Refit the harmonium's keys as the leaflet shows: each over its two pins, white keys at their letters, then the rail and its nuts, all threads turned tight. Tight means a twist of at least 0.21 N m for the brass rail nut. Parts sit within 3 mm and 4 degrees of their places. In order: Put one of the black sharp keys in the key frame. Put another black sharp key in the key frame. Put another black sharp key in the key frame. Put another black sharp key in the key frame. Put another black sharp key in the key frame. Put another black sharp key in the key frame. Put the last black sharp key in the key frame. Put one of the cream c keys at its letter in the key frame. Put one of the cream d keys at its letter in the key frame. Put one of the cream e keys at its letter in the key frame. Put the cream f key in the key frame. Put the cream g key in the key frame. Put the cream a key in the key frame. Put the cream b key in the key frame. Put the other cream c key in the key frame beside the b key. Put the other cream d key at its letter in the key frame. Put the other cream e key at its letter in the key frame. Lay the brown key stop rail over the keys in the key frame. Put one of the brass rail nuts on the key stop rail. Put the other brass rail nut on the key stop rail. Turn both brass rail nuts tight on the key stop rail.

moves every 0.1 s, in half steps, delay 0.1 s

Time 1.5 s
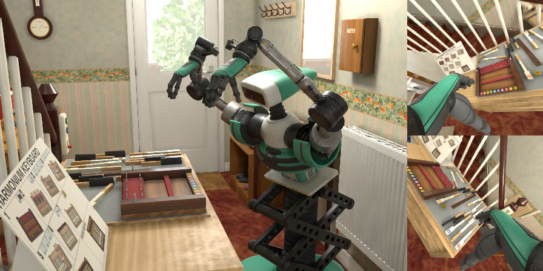C514 R485565677501600500416501446096t515488623i521606624m504606625r487607622l472604602e497568758 L517555581500600499584501554096t515512623i521394624m504394625r487393622l472396602e600564580

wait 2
R503500500499498498500
R506504498498496494500
R509506496497496490500
R514508495496494485500e499504506
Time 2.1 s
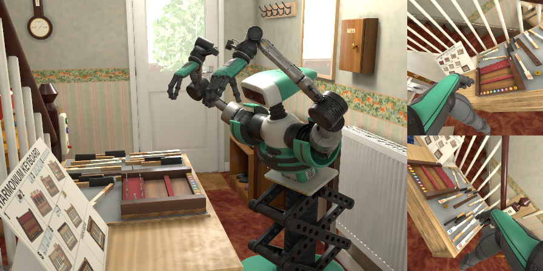C514 R487565676505600499417504444096t515488623i521606624m504606625r487607622l472604602e496569758 L517555581500600499584501554096t515512623i521394624m504394625r487393622l472396602e600564580

R517510492494492482500e502504509
R520510493492490476500e500508510 L501498502
R525510493491490472500e497512510
R530508493489488468500e497514512
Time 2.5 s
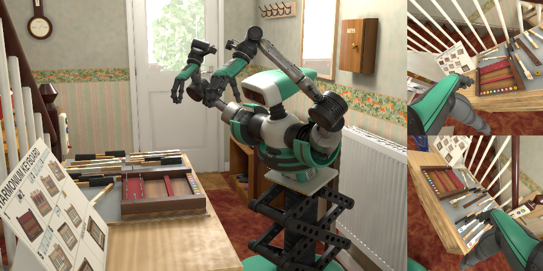C514 R492568674523597494423514438096t515488623i521606624m504606625r487607622l472604602e496570760 L517555581500600499584501554096t515512623i521394624m504394625r487393622l472396602e600564580

R534504492485486464500e497514512
R537498492484488459500e497516512
R540490493483488455500e498516514
R541482494480486450500e498520517
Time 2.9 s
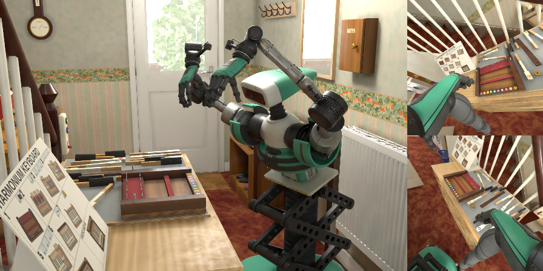C514 R501567672551585487436528428096t515488623i521606624m504606625r487607622l472604602e496574762 L517555581500600499584501554096t515512623i521394624m504394625r487393622l472396602e600564580

R544470495476488445500e498520517
R542460493472488441500e498522517
R541448484467490437500e498522517
R538438471462494433500e496524515
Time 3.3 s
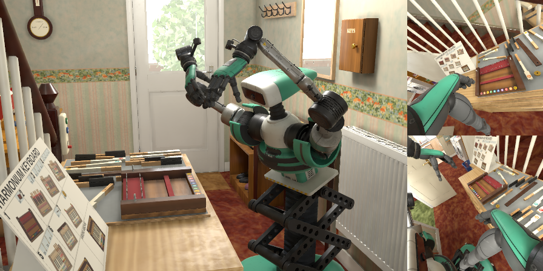C514 R513555669586546478460534415096t515488623i521606624m504606625r487607622l472604602e495578766 L517555581500600499584501554096t515512623i521394624m504394625r487393622l472396602e600564580

R534436459460500435500e496524511
R521440451463506435500e495522506
R507444450467512437500e494522505
R491448452472516436500e494520505
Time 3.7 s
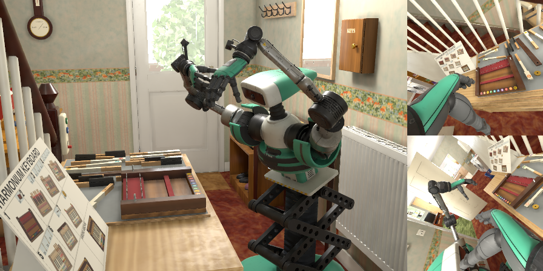C514 R517542659595501468469528409096t515488623i521606624m504606625r487607622l472604602e494582767 L517555581500600499584501554096t515512623i521394624m504394625r487393622l472396602e600564580

R475458454476522433500e495522506
R456470455481528429500e496524508
R439486456487532427500e498520507
R423504458493534428500e498518507
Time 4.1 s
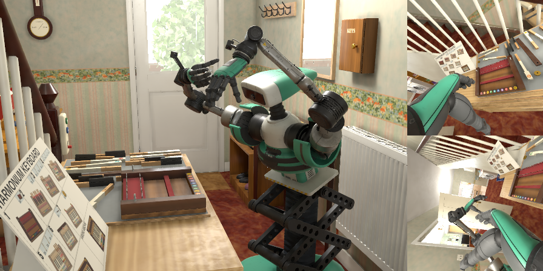C514 R507533649574450455467531411096t515488623i521606624m504606625r487607622l472604602e493587768 L517555581500600499584501554096t515512623i521394624m504394625r487393622l472396602e600564580

R415526461501538429500
R415546467508542434500
R420554478509544443500
R430548490508546451500e498510501
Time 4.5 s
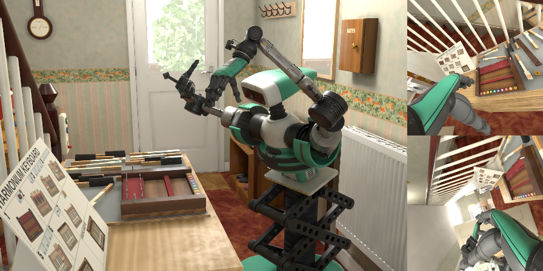C514 R486540641527426438462551423096t515488623i521606624m504606625r487607622l472604602e493590769 L517555581500600499584501554096t515512623i521394624m504394625r487393622l472396602e600564580

R434528505503546455500e497506500
R424500525495544444500e498496494
R402476547483542418500e496492491
R388474565467536390500e495490486
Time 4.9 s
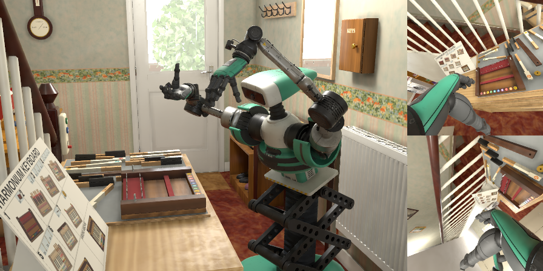C514 R466541646471425441466566433096t515488623i521606624m504606625r487607622l472604602e492590768 L517555581500600499584501554096t515512623i521394624m504394625r487393622l472396602e600564580

R396486571455528374500e495490486
R421502568452522373500
R450516560453518378500
R475530554456518383500
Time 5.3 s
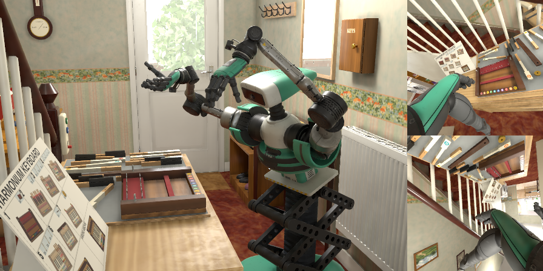C514 R445545663406480473516545412096t515488623i521606624m504606625r487607622l472604602e491588766 L517555581500600499584501554096t515512623i521394624m504394625r487393622l472396602e600564580

R490546550464520389500
R496558548472522393500
R502568549480524397500
R507570550486526402500e504496505
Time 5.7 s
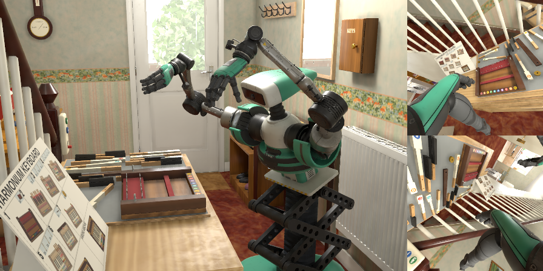C514 R445559673411544485523513404096t515488623i521606624m504606625r487607622l472604602e491587765 L517555581500600499584501554096t515512623i521394624m504394625r487393622l472396602e600564580

R513564550491526412500e506494508
R516556551494526419500e507500512
R519550548496526425500e504502509
R520536543499522433500e506498508
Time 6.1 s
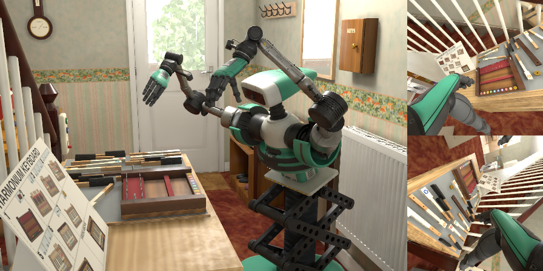C514 R450574684452588495507497400096t515488623i521606624m504606625r487607622l472604602e493587767 L517555581500600499584501554096t515512623i521394624m504394625r487393622l472396602e600564580

R520528540501520442500e505498506
R519518535501518452500e503504508
R517512530500514460500e502502506
R515508524501510469500e505498506
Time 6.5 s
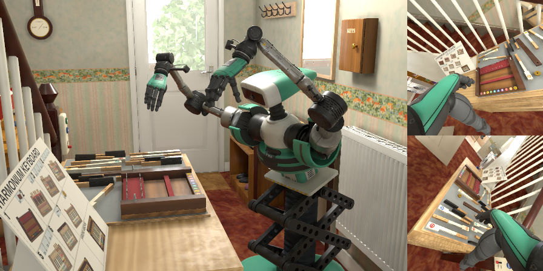C514 R456579692488599498493497400096t515488623i521606624m504606625r487607622l472604602e493587769 L517555581499600499584501554096t515512623i521394624m504394625r487393622l472396602e600564580

R513506518502508476500
R507502510502506483500
R502500506501502492500
hold
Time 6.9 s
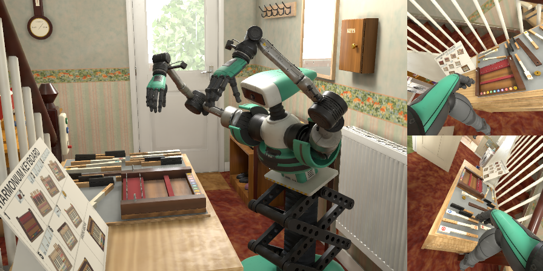C514 R458580695501600500488500401096t515488623i521606624m504606625r487607622l472604602e494587769 L517555581500600499584501554096t515512623i521394624m504394625r487393622l472396602e600564580

hold
hold
L506502501500502500500
L514504499500506500500
L536510498500514500500
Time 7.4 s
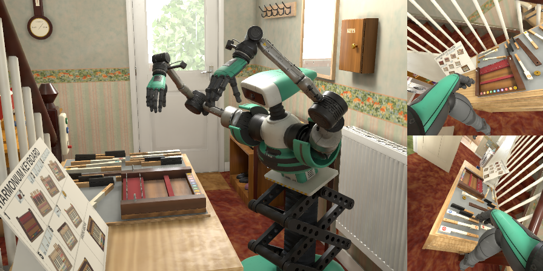C514 R458580695501600500489500401096t515488623i521606624m504606625r487607622l472604602e494587769 L518556581500600499585501553096t515512623i521394624m504394625r487393622l472396602e601565580

R503498500 L562516498500522500500
L589524498500534500500
L609530498500542500500e590552470
L620534497502548499500
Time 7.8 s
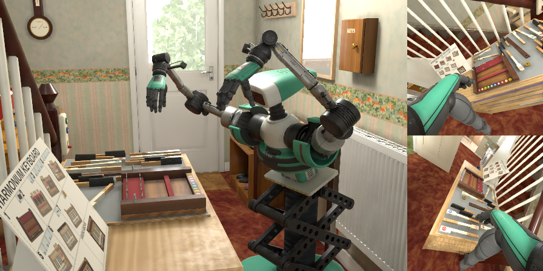C514 R458580695501600500489500401096t515488623i521606624m504606625r487607622l472604602e494587769 L533560580499600499594501535096t515512623i521394624m504394625r487393622l472396602e616575573

L624534499502550499500
L624536499502550499500
L624534499500550497500
L622534498500548497500
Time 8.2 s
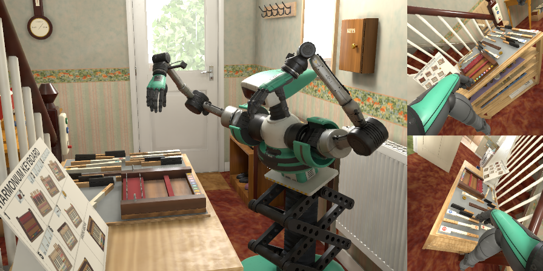C514 R458580695501600500489500401096t515488623i521606624m504606625r487607622l472604602e494587770 L560568579499600499600501499096t515512623i521394624m504394625r487393622l472396602e635589571

L614532499502546499500
L596526497502538499500
R500500500 L574520499502530499500
L544512499500520497500
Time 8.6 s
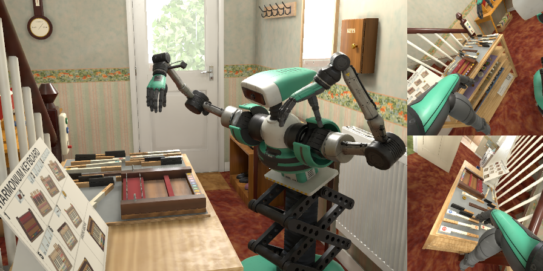C514 R458579695501600500489500401096t515488623i521606624m504606625r487607622l472604602e494587770 L582575578499600499595501469096t515512623i521394624m504394625r487393622l472396602e648599574

L522504499
L507500500502502499500
hold
hold
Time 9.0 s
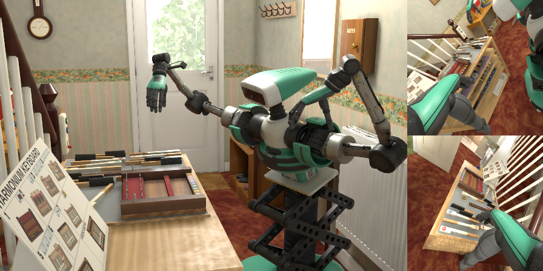C514 R458580695501600500489500401096t515488623i521606624m504606625r487607622l472604602e494587770 L587576578500600500593500463096t515512623i521394624m504394625r487393622l472396602e649600575

R501498502 L501498502
R504488502e495500494 L502490503498500501500e504490502
R504472502e493492490 L505474504e508474504
R505458504498500501500e496478488 L505460504e510458507
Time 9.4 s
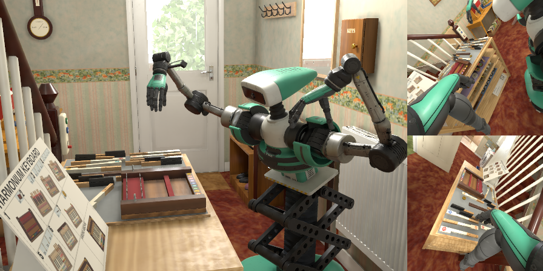C514 R458577695501600499488500401096t515488623i521606624m504606625r487607622l472604602e493587768 L587573579499600499593500463096t515512623i521394624m504394625r487393622l472396602e649597575

R505448504e495470484 L505450504498500501500e506450505
R504450502e495470481 L504452502e502452503
R502466499e499474488 L500466500e506462505
R499472498e501474492 L499470498e509464506
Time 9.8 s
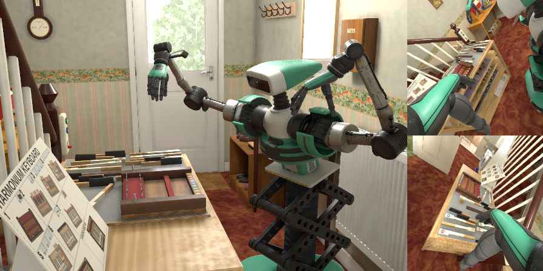C514 R459566696501600498488499401096t515488623i521606624m504606625r487607622l472604602e492580765 L588563579499600498593501463096t515512623i521394624m504394625r487393622l472396602e651587576

R500472500501500502500e504472495 L500470500e510464507
R500470500e504472495 L501470502e509464506
R500470500e502474493 L500472500e509466506
R500472500e504474495 L499472498e509466506
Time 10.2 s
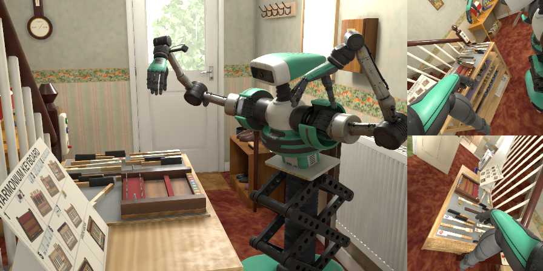C514 R459560696500600499488499401096t515488623i521606624m504606625r487607622l472604602e493574764 L588557579499600498593501462096t515512623i521394624m504394625r487393622l472396602e653579577

R499472498e504474495 L499472498e508466504
R499474498e504474495 L500474500e508466504
R500472500e504474492 L500470500e504466502
R500474500e504476492 L500472500e504468502
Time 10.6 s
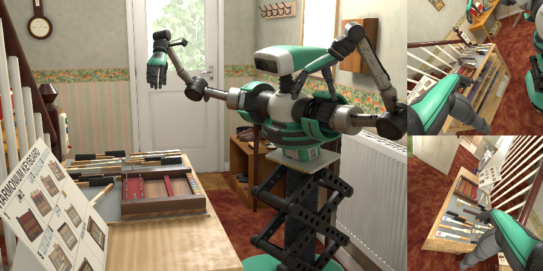C514 R459554696500600499488499401096t515488623i521606624m504606625r487607622l472604602e494568762 L588551579499600498593501462096t515512623i521394624m504394625r487393622l472396602e654572578

R499474498e503476490 L499474498e504470502
R497476500502500499500e504476489 L499474498e500470500
R499476498e502478486 L497474500500500497500e495472496
R499478498e501484484 L497478500e495474496
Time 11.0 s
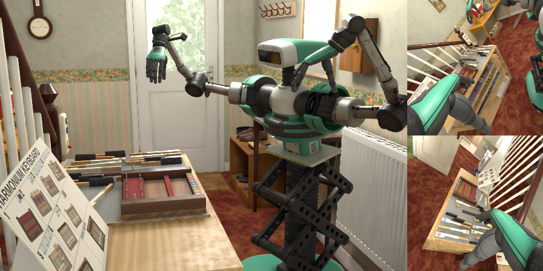C514 R459548695501600499488499401096t515488623i521606624m504606625r487607622l472604602e494563760 L587545579500600499593500462096t515512623i521394624m504394625r487393622l472396602e654566579

R498486497e503488488 L496486498e503480500
R498498497e500498490 Le502492499
hold
R500502500502500499500
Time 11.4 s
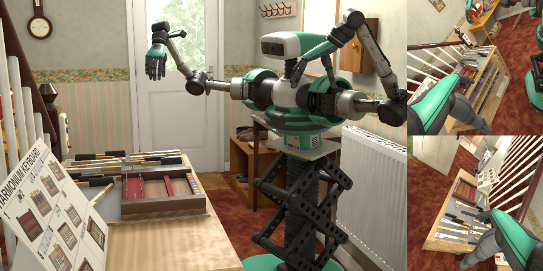C514 R458547695501600500488500401096t515488623i521606624m504606625r487607622l472604602e494563758 L587544578500600499593500462096t515512623i521394624m504394625r487393622l472396602e654563579

hold
L500498500
B501500500
B505500502
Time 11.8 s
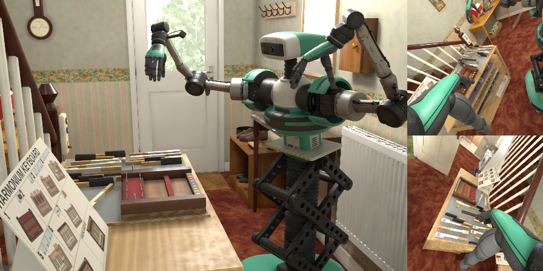C514 R458547695501600500488500401096t515488623i521606624m504606625r487607622l472604602e494562758 L587544578500600499593500462096t515512623i521394624m504394625r487393622l472396602e654563579

B512500505
B519500507
B525500509
B530501511
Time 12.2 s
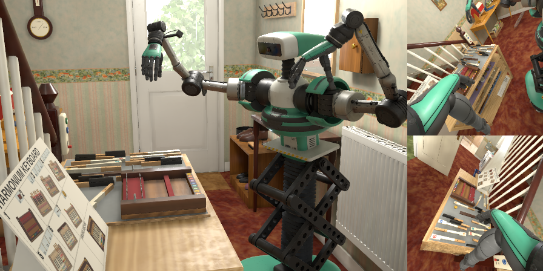C514 R452547688501600500490500400096t515488623i521606624m504606625r487607622l472604602e486562751 L583544574500600499593500464096t515512623i521394624m504394625r487393622l472396602e650563575

B534501513
B536500514
B538500514
R498500501 B539501514
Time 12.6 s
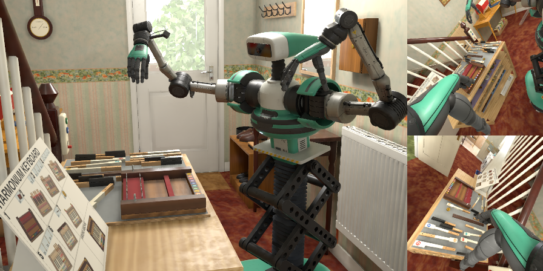C514 R440547673501600500495500400096t515488623i521606624m504606625r487607622l472604602e472562737 L575544564500600499595500468096t515512623i521394624m504394625r487393622l472396602e642563568

B539501514
B537500514
B533500513
B529501511
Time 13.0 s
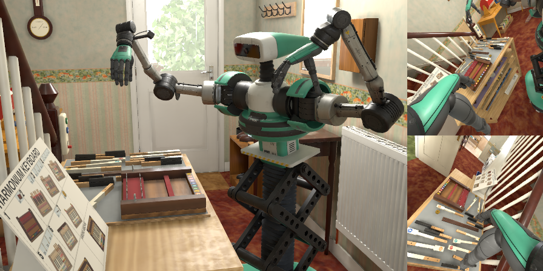C514 R427547656501600500499500400096t515488623i521606624m504606625r487607622l472604602e457562723 L567544553500600499596500472096t515512623i521394624m504394625r487393622l472396602e634563561

B524501509
B518500507
B511500504
hold
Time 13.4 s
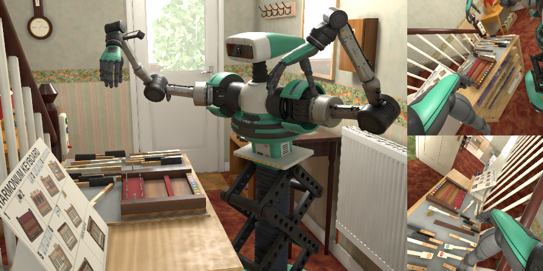C514 R421547648501600500501500400096t515488623i521606624m504606625r487607622l472604602e450562715 L563544548500600499597500474096t515512623i521394624m504394625r487393622l472396602e630563557

hold
hold
hold
hold
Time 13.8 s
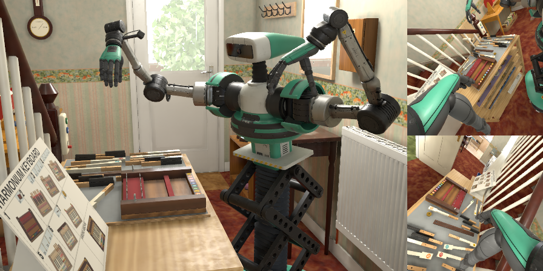C514 R422547648501600500501500400096t515488623i521606624m504606625r487607622l472604602e450562715 L564543549500600499597500474096t515512623i521394624m504394625r487393622l472396602e630563557

hold
hold
hold
hold
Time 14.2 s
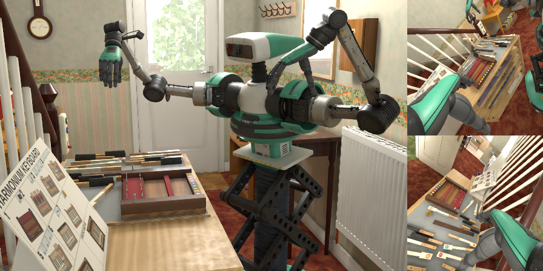C514 R422547648501600500501500400096t515488623i521606624m504606625r487607622l472604602e450562715 L564544548500600499597500474096t515512623i521394624m504394625r487393622l472396602e630563557

Rr500499500
Ri501500500m501500500r500480501l501492504
Ri502500500r501448487l503463506
Ri502500500m502500500r502438457l507439486
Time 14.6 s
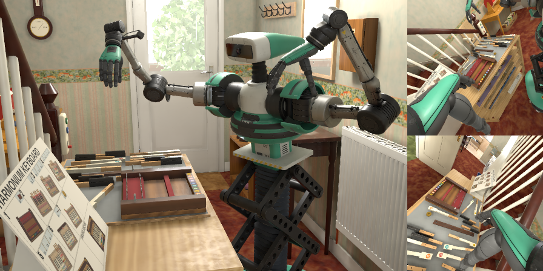C514 R422547648501600500501500400096t515488623i522605624m505606625r488581621l473591608e450562715 L564544548500600499597500474096t515512623i521394624m504394625r487393622l472396602e630563557

Rr502459447l506447460
Rl505474456
Rr501499488l501497474
R500500500r500500498l500500492 L500500500
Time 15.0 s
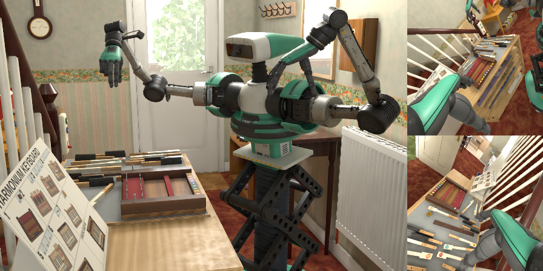C514 R422547648501600500501500400096t515488623i523606624m506606625r490540569l479538565e450562715 L564544548500600499597500474096t515512623i521394624m504394625r487393622l472396602e630563557

Rt500502501i501494501m500497500r500500497l500501495
R498502501t500508501i501489501m500492500l500500496
R500506503t500511501i500486501m500488500e501498512
R498514507t500512501i500488500m500488500e504498525
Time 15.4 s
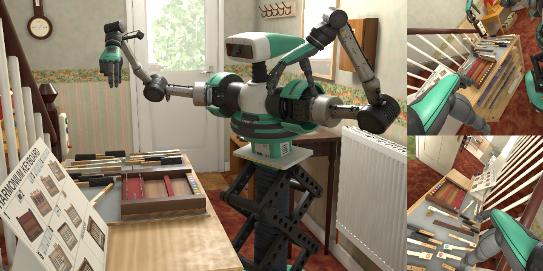C514 R421548648501600500501500400086t515495624i524594626m506599625r490540567l479539560e450562716 L564544548500600499597500474096t515512623i521394624m504394625r487393622l472396602e630563557

R493524510500498500500t500512500i500489500m500488500
R489536516500496500500t500512500i500489500m500488500
R488546517500496500500t500512500i500488500m500488500
R487550520500496500500t500512500i500488500m500488500
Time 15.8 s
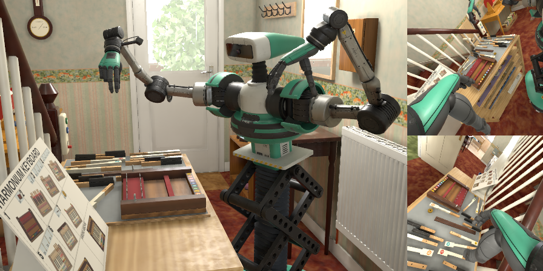C514 R419555651501600500503500400056t515510624i524580626m506583625r490540566l479539560e451566722 L564544548500600499597500474096t515512623i521394624m504394625r487393622l472396602e630563557

R486552521500496500500t500511500i500488500m500488500
R486554521500496500500t500509500i500489500m500488500
R486554521500496500500t500509500i500494500m500489500
R486552521500496500500t500509500i500496500m500495500
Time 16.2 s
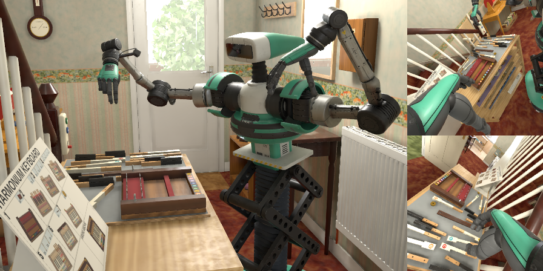C514 R416567656501600500506500400030t515522625i524566626m506568625r490540566l479539560e453571729 L564544548500600499597500474096t515512623i521394624m504394625r487393622l472396602e630563557

R486552521500496500500t500504500i500499500m500497500
R487552520500496500500t500500499i500499500
R486554521500496500500t500504499i500497499m500496499r500500499l500500499
R486554521500496500500t500502500i500500499m500499500l501500500
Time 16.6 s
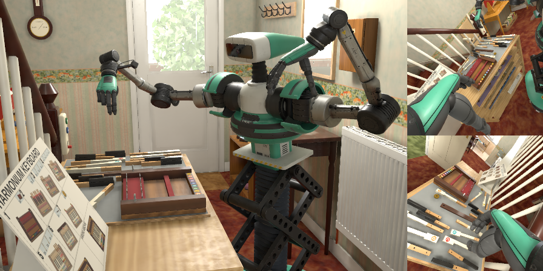C514 R413579660501600500509500400022t515527624i524564625m506565625r490540566l479539560e456574735 L564544548500600499597500474096t515512623i521394624m504394625r487393622l472396602e630563557

R487552520498496501500i500501500l501500500
R487552520498496501500
R486552521500496500500m500501500
R486552521500496500500
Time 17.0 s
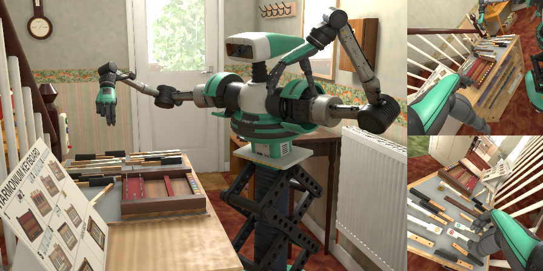C514 R410592665500600500512500401021t515528624i524565625m506565625r490540566l479539559e459576741 L564544548500600499597500474096t515512623i521394624m504394625r487393622l472396602e630563557

R486554521500496500500
R487554520500496500500
R486552521501496502500
R486550521501496502500
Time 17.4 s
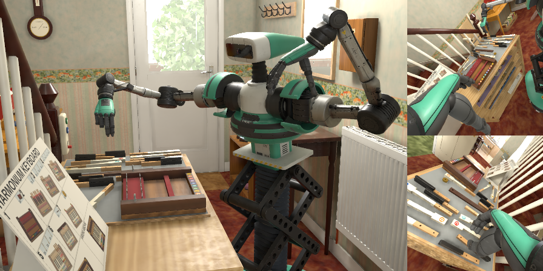C514 R407603669500600500515500401021t515528624i524565625m506565625r490540566l479539559e461577744 L564544548500600499597500474096t515512623i521394624m504394625r487393622l472396602e630563557

R489548518500496500500
R491540514
R491530512500498500500
R496518508
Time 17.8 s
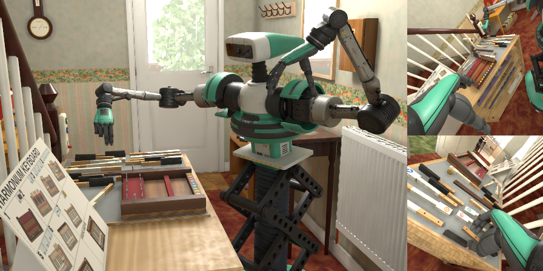C514 R405612672500600500517500401021t515528624i524565625m506565625r490540566l479539559e462578745 L564544548500600499597500474096t515512623i521394624m504394625r487393622l472396602e630563557

R498508504
hold
R500500500
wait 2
R498500507
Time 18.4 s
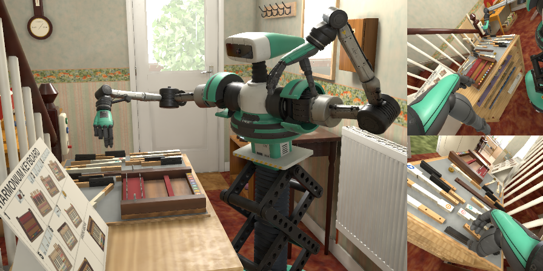C514 R404613673500600500517500401021t515528624i524565625m506565625r490540566l479539559e462578746 L564544548500600499597500474096t515512623i521394624m504394625r487393622l472396602e630563557

R494500512
R492500519
R492504519
R495510514
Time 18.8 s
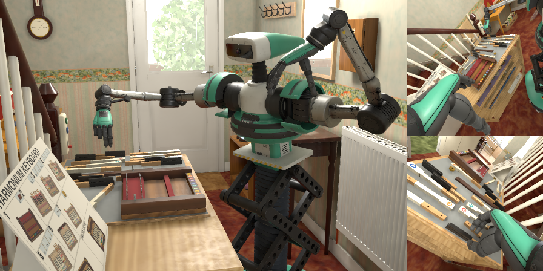C514 R403613676500600500517500401021t515528624i524565625m506565625r490540566l479539559e462578746 L564544548500600499597500474096t515512623i521394624m504394625r487393622l472396602e630563557

R499516506
R498522501
R500524500
R500524500
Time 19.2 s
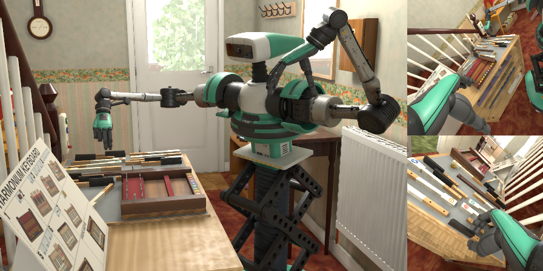C514 R402618677500600500517500401021t515528624i524565625m506565625r490540566l479539559e463579747 L564544548500600499597500474096t515512623i521394624m504394625r487393622l472396602e630563557

R500518500t500503500i500497500m500497500
R498520501t500505500i500496500m500495500
Rt500505500
R498520504t500505500i500497501m500495500
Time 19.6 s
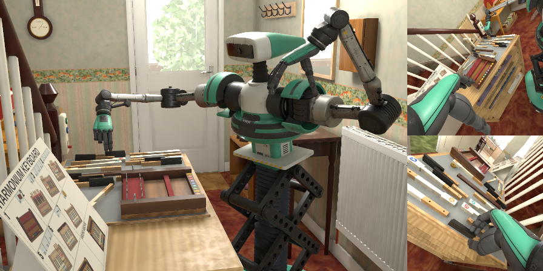C514 R403618676500600499517499401013t515533624i524561625m506561625r490540566l479539559e463579747 L564544548500600499597500474096t515512623i521394624m504394625r487393622l472396602e631563557

Rt500504500i500497501m500496500
Rt500505500i500497500m500496500
Rt499505500i500495500m500495500
Rt499505500i500494500
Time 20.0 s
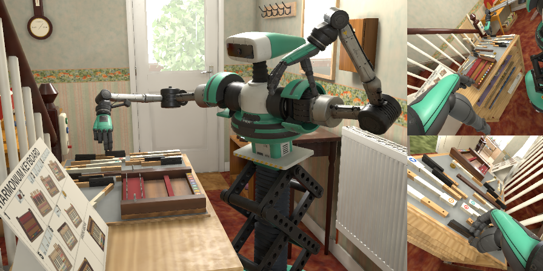C514 R403618676500600498517498401004t515538625i524559626m506555625r490540566l479539559e463579747 L564544548500600499597500474096t515512623i521394624m504394625r487393622l472396602e630563557

Rt500505500m500495500
Ri500492499
Rt500504499i499495498m500499499
R497502502500500500500t501508497i499493497m500497498r500501498l500500498
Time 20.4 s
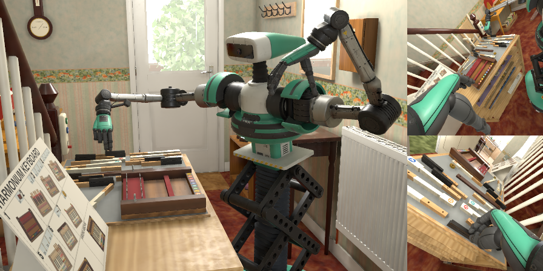C514 R403618675500600498517498401000t515542625i524556626m506552625r490540566l479539559e463579747 L564544548500600499597500474096t515512623i521394624m504394625r487393622l472396602e630563557

Rt501511496i498492497m500495497r500500497l500500497
Rm500495498r500500497
Rr500500497l501500497
Rr500500497
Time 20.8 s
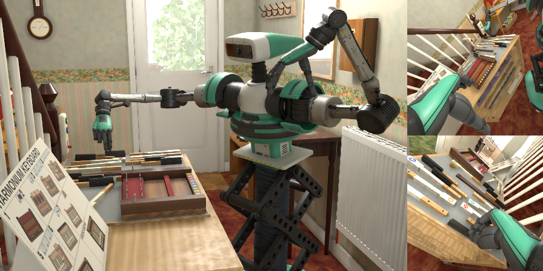C514 R402618676500600498517498401000t515544624i524552625m507551625r490540562l479539556e463579747 L564543549500600499597500474096t515512623i521394624m504394625r487393622l472396602e630563557

Rr500500497l501501498
Rr500500497l500500498
Rl500500498
R500504500t501507497i499497499m499497498l500500498
R501512504503500500500t501500499i500502500m499502500r500500501l500500501
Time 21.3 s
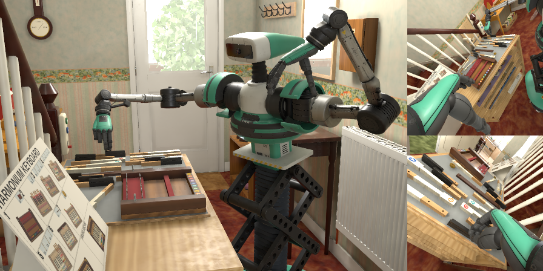C514 R402618676500600498517498401000t515544624i523552625m506551625r490540559l479540553e463579747 L564543548500600499597500474096t515512623i521394624m504394625r487393622l472396602e630563557

R500518507504500499500t500490500i501509501m500510501r500499503l500500505
R500520507504500499500t500485500i502514501m500514501r500501505
Ri502514502m500513501r500501504l500500503
Ri501514501m500510501r500501503l500500502
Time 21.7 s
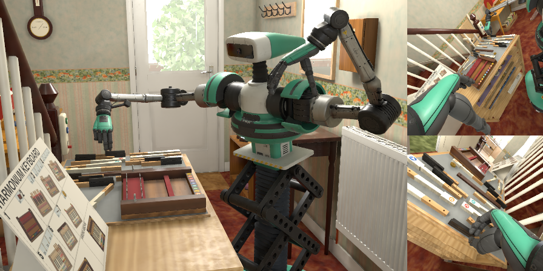C514 R402619677499600499516499401012t515531624i523557623m506561624r490540563l479539557e463579747 L564544548500600499597500474096t515512623i521394624m504394625r487393622l472396602e630563557

Ri500513502m501508501r500500502l500500502
Rt500499501i500514503m501507502r500500502
Rt500500501i501513504m501507503
R500516497i501514504
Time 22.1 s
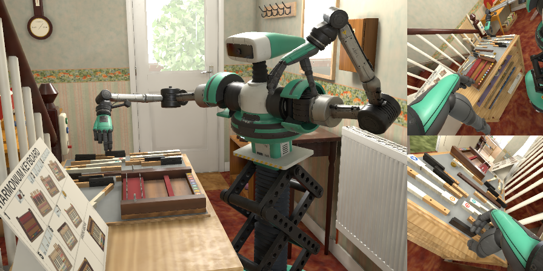C514 R402619677499600499516499401019t515528624i523561623m506565624r490540566l478539559e463579747 L564544548500600499597500474096t515512623i521394624m504394625r487393622l472396602e630563557

Ri502514504m501505503
R499518498i502514504
R500518500i502514503
R501514502m500500501
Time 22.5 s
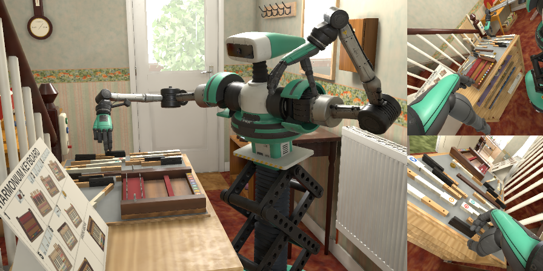C514 R403618676500600499517499401026t515529625i524573627m507568625r490540566l478539559e463579747 L564544548500600499597500474096t515512623i521394624m504394625r487393622l472396602e630563557

R500502503i500497499m500501502
R500490503i499490499m500502503
R500480500i499490499
R500474500m500499500
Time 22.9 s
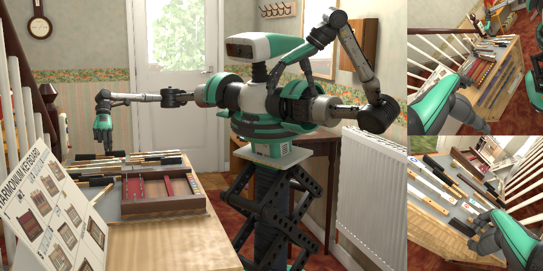C514 R402616677500600500517500401024t515529625i524567626m507568627r490540566l478539559e463578747 L564544548500600499597500474096t515512623i521394624m504394625r487393622l472396602e630563557

R500474500i500498499m500498498
R500480500m500497498
R500488500
hold
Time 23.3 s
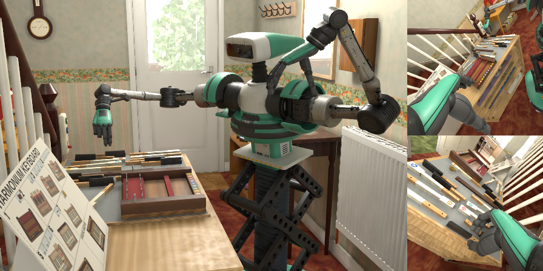C514 R402612677500600500517500401021t515529625i524565625m507565625r490540566l478539559e462578746 L564543548500600499597500474096t515512623i521394624m504394625r487393622l472396602e630563557

hold
R504500495
R504500489
R505502486
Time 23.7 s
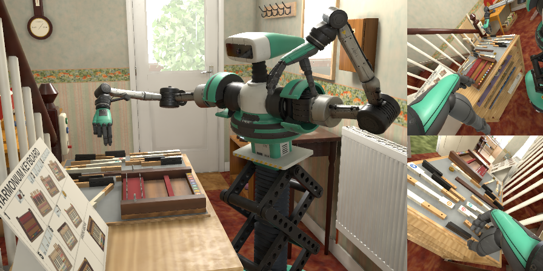C514 R403612675500600500517500401021t515529625i524565625m507565625r490540566l478539559e462578746 L564544548500600499597500474096t515512623i521394624m504394625r487393622l472396602e630563557

R506506485
R503512490
R500518497
R501524502
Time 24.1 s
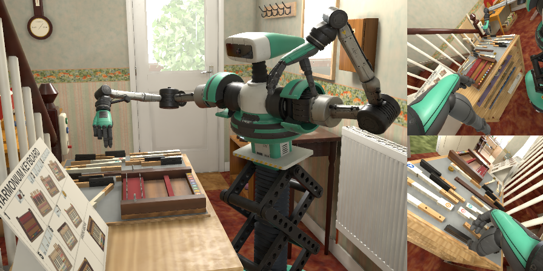C514 R403615673500600500517500401021t515529625i524565625m507565625r490540566l478539559e462579745 L564544548500600499597500474096t515512623i521394624m504394625r487393622l472396602e630563557

R501528502
R500526500
R500520500t500504500i500498500m500497500
R500512500t500506500i500496500m500495500
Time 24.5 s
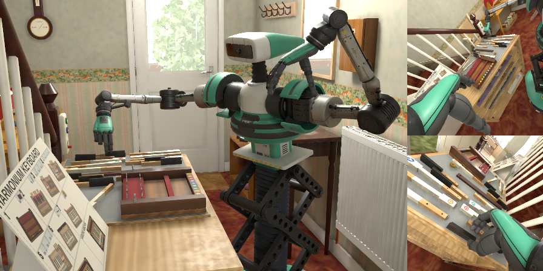C514 R403620674500600500517500401020t515530625i524565625m507564625r490540566l478539559e462580746 L564544548500600499597500474096t515512623i521394624m504394625r487393622l472396602e630563557

Ri500496500
Rt500506500i500495500m500495500
R500500500t500505500i500495500m500495500
Rt500506500i500495500m500495500
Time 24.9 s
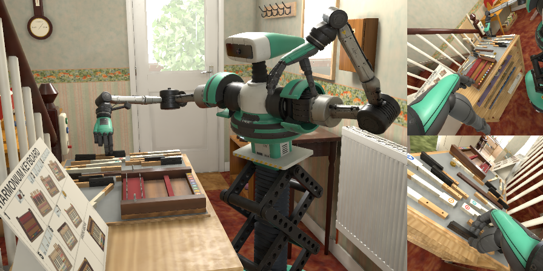C514 R403621674500600500517500401008t515535625i524559625m507559626r490540566l478539559e463580746 L564544548500600499597500474096t515512623i521394624m504394625r487393622l472396602e630563557

Rt500501499i500495500m499500500
Rt500506498i499499500m499498499
Rt501511496i499498499m499496498r500500498l501500498
Rt501515495i499496497m500494497r500500497
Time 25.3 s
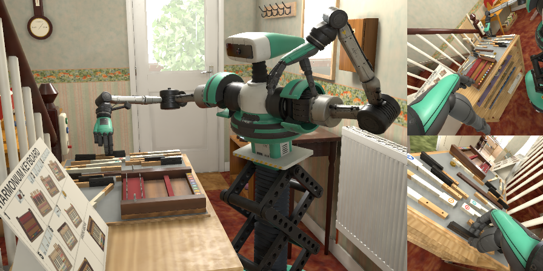C514 R404621674500600500517500401007t515536625i524558626m506558626r490540565l479539559e463580746 L564544548500600499597500474096t515512623i521394624m504394625r487393622l472396602e630563557

Rt501513496l501500497
Ri499494498r500500497
R500494500r500500497l500500498
R500486500l500500498
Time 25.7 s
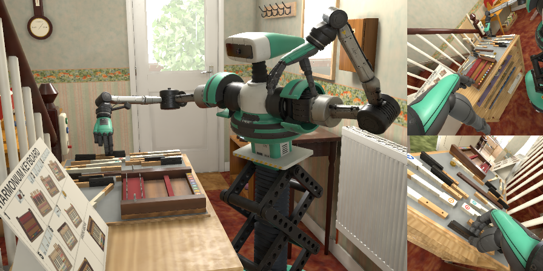C514 R403620674500600500517500401006t515537625i524558625m507558625r491540561l479540556e462580746 L564544548500600499597500474096t515512623i521394624m504394625r487393622l472396602e630563557

R500468500r500500497l500500498
R502450499
R502434496r499501497l500501498
R506426491
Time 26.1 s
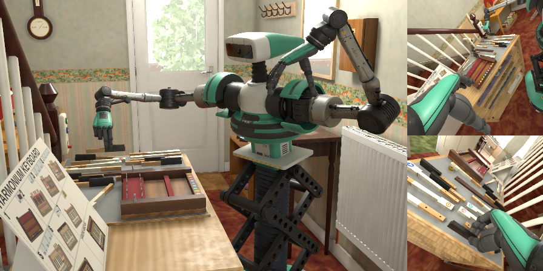C514 R404610673500600500517500401006t515537625i524558625m507558625r490540559l479540554e462579745 L564544548500600499597500474096t515512623i521394624m504394625r487393622l472396602e630563557

R516434475
R529450455r500501499l500501498
R540470434e489502478
R548486418e486502475
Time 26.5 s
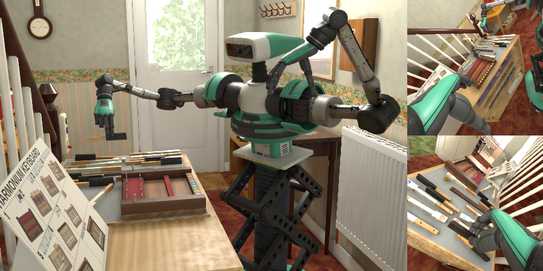C514 R409599664500600500517500401006t515537625i524558625m507558625r490542557l478541551e459579741 L564544548500600499597500474096t515512623i521394624m504394625r487393622l472396602e630563557

R554494412r500501499e486512468
R556498408e485516464
R556500408e485516456
R557502409498500501500
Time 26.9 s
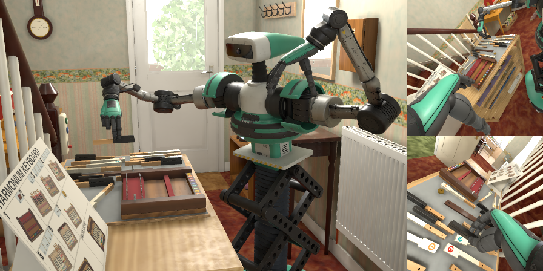C514 R421599644500600501517501401006t515537625i524558625m507558625r490542556l478541551e455582732 L564544548500600499597500474096t515512623i521394624m504394625r487393622l472396602e630563557

R558500408
R557498409
R556498408
R556500408
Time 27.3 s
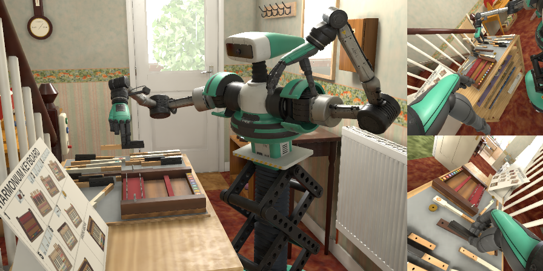C514 R433599624500600500517500401006t515537625i524558625m507558625r490542556l478541551e452585718 L564544548500600499597500474096t515512623i521394624m504394625r487393622l472396602e630563557

R556500408
R557498409
R557500409e499496426
R555500411
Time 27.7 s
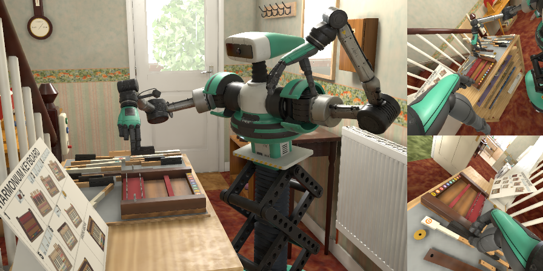C514 R447599601500600501517500401006t515537625i524558625m507558625r490542556l478541551e451586701 L564544548500600499597500474096t515512623i521394624m504394625r487393622l472396602e630563557

R552500416
R546502428
R533516447
R520528467498500501500
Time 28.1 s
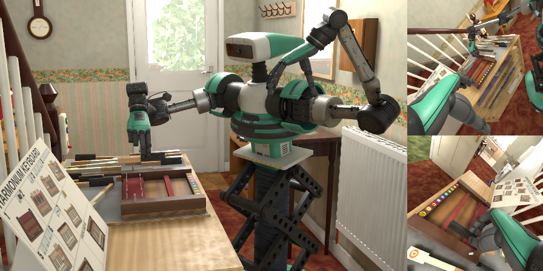C514 R455600588501600501517501401006t515537625i524558625m507558625r490542556l478541551e453585687 L564544548500600499597500474096t515512623i521394624m504394625r487393622l472396602e630563557

R509528486
R502520496
R501512502
hold
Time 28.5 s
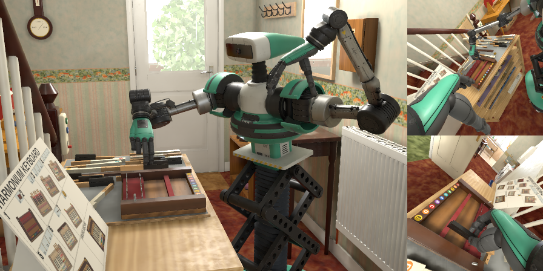C514 R457605585500600500517500401006t515537625i524558625m507558625r490542556l478541551e453588687 L564544548500600499597500474096t515512623i521394624m504394625r487393622l472396602e630563557

hold
hold
R501500502
R504502505499500498500
R505504506498498497500
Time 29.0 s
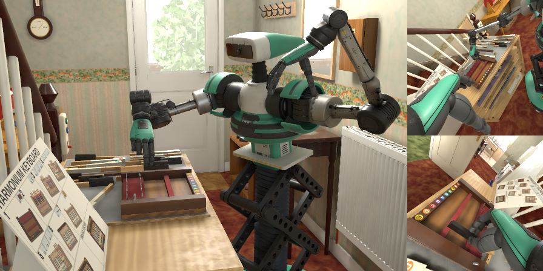C514 R457606586501600499517499402006t515537625i524558625m507558625r490542556l478541551e453588687 L564544548500600499597500474096t515512623i521394624m504394625r487393622l472396602e630563557

R505506506498498497500
R504506505498498497500
R502506503
R500506500
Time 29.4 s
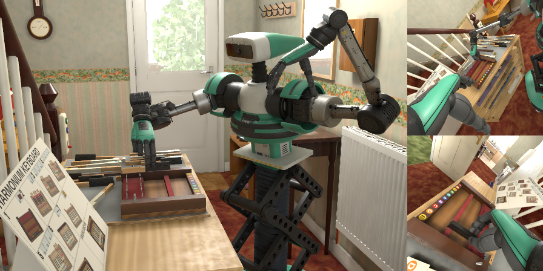C514 R458607587503600498518498402006t515537625i524558625m507558625r490542556l478541551e453590689 L564544548500600499597500474096t515512623i521394624m504394625r487393622l472396602e630563557

R500508500
R500510500
R500510500t500511497i499493498r500501500
R500510500
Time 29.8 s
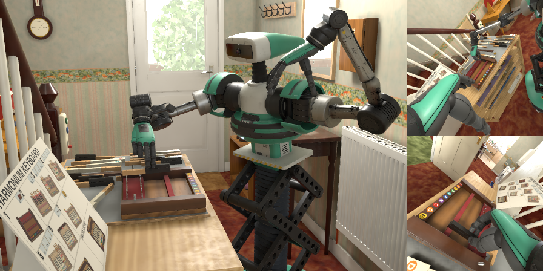C514 R458609587503600498518498402006t515537625i524558626m507558625r490543556l478541551e454591689 L564544548500600499597500474096t515512623i521394624m504394625r487393622l472396602e630563557

R501508502
R501506502
R500506500
R502508499500500503500
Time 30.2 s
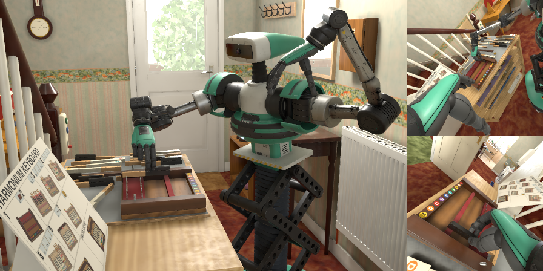C514 R458611587503600498518498402006t515536625i524557626m507557625r490543556l478541551e454591690 L564544548500600499597500474096t515512623i521394624m504394625r487393622l472396602e630563557

R503510500
R501510502
R500508500
R500506500
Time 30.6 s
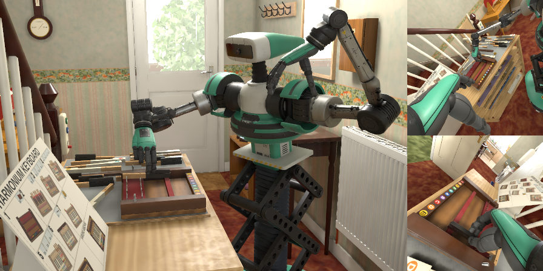C514 R458613587501600498518498402006t515536625i524557626m507557625r490543556l478541551e454592690 L564544548500600499597500474096t515512623i521394624m504394625r487393622l472396602e630563557

hold
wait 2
R500498500t500506498i499497499m500498499
R500494500t501500500i500499500m500499500
R500484500t500499500i500501500m500501500
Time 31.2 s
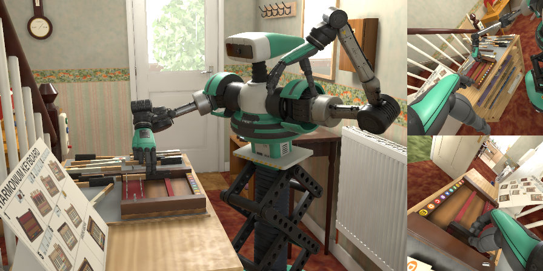C514 R458613587502600498518498402006t515536625i524558626m507558625r490543556l478541551e454592690 L564544548500600499597500474096t515512623i521394624m504394625r487393622l472396602e630563557

R500476500t500499500i500502500m500502500
R500474500t500498500i500503500m500503500
R501474502t500498500i500503500m500503500
R503482500t500493500i500506500m500506500r500498503l500500502
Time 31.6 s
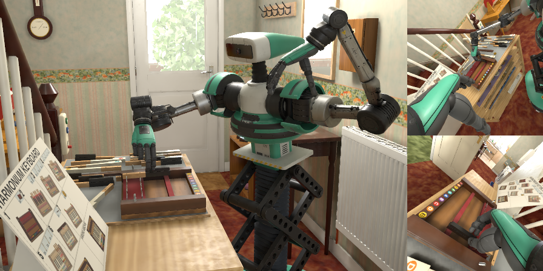C514 R458608587501600498518498402011t515534625i524560626m507560625r490543556l478541551e454590689 L564544548500600499597500474096t515512623i521394624m504394625r487393622l472396602e630563557

R502490499t500495499i500504500m500504500r500497504l500499503
Rr500498507l501498506
hold
Rr500500504l500500503
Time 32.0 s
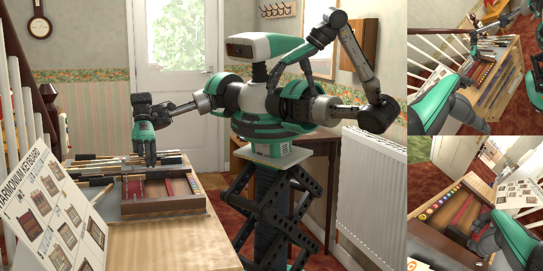C514 R458607587502600498518498402021t515528624i524565626m507565625r490540562l479540556e454590689 L564544548500600499597500474096t515512623i521394624m504394625r487393622l472396602e630563557

Rl500500502
R498498501t500502500i499498500m500498500r500500502l500499503
R496498501t500504499i499496499m499498499l501499502
R488498501t500502500i500499500m500499500
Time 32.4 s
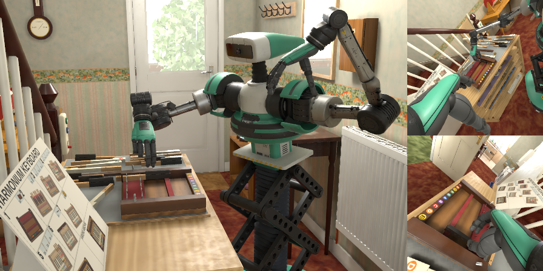C514 R458606587501600498518498402018t515530624i524563626m507563625r490540565l479539559e453590689 L564544548500600499597500474096t515512623i521394624m504394625r487393622l472396602e630563557

R471496502
R448492504i500501500
R424490505501502502500
R408490504
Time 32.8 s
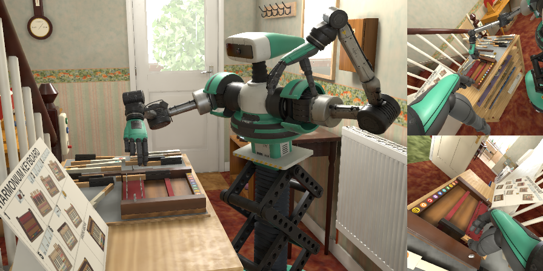C514 R447605587501600498518498402017t515530624i524563625m507563625r490540566l479539560e453588688 L564544548500600499597500474096t515512623i521394624m504394625r487393622l472396602e630563557

R399490506501500502500e496470485
R396490509501500502500
R396496509501502502500
R402506507
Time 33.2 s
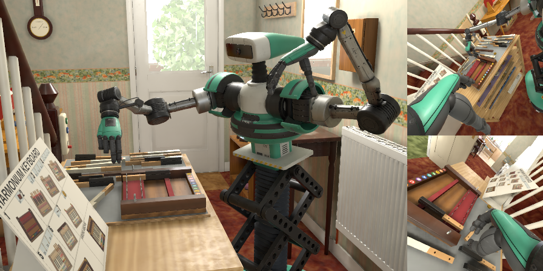C514 R424604589501600499517499402017t515530624i523563625m507563625r490540566l479539560e453581683 L564544548500600499597500474096t515512623i521394624m504394625r487393622l472396602e630563557

R418524504
R438538504502500503500
R462534503
R483520500
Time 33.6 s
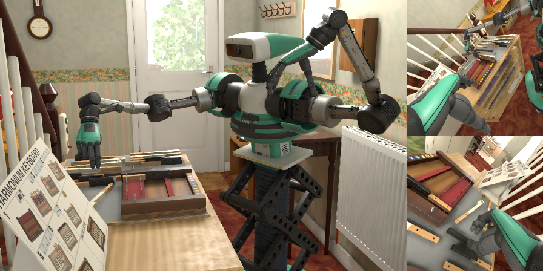C514 R410610590501600500517500402017t515530624i523563625m507563625r490540566l479539559e455577676 L564544548500600499597500474096t515512623i521394624m504394625r487393622l472396602e630563557

R494510499
hold
hold
hold
R499500498
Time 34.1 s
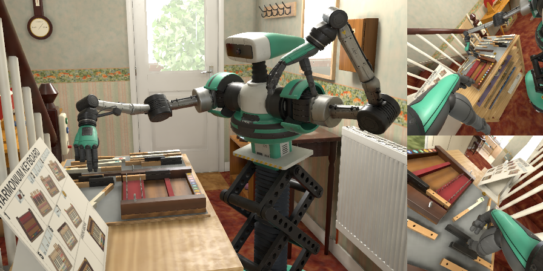C514 R409612590500600500517500401017t515530624i523563625m507563625r490540566l479539560e455578675 L564544548500600499597500474096t515512623i521394624m504394625r487393622l472396602e630563557

R500504497
R502510496
R501520494
R500526497
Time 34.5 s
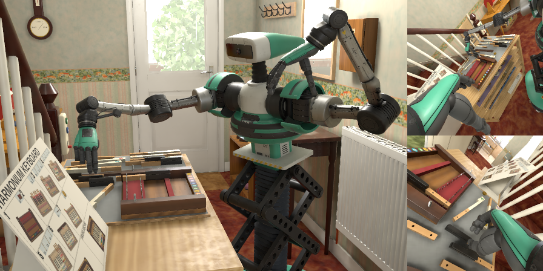C514 R409614589500600500517501401017t515530624i523563625m507563625r490540566l479539560e456578674 L564544548500600499597500474096t515512623i521394624m504394625r487393622l472396602e630563557

R500530500
R500528500
R500522500t500503500i500498500m500497500
R500512500t500505500i500495500m500495500
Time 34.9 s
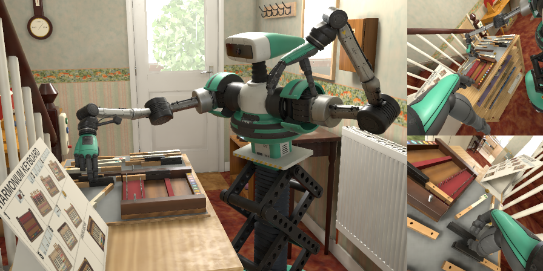C514 R409620589500600500517500401015t515532624i524562625m507562625r490540566l479539560e456581674 L564544548500600499597500474096t515512623i521394624m504394625r487393622l472396602e630563557

R500506500m500495500
Rt500504500i500495500m500494500
Rt500504500i500495500m500494500
Rt500501500i500499500m499499500
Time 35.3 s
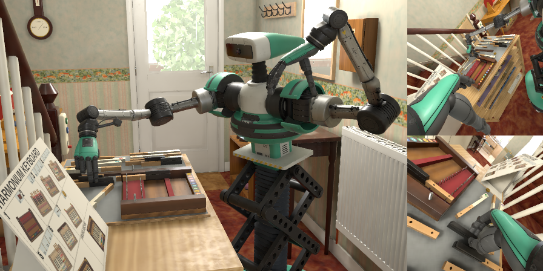C514 R409621589500600500517500401007t515534625i524557626m507557626r490540566l479539560e456581674 L564544548500600499597500474096t515512623i521394624m504394625r487393622l472396602e630563557

Rt500506498i499498499m499498498l500500499
Rt501511496i499497498m499496497r500500497l500500498
Rt501512496i499495498m500495497l501500497
Ri499494498m500494497r500500497
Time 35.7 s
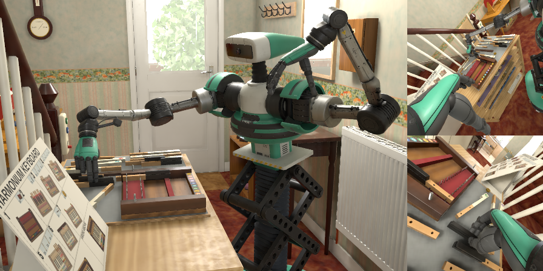C514 R409621589500600500517500401006t515536624i523557625m506557625r490540563l479539557e456581674 L564544548500600499597500474096t515512623i521394624m504394625r487393622l472396602e630563557

Rr500500497l501500497
hold
R500496500r500500497l500500498
R500488500r500500497l500500498
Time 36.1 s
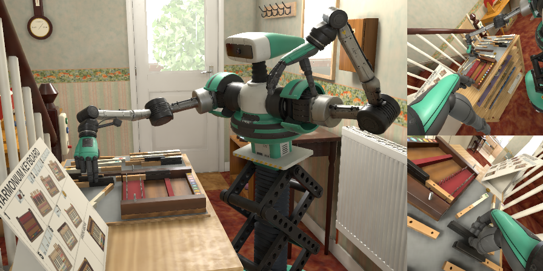C514 R409621589500600500517500401006t515536624i523557625m507557625r491540560l479539554e456581674 L564544548500600499597500474096t515512623i521394624m504394625r487393622l472396602e630563557

R503472500
R503454500
R509438498r499501498l500501499
R522430496
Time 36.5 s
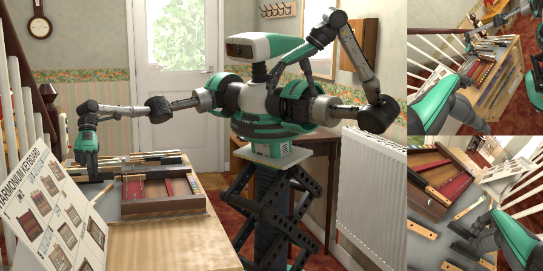C514 R410612589500600500517500401006t515536624i523557625m507557625r490540558l479539553e456578674 L564544548500600499597500474096t515512623i521394624m504394625r487393622l472396602e630563557

R544432492e490486520
R564444489m499495498r500501499l500501499
R585464486
R595482483
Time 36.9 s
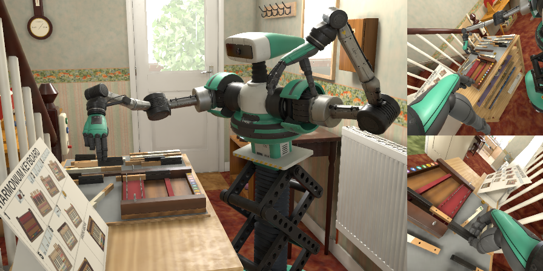C514 R424600586499600500517500401006t515536624i523557625m506557625r490541557l478541552e454578679 L564544548500600499597500474096t515512623i521394624m504394625r487393622l472396602e630563557

R600496482r500502499l500501499
R600500482
R597502482
R592506483
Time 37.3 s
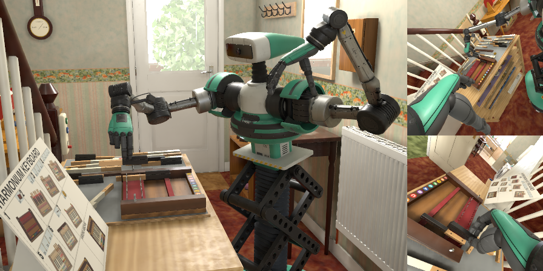C514 R448599582499600501517501401006t515536624i523557625m506557625r490543556l478542551e454582681 L564544548500600499597500474096t515512623i521394624m504394625r487393622l472396602e630563557

R578518486
R557530489498500501500e504516505
R534530495
R514520499
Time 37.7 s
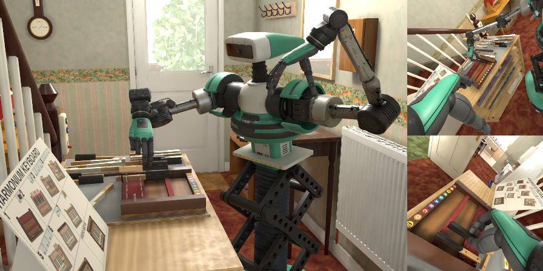C514 R458604580499600500517500401006t515536624i523557625m506557625r490543556l478542551e455586681 L564544548500600499597500474096t515512623i521394624m504394625r487393622l472396602e631563557

R506510501
hold
R500498500
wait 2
R500500500498498497500
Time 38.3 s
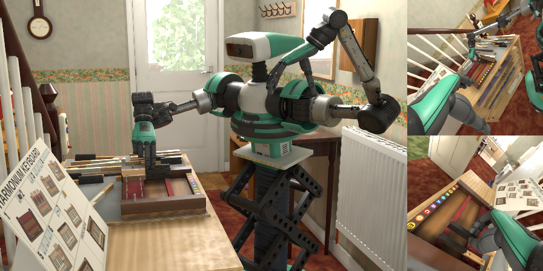C514 R459606580499600500517500401006t515536624i523557625m506557625r490543556l478542551e455587682 L564544548500600499597500474096t515512623i521394624m504394625r487393622l472396602e631563557

R500502500496496495500
R500504500
R500506500
R501508502
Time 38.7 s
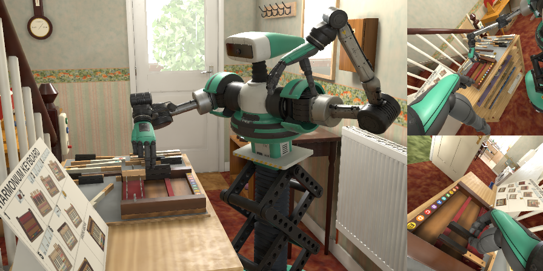C514 R459606579501600498519498402006t515536624i523557625m506557625r490543556l478542551e455588682 L564544548500600499597500474096t515512623i521394624m504394625r487393622l472396602e631563557

R501510502
R500510500
R500510500
R500508500t500510497
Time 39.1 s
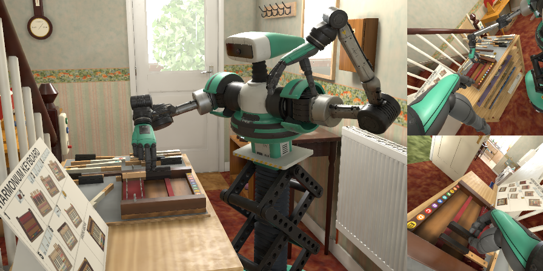C514 R459609579501600498519498402006t515536624i523557625m506557625r490543556l478542551e455589683 L564544548500600499597500474096t515512623i521394624m504394625r487393622l472396602e631563557

R500506500
R501506502
R501508502
R500508500
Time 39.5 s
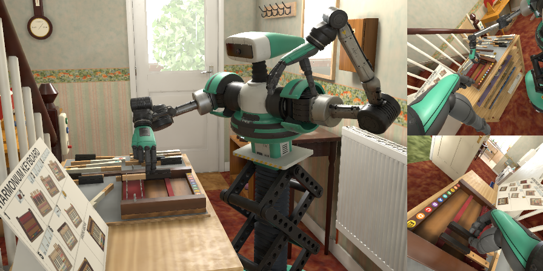C514 R459610580501600498519498402006t515536624i523557625m506557625r490543556l478542551e455590683 L564544548500600499597500474096t515512623i521394624m504394625r487393622l472396602e631563557

R500508500501500502500
R503508500
R503508500
R500504500498500501500
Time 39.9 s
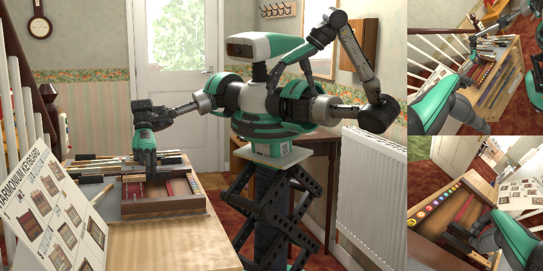C514 R459613580501600499519499402006t515536624i523557625m506557625r490543556l478542551e455590683 L564544548500600499597500474096t515512623i521394624m504394625r487393622l472396602e631563557

hold
hold
Rt500508498i499496499m500497499
R500498500t500503499i500498499m500499499
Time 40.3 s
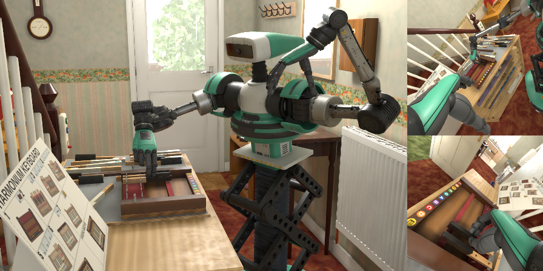C514 R459613579500600498519498402006t515536624i523557625m506557625r490543556l478542551e455590683 L564544548500600499597500474096t515512623i521394624m504394625r487393622l472396602e631563557

R500496500t500499500i500501500m500501500
R500494500t500499500m500501500
R501488502t500498500i500502500m500502500
R501482502t500498500i500503500m500503500
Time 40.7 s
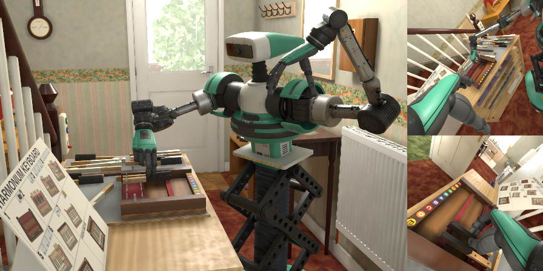C514 R459611580500600498519498402009t515534625i523558625m506558625r490543556l478542551e455590683 L564544548500600499597500474096t515512623i521394624m504394625r487393622l472396602e631563557

R500476500i500503500m500503500r500499502l500499501
R500474500r500496504l501498505
R500478500i500501500m500501500r500499505l500499504
R500482500r500499503l501498504
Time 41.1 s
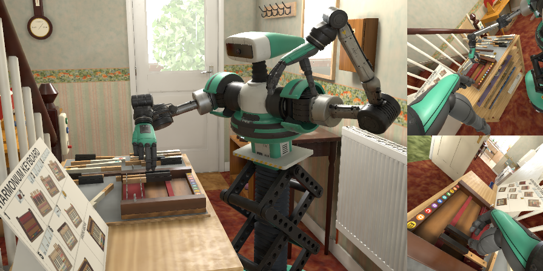C514 R459606580500600498519498402014t515532625i523561625m506561625r490540560l478540554e455588682 L564544548500600499597500474096t515512623i521394624m504394625r487393622l472396602e631563557

Rr500501504l501499504
Rl501499504
Rr500501503
Rr500500502
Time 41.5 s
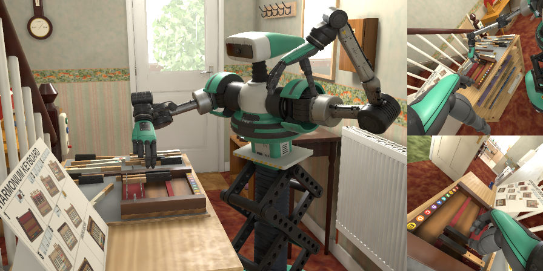C514 R459605579500600498519498402014t515532625i523561625m506561625r490541565l479539559e455587682 L564544548500600499597500474096t515512623i521394624m504394625r487393622l472396602e631563557

hold
Lr500502500
Rr500499501 Li501500500m501500500r500520501l501508504
Li502500500r501552487l503537506
Li502500500m502500500r502562457l507561486
Lr502541447l506553460
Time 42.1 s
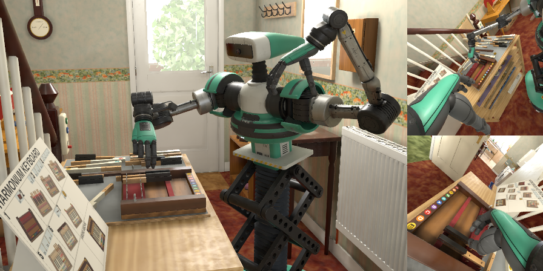C514 R459605579500600498519498402014t515532625i523561625m506561625r490540566l479539559e455587682 L564544548500600499597500474096t515512623i522395624m505394625r488433616l474421609e631563557

Ll505526456
Lr501501488l501503474
Lr500500498l500500492
R501498502t500498500i500503500m500503500 Lt500498501i501506501m500503500r500500497l500499495
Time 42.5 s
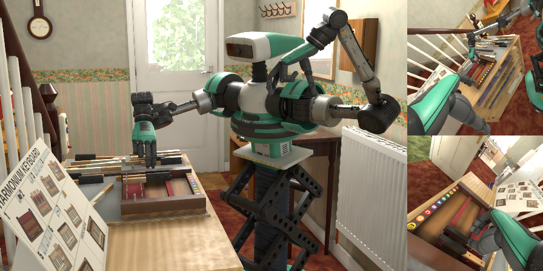C514 R459605579500600498519498402014t515532625i523561625m506561625r490540566l479539559e455587682 L564544548500600499597500474096t515512623i523394624m506394625r490460570l479461564e631563557

R501498504t500497500 L497502502t500492501i501511501m500508500l500500496
R500496513 L492506506500504500500t500489501i500514501m500512500
R497494535 L480514513500508500500t500488501i500512500m500512500
R495492559 L466524521500512500500t500488500i500511500m500512500
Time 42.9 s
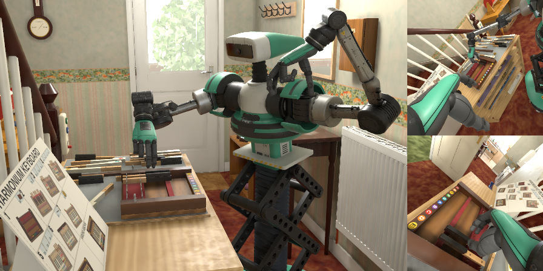C514 R459605583500600498519498402020t514529625i523564625m506564625r490540566l479539559e454588685 L562545550500600499596500471078t515501624i524410626m506406625r490460566l479461560e630563557

R494488585502498499500 L449536531500518500500t500488500i500511500m500512500
R493484606e484498595 L436546541500524500500t500488500i500512500m500512500
R492482619500498497500 L429550549500526500500t500488500i500512500m500512500
R493480623 L427552553501526502500t500489500i500512500m500512500
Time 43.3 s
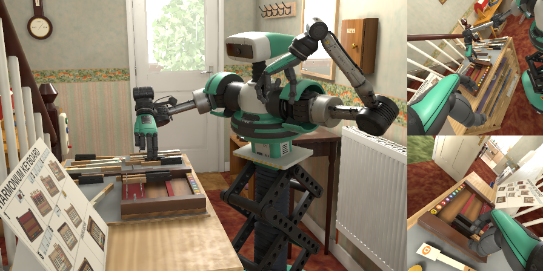C514 R458602605500600498520498402020t515529625i523564625m506564625r490540566l479539559e451588705 L549555558500600499590499456049t515486625i524424626m506421625r490460566l479461560e626566555

R493480623502498499500 L425552557501526502500t500491500i500511500m500512500
R492480622502498499500 L426552561500526500500t500491500i500506500m500510500
R493482623 L427554566500526500500t500491500i500503500m500505500
R491482624502496496500 L424554568501526502500t500497499i500503499m500502499e434524480
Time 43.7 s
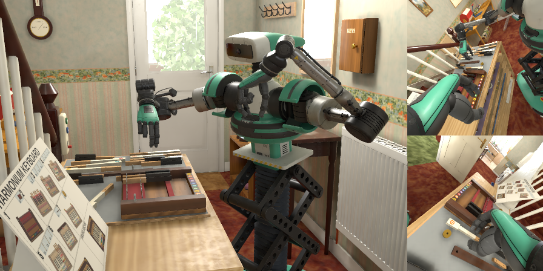C514 R457598628500600498520498402020t515529625i523564625m506564625r490540566l479539559e456584732 L535565570500600499581499441028t515476625i524434626m506433625r490460566l479461560e614570550

R491480624 L423552574501526502500t501486496i499509498m500508497r500500498l500500498e427522483
R491480624 L422552576501526502500t500499500i500501500m501500500r500500499l501500500e415524487
R493480623502498499500e604370617 L425550580501526502500t500492498i499503499m500503499r500500499l500500499e411524492
R493480620 L426550581501526502500t499505502i500495501m500497502r500500501l500500501
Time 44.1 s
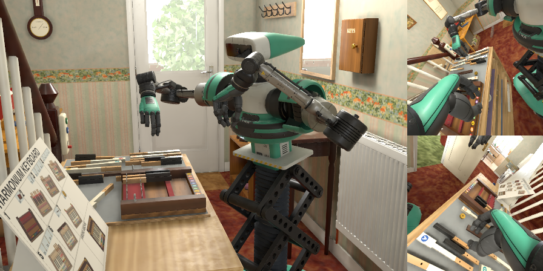C514 R455595655501600499522498403020t515529625i523564625m506564625r490540566l479539559e473562759 L518577587500600499567499426015t516468623i523439625m506437624r490460565l479461559e596576547

R491478620500498497500 L423550584501524502500t500503501
R490480623 L419554589501524502500m500498501
R491480624 L417554596501526502500
R491480624500498497500 L416552601500526500500e391516535
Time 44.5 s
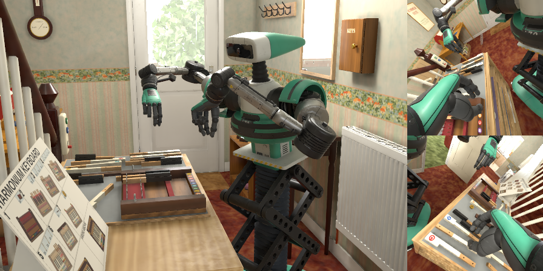C514 R454590684501600499523499403020t515529625i523564625m506564625r490540566l479539559e499548771 L499590609501600500549500413021t515471624i523435625m506435625r490460566l478461560e573581551

R491480624 L416552604501526502500e391512545
R493480626 L415552607500526503500e394514558
R493482626502498499500e550524517 L415552607500526503500e396512569
R491482624e535530513 L418548607501524502500
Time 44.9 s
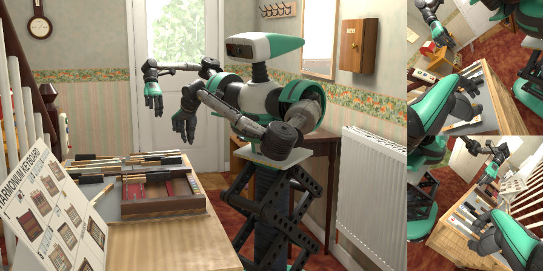C514 R453586708501600499524498403020t515529625i523564625m506564625r490540566l479539559e514549775 L483600630501600500533499406021t515471624i523435625m506435625r490460566l478461560e549584564

R491484624500498497500e528516507 L430544593501520502500
R491482624 L446532574500516503500
R493480620502498499500 L465520544
R494482615 L485510519501504502500
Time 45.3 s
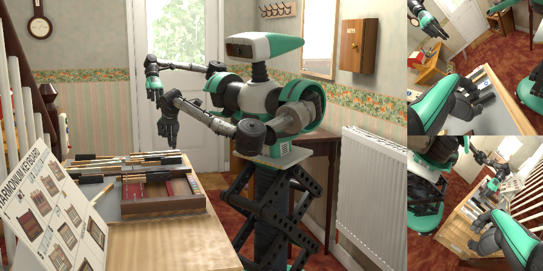C514 R451583734502600498525498403020t515529625i523564625m506564625r490540566l479539559e519551776 L470608649501600500519499402021t515471624i523435625m506435625r490460566l478461560e535584578

R495486596502498499500 L494502505
R496488574
R495492546
R498496524
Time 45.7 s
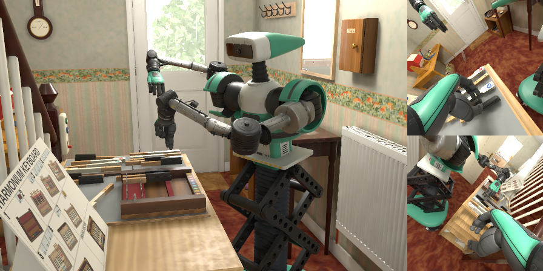C514 R450580753502600498526498404020t515529625i523564625m506564625r490540566l479539559e519552776 L469609650501600500518500402021t515471624i523435625m506435625r490460566l478461560e535585579

hold
hold
hold
R498500501 L504502499
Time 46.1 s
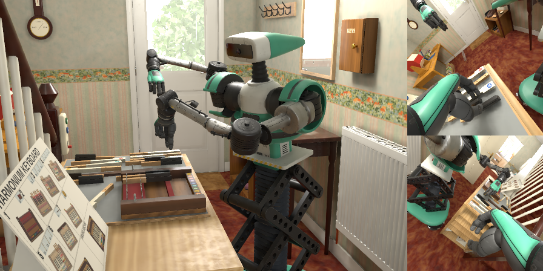C514 R450579755502600499526498404020t515529625i523564625m506564625r490540566l479539559e518552776 L469609650500600500518500402021t515471624i523435625m506435625r490460566l478461560e535585579

L506504498
L507508500
L510514500500498503500
L507522500
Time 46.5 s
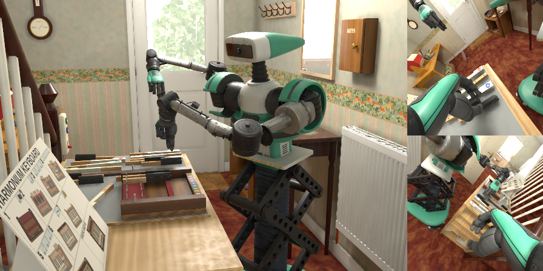C514 R450580755502600499526498404020t515529625i523564625m506564625r490540566l479539559e518552776 L470611650499600500519500402021t515471624i523435625m506435625r490460566l478461560e536586577

L503528500500500500500
L500530500
L500530500
L500526500
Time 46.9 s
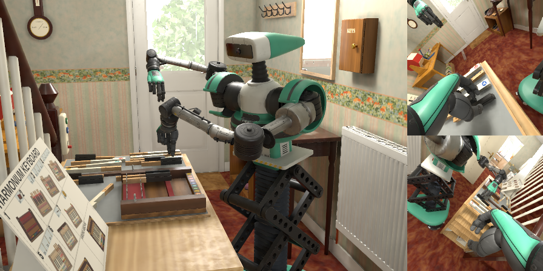C514 R450580755502600499526498404020t515529625i523564625m506564625r490540566l479539559e518552776 L470618650500600500519500402021t515471624i523435625m506435625r490460566l478461560e537589577

L502518499t500498500i500503500m500503500
L502510499t500495500i500505500m500505500
L500504500i500505500m500505500
Lt500496500i500505500m500505500
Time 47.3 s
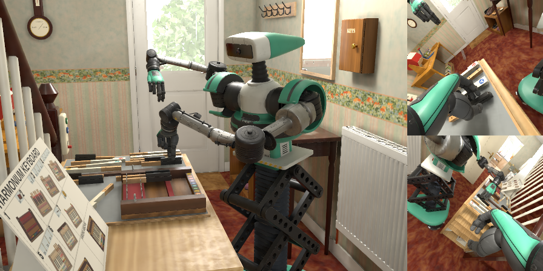C514 R450580755502600499526498404020t515529625i523564625m506564625r490540566l479539559e518552776 L471620650499600500519500402013t515467624i523439626m506439625r490460566l478461560e538591577

Lt500496500i500505500m500505500
Li500506500m500505500
Lt499501500m500501500
Lt500496499i500502499m500502499
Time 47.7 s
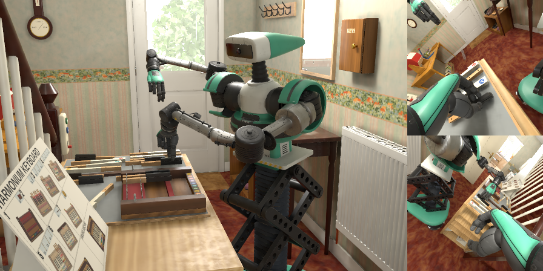C514 R450580755502600499526498404020t515529625i523564625m506564625r490540566l479539559e518552776 L470620650499600500519500402009t515467625i524444626m506443626r490460566l478461560e538591577

Lt501490497i499503498m500503498r500500498l501500498
Lt501487496m500504498r500500497
Li499504498r500500497l501500497
Li499506498m499506497r500500497
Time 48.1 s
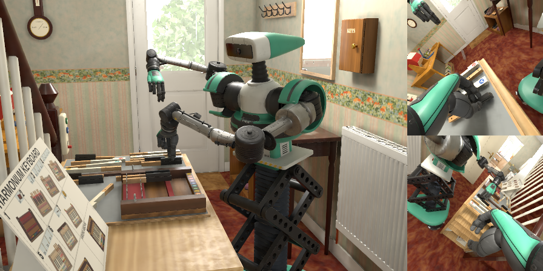C514 R450580755502600499526498404020t515529625i523564625m506564625r490540566l479539559e518552776 L470620650499600500519500402006t516464624i523443625m507443625r490460563l479461557e538591577

L500496500r500500497l501500497
L500490500r500500497
L500472500r500500497l500500498
L502454499r500499497l500500498
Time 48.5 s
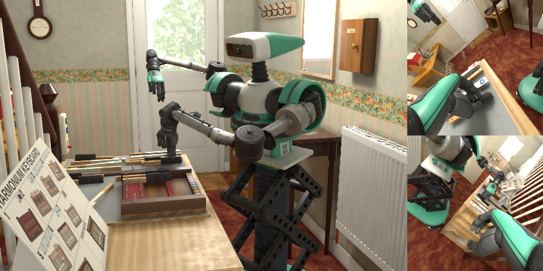C514 R450580755502600499526498404020t515529625i523564625m506564625r490540566l479539559e518552776 L470616650499600500519500402006t515464624i524443625m506443625r490461560l479461554e537590577

L500438497
L500428493r500499498l500499498e490460497
L500432477e496460491
L500444460
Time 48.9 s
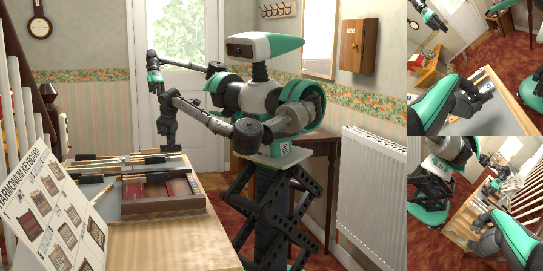C514 R450580755502600499526498404020t515529625i523564625m506564625r490540566l479539559e518552776 L470603648499600500518500402006t515464624i524443625m506443625r490459557l479460552e536582576

L499464436r500499499l500499499
R502498499 L498482414
L497494404
L497498400r499499499l500499499
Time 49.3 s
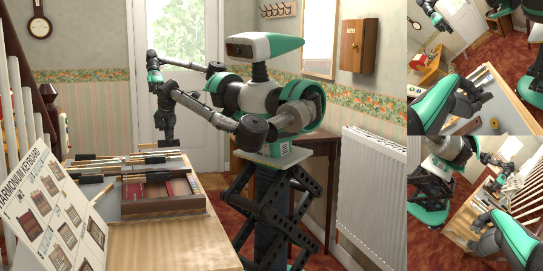C514 R450580755502600499526498404020t515529625i523564625m506564625r490540566l479539559e518552776 L470598631499600500519500402006t515464624i524443625m506443625r490459557l478459551e540581571

L498500398
L498500398
L498500398
L498498398e517484482
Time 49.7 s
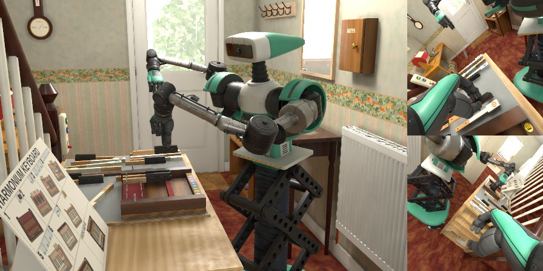C514 R450579755502600499526498404020t515529625i523564625m506564625r490540566l479539559e518552776 L469598605499600500518501402006t515464624i524443625m506443625r490458556l478458551e546580565

L498498398e512480486
L497500400e507482492
L496504402e502482496
L497508407
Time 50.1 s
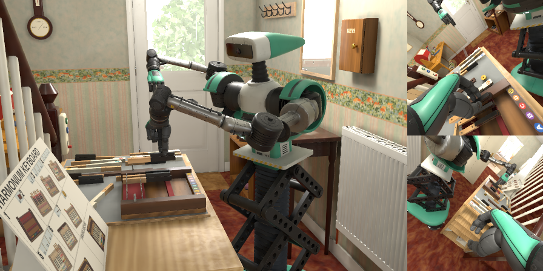C514 R450579755502600499526498404020t515529625i523564625m506564625r490540566l479539559e518552776 L467599586499600501519501402006t515464624i524443625m506443625r490458556l478458551e547576563

L499520423
L499534443
L499532466
L499520486
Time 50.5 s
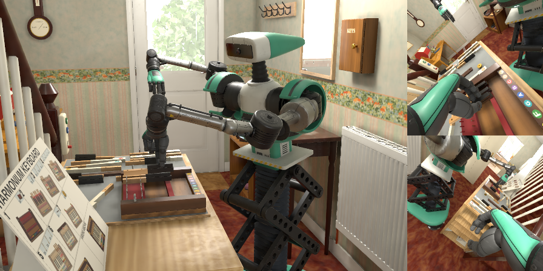C514 R450579755502600499526498404020t515529625i523564625m506564625r490540566l479539559e518552776 L467604573500600500519500402006t515464624i524443625m506443625r490458556l478458551e547576564

L499508496
hold
hold
hold
L498502504496502501500
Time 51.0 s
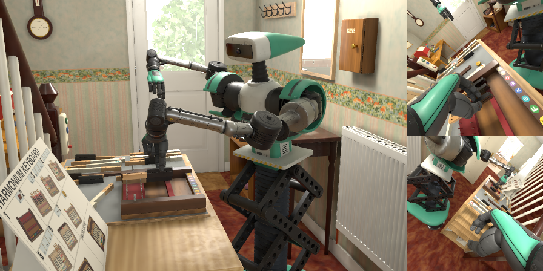C514 R450579755502600499526498404020t515529625i523564625m506564625r490540566l479539559e518552776 L467606572500600500519500402006t515464624i524443625m506443625r490458556l478458551e547576564

L495504506490504500500
L496504505
L500504503
L500508500
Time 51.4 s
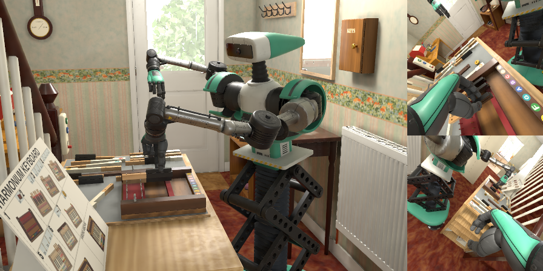C514 R450580755502600499526498404020t515529625i523564625m506564625r490540566l479539559e518552776 L466606573499600495517496402006t515464624i524443625m506443625r490458556l478458551e546576564

L500510500
L500512500
L500510500
L502506499
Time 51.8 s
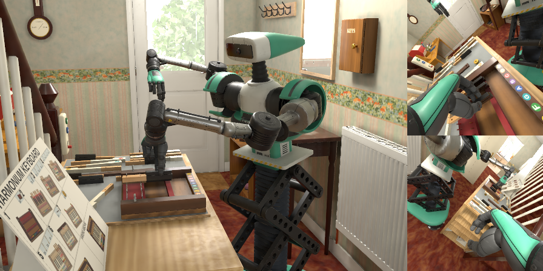C514 R450579755502600499526498404020t515529625i523564625m506564625r490540566l479539559e518552776 L466609573499600495517496402006t515464624i524443625m506443625r490458556l478458551e546577564

L502506499
L500506500
L500508500
L501510502
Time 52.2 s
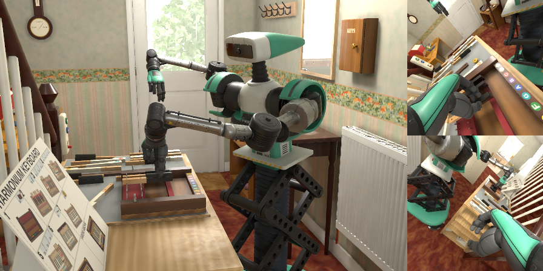C514 R450579755502600499526498404020t515529625i523564625m506564625r490540566l479539559e518552776 L466611573499600495517496402006t515464624i524443625m506443625r490458556l478458551e546578564

L501510502498500501500
L500508500
L502508499
L502504499501500502500
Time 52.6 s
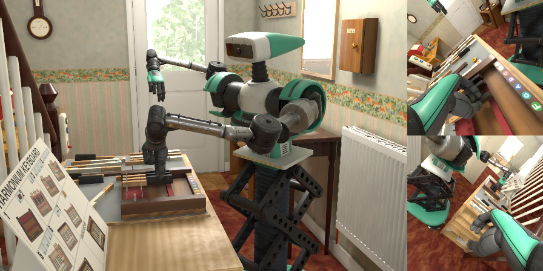C514 R450579755502600499526498404020t515529625i523564625m506564625r490540566l479539559e518552776 L466613573499600495517495402006t515464624i524443625m506443625r490458556l478458551e547579564

hold
hold
hold
Lt500495499i499503499m500503499
L500498500t499500500i500501500m500501500
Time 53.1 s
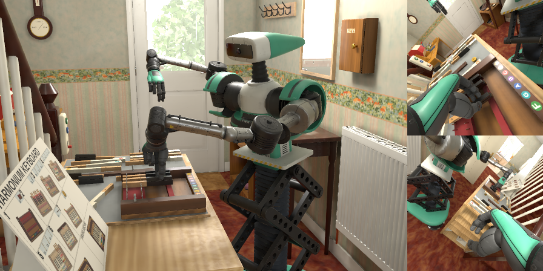C514 R450579755502600499526498404020t515529625i523564625m506564625r490540566l479539559e518552776 L466613573498600495517496402006t515464624i524443625m506443625r490458556l478458551e547580564

L500496500t500501500i500499500m500499500
L500494500t500501500i500498500m500498500
L500490500t500501500i500497500m500497500
L500484500t500502500i500497500
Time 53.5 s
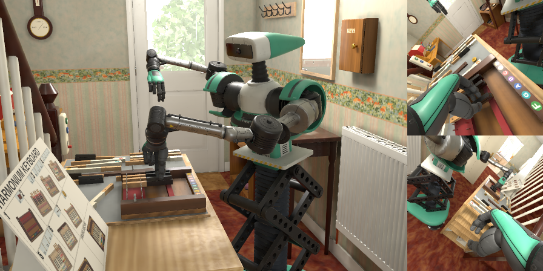C514 R450579755502600499526498404020t515529625i523564625m506564625r490540566l479539559e518552776 L466612573498600495517496402010t515467624i523442626m506442625r490458556l478458551e547579564

L500476500t500501500i500497500m500497500r500500503l500501503
L500472500r500501504
L501476502r500502507l501502506
L501482502r500501505l501501503
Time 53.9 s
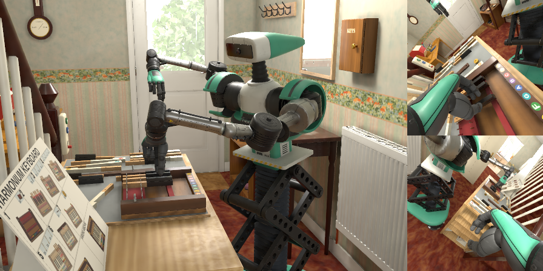C514 R450579755502600499526498404020t515529625i523564625m506564625r490540566l479539559e518552776 L466607573498600495517496402014t515468624i523439626m506438625r490459559l478459553e547577564

L500490500r500500504l501502503
Lr500500502l501501503
Lr500500502
Lt500501500r500500502
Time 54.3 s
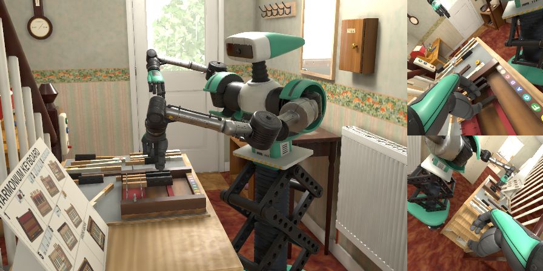C514 R450580755502600499526498404020t515529625i523564625m506564625r490540566l479539559e518552776 L466605573498600495517496402014t515468624i523438626m506438626r490460564l479461558e546576564

L500498500t500503500i500498500m500498500l500500501
L500492500502500499500i500497500
L500482500504500499500i500498500m500498500
L502468499506500501500
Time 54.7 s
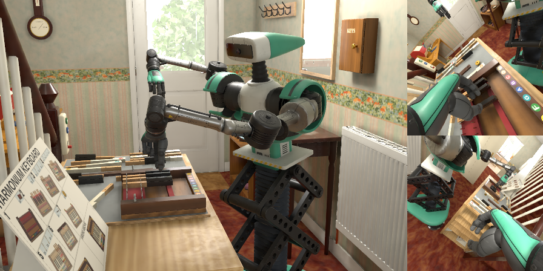C514 R450579755502600499526498404020t515529625i523564625m506564625r490540566l479539559e518552776 L466604573499600497517497401019t515470624i523436626m506436626r490460566l479461559e546575565

L502458499504500499500
L500470500
L500488500502500499500
hold
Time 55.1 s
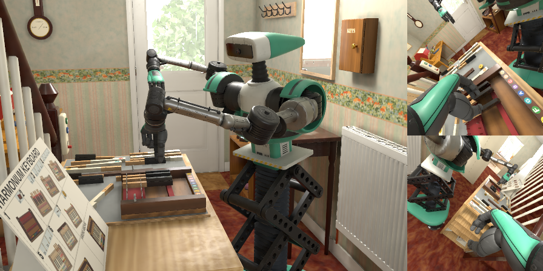C514 R450580755502600499526498404020t515529625i523564625m506564625r490540566l479539559e518552776 L466598573499600499517499401020t515471624i524436626m506436626r490460566l479461559e544572565

hold
hold
B500500495
B500500487
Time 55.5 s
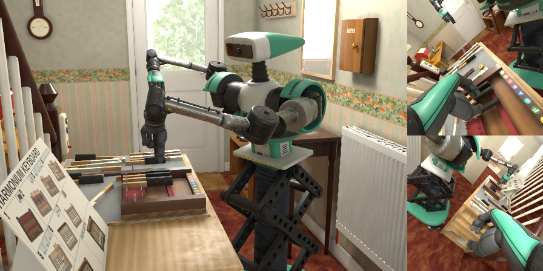C514 R450579756502600499526498403020t515529625i523564625m506564625r490540566l479539559e519552776 L466598573499600499516500401020t515471624i524436626m506436626r490460566l479461559e544572566

B500500477
B500500468
B500500460
B500499451
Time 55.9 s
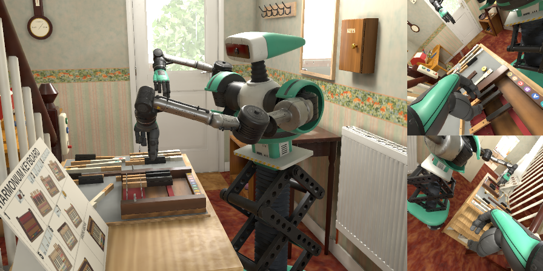C514 R459579766502600499517498401020t515529625i523564625m506564625r490540566l479539559e529552780 L457598583499600500507500400020t515471624i524436626m506436626r490460566l479461559e534572568

B500499443
B500500437
B500500432
B500499427
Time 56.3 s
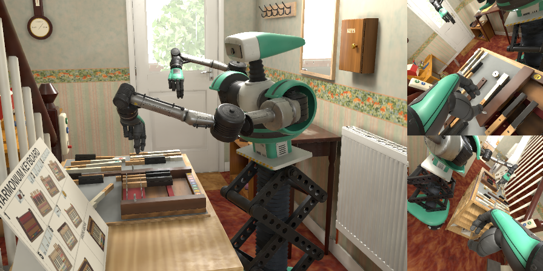C514 R478580786502600498498498400020t515529625i523564625m506564625r490540566l479539559e550552786 L442598606499600500488500401020t515471624i524436626m506436626r490460566l479461559e515572577

B500499423
B500500420
B500500419
B501499420
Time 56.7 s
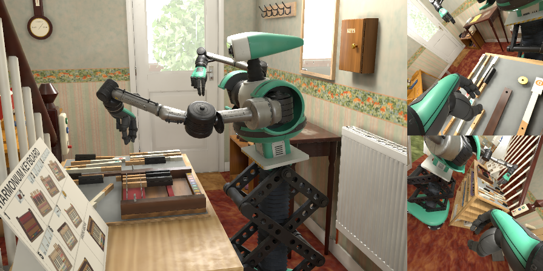C514 R508580804501600498474498403020t515529625i523564625m506564625r490540566l479539559e578552787 L430598638499600500465499406020t515471624i524436626m506436626r490460566l479461559e494572592

B501499421
B500499423
B500499426
B500500430
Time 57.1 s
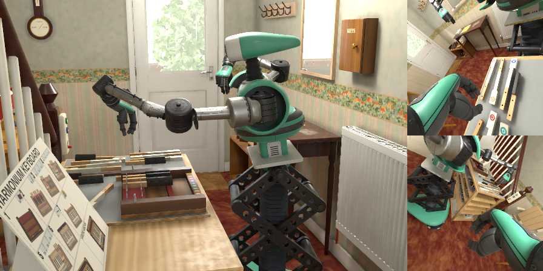C514 R540580815501600497452498412020t515529625i523564625m506564625r490540566l479539559e604552782 L426598672499600500444499417020t515471624i524436626m506436626r490460566l479461559e477572612

B500500436
B500499443
B500499450
B500500458
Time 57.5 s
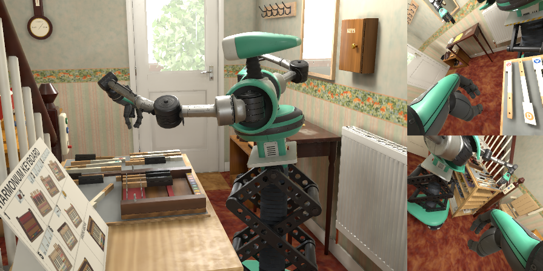C514 R566579817500600497437498422020t515529625i523564625m506564625r490540566l479539559e623552774 L428598697499600500430499428020t515471624i524436626m506436626r490460566l479461559e468572629

B500500466
B500500476
B500500485
hold
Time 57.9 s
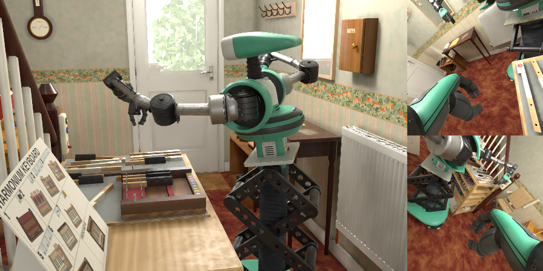C514 R578579817500600497431498427020t515529625i523564625m506564625r490540566l479539559e631552769 L431598708499600500425499434020t515471624i524436626m506436626r490460566l479461559e465572637

L500500500
hold
hold
L496500495500498500500
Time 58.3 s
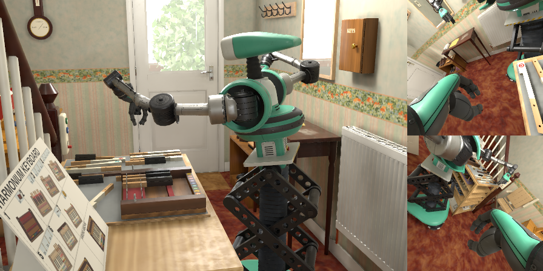C514 R578579817500600497431498427020t515529625i523564625m506564625r490540566l479539559e631552769 L431598708499600500425499434020t515471624i524436626m506436626r490460566l479461559e465572638

L492504489500494500500
L478510471500484500500
L464518452500472500500
L448526431500460500500
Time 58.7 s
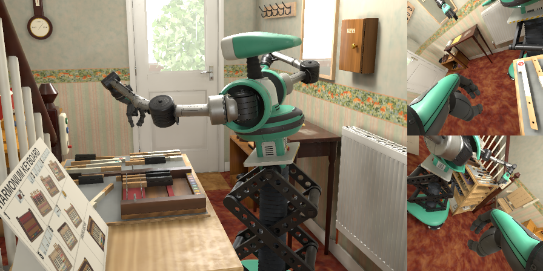C514 R578580817500600497431498427020t515529625i523564625m506564625r490540566l479539559e631552769 L424601701499600500436499423020t515471624i524436626m506436626r490460566l479461559e464575631

L434530417500450500500t500502500i500498500m500498500
L428534409500446500500
L429536406500446500500e509514426
L430534408500446500500
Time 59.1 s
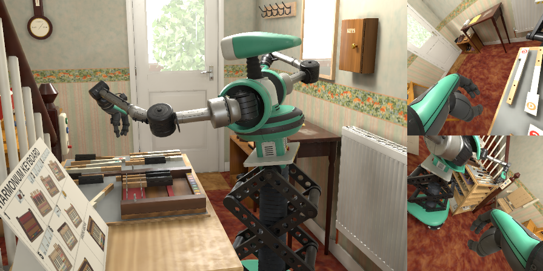C514 R578579817500600497431498427020t515529625i523564625m506564625r490540566l479539559e631552769 L410607683500600500467500406023t515472624i524434626m506434626r490460566l479461559e465579615

L432532414500448500500
L443526428500458500500
L455520444500468500500
L472512466498480501500
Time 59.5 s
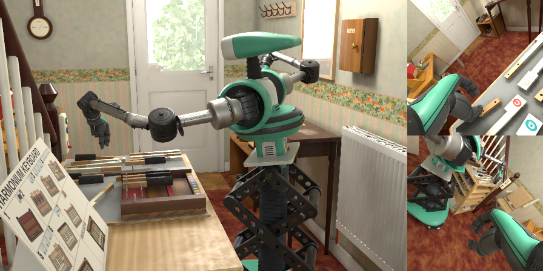C514 R578579817500600497431498427020t515529625i523564625m506564625r490540566l479539559e631552769 L397613668501600500499500400024t515472624i524434626m506434626r490460566l479461559e467581607

L488506484500490503500
L496502495
L500500497500498500500
hold
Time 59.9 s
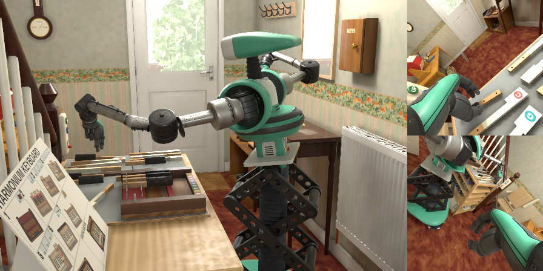C514 R578579817500600497431498427020t515529625i523564625m506564625r490540566l479539559e631552769 L396614665500600500504500400024t515472624i524434626m506434626r490460566l479461559e467581606

L500500500
hold
L501500502
L504504502500502500500
L505512504
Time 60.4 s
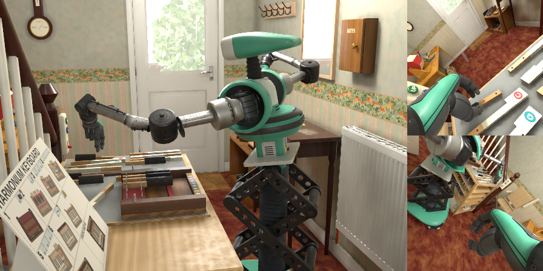C514 R578579817500600497431498427020t515529625i523564625m506564625r490540566l479539559e631552769 L396615666500600500504500400024t515472624i524434626m506434626r490460566l479461559e467582606

L504518502498502501500
L501524502
L501530502
L500528500
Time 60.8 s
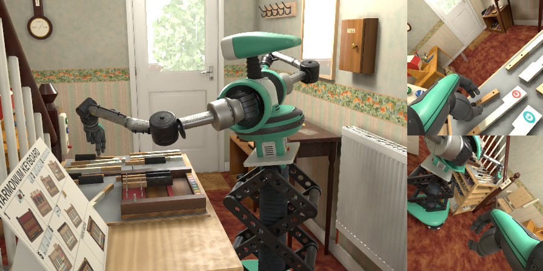C514 R578579817500600497431498427020t515529625i523564625m506564625r490540566l479539559e631552769 L396621666500600499503499400024t515472624i524434626m506434626r490460566l479461559e468584606

L500522500t500496500i500504500m500503500
L500514500t500494500i500506500m500506500
Li500506500
L502500499t500495500i500506500m500506500
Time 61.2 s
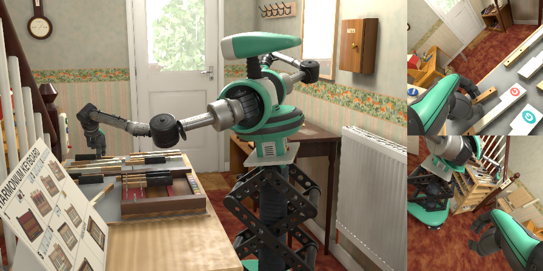C514 R578579817500600497431498427020t515529625i523564625m506564625r490540566l479539559e631552769 L396623666499600500503500400012t515467624i524440626m506439626r490460566l479461559e468585606

Lt500495500i500506500m500506500
L500500500t500498500i500503500m500506500
Lt501496499i500503499m500502499
Lt501491497i499504498m500503497r500500498l500499499
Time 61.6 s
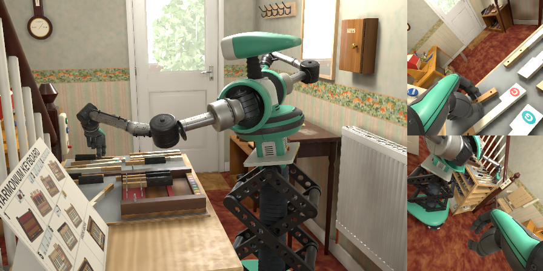C514 R578580817500600497431498427020t515529625i523564625m506564625r490540566l479539559e631552769 L396623666499600500503500400009t515467625i524442626m506442627r490460566l479461559e468585606

Lt501487496i499505498m500504497r500500497l501500497
Lt501488496l501499497
Li499506498r500500497
Lr500500497l501500498
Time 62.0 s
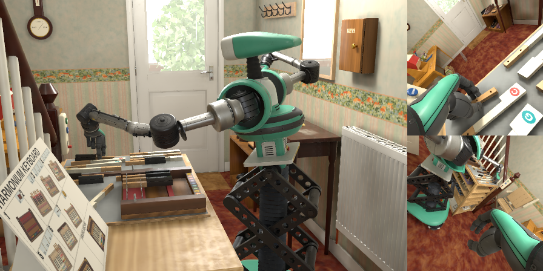C514 R578579817500600497431498427020t515529625i523564625m506564625r490540566l479539559e631552769 L396624666500600500503500400008t515465624i524442626m507442625r490460563l479460556e468585606

Lt501490497l500500498
L500496500r500500497l500500498
L500492500
L502478499500498500500r500499497l500499498
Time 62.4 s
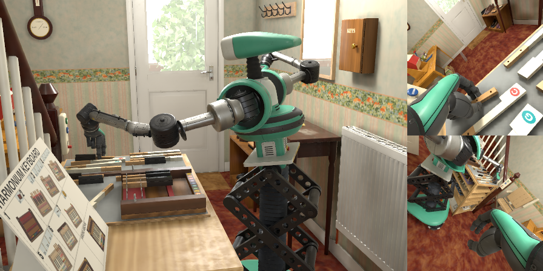C514 R578579817500600497431498427020t515529625i523564625m506564625r490540566l479539559e631552769 L396623666500600500503500400008t515465624i524442626m507442625r490460559l479460554e468585606

L504458495500496500500
L508442481500488500500e506478468
L517434467500476500500r500499498l500499498
L526440448500462500500
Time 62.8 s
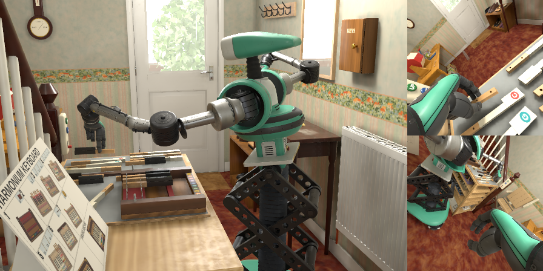C514 R578580817500600497431498427020t515529625i523564625m506564625r490540566l479539559e631552769 L398612662499600499513499401008t515465624i524442626m507442625r490459557l478459552e470582599

L532458433500450500500
L538476424502444499500r500498499
L540490420502442499500
L540496420500440500500
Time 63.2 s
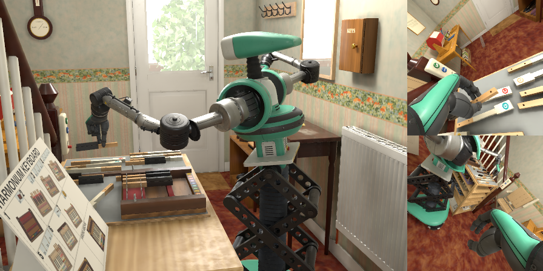C514 R578579817500600497431498427020t515529625i523564625m506564625r490540566l479539559e631552769 L406606646499600500551500414008t515465624i524442626m507442625r490457556l478459551e482580577

L541498421500440500500
L541498421500440500500
L540498420499440498500
L540498420499440498500
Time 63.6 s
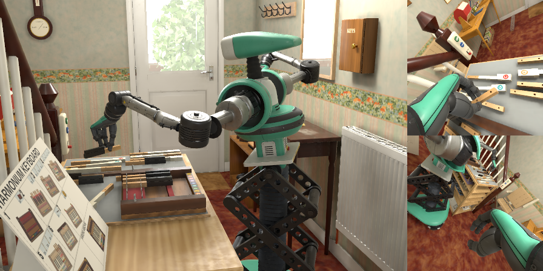C514 R578579817500600497431498427020t515529625i523564625m506564625r490540566l479539559e631552769 L414606628499600500584500446008t515465624i524442626m507442625r490457555l478459551e499573562

L540498420500440500500
L541498419500440500500
L541500419502440499500
L540500420502440499500e559468485
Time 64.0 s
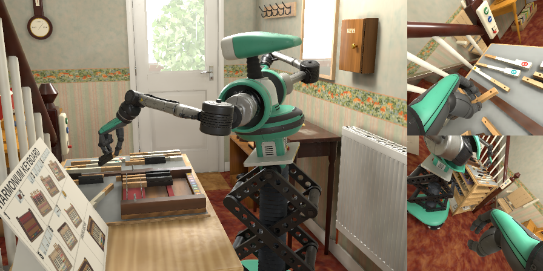C514 R578579817500600497431498427020t515529625i523564625m506564625r490540566l479539559e631552769 L423605610499600500599501489008t515465624i524442626m507442625r490457555l478459551e515562554

L540498420499440498500
L540498420499440498500
L540500420499440498500
L540498420499440498500
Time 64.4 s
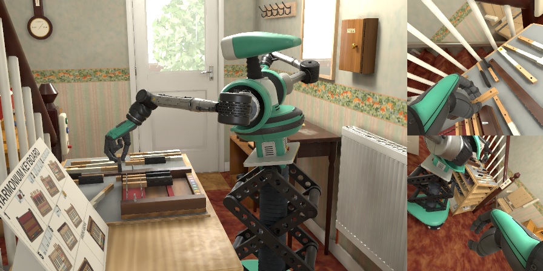C514 R578579817500600497431498427020t515529625i523564625m506564625r490540566l479539559e631552769 L431606592500600501594500534008t515465624i524442626m507442625r490457555l478459551e527556553

L540498420499440498500
L540500420499440498500
L538500418499440498500
L538498418499440498500
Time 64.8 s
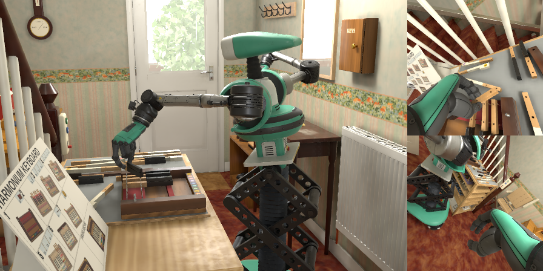C514 R578579817500600497431498427020t515529625i523564625m506564625r490540566l479539559e631552769 L439606575500600500570500572008t515465624i524442626m507442625r490457555l478459551e534551553

L540498420499438498500e516496501
L540500420499438498500
L538502418499440498500
L540502420499442498500
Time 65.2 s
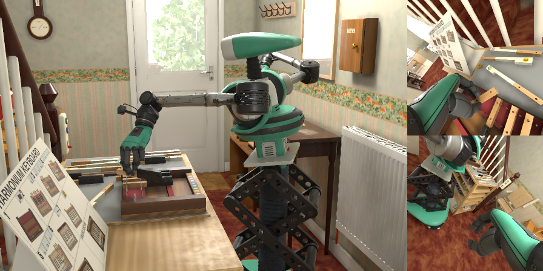C514 R578579817500600497431498427020t515529625i523564625m506564625r490540566l479539559e631552769 L448606556500600500531500595008t515465624i524442626m507442625r490457555l478459551e537550553

L539504423499442498500
L534504429499446498500
L526502442500456500500
L518502461500470500500
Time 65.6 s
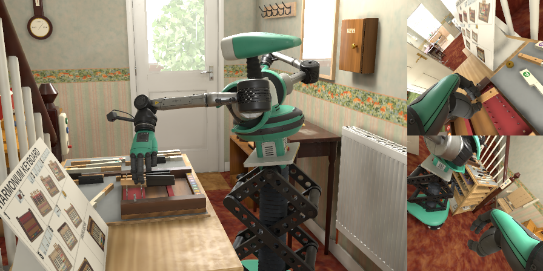C514 R578579817500600497431498427020t515529625i523564625m506564625r490540566l479539559e631552769 L455607541500600501491499600008t515465624i524442626m507442625r490457555l478459551e538549554

L511500479499484498500
L506500491499494498500
hold
hold
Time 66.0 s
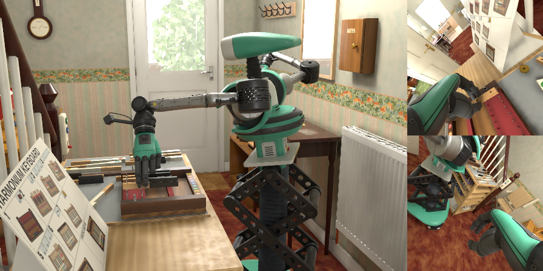C514 R578579817500600497431498427020t515529625i523564625m506564625r490540566l479539559e631552769 L456607538500600500484500599008t515465624i524442626m507442625r490457555l478459551e537549554

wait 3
L498500501t502490497
hold
hold
L500498500
hold
hold
L500504503500498500500
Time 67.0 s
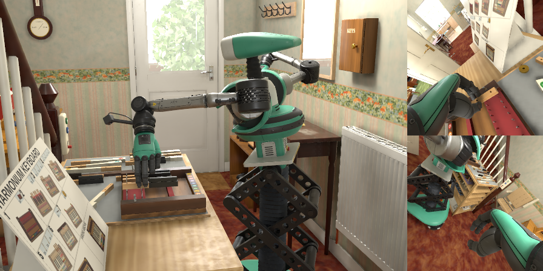C514 R578579817500600497431498427020t515529625i523564625m506564625r490540566l479539559e631552769 L456607538500600500484500599008t515465624i524442626m507442625r490457555l478459551e537549554

L498508504499496498500
L495510504
L495510504499496498500
L498510504499496498500
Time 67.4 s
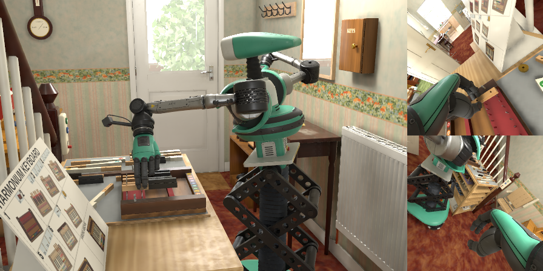C514 R578579817500600497431498427020t515529625i523564625m506564625r490540566l479539559e631552769 L456609539501600499481501598008t515465624i524442626m507442625r490457555l478459551e535550553

L500510503
L498510501
L500510500
L500510500
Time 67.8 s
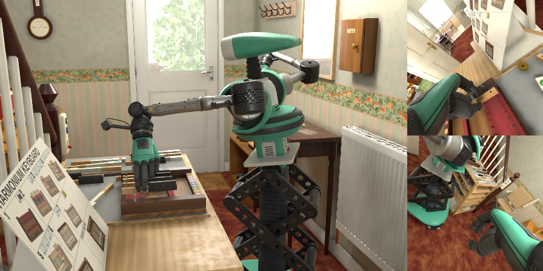C514 R578579817500600497431498427020t515529625i523564625m506564625r490540566l479539559e631552769 L455612539502600499481501598008t515465624i524442626m507442625r490457555l478459551e534550553

L500508500
L500508500
L500508500
L500508500
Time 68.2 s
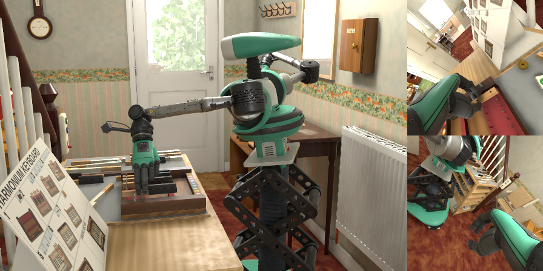C514 R578579817500600497431498427020t515529625i523564625m506564625r490540566l479539559e631552769 L455613539502600499481501598008t515465624i524442626m507442625r490457555l478459551e534550553

hold
L500502500
L501500502500500503500
hold
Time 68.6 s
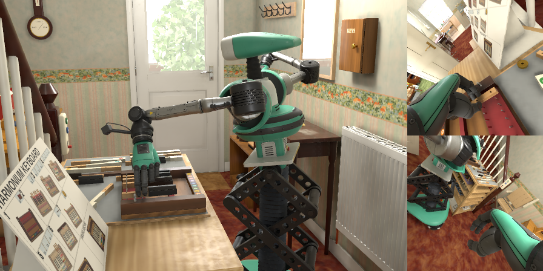C514 R578579817500600497431498427020t515529625i523564625m506564625r490540566l479539559e631552769 L455614540501600499481501598008t515465624i524442626m507442625r490457555l478459551e534550553

L500500500
hold
L500500500
Lt501493498i499504499m500503499
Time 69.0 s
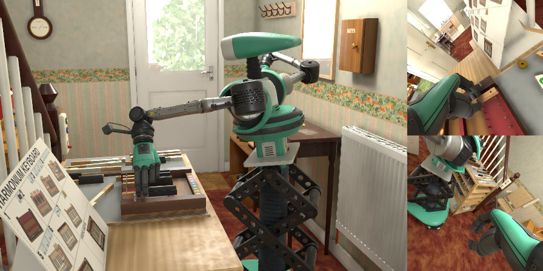C514 R578579817500600497431498427020t515529625i523564625m506564625r490540566l479539559e631552769 L455614539500600499481501598008t515465624i524442626m507442625r490457555l478459551e534550553

L500498500t500498500i500501500m500501500
L500496500t500501500i500499500m500499500
L500496500t500501500i500499500m500499500
L500494500t500502500i500498500m500498500
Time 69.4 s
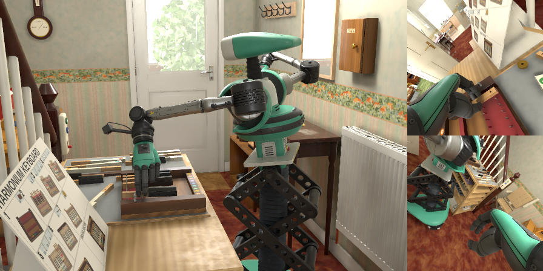C514 R578579817500600497431498427020t515529625i523564625m506564625r490540566l479539559e631552769 L455614539500600499481501598011t515467625i524441626m507440626r490457555l478459551e534550553

L500488500t500502500i500497500m500497500
L500482500t500504500i500495500m500496500r500501502l500501501
L500476500t500502499i500496499m500497499r500504504l501502505
L500474500r500501505l500501504
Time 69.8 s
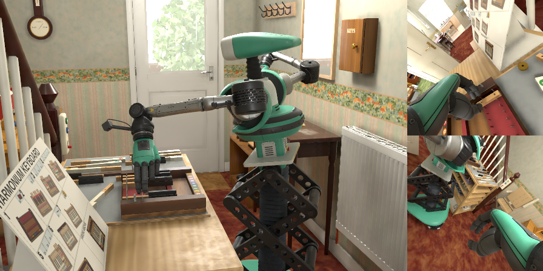C514 R578579817500600497431498427020t515529625i523564625m506564625r490540566l479539559e631552769 L455610539500600499481501598018t515470624i524437626m507437626r490458557l478460552e535550553

L500478500r500501503l500501503
L500484500r499499504l500501504
Ll501501504
Lr500499503
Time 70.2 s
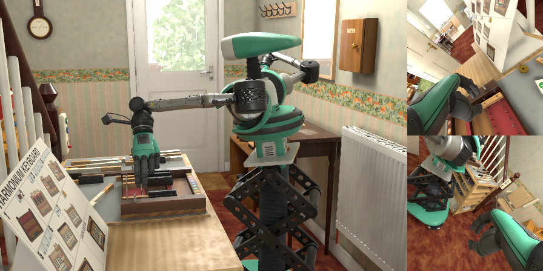C514 R578579817500600497431498427020t515529625i523564625m506564625r490540566l479539559e631552769 L455607540500600499481501598019t515470624i524436625m507436625r490459563l478461558e535549553

Lr500500502
Ll500500501
Lr500501501
L498498501500502500500r500501501
L493498508500508500500
L484498515500520500500r500501501
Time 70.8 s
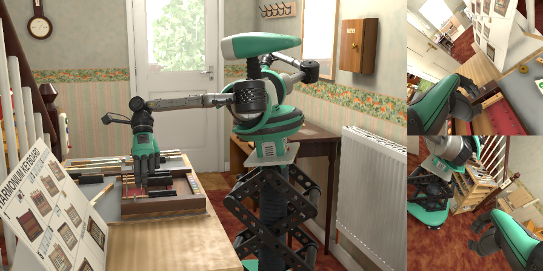C514 R578579817500600497431498427020t515529625i523564625m506564625r490540566l479539559e631552769 L455606540500600499482501598019t515470624i524436625m507436625r490459565l478461559e535549553

L475498524500534500500
L465496534502548499500e503506498
L459494541502556499500t500501500m500499500
L455496544500560500500
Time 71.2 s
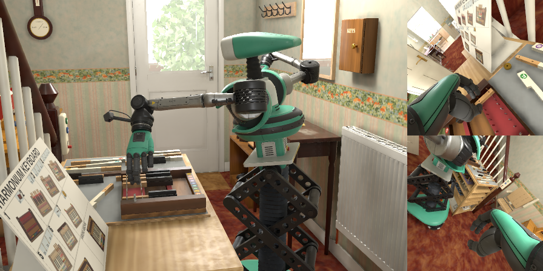C514 R578579817500600497431498427020t515529625i523564625m506564625r490540566l479539559e631552769 L449606546501600499511501599019t515470624i524436625m507436625r490460566l478461559e535550553

L454498545500562500500
L452498546502564499500
L452500546503564500500
L454500545501562502500
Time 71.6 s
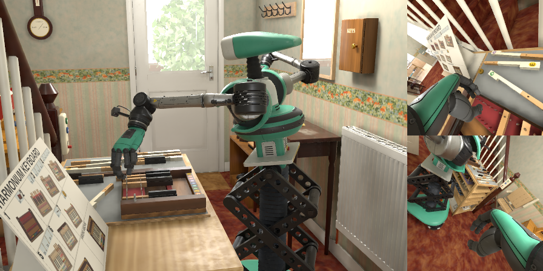C514 R578580817500600497431498427020t515529625i523564625m506564625r490540566l479539559e631552769 L438605557501600499560500580020t515471624i524436625m507435625r490460566l478461559e535551553

L454500545501562502500
L454500545503564500500
L454500545502564499500
L453500543500562500500
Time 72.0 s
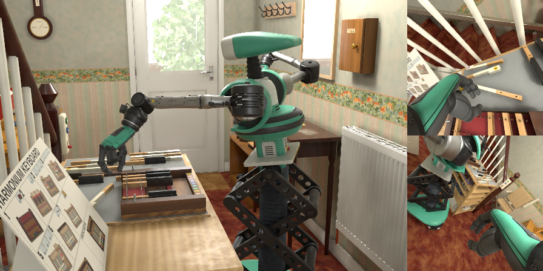C514 R578579817500600497431498427020t515529625i523564625m506564625r490540566l479539559e631552769 L429605566501600499588500548020t515471624i524436625m507435625r490460566l478461559e532553553

L452500546503562500500
L452500546503562500500
L451498545503564500500
L453500543503564500500
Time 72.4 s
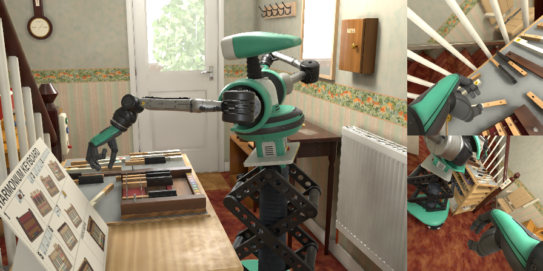C514 R578579817500600497431498427020t515529625i523564625m506564625r490540566l479539559e631552769 L419605577501600499600499503020t515471624i524436625m507435625r490460566l478461559e523558553

L454500545501562502500
L454500545501562502500
L454502545501564502500
L454506545500564500500
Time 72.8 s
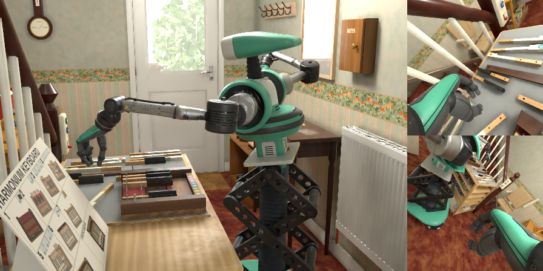C514 R578579817500600497431498427020t515529625i523564625m506564625r490540566l479539559e631552769 L409605587500600500590499456020t515471624i524436625m507435625r490460566l478461559e509566556

L452508546500562500500
L452514546500562500500
L453518543500562500500e406526569
L454520542500562500500
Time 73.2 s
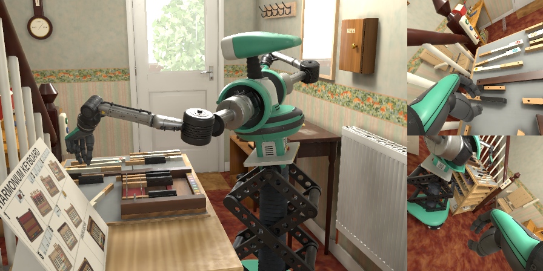C514 R578579817500600497431498427020t515529625i523564625m506564625r490540566l479539559e631552769 L398608597500600500560500420020t515471624i524436625m507435625r490460566l478461559e489575569

L457520540500556500500
L465518534500546500500
L477512525500534500500
L488508514498520501500
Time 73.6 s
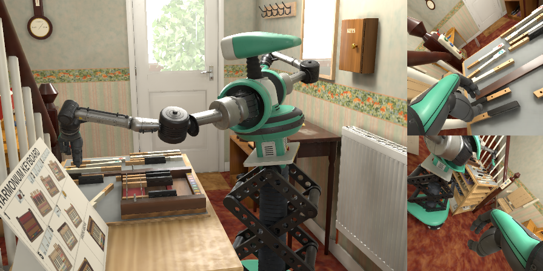C514 R578579817500600497431498427020t515529625i523564625m506564625r490540566l479539559e631552769 L390612605500600500524500403020t515471624i524436625m507435625r490460566l478461559e473574589

L495502506498510501500
hold
L499500498
hold
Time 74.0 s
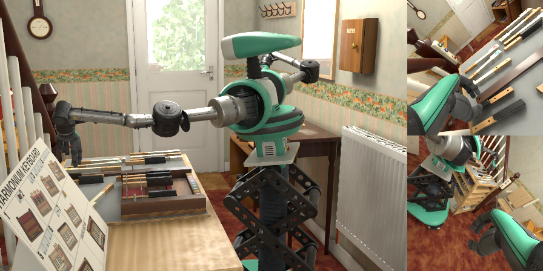C514 R578579817500600497431498427020t515529625i523564625m506564625r490540566l479539559e631552769 L389612607500600500517500402020t515471624i524436625m507435625r490460566l478461559e471572593

hold
L502500499
L504504499
L506510498
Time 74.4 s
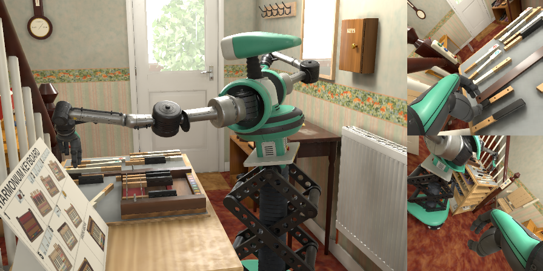C514 R578580817500600497431498427020t515529625i523564625m506564625r490540566l479539559e631552769 L389613607500600499517499402020t515471624i524436625m507435625r490460566l478461559e471573592

L505516496
L503524498
L500528500
L500524500500498500500
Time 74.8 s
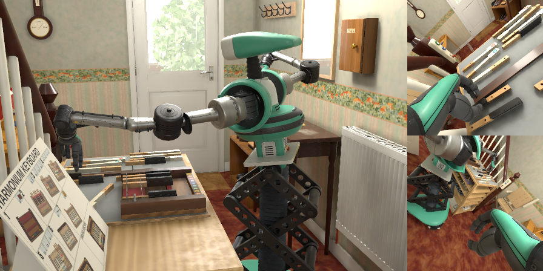C514 R578579817500600497431498427020t515529625i523564625m506564625r490540566l479539559e631552769 L390617606500600500518500402020t515471624i524436625m507435625r490460566l478461559e472576590

L500520500t500499500i499502500m500502500
L500512500t500497500i499504500m500505500
L500506500
Lt500497500i500504500m500505500
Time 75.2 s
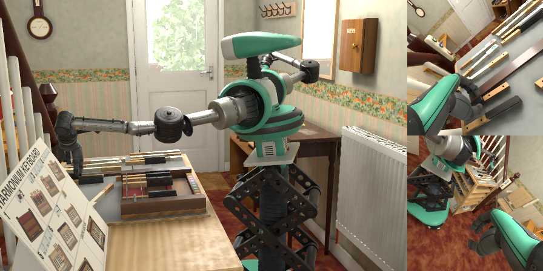C514 R578579817500600497431498427020t515529625i523564625m506564625r490540566l479539559e631552769 L390621606500600500518500402016t515469624i523438625m507438625r490460566l478461559e473577590

Lt500497500i500504500m500505500
Li500504500m500505500
Lt500497501i500504500m500505500
Lt500502500i500505500m499500500
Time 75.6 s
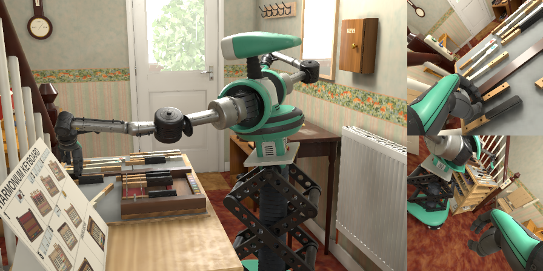C514 R578579817500600497431498427020t515529625i523564625m506564625r490540566l479539559e631552769 L390621607500600500518500402009t515467624i523443625m507443626r490460566l478461559e473577590

Li500505500
Lt500495499i500501500m499503499
Lt501489497i499501498m500505498r500499498l501499498
Lt501485496i499502498m500507497r500500497
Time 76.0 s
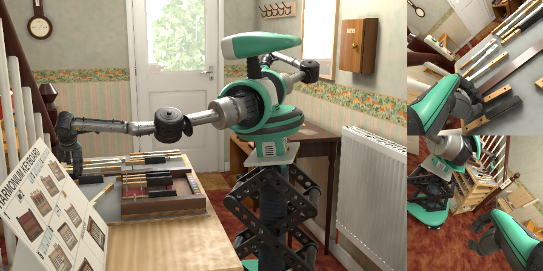C514 R578579817500600497431498427020t515529625i523564625m506564625r490540566l479539559e631552769 L390621606500600500518500402008t515468624i524445626m506444625r490460566l478461559e473577590

L500496500t501488496i499504498r500500497l501499497
L500488500t501490497r500500497
L502470499500498500500r500500497l500500498
L506454495500494500500r500500497l500500498
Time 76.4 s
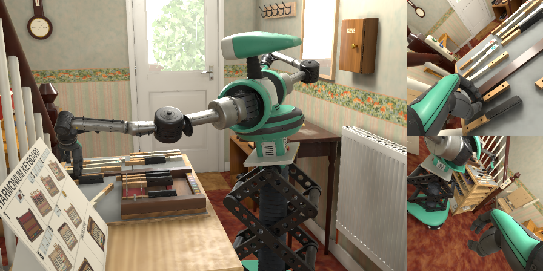C514 R578579817500600497431498427020t515529625i523564625m506564625r490540566l479539559e631552769 L390619606500600500519500402006t516465624i524444625m506445625r490460562l479460556e473576589

L514442489500484500500
L524440482500472500500r500499497l500499498
L534454472500460500500e567494416
L543470467501450502500r500499497l500499498
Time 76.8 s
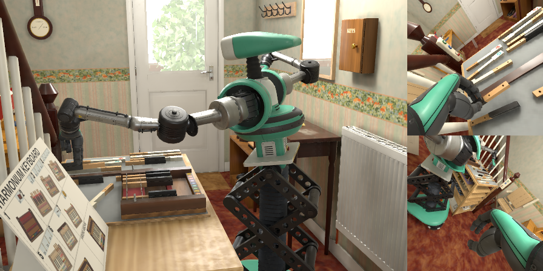C514 R578580817500600497431498427020t515529625i523564625m506564625r490540566l479539559e631552769 L393607603500600499534499406006t516465624i524444625m506445625r490459559l479460554e482575576

L546486465503444500500
L548494464502442499500
L549498465500442500500t500490497r500499499l500499499
L549498465500442500500
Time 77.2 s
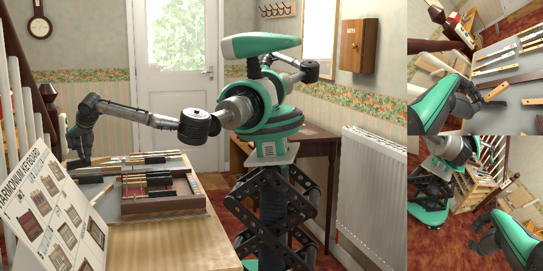C514 R578579817500600497431498427020t515529625i523564625m506564625r490540566l479539559e631552769 L403605595500600500570500428006t516465624i524444625m506445625r490459557l478459552e502570560

L548498464500442500500
L546500465500442500500
L546500465503442500500
L548498464502442499500
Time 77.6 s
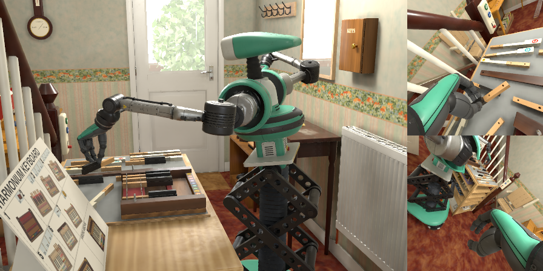C514 R578579817500600497431498427020t515529625i523564625m506564625r490540566l479539559e631552769 L414605587500600500594500465006t516465624i524444625m506445625r490458556l478458551e519561554

L547498462500442500500
L547498462500442500500e552474496
L548498464500442500500
L548498464500442500500
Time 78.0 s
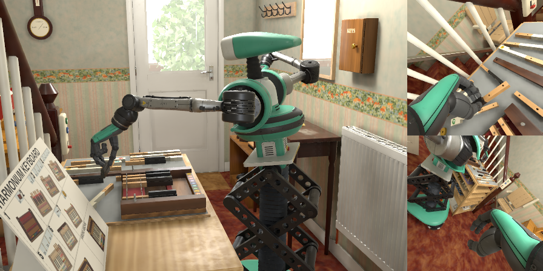C514 R578579817500600497431498427020t515529625i523564625m506564625r490540566l479539559e631551769 L424604579499600500600500508006t516465624i524444625m506445625r490458556l478458551e531554552

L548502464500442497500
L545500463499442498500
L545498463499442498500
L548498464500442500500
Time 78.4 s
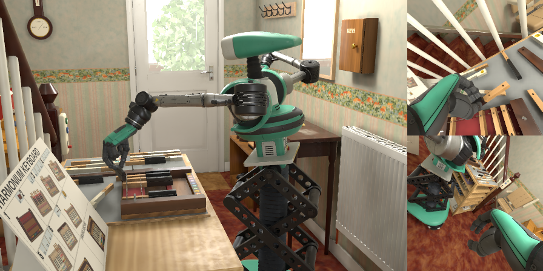C514 R578579817500600497431498427020t515529625i523564625m506564625r490540566l479539559e631552769 L434605571500600500587500550006t516465624i524444625m506445625r490458556l478458551e537550553

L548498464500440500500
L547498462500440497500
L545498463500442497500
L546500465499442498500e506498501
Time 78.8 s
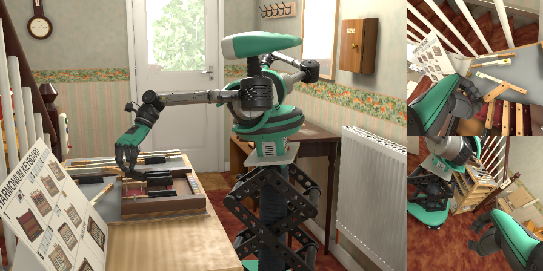C514 R578579817500600497431498427020t515529625i523564625m506564625r490540566l479539559e631552769 L445604562500600501556500583005t515465624i524445625m506445625r490458556l478458551e540547554

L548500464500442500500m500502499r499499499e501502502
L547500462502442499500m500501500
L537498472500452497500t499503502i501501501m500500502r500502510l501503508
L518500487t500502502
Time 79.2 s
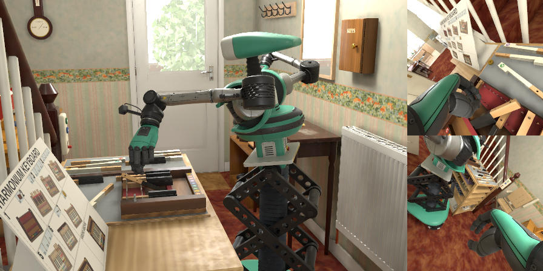C514 R578579817500600497431498427020t515529625i523564625m506564625r490540566l479539559e631552769 L455604554499600501517500599000t515458622i523448624m506449623r490457556l478458551e541546554

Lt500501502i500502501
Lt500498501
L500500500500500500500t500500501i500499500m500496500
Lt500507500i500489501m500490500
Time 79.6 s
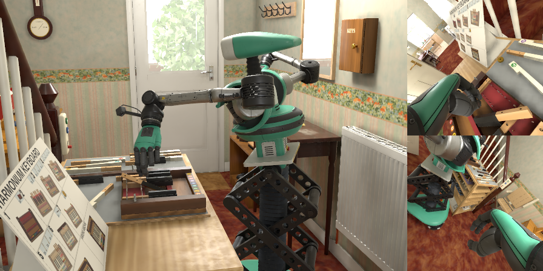C514 R578579817500600497431498427020t515529625i523564625m506564625r490540566l479539559e631552769 L456604553500600500511500599000t515460625i523449626m506449625r490460566l479461559e541546554

Lt500511500i501485501m500487500
Li500489500
hold
hold
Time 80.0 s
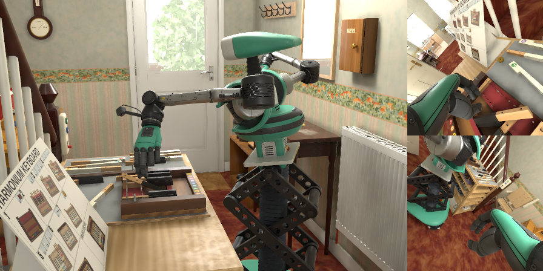C514 R578579817500600497431498427020t515529625i523564625m506564625r490540566l479539559e631552769 L456604553500600500511500599019t515470625i524436626m506436625r490460566l479461559e541546554

hold
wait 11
L502498499
hold
hold
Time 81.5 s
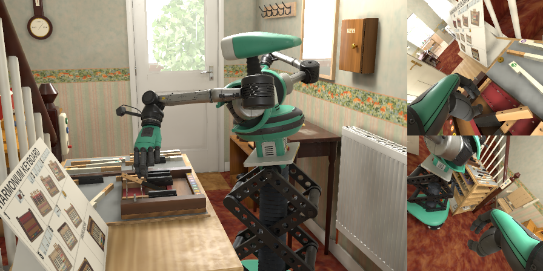C514 R578579817500600497431498427020t515529625i523564625m506564625r490540566l479539559e631552769 L456604553500600500511500599020t515471625i524435626m506436625r490460566l479461559e541546554

hold
L498500504498502501500t500502500i500498500m500498500
L496502511495504506500
L493502518492506509500m500498500
L491500524487508512500
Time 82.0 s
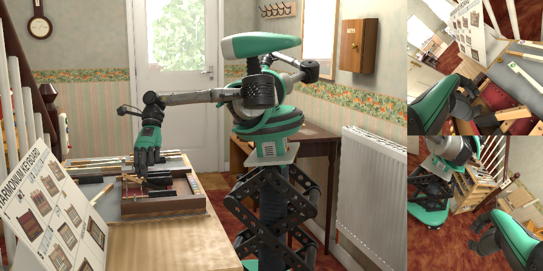C514 R578579817500600497431498427020t515529625i523564625m506564625r490540566l479539559e631552769 L455605554497600498513503599024t515472625i524434626m506434625r490460566l479461559e541546555

L486500531485510516500
L485502534483512518500
L485504534480512517500
L484504535479512516500
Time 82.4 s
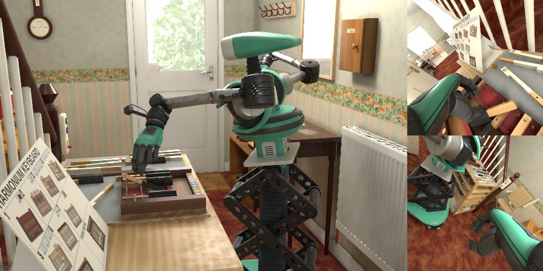C514 R578579817500600497431498427020t515529625i523564625m506564625r490540566l479539559e631552769 L452605561484598487520516597024t515473625i524433626m506433625r490460566l479461559e540545555

L485502536479512516500
L485502536480512517500
L485504534482510516500
L488504527484508512500
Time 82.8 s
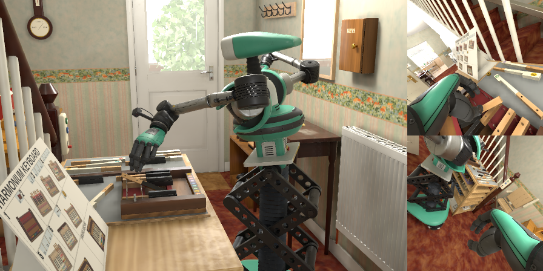C514 R578579817500600497431498427020t515529625i523564625m506564625r490540566l479539559e631552769 L448605568470592474525534591024t515473625i524433626m506433625r490460566l479461559e534547554

L492502519487506510500
L494500512492504506500
hold
L498500501
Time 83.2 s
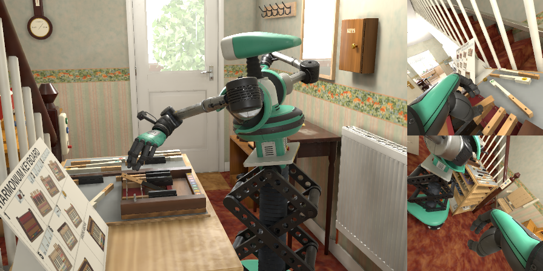C514 R578579817500600497431498427020t515529625i523564625m506564625r490540566l479539559e631552769 L446605572464588468526542587024t515473625i524433626m506433625r490460566l479461559e530548554

L500500500
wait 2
L500500500
L499504498
L496510495
L495516494
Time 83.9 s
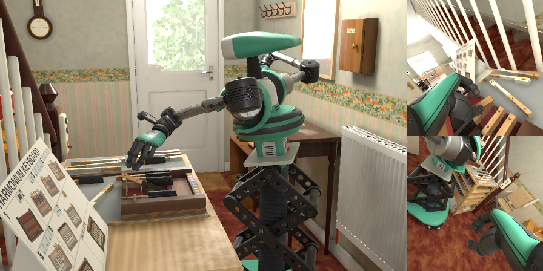C514 R578579817500600497431498427020t515529625i523564625m506564625r490540566l479539559e631552769 L446606571464588468526542587024t515473625i524433626m506433625r490460566l479461559e530548554

L492520493
L492524493
L494522492501502502500
L495518494t500496500i500504500m500503500
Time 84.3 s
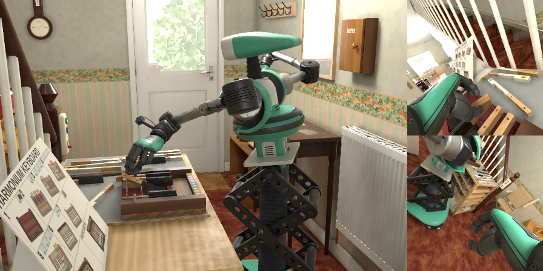C514 R578579817500600497431498427020t515529625i523564625m506564625r490540566l479539559e631552769 L445611570464588468526542587024t515473625i524433626m506433625r490460566l479461559e528549554

L496510495t500494500i500506500m500505500
Lt500494500i500506500
Lt500495500i500506500m500505500
L500500500t500500499i500501500m500505500
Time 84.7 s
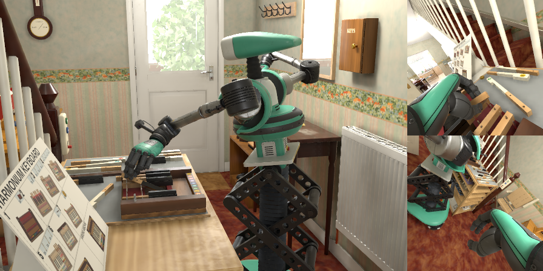C514 R578579817500600497431498427020t515529625i523564625m506564625r490540566l479539559e631552769 L444613569463588469526542587015t515468625i524438626m506438625r490460566l479461559e528549554

Lt500500499m500505500
Lt500493498i499504499m500501499
Lt501487497i499507498m500502498r500500498l500500498
Lt501484496i499508498m500504497r500500497
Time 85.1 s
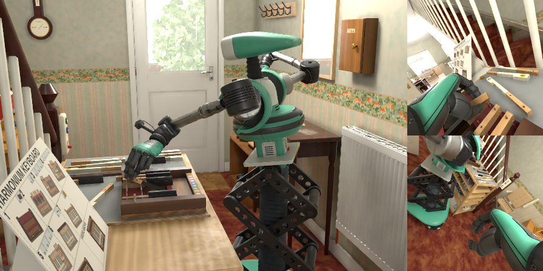C514 R578579817500600497431498427020t515529625i523564625m506564625r490540566l479539559e631552769 L444613569463588469526542587013t515468624i524440626m506439626r490460566l479461559e528550554

Lm500505497l501500497
Lt501487496i499508497r500500497
Lm499506498r500500497l501499497
L500498500
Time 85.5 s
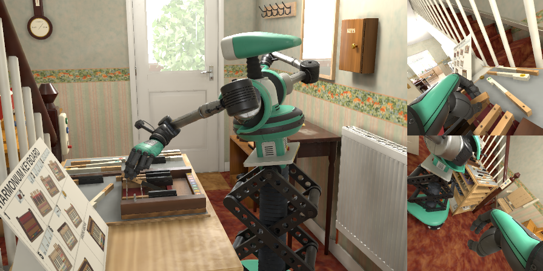C514 R578579817500600497431498427020t515529625i523564625m506564625r490540566l479539559e631552769 L444613569463588469526542587011t515466624i524440626m507439625r490460562l479461556e528550554

L499496498r500500497l500500498
L500490497t502487496l500500498
L502482496r500499497l500500498
L502478496
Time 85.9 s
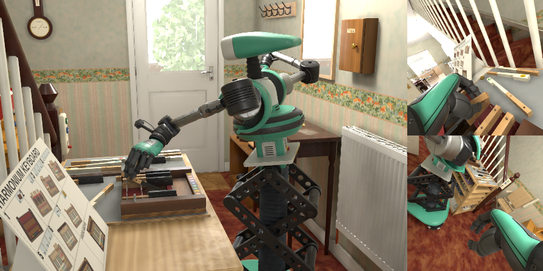C514 R578579817500600497431498427020t515529625i523564625m506564625r490540566l479539559e631552769 L444611569463588469526542587011t515466624i524441626m506439625r490460559l479460553e529549554

L501474494
L501470492r500499499l500499499
L503468490
L503468490
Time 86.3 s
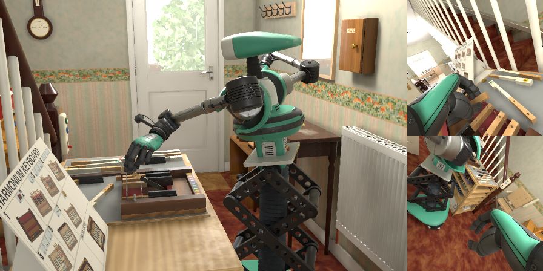C514 R578579817500600497431498427020t515529625i523564625m506564625r490540566l479539559e631552769 L444606567463588469526542587011t515466624i524441626m506439625r490459557l479460552e533546554

L501470492r499499499l500499499
L501478494
L499488496
hold
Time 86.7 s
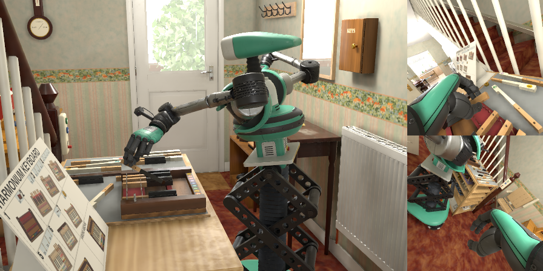C514 R578579817500600497431498427020t515529625i523564625m506564625r490540566l479539559e631552769 L444600566463588469526542587011t515466624i524441626m506439625r490458556l478458551e536545555

hold
hold
L502498499
L503498498502498499500
L504496495507498500500
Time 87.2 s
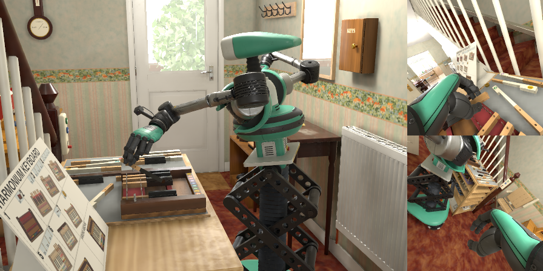C514 R578579817500600497431498427020t515529625i523564625m506564625r490540566l479539559e631552769 L445600565464588470526541588011t515466624i524441626m506439625r490458556l478458551e536545555

L506496491513496500500
L512494483521494501500
L516492475527492502500t503488496i498508497m500506497r500499499
L520492470534490502500
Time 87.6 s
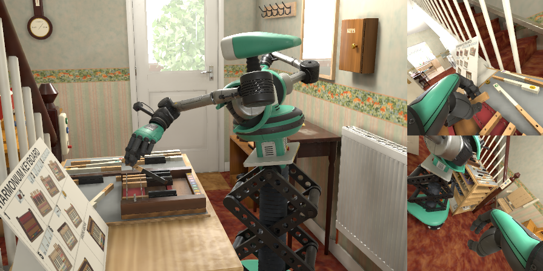C514 R578579817500600497431498427020t515529625i523564625m506564625r490540566l479539559e631552769 L447599562464591481522528593011t515467624i524441626m506439625r490457556l478458551e544544555

L522494466540490503500
L522494463542488503500
L525498463543488500500
L525500463543488500500
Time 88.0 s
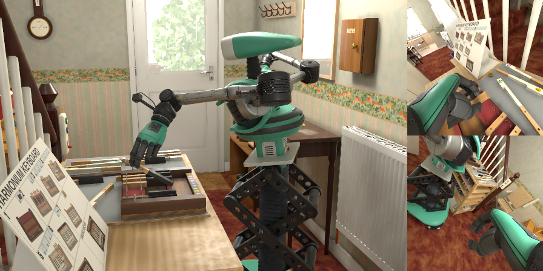C514 R578579817500600497431498427020t515529625i523564625m506564625r490540566l479539559e631552769 L451598556464593507514498599012t516467624i524441625m506440625r490457556l478458551e556545557

L525500463544488502500
L525502463544488502500
L525504463544488502500
L523508465542488503500
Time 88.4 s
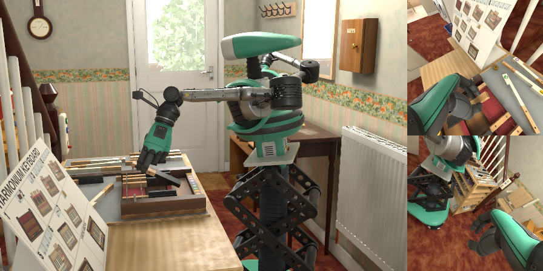C514 R578579817500600497431498427020t515529625i523564625m506564625r490540566l479539559e631552769 L457599549461586534505465594012t516467624i524441625m506440625r490457556l478458551e563549558

L523510465541488501500e513532498
L525512463543488500500
L525514463544488502500
L525516463544488502500
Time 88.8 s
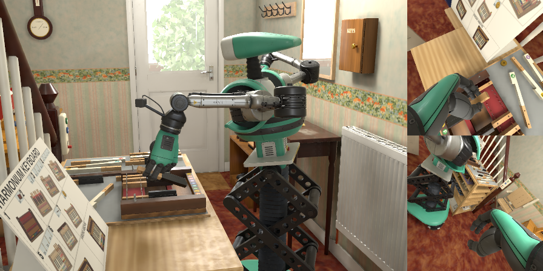C514 R578579817500600497431498427020t515529625i523564625m506564625r490540566l479539559e631552769 L462601540455568558497434575012t516467624i524441625m506440625r490457556l478458551e565556558

L525518466543488500500
L525518466541488501500
L525520466541488501500
L526524468542488503500
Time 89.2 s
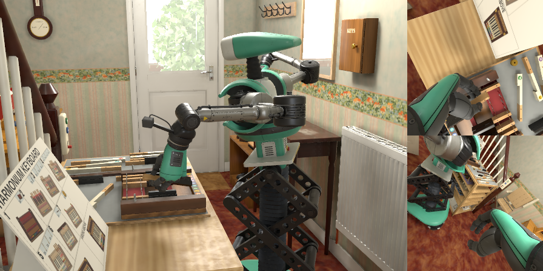C514 R578579817500600497431498427020t515529625i523564625m506564625r490540566l479539559e631552769 L467604534450549571492415553012t516467624i524441625m506440625r490457556l478458551e564562556

L526526468544488502500
L524526469543488500500
L523526470538490501500
L521524474534490502500t501487497m500505498
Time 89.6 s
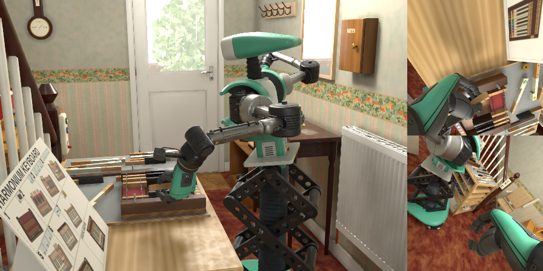C514 R578579817500600497431498427020t515529625i523564625m506564625r490540566l479539559e631552769 L472609528443524578489403522011t516467624i524441625m506440625r490457556l478458551e560568554

L517520480531490501500
L514516485523494500500
L509514488516496501500
L505508494
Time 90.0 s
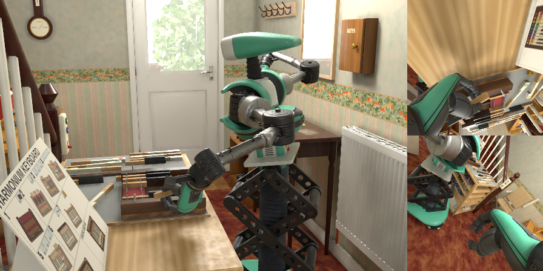C514 R578579817500600497431498427020t515529625i523564625m506564625r490540566l479539559e631552769 L474612524439509578489401504012t515467625i524441625m507440625r490457556l478458551e556572553

L502504499504498499500
hold
L500500500
hold
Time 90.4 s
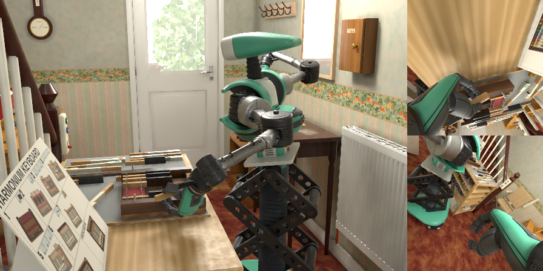C514 R578579817500600497431498427020t515529625i523564625m506564625r490540566l479539559e631552769 L474613524438508578489401502012t515467625i524441625m507440625r490457556l478458551e555573553

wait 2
L502500499
L500504497501500502500
L499506496
L499508496501500502500
L499510496501500502500
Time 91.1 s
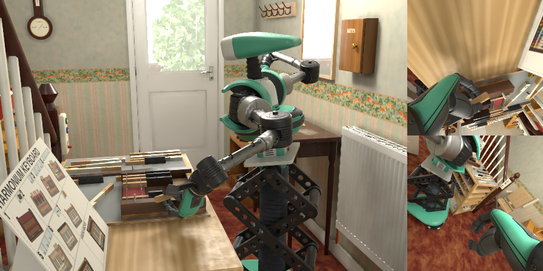C514 R578579817500600497431498427020t515529625i523564625m506564625r490540566l479539559e631552769 L475614523438507578490401501012t515467625i524441625m507440625r490457556l478458551e554574553

L499510496501498502500
L499506496501498502500
L500504497
Lt503487496
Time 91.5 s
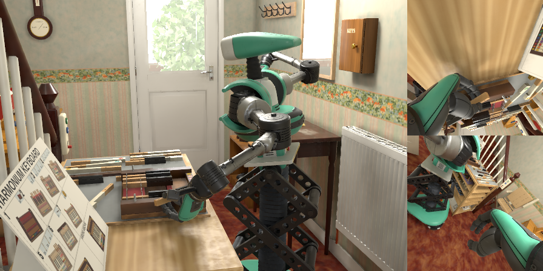C514 R578579817500600497431498427020t515529625i523564625m506564625r490540566l479539559e631552769 L474615522437505578491400500012t515467625i524441625m507440625r490457556l478458551e553575553

hold
hold
Lt501493498i499504499m500503499
Lt499500500i500501500m500501500
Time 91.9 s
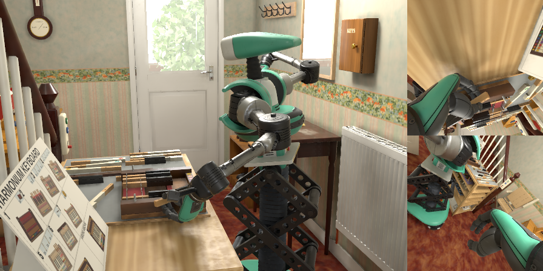C514 R578579817500600497431498427020t515529625i523564625m506564625r490540566l479539559e631552769 L474616522437505578491400500012t516467625i524441625m507440625r490457556l478458551e553575553

Lt500501500i500499500m500499500
Lt500501500i500498500m500498500
Lt500502500i500497500m500497500
Lt500502500i500497500m500497500
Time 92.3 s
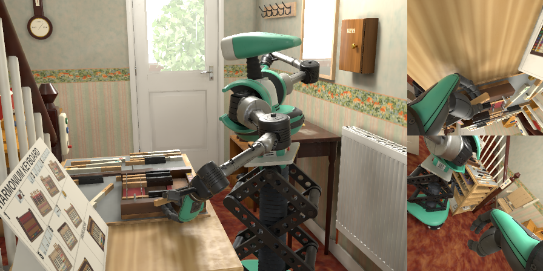C514 R578579817500600497431498427020t515529625i523564625m506564625r490540566l479539559e631552769 L474616522437506578491400500016t515469625i524438626m507437625r490457556l478458551e553575553

Lt500506500i500494500m500494500r500502504l500501503
hold
Lt500503499m500497500r500502507l501502506
Ll500501504
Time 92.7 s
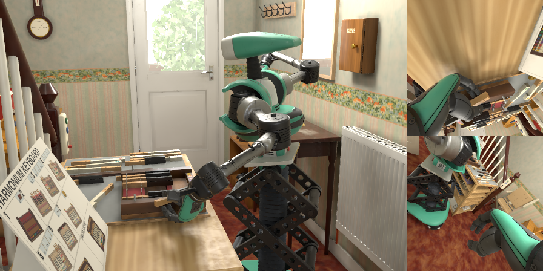C514 R578579817500600497431498427020t515529625i523564625m506564625r490540566l479539559e631552769 L474616522437506578491400500027t515474625i524433626m507432625r490459559l478459553e553575553

Lr500500504l500500503
Lr500500502l500500502
Lr500500502
Lr500500502
L500500497l501500501
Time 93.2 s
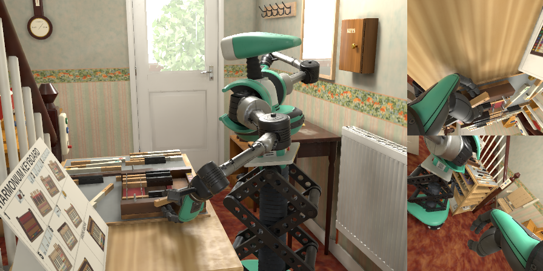C514 R578579817500600497431498427020t515529625i523564625m506564625r490540566l479539559e631552769 L474616522437506578491400500027t515474624i524433626m507432625r490460565l478460558e553575553

L502500496
L507498492
L514498485
L519498478
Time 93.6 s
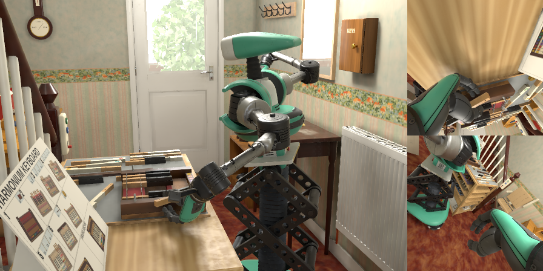C514 R578579817500600497431498427020t515529625i523564625m506564625r490540566l479539559e631552769 L476615520437506578491400500027t515474624i524433626m507432625r490459566l479460559e552575553

L519498478
L514496482497500500500
L509492488490500500500
L505486494479502499500
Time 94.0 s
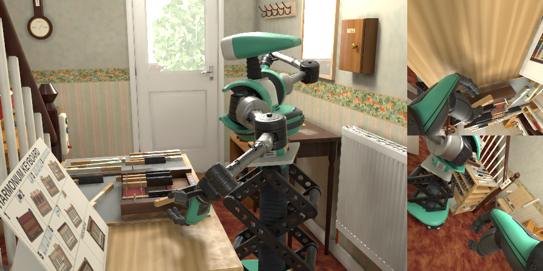C514 R578579817500600497431498427020t515529625i523564625m506564625r490540566l479539559e631552769 L479614516437510577491401505027t515474624i524433626m507432625r490459566l479460559e551574552

L503478498466504495500
L500472500458506494500
L498470501452508493500
L497468500450510493500
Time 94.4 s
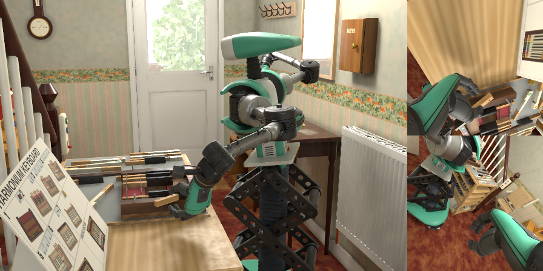C514 R578579817500600497431498427020t515529625i523564625m506564625r490540566l479539559e631552769 L479610515441533574489406533027t515474624i524433626m507432625r490459566l479460559e560566555

L497468500450512493500
L498468501451514492500
L497468502451516492500
L495470504448522491500
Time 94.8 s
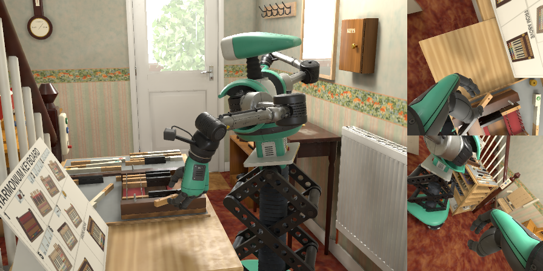C514 R578579817500600498431498427020t515529625i523564625m506564625r490540566l479539559e631552769 L479605515451562561490426567027t515474624i524433626m507432625r490459566l479460559e567557558

L495472504445532494500
L495472506440546498500
L493474510436562501500e537500519
L492478513438576504500t500499500i500502500m499501500e539532515
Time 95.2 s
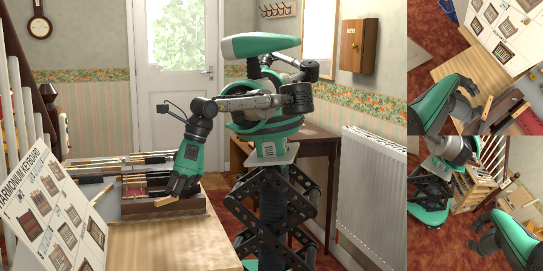C514 R578579817500600497431498427020t515529625i523564625m506564625r490540566l479539559e631552769 L479599516472589537524470592027t515474624i524433626m507432625r490459566l479460559e573553562

L491484514445582504500t500495499i499504499m499503499r500500499e532580506
L491494514456582505500t500499500i500501500m500501500r500501500e517600500
L491498512466580505500t500496499i500502499m500502499r500500499e504582499
L494502512474578505500t500501501i500499501m500500501r500500501e496556498
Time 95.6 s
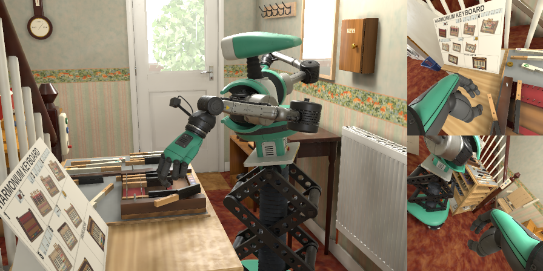C514 R578579817500600497431498427020t515529625i523564625m506564625r490540566l479539559e631552769 L478598518484596521570497571022t515472624i524435625m506434625r490460566l479460559e577570563

L492504513479576506500t500499500i500501500m500501500r500499500e489544496
L492504513482574506500t501494499i499503499m500503499r500500498l500500499
L492504513482576503500t500501500i500499500m501500500r500501500l500501501
L492502513484576502500m500499501r500501501
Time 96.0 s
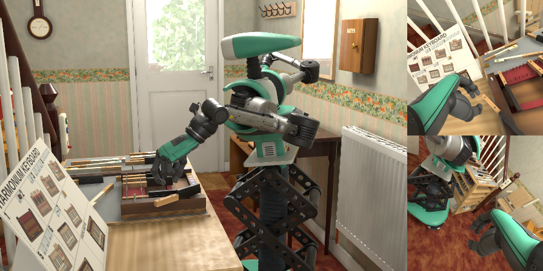C514 R578580817500600497431498427020t515529625i523564625m506564625r490540566l479539559e631552769 L476598521490599513597507521017t515468623i523437625m506436624r490460565l479461559e573577561

L493504510486576501500m500498501l500500501
L493504510486576498500
L492502513488576497500
L492502513489574498500
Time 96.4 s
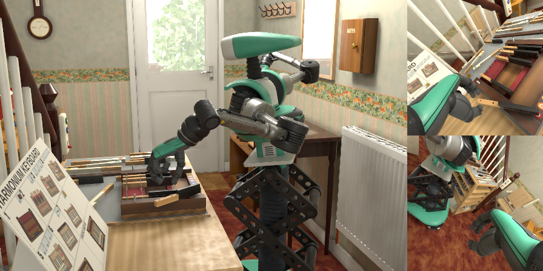C514 R578579817500600497431498427020t515529625i523564625m506564625r490540566l479539559e631552769 L475599523496600506590506457023t515472624i524434626m506434625r490460566l478461560e562578556

L493504510490568497500
L496508508492554496500
L496516505495536496500
L498518504498520497500
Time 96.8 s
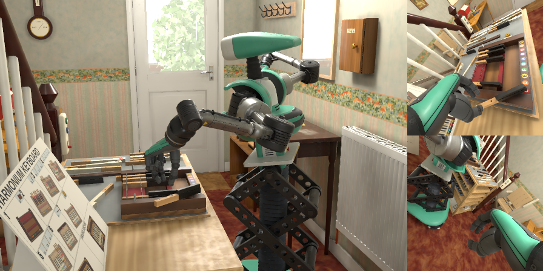C514 R578579817500600497431498427020t515529625i523564625m506564625r490540566l479539559e631552769 L474601525499600501571502429024t515472624i524434626m506434625r490460566l478461560e553576553

L500514503499508498500
L500508500
L500504500500500500500
hold
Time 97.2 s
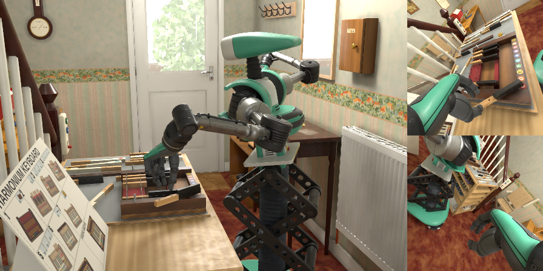C514 R578579817500600497431498427020t515529625i523564625m506564625r490540566l479539559e631552769 L474603525500600501568501427024t515472624i524434626m506434625r490460566l478461560e552576553

hold
hold
L502500499500502500500
L503504500
L503510500500504500500
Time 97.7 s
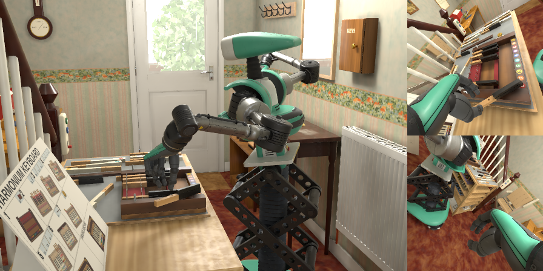C514 R578579817500600497431498427020t515529625i523564625m506564625r490540566l479539559e631552769 L474604525500600501567501426024t515472624i524434626m506434625r490460566l478461560e552576553

L506518501
L503526500499502498500
L500530500
L500526500
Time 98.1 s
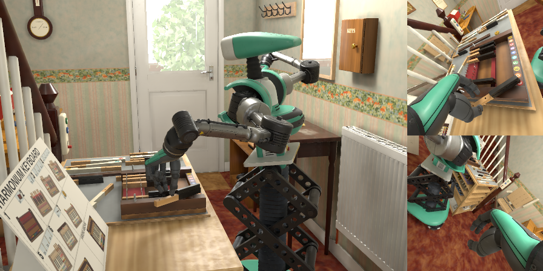C514 R578579817500600497431498427020t515529625i523564625m506564625r490540566l479539559e631552769 L475609525500600500566500425024t515472624i524434626m506434625r490460566l478461560e553577553

L502520499t500498500i500503500m500503500
L500514500t500496500i500506500m500505500
L500506500t500496500m500505500
L500502500t500496501i500506500m500505500
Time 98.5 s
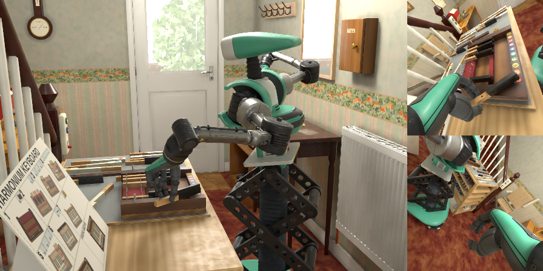C514 R578579817500600497431498427020t515529625i523564625m506564625r490540566l479539559e631552769 L475612525500600500566500425015t515469624i524439626m506439625r490460566l478461560e553578553

Lt500497501i500506500m500505500
Lt500496500i500506500m500505500
Lt500498500i500501500m500506500
Lt500497499i500502499m500501499
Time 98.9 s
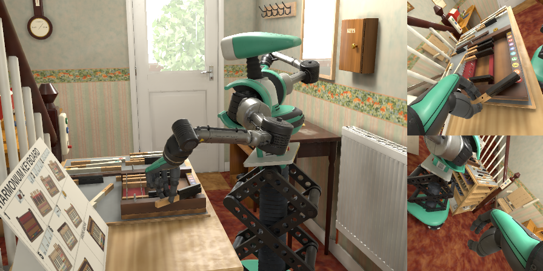C514 R578579817500600497431498427020t515529625i523564625m506564625r490540566l479539559e631552769 L475613525500600500566500425010t515468625i524443626m507443626r490460566l478461560e553578553

Lt501492498i499505499m500502499r500499499
Lt501487496i499507498m499503498r500500497l501500497
Lt501486496i498508498m499505498
L500498500i498507497m499506497r500500497
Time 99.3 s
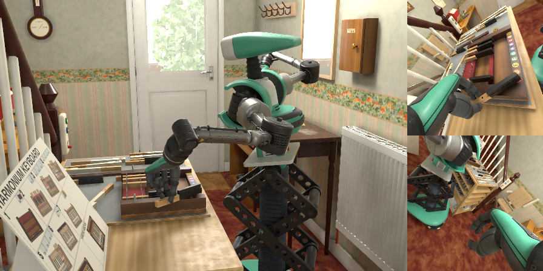C514 R578579817500600497431498427020t515529625i523564625m506564625r490540566l479539559e631552769 L475613525500600500566500425008t515466625i524444626m506443626r490460564l479461557e553578553

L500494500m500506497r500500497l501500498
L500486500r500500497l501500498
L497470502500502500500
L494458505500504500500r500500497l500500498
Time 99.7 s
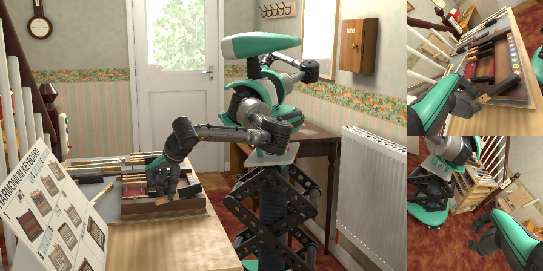C514 R578579817500600497431498427020t515529625i523564625m506564625r490540566l479539559e631552769 L475609525500600500565500424008t514466625i523444626m506443625r490460561l479461555e553577553

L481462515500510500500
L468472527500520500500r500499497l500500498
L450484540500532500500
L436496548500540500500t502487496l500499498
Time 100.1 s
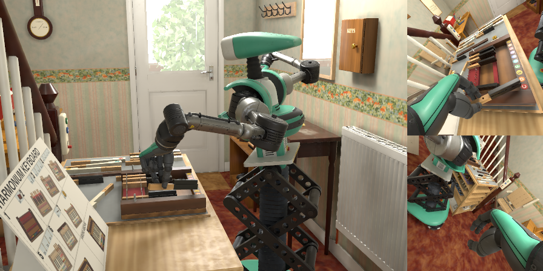C514 R578579817500600497431498427020t515529625i523564625m506564625r490540566l479539559e631552769 L468603531500600500554500416008t514467625i523444626m506443625r490460558l479461553e546574552

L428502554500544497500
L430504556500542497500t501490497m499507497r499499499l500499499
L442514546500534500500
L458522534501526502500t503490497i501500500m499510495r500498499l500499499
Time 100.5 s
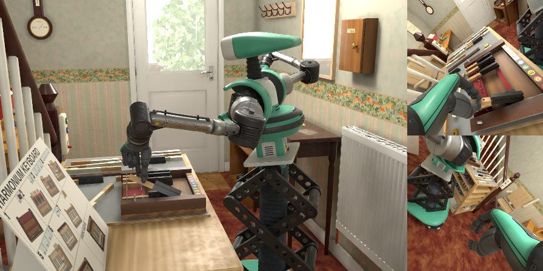C514 R578579817500600497432498427020t515529625i523564625m506564625r490540566l479539559e631552769 L454604542501600499526499403004t515465624i522450624m506442626r490459557l478459551e530571551

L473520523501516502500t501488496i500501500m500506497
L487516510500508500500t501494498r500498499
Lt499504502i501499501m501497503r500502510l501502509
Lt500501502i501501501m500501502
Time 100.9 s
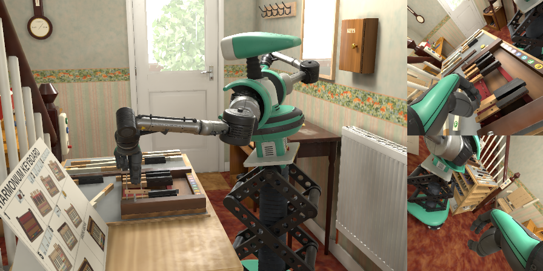C514 R578579817500600497431498427020t515529625i523564625m506564625r490540566l479539559e631552769 L450608545501600500517499402000t515459623i523448625m506448624r490458558l479460552e526571552

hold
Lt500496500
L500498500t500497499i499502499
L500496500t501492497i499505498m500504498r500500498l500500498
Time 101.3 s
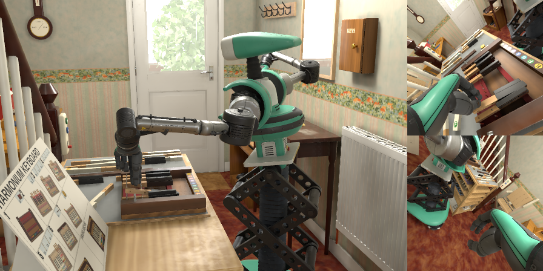C514 R578579817500600497431498427020t515529625i523564625m506564625r490540566l479539559e631552769 L450608545501600500518500402000t515459624i524449625m506449625r490460566l479461560e526571552

L500490500500498500500t501490497i498505498m500505498r500500497
L500484500500496500500t500497499i499502499m500502499r500500498l501500498
L500484500500484500500t500500499i500499500m500499500
L500488500498470501500t500507501i501492501m500492501r500500501l500500501
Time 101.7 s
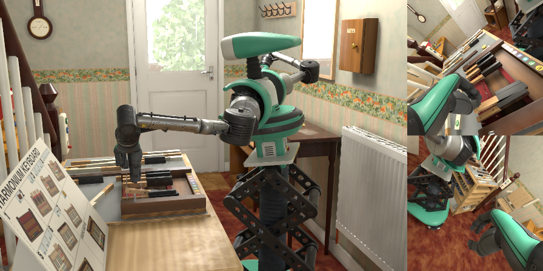C514 R578579817500600497431498427020t515529625i523564625m506564625r490540566l479539559e631552769 L450605545501600500523500403000t515458624i524449625m506449625r490460564l479461557e527571552

L502494499497454502500t500513500i501486501m500486500r500500502l500500502
L504498499496440505500t500514500i500485500m500486500
L504498499498430507500t500509500i499491500m500491500l500500501
L504498499499426506500r500500501e578514506
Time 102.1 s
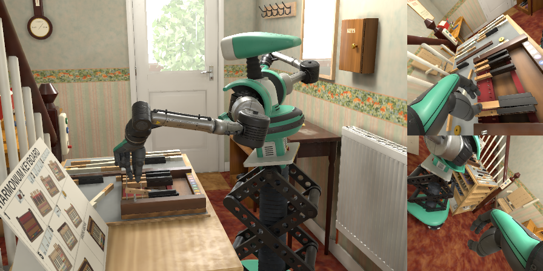C514 R578579817500600497431498427020t515529625i523564625m506564625r490540566l479539559e631552769 L451604545498600498567499426023t515472624i524434626m506434625r490460566l479461559e541572551

L502500499499426506500i500499500
L502500499498426507500
L503500500499426508500
L504498499500426507500e556490515
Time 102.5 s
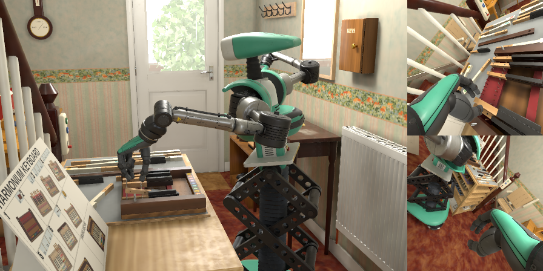C514 R578579817500600497431498427020t515529625i523564625m506564625r490540566l479539559e631552769 L451605545496600496594502466025t515473624i524433626m506433625r490460566l479461559e555572553

L503498498500426507500
L502500499502426509500e534480512
L500500500502426509500
L502500499502426509500e510482503
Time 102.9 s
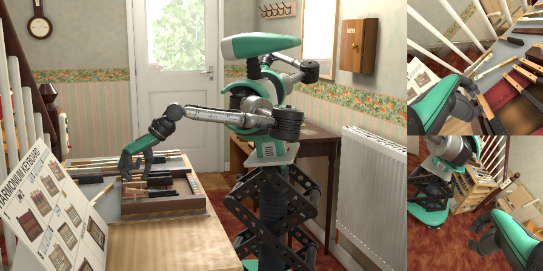C514 R578579817500600497431498427020t515529625i523564625m506564625r490540566l479539559e631552769 L451604544493600494597508521025t515473624i524433626m506433625r490460566l479461559e563568556

L502498499503426510500
L502498499503426510500
L502502499503426510500e467496490
L502500499504424509500
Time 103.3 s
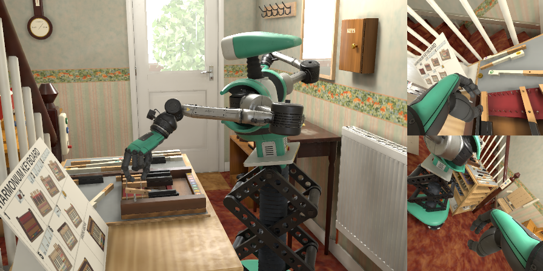C514 R578580817500600497431498427020t515529625i523564625m506564625r490540566l479539559e631552769 L452604544489599492571513569025t515473624i524433626m506433625r490460566l479461559e560566555

L500500500504424509500
L502500499504426509500
L502500499506428511500
L502502499507428510500e432510489
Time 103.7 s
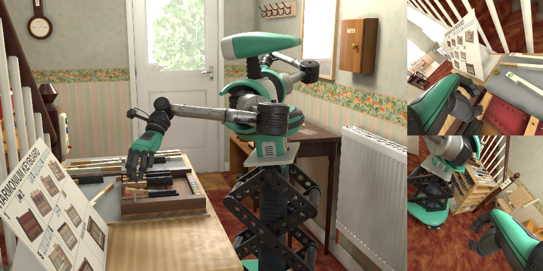C514 R578579817500600497431498427020t515529625i523564625m506564625r490540566l479539559e631552769 L452604544486598490522513597025t515473624i524433626m506433625r490460566l479461559e548565552

L502504499506438508500
L502508499505452506500
L502508499504468502500
L501506502503482500500
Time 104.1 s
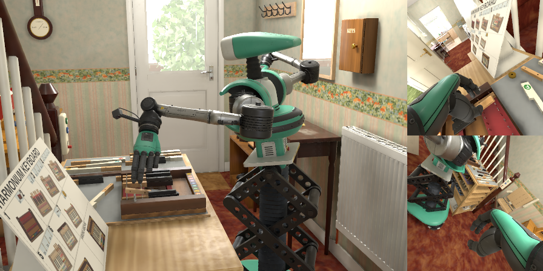C514 R578579817500600497431498427020t515529625i523564625m506564625r490540566l479539559e631552769 L452605543484598488485510598025t515473624i524433626m506433625r490460566l479461559e539566551

hold
hold
L499502498
L499504498
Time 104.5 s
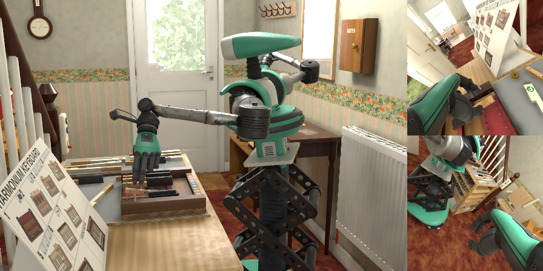C514 R578579817500600497431498427020t515529625i523564625m506564625r490540566l479539559e631552769 L452606544485598488482509598025t515473624i524433626m506433625r490460566l479461559e537567551

L499510498
L499516498
L497522500
L494526499501500502500
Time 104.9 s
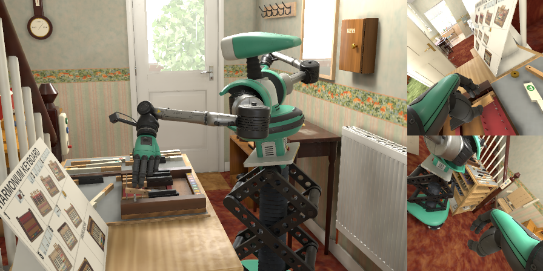C514 R578579817500600497431498427020t515529625i523564625m506564625r490540566l479539559e631552769 L452609543485598488482509598025t515473624i524433626m506433625r490460566l479461559e537566551

L496524498
L497520500t500497500i500504500m500503500
L498512501t500495500i500506500m500505500
Lt500495500i500506500m500505500
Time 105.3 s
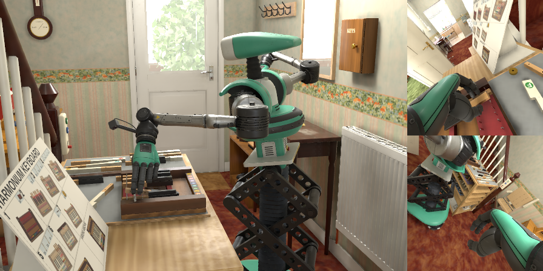C514 R578579817500600497431498427020t515529625i523564625m506564625r490540566l479539559e631552769 L451614543484598489482508598019t515471624i524437626m506436625r490460566l479461559e537566551

L500502500t500496500i500506500m500505500
Lt500496500i500506500m500505500
Lt500501500i500501500m500505500
Lt500496499i499503499m500501499
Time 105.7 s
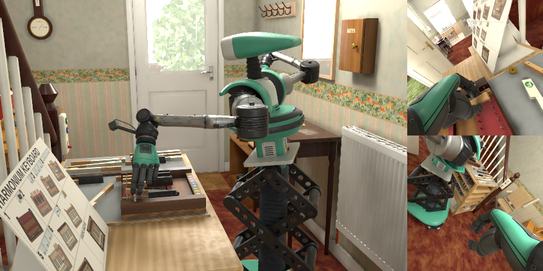C514 R578579817500600497431498427020t515529625i523564625m506564625r490540566l479539559e631552769 L451614543484598489482508598014t515470625i524441626m506441626r490460566l479461559e537566551

Lt501490497i499504498m500502498r500500498l500500498
Lt501485496i499506498m500503498r500500497
Lm500504498l501500497
Li499507498m499506498r500500497
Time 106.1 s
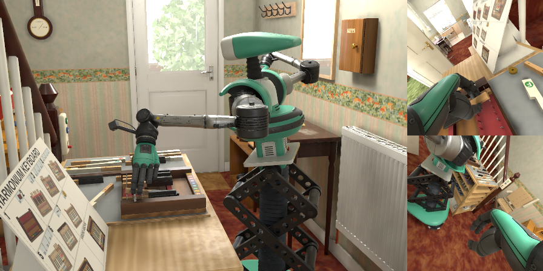C514 R578579817500600497431498427020t515529625i523564625m506564625r490540566l479539559e631552769 L451614543484598489482508598012t515467624i524441626m506440625r490460563l479461557e537566551

Lr500500497l501499497
hold
L499496498t502487496r500500497l500500498
L500492500l500500498
L500484500r500500497l500500498
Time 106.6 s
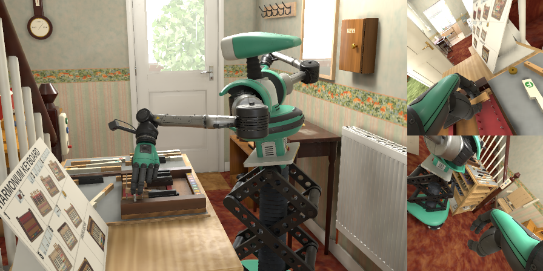C514 R578579817500600497431498427020t515529625i523564625m506564625r490540566l479539559e631552769 L451613543484598489482508598011t515467624i524441626m506440625r491460559l479460554e537566551

L500476500
L500466500r499499498l500499498
L500460500
L502462499503500500500
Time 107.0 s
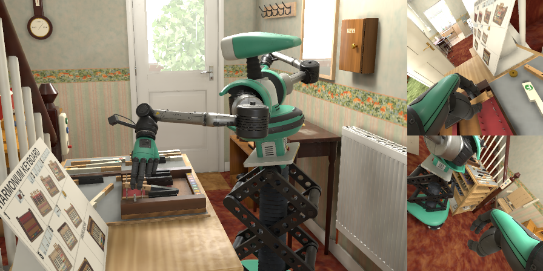C514 R578579817500600497431498427020t515529625i523564625m506564625r490540566l479539559e631552769 L451607543484598489482508598011t515467624i524441626m506440625r490459557l479459551e537566551

L505470496507498502500r500498499l500499499
L508482491514496505500
L512490489518496507500e520516500
L516494485523494510500e528518501
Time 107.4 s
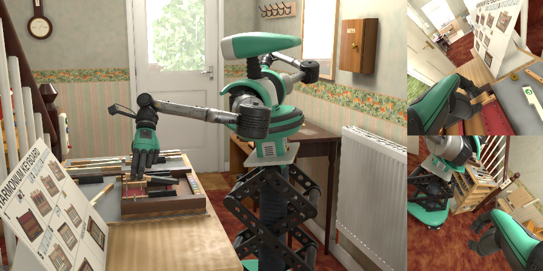C514 R578579817500600497431498427020t515529625i523564625m506564625r490540566l479539559e631552769 L452602542482598496480501598011t515467624i524441626m506440625r490458556l478458551e539568551

L518498481528492511500
L520498480531492511500
L521498481532494513500
L523498480532492513500
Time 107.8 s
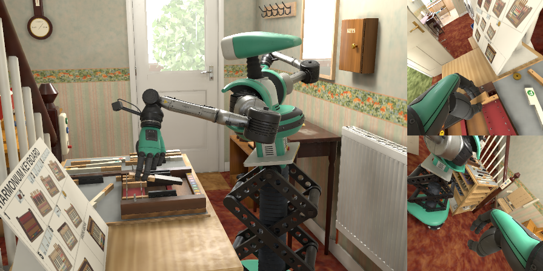C514 R578579817500600497431498427020t515529625i523564625m506564625r490540566l479539559e631552769 L456601539474595516476478595011t515467624i524441626m506440626r490458556l478458551e547571551

L521500479532492513500
L523500480535492513500
L523500480534492512500
L523500480532492513500
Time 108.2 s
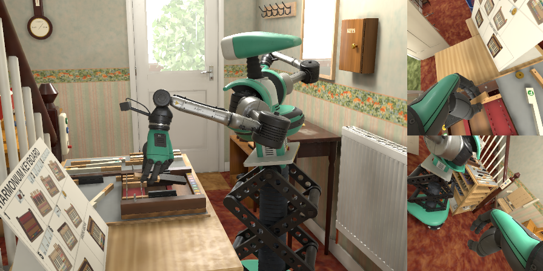C514 R578579817500600497431498427020t515529625i523564625m506564625r490540566l479539559e631552769 L460601535463585537474452584011t515467624i524441626m506440626r490458556l478458551e552575553

L521502481532492513500
L521506481532492513500
L521510481532492513500
L523514480532492513500e510528507
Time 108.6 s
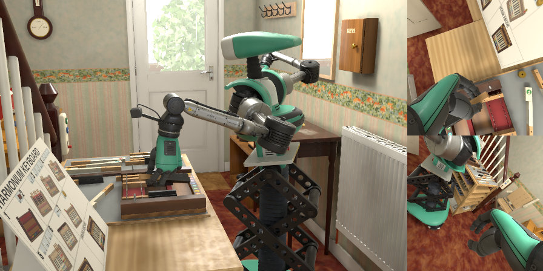C514 R578579817500600497431498427020t515529625i523564625m506564625r490540566l479539559e631552769 L464602532453570554475431568011t515467624i524441626m506440626r490458556l478458551e556579554

L521518481532492513500e505530506
L521524481534492512500
L521526484534492512500
L521528484532492513500
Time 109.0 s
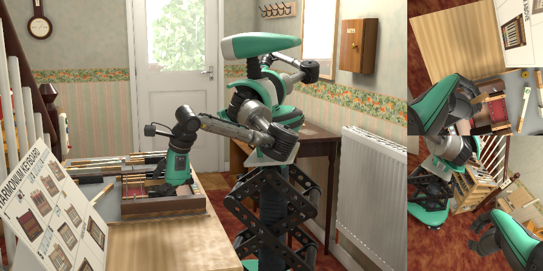C514 R578579817500600497431498427020t515529625i523564625m506564625r490540566l479539559e631552769 L468605528444549567479414546011t515467624i524441626m506440626r490458556l478458551e558585556

L521528484532492513500
L519526485528494511500
L518522487524494509500
L513516490520494507500
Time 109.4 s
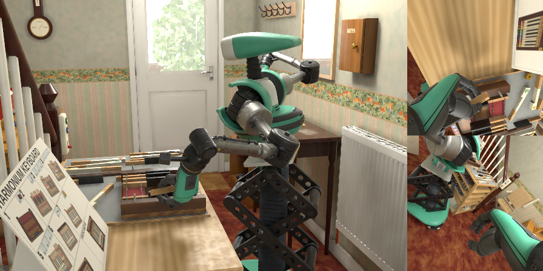C514 R578579817500600497431498427020t515529625i523564625m506564625r490540566l479539559e631552769 L473611525436526573486403521011t515467624i524441626m506440626r490458556l478458551e558590557

L508510494515496506500
L505504496
L503502498503500500500
hold
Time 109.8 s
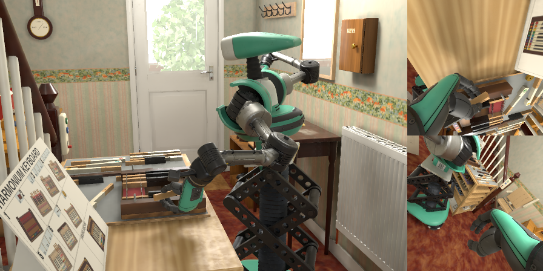C514 R578579817500600497431498427020t515529625i523564625m506564625r490540566l479539559e631552769 L474612524434519573488402514011t515467624i524441626m506440626r490458556l478458551e557591557

hold
hold
L500502500
L500504500502500499500
L499506498t502488496i498508497m500506497e502492499
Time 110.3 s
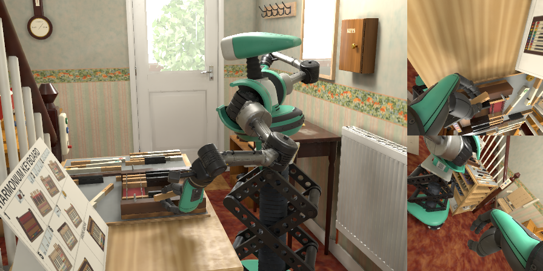C514 R578579817500600497431498427020t515529625i523564625m506564625r490540566l479539559e631552769 L474613524435518574488402513011t515467624i524441626m506440626r490458556l478458551e557591557

L499508498502498499500e505486496
L500510497503498498500e502492499
L500508497e498494497
L500506500502500499500
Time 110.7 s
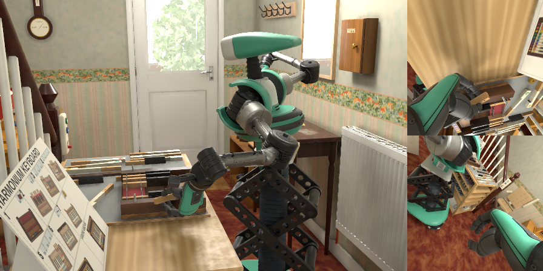C514 R578579817500600497431498427020t515529625i523564625m506564625r490540566l479539559e631552769 L474614523434518573486402512011t515468624i524442625m506441625r490458556l478458551e557589557

L500504500
hold
L500500500
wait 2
Lt501494499i499503499m500503499
L500500500t500499500i500501500m500501500
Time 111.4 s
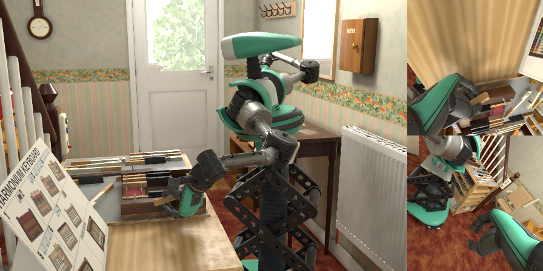C514 R578579817500600497431498427020t515529625i523564625m506564625r490540566l479539559e631552769 L474615523434518573486402511011t515468624i524442625m506441625r490458556l478458551e557589557

Lt500501500i500499500m500499500
Lt500501500i500498500m500498500
Lt500502500i500498500m500497500
Lt500502500i500497500m500497500
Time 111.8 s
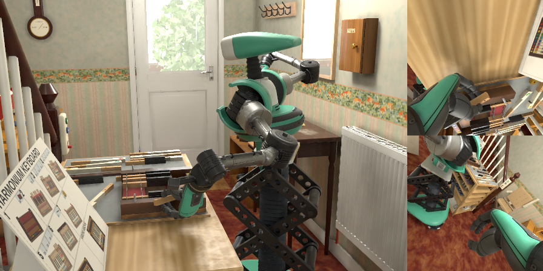C514 R578579817500600497431498427020t515529625i523564625m506564625r490540566l479539559e631552769 L474615523434518573486402511016t514470625i524440626m506439625r490458556l478458551e557589557

Lt500505500i500492500m500494500r500500503l500501503
Lt501503500r500501504
Lm500496500r500503504l501502506
Li500499500r500501505l500501503
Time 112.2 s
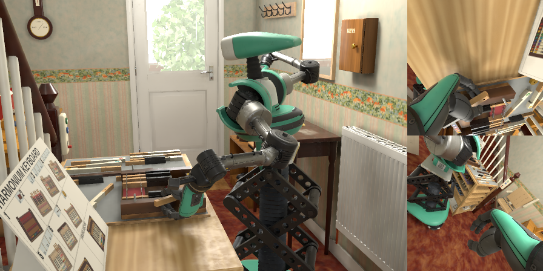C514 R578579817500600497431498427020t515529625i523564625m506564625r490540566l479539559e631552769 L474615523434518573486402511026t515474625i524432626m506433625r490458559l478459553e557589557

Lr500501505
Lr500500504l500500502
hold
Lr500500502
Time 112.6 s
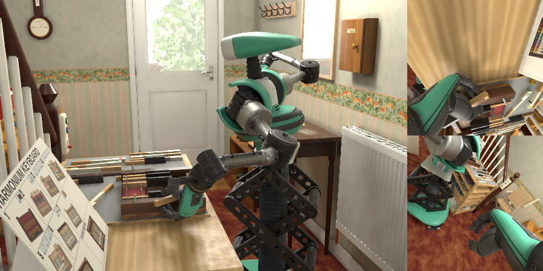C514 R578579817500600497431498427020t515529625i523564625m506564625r490540566l479539559e631552769 L474615523434518573486402511027t515474625i524432626m506432625r490460565l478460558e557589557

L502500499l500500502
L503500498
L507498492
L514498485
L518498481l501501500
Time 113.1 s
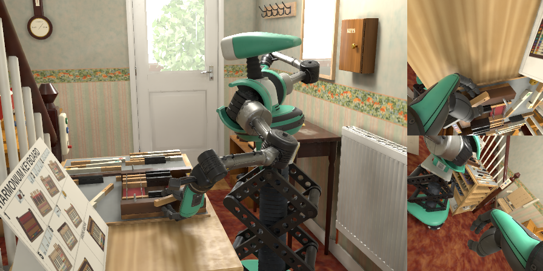C514 R578579817500600497431498427020t515529625i523564625m506564625r490540566l479539559e631552769 L475615522434518573486402511027t515474625i524432626m506432625r490460566l478460559e557588556

L519498478
L517496482498500497500
L512492489495500494500
L504486495487500490500
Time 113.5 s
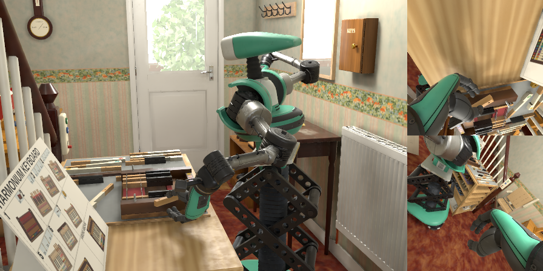C514 R578579817500600497431498427020t515529625i523564625m506564625r490540566l479539559e631552769 L479615518435520573484402512027t515474625i524432626m506432625r490460566l479461559e556586556

L499480498480500483500
L500474500473500478500
L500468503469502473500
L498466504467502470500
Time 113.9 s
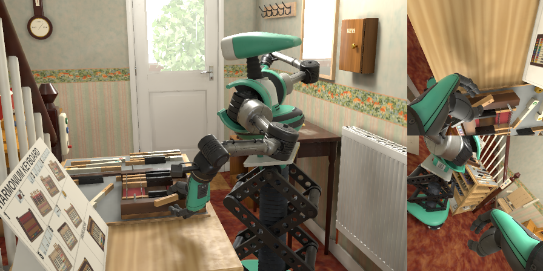C514 R578579817500600497431498427020t515529625i523564625m506564625r490540566l479539559e631552769 L479611517439540568471409528027t515474625i524432626m506432625r490460566l479461559e559579555

L495466504466500468500
L495466504464500469500e499444496
L495466504464502469500e495442496
L496468508463502468500t500497500i500502500m500501500e492440499
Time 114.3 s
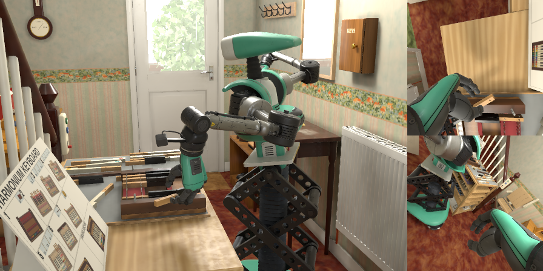C514 R578579817500600498431498427020t515529625i523564625m506564625r490540566l479539559e631552769 L479605517452570553452428551027t515474625i524432626m506432625r490460566l479461559e558568554

L496470515462502466500t500493498i500504499m500503499r500500498l500499499e491434502
L501474524462500466500t500498500i500502500m500501500r500500499l500499500e492432506
L503480533465500467500t500495499i500503499m500503499e489432508
L503490538468500471500t500502500i500500501m500501500r500500501l500500501e487442510
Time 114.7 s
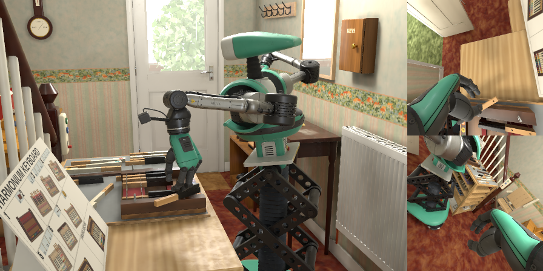C514 R578579817500600498431498427020t515529625i523564625m506564625r490540566l479539559e631552769 L480600520473592529438460568020t515470624i524435625m506434625r490460565l479460559e556553555

L505496539473502475500t500502500i499500500e488450511
L507502540479500479500i500499500e487452512
L507502540480500480500e484452512
L507502535482500483500e484458512
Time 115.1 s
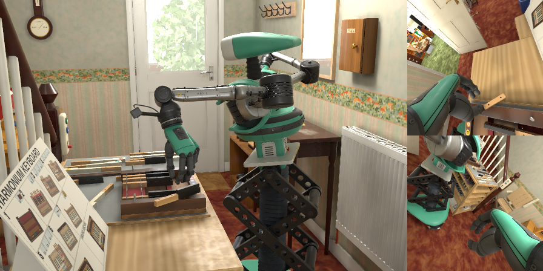C514 R578579817500600498431498427020t515529625i523564625m506564625r490540566l479539559e631552769 L482600528490599510434486573021t515471624i523435625m506435625r490460566l479461560e553542558

L506502528488500487500e484468509
L503502520493500490500e488478507
L500500510496500495500e490482507
L500500503e495488506
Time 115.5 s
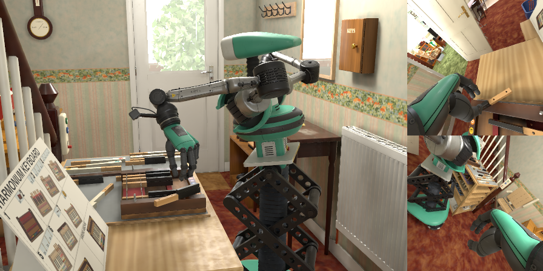C514 R578580817500600497431498427020t515529625i523564625m506564625r490540566l479539559e631552769 L484600534499600501433499574021t515471624i524435625m506435625r490460566l479461560e550536560

L500500500
L500500500500500500500
hold
hold
L503502500
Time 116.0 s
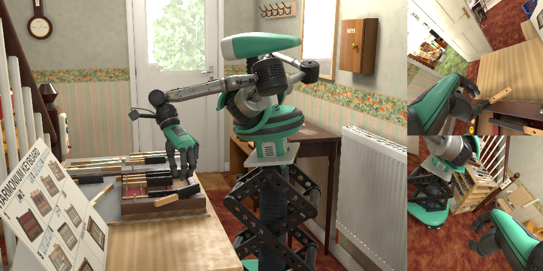C514 R578579817500600497431498427020t515529625i523564625m506564625r490540566l479539559e631552769 L483600534499600500433499574021t515471624i524435625m506435625r490460566l479461560e550536560

L503504500
L503512500
L501522502
L501530502
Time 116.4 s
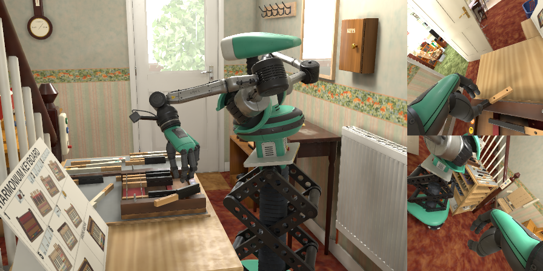C514 R578579817500600497431498427020t515529625i523564625m506564625r490540566l479539559e631552769 L484604534499600501433499574021t515471624i524435625m506435625r490460566l479461560e550536560

L502534499
L500532500
L500526500t500498500i500502500m500502500
L500516500t500496500i500505500m500504500
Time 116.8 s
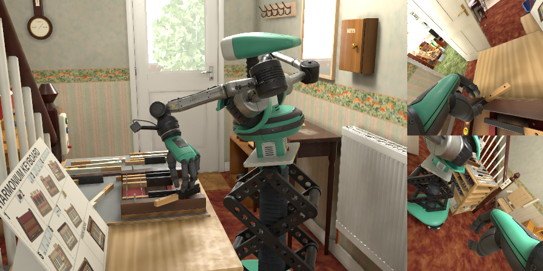C514 R578579817500600497431498427020t515529625i523564625m506564625r490540566l479539559e631552769 L484610534499600501433499574021t515471624i524435625m506435625r490460566l479461560e549537559

hold
L500502500t500497500i500505500m500504500
L500500500t500497500i500505500m500504500
Lt500497500i500505500m500504500
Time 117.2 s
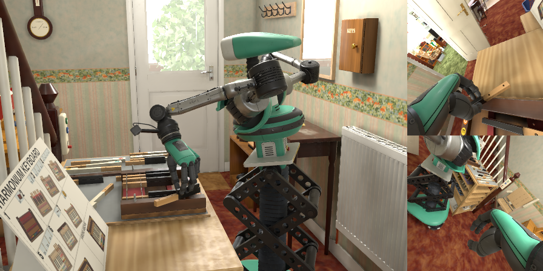C514 R578579817500600497431498427020t515529625i523564625m506564625r490540566l479539559e631552769 L484611534499600501433499574011t515467624i524442625m506440625r490460566l479461560e549537559

Lt500497500i500505500m500504500
Lt500501500i499500500m500504500
Lt500499500i499502499m500500499
Lt500494498i499503499m500501499r500500499l500500499
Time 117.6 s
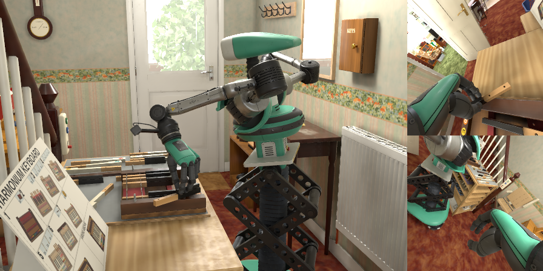C514 R578579817500600497431498427020t515529625i523564625m506564625r490540566l479539559e631552769 L484611534499600501433499574009t515467625i523444626m506444625r490460566l479461560e549537559

Lt501489497i499505499m500502499r500500497l500500497
L500498500t501488496i499506498m500504498l501500497
L500492500t501490497r500500497
L500482500t501490497i499507497m499505498r500500497l501499498
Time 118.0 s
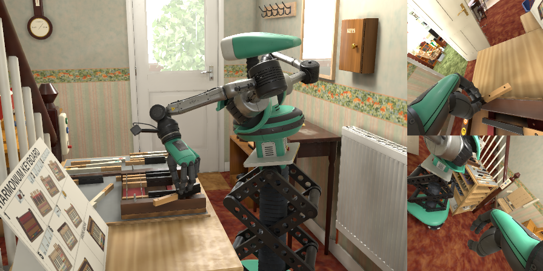C514 R578579817500600497431498427020t515529625i523564625m506564625r490540566l479539559e631552769 L484610534499600501433499574006t515465624i523444626m507443625r490460563l479461557e549537559

L495466504500504500500i499506498r500500497l500500498
L488452507500508500500r500500497l500500498
L472458516500520500500r500500497l500500498
L453474528500534500500
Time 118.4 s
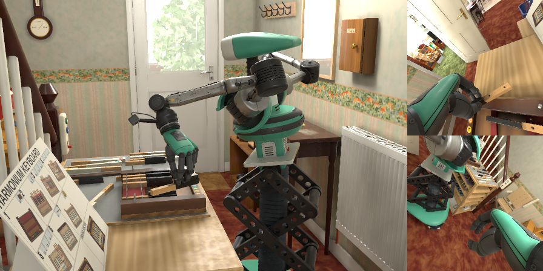C514 R578579817500600497431498427020t515529625i523564625m506564625r490540566l479539559e631552769 L481602536499600500439499579006t515465624i524445626m506443625r491460560l479460554e549536560

L436490538499546498500r500499498l500499498
L429502542499550498500
L435518540500546500500
L449530531500540500500t502490497r499499499l500499499
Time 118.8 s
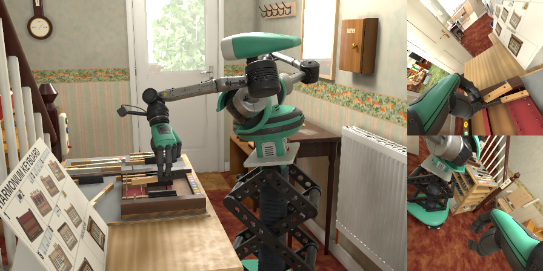C514 R578579817500600497431498427020t515529625i523564625m506564625r490540566l479539559e631552769 L467602544500600500470500595006t515465624i524445626m506443625r491459558l479459552e543538558

L467530520500526500500
L484522509500512500500
L495512504r500499499
hold
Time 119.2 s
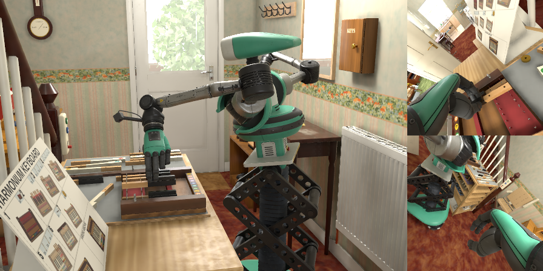C514 R578579817500600497431498427020t515529625i523564625m506564625r490540566l479539559e631552769 L463607547501600500482500598006t515465624i524445626m506443625r490459557l478458551e540539557

L500500500
hold
L500500500
L501502502496496501500
L501506502491494502500
L500508500493496500500
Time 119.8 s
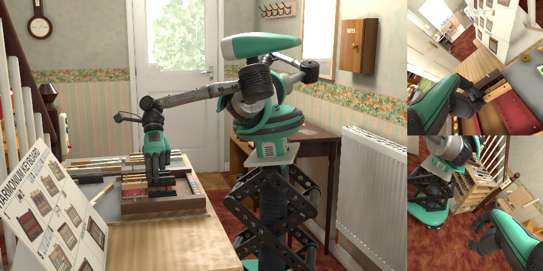C514 R578579817500600497431498427020t515529625i523564625m506564625r490540566l479539559e631552769 L463608548500600497480502598006t515465624i524445626m506443625r490458556l478458551e539539557

L500508500
L500508500
L500510500
L500510500
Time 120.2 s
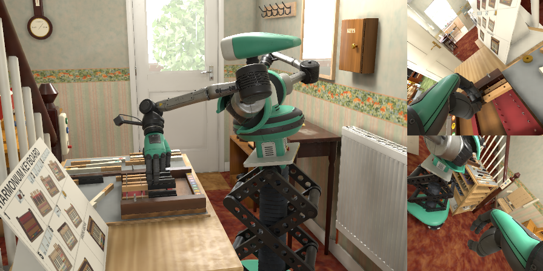C514 R578579817500600497431498427020t515529625i523564625m506564625r490540566l479539559e631552769 L463610548500600495479505598006t515465624i524445626m506443625r490458556l478458551e538540557

L500510500
L500508500
L500506500
L500506500
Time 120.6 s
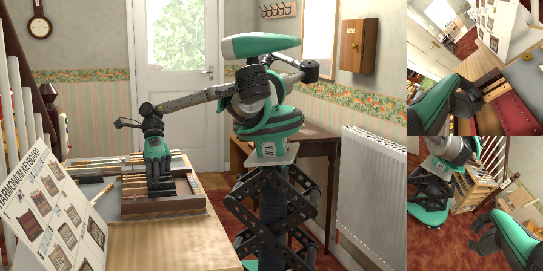C514 R578579817500600497431498427020t515529625i523564625m506564625r490540566l479539559e631552769 L463612547500600495479505598006t515465624i524445626m506443625r490458556l478458551e537540557

L501506502
L501506502t501490497i499507497r500499499
L502506499
hold
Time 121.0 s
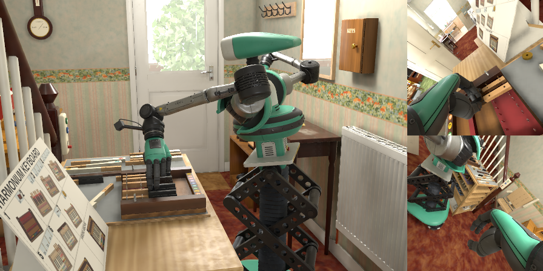C514 R578579817500600497431498427020t515529625i523564625m506564625r490540566l479539559e631552769 L463613548500600495479505598006t515465624i524445625m506444625r490458556l478458551e537540557

L500500500500500503500
hold
L500500500500500500500
Lt501492498i498505498m500503499
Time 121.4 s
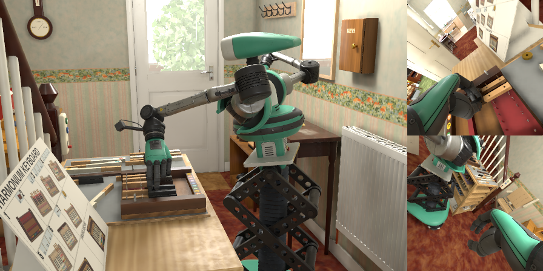C514 R578579817500600497431498427020t515529625i523564625m506564625r490540566l479539559e631552769 L463614548499600495479504598006t515465624i524445625m506444625r490457556l478458551e537540557

L500498500t500497500i499502500m500501500
L500496500t500501500i500499500m500499500
L500496500t500501500i501499500m500499500
L500494500t500502499i501498499m500498499
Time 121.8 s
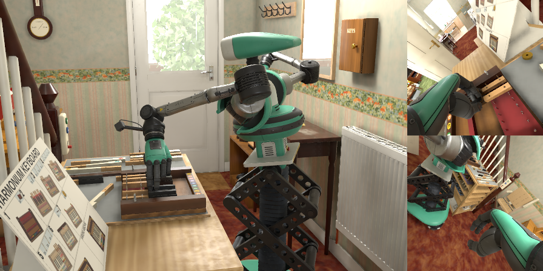C514 R578579817500600497431498427020t515529625i523564625m506564625r490540566l479539559e631552769 L463613548499600495479504598009t515467624i524444626m506442625r490457556l478458551e537540557

L500490500i500498500m500497500
L500484500i500498500m500498500
L500478500i500496500m500498500r500501502l500500502
L500474500i500497500r500502506l500501503
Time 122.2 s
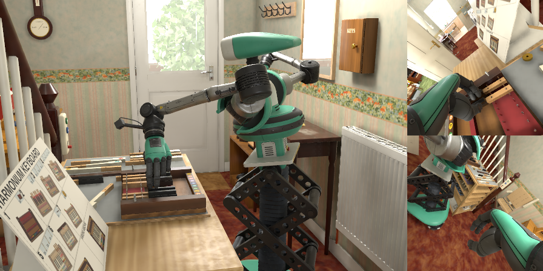C514 R578579817500600497431498427020t515529625i523564625m506564625r490540566l479539559e631552769 L463611548499600495479504598012t515468624i524441625m506440625r490457556l478458551e538539557

L500476500m500498500r500501505l500501504
L500482500t500500501r500501503l501503504
L500490500i499499500r500502503l501502503
Lr500502503l501501503
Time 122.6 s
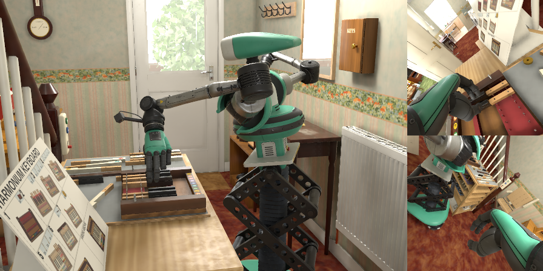C514 R578579817500600497431498427020t515529625i523564625m506564625r490540566l479539559e631552769 L463606548499600495479504598015t515469624i524439625m506438625r490459561l479461556e539539557

Lr500501503
Ll500500502
Lr500499501
L498500501500502500500r500499501
L495500504500506500500r500499501
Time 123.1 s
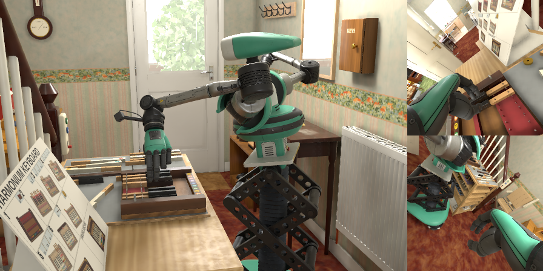C514 R578579817500600497431498427020t515529625i523564625m506564625r490540566l479539559e631552769 L463606548499600495480504598015t515468625i523438625m506438625r490460565l479461559e539539557

L486500511500518500500
L476502518500532497500
L468504524500546497500
L459504529500554497500t500503500i500497500m500497500e505508496
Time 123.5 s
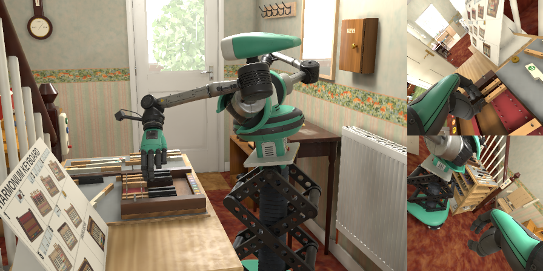C514 R578579817500600497431498427020t515529625i523564625m506564625r490540566l479539559e631552769 L457607552500600496508504600015t515468625i523438625m506438625r490460566l479461559e539539557

L456504531500560497500e506510495
L454506532502562499500
L454504532502562499500
L454504535500564497500
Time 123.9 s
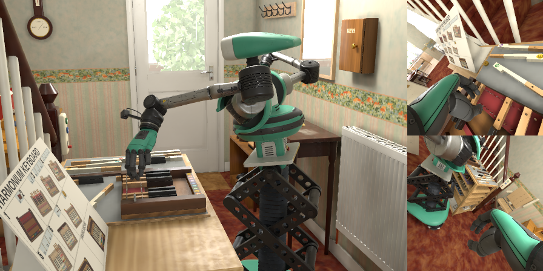C514 R578579817500600497431498427020t515529625i523564625m506564625r490540566l479539559e631552769 L448608559500600496547503588021t515471625i523435625m506435625r490460566l479461559e540541556

L454504535502564499500
L454506532503564498500
L454506532502562499500
L454504532502562499500
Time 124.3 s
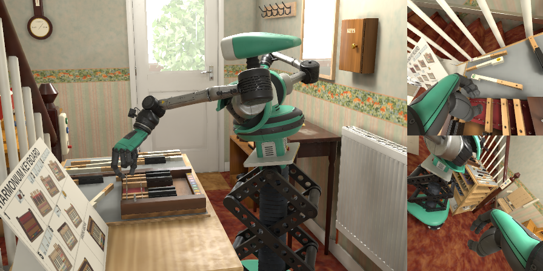C514 R578579817500600497431498427020t515529625i523564625m506564625r490540566l479539559e631552769 L437609567500600497586502552021t515471625i523435625m506435625r490460566l479461559e539543556

L453504533502564499500
L453504533503564500500
L453504533503562500500
L454504532502562499500
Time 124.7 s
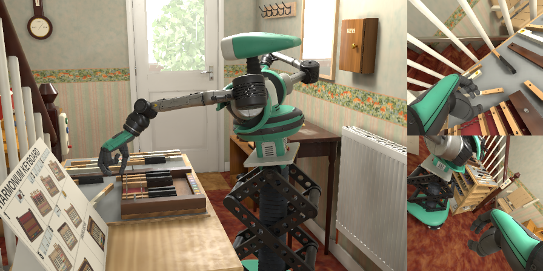C514 R578579817500600497431498427020t515529625i523564625m506564625r490540566l479539559e631552769 L428610574500600497599500512021t515471625i523435625m506435625r490460566l479461559e533548554

L454506532502564499500
L453506533502564499500
L453504533502564499500
L454504532502564499500
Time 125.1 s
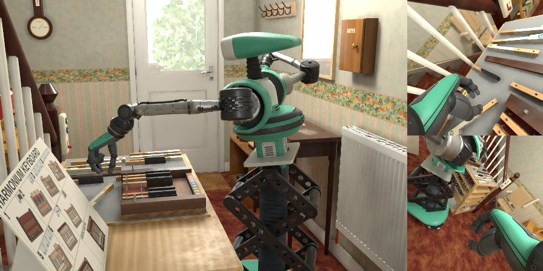C514 R578579817500600497431498427020t515529625i523564625m506564625r490540566l479539559e631552769 L418611582500600498594499465021t515471625i523435625m506435625r490460566l479461559e522557553

L454504532503562500500
L453506533503562500500
L453506533500564500500
L454506532500564500500
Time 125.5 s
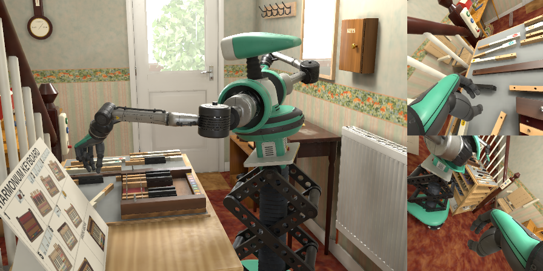C514 R578579817500600497431498427020t515529625i523564625m506564625r490540566l479539559e631552769 L408612589500600499567500426021t515471625i523435625m506435625r490460566l479461559e504570559

L454504532500562500500
L456506531500558500500e406528574
L465504527500548500500
L475502519500538500500
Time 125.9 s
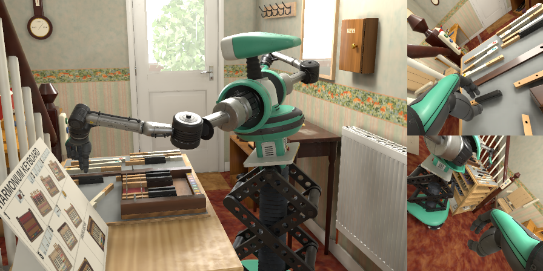C514 R578579817500600497431498427020t515529625i523564625m506564625r490540566l479539559e631552769 L398613597500600501526501404021t515471625i523435625m506435625r490460566l479461559e485577574

L484502512500524500500
L492500506498510501500
hold
L499500498500500500500
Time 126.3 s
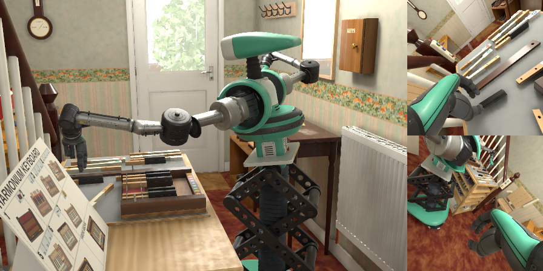C514 R578579817500600497431498427020t515529625i523564625m506564625r490540566l479539559e631552769 L396613598499600500518500402021t515471625i523435625m506435625r490460566l479461559e479576580

hold
hold
L501500502
L503502500
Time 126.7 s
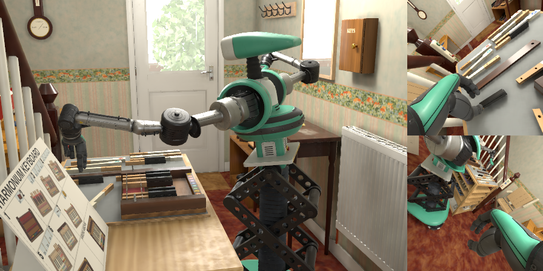C514 R578580817500600497431498427020t515529625i523564625m506564625r490540566l479539559e631552769 L396613598500600500519500402021t515471625i523435625m506435625r490460566l479461559e479576580

L502510499500498500500
L502518499
L502524499500498500500
L500526497
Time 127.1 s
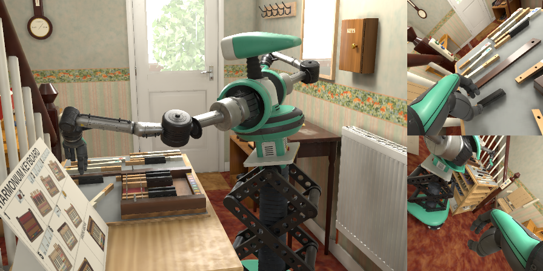C514 R578579817500600497431498427020t515529625i523564625m506564625r490540566l479539559e631552769 L397617598500600500520500402021t515471625i523435625m506435625r490460566l479461559e480578579

L502524499
L500520500t500496500i500502500m500502500
L500512500t500493500i500504500m500504500
L500506500i500504500
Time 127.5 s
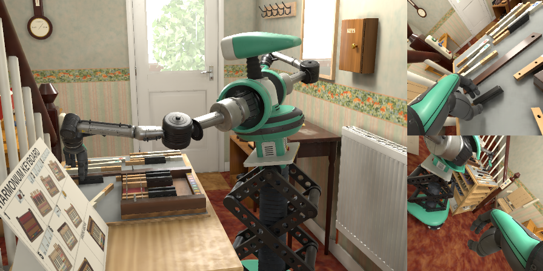C514 R578579817500600497431498427020t515529625i523564625m506564625r490540566l479539559e631552769 L397621598500600500520500402014t515467625i523438625m506438625r490460566l479461559e480580579

Lt500494500i500505500m500504500
Lt500495500i500505500m500504500
Lt500495500i500505500m500504500
Lt500498499i500501500m501500500
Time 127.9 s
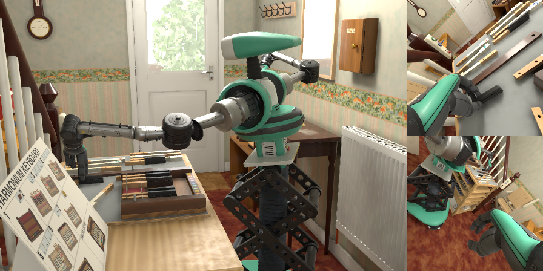C514 R578579817500600497431498427020t515529625i523564625m506564625r490540566l479539559e631552769 L397621598500600500520500402008t515464626i524442626m506441625r490460566l479461559e480580579

Lt501493497i500502499m500501499
Lt501489496i499504498m500503498r500500497l500499498
Lt501488496i499506498m499505498l501500497
Lr500500497l501499497
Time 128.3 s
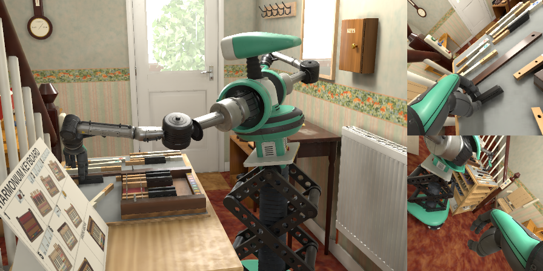C514 R578579817500600497431498427020t515529625i523564625m506564625r490540566l479539559e631552769 L397622598500600500520500402006t515462624i524441625m506440625r490460563l479461557e480580579

L500498500m500505498r500500497l501499498
L500494500l500500498
L504486499r500500497l500500498
L514468492
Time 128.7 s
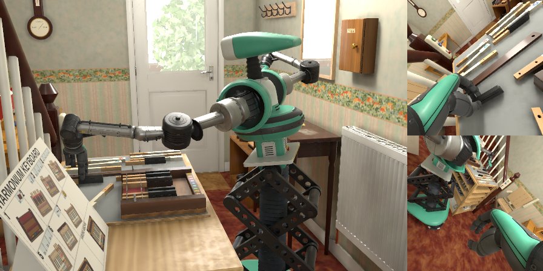C514 R578579817500600497431498427020t515529625i523564625m506564625r490540566l479539559e631552769 L397620598500600500520500402006t515462624i524442626m506441625r491460560l479460555e481579579

L526450485r500500497l500499498
L548438471
L570436460
L584448452t502489497r499499499l500499498
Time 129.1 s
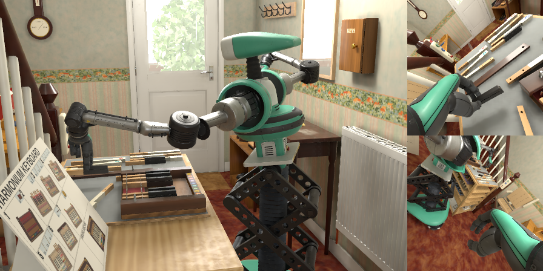C514 R578579817500600497431498427020t515529625i523564625m506564625r490540566l479539559e631552769 L409607590499600500520500402006t515462624i524442626m507441625r491460558l479459553e490576569

L592466446
L595484443500502497500
L596494445r500499499
L596498445e600438467
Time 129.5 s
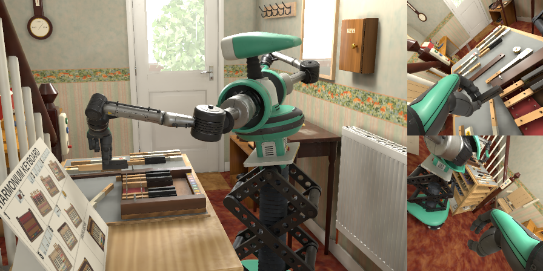C514 R578579817500600497431498427020t515529625i523564625m506564625r490540566l479539559e631552769 L429604578500600499519499402006t515462625i524442626m507441625r490459557l478458551e510565556

L595500443e594446479
L595504443r500498499
L593508444502502499500
L587508446
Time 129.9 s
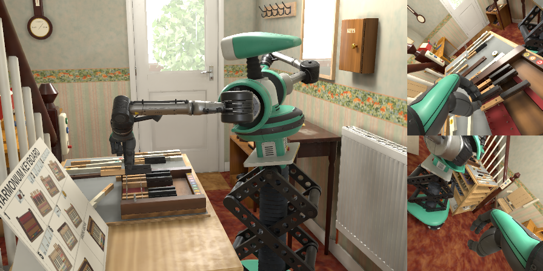C514 R578579817500600497431498427020t515529625i523564625m506564625r490540566l479539559e631552769 L447604567500600500519500402006t515462625i524442626m507441625r490457556l478458551e530554553

L578512454
L557512466
L536508478
L518506487
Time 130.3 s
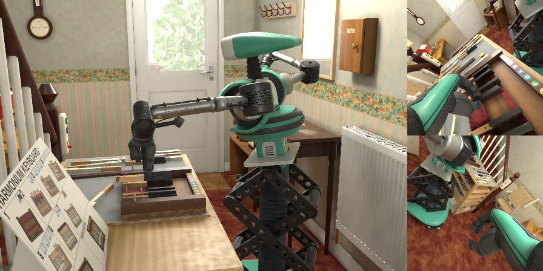C514 R578579817500600497431498427020t515529625i523564625m506564625r490540566l479539559e631552769 L460607559500600500518500402006t515462625i524442626m507441625r490457556l478458551e541551553

L505504496500500500500
hold
L500498500
hold
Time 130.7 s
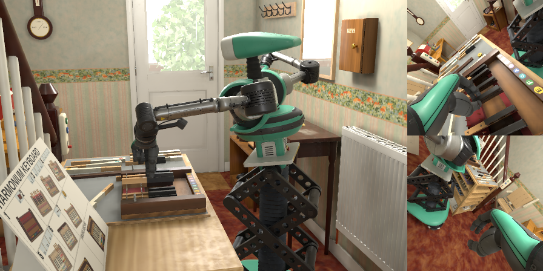C514 R578579817500600497431498427020t515529625i523564625m506564625r490540566l479539559e631552769 L460607558499600500519500402006t515462625i524442626m507441625r490457556l478458551e542551553

hold
hold
L500502497502498499500
L501504494506498498500
L501504494509498498500
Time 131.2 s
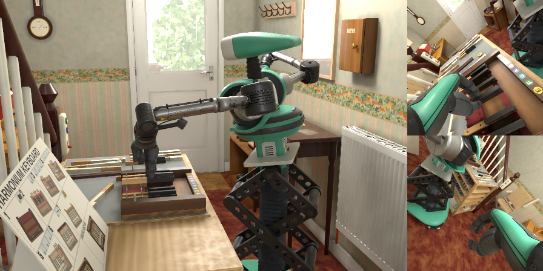C514 R578579817500600497431498427020t515529625i523564625m506564625r490540566l479539559e631552769 L461608558500600502519502402006t515462625i524442626m507441625r490457556l478458551e541551553

L501502494507496500500
L500504497504498499500
L500504500
L500506500
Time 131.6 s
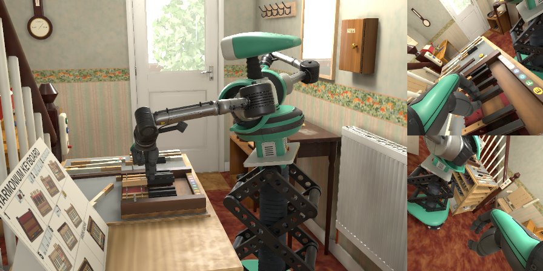C514 R578579817500600497431498427020t515529625i523564625m506564625r490540566l479539559e631552769 L461609557501600506521506402006t515462625i524442626m507441625r490457556l478458551e540552553

L500508500
L500510500
L500510500
L500508500
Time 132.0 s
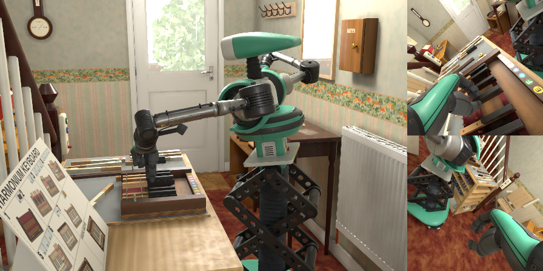C514 R578579817500600497431498427020t515529625i523564625m506564625r490540566l479539559e631552769 L461611557501600506521506402006t515462625i524442626m507441625r490457556l478458551e540552553

L500506500
L500506500
L500508500
L500508500
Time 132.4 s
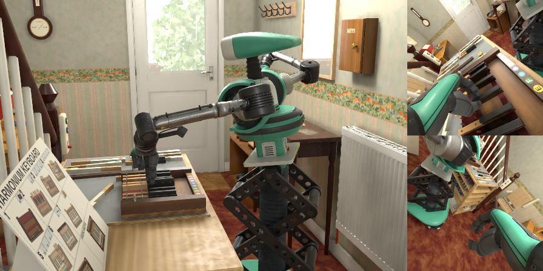C514 R578579817500600497431498427020t515529625i523564625m506564625r490540566l479539559e631552769 L461612557501600506521506402006t515462625i524442626m507441625r490457556l478458551e540552553

L500508500500500503500
L500510500
L503508500
L501504502
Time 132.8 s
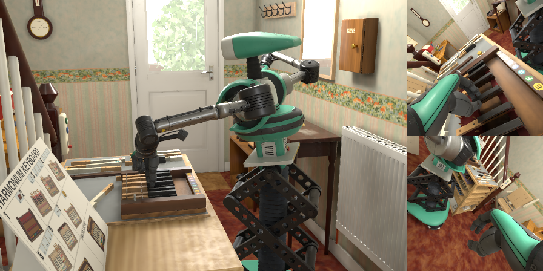C514 R578579817500600497431498427020t515529625i523564625m506564625r490540566l479539559e631552769 L461614557500600506521506402006t515462625i524442626m507441625r490457556l478458551e540553553

hold
L500500500
hold
Lt502492497i499505498m499504498
L500498500t501497499i500502499m500501499
Lt500501500i500499500m500499500
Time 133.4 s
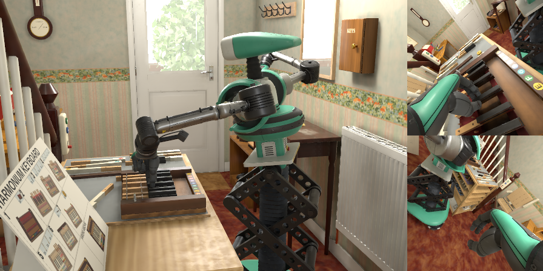C514 R578579817500600497431498427020t515529625i523564625m506564625r490540566l479539559e631552769 L461615557500600506521506402007t515463625i524442625m506441625r490457556l478458551e540553553

L500496500t500501500i500498500m500498500
L500494500t500502500i500498500m500498500
L500490500t500502500i500497500m500497500
L500484500t500503500
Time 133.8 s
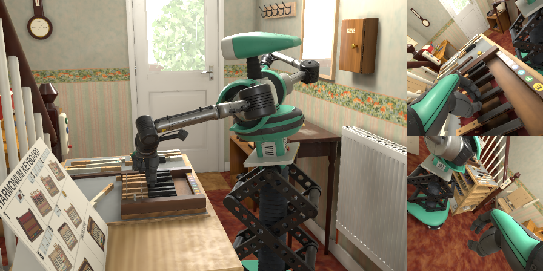C514 R578579817500600497431498427020t515529625i523564625m506564625r490540566l479539559e631552769 L461613557500600506521506402012t515465625i524439625m506438625r490457556l478458551e541553553

L500476500t500504500i500499500m500499500r500502504l500500503
L500474500t500503500m500501500r500501503l500501503
L500478500t500501500r500502507l501502506
L500484500r500501504l500501503
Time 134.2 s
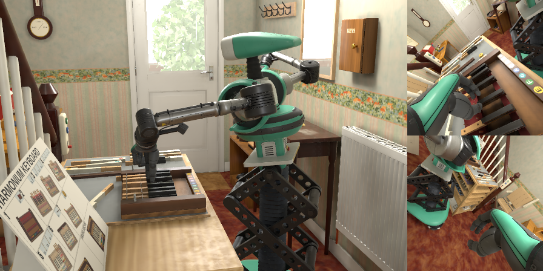C514 R578579817500600497431498427020t515529625i523564625m506564625r490540566l479539559e631552769 L461608557500600506521506402016t515468625i524438626m506437625r490458560l478460555e541552553

L500490500r500500504l500500503
Lr500500502l500500502
Lr500500502
Lr500500502
Lr500500502l500500501
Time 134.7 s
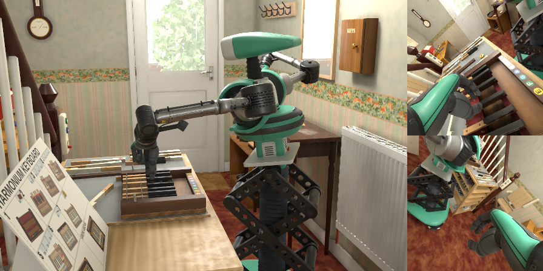C514 R578579817500600497431498427020t515529625i523564625m506564625r490540566l479539559e631552769 L461607557500600506521506402015t515468625i524438626m506438625r490459565l478460558e541552553

L499500506r500501501
L496500515
L492502536l501501501
L490504560498500501500
L485506586497502500500
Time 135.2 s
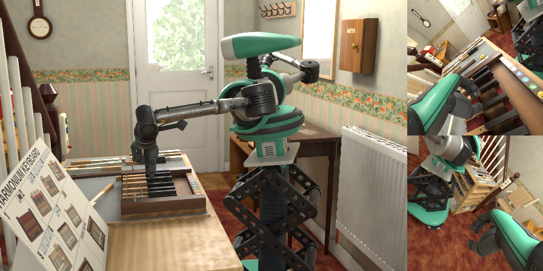C514 R578579817500600497431498427020t515529625i523564625m506564625r490540566l479539559e631552769 L460608563500600506521505402015t515468625i524438626m506438625r490460566l479461560e542551553

L481506605t500501500
L479506614
L478506617498502501500
L479508619
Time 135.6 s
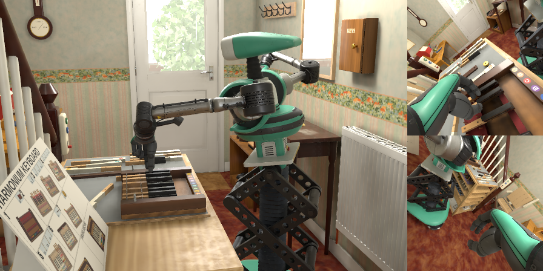C514 R578579817500600497431498427020t515529625i523564625m506564625r490540566l479539559e631552769 L456609586500600504520504402016t515469625i524438626m506438625r490460566l479461560e539551553

L479508619498500501500
L479508619498500501500
L479506619498502501500
L478506617
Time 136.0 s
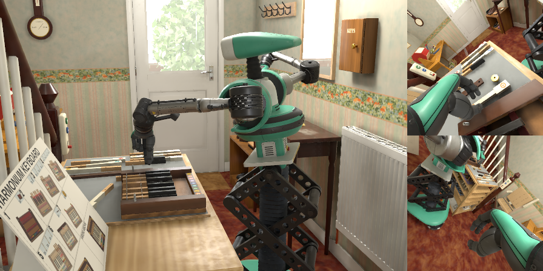C514 R578579817500600497431498427020t515529625i523564625m506564625r490540566l479539559e631552769 L452611612500600501519501402016t515469625i524438626m506438625r490460566l479461560e527555553

L478508617500502500500
L478508617
L479508611498500501500
L481506595
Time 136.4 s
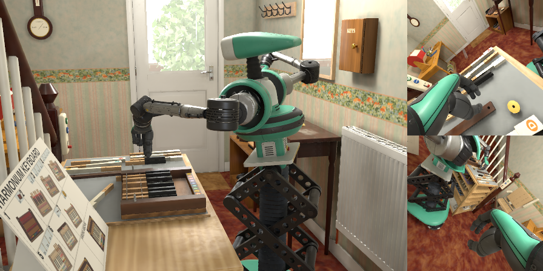C514 R578579817500600497431498427020t515529625i523564625m506564625r490540566l479539559e631552769 L448612638501600501517501401016t515469625i524438626m506438625r490460566l479461560e508567557

L486504574
L492502546
L497500522
L499498506500502500500
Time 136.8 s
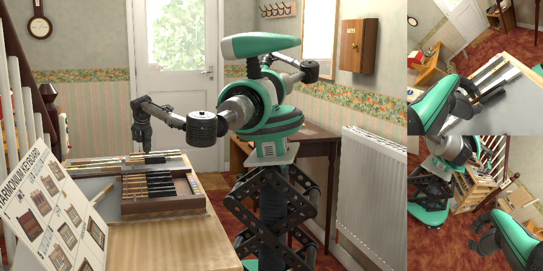C514 R578580817500600497431498427020t515529625i523564625m506564625r490540566l479539559e631552769 L446613651500600500517500401016t515469625i524438626m506438625r490460566l479461560e499575562

hold
hold
L500500500
hold
L501502502500498500500
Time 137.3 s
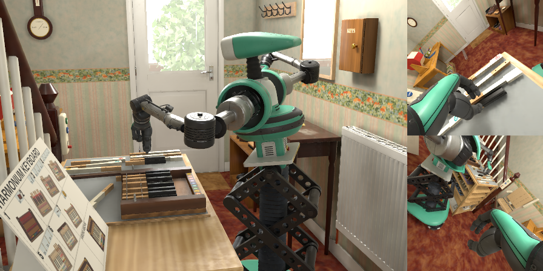C514 R578579817500600497431498427020t515529625i523564625m506564625r490540566l479539559e631552769 L446613652500600500517500401016t515469625i524438626m506438625r490460566l479461560e498575562

L503504500
L504510499498498501500
L504516499
L503524500500498500500
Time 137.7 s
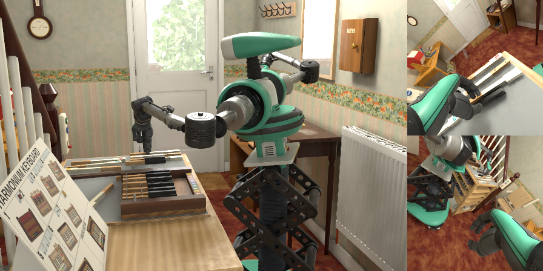C514 R578579817500600497431498427020t515529625i523564625m506564625r490540566l479539559e631552769 L447616652500600499518499402016t515469625i524438626m506438625r490460566l479461560e499575562

L501526502
L500524500
L500520500t500496500i500503500m500502501
L500512500t500494500i500506500m500504501
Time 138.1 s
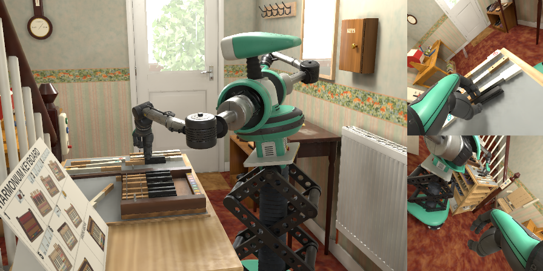C514 R578579817500600497431498427020t515529625i523564625m506564625r490540566l479539559e631552769 L447621652500600499519499402015t515468625i524438626m506438625r490460566l479461560e500576561

L500506500t500494500m500505500
Lt500494500i499506500m500506500
Lt500498499i499502499m500502499
Lt501493497i499503498m500503498l500500499
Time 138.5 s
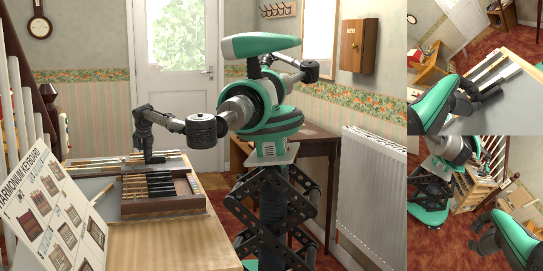C514 R578580817500600497431498427020t515529625i523564625m506564625r490540566l479539559e631552769 L447621652500600500519500402007t515465625i524443626m506442626r490460566l479461560e500576561

Lt501488496i499505498m500504497r500500497l500500497
Lt502487496m499505498l501500497
Lt501488496i499506498r500500497
Lr500500497l501499497
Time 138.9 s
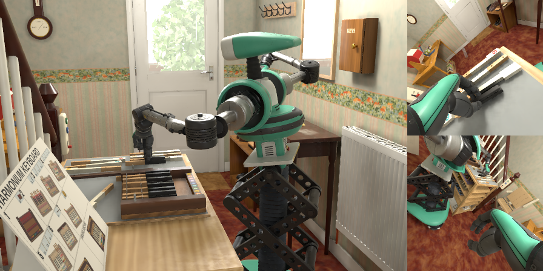C514 R578579817500600497431498427020t515529625i523564625m506564625r490540566l479539559e631552769 L447621652500600500519499402006t515463624i524442626m506442626r490460563l479461557e500576561

Lt501489497
L500498500m500506497r500500497l500500498
L500494500r500500497l500500498
L500488497
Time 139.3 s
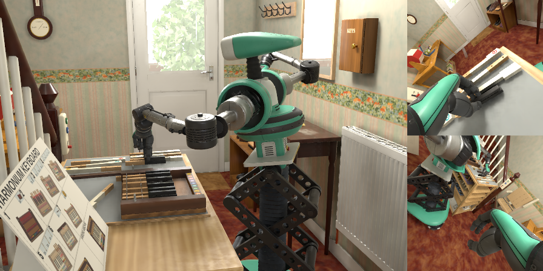C514 R578579817500600497431498427020t515529625i523564625m506564625r490540566l479539559e631552769 L447621652500600500519499402006t514463625i524443625m506442625r491460560l479461554e500576561

L503470488
L505452474m500505498r499499498l500499498
L509436448
L512430426
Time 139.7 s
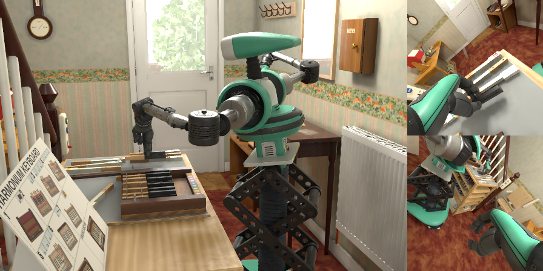C514 R578580817500600497431498427020t515529625i523564625m506564625r490540566l479539559e631552769 L448612646500600500519500402006t514463625i524443625m506442626r490460557l479460552e504570559

L517438410r500498499l500499499
L517452400
L516472395
L517488394
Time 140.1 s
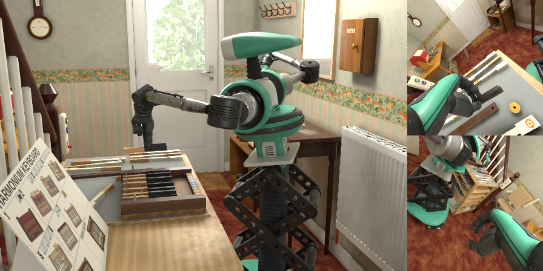C514 R578579817500600497431498427020t515529625i523564625m506564625r490540566l479539559e631552769 L451601625500600500519500402006t514463625i524443625m507442626r490458556l478459551e521557554

L517496394
L517498394
L517500394
L517500394
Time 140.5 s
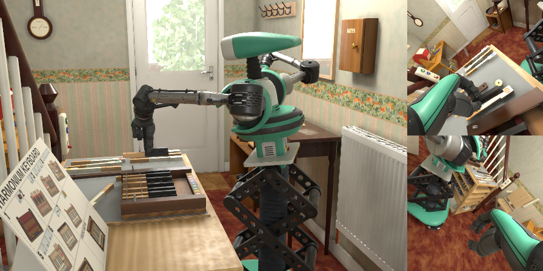C514 R578579817500600497431498427020t515529625i523564625m506564625r490540566l479539559e631552769 L454601602499600500519500402006t514463625i524443625m507442626r490458556l478459551e535551553

L516500395
L517500397499498498500
L518500398
L516504402
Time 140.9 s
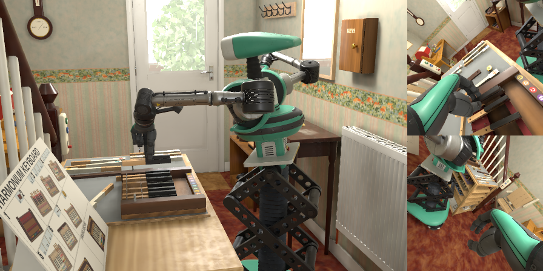C514 R578579817500600497431498427020t515529625i523564625m506564625r490540566l479539559e631552769 L458601579500600500520500402006t514463625i524443625m507442626r490458556l478459551e542550554

L512512420
L510520440
L506524465
L502524483
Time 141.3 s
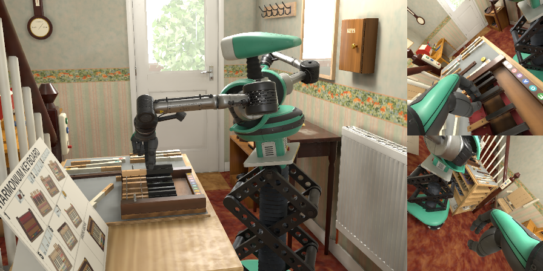C514 R578579817500600497431498427020t515529625i523564625m506564625r490540566l479539559e631552769 L460605565500600500520500402006t514463625i524443625m507442626r490458556l478459551e543551553

L501518494
L500508500
hold
L500500500
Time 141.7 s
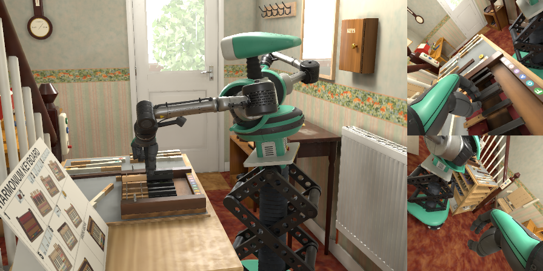C514 R578579817500600497431498427020t515529625i523564625m506564625r490540566l479539559e631552769 L460607565500600499520499402006t514463625i524443625m507442626r490458556l478459551e542551553

L500500500
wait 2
L500502500503498500500
L500504500503496500500
L500506497
L499506498
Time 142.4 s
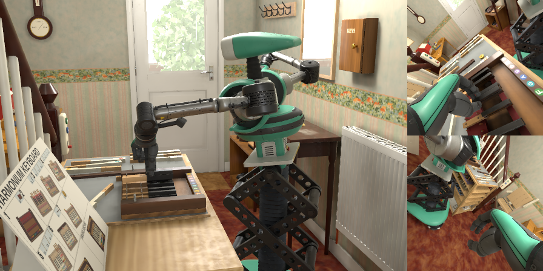C514 R578579817500600497431498427020t515529625i523564625m506564625r490540566l479539559e631552769 L460608565500600501521501402006t514463625i524443625m507442626r490458556l478459551e542551553

L500506500
L500508500
L500510500
L500510500
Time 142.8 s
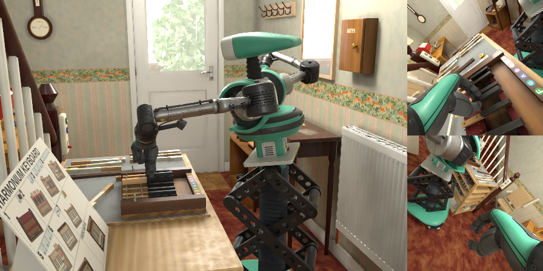C514 R578579817500600497431498427020t515529625i523564625m506564625r490540566l479539559e631552769 L459610564500600501521501402006t514463625i524443625m507442626r490458556l478459551e542551553

L500508500
L500506500
L501506502501500502500
L501506502
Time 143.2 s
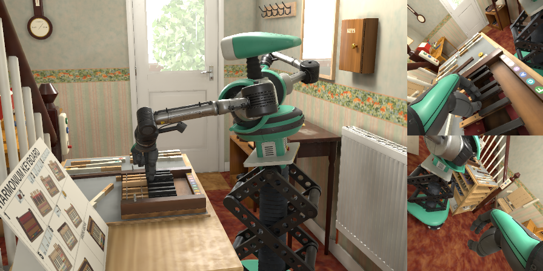C514 R578579817500600497431498427020t515529625i523564625m506564625r490540566l479539559e631552769 L460612565500600501521501402006t514463625i524443625m506442626r490458556l478459551e542552553

L502504499
L502504499498500501500
hold
hold
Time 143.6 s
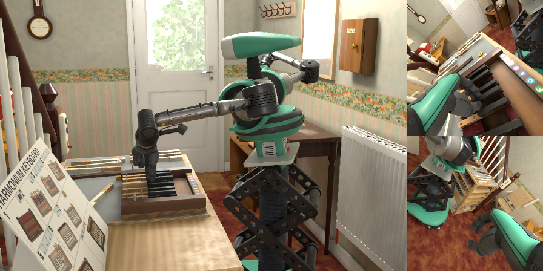C514 R578579817500600497431498427020t515529625i523564625m506564625r490540566l479539559e631552769 L460613564499600500521501402006t514463625i524443625m506442626r490458556l478459551e543552553

hold
Lt501494498i499503499m500503499
L500498500t499500500i500501500m500501500
L500496500t500501500i500499500m500499500
L500494500t500501500i500498500m500498500
L500490500t500502500i500497500m500497500
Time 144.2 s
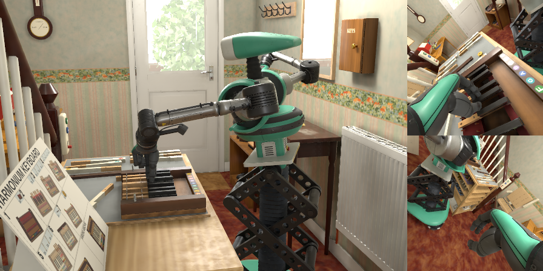C514 R578579817500600497431498427020t515529625i523564625m506564625r490540566l479539559e631552769 L460612564499600500521501402009t514465625i524442626m507441626r490458556l478459551e543552553

L500484500t500502500i500497500m500497500
L500478500t501504500i500497500m500497500r500500503l500500502
L500474500r500501504l500501503
L500476500r500503504l501502506
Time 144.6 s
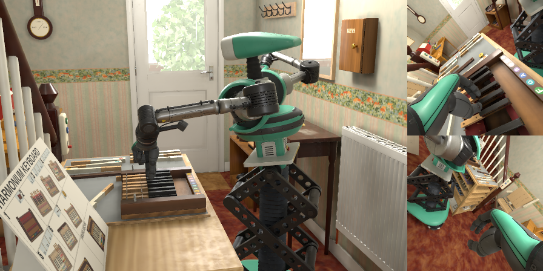C514 R578579817500600497431498427020t515529625i523564625m506564625r490540566l479539559e631552769 L460609564499600500521501402015t515468625i524438626m507437626r490458558l478459552e543551553

L500482500r500501505l500501503
L498490501r500500504
Lr500499503l500500502
Lr500500502
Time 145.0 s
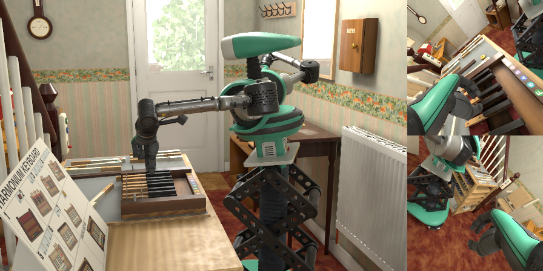C514 R578579817500600497431498427020t515529625i523564625m506564625r490540566l479539559e631552769 L460605564499600500521501402017t515469625i524438626m507437626r490459563l478460556e543551553

Lr500500502
Ll500500502
L498500504r500500501
L492500509
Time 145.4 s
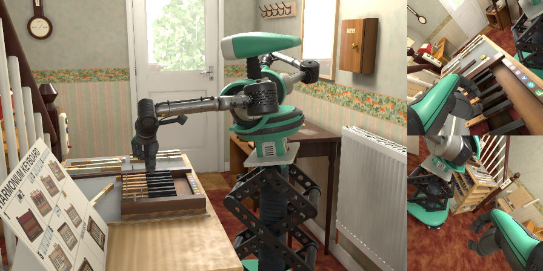C514 R578579817500600497431498427020t515529625i523564625m506564625r490540566l479539559e631552769 L459605565499600500521501402017t515469625i524438626m507437626r490459566l478460559e543551553

L478498524l501501501
L461498542
L446498561
L431498575500502500500t500501500i500498500m500499500
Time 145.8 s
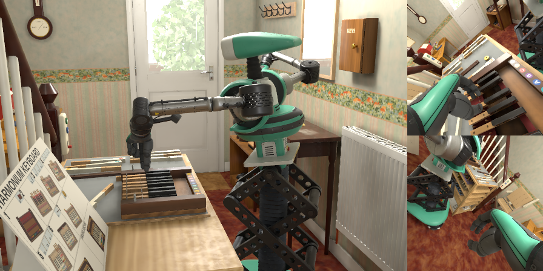C514 R578579817500600497431498427020t515529625i523564625m506564625r490540566l479539559e631552769 L452605574499600500521501402017t515469625i524438626m507437626r490460566l479461560e537553553

L424496582t500503500i500496500m500497500
L424498585
L424498585
L424500585500502500500
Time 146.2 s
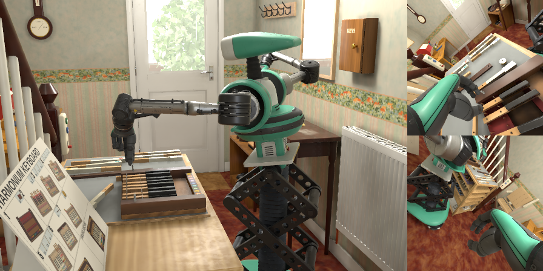C514 R578579817500600497431498427020t515529625i523564625m506564625r490540566l479539559e631552769 L436605592500600500520501402023t515472625i524434626m507434626r490460566l479461560e519560554

L423504584
L421508585
L422512586
L422516586
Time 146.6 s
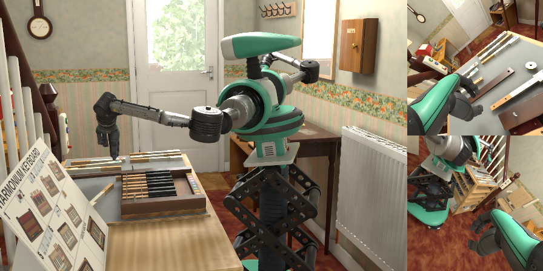C514 R578579817500600497431498427020t515529625i523564625m506564625r490540566l479539559e631552769 L419606611501600501519501402024t515472625i524434626m507434626r490460566l479461560e498573562

L422518586500502503500e415534567
L424522585
L423522584498502501500
L423524584
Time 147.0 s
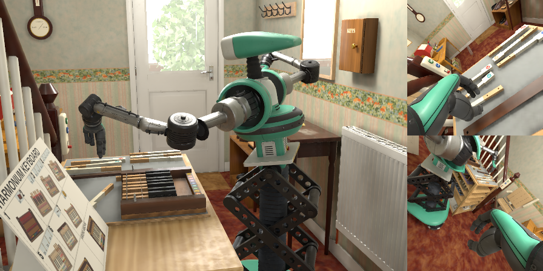C514 R578579817500600497431498427020t515529625i523564625m506564625r490540566l479539559e631552769 L403611631501600501518500402024t515472625i524434626m507434626r490460566l479461560e480580579

L423522584
L428520580
L441516565500502503500
L455512549
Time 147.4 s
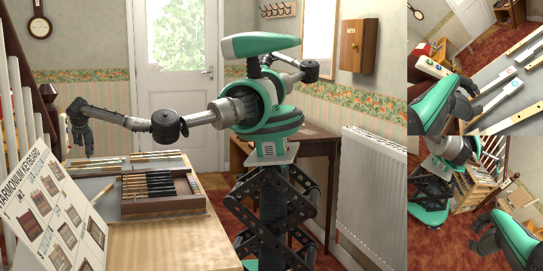C514 R578580817500600497431498427020t515529625i523564625m506564625r490540566l479539559e631552769 L388615648501600501517500401024t515472625i524434626m507434626r490460566l479461560e468579602

L472508529
L486502511
L494500499
hold
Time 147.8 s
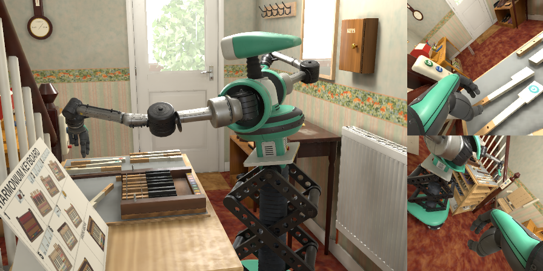C514 R578579817500600497431498427020t515529625i523564625m506564625r490540566l479539559e631552769 L384616652500600500517500401024t515472625i524434626m507434626r490460566l479461560e465576611

L499500498
hold
hold
L501500502
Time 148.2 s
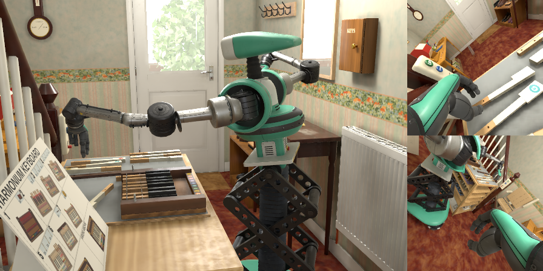C514 R578580817500600497431498427020t515529625i523564625m506564625r490540566l479539559e631552769 L384616652500600500517500401024t515472625i524434626m507434626r490460566l479461560e465576611

L501502502
L504510502
L504516502
L501522502
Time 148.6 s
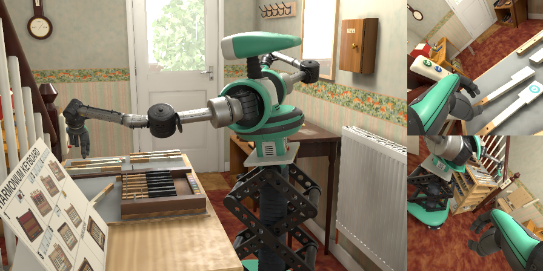C514 R578579817500600497431498427020t515529625i523564625m506564625r490540566l479539559e631552769 L385618653500600500517500401024t515472625i524434626m507434626r490460566l479461560e466578610

L501526502
L500524500
L500520500t500495500i500504500m500504500
L500514500t500493500i500506500m500507500
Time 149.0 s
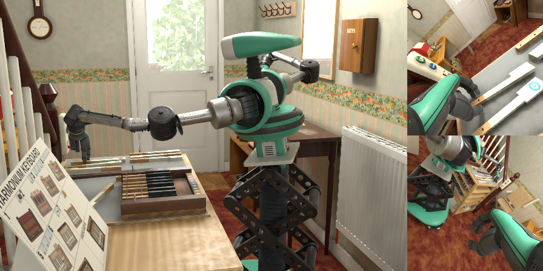C514 R578579817500600497431498427020t515529625i523564625m506564625r490540566l479539559e631552769 L385623653500600500517500401022t515472625i524434626m507435626r490460566l479461560e466580610

Lt500493500i500506500
Lt500494499i500506499m500507499
Li500506499m500507499
Lt500498499i500502500m499502499
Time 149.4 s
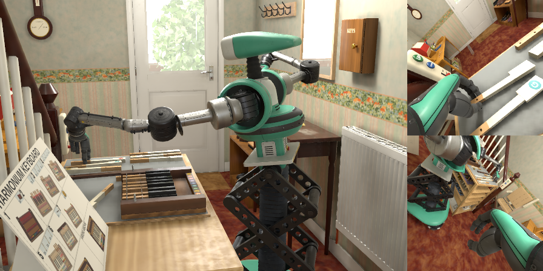C514 R578579817500600497431498427020t515529625i523564625m506564625r490540566l479539559e631552769 L384624653500600500517500401010t515467625i524441625m507442626r490460566l479461560e466580610

Lt501493498i499501499m499503498l500500499
L502500499t501487497i499502499m499504498r500500497l500500498
Lt501486496i499504498m500506497l501500497
Lr500500497
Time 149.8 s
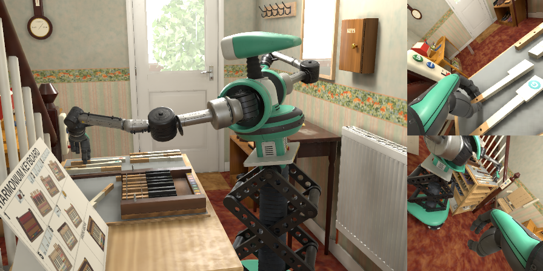C514 R578579817500600497431498427020t515529625i523564625m506564625r490540566l479539559e631552769 L385624653500600500517500401009t515465625i524441625m506441626r490460564l479461558e466581610

Lt501489496i499506498r500500497l501499497
Lr500500497
L500494500r500500497l500500498
L500486500r500500497l500500498
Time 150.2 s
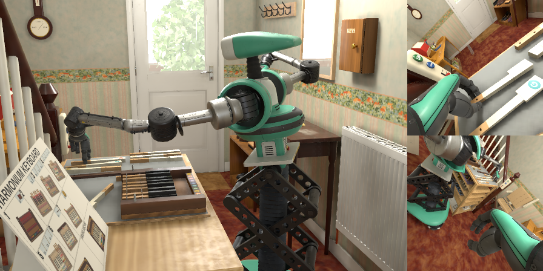C514 R578579817500600497431498427020t515529625i523564625m506564625r490540566l479539559e631552769 L385624653500600500517500401009t515465624i524441625m507441626r490460560l479460555e466580610

L500470500
L502452499i499505499r500499497l500499498
L507434490e500472480
L515426476
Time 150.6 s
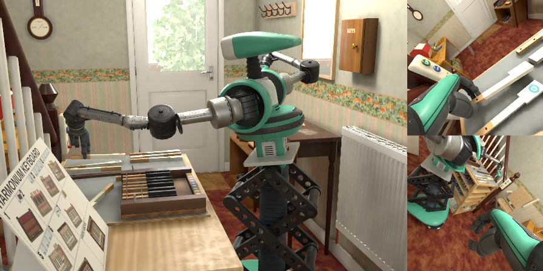C514 R578580817500600497431498427020t515529625i523564625m506564625r490540566l479539559e631552769 L386612651500600500517500401009t515465624i524441626m507442625r491459557l479460552e466576608

L528436454r499499499l500499499
L542452436500500497500
L551472419
L556488412t500488497r500498499l500499499
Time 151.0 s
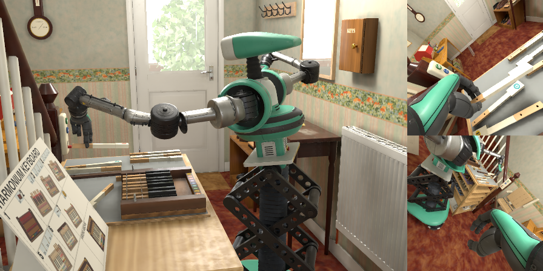C514 R578579817500600497431498427020t515529625i523564625m506564625r490540566l479539559e631552769 L393603639500600500517500401009t515465624i524441626m507442625r490458556l478459551e471576593

L558496408
L558498408500500497500
L558500408e560492427
L558500408
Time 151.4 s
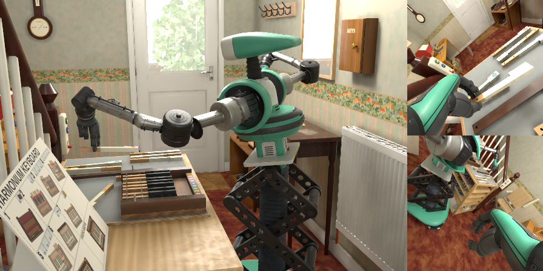C514 R578579817500600497431498427020t515529625i523564625m506564625r490540566l479539559e631552769 L405603619500600500517500401009t515465625i524441626m507441625r490457556l478458551e484576575

L558500408500500497500
L558500408
L558500408500500497500
L557498409
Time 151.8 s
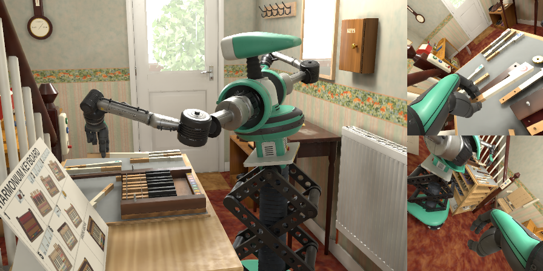C514 R578579817500600497431498427020t515529625i523564625m506564625r490540566l479539559e631552769 L418603599501600500517500401009t515465625i524441626m507441625r490457556l478458551e498572562

L557498409
L558500408500500497500
L558498408
L557498409
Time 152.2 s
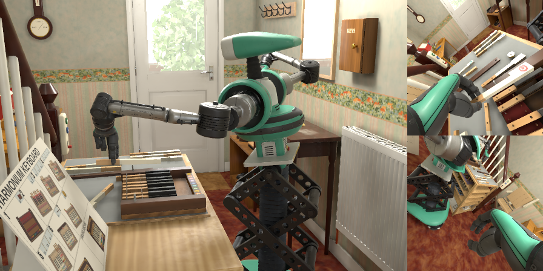C514 R578579817500600497431498427020t515529625i523564625m506564625r490540566l479539559e631552769 L430603579502600501517500402009t515465625i524441626m507441625r490457556l478458551e512564555

L558500411500500497500
L558498411
L557498409e535488493
L557500409e529492495
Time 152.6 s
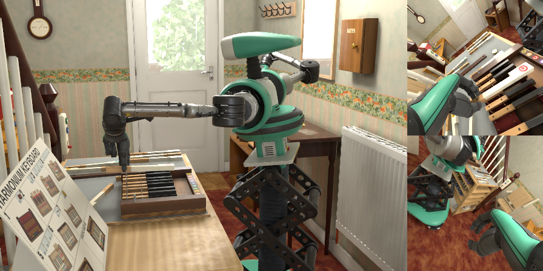C514 R578579817500600497431498427020t515529625i523564625m506564625r490540566l479539559e631552769 L442603559503600501517500402009t515465625i524441626m507441625r490457556l478458551e522559553

L556500412500500497500
L553502417
L542512430
L535522446
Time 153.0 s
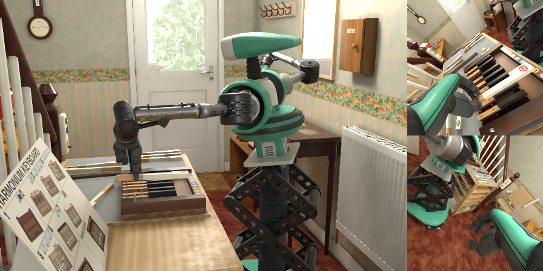C514 R578579817500600497431498427020t515529625i523564625m506564625r490540566l479539559e631552769 L453604540503600502518501402009t515465625i524441626m507441625r490457556l478458551e525557553

L520524467
L509518486
L504510495i499506498m499505498
hold
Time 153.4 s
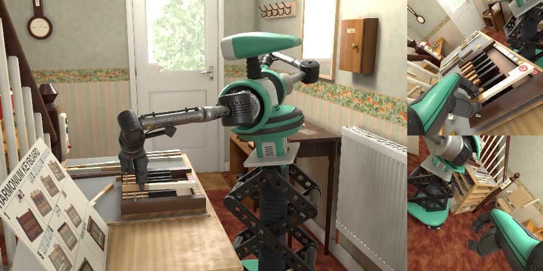C514 R578579817500600497431498427020t515529625i523564625m506564625r490540566l479539559e631552769 L456608536504600501518501402009t515465625i524441626m506441626r490457556l478458551e525558553

hold
hold
L498502501500500497500
L497506502501500494500
L496510501502502493500
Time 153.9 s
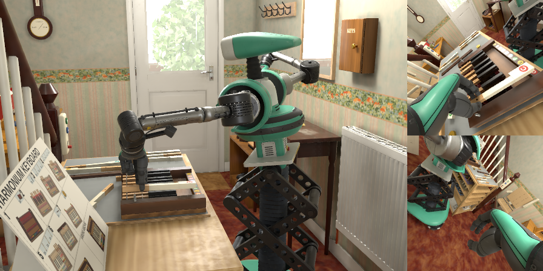C514 R578579817500600497431498427020t515529625i523564625m506564625r490540566l479539559e631552769 L456609536505600501517500402009t515465625i524441626m506441626r490457556l478458551e524558553

L497510500502502493500
L497510500501502494500
L498508501500500497500
L500508500
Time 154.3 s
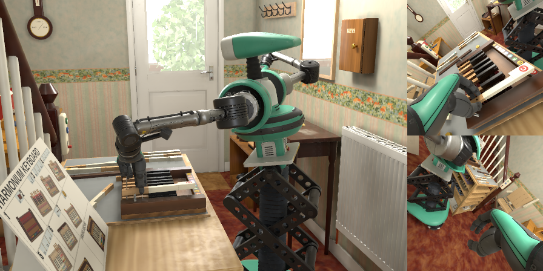C514 R578579817500600497431498427020t515529625i523564625m506564625r490540566l479539559e631552769 L455611536510600502516501401009t515465625i524441626m506441626r490457556l478458551e521560553

L502508499
L500510500
L500510500
L500508500
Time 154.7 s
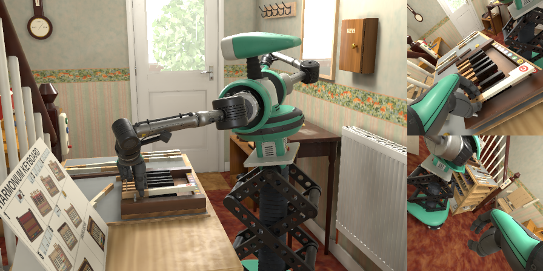C514 R578579817500600497431498427020t515529625i523564625m506564625r490540566l479539559e631552769 L456613536510599503517501401009t515465625i524441626m506441626r490457556l478458551e521560553

L500506500
L501504502500500503500
L503502500499500506500
L503502500499500506500
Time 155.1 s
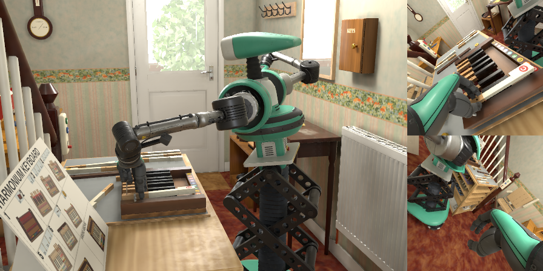C514 R578579817500600497431498427020t515529625i523564625m506564625r490540566l479539559e631552769 L456614536508600502517501401009t514465625i524441626m506441626r490457556l478458551e522560553

L503502500499500506500
hold
hold
hold
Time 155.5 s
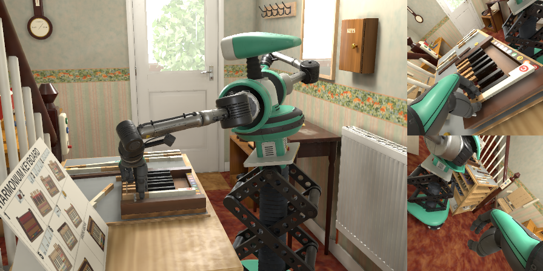C514 R578580817500600497431498427020t515529625i523564625m506564625r490540566l479539559e631552769 L456614536505600502517501401009t514465625i524441625m506441626r490457556l478458551e524559553

L500500500500498497500
L500498500
L500500500500498497500
hold
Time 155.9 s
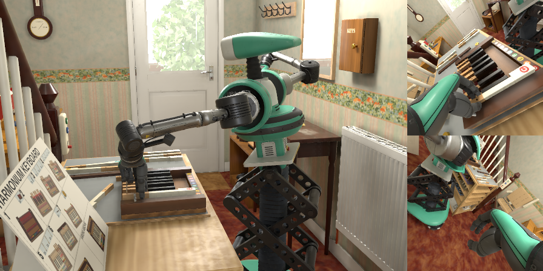C514 R578579817500600497431498427020t515529625i523564625m506564625r490540566l479539559e631552769 L456614536507600502518501402009t514465625i524441625m506441626r490457556l478458551e523559553

L500502500500500503500
L500502500499500506500
L503502500499500506500
L502504499498500504500
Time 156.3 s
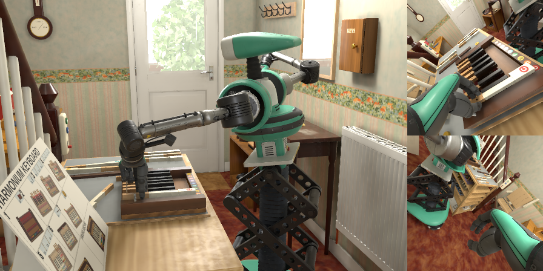C514 R578580817500600497431498427020t515529625i523564625m506564625r490540566l479539559e631552769 L456614536504600501518501402009t514465625i524441625m506441626r490457556l478458551e525558553

L500504500
L500500500
L497500500502500499500
hold
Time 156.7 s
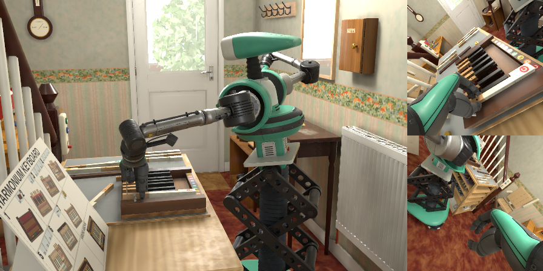C514 R578579817500600497431498427020t515529625i523564625m506564625r490540566l479539559e631552769 L456614536503600501518500402009t515465625i524441626m506441626r490457556l478458551e525558553

L500500500
hold
hold
L500500500500500497500t501490497m500504499
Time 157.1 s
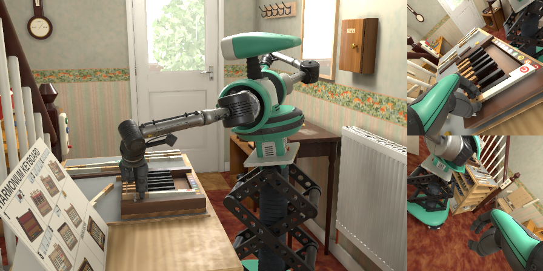C514 R578579817500600497431498427020t515529625i523564625m506564625r490540566l479539559e631552769 L456614536504600501518500402009t514465625i524441626m506441626r490457556l478458551e525558553

Lt500496499i499502499m500502499
L499498498t500501500i500499500m500500499
L500496500i500499500m500499500
L500490500t500502500i500498500m500498500
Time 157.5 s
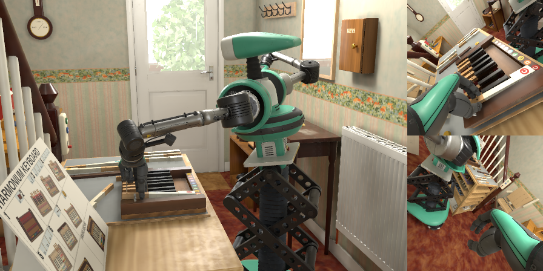C514 R578579817500600497431498427020t515529625i523564625m506564625r490540566l479539559e631552769 L456614536505600501518500402012t514467625i524440626m506440626r490457556l478458551e525558553

L500482500t500502500i500498500m500497500
L498476501t500505500i500496500m500496500
L500474500m500497500r500501502l500501501
L500478500r500502506l501502505
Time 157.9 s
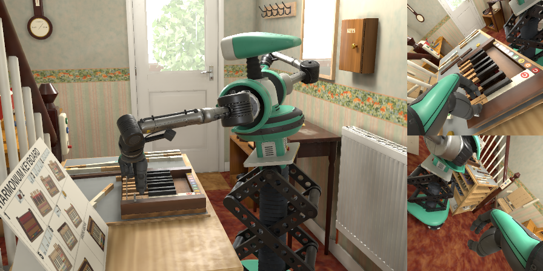C514 R578579817500600497431498427020t515529625i523564625m506564625r490540566l479539559e631552769 L456609536504600501518500402019t514471625i524436626m506436626r490457556l478458551e525558553

L500482500t501500500r500502504l500502504
L500490500r500502506l501502506
Lr500501505
Lr500501505l501500504
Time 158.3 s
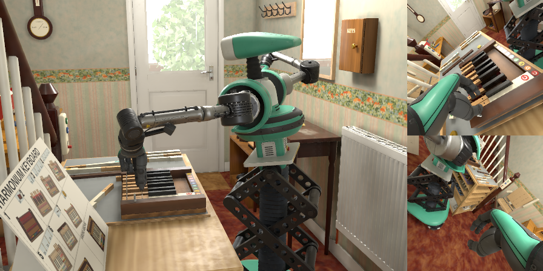C514 R578579817500600497431498427020t515529625i523564625m506564625r490540566l479539559e631552769 L456607536505600501518500402020t515471625i524436626m506436626r490460563l479461557e525558553

Lr500500502l500500502
Lt500495500i500504500m500504500r500500501
L501498504t500493500i500506500m500506500
L504498515498502501500t500493500i500506500m500506500
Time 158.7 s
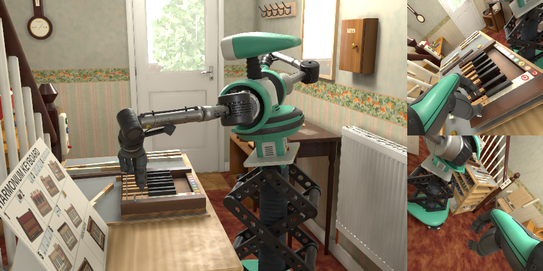C514 R578579817500600497431498427020t515529625i523564625m506564625r490540566l479539559e631552769 L456607536505600501518500402013t515467625i524439626m506439626r490460566l478461559e525558553

L509498536497506502500t500493499i500506499m500506499
L516498558494510502500t500493499i500506499m500506499
L526498583491512502500t500494500i500505500m500506500
L531500604490514503500t500496500i500504500m500505500
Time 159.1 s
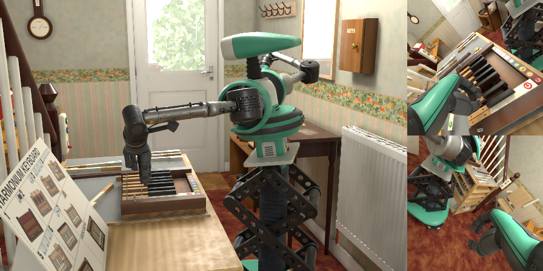C514 R578579817500600498431498427020t515529625i523564625m506564625r490540566l479539559e631552769 L459607548503600496512495401000t515459625i524446625m506446625r490460566l478461559e535553553

L533500613490516503500t500499500i500502500m500501500
L533498616491516502500t500494498i499502499m500502499r500500499l501500499
L531498617491516502500t501489496i498504498m500504497r500500497l501500497
L533500616490516503500t501488496m500505497
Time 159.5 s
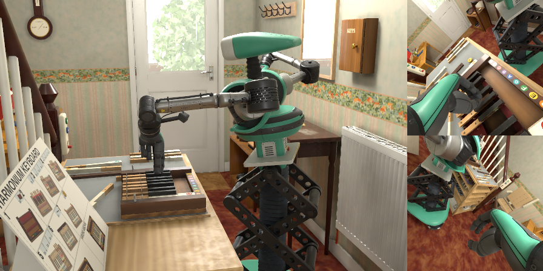C514 R578579817500600498431498427020t515529625i523564625m506564625r490540566l479539559e631552769 L467607573500599487500487401000t515456624i523448625m506448625r490460565l479461558e545548554

L534500617490516503500t500496499i500501500m500502499r500500497l501500497
L534500617490516500500r500500497l500500498e502486506
L531500614490516500500l500499498e487488502
L529502608490516500500r500499498
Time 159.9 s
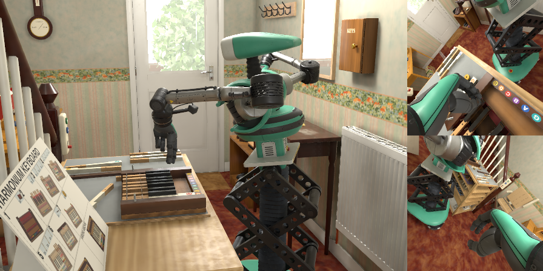C514 R578579817500600497431498427020t515529625i523564625m506564625r490540566l479539559e631552769 L475607600496597477487477404000t515456624i524447625m507448625r490460561l479460555e547545555

L524506592493512500500
L520514573494510499500
L511530544497506500500
L506542521
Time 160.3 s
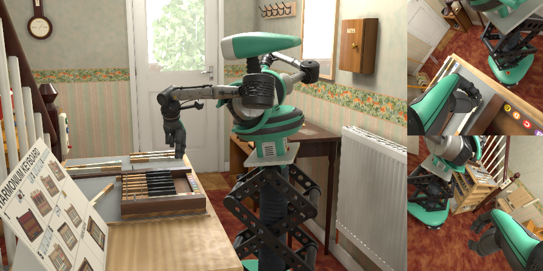C514 R578580817500600497431498427020t515529625i523564625m506564625r490540566l479539559e631552769 L479610613495596473481472406000t515456624i524447625m507448625r490459560l479460554e539546554

L503536508500502500500
L501522502
L500510500
hold
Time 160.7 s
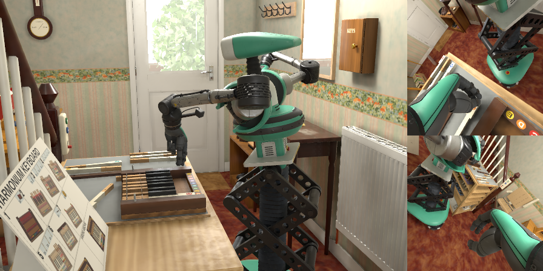C514 R578579817500600497431498427020t515529625i523564625m506564625r490540566l479539559e631552769 L480616614495596473480472406000t515456624i524447625m507448625r490459560l479460554e538546554

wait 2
L499502498
L499504498
L500512500500498500500
L500520500
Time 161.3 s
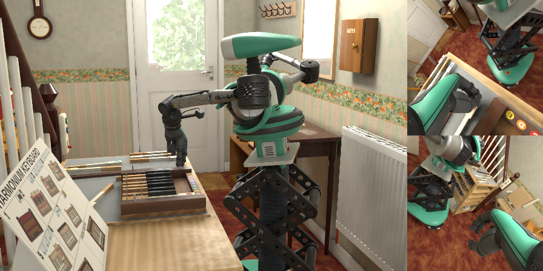C514 R578579817500600497431498427020t515529625i523564625m506564625r490540566l479539559e631552769 L479617614495596473480472406000t515456624i524447625m507448625r490459560l479460554e537546554

L500528500
L500528500
L500524500
L500518500
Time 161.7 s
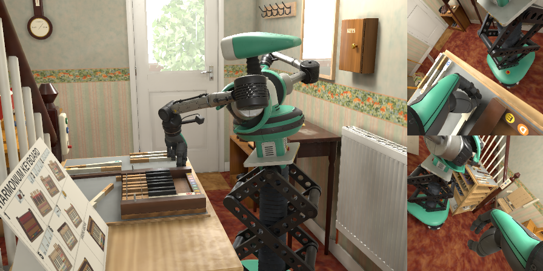C514 R578579817500600497431498427020t515529625i523564625m506564625r490540566l479539559e631552769 L479623614495596473481472406000t515456624i524447625m507448625r490459560l479460554e536546554

hold
L500502500
L494500499
L488500497
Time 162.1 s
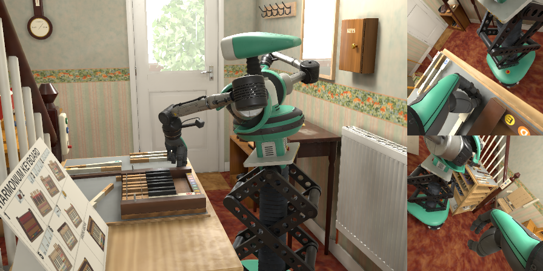C514 R578579817500600497431498427020t515529625i523564625m506564625r490540566l479539559e631552769 L479625614495596473481472406000t515456624i524447625m507448625r490459560l479460554e535547554

L475500494
L468500491
L463500491
L463500491t501497498m499501499
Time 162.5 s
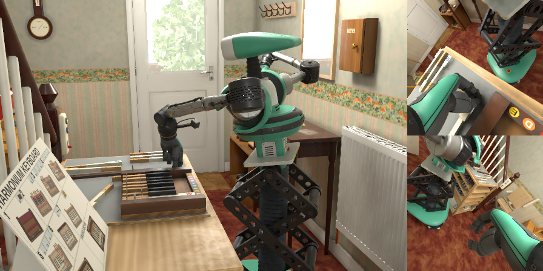C514 R578579817500600497431498427020t515529625i523564625m506564625r490540566l479539559e631552769 L474625613495596473481473406000t515456624i524447625m507448625r490459560l479460554e530550554

L470500493
L481498495t500496499m500502499
L489498496
L496496498t500496499
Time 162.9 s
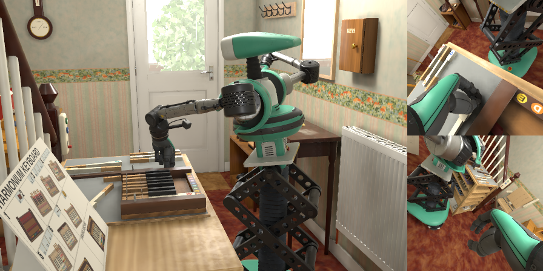C514 R578579817500600497431498427020t515529625i523564625m506564625r490540566l479539559e631552769 L468625611495596473481473406000t515456624i524447625m506448625r490459560l479460554e527552554

L500488500
L503478500
L504468502
L504464502
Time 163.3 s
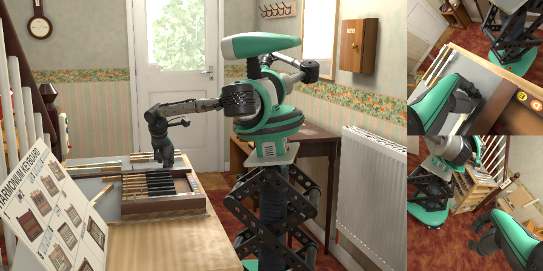C514 R578579817500600497431498427020t515529625i523564625m506564625r490540566l479539559e631552769 L468621611495596473481472406000t515456624i524447625m506448625r490459560l479460554e528551554

L503472500
L500484500
hold
hold
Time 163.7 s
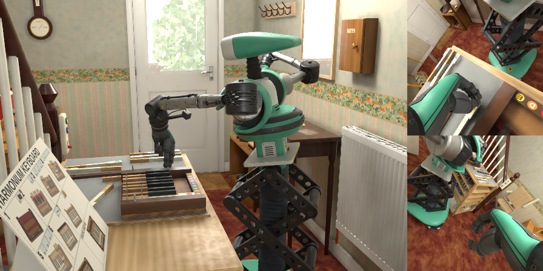C514 R578579817500600497431498427020t515529625i523564625m506564625r490540566l479539559e631552769 L468616611495596473481472406000t515456624i524447625m506448625r490459560l479460554e529551554

hold
L500492500
L497482500501500502500t500497499r500500501
L488474497503496500500t500501500i500498500m500498500r500500502l500500501
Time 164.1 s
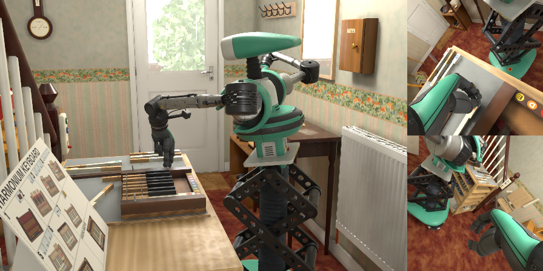C514 R578579817500600497431498427020t515529625i523564625m506564625r490540566l479539559e631552769 L468615611495596473481473406000t515456624i524447625m506448625r490459560l479460554e529551554

L472472493506492501500t500510500i500491500m500491500r500500504l500500503
L443480488511486502500t500515500i501488500m500487500r500500505l500500503
L420492483514480502500t500514500i500489500m500489500l500500503
L401500479517476502500
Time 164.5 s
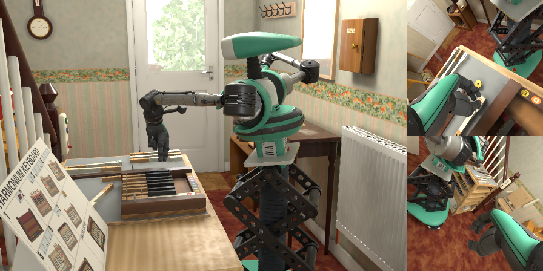C514 R578580817500600497431498427020t515529625i523564625m506564625r490540566l479539559e631552769 L457610609496598480491480402018t515469624i524436625m507436625r491459565l479460558e524554553

L392500477518472501500
L391500475518472501500l500501501
L395504477518472501500
L413514481516476501500
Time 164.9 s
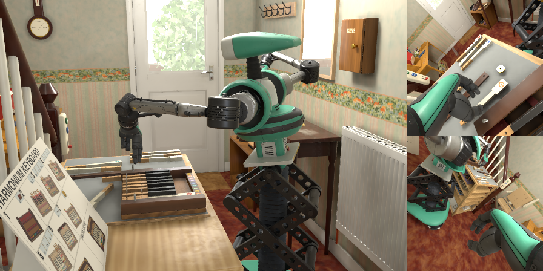C514 R578579817500600497431498427020t515529625i523564625m506564625r490540566l479539559e631552769 L433611605500600494512494401023t515472624i524434625m507434625r490459566l478461559e511564556

L434526485511482502500
L458526491506490501500
L480520497501494502500
L494510499
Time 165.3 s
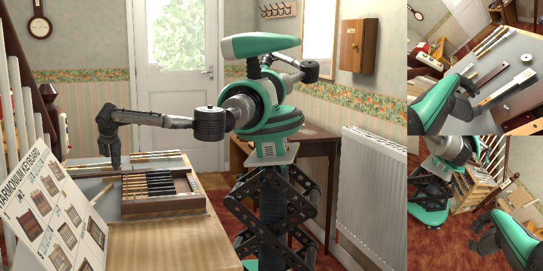C514 R578579817500600497431498427020t515529625i523564625m506564625r490540566l479539559e631552769 L423616604501600500521500402024t515472624i524434625m507434625r490459566l478461559e505570558

hold
hold
hold
L500502500
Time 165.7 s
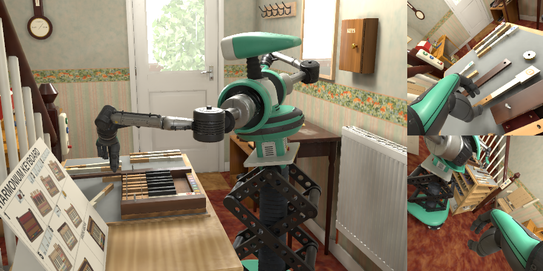C514 R578579817500600497431498427020t515529625i523564625m506564625r490540566l479539559e631552769 L423616604500600500521500402024t515472624i524434625m507434625r490459566l478461559e505570558

L498504501500502500500
L500510503
L501516504
L501524502
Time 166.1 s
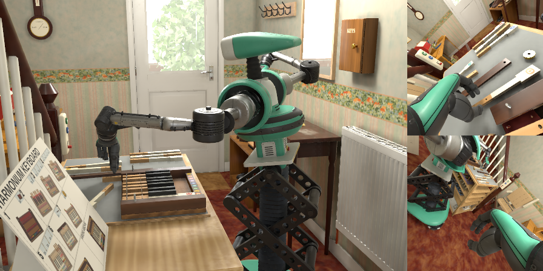C514 R578579817500600497431498427020t515529625i523564625m506564625r490540566l479539559e631552769 L423618604500600500520500402024t515472624i524434625m507434625r490459566l478461559e505570558

L500528500
L500528500
L500522500t500498500i500503500m500502500
L500512500t500496500i500505500m500504500
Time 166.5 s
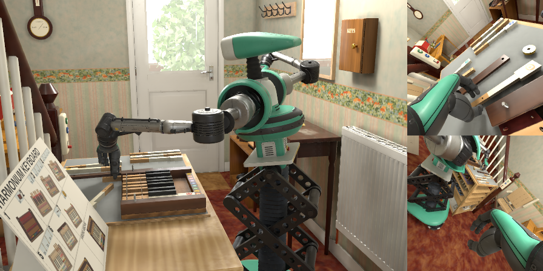C514 R578579817500600497431498427020t515529625i523564625m506564625r490540566l479539559e631552769 L423624604500600500520500402023t515472624i524434625m507434625r490459566l478461559e505571558

L500506500t500496500i500505500m500504500
Lt500496500i500505500m500504500
Lt500497500i500505500m500504500
Lt500497500i500505500m500504500
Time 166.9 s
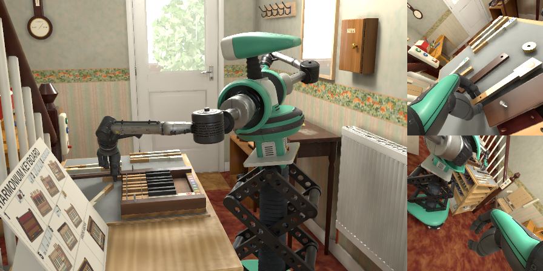C514 R578579817500600497431498427020t515529625i523564625m506564625r490540566l479539559e631552769 L423625604500600500520500402013t515468624i524440625m507439625r490459566l478461559e505571558

Lt500496500i500502500m500504500
Lt500501500i500500499m500505500
Lt500498499i499503499m500501499
Lt500493498i499506499m499502499r500500499l501500499
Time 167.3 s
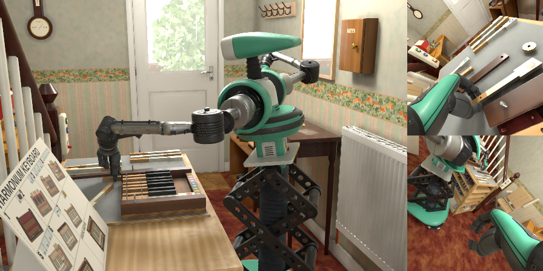C514 R578579817500600497431498427020t515529625i523564625m506564625r490540566l479539559e631552769 L423625604500600500520500402011t515468625i524442625m507443626r490459566l478461559e505571558

Lt501487496i499507498m499503498r499500497l501500497
Li499506498
L500496500i499506498m500504498r500500497l501500497
L500488500t501489497r500500497l501499497
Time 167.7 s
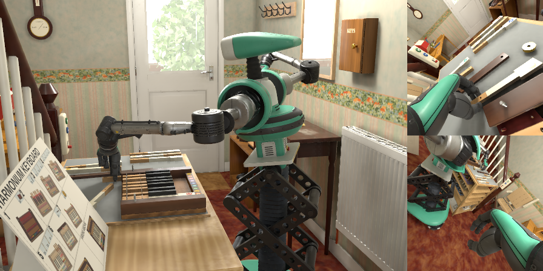C514 R578579817500600497431498427020t515529625i523564625m506564625r490540566l479539559e631552769 L423625604500600500520500402009t515466624i524443626m506442625r490459563l479461557e505571558

L500470500i498507498
L500452500r500500497l500500498
L500436500l500500498
L502430499r500499497
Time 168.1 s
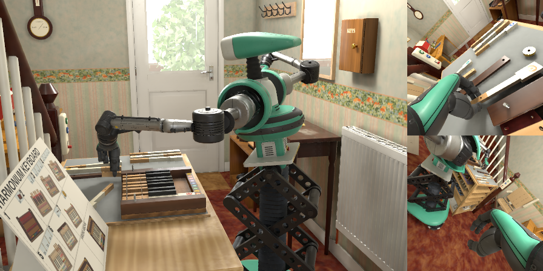C514 R578579817500600497431498427020t515529625i523564625m506564625r490540566l479539559e631552769 L423617604500600500520500402009t515466624i524443626m506442625r490460560l479460554e505570558

L506436491502500499500
L510448480r500499498l500499499
L520466460
L530484440500502497500
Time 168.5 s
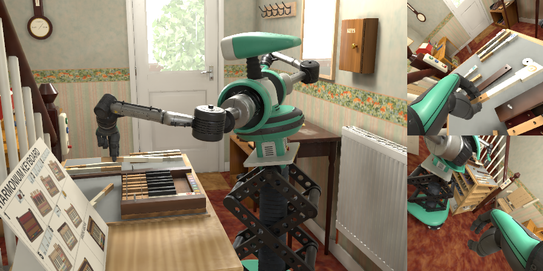C514 R578580817500600497431498427020t515529625i523564625m506564625r490540566l479539559e631552769 L425604601500600500520501402009t515466624i524443626m506442625r490459557l479460552e507567557

L538494421r499499499l500499499
L544498412
L546498408500502497500
L547498407e537480492
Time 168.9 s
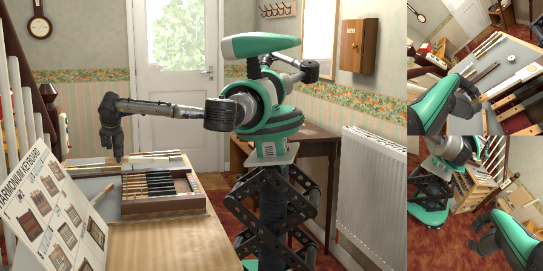C514 R578579817500600497431498427020t515529625i523564625m506564625r490540566l479539559e631552769 L434603581501600501519500402009t515466624i524443626m506442625r490458556l478459551e517559554

L546500408500502497500e534486495
L546500408
L546500408499502496500
L544498409
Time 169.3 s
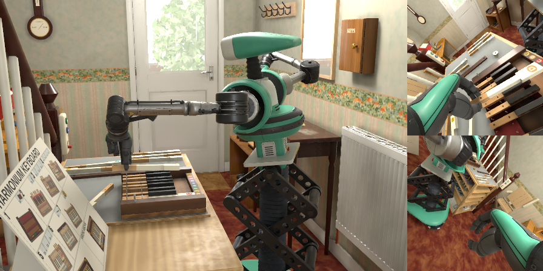C514 R578579817500600497431498427020t515529625i523564625m506564625r490540566l479539559e631552769 L443603563502600501518501402009t515466624i524443626m506442625r490458556l478458551e524556553

L542500416
L536502428
L524514449500502497500
L514526469
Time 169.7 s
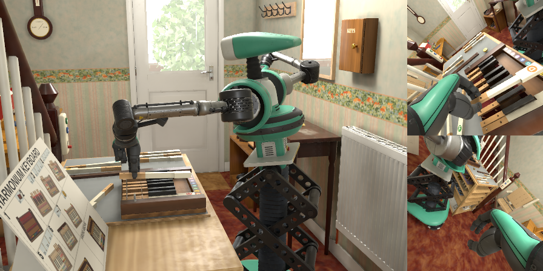C514 R578579817500600497431498427020t515529625i523564625m506564625r490540566l479539559e631552769 L451604545503600501518501402009t515466624i523443626m506442625r490458556l478458551e525556553

L506526485
L502520496
L500510500
hold
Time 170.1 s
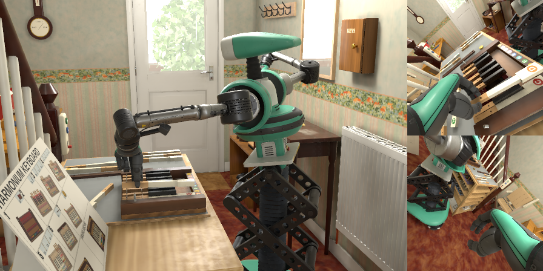C514 R578579817500600497431498427020t515529625i523564625m506564625r490540566l479539559e631552769 L452609542504600501517501401009t515466624i523443626m506442625r490458556l478458551e524556553

hold
L500500500499500498500
L498504501502498496500
L498506501505496494500
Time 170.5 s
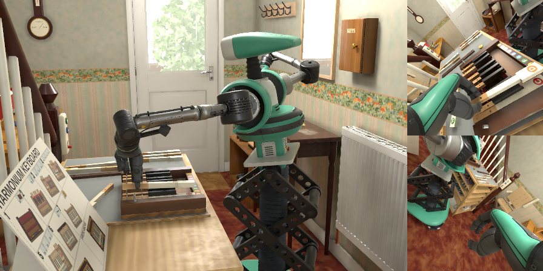C514 R578579817500600497431498427020t515529625i523564625m506564625r490540566l479539559e631552769 L452609542505600501517500401009t515466624i523443626m506442625r490458556l478458551e524557553

L497508500505496494500
L496510501505498494500
L497508502
L500508500
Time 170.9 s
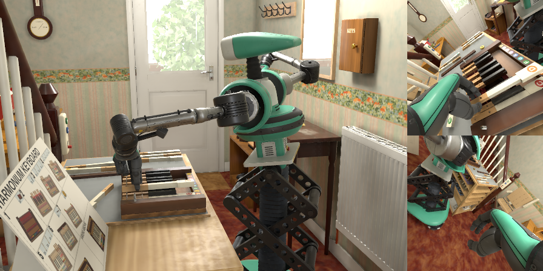C514 R578579817500600497431498427020t515529625i523564625m506564625r490540566l479539559e631552769 L452611543510599505519503402009t515466624i523443626m506442625r490458556l478458551e521559553

L500510500
L500510500
L500510500
L500510500t502490497i499508497m500503499r500499499
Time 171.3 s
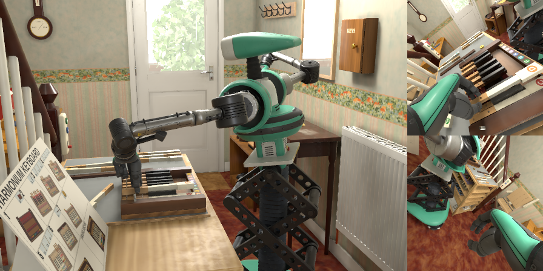C514 R578579817500600497431498427020t515529625i523564625m506564625r490540566l479539559e631552769 L452613543510599505519503402009t515466624i523443626m506442625r490458556l478458551e521559553

L500508500
L500506500
L501502502500498503500
L503502500498498507500
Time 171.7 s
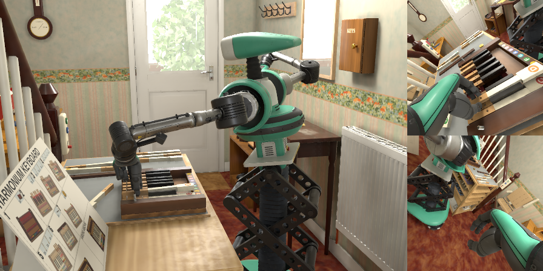C514 R578580817500600497431498427020t515529625i523564625m506564625r490540566l479539559e631552769 L452615543509600505520503402009t515467624i524444626m506443625r490457556l478458551e521559553

L503502500498500507500
hold
L502502499500500503500
hold
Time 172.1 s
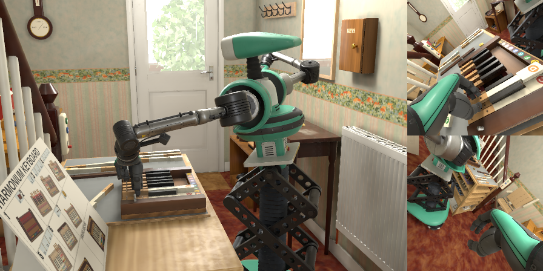C514 R578580817500600497431498427020t515529625i523564625m506564625r490540566l479539559e631552769 L452615543505600504520503402009t515467624i524444626m506442625r490457556l478458551e523557553

hold
hold
Lt502492498i499506498m500502499
L500500500t501497500i500502500m500501500
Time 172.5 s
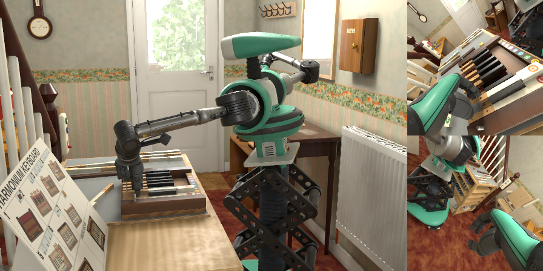C514 R578580817500600497431498427020t515529625i523564625m506564625r490540566l479539559e631552769 L452615543504600504520503402009t515467624i524444626m506442625r490457556l478458551e524557553

Lt500501500i500499500m500499500
L499496498t500501500i500499500m500499500
L499490498t500502500i500498500m500498500
L500484500t500502500i500498500m500497500
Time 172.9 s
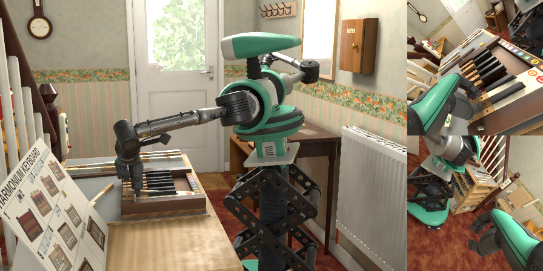C514 R578579817500600497431498427020t515529625i523564625m506564625r490540566l479539559e631552769 L452614543505600504520503402013t515469624i525442626m507441625r490457556l478458551e524557553

L500476500t500504500i500496500m500496500
L500472500t500502500i499494500m500496500r500502502l500501502
L500476500r500501504l500501503
L500484500t500499500i499498499r500503505l501503504
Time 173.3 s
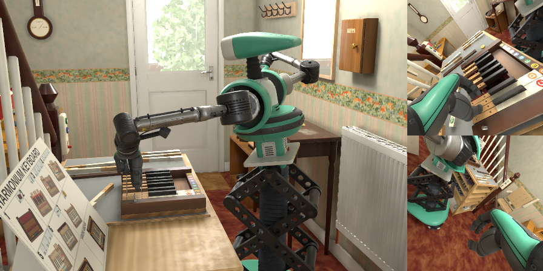C514 R578579817500600497431498427020t515529625i523564625m506564625r490540566l479539559e631552769 L452609543504600504520503402020t515471624i524436626m507436625r490459558l478459552e524557553

L500490500r500501506l501501505
Lr500500504
Lr500500504l500500503
Lr500500502
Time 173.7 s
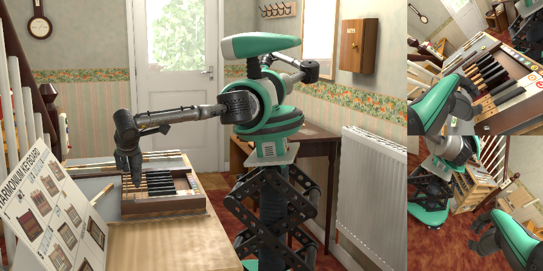C514 R578579817500600497431498427020t515529625i523564625m506564625r490540566l479539559e631552769 L452608543504600504520503402020t515471624i523436625m507436625r490460564l478461558e524556553

Lr500500502l500500502
L497500500500498500500
L494502499500494500500r500500501
L485504496500484500500
L472504493499474498500
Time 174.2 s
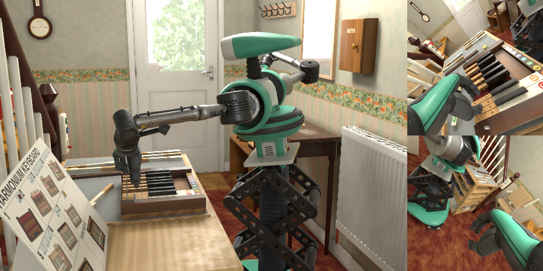C514 R578579817500600497431498427020t515529625i523564625m506564625r490540566l479539559e631552769 L450608542504600504525503403020t515471624i523436625m507436625r490460566l478461559e524557553

L457506490497460500500
L445510487496450501500t500502500i500498500m500498500
L439510486496444501500
L438510484496440501500
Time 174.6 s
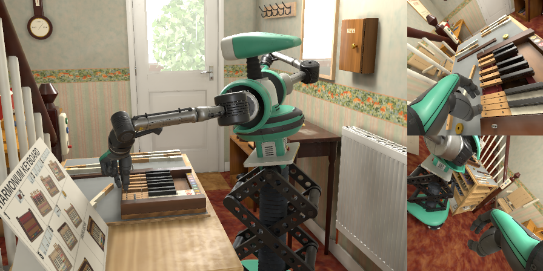C514 R578579817500600497431498427020t515529625i523564625m506564625r490540566l479539559e631552769 L437610539504600504562500422023t515472624i523434625m507434625r490460566l478461559e522558553

L438510484494440502500
L436510486494440502500
L436510486497440502500
L436510486497440502500
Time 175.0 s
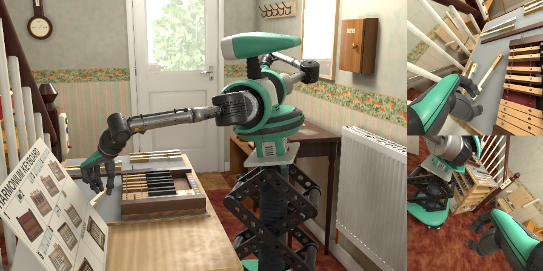C514 R578579817500600497431498427020t515529625i523564625m506564625r490540566l479539559e631552769 L425613537503600503588499452024t515472625i523434625m507434625r490460566l478461559e520558554

L435510487495440504500
L436510486495440504500
L438508487495442504500
L440508488495444504500
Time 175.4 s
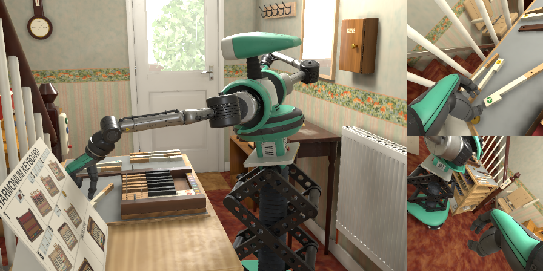C514 R578579817500600497431498427020t515529625i523564625m506564625r490540566l479539559e631552769 L410615533501600501600499499024t515472625i523434625m507434625r490460566l478461559e515560555

L452508489497454502500
L464506492497466502500
L478502494497480502500
L489500496498490501500
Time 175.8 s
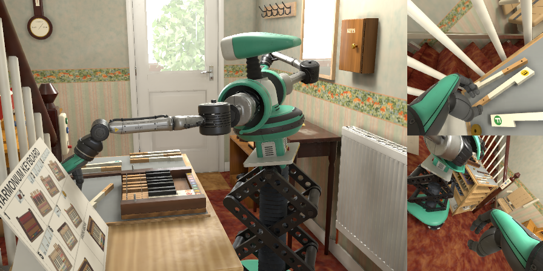C514 R578579817500600497431498427020t515529625i523564625m506564625r490540566l479539559e631552769 L403616532500600501598500520024t515472625i523434625m507434625r490460566l478461559e509566556

hold
hold
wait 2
L500502503
L501504504
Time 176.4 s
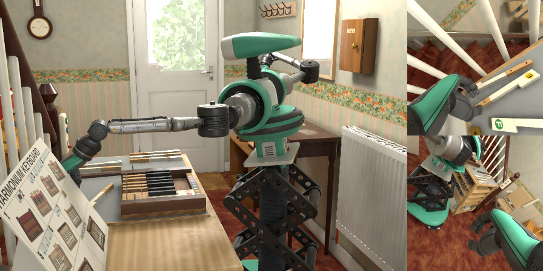C514 R578579817500600497431498427020t515529625i523564625m506564625r490540566l479539559e631552769 L403616532500600500598500522024t515472625i523434625m507434625r490460566l478461559e509566557

L502510503499498498500
L501518502
L501526502500500500500
L500530500
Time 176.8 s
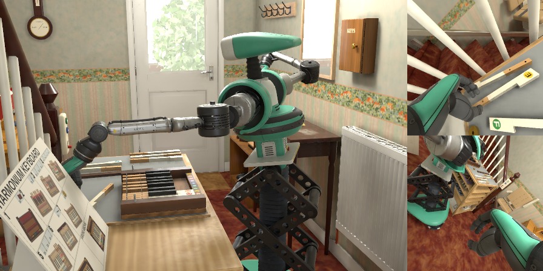C514 R578579817500600497431498427020t515529625i523564625m506564625r490540566l479539559e631552769 L403619533500600500597500523024t515472625i523434625m507434625r490460566l478461559e509566556

L500526500
L500522500t500496500i500502500m500503500
L500514500t500494500i500504500m500505500
L500506500m500505500
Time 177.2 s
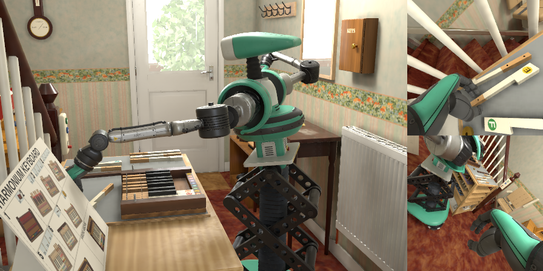C514 R578579817500600497431498427020t515529625i523564625m506564625r490540566l479539559e631552769 L403625533500600500597500523020t515471625i523435625m507435625r490460566l478461559e508567557

Lt500495500i500504500m500505500
Lt500495500i500504500m500505500
Lt500495500i500504500m500505500
Lt500500499i500504500m500500499
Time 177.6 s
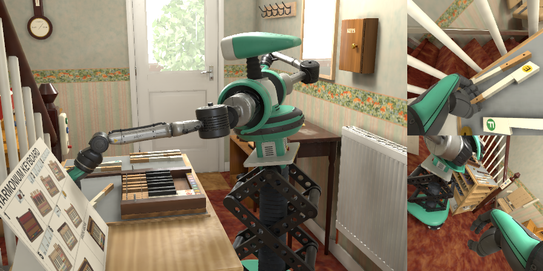C514 R578579817500600497431498427020t515529625i523564625m506564625r490540566l479539559e631552769 L403625533500600500597500523011t515466625i523440625m507440626r490460566l478461559e509567557

Lt501495498i500501499m499503498
Lt501490497i500502499m499505498r500500498l501500499
Lt501486496i499503498m499506498r500500497l501500497
Li499504499m500506498
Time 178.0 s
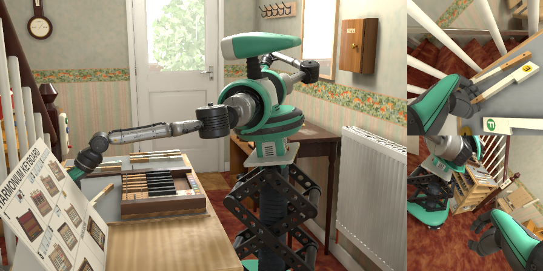C514 R578579817500600497431498427020t515529625i523564625m506564625r490540566l479539559e631552769 L403625533500600500597500523009t515465624i524440625m506441626r490460565l479461559e509567557

Lt501489497r500500497l501500497
L500496500i499505499r500500497
L500488500l501500498
L500470500r500500497l500500498
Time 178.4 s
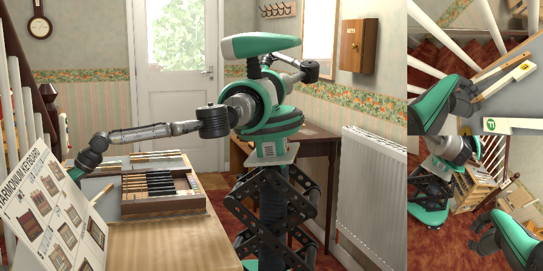C514 R578579817500600497431498427020t515529625i523564625m506564625r490540566l479539559e631552769 L403625533500600500597500523009t515464624i523440625m506441626r490460561l479461555e509567557

L500454500
L503440500500502500500r500499497l500500498
L507432502500504500500
L515438506502514499500
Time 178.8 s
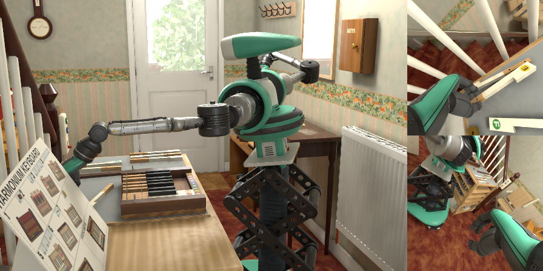C514 R578579817500600497431498427020t515529625i523564625m506564625r490540566l479539559e631552769 L403614533500600500598500522009t515464625i523440625m506441626r490459558l479461553e510565556

L526452511502526499500r500499498l500499499
L541472514502538499500
L553488517500546497500
L559496521502552499500t500489496r499499499l500499499
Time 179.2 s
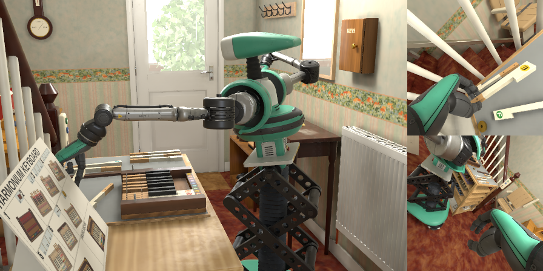C514 R578579817500600497431498427020t515529625i523564625m506564625r490540566l479539559e631552769 L410606535501600500600499500009t515464625i523440625m506441626r490458556l478460552e516557555

L561500521503556498500
L561500521503558498500
L561500521503558498500
L563502523503558498500
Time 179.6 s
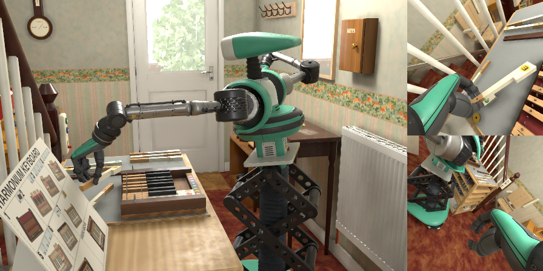C514 R578579817500600497431498427020t515529625i523564625m506564625r490540566l479539559e631552769 L423605540501600500591499459009t515464624i523440625m506441626r490458556l478459551e524555553

L563502523503558498500
L561502524504558495500
L561500521504558495500
L561500521503558498500
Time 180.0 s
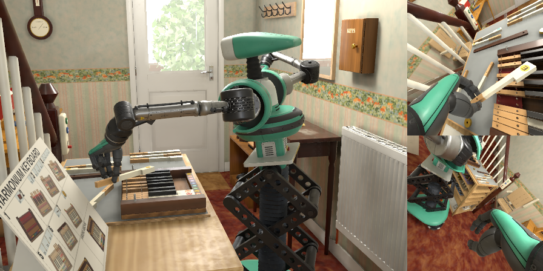C514 R578579817500600497431498427020t515529625i523564625m506564625r490540566l479539559e631552769 L437605544503600500565498424009t515464624i523440625m506441626r490458556l478459551e527555553

L560502522503556498500
L556502520505550496500
L549502518504544495500
L534510512502532496500
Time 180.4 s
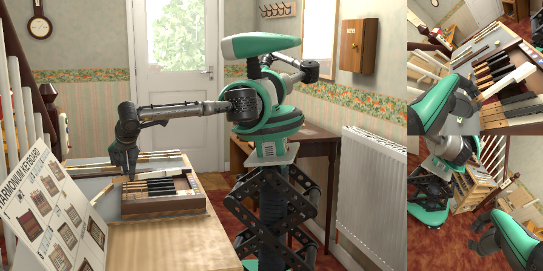C514 R578579817500600497431498427020t515529625i523564625m506564625r490540566l479539559e631552769 L450605548503600501531499405009t515464624i523440625m506441626r490458556l478459551e530555553

L520520507502520499500t499490497r500499500l500499500
L511520504502510499500
L504514502
L500508500
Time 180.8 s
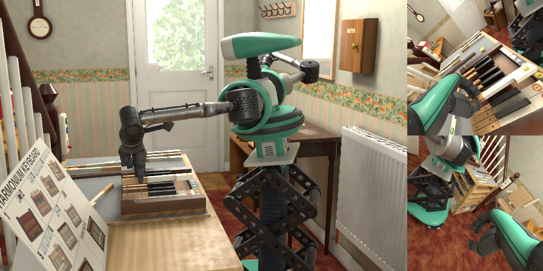C514 R578579817500600497431498427020t515529625i523564625m506564625r490540566l479539559e631552769 L454609550504600501518500402009t514464624i523440625m506441626r490457556l478458551e530555552

hold
L500500500
hold
L500500500500502500500
L500502500504502499500
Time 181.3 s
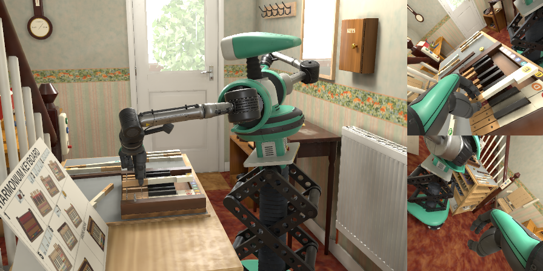C514 R578579817500600497431498427020t515529625i523564625m506564625r490540566l479539559e631552769 L454609550504600501518500402009t514464624i523440625m506441626r490457556l478458551e530555552

L499506498507502500500
L498508497507502500500
L498508497509502498500
L500508500
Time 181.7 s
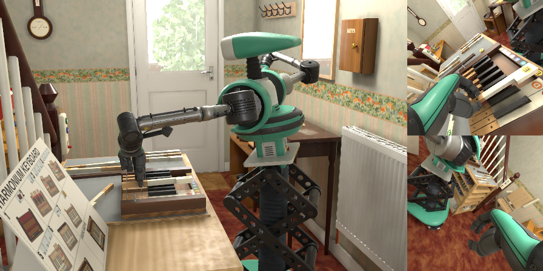C514 R578579817500600497431498427020t515529625i523564625m506564625r490540566l479539559e631552769 L453611550505600507516506402009t514464624i523440625m506441626r490457556l478458551e527557552

L500508500
L502506499
L500508500
L500508500
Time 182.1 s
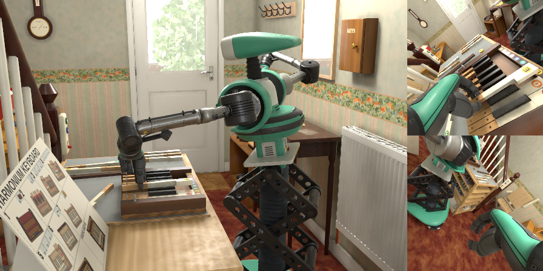C514 R578579817500600497431498427020t515529625i523564625m506564625r490540566l479539559e631552769 L453613550505600507516506402009t514464624i523440625m506441626r490457556l478458551e527557552

L500510500
L500508500
L501504502
L501502502499500506500
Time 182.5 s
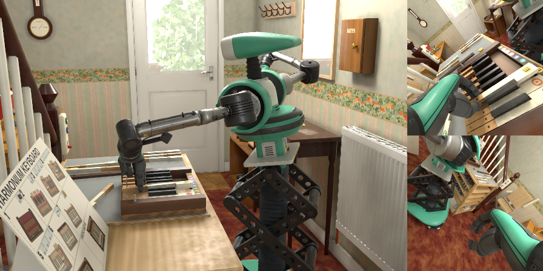C514 R578579817500600497431498427020t515529625i523564625m506564625r490540566l479539559e631552769 L453614550505600507516506402009t514465624i523441625m506441626r490457556l478458551e527558552

L503502500499500508500
L503502500499500506500
L501502502500500503500
L500502500500500503500
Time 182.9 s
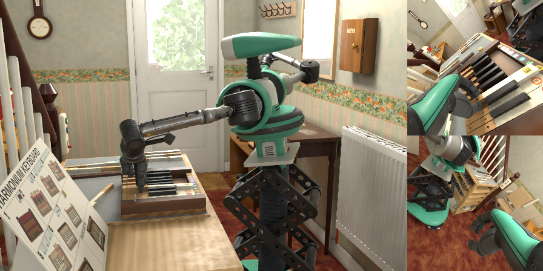C514 R578579817500600497431498427020t515529625i523564625m506564625r490540566l479539559e631552769 L454615550501600506516506401009t514465624i523441625m506441626r490457556l478458551e529557552

hold
hold
Lt501492498m500504499
L498500501t500497499i500501499m500501499
L498498501t500501500i500499500m500499500
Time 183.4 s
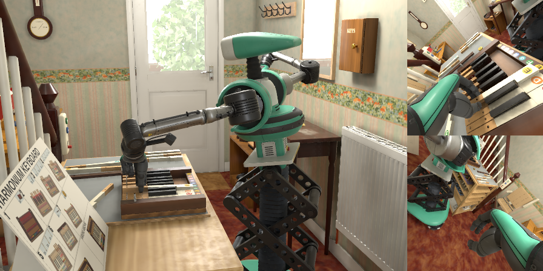C514 R578579817500600497431498427020t515529625i523564625m506564625r490540566l479539559e631552769 L454615550500600506516506401009t514465625i523441625m507441626r490457556l478458551e530556552

L500496500t500501500i500498500m500499500
L500490500t500502500i500498500m500498500
L500482500t500502500i500497500m500497500
L500476500t500504500i500496500m500496500e501490502
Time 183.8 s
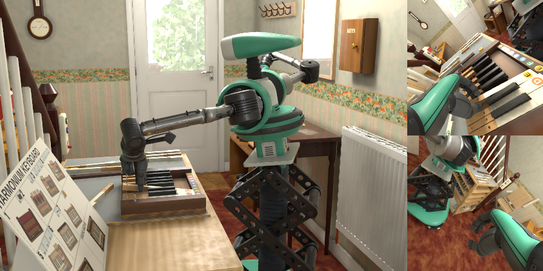C514 R578579817500600497431498427020t515529625i523564625m506564625r490540566l479539559e631552769 L453613550500600506516506401014t514468625i523438625m507438626r490457556l478458551e530556552

L500474500i500498500r500501502l500501501
L500478500t501502500r500502506l501502505
L500482500r500501504l501503505
L500490500r500503504l501501504
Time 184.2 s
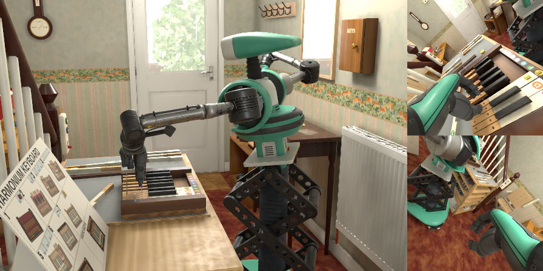C514 R578579817500600497431498427020t515529625i523564625m506564625r490540566l479539559e631552769 L454608550500600506516506401020t515470625i523436625m507435626r490459560l478460555e530555552

Lr500502504l500500503
Lm500500499
hold
Lr500499502l501500501
L498500501500498500500
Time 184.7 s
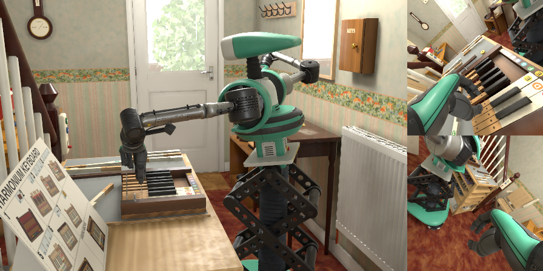C514 R578579817500600497431498427020t515529625i523564625m506564625r490540566l479539559e631552769 L454607550500600506516506401020t515470625i523436625m507436625r490461564l478460558e530555552

L494500505500494500500l501500501
L483498510499482498500l500501501
L472498519499468498500
L459502529497456500500
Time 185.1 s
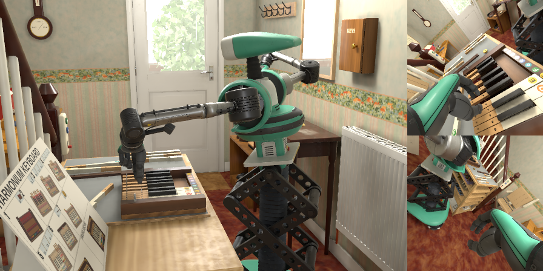C514 R578579817500600497431498427020t515529625i523564625m506564625r490540566l479539559e631552769 L451607552500600506526506403020t515470625i523436625m507435625r490460566l479461559e531554553

L449504536496446498500t500502500i501498500m500498500
L445508540496440498500
L442514539497438500500
L442518539497436500500i500499500
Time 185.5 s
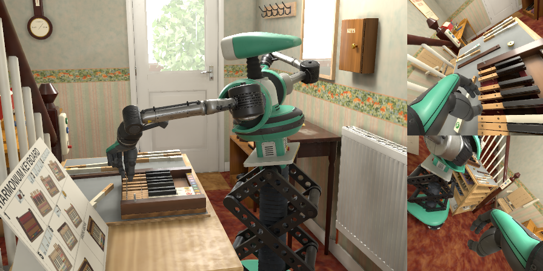C514 R578579817500600497431498427020t515529625i523564625m506564625r490540566l479539559e631552769 L440609559501600504562502422023t515472625i524434625m507434625r490460566l478461559e533551553

L440520540496436501500
L442520539496438501500e478460514
L446518538496442501500
L455516534496450501500
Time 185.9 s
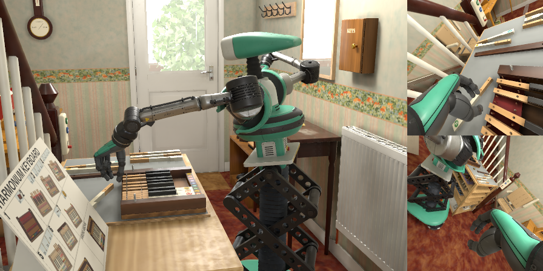C514 R578579817500600498431498427020t515529625i523564625m506564625r490540566l479539559e631552769 L428613568501600502591499458024t515472625i524434625m507434625r490460566l478461559e528543556

L463512528497462502500
L478508517498478504500
L489504508500490503500
hold
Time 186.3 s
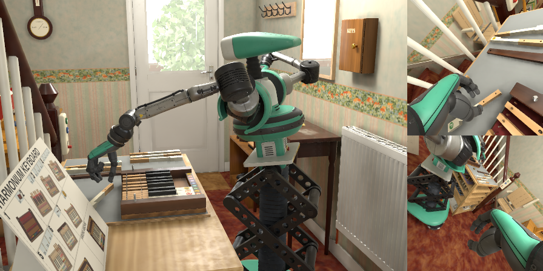C514 R578580817500600497431498427020t515529625i523564625m506564625r490540566l479539559e631552769 L421616573500600500598500481024t515472625i524434625m507434625r490460566l478461559e523538559

hold
hold
L503500500
L503504500
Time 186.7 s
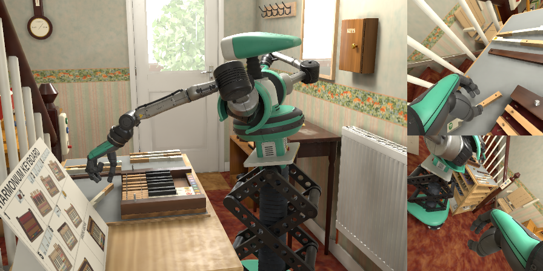C514 R578579817500600497431498427020t515529625i523564625m506564625r490540566l479539559e631552769 L421616573500600500598500482024t515472625i524434625m507434625r490460566l478461559e523538559

L503512500
L503518500
L503526500
L501530502
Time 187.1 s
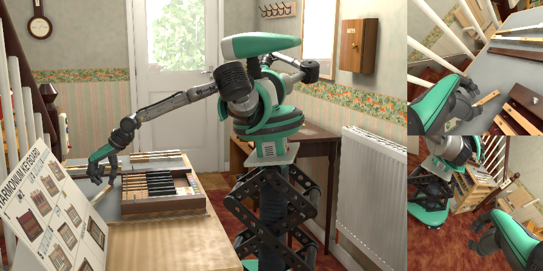C514 R578579817500600497431498427020t515529625i523564625m506564625r490540566l479539559e631552769 L422621573500600500598500482024t515472625i524434625m507434625r490460566l478461559e522539559

L500528500
L500522500t500496500i500502500m500502500
L500512500t500494500i500504500m500504500
L500506500i500504500m500504500
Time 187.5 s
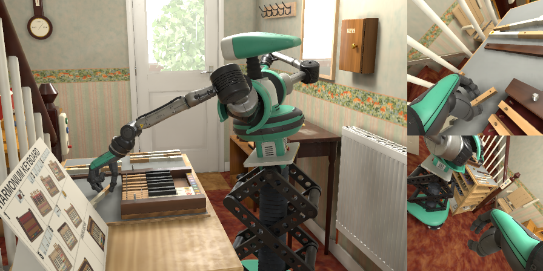C514 R578579817500600497431498427020t515529625i523564625m506564625r490540566l479539559e631552769 L422625573500600500598500482019t515469625i524435625m507435625r490460566l478461559e521540559

Lt500495500i500504500m500504500
Lt500495500i500504500m500504500
Lt500495500i500505500m500504500
Lt500499500i500505500m500505500
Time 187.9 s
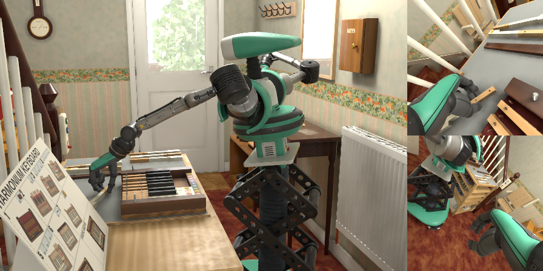C514 R578579817500600497431498427020t515529625i523564625m506564625r490540566l479539559e631552769 L421625573500600500598500482010t515465625i524440626m507440625r490460566l478461559e521540559

Lt501495498i499501499m500501499
Lt501490496i499502498m499502498r500500498l501499498
Lt501486495i499503498m499503498r500500497
Lt501489496l501499497
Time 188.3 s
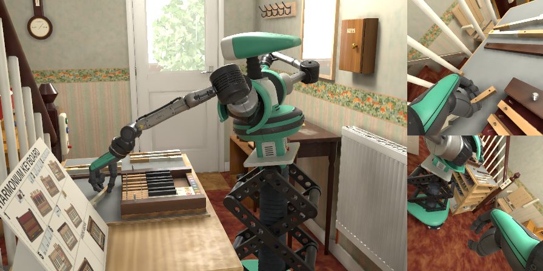C514 R578579817500600497431498427020t515529625i523564625m506564625r490540566l479539559e631552769 L422625573500600500598500482008t515463624i524439625m506439625r490460564l479460558e521540559

Lt501491497i499506498m500505498r500500497
L500494500r500500497l500500498
L500488500l500500498
L500470500i499505499r500500497l500500498
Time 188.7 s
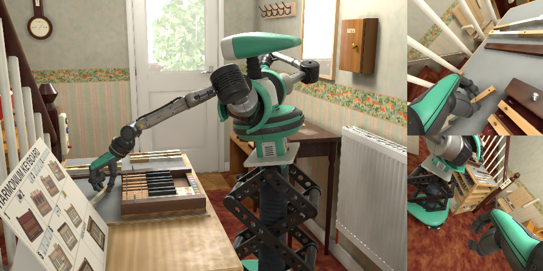C514 R578579817500600497431498427020t515529625i523564625m506564625r490540566l479539559e631552769 L422623573500600500598500482008t515463624i524440625m506440625r490460561l479460555e521540559

L502450499500498500500
L506432498500492500500r500499497l500499498
L509422496500484500500e523452520
L516426491499472498500e522434536
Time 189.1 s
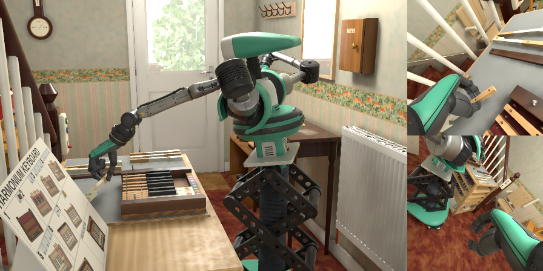C514 R578579817500600497431498427020t515529625i523564625m506564625r490540566l479539559e631552769 L423608572500600500600500491008t515463624i524440625m506439625r490459558l478459553e526533561

L523442487499460498500r500499499l500499498e519426545
L528464484499450498500e519436545
L531480481500444500500e517452535
L533494480500442500500r500499499e514472525
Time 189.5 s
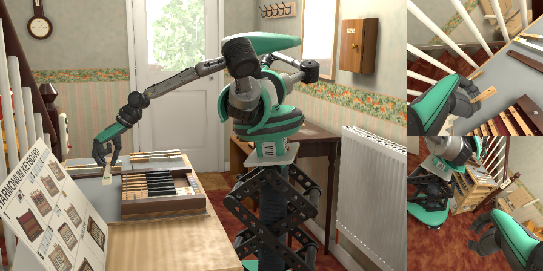C514 R578579817500600497431498427020t515529625i523564625m506564625r490540566l479539559e631552769 L429601568501600500596499529008t515463624i524440625m506440625r490458557l478458551e530520570

L533496477499442498500e513488510
L533500477499442498500e512506496
L531498479500440500500e512518483
L533500480499440498500e506528475
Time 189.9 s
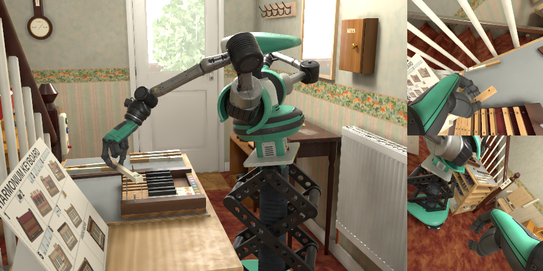C514 R578580817500600497431498427020t515529625i523564625m506564625r490540566l479539559e631552769 L436601564501600500578499563008t515463624i524440625m506440625r490458556l478458551e533520570

L531500479499442498500e501532472
L531502479499442498500e492518486
L534500479499440498500
L534500482499440496500
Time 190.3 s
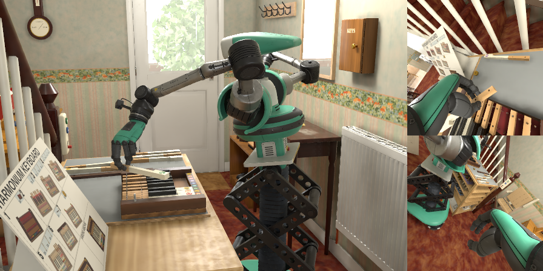C514 R578579817500600497432498427020t515529625i523564625m506564625r490540566l479539559e631552769 L444601558502600500538499593008t515463624i524440625m506440625r490458556l478458551e533523567

L533500480499442496500e481512492
L533504480499444498500e482520486
L530508480499446498500
L525522483499454496500
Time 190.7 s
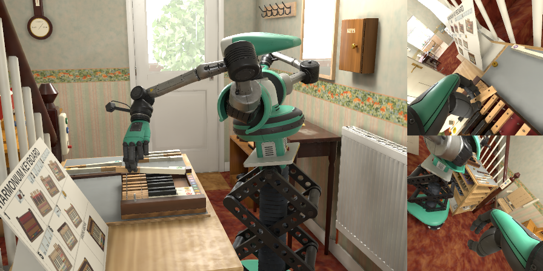C514 R578579817500600497431498427020t515529625i523564625m506564625r490540566l479539559e631552769 L450602554502600500502500600008t515463624i524440625m506440625r490458556l478458551e529525566

L520536490500464497500
L512534493499478498500
L508522497499490498500
L503510498
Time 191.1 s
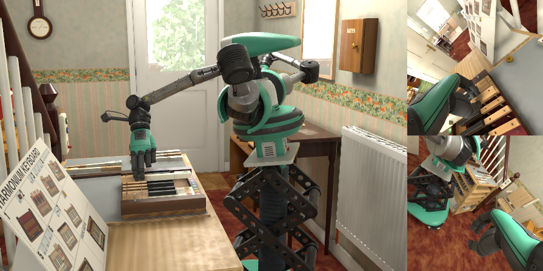C514 R578579817500600497431498427020t515529625i523564625m506564625r490540566l479539559e631552769 L453608553504600500483500599008t515463624i524440625m506440625r490458556l478458551e525527565

hold
L500500500t500492498i499506498m499506498r499499500
hold
hold
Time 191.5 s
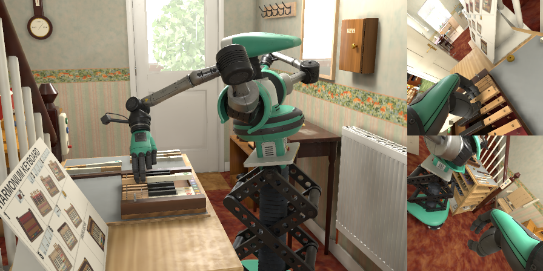C514 R578579817500600497431498427020t515529625i523564625m506564625r490540566l479539559e631552769 L453609553504600500483501599008t514464624i523441625m506440625r490457556l478458551e525527565

L500504503499500498500
L499508506498500497500t501490497i499504499m500504498
L499510506496500495500
L498510504495498496500
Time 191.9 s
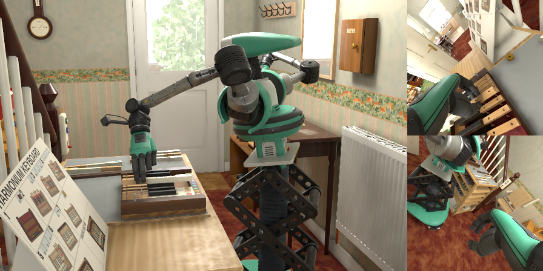C514 R578579817500600497431498427020t515529625i523564625m506564625r490540566l479539559e631552769 L453610553506600498483503599008t514464624i523441625m506440625r489457556l478458551e523528565

L498508501
L500508500499500498500
L500510500
L500510500
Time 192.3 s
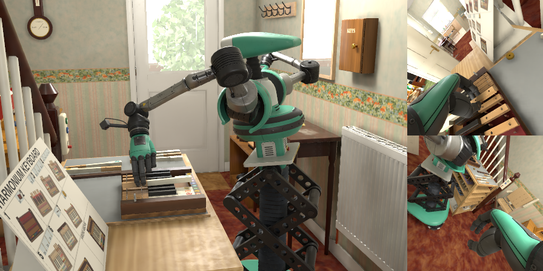C514 R578579817500600497431498427020t515529625i523564625m506564625r490540566l479539559e631552769 L453613553507600497483504598008t514464624i523440625m506440625r489457556l478458551e521529565

L500510500
L500508500
L500506500
L501504502
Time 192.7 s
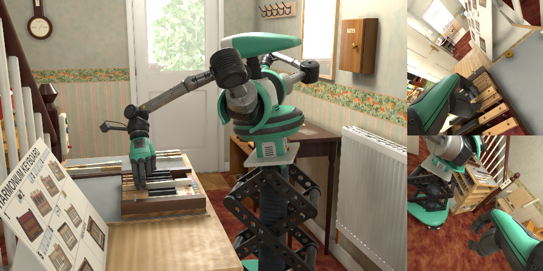C514 R578579817500600497431498427020t515529625i523564625m506564625r490540566l479539559e631552769 L453614553507600497483504598008t514464624i523440625m506440625r489457556l478458551e520530565

L503504500501500504500
L503502500499500508500
L503500500498502507500
L503502500498502504500
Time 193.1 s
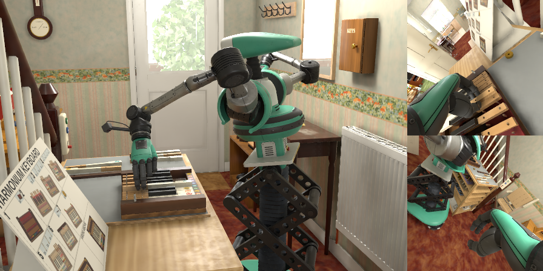C514 R578579817500600497431498427020t515529625i523564625m506564625r490540566l479539559e631552769 L453615554503600496483504598008t514464624i523440625m506440625r489457556l478458551e522529565

hold
L500500500
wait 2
Lt500495499i500502499m500503499
L500498500t501500500i500500501m500501500
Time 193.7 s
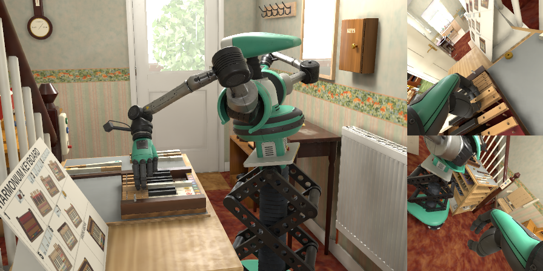C514 R578579817500600497431498427020t515529625i523564625m506564625r490540566l479539559e631552769 L453615554502600496483505598008t514464624i523440625m506440625r489457556l478458551e522529565

Lt500501500i500499500m500499500
L500496500t500502500i500498500m500498500
L500490500t500502500m500497500
L500482500t500503500i500497500m500497500
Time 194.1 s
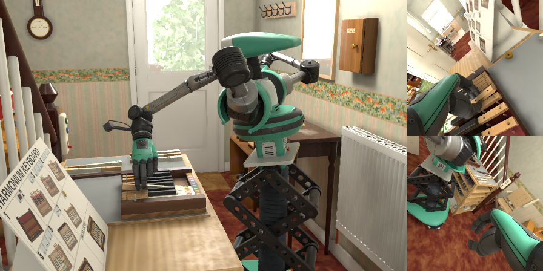C514 R578579817500600497431498427020t515529625i523564625m506564625r490540566l479539559e631552769 L453614554502600496483505598012t514466625i523438626m506438625r489457556l478458551e522528565

L500476500t500505500r500501502l500501502
L500474500r500502504l500501503
L500476500r500502507l501502506
L500482500t501501500l501501504
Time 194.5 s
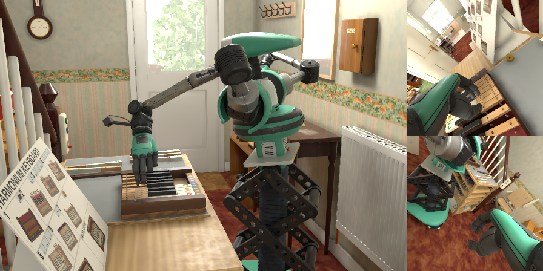C514 R578579817500600497431498427020t515529625i523564625m506564625r490540566l479539559e631552769 L453609554502600496483505598020t514471625i523436626m506436625r490459560l478460554e524526566

L500490500l500500503
Lr500500502l500500502
Lr500500502
hold
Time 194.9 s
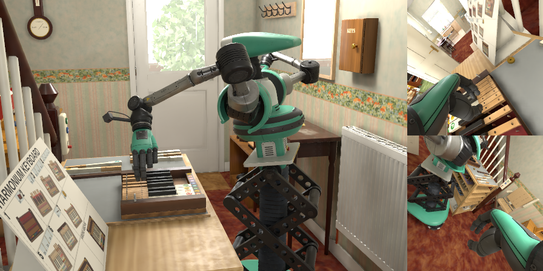C514 R578579817500600497431498427020t515529625i523564625m506564625r490540566l479539559e631552769 L453608554502600496483505598020t515471625i523436626m506436625r490459565l478460558e525526566

L500500500501502502500r500500501l501500501
L498500501501504502500
L495500506500508500500
L485502519500518497500l500501501
L473504531502532499500
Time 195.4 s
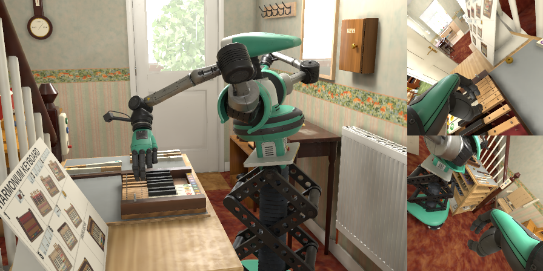C514 R578579817500600497431498427020t515529625i523564625m506564625r490540566l479539559e631552769 L452608555502600496488504599020t515471625i523436626m506436625r490459565l479460559e525526566

L461506545502546499500
L454504555502556499500t500502500i500498500m500498500e492504499
L450506560503562498500e490506497
L449506561503564498500
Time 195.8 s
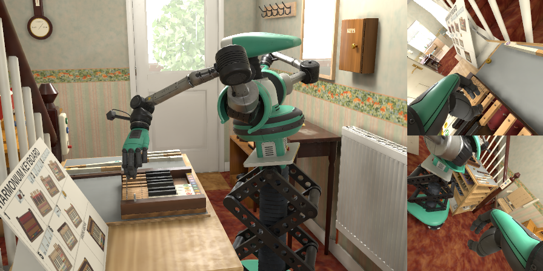C514 R578579817500600497431498427020t515529625i523564625m506564625r490540566l479539559e631552769 L443609565502600496525503597022t515472625i523435626m506435625r490459566l478461560e523528565

L446508561502564499500
L446506561503564500500
L446506561504564499500
L446506561503564500500
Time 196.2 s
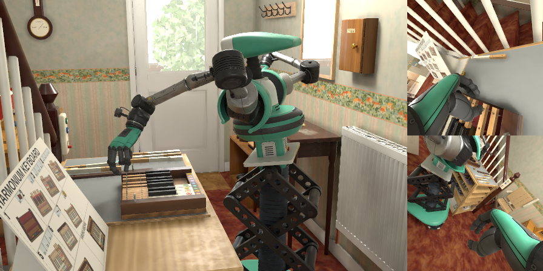C514 R578579817500600497431498427020t515529625i523564625m506564625r490540566l479539559e631552769 L432610579502600497567501574024t515473625i523434626m506434625r490459566l478461560e520533563

L447506563503566500500e480524493
L447506563502566499500e476530491
L446506561502564499500e473542488
L446508561504564499500
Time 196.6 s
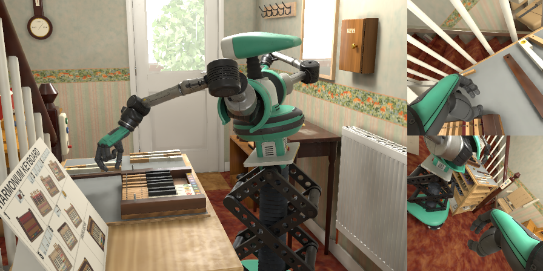C514 R578580817500600497431498427020t515529625i523564625m506564625r490540566l479539559e631552769 L419611595502600497596499528024t515473625i523434626m506434625r490459566l478461560e514540561

L447508563504564499500
L449506561503562500500e457554500
L448508560503562500500e449516519
L447508563504564499500e441488535
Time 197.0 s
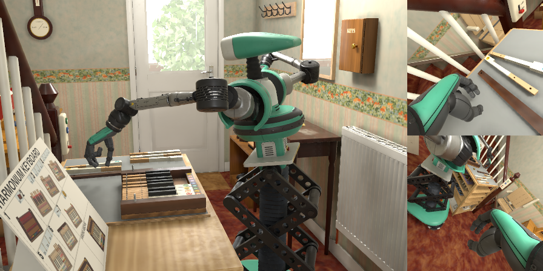C514 R578579817500600498431498427020t515529625i523564625m506564625r490540566l479539559e631552769 L408613608502600498598498481024t515473625i523434626m506434625r490459566l478461560e504549562

L447506565504566499500
L447506565503566500500
L444506565504564502500
L446506564506564501500
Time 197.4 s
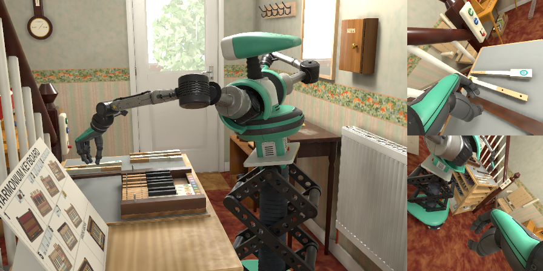C514 R578580817500600497431498427020t515529625i523564625m506564625r490540566l479539559e631552769 L399614620501600498581497442024t515473625i523434626m506434625r490459566l478461560e489548573

L448508564506564501500
L450508563504562502500
L457506555503552500500
L468504544503540500500
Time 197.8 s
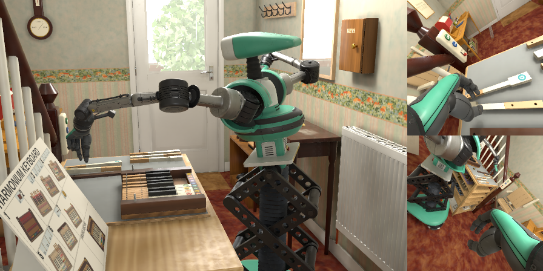C514 R578579817500600497431498427020t515529625i523564625m506564625r490540566l479539559e631552769 L387615633500600499547499412024t515473625i523434626m506434625r490459566l478461560e473555591

L481502527503526500500
L492502513501514502500
L498500504
hold
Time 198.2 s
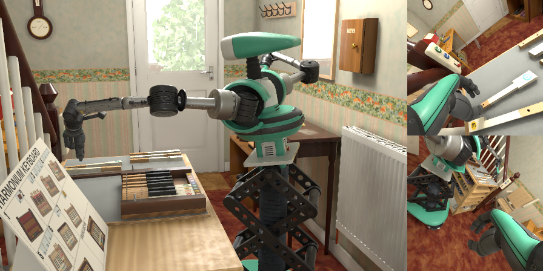C514 R578580817500600497431498427020t515529625i523564625m506564625r490540566l479539559e631552769 L384616638500600500531500405024t515473625i523434626m506434625r490459566l478461560e469559600

hold
hold
L499500496
L500504493
L501510492
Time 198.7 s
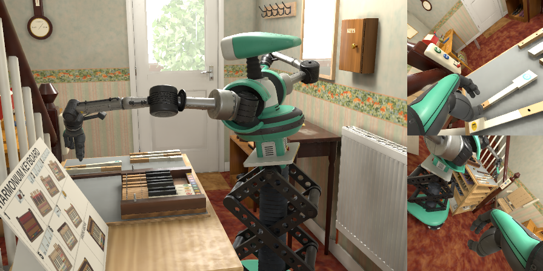C514 R578579817500600497431498427020t515529625i523564625m506564625r490540566l479539559e631552769 L383616637500600500531500405024t515473625i523434626m506434625r490459566l478461560e469559599

L502516489502498499500
L501522494
L500526497
L500524500
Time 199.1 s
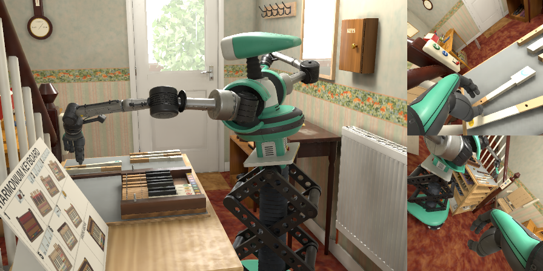C514 R578579817500600497431498427020t515529625i523564625m506564625r490540566l479539559e631552769 L384620636500600501532500405024t515473625i523434626m506434625r490459566l478461560e469560599

L500518500t500496500i500503500m500503500
L500512500t500494500i500506500m500505500
Lt500494500m500505500
L500502500t500495500i500506500m500505500
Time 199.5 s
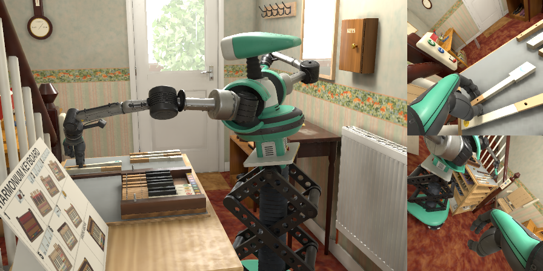C514 R578579817500600497431498427020t515529625i523564625m506564625r490540566l479539559e631552769 L384624636500600500532500405016t515468625i523438626m506438625r490459566l478461560e468560600

Lt500495500i500506500m500505500
Lt500495500i500506500m500505500
Lt500497499i500502499m500501499
Lt501493497i499504498m500502498r500500499l501500499
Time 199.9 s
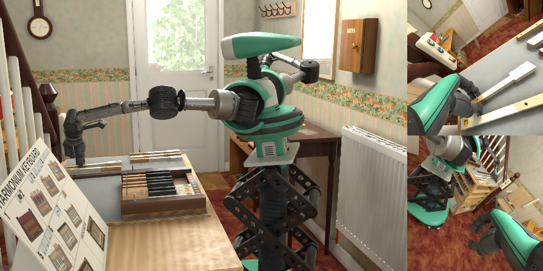C514 R578580817500600497431498427020t515529625i523564625m506564625r490540566l479539559e631552769 L383624636500600500532500405009t515466625i524442627m506442626r490459566l478461560e468560601

Lt501488495i499505497m500504497r500500497l501500497
Lt501488496i499506498
Lr500500497l501499497
L500498500r500500497l501499497
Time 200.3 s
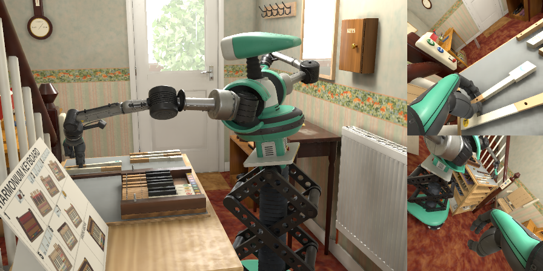C514 R578579817500600497431498427020t515529625i523564625m506564625r490540566l479539559e631552769 L383624636500600500532500405008t515465624i524442626m506441625r490459563l479461557e468560601

L500494500
L500488500r500499497l500500498
L502472499
L503454498r500499497l500500498e506486488
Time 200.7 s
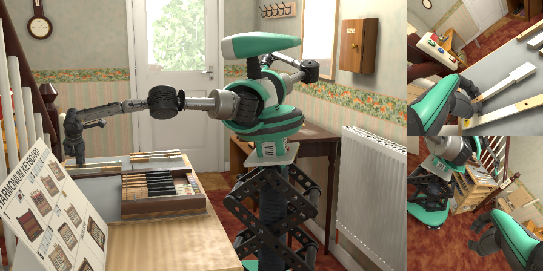C514 R578579817500600497431498427020t515529625i523564625m506564625r490540566l479539559e631552769 L383622636500600500532500405008t515465624i524442626m506441625r490459560l479460554e468559600

L508438491e511480479
L515430484e515470474
L530434467500502500500i499507498r500499498l500499499e529466453
L546448448499504498500
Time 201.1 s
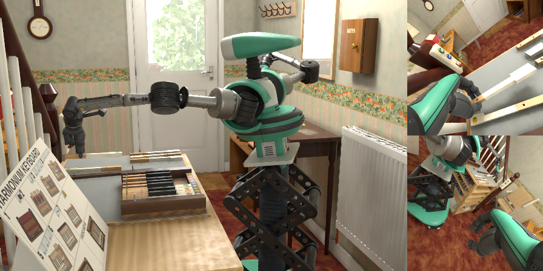C514 R578580817500600497431498427020t515529625i523564625m506564625r490540566l479539559e631552769 L387608632500600500531500405008t515465624i524442626m506441625r490458557l479460552e473553593

L558466434
L567486426500504497500
L570496424500506497500
L569498422
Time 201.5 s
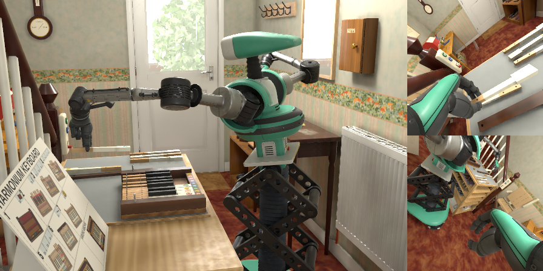C514 R578580817500600497431498427020t515529625i523564625m506564625r490540566l479539559e631552769 L399603619500600500529500404008t515465624i524442626m506441625r490458556l478459551e485551576

L571500421500504497500
L571500421501504494500
L571500421499504496500
L571498421500506497500
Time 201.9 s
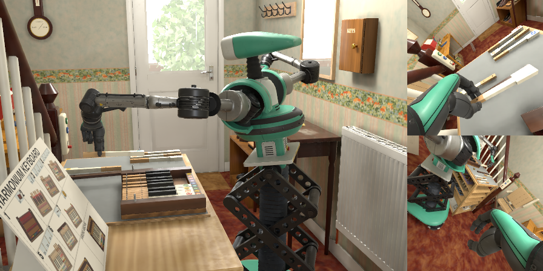C514 R578579817500600497431498427020t515529625i523564625m506564625r490540566l479539559e631552769 L414603602502600501526500403008t515465624i524442626m506441625r490458556l478459551e499559562

L571500421
L571500421499504496500
L572500423499504496500
L572500423499506496500
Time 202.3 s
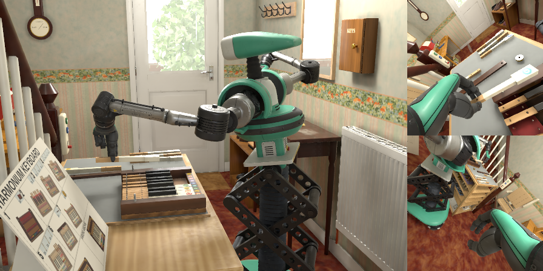C514 R578579817500600497431498427020t515529625i523564625m506564625r490540566l479539559e631552769 L429603585502600501523501403008t515465624i524442626m506441625r490458556l478459551e512574555

L569500422499506496500
L568498424499504496500
L564500432499504496500e530528497
L555504440499504496500e528516497
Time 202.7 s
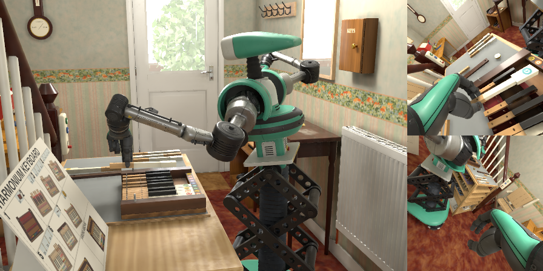C514 R578579817500600497431498427020t515529625i523564625m506564625r490540566l479539559e631552769 L446603567503600502519501402008t515465624i524442626m506441625r490458556l478459551e520585555

L540516457t502489497i498507497r500499500l500499499e525508496
L524526472500502497500e520504497
L512526486e513500498
L504520495e507502500
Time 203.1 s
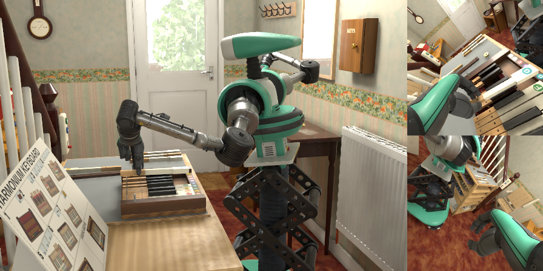C514 R578579817500600497431498427020t515529625i523564625m506564625r490540566l479539559e631552769 L452607560504600502518501402008t515465624i524442625m506441625r490457556l478458551e525587554

L500510500
hold
hold
hold
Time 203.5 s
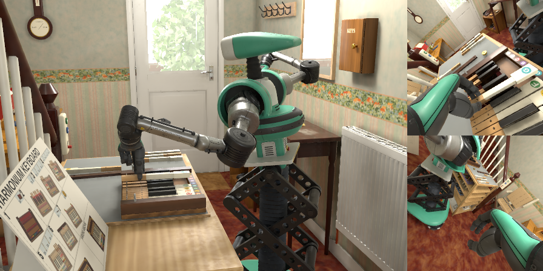C514 R578579817500600497431498427020t515529625i523564625m506564625r490540566l479539559e631552769 L452609560505600501518501402008t515465624i523442625m506441625r490457556l478458551e525587554

L500502497500498497500
L502506496502496496500
L504508495502496496500
L502508493502496496500
L500508497502496499500
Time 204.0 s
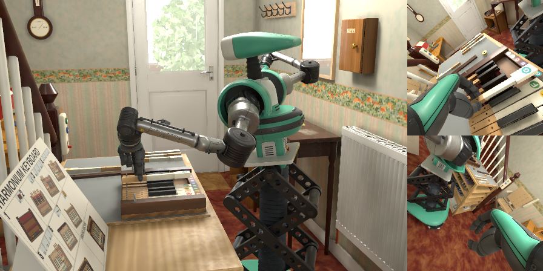C514 R578579817500600497431498427020t515529625i523564625m506564625r490540566l479539559e631552769 L452610559507600503520501402008t515465624i523442625m506441625r490457556l478458551e525587554

L500508500
L500508500
L500508500
L500508500
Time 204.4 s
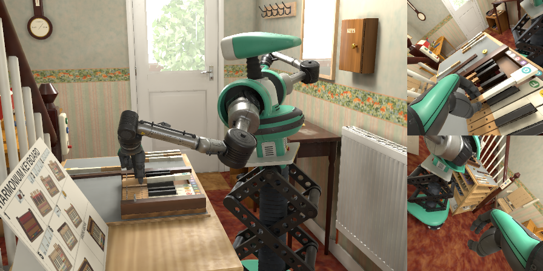C514 R578579817500600497431498427020t515529625i523564625m506564625r490540566l479539559e631552769 L452613559508600503522502402008t515465624i523442625m506441625r490457556l478458551e526588554

L500508500
L500506500
L500504500
L500504500498498504500
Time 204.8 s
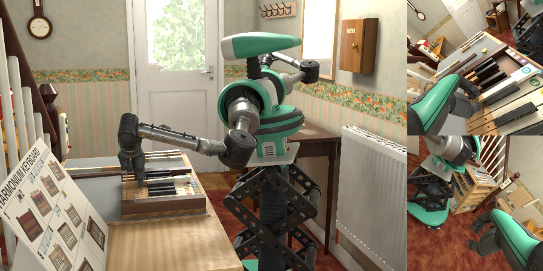C514 R578579817500600497431498427020t515529625i523564625m506564625r490540566l479539559e631552769 L452614559507600503522502402008t515465624i523442625m506441625r490457556l478458551e526588554

L503502500498498507500
L503500500499502506500
L503500500499504506500
hold
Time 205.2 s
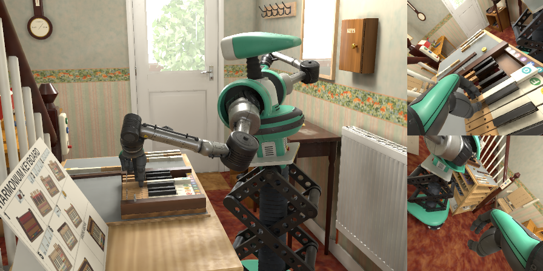C514 R578579817500600497431498427020t515529625i523564625m506564625r490540566l479539559e631552769 L453615559503600502521501402008t515465624i523442625m506441625r490457556l478458551e528590555

L500500500
hold
hold
Lt502494499i500503499m500502500
L500498500t501500500i500501500m500501500
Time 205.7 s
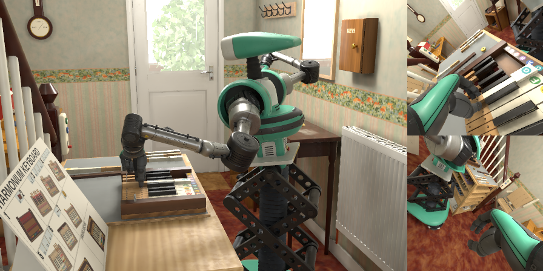C514 R578579817500600497431498427020t515529625i523564625m506564625r490540566l479539559e631552769 L453615559502600502521501402008t515465624i523442625m506441625r490457556l478458551e528590555

L500496500t500501500i500499500m500499500
L500494500t500501500i500498500m500498500
L500490500t499502500i500498500m500497500
L500484500t500502500i500497500m500497500
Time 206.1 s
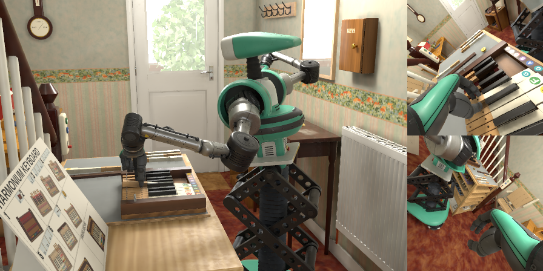C514 R578579817500600497431498427020t515529625i523564625m506564625r490540566l479539559e631552769 L453614559502600502521501402012t516467625i524440626m506440625r490457556l478458551e528590555

L500476500t500504500i500496500m500497500r500501501l500501501
L500474500r500500503l501503503
L500476500r500502506l500501504
L500482500m500499500r500501503l501501503
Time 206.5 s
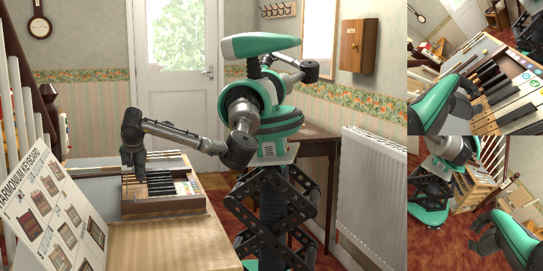C514 R578579817500600497431498427020t515529625i523564625m506564625r490540566l479539559e631552769 L453608559502600502521502402020t515471625i524436626m506436625r490458559l478460553e527589554

L500490500r500503504l501500505
Lr500502504
Ll500500504
hold
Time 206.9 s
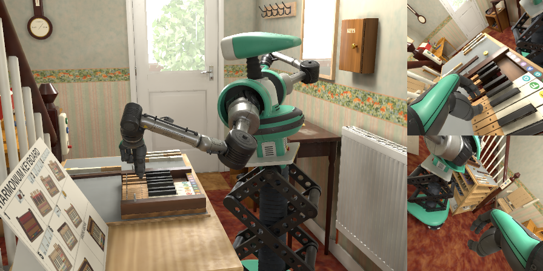C514 R578579817500600497431498427020t515529625i523564625m506564625r490540566l479539559e631552769 L453607559502600502521502402020t515471625i524436626m506436625r490461565l479461559e526588554

Lr500499501
L501498504r500499501
L501494512
L503482530
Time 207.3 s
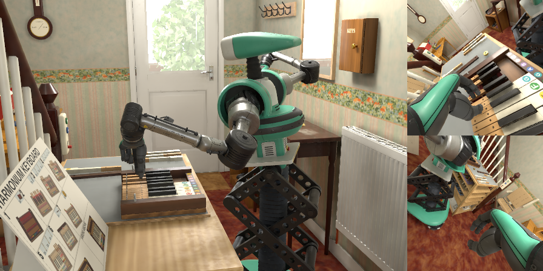C514 R578579817500600497431498427020t515529625i523564625m506564625r490540566l479539559e631552769 L453607560503600502521501402020t515471625i524436626m506436625r490460566l479461559e526589554

L505470554500498500500
L508456580498496501500e507502500
L512444599500494503500e504498499
L513438610501494502500e497498500
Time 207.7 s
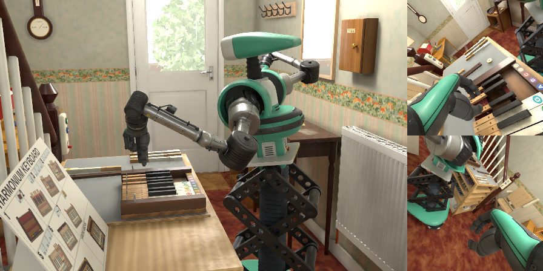C514 R578579817500600497431498427020t515529625i523564625m506564625r490540566l479539559e631552769 L455596579501600501524501403020t515471625i524436626m506436625r490460566l479461559e527589554

L514436615501494502500e486488498
L513438613501494502500e476478498
L511442607501494502500e473470498
L509450588501494502500
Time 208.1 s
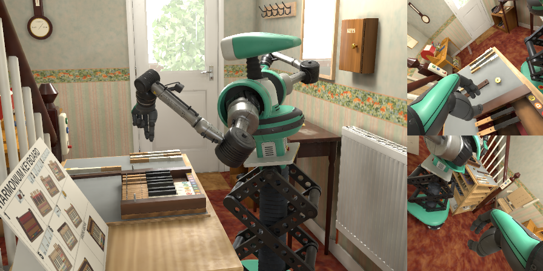C514 R578579817500600497431498427020t515529625i523564625m506564625r490540566l479539559e631552769 L457584601500600500528500404020t515471625i524436626m506436625r490460566l479461559e523585554

L508464567
L505478539
L500490517
L499496506
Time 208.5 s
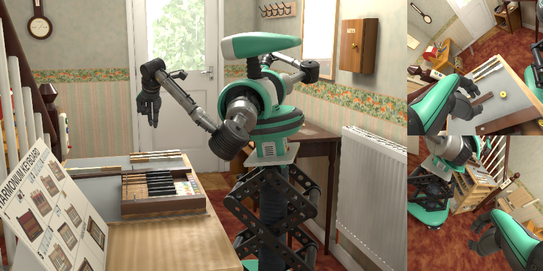C514 R578580817500600497431498427020t515529625i523564625m506564625r490540566l479539559e631552769 L459579610500600501529501404020t515471625i524436626m506436625r490460566l479461559e520581554

hold
hold
B499502501
B498508506
B496517512
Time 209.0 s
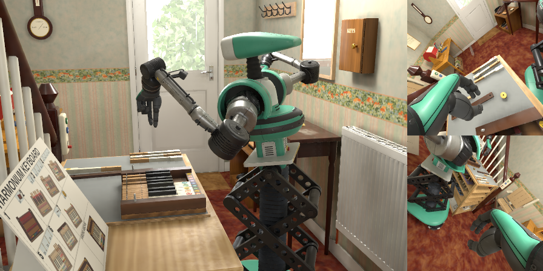C514 R576580816500600497432498426020t515529625i523564625m506564625r490540566l479539559e630552768 L460578608500600501530501405020t515471625i524436626m506436625r490460566l479461559e520581552

B493526517
B491533521
B489539526
B488544529
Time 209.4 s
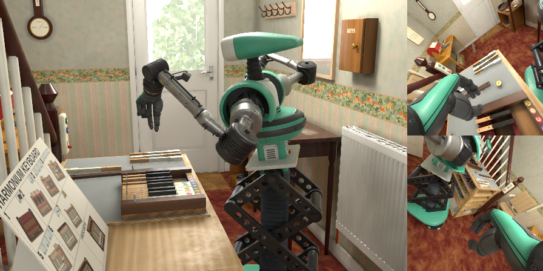C514 R567580802500600497437498423020t515529625i523564625m506564625r490540566l479539559e623552758 L463578587500600501536501407020t515471625i524436626m506436625r490460566l479461559e527581535

B487547531
B487547532
B487546531
B488543529
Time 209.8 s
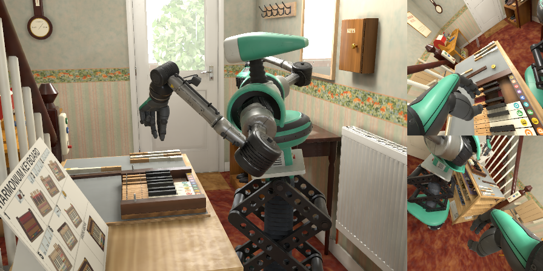C514 R554579779501600498444498417020t515529625i523564625m506564625r490540566l479539559e614552742 L470579556500600501545501410020t515471625i524436626m506436625r490460566l479461559e540581511

B489539526
B491533522
B494526517
B496517511
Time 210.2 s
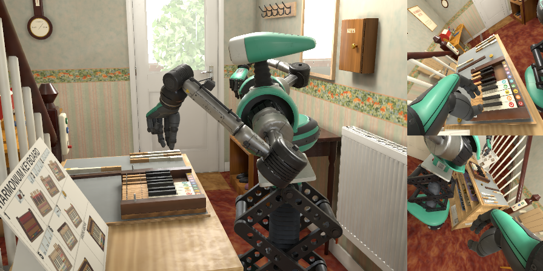C514 R546579763501600498450499413020t515529625i523564625m506564625r490540566l479539559e609552729 L478579534499600502551502414020t515471625i524436626m506436625r490460566l479461559e550581494

B498508506
B500506505
L500496507 B501514509
B501525516
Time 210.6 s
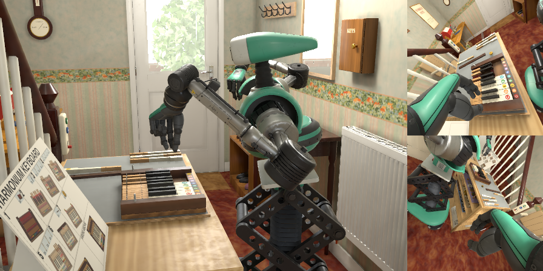C514 R543581760501600497452498412020t515529625i523564625m506564625r490540566l479539559e606552725 L480578530499600500552501415020t515471625i524436626m506436625r490460566l479461559e553581489

B502535523
B503544528
B503550532
B502553535
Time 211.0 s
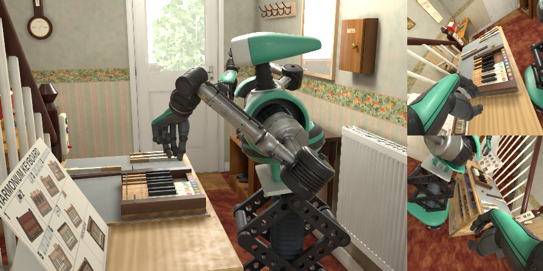C514 R529579737501600498460498409020t515529625i523564625m506564625r490540566l479539559e595552710 L485578502499600501559501419020t515471625i524436626m506436625r490460566l479461559e562581470

B502554536
B502552535
B502548532
B502542528
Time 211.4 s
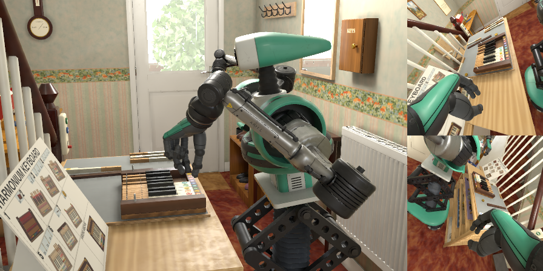C514 R514579709501600498469499405020t515529625i523564625m506564625r490540566l479539559e583552690 L496579471499600501567502426020t515471625i524436626m506436625r490460566l479461559e575581447

B502533522
B502522514
B501510506
hold
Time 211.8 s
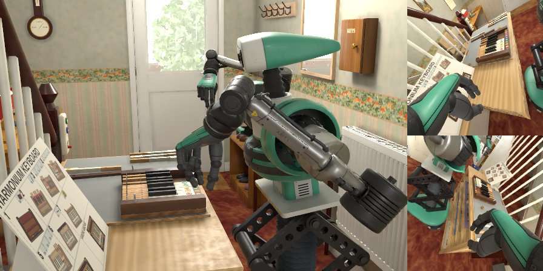C514 R509579696501600498474499403020t515529625i523564625m506564625r490540566l479539559e578552680 L501579458499600502571502429020t515471625i524436626m506436625r490460566l479461559e581581437

hold
hold
hold
hold
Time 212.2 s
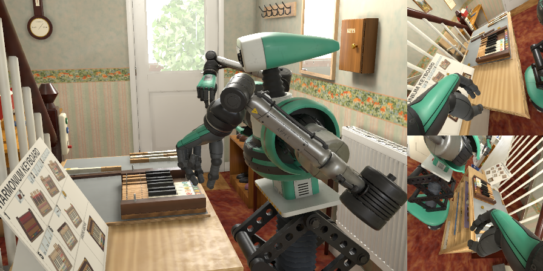C514 R509580697501600498474498404020t515529625i523564625m506564625r490540566l479539559e578552680 L501578459499600501571501429020t515471625i524436626m506436625r490460566l479461559e581581438

hold
hold
R496504501 L504498499
R490506493500498500500 L510500490500502500500
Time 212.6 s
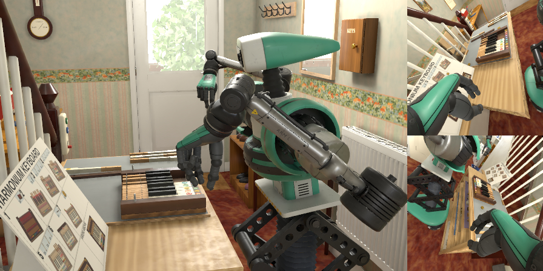C514 R509580697501600498474498404020t515529625i523564625m506564625r490540566l479539559e578552680 L501578459499600501571501429020t515471625i524436626m506436625r490460566l479461559e582581438

R470516480500494500500 L525502473500504500500
R449526469500490500500 L543504457500504500500
R427536457501486502500 L556504442500506500500
R411544449501484502500 L563504434499508498500
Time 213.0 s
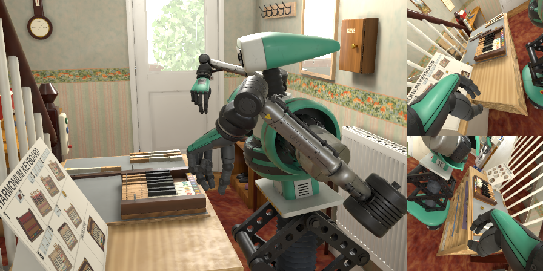C514 R498585691501600498481498402020t515529625i523564625m506564625r490540566l479539559e572553683 L510579450499600501568502427020t515471625i524436626m506436625r490460566l479461559e585586440

R402550444501482502500 L560504440499508498500e517512510
R400550441501482502500 L548504451500508497500e523498507
R398550439501482502500 L531502469e518490504
R398550442501482502500 L516500485499502498500e512494503
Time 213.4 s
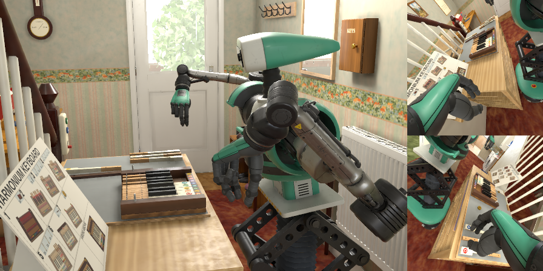C514 R477596678502600499494499400020t515529625i523564625m506564625r490540566l479539559e554558689 L520580439499600501565502424020t515471625i524436626m506436625r490460566l479461559e589588441

R398550442500482503500 Le506494501
R398550442501482504500
R400550441502482503500
R405546444501482502500
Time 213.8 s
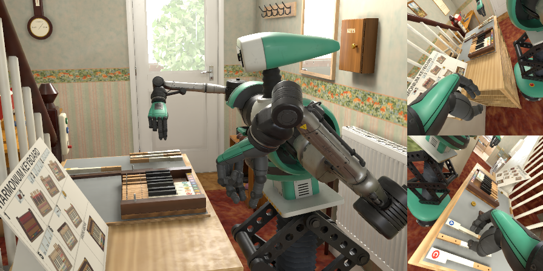C514 R455607666501600499508499400020t515529625i523564625m506564625r490540566l479539559e531566689 L521580439500600501564501423020t515471625i524436626m506436625r490460566l479461559e590587442

R421540452501486502500
R439530463502488503500
R464516479 L502498499
R483506490500498503500
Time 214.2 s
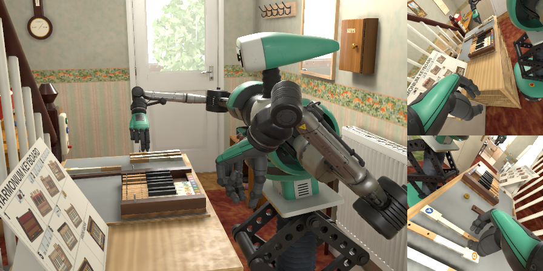C514 R441614657500600500517500401020t515529625i523564625m506564625r490540566l479539559e515573683 L521580439500600501564501423020t515471625i524436626m506436625r490460566l479461559e590587441

R493502498
hold
hold
R503502498
R504504495
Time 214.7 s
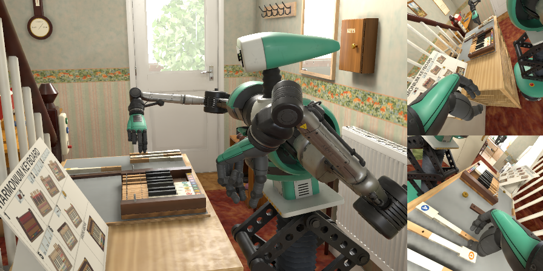C514 R440615657500600500517500401020t515529625i523564625m506564625r490540566l479539559e515573683 L521580438500600501564501423020t515471625i524436626m506436625r490460566l479461559e590587441

R505510494
R506518495
R503528498
R502532499
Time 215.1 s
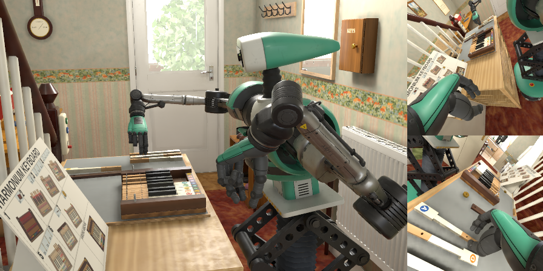C514 R441618656500600500517500401020t515529625i523564625m506564625r490540566l479539559e516574684 L521580438500600501564501423020t515471625i524436626m506436625r490460566l479461559e590587441

R500528500
R500522500t500504500i500497500m500497500
R500514500t500506500i500495500m500495500
R500508500t500506500i500495500
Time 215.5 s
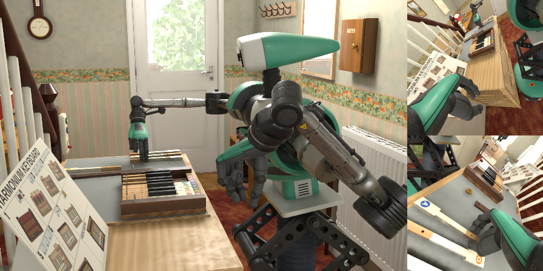C514 R441624656500600500517500401017t515531625i523563625m506563625r490540566l479539559e516574684 L521580438500600501564501423020t515471625i524436626m506436625r490460566l479461559e590587441

Rt500506500i500495500m500495500
Rt500501500i500495500m500495500
Rt501503499i500498499m500499499
R501500502502500499500t501508497i499497498m500498498r500500499l500501499
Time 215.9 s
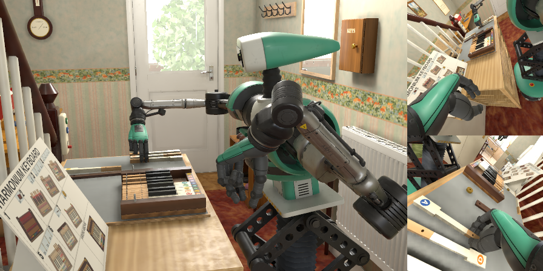C514 R441624655500600500517500401010t515533625i524558626m506558626r490540566l479539559e516575684 L521580438500600501564501423020t515471625i524436626m506436625r490460566l479461559e590587441

Rt501513496i499497498m500497498r500500497l500500497
Ri499495498m500496498
Rm500495498r500500497l501500497
Rr500500497
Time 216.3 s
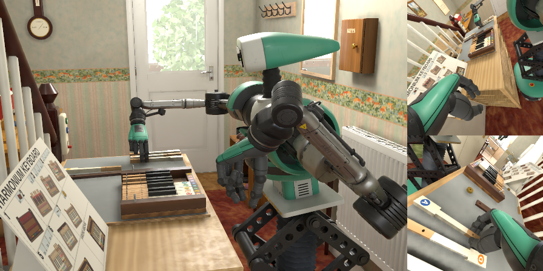C514 R441625656500600500517500401008t515536624i524559625m506559625r491540563l479539556e516575684 L521580438500600501564501423020t515471625i524436626m506436625r490460566l479461559e590587441

Rl501501498
Rr499500497l500500498
R500496500
R500492500r500501497l500500498
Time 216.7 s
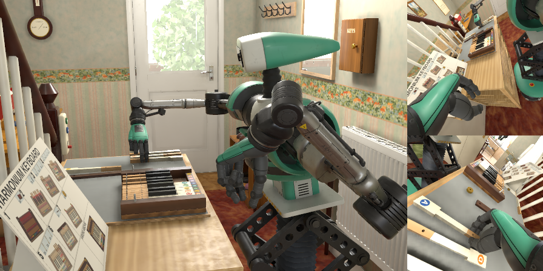C514 R441624656500600500517500401008t515536624i524559625m506559625r490540559l479539554e516575684 L521580438500600501564501423020t515471625i524436626m506436625r490460566l479461559e590587441

R500478500
R500458500
R501440492r499501499l500501499
R503428478
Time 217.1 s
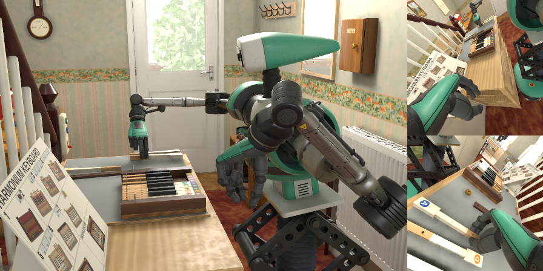C514 R441618656500600500517500401008t515536624i524559625m506559625r490541557l479540552e515573684 L521580439500600501564501423020t515471625i524436626m506436625r490460566l479461559e590587441

R505430456
R506444432r500501499l500501499
R508462411
R509480400499500498500e484498492
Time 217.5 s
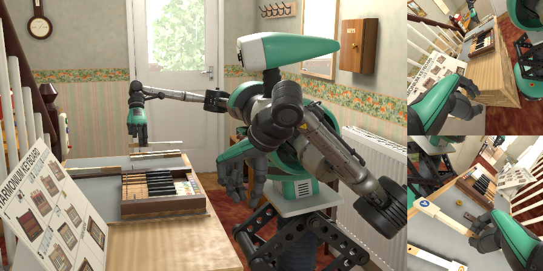C514 R442604644500600501517501401008t515536624i524559625m506559625r490542556l478541551e513573683 L521580438500600501564501423020t515471625i524436626m506436625r490460566l479461559e590587441

R510492394500500497500
R512498393
R511500392499500498500
R511500392
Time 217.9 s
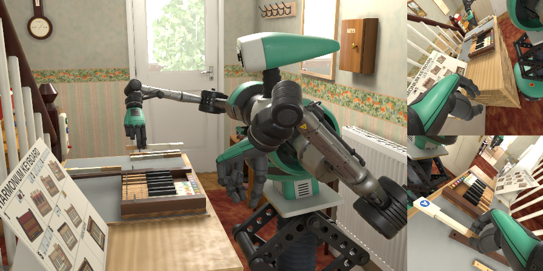C514 R445603621502600501517501401008t515536624i524559625m506559625r490542556l478541551e507574679 L521580438500600501564501423020t515471625i524436626m506436625r490460566l479461559e589587441

R512500393
R512500393499500498500e457506467
R511500392
R511500392
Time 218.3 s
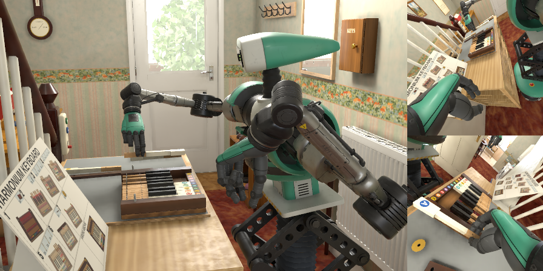C514 R447603597503600501517501402008t515536624i524559625m506559625r490542556l478541551e497576671 L521580439500600501564501423020t515471625i524436626m506436625r490460566l479461559e589587441

R512500393
R511500396500502500500
R510508407e461504449
R509520426e471504459
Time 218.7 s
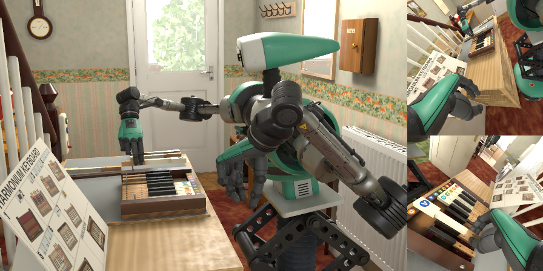C514 R449603574504600502517501401008t515536624i524559625m506559625r490542556l478541551e487578660 L521580438500600501564501423020t515471625i524436626m506436625r490460566l479461559e590587441

R507526450499500498500
R503524475 L501500502
R500514490498500501500
R500506497
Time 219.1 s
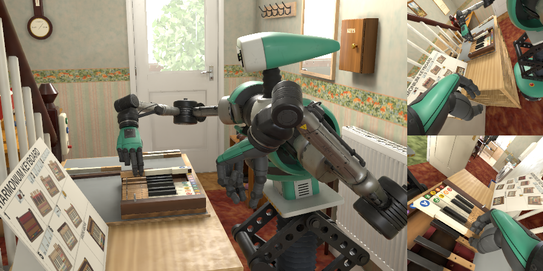C514 R450608564505600501517500401008t515536624i524559625m506559625r490542556l478541551e484580656 L521580438500600501564501423020t515471625i524436626m506436625r490460566l479461559e590587442

hold
hold
R501500502
R502502503499500498500
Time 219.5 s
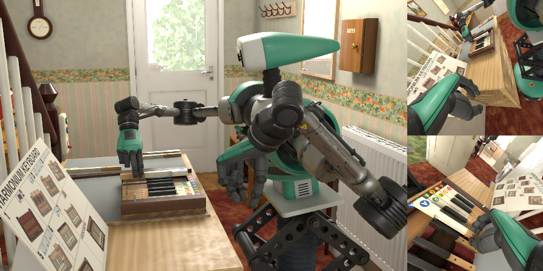C514 R450609564504600501517500401008t515536624i524559625m506559625r490542556l478541551e484580656 L521580438500600501564501423020t515471625i524436626m506436625r490460566l479461559e590587442

R504506502498500497500
R506506501496500495500
R505506504
R502506503499500498500
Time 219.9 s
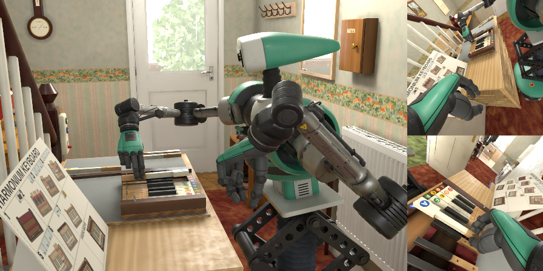C514 R452610565507600499517498401008t515536624i524559625m506559625r490542556l478541551e485581657 L521580438500600501564501424020t515471625i524436626m506436625r490460566l479461559e590587442

R501508502
R502508499
R500508500
R500508500
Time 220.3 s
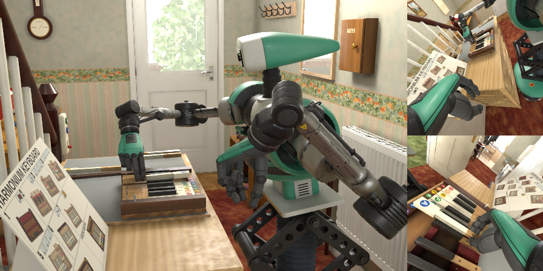C514 R452612565507600499517498401008t515536624i524559625m506559625r490542556l478541551e486582657 L521580438500600501564501423020t515471625i524436626m506436625r490460566l479461559e590587442

R500508500
R501508502
hold
R503502500500498503500
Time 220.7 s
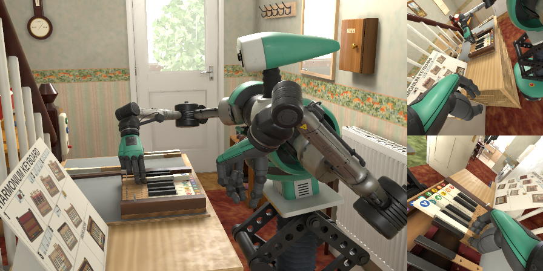C514 R452613565507600499517498401008t515536624i524559625m506559625r490542556l478541551e486582657 L521580438500600501564501423020t515471625i524436626m506436625r490460566l479461559e590587442

R504502499498498507500
R503502500498502507500
R503500500499506506500
hold
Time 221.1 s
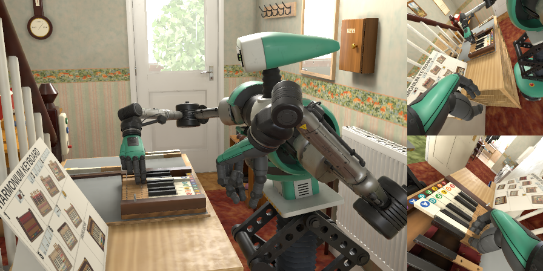C514 R452614565502600498516497401008t514536624i524559625m506559625r490542556l478541551e487582659 L521580439500600501564501423020t515471625i524436626m506436625r490460566l479461559e590587442

Rt503510497r500501500
hold
hold
Rt501505499i500498500m500497499
R500498500t499500500i500499500m500499500r500499500
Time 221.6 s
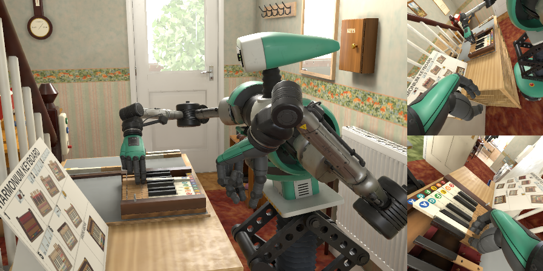C514 R452614565502600498515497401008t515536624i524559625m506559625r490543556l478541551e487582659 L521580438500600501564501423020t515471625i524436626m506436625r490460566l479461559e590587442

R500496500t500499500i500501500m500501500
R500494500t500499500i500502500m500502500
R500490500t500498500i500503500m500503500
R500484500t500497500i500503500m500503500
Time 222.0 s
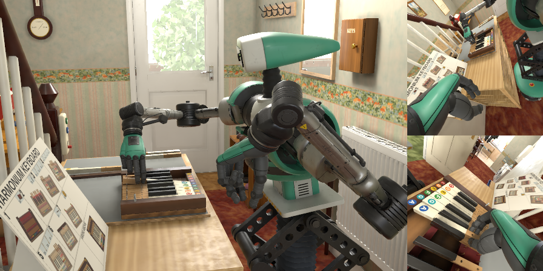C514 R452613564502600498515497401013t514533625i524561626m507561625r490542556l478541551e487582659 L521580439500600501564501423020t515471625i524436626m506436625r490460566l479461559e590587442

R500476500t500496500m500503500r500500501l500499501
R500472500i500502500r500498503l500499503
R500476500r500499506
R500482500r500499504l501499506
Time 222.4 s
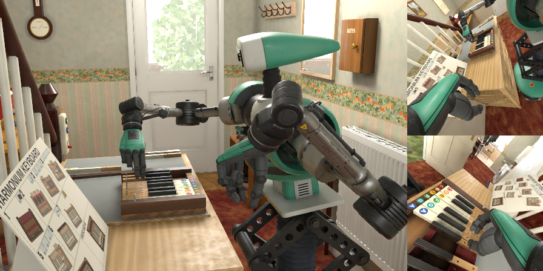C514 R452607564502600498515497401019t514530625i524564625m507564625r490541561l478540554e486580658 L521580438500600501564501423020t515471625i524436626m506436625r490460566l479461559e590587442

Rl501500504
Rr500500502l500500503
Rl500500502
Rt501500500r500500502
Rr500500502
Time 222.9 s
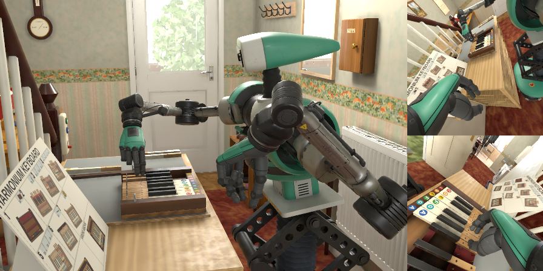C514 R452607564502600498515497401019t515530625i524564625m507564625r490541564l478540558e486580658 L521580438500600501564501423020t515471625i524436626m506436625r490460566l479461559e590587442

R497500500500502500500r500500502l501500501
R492500499500506500500r500500502
R479502499500518500500l500499501
R462504496500530500500e497490500
R445506494501542502500
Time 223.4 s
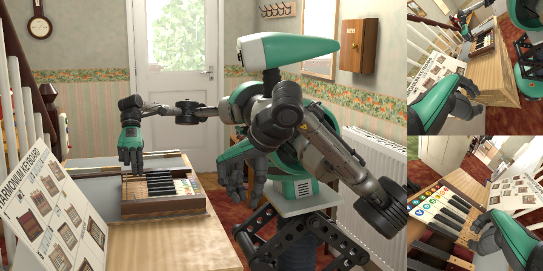C514 R449607564502600498505498400019t515530625i524564625m507564625r490540566l479539560e486579658 L521580438500600501564501423020t515471625i524436626m506436625r490460566l479461559e590587441

R431508492501552502500t500498500i500502500m500502500
R424510492501558502500
R421510492501560502500i500502500
R421510492501562502500
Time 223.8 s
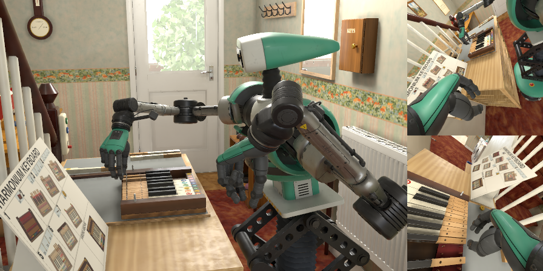C514 R431609562502600498461499408023t515528625i524566625m507566625r490540566l478539560e483578655 L521580439500600501564501424020t515471625i524436626m506436625r490460566l479461559e589587441

R420508490502562503500
R420508490502562503500e479486463
R420510490502562503500e479486456
R420508490501562504500e477490447
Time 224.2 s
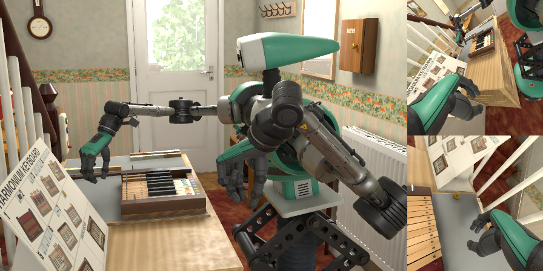C514 R416611561502600499428501431023t515528625i524566625m507566625r490540566l478539560e479576646 L521580439500600501564501423020t515471625i524436626m506436625r490460566l479461559e590587441

R420508490501562504500e477492440
R423510491502560503500e478492431
R427508490502558503500e483494425
R440504493501548504500e486492432
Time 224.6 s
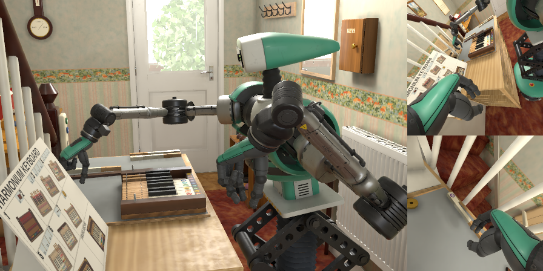C514 R398614559502600500405502469023t515528625i524566625m507566625r490540566l478539560e474574631 L521580439500600501564501424020t515471625i524436626m506436625r490460566l479461559e590587441

R456504495501536504500e492492446
R473504498502522503500
R486500498501510502500
R494500499
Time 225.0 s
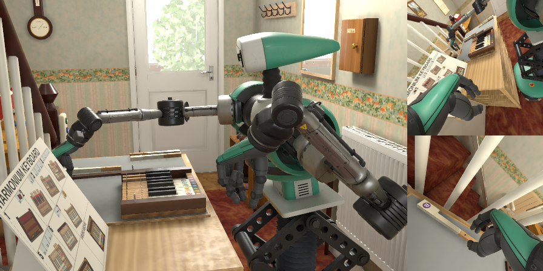C514 R390615558501600500400501492023t515528625i524566626m507566625r490540566l478539560e472573623 L521580438500600501564501423020t515471625i524436626m506436625r490460566l479461559e590587441

hold
hold
hold
R500500500500502500500
hold
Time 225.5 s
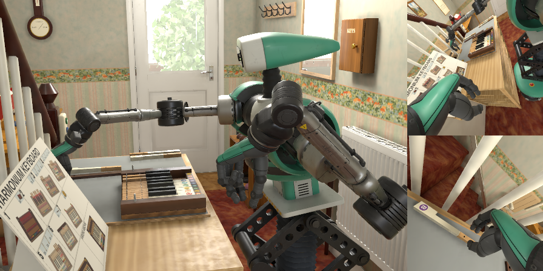C514 R389615558500600500400500493023t515528625i524566626m507566625r490540566l478539560e472573622 L521580438500600501564501423020t515471625i524436626m506436625r490460566l479461559e590587442

R500502497
R501506494
R500514493
R499524496
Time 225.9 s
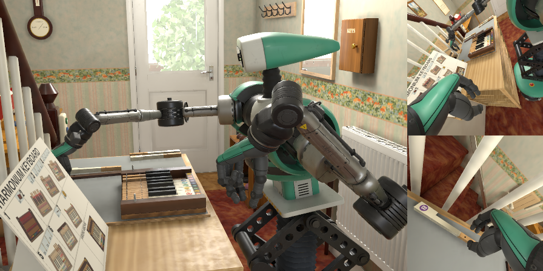C514 R389616557500600500400500493023t515528625i524566626m507566625r490540566l478539560e472574621 L521580438500600501564501424020t515471625i524436626m506436625r490460566l479461559e590587442

R500530500
R500530500
R500526500
R500518500t500506500i500495500m500495500
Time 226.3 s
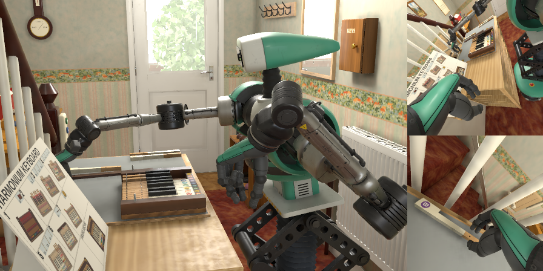C514 R389622556501600500400501494023t515528625i524566625m507566625r490540566l478539560e473577621 L521580439500600501564501423020t515471625i524436626m506436625r490460566l479461559e590587442

R500510500
Rt500506500i500494500m500494500
Rt500506500i500494500m500494500
Rt500505500i500494500m500494500
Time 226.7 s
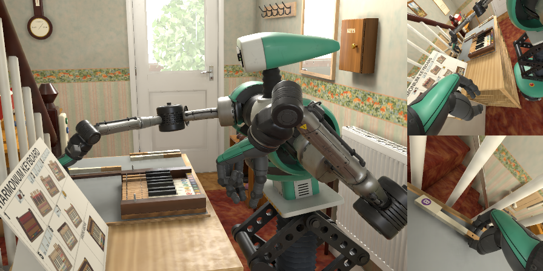C514 R389625556500600500400500494012t515534625i524561626m507560626r490540566l478539560e473577621 L521580438500600501564501423020t515471625i524436626m506436625r490460566l479461559e590587441

R501500502t500501500m500499500
Rt500506498i499498499m499498498
Rt501511496i499496498m499496497r500500497l501501498
Rt501513495i499495497m499494497
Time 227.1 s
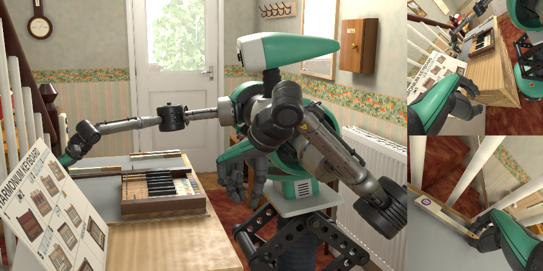C514 R389625556500600500400500494009t515534625i524558626m506559626r490540566l478539560e473577621 L521580438500600501564501423020t515471625i524436626m506436625r490460566l479461559e590587441

Rt501512496r500500497l501501497
Rr500500497
R500496500r500500497l500500498
R500490500r500500497l500500498
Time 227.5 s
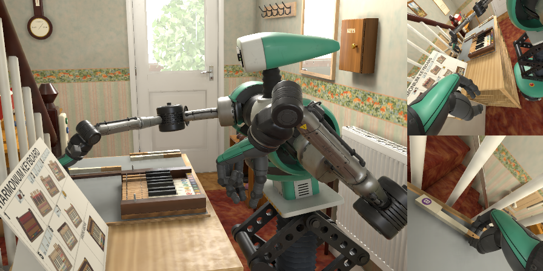C514 R389625557500600500400500494008t515536624i524559625m506559625r490541561l479540556e473577621 L521580438500600501564501423020t515471625i524436626m506436625r490460566l479461559e590587441

R500476500
R502456499r500501497l500501498
R508440501500496500500
R516428505500488500500r500501498l500501498e500468523
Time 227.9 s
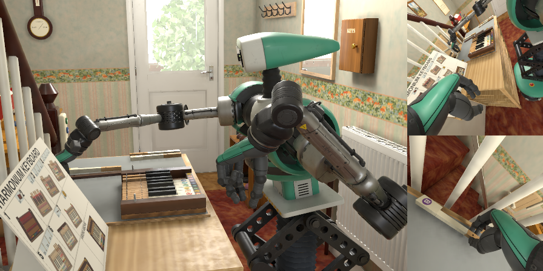C514 R390616557500600500400500492008t515536624i524559625m506559625r490541558l479541554e472574622 L521580438500600501564501423020t515471625i524436626m506436625r490460566l479461559e590587442

R532434509500476500500e503472543
R548448511499462498500r499501498l500501498
R564470514499450496500
R572486518499444496500
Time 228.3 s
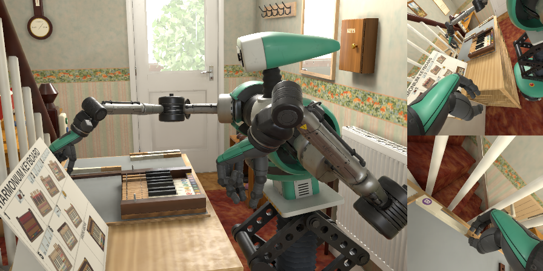C514 R400604559500600500406500466008t515536624i524559625m506559625r490542556l478542551e474571634 L521580438500600501564501423020t515471625i524436626m506436625r490460566l479461559e590587442

R576498518499440496500
R576502518501438494500
R577502519501438494500
R577502519499438496500e523508550
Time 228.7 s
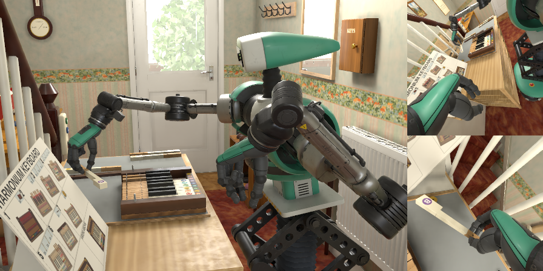C514 R414604562501600501426501433008t515536624i524559625m506559625r490542556l478542551e479574648 L521580439500600501564501424020t515471625i524436626m506436625r490460566l479461559e590587442

R579502518498438494500
R578500516498438494500
R576500518498440494500
R577502519498440494500
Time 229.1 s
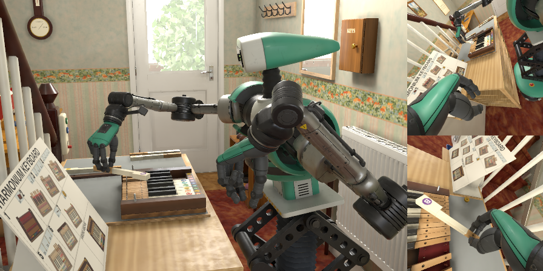C514 R431604566502600501464502407008t515536624i524559625m506559625r490542556l478542551e484576656 L521580439500600501564501424020t515471625i524436626m506436625r490460566l479461559e590587441

R573502517499440496500
R568500516499444496500
R555506513499456496500
R539516508499470496500
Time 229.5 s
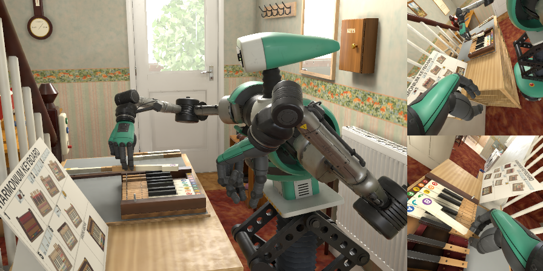C514 R447604570503600501505501400008t515536624i524559625m506559625r490542556l478542551e487579660 L521580439500600501564501423020t515471625i524436626m506436625r490460566l479461559e590587441

R524520505499482496500
R510518503500492497500
R503512500
R500506500
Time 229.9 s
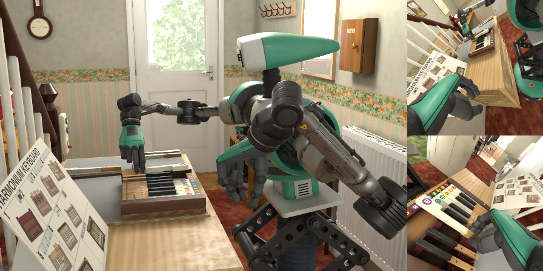C514 R451608571504600501517501401008t515536624i524559625m506559625r490542556l478542551e487580660 L521580439500600501564501423020t515471625i524436626m506436625r490460566l479461559e590587441

hold
hold
hold
R500502500497500500500
R500506500494498502500
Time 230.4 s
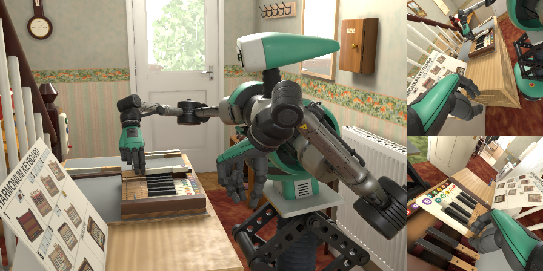C514 R451608571504600501516501401008t515536624i524559625m506559625r490542556l478542551e488581660 L521580438500600501564501423020t515471625i524436626m506436625r490460566l479461559e590587441

R500508503494498502500e508500511
R501510502
R500510500
R500510500
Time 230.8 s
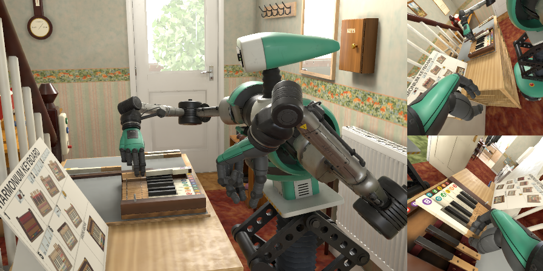C514 R451610571503600498517498402008t515536624i524559625m506559625r490542556l478542551e489581662 L521580439500600501564501423020t515471625i524436626m506436625r490460566l479461559e590587441

R500510500
R502510499498498501500
R500510500
R501506502
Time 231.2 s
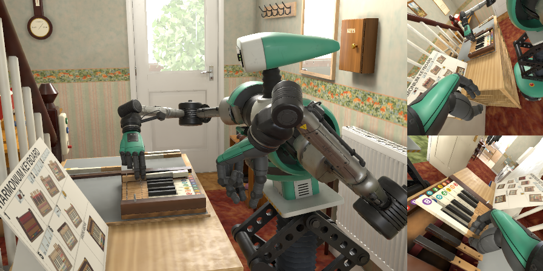C514 R451613571503600497518497402008t515536624i524559625m506558625r490542556l478542551e489582662 L521580439500600501564501423020t515471625i524436626m506436625r490460566l479461559e590587441

R501504502t500511496i498494498m500495498r500501500
R503502500499500506500
R503502500499502508500
R503502500499504506500
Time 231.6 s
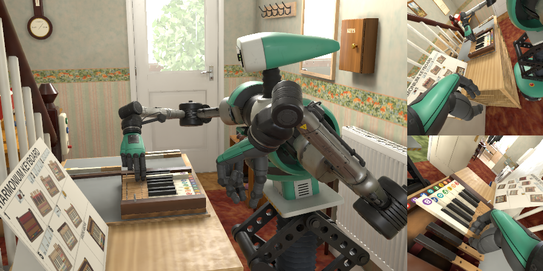C514 R451614571499600497518497402008t515535624i523559625m506558625r490543556l478542551e490582663 L521580438500600501564501423020t515471625i524436626m506436625r490460566l479461559e590587441

R502500499500504503500
hold
hold
hold
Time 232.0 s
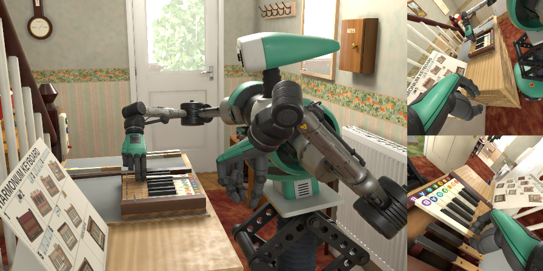C514 R451614571498600497516497401008t514535624i523558625m506558625r490543556l478542551e491582664 L521580439500600501564501423020t515471625i524436626m506436625r490460566l479461559e590587442

hold
hold
R500500497
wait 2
R502498499t501509498i500496499m500497499
Rt500503500i500499500m500499500
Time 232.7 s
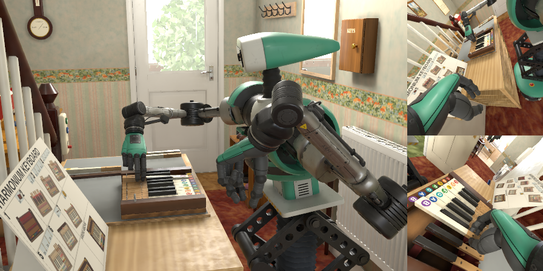C514 R451614571498600497516497401008t514535624i523558625m506558625r490543556l478542551e491582664 L521580439500600501564501423020t515471625i524436626m506436625r490460566l479461559e590587442

R500496500t500499500i500501500m500501500
R500494500i500501500m500501500
R500490500t500498500i500502500m500502500
R500484500t500498500i500503500m500503500
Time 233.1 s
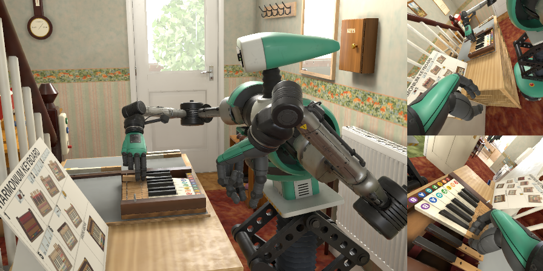C514 R451613571498600497516497401011t514533625i523559625m506559625r490543556l478542551e490582664 L521580438500600501564501424020t515471625i524436626m506436625r490460566l479461559e590587441

R500476500t500497500i500504500m500503500
R500474500m500503500r500499502l500499501
R500476500t501498500r500499504l501498505
R500482500i500501500m500502500l500499503
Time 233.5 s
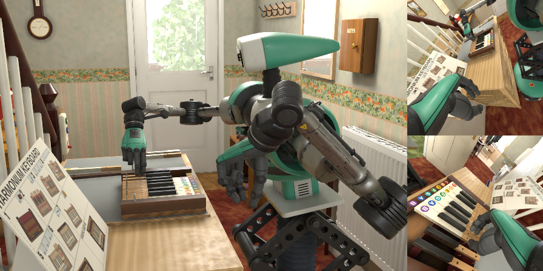C514 R451608571498600497516497401018t514530625i523563625m506563625r490542557l478541552e490580663 L521580438500600501564501423020t515471625i524436626m506436625r490460566l479461559e590587441

R500490500m500501500r500499506l501498503
Rl501498503
Rr500499504
Rr500499503l500500502
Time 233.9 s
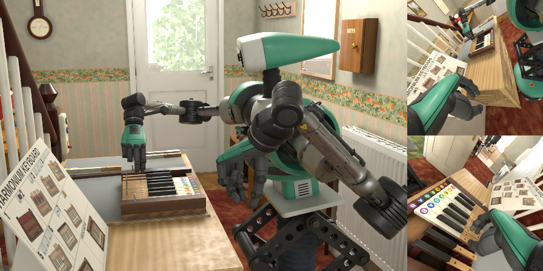C514 R451606571498600497516497401019t515529625i523564625m506564625r490541563l479538557e489580663 L521580438500600501564501423020t515471625i524436626m506436625r490460566l479461559e590587441

Rr500500502
R499500506l500500501
R498502514l500500501
R497502535
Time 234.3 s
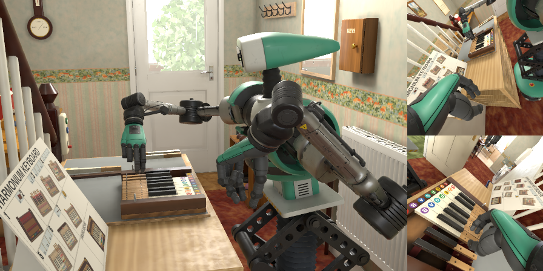C514 R451606572498600497516497401019t515529625i523564625m506564625r490541566l478538559e490580664 L521580438500600501564501423020t515471625i524436626m506436625r490460566l479461559e590587441

R495504559
R491506587e543488547
R487508605e551484551
R487508615502500499500e553486547
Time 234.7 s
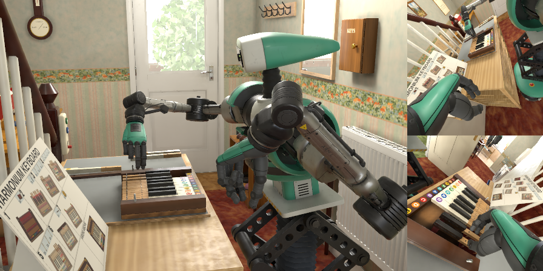C514 R449608593498600497516497401020t515529625i523564625m506564625r490541566l478539559e499578673 L521580439500600501564501424020t515471625i524436626m506436625r490460566l479461559e590587441

R487508618e550486540
R485508616503498498500e544484532
R485510616
R487510618
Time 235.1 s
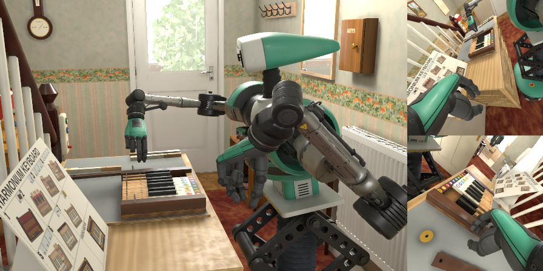C514 R446610615498600498517498401020t515529625i523564625m506564625r490541566l478539559e510575681 L521580438500600501564501424020t515471625i524436626m506436625r490460566l479461559e590587441

R487510618
R487508618502500499500
R487508618503500498500
R485508616
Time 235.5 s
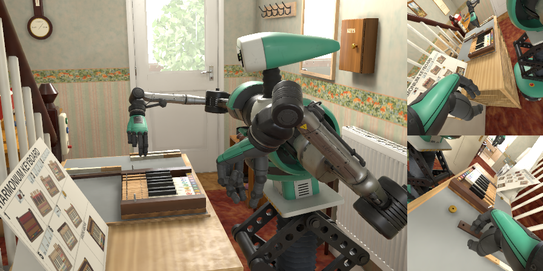C514 R443612641499600498516499401020t515529625i523564625m506564625r490541566l478539559e516573684 L521580439500600501564501424020t515471625i524436626m506436625r490460566l479461559e590587442

R486510614
R487510612503498498500
R488508610
R487506592
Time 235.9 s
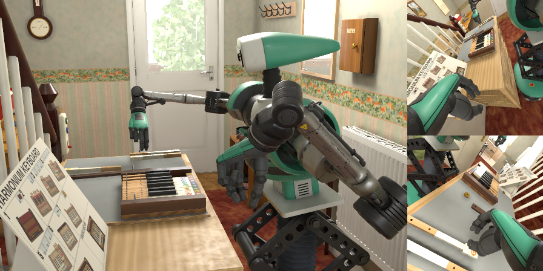C514 R440614666500600499517499401020t515529625i523564625m506564625r490541566l478539559e514574683 L521580439500600501564501424020t515471625i524436626m506436625r490460566l479461559e590587442

R490506570
R494504542
R496502518
R498500504
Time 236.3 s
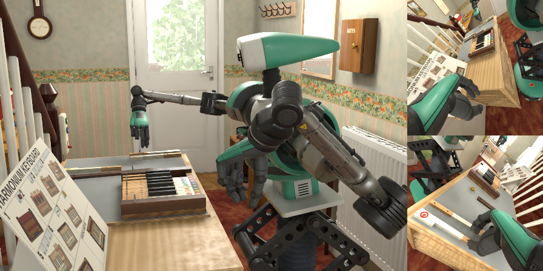C514 R439615677499600499517499401020t515529625i523564625m506564625r490541566l478539559e511575681 L521580439500600501564501424020t515471625i524436626m506436625r490460566l479461559e590587442

R498498501502500499500
hold
hold
hold
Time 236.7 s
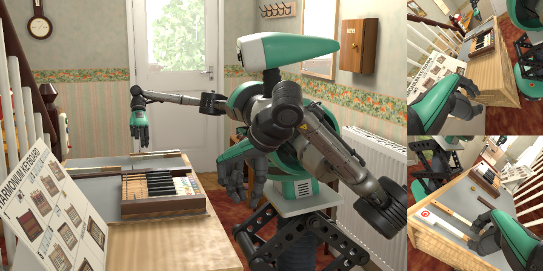C514 R439615677500600500517500402020t515529625i523564625m506564625r490541566l478539559e510575681 L521580439500600501564501423020t515471625i524436626m506436625r490460566l479461559e590587442

hold
R497502500
R493504498
R492512499e492496496
R492520499
R496526501
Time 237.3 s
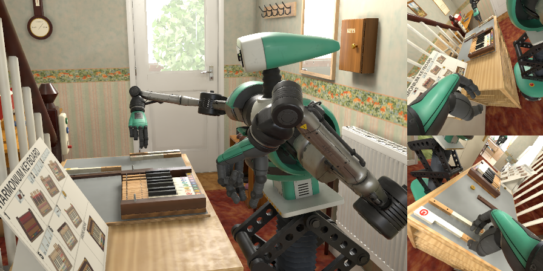C514 R437618677500600500517500401020t515529625i523564625m506564625r490541566l478539559e508575680 L521580439500600501564501423020t515471625i524436626m506436625r490460566l479461559e590587441

R498530501
R500528500
R500524500t500504500i500498500m500497500
R500514500t500506500i500496500m500495500
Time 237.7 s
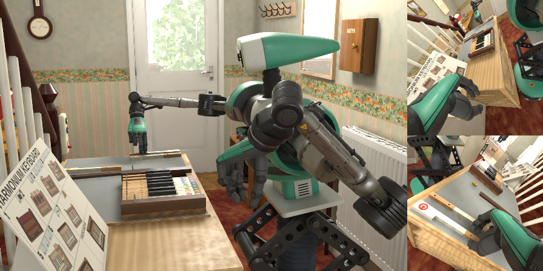C514 R437623677500600500517500401019t515529625i523564625m506564625r490541566l478539559e508576679 L521580439500600501564501423020t515471625i524436626m506436625r490460566l479461559e590587441

R500506500i500496500m500495500
Rt500505500i500495500m500495500
Rt500501500i500495500m500499500
Rt500504499i500499500m500498499
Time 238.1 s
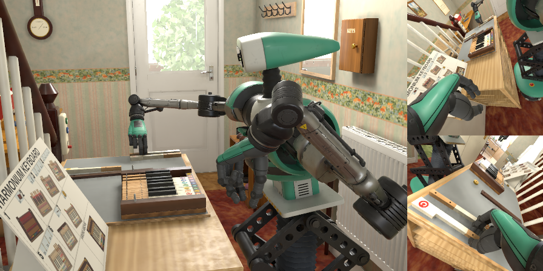C514 R437625677500600500517500401010t515534625i524560626m506560626r490541566l478539559e508577679 L521580438500600501564501423020t515471625i524436626m506436625r490460566l479461559e590587441

Rt501509497i499498499m500496498r500500498l501501499
Rt501513496i499497498m500495498r500500497l501501497
Rt501511496i499496498m500495497
Rt501511496i499494498m500493497r500500497l501500497
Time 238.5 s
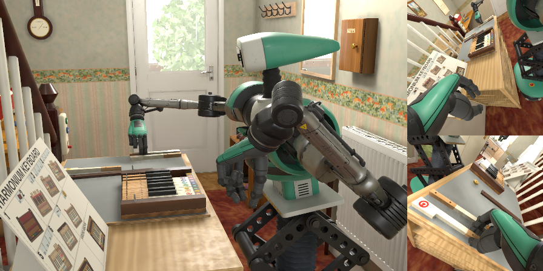C514 R437625677500600500517500401009t515536624i523560625m506559626r490541564l479539557e508577679 L521580439500600501564501423020t515471625i524436626m506436625r490460566l479461559e590587441

Rr500500497
Rt501511497l500500498
R500496500m499494498r500500497l500500498
R500488500
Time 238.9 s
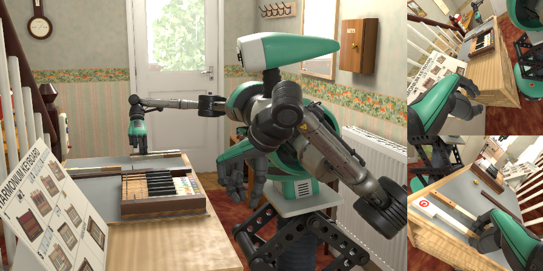C514 R437625677500600500517500401008t515535624i523559625m507559625r490540561l479539554e508577679 L521580439500600501564501423020t515471625i524436626m506436625r490460566l479461559e590587441

R502468499500502500500r500501497l500501498
R502448496
R501432484
R503426470r500501498l500501499
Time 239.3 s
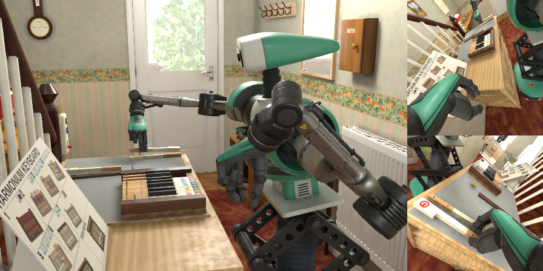C514 R437614676500600500516500401008t515535624i523559625m506559626r490541558l478540552e509574680 L521580439500600501564501423020t515471625i524436626m506436625r490460566l479461559e590587441

R506436445
R511450422
R513470405
R514488396500500497500
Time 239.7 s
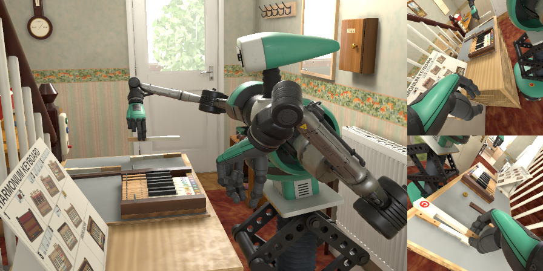C514 R439603663500600500517501401008t515535624i523559625m506559626r490542556l478541551e512572682 L521580439500600501564501423020t515471625i524436626m506436625r490460566l479461559e590587441

R515498394
R513500392e500498500
R513500392
R513500392
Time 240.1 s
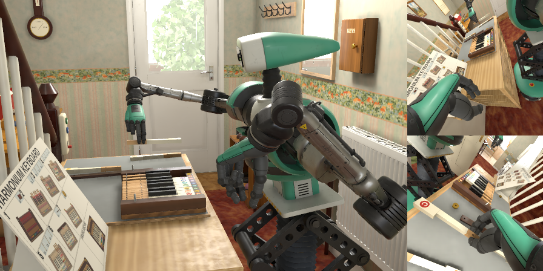C514 R442602637501600501517501401008t515535624i523559625m506559626r490542556l478541551e511573682 L521580439500600501564501423020t515471625i524436626m506436625r490460566l479461559e590587441

R515502391
R514502389499500498500
R512502390
R513500392499500498500e461508472
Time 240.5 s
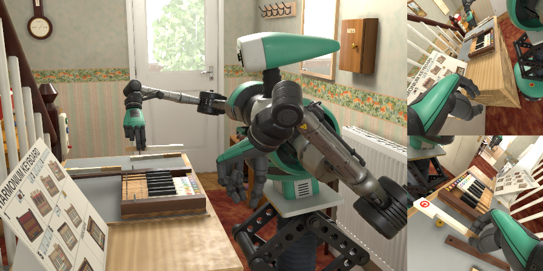C514 R445603616502600501517501401008t515535624i523559625m506559626r490542556l478541551e505575677 L521580439500600501564501423020t515471625i524436626m506436625r490460566l479461559e590587441

R513500392e459506469
R513498392e457508463
R515500394499500498500e455512457
R514502399e456510455
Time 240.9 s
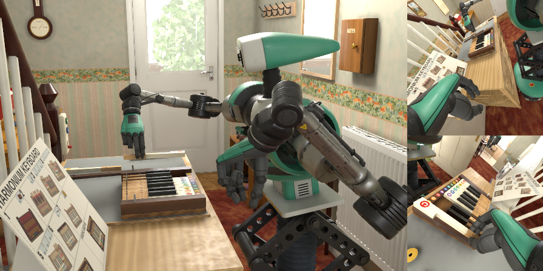C514 R448603592504600501517501401008t515535624i523559625m506559626r490542556l478541551e495577669 L521580439500600501564501423020t515471625i524436626m506436625r490460566l479461559e590587442

R512514416e465510461
R509522436
R507522462
R504520482
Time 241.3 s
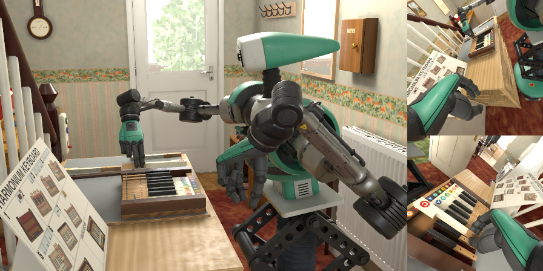C514 R450606575505600501517500401008t515535624i523559625m506559626r490542556l478541551e489579662 L521580438500600501564501423020t515471625i524436626m506436625r490460566l479461559e590587442

hold
hold
hold
hold
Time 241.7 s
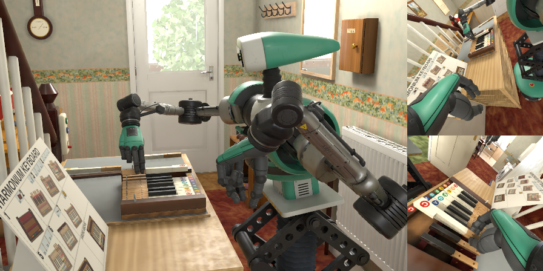C514 R450608574504600501517500401008t515535624i523559625m506559626r490542556l478541551e489580662 L521580438500600501564501424020t515471625i524436626m506436625r490460566l479461559e590587442

hold
hold
R500500503
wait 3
R500502500499498498500
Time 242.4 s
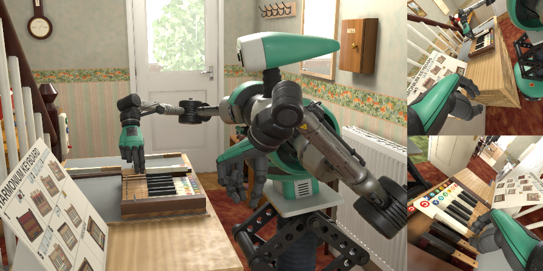C514 R450608574504600501517500401008t515535624i523559625m506559626r490542556l478541551e489580662 L521580439500600501564501424020t515471625i524436626m506436625r490460566l479461559e590587442

R498506501496494495500
R497510502495492494500
R498510501
R500510500
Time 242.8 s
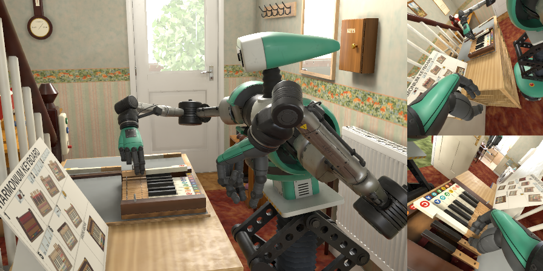C514 R450610574507600498521497402008t515535624i523559625m506559626r490542556l478541551e489581662 L521580439500600501564501423020t515471625i524436626m506436625r490460566l479461559e590587442

R500510500
R500510500502500499500
R500510500
R502510499
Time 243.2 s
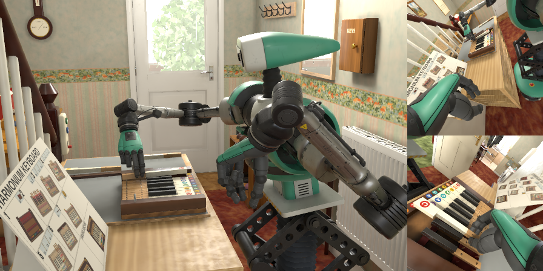C514 R450612574508600499521497402008t515535624i523559625m506559626r490542556l478541551e489582661 L521580438500600501564501423020t515471625i524436626m506436625r490460566l479461559e590587442

R501508502
R501506502
R503504500499500506500
R503502500499500508500
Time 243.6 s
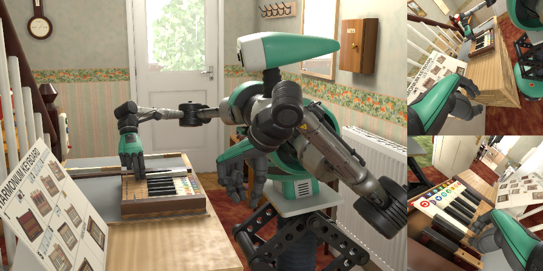C514 R450614574506600499521498402008t515535625i523559625m506558625r490542556l478541551e489583662 L521580439500600501564501423020t515471625i524436626m506436625r490460566l479461559e590587442

R503500500498502507500
R502500499499504506500
hold
hold
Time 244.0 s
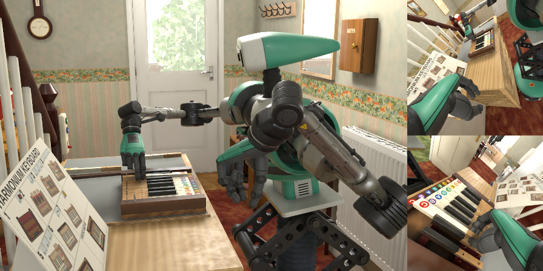C514 R450614574502600498519498402009t515535625i523559625m506559625r490542556l478541551e491583663 L521580439500600501564501423020t515471625i524436626m506436625r490460566l479461559e590587442

hold
Rt500509497i500496499m500496498r499501500
R500498500t500503499i500499499m500499499r500501500
Rt500499500i500501500m500501500r500499500
R500494500t500499500m500501500r500499500
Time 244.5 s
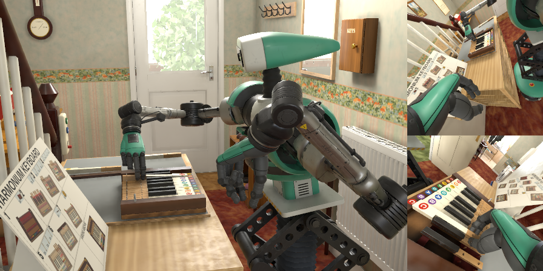C514 R450614574502600498519498402011t515534625i523560625m506560625r490542556l478541551e491582663 L521580438500600501564501424020t515471625i524436626m506436625r490460566l479461559e590587442

R500488500t500498500i500502500m500502500
R500482500t500498500i500503500m500502500
R500478500t500495500i500505500m500504500r500500501l500499501
R500474500t500496500i500502500r500498503l501498503
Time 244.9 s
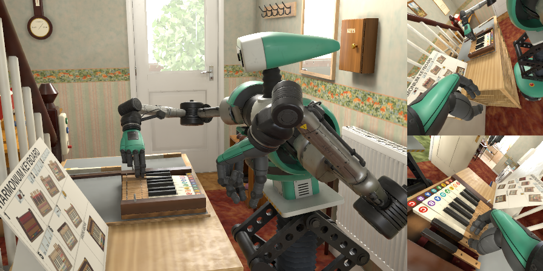C514 R450610574502600498519498402016t515531625i523563625m506562625r490542557l478541551e490582663 L521580439500600501564501424020t515471625i524436626m506436625r490460566l479461559e590587442

R500476500t500498500i500501500r500499506l501498505
R500482500r500499504
R500490500r500500503
Rr500500502l500500502
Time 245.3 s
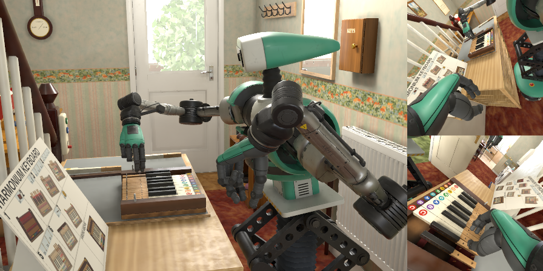C514 R450606574502600498519498402020t515529625i523564625m506564625r490540562l479539556e489580663 L521580438500600501564501423020t515471625i524436626m506436625r490460566l479461559e590587442

Rr500500502
Rr500500502l500500502
R501500502r500500502l500500502
R500500507500502500500r500500502
R500500517500506500500
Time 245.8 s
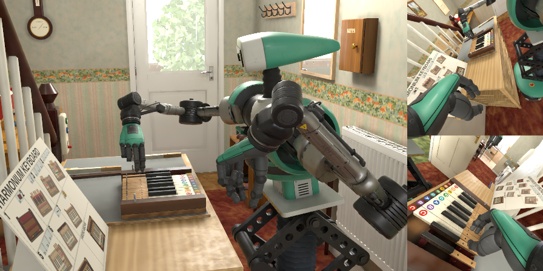C514 R450607575502600498519498402020t515529625i523564625m506564625r490540565l478539559e490580663 L521580438500600501564501423020t515471625i524436626m506436625r490460566l479461559e590587442

R500498543500518500500
R499496571500530500500
R498494600500544500500e577470575
R499494618502554499500t500498500i500502500m500502500
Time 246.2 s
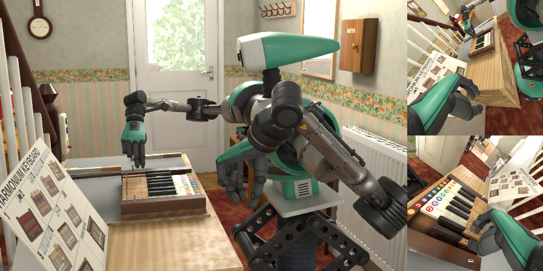C514 R450606589502600498497498400020t515529625i523564625m506564625r490540566l478539559e501577675 L521580438500600501564501423020t515471625i524436626m506436625r490460566l479461559e590587442

R501492624502558499500
R503494623502560499500
R502496619502562499500
R503498613502562499500
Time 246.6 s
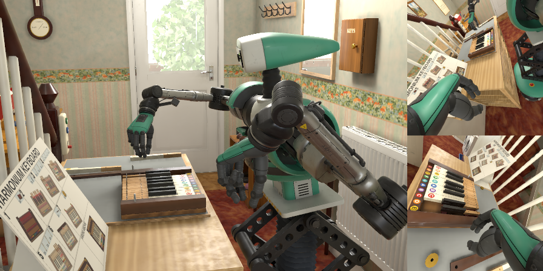C514 R450605616502600498453499412024t515527625i523566625m506566626r490540566l478539559e526568688 L521580439500600501564501423020t515471625i524436626m506436625r490460566l479461559e589587441

R504498608503562500500
R506500601503562500500
R507500592503562500500
R506500588503562500500
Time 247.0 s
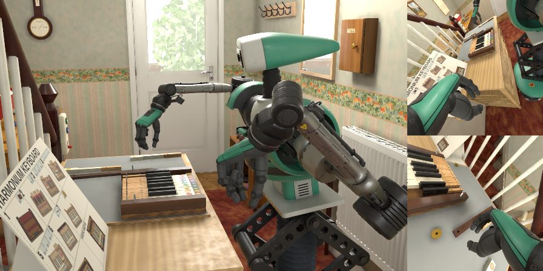C514 R451605638501600499418500443024t515527625i523566625m506566626r490540566l478539559e546559689 L521580439500600501564501423020t515471625i524436626m506436625r490460566l479461559e589587441

R507498582503560500500e556476495
R510498576502560499500e548480494
R511498567501562502500e540478490
R512500562503562500500
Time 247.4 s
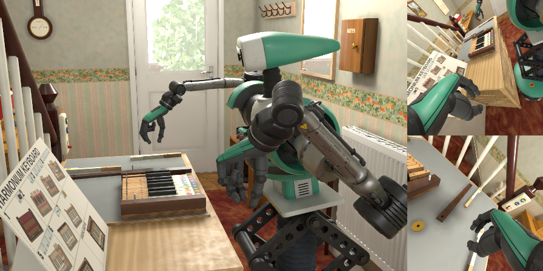C514 R453605655501600499401501487024t515527625i523566625m506566626r490540566l478539559e557553688 L521580439500600501564501423020t515471625i524436626m506436625r490460566l479461559e590587442

R512498556503562500500
R515500549501562502500
R514506542500562500500
R515510536502562499500
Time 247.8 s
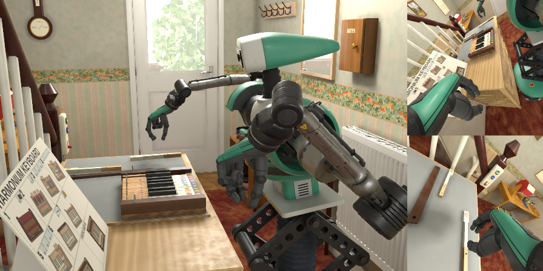C514 R456606666500600499406501533024t515527625i523566625m506566626r490540566l478539559e561549686 L521580438500600501564501424020t515471625i524436626m506436625r490460566l479461559e590587441

R516514531503562500500
R518518524503562500500
R520522517502562499500e472510509
R520522513500562500500
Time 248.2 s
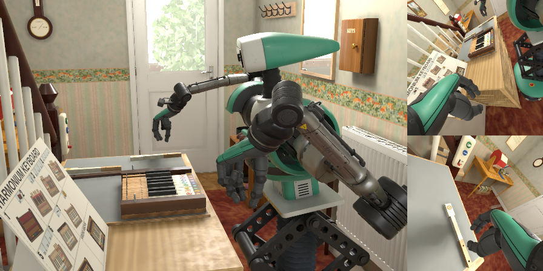C514 R460609672500600500431500572024t515527625i523566625m506566626r490540566l478539559e557549686 L521580438500600501564501423020t515471625i524436626m506436625r490460566l479461559e590587441

R519522505500562500500
R520522500502558499500
R518518494502548499500
R514512492502536499500
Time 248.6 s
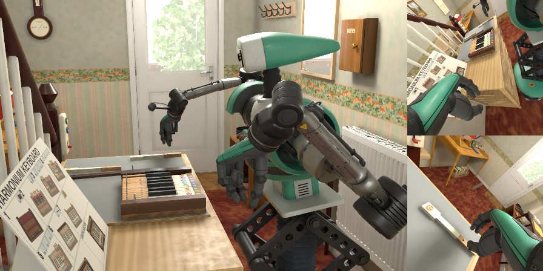C514 R464614673499600500467500594024t515527625i523566625m506566626r490540566l478539559e549552688 L521580439500600501564501423020t515471625i524436626m506436625r490460566l479461559e590587442

R509508496500522500500
R505504496499510498500
R502502499499504498500
hold
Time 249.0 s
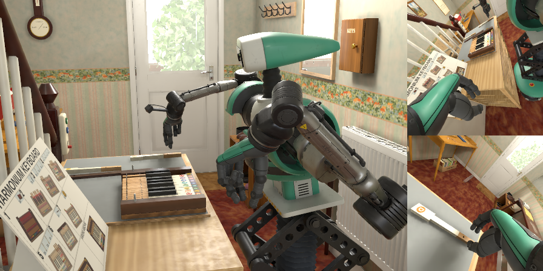C514 R466615672500600500478500597024t515527625i523566625m506566626r490540566l478539559e546553689 L521580439500600501564501423020t515471625i524436626m506436625r490460566l479461559e590587442

hold
hold
R497502500
R494504499
R492512499500498500500
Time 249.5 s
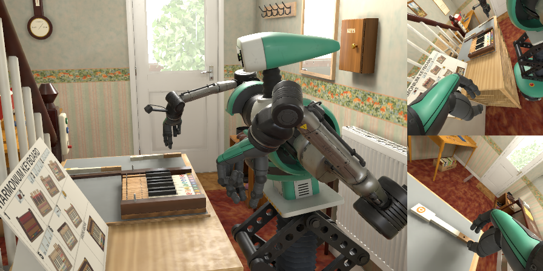C514 R465616672500600500477500597024t515527625i523566625m506566626r490540566l478539559e545554689 L521580439500600501564501423020t515471625i524436626m506436625r490460566l479461559e590587442

R492520499
R496528501
R498532501
R500528500
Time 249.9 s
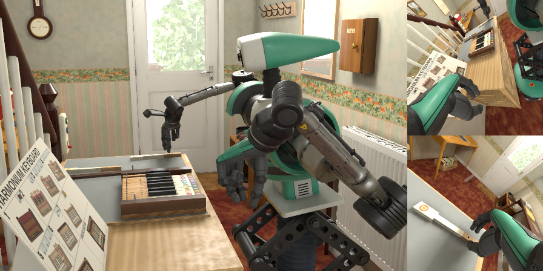C514 R464621672500600500477500597024t515527625i523566625m506566626r490540566l478539559e543555689 L521580439500600501564501423020t515471625i524436626m506436625r490460566l479461559e590587442

R500522500t500505500i500498500m500497500
R503514500t500507500i500495500m500494500
R500506500
R500502500t500506500i500495500m500494500
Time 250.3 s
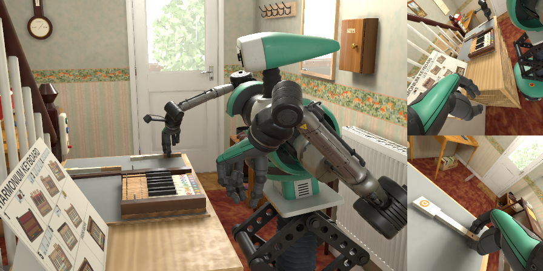C514 R464625672500600500477500597014t515533625i524562625m506561626r490540566l478539559e542556689 L521580439500600501564501423020t515471625i524436626m506436625r490460566l479461559e590587442

Rt500506500i500495500m500494500
Rt500501499i500495500m500499499
Rt500504499i500499500m500498499
Rt501508497i499498499m499496498r500500499
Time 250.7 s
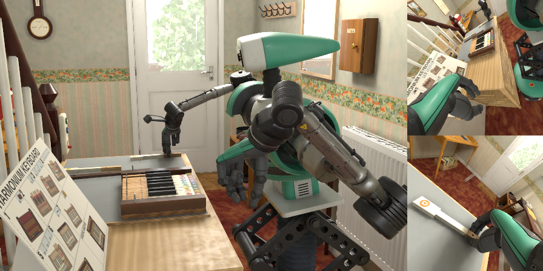C514 R464625672500600500477500597010t515534625i524559626m507559626r490540566l478539559e542556689 L521580439500600501564501423020t515471625i524436626m506436625r490460566l479461559e590587442

Rt501513496i499497498m499494498r500500497l501500497
Rt501514496i499495498
Rt501512496m500493497r500500497
Rr500500497l501501497
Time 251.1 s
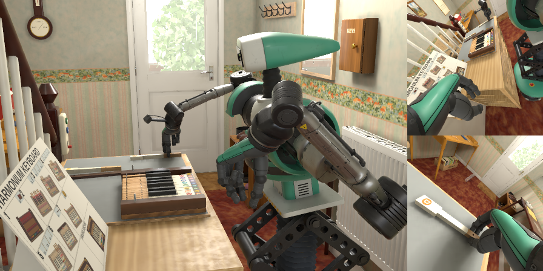C514 R464625672500600500477500597008t515536624i523560625m506559626r490540562l479539556e542556689 L521580439500600501564501423020t515471625i524436626m506436625r490460566l479461559e590587442

R500494500
R500488500r500500497
R500470500r500501497l500500498
R499452498500498500500
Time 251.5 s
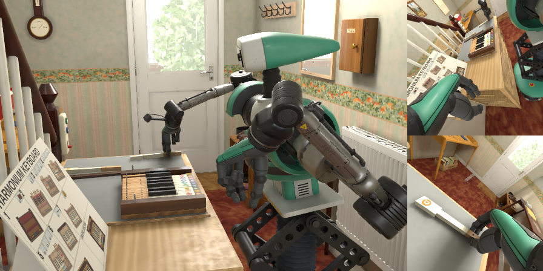C514 R464622672500600500477500597008t515536624i523560625m506559626r490540559l479540554e543555689 L521580439500600501564501423020t515471625i524436626m506436625r490460566l479461559e590587442

R494434492502492499500
R484422482500486500500r499501498l500501499
R470426467499474498500
R458438454499462498500
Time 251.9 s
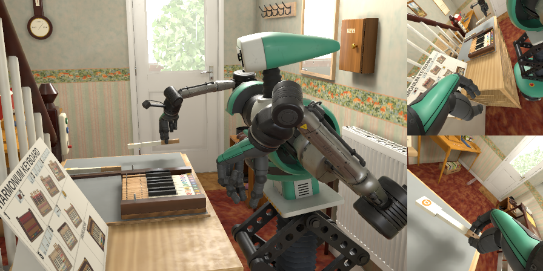C514 R459605666500600500462500592008t515536624i523560625m506559626r490541557l479541552e543556689 L521580438500600501564501424020t515471625i524436626m506436625r490460566l479461559e590587442

R449458443500452497500i499494498r500501499l500501499
R447476437500446500500
R449490433500442500500
R453496435500442500500
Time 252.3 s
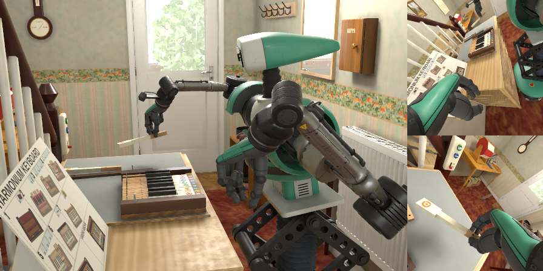C514 R449600655501600501432500573008t515536624i523560625m506559625r490542556l478542551e533562689 L521580439500600501564501423020t515471625i524436626m506436625r490460566l479461559e590587442

R456502435499442498500
R460502435497442500500
R464500437497442500500
R470500437497442500500
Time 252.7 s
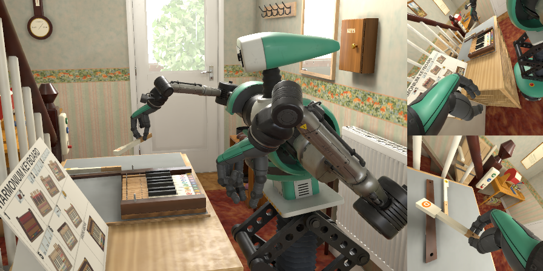C514 R441600641502600501407502537008t515536624i523560625m506559625r490542556l478542551e526567687 L521580439500600501564501423020t515471625i524436626m506436625r490460566l479461559e590587442

R473502438498444501500
R477502440498444501500
R482500440499442498500
R485500441499442498500e470514487
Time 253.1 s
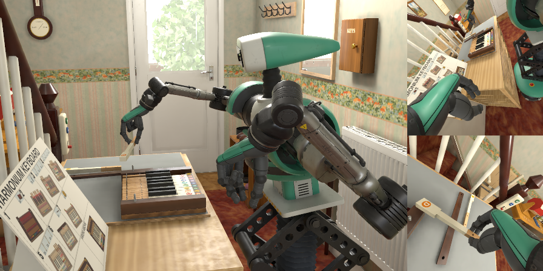C514 R435600627502600501400503494008t515536624i523560625m506559625r490542556l478542551e519572685 L521580439500600501564501423020t515471625i524436626m506436625r490460566l479461559e590587442

R490500440497442500500
R494500442496442498500
R498502444498444497500
R502500443499444498500
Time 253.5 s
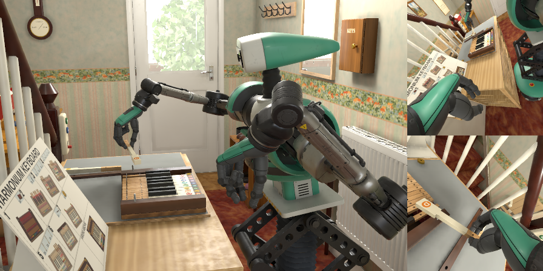C514 R434600614503600501412503453008t515536624i523560625m506559625r490542556l478542551e512576682 L521580439500600501564501424020t515471625i524436626m506436625r490460566l479461559e589587441

R506500445497442500500
R510500444496442498500
R513500445498444497500t500511497r500501500
R517500447499444498500
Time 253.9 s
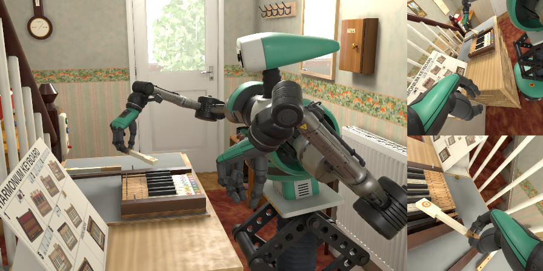C514 R436600602504600501440503420008t515536624i523560625m506559625r490542556l478542551e504581676 L521580439500600501564501423020t515471625i524436626m506436625r490460566l479461559e589587441

R523500447499442498500
R526500448498442497500
R531500449498442497500
R534500449496444498500
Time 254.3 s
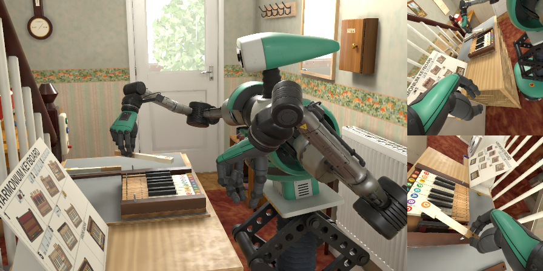C514 R441600591504600501481502402008t515535625i523559625m506559625r490543556l478542551e495585668 L521580439500600501564501423020t515471625i524436626m506436625r490460566l479461559e589587441

R533504455496450498500
R531510461499456498500
R525524473499468498500e488508481
R518536484499480498500
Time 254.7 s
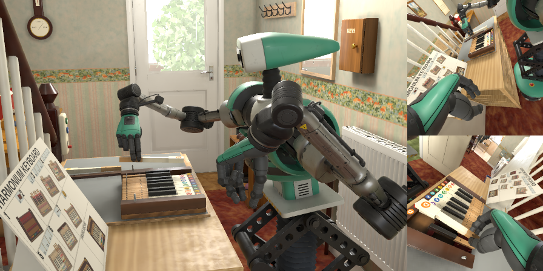C514 R448604582504600501515500401008t515535625i523559625m506559625r490543556l478542551e491588662 L521580438500600501564501423020t515471625i524436626m506436625r490460566l479461559e590587441

R510532493500490500500
R503522498
R500510500
hold
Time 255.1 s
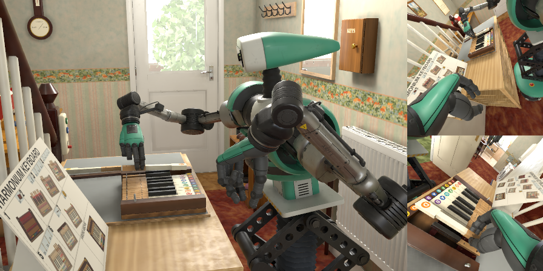C514 R449608581504600501518500402008t515535625i523559625m506559625r490543556l478542551e491589662 L521580439500600501564501423020t515471625i524436626m506436625r490460566l479461559e590587442

hold
hold
R498500501499500496500
R498504501498498494500
R498508501497498492500
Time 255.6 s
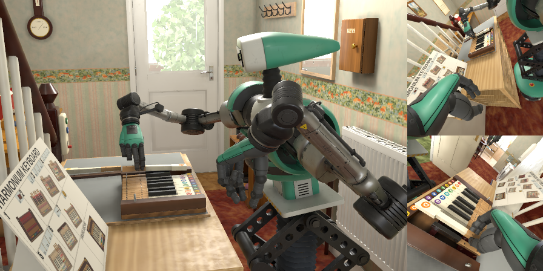C514 R449608581506600500518499402008t515535625i523559625m506559625r490543556l478542551e491590661 L521580439500600501564501424020t515471625i524436626m506436625r490460566l479461559e590587442

R497508502497498490500
R498508501497498492500
R500508500m500495498
R500508500
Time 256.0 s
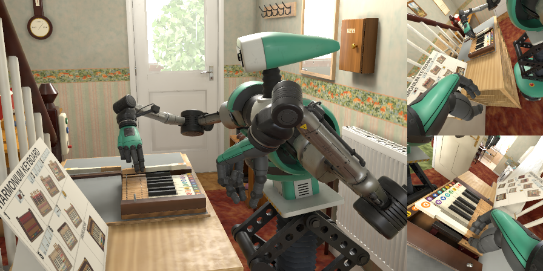C514 R449610581511599498519496402009t515535625i523559625m506559625r490543556l478542551e491591661 L521580438500600501564501423020t515471625i524436626m506436625r490460566l479461559e590587442

R500508500
R500510500
R501510502
R501508502
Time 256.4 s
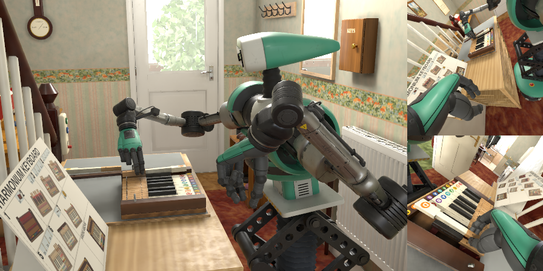C514 R449612581511599498519496402009t515535625i523559625m507559626r490543556l478542551e491592661 L521580438500600501564501423020t515471625i524436626m506436625r490460566l479461559e590587442

R500506500
R500506500
R503504500499498506500
R503502500499500508500
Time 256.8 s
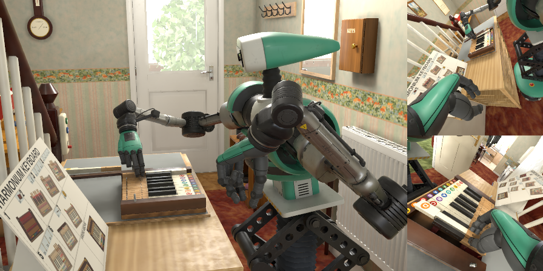C514 R449614581511599498519496402009t515535625i523559625m507559625r490543556l478542551e492592661 L521580438500600501564501423020t515471625i524436626m506436625r490460566l479461559e590587442

R503502500499504506500
hold
hold
R502500499500500500500t500509498i500496499m499496499
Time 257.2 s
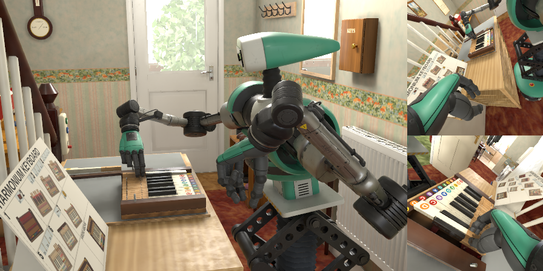C514 R449614581507600498518497402009t514535625i523559625m507559625r490543556l478542551e493592663 L521580439500600501564501423020t515471625i524436626m506436625r490460566l479461559e590587442

Rt500503499i500499499m500499499
R500498500t500499500i500501500m500501500
R500496500i500502500m500502500
R500488500t500498500i500502500m500502500
R500482500t500498500i500503500m500502500
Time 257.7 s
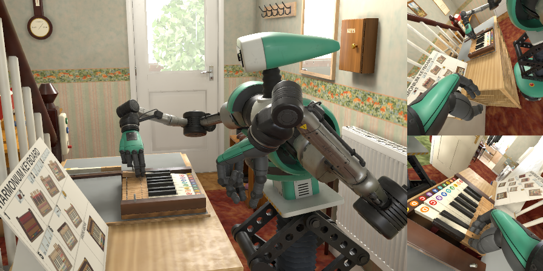C514 R449613581507600498518497402012t514533625i524561625m507561626r490543556l478542551e493592662 L521580438500600501564501424020t515471625i524436626m506436625r490460566l479461559e590587442

R500476500t500495500i500504500m500504500r500499501l500499501
R500474500i500502501r500498504l500498504
R500476500t501498499i500501500r500499503l500499503
R500482500r500499506l501499505
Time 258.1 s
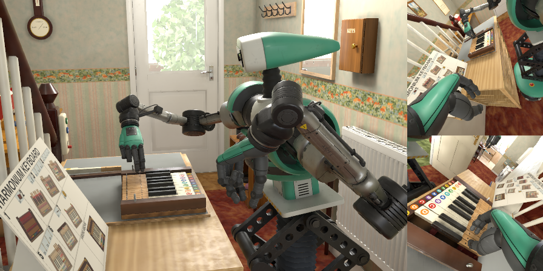C514 R449608581507600498518497402020t514529625i524564626m507564626r490541559l478540554e492590662 L521580438500600501564501423020t515471625i524436626m506436625r490460566l479461559e590587442

R500490500r500499505
Rr500499505l501499504
Rr500500502l500500502
Rr500500502l500500502
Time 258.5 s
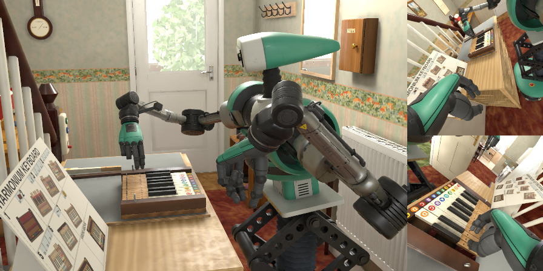C514 R449607581507600498518497402020t515529624i524564625m507565626r490540565l479539559e491590662 L521580439500600501564501423020t515471625i524436626m506436625r490460566l479461559e590587442

hold
R498498501500502500500
R498498504500508500500
R493496510501520502500
R488494517501530502500
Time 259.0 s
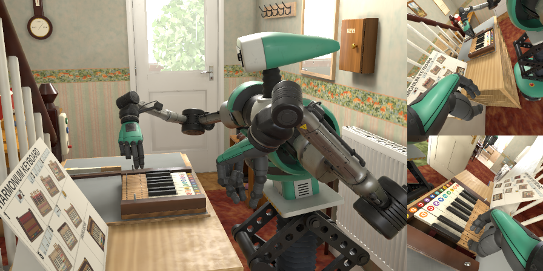C514 R448606582506600498511497401020t515529624i524564625m507565626r490540566l479539560e493589663 L521580438500600501564501423020t515471625i524436626m506436625r490460566l479461559e590587442

R481490525503544500500
R479490531503554500500t500498500i500502500m500502499
R475490534503560500500e532476539
R474492535504562502500m500501500
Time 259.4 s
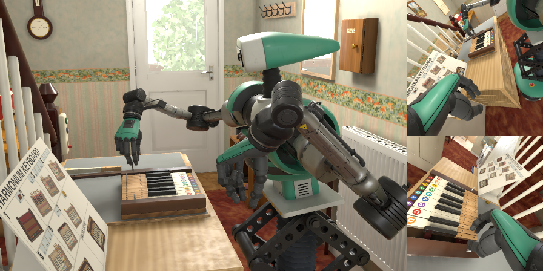C514 R443604589506600498473499404023t515528624i524565625m507566625r490540566l479539560e498586670 L521580439500600501564501423020t515471625i524436626m506436625r490460566l479461559e590587442

R474494535504564502500
R475498534503564500500
R474498532503562500500
R474498532504562502500
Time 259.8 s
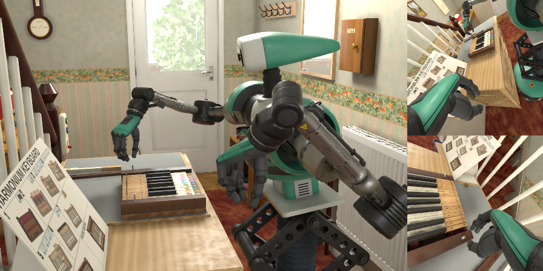C514 R438604596505600498431502427024t515527624i524566625m507566625r490540566l479539560e504582675 L521580439500600501564501423020t515471625i524436626m506436625r490460566l479461559e590587442

R475498534504562502500
R475500534504562502500
R473498533504564502500
R474498532503564500500
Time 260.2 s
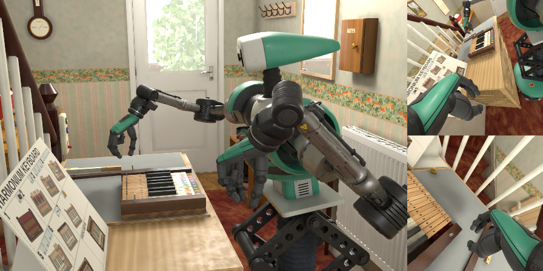C514 R432604603504600498406503467024t515527624i524566625m507566625r490540566l479539560e504581676 L521580439500600501564501423020t515471625i524436626m506436625r490460566l479461559e590587442

R474498532503562500500
R474500532504562502500e478500484
R474502532504564502500e474500479
R474504532503564500500
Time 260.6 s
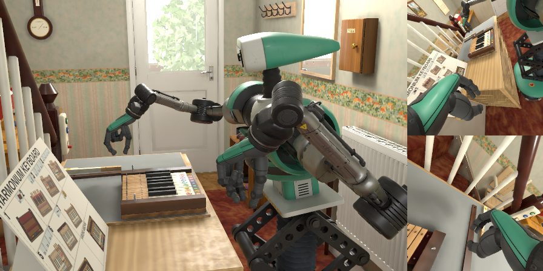C514 R426604611502600498401503515024t515527624i524566625m507566625r490540566l479539560e500582673 L521580439500600501564501424020t515471625i524436626m506436625r490460566l479461559e590587442

R474508532503562500500
R475514534504562502500
R474518532504562502500
R474522532503562500500
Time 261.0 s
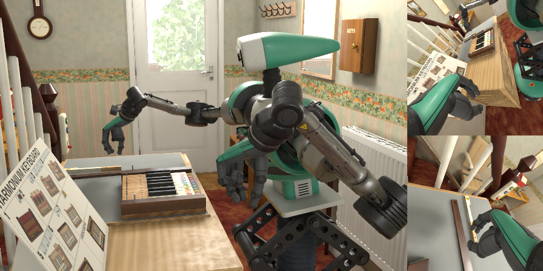C514 R420607618501600499419501558024t515527624i524566625m507566625r490540566l479539560e494584666 L521580439500600501564501423020t515471625i524436626m506436625r490460566l479461559e590587442

R476522531503564500500
R476522531503564500500e472496466
R476522531501560502500e472466476
R476520531501558502500e475450481
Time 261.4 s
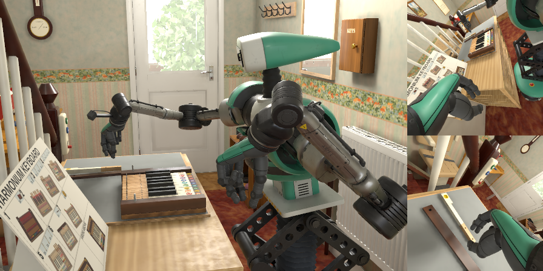C514 R414612625501600499454501589024t515527624i524566625m507566625r490540566l479539560e487582660 L521580438500600501564501424020t515471625i524436626m506436625r490460566l479461559e590587442

R481516527501550502500e480458480
R486510521501538502500e484468482
R491508512500522500500e492482489
R495502506500510500500e495492494
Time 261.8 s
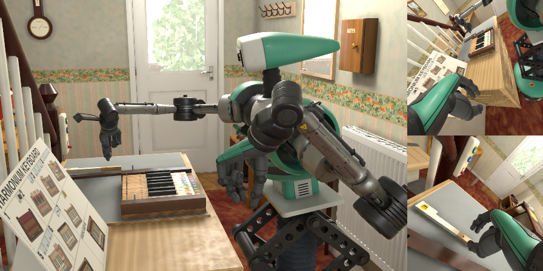C514 R411615630500600500482500598024t515527624i524566625m507566625r490540566l479539560e484575656 L521580438500600501564501423020t515471625i524436626m506436625r490460566l479461559e590587442

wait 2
R500500500500500500500
R500500500
hold
R499500498
R496504498500498500500
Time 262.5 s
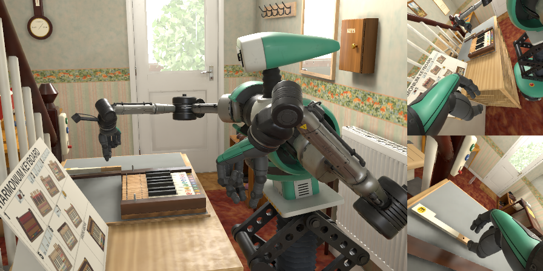C514 R411615630500600500484500599024t515527624i524566625m507566625r490540566l479539560e483575656 L521580439500600501564501423020t515471625i524436626m506436625r490460566l479461559e590587442

R495512496
R495520496500498500500
R497528500
R500532500
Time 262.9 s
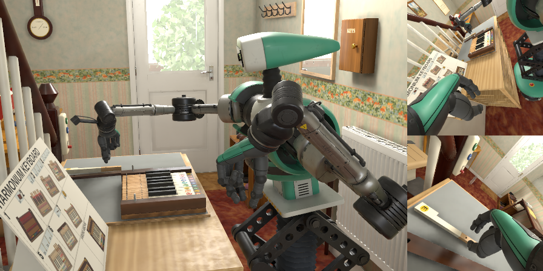C514 R410618630500600500482500598024t515527624i524566625m507566625r490540566l479539560e483576655 L521580438500600501564501423020t515471625i524436626m506436625r490460566l479461559e590587442

R500530500
R500524500t500502500i500498500m500497500
R500514500t500504500i500496500m500495500
R500506500t500504500m500495500
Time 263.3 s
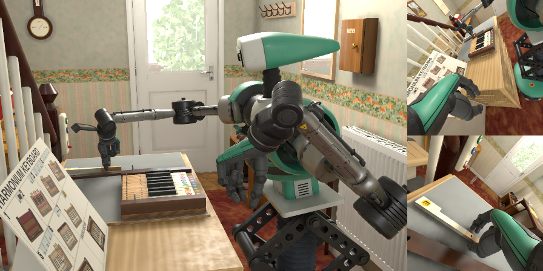C514 R410625630500600500482500598020t515529624i524564625m507564625r490540566l479539560e483579655 L521580439500600501564501423020t515471625i524436626m506436625r490460566l479461559e590587442

Rt500504500i500496500m500495500
Rt500503500i500496500m500495500
Rt500503500i500496500m500495500
Rt500504500i500496500
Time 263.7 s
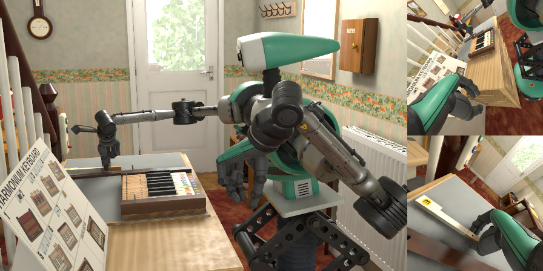C514 R410625630500600500482500598012t515532624i524560625m507559626r490540566l479539560e483579655 L521580439500600501564501423020t515471625i524436626m506436625r490460566l479461559e590587442

Rt500499500i500495500m500500499
Rt500501500i500499500m499498499
Rt501506498i499498499m499495498r500500499l500500499
Rt501512497i499497498m499494498r500500497l500500497
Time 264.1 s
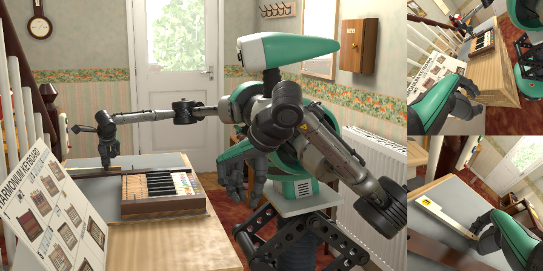C514 R410625630500600500482500598011t515531625i524557626m506557625r490540566l479539560e483579655 L521580439500600501564501423020t515471625i524436626m506436625r490460566l479461559e590587442

Rt501513496l501500497
R500496500i499496499m500494498r500500497
R500488500t501511497r500500497l501501498
R500468500i499495498l500500498
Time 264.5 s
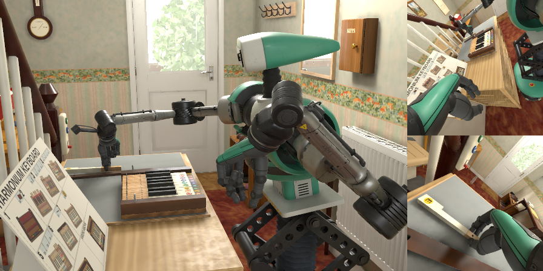C514 R410624630500600500482500598009t515534624i523558625m506557626r490540563l479539557e483578655 L521580439500600501564501424020t515471625i524436626m506436625r490460566l479461559e590587442

R502450499500498500500t500510497r500500497l500500498
R505432496500492500500r500500497l500500498e500470507
R508426494500486500500e504462512
R513432488500472500500r500501497l500501498
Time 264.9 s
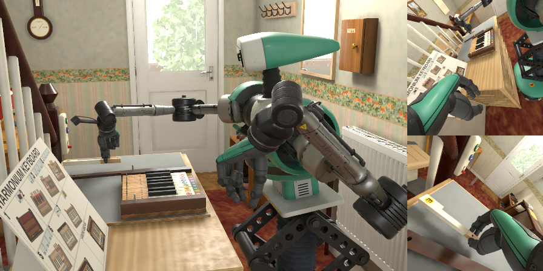C514 R410612629500600500478500598009t515533624i523558625m506557626r490540559l479540554e484573656 L521580439500600501564501423020t515471625i524436626m506436625r490460566l479461559e590587441

R517446482499460498500
R521466479500450497500
R523484475499444498500r499501499l500501499
R523496475499442498500
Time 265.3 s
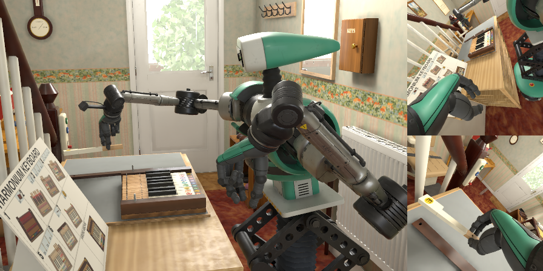C514 R414602625501600500448500585009t515533624i523558625m506557626r491541557l479541552e488570663 L521580438500600501564501423020t515471625i524436626m506436625r490460566l479461559e590587442

R523500475499442498500
R525498473499442498500m499494497r500502499
R525500473499444498500e534494535
R523500475499444498500
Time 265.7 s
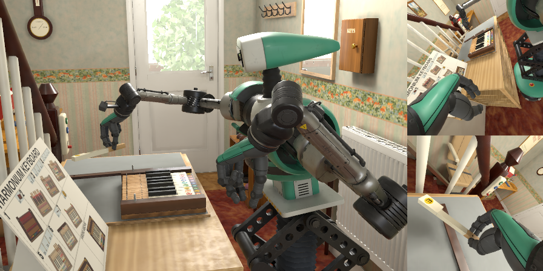C514 R419602619501600500416501555008t515533624i523558625m506556626r490543556l478542551e495570670 L521580439500600501564501423020t515471625i524436626m506436625r490460566l479461559e590587442

R523500475499442498500
R525500473499442498500
R526500475498442497500
R523500475498442497500
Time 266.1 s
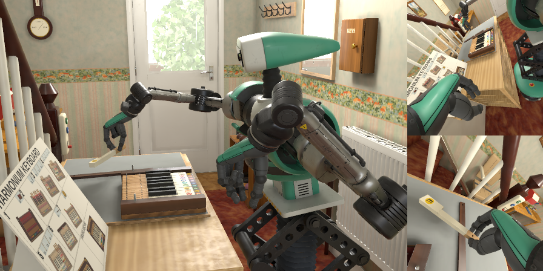C514 R425602613502600501401501514008t515533624i523558625m506556625r490543556l478542551e502570676 L521580439500600501564501424020t515471625i524436626m506436625r490460566l479461559e590587442

R523500475496442498500
R523500475496442498500t499511497m500494497
R523500475499442498500
R525500473499442498500
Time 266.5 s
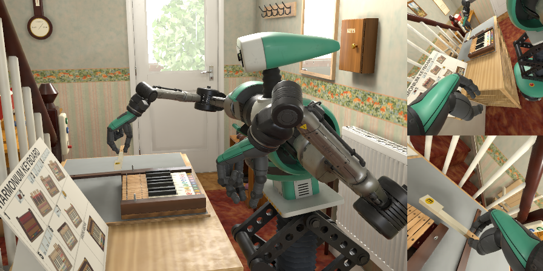C514 R430602607502600501405502470008t515533624i523558625m506556625r490543556l478542551e507570679 L521580439500600501564501423020t515471625i524436626m506436625r490460566l479461559e590587442

R523500475498442497500
R523500475498442497500
R523500475498442497500e496496498
R525500473496442498500
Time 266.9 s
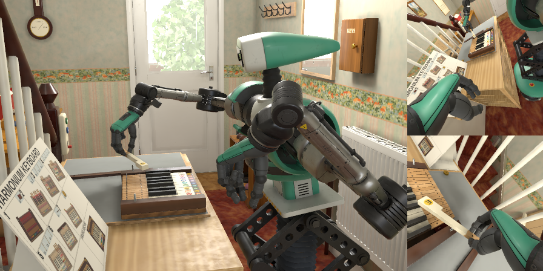C514 R436602601503600501427503432009t515533624i523558625m506556625r490543556l478542551e507570679 L521580439500600501564501423020t515471625i524436626m506436625r490460566l479461559e590587441

R525498473496442498500
R525500473498442497500
R522500473499442498500
R522500473499442498500
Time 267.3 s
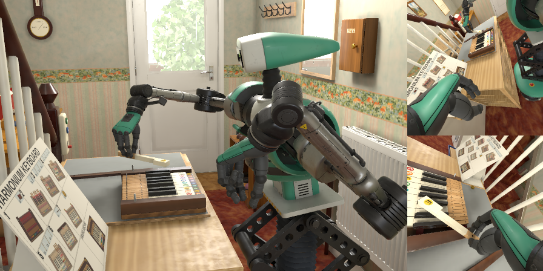C514 R441602595503600501463502407009t515533624i523558625m506556625r490543556l478542551e503572676 L521580439500600501564501424020t515471625i524436626m506436625r490460566l479461559e590587441

R525500473498442497500
R522500476498446497500i500497499
R520502480499454498500
R515512486499466498500
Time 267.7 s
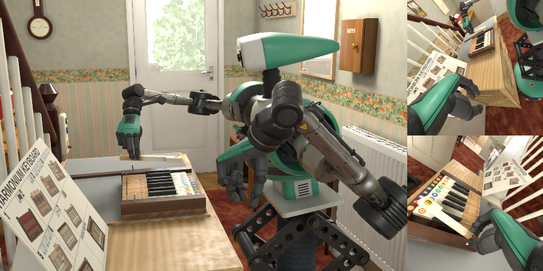C514 R446602590504600501504500400009t515533624i524558625m506556625r490543556l478542551e496574671 L521580438500600501564501423020t515471625i524436626m506436625r490460566l479461559e590587441

R508522491499478498500
R505524496
R503520498502498499500
hold
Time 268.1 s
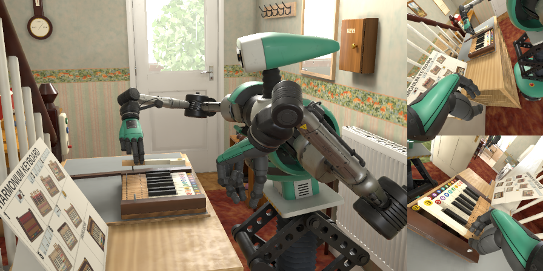C514 R448607588504600501517500402009t515533624i524558625m506556625r490543556l478542551e495576670 L521580439500600501564501423020t515471625i524436626m506436625r490460566l479461559e589587441

R500502500500500500500
hold
hold
hold
R500502500498498497500
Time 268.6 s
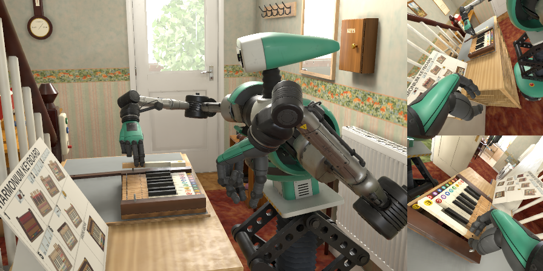C514 R448607588504600501518500402009t515533624i524558625m506556625r490543556l478542551e495576670 L521580439500600501564501423020t515471625i524436626m506436625r490460566l479461559e590587441

R499506498495494494500
R499510498492494493500
R499510498494494495500e499500498
R500510500
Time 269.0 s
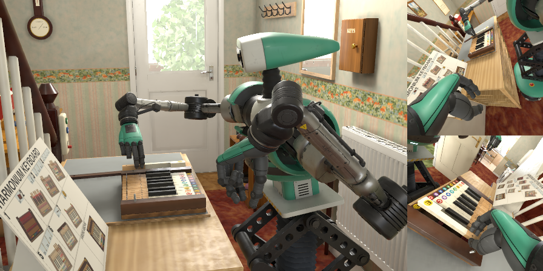C514 R448609588509600496522495402009t515533624i524558625m506556625r490543556l478542551e494577669 L521580439500600501564501423020t515471625i524436626m506436625r490460566l479461559e590587441

R500508500499500498500
R501510502
R500510500
R500510500
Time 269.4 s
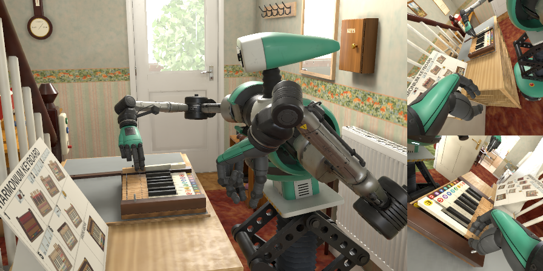C514 R448611588509599496521494403009t515533624i524558625m506556625r490543556l478542551e495577669 L521580439500600501564501423020t515471625i524436626m506436625r490460566l479461559e590587441

R500510500
R500508500
R502506499
R503504500501498504500
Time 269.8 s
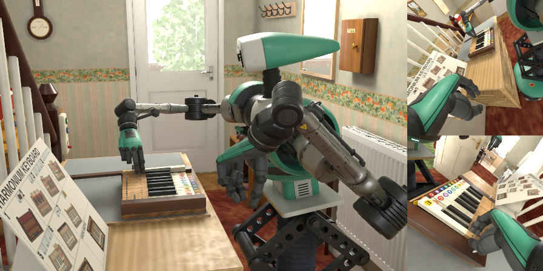C514 R448613588509599496521494403009t515533624i524558625m506556625r490543556l478542551e495578669 L521580439500600501564501423020t515471625i524436626m506436625r490460566l479461559e590587441

R503502500500498507500
R503504500499498506500
R501504502
R500500500500500500500
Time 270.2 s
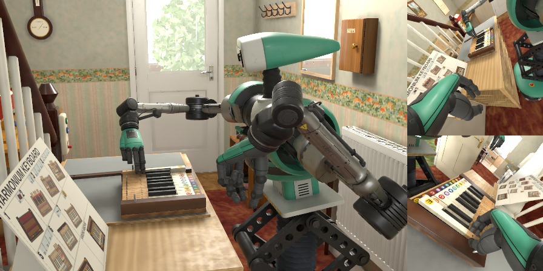C514 R448613588505600496523495403008t515534624i524558625m506557625r490543556l478542551e496578670 L521580438500600501564501423020t515471625i524436626m506436625r490460566l479461559e590587441

hold
hold
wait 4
R498500501497498500500
hold
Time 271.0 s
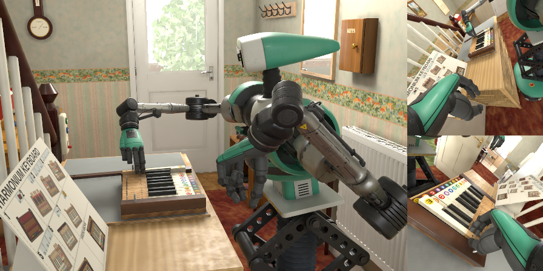C514 R448613588505600496523495403009t515534624i524558625m506557625r490543556l478542551e495578670 L521580439500600501564501423020t515471625i524436626m506436625r490460566l479461559e590587441

hold
hold
R500502500500500503500
R500502500499500506500
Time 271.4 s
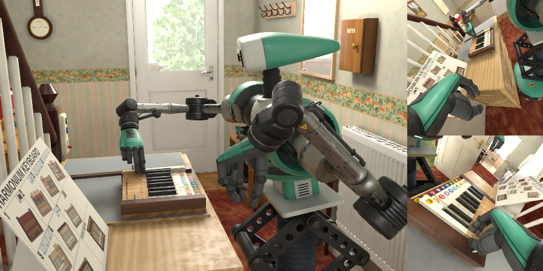C514 R448613588505600495524494403009t515534624i524558625m506557625r490543556l478542551e496578670 L521580438500600501564501423020t515471625i524436626m506436625r490460566l479461559e590587441

R501504502498498504500t498510497i499496499m500493497
hold
R500504500500498503500
hold
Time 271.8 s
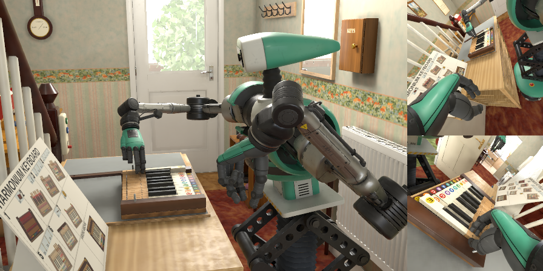C514 R448613588502600494525494403008t515534624i524558625m507556625r490543556l478542551e496578671 L521580439500600501564501423020t515471625i524436626m506436625r490460566l479461559e590587441

R500502500500502500500
hold
hold
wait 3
R498504501
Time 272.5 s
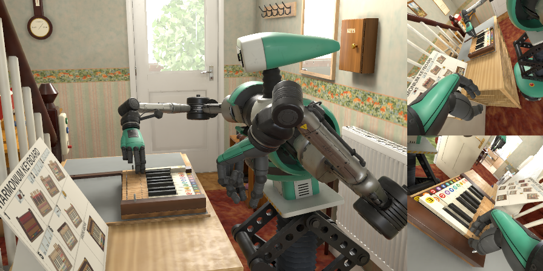C514 R448613588502600494524494403009t515533624i524558625m507556625r490543556l478542551e496578671 L521580439500600501564501424020t515471625i524436626m506436625r490460566l479461559e590587441

hold
hold
hold
R498506501498500501500
R500506500498500504500
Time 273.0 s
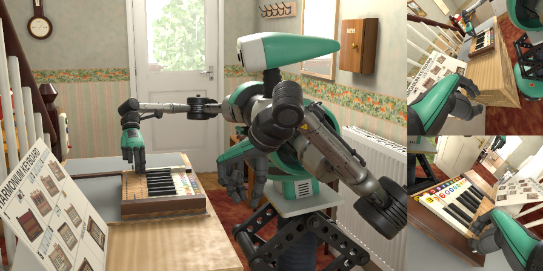C514 R448613588502600494524494403008t515534624i524558625m507556625r490543556l478542551e497578671 L521580438500600501564501423020t515471625i524436626m506436625r490460566l479461559e590587441

R501508502499498506500
hold
R498500501500500500500
R497502500
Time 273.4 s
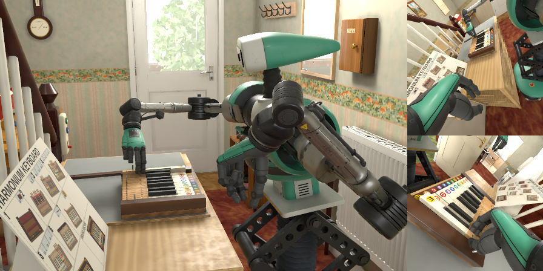C514 R448613588499600494525494403008t515534624i524558625m507557626r490543556l478542551e497578671 L521580438500600501564501423020t515471625i524436626m506436625r490460566l479461559e590587441

R497502500
hold
hold
hold
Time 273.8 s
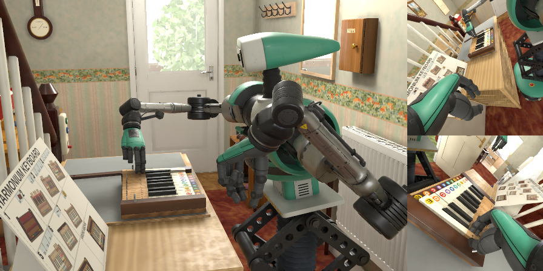C514 R448613588499600494524494403009t515534624i524558625m507557625r490543556l478542551e497578671 L521580438500600501564501423020t515471625i524436626m506436625r490460566l479461559e590587441

R497502500498498501500
Rt499505499i500498500m500497499
Rt500499500i500501500m500501500
R497500500
R498498501t499498500i500501500m500501500
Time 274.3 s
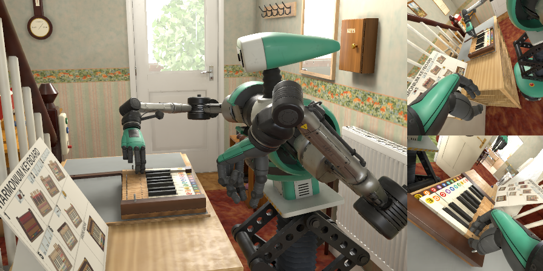C514 R447613588499600494525494403011t516533624i524560626m507558626r490543556l478542551e497578671 L521580438500600501564501423020t515471625i524436626m506436625r490460566l479461559e590587441

R498492501t499497500i500502500m500502500
R500484500t499496500i500503500m500503500
R500476500i500504500m500505500r500499501l500500501
R500472500t500499500m500505500r500498504
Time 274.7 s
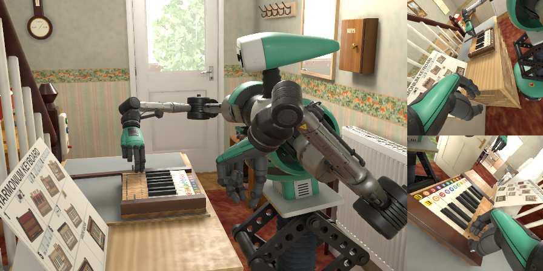C514 R447611588499600493525494403017t515529624i524562626m507561626r490543556l478542551e497577671 L521580439500600501564501424020t515471625i524436626m506436625r490460566l479461559e590587441

R500476500r500499503l501498505
R502482499r500498506l500499503
R500490500m500500499r500499505l501497504
Rr500500504l501498503
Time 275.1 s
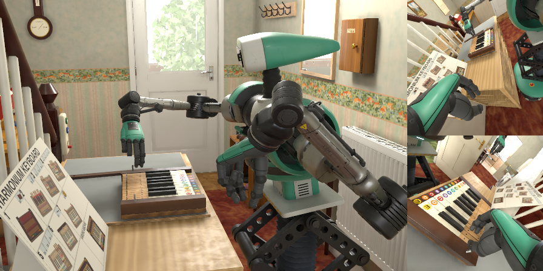C514 R447606588499600493525494403020t515529624i524564626m507565626r490541561l478540555e496576671 L521580438500600501564501423020t515471625i524436626m506436625r490460566l479461559e590587441

Rr500500502l501499503
Rr500500502
hold
R498496504r500500502l500501501
R493490508
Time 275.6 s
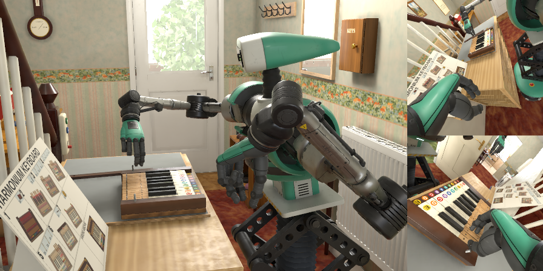C514 R447606588499600493525494403020t515529624i524564626m507564625r490541565l479539559e496576671 L521580439500600501564501423020t515471625i524436626m506436625r490460566l479461559e590587441

R480486520
R465486537502500499500
R450496553
R437510563502500499500t500498500i500503500m500503500
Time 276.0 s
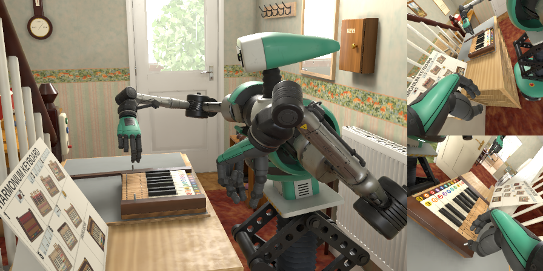C514 R440604596499600494525494403020t515529624i524564626m507564625r490541566l479539559e495576670 L521580438500600501564501423020t515471625i524436626m506436625r490460566l479461559e590587441

R430522570503500498500t500492500i500508500m500508500
R430532573i500508500e480498480
R435536567502502499500
R444536558503502500500
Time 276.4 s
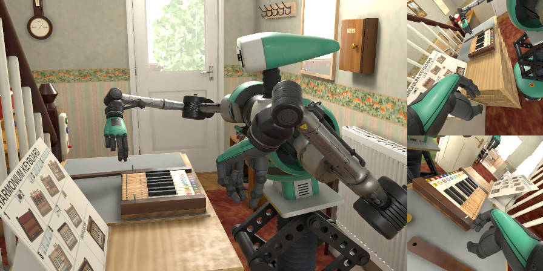C514 R426609609501600495525495403034t515522624i524572626m507572625r490541566l479539559e491576666 L521580439500600501564501424020t515471625i524436626m506436625r490460566l479461559e589587441

R461532542503500500500
R477524525
R488514511
R495508504
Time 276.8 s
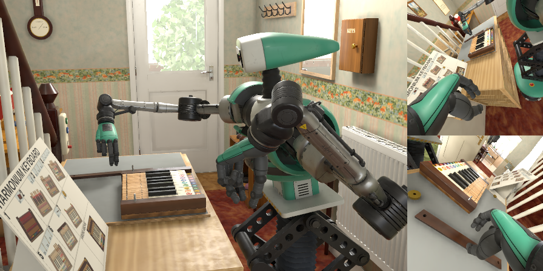C514 R419615617501600495525495403036t515521624i524573626m507572625r490541566l479539559e488577662 L521580439500600501564501424020t515471625i524436626m506436625r490460566l479461559e589587441

hold
hold
hold
R500500500
R498504501
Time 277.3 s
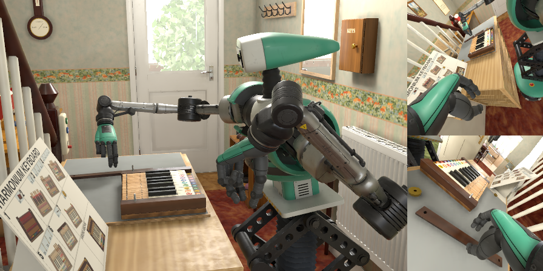C514 R418616617501600496525495403036t515521624i524573626m507572625r490541566l479539559e488577662 L521580439500600501564501423020t515471625i524436626m506436625r490460566l479461559e589587441

R497510500502500499500
R497518500
R499526498
R500530500
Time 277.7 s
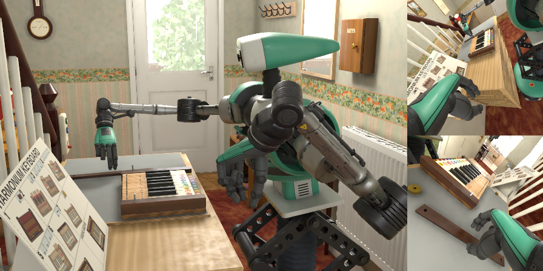C514 R418620617501600496524496403036t515521624i524573626m507572625r490541566l479539559e488579661 L521580438500600501564501423020t515471625i524436626m506436625r490460566l479461559e589587441

R500526500
R500520500t500504500i500496500m500498500
R502514499t500506500i500494500m500496500
Ri500494500m500496500
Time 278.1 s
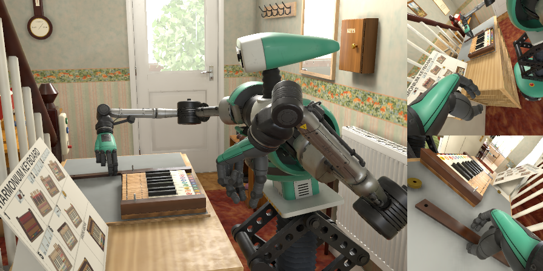C514 R418625617501600496524496403030t515524624i524569626m507570625r490541566l479539559e488581661 L521580439500600501564501423020t515471625i524436626m506436625r490460566l479461559e589587441

R500502500t500505500i500494500m500496500
Rt500505500i500494500m500496500
Rt500505500i500496500m500496501
R500502500t500501499i500499499m500495500
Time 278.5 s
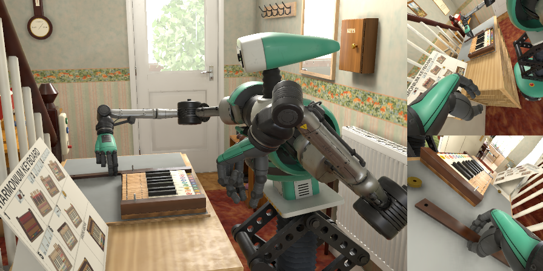C514 R418625617501600496524496403024t515526625i524565626m507566625r490541566l479539559e488581661 L521580439500600501564501423020t515471625i524436626m506436625r490460566l479461559e589587441

Rm500495500
Rt500506499i499495499m499499499r500500499
Rt501511498i499493499m499498498r500500497l500500498
hold
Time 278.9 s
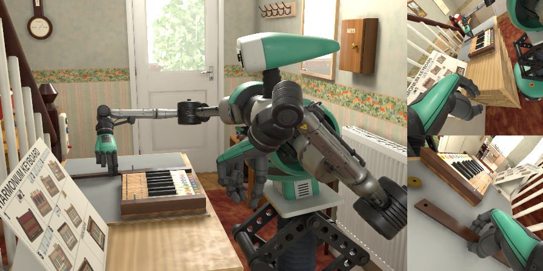C514 R418625617501600496524496403022t515526625i524564626m506564625r490541565l479539559e488581661 L521580438500600501564501424020t515471625i524436626m506436625r490460566l479461559e589587441

Rm500497499r500500497l501500497
R500498500r500500497
R500490500r500500497l501501498
R500472500r500500497l500500498
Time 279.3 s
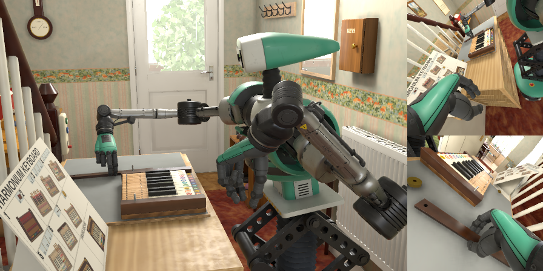C514 R418624617501600496524496403022t515527625i524564626m506564625r490540562l479540556e488580661 L521580439500600501564501424020t515471625i524436626m506436625r490460566l479461559e589587441

R502452499500502500500
R506432491500508500500t501510498r500501497l500500498e504474509
R510422483500514500500e509470516
R516426468500526500500
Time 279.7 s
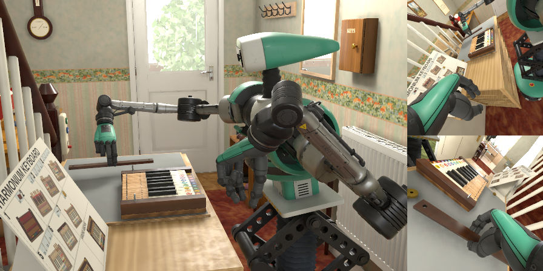C514 R419611615501600496519496402022t515527625i524564626m506564625r490541558l479540553e489575663 L521580439500600501564501423020t515471625i524436626m506436625r490460566l479461559e590587441

R523440455500538500500r499501499l500501499
R529458443500548500500
R533476435501554502500
R536490432501556502500
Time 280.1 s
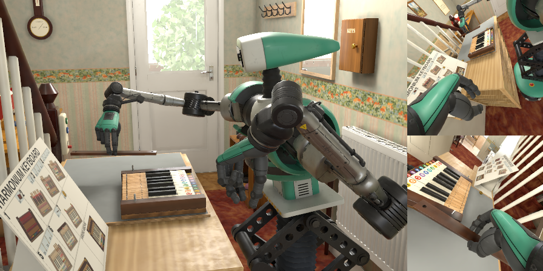C514 R425601604500600498485498401022t514527625i524564626m506564625r490542558l478541552e495573670 L521580439500600501564501423020t515471625i524436626m506436625r490460566l479461559e590587441

R538496431498558501500
R538500431498558501500
R535500431498558501500e502486503
R535498431498558501500
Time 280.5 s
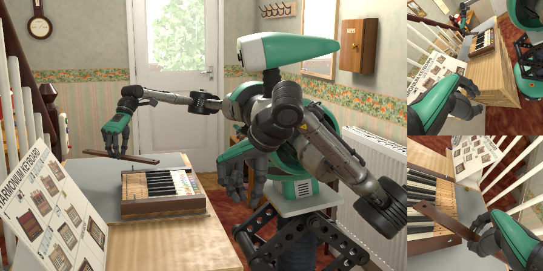C514 R433601588499600498445498417022t514527625i524564626m506564625r490542558l478541552e498571673 L521580439500600501564501423020t515471625i524436626m506436625r490460566l479461559e590587441

R535496431498558501500
R537498429498558501500
R537498429498558501500
R534498432498556501500
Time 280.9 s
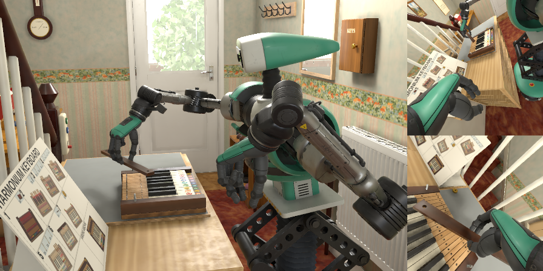C514 R441601573498600498415497447022t514527625i524564626m506564625r490542558l478541552e491570666 L521580439500600501564501423020t515471625i524436626m506436625r490460566l479461559e589587441

R532498436500554503500
R529498448500544503500e455486431
R521500461500532500500
R513508478500520500500
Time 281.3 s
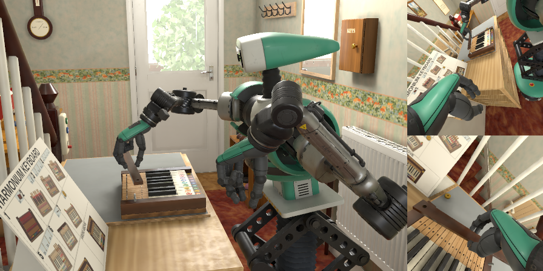C514 R447601561496600499402496480022t514527625i524564626m506564625r490542558l478541552e481568653 L521580438500600501564501423020t515471625i524436626m506436625r490460566l479461559e590587441

R507516490500510500500
R502514496
R500510500
R500506503
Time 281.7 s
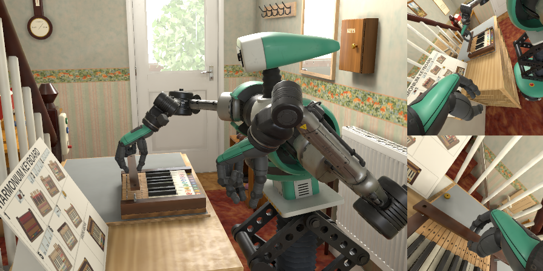C514 R447604560496600499402496482022t514527625i524564626m506564625r490542558l478541552e480569650 L521580439500600501564501423020t515471625i524436626m506436625r490460566l479461559e590587442

R501502502
hold
hold
R500500500
R500504500499502498500
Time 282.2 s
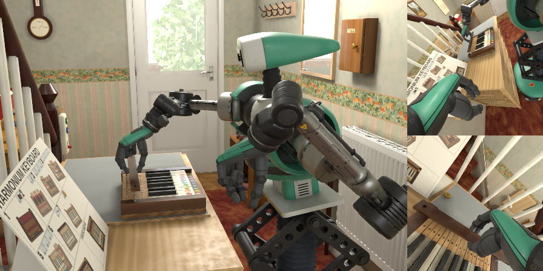C514 R447604560496600499402496482022t514527625i524564626m506564625r490542558l478541552e480569650 L521580438500600501564501423020t515471625i524436626m506436625r490460566l479461559e590587442

R500508500498502497500
R502510499498502497500
R502510499498502497500
R500506500
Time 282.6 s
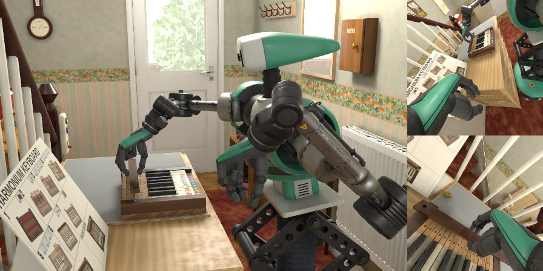C514 R448607560499600497401499484022t514527625i524564626m506564625r490542558l478541552e480570650 L521580438500600501564501423020t515471625i524436626m506436625r490460566l479461559e590587442

R500504500
R500504500
R500504500
R500504500
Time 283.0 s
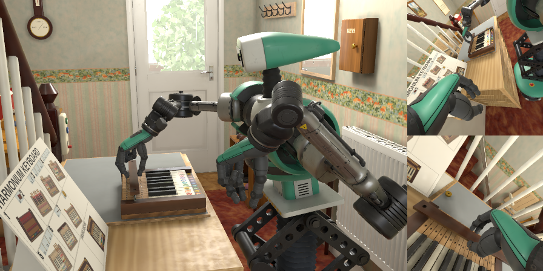C514 R447608560499600497401499484022t514527625i524564626m506564625r490542558l478541552e480571650 L521580438500600501564501423020t515471625i524436626m506436625r490460566l479461559e590587442

R502506499
R502506499
R500506500
R501508502
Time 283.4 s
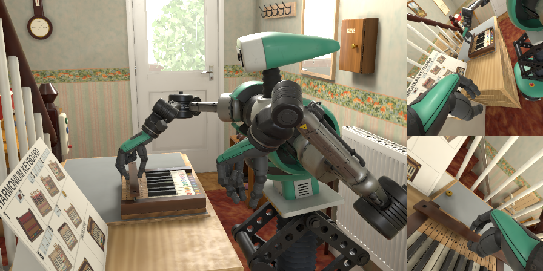C514 R447609560499600497401499484022t514527625i524564626m506564625r490542558l478541552e480572650 L521580438500600501564501423020t515471625i524436626m506436625r490460566l479461559e590587442

R501510502
R500510500
R500508500
R500508500
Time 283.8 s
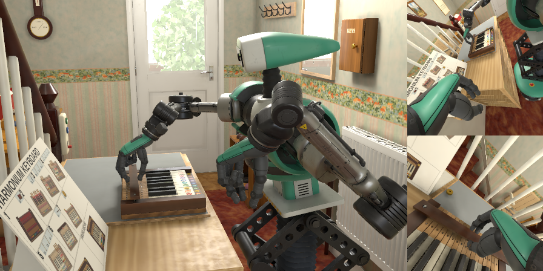C514 R447611560499600497401499484022t514527625i524564626m506564625r490542558l478541552e481573651 L521580438500600501564501423020t515471625i524436626m506436625r490460566l479461559e590587442

R500508500
R500508500
R502508499
hold
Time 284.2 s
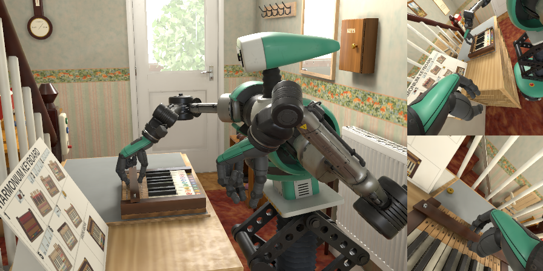C514 R448613560499600497401499484022t514527625i524564626m506564625r490542558l478541552e481574651 L521580439500600501564501423020t515471625i524436626m506436625r490460566l479461559e590587442

R500500500
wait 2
Rt501505499i499497499m500498499
R501496502t501500500i500500501m500499500
Rt500499500i500501500m500501500
R500494500t500498500i500502500m500502500
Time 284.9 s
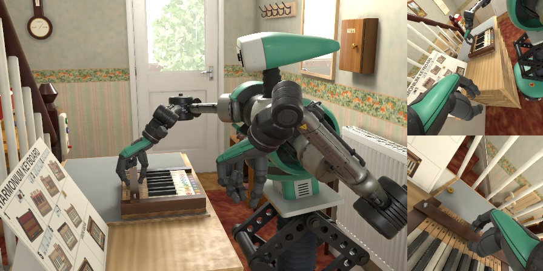C514 R448613560499600497401499484024t515526625i524565627m506565626r490542558l478541552e481574651 L521580438500600501564501423020t515471625i524436626m506436625r490460566l479461559e590587442

R500490500t500498500i500502499m500503500
R500482500t500497500i500503500m500503500
R500476500t500495500i500508500m500506500r500499502l500499502e498484497
R500474500t500497500i500506500r501497503l501498503e498482497
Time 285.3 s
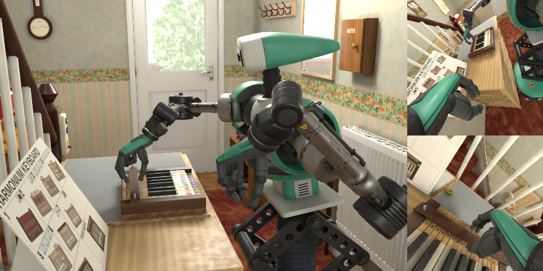C514 R448610560499600497401499484031t515522625i524569626m506569625r490542558l478541553e480572651 L521580439500600501564501423020t515471625i524436626m506436625r490460566l479461559e590587441

R500478500r500499506l500499505
R502482499
Rl500500503
R500496500r500500502
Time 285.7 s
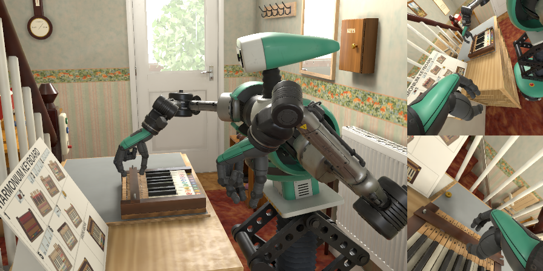C514 R448606559499600497401499484036t514521625i524573626m506572625r490541564l478539558e480570650 L521580438500600501564501423020t515471625i524436626m506436625r490460566l479461559e590587441

Rr500500502l501500501
Rl501500501
hold
R499500498r500500501
R494500492
R483500475
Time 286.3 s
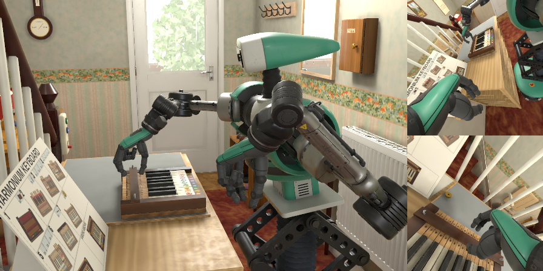C514 R447606559499600497401499484037t514521625i524573626m506572625r490540566l479539559e480570649 L521580439500600501564501423020t515471625i524436626m506436625r490460566l479461559e590587441

R473500458502500499500
R458500439
R448502424501500502500t501499500i499501500m500501500
R442510414501498502500e478496411
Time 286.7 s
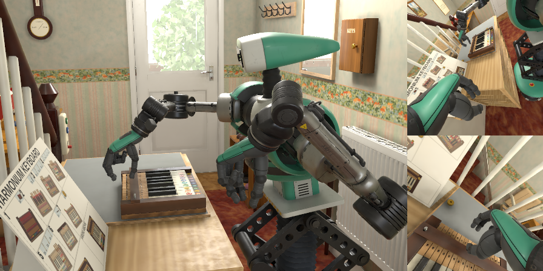C514 R438606546500600499401500484037t515521625i524573626m506573625r490540566l479539559e475570636 L521580439500600501564501424020t515471625i524436626m506436625r490460566l479461559e590587441

R441518409e484496406
R442526414501498502500
R446530418
R455532434501500502500
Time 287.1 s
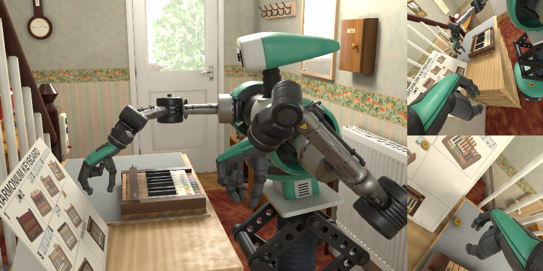C514 R426612527501600500402501482038t515520625i523574626m506573626r490540566l479539559e472570615 L521580438500600501564501423020t515471625i524436626m506436625r490460566l479461559e590587442

R467526450
R480514470
R489506486
hold
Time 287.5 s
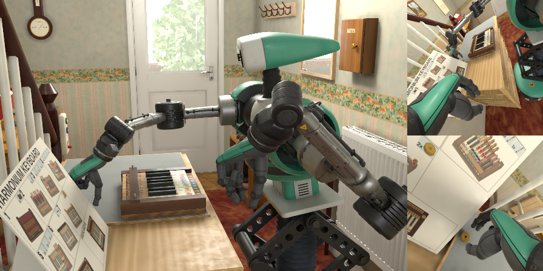C514 R420616520501600501402501483038t515520625i523574626m506573626r490540566l479539559e473572605 L521580438500600501564501423020t515471625i524436626m506436625r490460566l479461559e590587442

hold
hold
R500502500
R502504499
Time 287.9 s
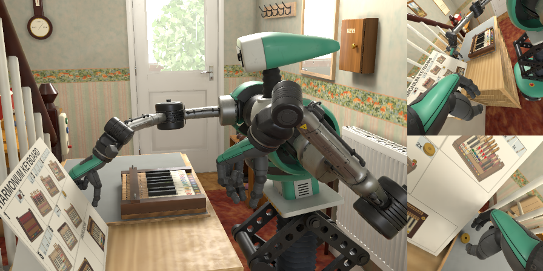C514 R420616520500600500402500483038t515520625i523574626m506573626r490540566l479539559e473572606 L521580438500600501564501423020t515471625i524436626m506436625r490460566l479461559e590587442

R502512499
R502518499
R502526499
R500530500
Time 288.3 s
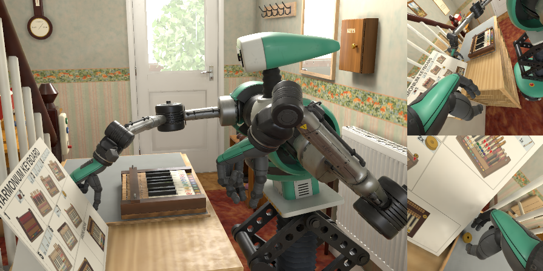C514 R421620519500600500402500483038t515520625i523574626m506573626r490540566l479539559e473574605 L521580438500600501564501423020t515471625i524436626m506436625r490460566l479461559e590587442

R500526500
R501520502t500504500i500495500m500497500
R501514502t500507500i500493500m500495500
Ri500493500m500494500
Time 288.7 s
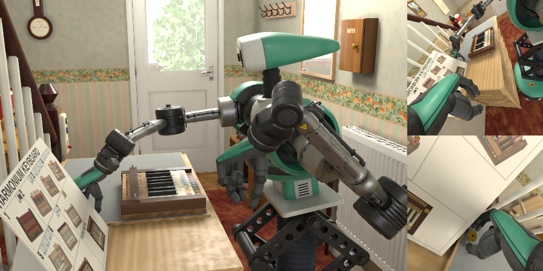C514 R421625519500600500402500483032t515523625i523569626m506571626r490540566l479539559e473576605 L521580438500600501564501423020t515471625i524436626m506436625r490460566l479461559e590587442

R500502500t500506500i500493500m500494500
Rt500506500i500493500m500494500
R500500500t500505500i500497500m500494500
Rt500502499i500496499m500499499
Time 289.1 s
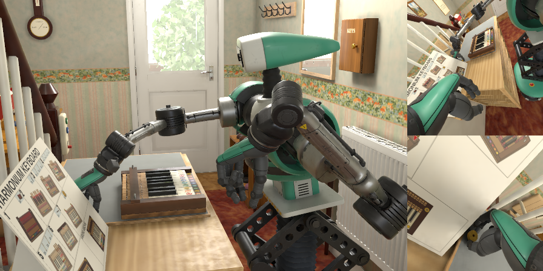C514 R421625519500600500401500483022t515528625i524564627m506565626r490540566l479539559e473577605 L521580438500600501564501423020t515471625i524436626m506436625r490460566l479461559e590587442

Rt500508498i499494498m500497499r500500499l500500499
Rt501513496i499491497m500495497r500500497l500500497
Rt501516495i499491497m500494497
Rr500500497
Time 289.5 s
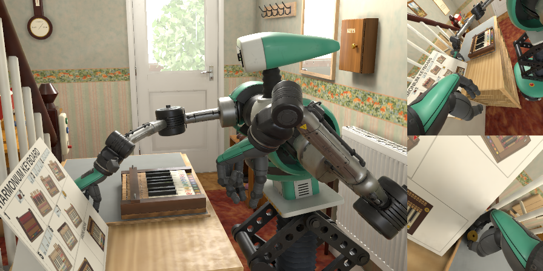C514 R421625519500600500401500483020t515528625i524563626m507564625r490540564l479539557e473577605 L521580438500600501564501423020t515471625i524436626m506436625r490460566l479461559e590587442

Rt502515496r500500497l501501498
R500494500500498500500t502514496l501501498
R503488500r500500497l501501498e498488504
R512472503500494500500l500500498
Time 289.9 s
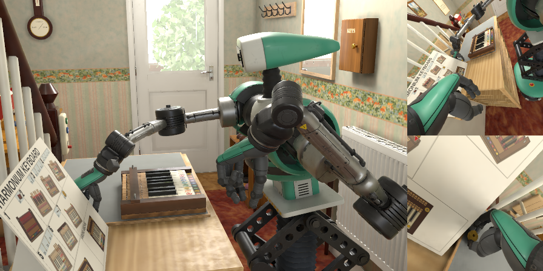C514 R421624519500600500402500482019t515529624i525563626m507564625r490540561l479540555e473576606 L521580438500600501564501423020t515471625i524436626m506436625r490460566l479461559e590587441

R525454506500490500500r500501497l500500498
R546438511500480500500
R566430515499470498500t503514496r500501498l500501498
R585438519500462497500e497476562
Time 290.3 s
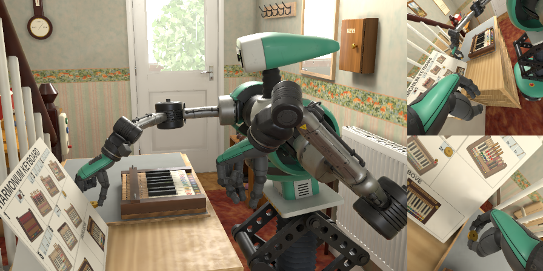C514 R430612521500600500405500468019t515529624i525563626m507564625r490541558l479540552e472571614 L521580438500600501564501423020t515471625i524436626m506436625r490460566l479461559e590587441

R594450521502458499500e500480560
R590468520502460499500r500501499l500501499e503492553
R578484516500464497500e503500543
R554498512500474497500
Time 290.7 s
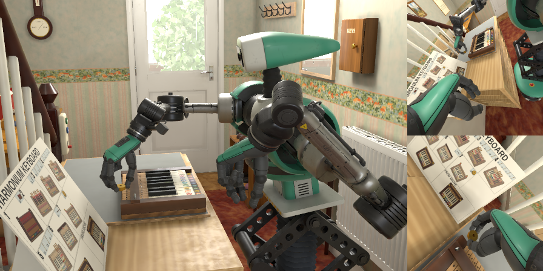C514 R449604526499600500419499442019t516529624i525563626m507564625r490542556l478542551e473569625 L521580439500600501564501424020t515471625i524436626m506436625r490460566l479461559e590587442

R533502507500484497500
R517502502500492497500
hold
hold
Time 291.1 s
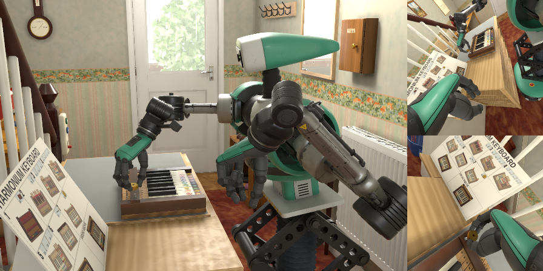C514 R454604527500600500423500436019t516529624i525563626m506564625r490542556l478542551e473570628 L521580438500600501564501423020t515471625i524436626m506436625r490460566l479461559e589587441

hold
R501502502
R503506500499498498500
R503506500
R502506503498500497500
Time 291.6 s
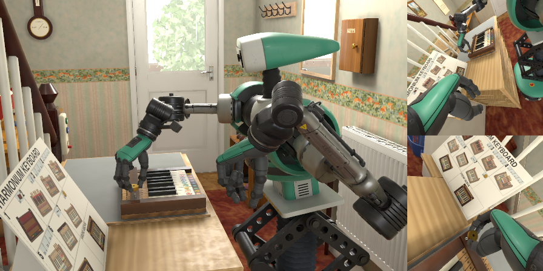C514 R454606527501600499424500435019t516529624i525563626m506564625r490542556l478542551e473570628 L521580438500600501564501423020t515471625i524436626m506436625r490460566l479461559e589587441

R502506503
R501506502
R500506500
R500504500
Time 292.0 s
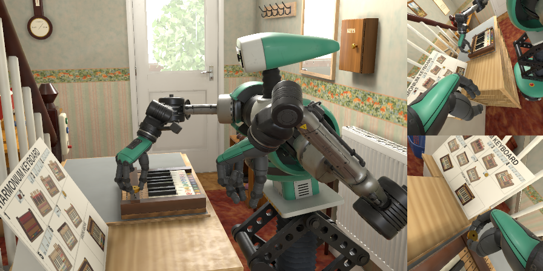C514 R454607527502600499424501435019t516529624i525563626m506564625r490542556l478542551e473571629 L521580439500600501564501423020t515471625i524436626m506436625r490460566l479461559e589587441

R500504500t500514496i498491497m500495499r499501499
R500504500
R500506500
R500506500
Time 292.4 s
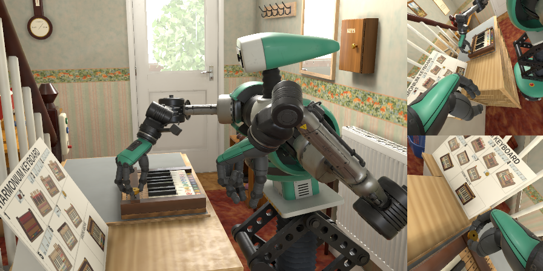C514 R454608527502600499424501435019t515529624i525562626m506565625r490543556l478542551e473572629 L521580438500600501564501423020t515471625i524436626m506436625r490460566l479461559e589587441

R500506500
R500506500
R501506502
hold
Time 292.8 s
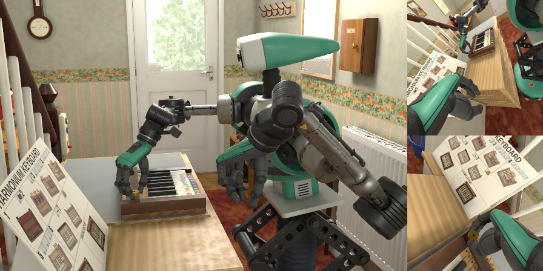C514 R454610527502600499424501435019t515529624i525562626m506565625r490543556l478542551e473573629 L521580438500600501564501423020t515471625i524436626m506436625r490460566l479461559e589587441

R500502500
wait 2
R500500500t502510497i498494498m500496498
Rt501503499i499498499m500498499
R501498502t500499500i500501500m500501500
R501494502t500499500i500501500
R501488502t500498500i500502500m500502500
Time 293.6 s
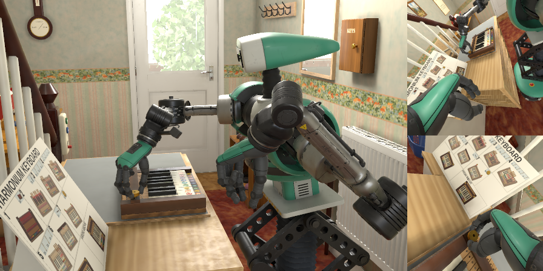C514 R454609527502600499424501435022t515528624i525564626m506566625r490543556l478542551e473573629 L521580438500600501564501424020t515471625i524436626m506436625r490460566l479461559e589587441

R502482499t500498500i500502500m500502500
R502476499t500495500i500506500m500505500r500499501l500499501
R500474500t500495500i499508500m500506500r500499502
R498476501i499506500m500504500r500498506l501498505
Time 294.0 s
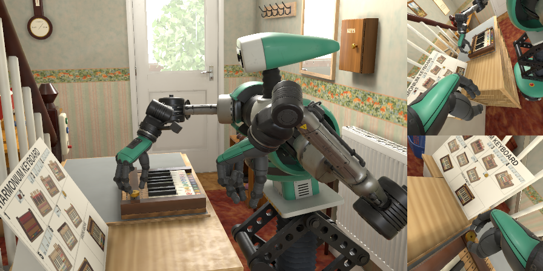C514 R454605527502600499424501435032t515523624i525570626m506571625r490542557l478541551e473571628 L521580438500600501564501423020t515471625i524436626m506436625r490460566l479461559e589587441

R500482500i499502500r500499504l501499503
R500490500l501499506
Rr501498503
Rr501498503l501499504
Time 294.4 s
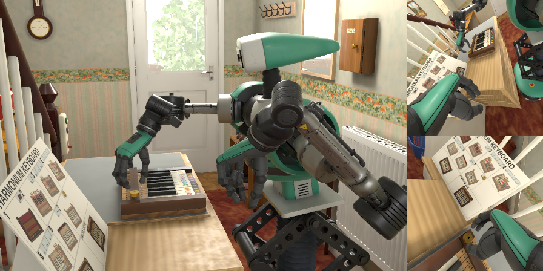C514 R454603527502600499424501435035t515522624i524572626m506572625r490540562l479539557e473570628 L521580438500600501564501423020t515471625i524436626m506436625r490460566l479461559e589587441

Rr500499503l500500502
Rl500500501
R498498504r500501501
R491498512500498500500r500501501
R478500527500494500500r500501501
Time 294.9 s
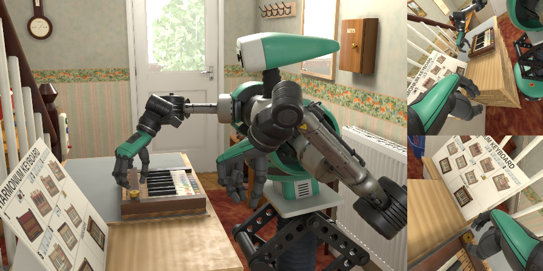C514 R454602527502600499424501435036t515522624i524572626m506572625r490540565l478539559e473570629 L521580438500600501564501423020t515471625i524436626m506436625r490460566l479461559e589587441

R464500545500492500500r500500501e509500546
R454500568500488500500r500500501e517502565
R451500585500484500500t500498500i500501500m500501500e524506577
R457500593500484500500
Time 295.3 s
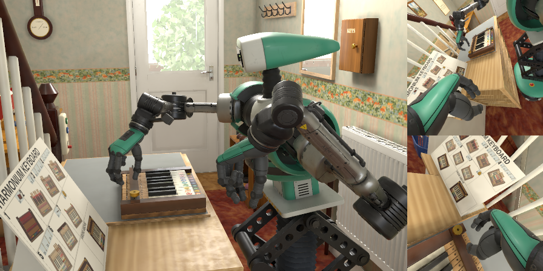C514 R446603539502600499429500429036t515522624i524572626m506572625r490540566l479539559e477571642 L521580438500600501564501423020t515471625i524436626m506436625r490460566l479461559e590587442

R467500595500484500500t500499500
R478500597500484500500
R488498600500484500500
R500498603500484500500
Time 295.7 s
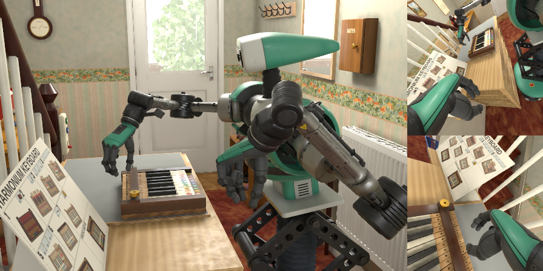C514 R439603560501600499438500421038t515520624i524573626m506573625r490540566l479539559e486573659 L521580438500600501564501424020t515471625i524436626m506436625r490460566l479461559e590587441

R513500606502484499500
R525500606502482499500
R537500608502482499500
R549502611502484499500
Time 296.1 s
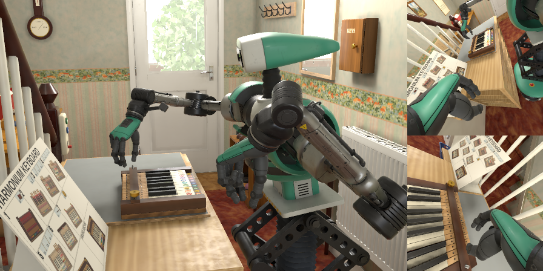C514 R443602583500600499449499414038t515520624i524573626m506573625r490540566l479539559e502573676 L521580439500600501564501423020t515471625i524436626m506436625r490460566l479461559e590587441

R561508614502484499500
R571522614500482497500
R577538612500484497500
R574552594500486497500e623470530
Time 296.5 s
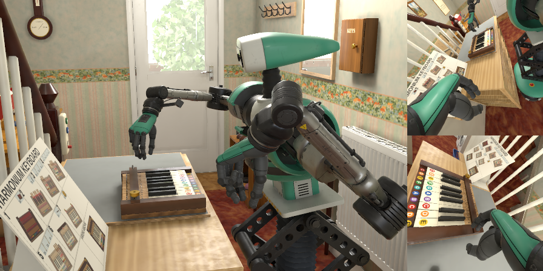C514 R457606608499600499460499408038t515520624i524573626m506573625r490540566l479539559e530567688 L521580439500600501564501423020t515471625i524436626m506436625r490460566l479461559e590587441

R563554573502490499500e597476512
R539540545502494499500
R520522523500496497500
R506508508
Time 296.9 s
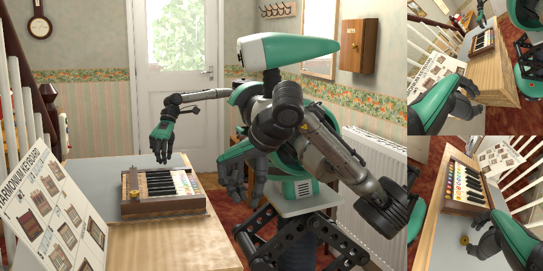C514 R468615621499600500466500406038t515520624i524573626m506573625r490540566l479539559e545563690 L521580439500600501564501424020t515471625i524436626m506436625r490460566l479461559e590587441

R502504503
hold
hold
R497500500
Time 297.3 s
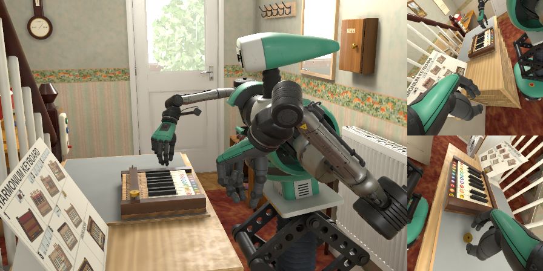C514 R469616622500600500466500406038t515520624i524573626m506573625r490540566l479539559e545563690 L521580439500600501564501423020t515471625i524436626m506436625r490460566l479461559e589587441

R497504500
R497510500
R494516499
R496522501
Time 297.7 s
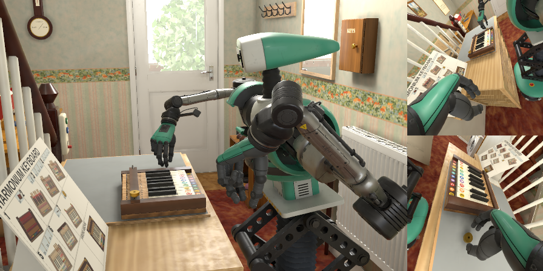C514 R468618622500600500466500406038t515520624i524573626m506573625r490540566l479539559e544563690 L521580439500600501564501423020t515471625i524436626m506436625r490460566l479461559e589587441

R500526500
R502524499
R500520500t500503500i500496500m500497500
R500512500t500505500i500494500m500495500
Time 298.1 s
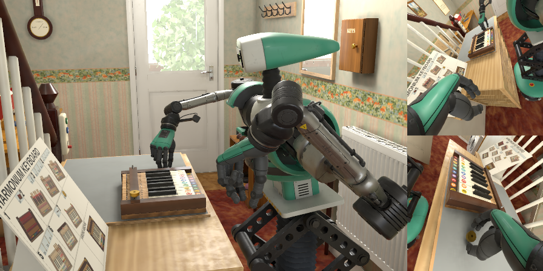C514 R467624622500600500466500406035t515522624i524571626m506572625r490540566l479539559e543563690 L521580439500600501564501423020t515471625i524436626m506436625r490460566l479461559e589587441

R500506500i500494500m500495500
Rt500504500i500494500m500495500
Rt500504500i500494500m500495500
Ri500494500m500495500
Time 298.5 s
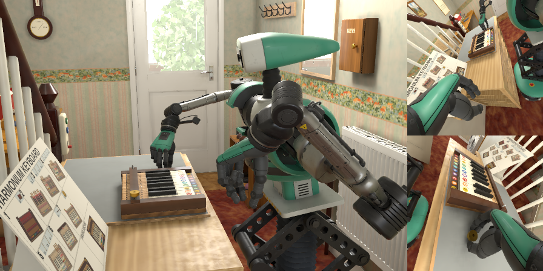C514 R467624622500600500466500406024t515526624i524565626m506566625r490540566l479539559e543563690 L521580439500600501564501423020t515471625i524436626m506436625r490460566l479461559e589587441

Rt500504500i500493500m500495500
Rt500502499i500498499m500499499
Rt501507498i499497498m500498498r500500499l500500499
Rt501513497i499495498m500496498r500500497l501500497
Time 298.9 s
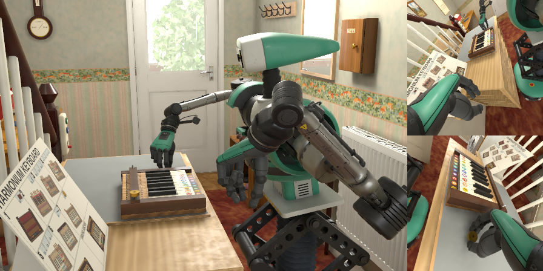C514 R467624622500600500466500406021t515527624i524562626m506564625r490540566l478539559e543563690 L521580438500600501564501423020t515471625i524436626m506436625r490460566l479461559e589587441

Rt501514497i499493498m500494498
Rr500500497
R500496500i498492498m499493498r500500497l501500498
R499490498l500500498
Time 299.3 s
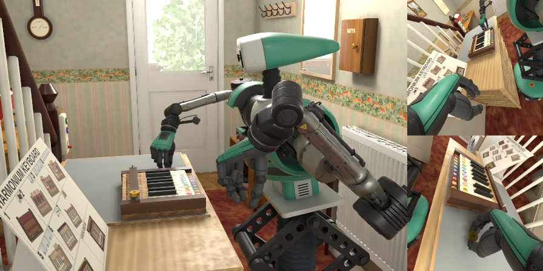C514 R467624622500600500466500406019t515528624i524562626m506564625r490540562l479539556e543563690 L521580439500600501564501423020t515471625i524436626m506436625r490460566l479461559e589587441

R494474492500504500500r500500497l500500498
R485456481500510500500r500500497l500500498
R471440465500518500500
R457434450500526500500r500501498l500501498
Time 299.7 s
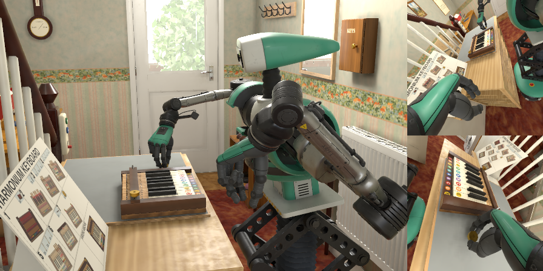C514 R464616618500600500459500409019t515528624i523561626m506564625r491540559l479539553e539564690 L521580439500600501564501423020t515471625i524436626m506436625r490460566l479461559e589587441

R444440437501532502500
R438450429501536502500
R437468427500538500500r499501499l500501499
R440484430498538501500e407520463
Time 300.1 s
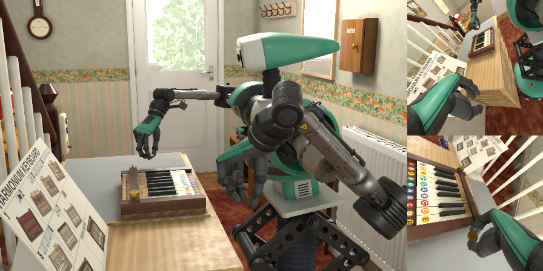C514 R450605601501600500434501424019t515528624i523561626m506563625r490541557l478541552e520570686 L521580439500600501564501423020t515471625i524436626m506436625r490460566l479461559e589587441

R449496443500532503500
R463500458500522503500r500501499l500501499
R479504476501514502500
R492504489
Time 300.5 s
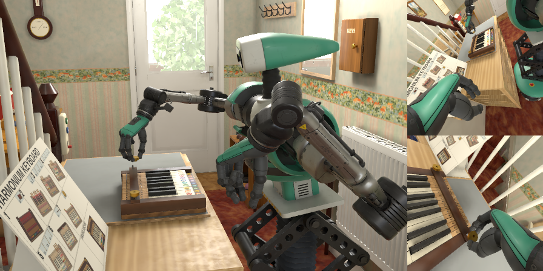C514 R443605594501600500424500435019t515528624i523561626m506563625r490542556l478542551e507572679 L521580438500600501564501423020t515471625i524436626m506436625r490460566l479461559e589587441

hold
R500500500
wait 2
R500500500
R499502498497500500500
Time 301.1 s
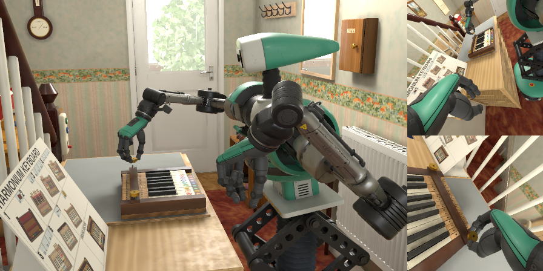C514 R442605593500600500424500435019t515528624i523561626m506563625r490542556l478542551e507572679 L521580438500600501564501423020t515471625i524436626m506436625r490460566l479461559e589587441

R498504497
R496504498497502500500
R497504500
R500504500t500513497r500501500
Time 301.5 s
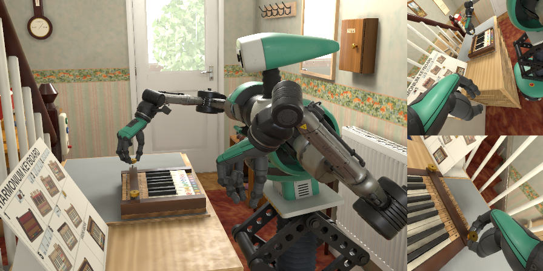C514 R442606593500600498423499436019t515528624i523561626m506563625r490542556l478542551e507573679 L521580438500600501564501423020t515471625i524436626m506436625r490460566l479461559e589587441

R502504499
R500504500
R500504500
R500504500
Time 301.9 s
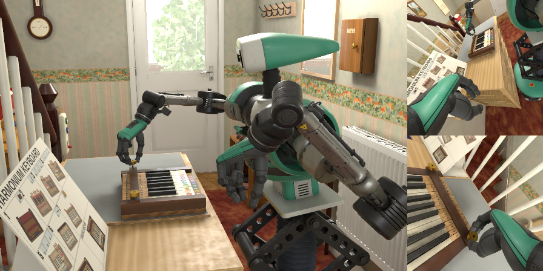C514 R442607593500600498423499436019t514528624i523561626m506564625r490543556l478542551e507573679 L521580439500600501564501423020t515471625i524436626m506436625r490460566l479461559e589587441

R500506500
R500506500
R500506500
R501506502
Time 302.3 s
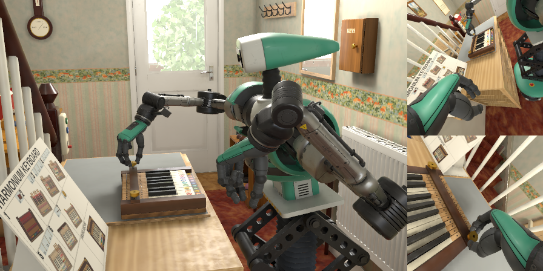C514 R442609593500600498423499436019t514528624i523561626m506564625r490543556l478542551e507573679 L521580439500600501564501423020t515471625i524436626m506436625r490460566l479461559e589587441

R501506502
R502504499
hold
hold
Rt501510497i500495498m500495498 L492500503500498500500t500501500i500498500m500498500
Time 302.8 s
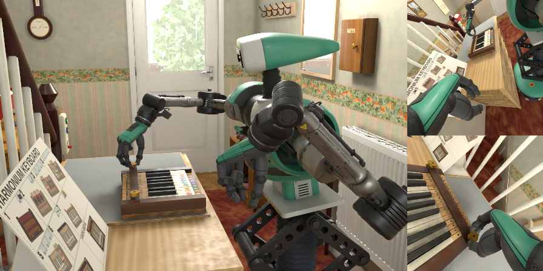C514 R442610593500600498423499436019t514528624i523561626m506564625r490543556l478542551e507573679 L521580439500600501564501423020t515471625i524436626m506436625r490460566l479461559e589587441

R500500500t500503499i500498499m500498499 L482502509500494500500t500507500i500492500m500492500
Rt500499500i500501500m500501500 L456506521500488500500t500508500i500491500m500491500
R500500500500498500500t500499500i499502500m500501500 L425512537500480500500
R498498501503486500500t500498500i499502500m500502500 L397516553500470500500
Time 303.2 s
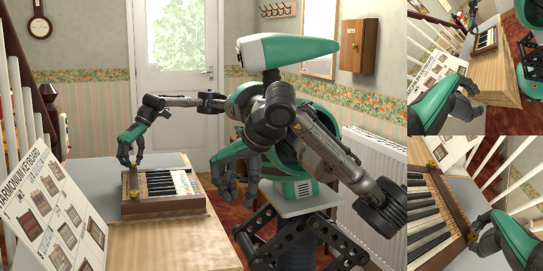C514 R442610593500600498423499436022t514527624i524562626m506565626r490543556l478542551e507573679 L514581442500600501569501428034t515478625i524428626m506428625r490460566l479461559e587585440

R498498504503470500500t500498500i500503500m500502500 L380520566498462501500
R498498504503454500500t500495500i500507500m500505500r500499501l500499501 L377522576498458501500
R498500501500442500500t501495500i500508500m500505500r500499504 L382522579500458503500
R500498500499436498500t501498500l501498505 L392522579500458503500
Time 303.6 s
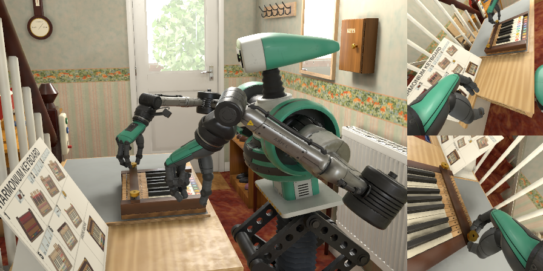C514 R441609593500600500448500415032t514522624i523569626m506570626r490542557l478541552e506574678 L486586459501600500588499453038t515479625i524427626m506426625r490460566l479461559e578575436

R500500500500434500500i500502500r500499507l500499503 L402522582500458503500
R500500500500434500500l501499506 L410522586500458503500
R500500500502434499500m501500500r500499505 L418522587501458504500
R500500500502434499500l501499504 L428522587501456504500e413438508
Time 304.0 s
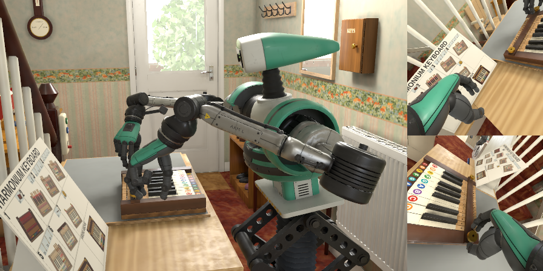C514 R441609593500600500489500401034t514522624i523571626m506571626r490541564l479540557e499577673 L468590475501600500598499479038t515479625i524427626m506426625r490460566l479461559e562561435

R502498499499436498500 L438520590500456503500
R502498499500436500500 L449520594500458503500
R500500500502434499500e458500454 L457522593500458503500
R500498500502434499500 L467522595500458503500
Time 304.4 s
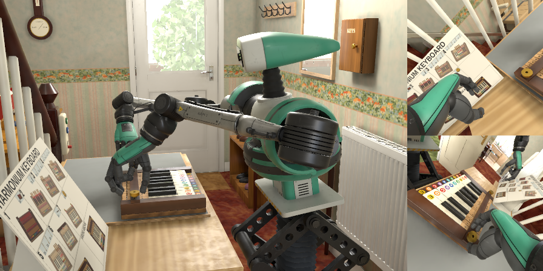C514 R442609593500600500537500407034t515522624i523571626m507571626r490540566l479539559e491578665 L456594495501600500599499511038t515479625i524427626m506426625r490460566l479461559e541547442

R499498498502438499500 L475520597498458501500e395452567
R502500499502450499500 L487520598498458501500e400462576
R502500499500464500500 L494518595500460503500
R501500502500480500500 L502516579501468502500
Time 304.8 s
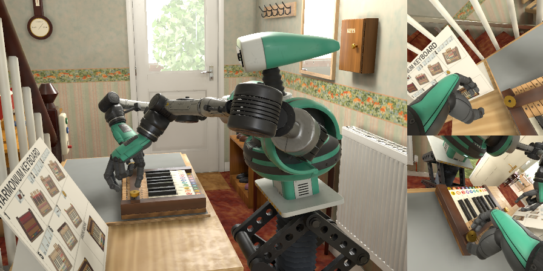C514 R442609593500600500572500431034t515522624i523571626m507571626r490540566l479539559e484578656 L451599515500600500591500541038t515479625i524427626m506426625r490460566l479461559e519538458

R501498502 L504510562500476500500e439524546
L506506541500484500500e446568518
L503504520500492500500e463574501
L501502504500496500500e482542499
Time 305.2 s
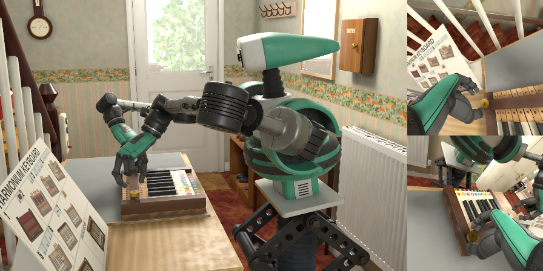C514 R442609593500600500576500435034t515522624i523571626m507571626r490540566l479539559e484578656 L452601528500600500583500556038t515479625i524427626m506426625r490460566l479461559e508547465

Le498514497
hold
hold
L500502500
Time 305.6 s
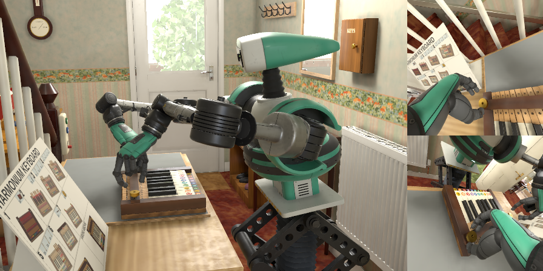C514 R442609593500600500576500435034t515522624i523571626m507571626r490540566l479539559e484578656 L452602528500600500582500557038t515479625i524427626m506426625r490460566l479461559e508549465

R498500501 L502504499
L503510500e502496496
L503516500e505494496
L503522500e502504496
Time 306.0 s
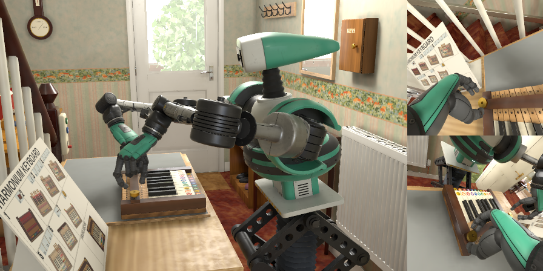C514 R441609593500600500576500435034t515522624i523571626m507571626r490540566l479539559e484578656 L452603528500600500583500556038t515479625i524427626m506426625r490460566l479461559e508548465

L502526499
L500524500502500499500
Rt500503500i501497500m500497500 L500520500t500495500i500504500m500503500
Rt500505500i501494500m500494500 L500512500t500493500i500506500m500505500
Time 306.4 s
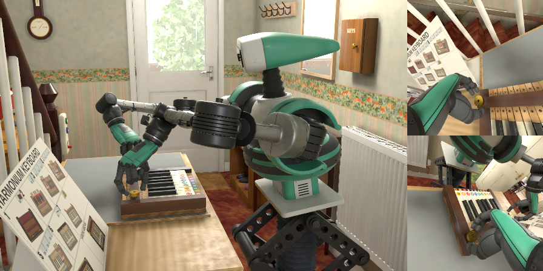C514 R441609593500600500576500435034t515522624i523571626m507571626r490540566l479539559e484578656 L452609528501600500583499556037t515479625i524427626m506426625r490460566l479461559e507551464

Ri500494500 L500504500t500493500i500506500m500505500e497512500
Rt500504500i500494500m500494500 Lt500494500i500506500m500505500e499508498
Rt500499500i500494500m500494500 Lt500497500i500506500m500505500
Ri500494500m500494500 Lt500500499i500506499m500505500
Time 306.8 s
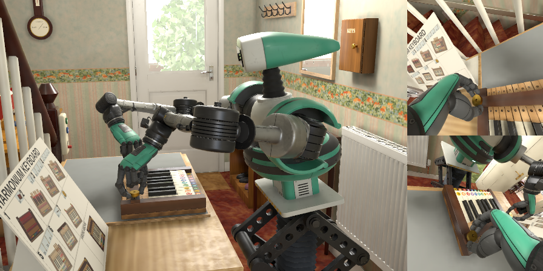C514 R441609593500600500576500435023t515526625i524564626m507564626r490540566l479539559e484578656 L452610528501600500583499556024t515472625i524435626m506433625r490460566l479461559e507552464

Rt501504499i499498499m500498499 Li500507500m500505500
Rt501512498i499497499m499497498r500500498l500500499 Lt500494498i499503499m500501499
Rt502518496i499495498m499495497r500500497l500500497 L501500502t500487497i499504498m500503498r500500499l500500499
Rt502518496i499493498m499493497l501500497 Lt501481495i498506497m499505497r500500497l501500497
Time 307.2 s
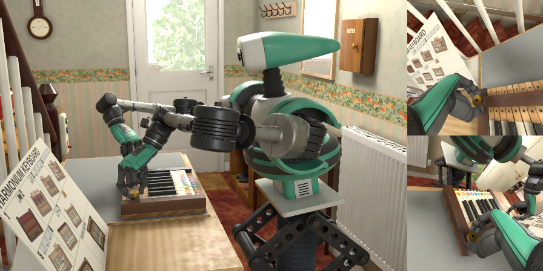C514 R441609593500600500576500435021t515527624i524563626m506563626r490540565l479539559e484578656 L452610528501600500583499556021t515473624i524438626m507436625r490460566l479461559e507552464

Rt501513496m500493497r500500497 Lt502481495i499508497m499507497
R500500500500504500500t501510497i499494498m500494497r500500497l501501497 L502500499500504500500t502483496r500500497
R500500500500524500500m500494498 L500500497500524500500r500500497l500500498e518482484
R500500500501548502500r500500497l500500498 L499500498500546500500l500500498
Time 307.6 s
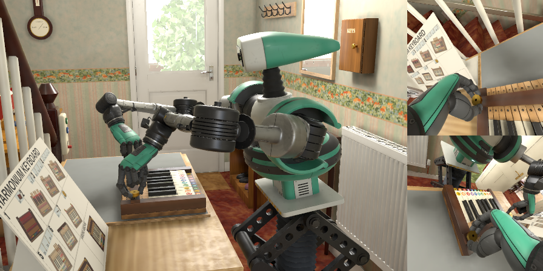C514 R441609593500600500574500432020t515528624i524562626m506563625r491540561l480540555e485578657 L452610528501600500585499553019t516470624i524438625m506435625r490460562l479461556e509550463

R500500500500576503500t501512497r500500497l500500498 L500500500500574500500t500483495i498508498r500500497l500500498e554456462
R498500501500596503500t501513497i499494498m500493497l500500498 L500500500500598500500r500500497l500499498e569454452
R498500501498602501500t501515496i499493498r499501498l500501498 L502500499503604500500e565482453
R498500501498600501500t501515496m499492497 L500500497503600500500r500499498l500499498e554492462
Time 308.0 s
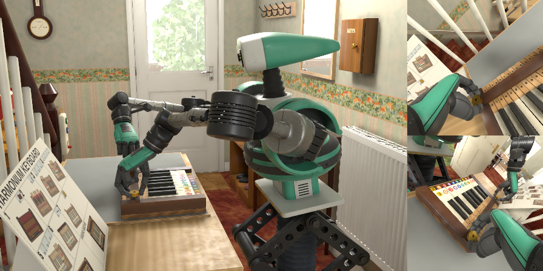C514 R442609593500600501522501403020t514528624i524562625m507564626r491540558l479540553e496577670 L453610528501600499600499496018t516470625i524438625m505436625r491460559l479460554e521544454

R498500501498584501500l500501499 L499500498503584500500e534486482
R498498501498566501500r500501499l500501499 L497500500501566502500
R498498501498538501500t501513497i498494498m500492497 L497500500501540502500t499484495r499499499l500499499
R498500501498514501500t501511497m500493497r500501499l500501499
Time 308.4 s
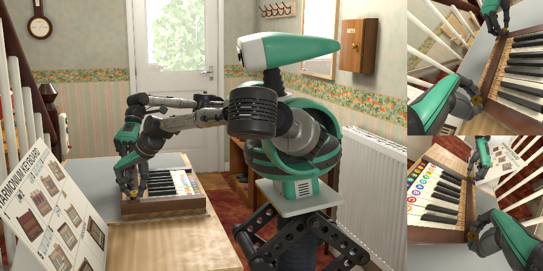C514 R442609593500600500466500406019t514528624i524562625m506564626r490541557l478541551e504575677 L453610528500600500582500443018t516470625i524438625m505436624r491459557l478459552e525543451

Rt501510497i499495498r500501499
Rt501512497i499494498r500502499 Lr500499499l500500499
Rt502514496i499493498m500492497 L497500500500502500500
R498498501501518502500t502515496 L498500501500518500500
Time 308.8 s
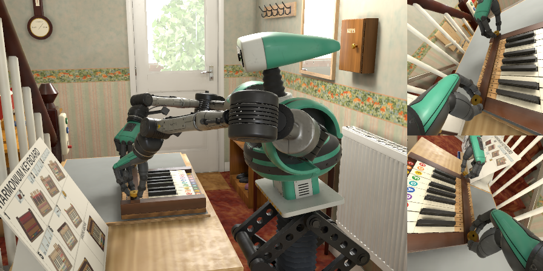C514 R442609593500600499463499407020t514528624i524562625m506563625r490543556l478542550e504575677 L453610528500600500581500441018t516470625i524438625m505436624r490458556l478458551e525543451

R498498501501542502500 L498498501500540500500
R498498501500562500500t501510497i499494498m500493497 L498498501502562499500
R498498501500576500500t500509498 L498498501502576499500
R500498500501584502500t500512497 L498498501502586499500
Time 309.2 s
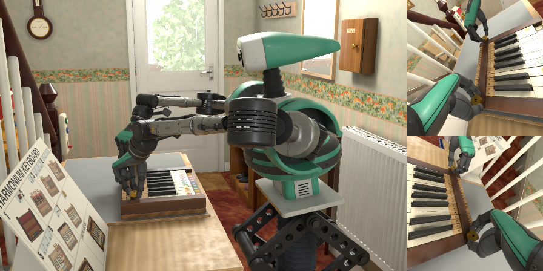C514 R441609593500600500434500425020t515528624i524562625m507563625r490543556l478542550e507574679 L453610528500600500556499417018t516470625i524438625m505436625r490458556l478458551e523550450

R501498502501596502500t501514496i498493498m499492497e476494485 L500500503502598499500e452526529
R501496502498598501500t501509498i499496499m499495498 L500498503503600500500t499489497i499505499m501504499e444504545
R501496502500582503500t501502500i500499500m500498500 L501498504503582500500t500497500i500501500m500501500
R501496502500558503500t500499500i501500500m501500500 L501498504503558500500t500501500i500499500m500499500
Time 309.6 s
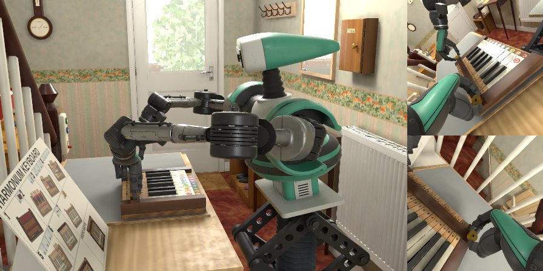C514 R441610593500600500401500484020t514528624i524563625m506564626r490543556l478542550e500574674 L453610527500600500490500400019t516471625i524438626m506436625r490458556l478458551e513553457

R501496502500528500500t500498500i500501500m501501500 L501498504502530499500t500501500i500498500m499498500
R501498502502508499500t500498500i500502500m500502500 Lt499501500i500498500m500497500
Rt500497500i499503500m500502500 L501498504500502500500t499501499i500497500m500497500
Rt501495500i499507499m499506499r500499502l500499501 Lt498504499i500492500m500494500r500501502l500501501
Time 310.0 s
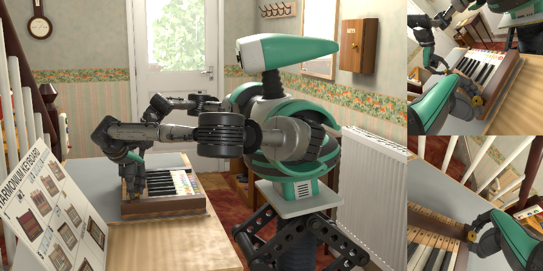C514 R441609593500600500400500504025t514526624i525565626m507566626r490543556l478542550e497575672 L453610528500600500471500404025t517475625i524436626m505434625r490458556l478458551e510554460

Rt501497500i499507499r500496504l501498505 Lt498504499i500493500r500503503l501503503
Ri500505500r500499505l500499504 L500500500t498503499m501497501r500501506l501502505
R502500499i500501500m500501500r500499503l501498504 Lt499501500r500501504
R502502499500482500500r500501504l500499504 L500500497500484500500t500499500r500500503l500500502
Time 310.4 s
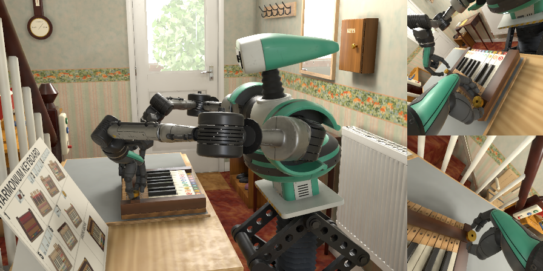C514 R441609593500600500400500503035t515522624i524572625m506572625r490541560l478540555e497575672 L453610528500600500471500404036t515479624i524429626m506428625r490460560l479461555e510554460

R500504500499460498500i500499500l501499504 L500500497500460500500r500500502l500499503
R500502500499432498500r500501503l500500503 L500500497497432500500r500500502
R500498500500408497500r500500502e545488533 L500498500497408500500r500500502
R501498502499402498500l500500501 L501498502500402503500r500500502l500500501
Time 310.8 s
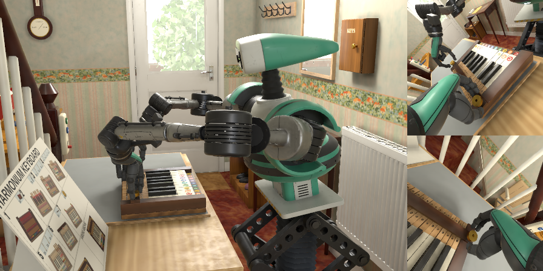C514 R441610593501600501410502457034t515522624i524571625m507572625r490542564l479539559e504574678 L452610528501600499519499402035t515478624i524428626m507428626r490460564l478460558e518549454

R500496500497408500500 L500498500500408503500r500500502
R500500500497416500500r500499501 L500502500501416502500r500500502
R497500500497424500500 L498500501500426500500l501501501
R497500500499432498500 L500498500498432501500
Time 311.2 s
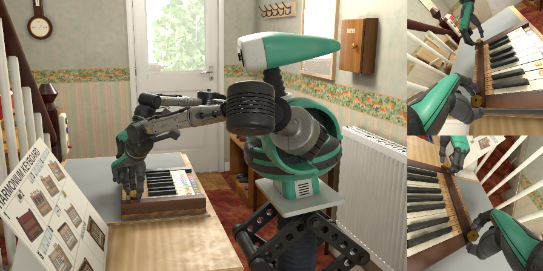C514 R441609593500600500448500415034t515522624i524571625m507572625r490541565l479539559e505574678 L452610528500600500569500427035t515478624i524428626m507428626r490460566l478460559e526533456

R500500500500436500500 L500498497498434501500e511416564
R503498500500432500500 L502498496498434501500e500460540
R502498499499428498500 L502500499498428501500e485498516
R498498497499426498500t500501500i500499500m500498500e454504459 L497500500498424501500t500499500i500503500m500502500e469520506
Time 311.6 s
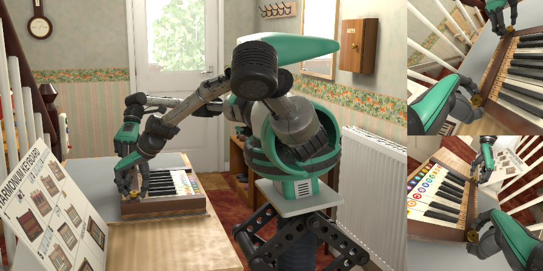C514 R442609593500600500496500400034t515522624i524571625m507572625r490540566l479539560e498577672 L453610528500600500595500469035t515478624i524428626m507428626r490460566l479461559e526523465

R499502498502420499500t500505500i500496500m500495500 L496500501498418501500t500495500i500506500m500506500e453542501
R500500500502412499500m500495500 L498498501498410501500i500506500e435572497
R500500500502416499500t500504500i500496500m500495500 L501498502500416500500t500496500i500506499m500506499e428600494
R500500500502434499500t500504500i500496500m500495500 L501500502500434500500t500496500i500506499m500506499e434618495
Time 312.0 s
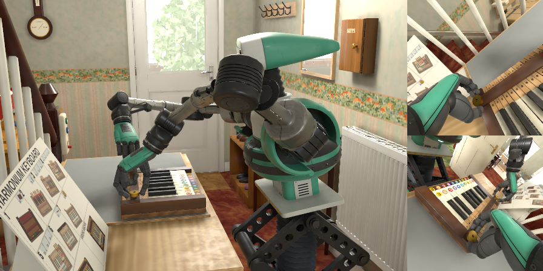C514 R441609593500600499555499416026t515526624i524568625m507567625r490540566l479539560e487577661 L452610528500600500595500531025t515474624i524434626m507434626r490460566l479461559e514537464

R500500500502454499500t500504500i500496500m500495500e482500473 L502502499500454500500t500501500i500506500m500506500e450614497
R500500500503478500500t500499500i500496500m499500500 L502502499499476498500i500502500m499500500e475570497
R502498499501502502500i500498500e500502497 L502502499499500498500t501494499m500502499r500500499
R503498500501528502500t500507498m500496498 L503498500499528498500t501486497i499502499m500504498r500500497l500500498e520480483
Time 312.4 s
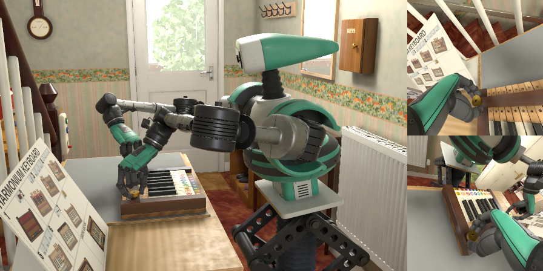C514 R441609593500600500576500435023t516526625i524565626m506565626r490540566l479539560e484577656 L452610528499600500583500556023t515475624i524439626m506436626r490460566l479461559e507552464

R502502503500556500500t500513497i499496499m500493498r500500497l501500497 L504502499499556498500i499503499m500505498e541460471
R500500500500584500500t500509498i499498499m500496499 L502500499500582497500i499505498m499506497r500500497l501500497e560454457
R500498500500600503500t502509498i499497499m500495499r500500497 L502500499502600499500t499488497i499506498m499507497r500500497e570468450
R500498500500604503500t503510498i499496499m500495498r500500497l501500497 L502500499502604499500t499486496i499506498r500500497l501499497e563492450
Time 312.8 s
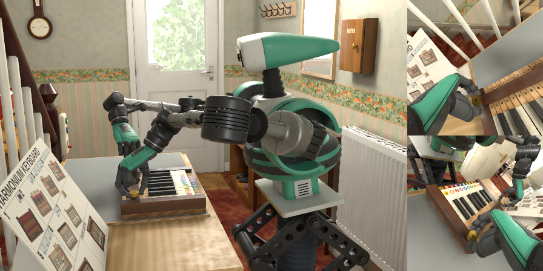C514 R441609593500600501536501407020t514528624i524564625m506563625r490540563l479539557e493577668 L452610528501600499599499511019t516472624i524438625m506437625r490460563l479461557e518544456

R500498500498600501500t503511497i499494498m500494497 L502500499502600499500r500500497e547488469
R500498500498590501500t503513497i499493498m500493497r500500497 L502500499503590500500r500500497l500500498
R500498500497582502500t502515496m500493497r499500497l500500498 L502498499503582500500r500499497l500500498
R500498500500580503500i498492498m500492497 L499498498502580499500
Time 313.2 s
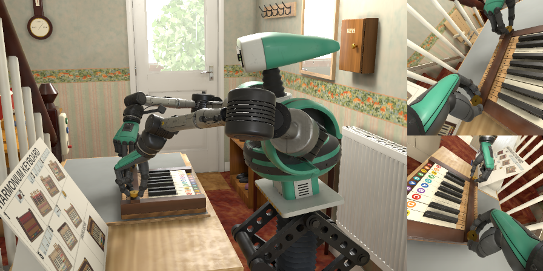C514 R441609593501600501467501406019t515529624i524564625m506563625r491540560l480539554e504574677 L453610528500600499583499444019t516471624i524438625m506437625r491460559l479460554e525545450

R502498499500580503500r500501498l500501498 L499498498502580499500
R500498500500582503500t503515496r500501498 L499498498504584499500r499499499l500499499
R500498500500590503500 L500498500504590499500
R500500500501598502500t503514496m500493497l500501499e470498480 L500500500502598499500t499487496e449510539
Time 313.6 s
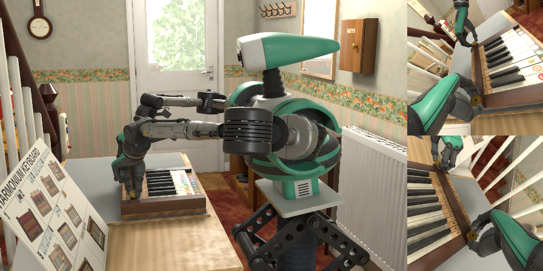C514 R441609593500600500418500442019t515529624i524564625m506563625r490541557l479540552e506574678 L453610528500600499535499406019t516471624i524438625m506437625r490459557l479460552e520554451

R500500500500590503500t501507499i500496499m500497499 L500498500502592499500t499494499i499503499m500503499e446492548
R500498500500572503500t499500500i500501500m500501500r500500501l500500501 L498496501504572499500t500501500i500499500m500500501r501500500l500501500
R500498500500530500500t500499500r500500501l500499501 L498498501503530500500t500501500m500499500
R499498498502482499500t500499500i499502500m500502500 L498498501500484500500t500501500i500498500m500498500
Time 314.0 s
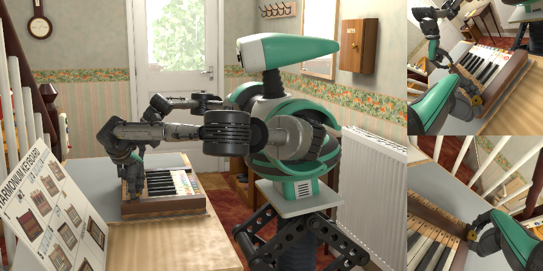C514 R441610593500600499400500497022t514528624i524565626m506564625r490541557l478540552e499574674 L453610528500600500478500402022t517474625i524437625m506436626r490459557l478460552e512554458

R501500502502440499500t501499500i500502500m500502500e535488526 L501498502499442498500t499501500i500498500m500497500
R503500500502410499500t500498500i500504500m500503500 L501500502499410498500t499503500i500497500m500496500
R503498500500402497500t500495500i500505500m500506500r500500502l501500502 L501500502500402500500t499504500i500494500m500494500r499500503l501501502
R500500500499408498500r500498503l500500503 L502498499501408502500t499503500i500494500r499501504l501501505
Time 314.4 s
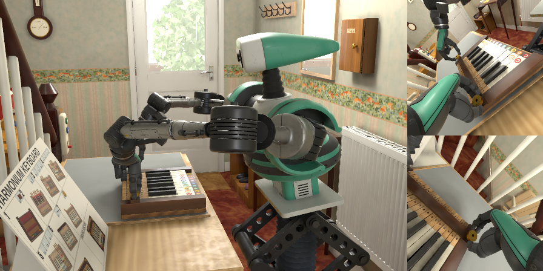C514 R442610593500600501413501450027t515525625i524568625m506567625r490541558l478540553e506573679 L452610528501600499526499404027t516476624i524434625m506433625r491459557l478460552e521546453

R497500500497414500500t500498500r500499505 L499498498500416503500m501497500
R498498501497424500500r500500504 L500500500498424501500r500501505
R500498500499432498500r500500503l500500502 L500500500498432501500r500500504l500500502e515414549
R502500499499434498500r500500502 L499498498498436501500l500500502e508436544
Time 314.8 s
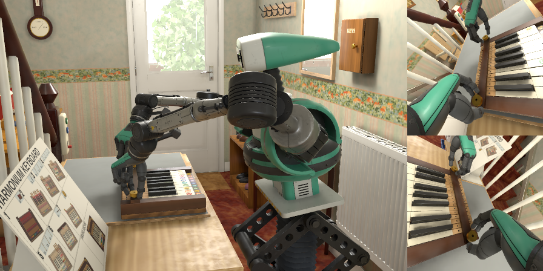C514 R441609593500600500457500410034t514522625i523571626m506571625r490540563l478540555e504574677 L452610528500600500577500436034t515478624i524429625m506429625r490460563l479461557e526529459

R502500499499432498500r500500502 L502498499500432500500r500500502e497468530
R500500500502428499500l500500502 L500500500500426500500l500500502e482500513
R499500498502424499500t501503500i500498500m500498500r500501502l501499503 L497500500498422501500t500498500i500501500m500502500r500500501e469518509
R499500498500416500500t500506500i500495500m500495500 L497500500498416501500t500494500i500504500m500505500e454532512
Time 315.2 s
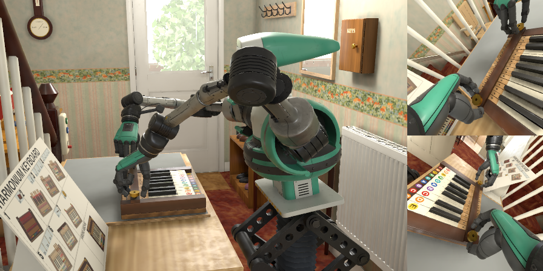C514 R442609593500600500509500400034t515522625i523571626m506571625r490540565l478540558e496576670 L453610528501600500598499483034t515478624i524429625m507429625r490460566l479461559e523527463

R500500500500410500500i500495500 L498500501498410501500m500505500e438554514
R500500500502416499500t500505500i500494500m500495500 L500500503498416501500t500495500i500504500m500505500e429586509
R500500500502434499500t500500499i500494500m500495500 L501500502500434500500t500500499i500504500m500505500e436610498
R499498498502454499500t500499500i500494500m500495500e485498474 L502500499500452500500i500504500m500505500e450612497
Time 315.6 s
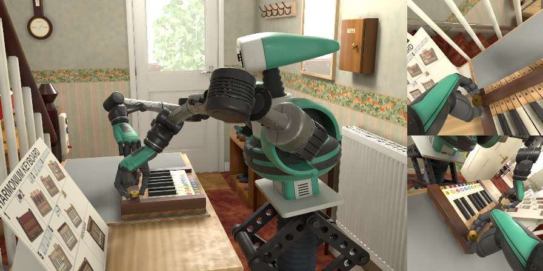C514 R441610593500600499566499424023t515527625i523565626m506565625r490541566l479539560e486577658 L452610528499600500590501543025t515474625i524433625m507434626r490460566l479461560e510544464

R502500499502478499500t500501500i500498500m500499500 L502500496499474498500i500505500m500500499
R501500502503502500500t500508499i499496499m500498499r500500499l500500499 L502502499499500498500t500501500i500505500
R500498503501530502500t501515497i499494498m500496498r500500497l500500497 L501498502499530498500i500505500e518488484
R501500502500556500500t502518495i499491497m500494497l501500497 L503500500499556498500t500499500i499501500m500501500
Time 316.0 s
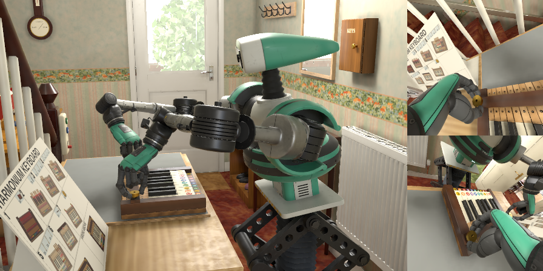C514 R441610593500600500573500431021t514528625i524564626m506563625r490541566l479539559e485577658 L452610528499600500585501552024t515475624i524438626m507435625r490460566l479461560e509551463

R502498499500584500500m500493497r500500497 L503500500500582497500t500493499i499503499m500504500r500500499l500500499e559456458
R502498499501600502500t504517495i498489497m500492497r500500497l501501497 L504502499500600497500t501487497i499506497m499506498r500500497l501500497e569458452
R503498500500604503500 L504498499502604499500t501485496i499508497m499507497e564472459
R503498500497600502500t505517496r500500497l500500498 L504498499502600499500r500500497l501499497e551472474
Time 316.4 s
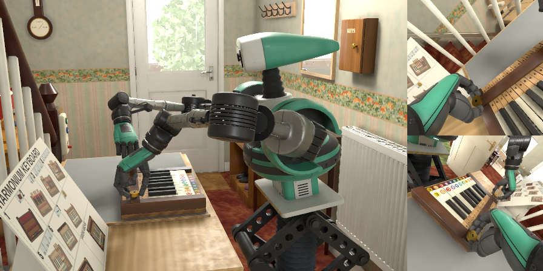C514 R441609593500600501518501402018t513529624i524563626m507562625r491540562l479539555e497576671 L452610528501600499600499491019t516472624i524439625m506437625r490460564l479461558e521543454

R501498502497590502500t505517495r499500497l500500498 L502496499503590500500t499487497i498508498m500508498r500500497l501499497
R501498502498582501500 L502496499504580499500t499488497r500500497
R503498500500580503500r500501497l500501498 L500496497504578499500m500508497r500500497l500500498
R502498499500580503500 L499498498503580500500r500500497l500500498
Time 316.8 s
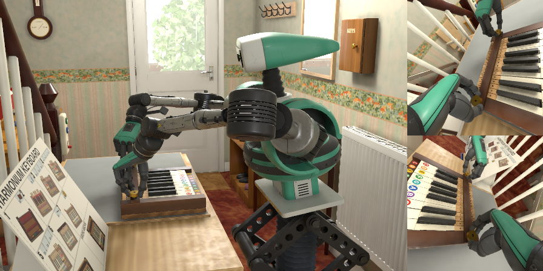C514 R441609593500600500447500415018t514529624i524564626m507562625r490540558l479540553e506573678 L452610528500600499568499427019t517472624i524439625m506437625r490460560l479460554e524546450

R502498499498582501500 L500496500503582500500
R503500500500588500500t505517495r499501499l500501499 L502498499502588499500t498487496r500499498l500499498
R502500499501596502500e472496483 L500498497502596499500e450514533
R502498499500592503500t503508498i499494498m500496499r500500499 L499496498503592498500t499494499i500504499m500504499
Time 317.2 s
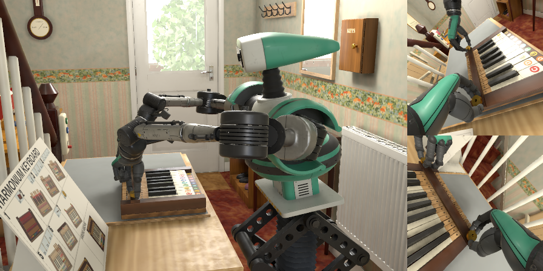C514 R441610593501600500410501456018t514529624i524564626m507562625r490542557l479541552e504573677 L453610528500600499519499402018t517472624i523439625m506437625r490460558l479460552e517553453

R502498499500574503500t499500500i500499500m500501500r501499500l500499501 L500496500503574498500t500501500i500501500m500501500r500501501l500501501
R500498497501548502500t499499500i500501500 L500496500503548500500t500501500i500499500m500499500
R500498497501522502500t500499500i500502500m500502500 L500496500502522499500t500501500i499498500m500498500
Rt501499500i500503500m500502500 Lt500501500i499498500m500497500
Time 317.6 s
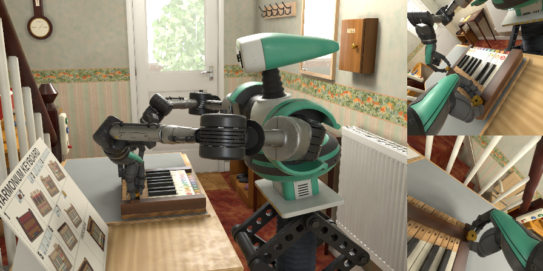C514 R441610593500600500400500502022t512527625i524564626m507563625r491541557l478540552e498573673 L453610528500600500473500404022t517474624i524437626m506436625r490460558l478460553e510555459

Rt501498500i500503500m500503500 Lt500502500i500498500m500497500
R500500500t502494500i500507500m500507500r500499502l501500502 L500500500500500500500t499506500i500492500m500494500r500500502l500500502
Ri500505499r499501505l500500503 Lt498505500l500500504
Rt501498499r499500505l500499503 Lt498502500r500499505l501501503
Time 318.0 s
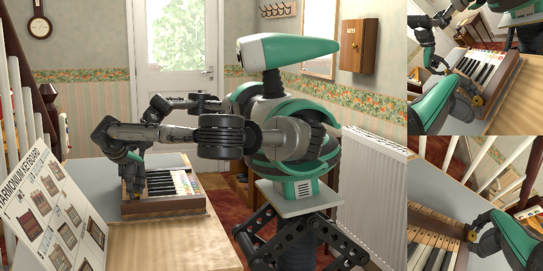C514 R441610593500600500400500502031t514523625i524570626m507569625r491540558l479540553e498573672 L452610528500600500472500404031t517478624i523432626m506431625r491460560l478461554e510555460

R501500502 Lt499499500l501501503
Rt500501500r500500502l500500502 Lr500499503l500500502
Rr500500502l501500502 Lr500500502l500500502
R500500500r500500502 Lr499500502
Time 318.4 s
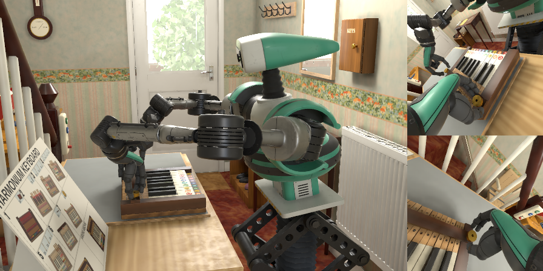C514 R441610594500600500400500502034t515522624i524572625m507571625r490541563l478539557e498574673 L452610528500600500472500404034t516478624i523429626m506429625r491460565l479461558e510555460

Rr500500502l501500502 Ll500500501
R500500500500496500500r500500502 L501500502500496500500t499500500e503488500
R502498499500478500500l500500502 L501500502500478500500e516476491
R502498499502454499500 L500498500498454501500
R501500502500428497500 L502500499498426501500e549468465
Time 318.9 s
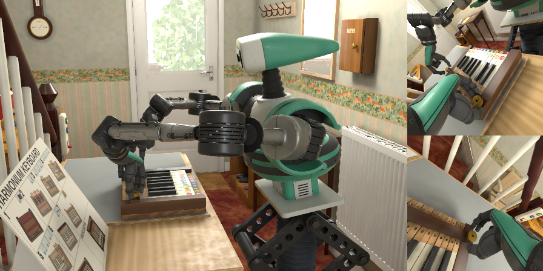C514 R441610593500600501401500485034t515522624i524572625m507571625r490541566l479539559e501574675 L452610528500600499489500401034t515478624i523429626m506429625r490460566l478461559e513551457

R500498500499408498500 L500498500498408501500
R503496500497406500500 L502498499501406502500
R501500502499412498500 L502502499501412502500
R497498500499418498500 L498500501498420501500e530422523
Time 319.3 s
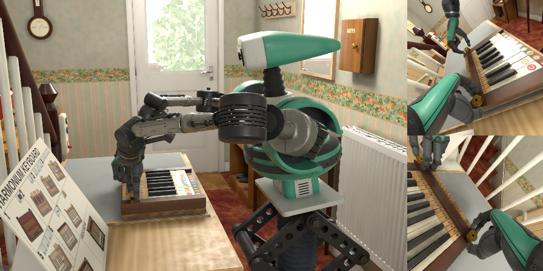C514 R442610593500600501427501432034t515522624i524572625m507571625r490541566l479539560e507572679 L453610528500600500547500412034t515478624i523429626m506429625r490460566l478461559e524539454

R497500500497430500500 L498500501498430501500
R500500500497438500500 L499500498498438501500
R503498500500440500500 L500496497498440501500e508430557
R503500500502436499500 L502498499498436501500e497474530
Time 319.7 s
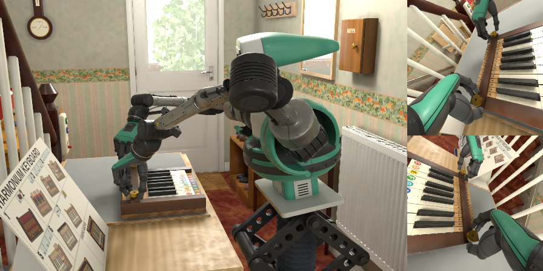C514 R441609593500600500470500405034t515522624i524572625m507571625r490541566l479539560e503574676 L452610528500600500584500446034t515478624i523429626m506429625r490460566l478461559e527522464

R499500498502432499500 L500500500500430500500e484504509
R498500497499428498500t500502500i500499500m500499500 L497502500500426500500t500499500i500503499m500501500e471522502
R499500498499420498500t500505500i500495500m500495500 L496498501500418503500t500495500i500507499m500505500e456540501
R501502502502410499500t500505500 L500500503498410501500e436570498
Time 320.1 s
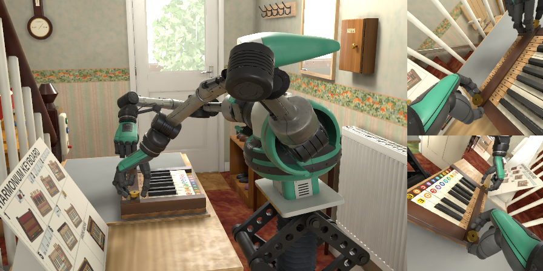C514 R441609593500600499522499403033t515523624i524571625m507571625r490541566l479539560e493577668 L452610528500600500600500496032t515477624i523430625m506430625r490460566l478461559e522527465

R501500502502414499500t500505500i500495500m500495500 L501500502500416500500t500496500m500505500e429596496
R499498498502432499500t500505500i500495500m500495500 L500500500500432500500t500496500i500503500m500505500e435612494
R499500498502452499500t500500499i500495500m500495500e481498472 L502500499500450500500t500501500i500503500m500505500e448616497
R502500499503476500500t500499500i500495500m500499500 L502500499499474498500i500503501m501503500e470576500
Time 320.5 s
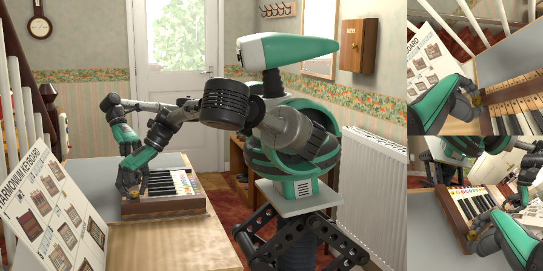C514 R441610593500600499574499433022t515527625i524564626m507564626r490541566l479539560e484577657 L452610528499600500584501554022t515474625i523437625m506436626r490460566l478461559e508549464

R500498500503500500500t500505499i499498499m499499499 L502502499499498498500i500501501m500500499
R501496502501526502500t501513497i499497498m499497498r500500498l500500498 L503500500499526498500t501492499i500500499m500502499e518482484
R502502503500554500500t501515497i498494498m499494498r500500497l501500497 L503502500499554498500t501485497i500503498m500505498r500500497l501499498e539460473
R501500502498582501500t503513497 L501498502502580499500t501482495i499507497m500509497e561456454
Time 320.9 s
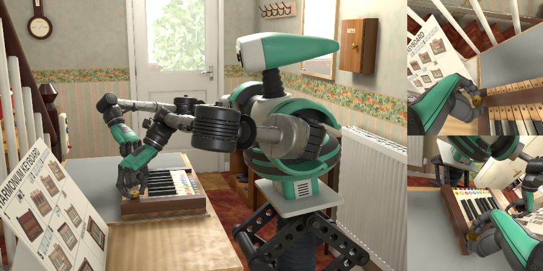C514 R441610593500600500566500425020t513528624i524564625m506563625r490541565l478539559e487576661 L452610528500600500590500544022t515474624i523437625m506437625r490460566l478461559e511548461

R502500499500600503500t504514496i499493498m500494498r500500497l501501497 L502498499502598499500t500484496r500500497l501499497e569470448
R502500499501602502500t504515495i499491497m500493497r500500497 L502498499502604499500r500500497e562488453
R503500500498600501500l500500498 L502498499502600499500l500500498e549488468
R503500500498592501500t504515496r500500497l500500498 L502498499503590500500r500500497l500500498e534492479
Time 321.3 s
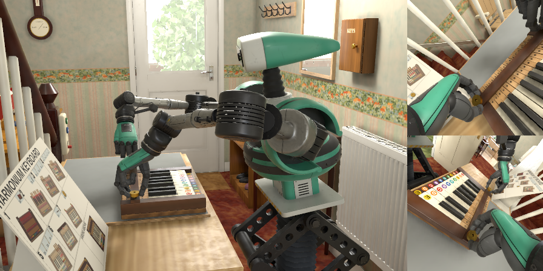C514 R441610593500600501501501400018t514529624i524563625m506562625r490541561l479540555e500574674 L452610528501600499597499474019t516472624i523438625m506437625r490460562l479460556e523543452

R501498502498582501500i499492498l500500498 L500498500503582500500
R501498502500580503500 L500498500503580500500m499509496r500499497l500499498
R502500499500580503500i498492498r500501498l500501498 L500498500503580500500
R502500499500580503500 L500498500503580500500r500499498l500499498
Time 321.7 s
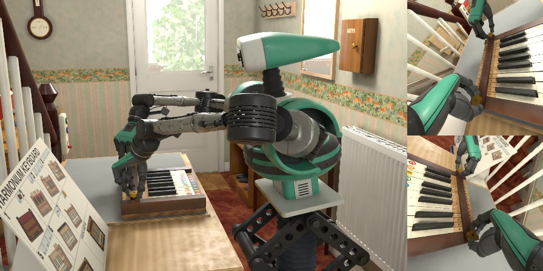C514 R441610593501600501442501419018t514529624i525564625m506562625r490540559l479540553e507572679 L452610528500600499564499423019t516472624i523438625m506437625r490459559l478459553e524548450

R502500499500586503500 L500498500502586499500
R500500500500596503500r499501499l500501499 L500498500503596498500t499485496r500499498l500499498e450520533
R500500500500594503500t502509498i499495499m500497499r500501499 L500498500503594498500t499491498i500503499m500505498r500499499l500500499e447500545
R500500500500576503500t500501500i500499500m500499500r500500501l500500501 L500496500502576499500t500499500i500501500m500501500r500500501l500500501
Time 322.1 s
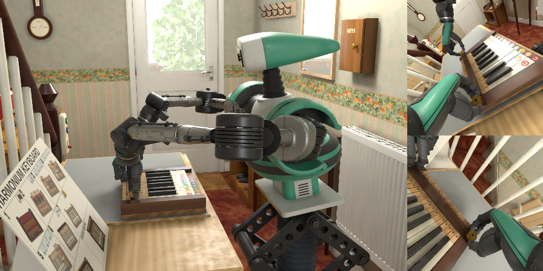C514 R441610594501600500404501472019t514529624i524564625m506562624r490542557l478542551e502573676 L453610528500600499503499400019t516472624i523438625m506437625r490458557l478458551e514553456

R500500500501540502500t500499500i500501500m500501500r500499501l500499501 L500496500502542499500t500501500i500499500m500499500
R500500500501494502500t500499500i500502500m500502500 L500498500502492499500t500501500i500499500m500499500
R502500499502450499500t500499500i500503500m500503500 L501498502500448500500t499502500i500498500m500498500
R502498499500414497500t500499500i500503500m500503500 L501500502498416501500t500502500i500497500m500497500
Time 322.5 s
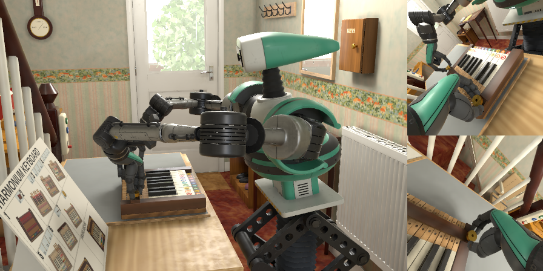C514 R441610593500600500401500486023t514526625i524565626m506564625r490541558l478541552e502573676 L452610528500600500488500401024t516474625i524436625m506436625r490458558l478459553e514552456

R502498499499402498500t501495500i500505500m500506500r500500502l501500502 L500500500498402501500t500504500i500494500m500493500r500500502l500500502
R500498500498406501500t501496500m500506500 L500498500500406500500r500502503l501503503
R500498500497414500500r500499506l501499505 L500498500501414502500t499502500m501496500r500503504l501502503
R498498501499422498500e491498494 L500500500501422502500r500502504l500500503e527408532
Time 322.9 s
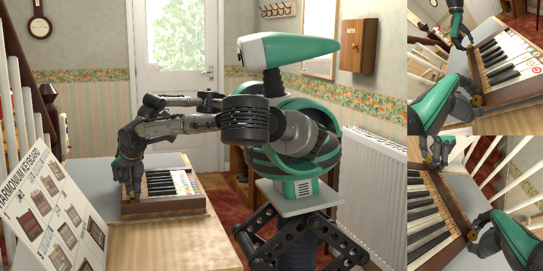C514 R442610593500600501438501422033t515523625i524571626m506571625r490540561l479540555e507573679 L452610528500600500560500420034t516478625i524430625m506429625r490460561l478461555e524540453

R500498500499430498500r500500504l500499504 L500500500498430501500i500499501r500500502l500499503
R500498500499434498500r500500502 L500498500498434501500r500500502l500500502e511412564
R500500500499434498500r500500502 L502498499498434501500i500499500r500500502e503448548
R500500497500430500500l500500501 L502500499498430501500r500500502l501500501e490486523
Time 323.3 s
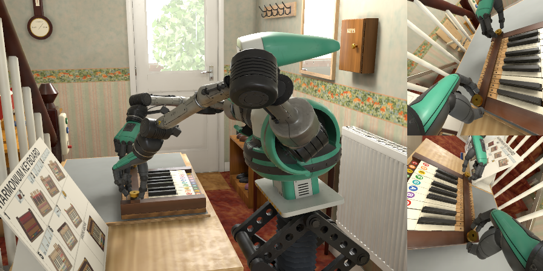C514 R442610593501600500479500402033t515522624i524571626m506571625r490540565l478539559e501574675 L452610528500600500589500454035t515478625i524429626m506429625r490461564l478460558e527523464

R500498497500426500500 L497498500498426501500r500499501l501500501e476512508
R499500498502422499500t500506500i500494500m501496501 L497500500500420500500t500493500i500505500m500505500r500499501l501501501e458536501
R500500500502414499500 L498500501500412500500i500505500e440564498
R500500500502414499500i500494500m500495500 L498498501498412501500t500494500i500505500m500506500e428592497
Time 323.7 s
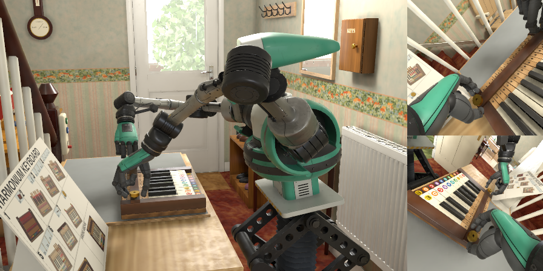C514 R441609593500600500535500406028t515525625i524568626m506569625r490540566l478539559e491576665 L452610528500600500600500510029t515475625i524431625m507431626r490460566l479461559e519530465

R500502500502428499500i500494500m500494500 L501502502500428500500t500499500i500505500m500506500e432608496
R499500498502446499500t500500499i500494500m500494500e481498469 L501500502500446500500t500499499i500505500m500506500e444620495
R500500500502470499500i500499500m500495500 L502500499499468498500i500505500m500501499e464588499
R500500500502494499500t500506499i499497499m500499499 L503502498499492498500i500505500m500500499
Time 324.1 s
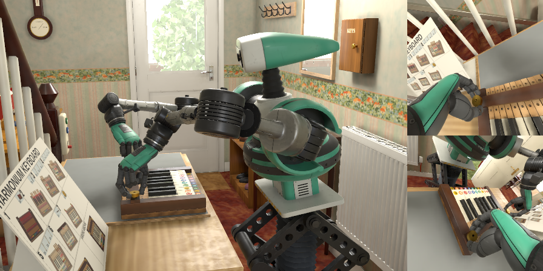C514 R442610593500600499575499434022t515526624i524563626m507563626r490540566l478539559e484576657 L452610528499600500584500555023t515474625i524437626m507436626r490460566l479461559e507552464

R500498503501522502500t501513498i499494498m500498498r500501498l501500498 L503500500499522498500t501492498i499502499m500504498e515488486
R501500502501548502500t502518496i498490497m499495497r500500497 L503502500499548498500t501486497i499504498m499507498r500500497l500500498
R503500500501576502500t503515496r500500497l501500497 L502500499502574499500t501488497l501500497e555458460
R502500499500598503500t504515496m500493497r500500497 L502500499502596499500t500487497i499506498r500500497e571452451
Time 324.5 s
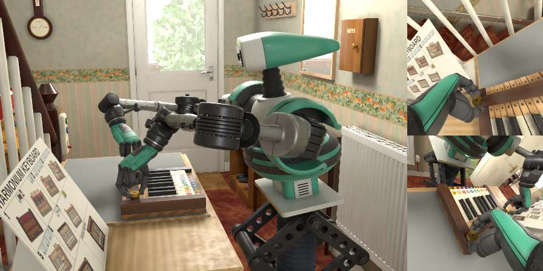C514 R441610593500600501550501413019t513529624i524563626m506563625r490540563l479539557e489576663 L452610528500600500597500526020t516473624i524437625m506438625r490460564l479461558e514547459

R501498502498604501500r500500497l501500498 L503500500502604499500t500486496m500506498r500500497l501499497e565480453
R501498502498600501500i499490497r500500497l500500498 L503500500502602499500t500484496i499508498m500506498r500500497e550488467
R501498502498594501500r500500497l500500498 L502498499502592499500m500507497r500500497l500500498e534492479
R501498502498586504500 L501498502503582500500t500484496i499509497r500500497l500500498
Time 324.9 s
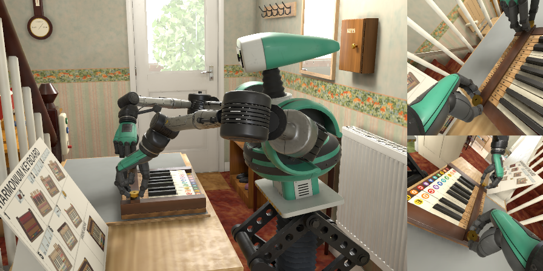C514 R441610593501600501479501402019t514529624i524563626m507563625r490540560l479540554e502573676 L452610528500600499589499454019t516472624i524437626m506438625r490460560l479460555e524543452

R501498502500580503500m499494498r500501497l500501498 L501498502503578500500m500508497l500500498
R502498499498580501500 L500498500502580499500
R500498500498580501500 L500498500502580499500r500499498l500499498
R501498502500584503500t505516496m500495498r499501499l500501499 L501498502502584499500
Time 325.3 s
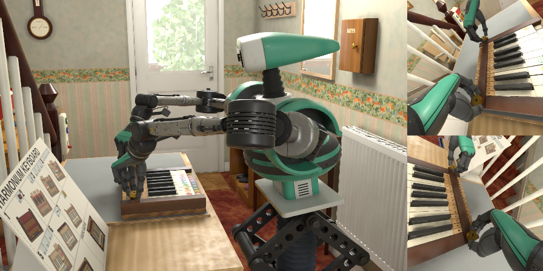C514 R441610593501600500427501431019t514529624i525563626m506562625r490541557l479540552e507572679 L452610528500600499547499412019t515472624i524438625m506438625r491460558l479460552e522551450

R503500500500594503500 L503500500502594499500e455520529
R500500500500596503500t503510498i498493498m500497499r500501499 L502498499503596500500t500489497i499505498m500505498e448496544
R500500500501578502500t500502500i500498500m500499500r501500500l500499500 L500498500503580500500t500498500i500501500m500501500r500500501
R502500499501556502500t499500500i500501500m500501500l500499501 L500498500502556499500t500501500i500499500m500499500l500500501
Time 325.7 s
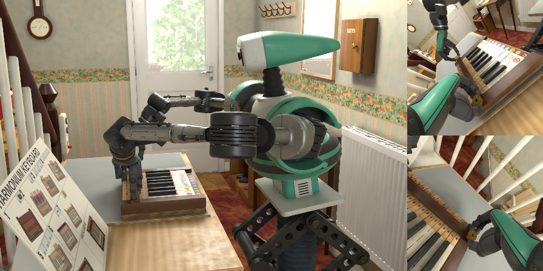C514 R441610594500600499401500484019t515528625i524563626m506562625r490542556l478541552e501573675 L452610528500600500490500401020t515472624i524437625m506438625r491460557l479459551e512553458

R502498499501528502500t499499500i500501500m500502500r500499501 L500498500500528500500t500501500i500498500m500499500
R500500500501508502500t500499500i500502500m500502500 Lt500502500i500498500m500498500
Rt501498500i500503500m500503500 Lt500502500i500498500m500497500
Rt501494499i500508499m500507500r500500502l501500501 Lt500505500i500494500m500492500r500500502l500500501
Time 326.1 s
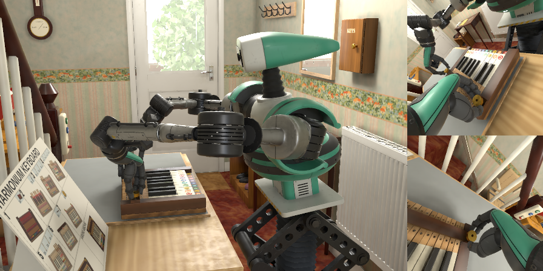C514 R441610594500600500400500503024t513526625i525565626m506564625r490541557l478540553e498573673 L452610528500600500471500404024t515475625i525435625m506436626r491460558l478459552e510554460

Rt502494499i499507499r500500504l501498503 Lt500504500l501502503
Rt501498499i499504499 L500500500t500502500i499496500r499499504l501502505
Rt501501500l501498503 Lr499500504l500501504
R502498499500494500500r500500502l500500502 L503498500500494500500l500500503
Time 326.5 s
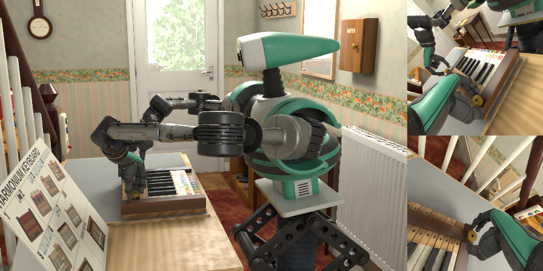C514 R441610594500600500400500503035t515521624i524572625m506571625r490541561l479538556e498573673 L452610528500600500472500404035t515478625i524429625m506428626r490459562l479461557e510554460

R502498499502472499500l500500502 L500500500500474500500r500500502l500500502
R502500499500446497500r500500502 L500500500500446500500r500500502
R503500500500420497500r500500502l500500502 L502500499497418500500r500500502l500500502
R503498500499404498500 L502498499498404501500r500500502
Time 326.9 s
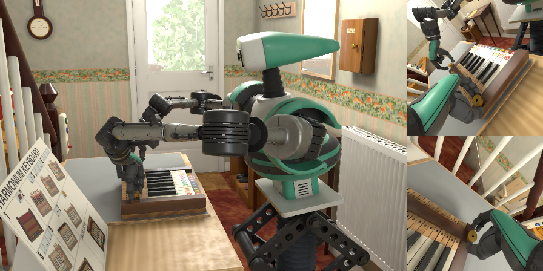C514 R441610593501600501403501474034t515522624i524572625m506571625r490541563l479538558e504573677 L452610528500600500500500400035t515478625i524429625m506428626r490460564l479461559e517550455

R500496500497406500500r500500502 L501498502500406503500
R498498501497412500500l500501501e505494504 L500500500501412502500
R498500501499420498500 L499500498500420500500
R498498501499430498500 L500500500498430501500
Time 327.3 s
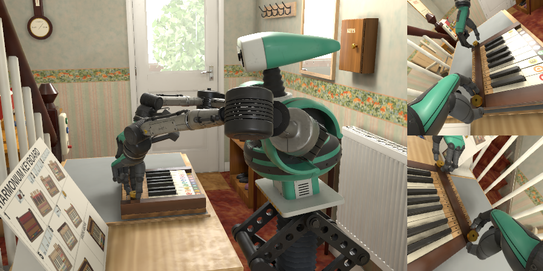C514 R442610593500600501442501419034t515522624i524572625m506571625r491540565l478539559e506572678 L452611528500600500564500423035t515478625i524429625m506428626r490459566l478461560e525536455

R500498500499434498500 L500498500498434501500
R502500499499434498500 L502500499498434501500e502434556
R502500499499430498500 L500500500498430501500e492476529
R499498498499428498500 L497498500498426501500e477508510
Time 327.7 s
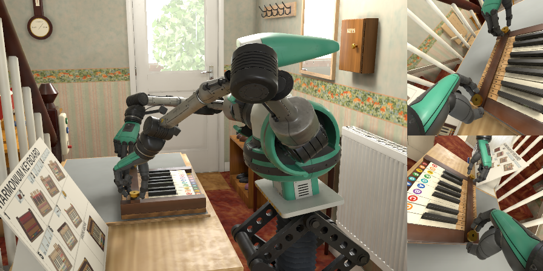C514 R442610593500600500489500401034t515522624i524572625m506571625r491541566l478539560e499574674 L453610528500600500593500463035t515478625i524429625m506428626r490459566l478461560e526522465

R499502498502422499500t500504500i500497500m500496500 L496500498498422501500t500494500i500504500m501505500e463530501
R499500498502414499500i500496500 L497498500498414501500e446554498
R500500500502412499500t500504500m500495500 L500500503500412500500t500494500i500505500m500506500e429590496
R500500500502426499500t500504500i500496500m500495500 L501500502500424500500t500499500i500505500m500506500e431610492
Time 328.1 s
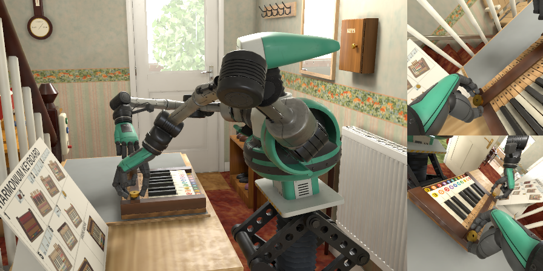C514 R441610593500600500548500412027t515526624i524568625m506568625r491541566l478539560e488575662 L452610528500600500597500523027t515474625i524433625m507433626r490459566l478461560e515534465

R500500500502442499500i500496500m500495500e481498469 L500500500500442500500i500505500m500506500e439622496
R500500500500466500500t499499500m500495500 L502502499500464500500i500505500m500501499e461592502
Ri500496500m500501500e493504488 Li500505500
R503498500503516500500i500499501m500501500 L504498499499516498500t501494499i500501500m500503499e510496490
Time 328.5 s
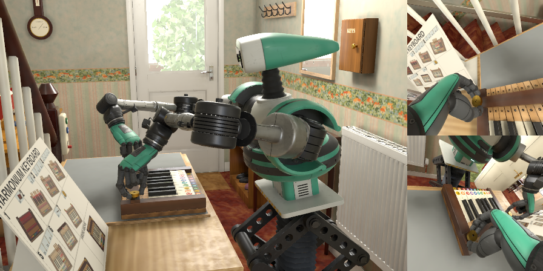C514 R441610593500600499576499435023t515526624i524565625m506563626r491541566l478539560e484575657 L452610527499600500582500557023t514475625i524438626m506436625r490459566l478461560e507552464

R501500502503542500500t501507499i499499500m500497499 L503500500499542498500t501488497i499503498m500506498r500500498l501499498
R501498502501570502500t501513497i499497498m500494498r500500497l501500497 L503500500499570498500t502484496i499506498m500508498r500500497
R500500500500594503500t502517496i499493498m500491497 L503500500500594497500i499507498l501500497e567446456
R500498500500604503500i499494498 L503500500502602499500t500485496i499508498m499508497r500500497l501500497e570448460
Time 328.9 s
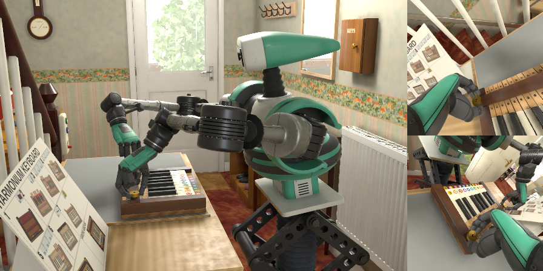C514 R441610593500600501545501411021t515528624i523564625m506563625r491541564l479539558e492576666 L452611528500600499598500520020t516472624i524438625m506437625r490459564l479460558e516546457

R501498502498602501500r499500497l501500497 L503500500502602499500t500484495i498508497m499509497r500500497e558478464
R500498500498592501500t501513497 L502500499502596499500r500500497l500500498e539486478
R500498500498584504500t501515496m499491496r500500497 L502498499504584499500t500485496r500500497l500500498
R501498502498580504500r500501497l500500498 L500498500504578499500l500500498
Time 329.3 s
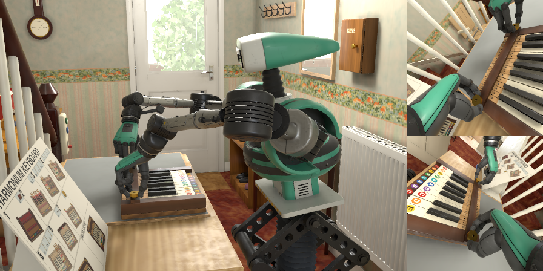C514 R441610593501600501474501403020t515528624i523563625m507563625r490540561l479539555e504573677 L452610528500600499586499449019t516471624i524438625m505437625r490460560l479461555e525543451

R501498502498578501500l500500498 L500498500502578499500r500499497l500499498
R500498500500580500500r500501497l500501498 L500498500502580499500
R500500500501582502500 L502498499502584499500
R501500502501590502500e482494489 L502500499503592498500t499485496r500499499l500499498e458532524
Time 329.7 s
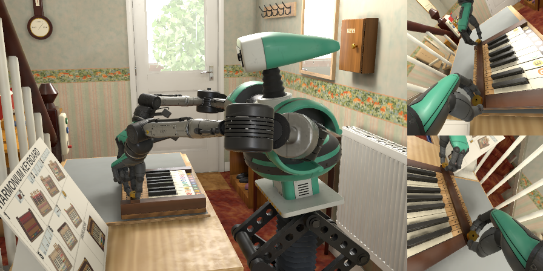C514 R441610593501600500424501435020t515529624i523564625m506563625r490541557l479540552e506572679 L452610528500600499543499410019t516472624i524438625m505438625r490459557l479460553e521552451

R500500503500596503500t501511497i500496499m500493497r500501499 L502500499503596498500t499489497i499506498m501506497l500499499e447502543
R498498501500584503500t500503499i500498499m500497499r500501500 L502498499502582499500t500496499i500502499m500502499l501500500
R498498501501558502500t500499500i500501500m500501500r500500501 L501498502502558499500t500501500i500499500m499500500r500501501l500501501
R500500500500512500500t500499500 L501498502500512497500t500502500m499500500
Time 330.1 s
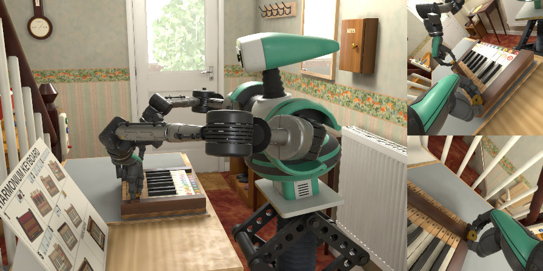C514 R441610593500600500400500492021t515527624i524564625m506563625r490542557l479540552e499572674 L452610528499600500481500402020t516472624i524437625m505437625r490458557l479459552e511554459

R502500499500464500500t500499500i499502500m500503500r500499500 L501498502499464498500t500502500i500498500m500498500
R503500500500426497500t500499500i500503500m500503500 L503500500497426500500t500502500i500498500m500497500
R503498500500404497500t500496500i500506500m500507500r500500501l500499501 L502500499498404501500t500505500i500494500m500493500r500500501l501500501
R500498500499402498500r500499502l500500503 L500498500500404503500t499504500i500494500m501494500r500501503l501501504
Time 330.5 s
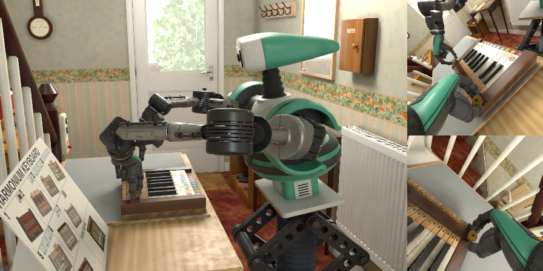C514 R442610593501600501408501460026t515525624i523567625m506567625r491541557l479540552e505572678 L452611528501600499515499401026t516475625i524435625m505434625r490459558l478460552e519548453

R499498498497410500500r500499506l500499503 L500498500501410502500t499502500r500501506l500501503
R499498498497418500500t500499500m500501500l500501504 L500498500500418500500m501498500
R500500500499428498500l500499504e484500489 L498500501498428501500r500499503l500500502
R500498500499434498500r499500502l500500504 L500500500498434501500r500500502
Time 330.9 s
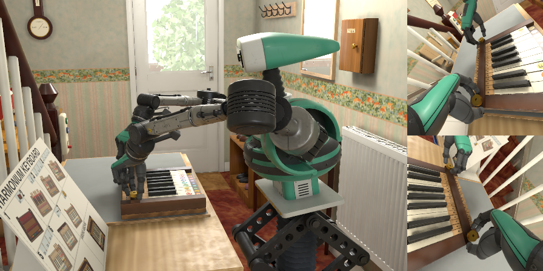C514 R442610593500600501451501413034t515522624i523571625m506572625r491540563l479540556e505572678 L452610528501600500572500430034t515478625i524429625m506429625r490460563l478461556e526532457

R500498500499436498500r499500502 L502498499498436501500r500500502e506428558
R500500500499432498500r500500502 L500498497498432501500l500500502e495470534
R499500498499428498500 L499500498498426501500e480504513
R499500498499424498500t500504500i500498501m500497500r500500501 L497500500498422501500t500496500i499503500m500504500l501500502e465526504
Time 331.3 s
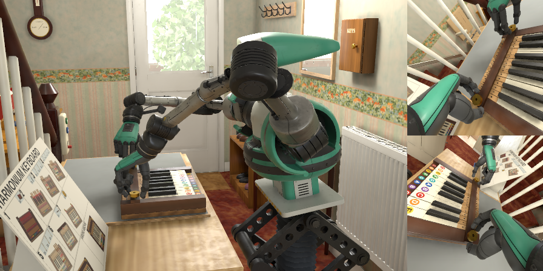C514 R442610593500600500500500400034t515522624i523571625m506572625r490540565l478539559e498574672 L453610528500600500596500473034t515478625i524429625m506429625r491460565l478461558e525523465

R499500498500416500500t500506500i500496501m500495500 L498500501498416501500t500494500i499504500m500505500e447550503
R500500500502410499500i500496500m500495500 L500500503498410501500i500504500m500505500e430582498
R500500500502422499500t500505500i500493500m500495500 L500500503500420500500t500495500i500504500m500505500e429604496
R500500500502440499500t500499500i500494500m500495500 L500500500500438500500t500500499i500504500m500505500e436622496
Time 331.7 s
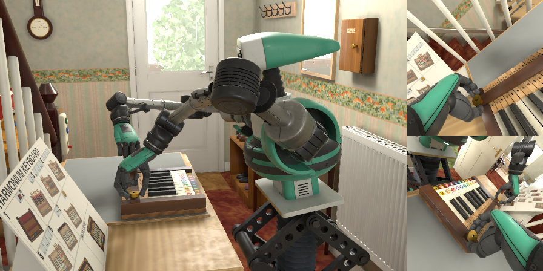C514 R442610593500600500559499419025t515527625i523567626m506567625r490540566l478540560e487575660 L452610528500600500594500535025t515473625i524433625m506434625r491460566l479461560e512539465

R500500500502462499500i500494500m500495500 L502500499500460500500t500501500i500504500m500505500e459602496
R500498500t500504499i500498499m500499499 Li500504500m500501499
R501498502501512502500t501511498i499495498m500497498r500500498l501500498 L503500500499510498500i500504500
R501500502501536502500t501516496i499493497m500495497r500500497 L503502500499536498500t500497499i499500500m500502499e521480479
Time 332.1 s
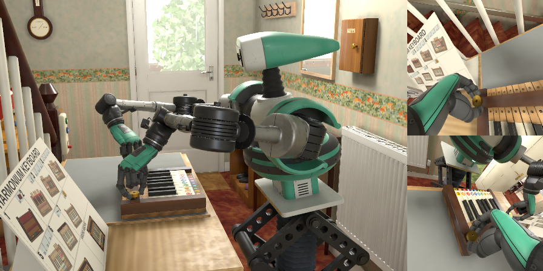C514 R441610593501600500575499434022t515527625i524564626m506564625r490540566l478540560e485575657 L452610527499600500583500555023t515475625i524437625m506436626r491460566l479461560e508552464

R500498500501564502500t501512497i499494498m500495498l501500497 L503500500499564498500t500492498i499503499m500506499l500500499e546456468
R500498500501590502500r500500497 L502500499500590497500t501486497i499505498m500508498r500500497l500500497e565454453
R502498499500602503500t502511497i499493498r500500497l501500498 L502496499502602499500t501484496i499508498m500509497e567478449
R502498499500602503500t502512497i498492498m500494498r500500497l500500498 L504498499502602499500t500484496r500500497l501500497e557492456
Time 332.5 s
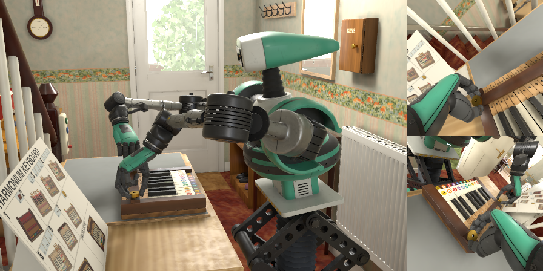C514 R441610593500600501530501405020t514529624i524564625m506564625r490540562l479540556e495574669 L452611528501600499600499505019t517472624i523438625m506438626r491460564l479461558e519544455

R500498500497596502500t503515496i498491498m500493498r500500497l500500498 L502498499503596500500t499484496i499508498r500500497l501499498e545486473
R501498502497586502500l500500498 L502498499503588500500t498485496i499508497m500509496l501500498
R501498502500580503500r500501497l500501498 L502498499503580500500r499500497l500500498
R500498500501578502500t503515496i498491497l500501498 L500498500503578498500
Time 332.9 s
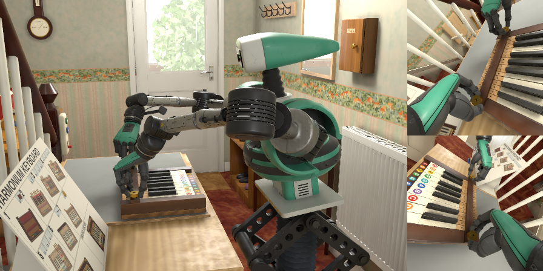C514 R441610593501600500463500407019t514529624i524564626m506564625r490540559l479540554e505572678 L452611528500600499580499440019t516471624i524438625m506437626r491460561l480460555e525545450

R500498500500580503500 L500496500502580499500m499510496r500499497l500500498
R500498500500582503500 L502496499503584500500
R501498502500588500500r500501499l500501499e486492491 L500498497503592498500i499507498r500499498l500499498e460534520
R500500500500596500500t503513497i499492498m500494498 L499498498503598498500t499487496i499506498m500508497e447508540
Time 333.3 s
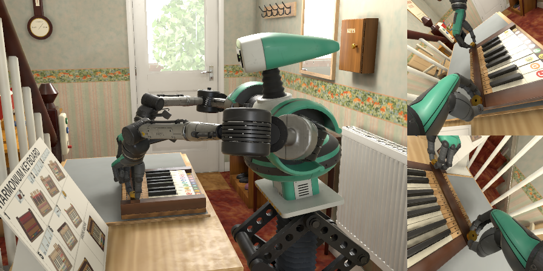C514 R441610593500600500416501445019t515529624i524563626m506563625r490541557l478541552e506571678 L453611528500600499531499405019t516471624i524438625m506437626r491460558l479460553e519553452

R500500500500586503500t501505499i499497499m500497499 L500496500503586500500t500495499i500503500m500504499l500499500e449496546
R500498500500566503500t500499500i500501500m500501500r500499501l500499501 L500496500503566500500t500501500i499500500m500499500r500500501l500501501
R500498500501540502500t500499500 L500496500502540499500t500501500i500499500l500501501
Rt500499500i500502500m500502500 Lt499501500i500498500m500498500
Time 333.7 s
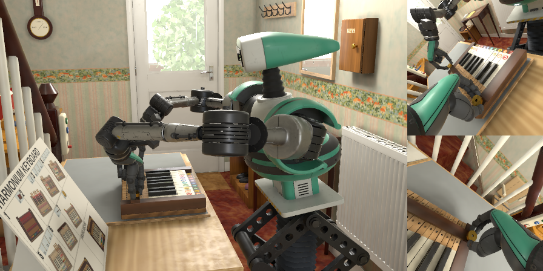C514 R441610593500600499400500499022t514527625i524565626m506564625r490541557l478541552e499571673 L453610528499600500475500403021t517473625i524437626m506436626r490459558l478460552e511554460

Rt500499500i500502500m500503500 Lt499502500i500498500m500498500
Rt500496500i500505500m500505500 Lt499504500i500495500m500495500
Rt501494500i500506500m500506500r500500503l501499502 Lt499506500i500494500m500493500r500500502l501500502
Rt501496500r500499504l501498503 Lt499503500i500494500l500500502
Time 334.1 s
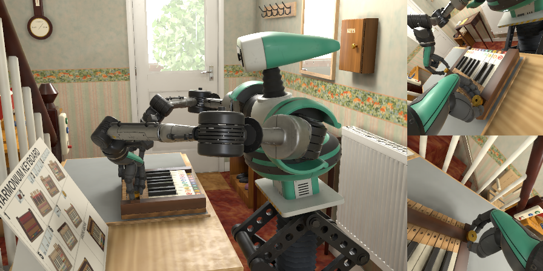C514 R441610593500600500400500502029t514524625i524568626m506568625r490540558l478540553e498571673 L453610528500600500472500404028t516476625i524433626m506432626r490459558l478460553e510554460

Rt501499500r500500506l501499505 Lr500499504l500501505
Ri499500500 Lt499499500r500500504
R500500500499482498500r500501503l500500503 L500500500500484500500l501500504
R500500500499458498500r500500502 L500500500500460500500m500501500r500500502
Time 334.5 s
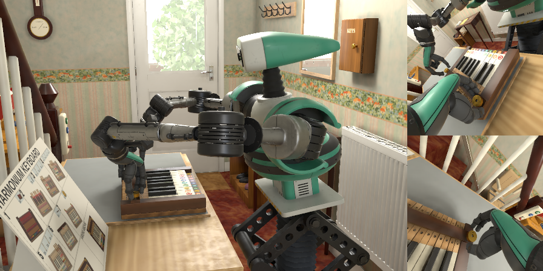C514 R441610593500600500400500496034t515522625i524571626m506571625r491540564l479539558e499571673 L452610528500600500477500403035t515478625i524429626m506428626r491459563l478461558e511553459

R501500502500430497500l500500502 L500500500498432501500r500500502
R503500500500406497500 L503500500498410501500
R503498500499402498500 L503498500500406500500r500500502
R501498502497408500500 L500498500501412502500
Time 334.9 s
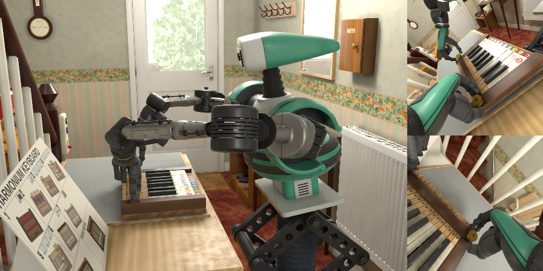C514 R442610593501600501416502446034t515522625i523571626m506571625r491540565l479539560e506571679 L452611528500600499528499404034t515478625i524429626m506429626r491459565l479461559e521546453

R498498501497416500500 L497500500500418503500
R498500501497424500500r499500501 L500500500498428501500
R500500500499430498500 L500498500498434501500
R500500500499434498500 L500498497498436501500e507432550
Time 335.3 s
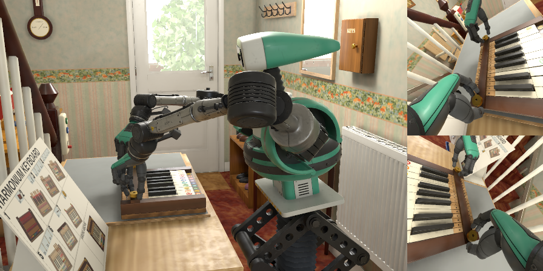C514 R441610593500600500462501408034t515522625i523571626m506571625r490540566l479539560e504573677 L452611528500600500576500435034t515478625i524429626m506429626r491459566l479461559e526528459

R500498500499432498500e465504474 L500498497498434501500e500468530
R500500497500430500500 L499500498500430500500e485500514
R499500498500426500500t500504500i500496500m500497500 L497500500500426500500t500496500i500503500m500504500e472518506
R500500500502412499500t500506500i500494500m500495500 L498500501498416501500t500493500i500506500m500506500e457528513
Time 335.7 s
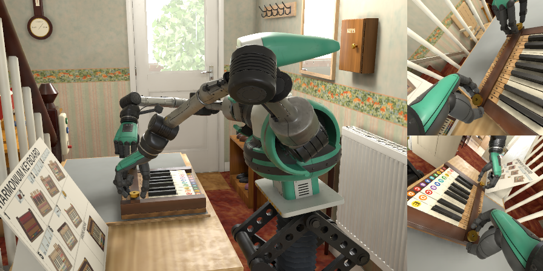C514 R442610593500600500513500401034t515522625i523571626m506571625r490540566l479539560e495574670 L452610528501600500598500480034t515478625i524429626m506429626r491459566l479461559e524526463

R500500500502402499500t500506500i500494500m500495500 L500500503498406501500m500506500e438554512
R500500500500416497500t500506500i500494500m500495500 L500500503498418501500t500494500i500506500m501506500e434580502
R499500498502440499500t500500499i500494500m500495500 L500500500500440500500t500499500i500506500m501506500e444586500
R502500499502468499500i500498500m500495500 L502500499499468498500t501499499i500506500m500502499e467558500
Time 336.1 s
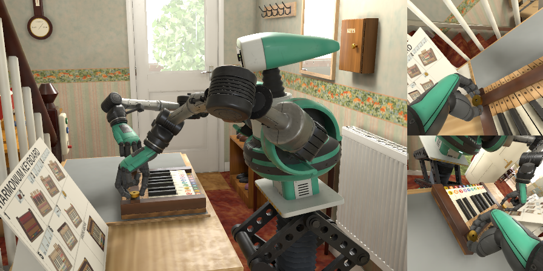C514 R441610593501600499570499428022t515527625i524565626m506565626r490540566l479539560e485575658 L452610528499600500592500540023t514473625i524436626m506436626r491459566l479461559e512541464

R501500502502492499500t500505499i500496499m500499500 L502500499499492498500t502495499i500502500m500503499
R500500503501520502500t500513498i499494498m500499499r500501498l500500498 L501500502499520498500t502488498i499503499m499504498r500500499
R500498503501548502500t501518496i499492498m500496498r500500497l501500497 L501500502500544500500t502483496i499505498m500507498r499500497l500500497
R500500500501576502500i499491497m500494497 L501500502502572499500i499506498
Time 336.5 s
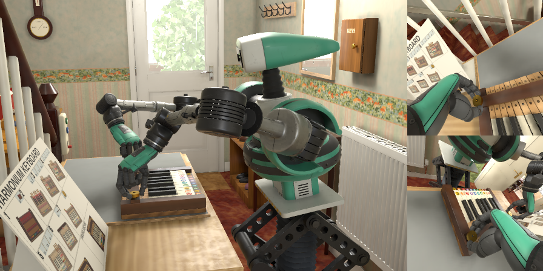C514 R441610593500600500568500427020t514528625i524564626m506564626r490540565l478539559e487575660 L452610528500600500593500538020t514473625i524437626m506438626r491459566l479461559e513544461

R502500499500596503500t504516496i498490497m500493497r500500497l501501497e558494569 L501500502502594499500i499507498r500500497e556500448
R502498499500600503500t505517495i498489496m499493497r500500497 L501500502502598499500m500507497r500500497l501499498
R501498502498596501500i498490497l501500498 L501500502502592499500t501482495i499508497m499508497l501499498e541490474
R500498500498590501500r500500497l500500498 L501500502502586499500t501481495i499509497r500500497l501499498e528486487
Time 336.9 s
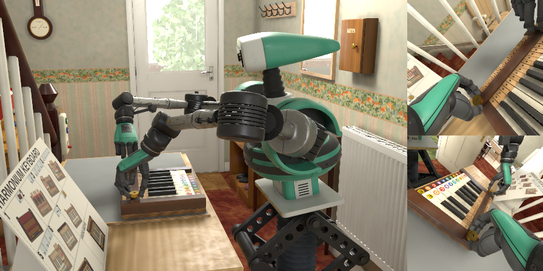C514 R441610593501600501506501400019t513529624i524563626m506562625r490540561l479540556e499574673 L452611528501600500596499472019t514472625i524437626m507438626r490459562l479460556e523543452

R501498502500584503500l500500498 L501498502501582502500l500500498
R501498502500582503500 L501498502503580500500r500499497l500500498
R500498500500582503500t505517495i498488496r500501498l500501498 L501498502503580500500i498509497l500500498
R500498500500584503500 L501500502503582500500
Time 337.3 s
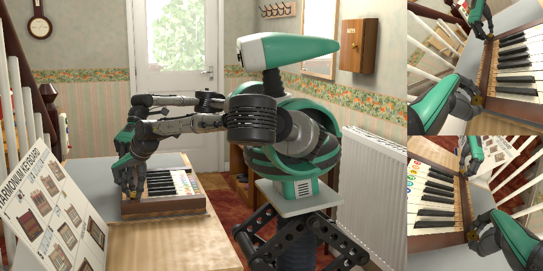C514 R441610593501600501445501416018t514529624i525564626m505562625r490540559l478540553e506572679 L452610528500600500563499422019t514472625i524438626m506438626r490459559l479460553e523549450

R501498502500590503500e496490498 L503500500500588500500r500499498l500499498e463536518
R501500502500596503500t505517495r500501499l500501499 L503500500500596500500e451504537
R500498500501592502500t503509498i498493498m500497499 L503498500502590499500t501490497i499505498m500505498r500500499l500500499e448492547
R500498500501574502500t500501500i500499500m500499500r500500501l500500501 L503498500502572499500t500499500i500501500m500501500r500501501l500501501
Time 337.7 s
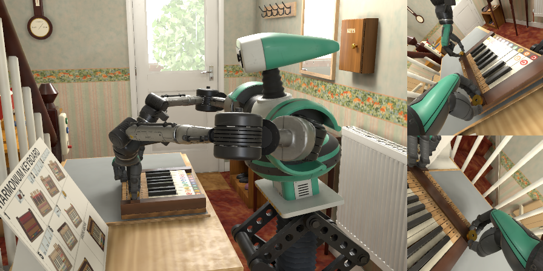C514 R441610593501600499403501477018t514529624i525563626m505562624r490541557l478542552e503570677 L452610528500600500493500400019t514472625i524437625m506438626r490458556l478459551e514552456

R500498500502540503500t500499500i500501500m500501500r500499501l500499501 L503498500502538499500t500501500i500499500m500499500
R502498499501492502500t500499500i500502500m500502500 L500498500500492500500t500501500i500498500m500498500r500500501
R502500499502448499500t501499500i500503500m500503500 L500500500498450501500t500501500i500498500m500497500
R503500500502416499500t501498500i500503500m500503500 L502500499498418501500t500502500i500497500m500497500
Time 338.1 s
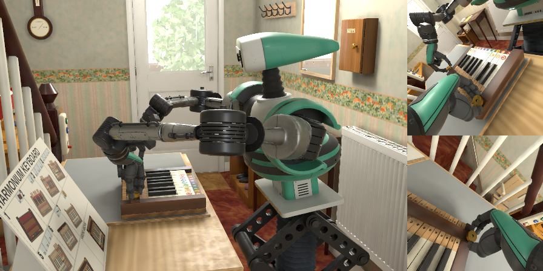C514 R441610593500600500401500483023t514526625i525565626m505563625r490540558l478541553e503570676 L452610528500600500487500401023t514474625i524436626m506436626r490459558l478460552e514551457

R503498500500402497500t501494499i500507499m500507500r500500502l501500502 L502500499498404501500t501506499i500493500m500492499r500500502l501500502
R500498500499404498500t500496499i499506499m501507500l501499504 L500498500498406501500t501504499r500501504l500500503e550432490
R497498500497410500500t500498500i499504500r500501504 L498498501500412500500i500496500l500501503
R498500501497422500500i499501500m501501500r500500504l500500503 L498500501501424502500t501499500m501499500l501502503
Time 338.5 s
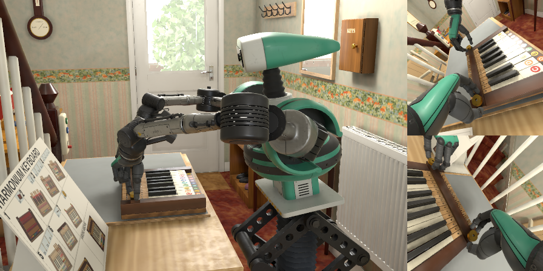C514 R442610593501600501435501424034t515522624i525572625m506571625r490540560l479540555e506571679 L452610528501600499552499415035t514479624i524429626m506429625r491460561l478460554e524538454

R500500500499434498500r500500504l500500502 L500500500500436503500r500500502l501502503
R500498500499440498500r500500502l500500502 L502498499498442501500e514412565
R500498500499438498500r500500502 L502498499497440500500r500500502e505450544
R500500500500436500500r500500502 L502500499497436500500r500500502l500499501e495488516
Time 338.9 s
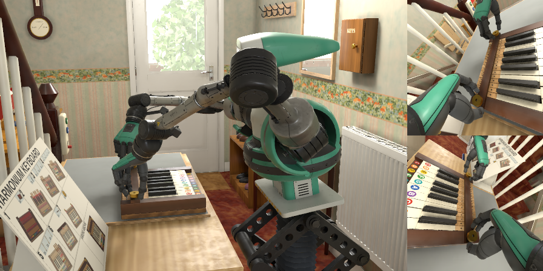C514 R441610593501600500480500402034t514522625i524572625m507571625r490540564l478540558e501573675 L452610528501600500586500449034t515478625i524429626m507429625r491460563l479462558e527522465

R500500497500434500500l501499501 L499500498498436501500e484508505
R500500497502428499500t501505500i500497500m500497501 L497500500500430503500t500496500i500504500m500504500r499500502l500499502e473520501
R500500500502414499500t501506500i500496500m500496501 L498498501500414503500t500495500i500506500m500505500e450548500
R500500500500406497500i500496500m500495500 L500498503501408502500t500495500i500506500m500505500e435576497
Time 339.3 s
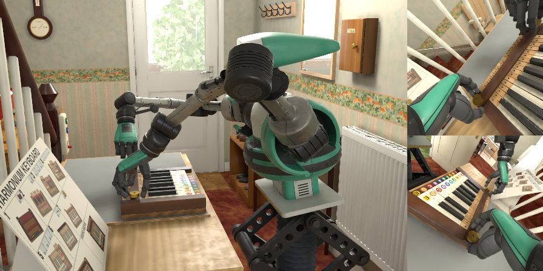C514 R442610593500600500533500405030t515525625i524570625m507570625r490540566l479539559e491575666 L452611528500600500600500498030t515476625i524431626m507431625r490460565l479461559e521528465

R500500500500420497500t500505500i500496500m500494500 L498500501500422500500t500495500i500506500m500505500e433590498
R499500498502444499500t499500500i500496500m500494500 L500502500500446500500t500495500i500506500m500505500e448588497
R500500500500472500500i500496500m500495500 L502500499500472500500t500500499i500506500m500505500
R502500499501500502500i500495500m500500499 L502500499499498498500t501497499i500502499m500501499e495518494
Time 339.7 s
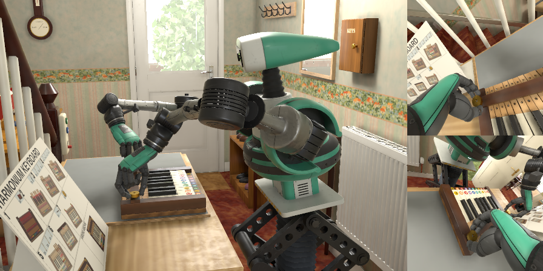C514 R441610593501600499575499434023t515526625i524565625m507563626r490540566l479539559e484575657 L452611528499600501588500547022t514473625i524437626m507436626r490460566l479461560e510543464

R501498502501528502500i500495500 L503500500499526498500t501490497i499504498m500502498r500500499l500500499e511512482
R501500502501552502500t500505499i500499500m500497499 L503500500499550498500t502483496i498506498m499504498r500500497l501500497
R501500502501580502500t501511498i499497499m499494499r500500498l500500499e545496559 L503500500502576499500t502481495i498508498m499507498e549498453
R500498500501598502500t503517496i498495498m499491498r500500497l500500497 L501500502502594499500t501483495i498509497r500500497l501499497
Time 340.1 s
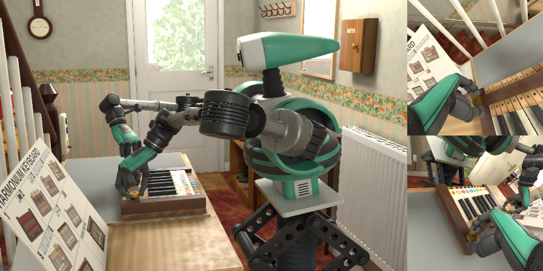C514 R441610593500600500555500417022t514526625i524563626m507563625r490540566l479539559e490574664 L452611528500600499597500523020t515472624i524437626m506437625r490460564l479461558e516544458

R500498500498598501500t503518495i498493497m499490496 L502500499502596499500r500500497l501500497e553496460
R500498500498592501500t503518495i499492498m500489496r500500497l501500497 L502500499502590499500t500484496i499509497e540486477
R498498501498588501500t502518495i499493498r500500497 L500498500502584499500t499484496r500500497l500500498
R500498500500582503500r500500497l501501498 L500498500503580500500
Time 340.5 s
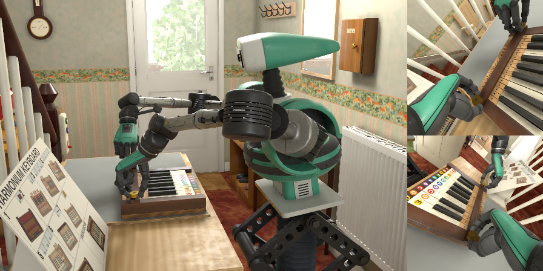C514 R441610593501600501487501401019t515528625i524563625m506563626r490540562l479539556e502573676 L452610528501600499590499456019t516471624i524438625m505437625r490460561l479461555e524543451

R501498502500580503500r500500497l500500498 L500500500503580500500r500499497l500500498
R501498502500582503500 L500500500502582499500
R500498503500586503500r500501497l500500498e509488506 L500498500503582498500r500499498l500499498
R500498503501592502500 L500500500503588498500e460532520
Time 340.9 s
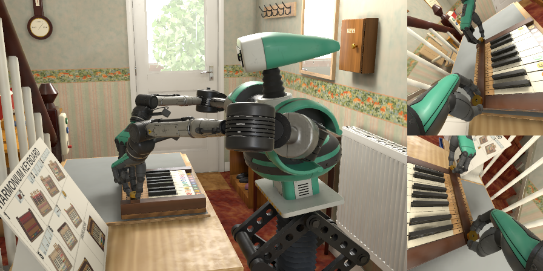C514 R441610593501600500426501433019t515528625i524563625m507563626r491540559l479539553e507571679 L452610528500600499542499409019t515471625i524438625m505437625r490459558l479460552e521552450

R500500500501600502500t501516496 L502500499503598498500t499485495r500499499e449504539
R498500501500592503500t500508498i499496499m499495498 L500498500502592499500t499493498i499504499m500503499e449488549
R500498503500572503500t499500500i500501500m500500499r500499501l500500501 L500498500502570499500t500501500i500501500m500501500r500500501l500501501
R500498503501544502500t500499500m500501500 L500498500502544499500t501501500i500499500m500499500r500501501
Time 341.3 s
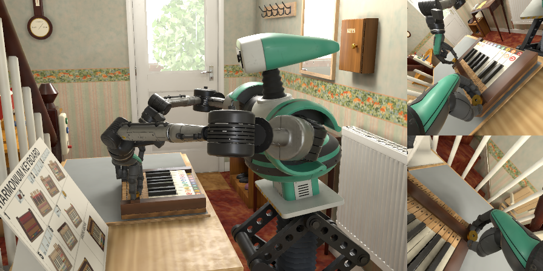C514 R441610593500600499400500491021t515527625i524563625m506563626r491541558l479540552e501570675 L452610527499600500479499402020t515472624i525437626m505436626r490459557l478460552e512552459

R501500502503520500500t500499500i500502500m500502500 Lt500502500i500499499m500499499
Rt500499500i500502500m500502500 L501498502t500502500i500498500m500498500
Rt500497500i500503500m500504500 Lt500503500i500497500m500497500
Rt500495500i500507500m500507500r500500503l500500502 Lt500505500i499493500m500493500r500500502l501500502
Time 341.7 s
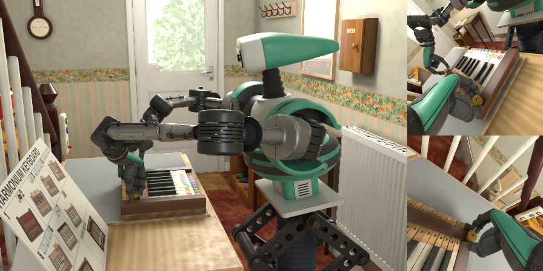C514 R441610594500600500400500500026t515525625i524566626m507566626r491540559l479539553e499570673 L452610528500600500472500404025t515475625i525435626m505434625r490459558l478460553e510553460

Rt500497500i500505500r500500504l500500503 Lt500504500m501495500l501501503
Rr500499503 Lt500502500r500499504l501500505
Rt500500499m500501499r500500502 Lr500500504
R500500500500484500500m500500499r500500502l500500502 L500500500500488500500r500500504
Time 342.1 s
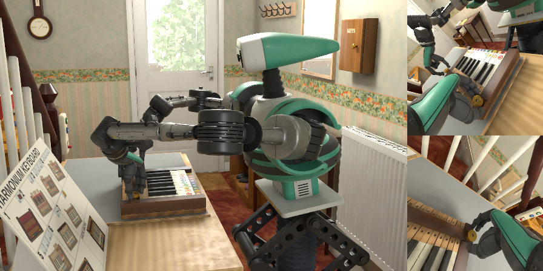C514 R441610594500600500400500500034t515522625i524571626m507572626r491539562l478539556e499570673 L452610528500600500472500404034t515478624i524429625m506429625r490459561l479461557e510553460

R499500498499462498500 L500500500500468500500l500500502
R502498499500436497500r499500502l500500502 L502500499500444500500r500500502
R503498500500412497500l500500502 L502500499498422501500r500500502
R503498500499400498500r500500502 L500498500498410501500
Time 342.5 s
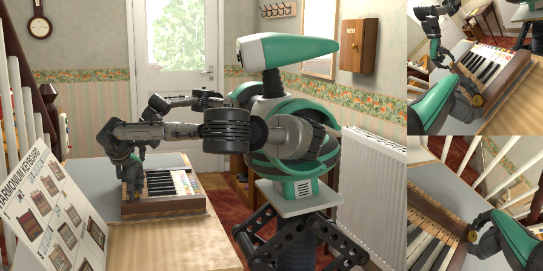C514 R441610593501600501407502465034t515522624i524571626m507572625r490540564l478539558e505570678 L452611528501600500503500400034t515478624i524429625m506429625r490459565l479461559e517549455

R500498500497400500500r500501501 L501498502500410503500
R500498500497404500500 L500498500501416502500
R500500500497414500500l501500500 L500500500500424500500
R499500498499420498500e473504481 L500500500498430501500
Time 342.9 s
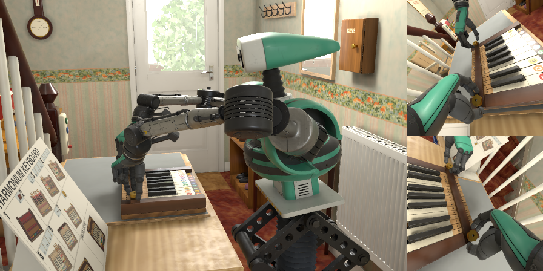C514 R441610593500600501460501408034t515522624i524571626m507572625r490540566l478539559e505572678 L452611528501600500568500426034t515478624i524429625m506429625r490459566l479461559e525535456

R500500500499426498500 L499498498498434501500e512404569
R500498500499430498500 L500498497498438501500e505446546
R502500499500434497500 L502500499498440501500e495488519
R500500497502428499500t500504500i500495500m500496500 L499500498500436500500t500495500i500504500m500505500e485508506
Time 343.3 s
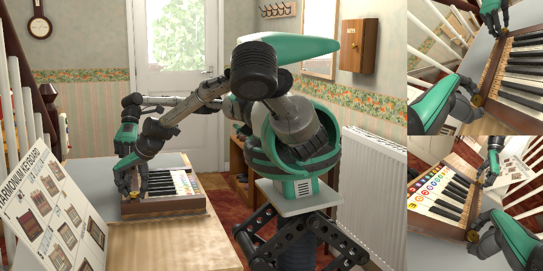C514 R442610593500600500507500400034t515522624i524571626m507572625r490540566l479539559e497573671 L453611528500600500592500460034t515478624i524429625m506429625r490459566l479461559e527522465

R499500498502412499500i500494500m500495500 L497500500500422500500i500505500e467528503
R500500500500408497500t500504500i500494499 L498498501498416501500t500495500i500505500m500505500e452546499
R500500500500424497500t500503500i500494499m500495500 L498498501498430501500t500495500i500505500m500505500e450552500
R500498500500448500500t500503500i500495500m500495500 L500498500498452501500t500500499i500505500m500505500e461544502
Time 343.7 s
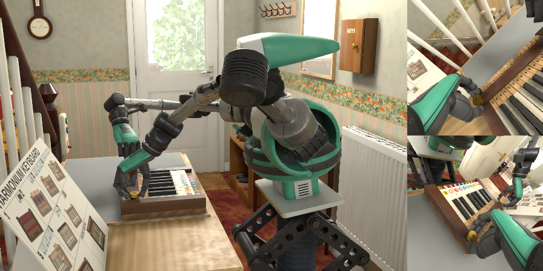C514 R441610593501600500568499427024t515526624i524565625m507566625r490540566l479539559e486574659 L452610528500600500598500520024t514474625i524435625m506435626r490459566l479461559e518530465

R500500500501474502500t500499500i500501500m500495500 L501500502500476500500t501499500i500505500m500506500
R500500500503502500500m500498500 L501500502500502500500t501498500i500501500m500501500e496518491
R500500500502528499500t500505499i499497499m500498499 L501500502499526498500t501491498i499502499m500503498r500500499e509522473
R501500502500554500500t501511498i499494499m499496498r500500497l500500497 L501502502500548497500t501485496i499504498m500505497r500500497l500500498
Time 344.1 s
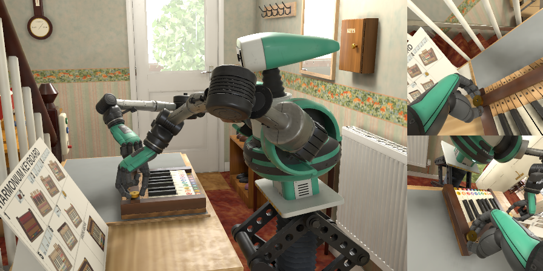C514 R441610593501600500573500431024t515525624i524565625m507564626r490540566l479539559e485574658 L452610528500600500597500525023t515475625i524437626m506437626r490459566l479461559e517536462

R501500502501582502500t501513497i499493498m499494497 L501500502502572499500t501482495i499507497m499508496l501500497
R500498500500598503500t502514496i499493498r500500497e560490570 L501500502502588499500i499507498r500500497
R500498500500598503500t503514496i499492498m500494498r500500497l501501498 L503500500502588499500r500500497l501499497
R501498502500592503500l501501498 L502498499503582500500
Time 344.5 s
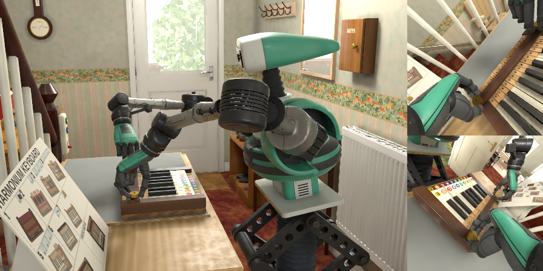C514 R441610593501600501520501402019t514528624i524563625m506562624r490540562l479540556e497573671 L452611528501600500596499471020t515472624i524437625m505438625r490459562l479461556e524541453

R501498502498590501500r500500497l501501498 L500498500501578502500t500484496r500500497l500500498
R501498502498588501500r500500497l500500498 L501498502501578502500r500500497l500500498
R501498502500588503500 L501498502502580499500
R500498500500592503500r500501497l500500498 L500500500502582499500t499484495r499499497l500499498
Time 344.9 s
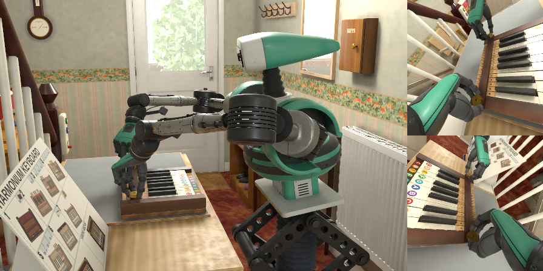C514 R441610593501600501455501411019t514529624i525563625m506562625r490540559l479540554e506571678 L452611528500600500563500422020t515472624i524437625m505438625r491460559l479460553e523549450

R500498500500598503500 L503500500503588500500e463524518
R501500502500604503500 L503498500501592502500e452498536
R501498502501600504500t502509498i498494498m500497499e466494475 L501498502500590500500t500490497i499505498m500505498
R500498500502580503500t500502500i500499500m500499500r500500501 L501498502502572499500t501498500i500501500m500502500r500500501
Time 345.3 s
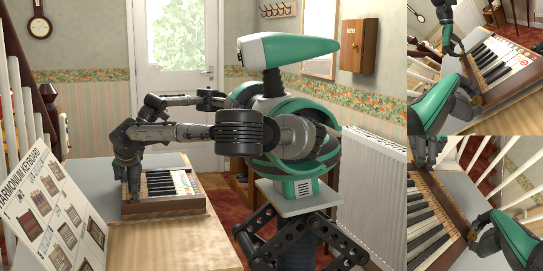C514 R441610593501600500407501464019t515529624i525563625m506562625r490541557l479541552e504570677 L452611527500600500502500400020t514472624i524437625m505437625r490459557l479459552e514552456

R500498500501550502500t500499500i500501500m500501500l500500501 L501498502502544499500t501501500i500499500m500499500
R501500502500502500500t500499500i500502500m500502500 L501498502500502500500t500501500i500498500
R503500500500458500500t501499500i500502500m500503500 L503500500498462501500t500501500i500498500m500498500
R503500500502422499500t501498500i500503500m500503500 L503500500498430501500t500501500i500497500m500497500
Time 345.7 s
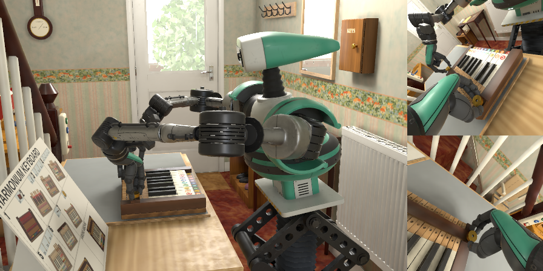C514 R441611593501600500401501484023t514526624i524565625m506564625r490541558l478541553e503570676 L452611528500600500484500401024t515475625i523436625m505436625r490459558l479459552e513552457

R502498499502402499500t500495500i500506500m500506500r500499502l500500501 L500500500498412501500t500505500i500494500m500493500r500500502l500501502
R500496500499398498500t500497500m500506500r500500503l500499504 L500498500498408501500t500503500r500500504
R500498500497402500500i499503500m500504500r500499503 L500498500500412500500i500496500m501496500r500501503l500501505
R497498500497410500500l501499504e486500491 L499500498501422502500m501498500r500500502
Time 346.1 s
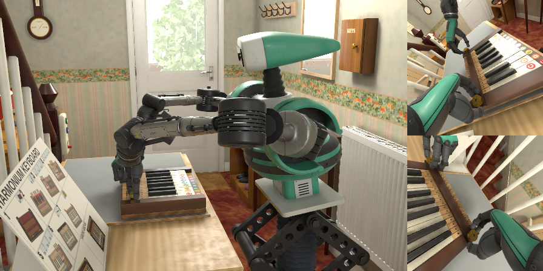C514 R442610593501600501435502424033t514523624i524571626m506571625r490541560l478540555e506571679 L452611528500600500546499411033t515478625i524430625m505430625r490459560l478460554e523542453

R499498498499418498500r500500502 L500500500498428501500r500500502l500500502e522402546
R499498498499424498500r500500502l500500502 L500498500498432501500r500500502l500500502
R500500500499430498500r500500502l500500502 L500498497498436501500r500500502e509424561
R501500502499434498500t501499500r500500502 L502500499497440500500r500500502e499472528
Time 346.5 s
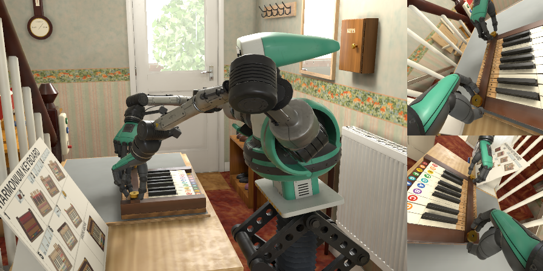C514 R441610593500600501490501401033t514523624i524571626m506571625r491540563l479539558e499572674 L452611528500600500584500446034t515478625i524429625m506429625r490459563l478461558e527523464

R502500499499434498500t501502500i500497500m500498500r500500503 L499500498498440501500t500497500i500502500m500502500r500500503l501500502e489500508
R499500498502420499500t501504500i500495500m500496500 L499500498498428501500t500494500i500504500m500505500e474518502
R499500498502406499500i500495500m500496500 L498498501500416500500i500504500m500505500e457540500
R500500500499416498500t500504500i500494500m500496500 L498498501501424502500t500495500i500504500m500505500e452552499
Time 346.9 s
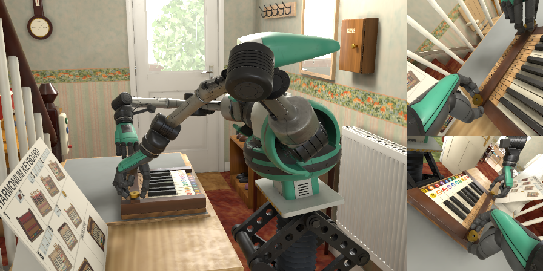C514 R441610593500600500545500411028t515525624i524568626m506568625r491540566l479539560e489573663 L452611528501600500600499494028t515474625i524432625m506432625r490460566l479461560e522527465

R500500500500438497500t500499500i500494500m500496500 L500500500498442501500t500495500i500505500m500505500e457548500
R500498500503464500500i500494500m500496500 L500498500498468501500t500500499m500505500e473532501
R500498500501490502500i500499499m500496500 Lt500500499i500505500m500505500
R500500500501518502500i500500499m500496500 L501500502500516500500t501494498i500501499m500501499e504520482
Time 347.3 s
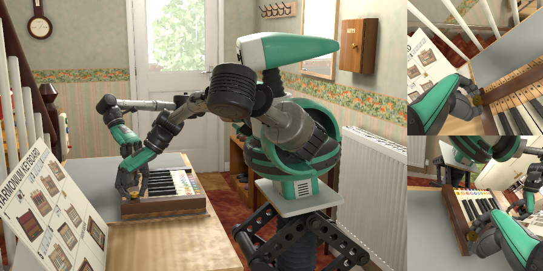C514 R441610593500600500576500435023t515525624i524564626m506563625r491540566l479539560e484573657 L452611527499600500596501529022t514474625i524436626m506437626r490459566l479461560e516534465

R500500503501544502500m500495500 L502500503500540497500t501486497i499503498m500502498r500500498l500500498
R501500502501572502500t500502500i500498500m500499500 L501500502500564497500t502481495i499506498m500505497r500500497
R501498502500594500500t500508499i499495499m500497498r499500498l500500499e556494568 L501500502502582499500i499507498m500506497l501500497
R500498503498598501500t501514497i499492498m500494497r500500497l501500497 L501500502502588499500r500500497
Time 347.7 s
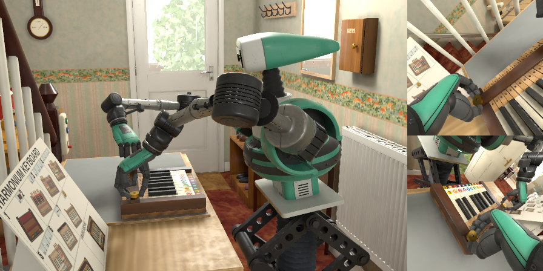C514 R442610593500600501545501411023t515525624i524563625m506562626r491540566l479539560e492573667 L452611528501600500600499494020t515471624i524436625m506437625r490459564l479461558e522539456

R498498501500594503500t501515496i499493498m500491496r500500497 L501500502502584499500i499508498m500507498r500500497l501499497
R498498501500592503500t502515496i499492498m500489496r500500497l501500497 L501498502501580502500t501485496
R500498503497588502500r500500497 L501498502501578502500r500500497l500500498
R500498503497586502500r500500497l500500498 L501500502502578499500m500507497l500500498
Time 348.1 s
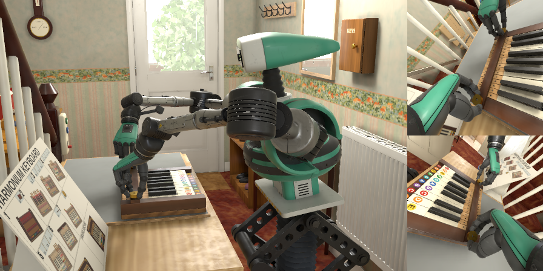C514 R441610593501600501476501403019t515528624i524561625m506563626r490540562l479539556e503572677 L452611528500600500578500437019t514471624i524436625m506437625r490460561l479460555e525545450

R500498503500590503500r500500497l500500498e526486518 L502500503502582499500
R500498503501596502500 L504500502502586499500t502484496r500499497l500499498e467534510
R502500503501600502500r500501497l500501498 L503500500502590499500e459504529
R502500503500604503500t501512497i498493498m499491496r500501498l500500498 L503498500501594502500t502487497i498506498m500506498e451496542
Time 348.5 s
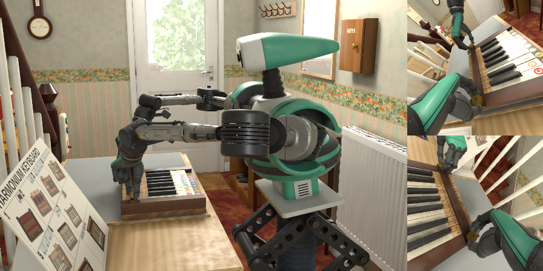C514 R441610593501600501420501440019t516528624i525561625m507563626r491540559l479539554e506569679 L452611527501600500526499404019t514470624i524436625m506437625r490459558l479459553e518551453

R501498502500590503500t500505499i499497499m500496499r499500500l501500500 L504498502503580500500t501495499i499503499m500503499r500500501
R501498502501566502500t500499500i500501500m500501500r500499502l500500501 L504498502502560499500t500501500i501500500m500500499l500501501
R501498502501538502500t500499500 L503498500500534500500t500501500i501499500m500499500
Rt500499500i500502500m500502500l500500501 Lt500501500i500498500m500498500r500501501
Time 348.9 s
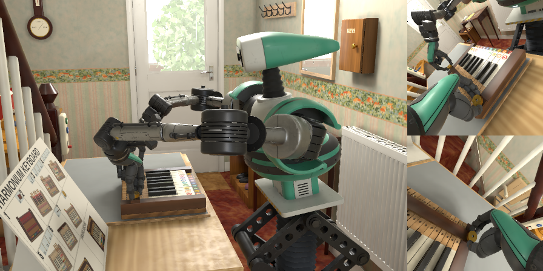C514 R441610593500600500400500497023t515525624i525563626m507564626r490539559l479540554e499569674 L452611528500600501472501404022t514473625i525435625m506436625r490459558l478460553e510553460

Rt500499500i500502500m500503500 Lt500501499i500497500m500498500
Rt500496500i500504500m500505500 Lt500504499i500495500m500495500
Rt500495500i499508499m500507499r500500502l500500502 L500500500500500500500t501505499i500495500m500494500r500500502l501501502
Rt500497500l501499503 Lt501504500m500496500l501502503
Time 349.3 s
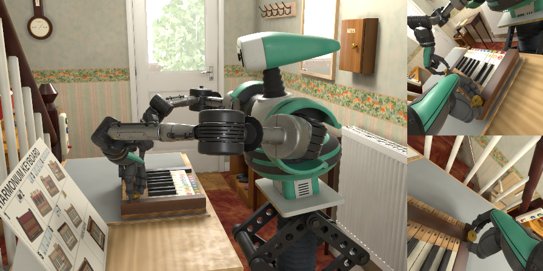C514 R441610593500600500400500498029t515523624i525567626m507568626r491539560l479540554e499569674 L453611528500600500472500404029t514476624i525431625m506432625r490460559l478460553e510553460

Rt499500500i499504500r499501504 Li499498500r500499504l500500505
Rt500501500r499501504l500499502 Lt500500501r500500504
R502500499500482500500i500499500l500500502 L500500500500486500500r500500504
R502500499502460499500i500499500r500500502 L500500500498466501500l500500502
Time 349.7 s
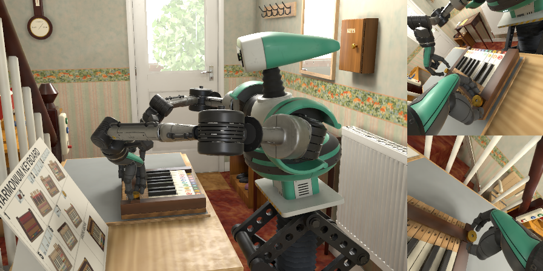C514 R441610593500600500400500496035t515522624i524572625m507572625r490540564l479539558e500569674 L453611528500600500473500404035t515478624i524429625m506429625r491460564l478461558e511553459

R503500500500432497500l500500501 L500500500498444501500r500500502
R503500500500408497500m500499500r500500501l500500501 L501498502500424500500
R500498500499400498500 L501498502500418500500
R500498500496400498500 L500498500498420501500
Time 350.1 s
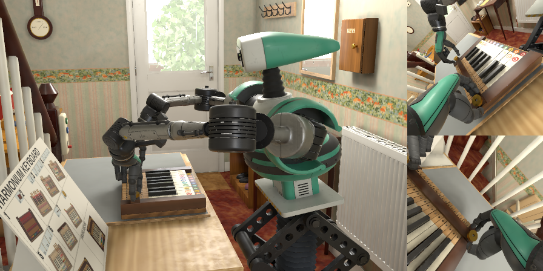C514 R442610593501600502418502443034t515522624i524571625m507572625r490540566l478539559e506570679 L452611528500600500519500402034t515478625i524428625m506429625r491460566l478461560e520547453

R498498501496404498500 L499500498498422501500
R498498501499408498500 L499500498500424500500
R500500500499412498500e461504472 L500500500500428500500
R502500499499420498500 L500498500498434501500e515402566
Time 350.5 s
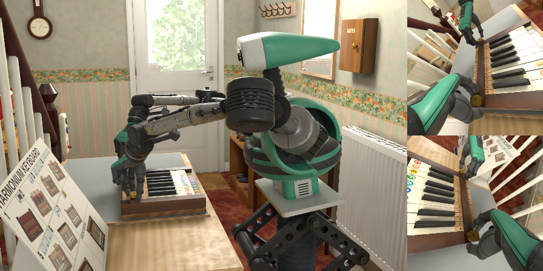C514 R441610593501600501482501402034t515522624i524571625m507571625r490540566l478539559e502571676 L452611528501600500574500433034t515478625i524429625m506429625r491460566l478461560e526531458

R500498500499426498500 L502498499498440501500e508432557
R500500500499424498500t500503500i500496500m500496500 L502500499498438501500t500495500i500503500m500504500e498474527
R499502498500414500500t500505500i500495500m500495500 L499502498498428501500t500494500i500504500m500505500e483506508
R499500498502408499500i500495500m500495500 L497500500498424501500t500494500i500504500e471522502
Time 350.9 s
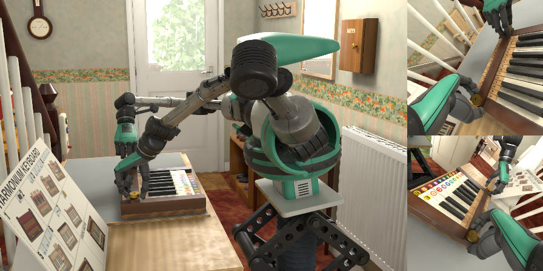C514 R442610593500600500533500406030t515524624i524569625m507569625r490540566l478539559e492573666 L453611528501600500595499468030t515476625i524430625m506431625r491460566l478461560e525523465

R499500498502422499500t500504500i500495500m500495500 L497498500501434502500t500494500i500504500m500505500e467530500
R500500500502444499500t500504500i500495500m500495500 L498498501501452502500t500495500i500504500m500505500e472528499
R503500500502470499500t500499500i500499500m500495500 L501498502498474501500t501499499i500504500m500505500
R501500502502496499500t500503499i500498499m500499499 L501498502499496498500i500505500m500505500e494512495
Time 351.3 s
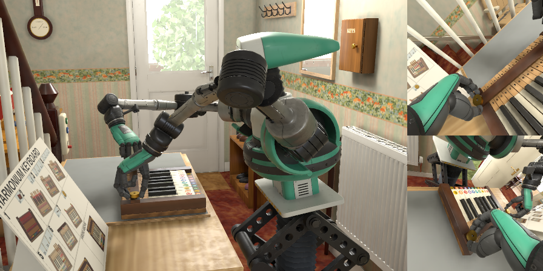C514 R442610593501600500576499435022t515526625i524564626m507563626r490540566l478539559e484573657 L452611527499600500599501512021t513472625i524435625m506437626r491460566l478461560e520528465

R498500501501524502500t500510497i499496498m500497498r500500498l501501499 L500498503499520498500t502495499i500501500m500501500e503532470
R500500500501550502500t501515496i499493498m499495497r500500497l501500497 L500500503502540499500t502488498i499503499m500503498r500500499l501500499e510554450
R501498502501578502500t501515496i499492498m499493497l501500497 L501500502502562499500t502481496i499504498m500505497r500500497l501500497e522554443
R500498500500598503500r500500497l501500497 L501500502502578499500t502480494i499507497m500508496
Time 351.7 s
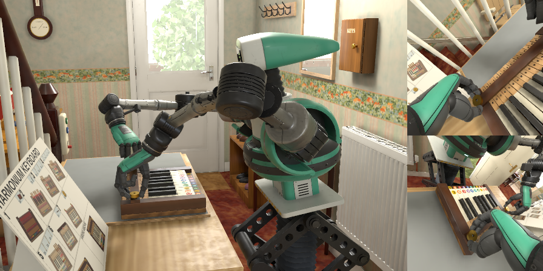C514 R441610593501600501556500417020t514528624i524564625m506563624r490540564l479539558e490573664 L452611528501600500600499490020t514472625i524436625m506437626r491460565l479461559e522537456

R501498502500602503500t503514496r500500497l501501497 L501500502500582500500i499507498r500500497l501500497
R501498502498598501500t503515496 L501498502501578502500t501482495r500500497l501500497
R501498502498594501500t504515496r500500497l500500498 L501498502503576500500t501483495
R501498502500594503500i498492498m500495499l500500498e548484537 L501498502502576499500i499508498r499500497l500500498
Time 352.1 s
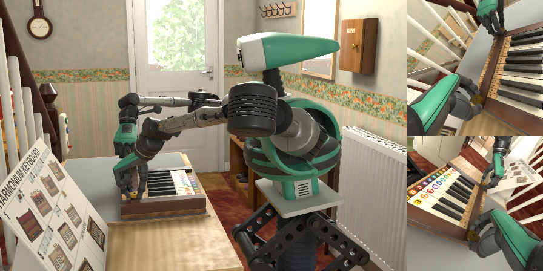C514 R441610593501600501485501401019t514529624i524564625m506562624r490540561l479540554e502572676 L452611528500600499577499436019t514470625i523436625m507437625r491460561l480461555e525544451

R501498502500596503500r500501497l500500498 L501498502502578499500r499500497l500500498
R501498502500598503500 L502498503503580500500e471526512
R500500500500600503500 L502498503503582500500r500499498l500499498e465508524
R500500500501602504500r500501499l500501499 L504498502500582500500
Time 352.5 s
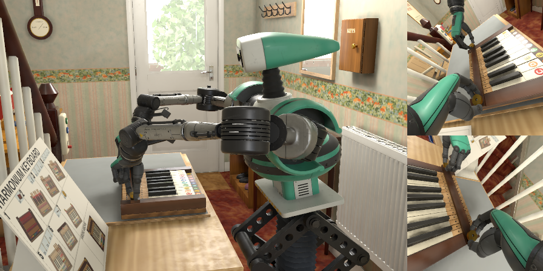C514 R441610593501600500423501436019t514529624i524564625m506562625r490541558l479540552e507569679 L452611527500600500529500404019t514471625i524436625m507437625r490460558l479461553e519550453

R500498500502596503500t502509498i499494499m500497499 L504498502500578500500t501488497i499505499m499506498
R500498500501580502500t501502500i500499500m500499500l500500501 L504498502502564499500t501497500i500501500m500501500r500501501l500501501
R500498500501550502500t500499500i500501500m500501500r500499501l500499501 L503498500502538499500t501500500i500499500m500499500
R503500500501502502500i500502500m500502500 L503498500500496500500t500501500i500498500m501498500
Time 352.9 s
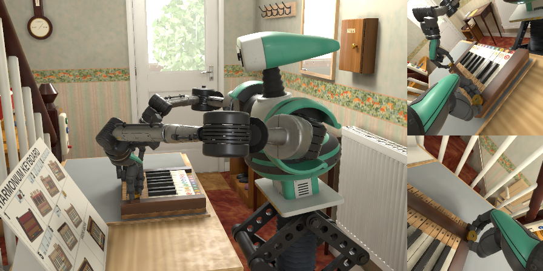C514 R441611593501600499400501494020t513527624i524564626m506562625r490541557l478540552e500569674 L452611528500600501478501402021t514472625i524436626m506437626r490460558l479460552e511554459

R503500500503456500500t501499500i500503500m500503500 L503500500497456500500t500501500i500498500m500497500
R503500500503422498500t501498500i500503500m500503500 L503500500497424500500t500501499i500497500m500497500
R500498500500406497500t501495500i500506500m500507500r500500502l501500502 L501500502498406501500t501506499i500494500m500494500r500500502l501500502
R500498500499408498500t501497500m500507500r500499503l501499502 L500498500498406501500i500495500r500500503
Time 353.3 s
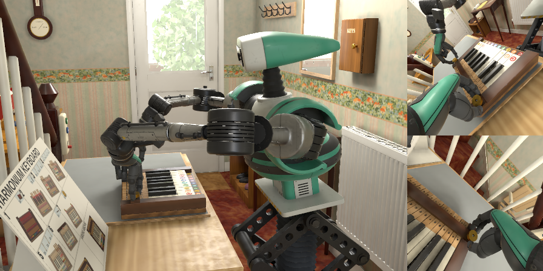C514 R442611593501600501409501458026t514525624i524567626m506566625r490540558l478540553e506570678 L452611528501600499517499401026t514474625i524433626m506433626r490461559l478461553e519548453

R500498500499414498500m501505500r500501504l501499505 L500498500498414501500t501503500m500496500r500500503l500499504
R498498501499422498500r500500504e496498498 L499500498500422503500l500500504
R498500501497428500500 L499500498500430503500r500500502
R500500500497434500500r500500502l500500502 L500500497498434501500r500500502e513416553
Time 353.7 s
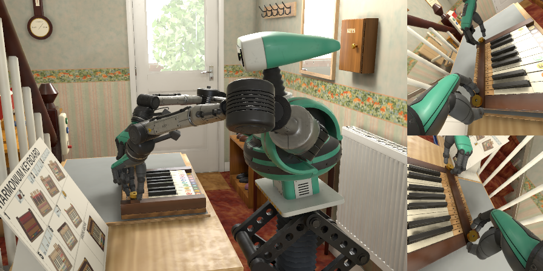C514 R441610593501600501451501413034t515523624i524572626m506572625r491540563l479538557e505570678 L452611528500600500572500430035t514479624i524429626m507429626r490461562l479461558e526532457

R502500499499434498500r500500502 L502500499498434501500r500500502l500500502e505444546
R500500500502430499500e463504471 L500500500498430501500r500500502e492480526
R499500498502426499500t500499500r500500502l500501501 L497500500500424500500e478506511
R499500498500422500500 L497498500500420500500t500499500r500499501e463524508
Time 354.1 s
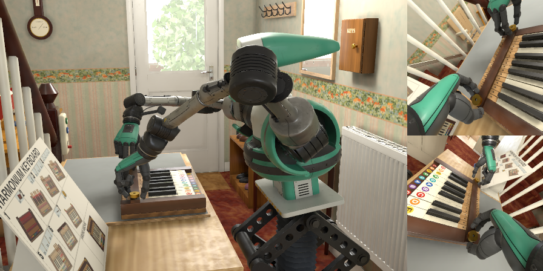C514 R441610593500600500508500400034t515523624i524572626m507572625r491540565l479539559e498571672 L452611528500600500598500481035t515478624i524429626m507429626r490461565l478461560e525526463

R500502500499414498500 L500500500498414501500r500499501e448542511
R500498500500410497500 L500500503498410501500e433572508
R500500500502424499500 L500502503500424500500e431600502
R497498500502442499500 L500500500500440500500e438618497
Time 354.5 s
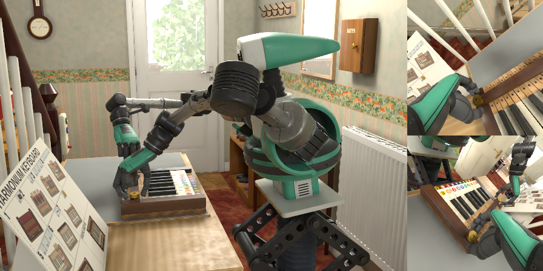C514 R442610593501600499560499420035t515522624i524572626m507572625r491540566l479539560e487573661 L452611528500600500593500536034t515478624i524429626m507429626r490460566l479461560e512540464

R500498500502464499500 L503500498499462498500e460596500
hold
R503498500501498502500
hold
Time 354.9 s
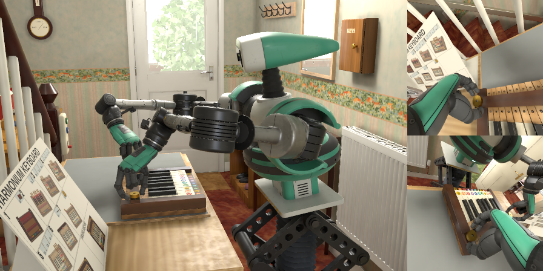C514 R441610593501600500576499435035t515522624i524572626m507572625r491540566l479539560e484572657 L452611527500600500583500556034t515478624i524429626m507429626r490460566l479461560e507552464

hold
R498500501500500500500
R500500500500506500500 L500500500500504500500
R500498500500526500500 L502498499500518500500e513484490
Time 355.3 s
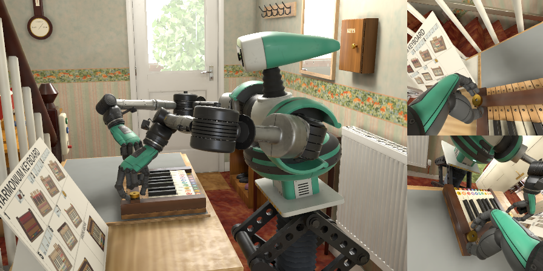C514 R441611593501600500575500434035t515522624i524572626m507572625r491540566l479539560e484572657 L452611528500600500583500555034t515478624i524429626m507429626r490460566l479461560e507552464

R500498500501546502500 L502498499500534500500
R501498502500552503500 L502498499500540500500e532458483
R500498500498546501500t500504500i500495500m500496500 L500498500500534500500t500496500i500504500m500504500e530452487
R500500500500530500500t500505500i500493500m500495500 L500498500500522500500t500495500i500506500m500505500
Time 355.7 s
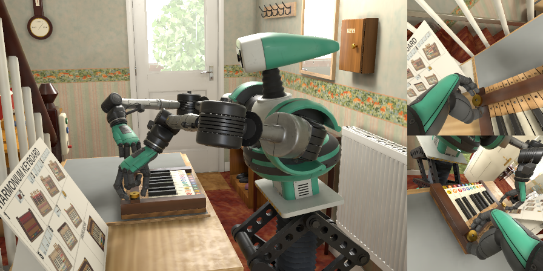C514 R441610593500600500548500412033t515523624i524571626m507571625r491540566l479539560e490573665 L452611527500600499595500532032t515477624i524429626m507429626r490460566l479461560e513545461

R500500500500514500500m500495500 L502500499502512499500t500495500i500506500m500506500
R500502500500506500500t500504500i499493500m500495500 L500502497502506499500t500495500i500506500m500506500
R500500500498506501500t500504500i499493500m500495500 L499500498501506502500t500495500i500506500m500506500
R502498499498508501500t500499500i500498499m500495500 L500500500500508500500t500500499i500501500m500503500
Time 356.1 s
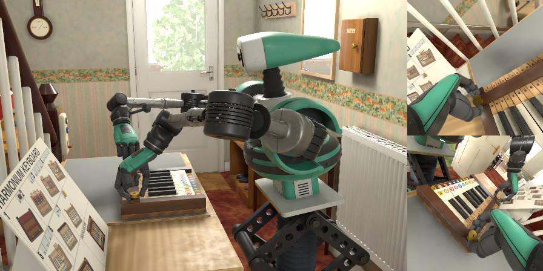C514 R441610593500600500540500408022t515527625i524564626m507565626r491540566l479539560e492572666 L452611527500600500597500525022t515473625i524436626m507436626r490460566l479461560e515545459

R500500500500510500500t500502500i500496499m500499500 L500500500500510500500t501491497i499504498m500503498l500500499
R498500501500514500500t502514496i499492497m499495497r500500498l500500498 L500500500500514500500t502480494i498509497m499508496r500500497l501500497
R501500502500520500500t503523493i498488497m499492496r500500497 L500500500500520500500t502471490i498514495m499513494
R500498500500528500500i498488496m499491496l501500497 L500498500500528500500r500500497l501500497e519494485
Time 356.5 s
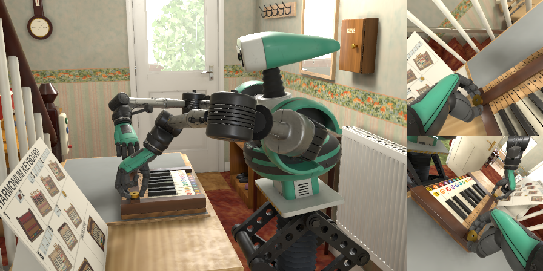C514 R441610593500600500532500405020t515528624i525562626m506563625r491540565l479539559e494572668 L452611527500600500599500516020t516472624i523437625m506437625r490460564l479461558e516545457

R500498500500534500500i497488496r500500497 L500498500500534500500t501472489i498514495r500500497l501500498e524488485
R500498500498536501500i497488496m500492497r499500497l501501498 L500498500500536500500l500500498
R500498500500536503500l500500498 L500498500502536499500m500513494r500500497l500500498
R500498500501536502500r500500497l500500498 L500498500503538500500
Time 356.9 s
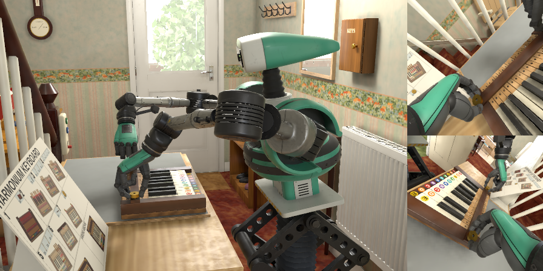C514 R441610593500600500504500400018t513529624i524562626m505562625r490540561l479540555e498572673 L452611528501600500599499487018t516471624i524437625m506437625r491460560l479461555e521544454

R500498500500536500500 L500498500501538502500r500500497l500499498
R500498500500536500500t505520494r500501497l500501498e520488517 L500498500500536500500e515490494
R500498500498538501500t506522493i497487496m500491497l500501498 L500498500500536500500
R500498500498538501500t506525492i497485495m500490496r500501498l500501498 L500498500500538500500r499499499l500499498
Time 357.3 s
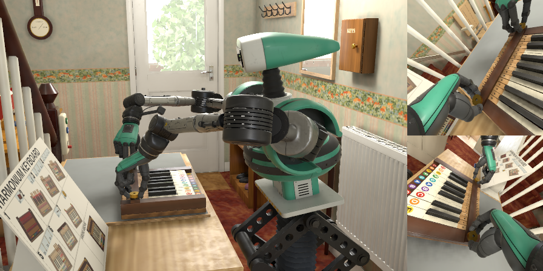C514 R442610593501600500480500402018t513529624i524562626m506562625r490541559l479540553e503570677 L452611528500600500593500463018t516471624i524438625m507437625r491460558l479460553e524544451

R498498501501536502500t507528490i497484494m500489495r500501498l500501498 L500498500502538499500
R498498501501536502500m500488495 L500498500502536499500e505506494
R498498501500538500500i496484494r499501499 L500498500500536500500r500499499l500499499e502500499
R498498501500538500500r499502499 L501498502500538500500
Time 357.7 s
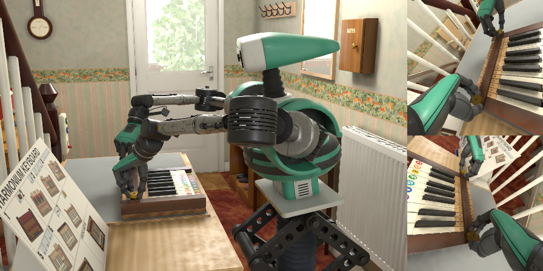C514 R441610593500600500454500411017t512529624i526561626m506562625r490542556l478541551e506570679 L452611528500600500579500439018t516470624i524437625m507437625r490459557l478459551e525546450

R498498501501538502500 L501498502500538500500e496506501
R498498501501538502500t509528489 L500498500502538499500t500473490r500498499e494500505
R498498501500534500500 L501498502500536500500
R497498502500524500500t511528489i496484494 L501498502500526500500e496504501
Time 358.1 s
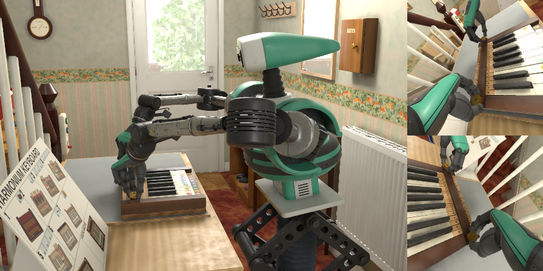C514 R442610593500600500431500427017t511529624i525561626m506562625r490543556l478542551e507569679 L452611528500600500559500419018t516470624i524438625m507437625r490458556l478458551e524547450

R497498502501516502500 L500498500500516500500
R497498502501514502500 L500498500500512500500
R498498501500514500500t512528489 L501498502500512500500
R500500500500496500500 L500500500500496500500
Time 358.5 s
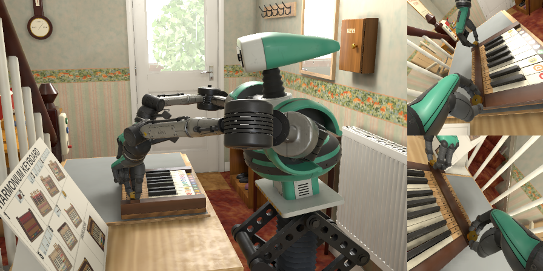C514 R441610593500600500422500437017t511529624i526561626m506562625r490543556l478542551e507569679 L452611528500600500548500412018t516471624i524438625m507437625r490457556l478458551e523548451

hold
Rt513528489i495483493 Lt499473490i498512496
hold
hold
R500500500500494500500t508518495i497489496m500493497
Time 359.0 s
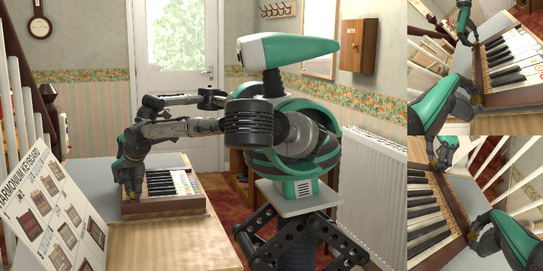C514 R441610593500600500425500434017t513529624i525561626m506562625r490543556l478542551e507569680 L452611528500600500551500414018t516471624i524438625m507437625r490457556l478458551e523547451

R500500500500486500500t501503499i500498499m500499499
R500500500500484500500t499500500i501500500m500501500
R500500500500486500500t499499500i501501500m500502500
Rt499499500i500501500m500502500
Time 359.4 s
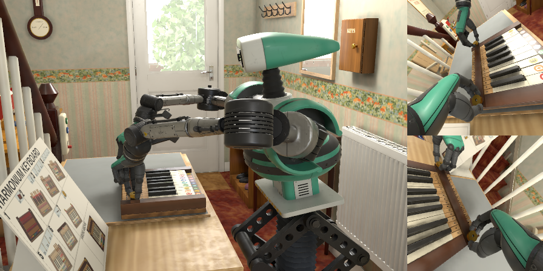C514 R441610593500600499432499427021t513527624i526563626m506563625r490543556l478542551e507570680 L452611528500600500551500414018t516471624i524438625m507437625r490457556l478458551e523547451

Rt500498500i500502500m500503500
Rt501494499i500509499m500507500r500498502l500499502 Lt498473490
Rt502494500i499509499r500499504l500499503
Rt502497500i498506499r500498507l501497504
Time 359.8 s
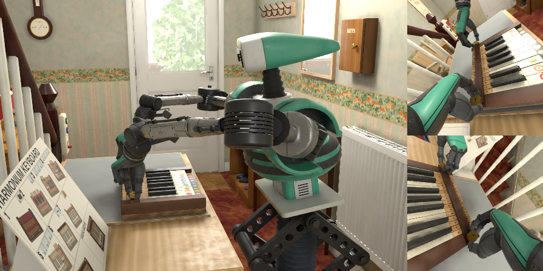C514 R441610593500600499433499425030t513523624i526569626m506569625r490542557l478541552e507570680 L452611528500600500551500414018t516471624i524438625m507437625r490457556l478458551e523547451

Ri498501500l501499505 L500498500500502500500
Rt501501500r500500504 L500498500500508500500
Rr500500502l500501503 L500498500500516500500e492500506
Rr500500502l500500502 L500498500500526500500
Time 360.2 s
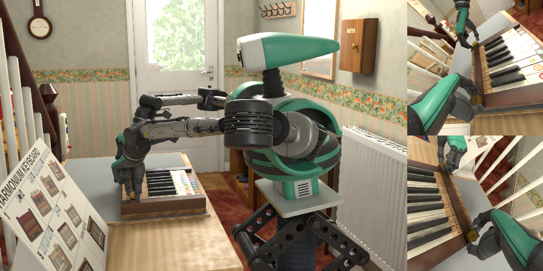C514 R441610593500600499433499425035t514522624i524572625m506571625r490541563l478539557e507570680 L452611528500600500548500412018t515471624i524438625m507437625r490457556l478458551e523547451

L501498502500534500500e485512506
Rr500500502 L500498500502538499500e483506510
Rr500499501l501500501 L500498500502538499500
L500498500500536500500
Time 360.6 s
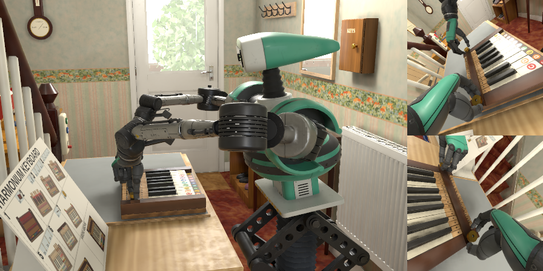C514 R441610593500600499433499425034t515522624i524572625m506571625r490541566l478539559e508569680 L452611528500600500525500403018t516471624i524438625m506437625r490457556l478458551e519549453

L500498500500536500500
L501498502500538500500
L501498502500536500500
L500498500500528500500t495473489
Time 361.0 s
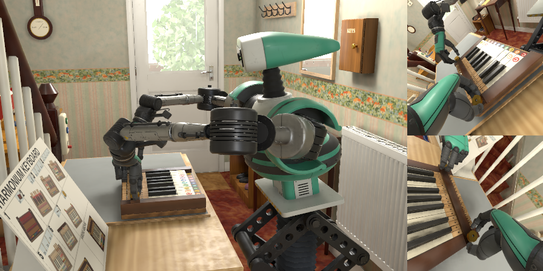C514 R441610593500600499433499425034t515522624i524572625m506571625r490540566l479539560e507569680 L453611528500600500498500400018t518471624i524438625m506438625r490457556l478458551e514552456

L500498500500518500500
L500498500500514500500
L500498500500514500500t493473489
L500500500500496500500
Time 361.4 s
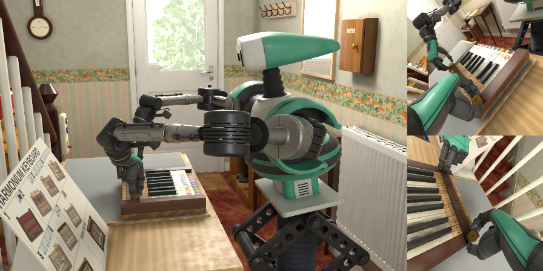C514 R441610593500600499433499425034t515522624i524572625m506571625r490540566l479539560e508569680 L452611527500600500483500401018t519471624i523438625m506438625r490457556l478458551e512553458

hold
Lt492473489m500512495
hold
hold
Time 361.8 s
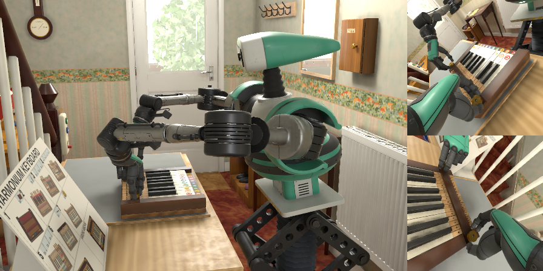C514 R441610593500600499433499425034t515522624i524572625m506571625r490540566l479539560e508569680 L453611527500600500488500401018t518471624i524438625m507437625r490457556l478458551e513553457

R500494500t500498500i500502500m500502500 L500498500500492500500t495486496i499506498m499506498
R500484500 L500498500500486500500t500499500i500501500m499500500
R500462500i500501500 L500498500500486500500t500501500i500499500m500499500
R501438502 L500496500500488500500t500501500i500498500m500499500
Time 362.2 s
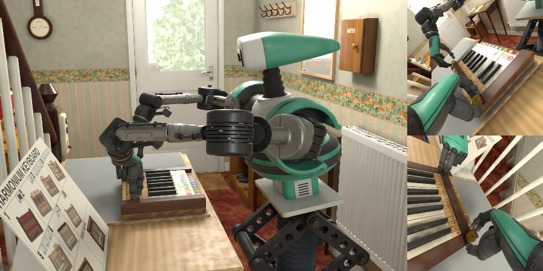C514 R441606593500600499433499425038t515520624i524573625m506573625r490540566l479539560e507569679 L452611528500600500496500400021t518472625i524437626m506436625r490457556l478458551e515552456

R504416505499500498500 L500492500500492500500t500501500i500498500m500498500
R509404508 L500484500t500502500i500497500m500498500
R529412518499500498500 L502462499t499508500i500492500m500492500r500502504l500502503
R550428533 L503438500t498507500i500492500
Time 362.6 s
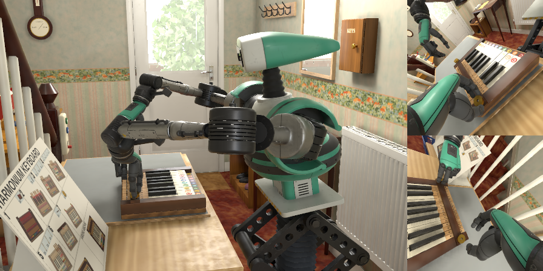C514 R444588595500600499433499425038t515520624i524573625m506573625r490540566l479539560e508565680 L452607527500600501500501400028t517476625i524432625m506432625r490457556l478459551e516550455

R572454546 L507418500t498504500r500502507l501502506
R588478556499500498500 L514406499498500501500l501500504
R596492560 L535412496l500500502
R594498557 L558430491r500500502l500500502
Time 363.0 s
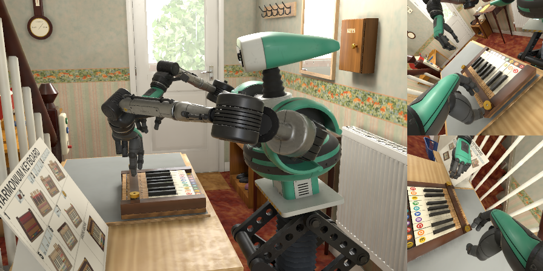C514 R464581608500600498433499426038t515520624i524573625m506573625r490540566l479539560e526565687 L458586527499600500500500400038t516480625i524427625m506427626r490460563l478460557e520543454

R578500546 L582456483r500500502
R558500534e574514512 L601478478r500500502
R535502519e541512504 L609492478r500500502l500500501
R514502509e520506503 L604498479
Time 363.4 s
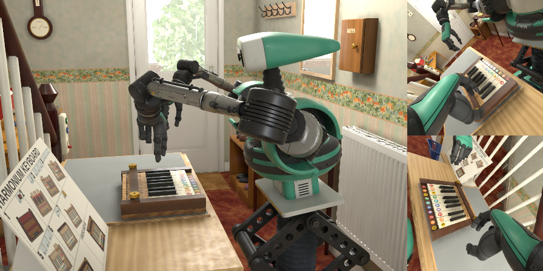C514 R475581614500600498433499426038t515520624i524573625m506573625r490540566l479539560e543567690 L477582523499600500500500400038t516480625i524427625m506427626r490460565l478460558e536544445

R504500505e506500501 L585500483
Re501502502 L564502489l501500501
L538502494
L518500497
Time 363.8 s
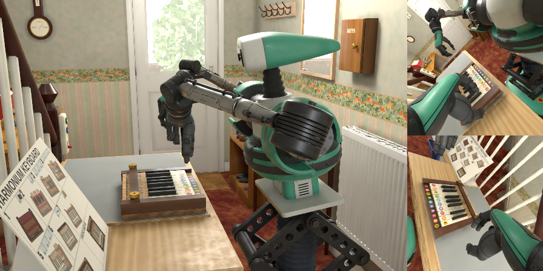C514 R476581615501600499433499425038t515520624i524573625m506573625r490540566l479539560e543567690 L491582520498600500500500400038t516480625i524427625m506427626r490460566l479460559e547548439

L507500500
L503500500499500498500
L500500500
hold
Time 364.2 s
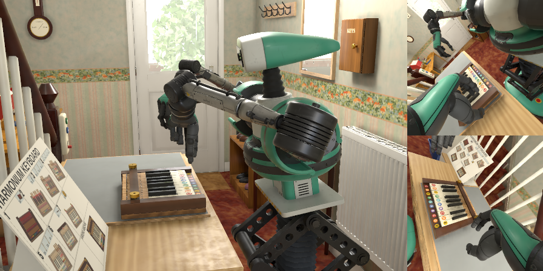C514 R476581615501600499433499425038t515520624i524573625m506573625r490540566l479539560e543567690 L492582520499600500500500400038t516480625i524427625m506427626r490460566l479460560e548548439

hold
hold
hold
hold
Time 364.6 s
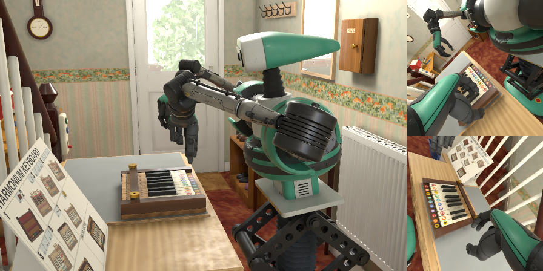C514 R476581615501600499433499425038t515520624i524573625m506573625r490540566l479539560e543567690 L492582520500600500500500400038t516480625i524427625m506427626r490460566l479460560e548548439

hold
hold
hold
hold
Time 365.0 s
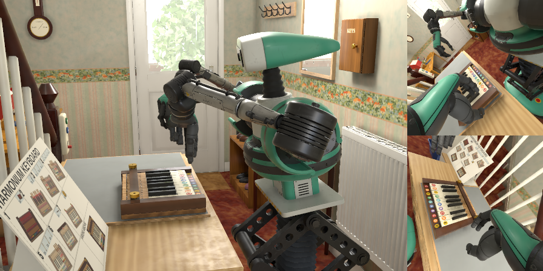C514 R476581615501600499433499425038t515520624i524573625m506573625r490540566l479539560e543567690 L492582520500600500500500400038t516480625i524427625m506427626r490460566l479460560e548548439

done
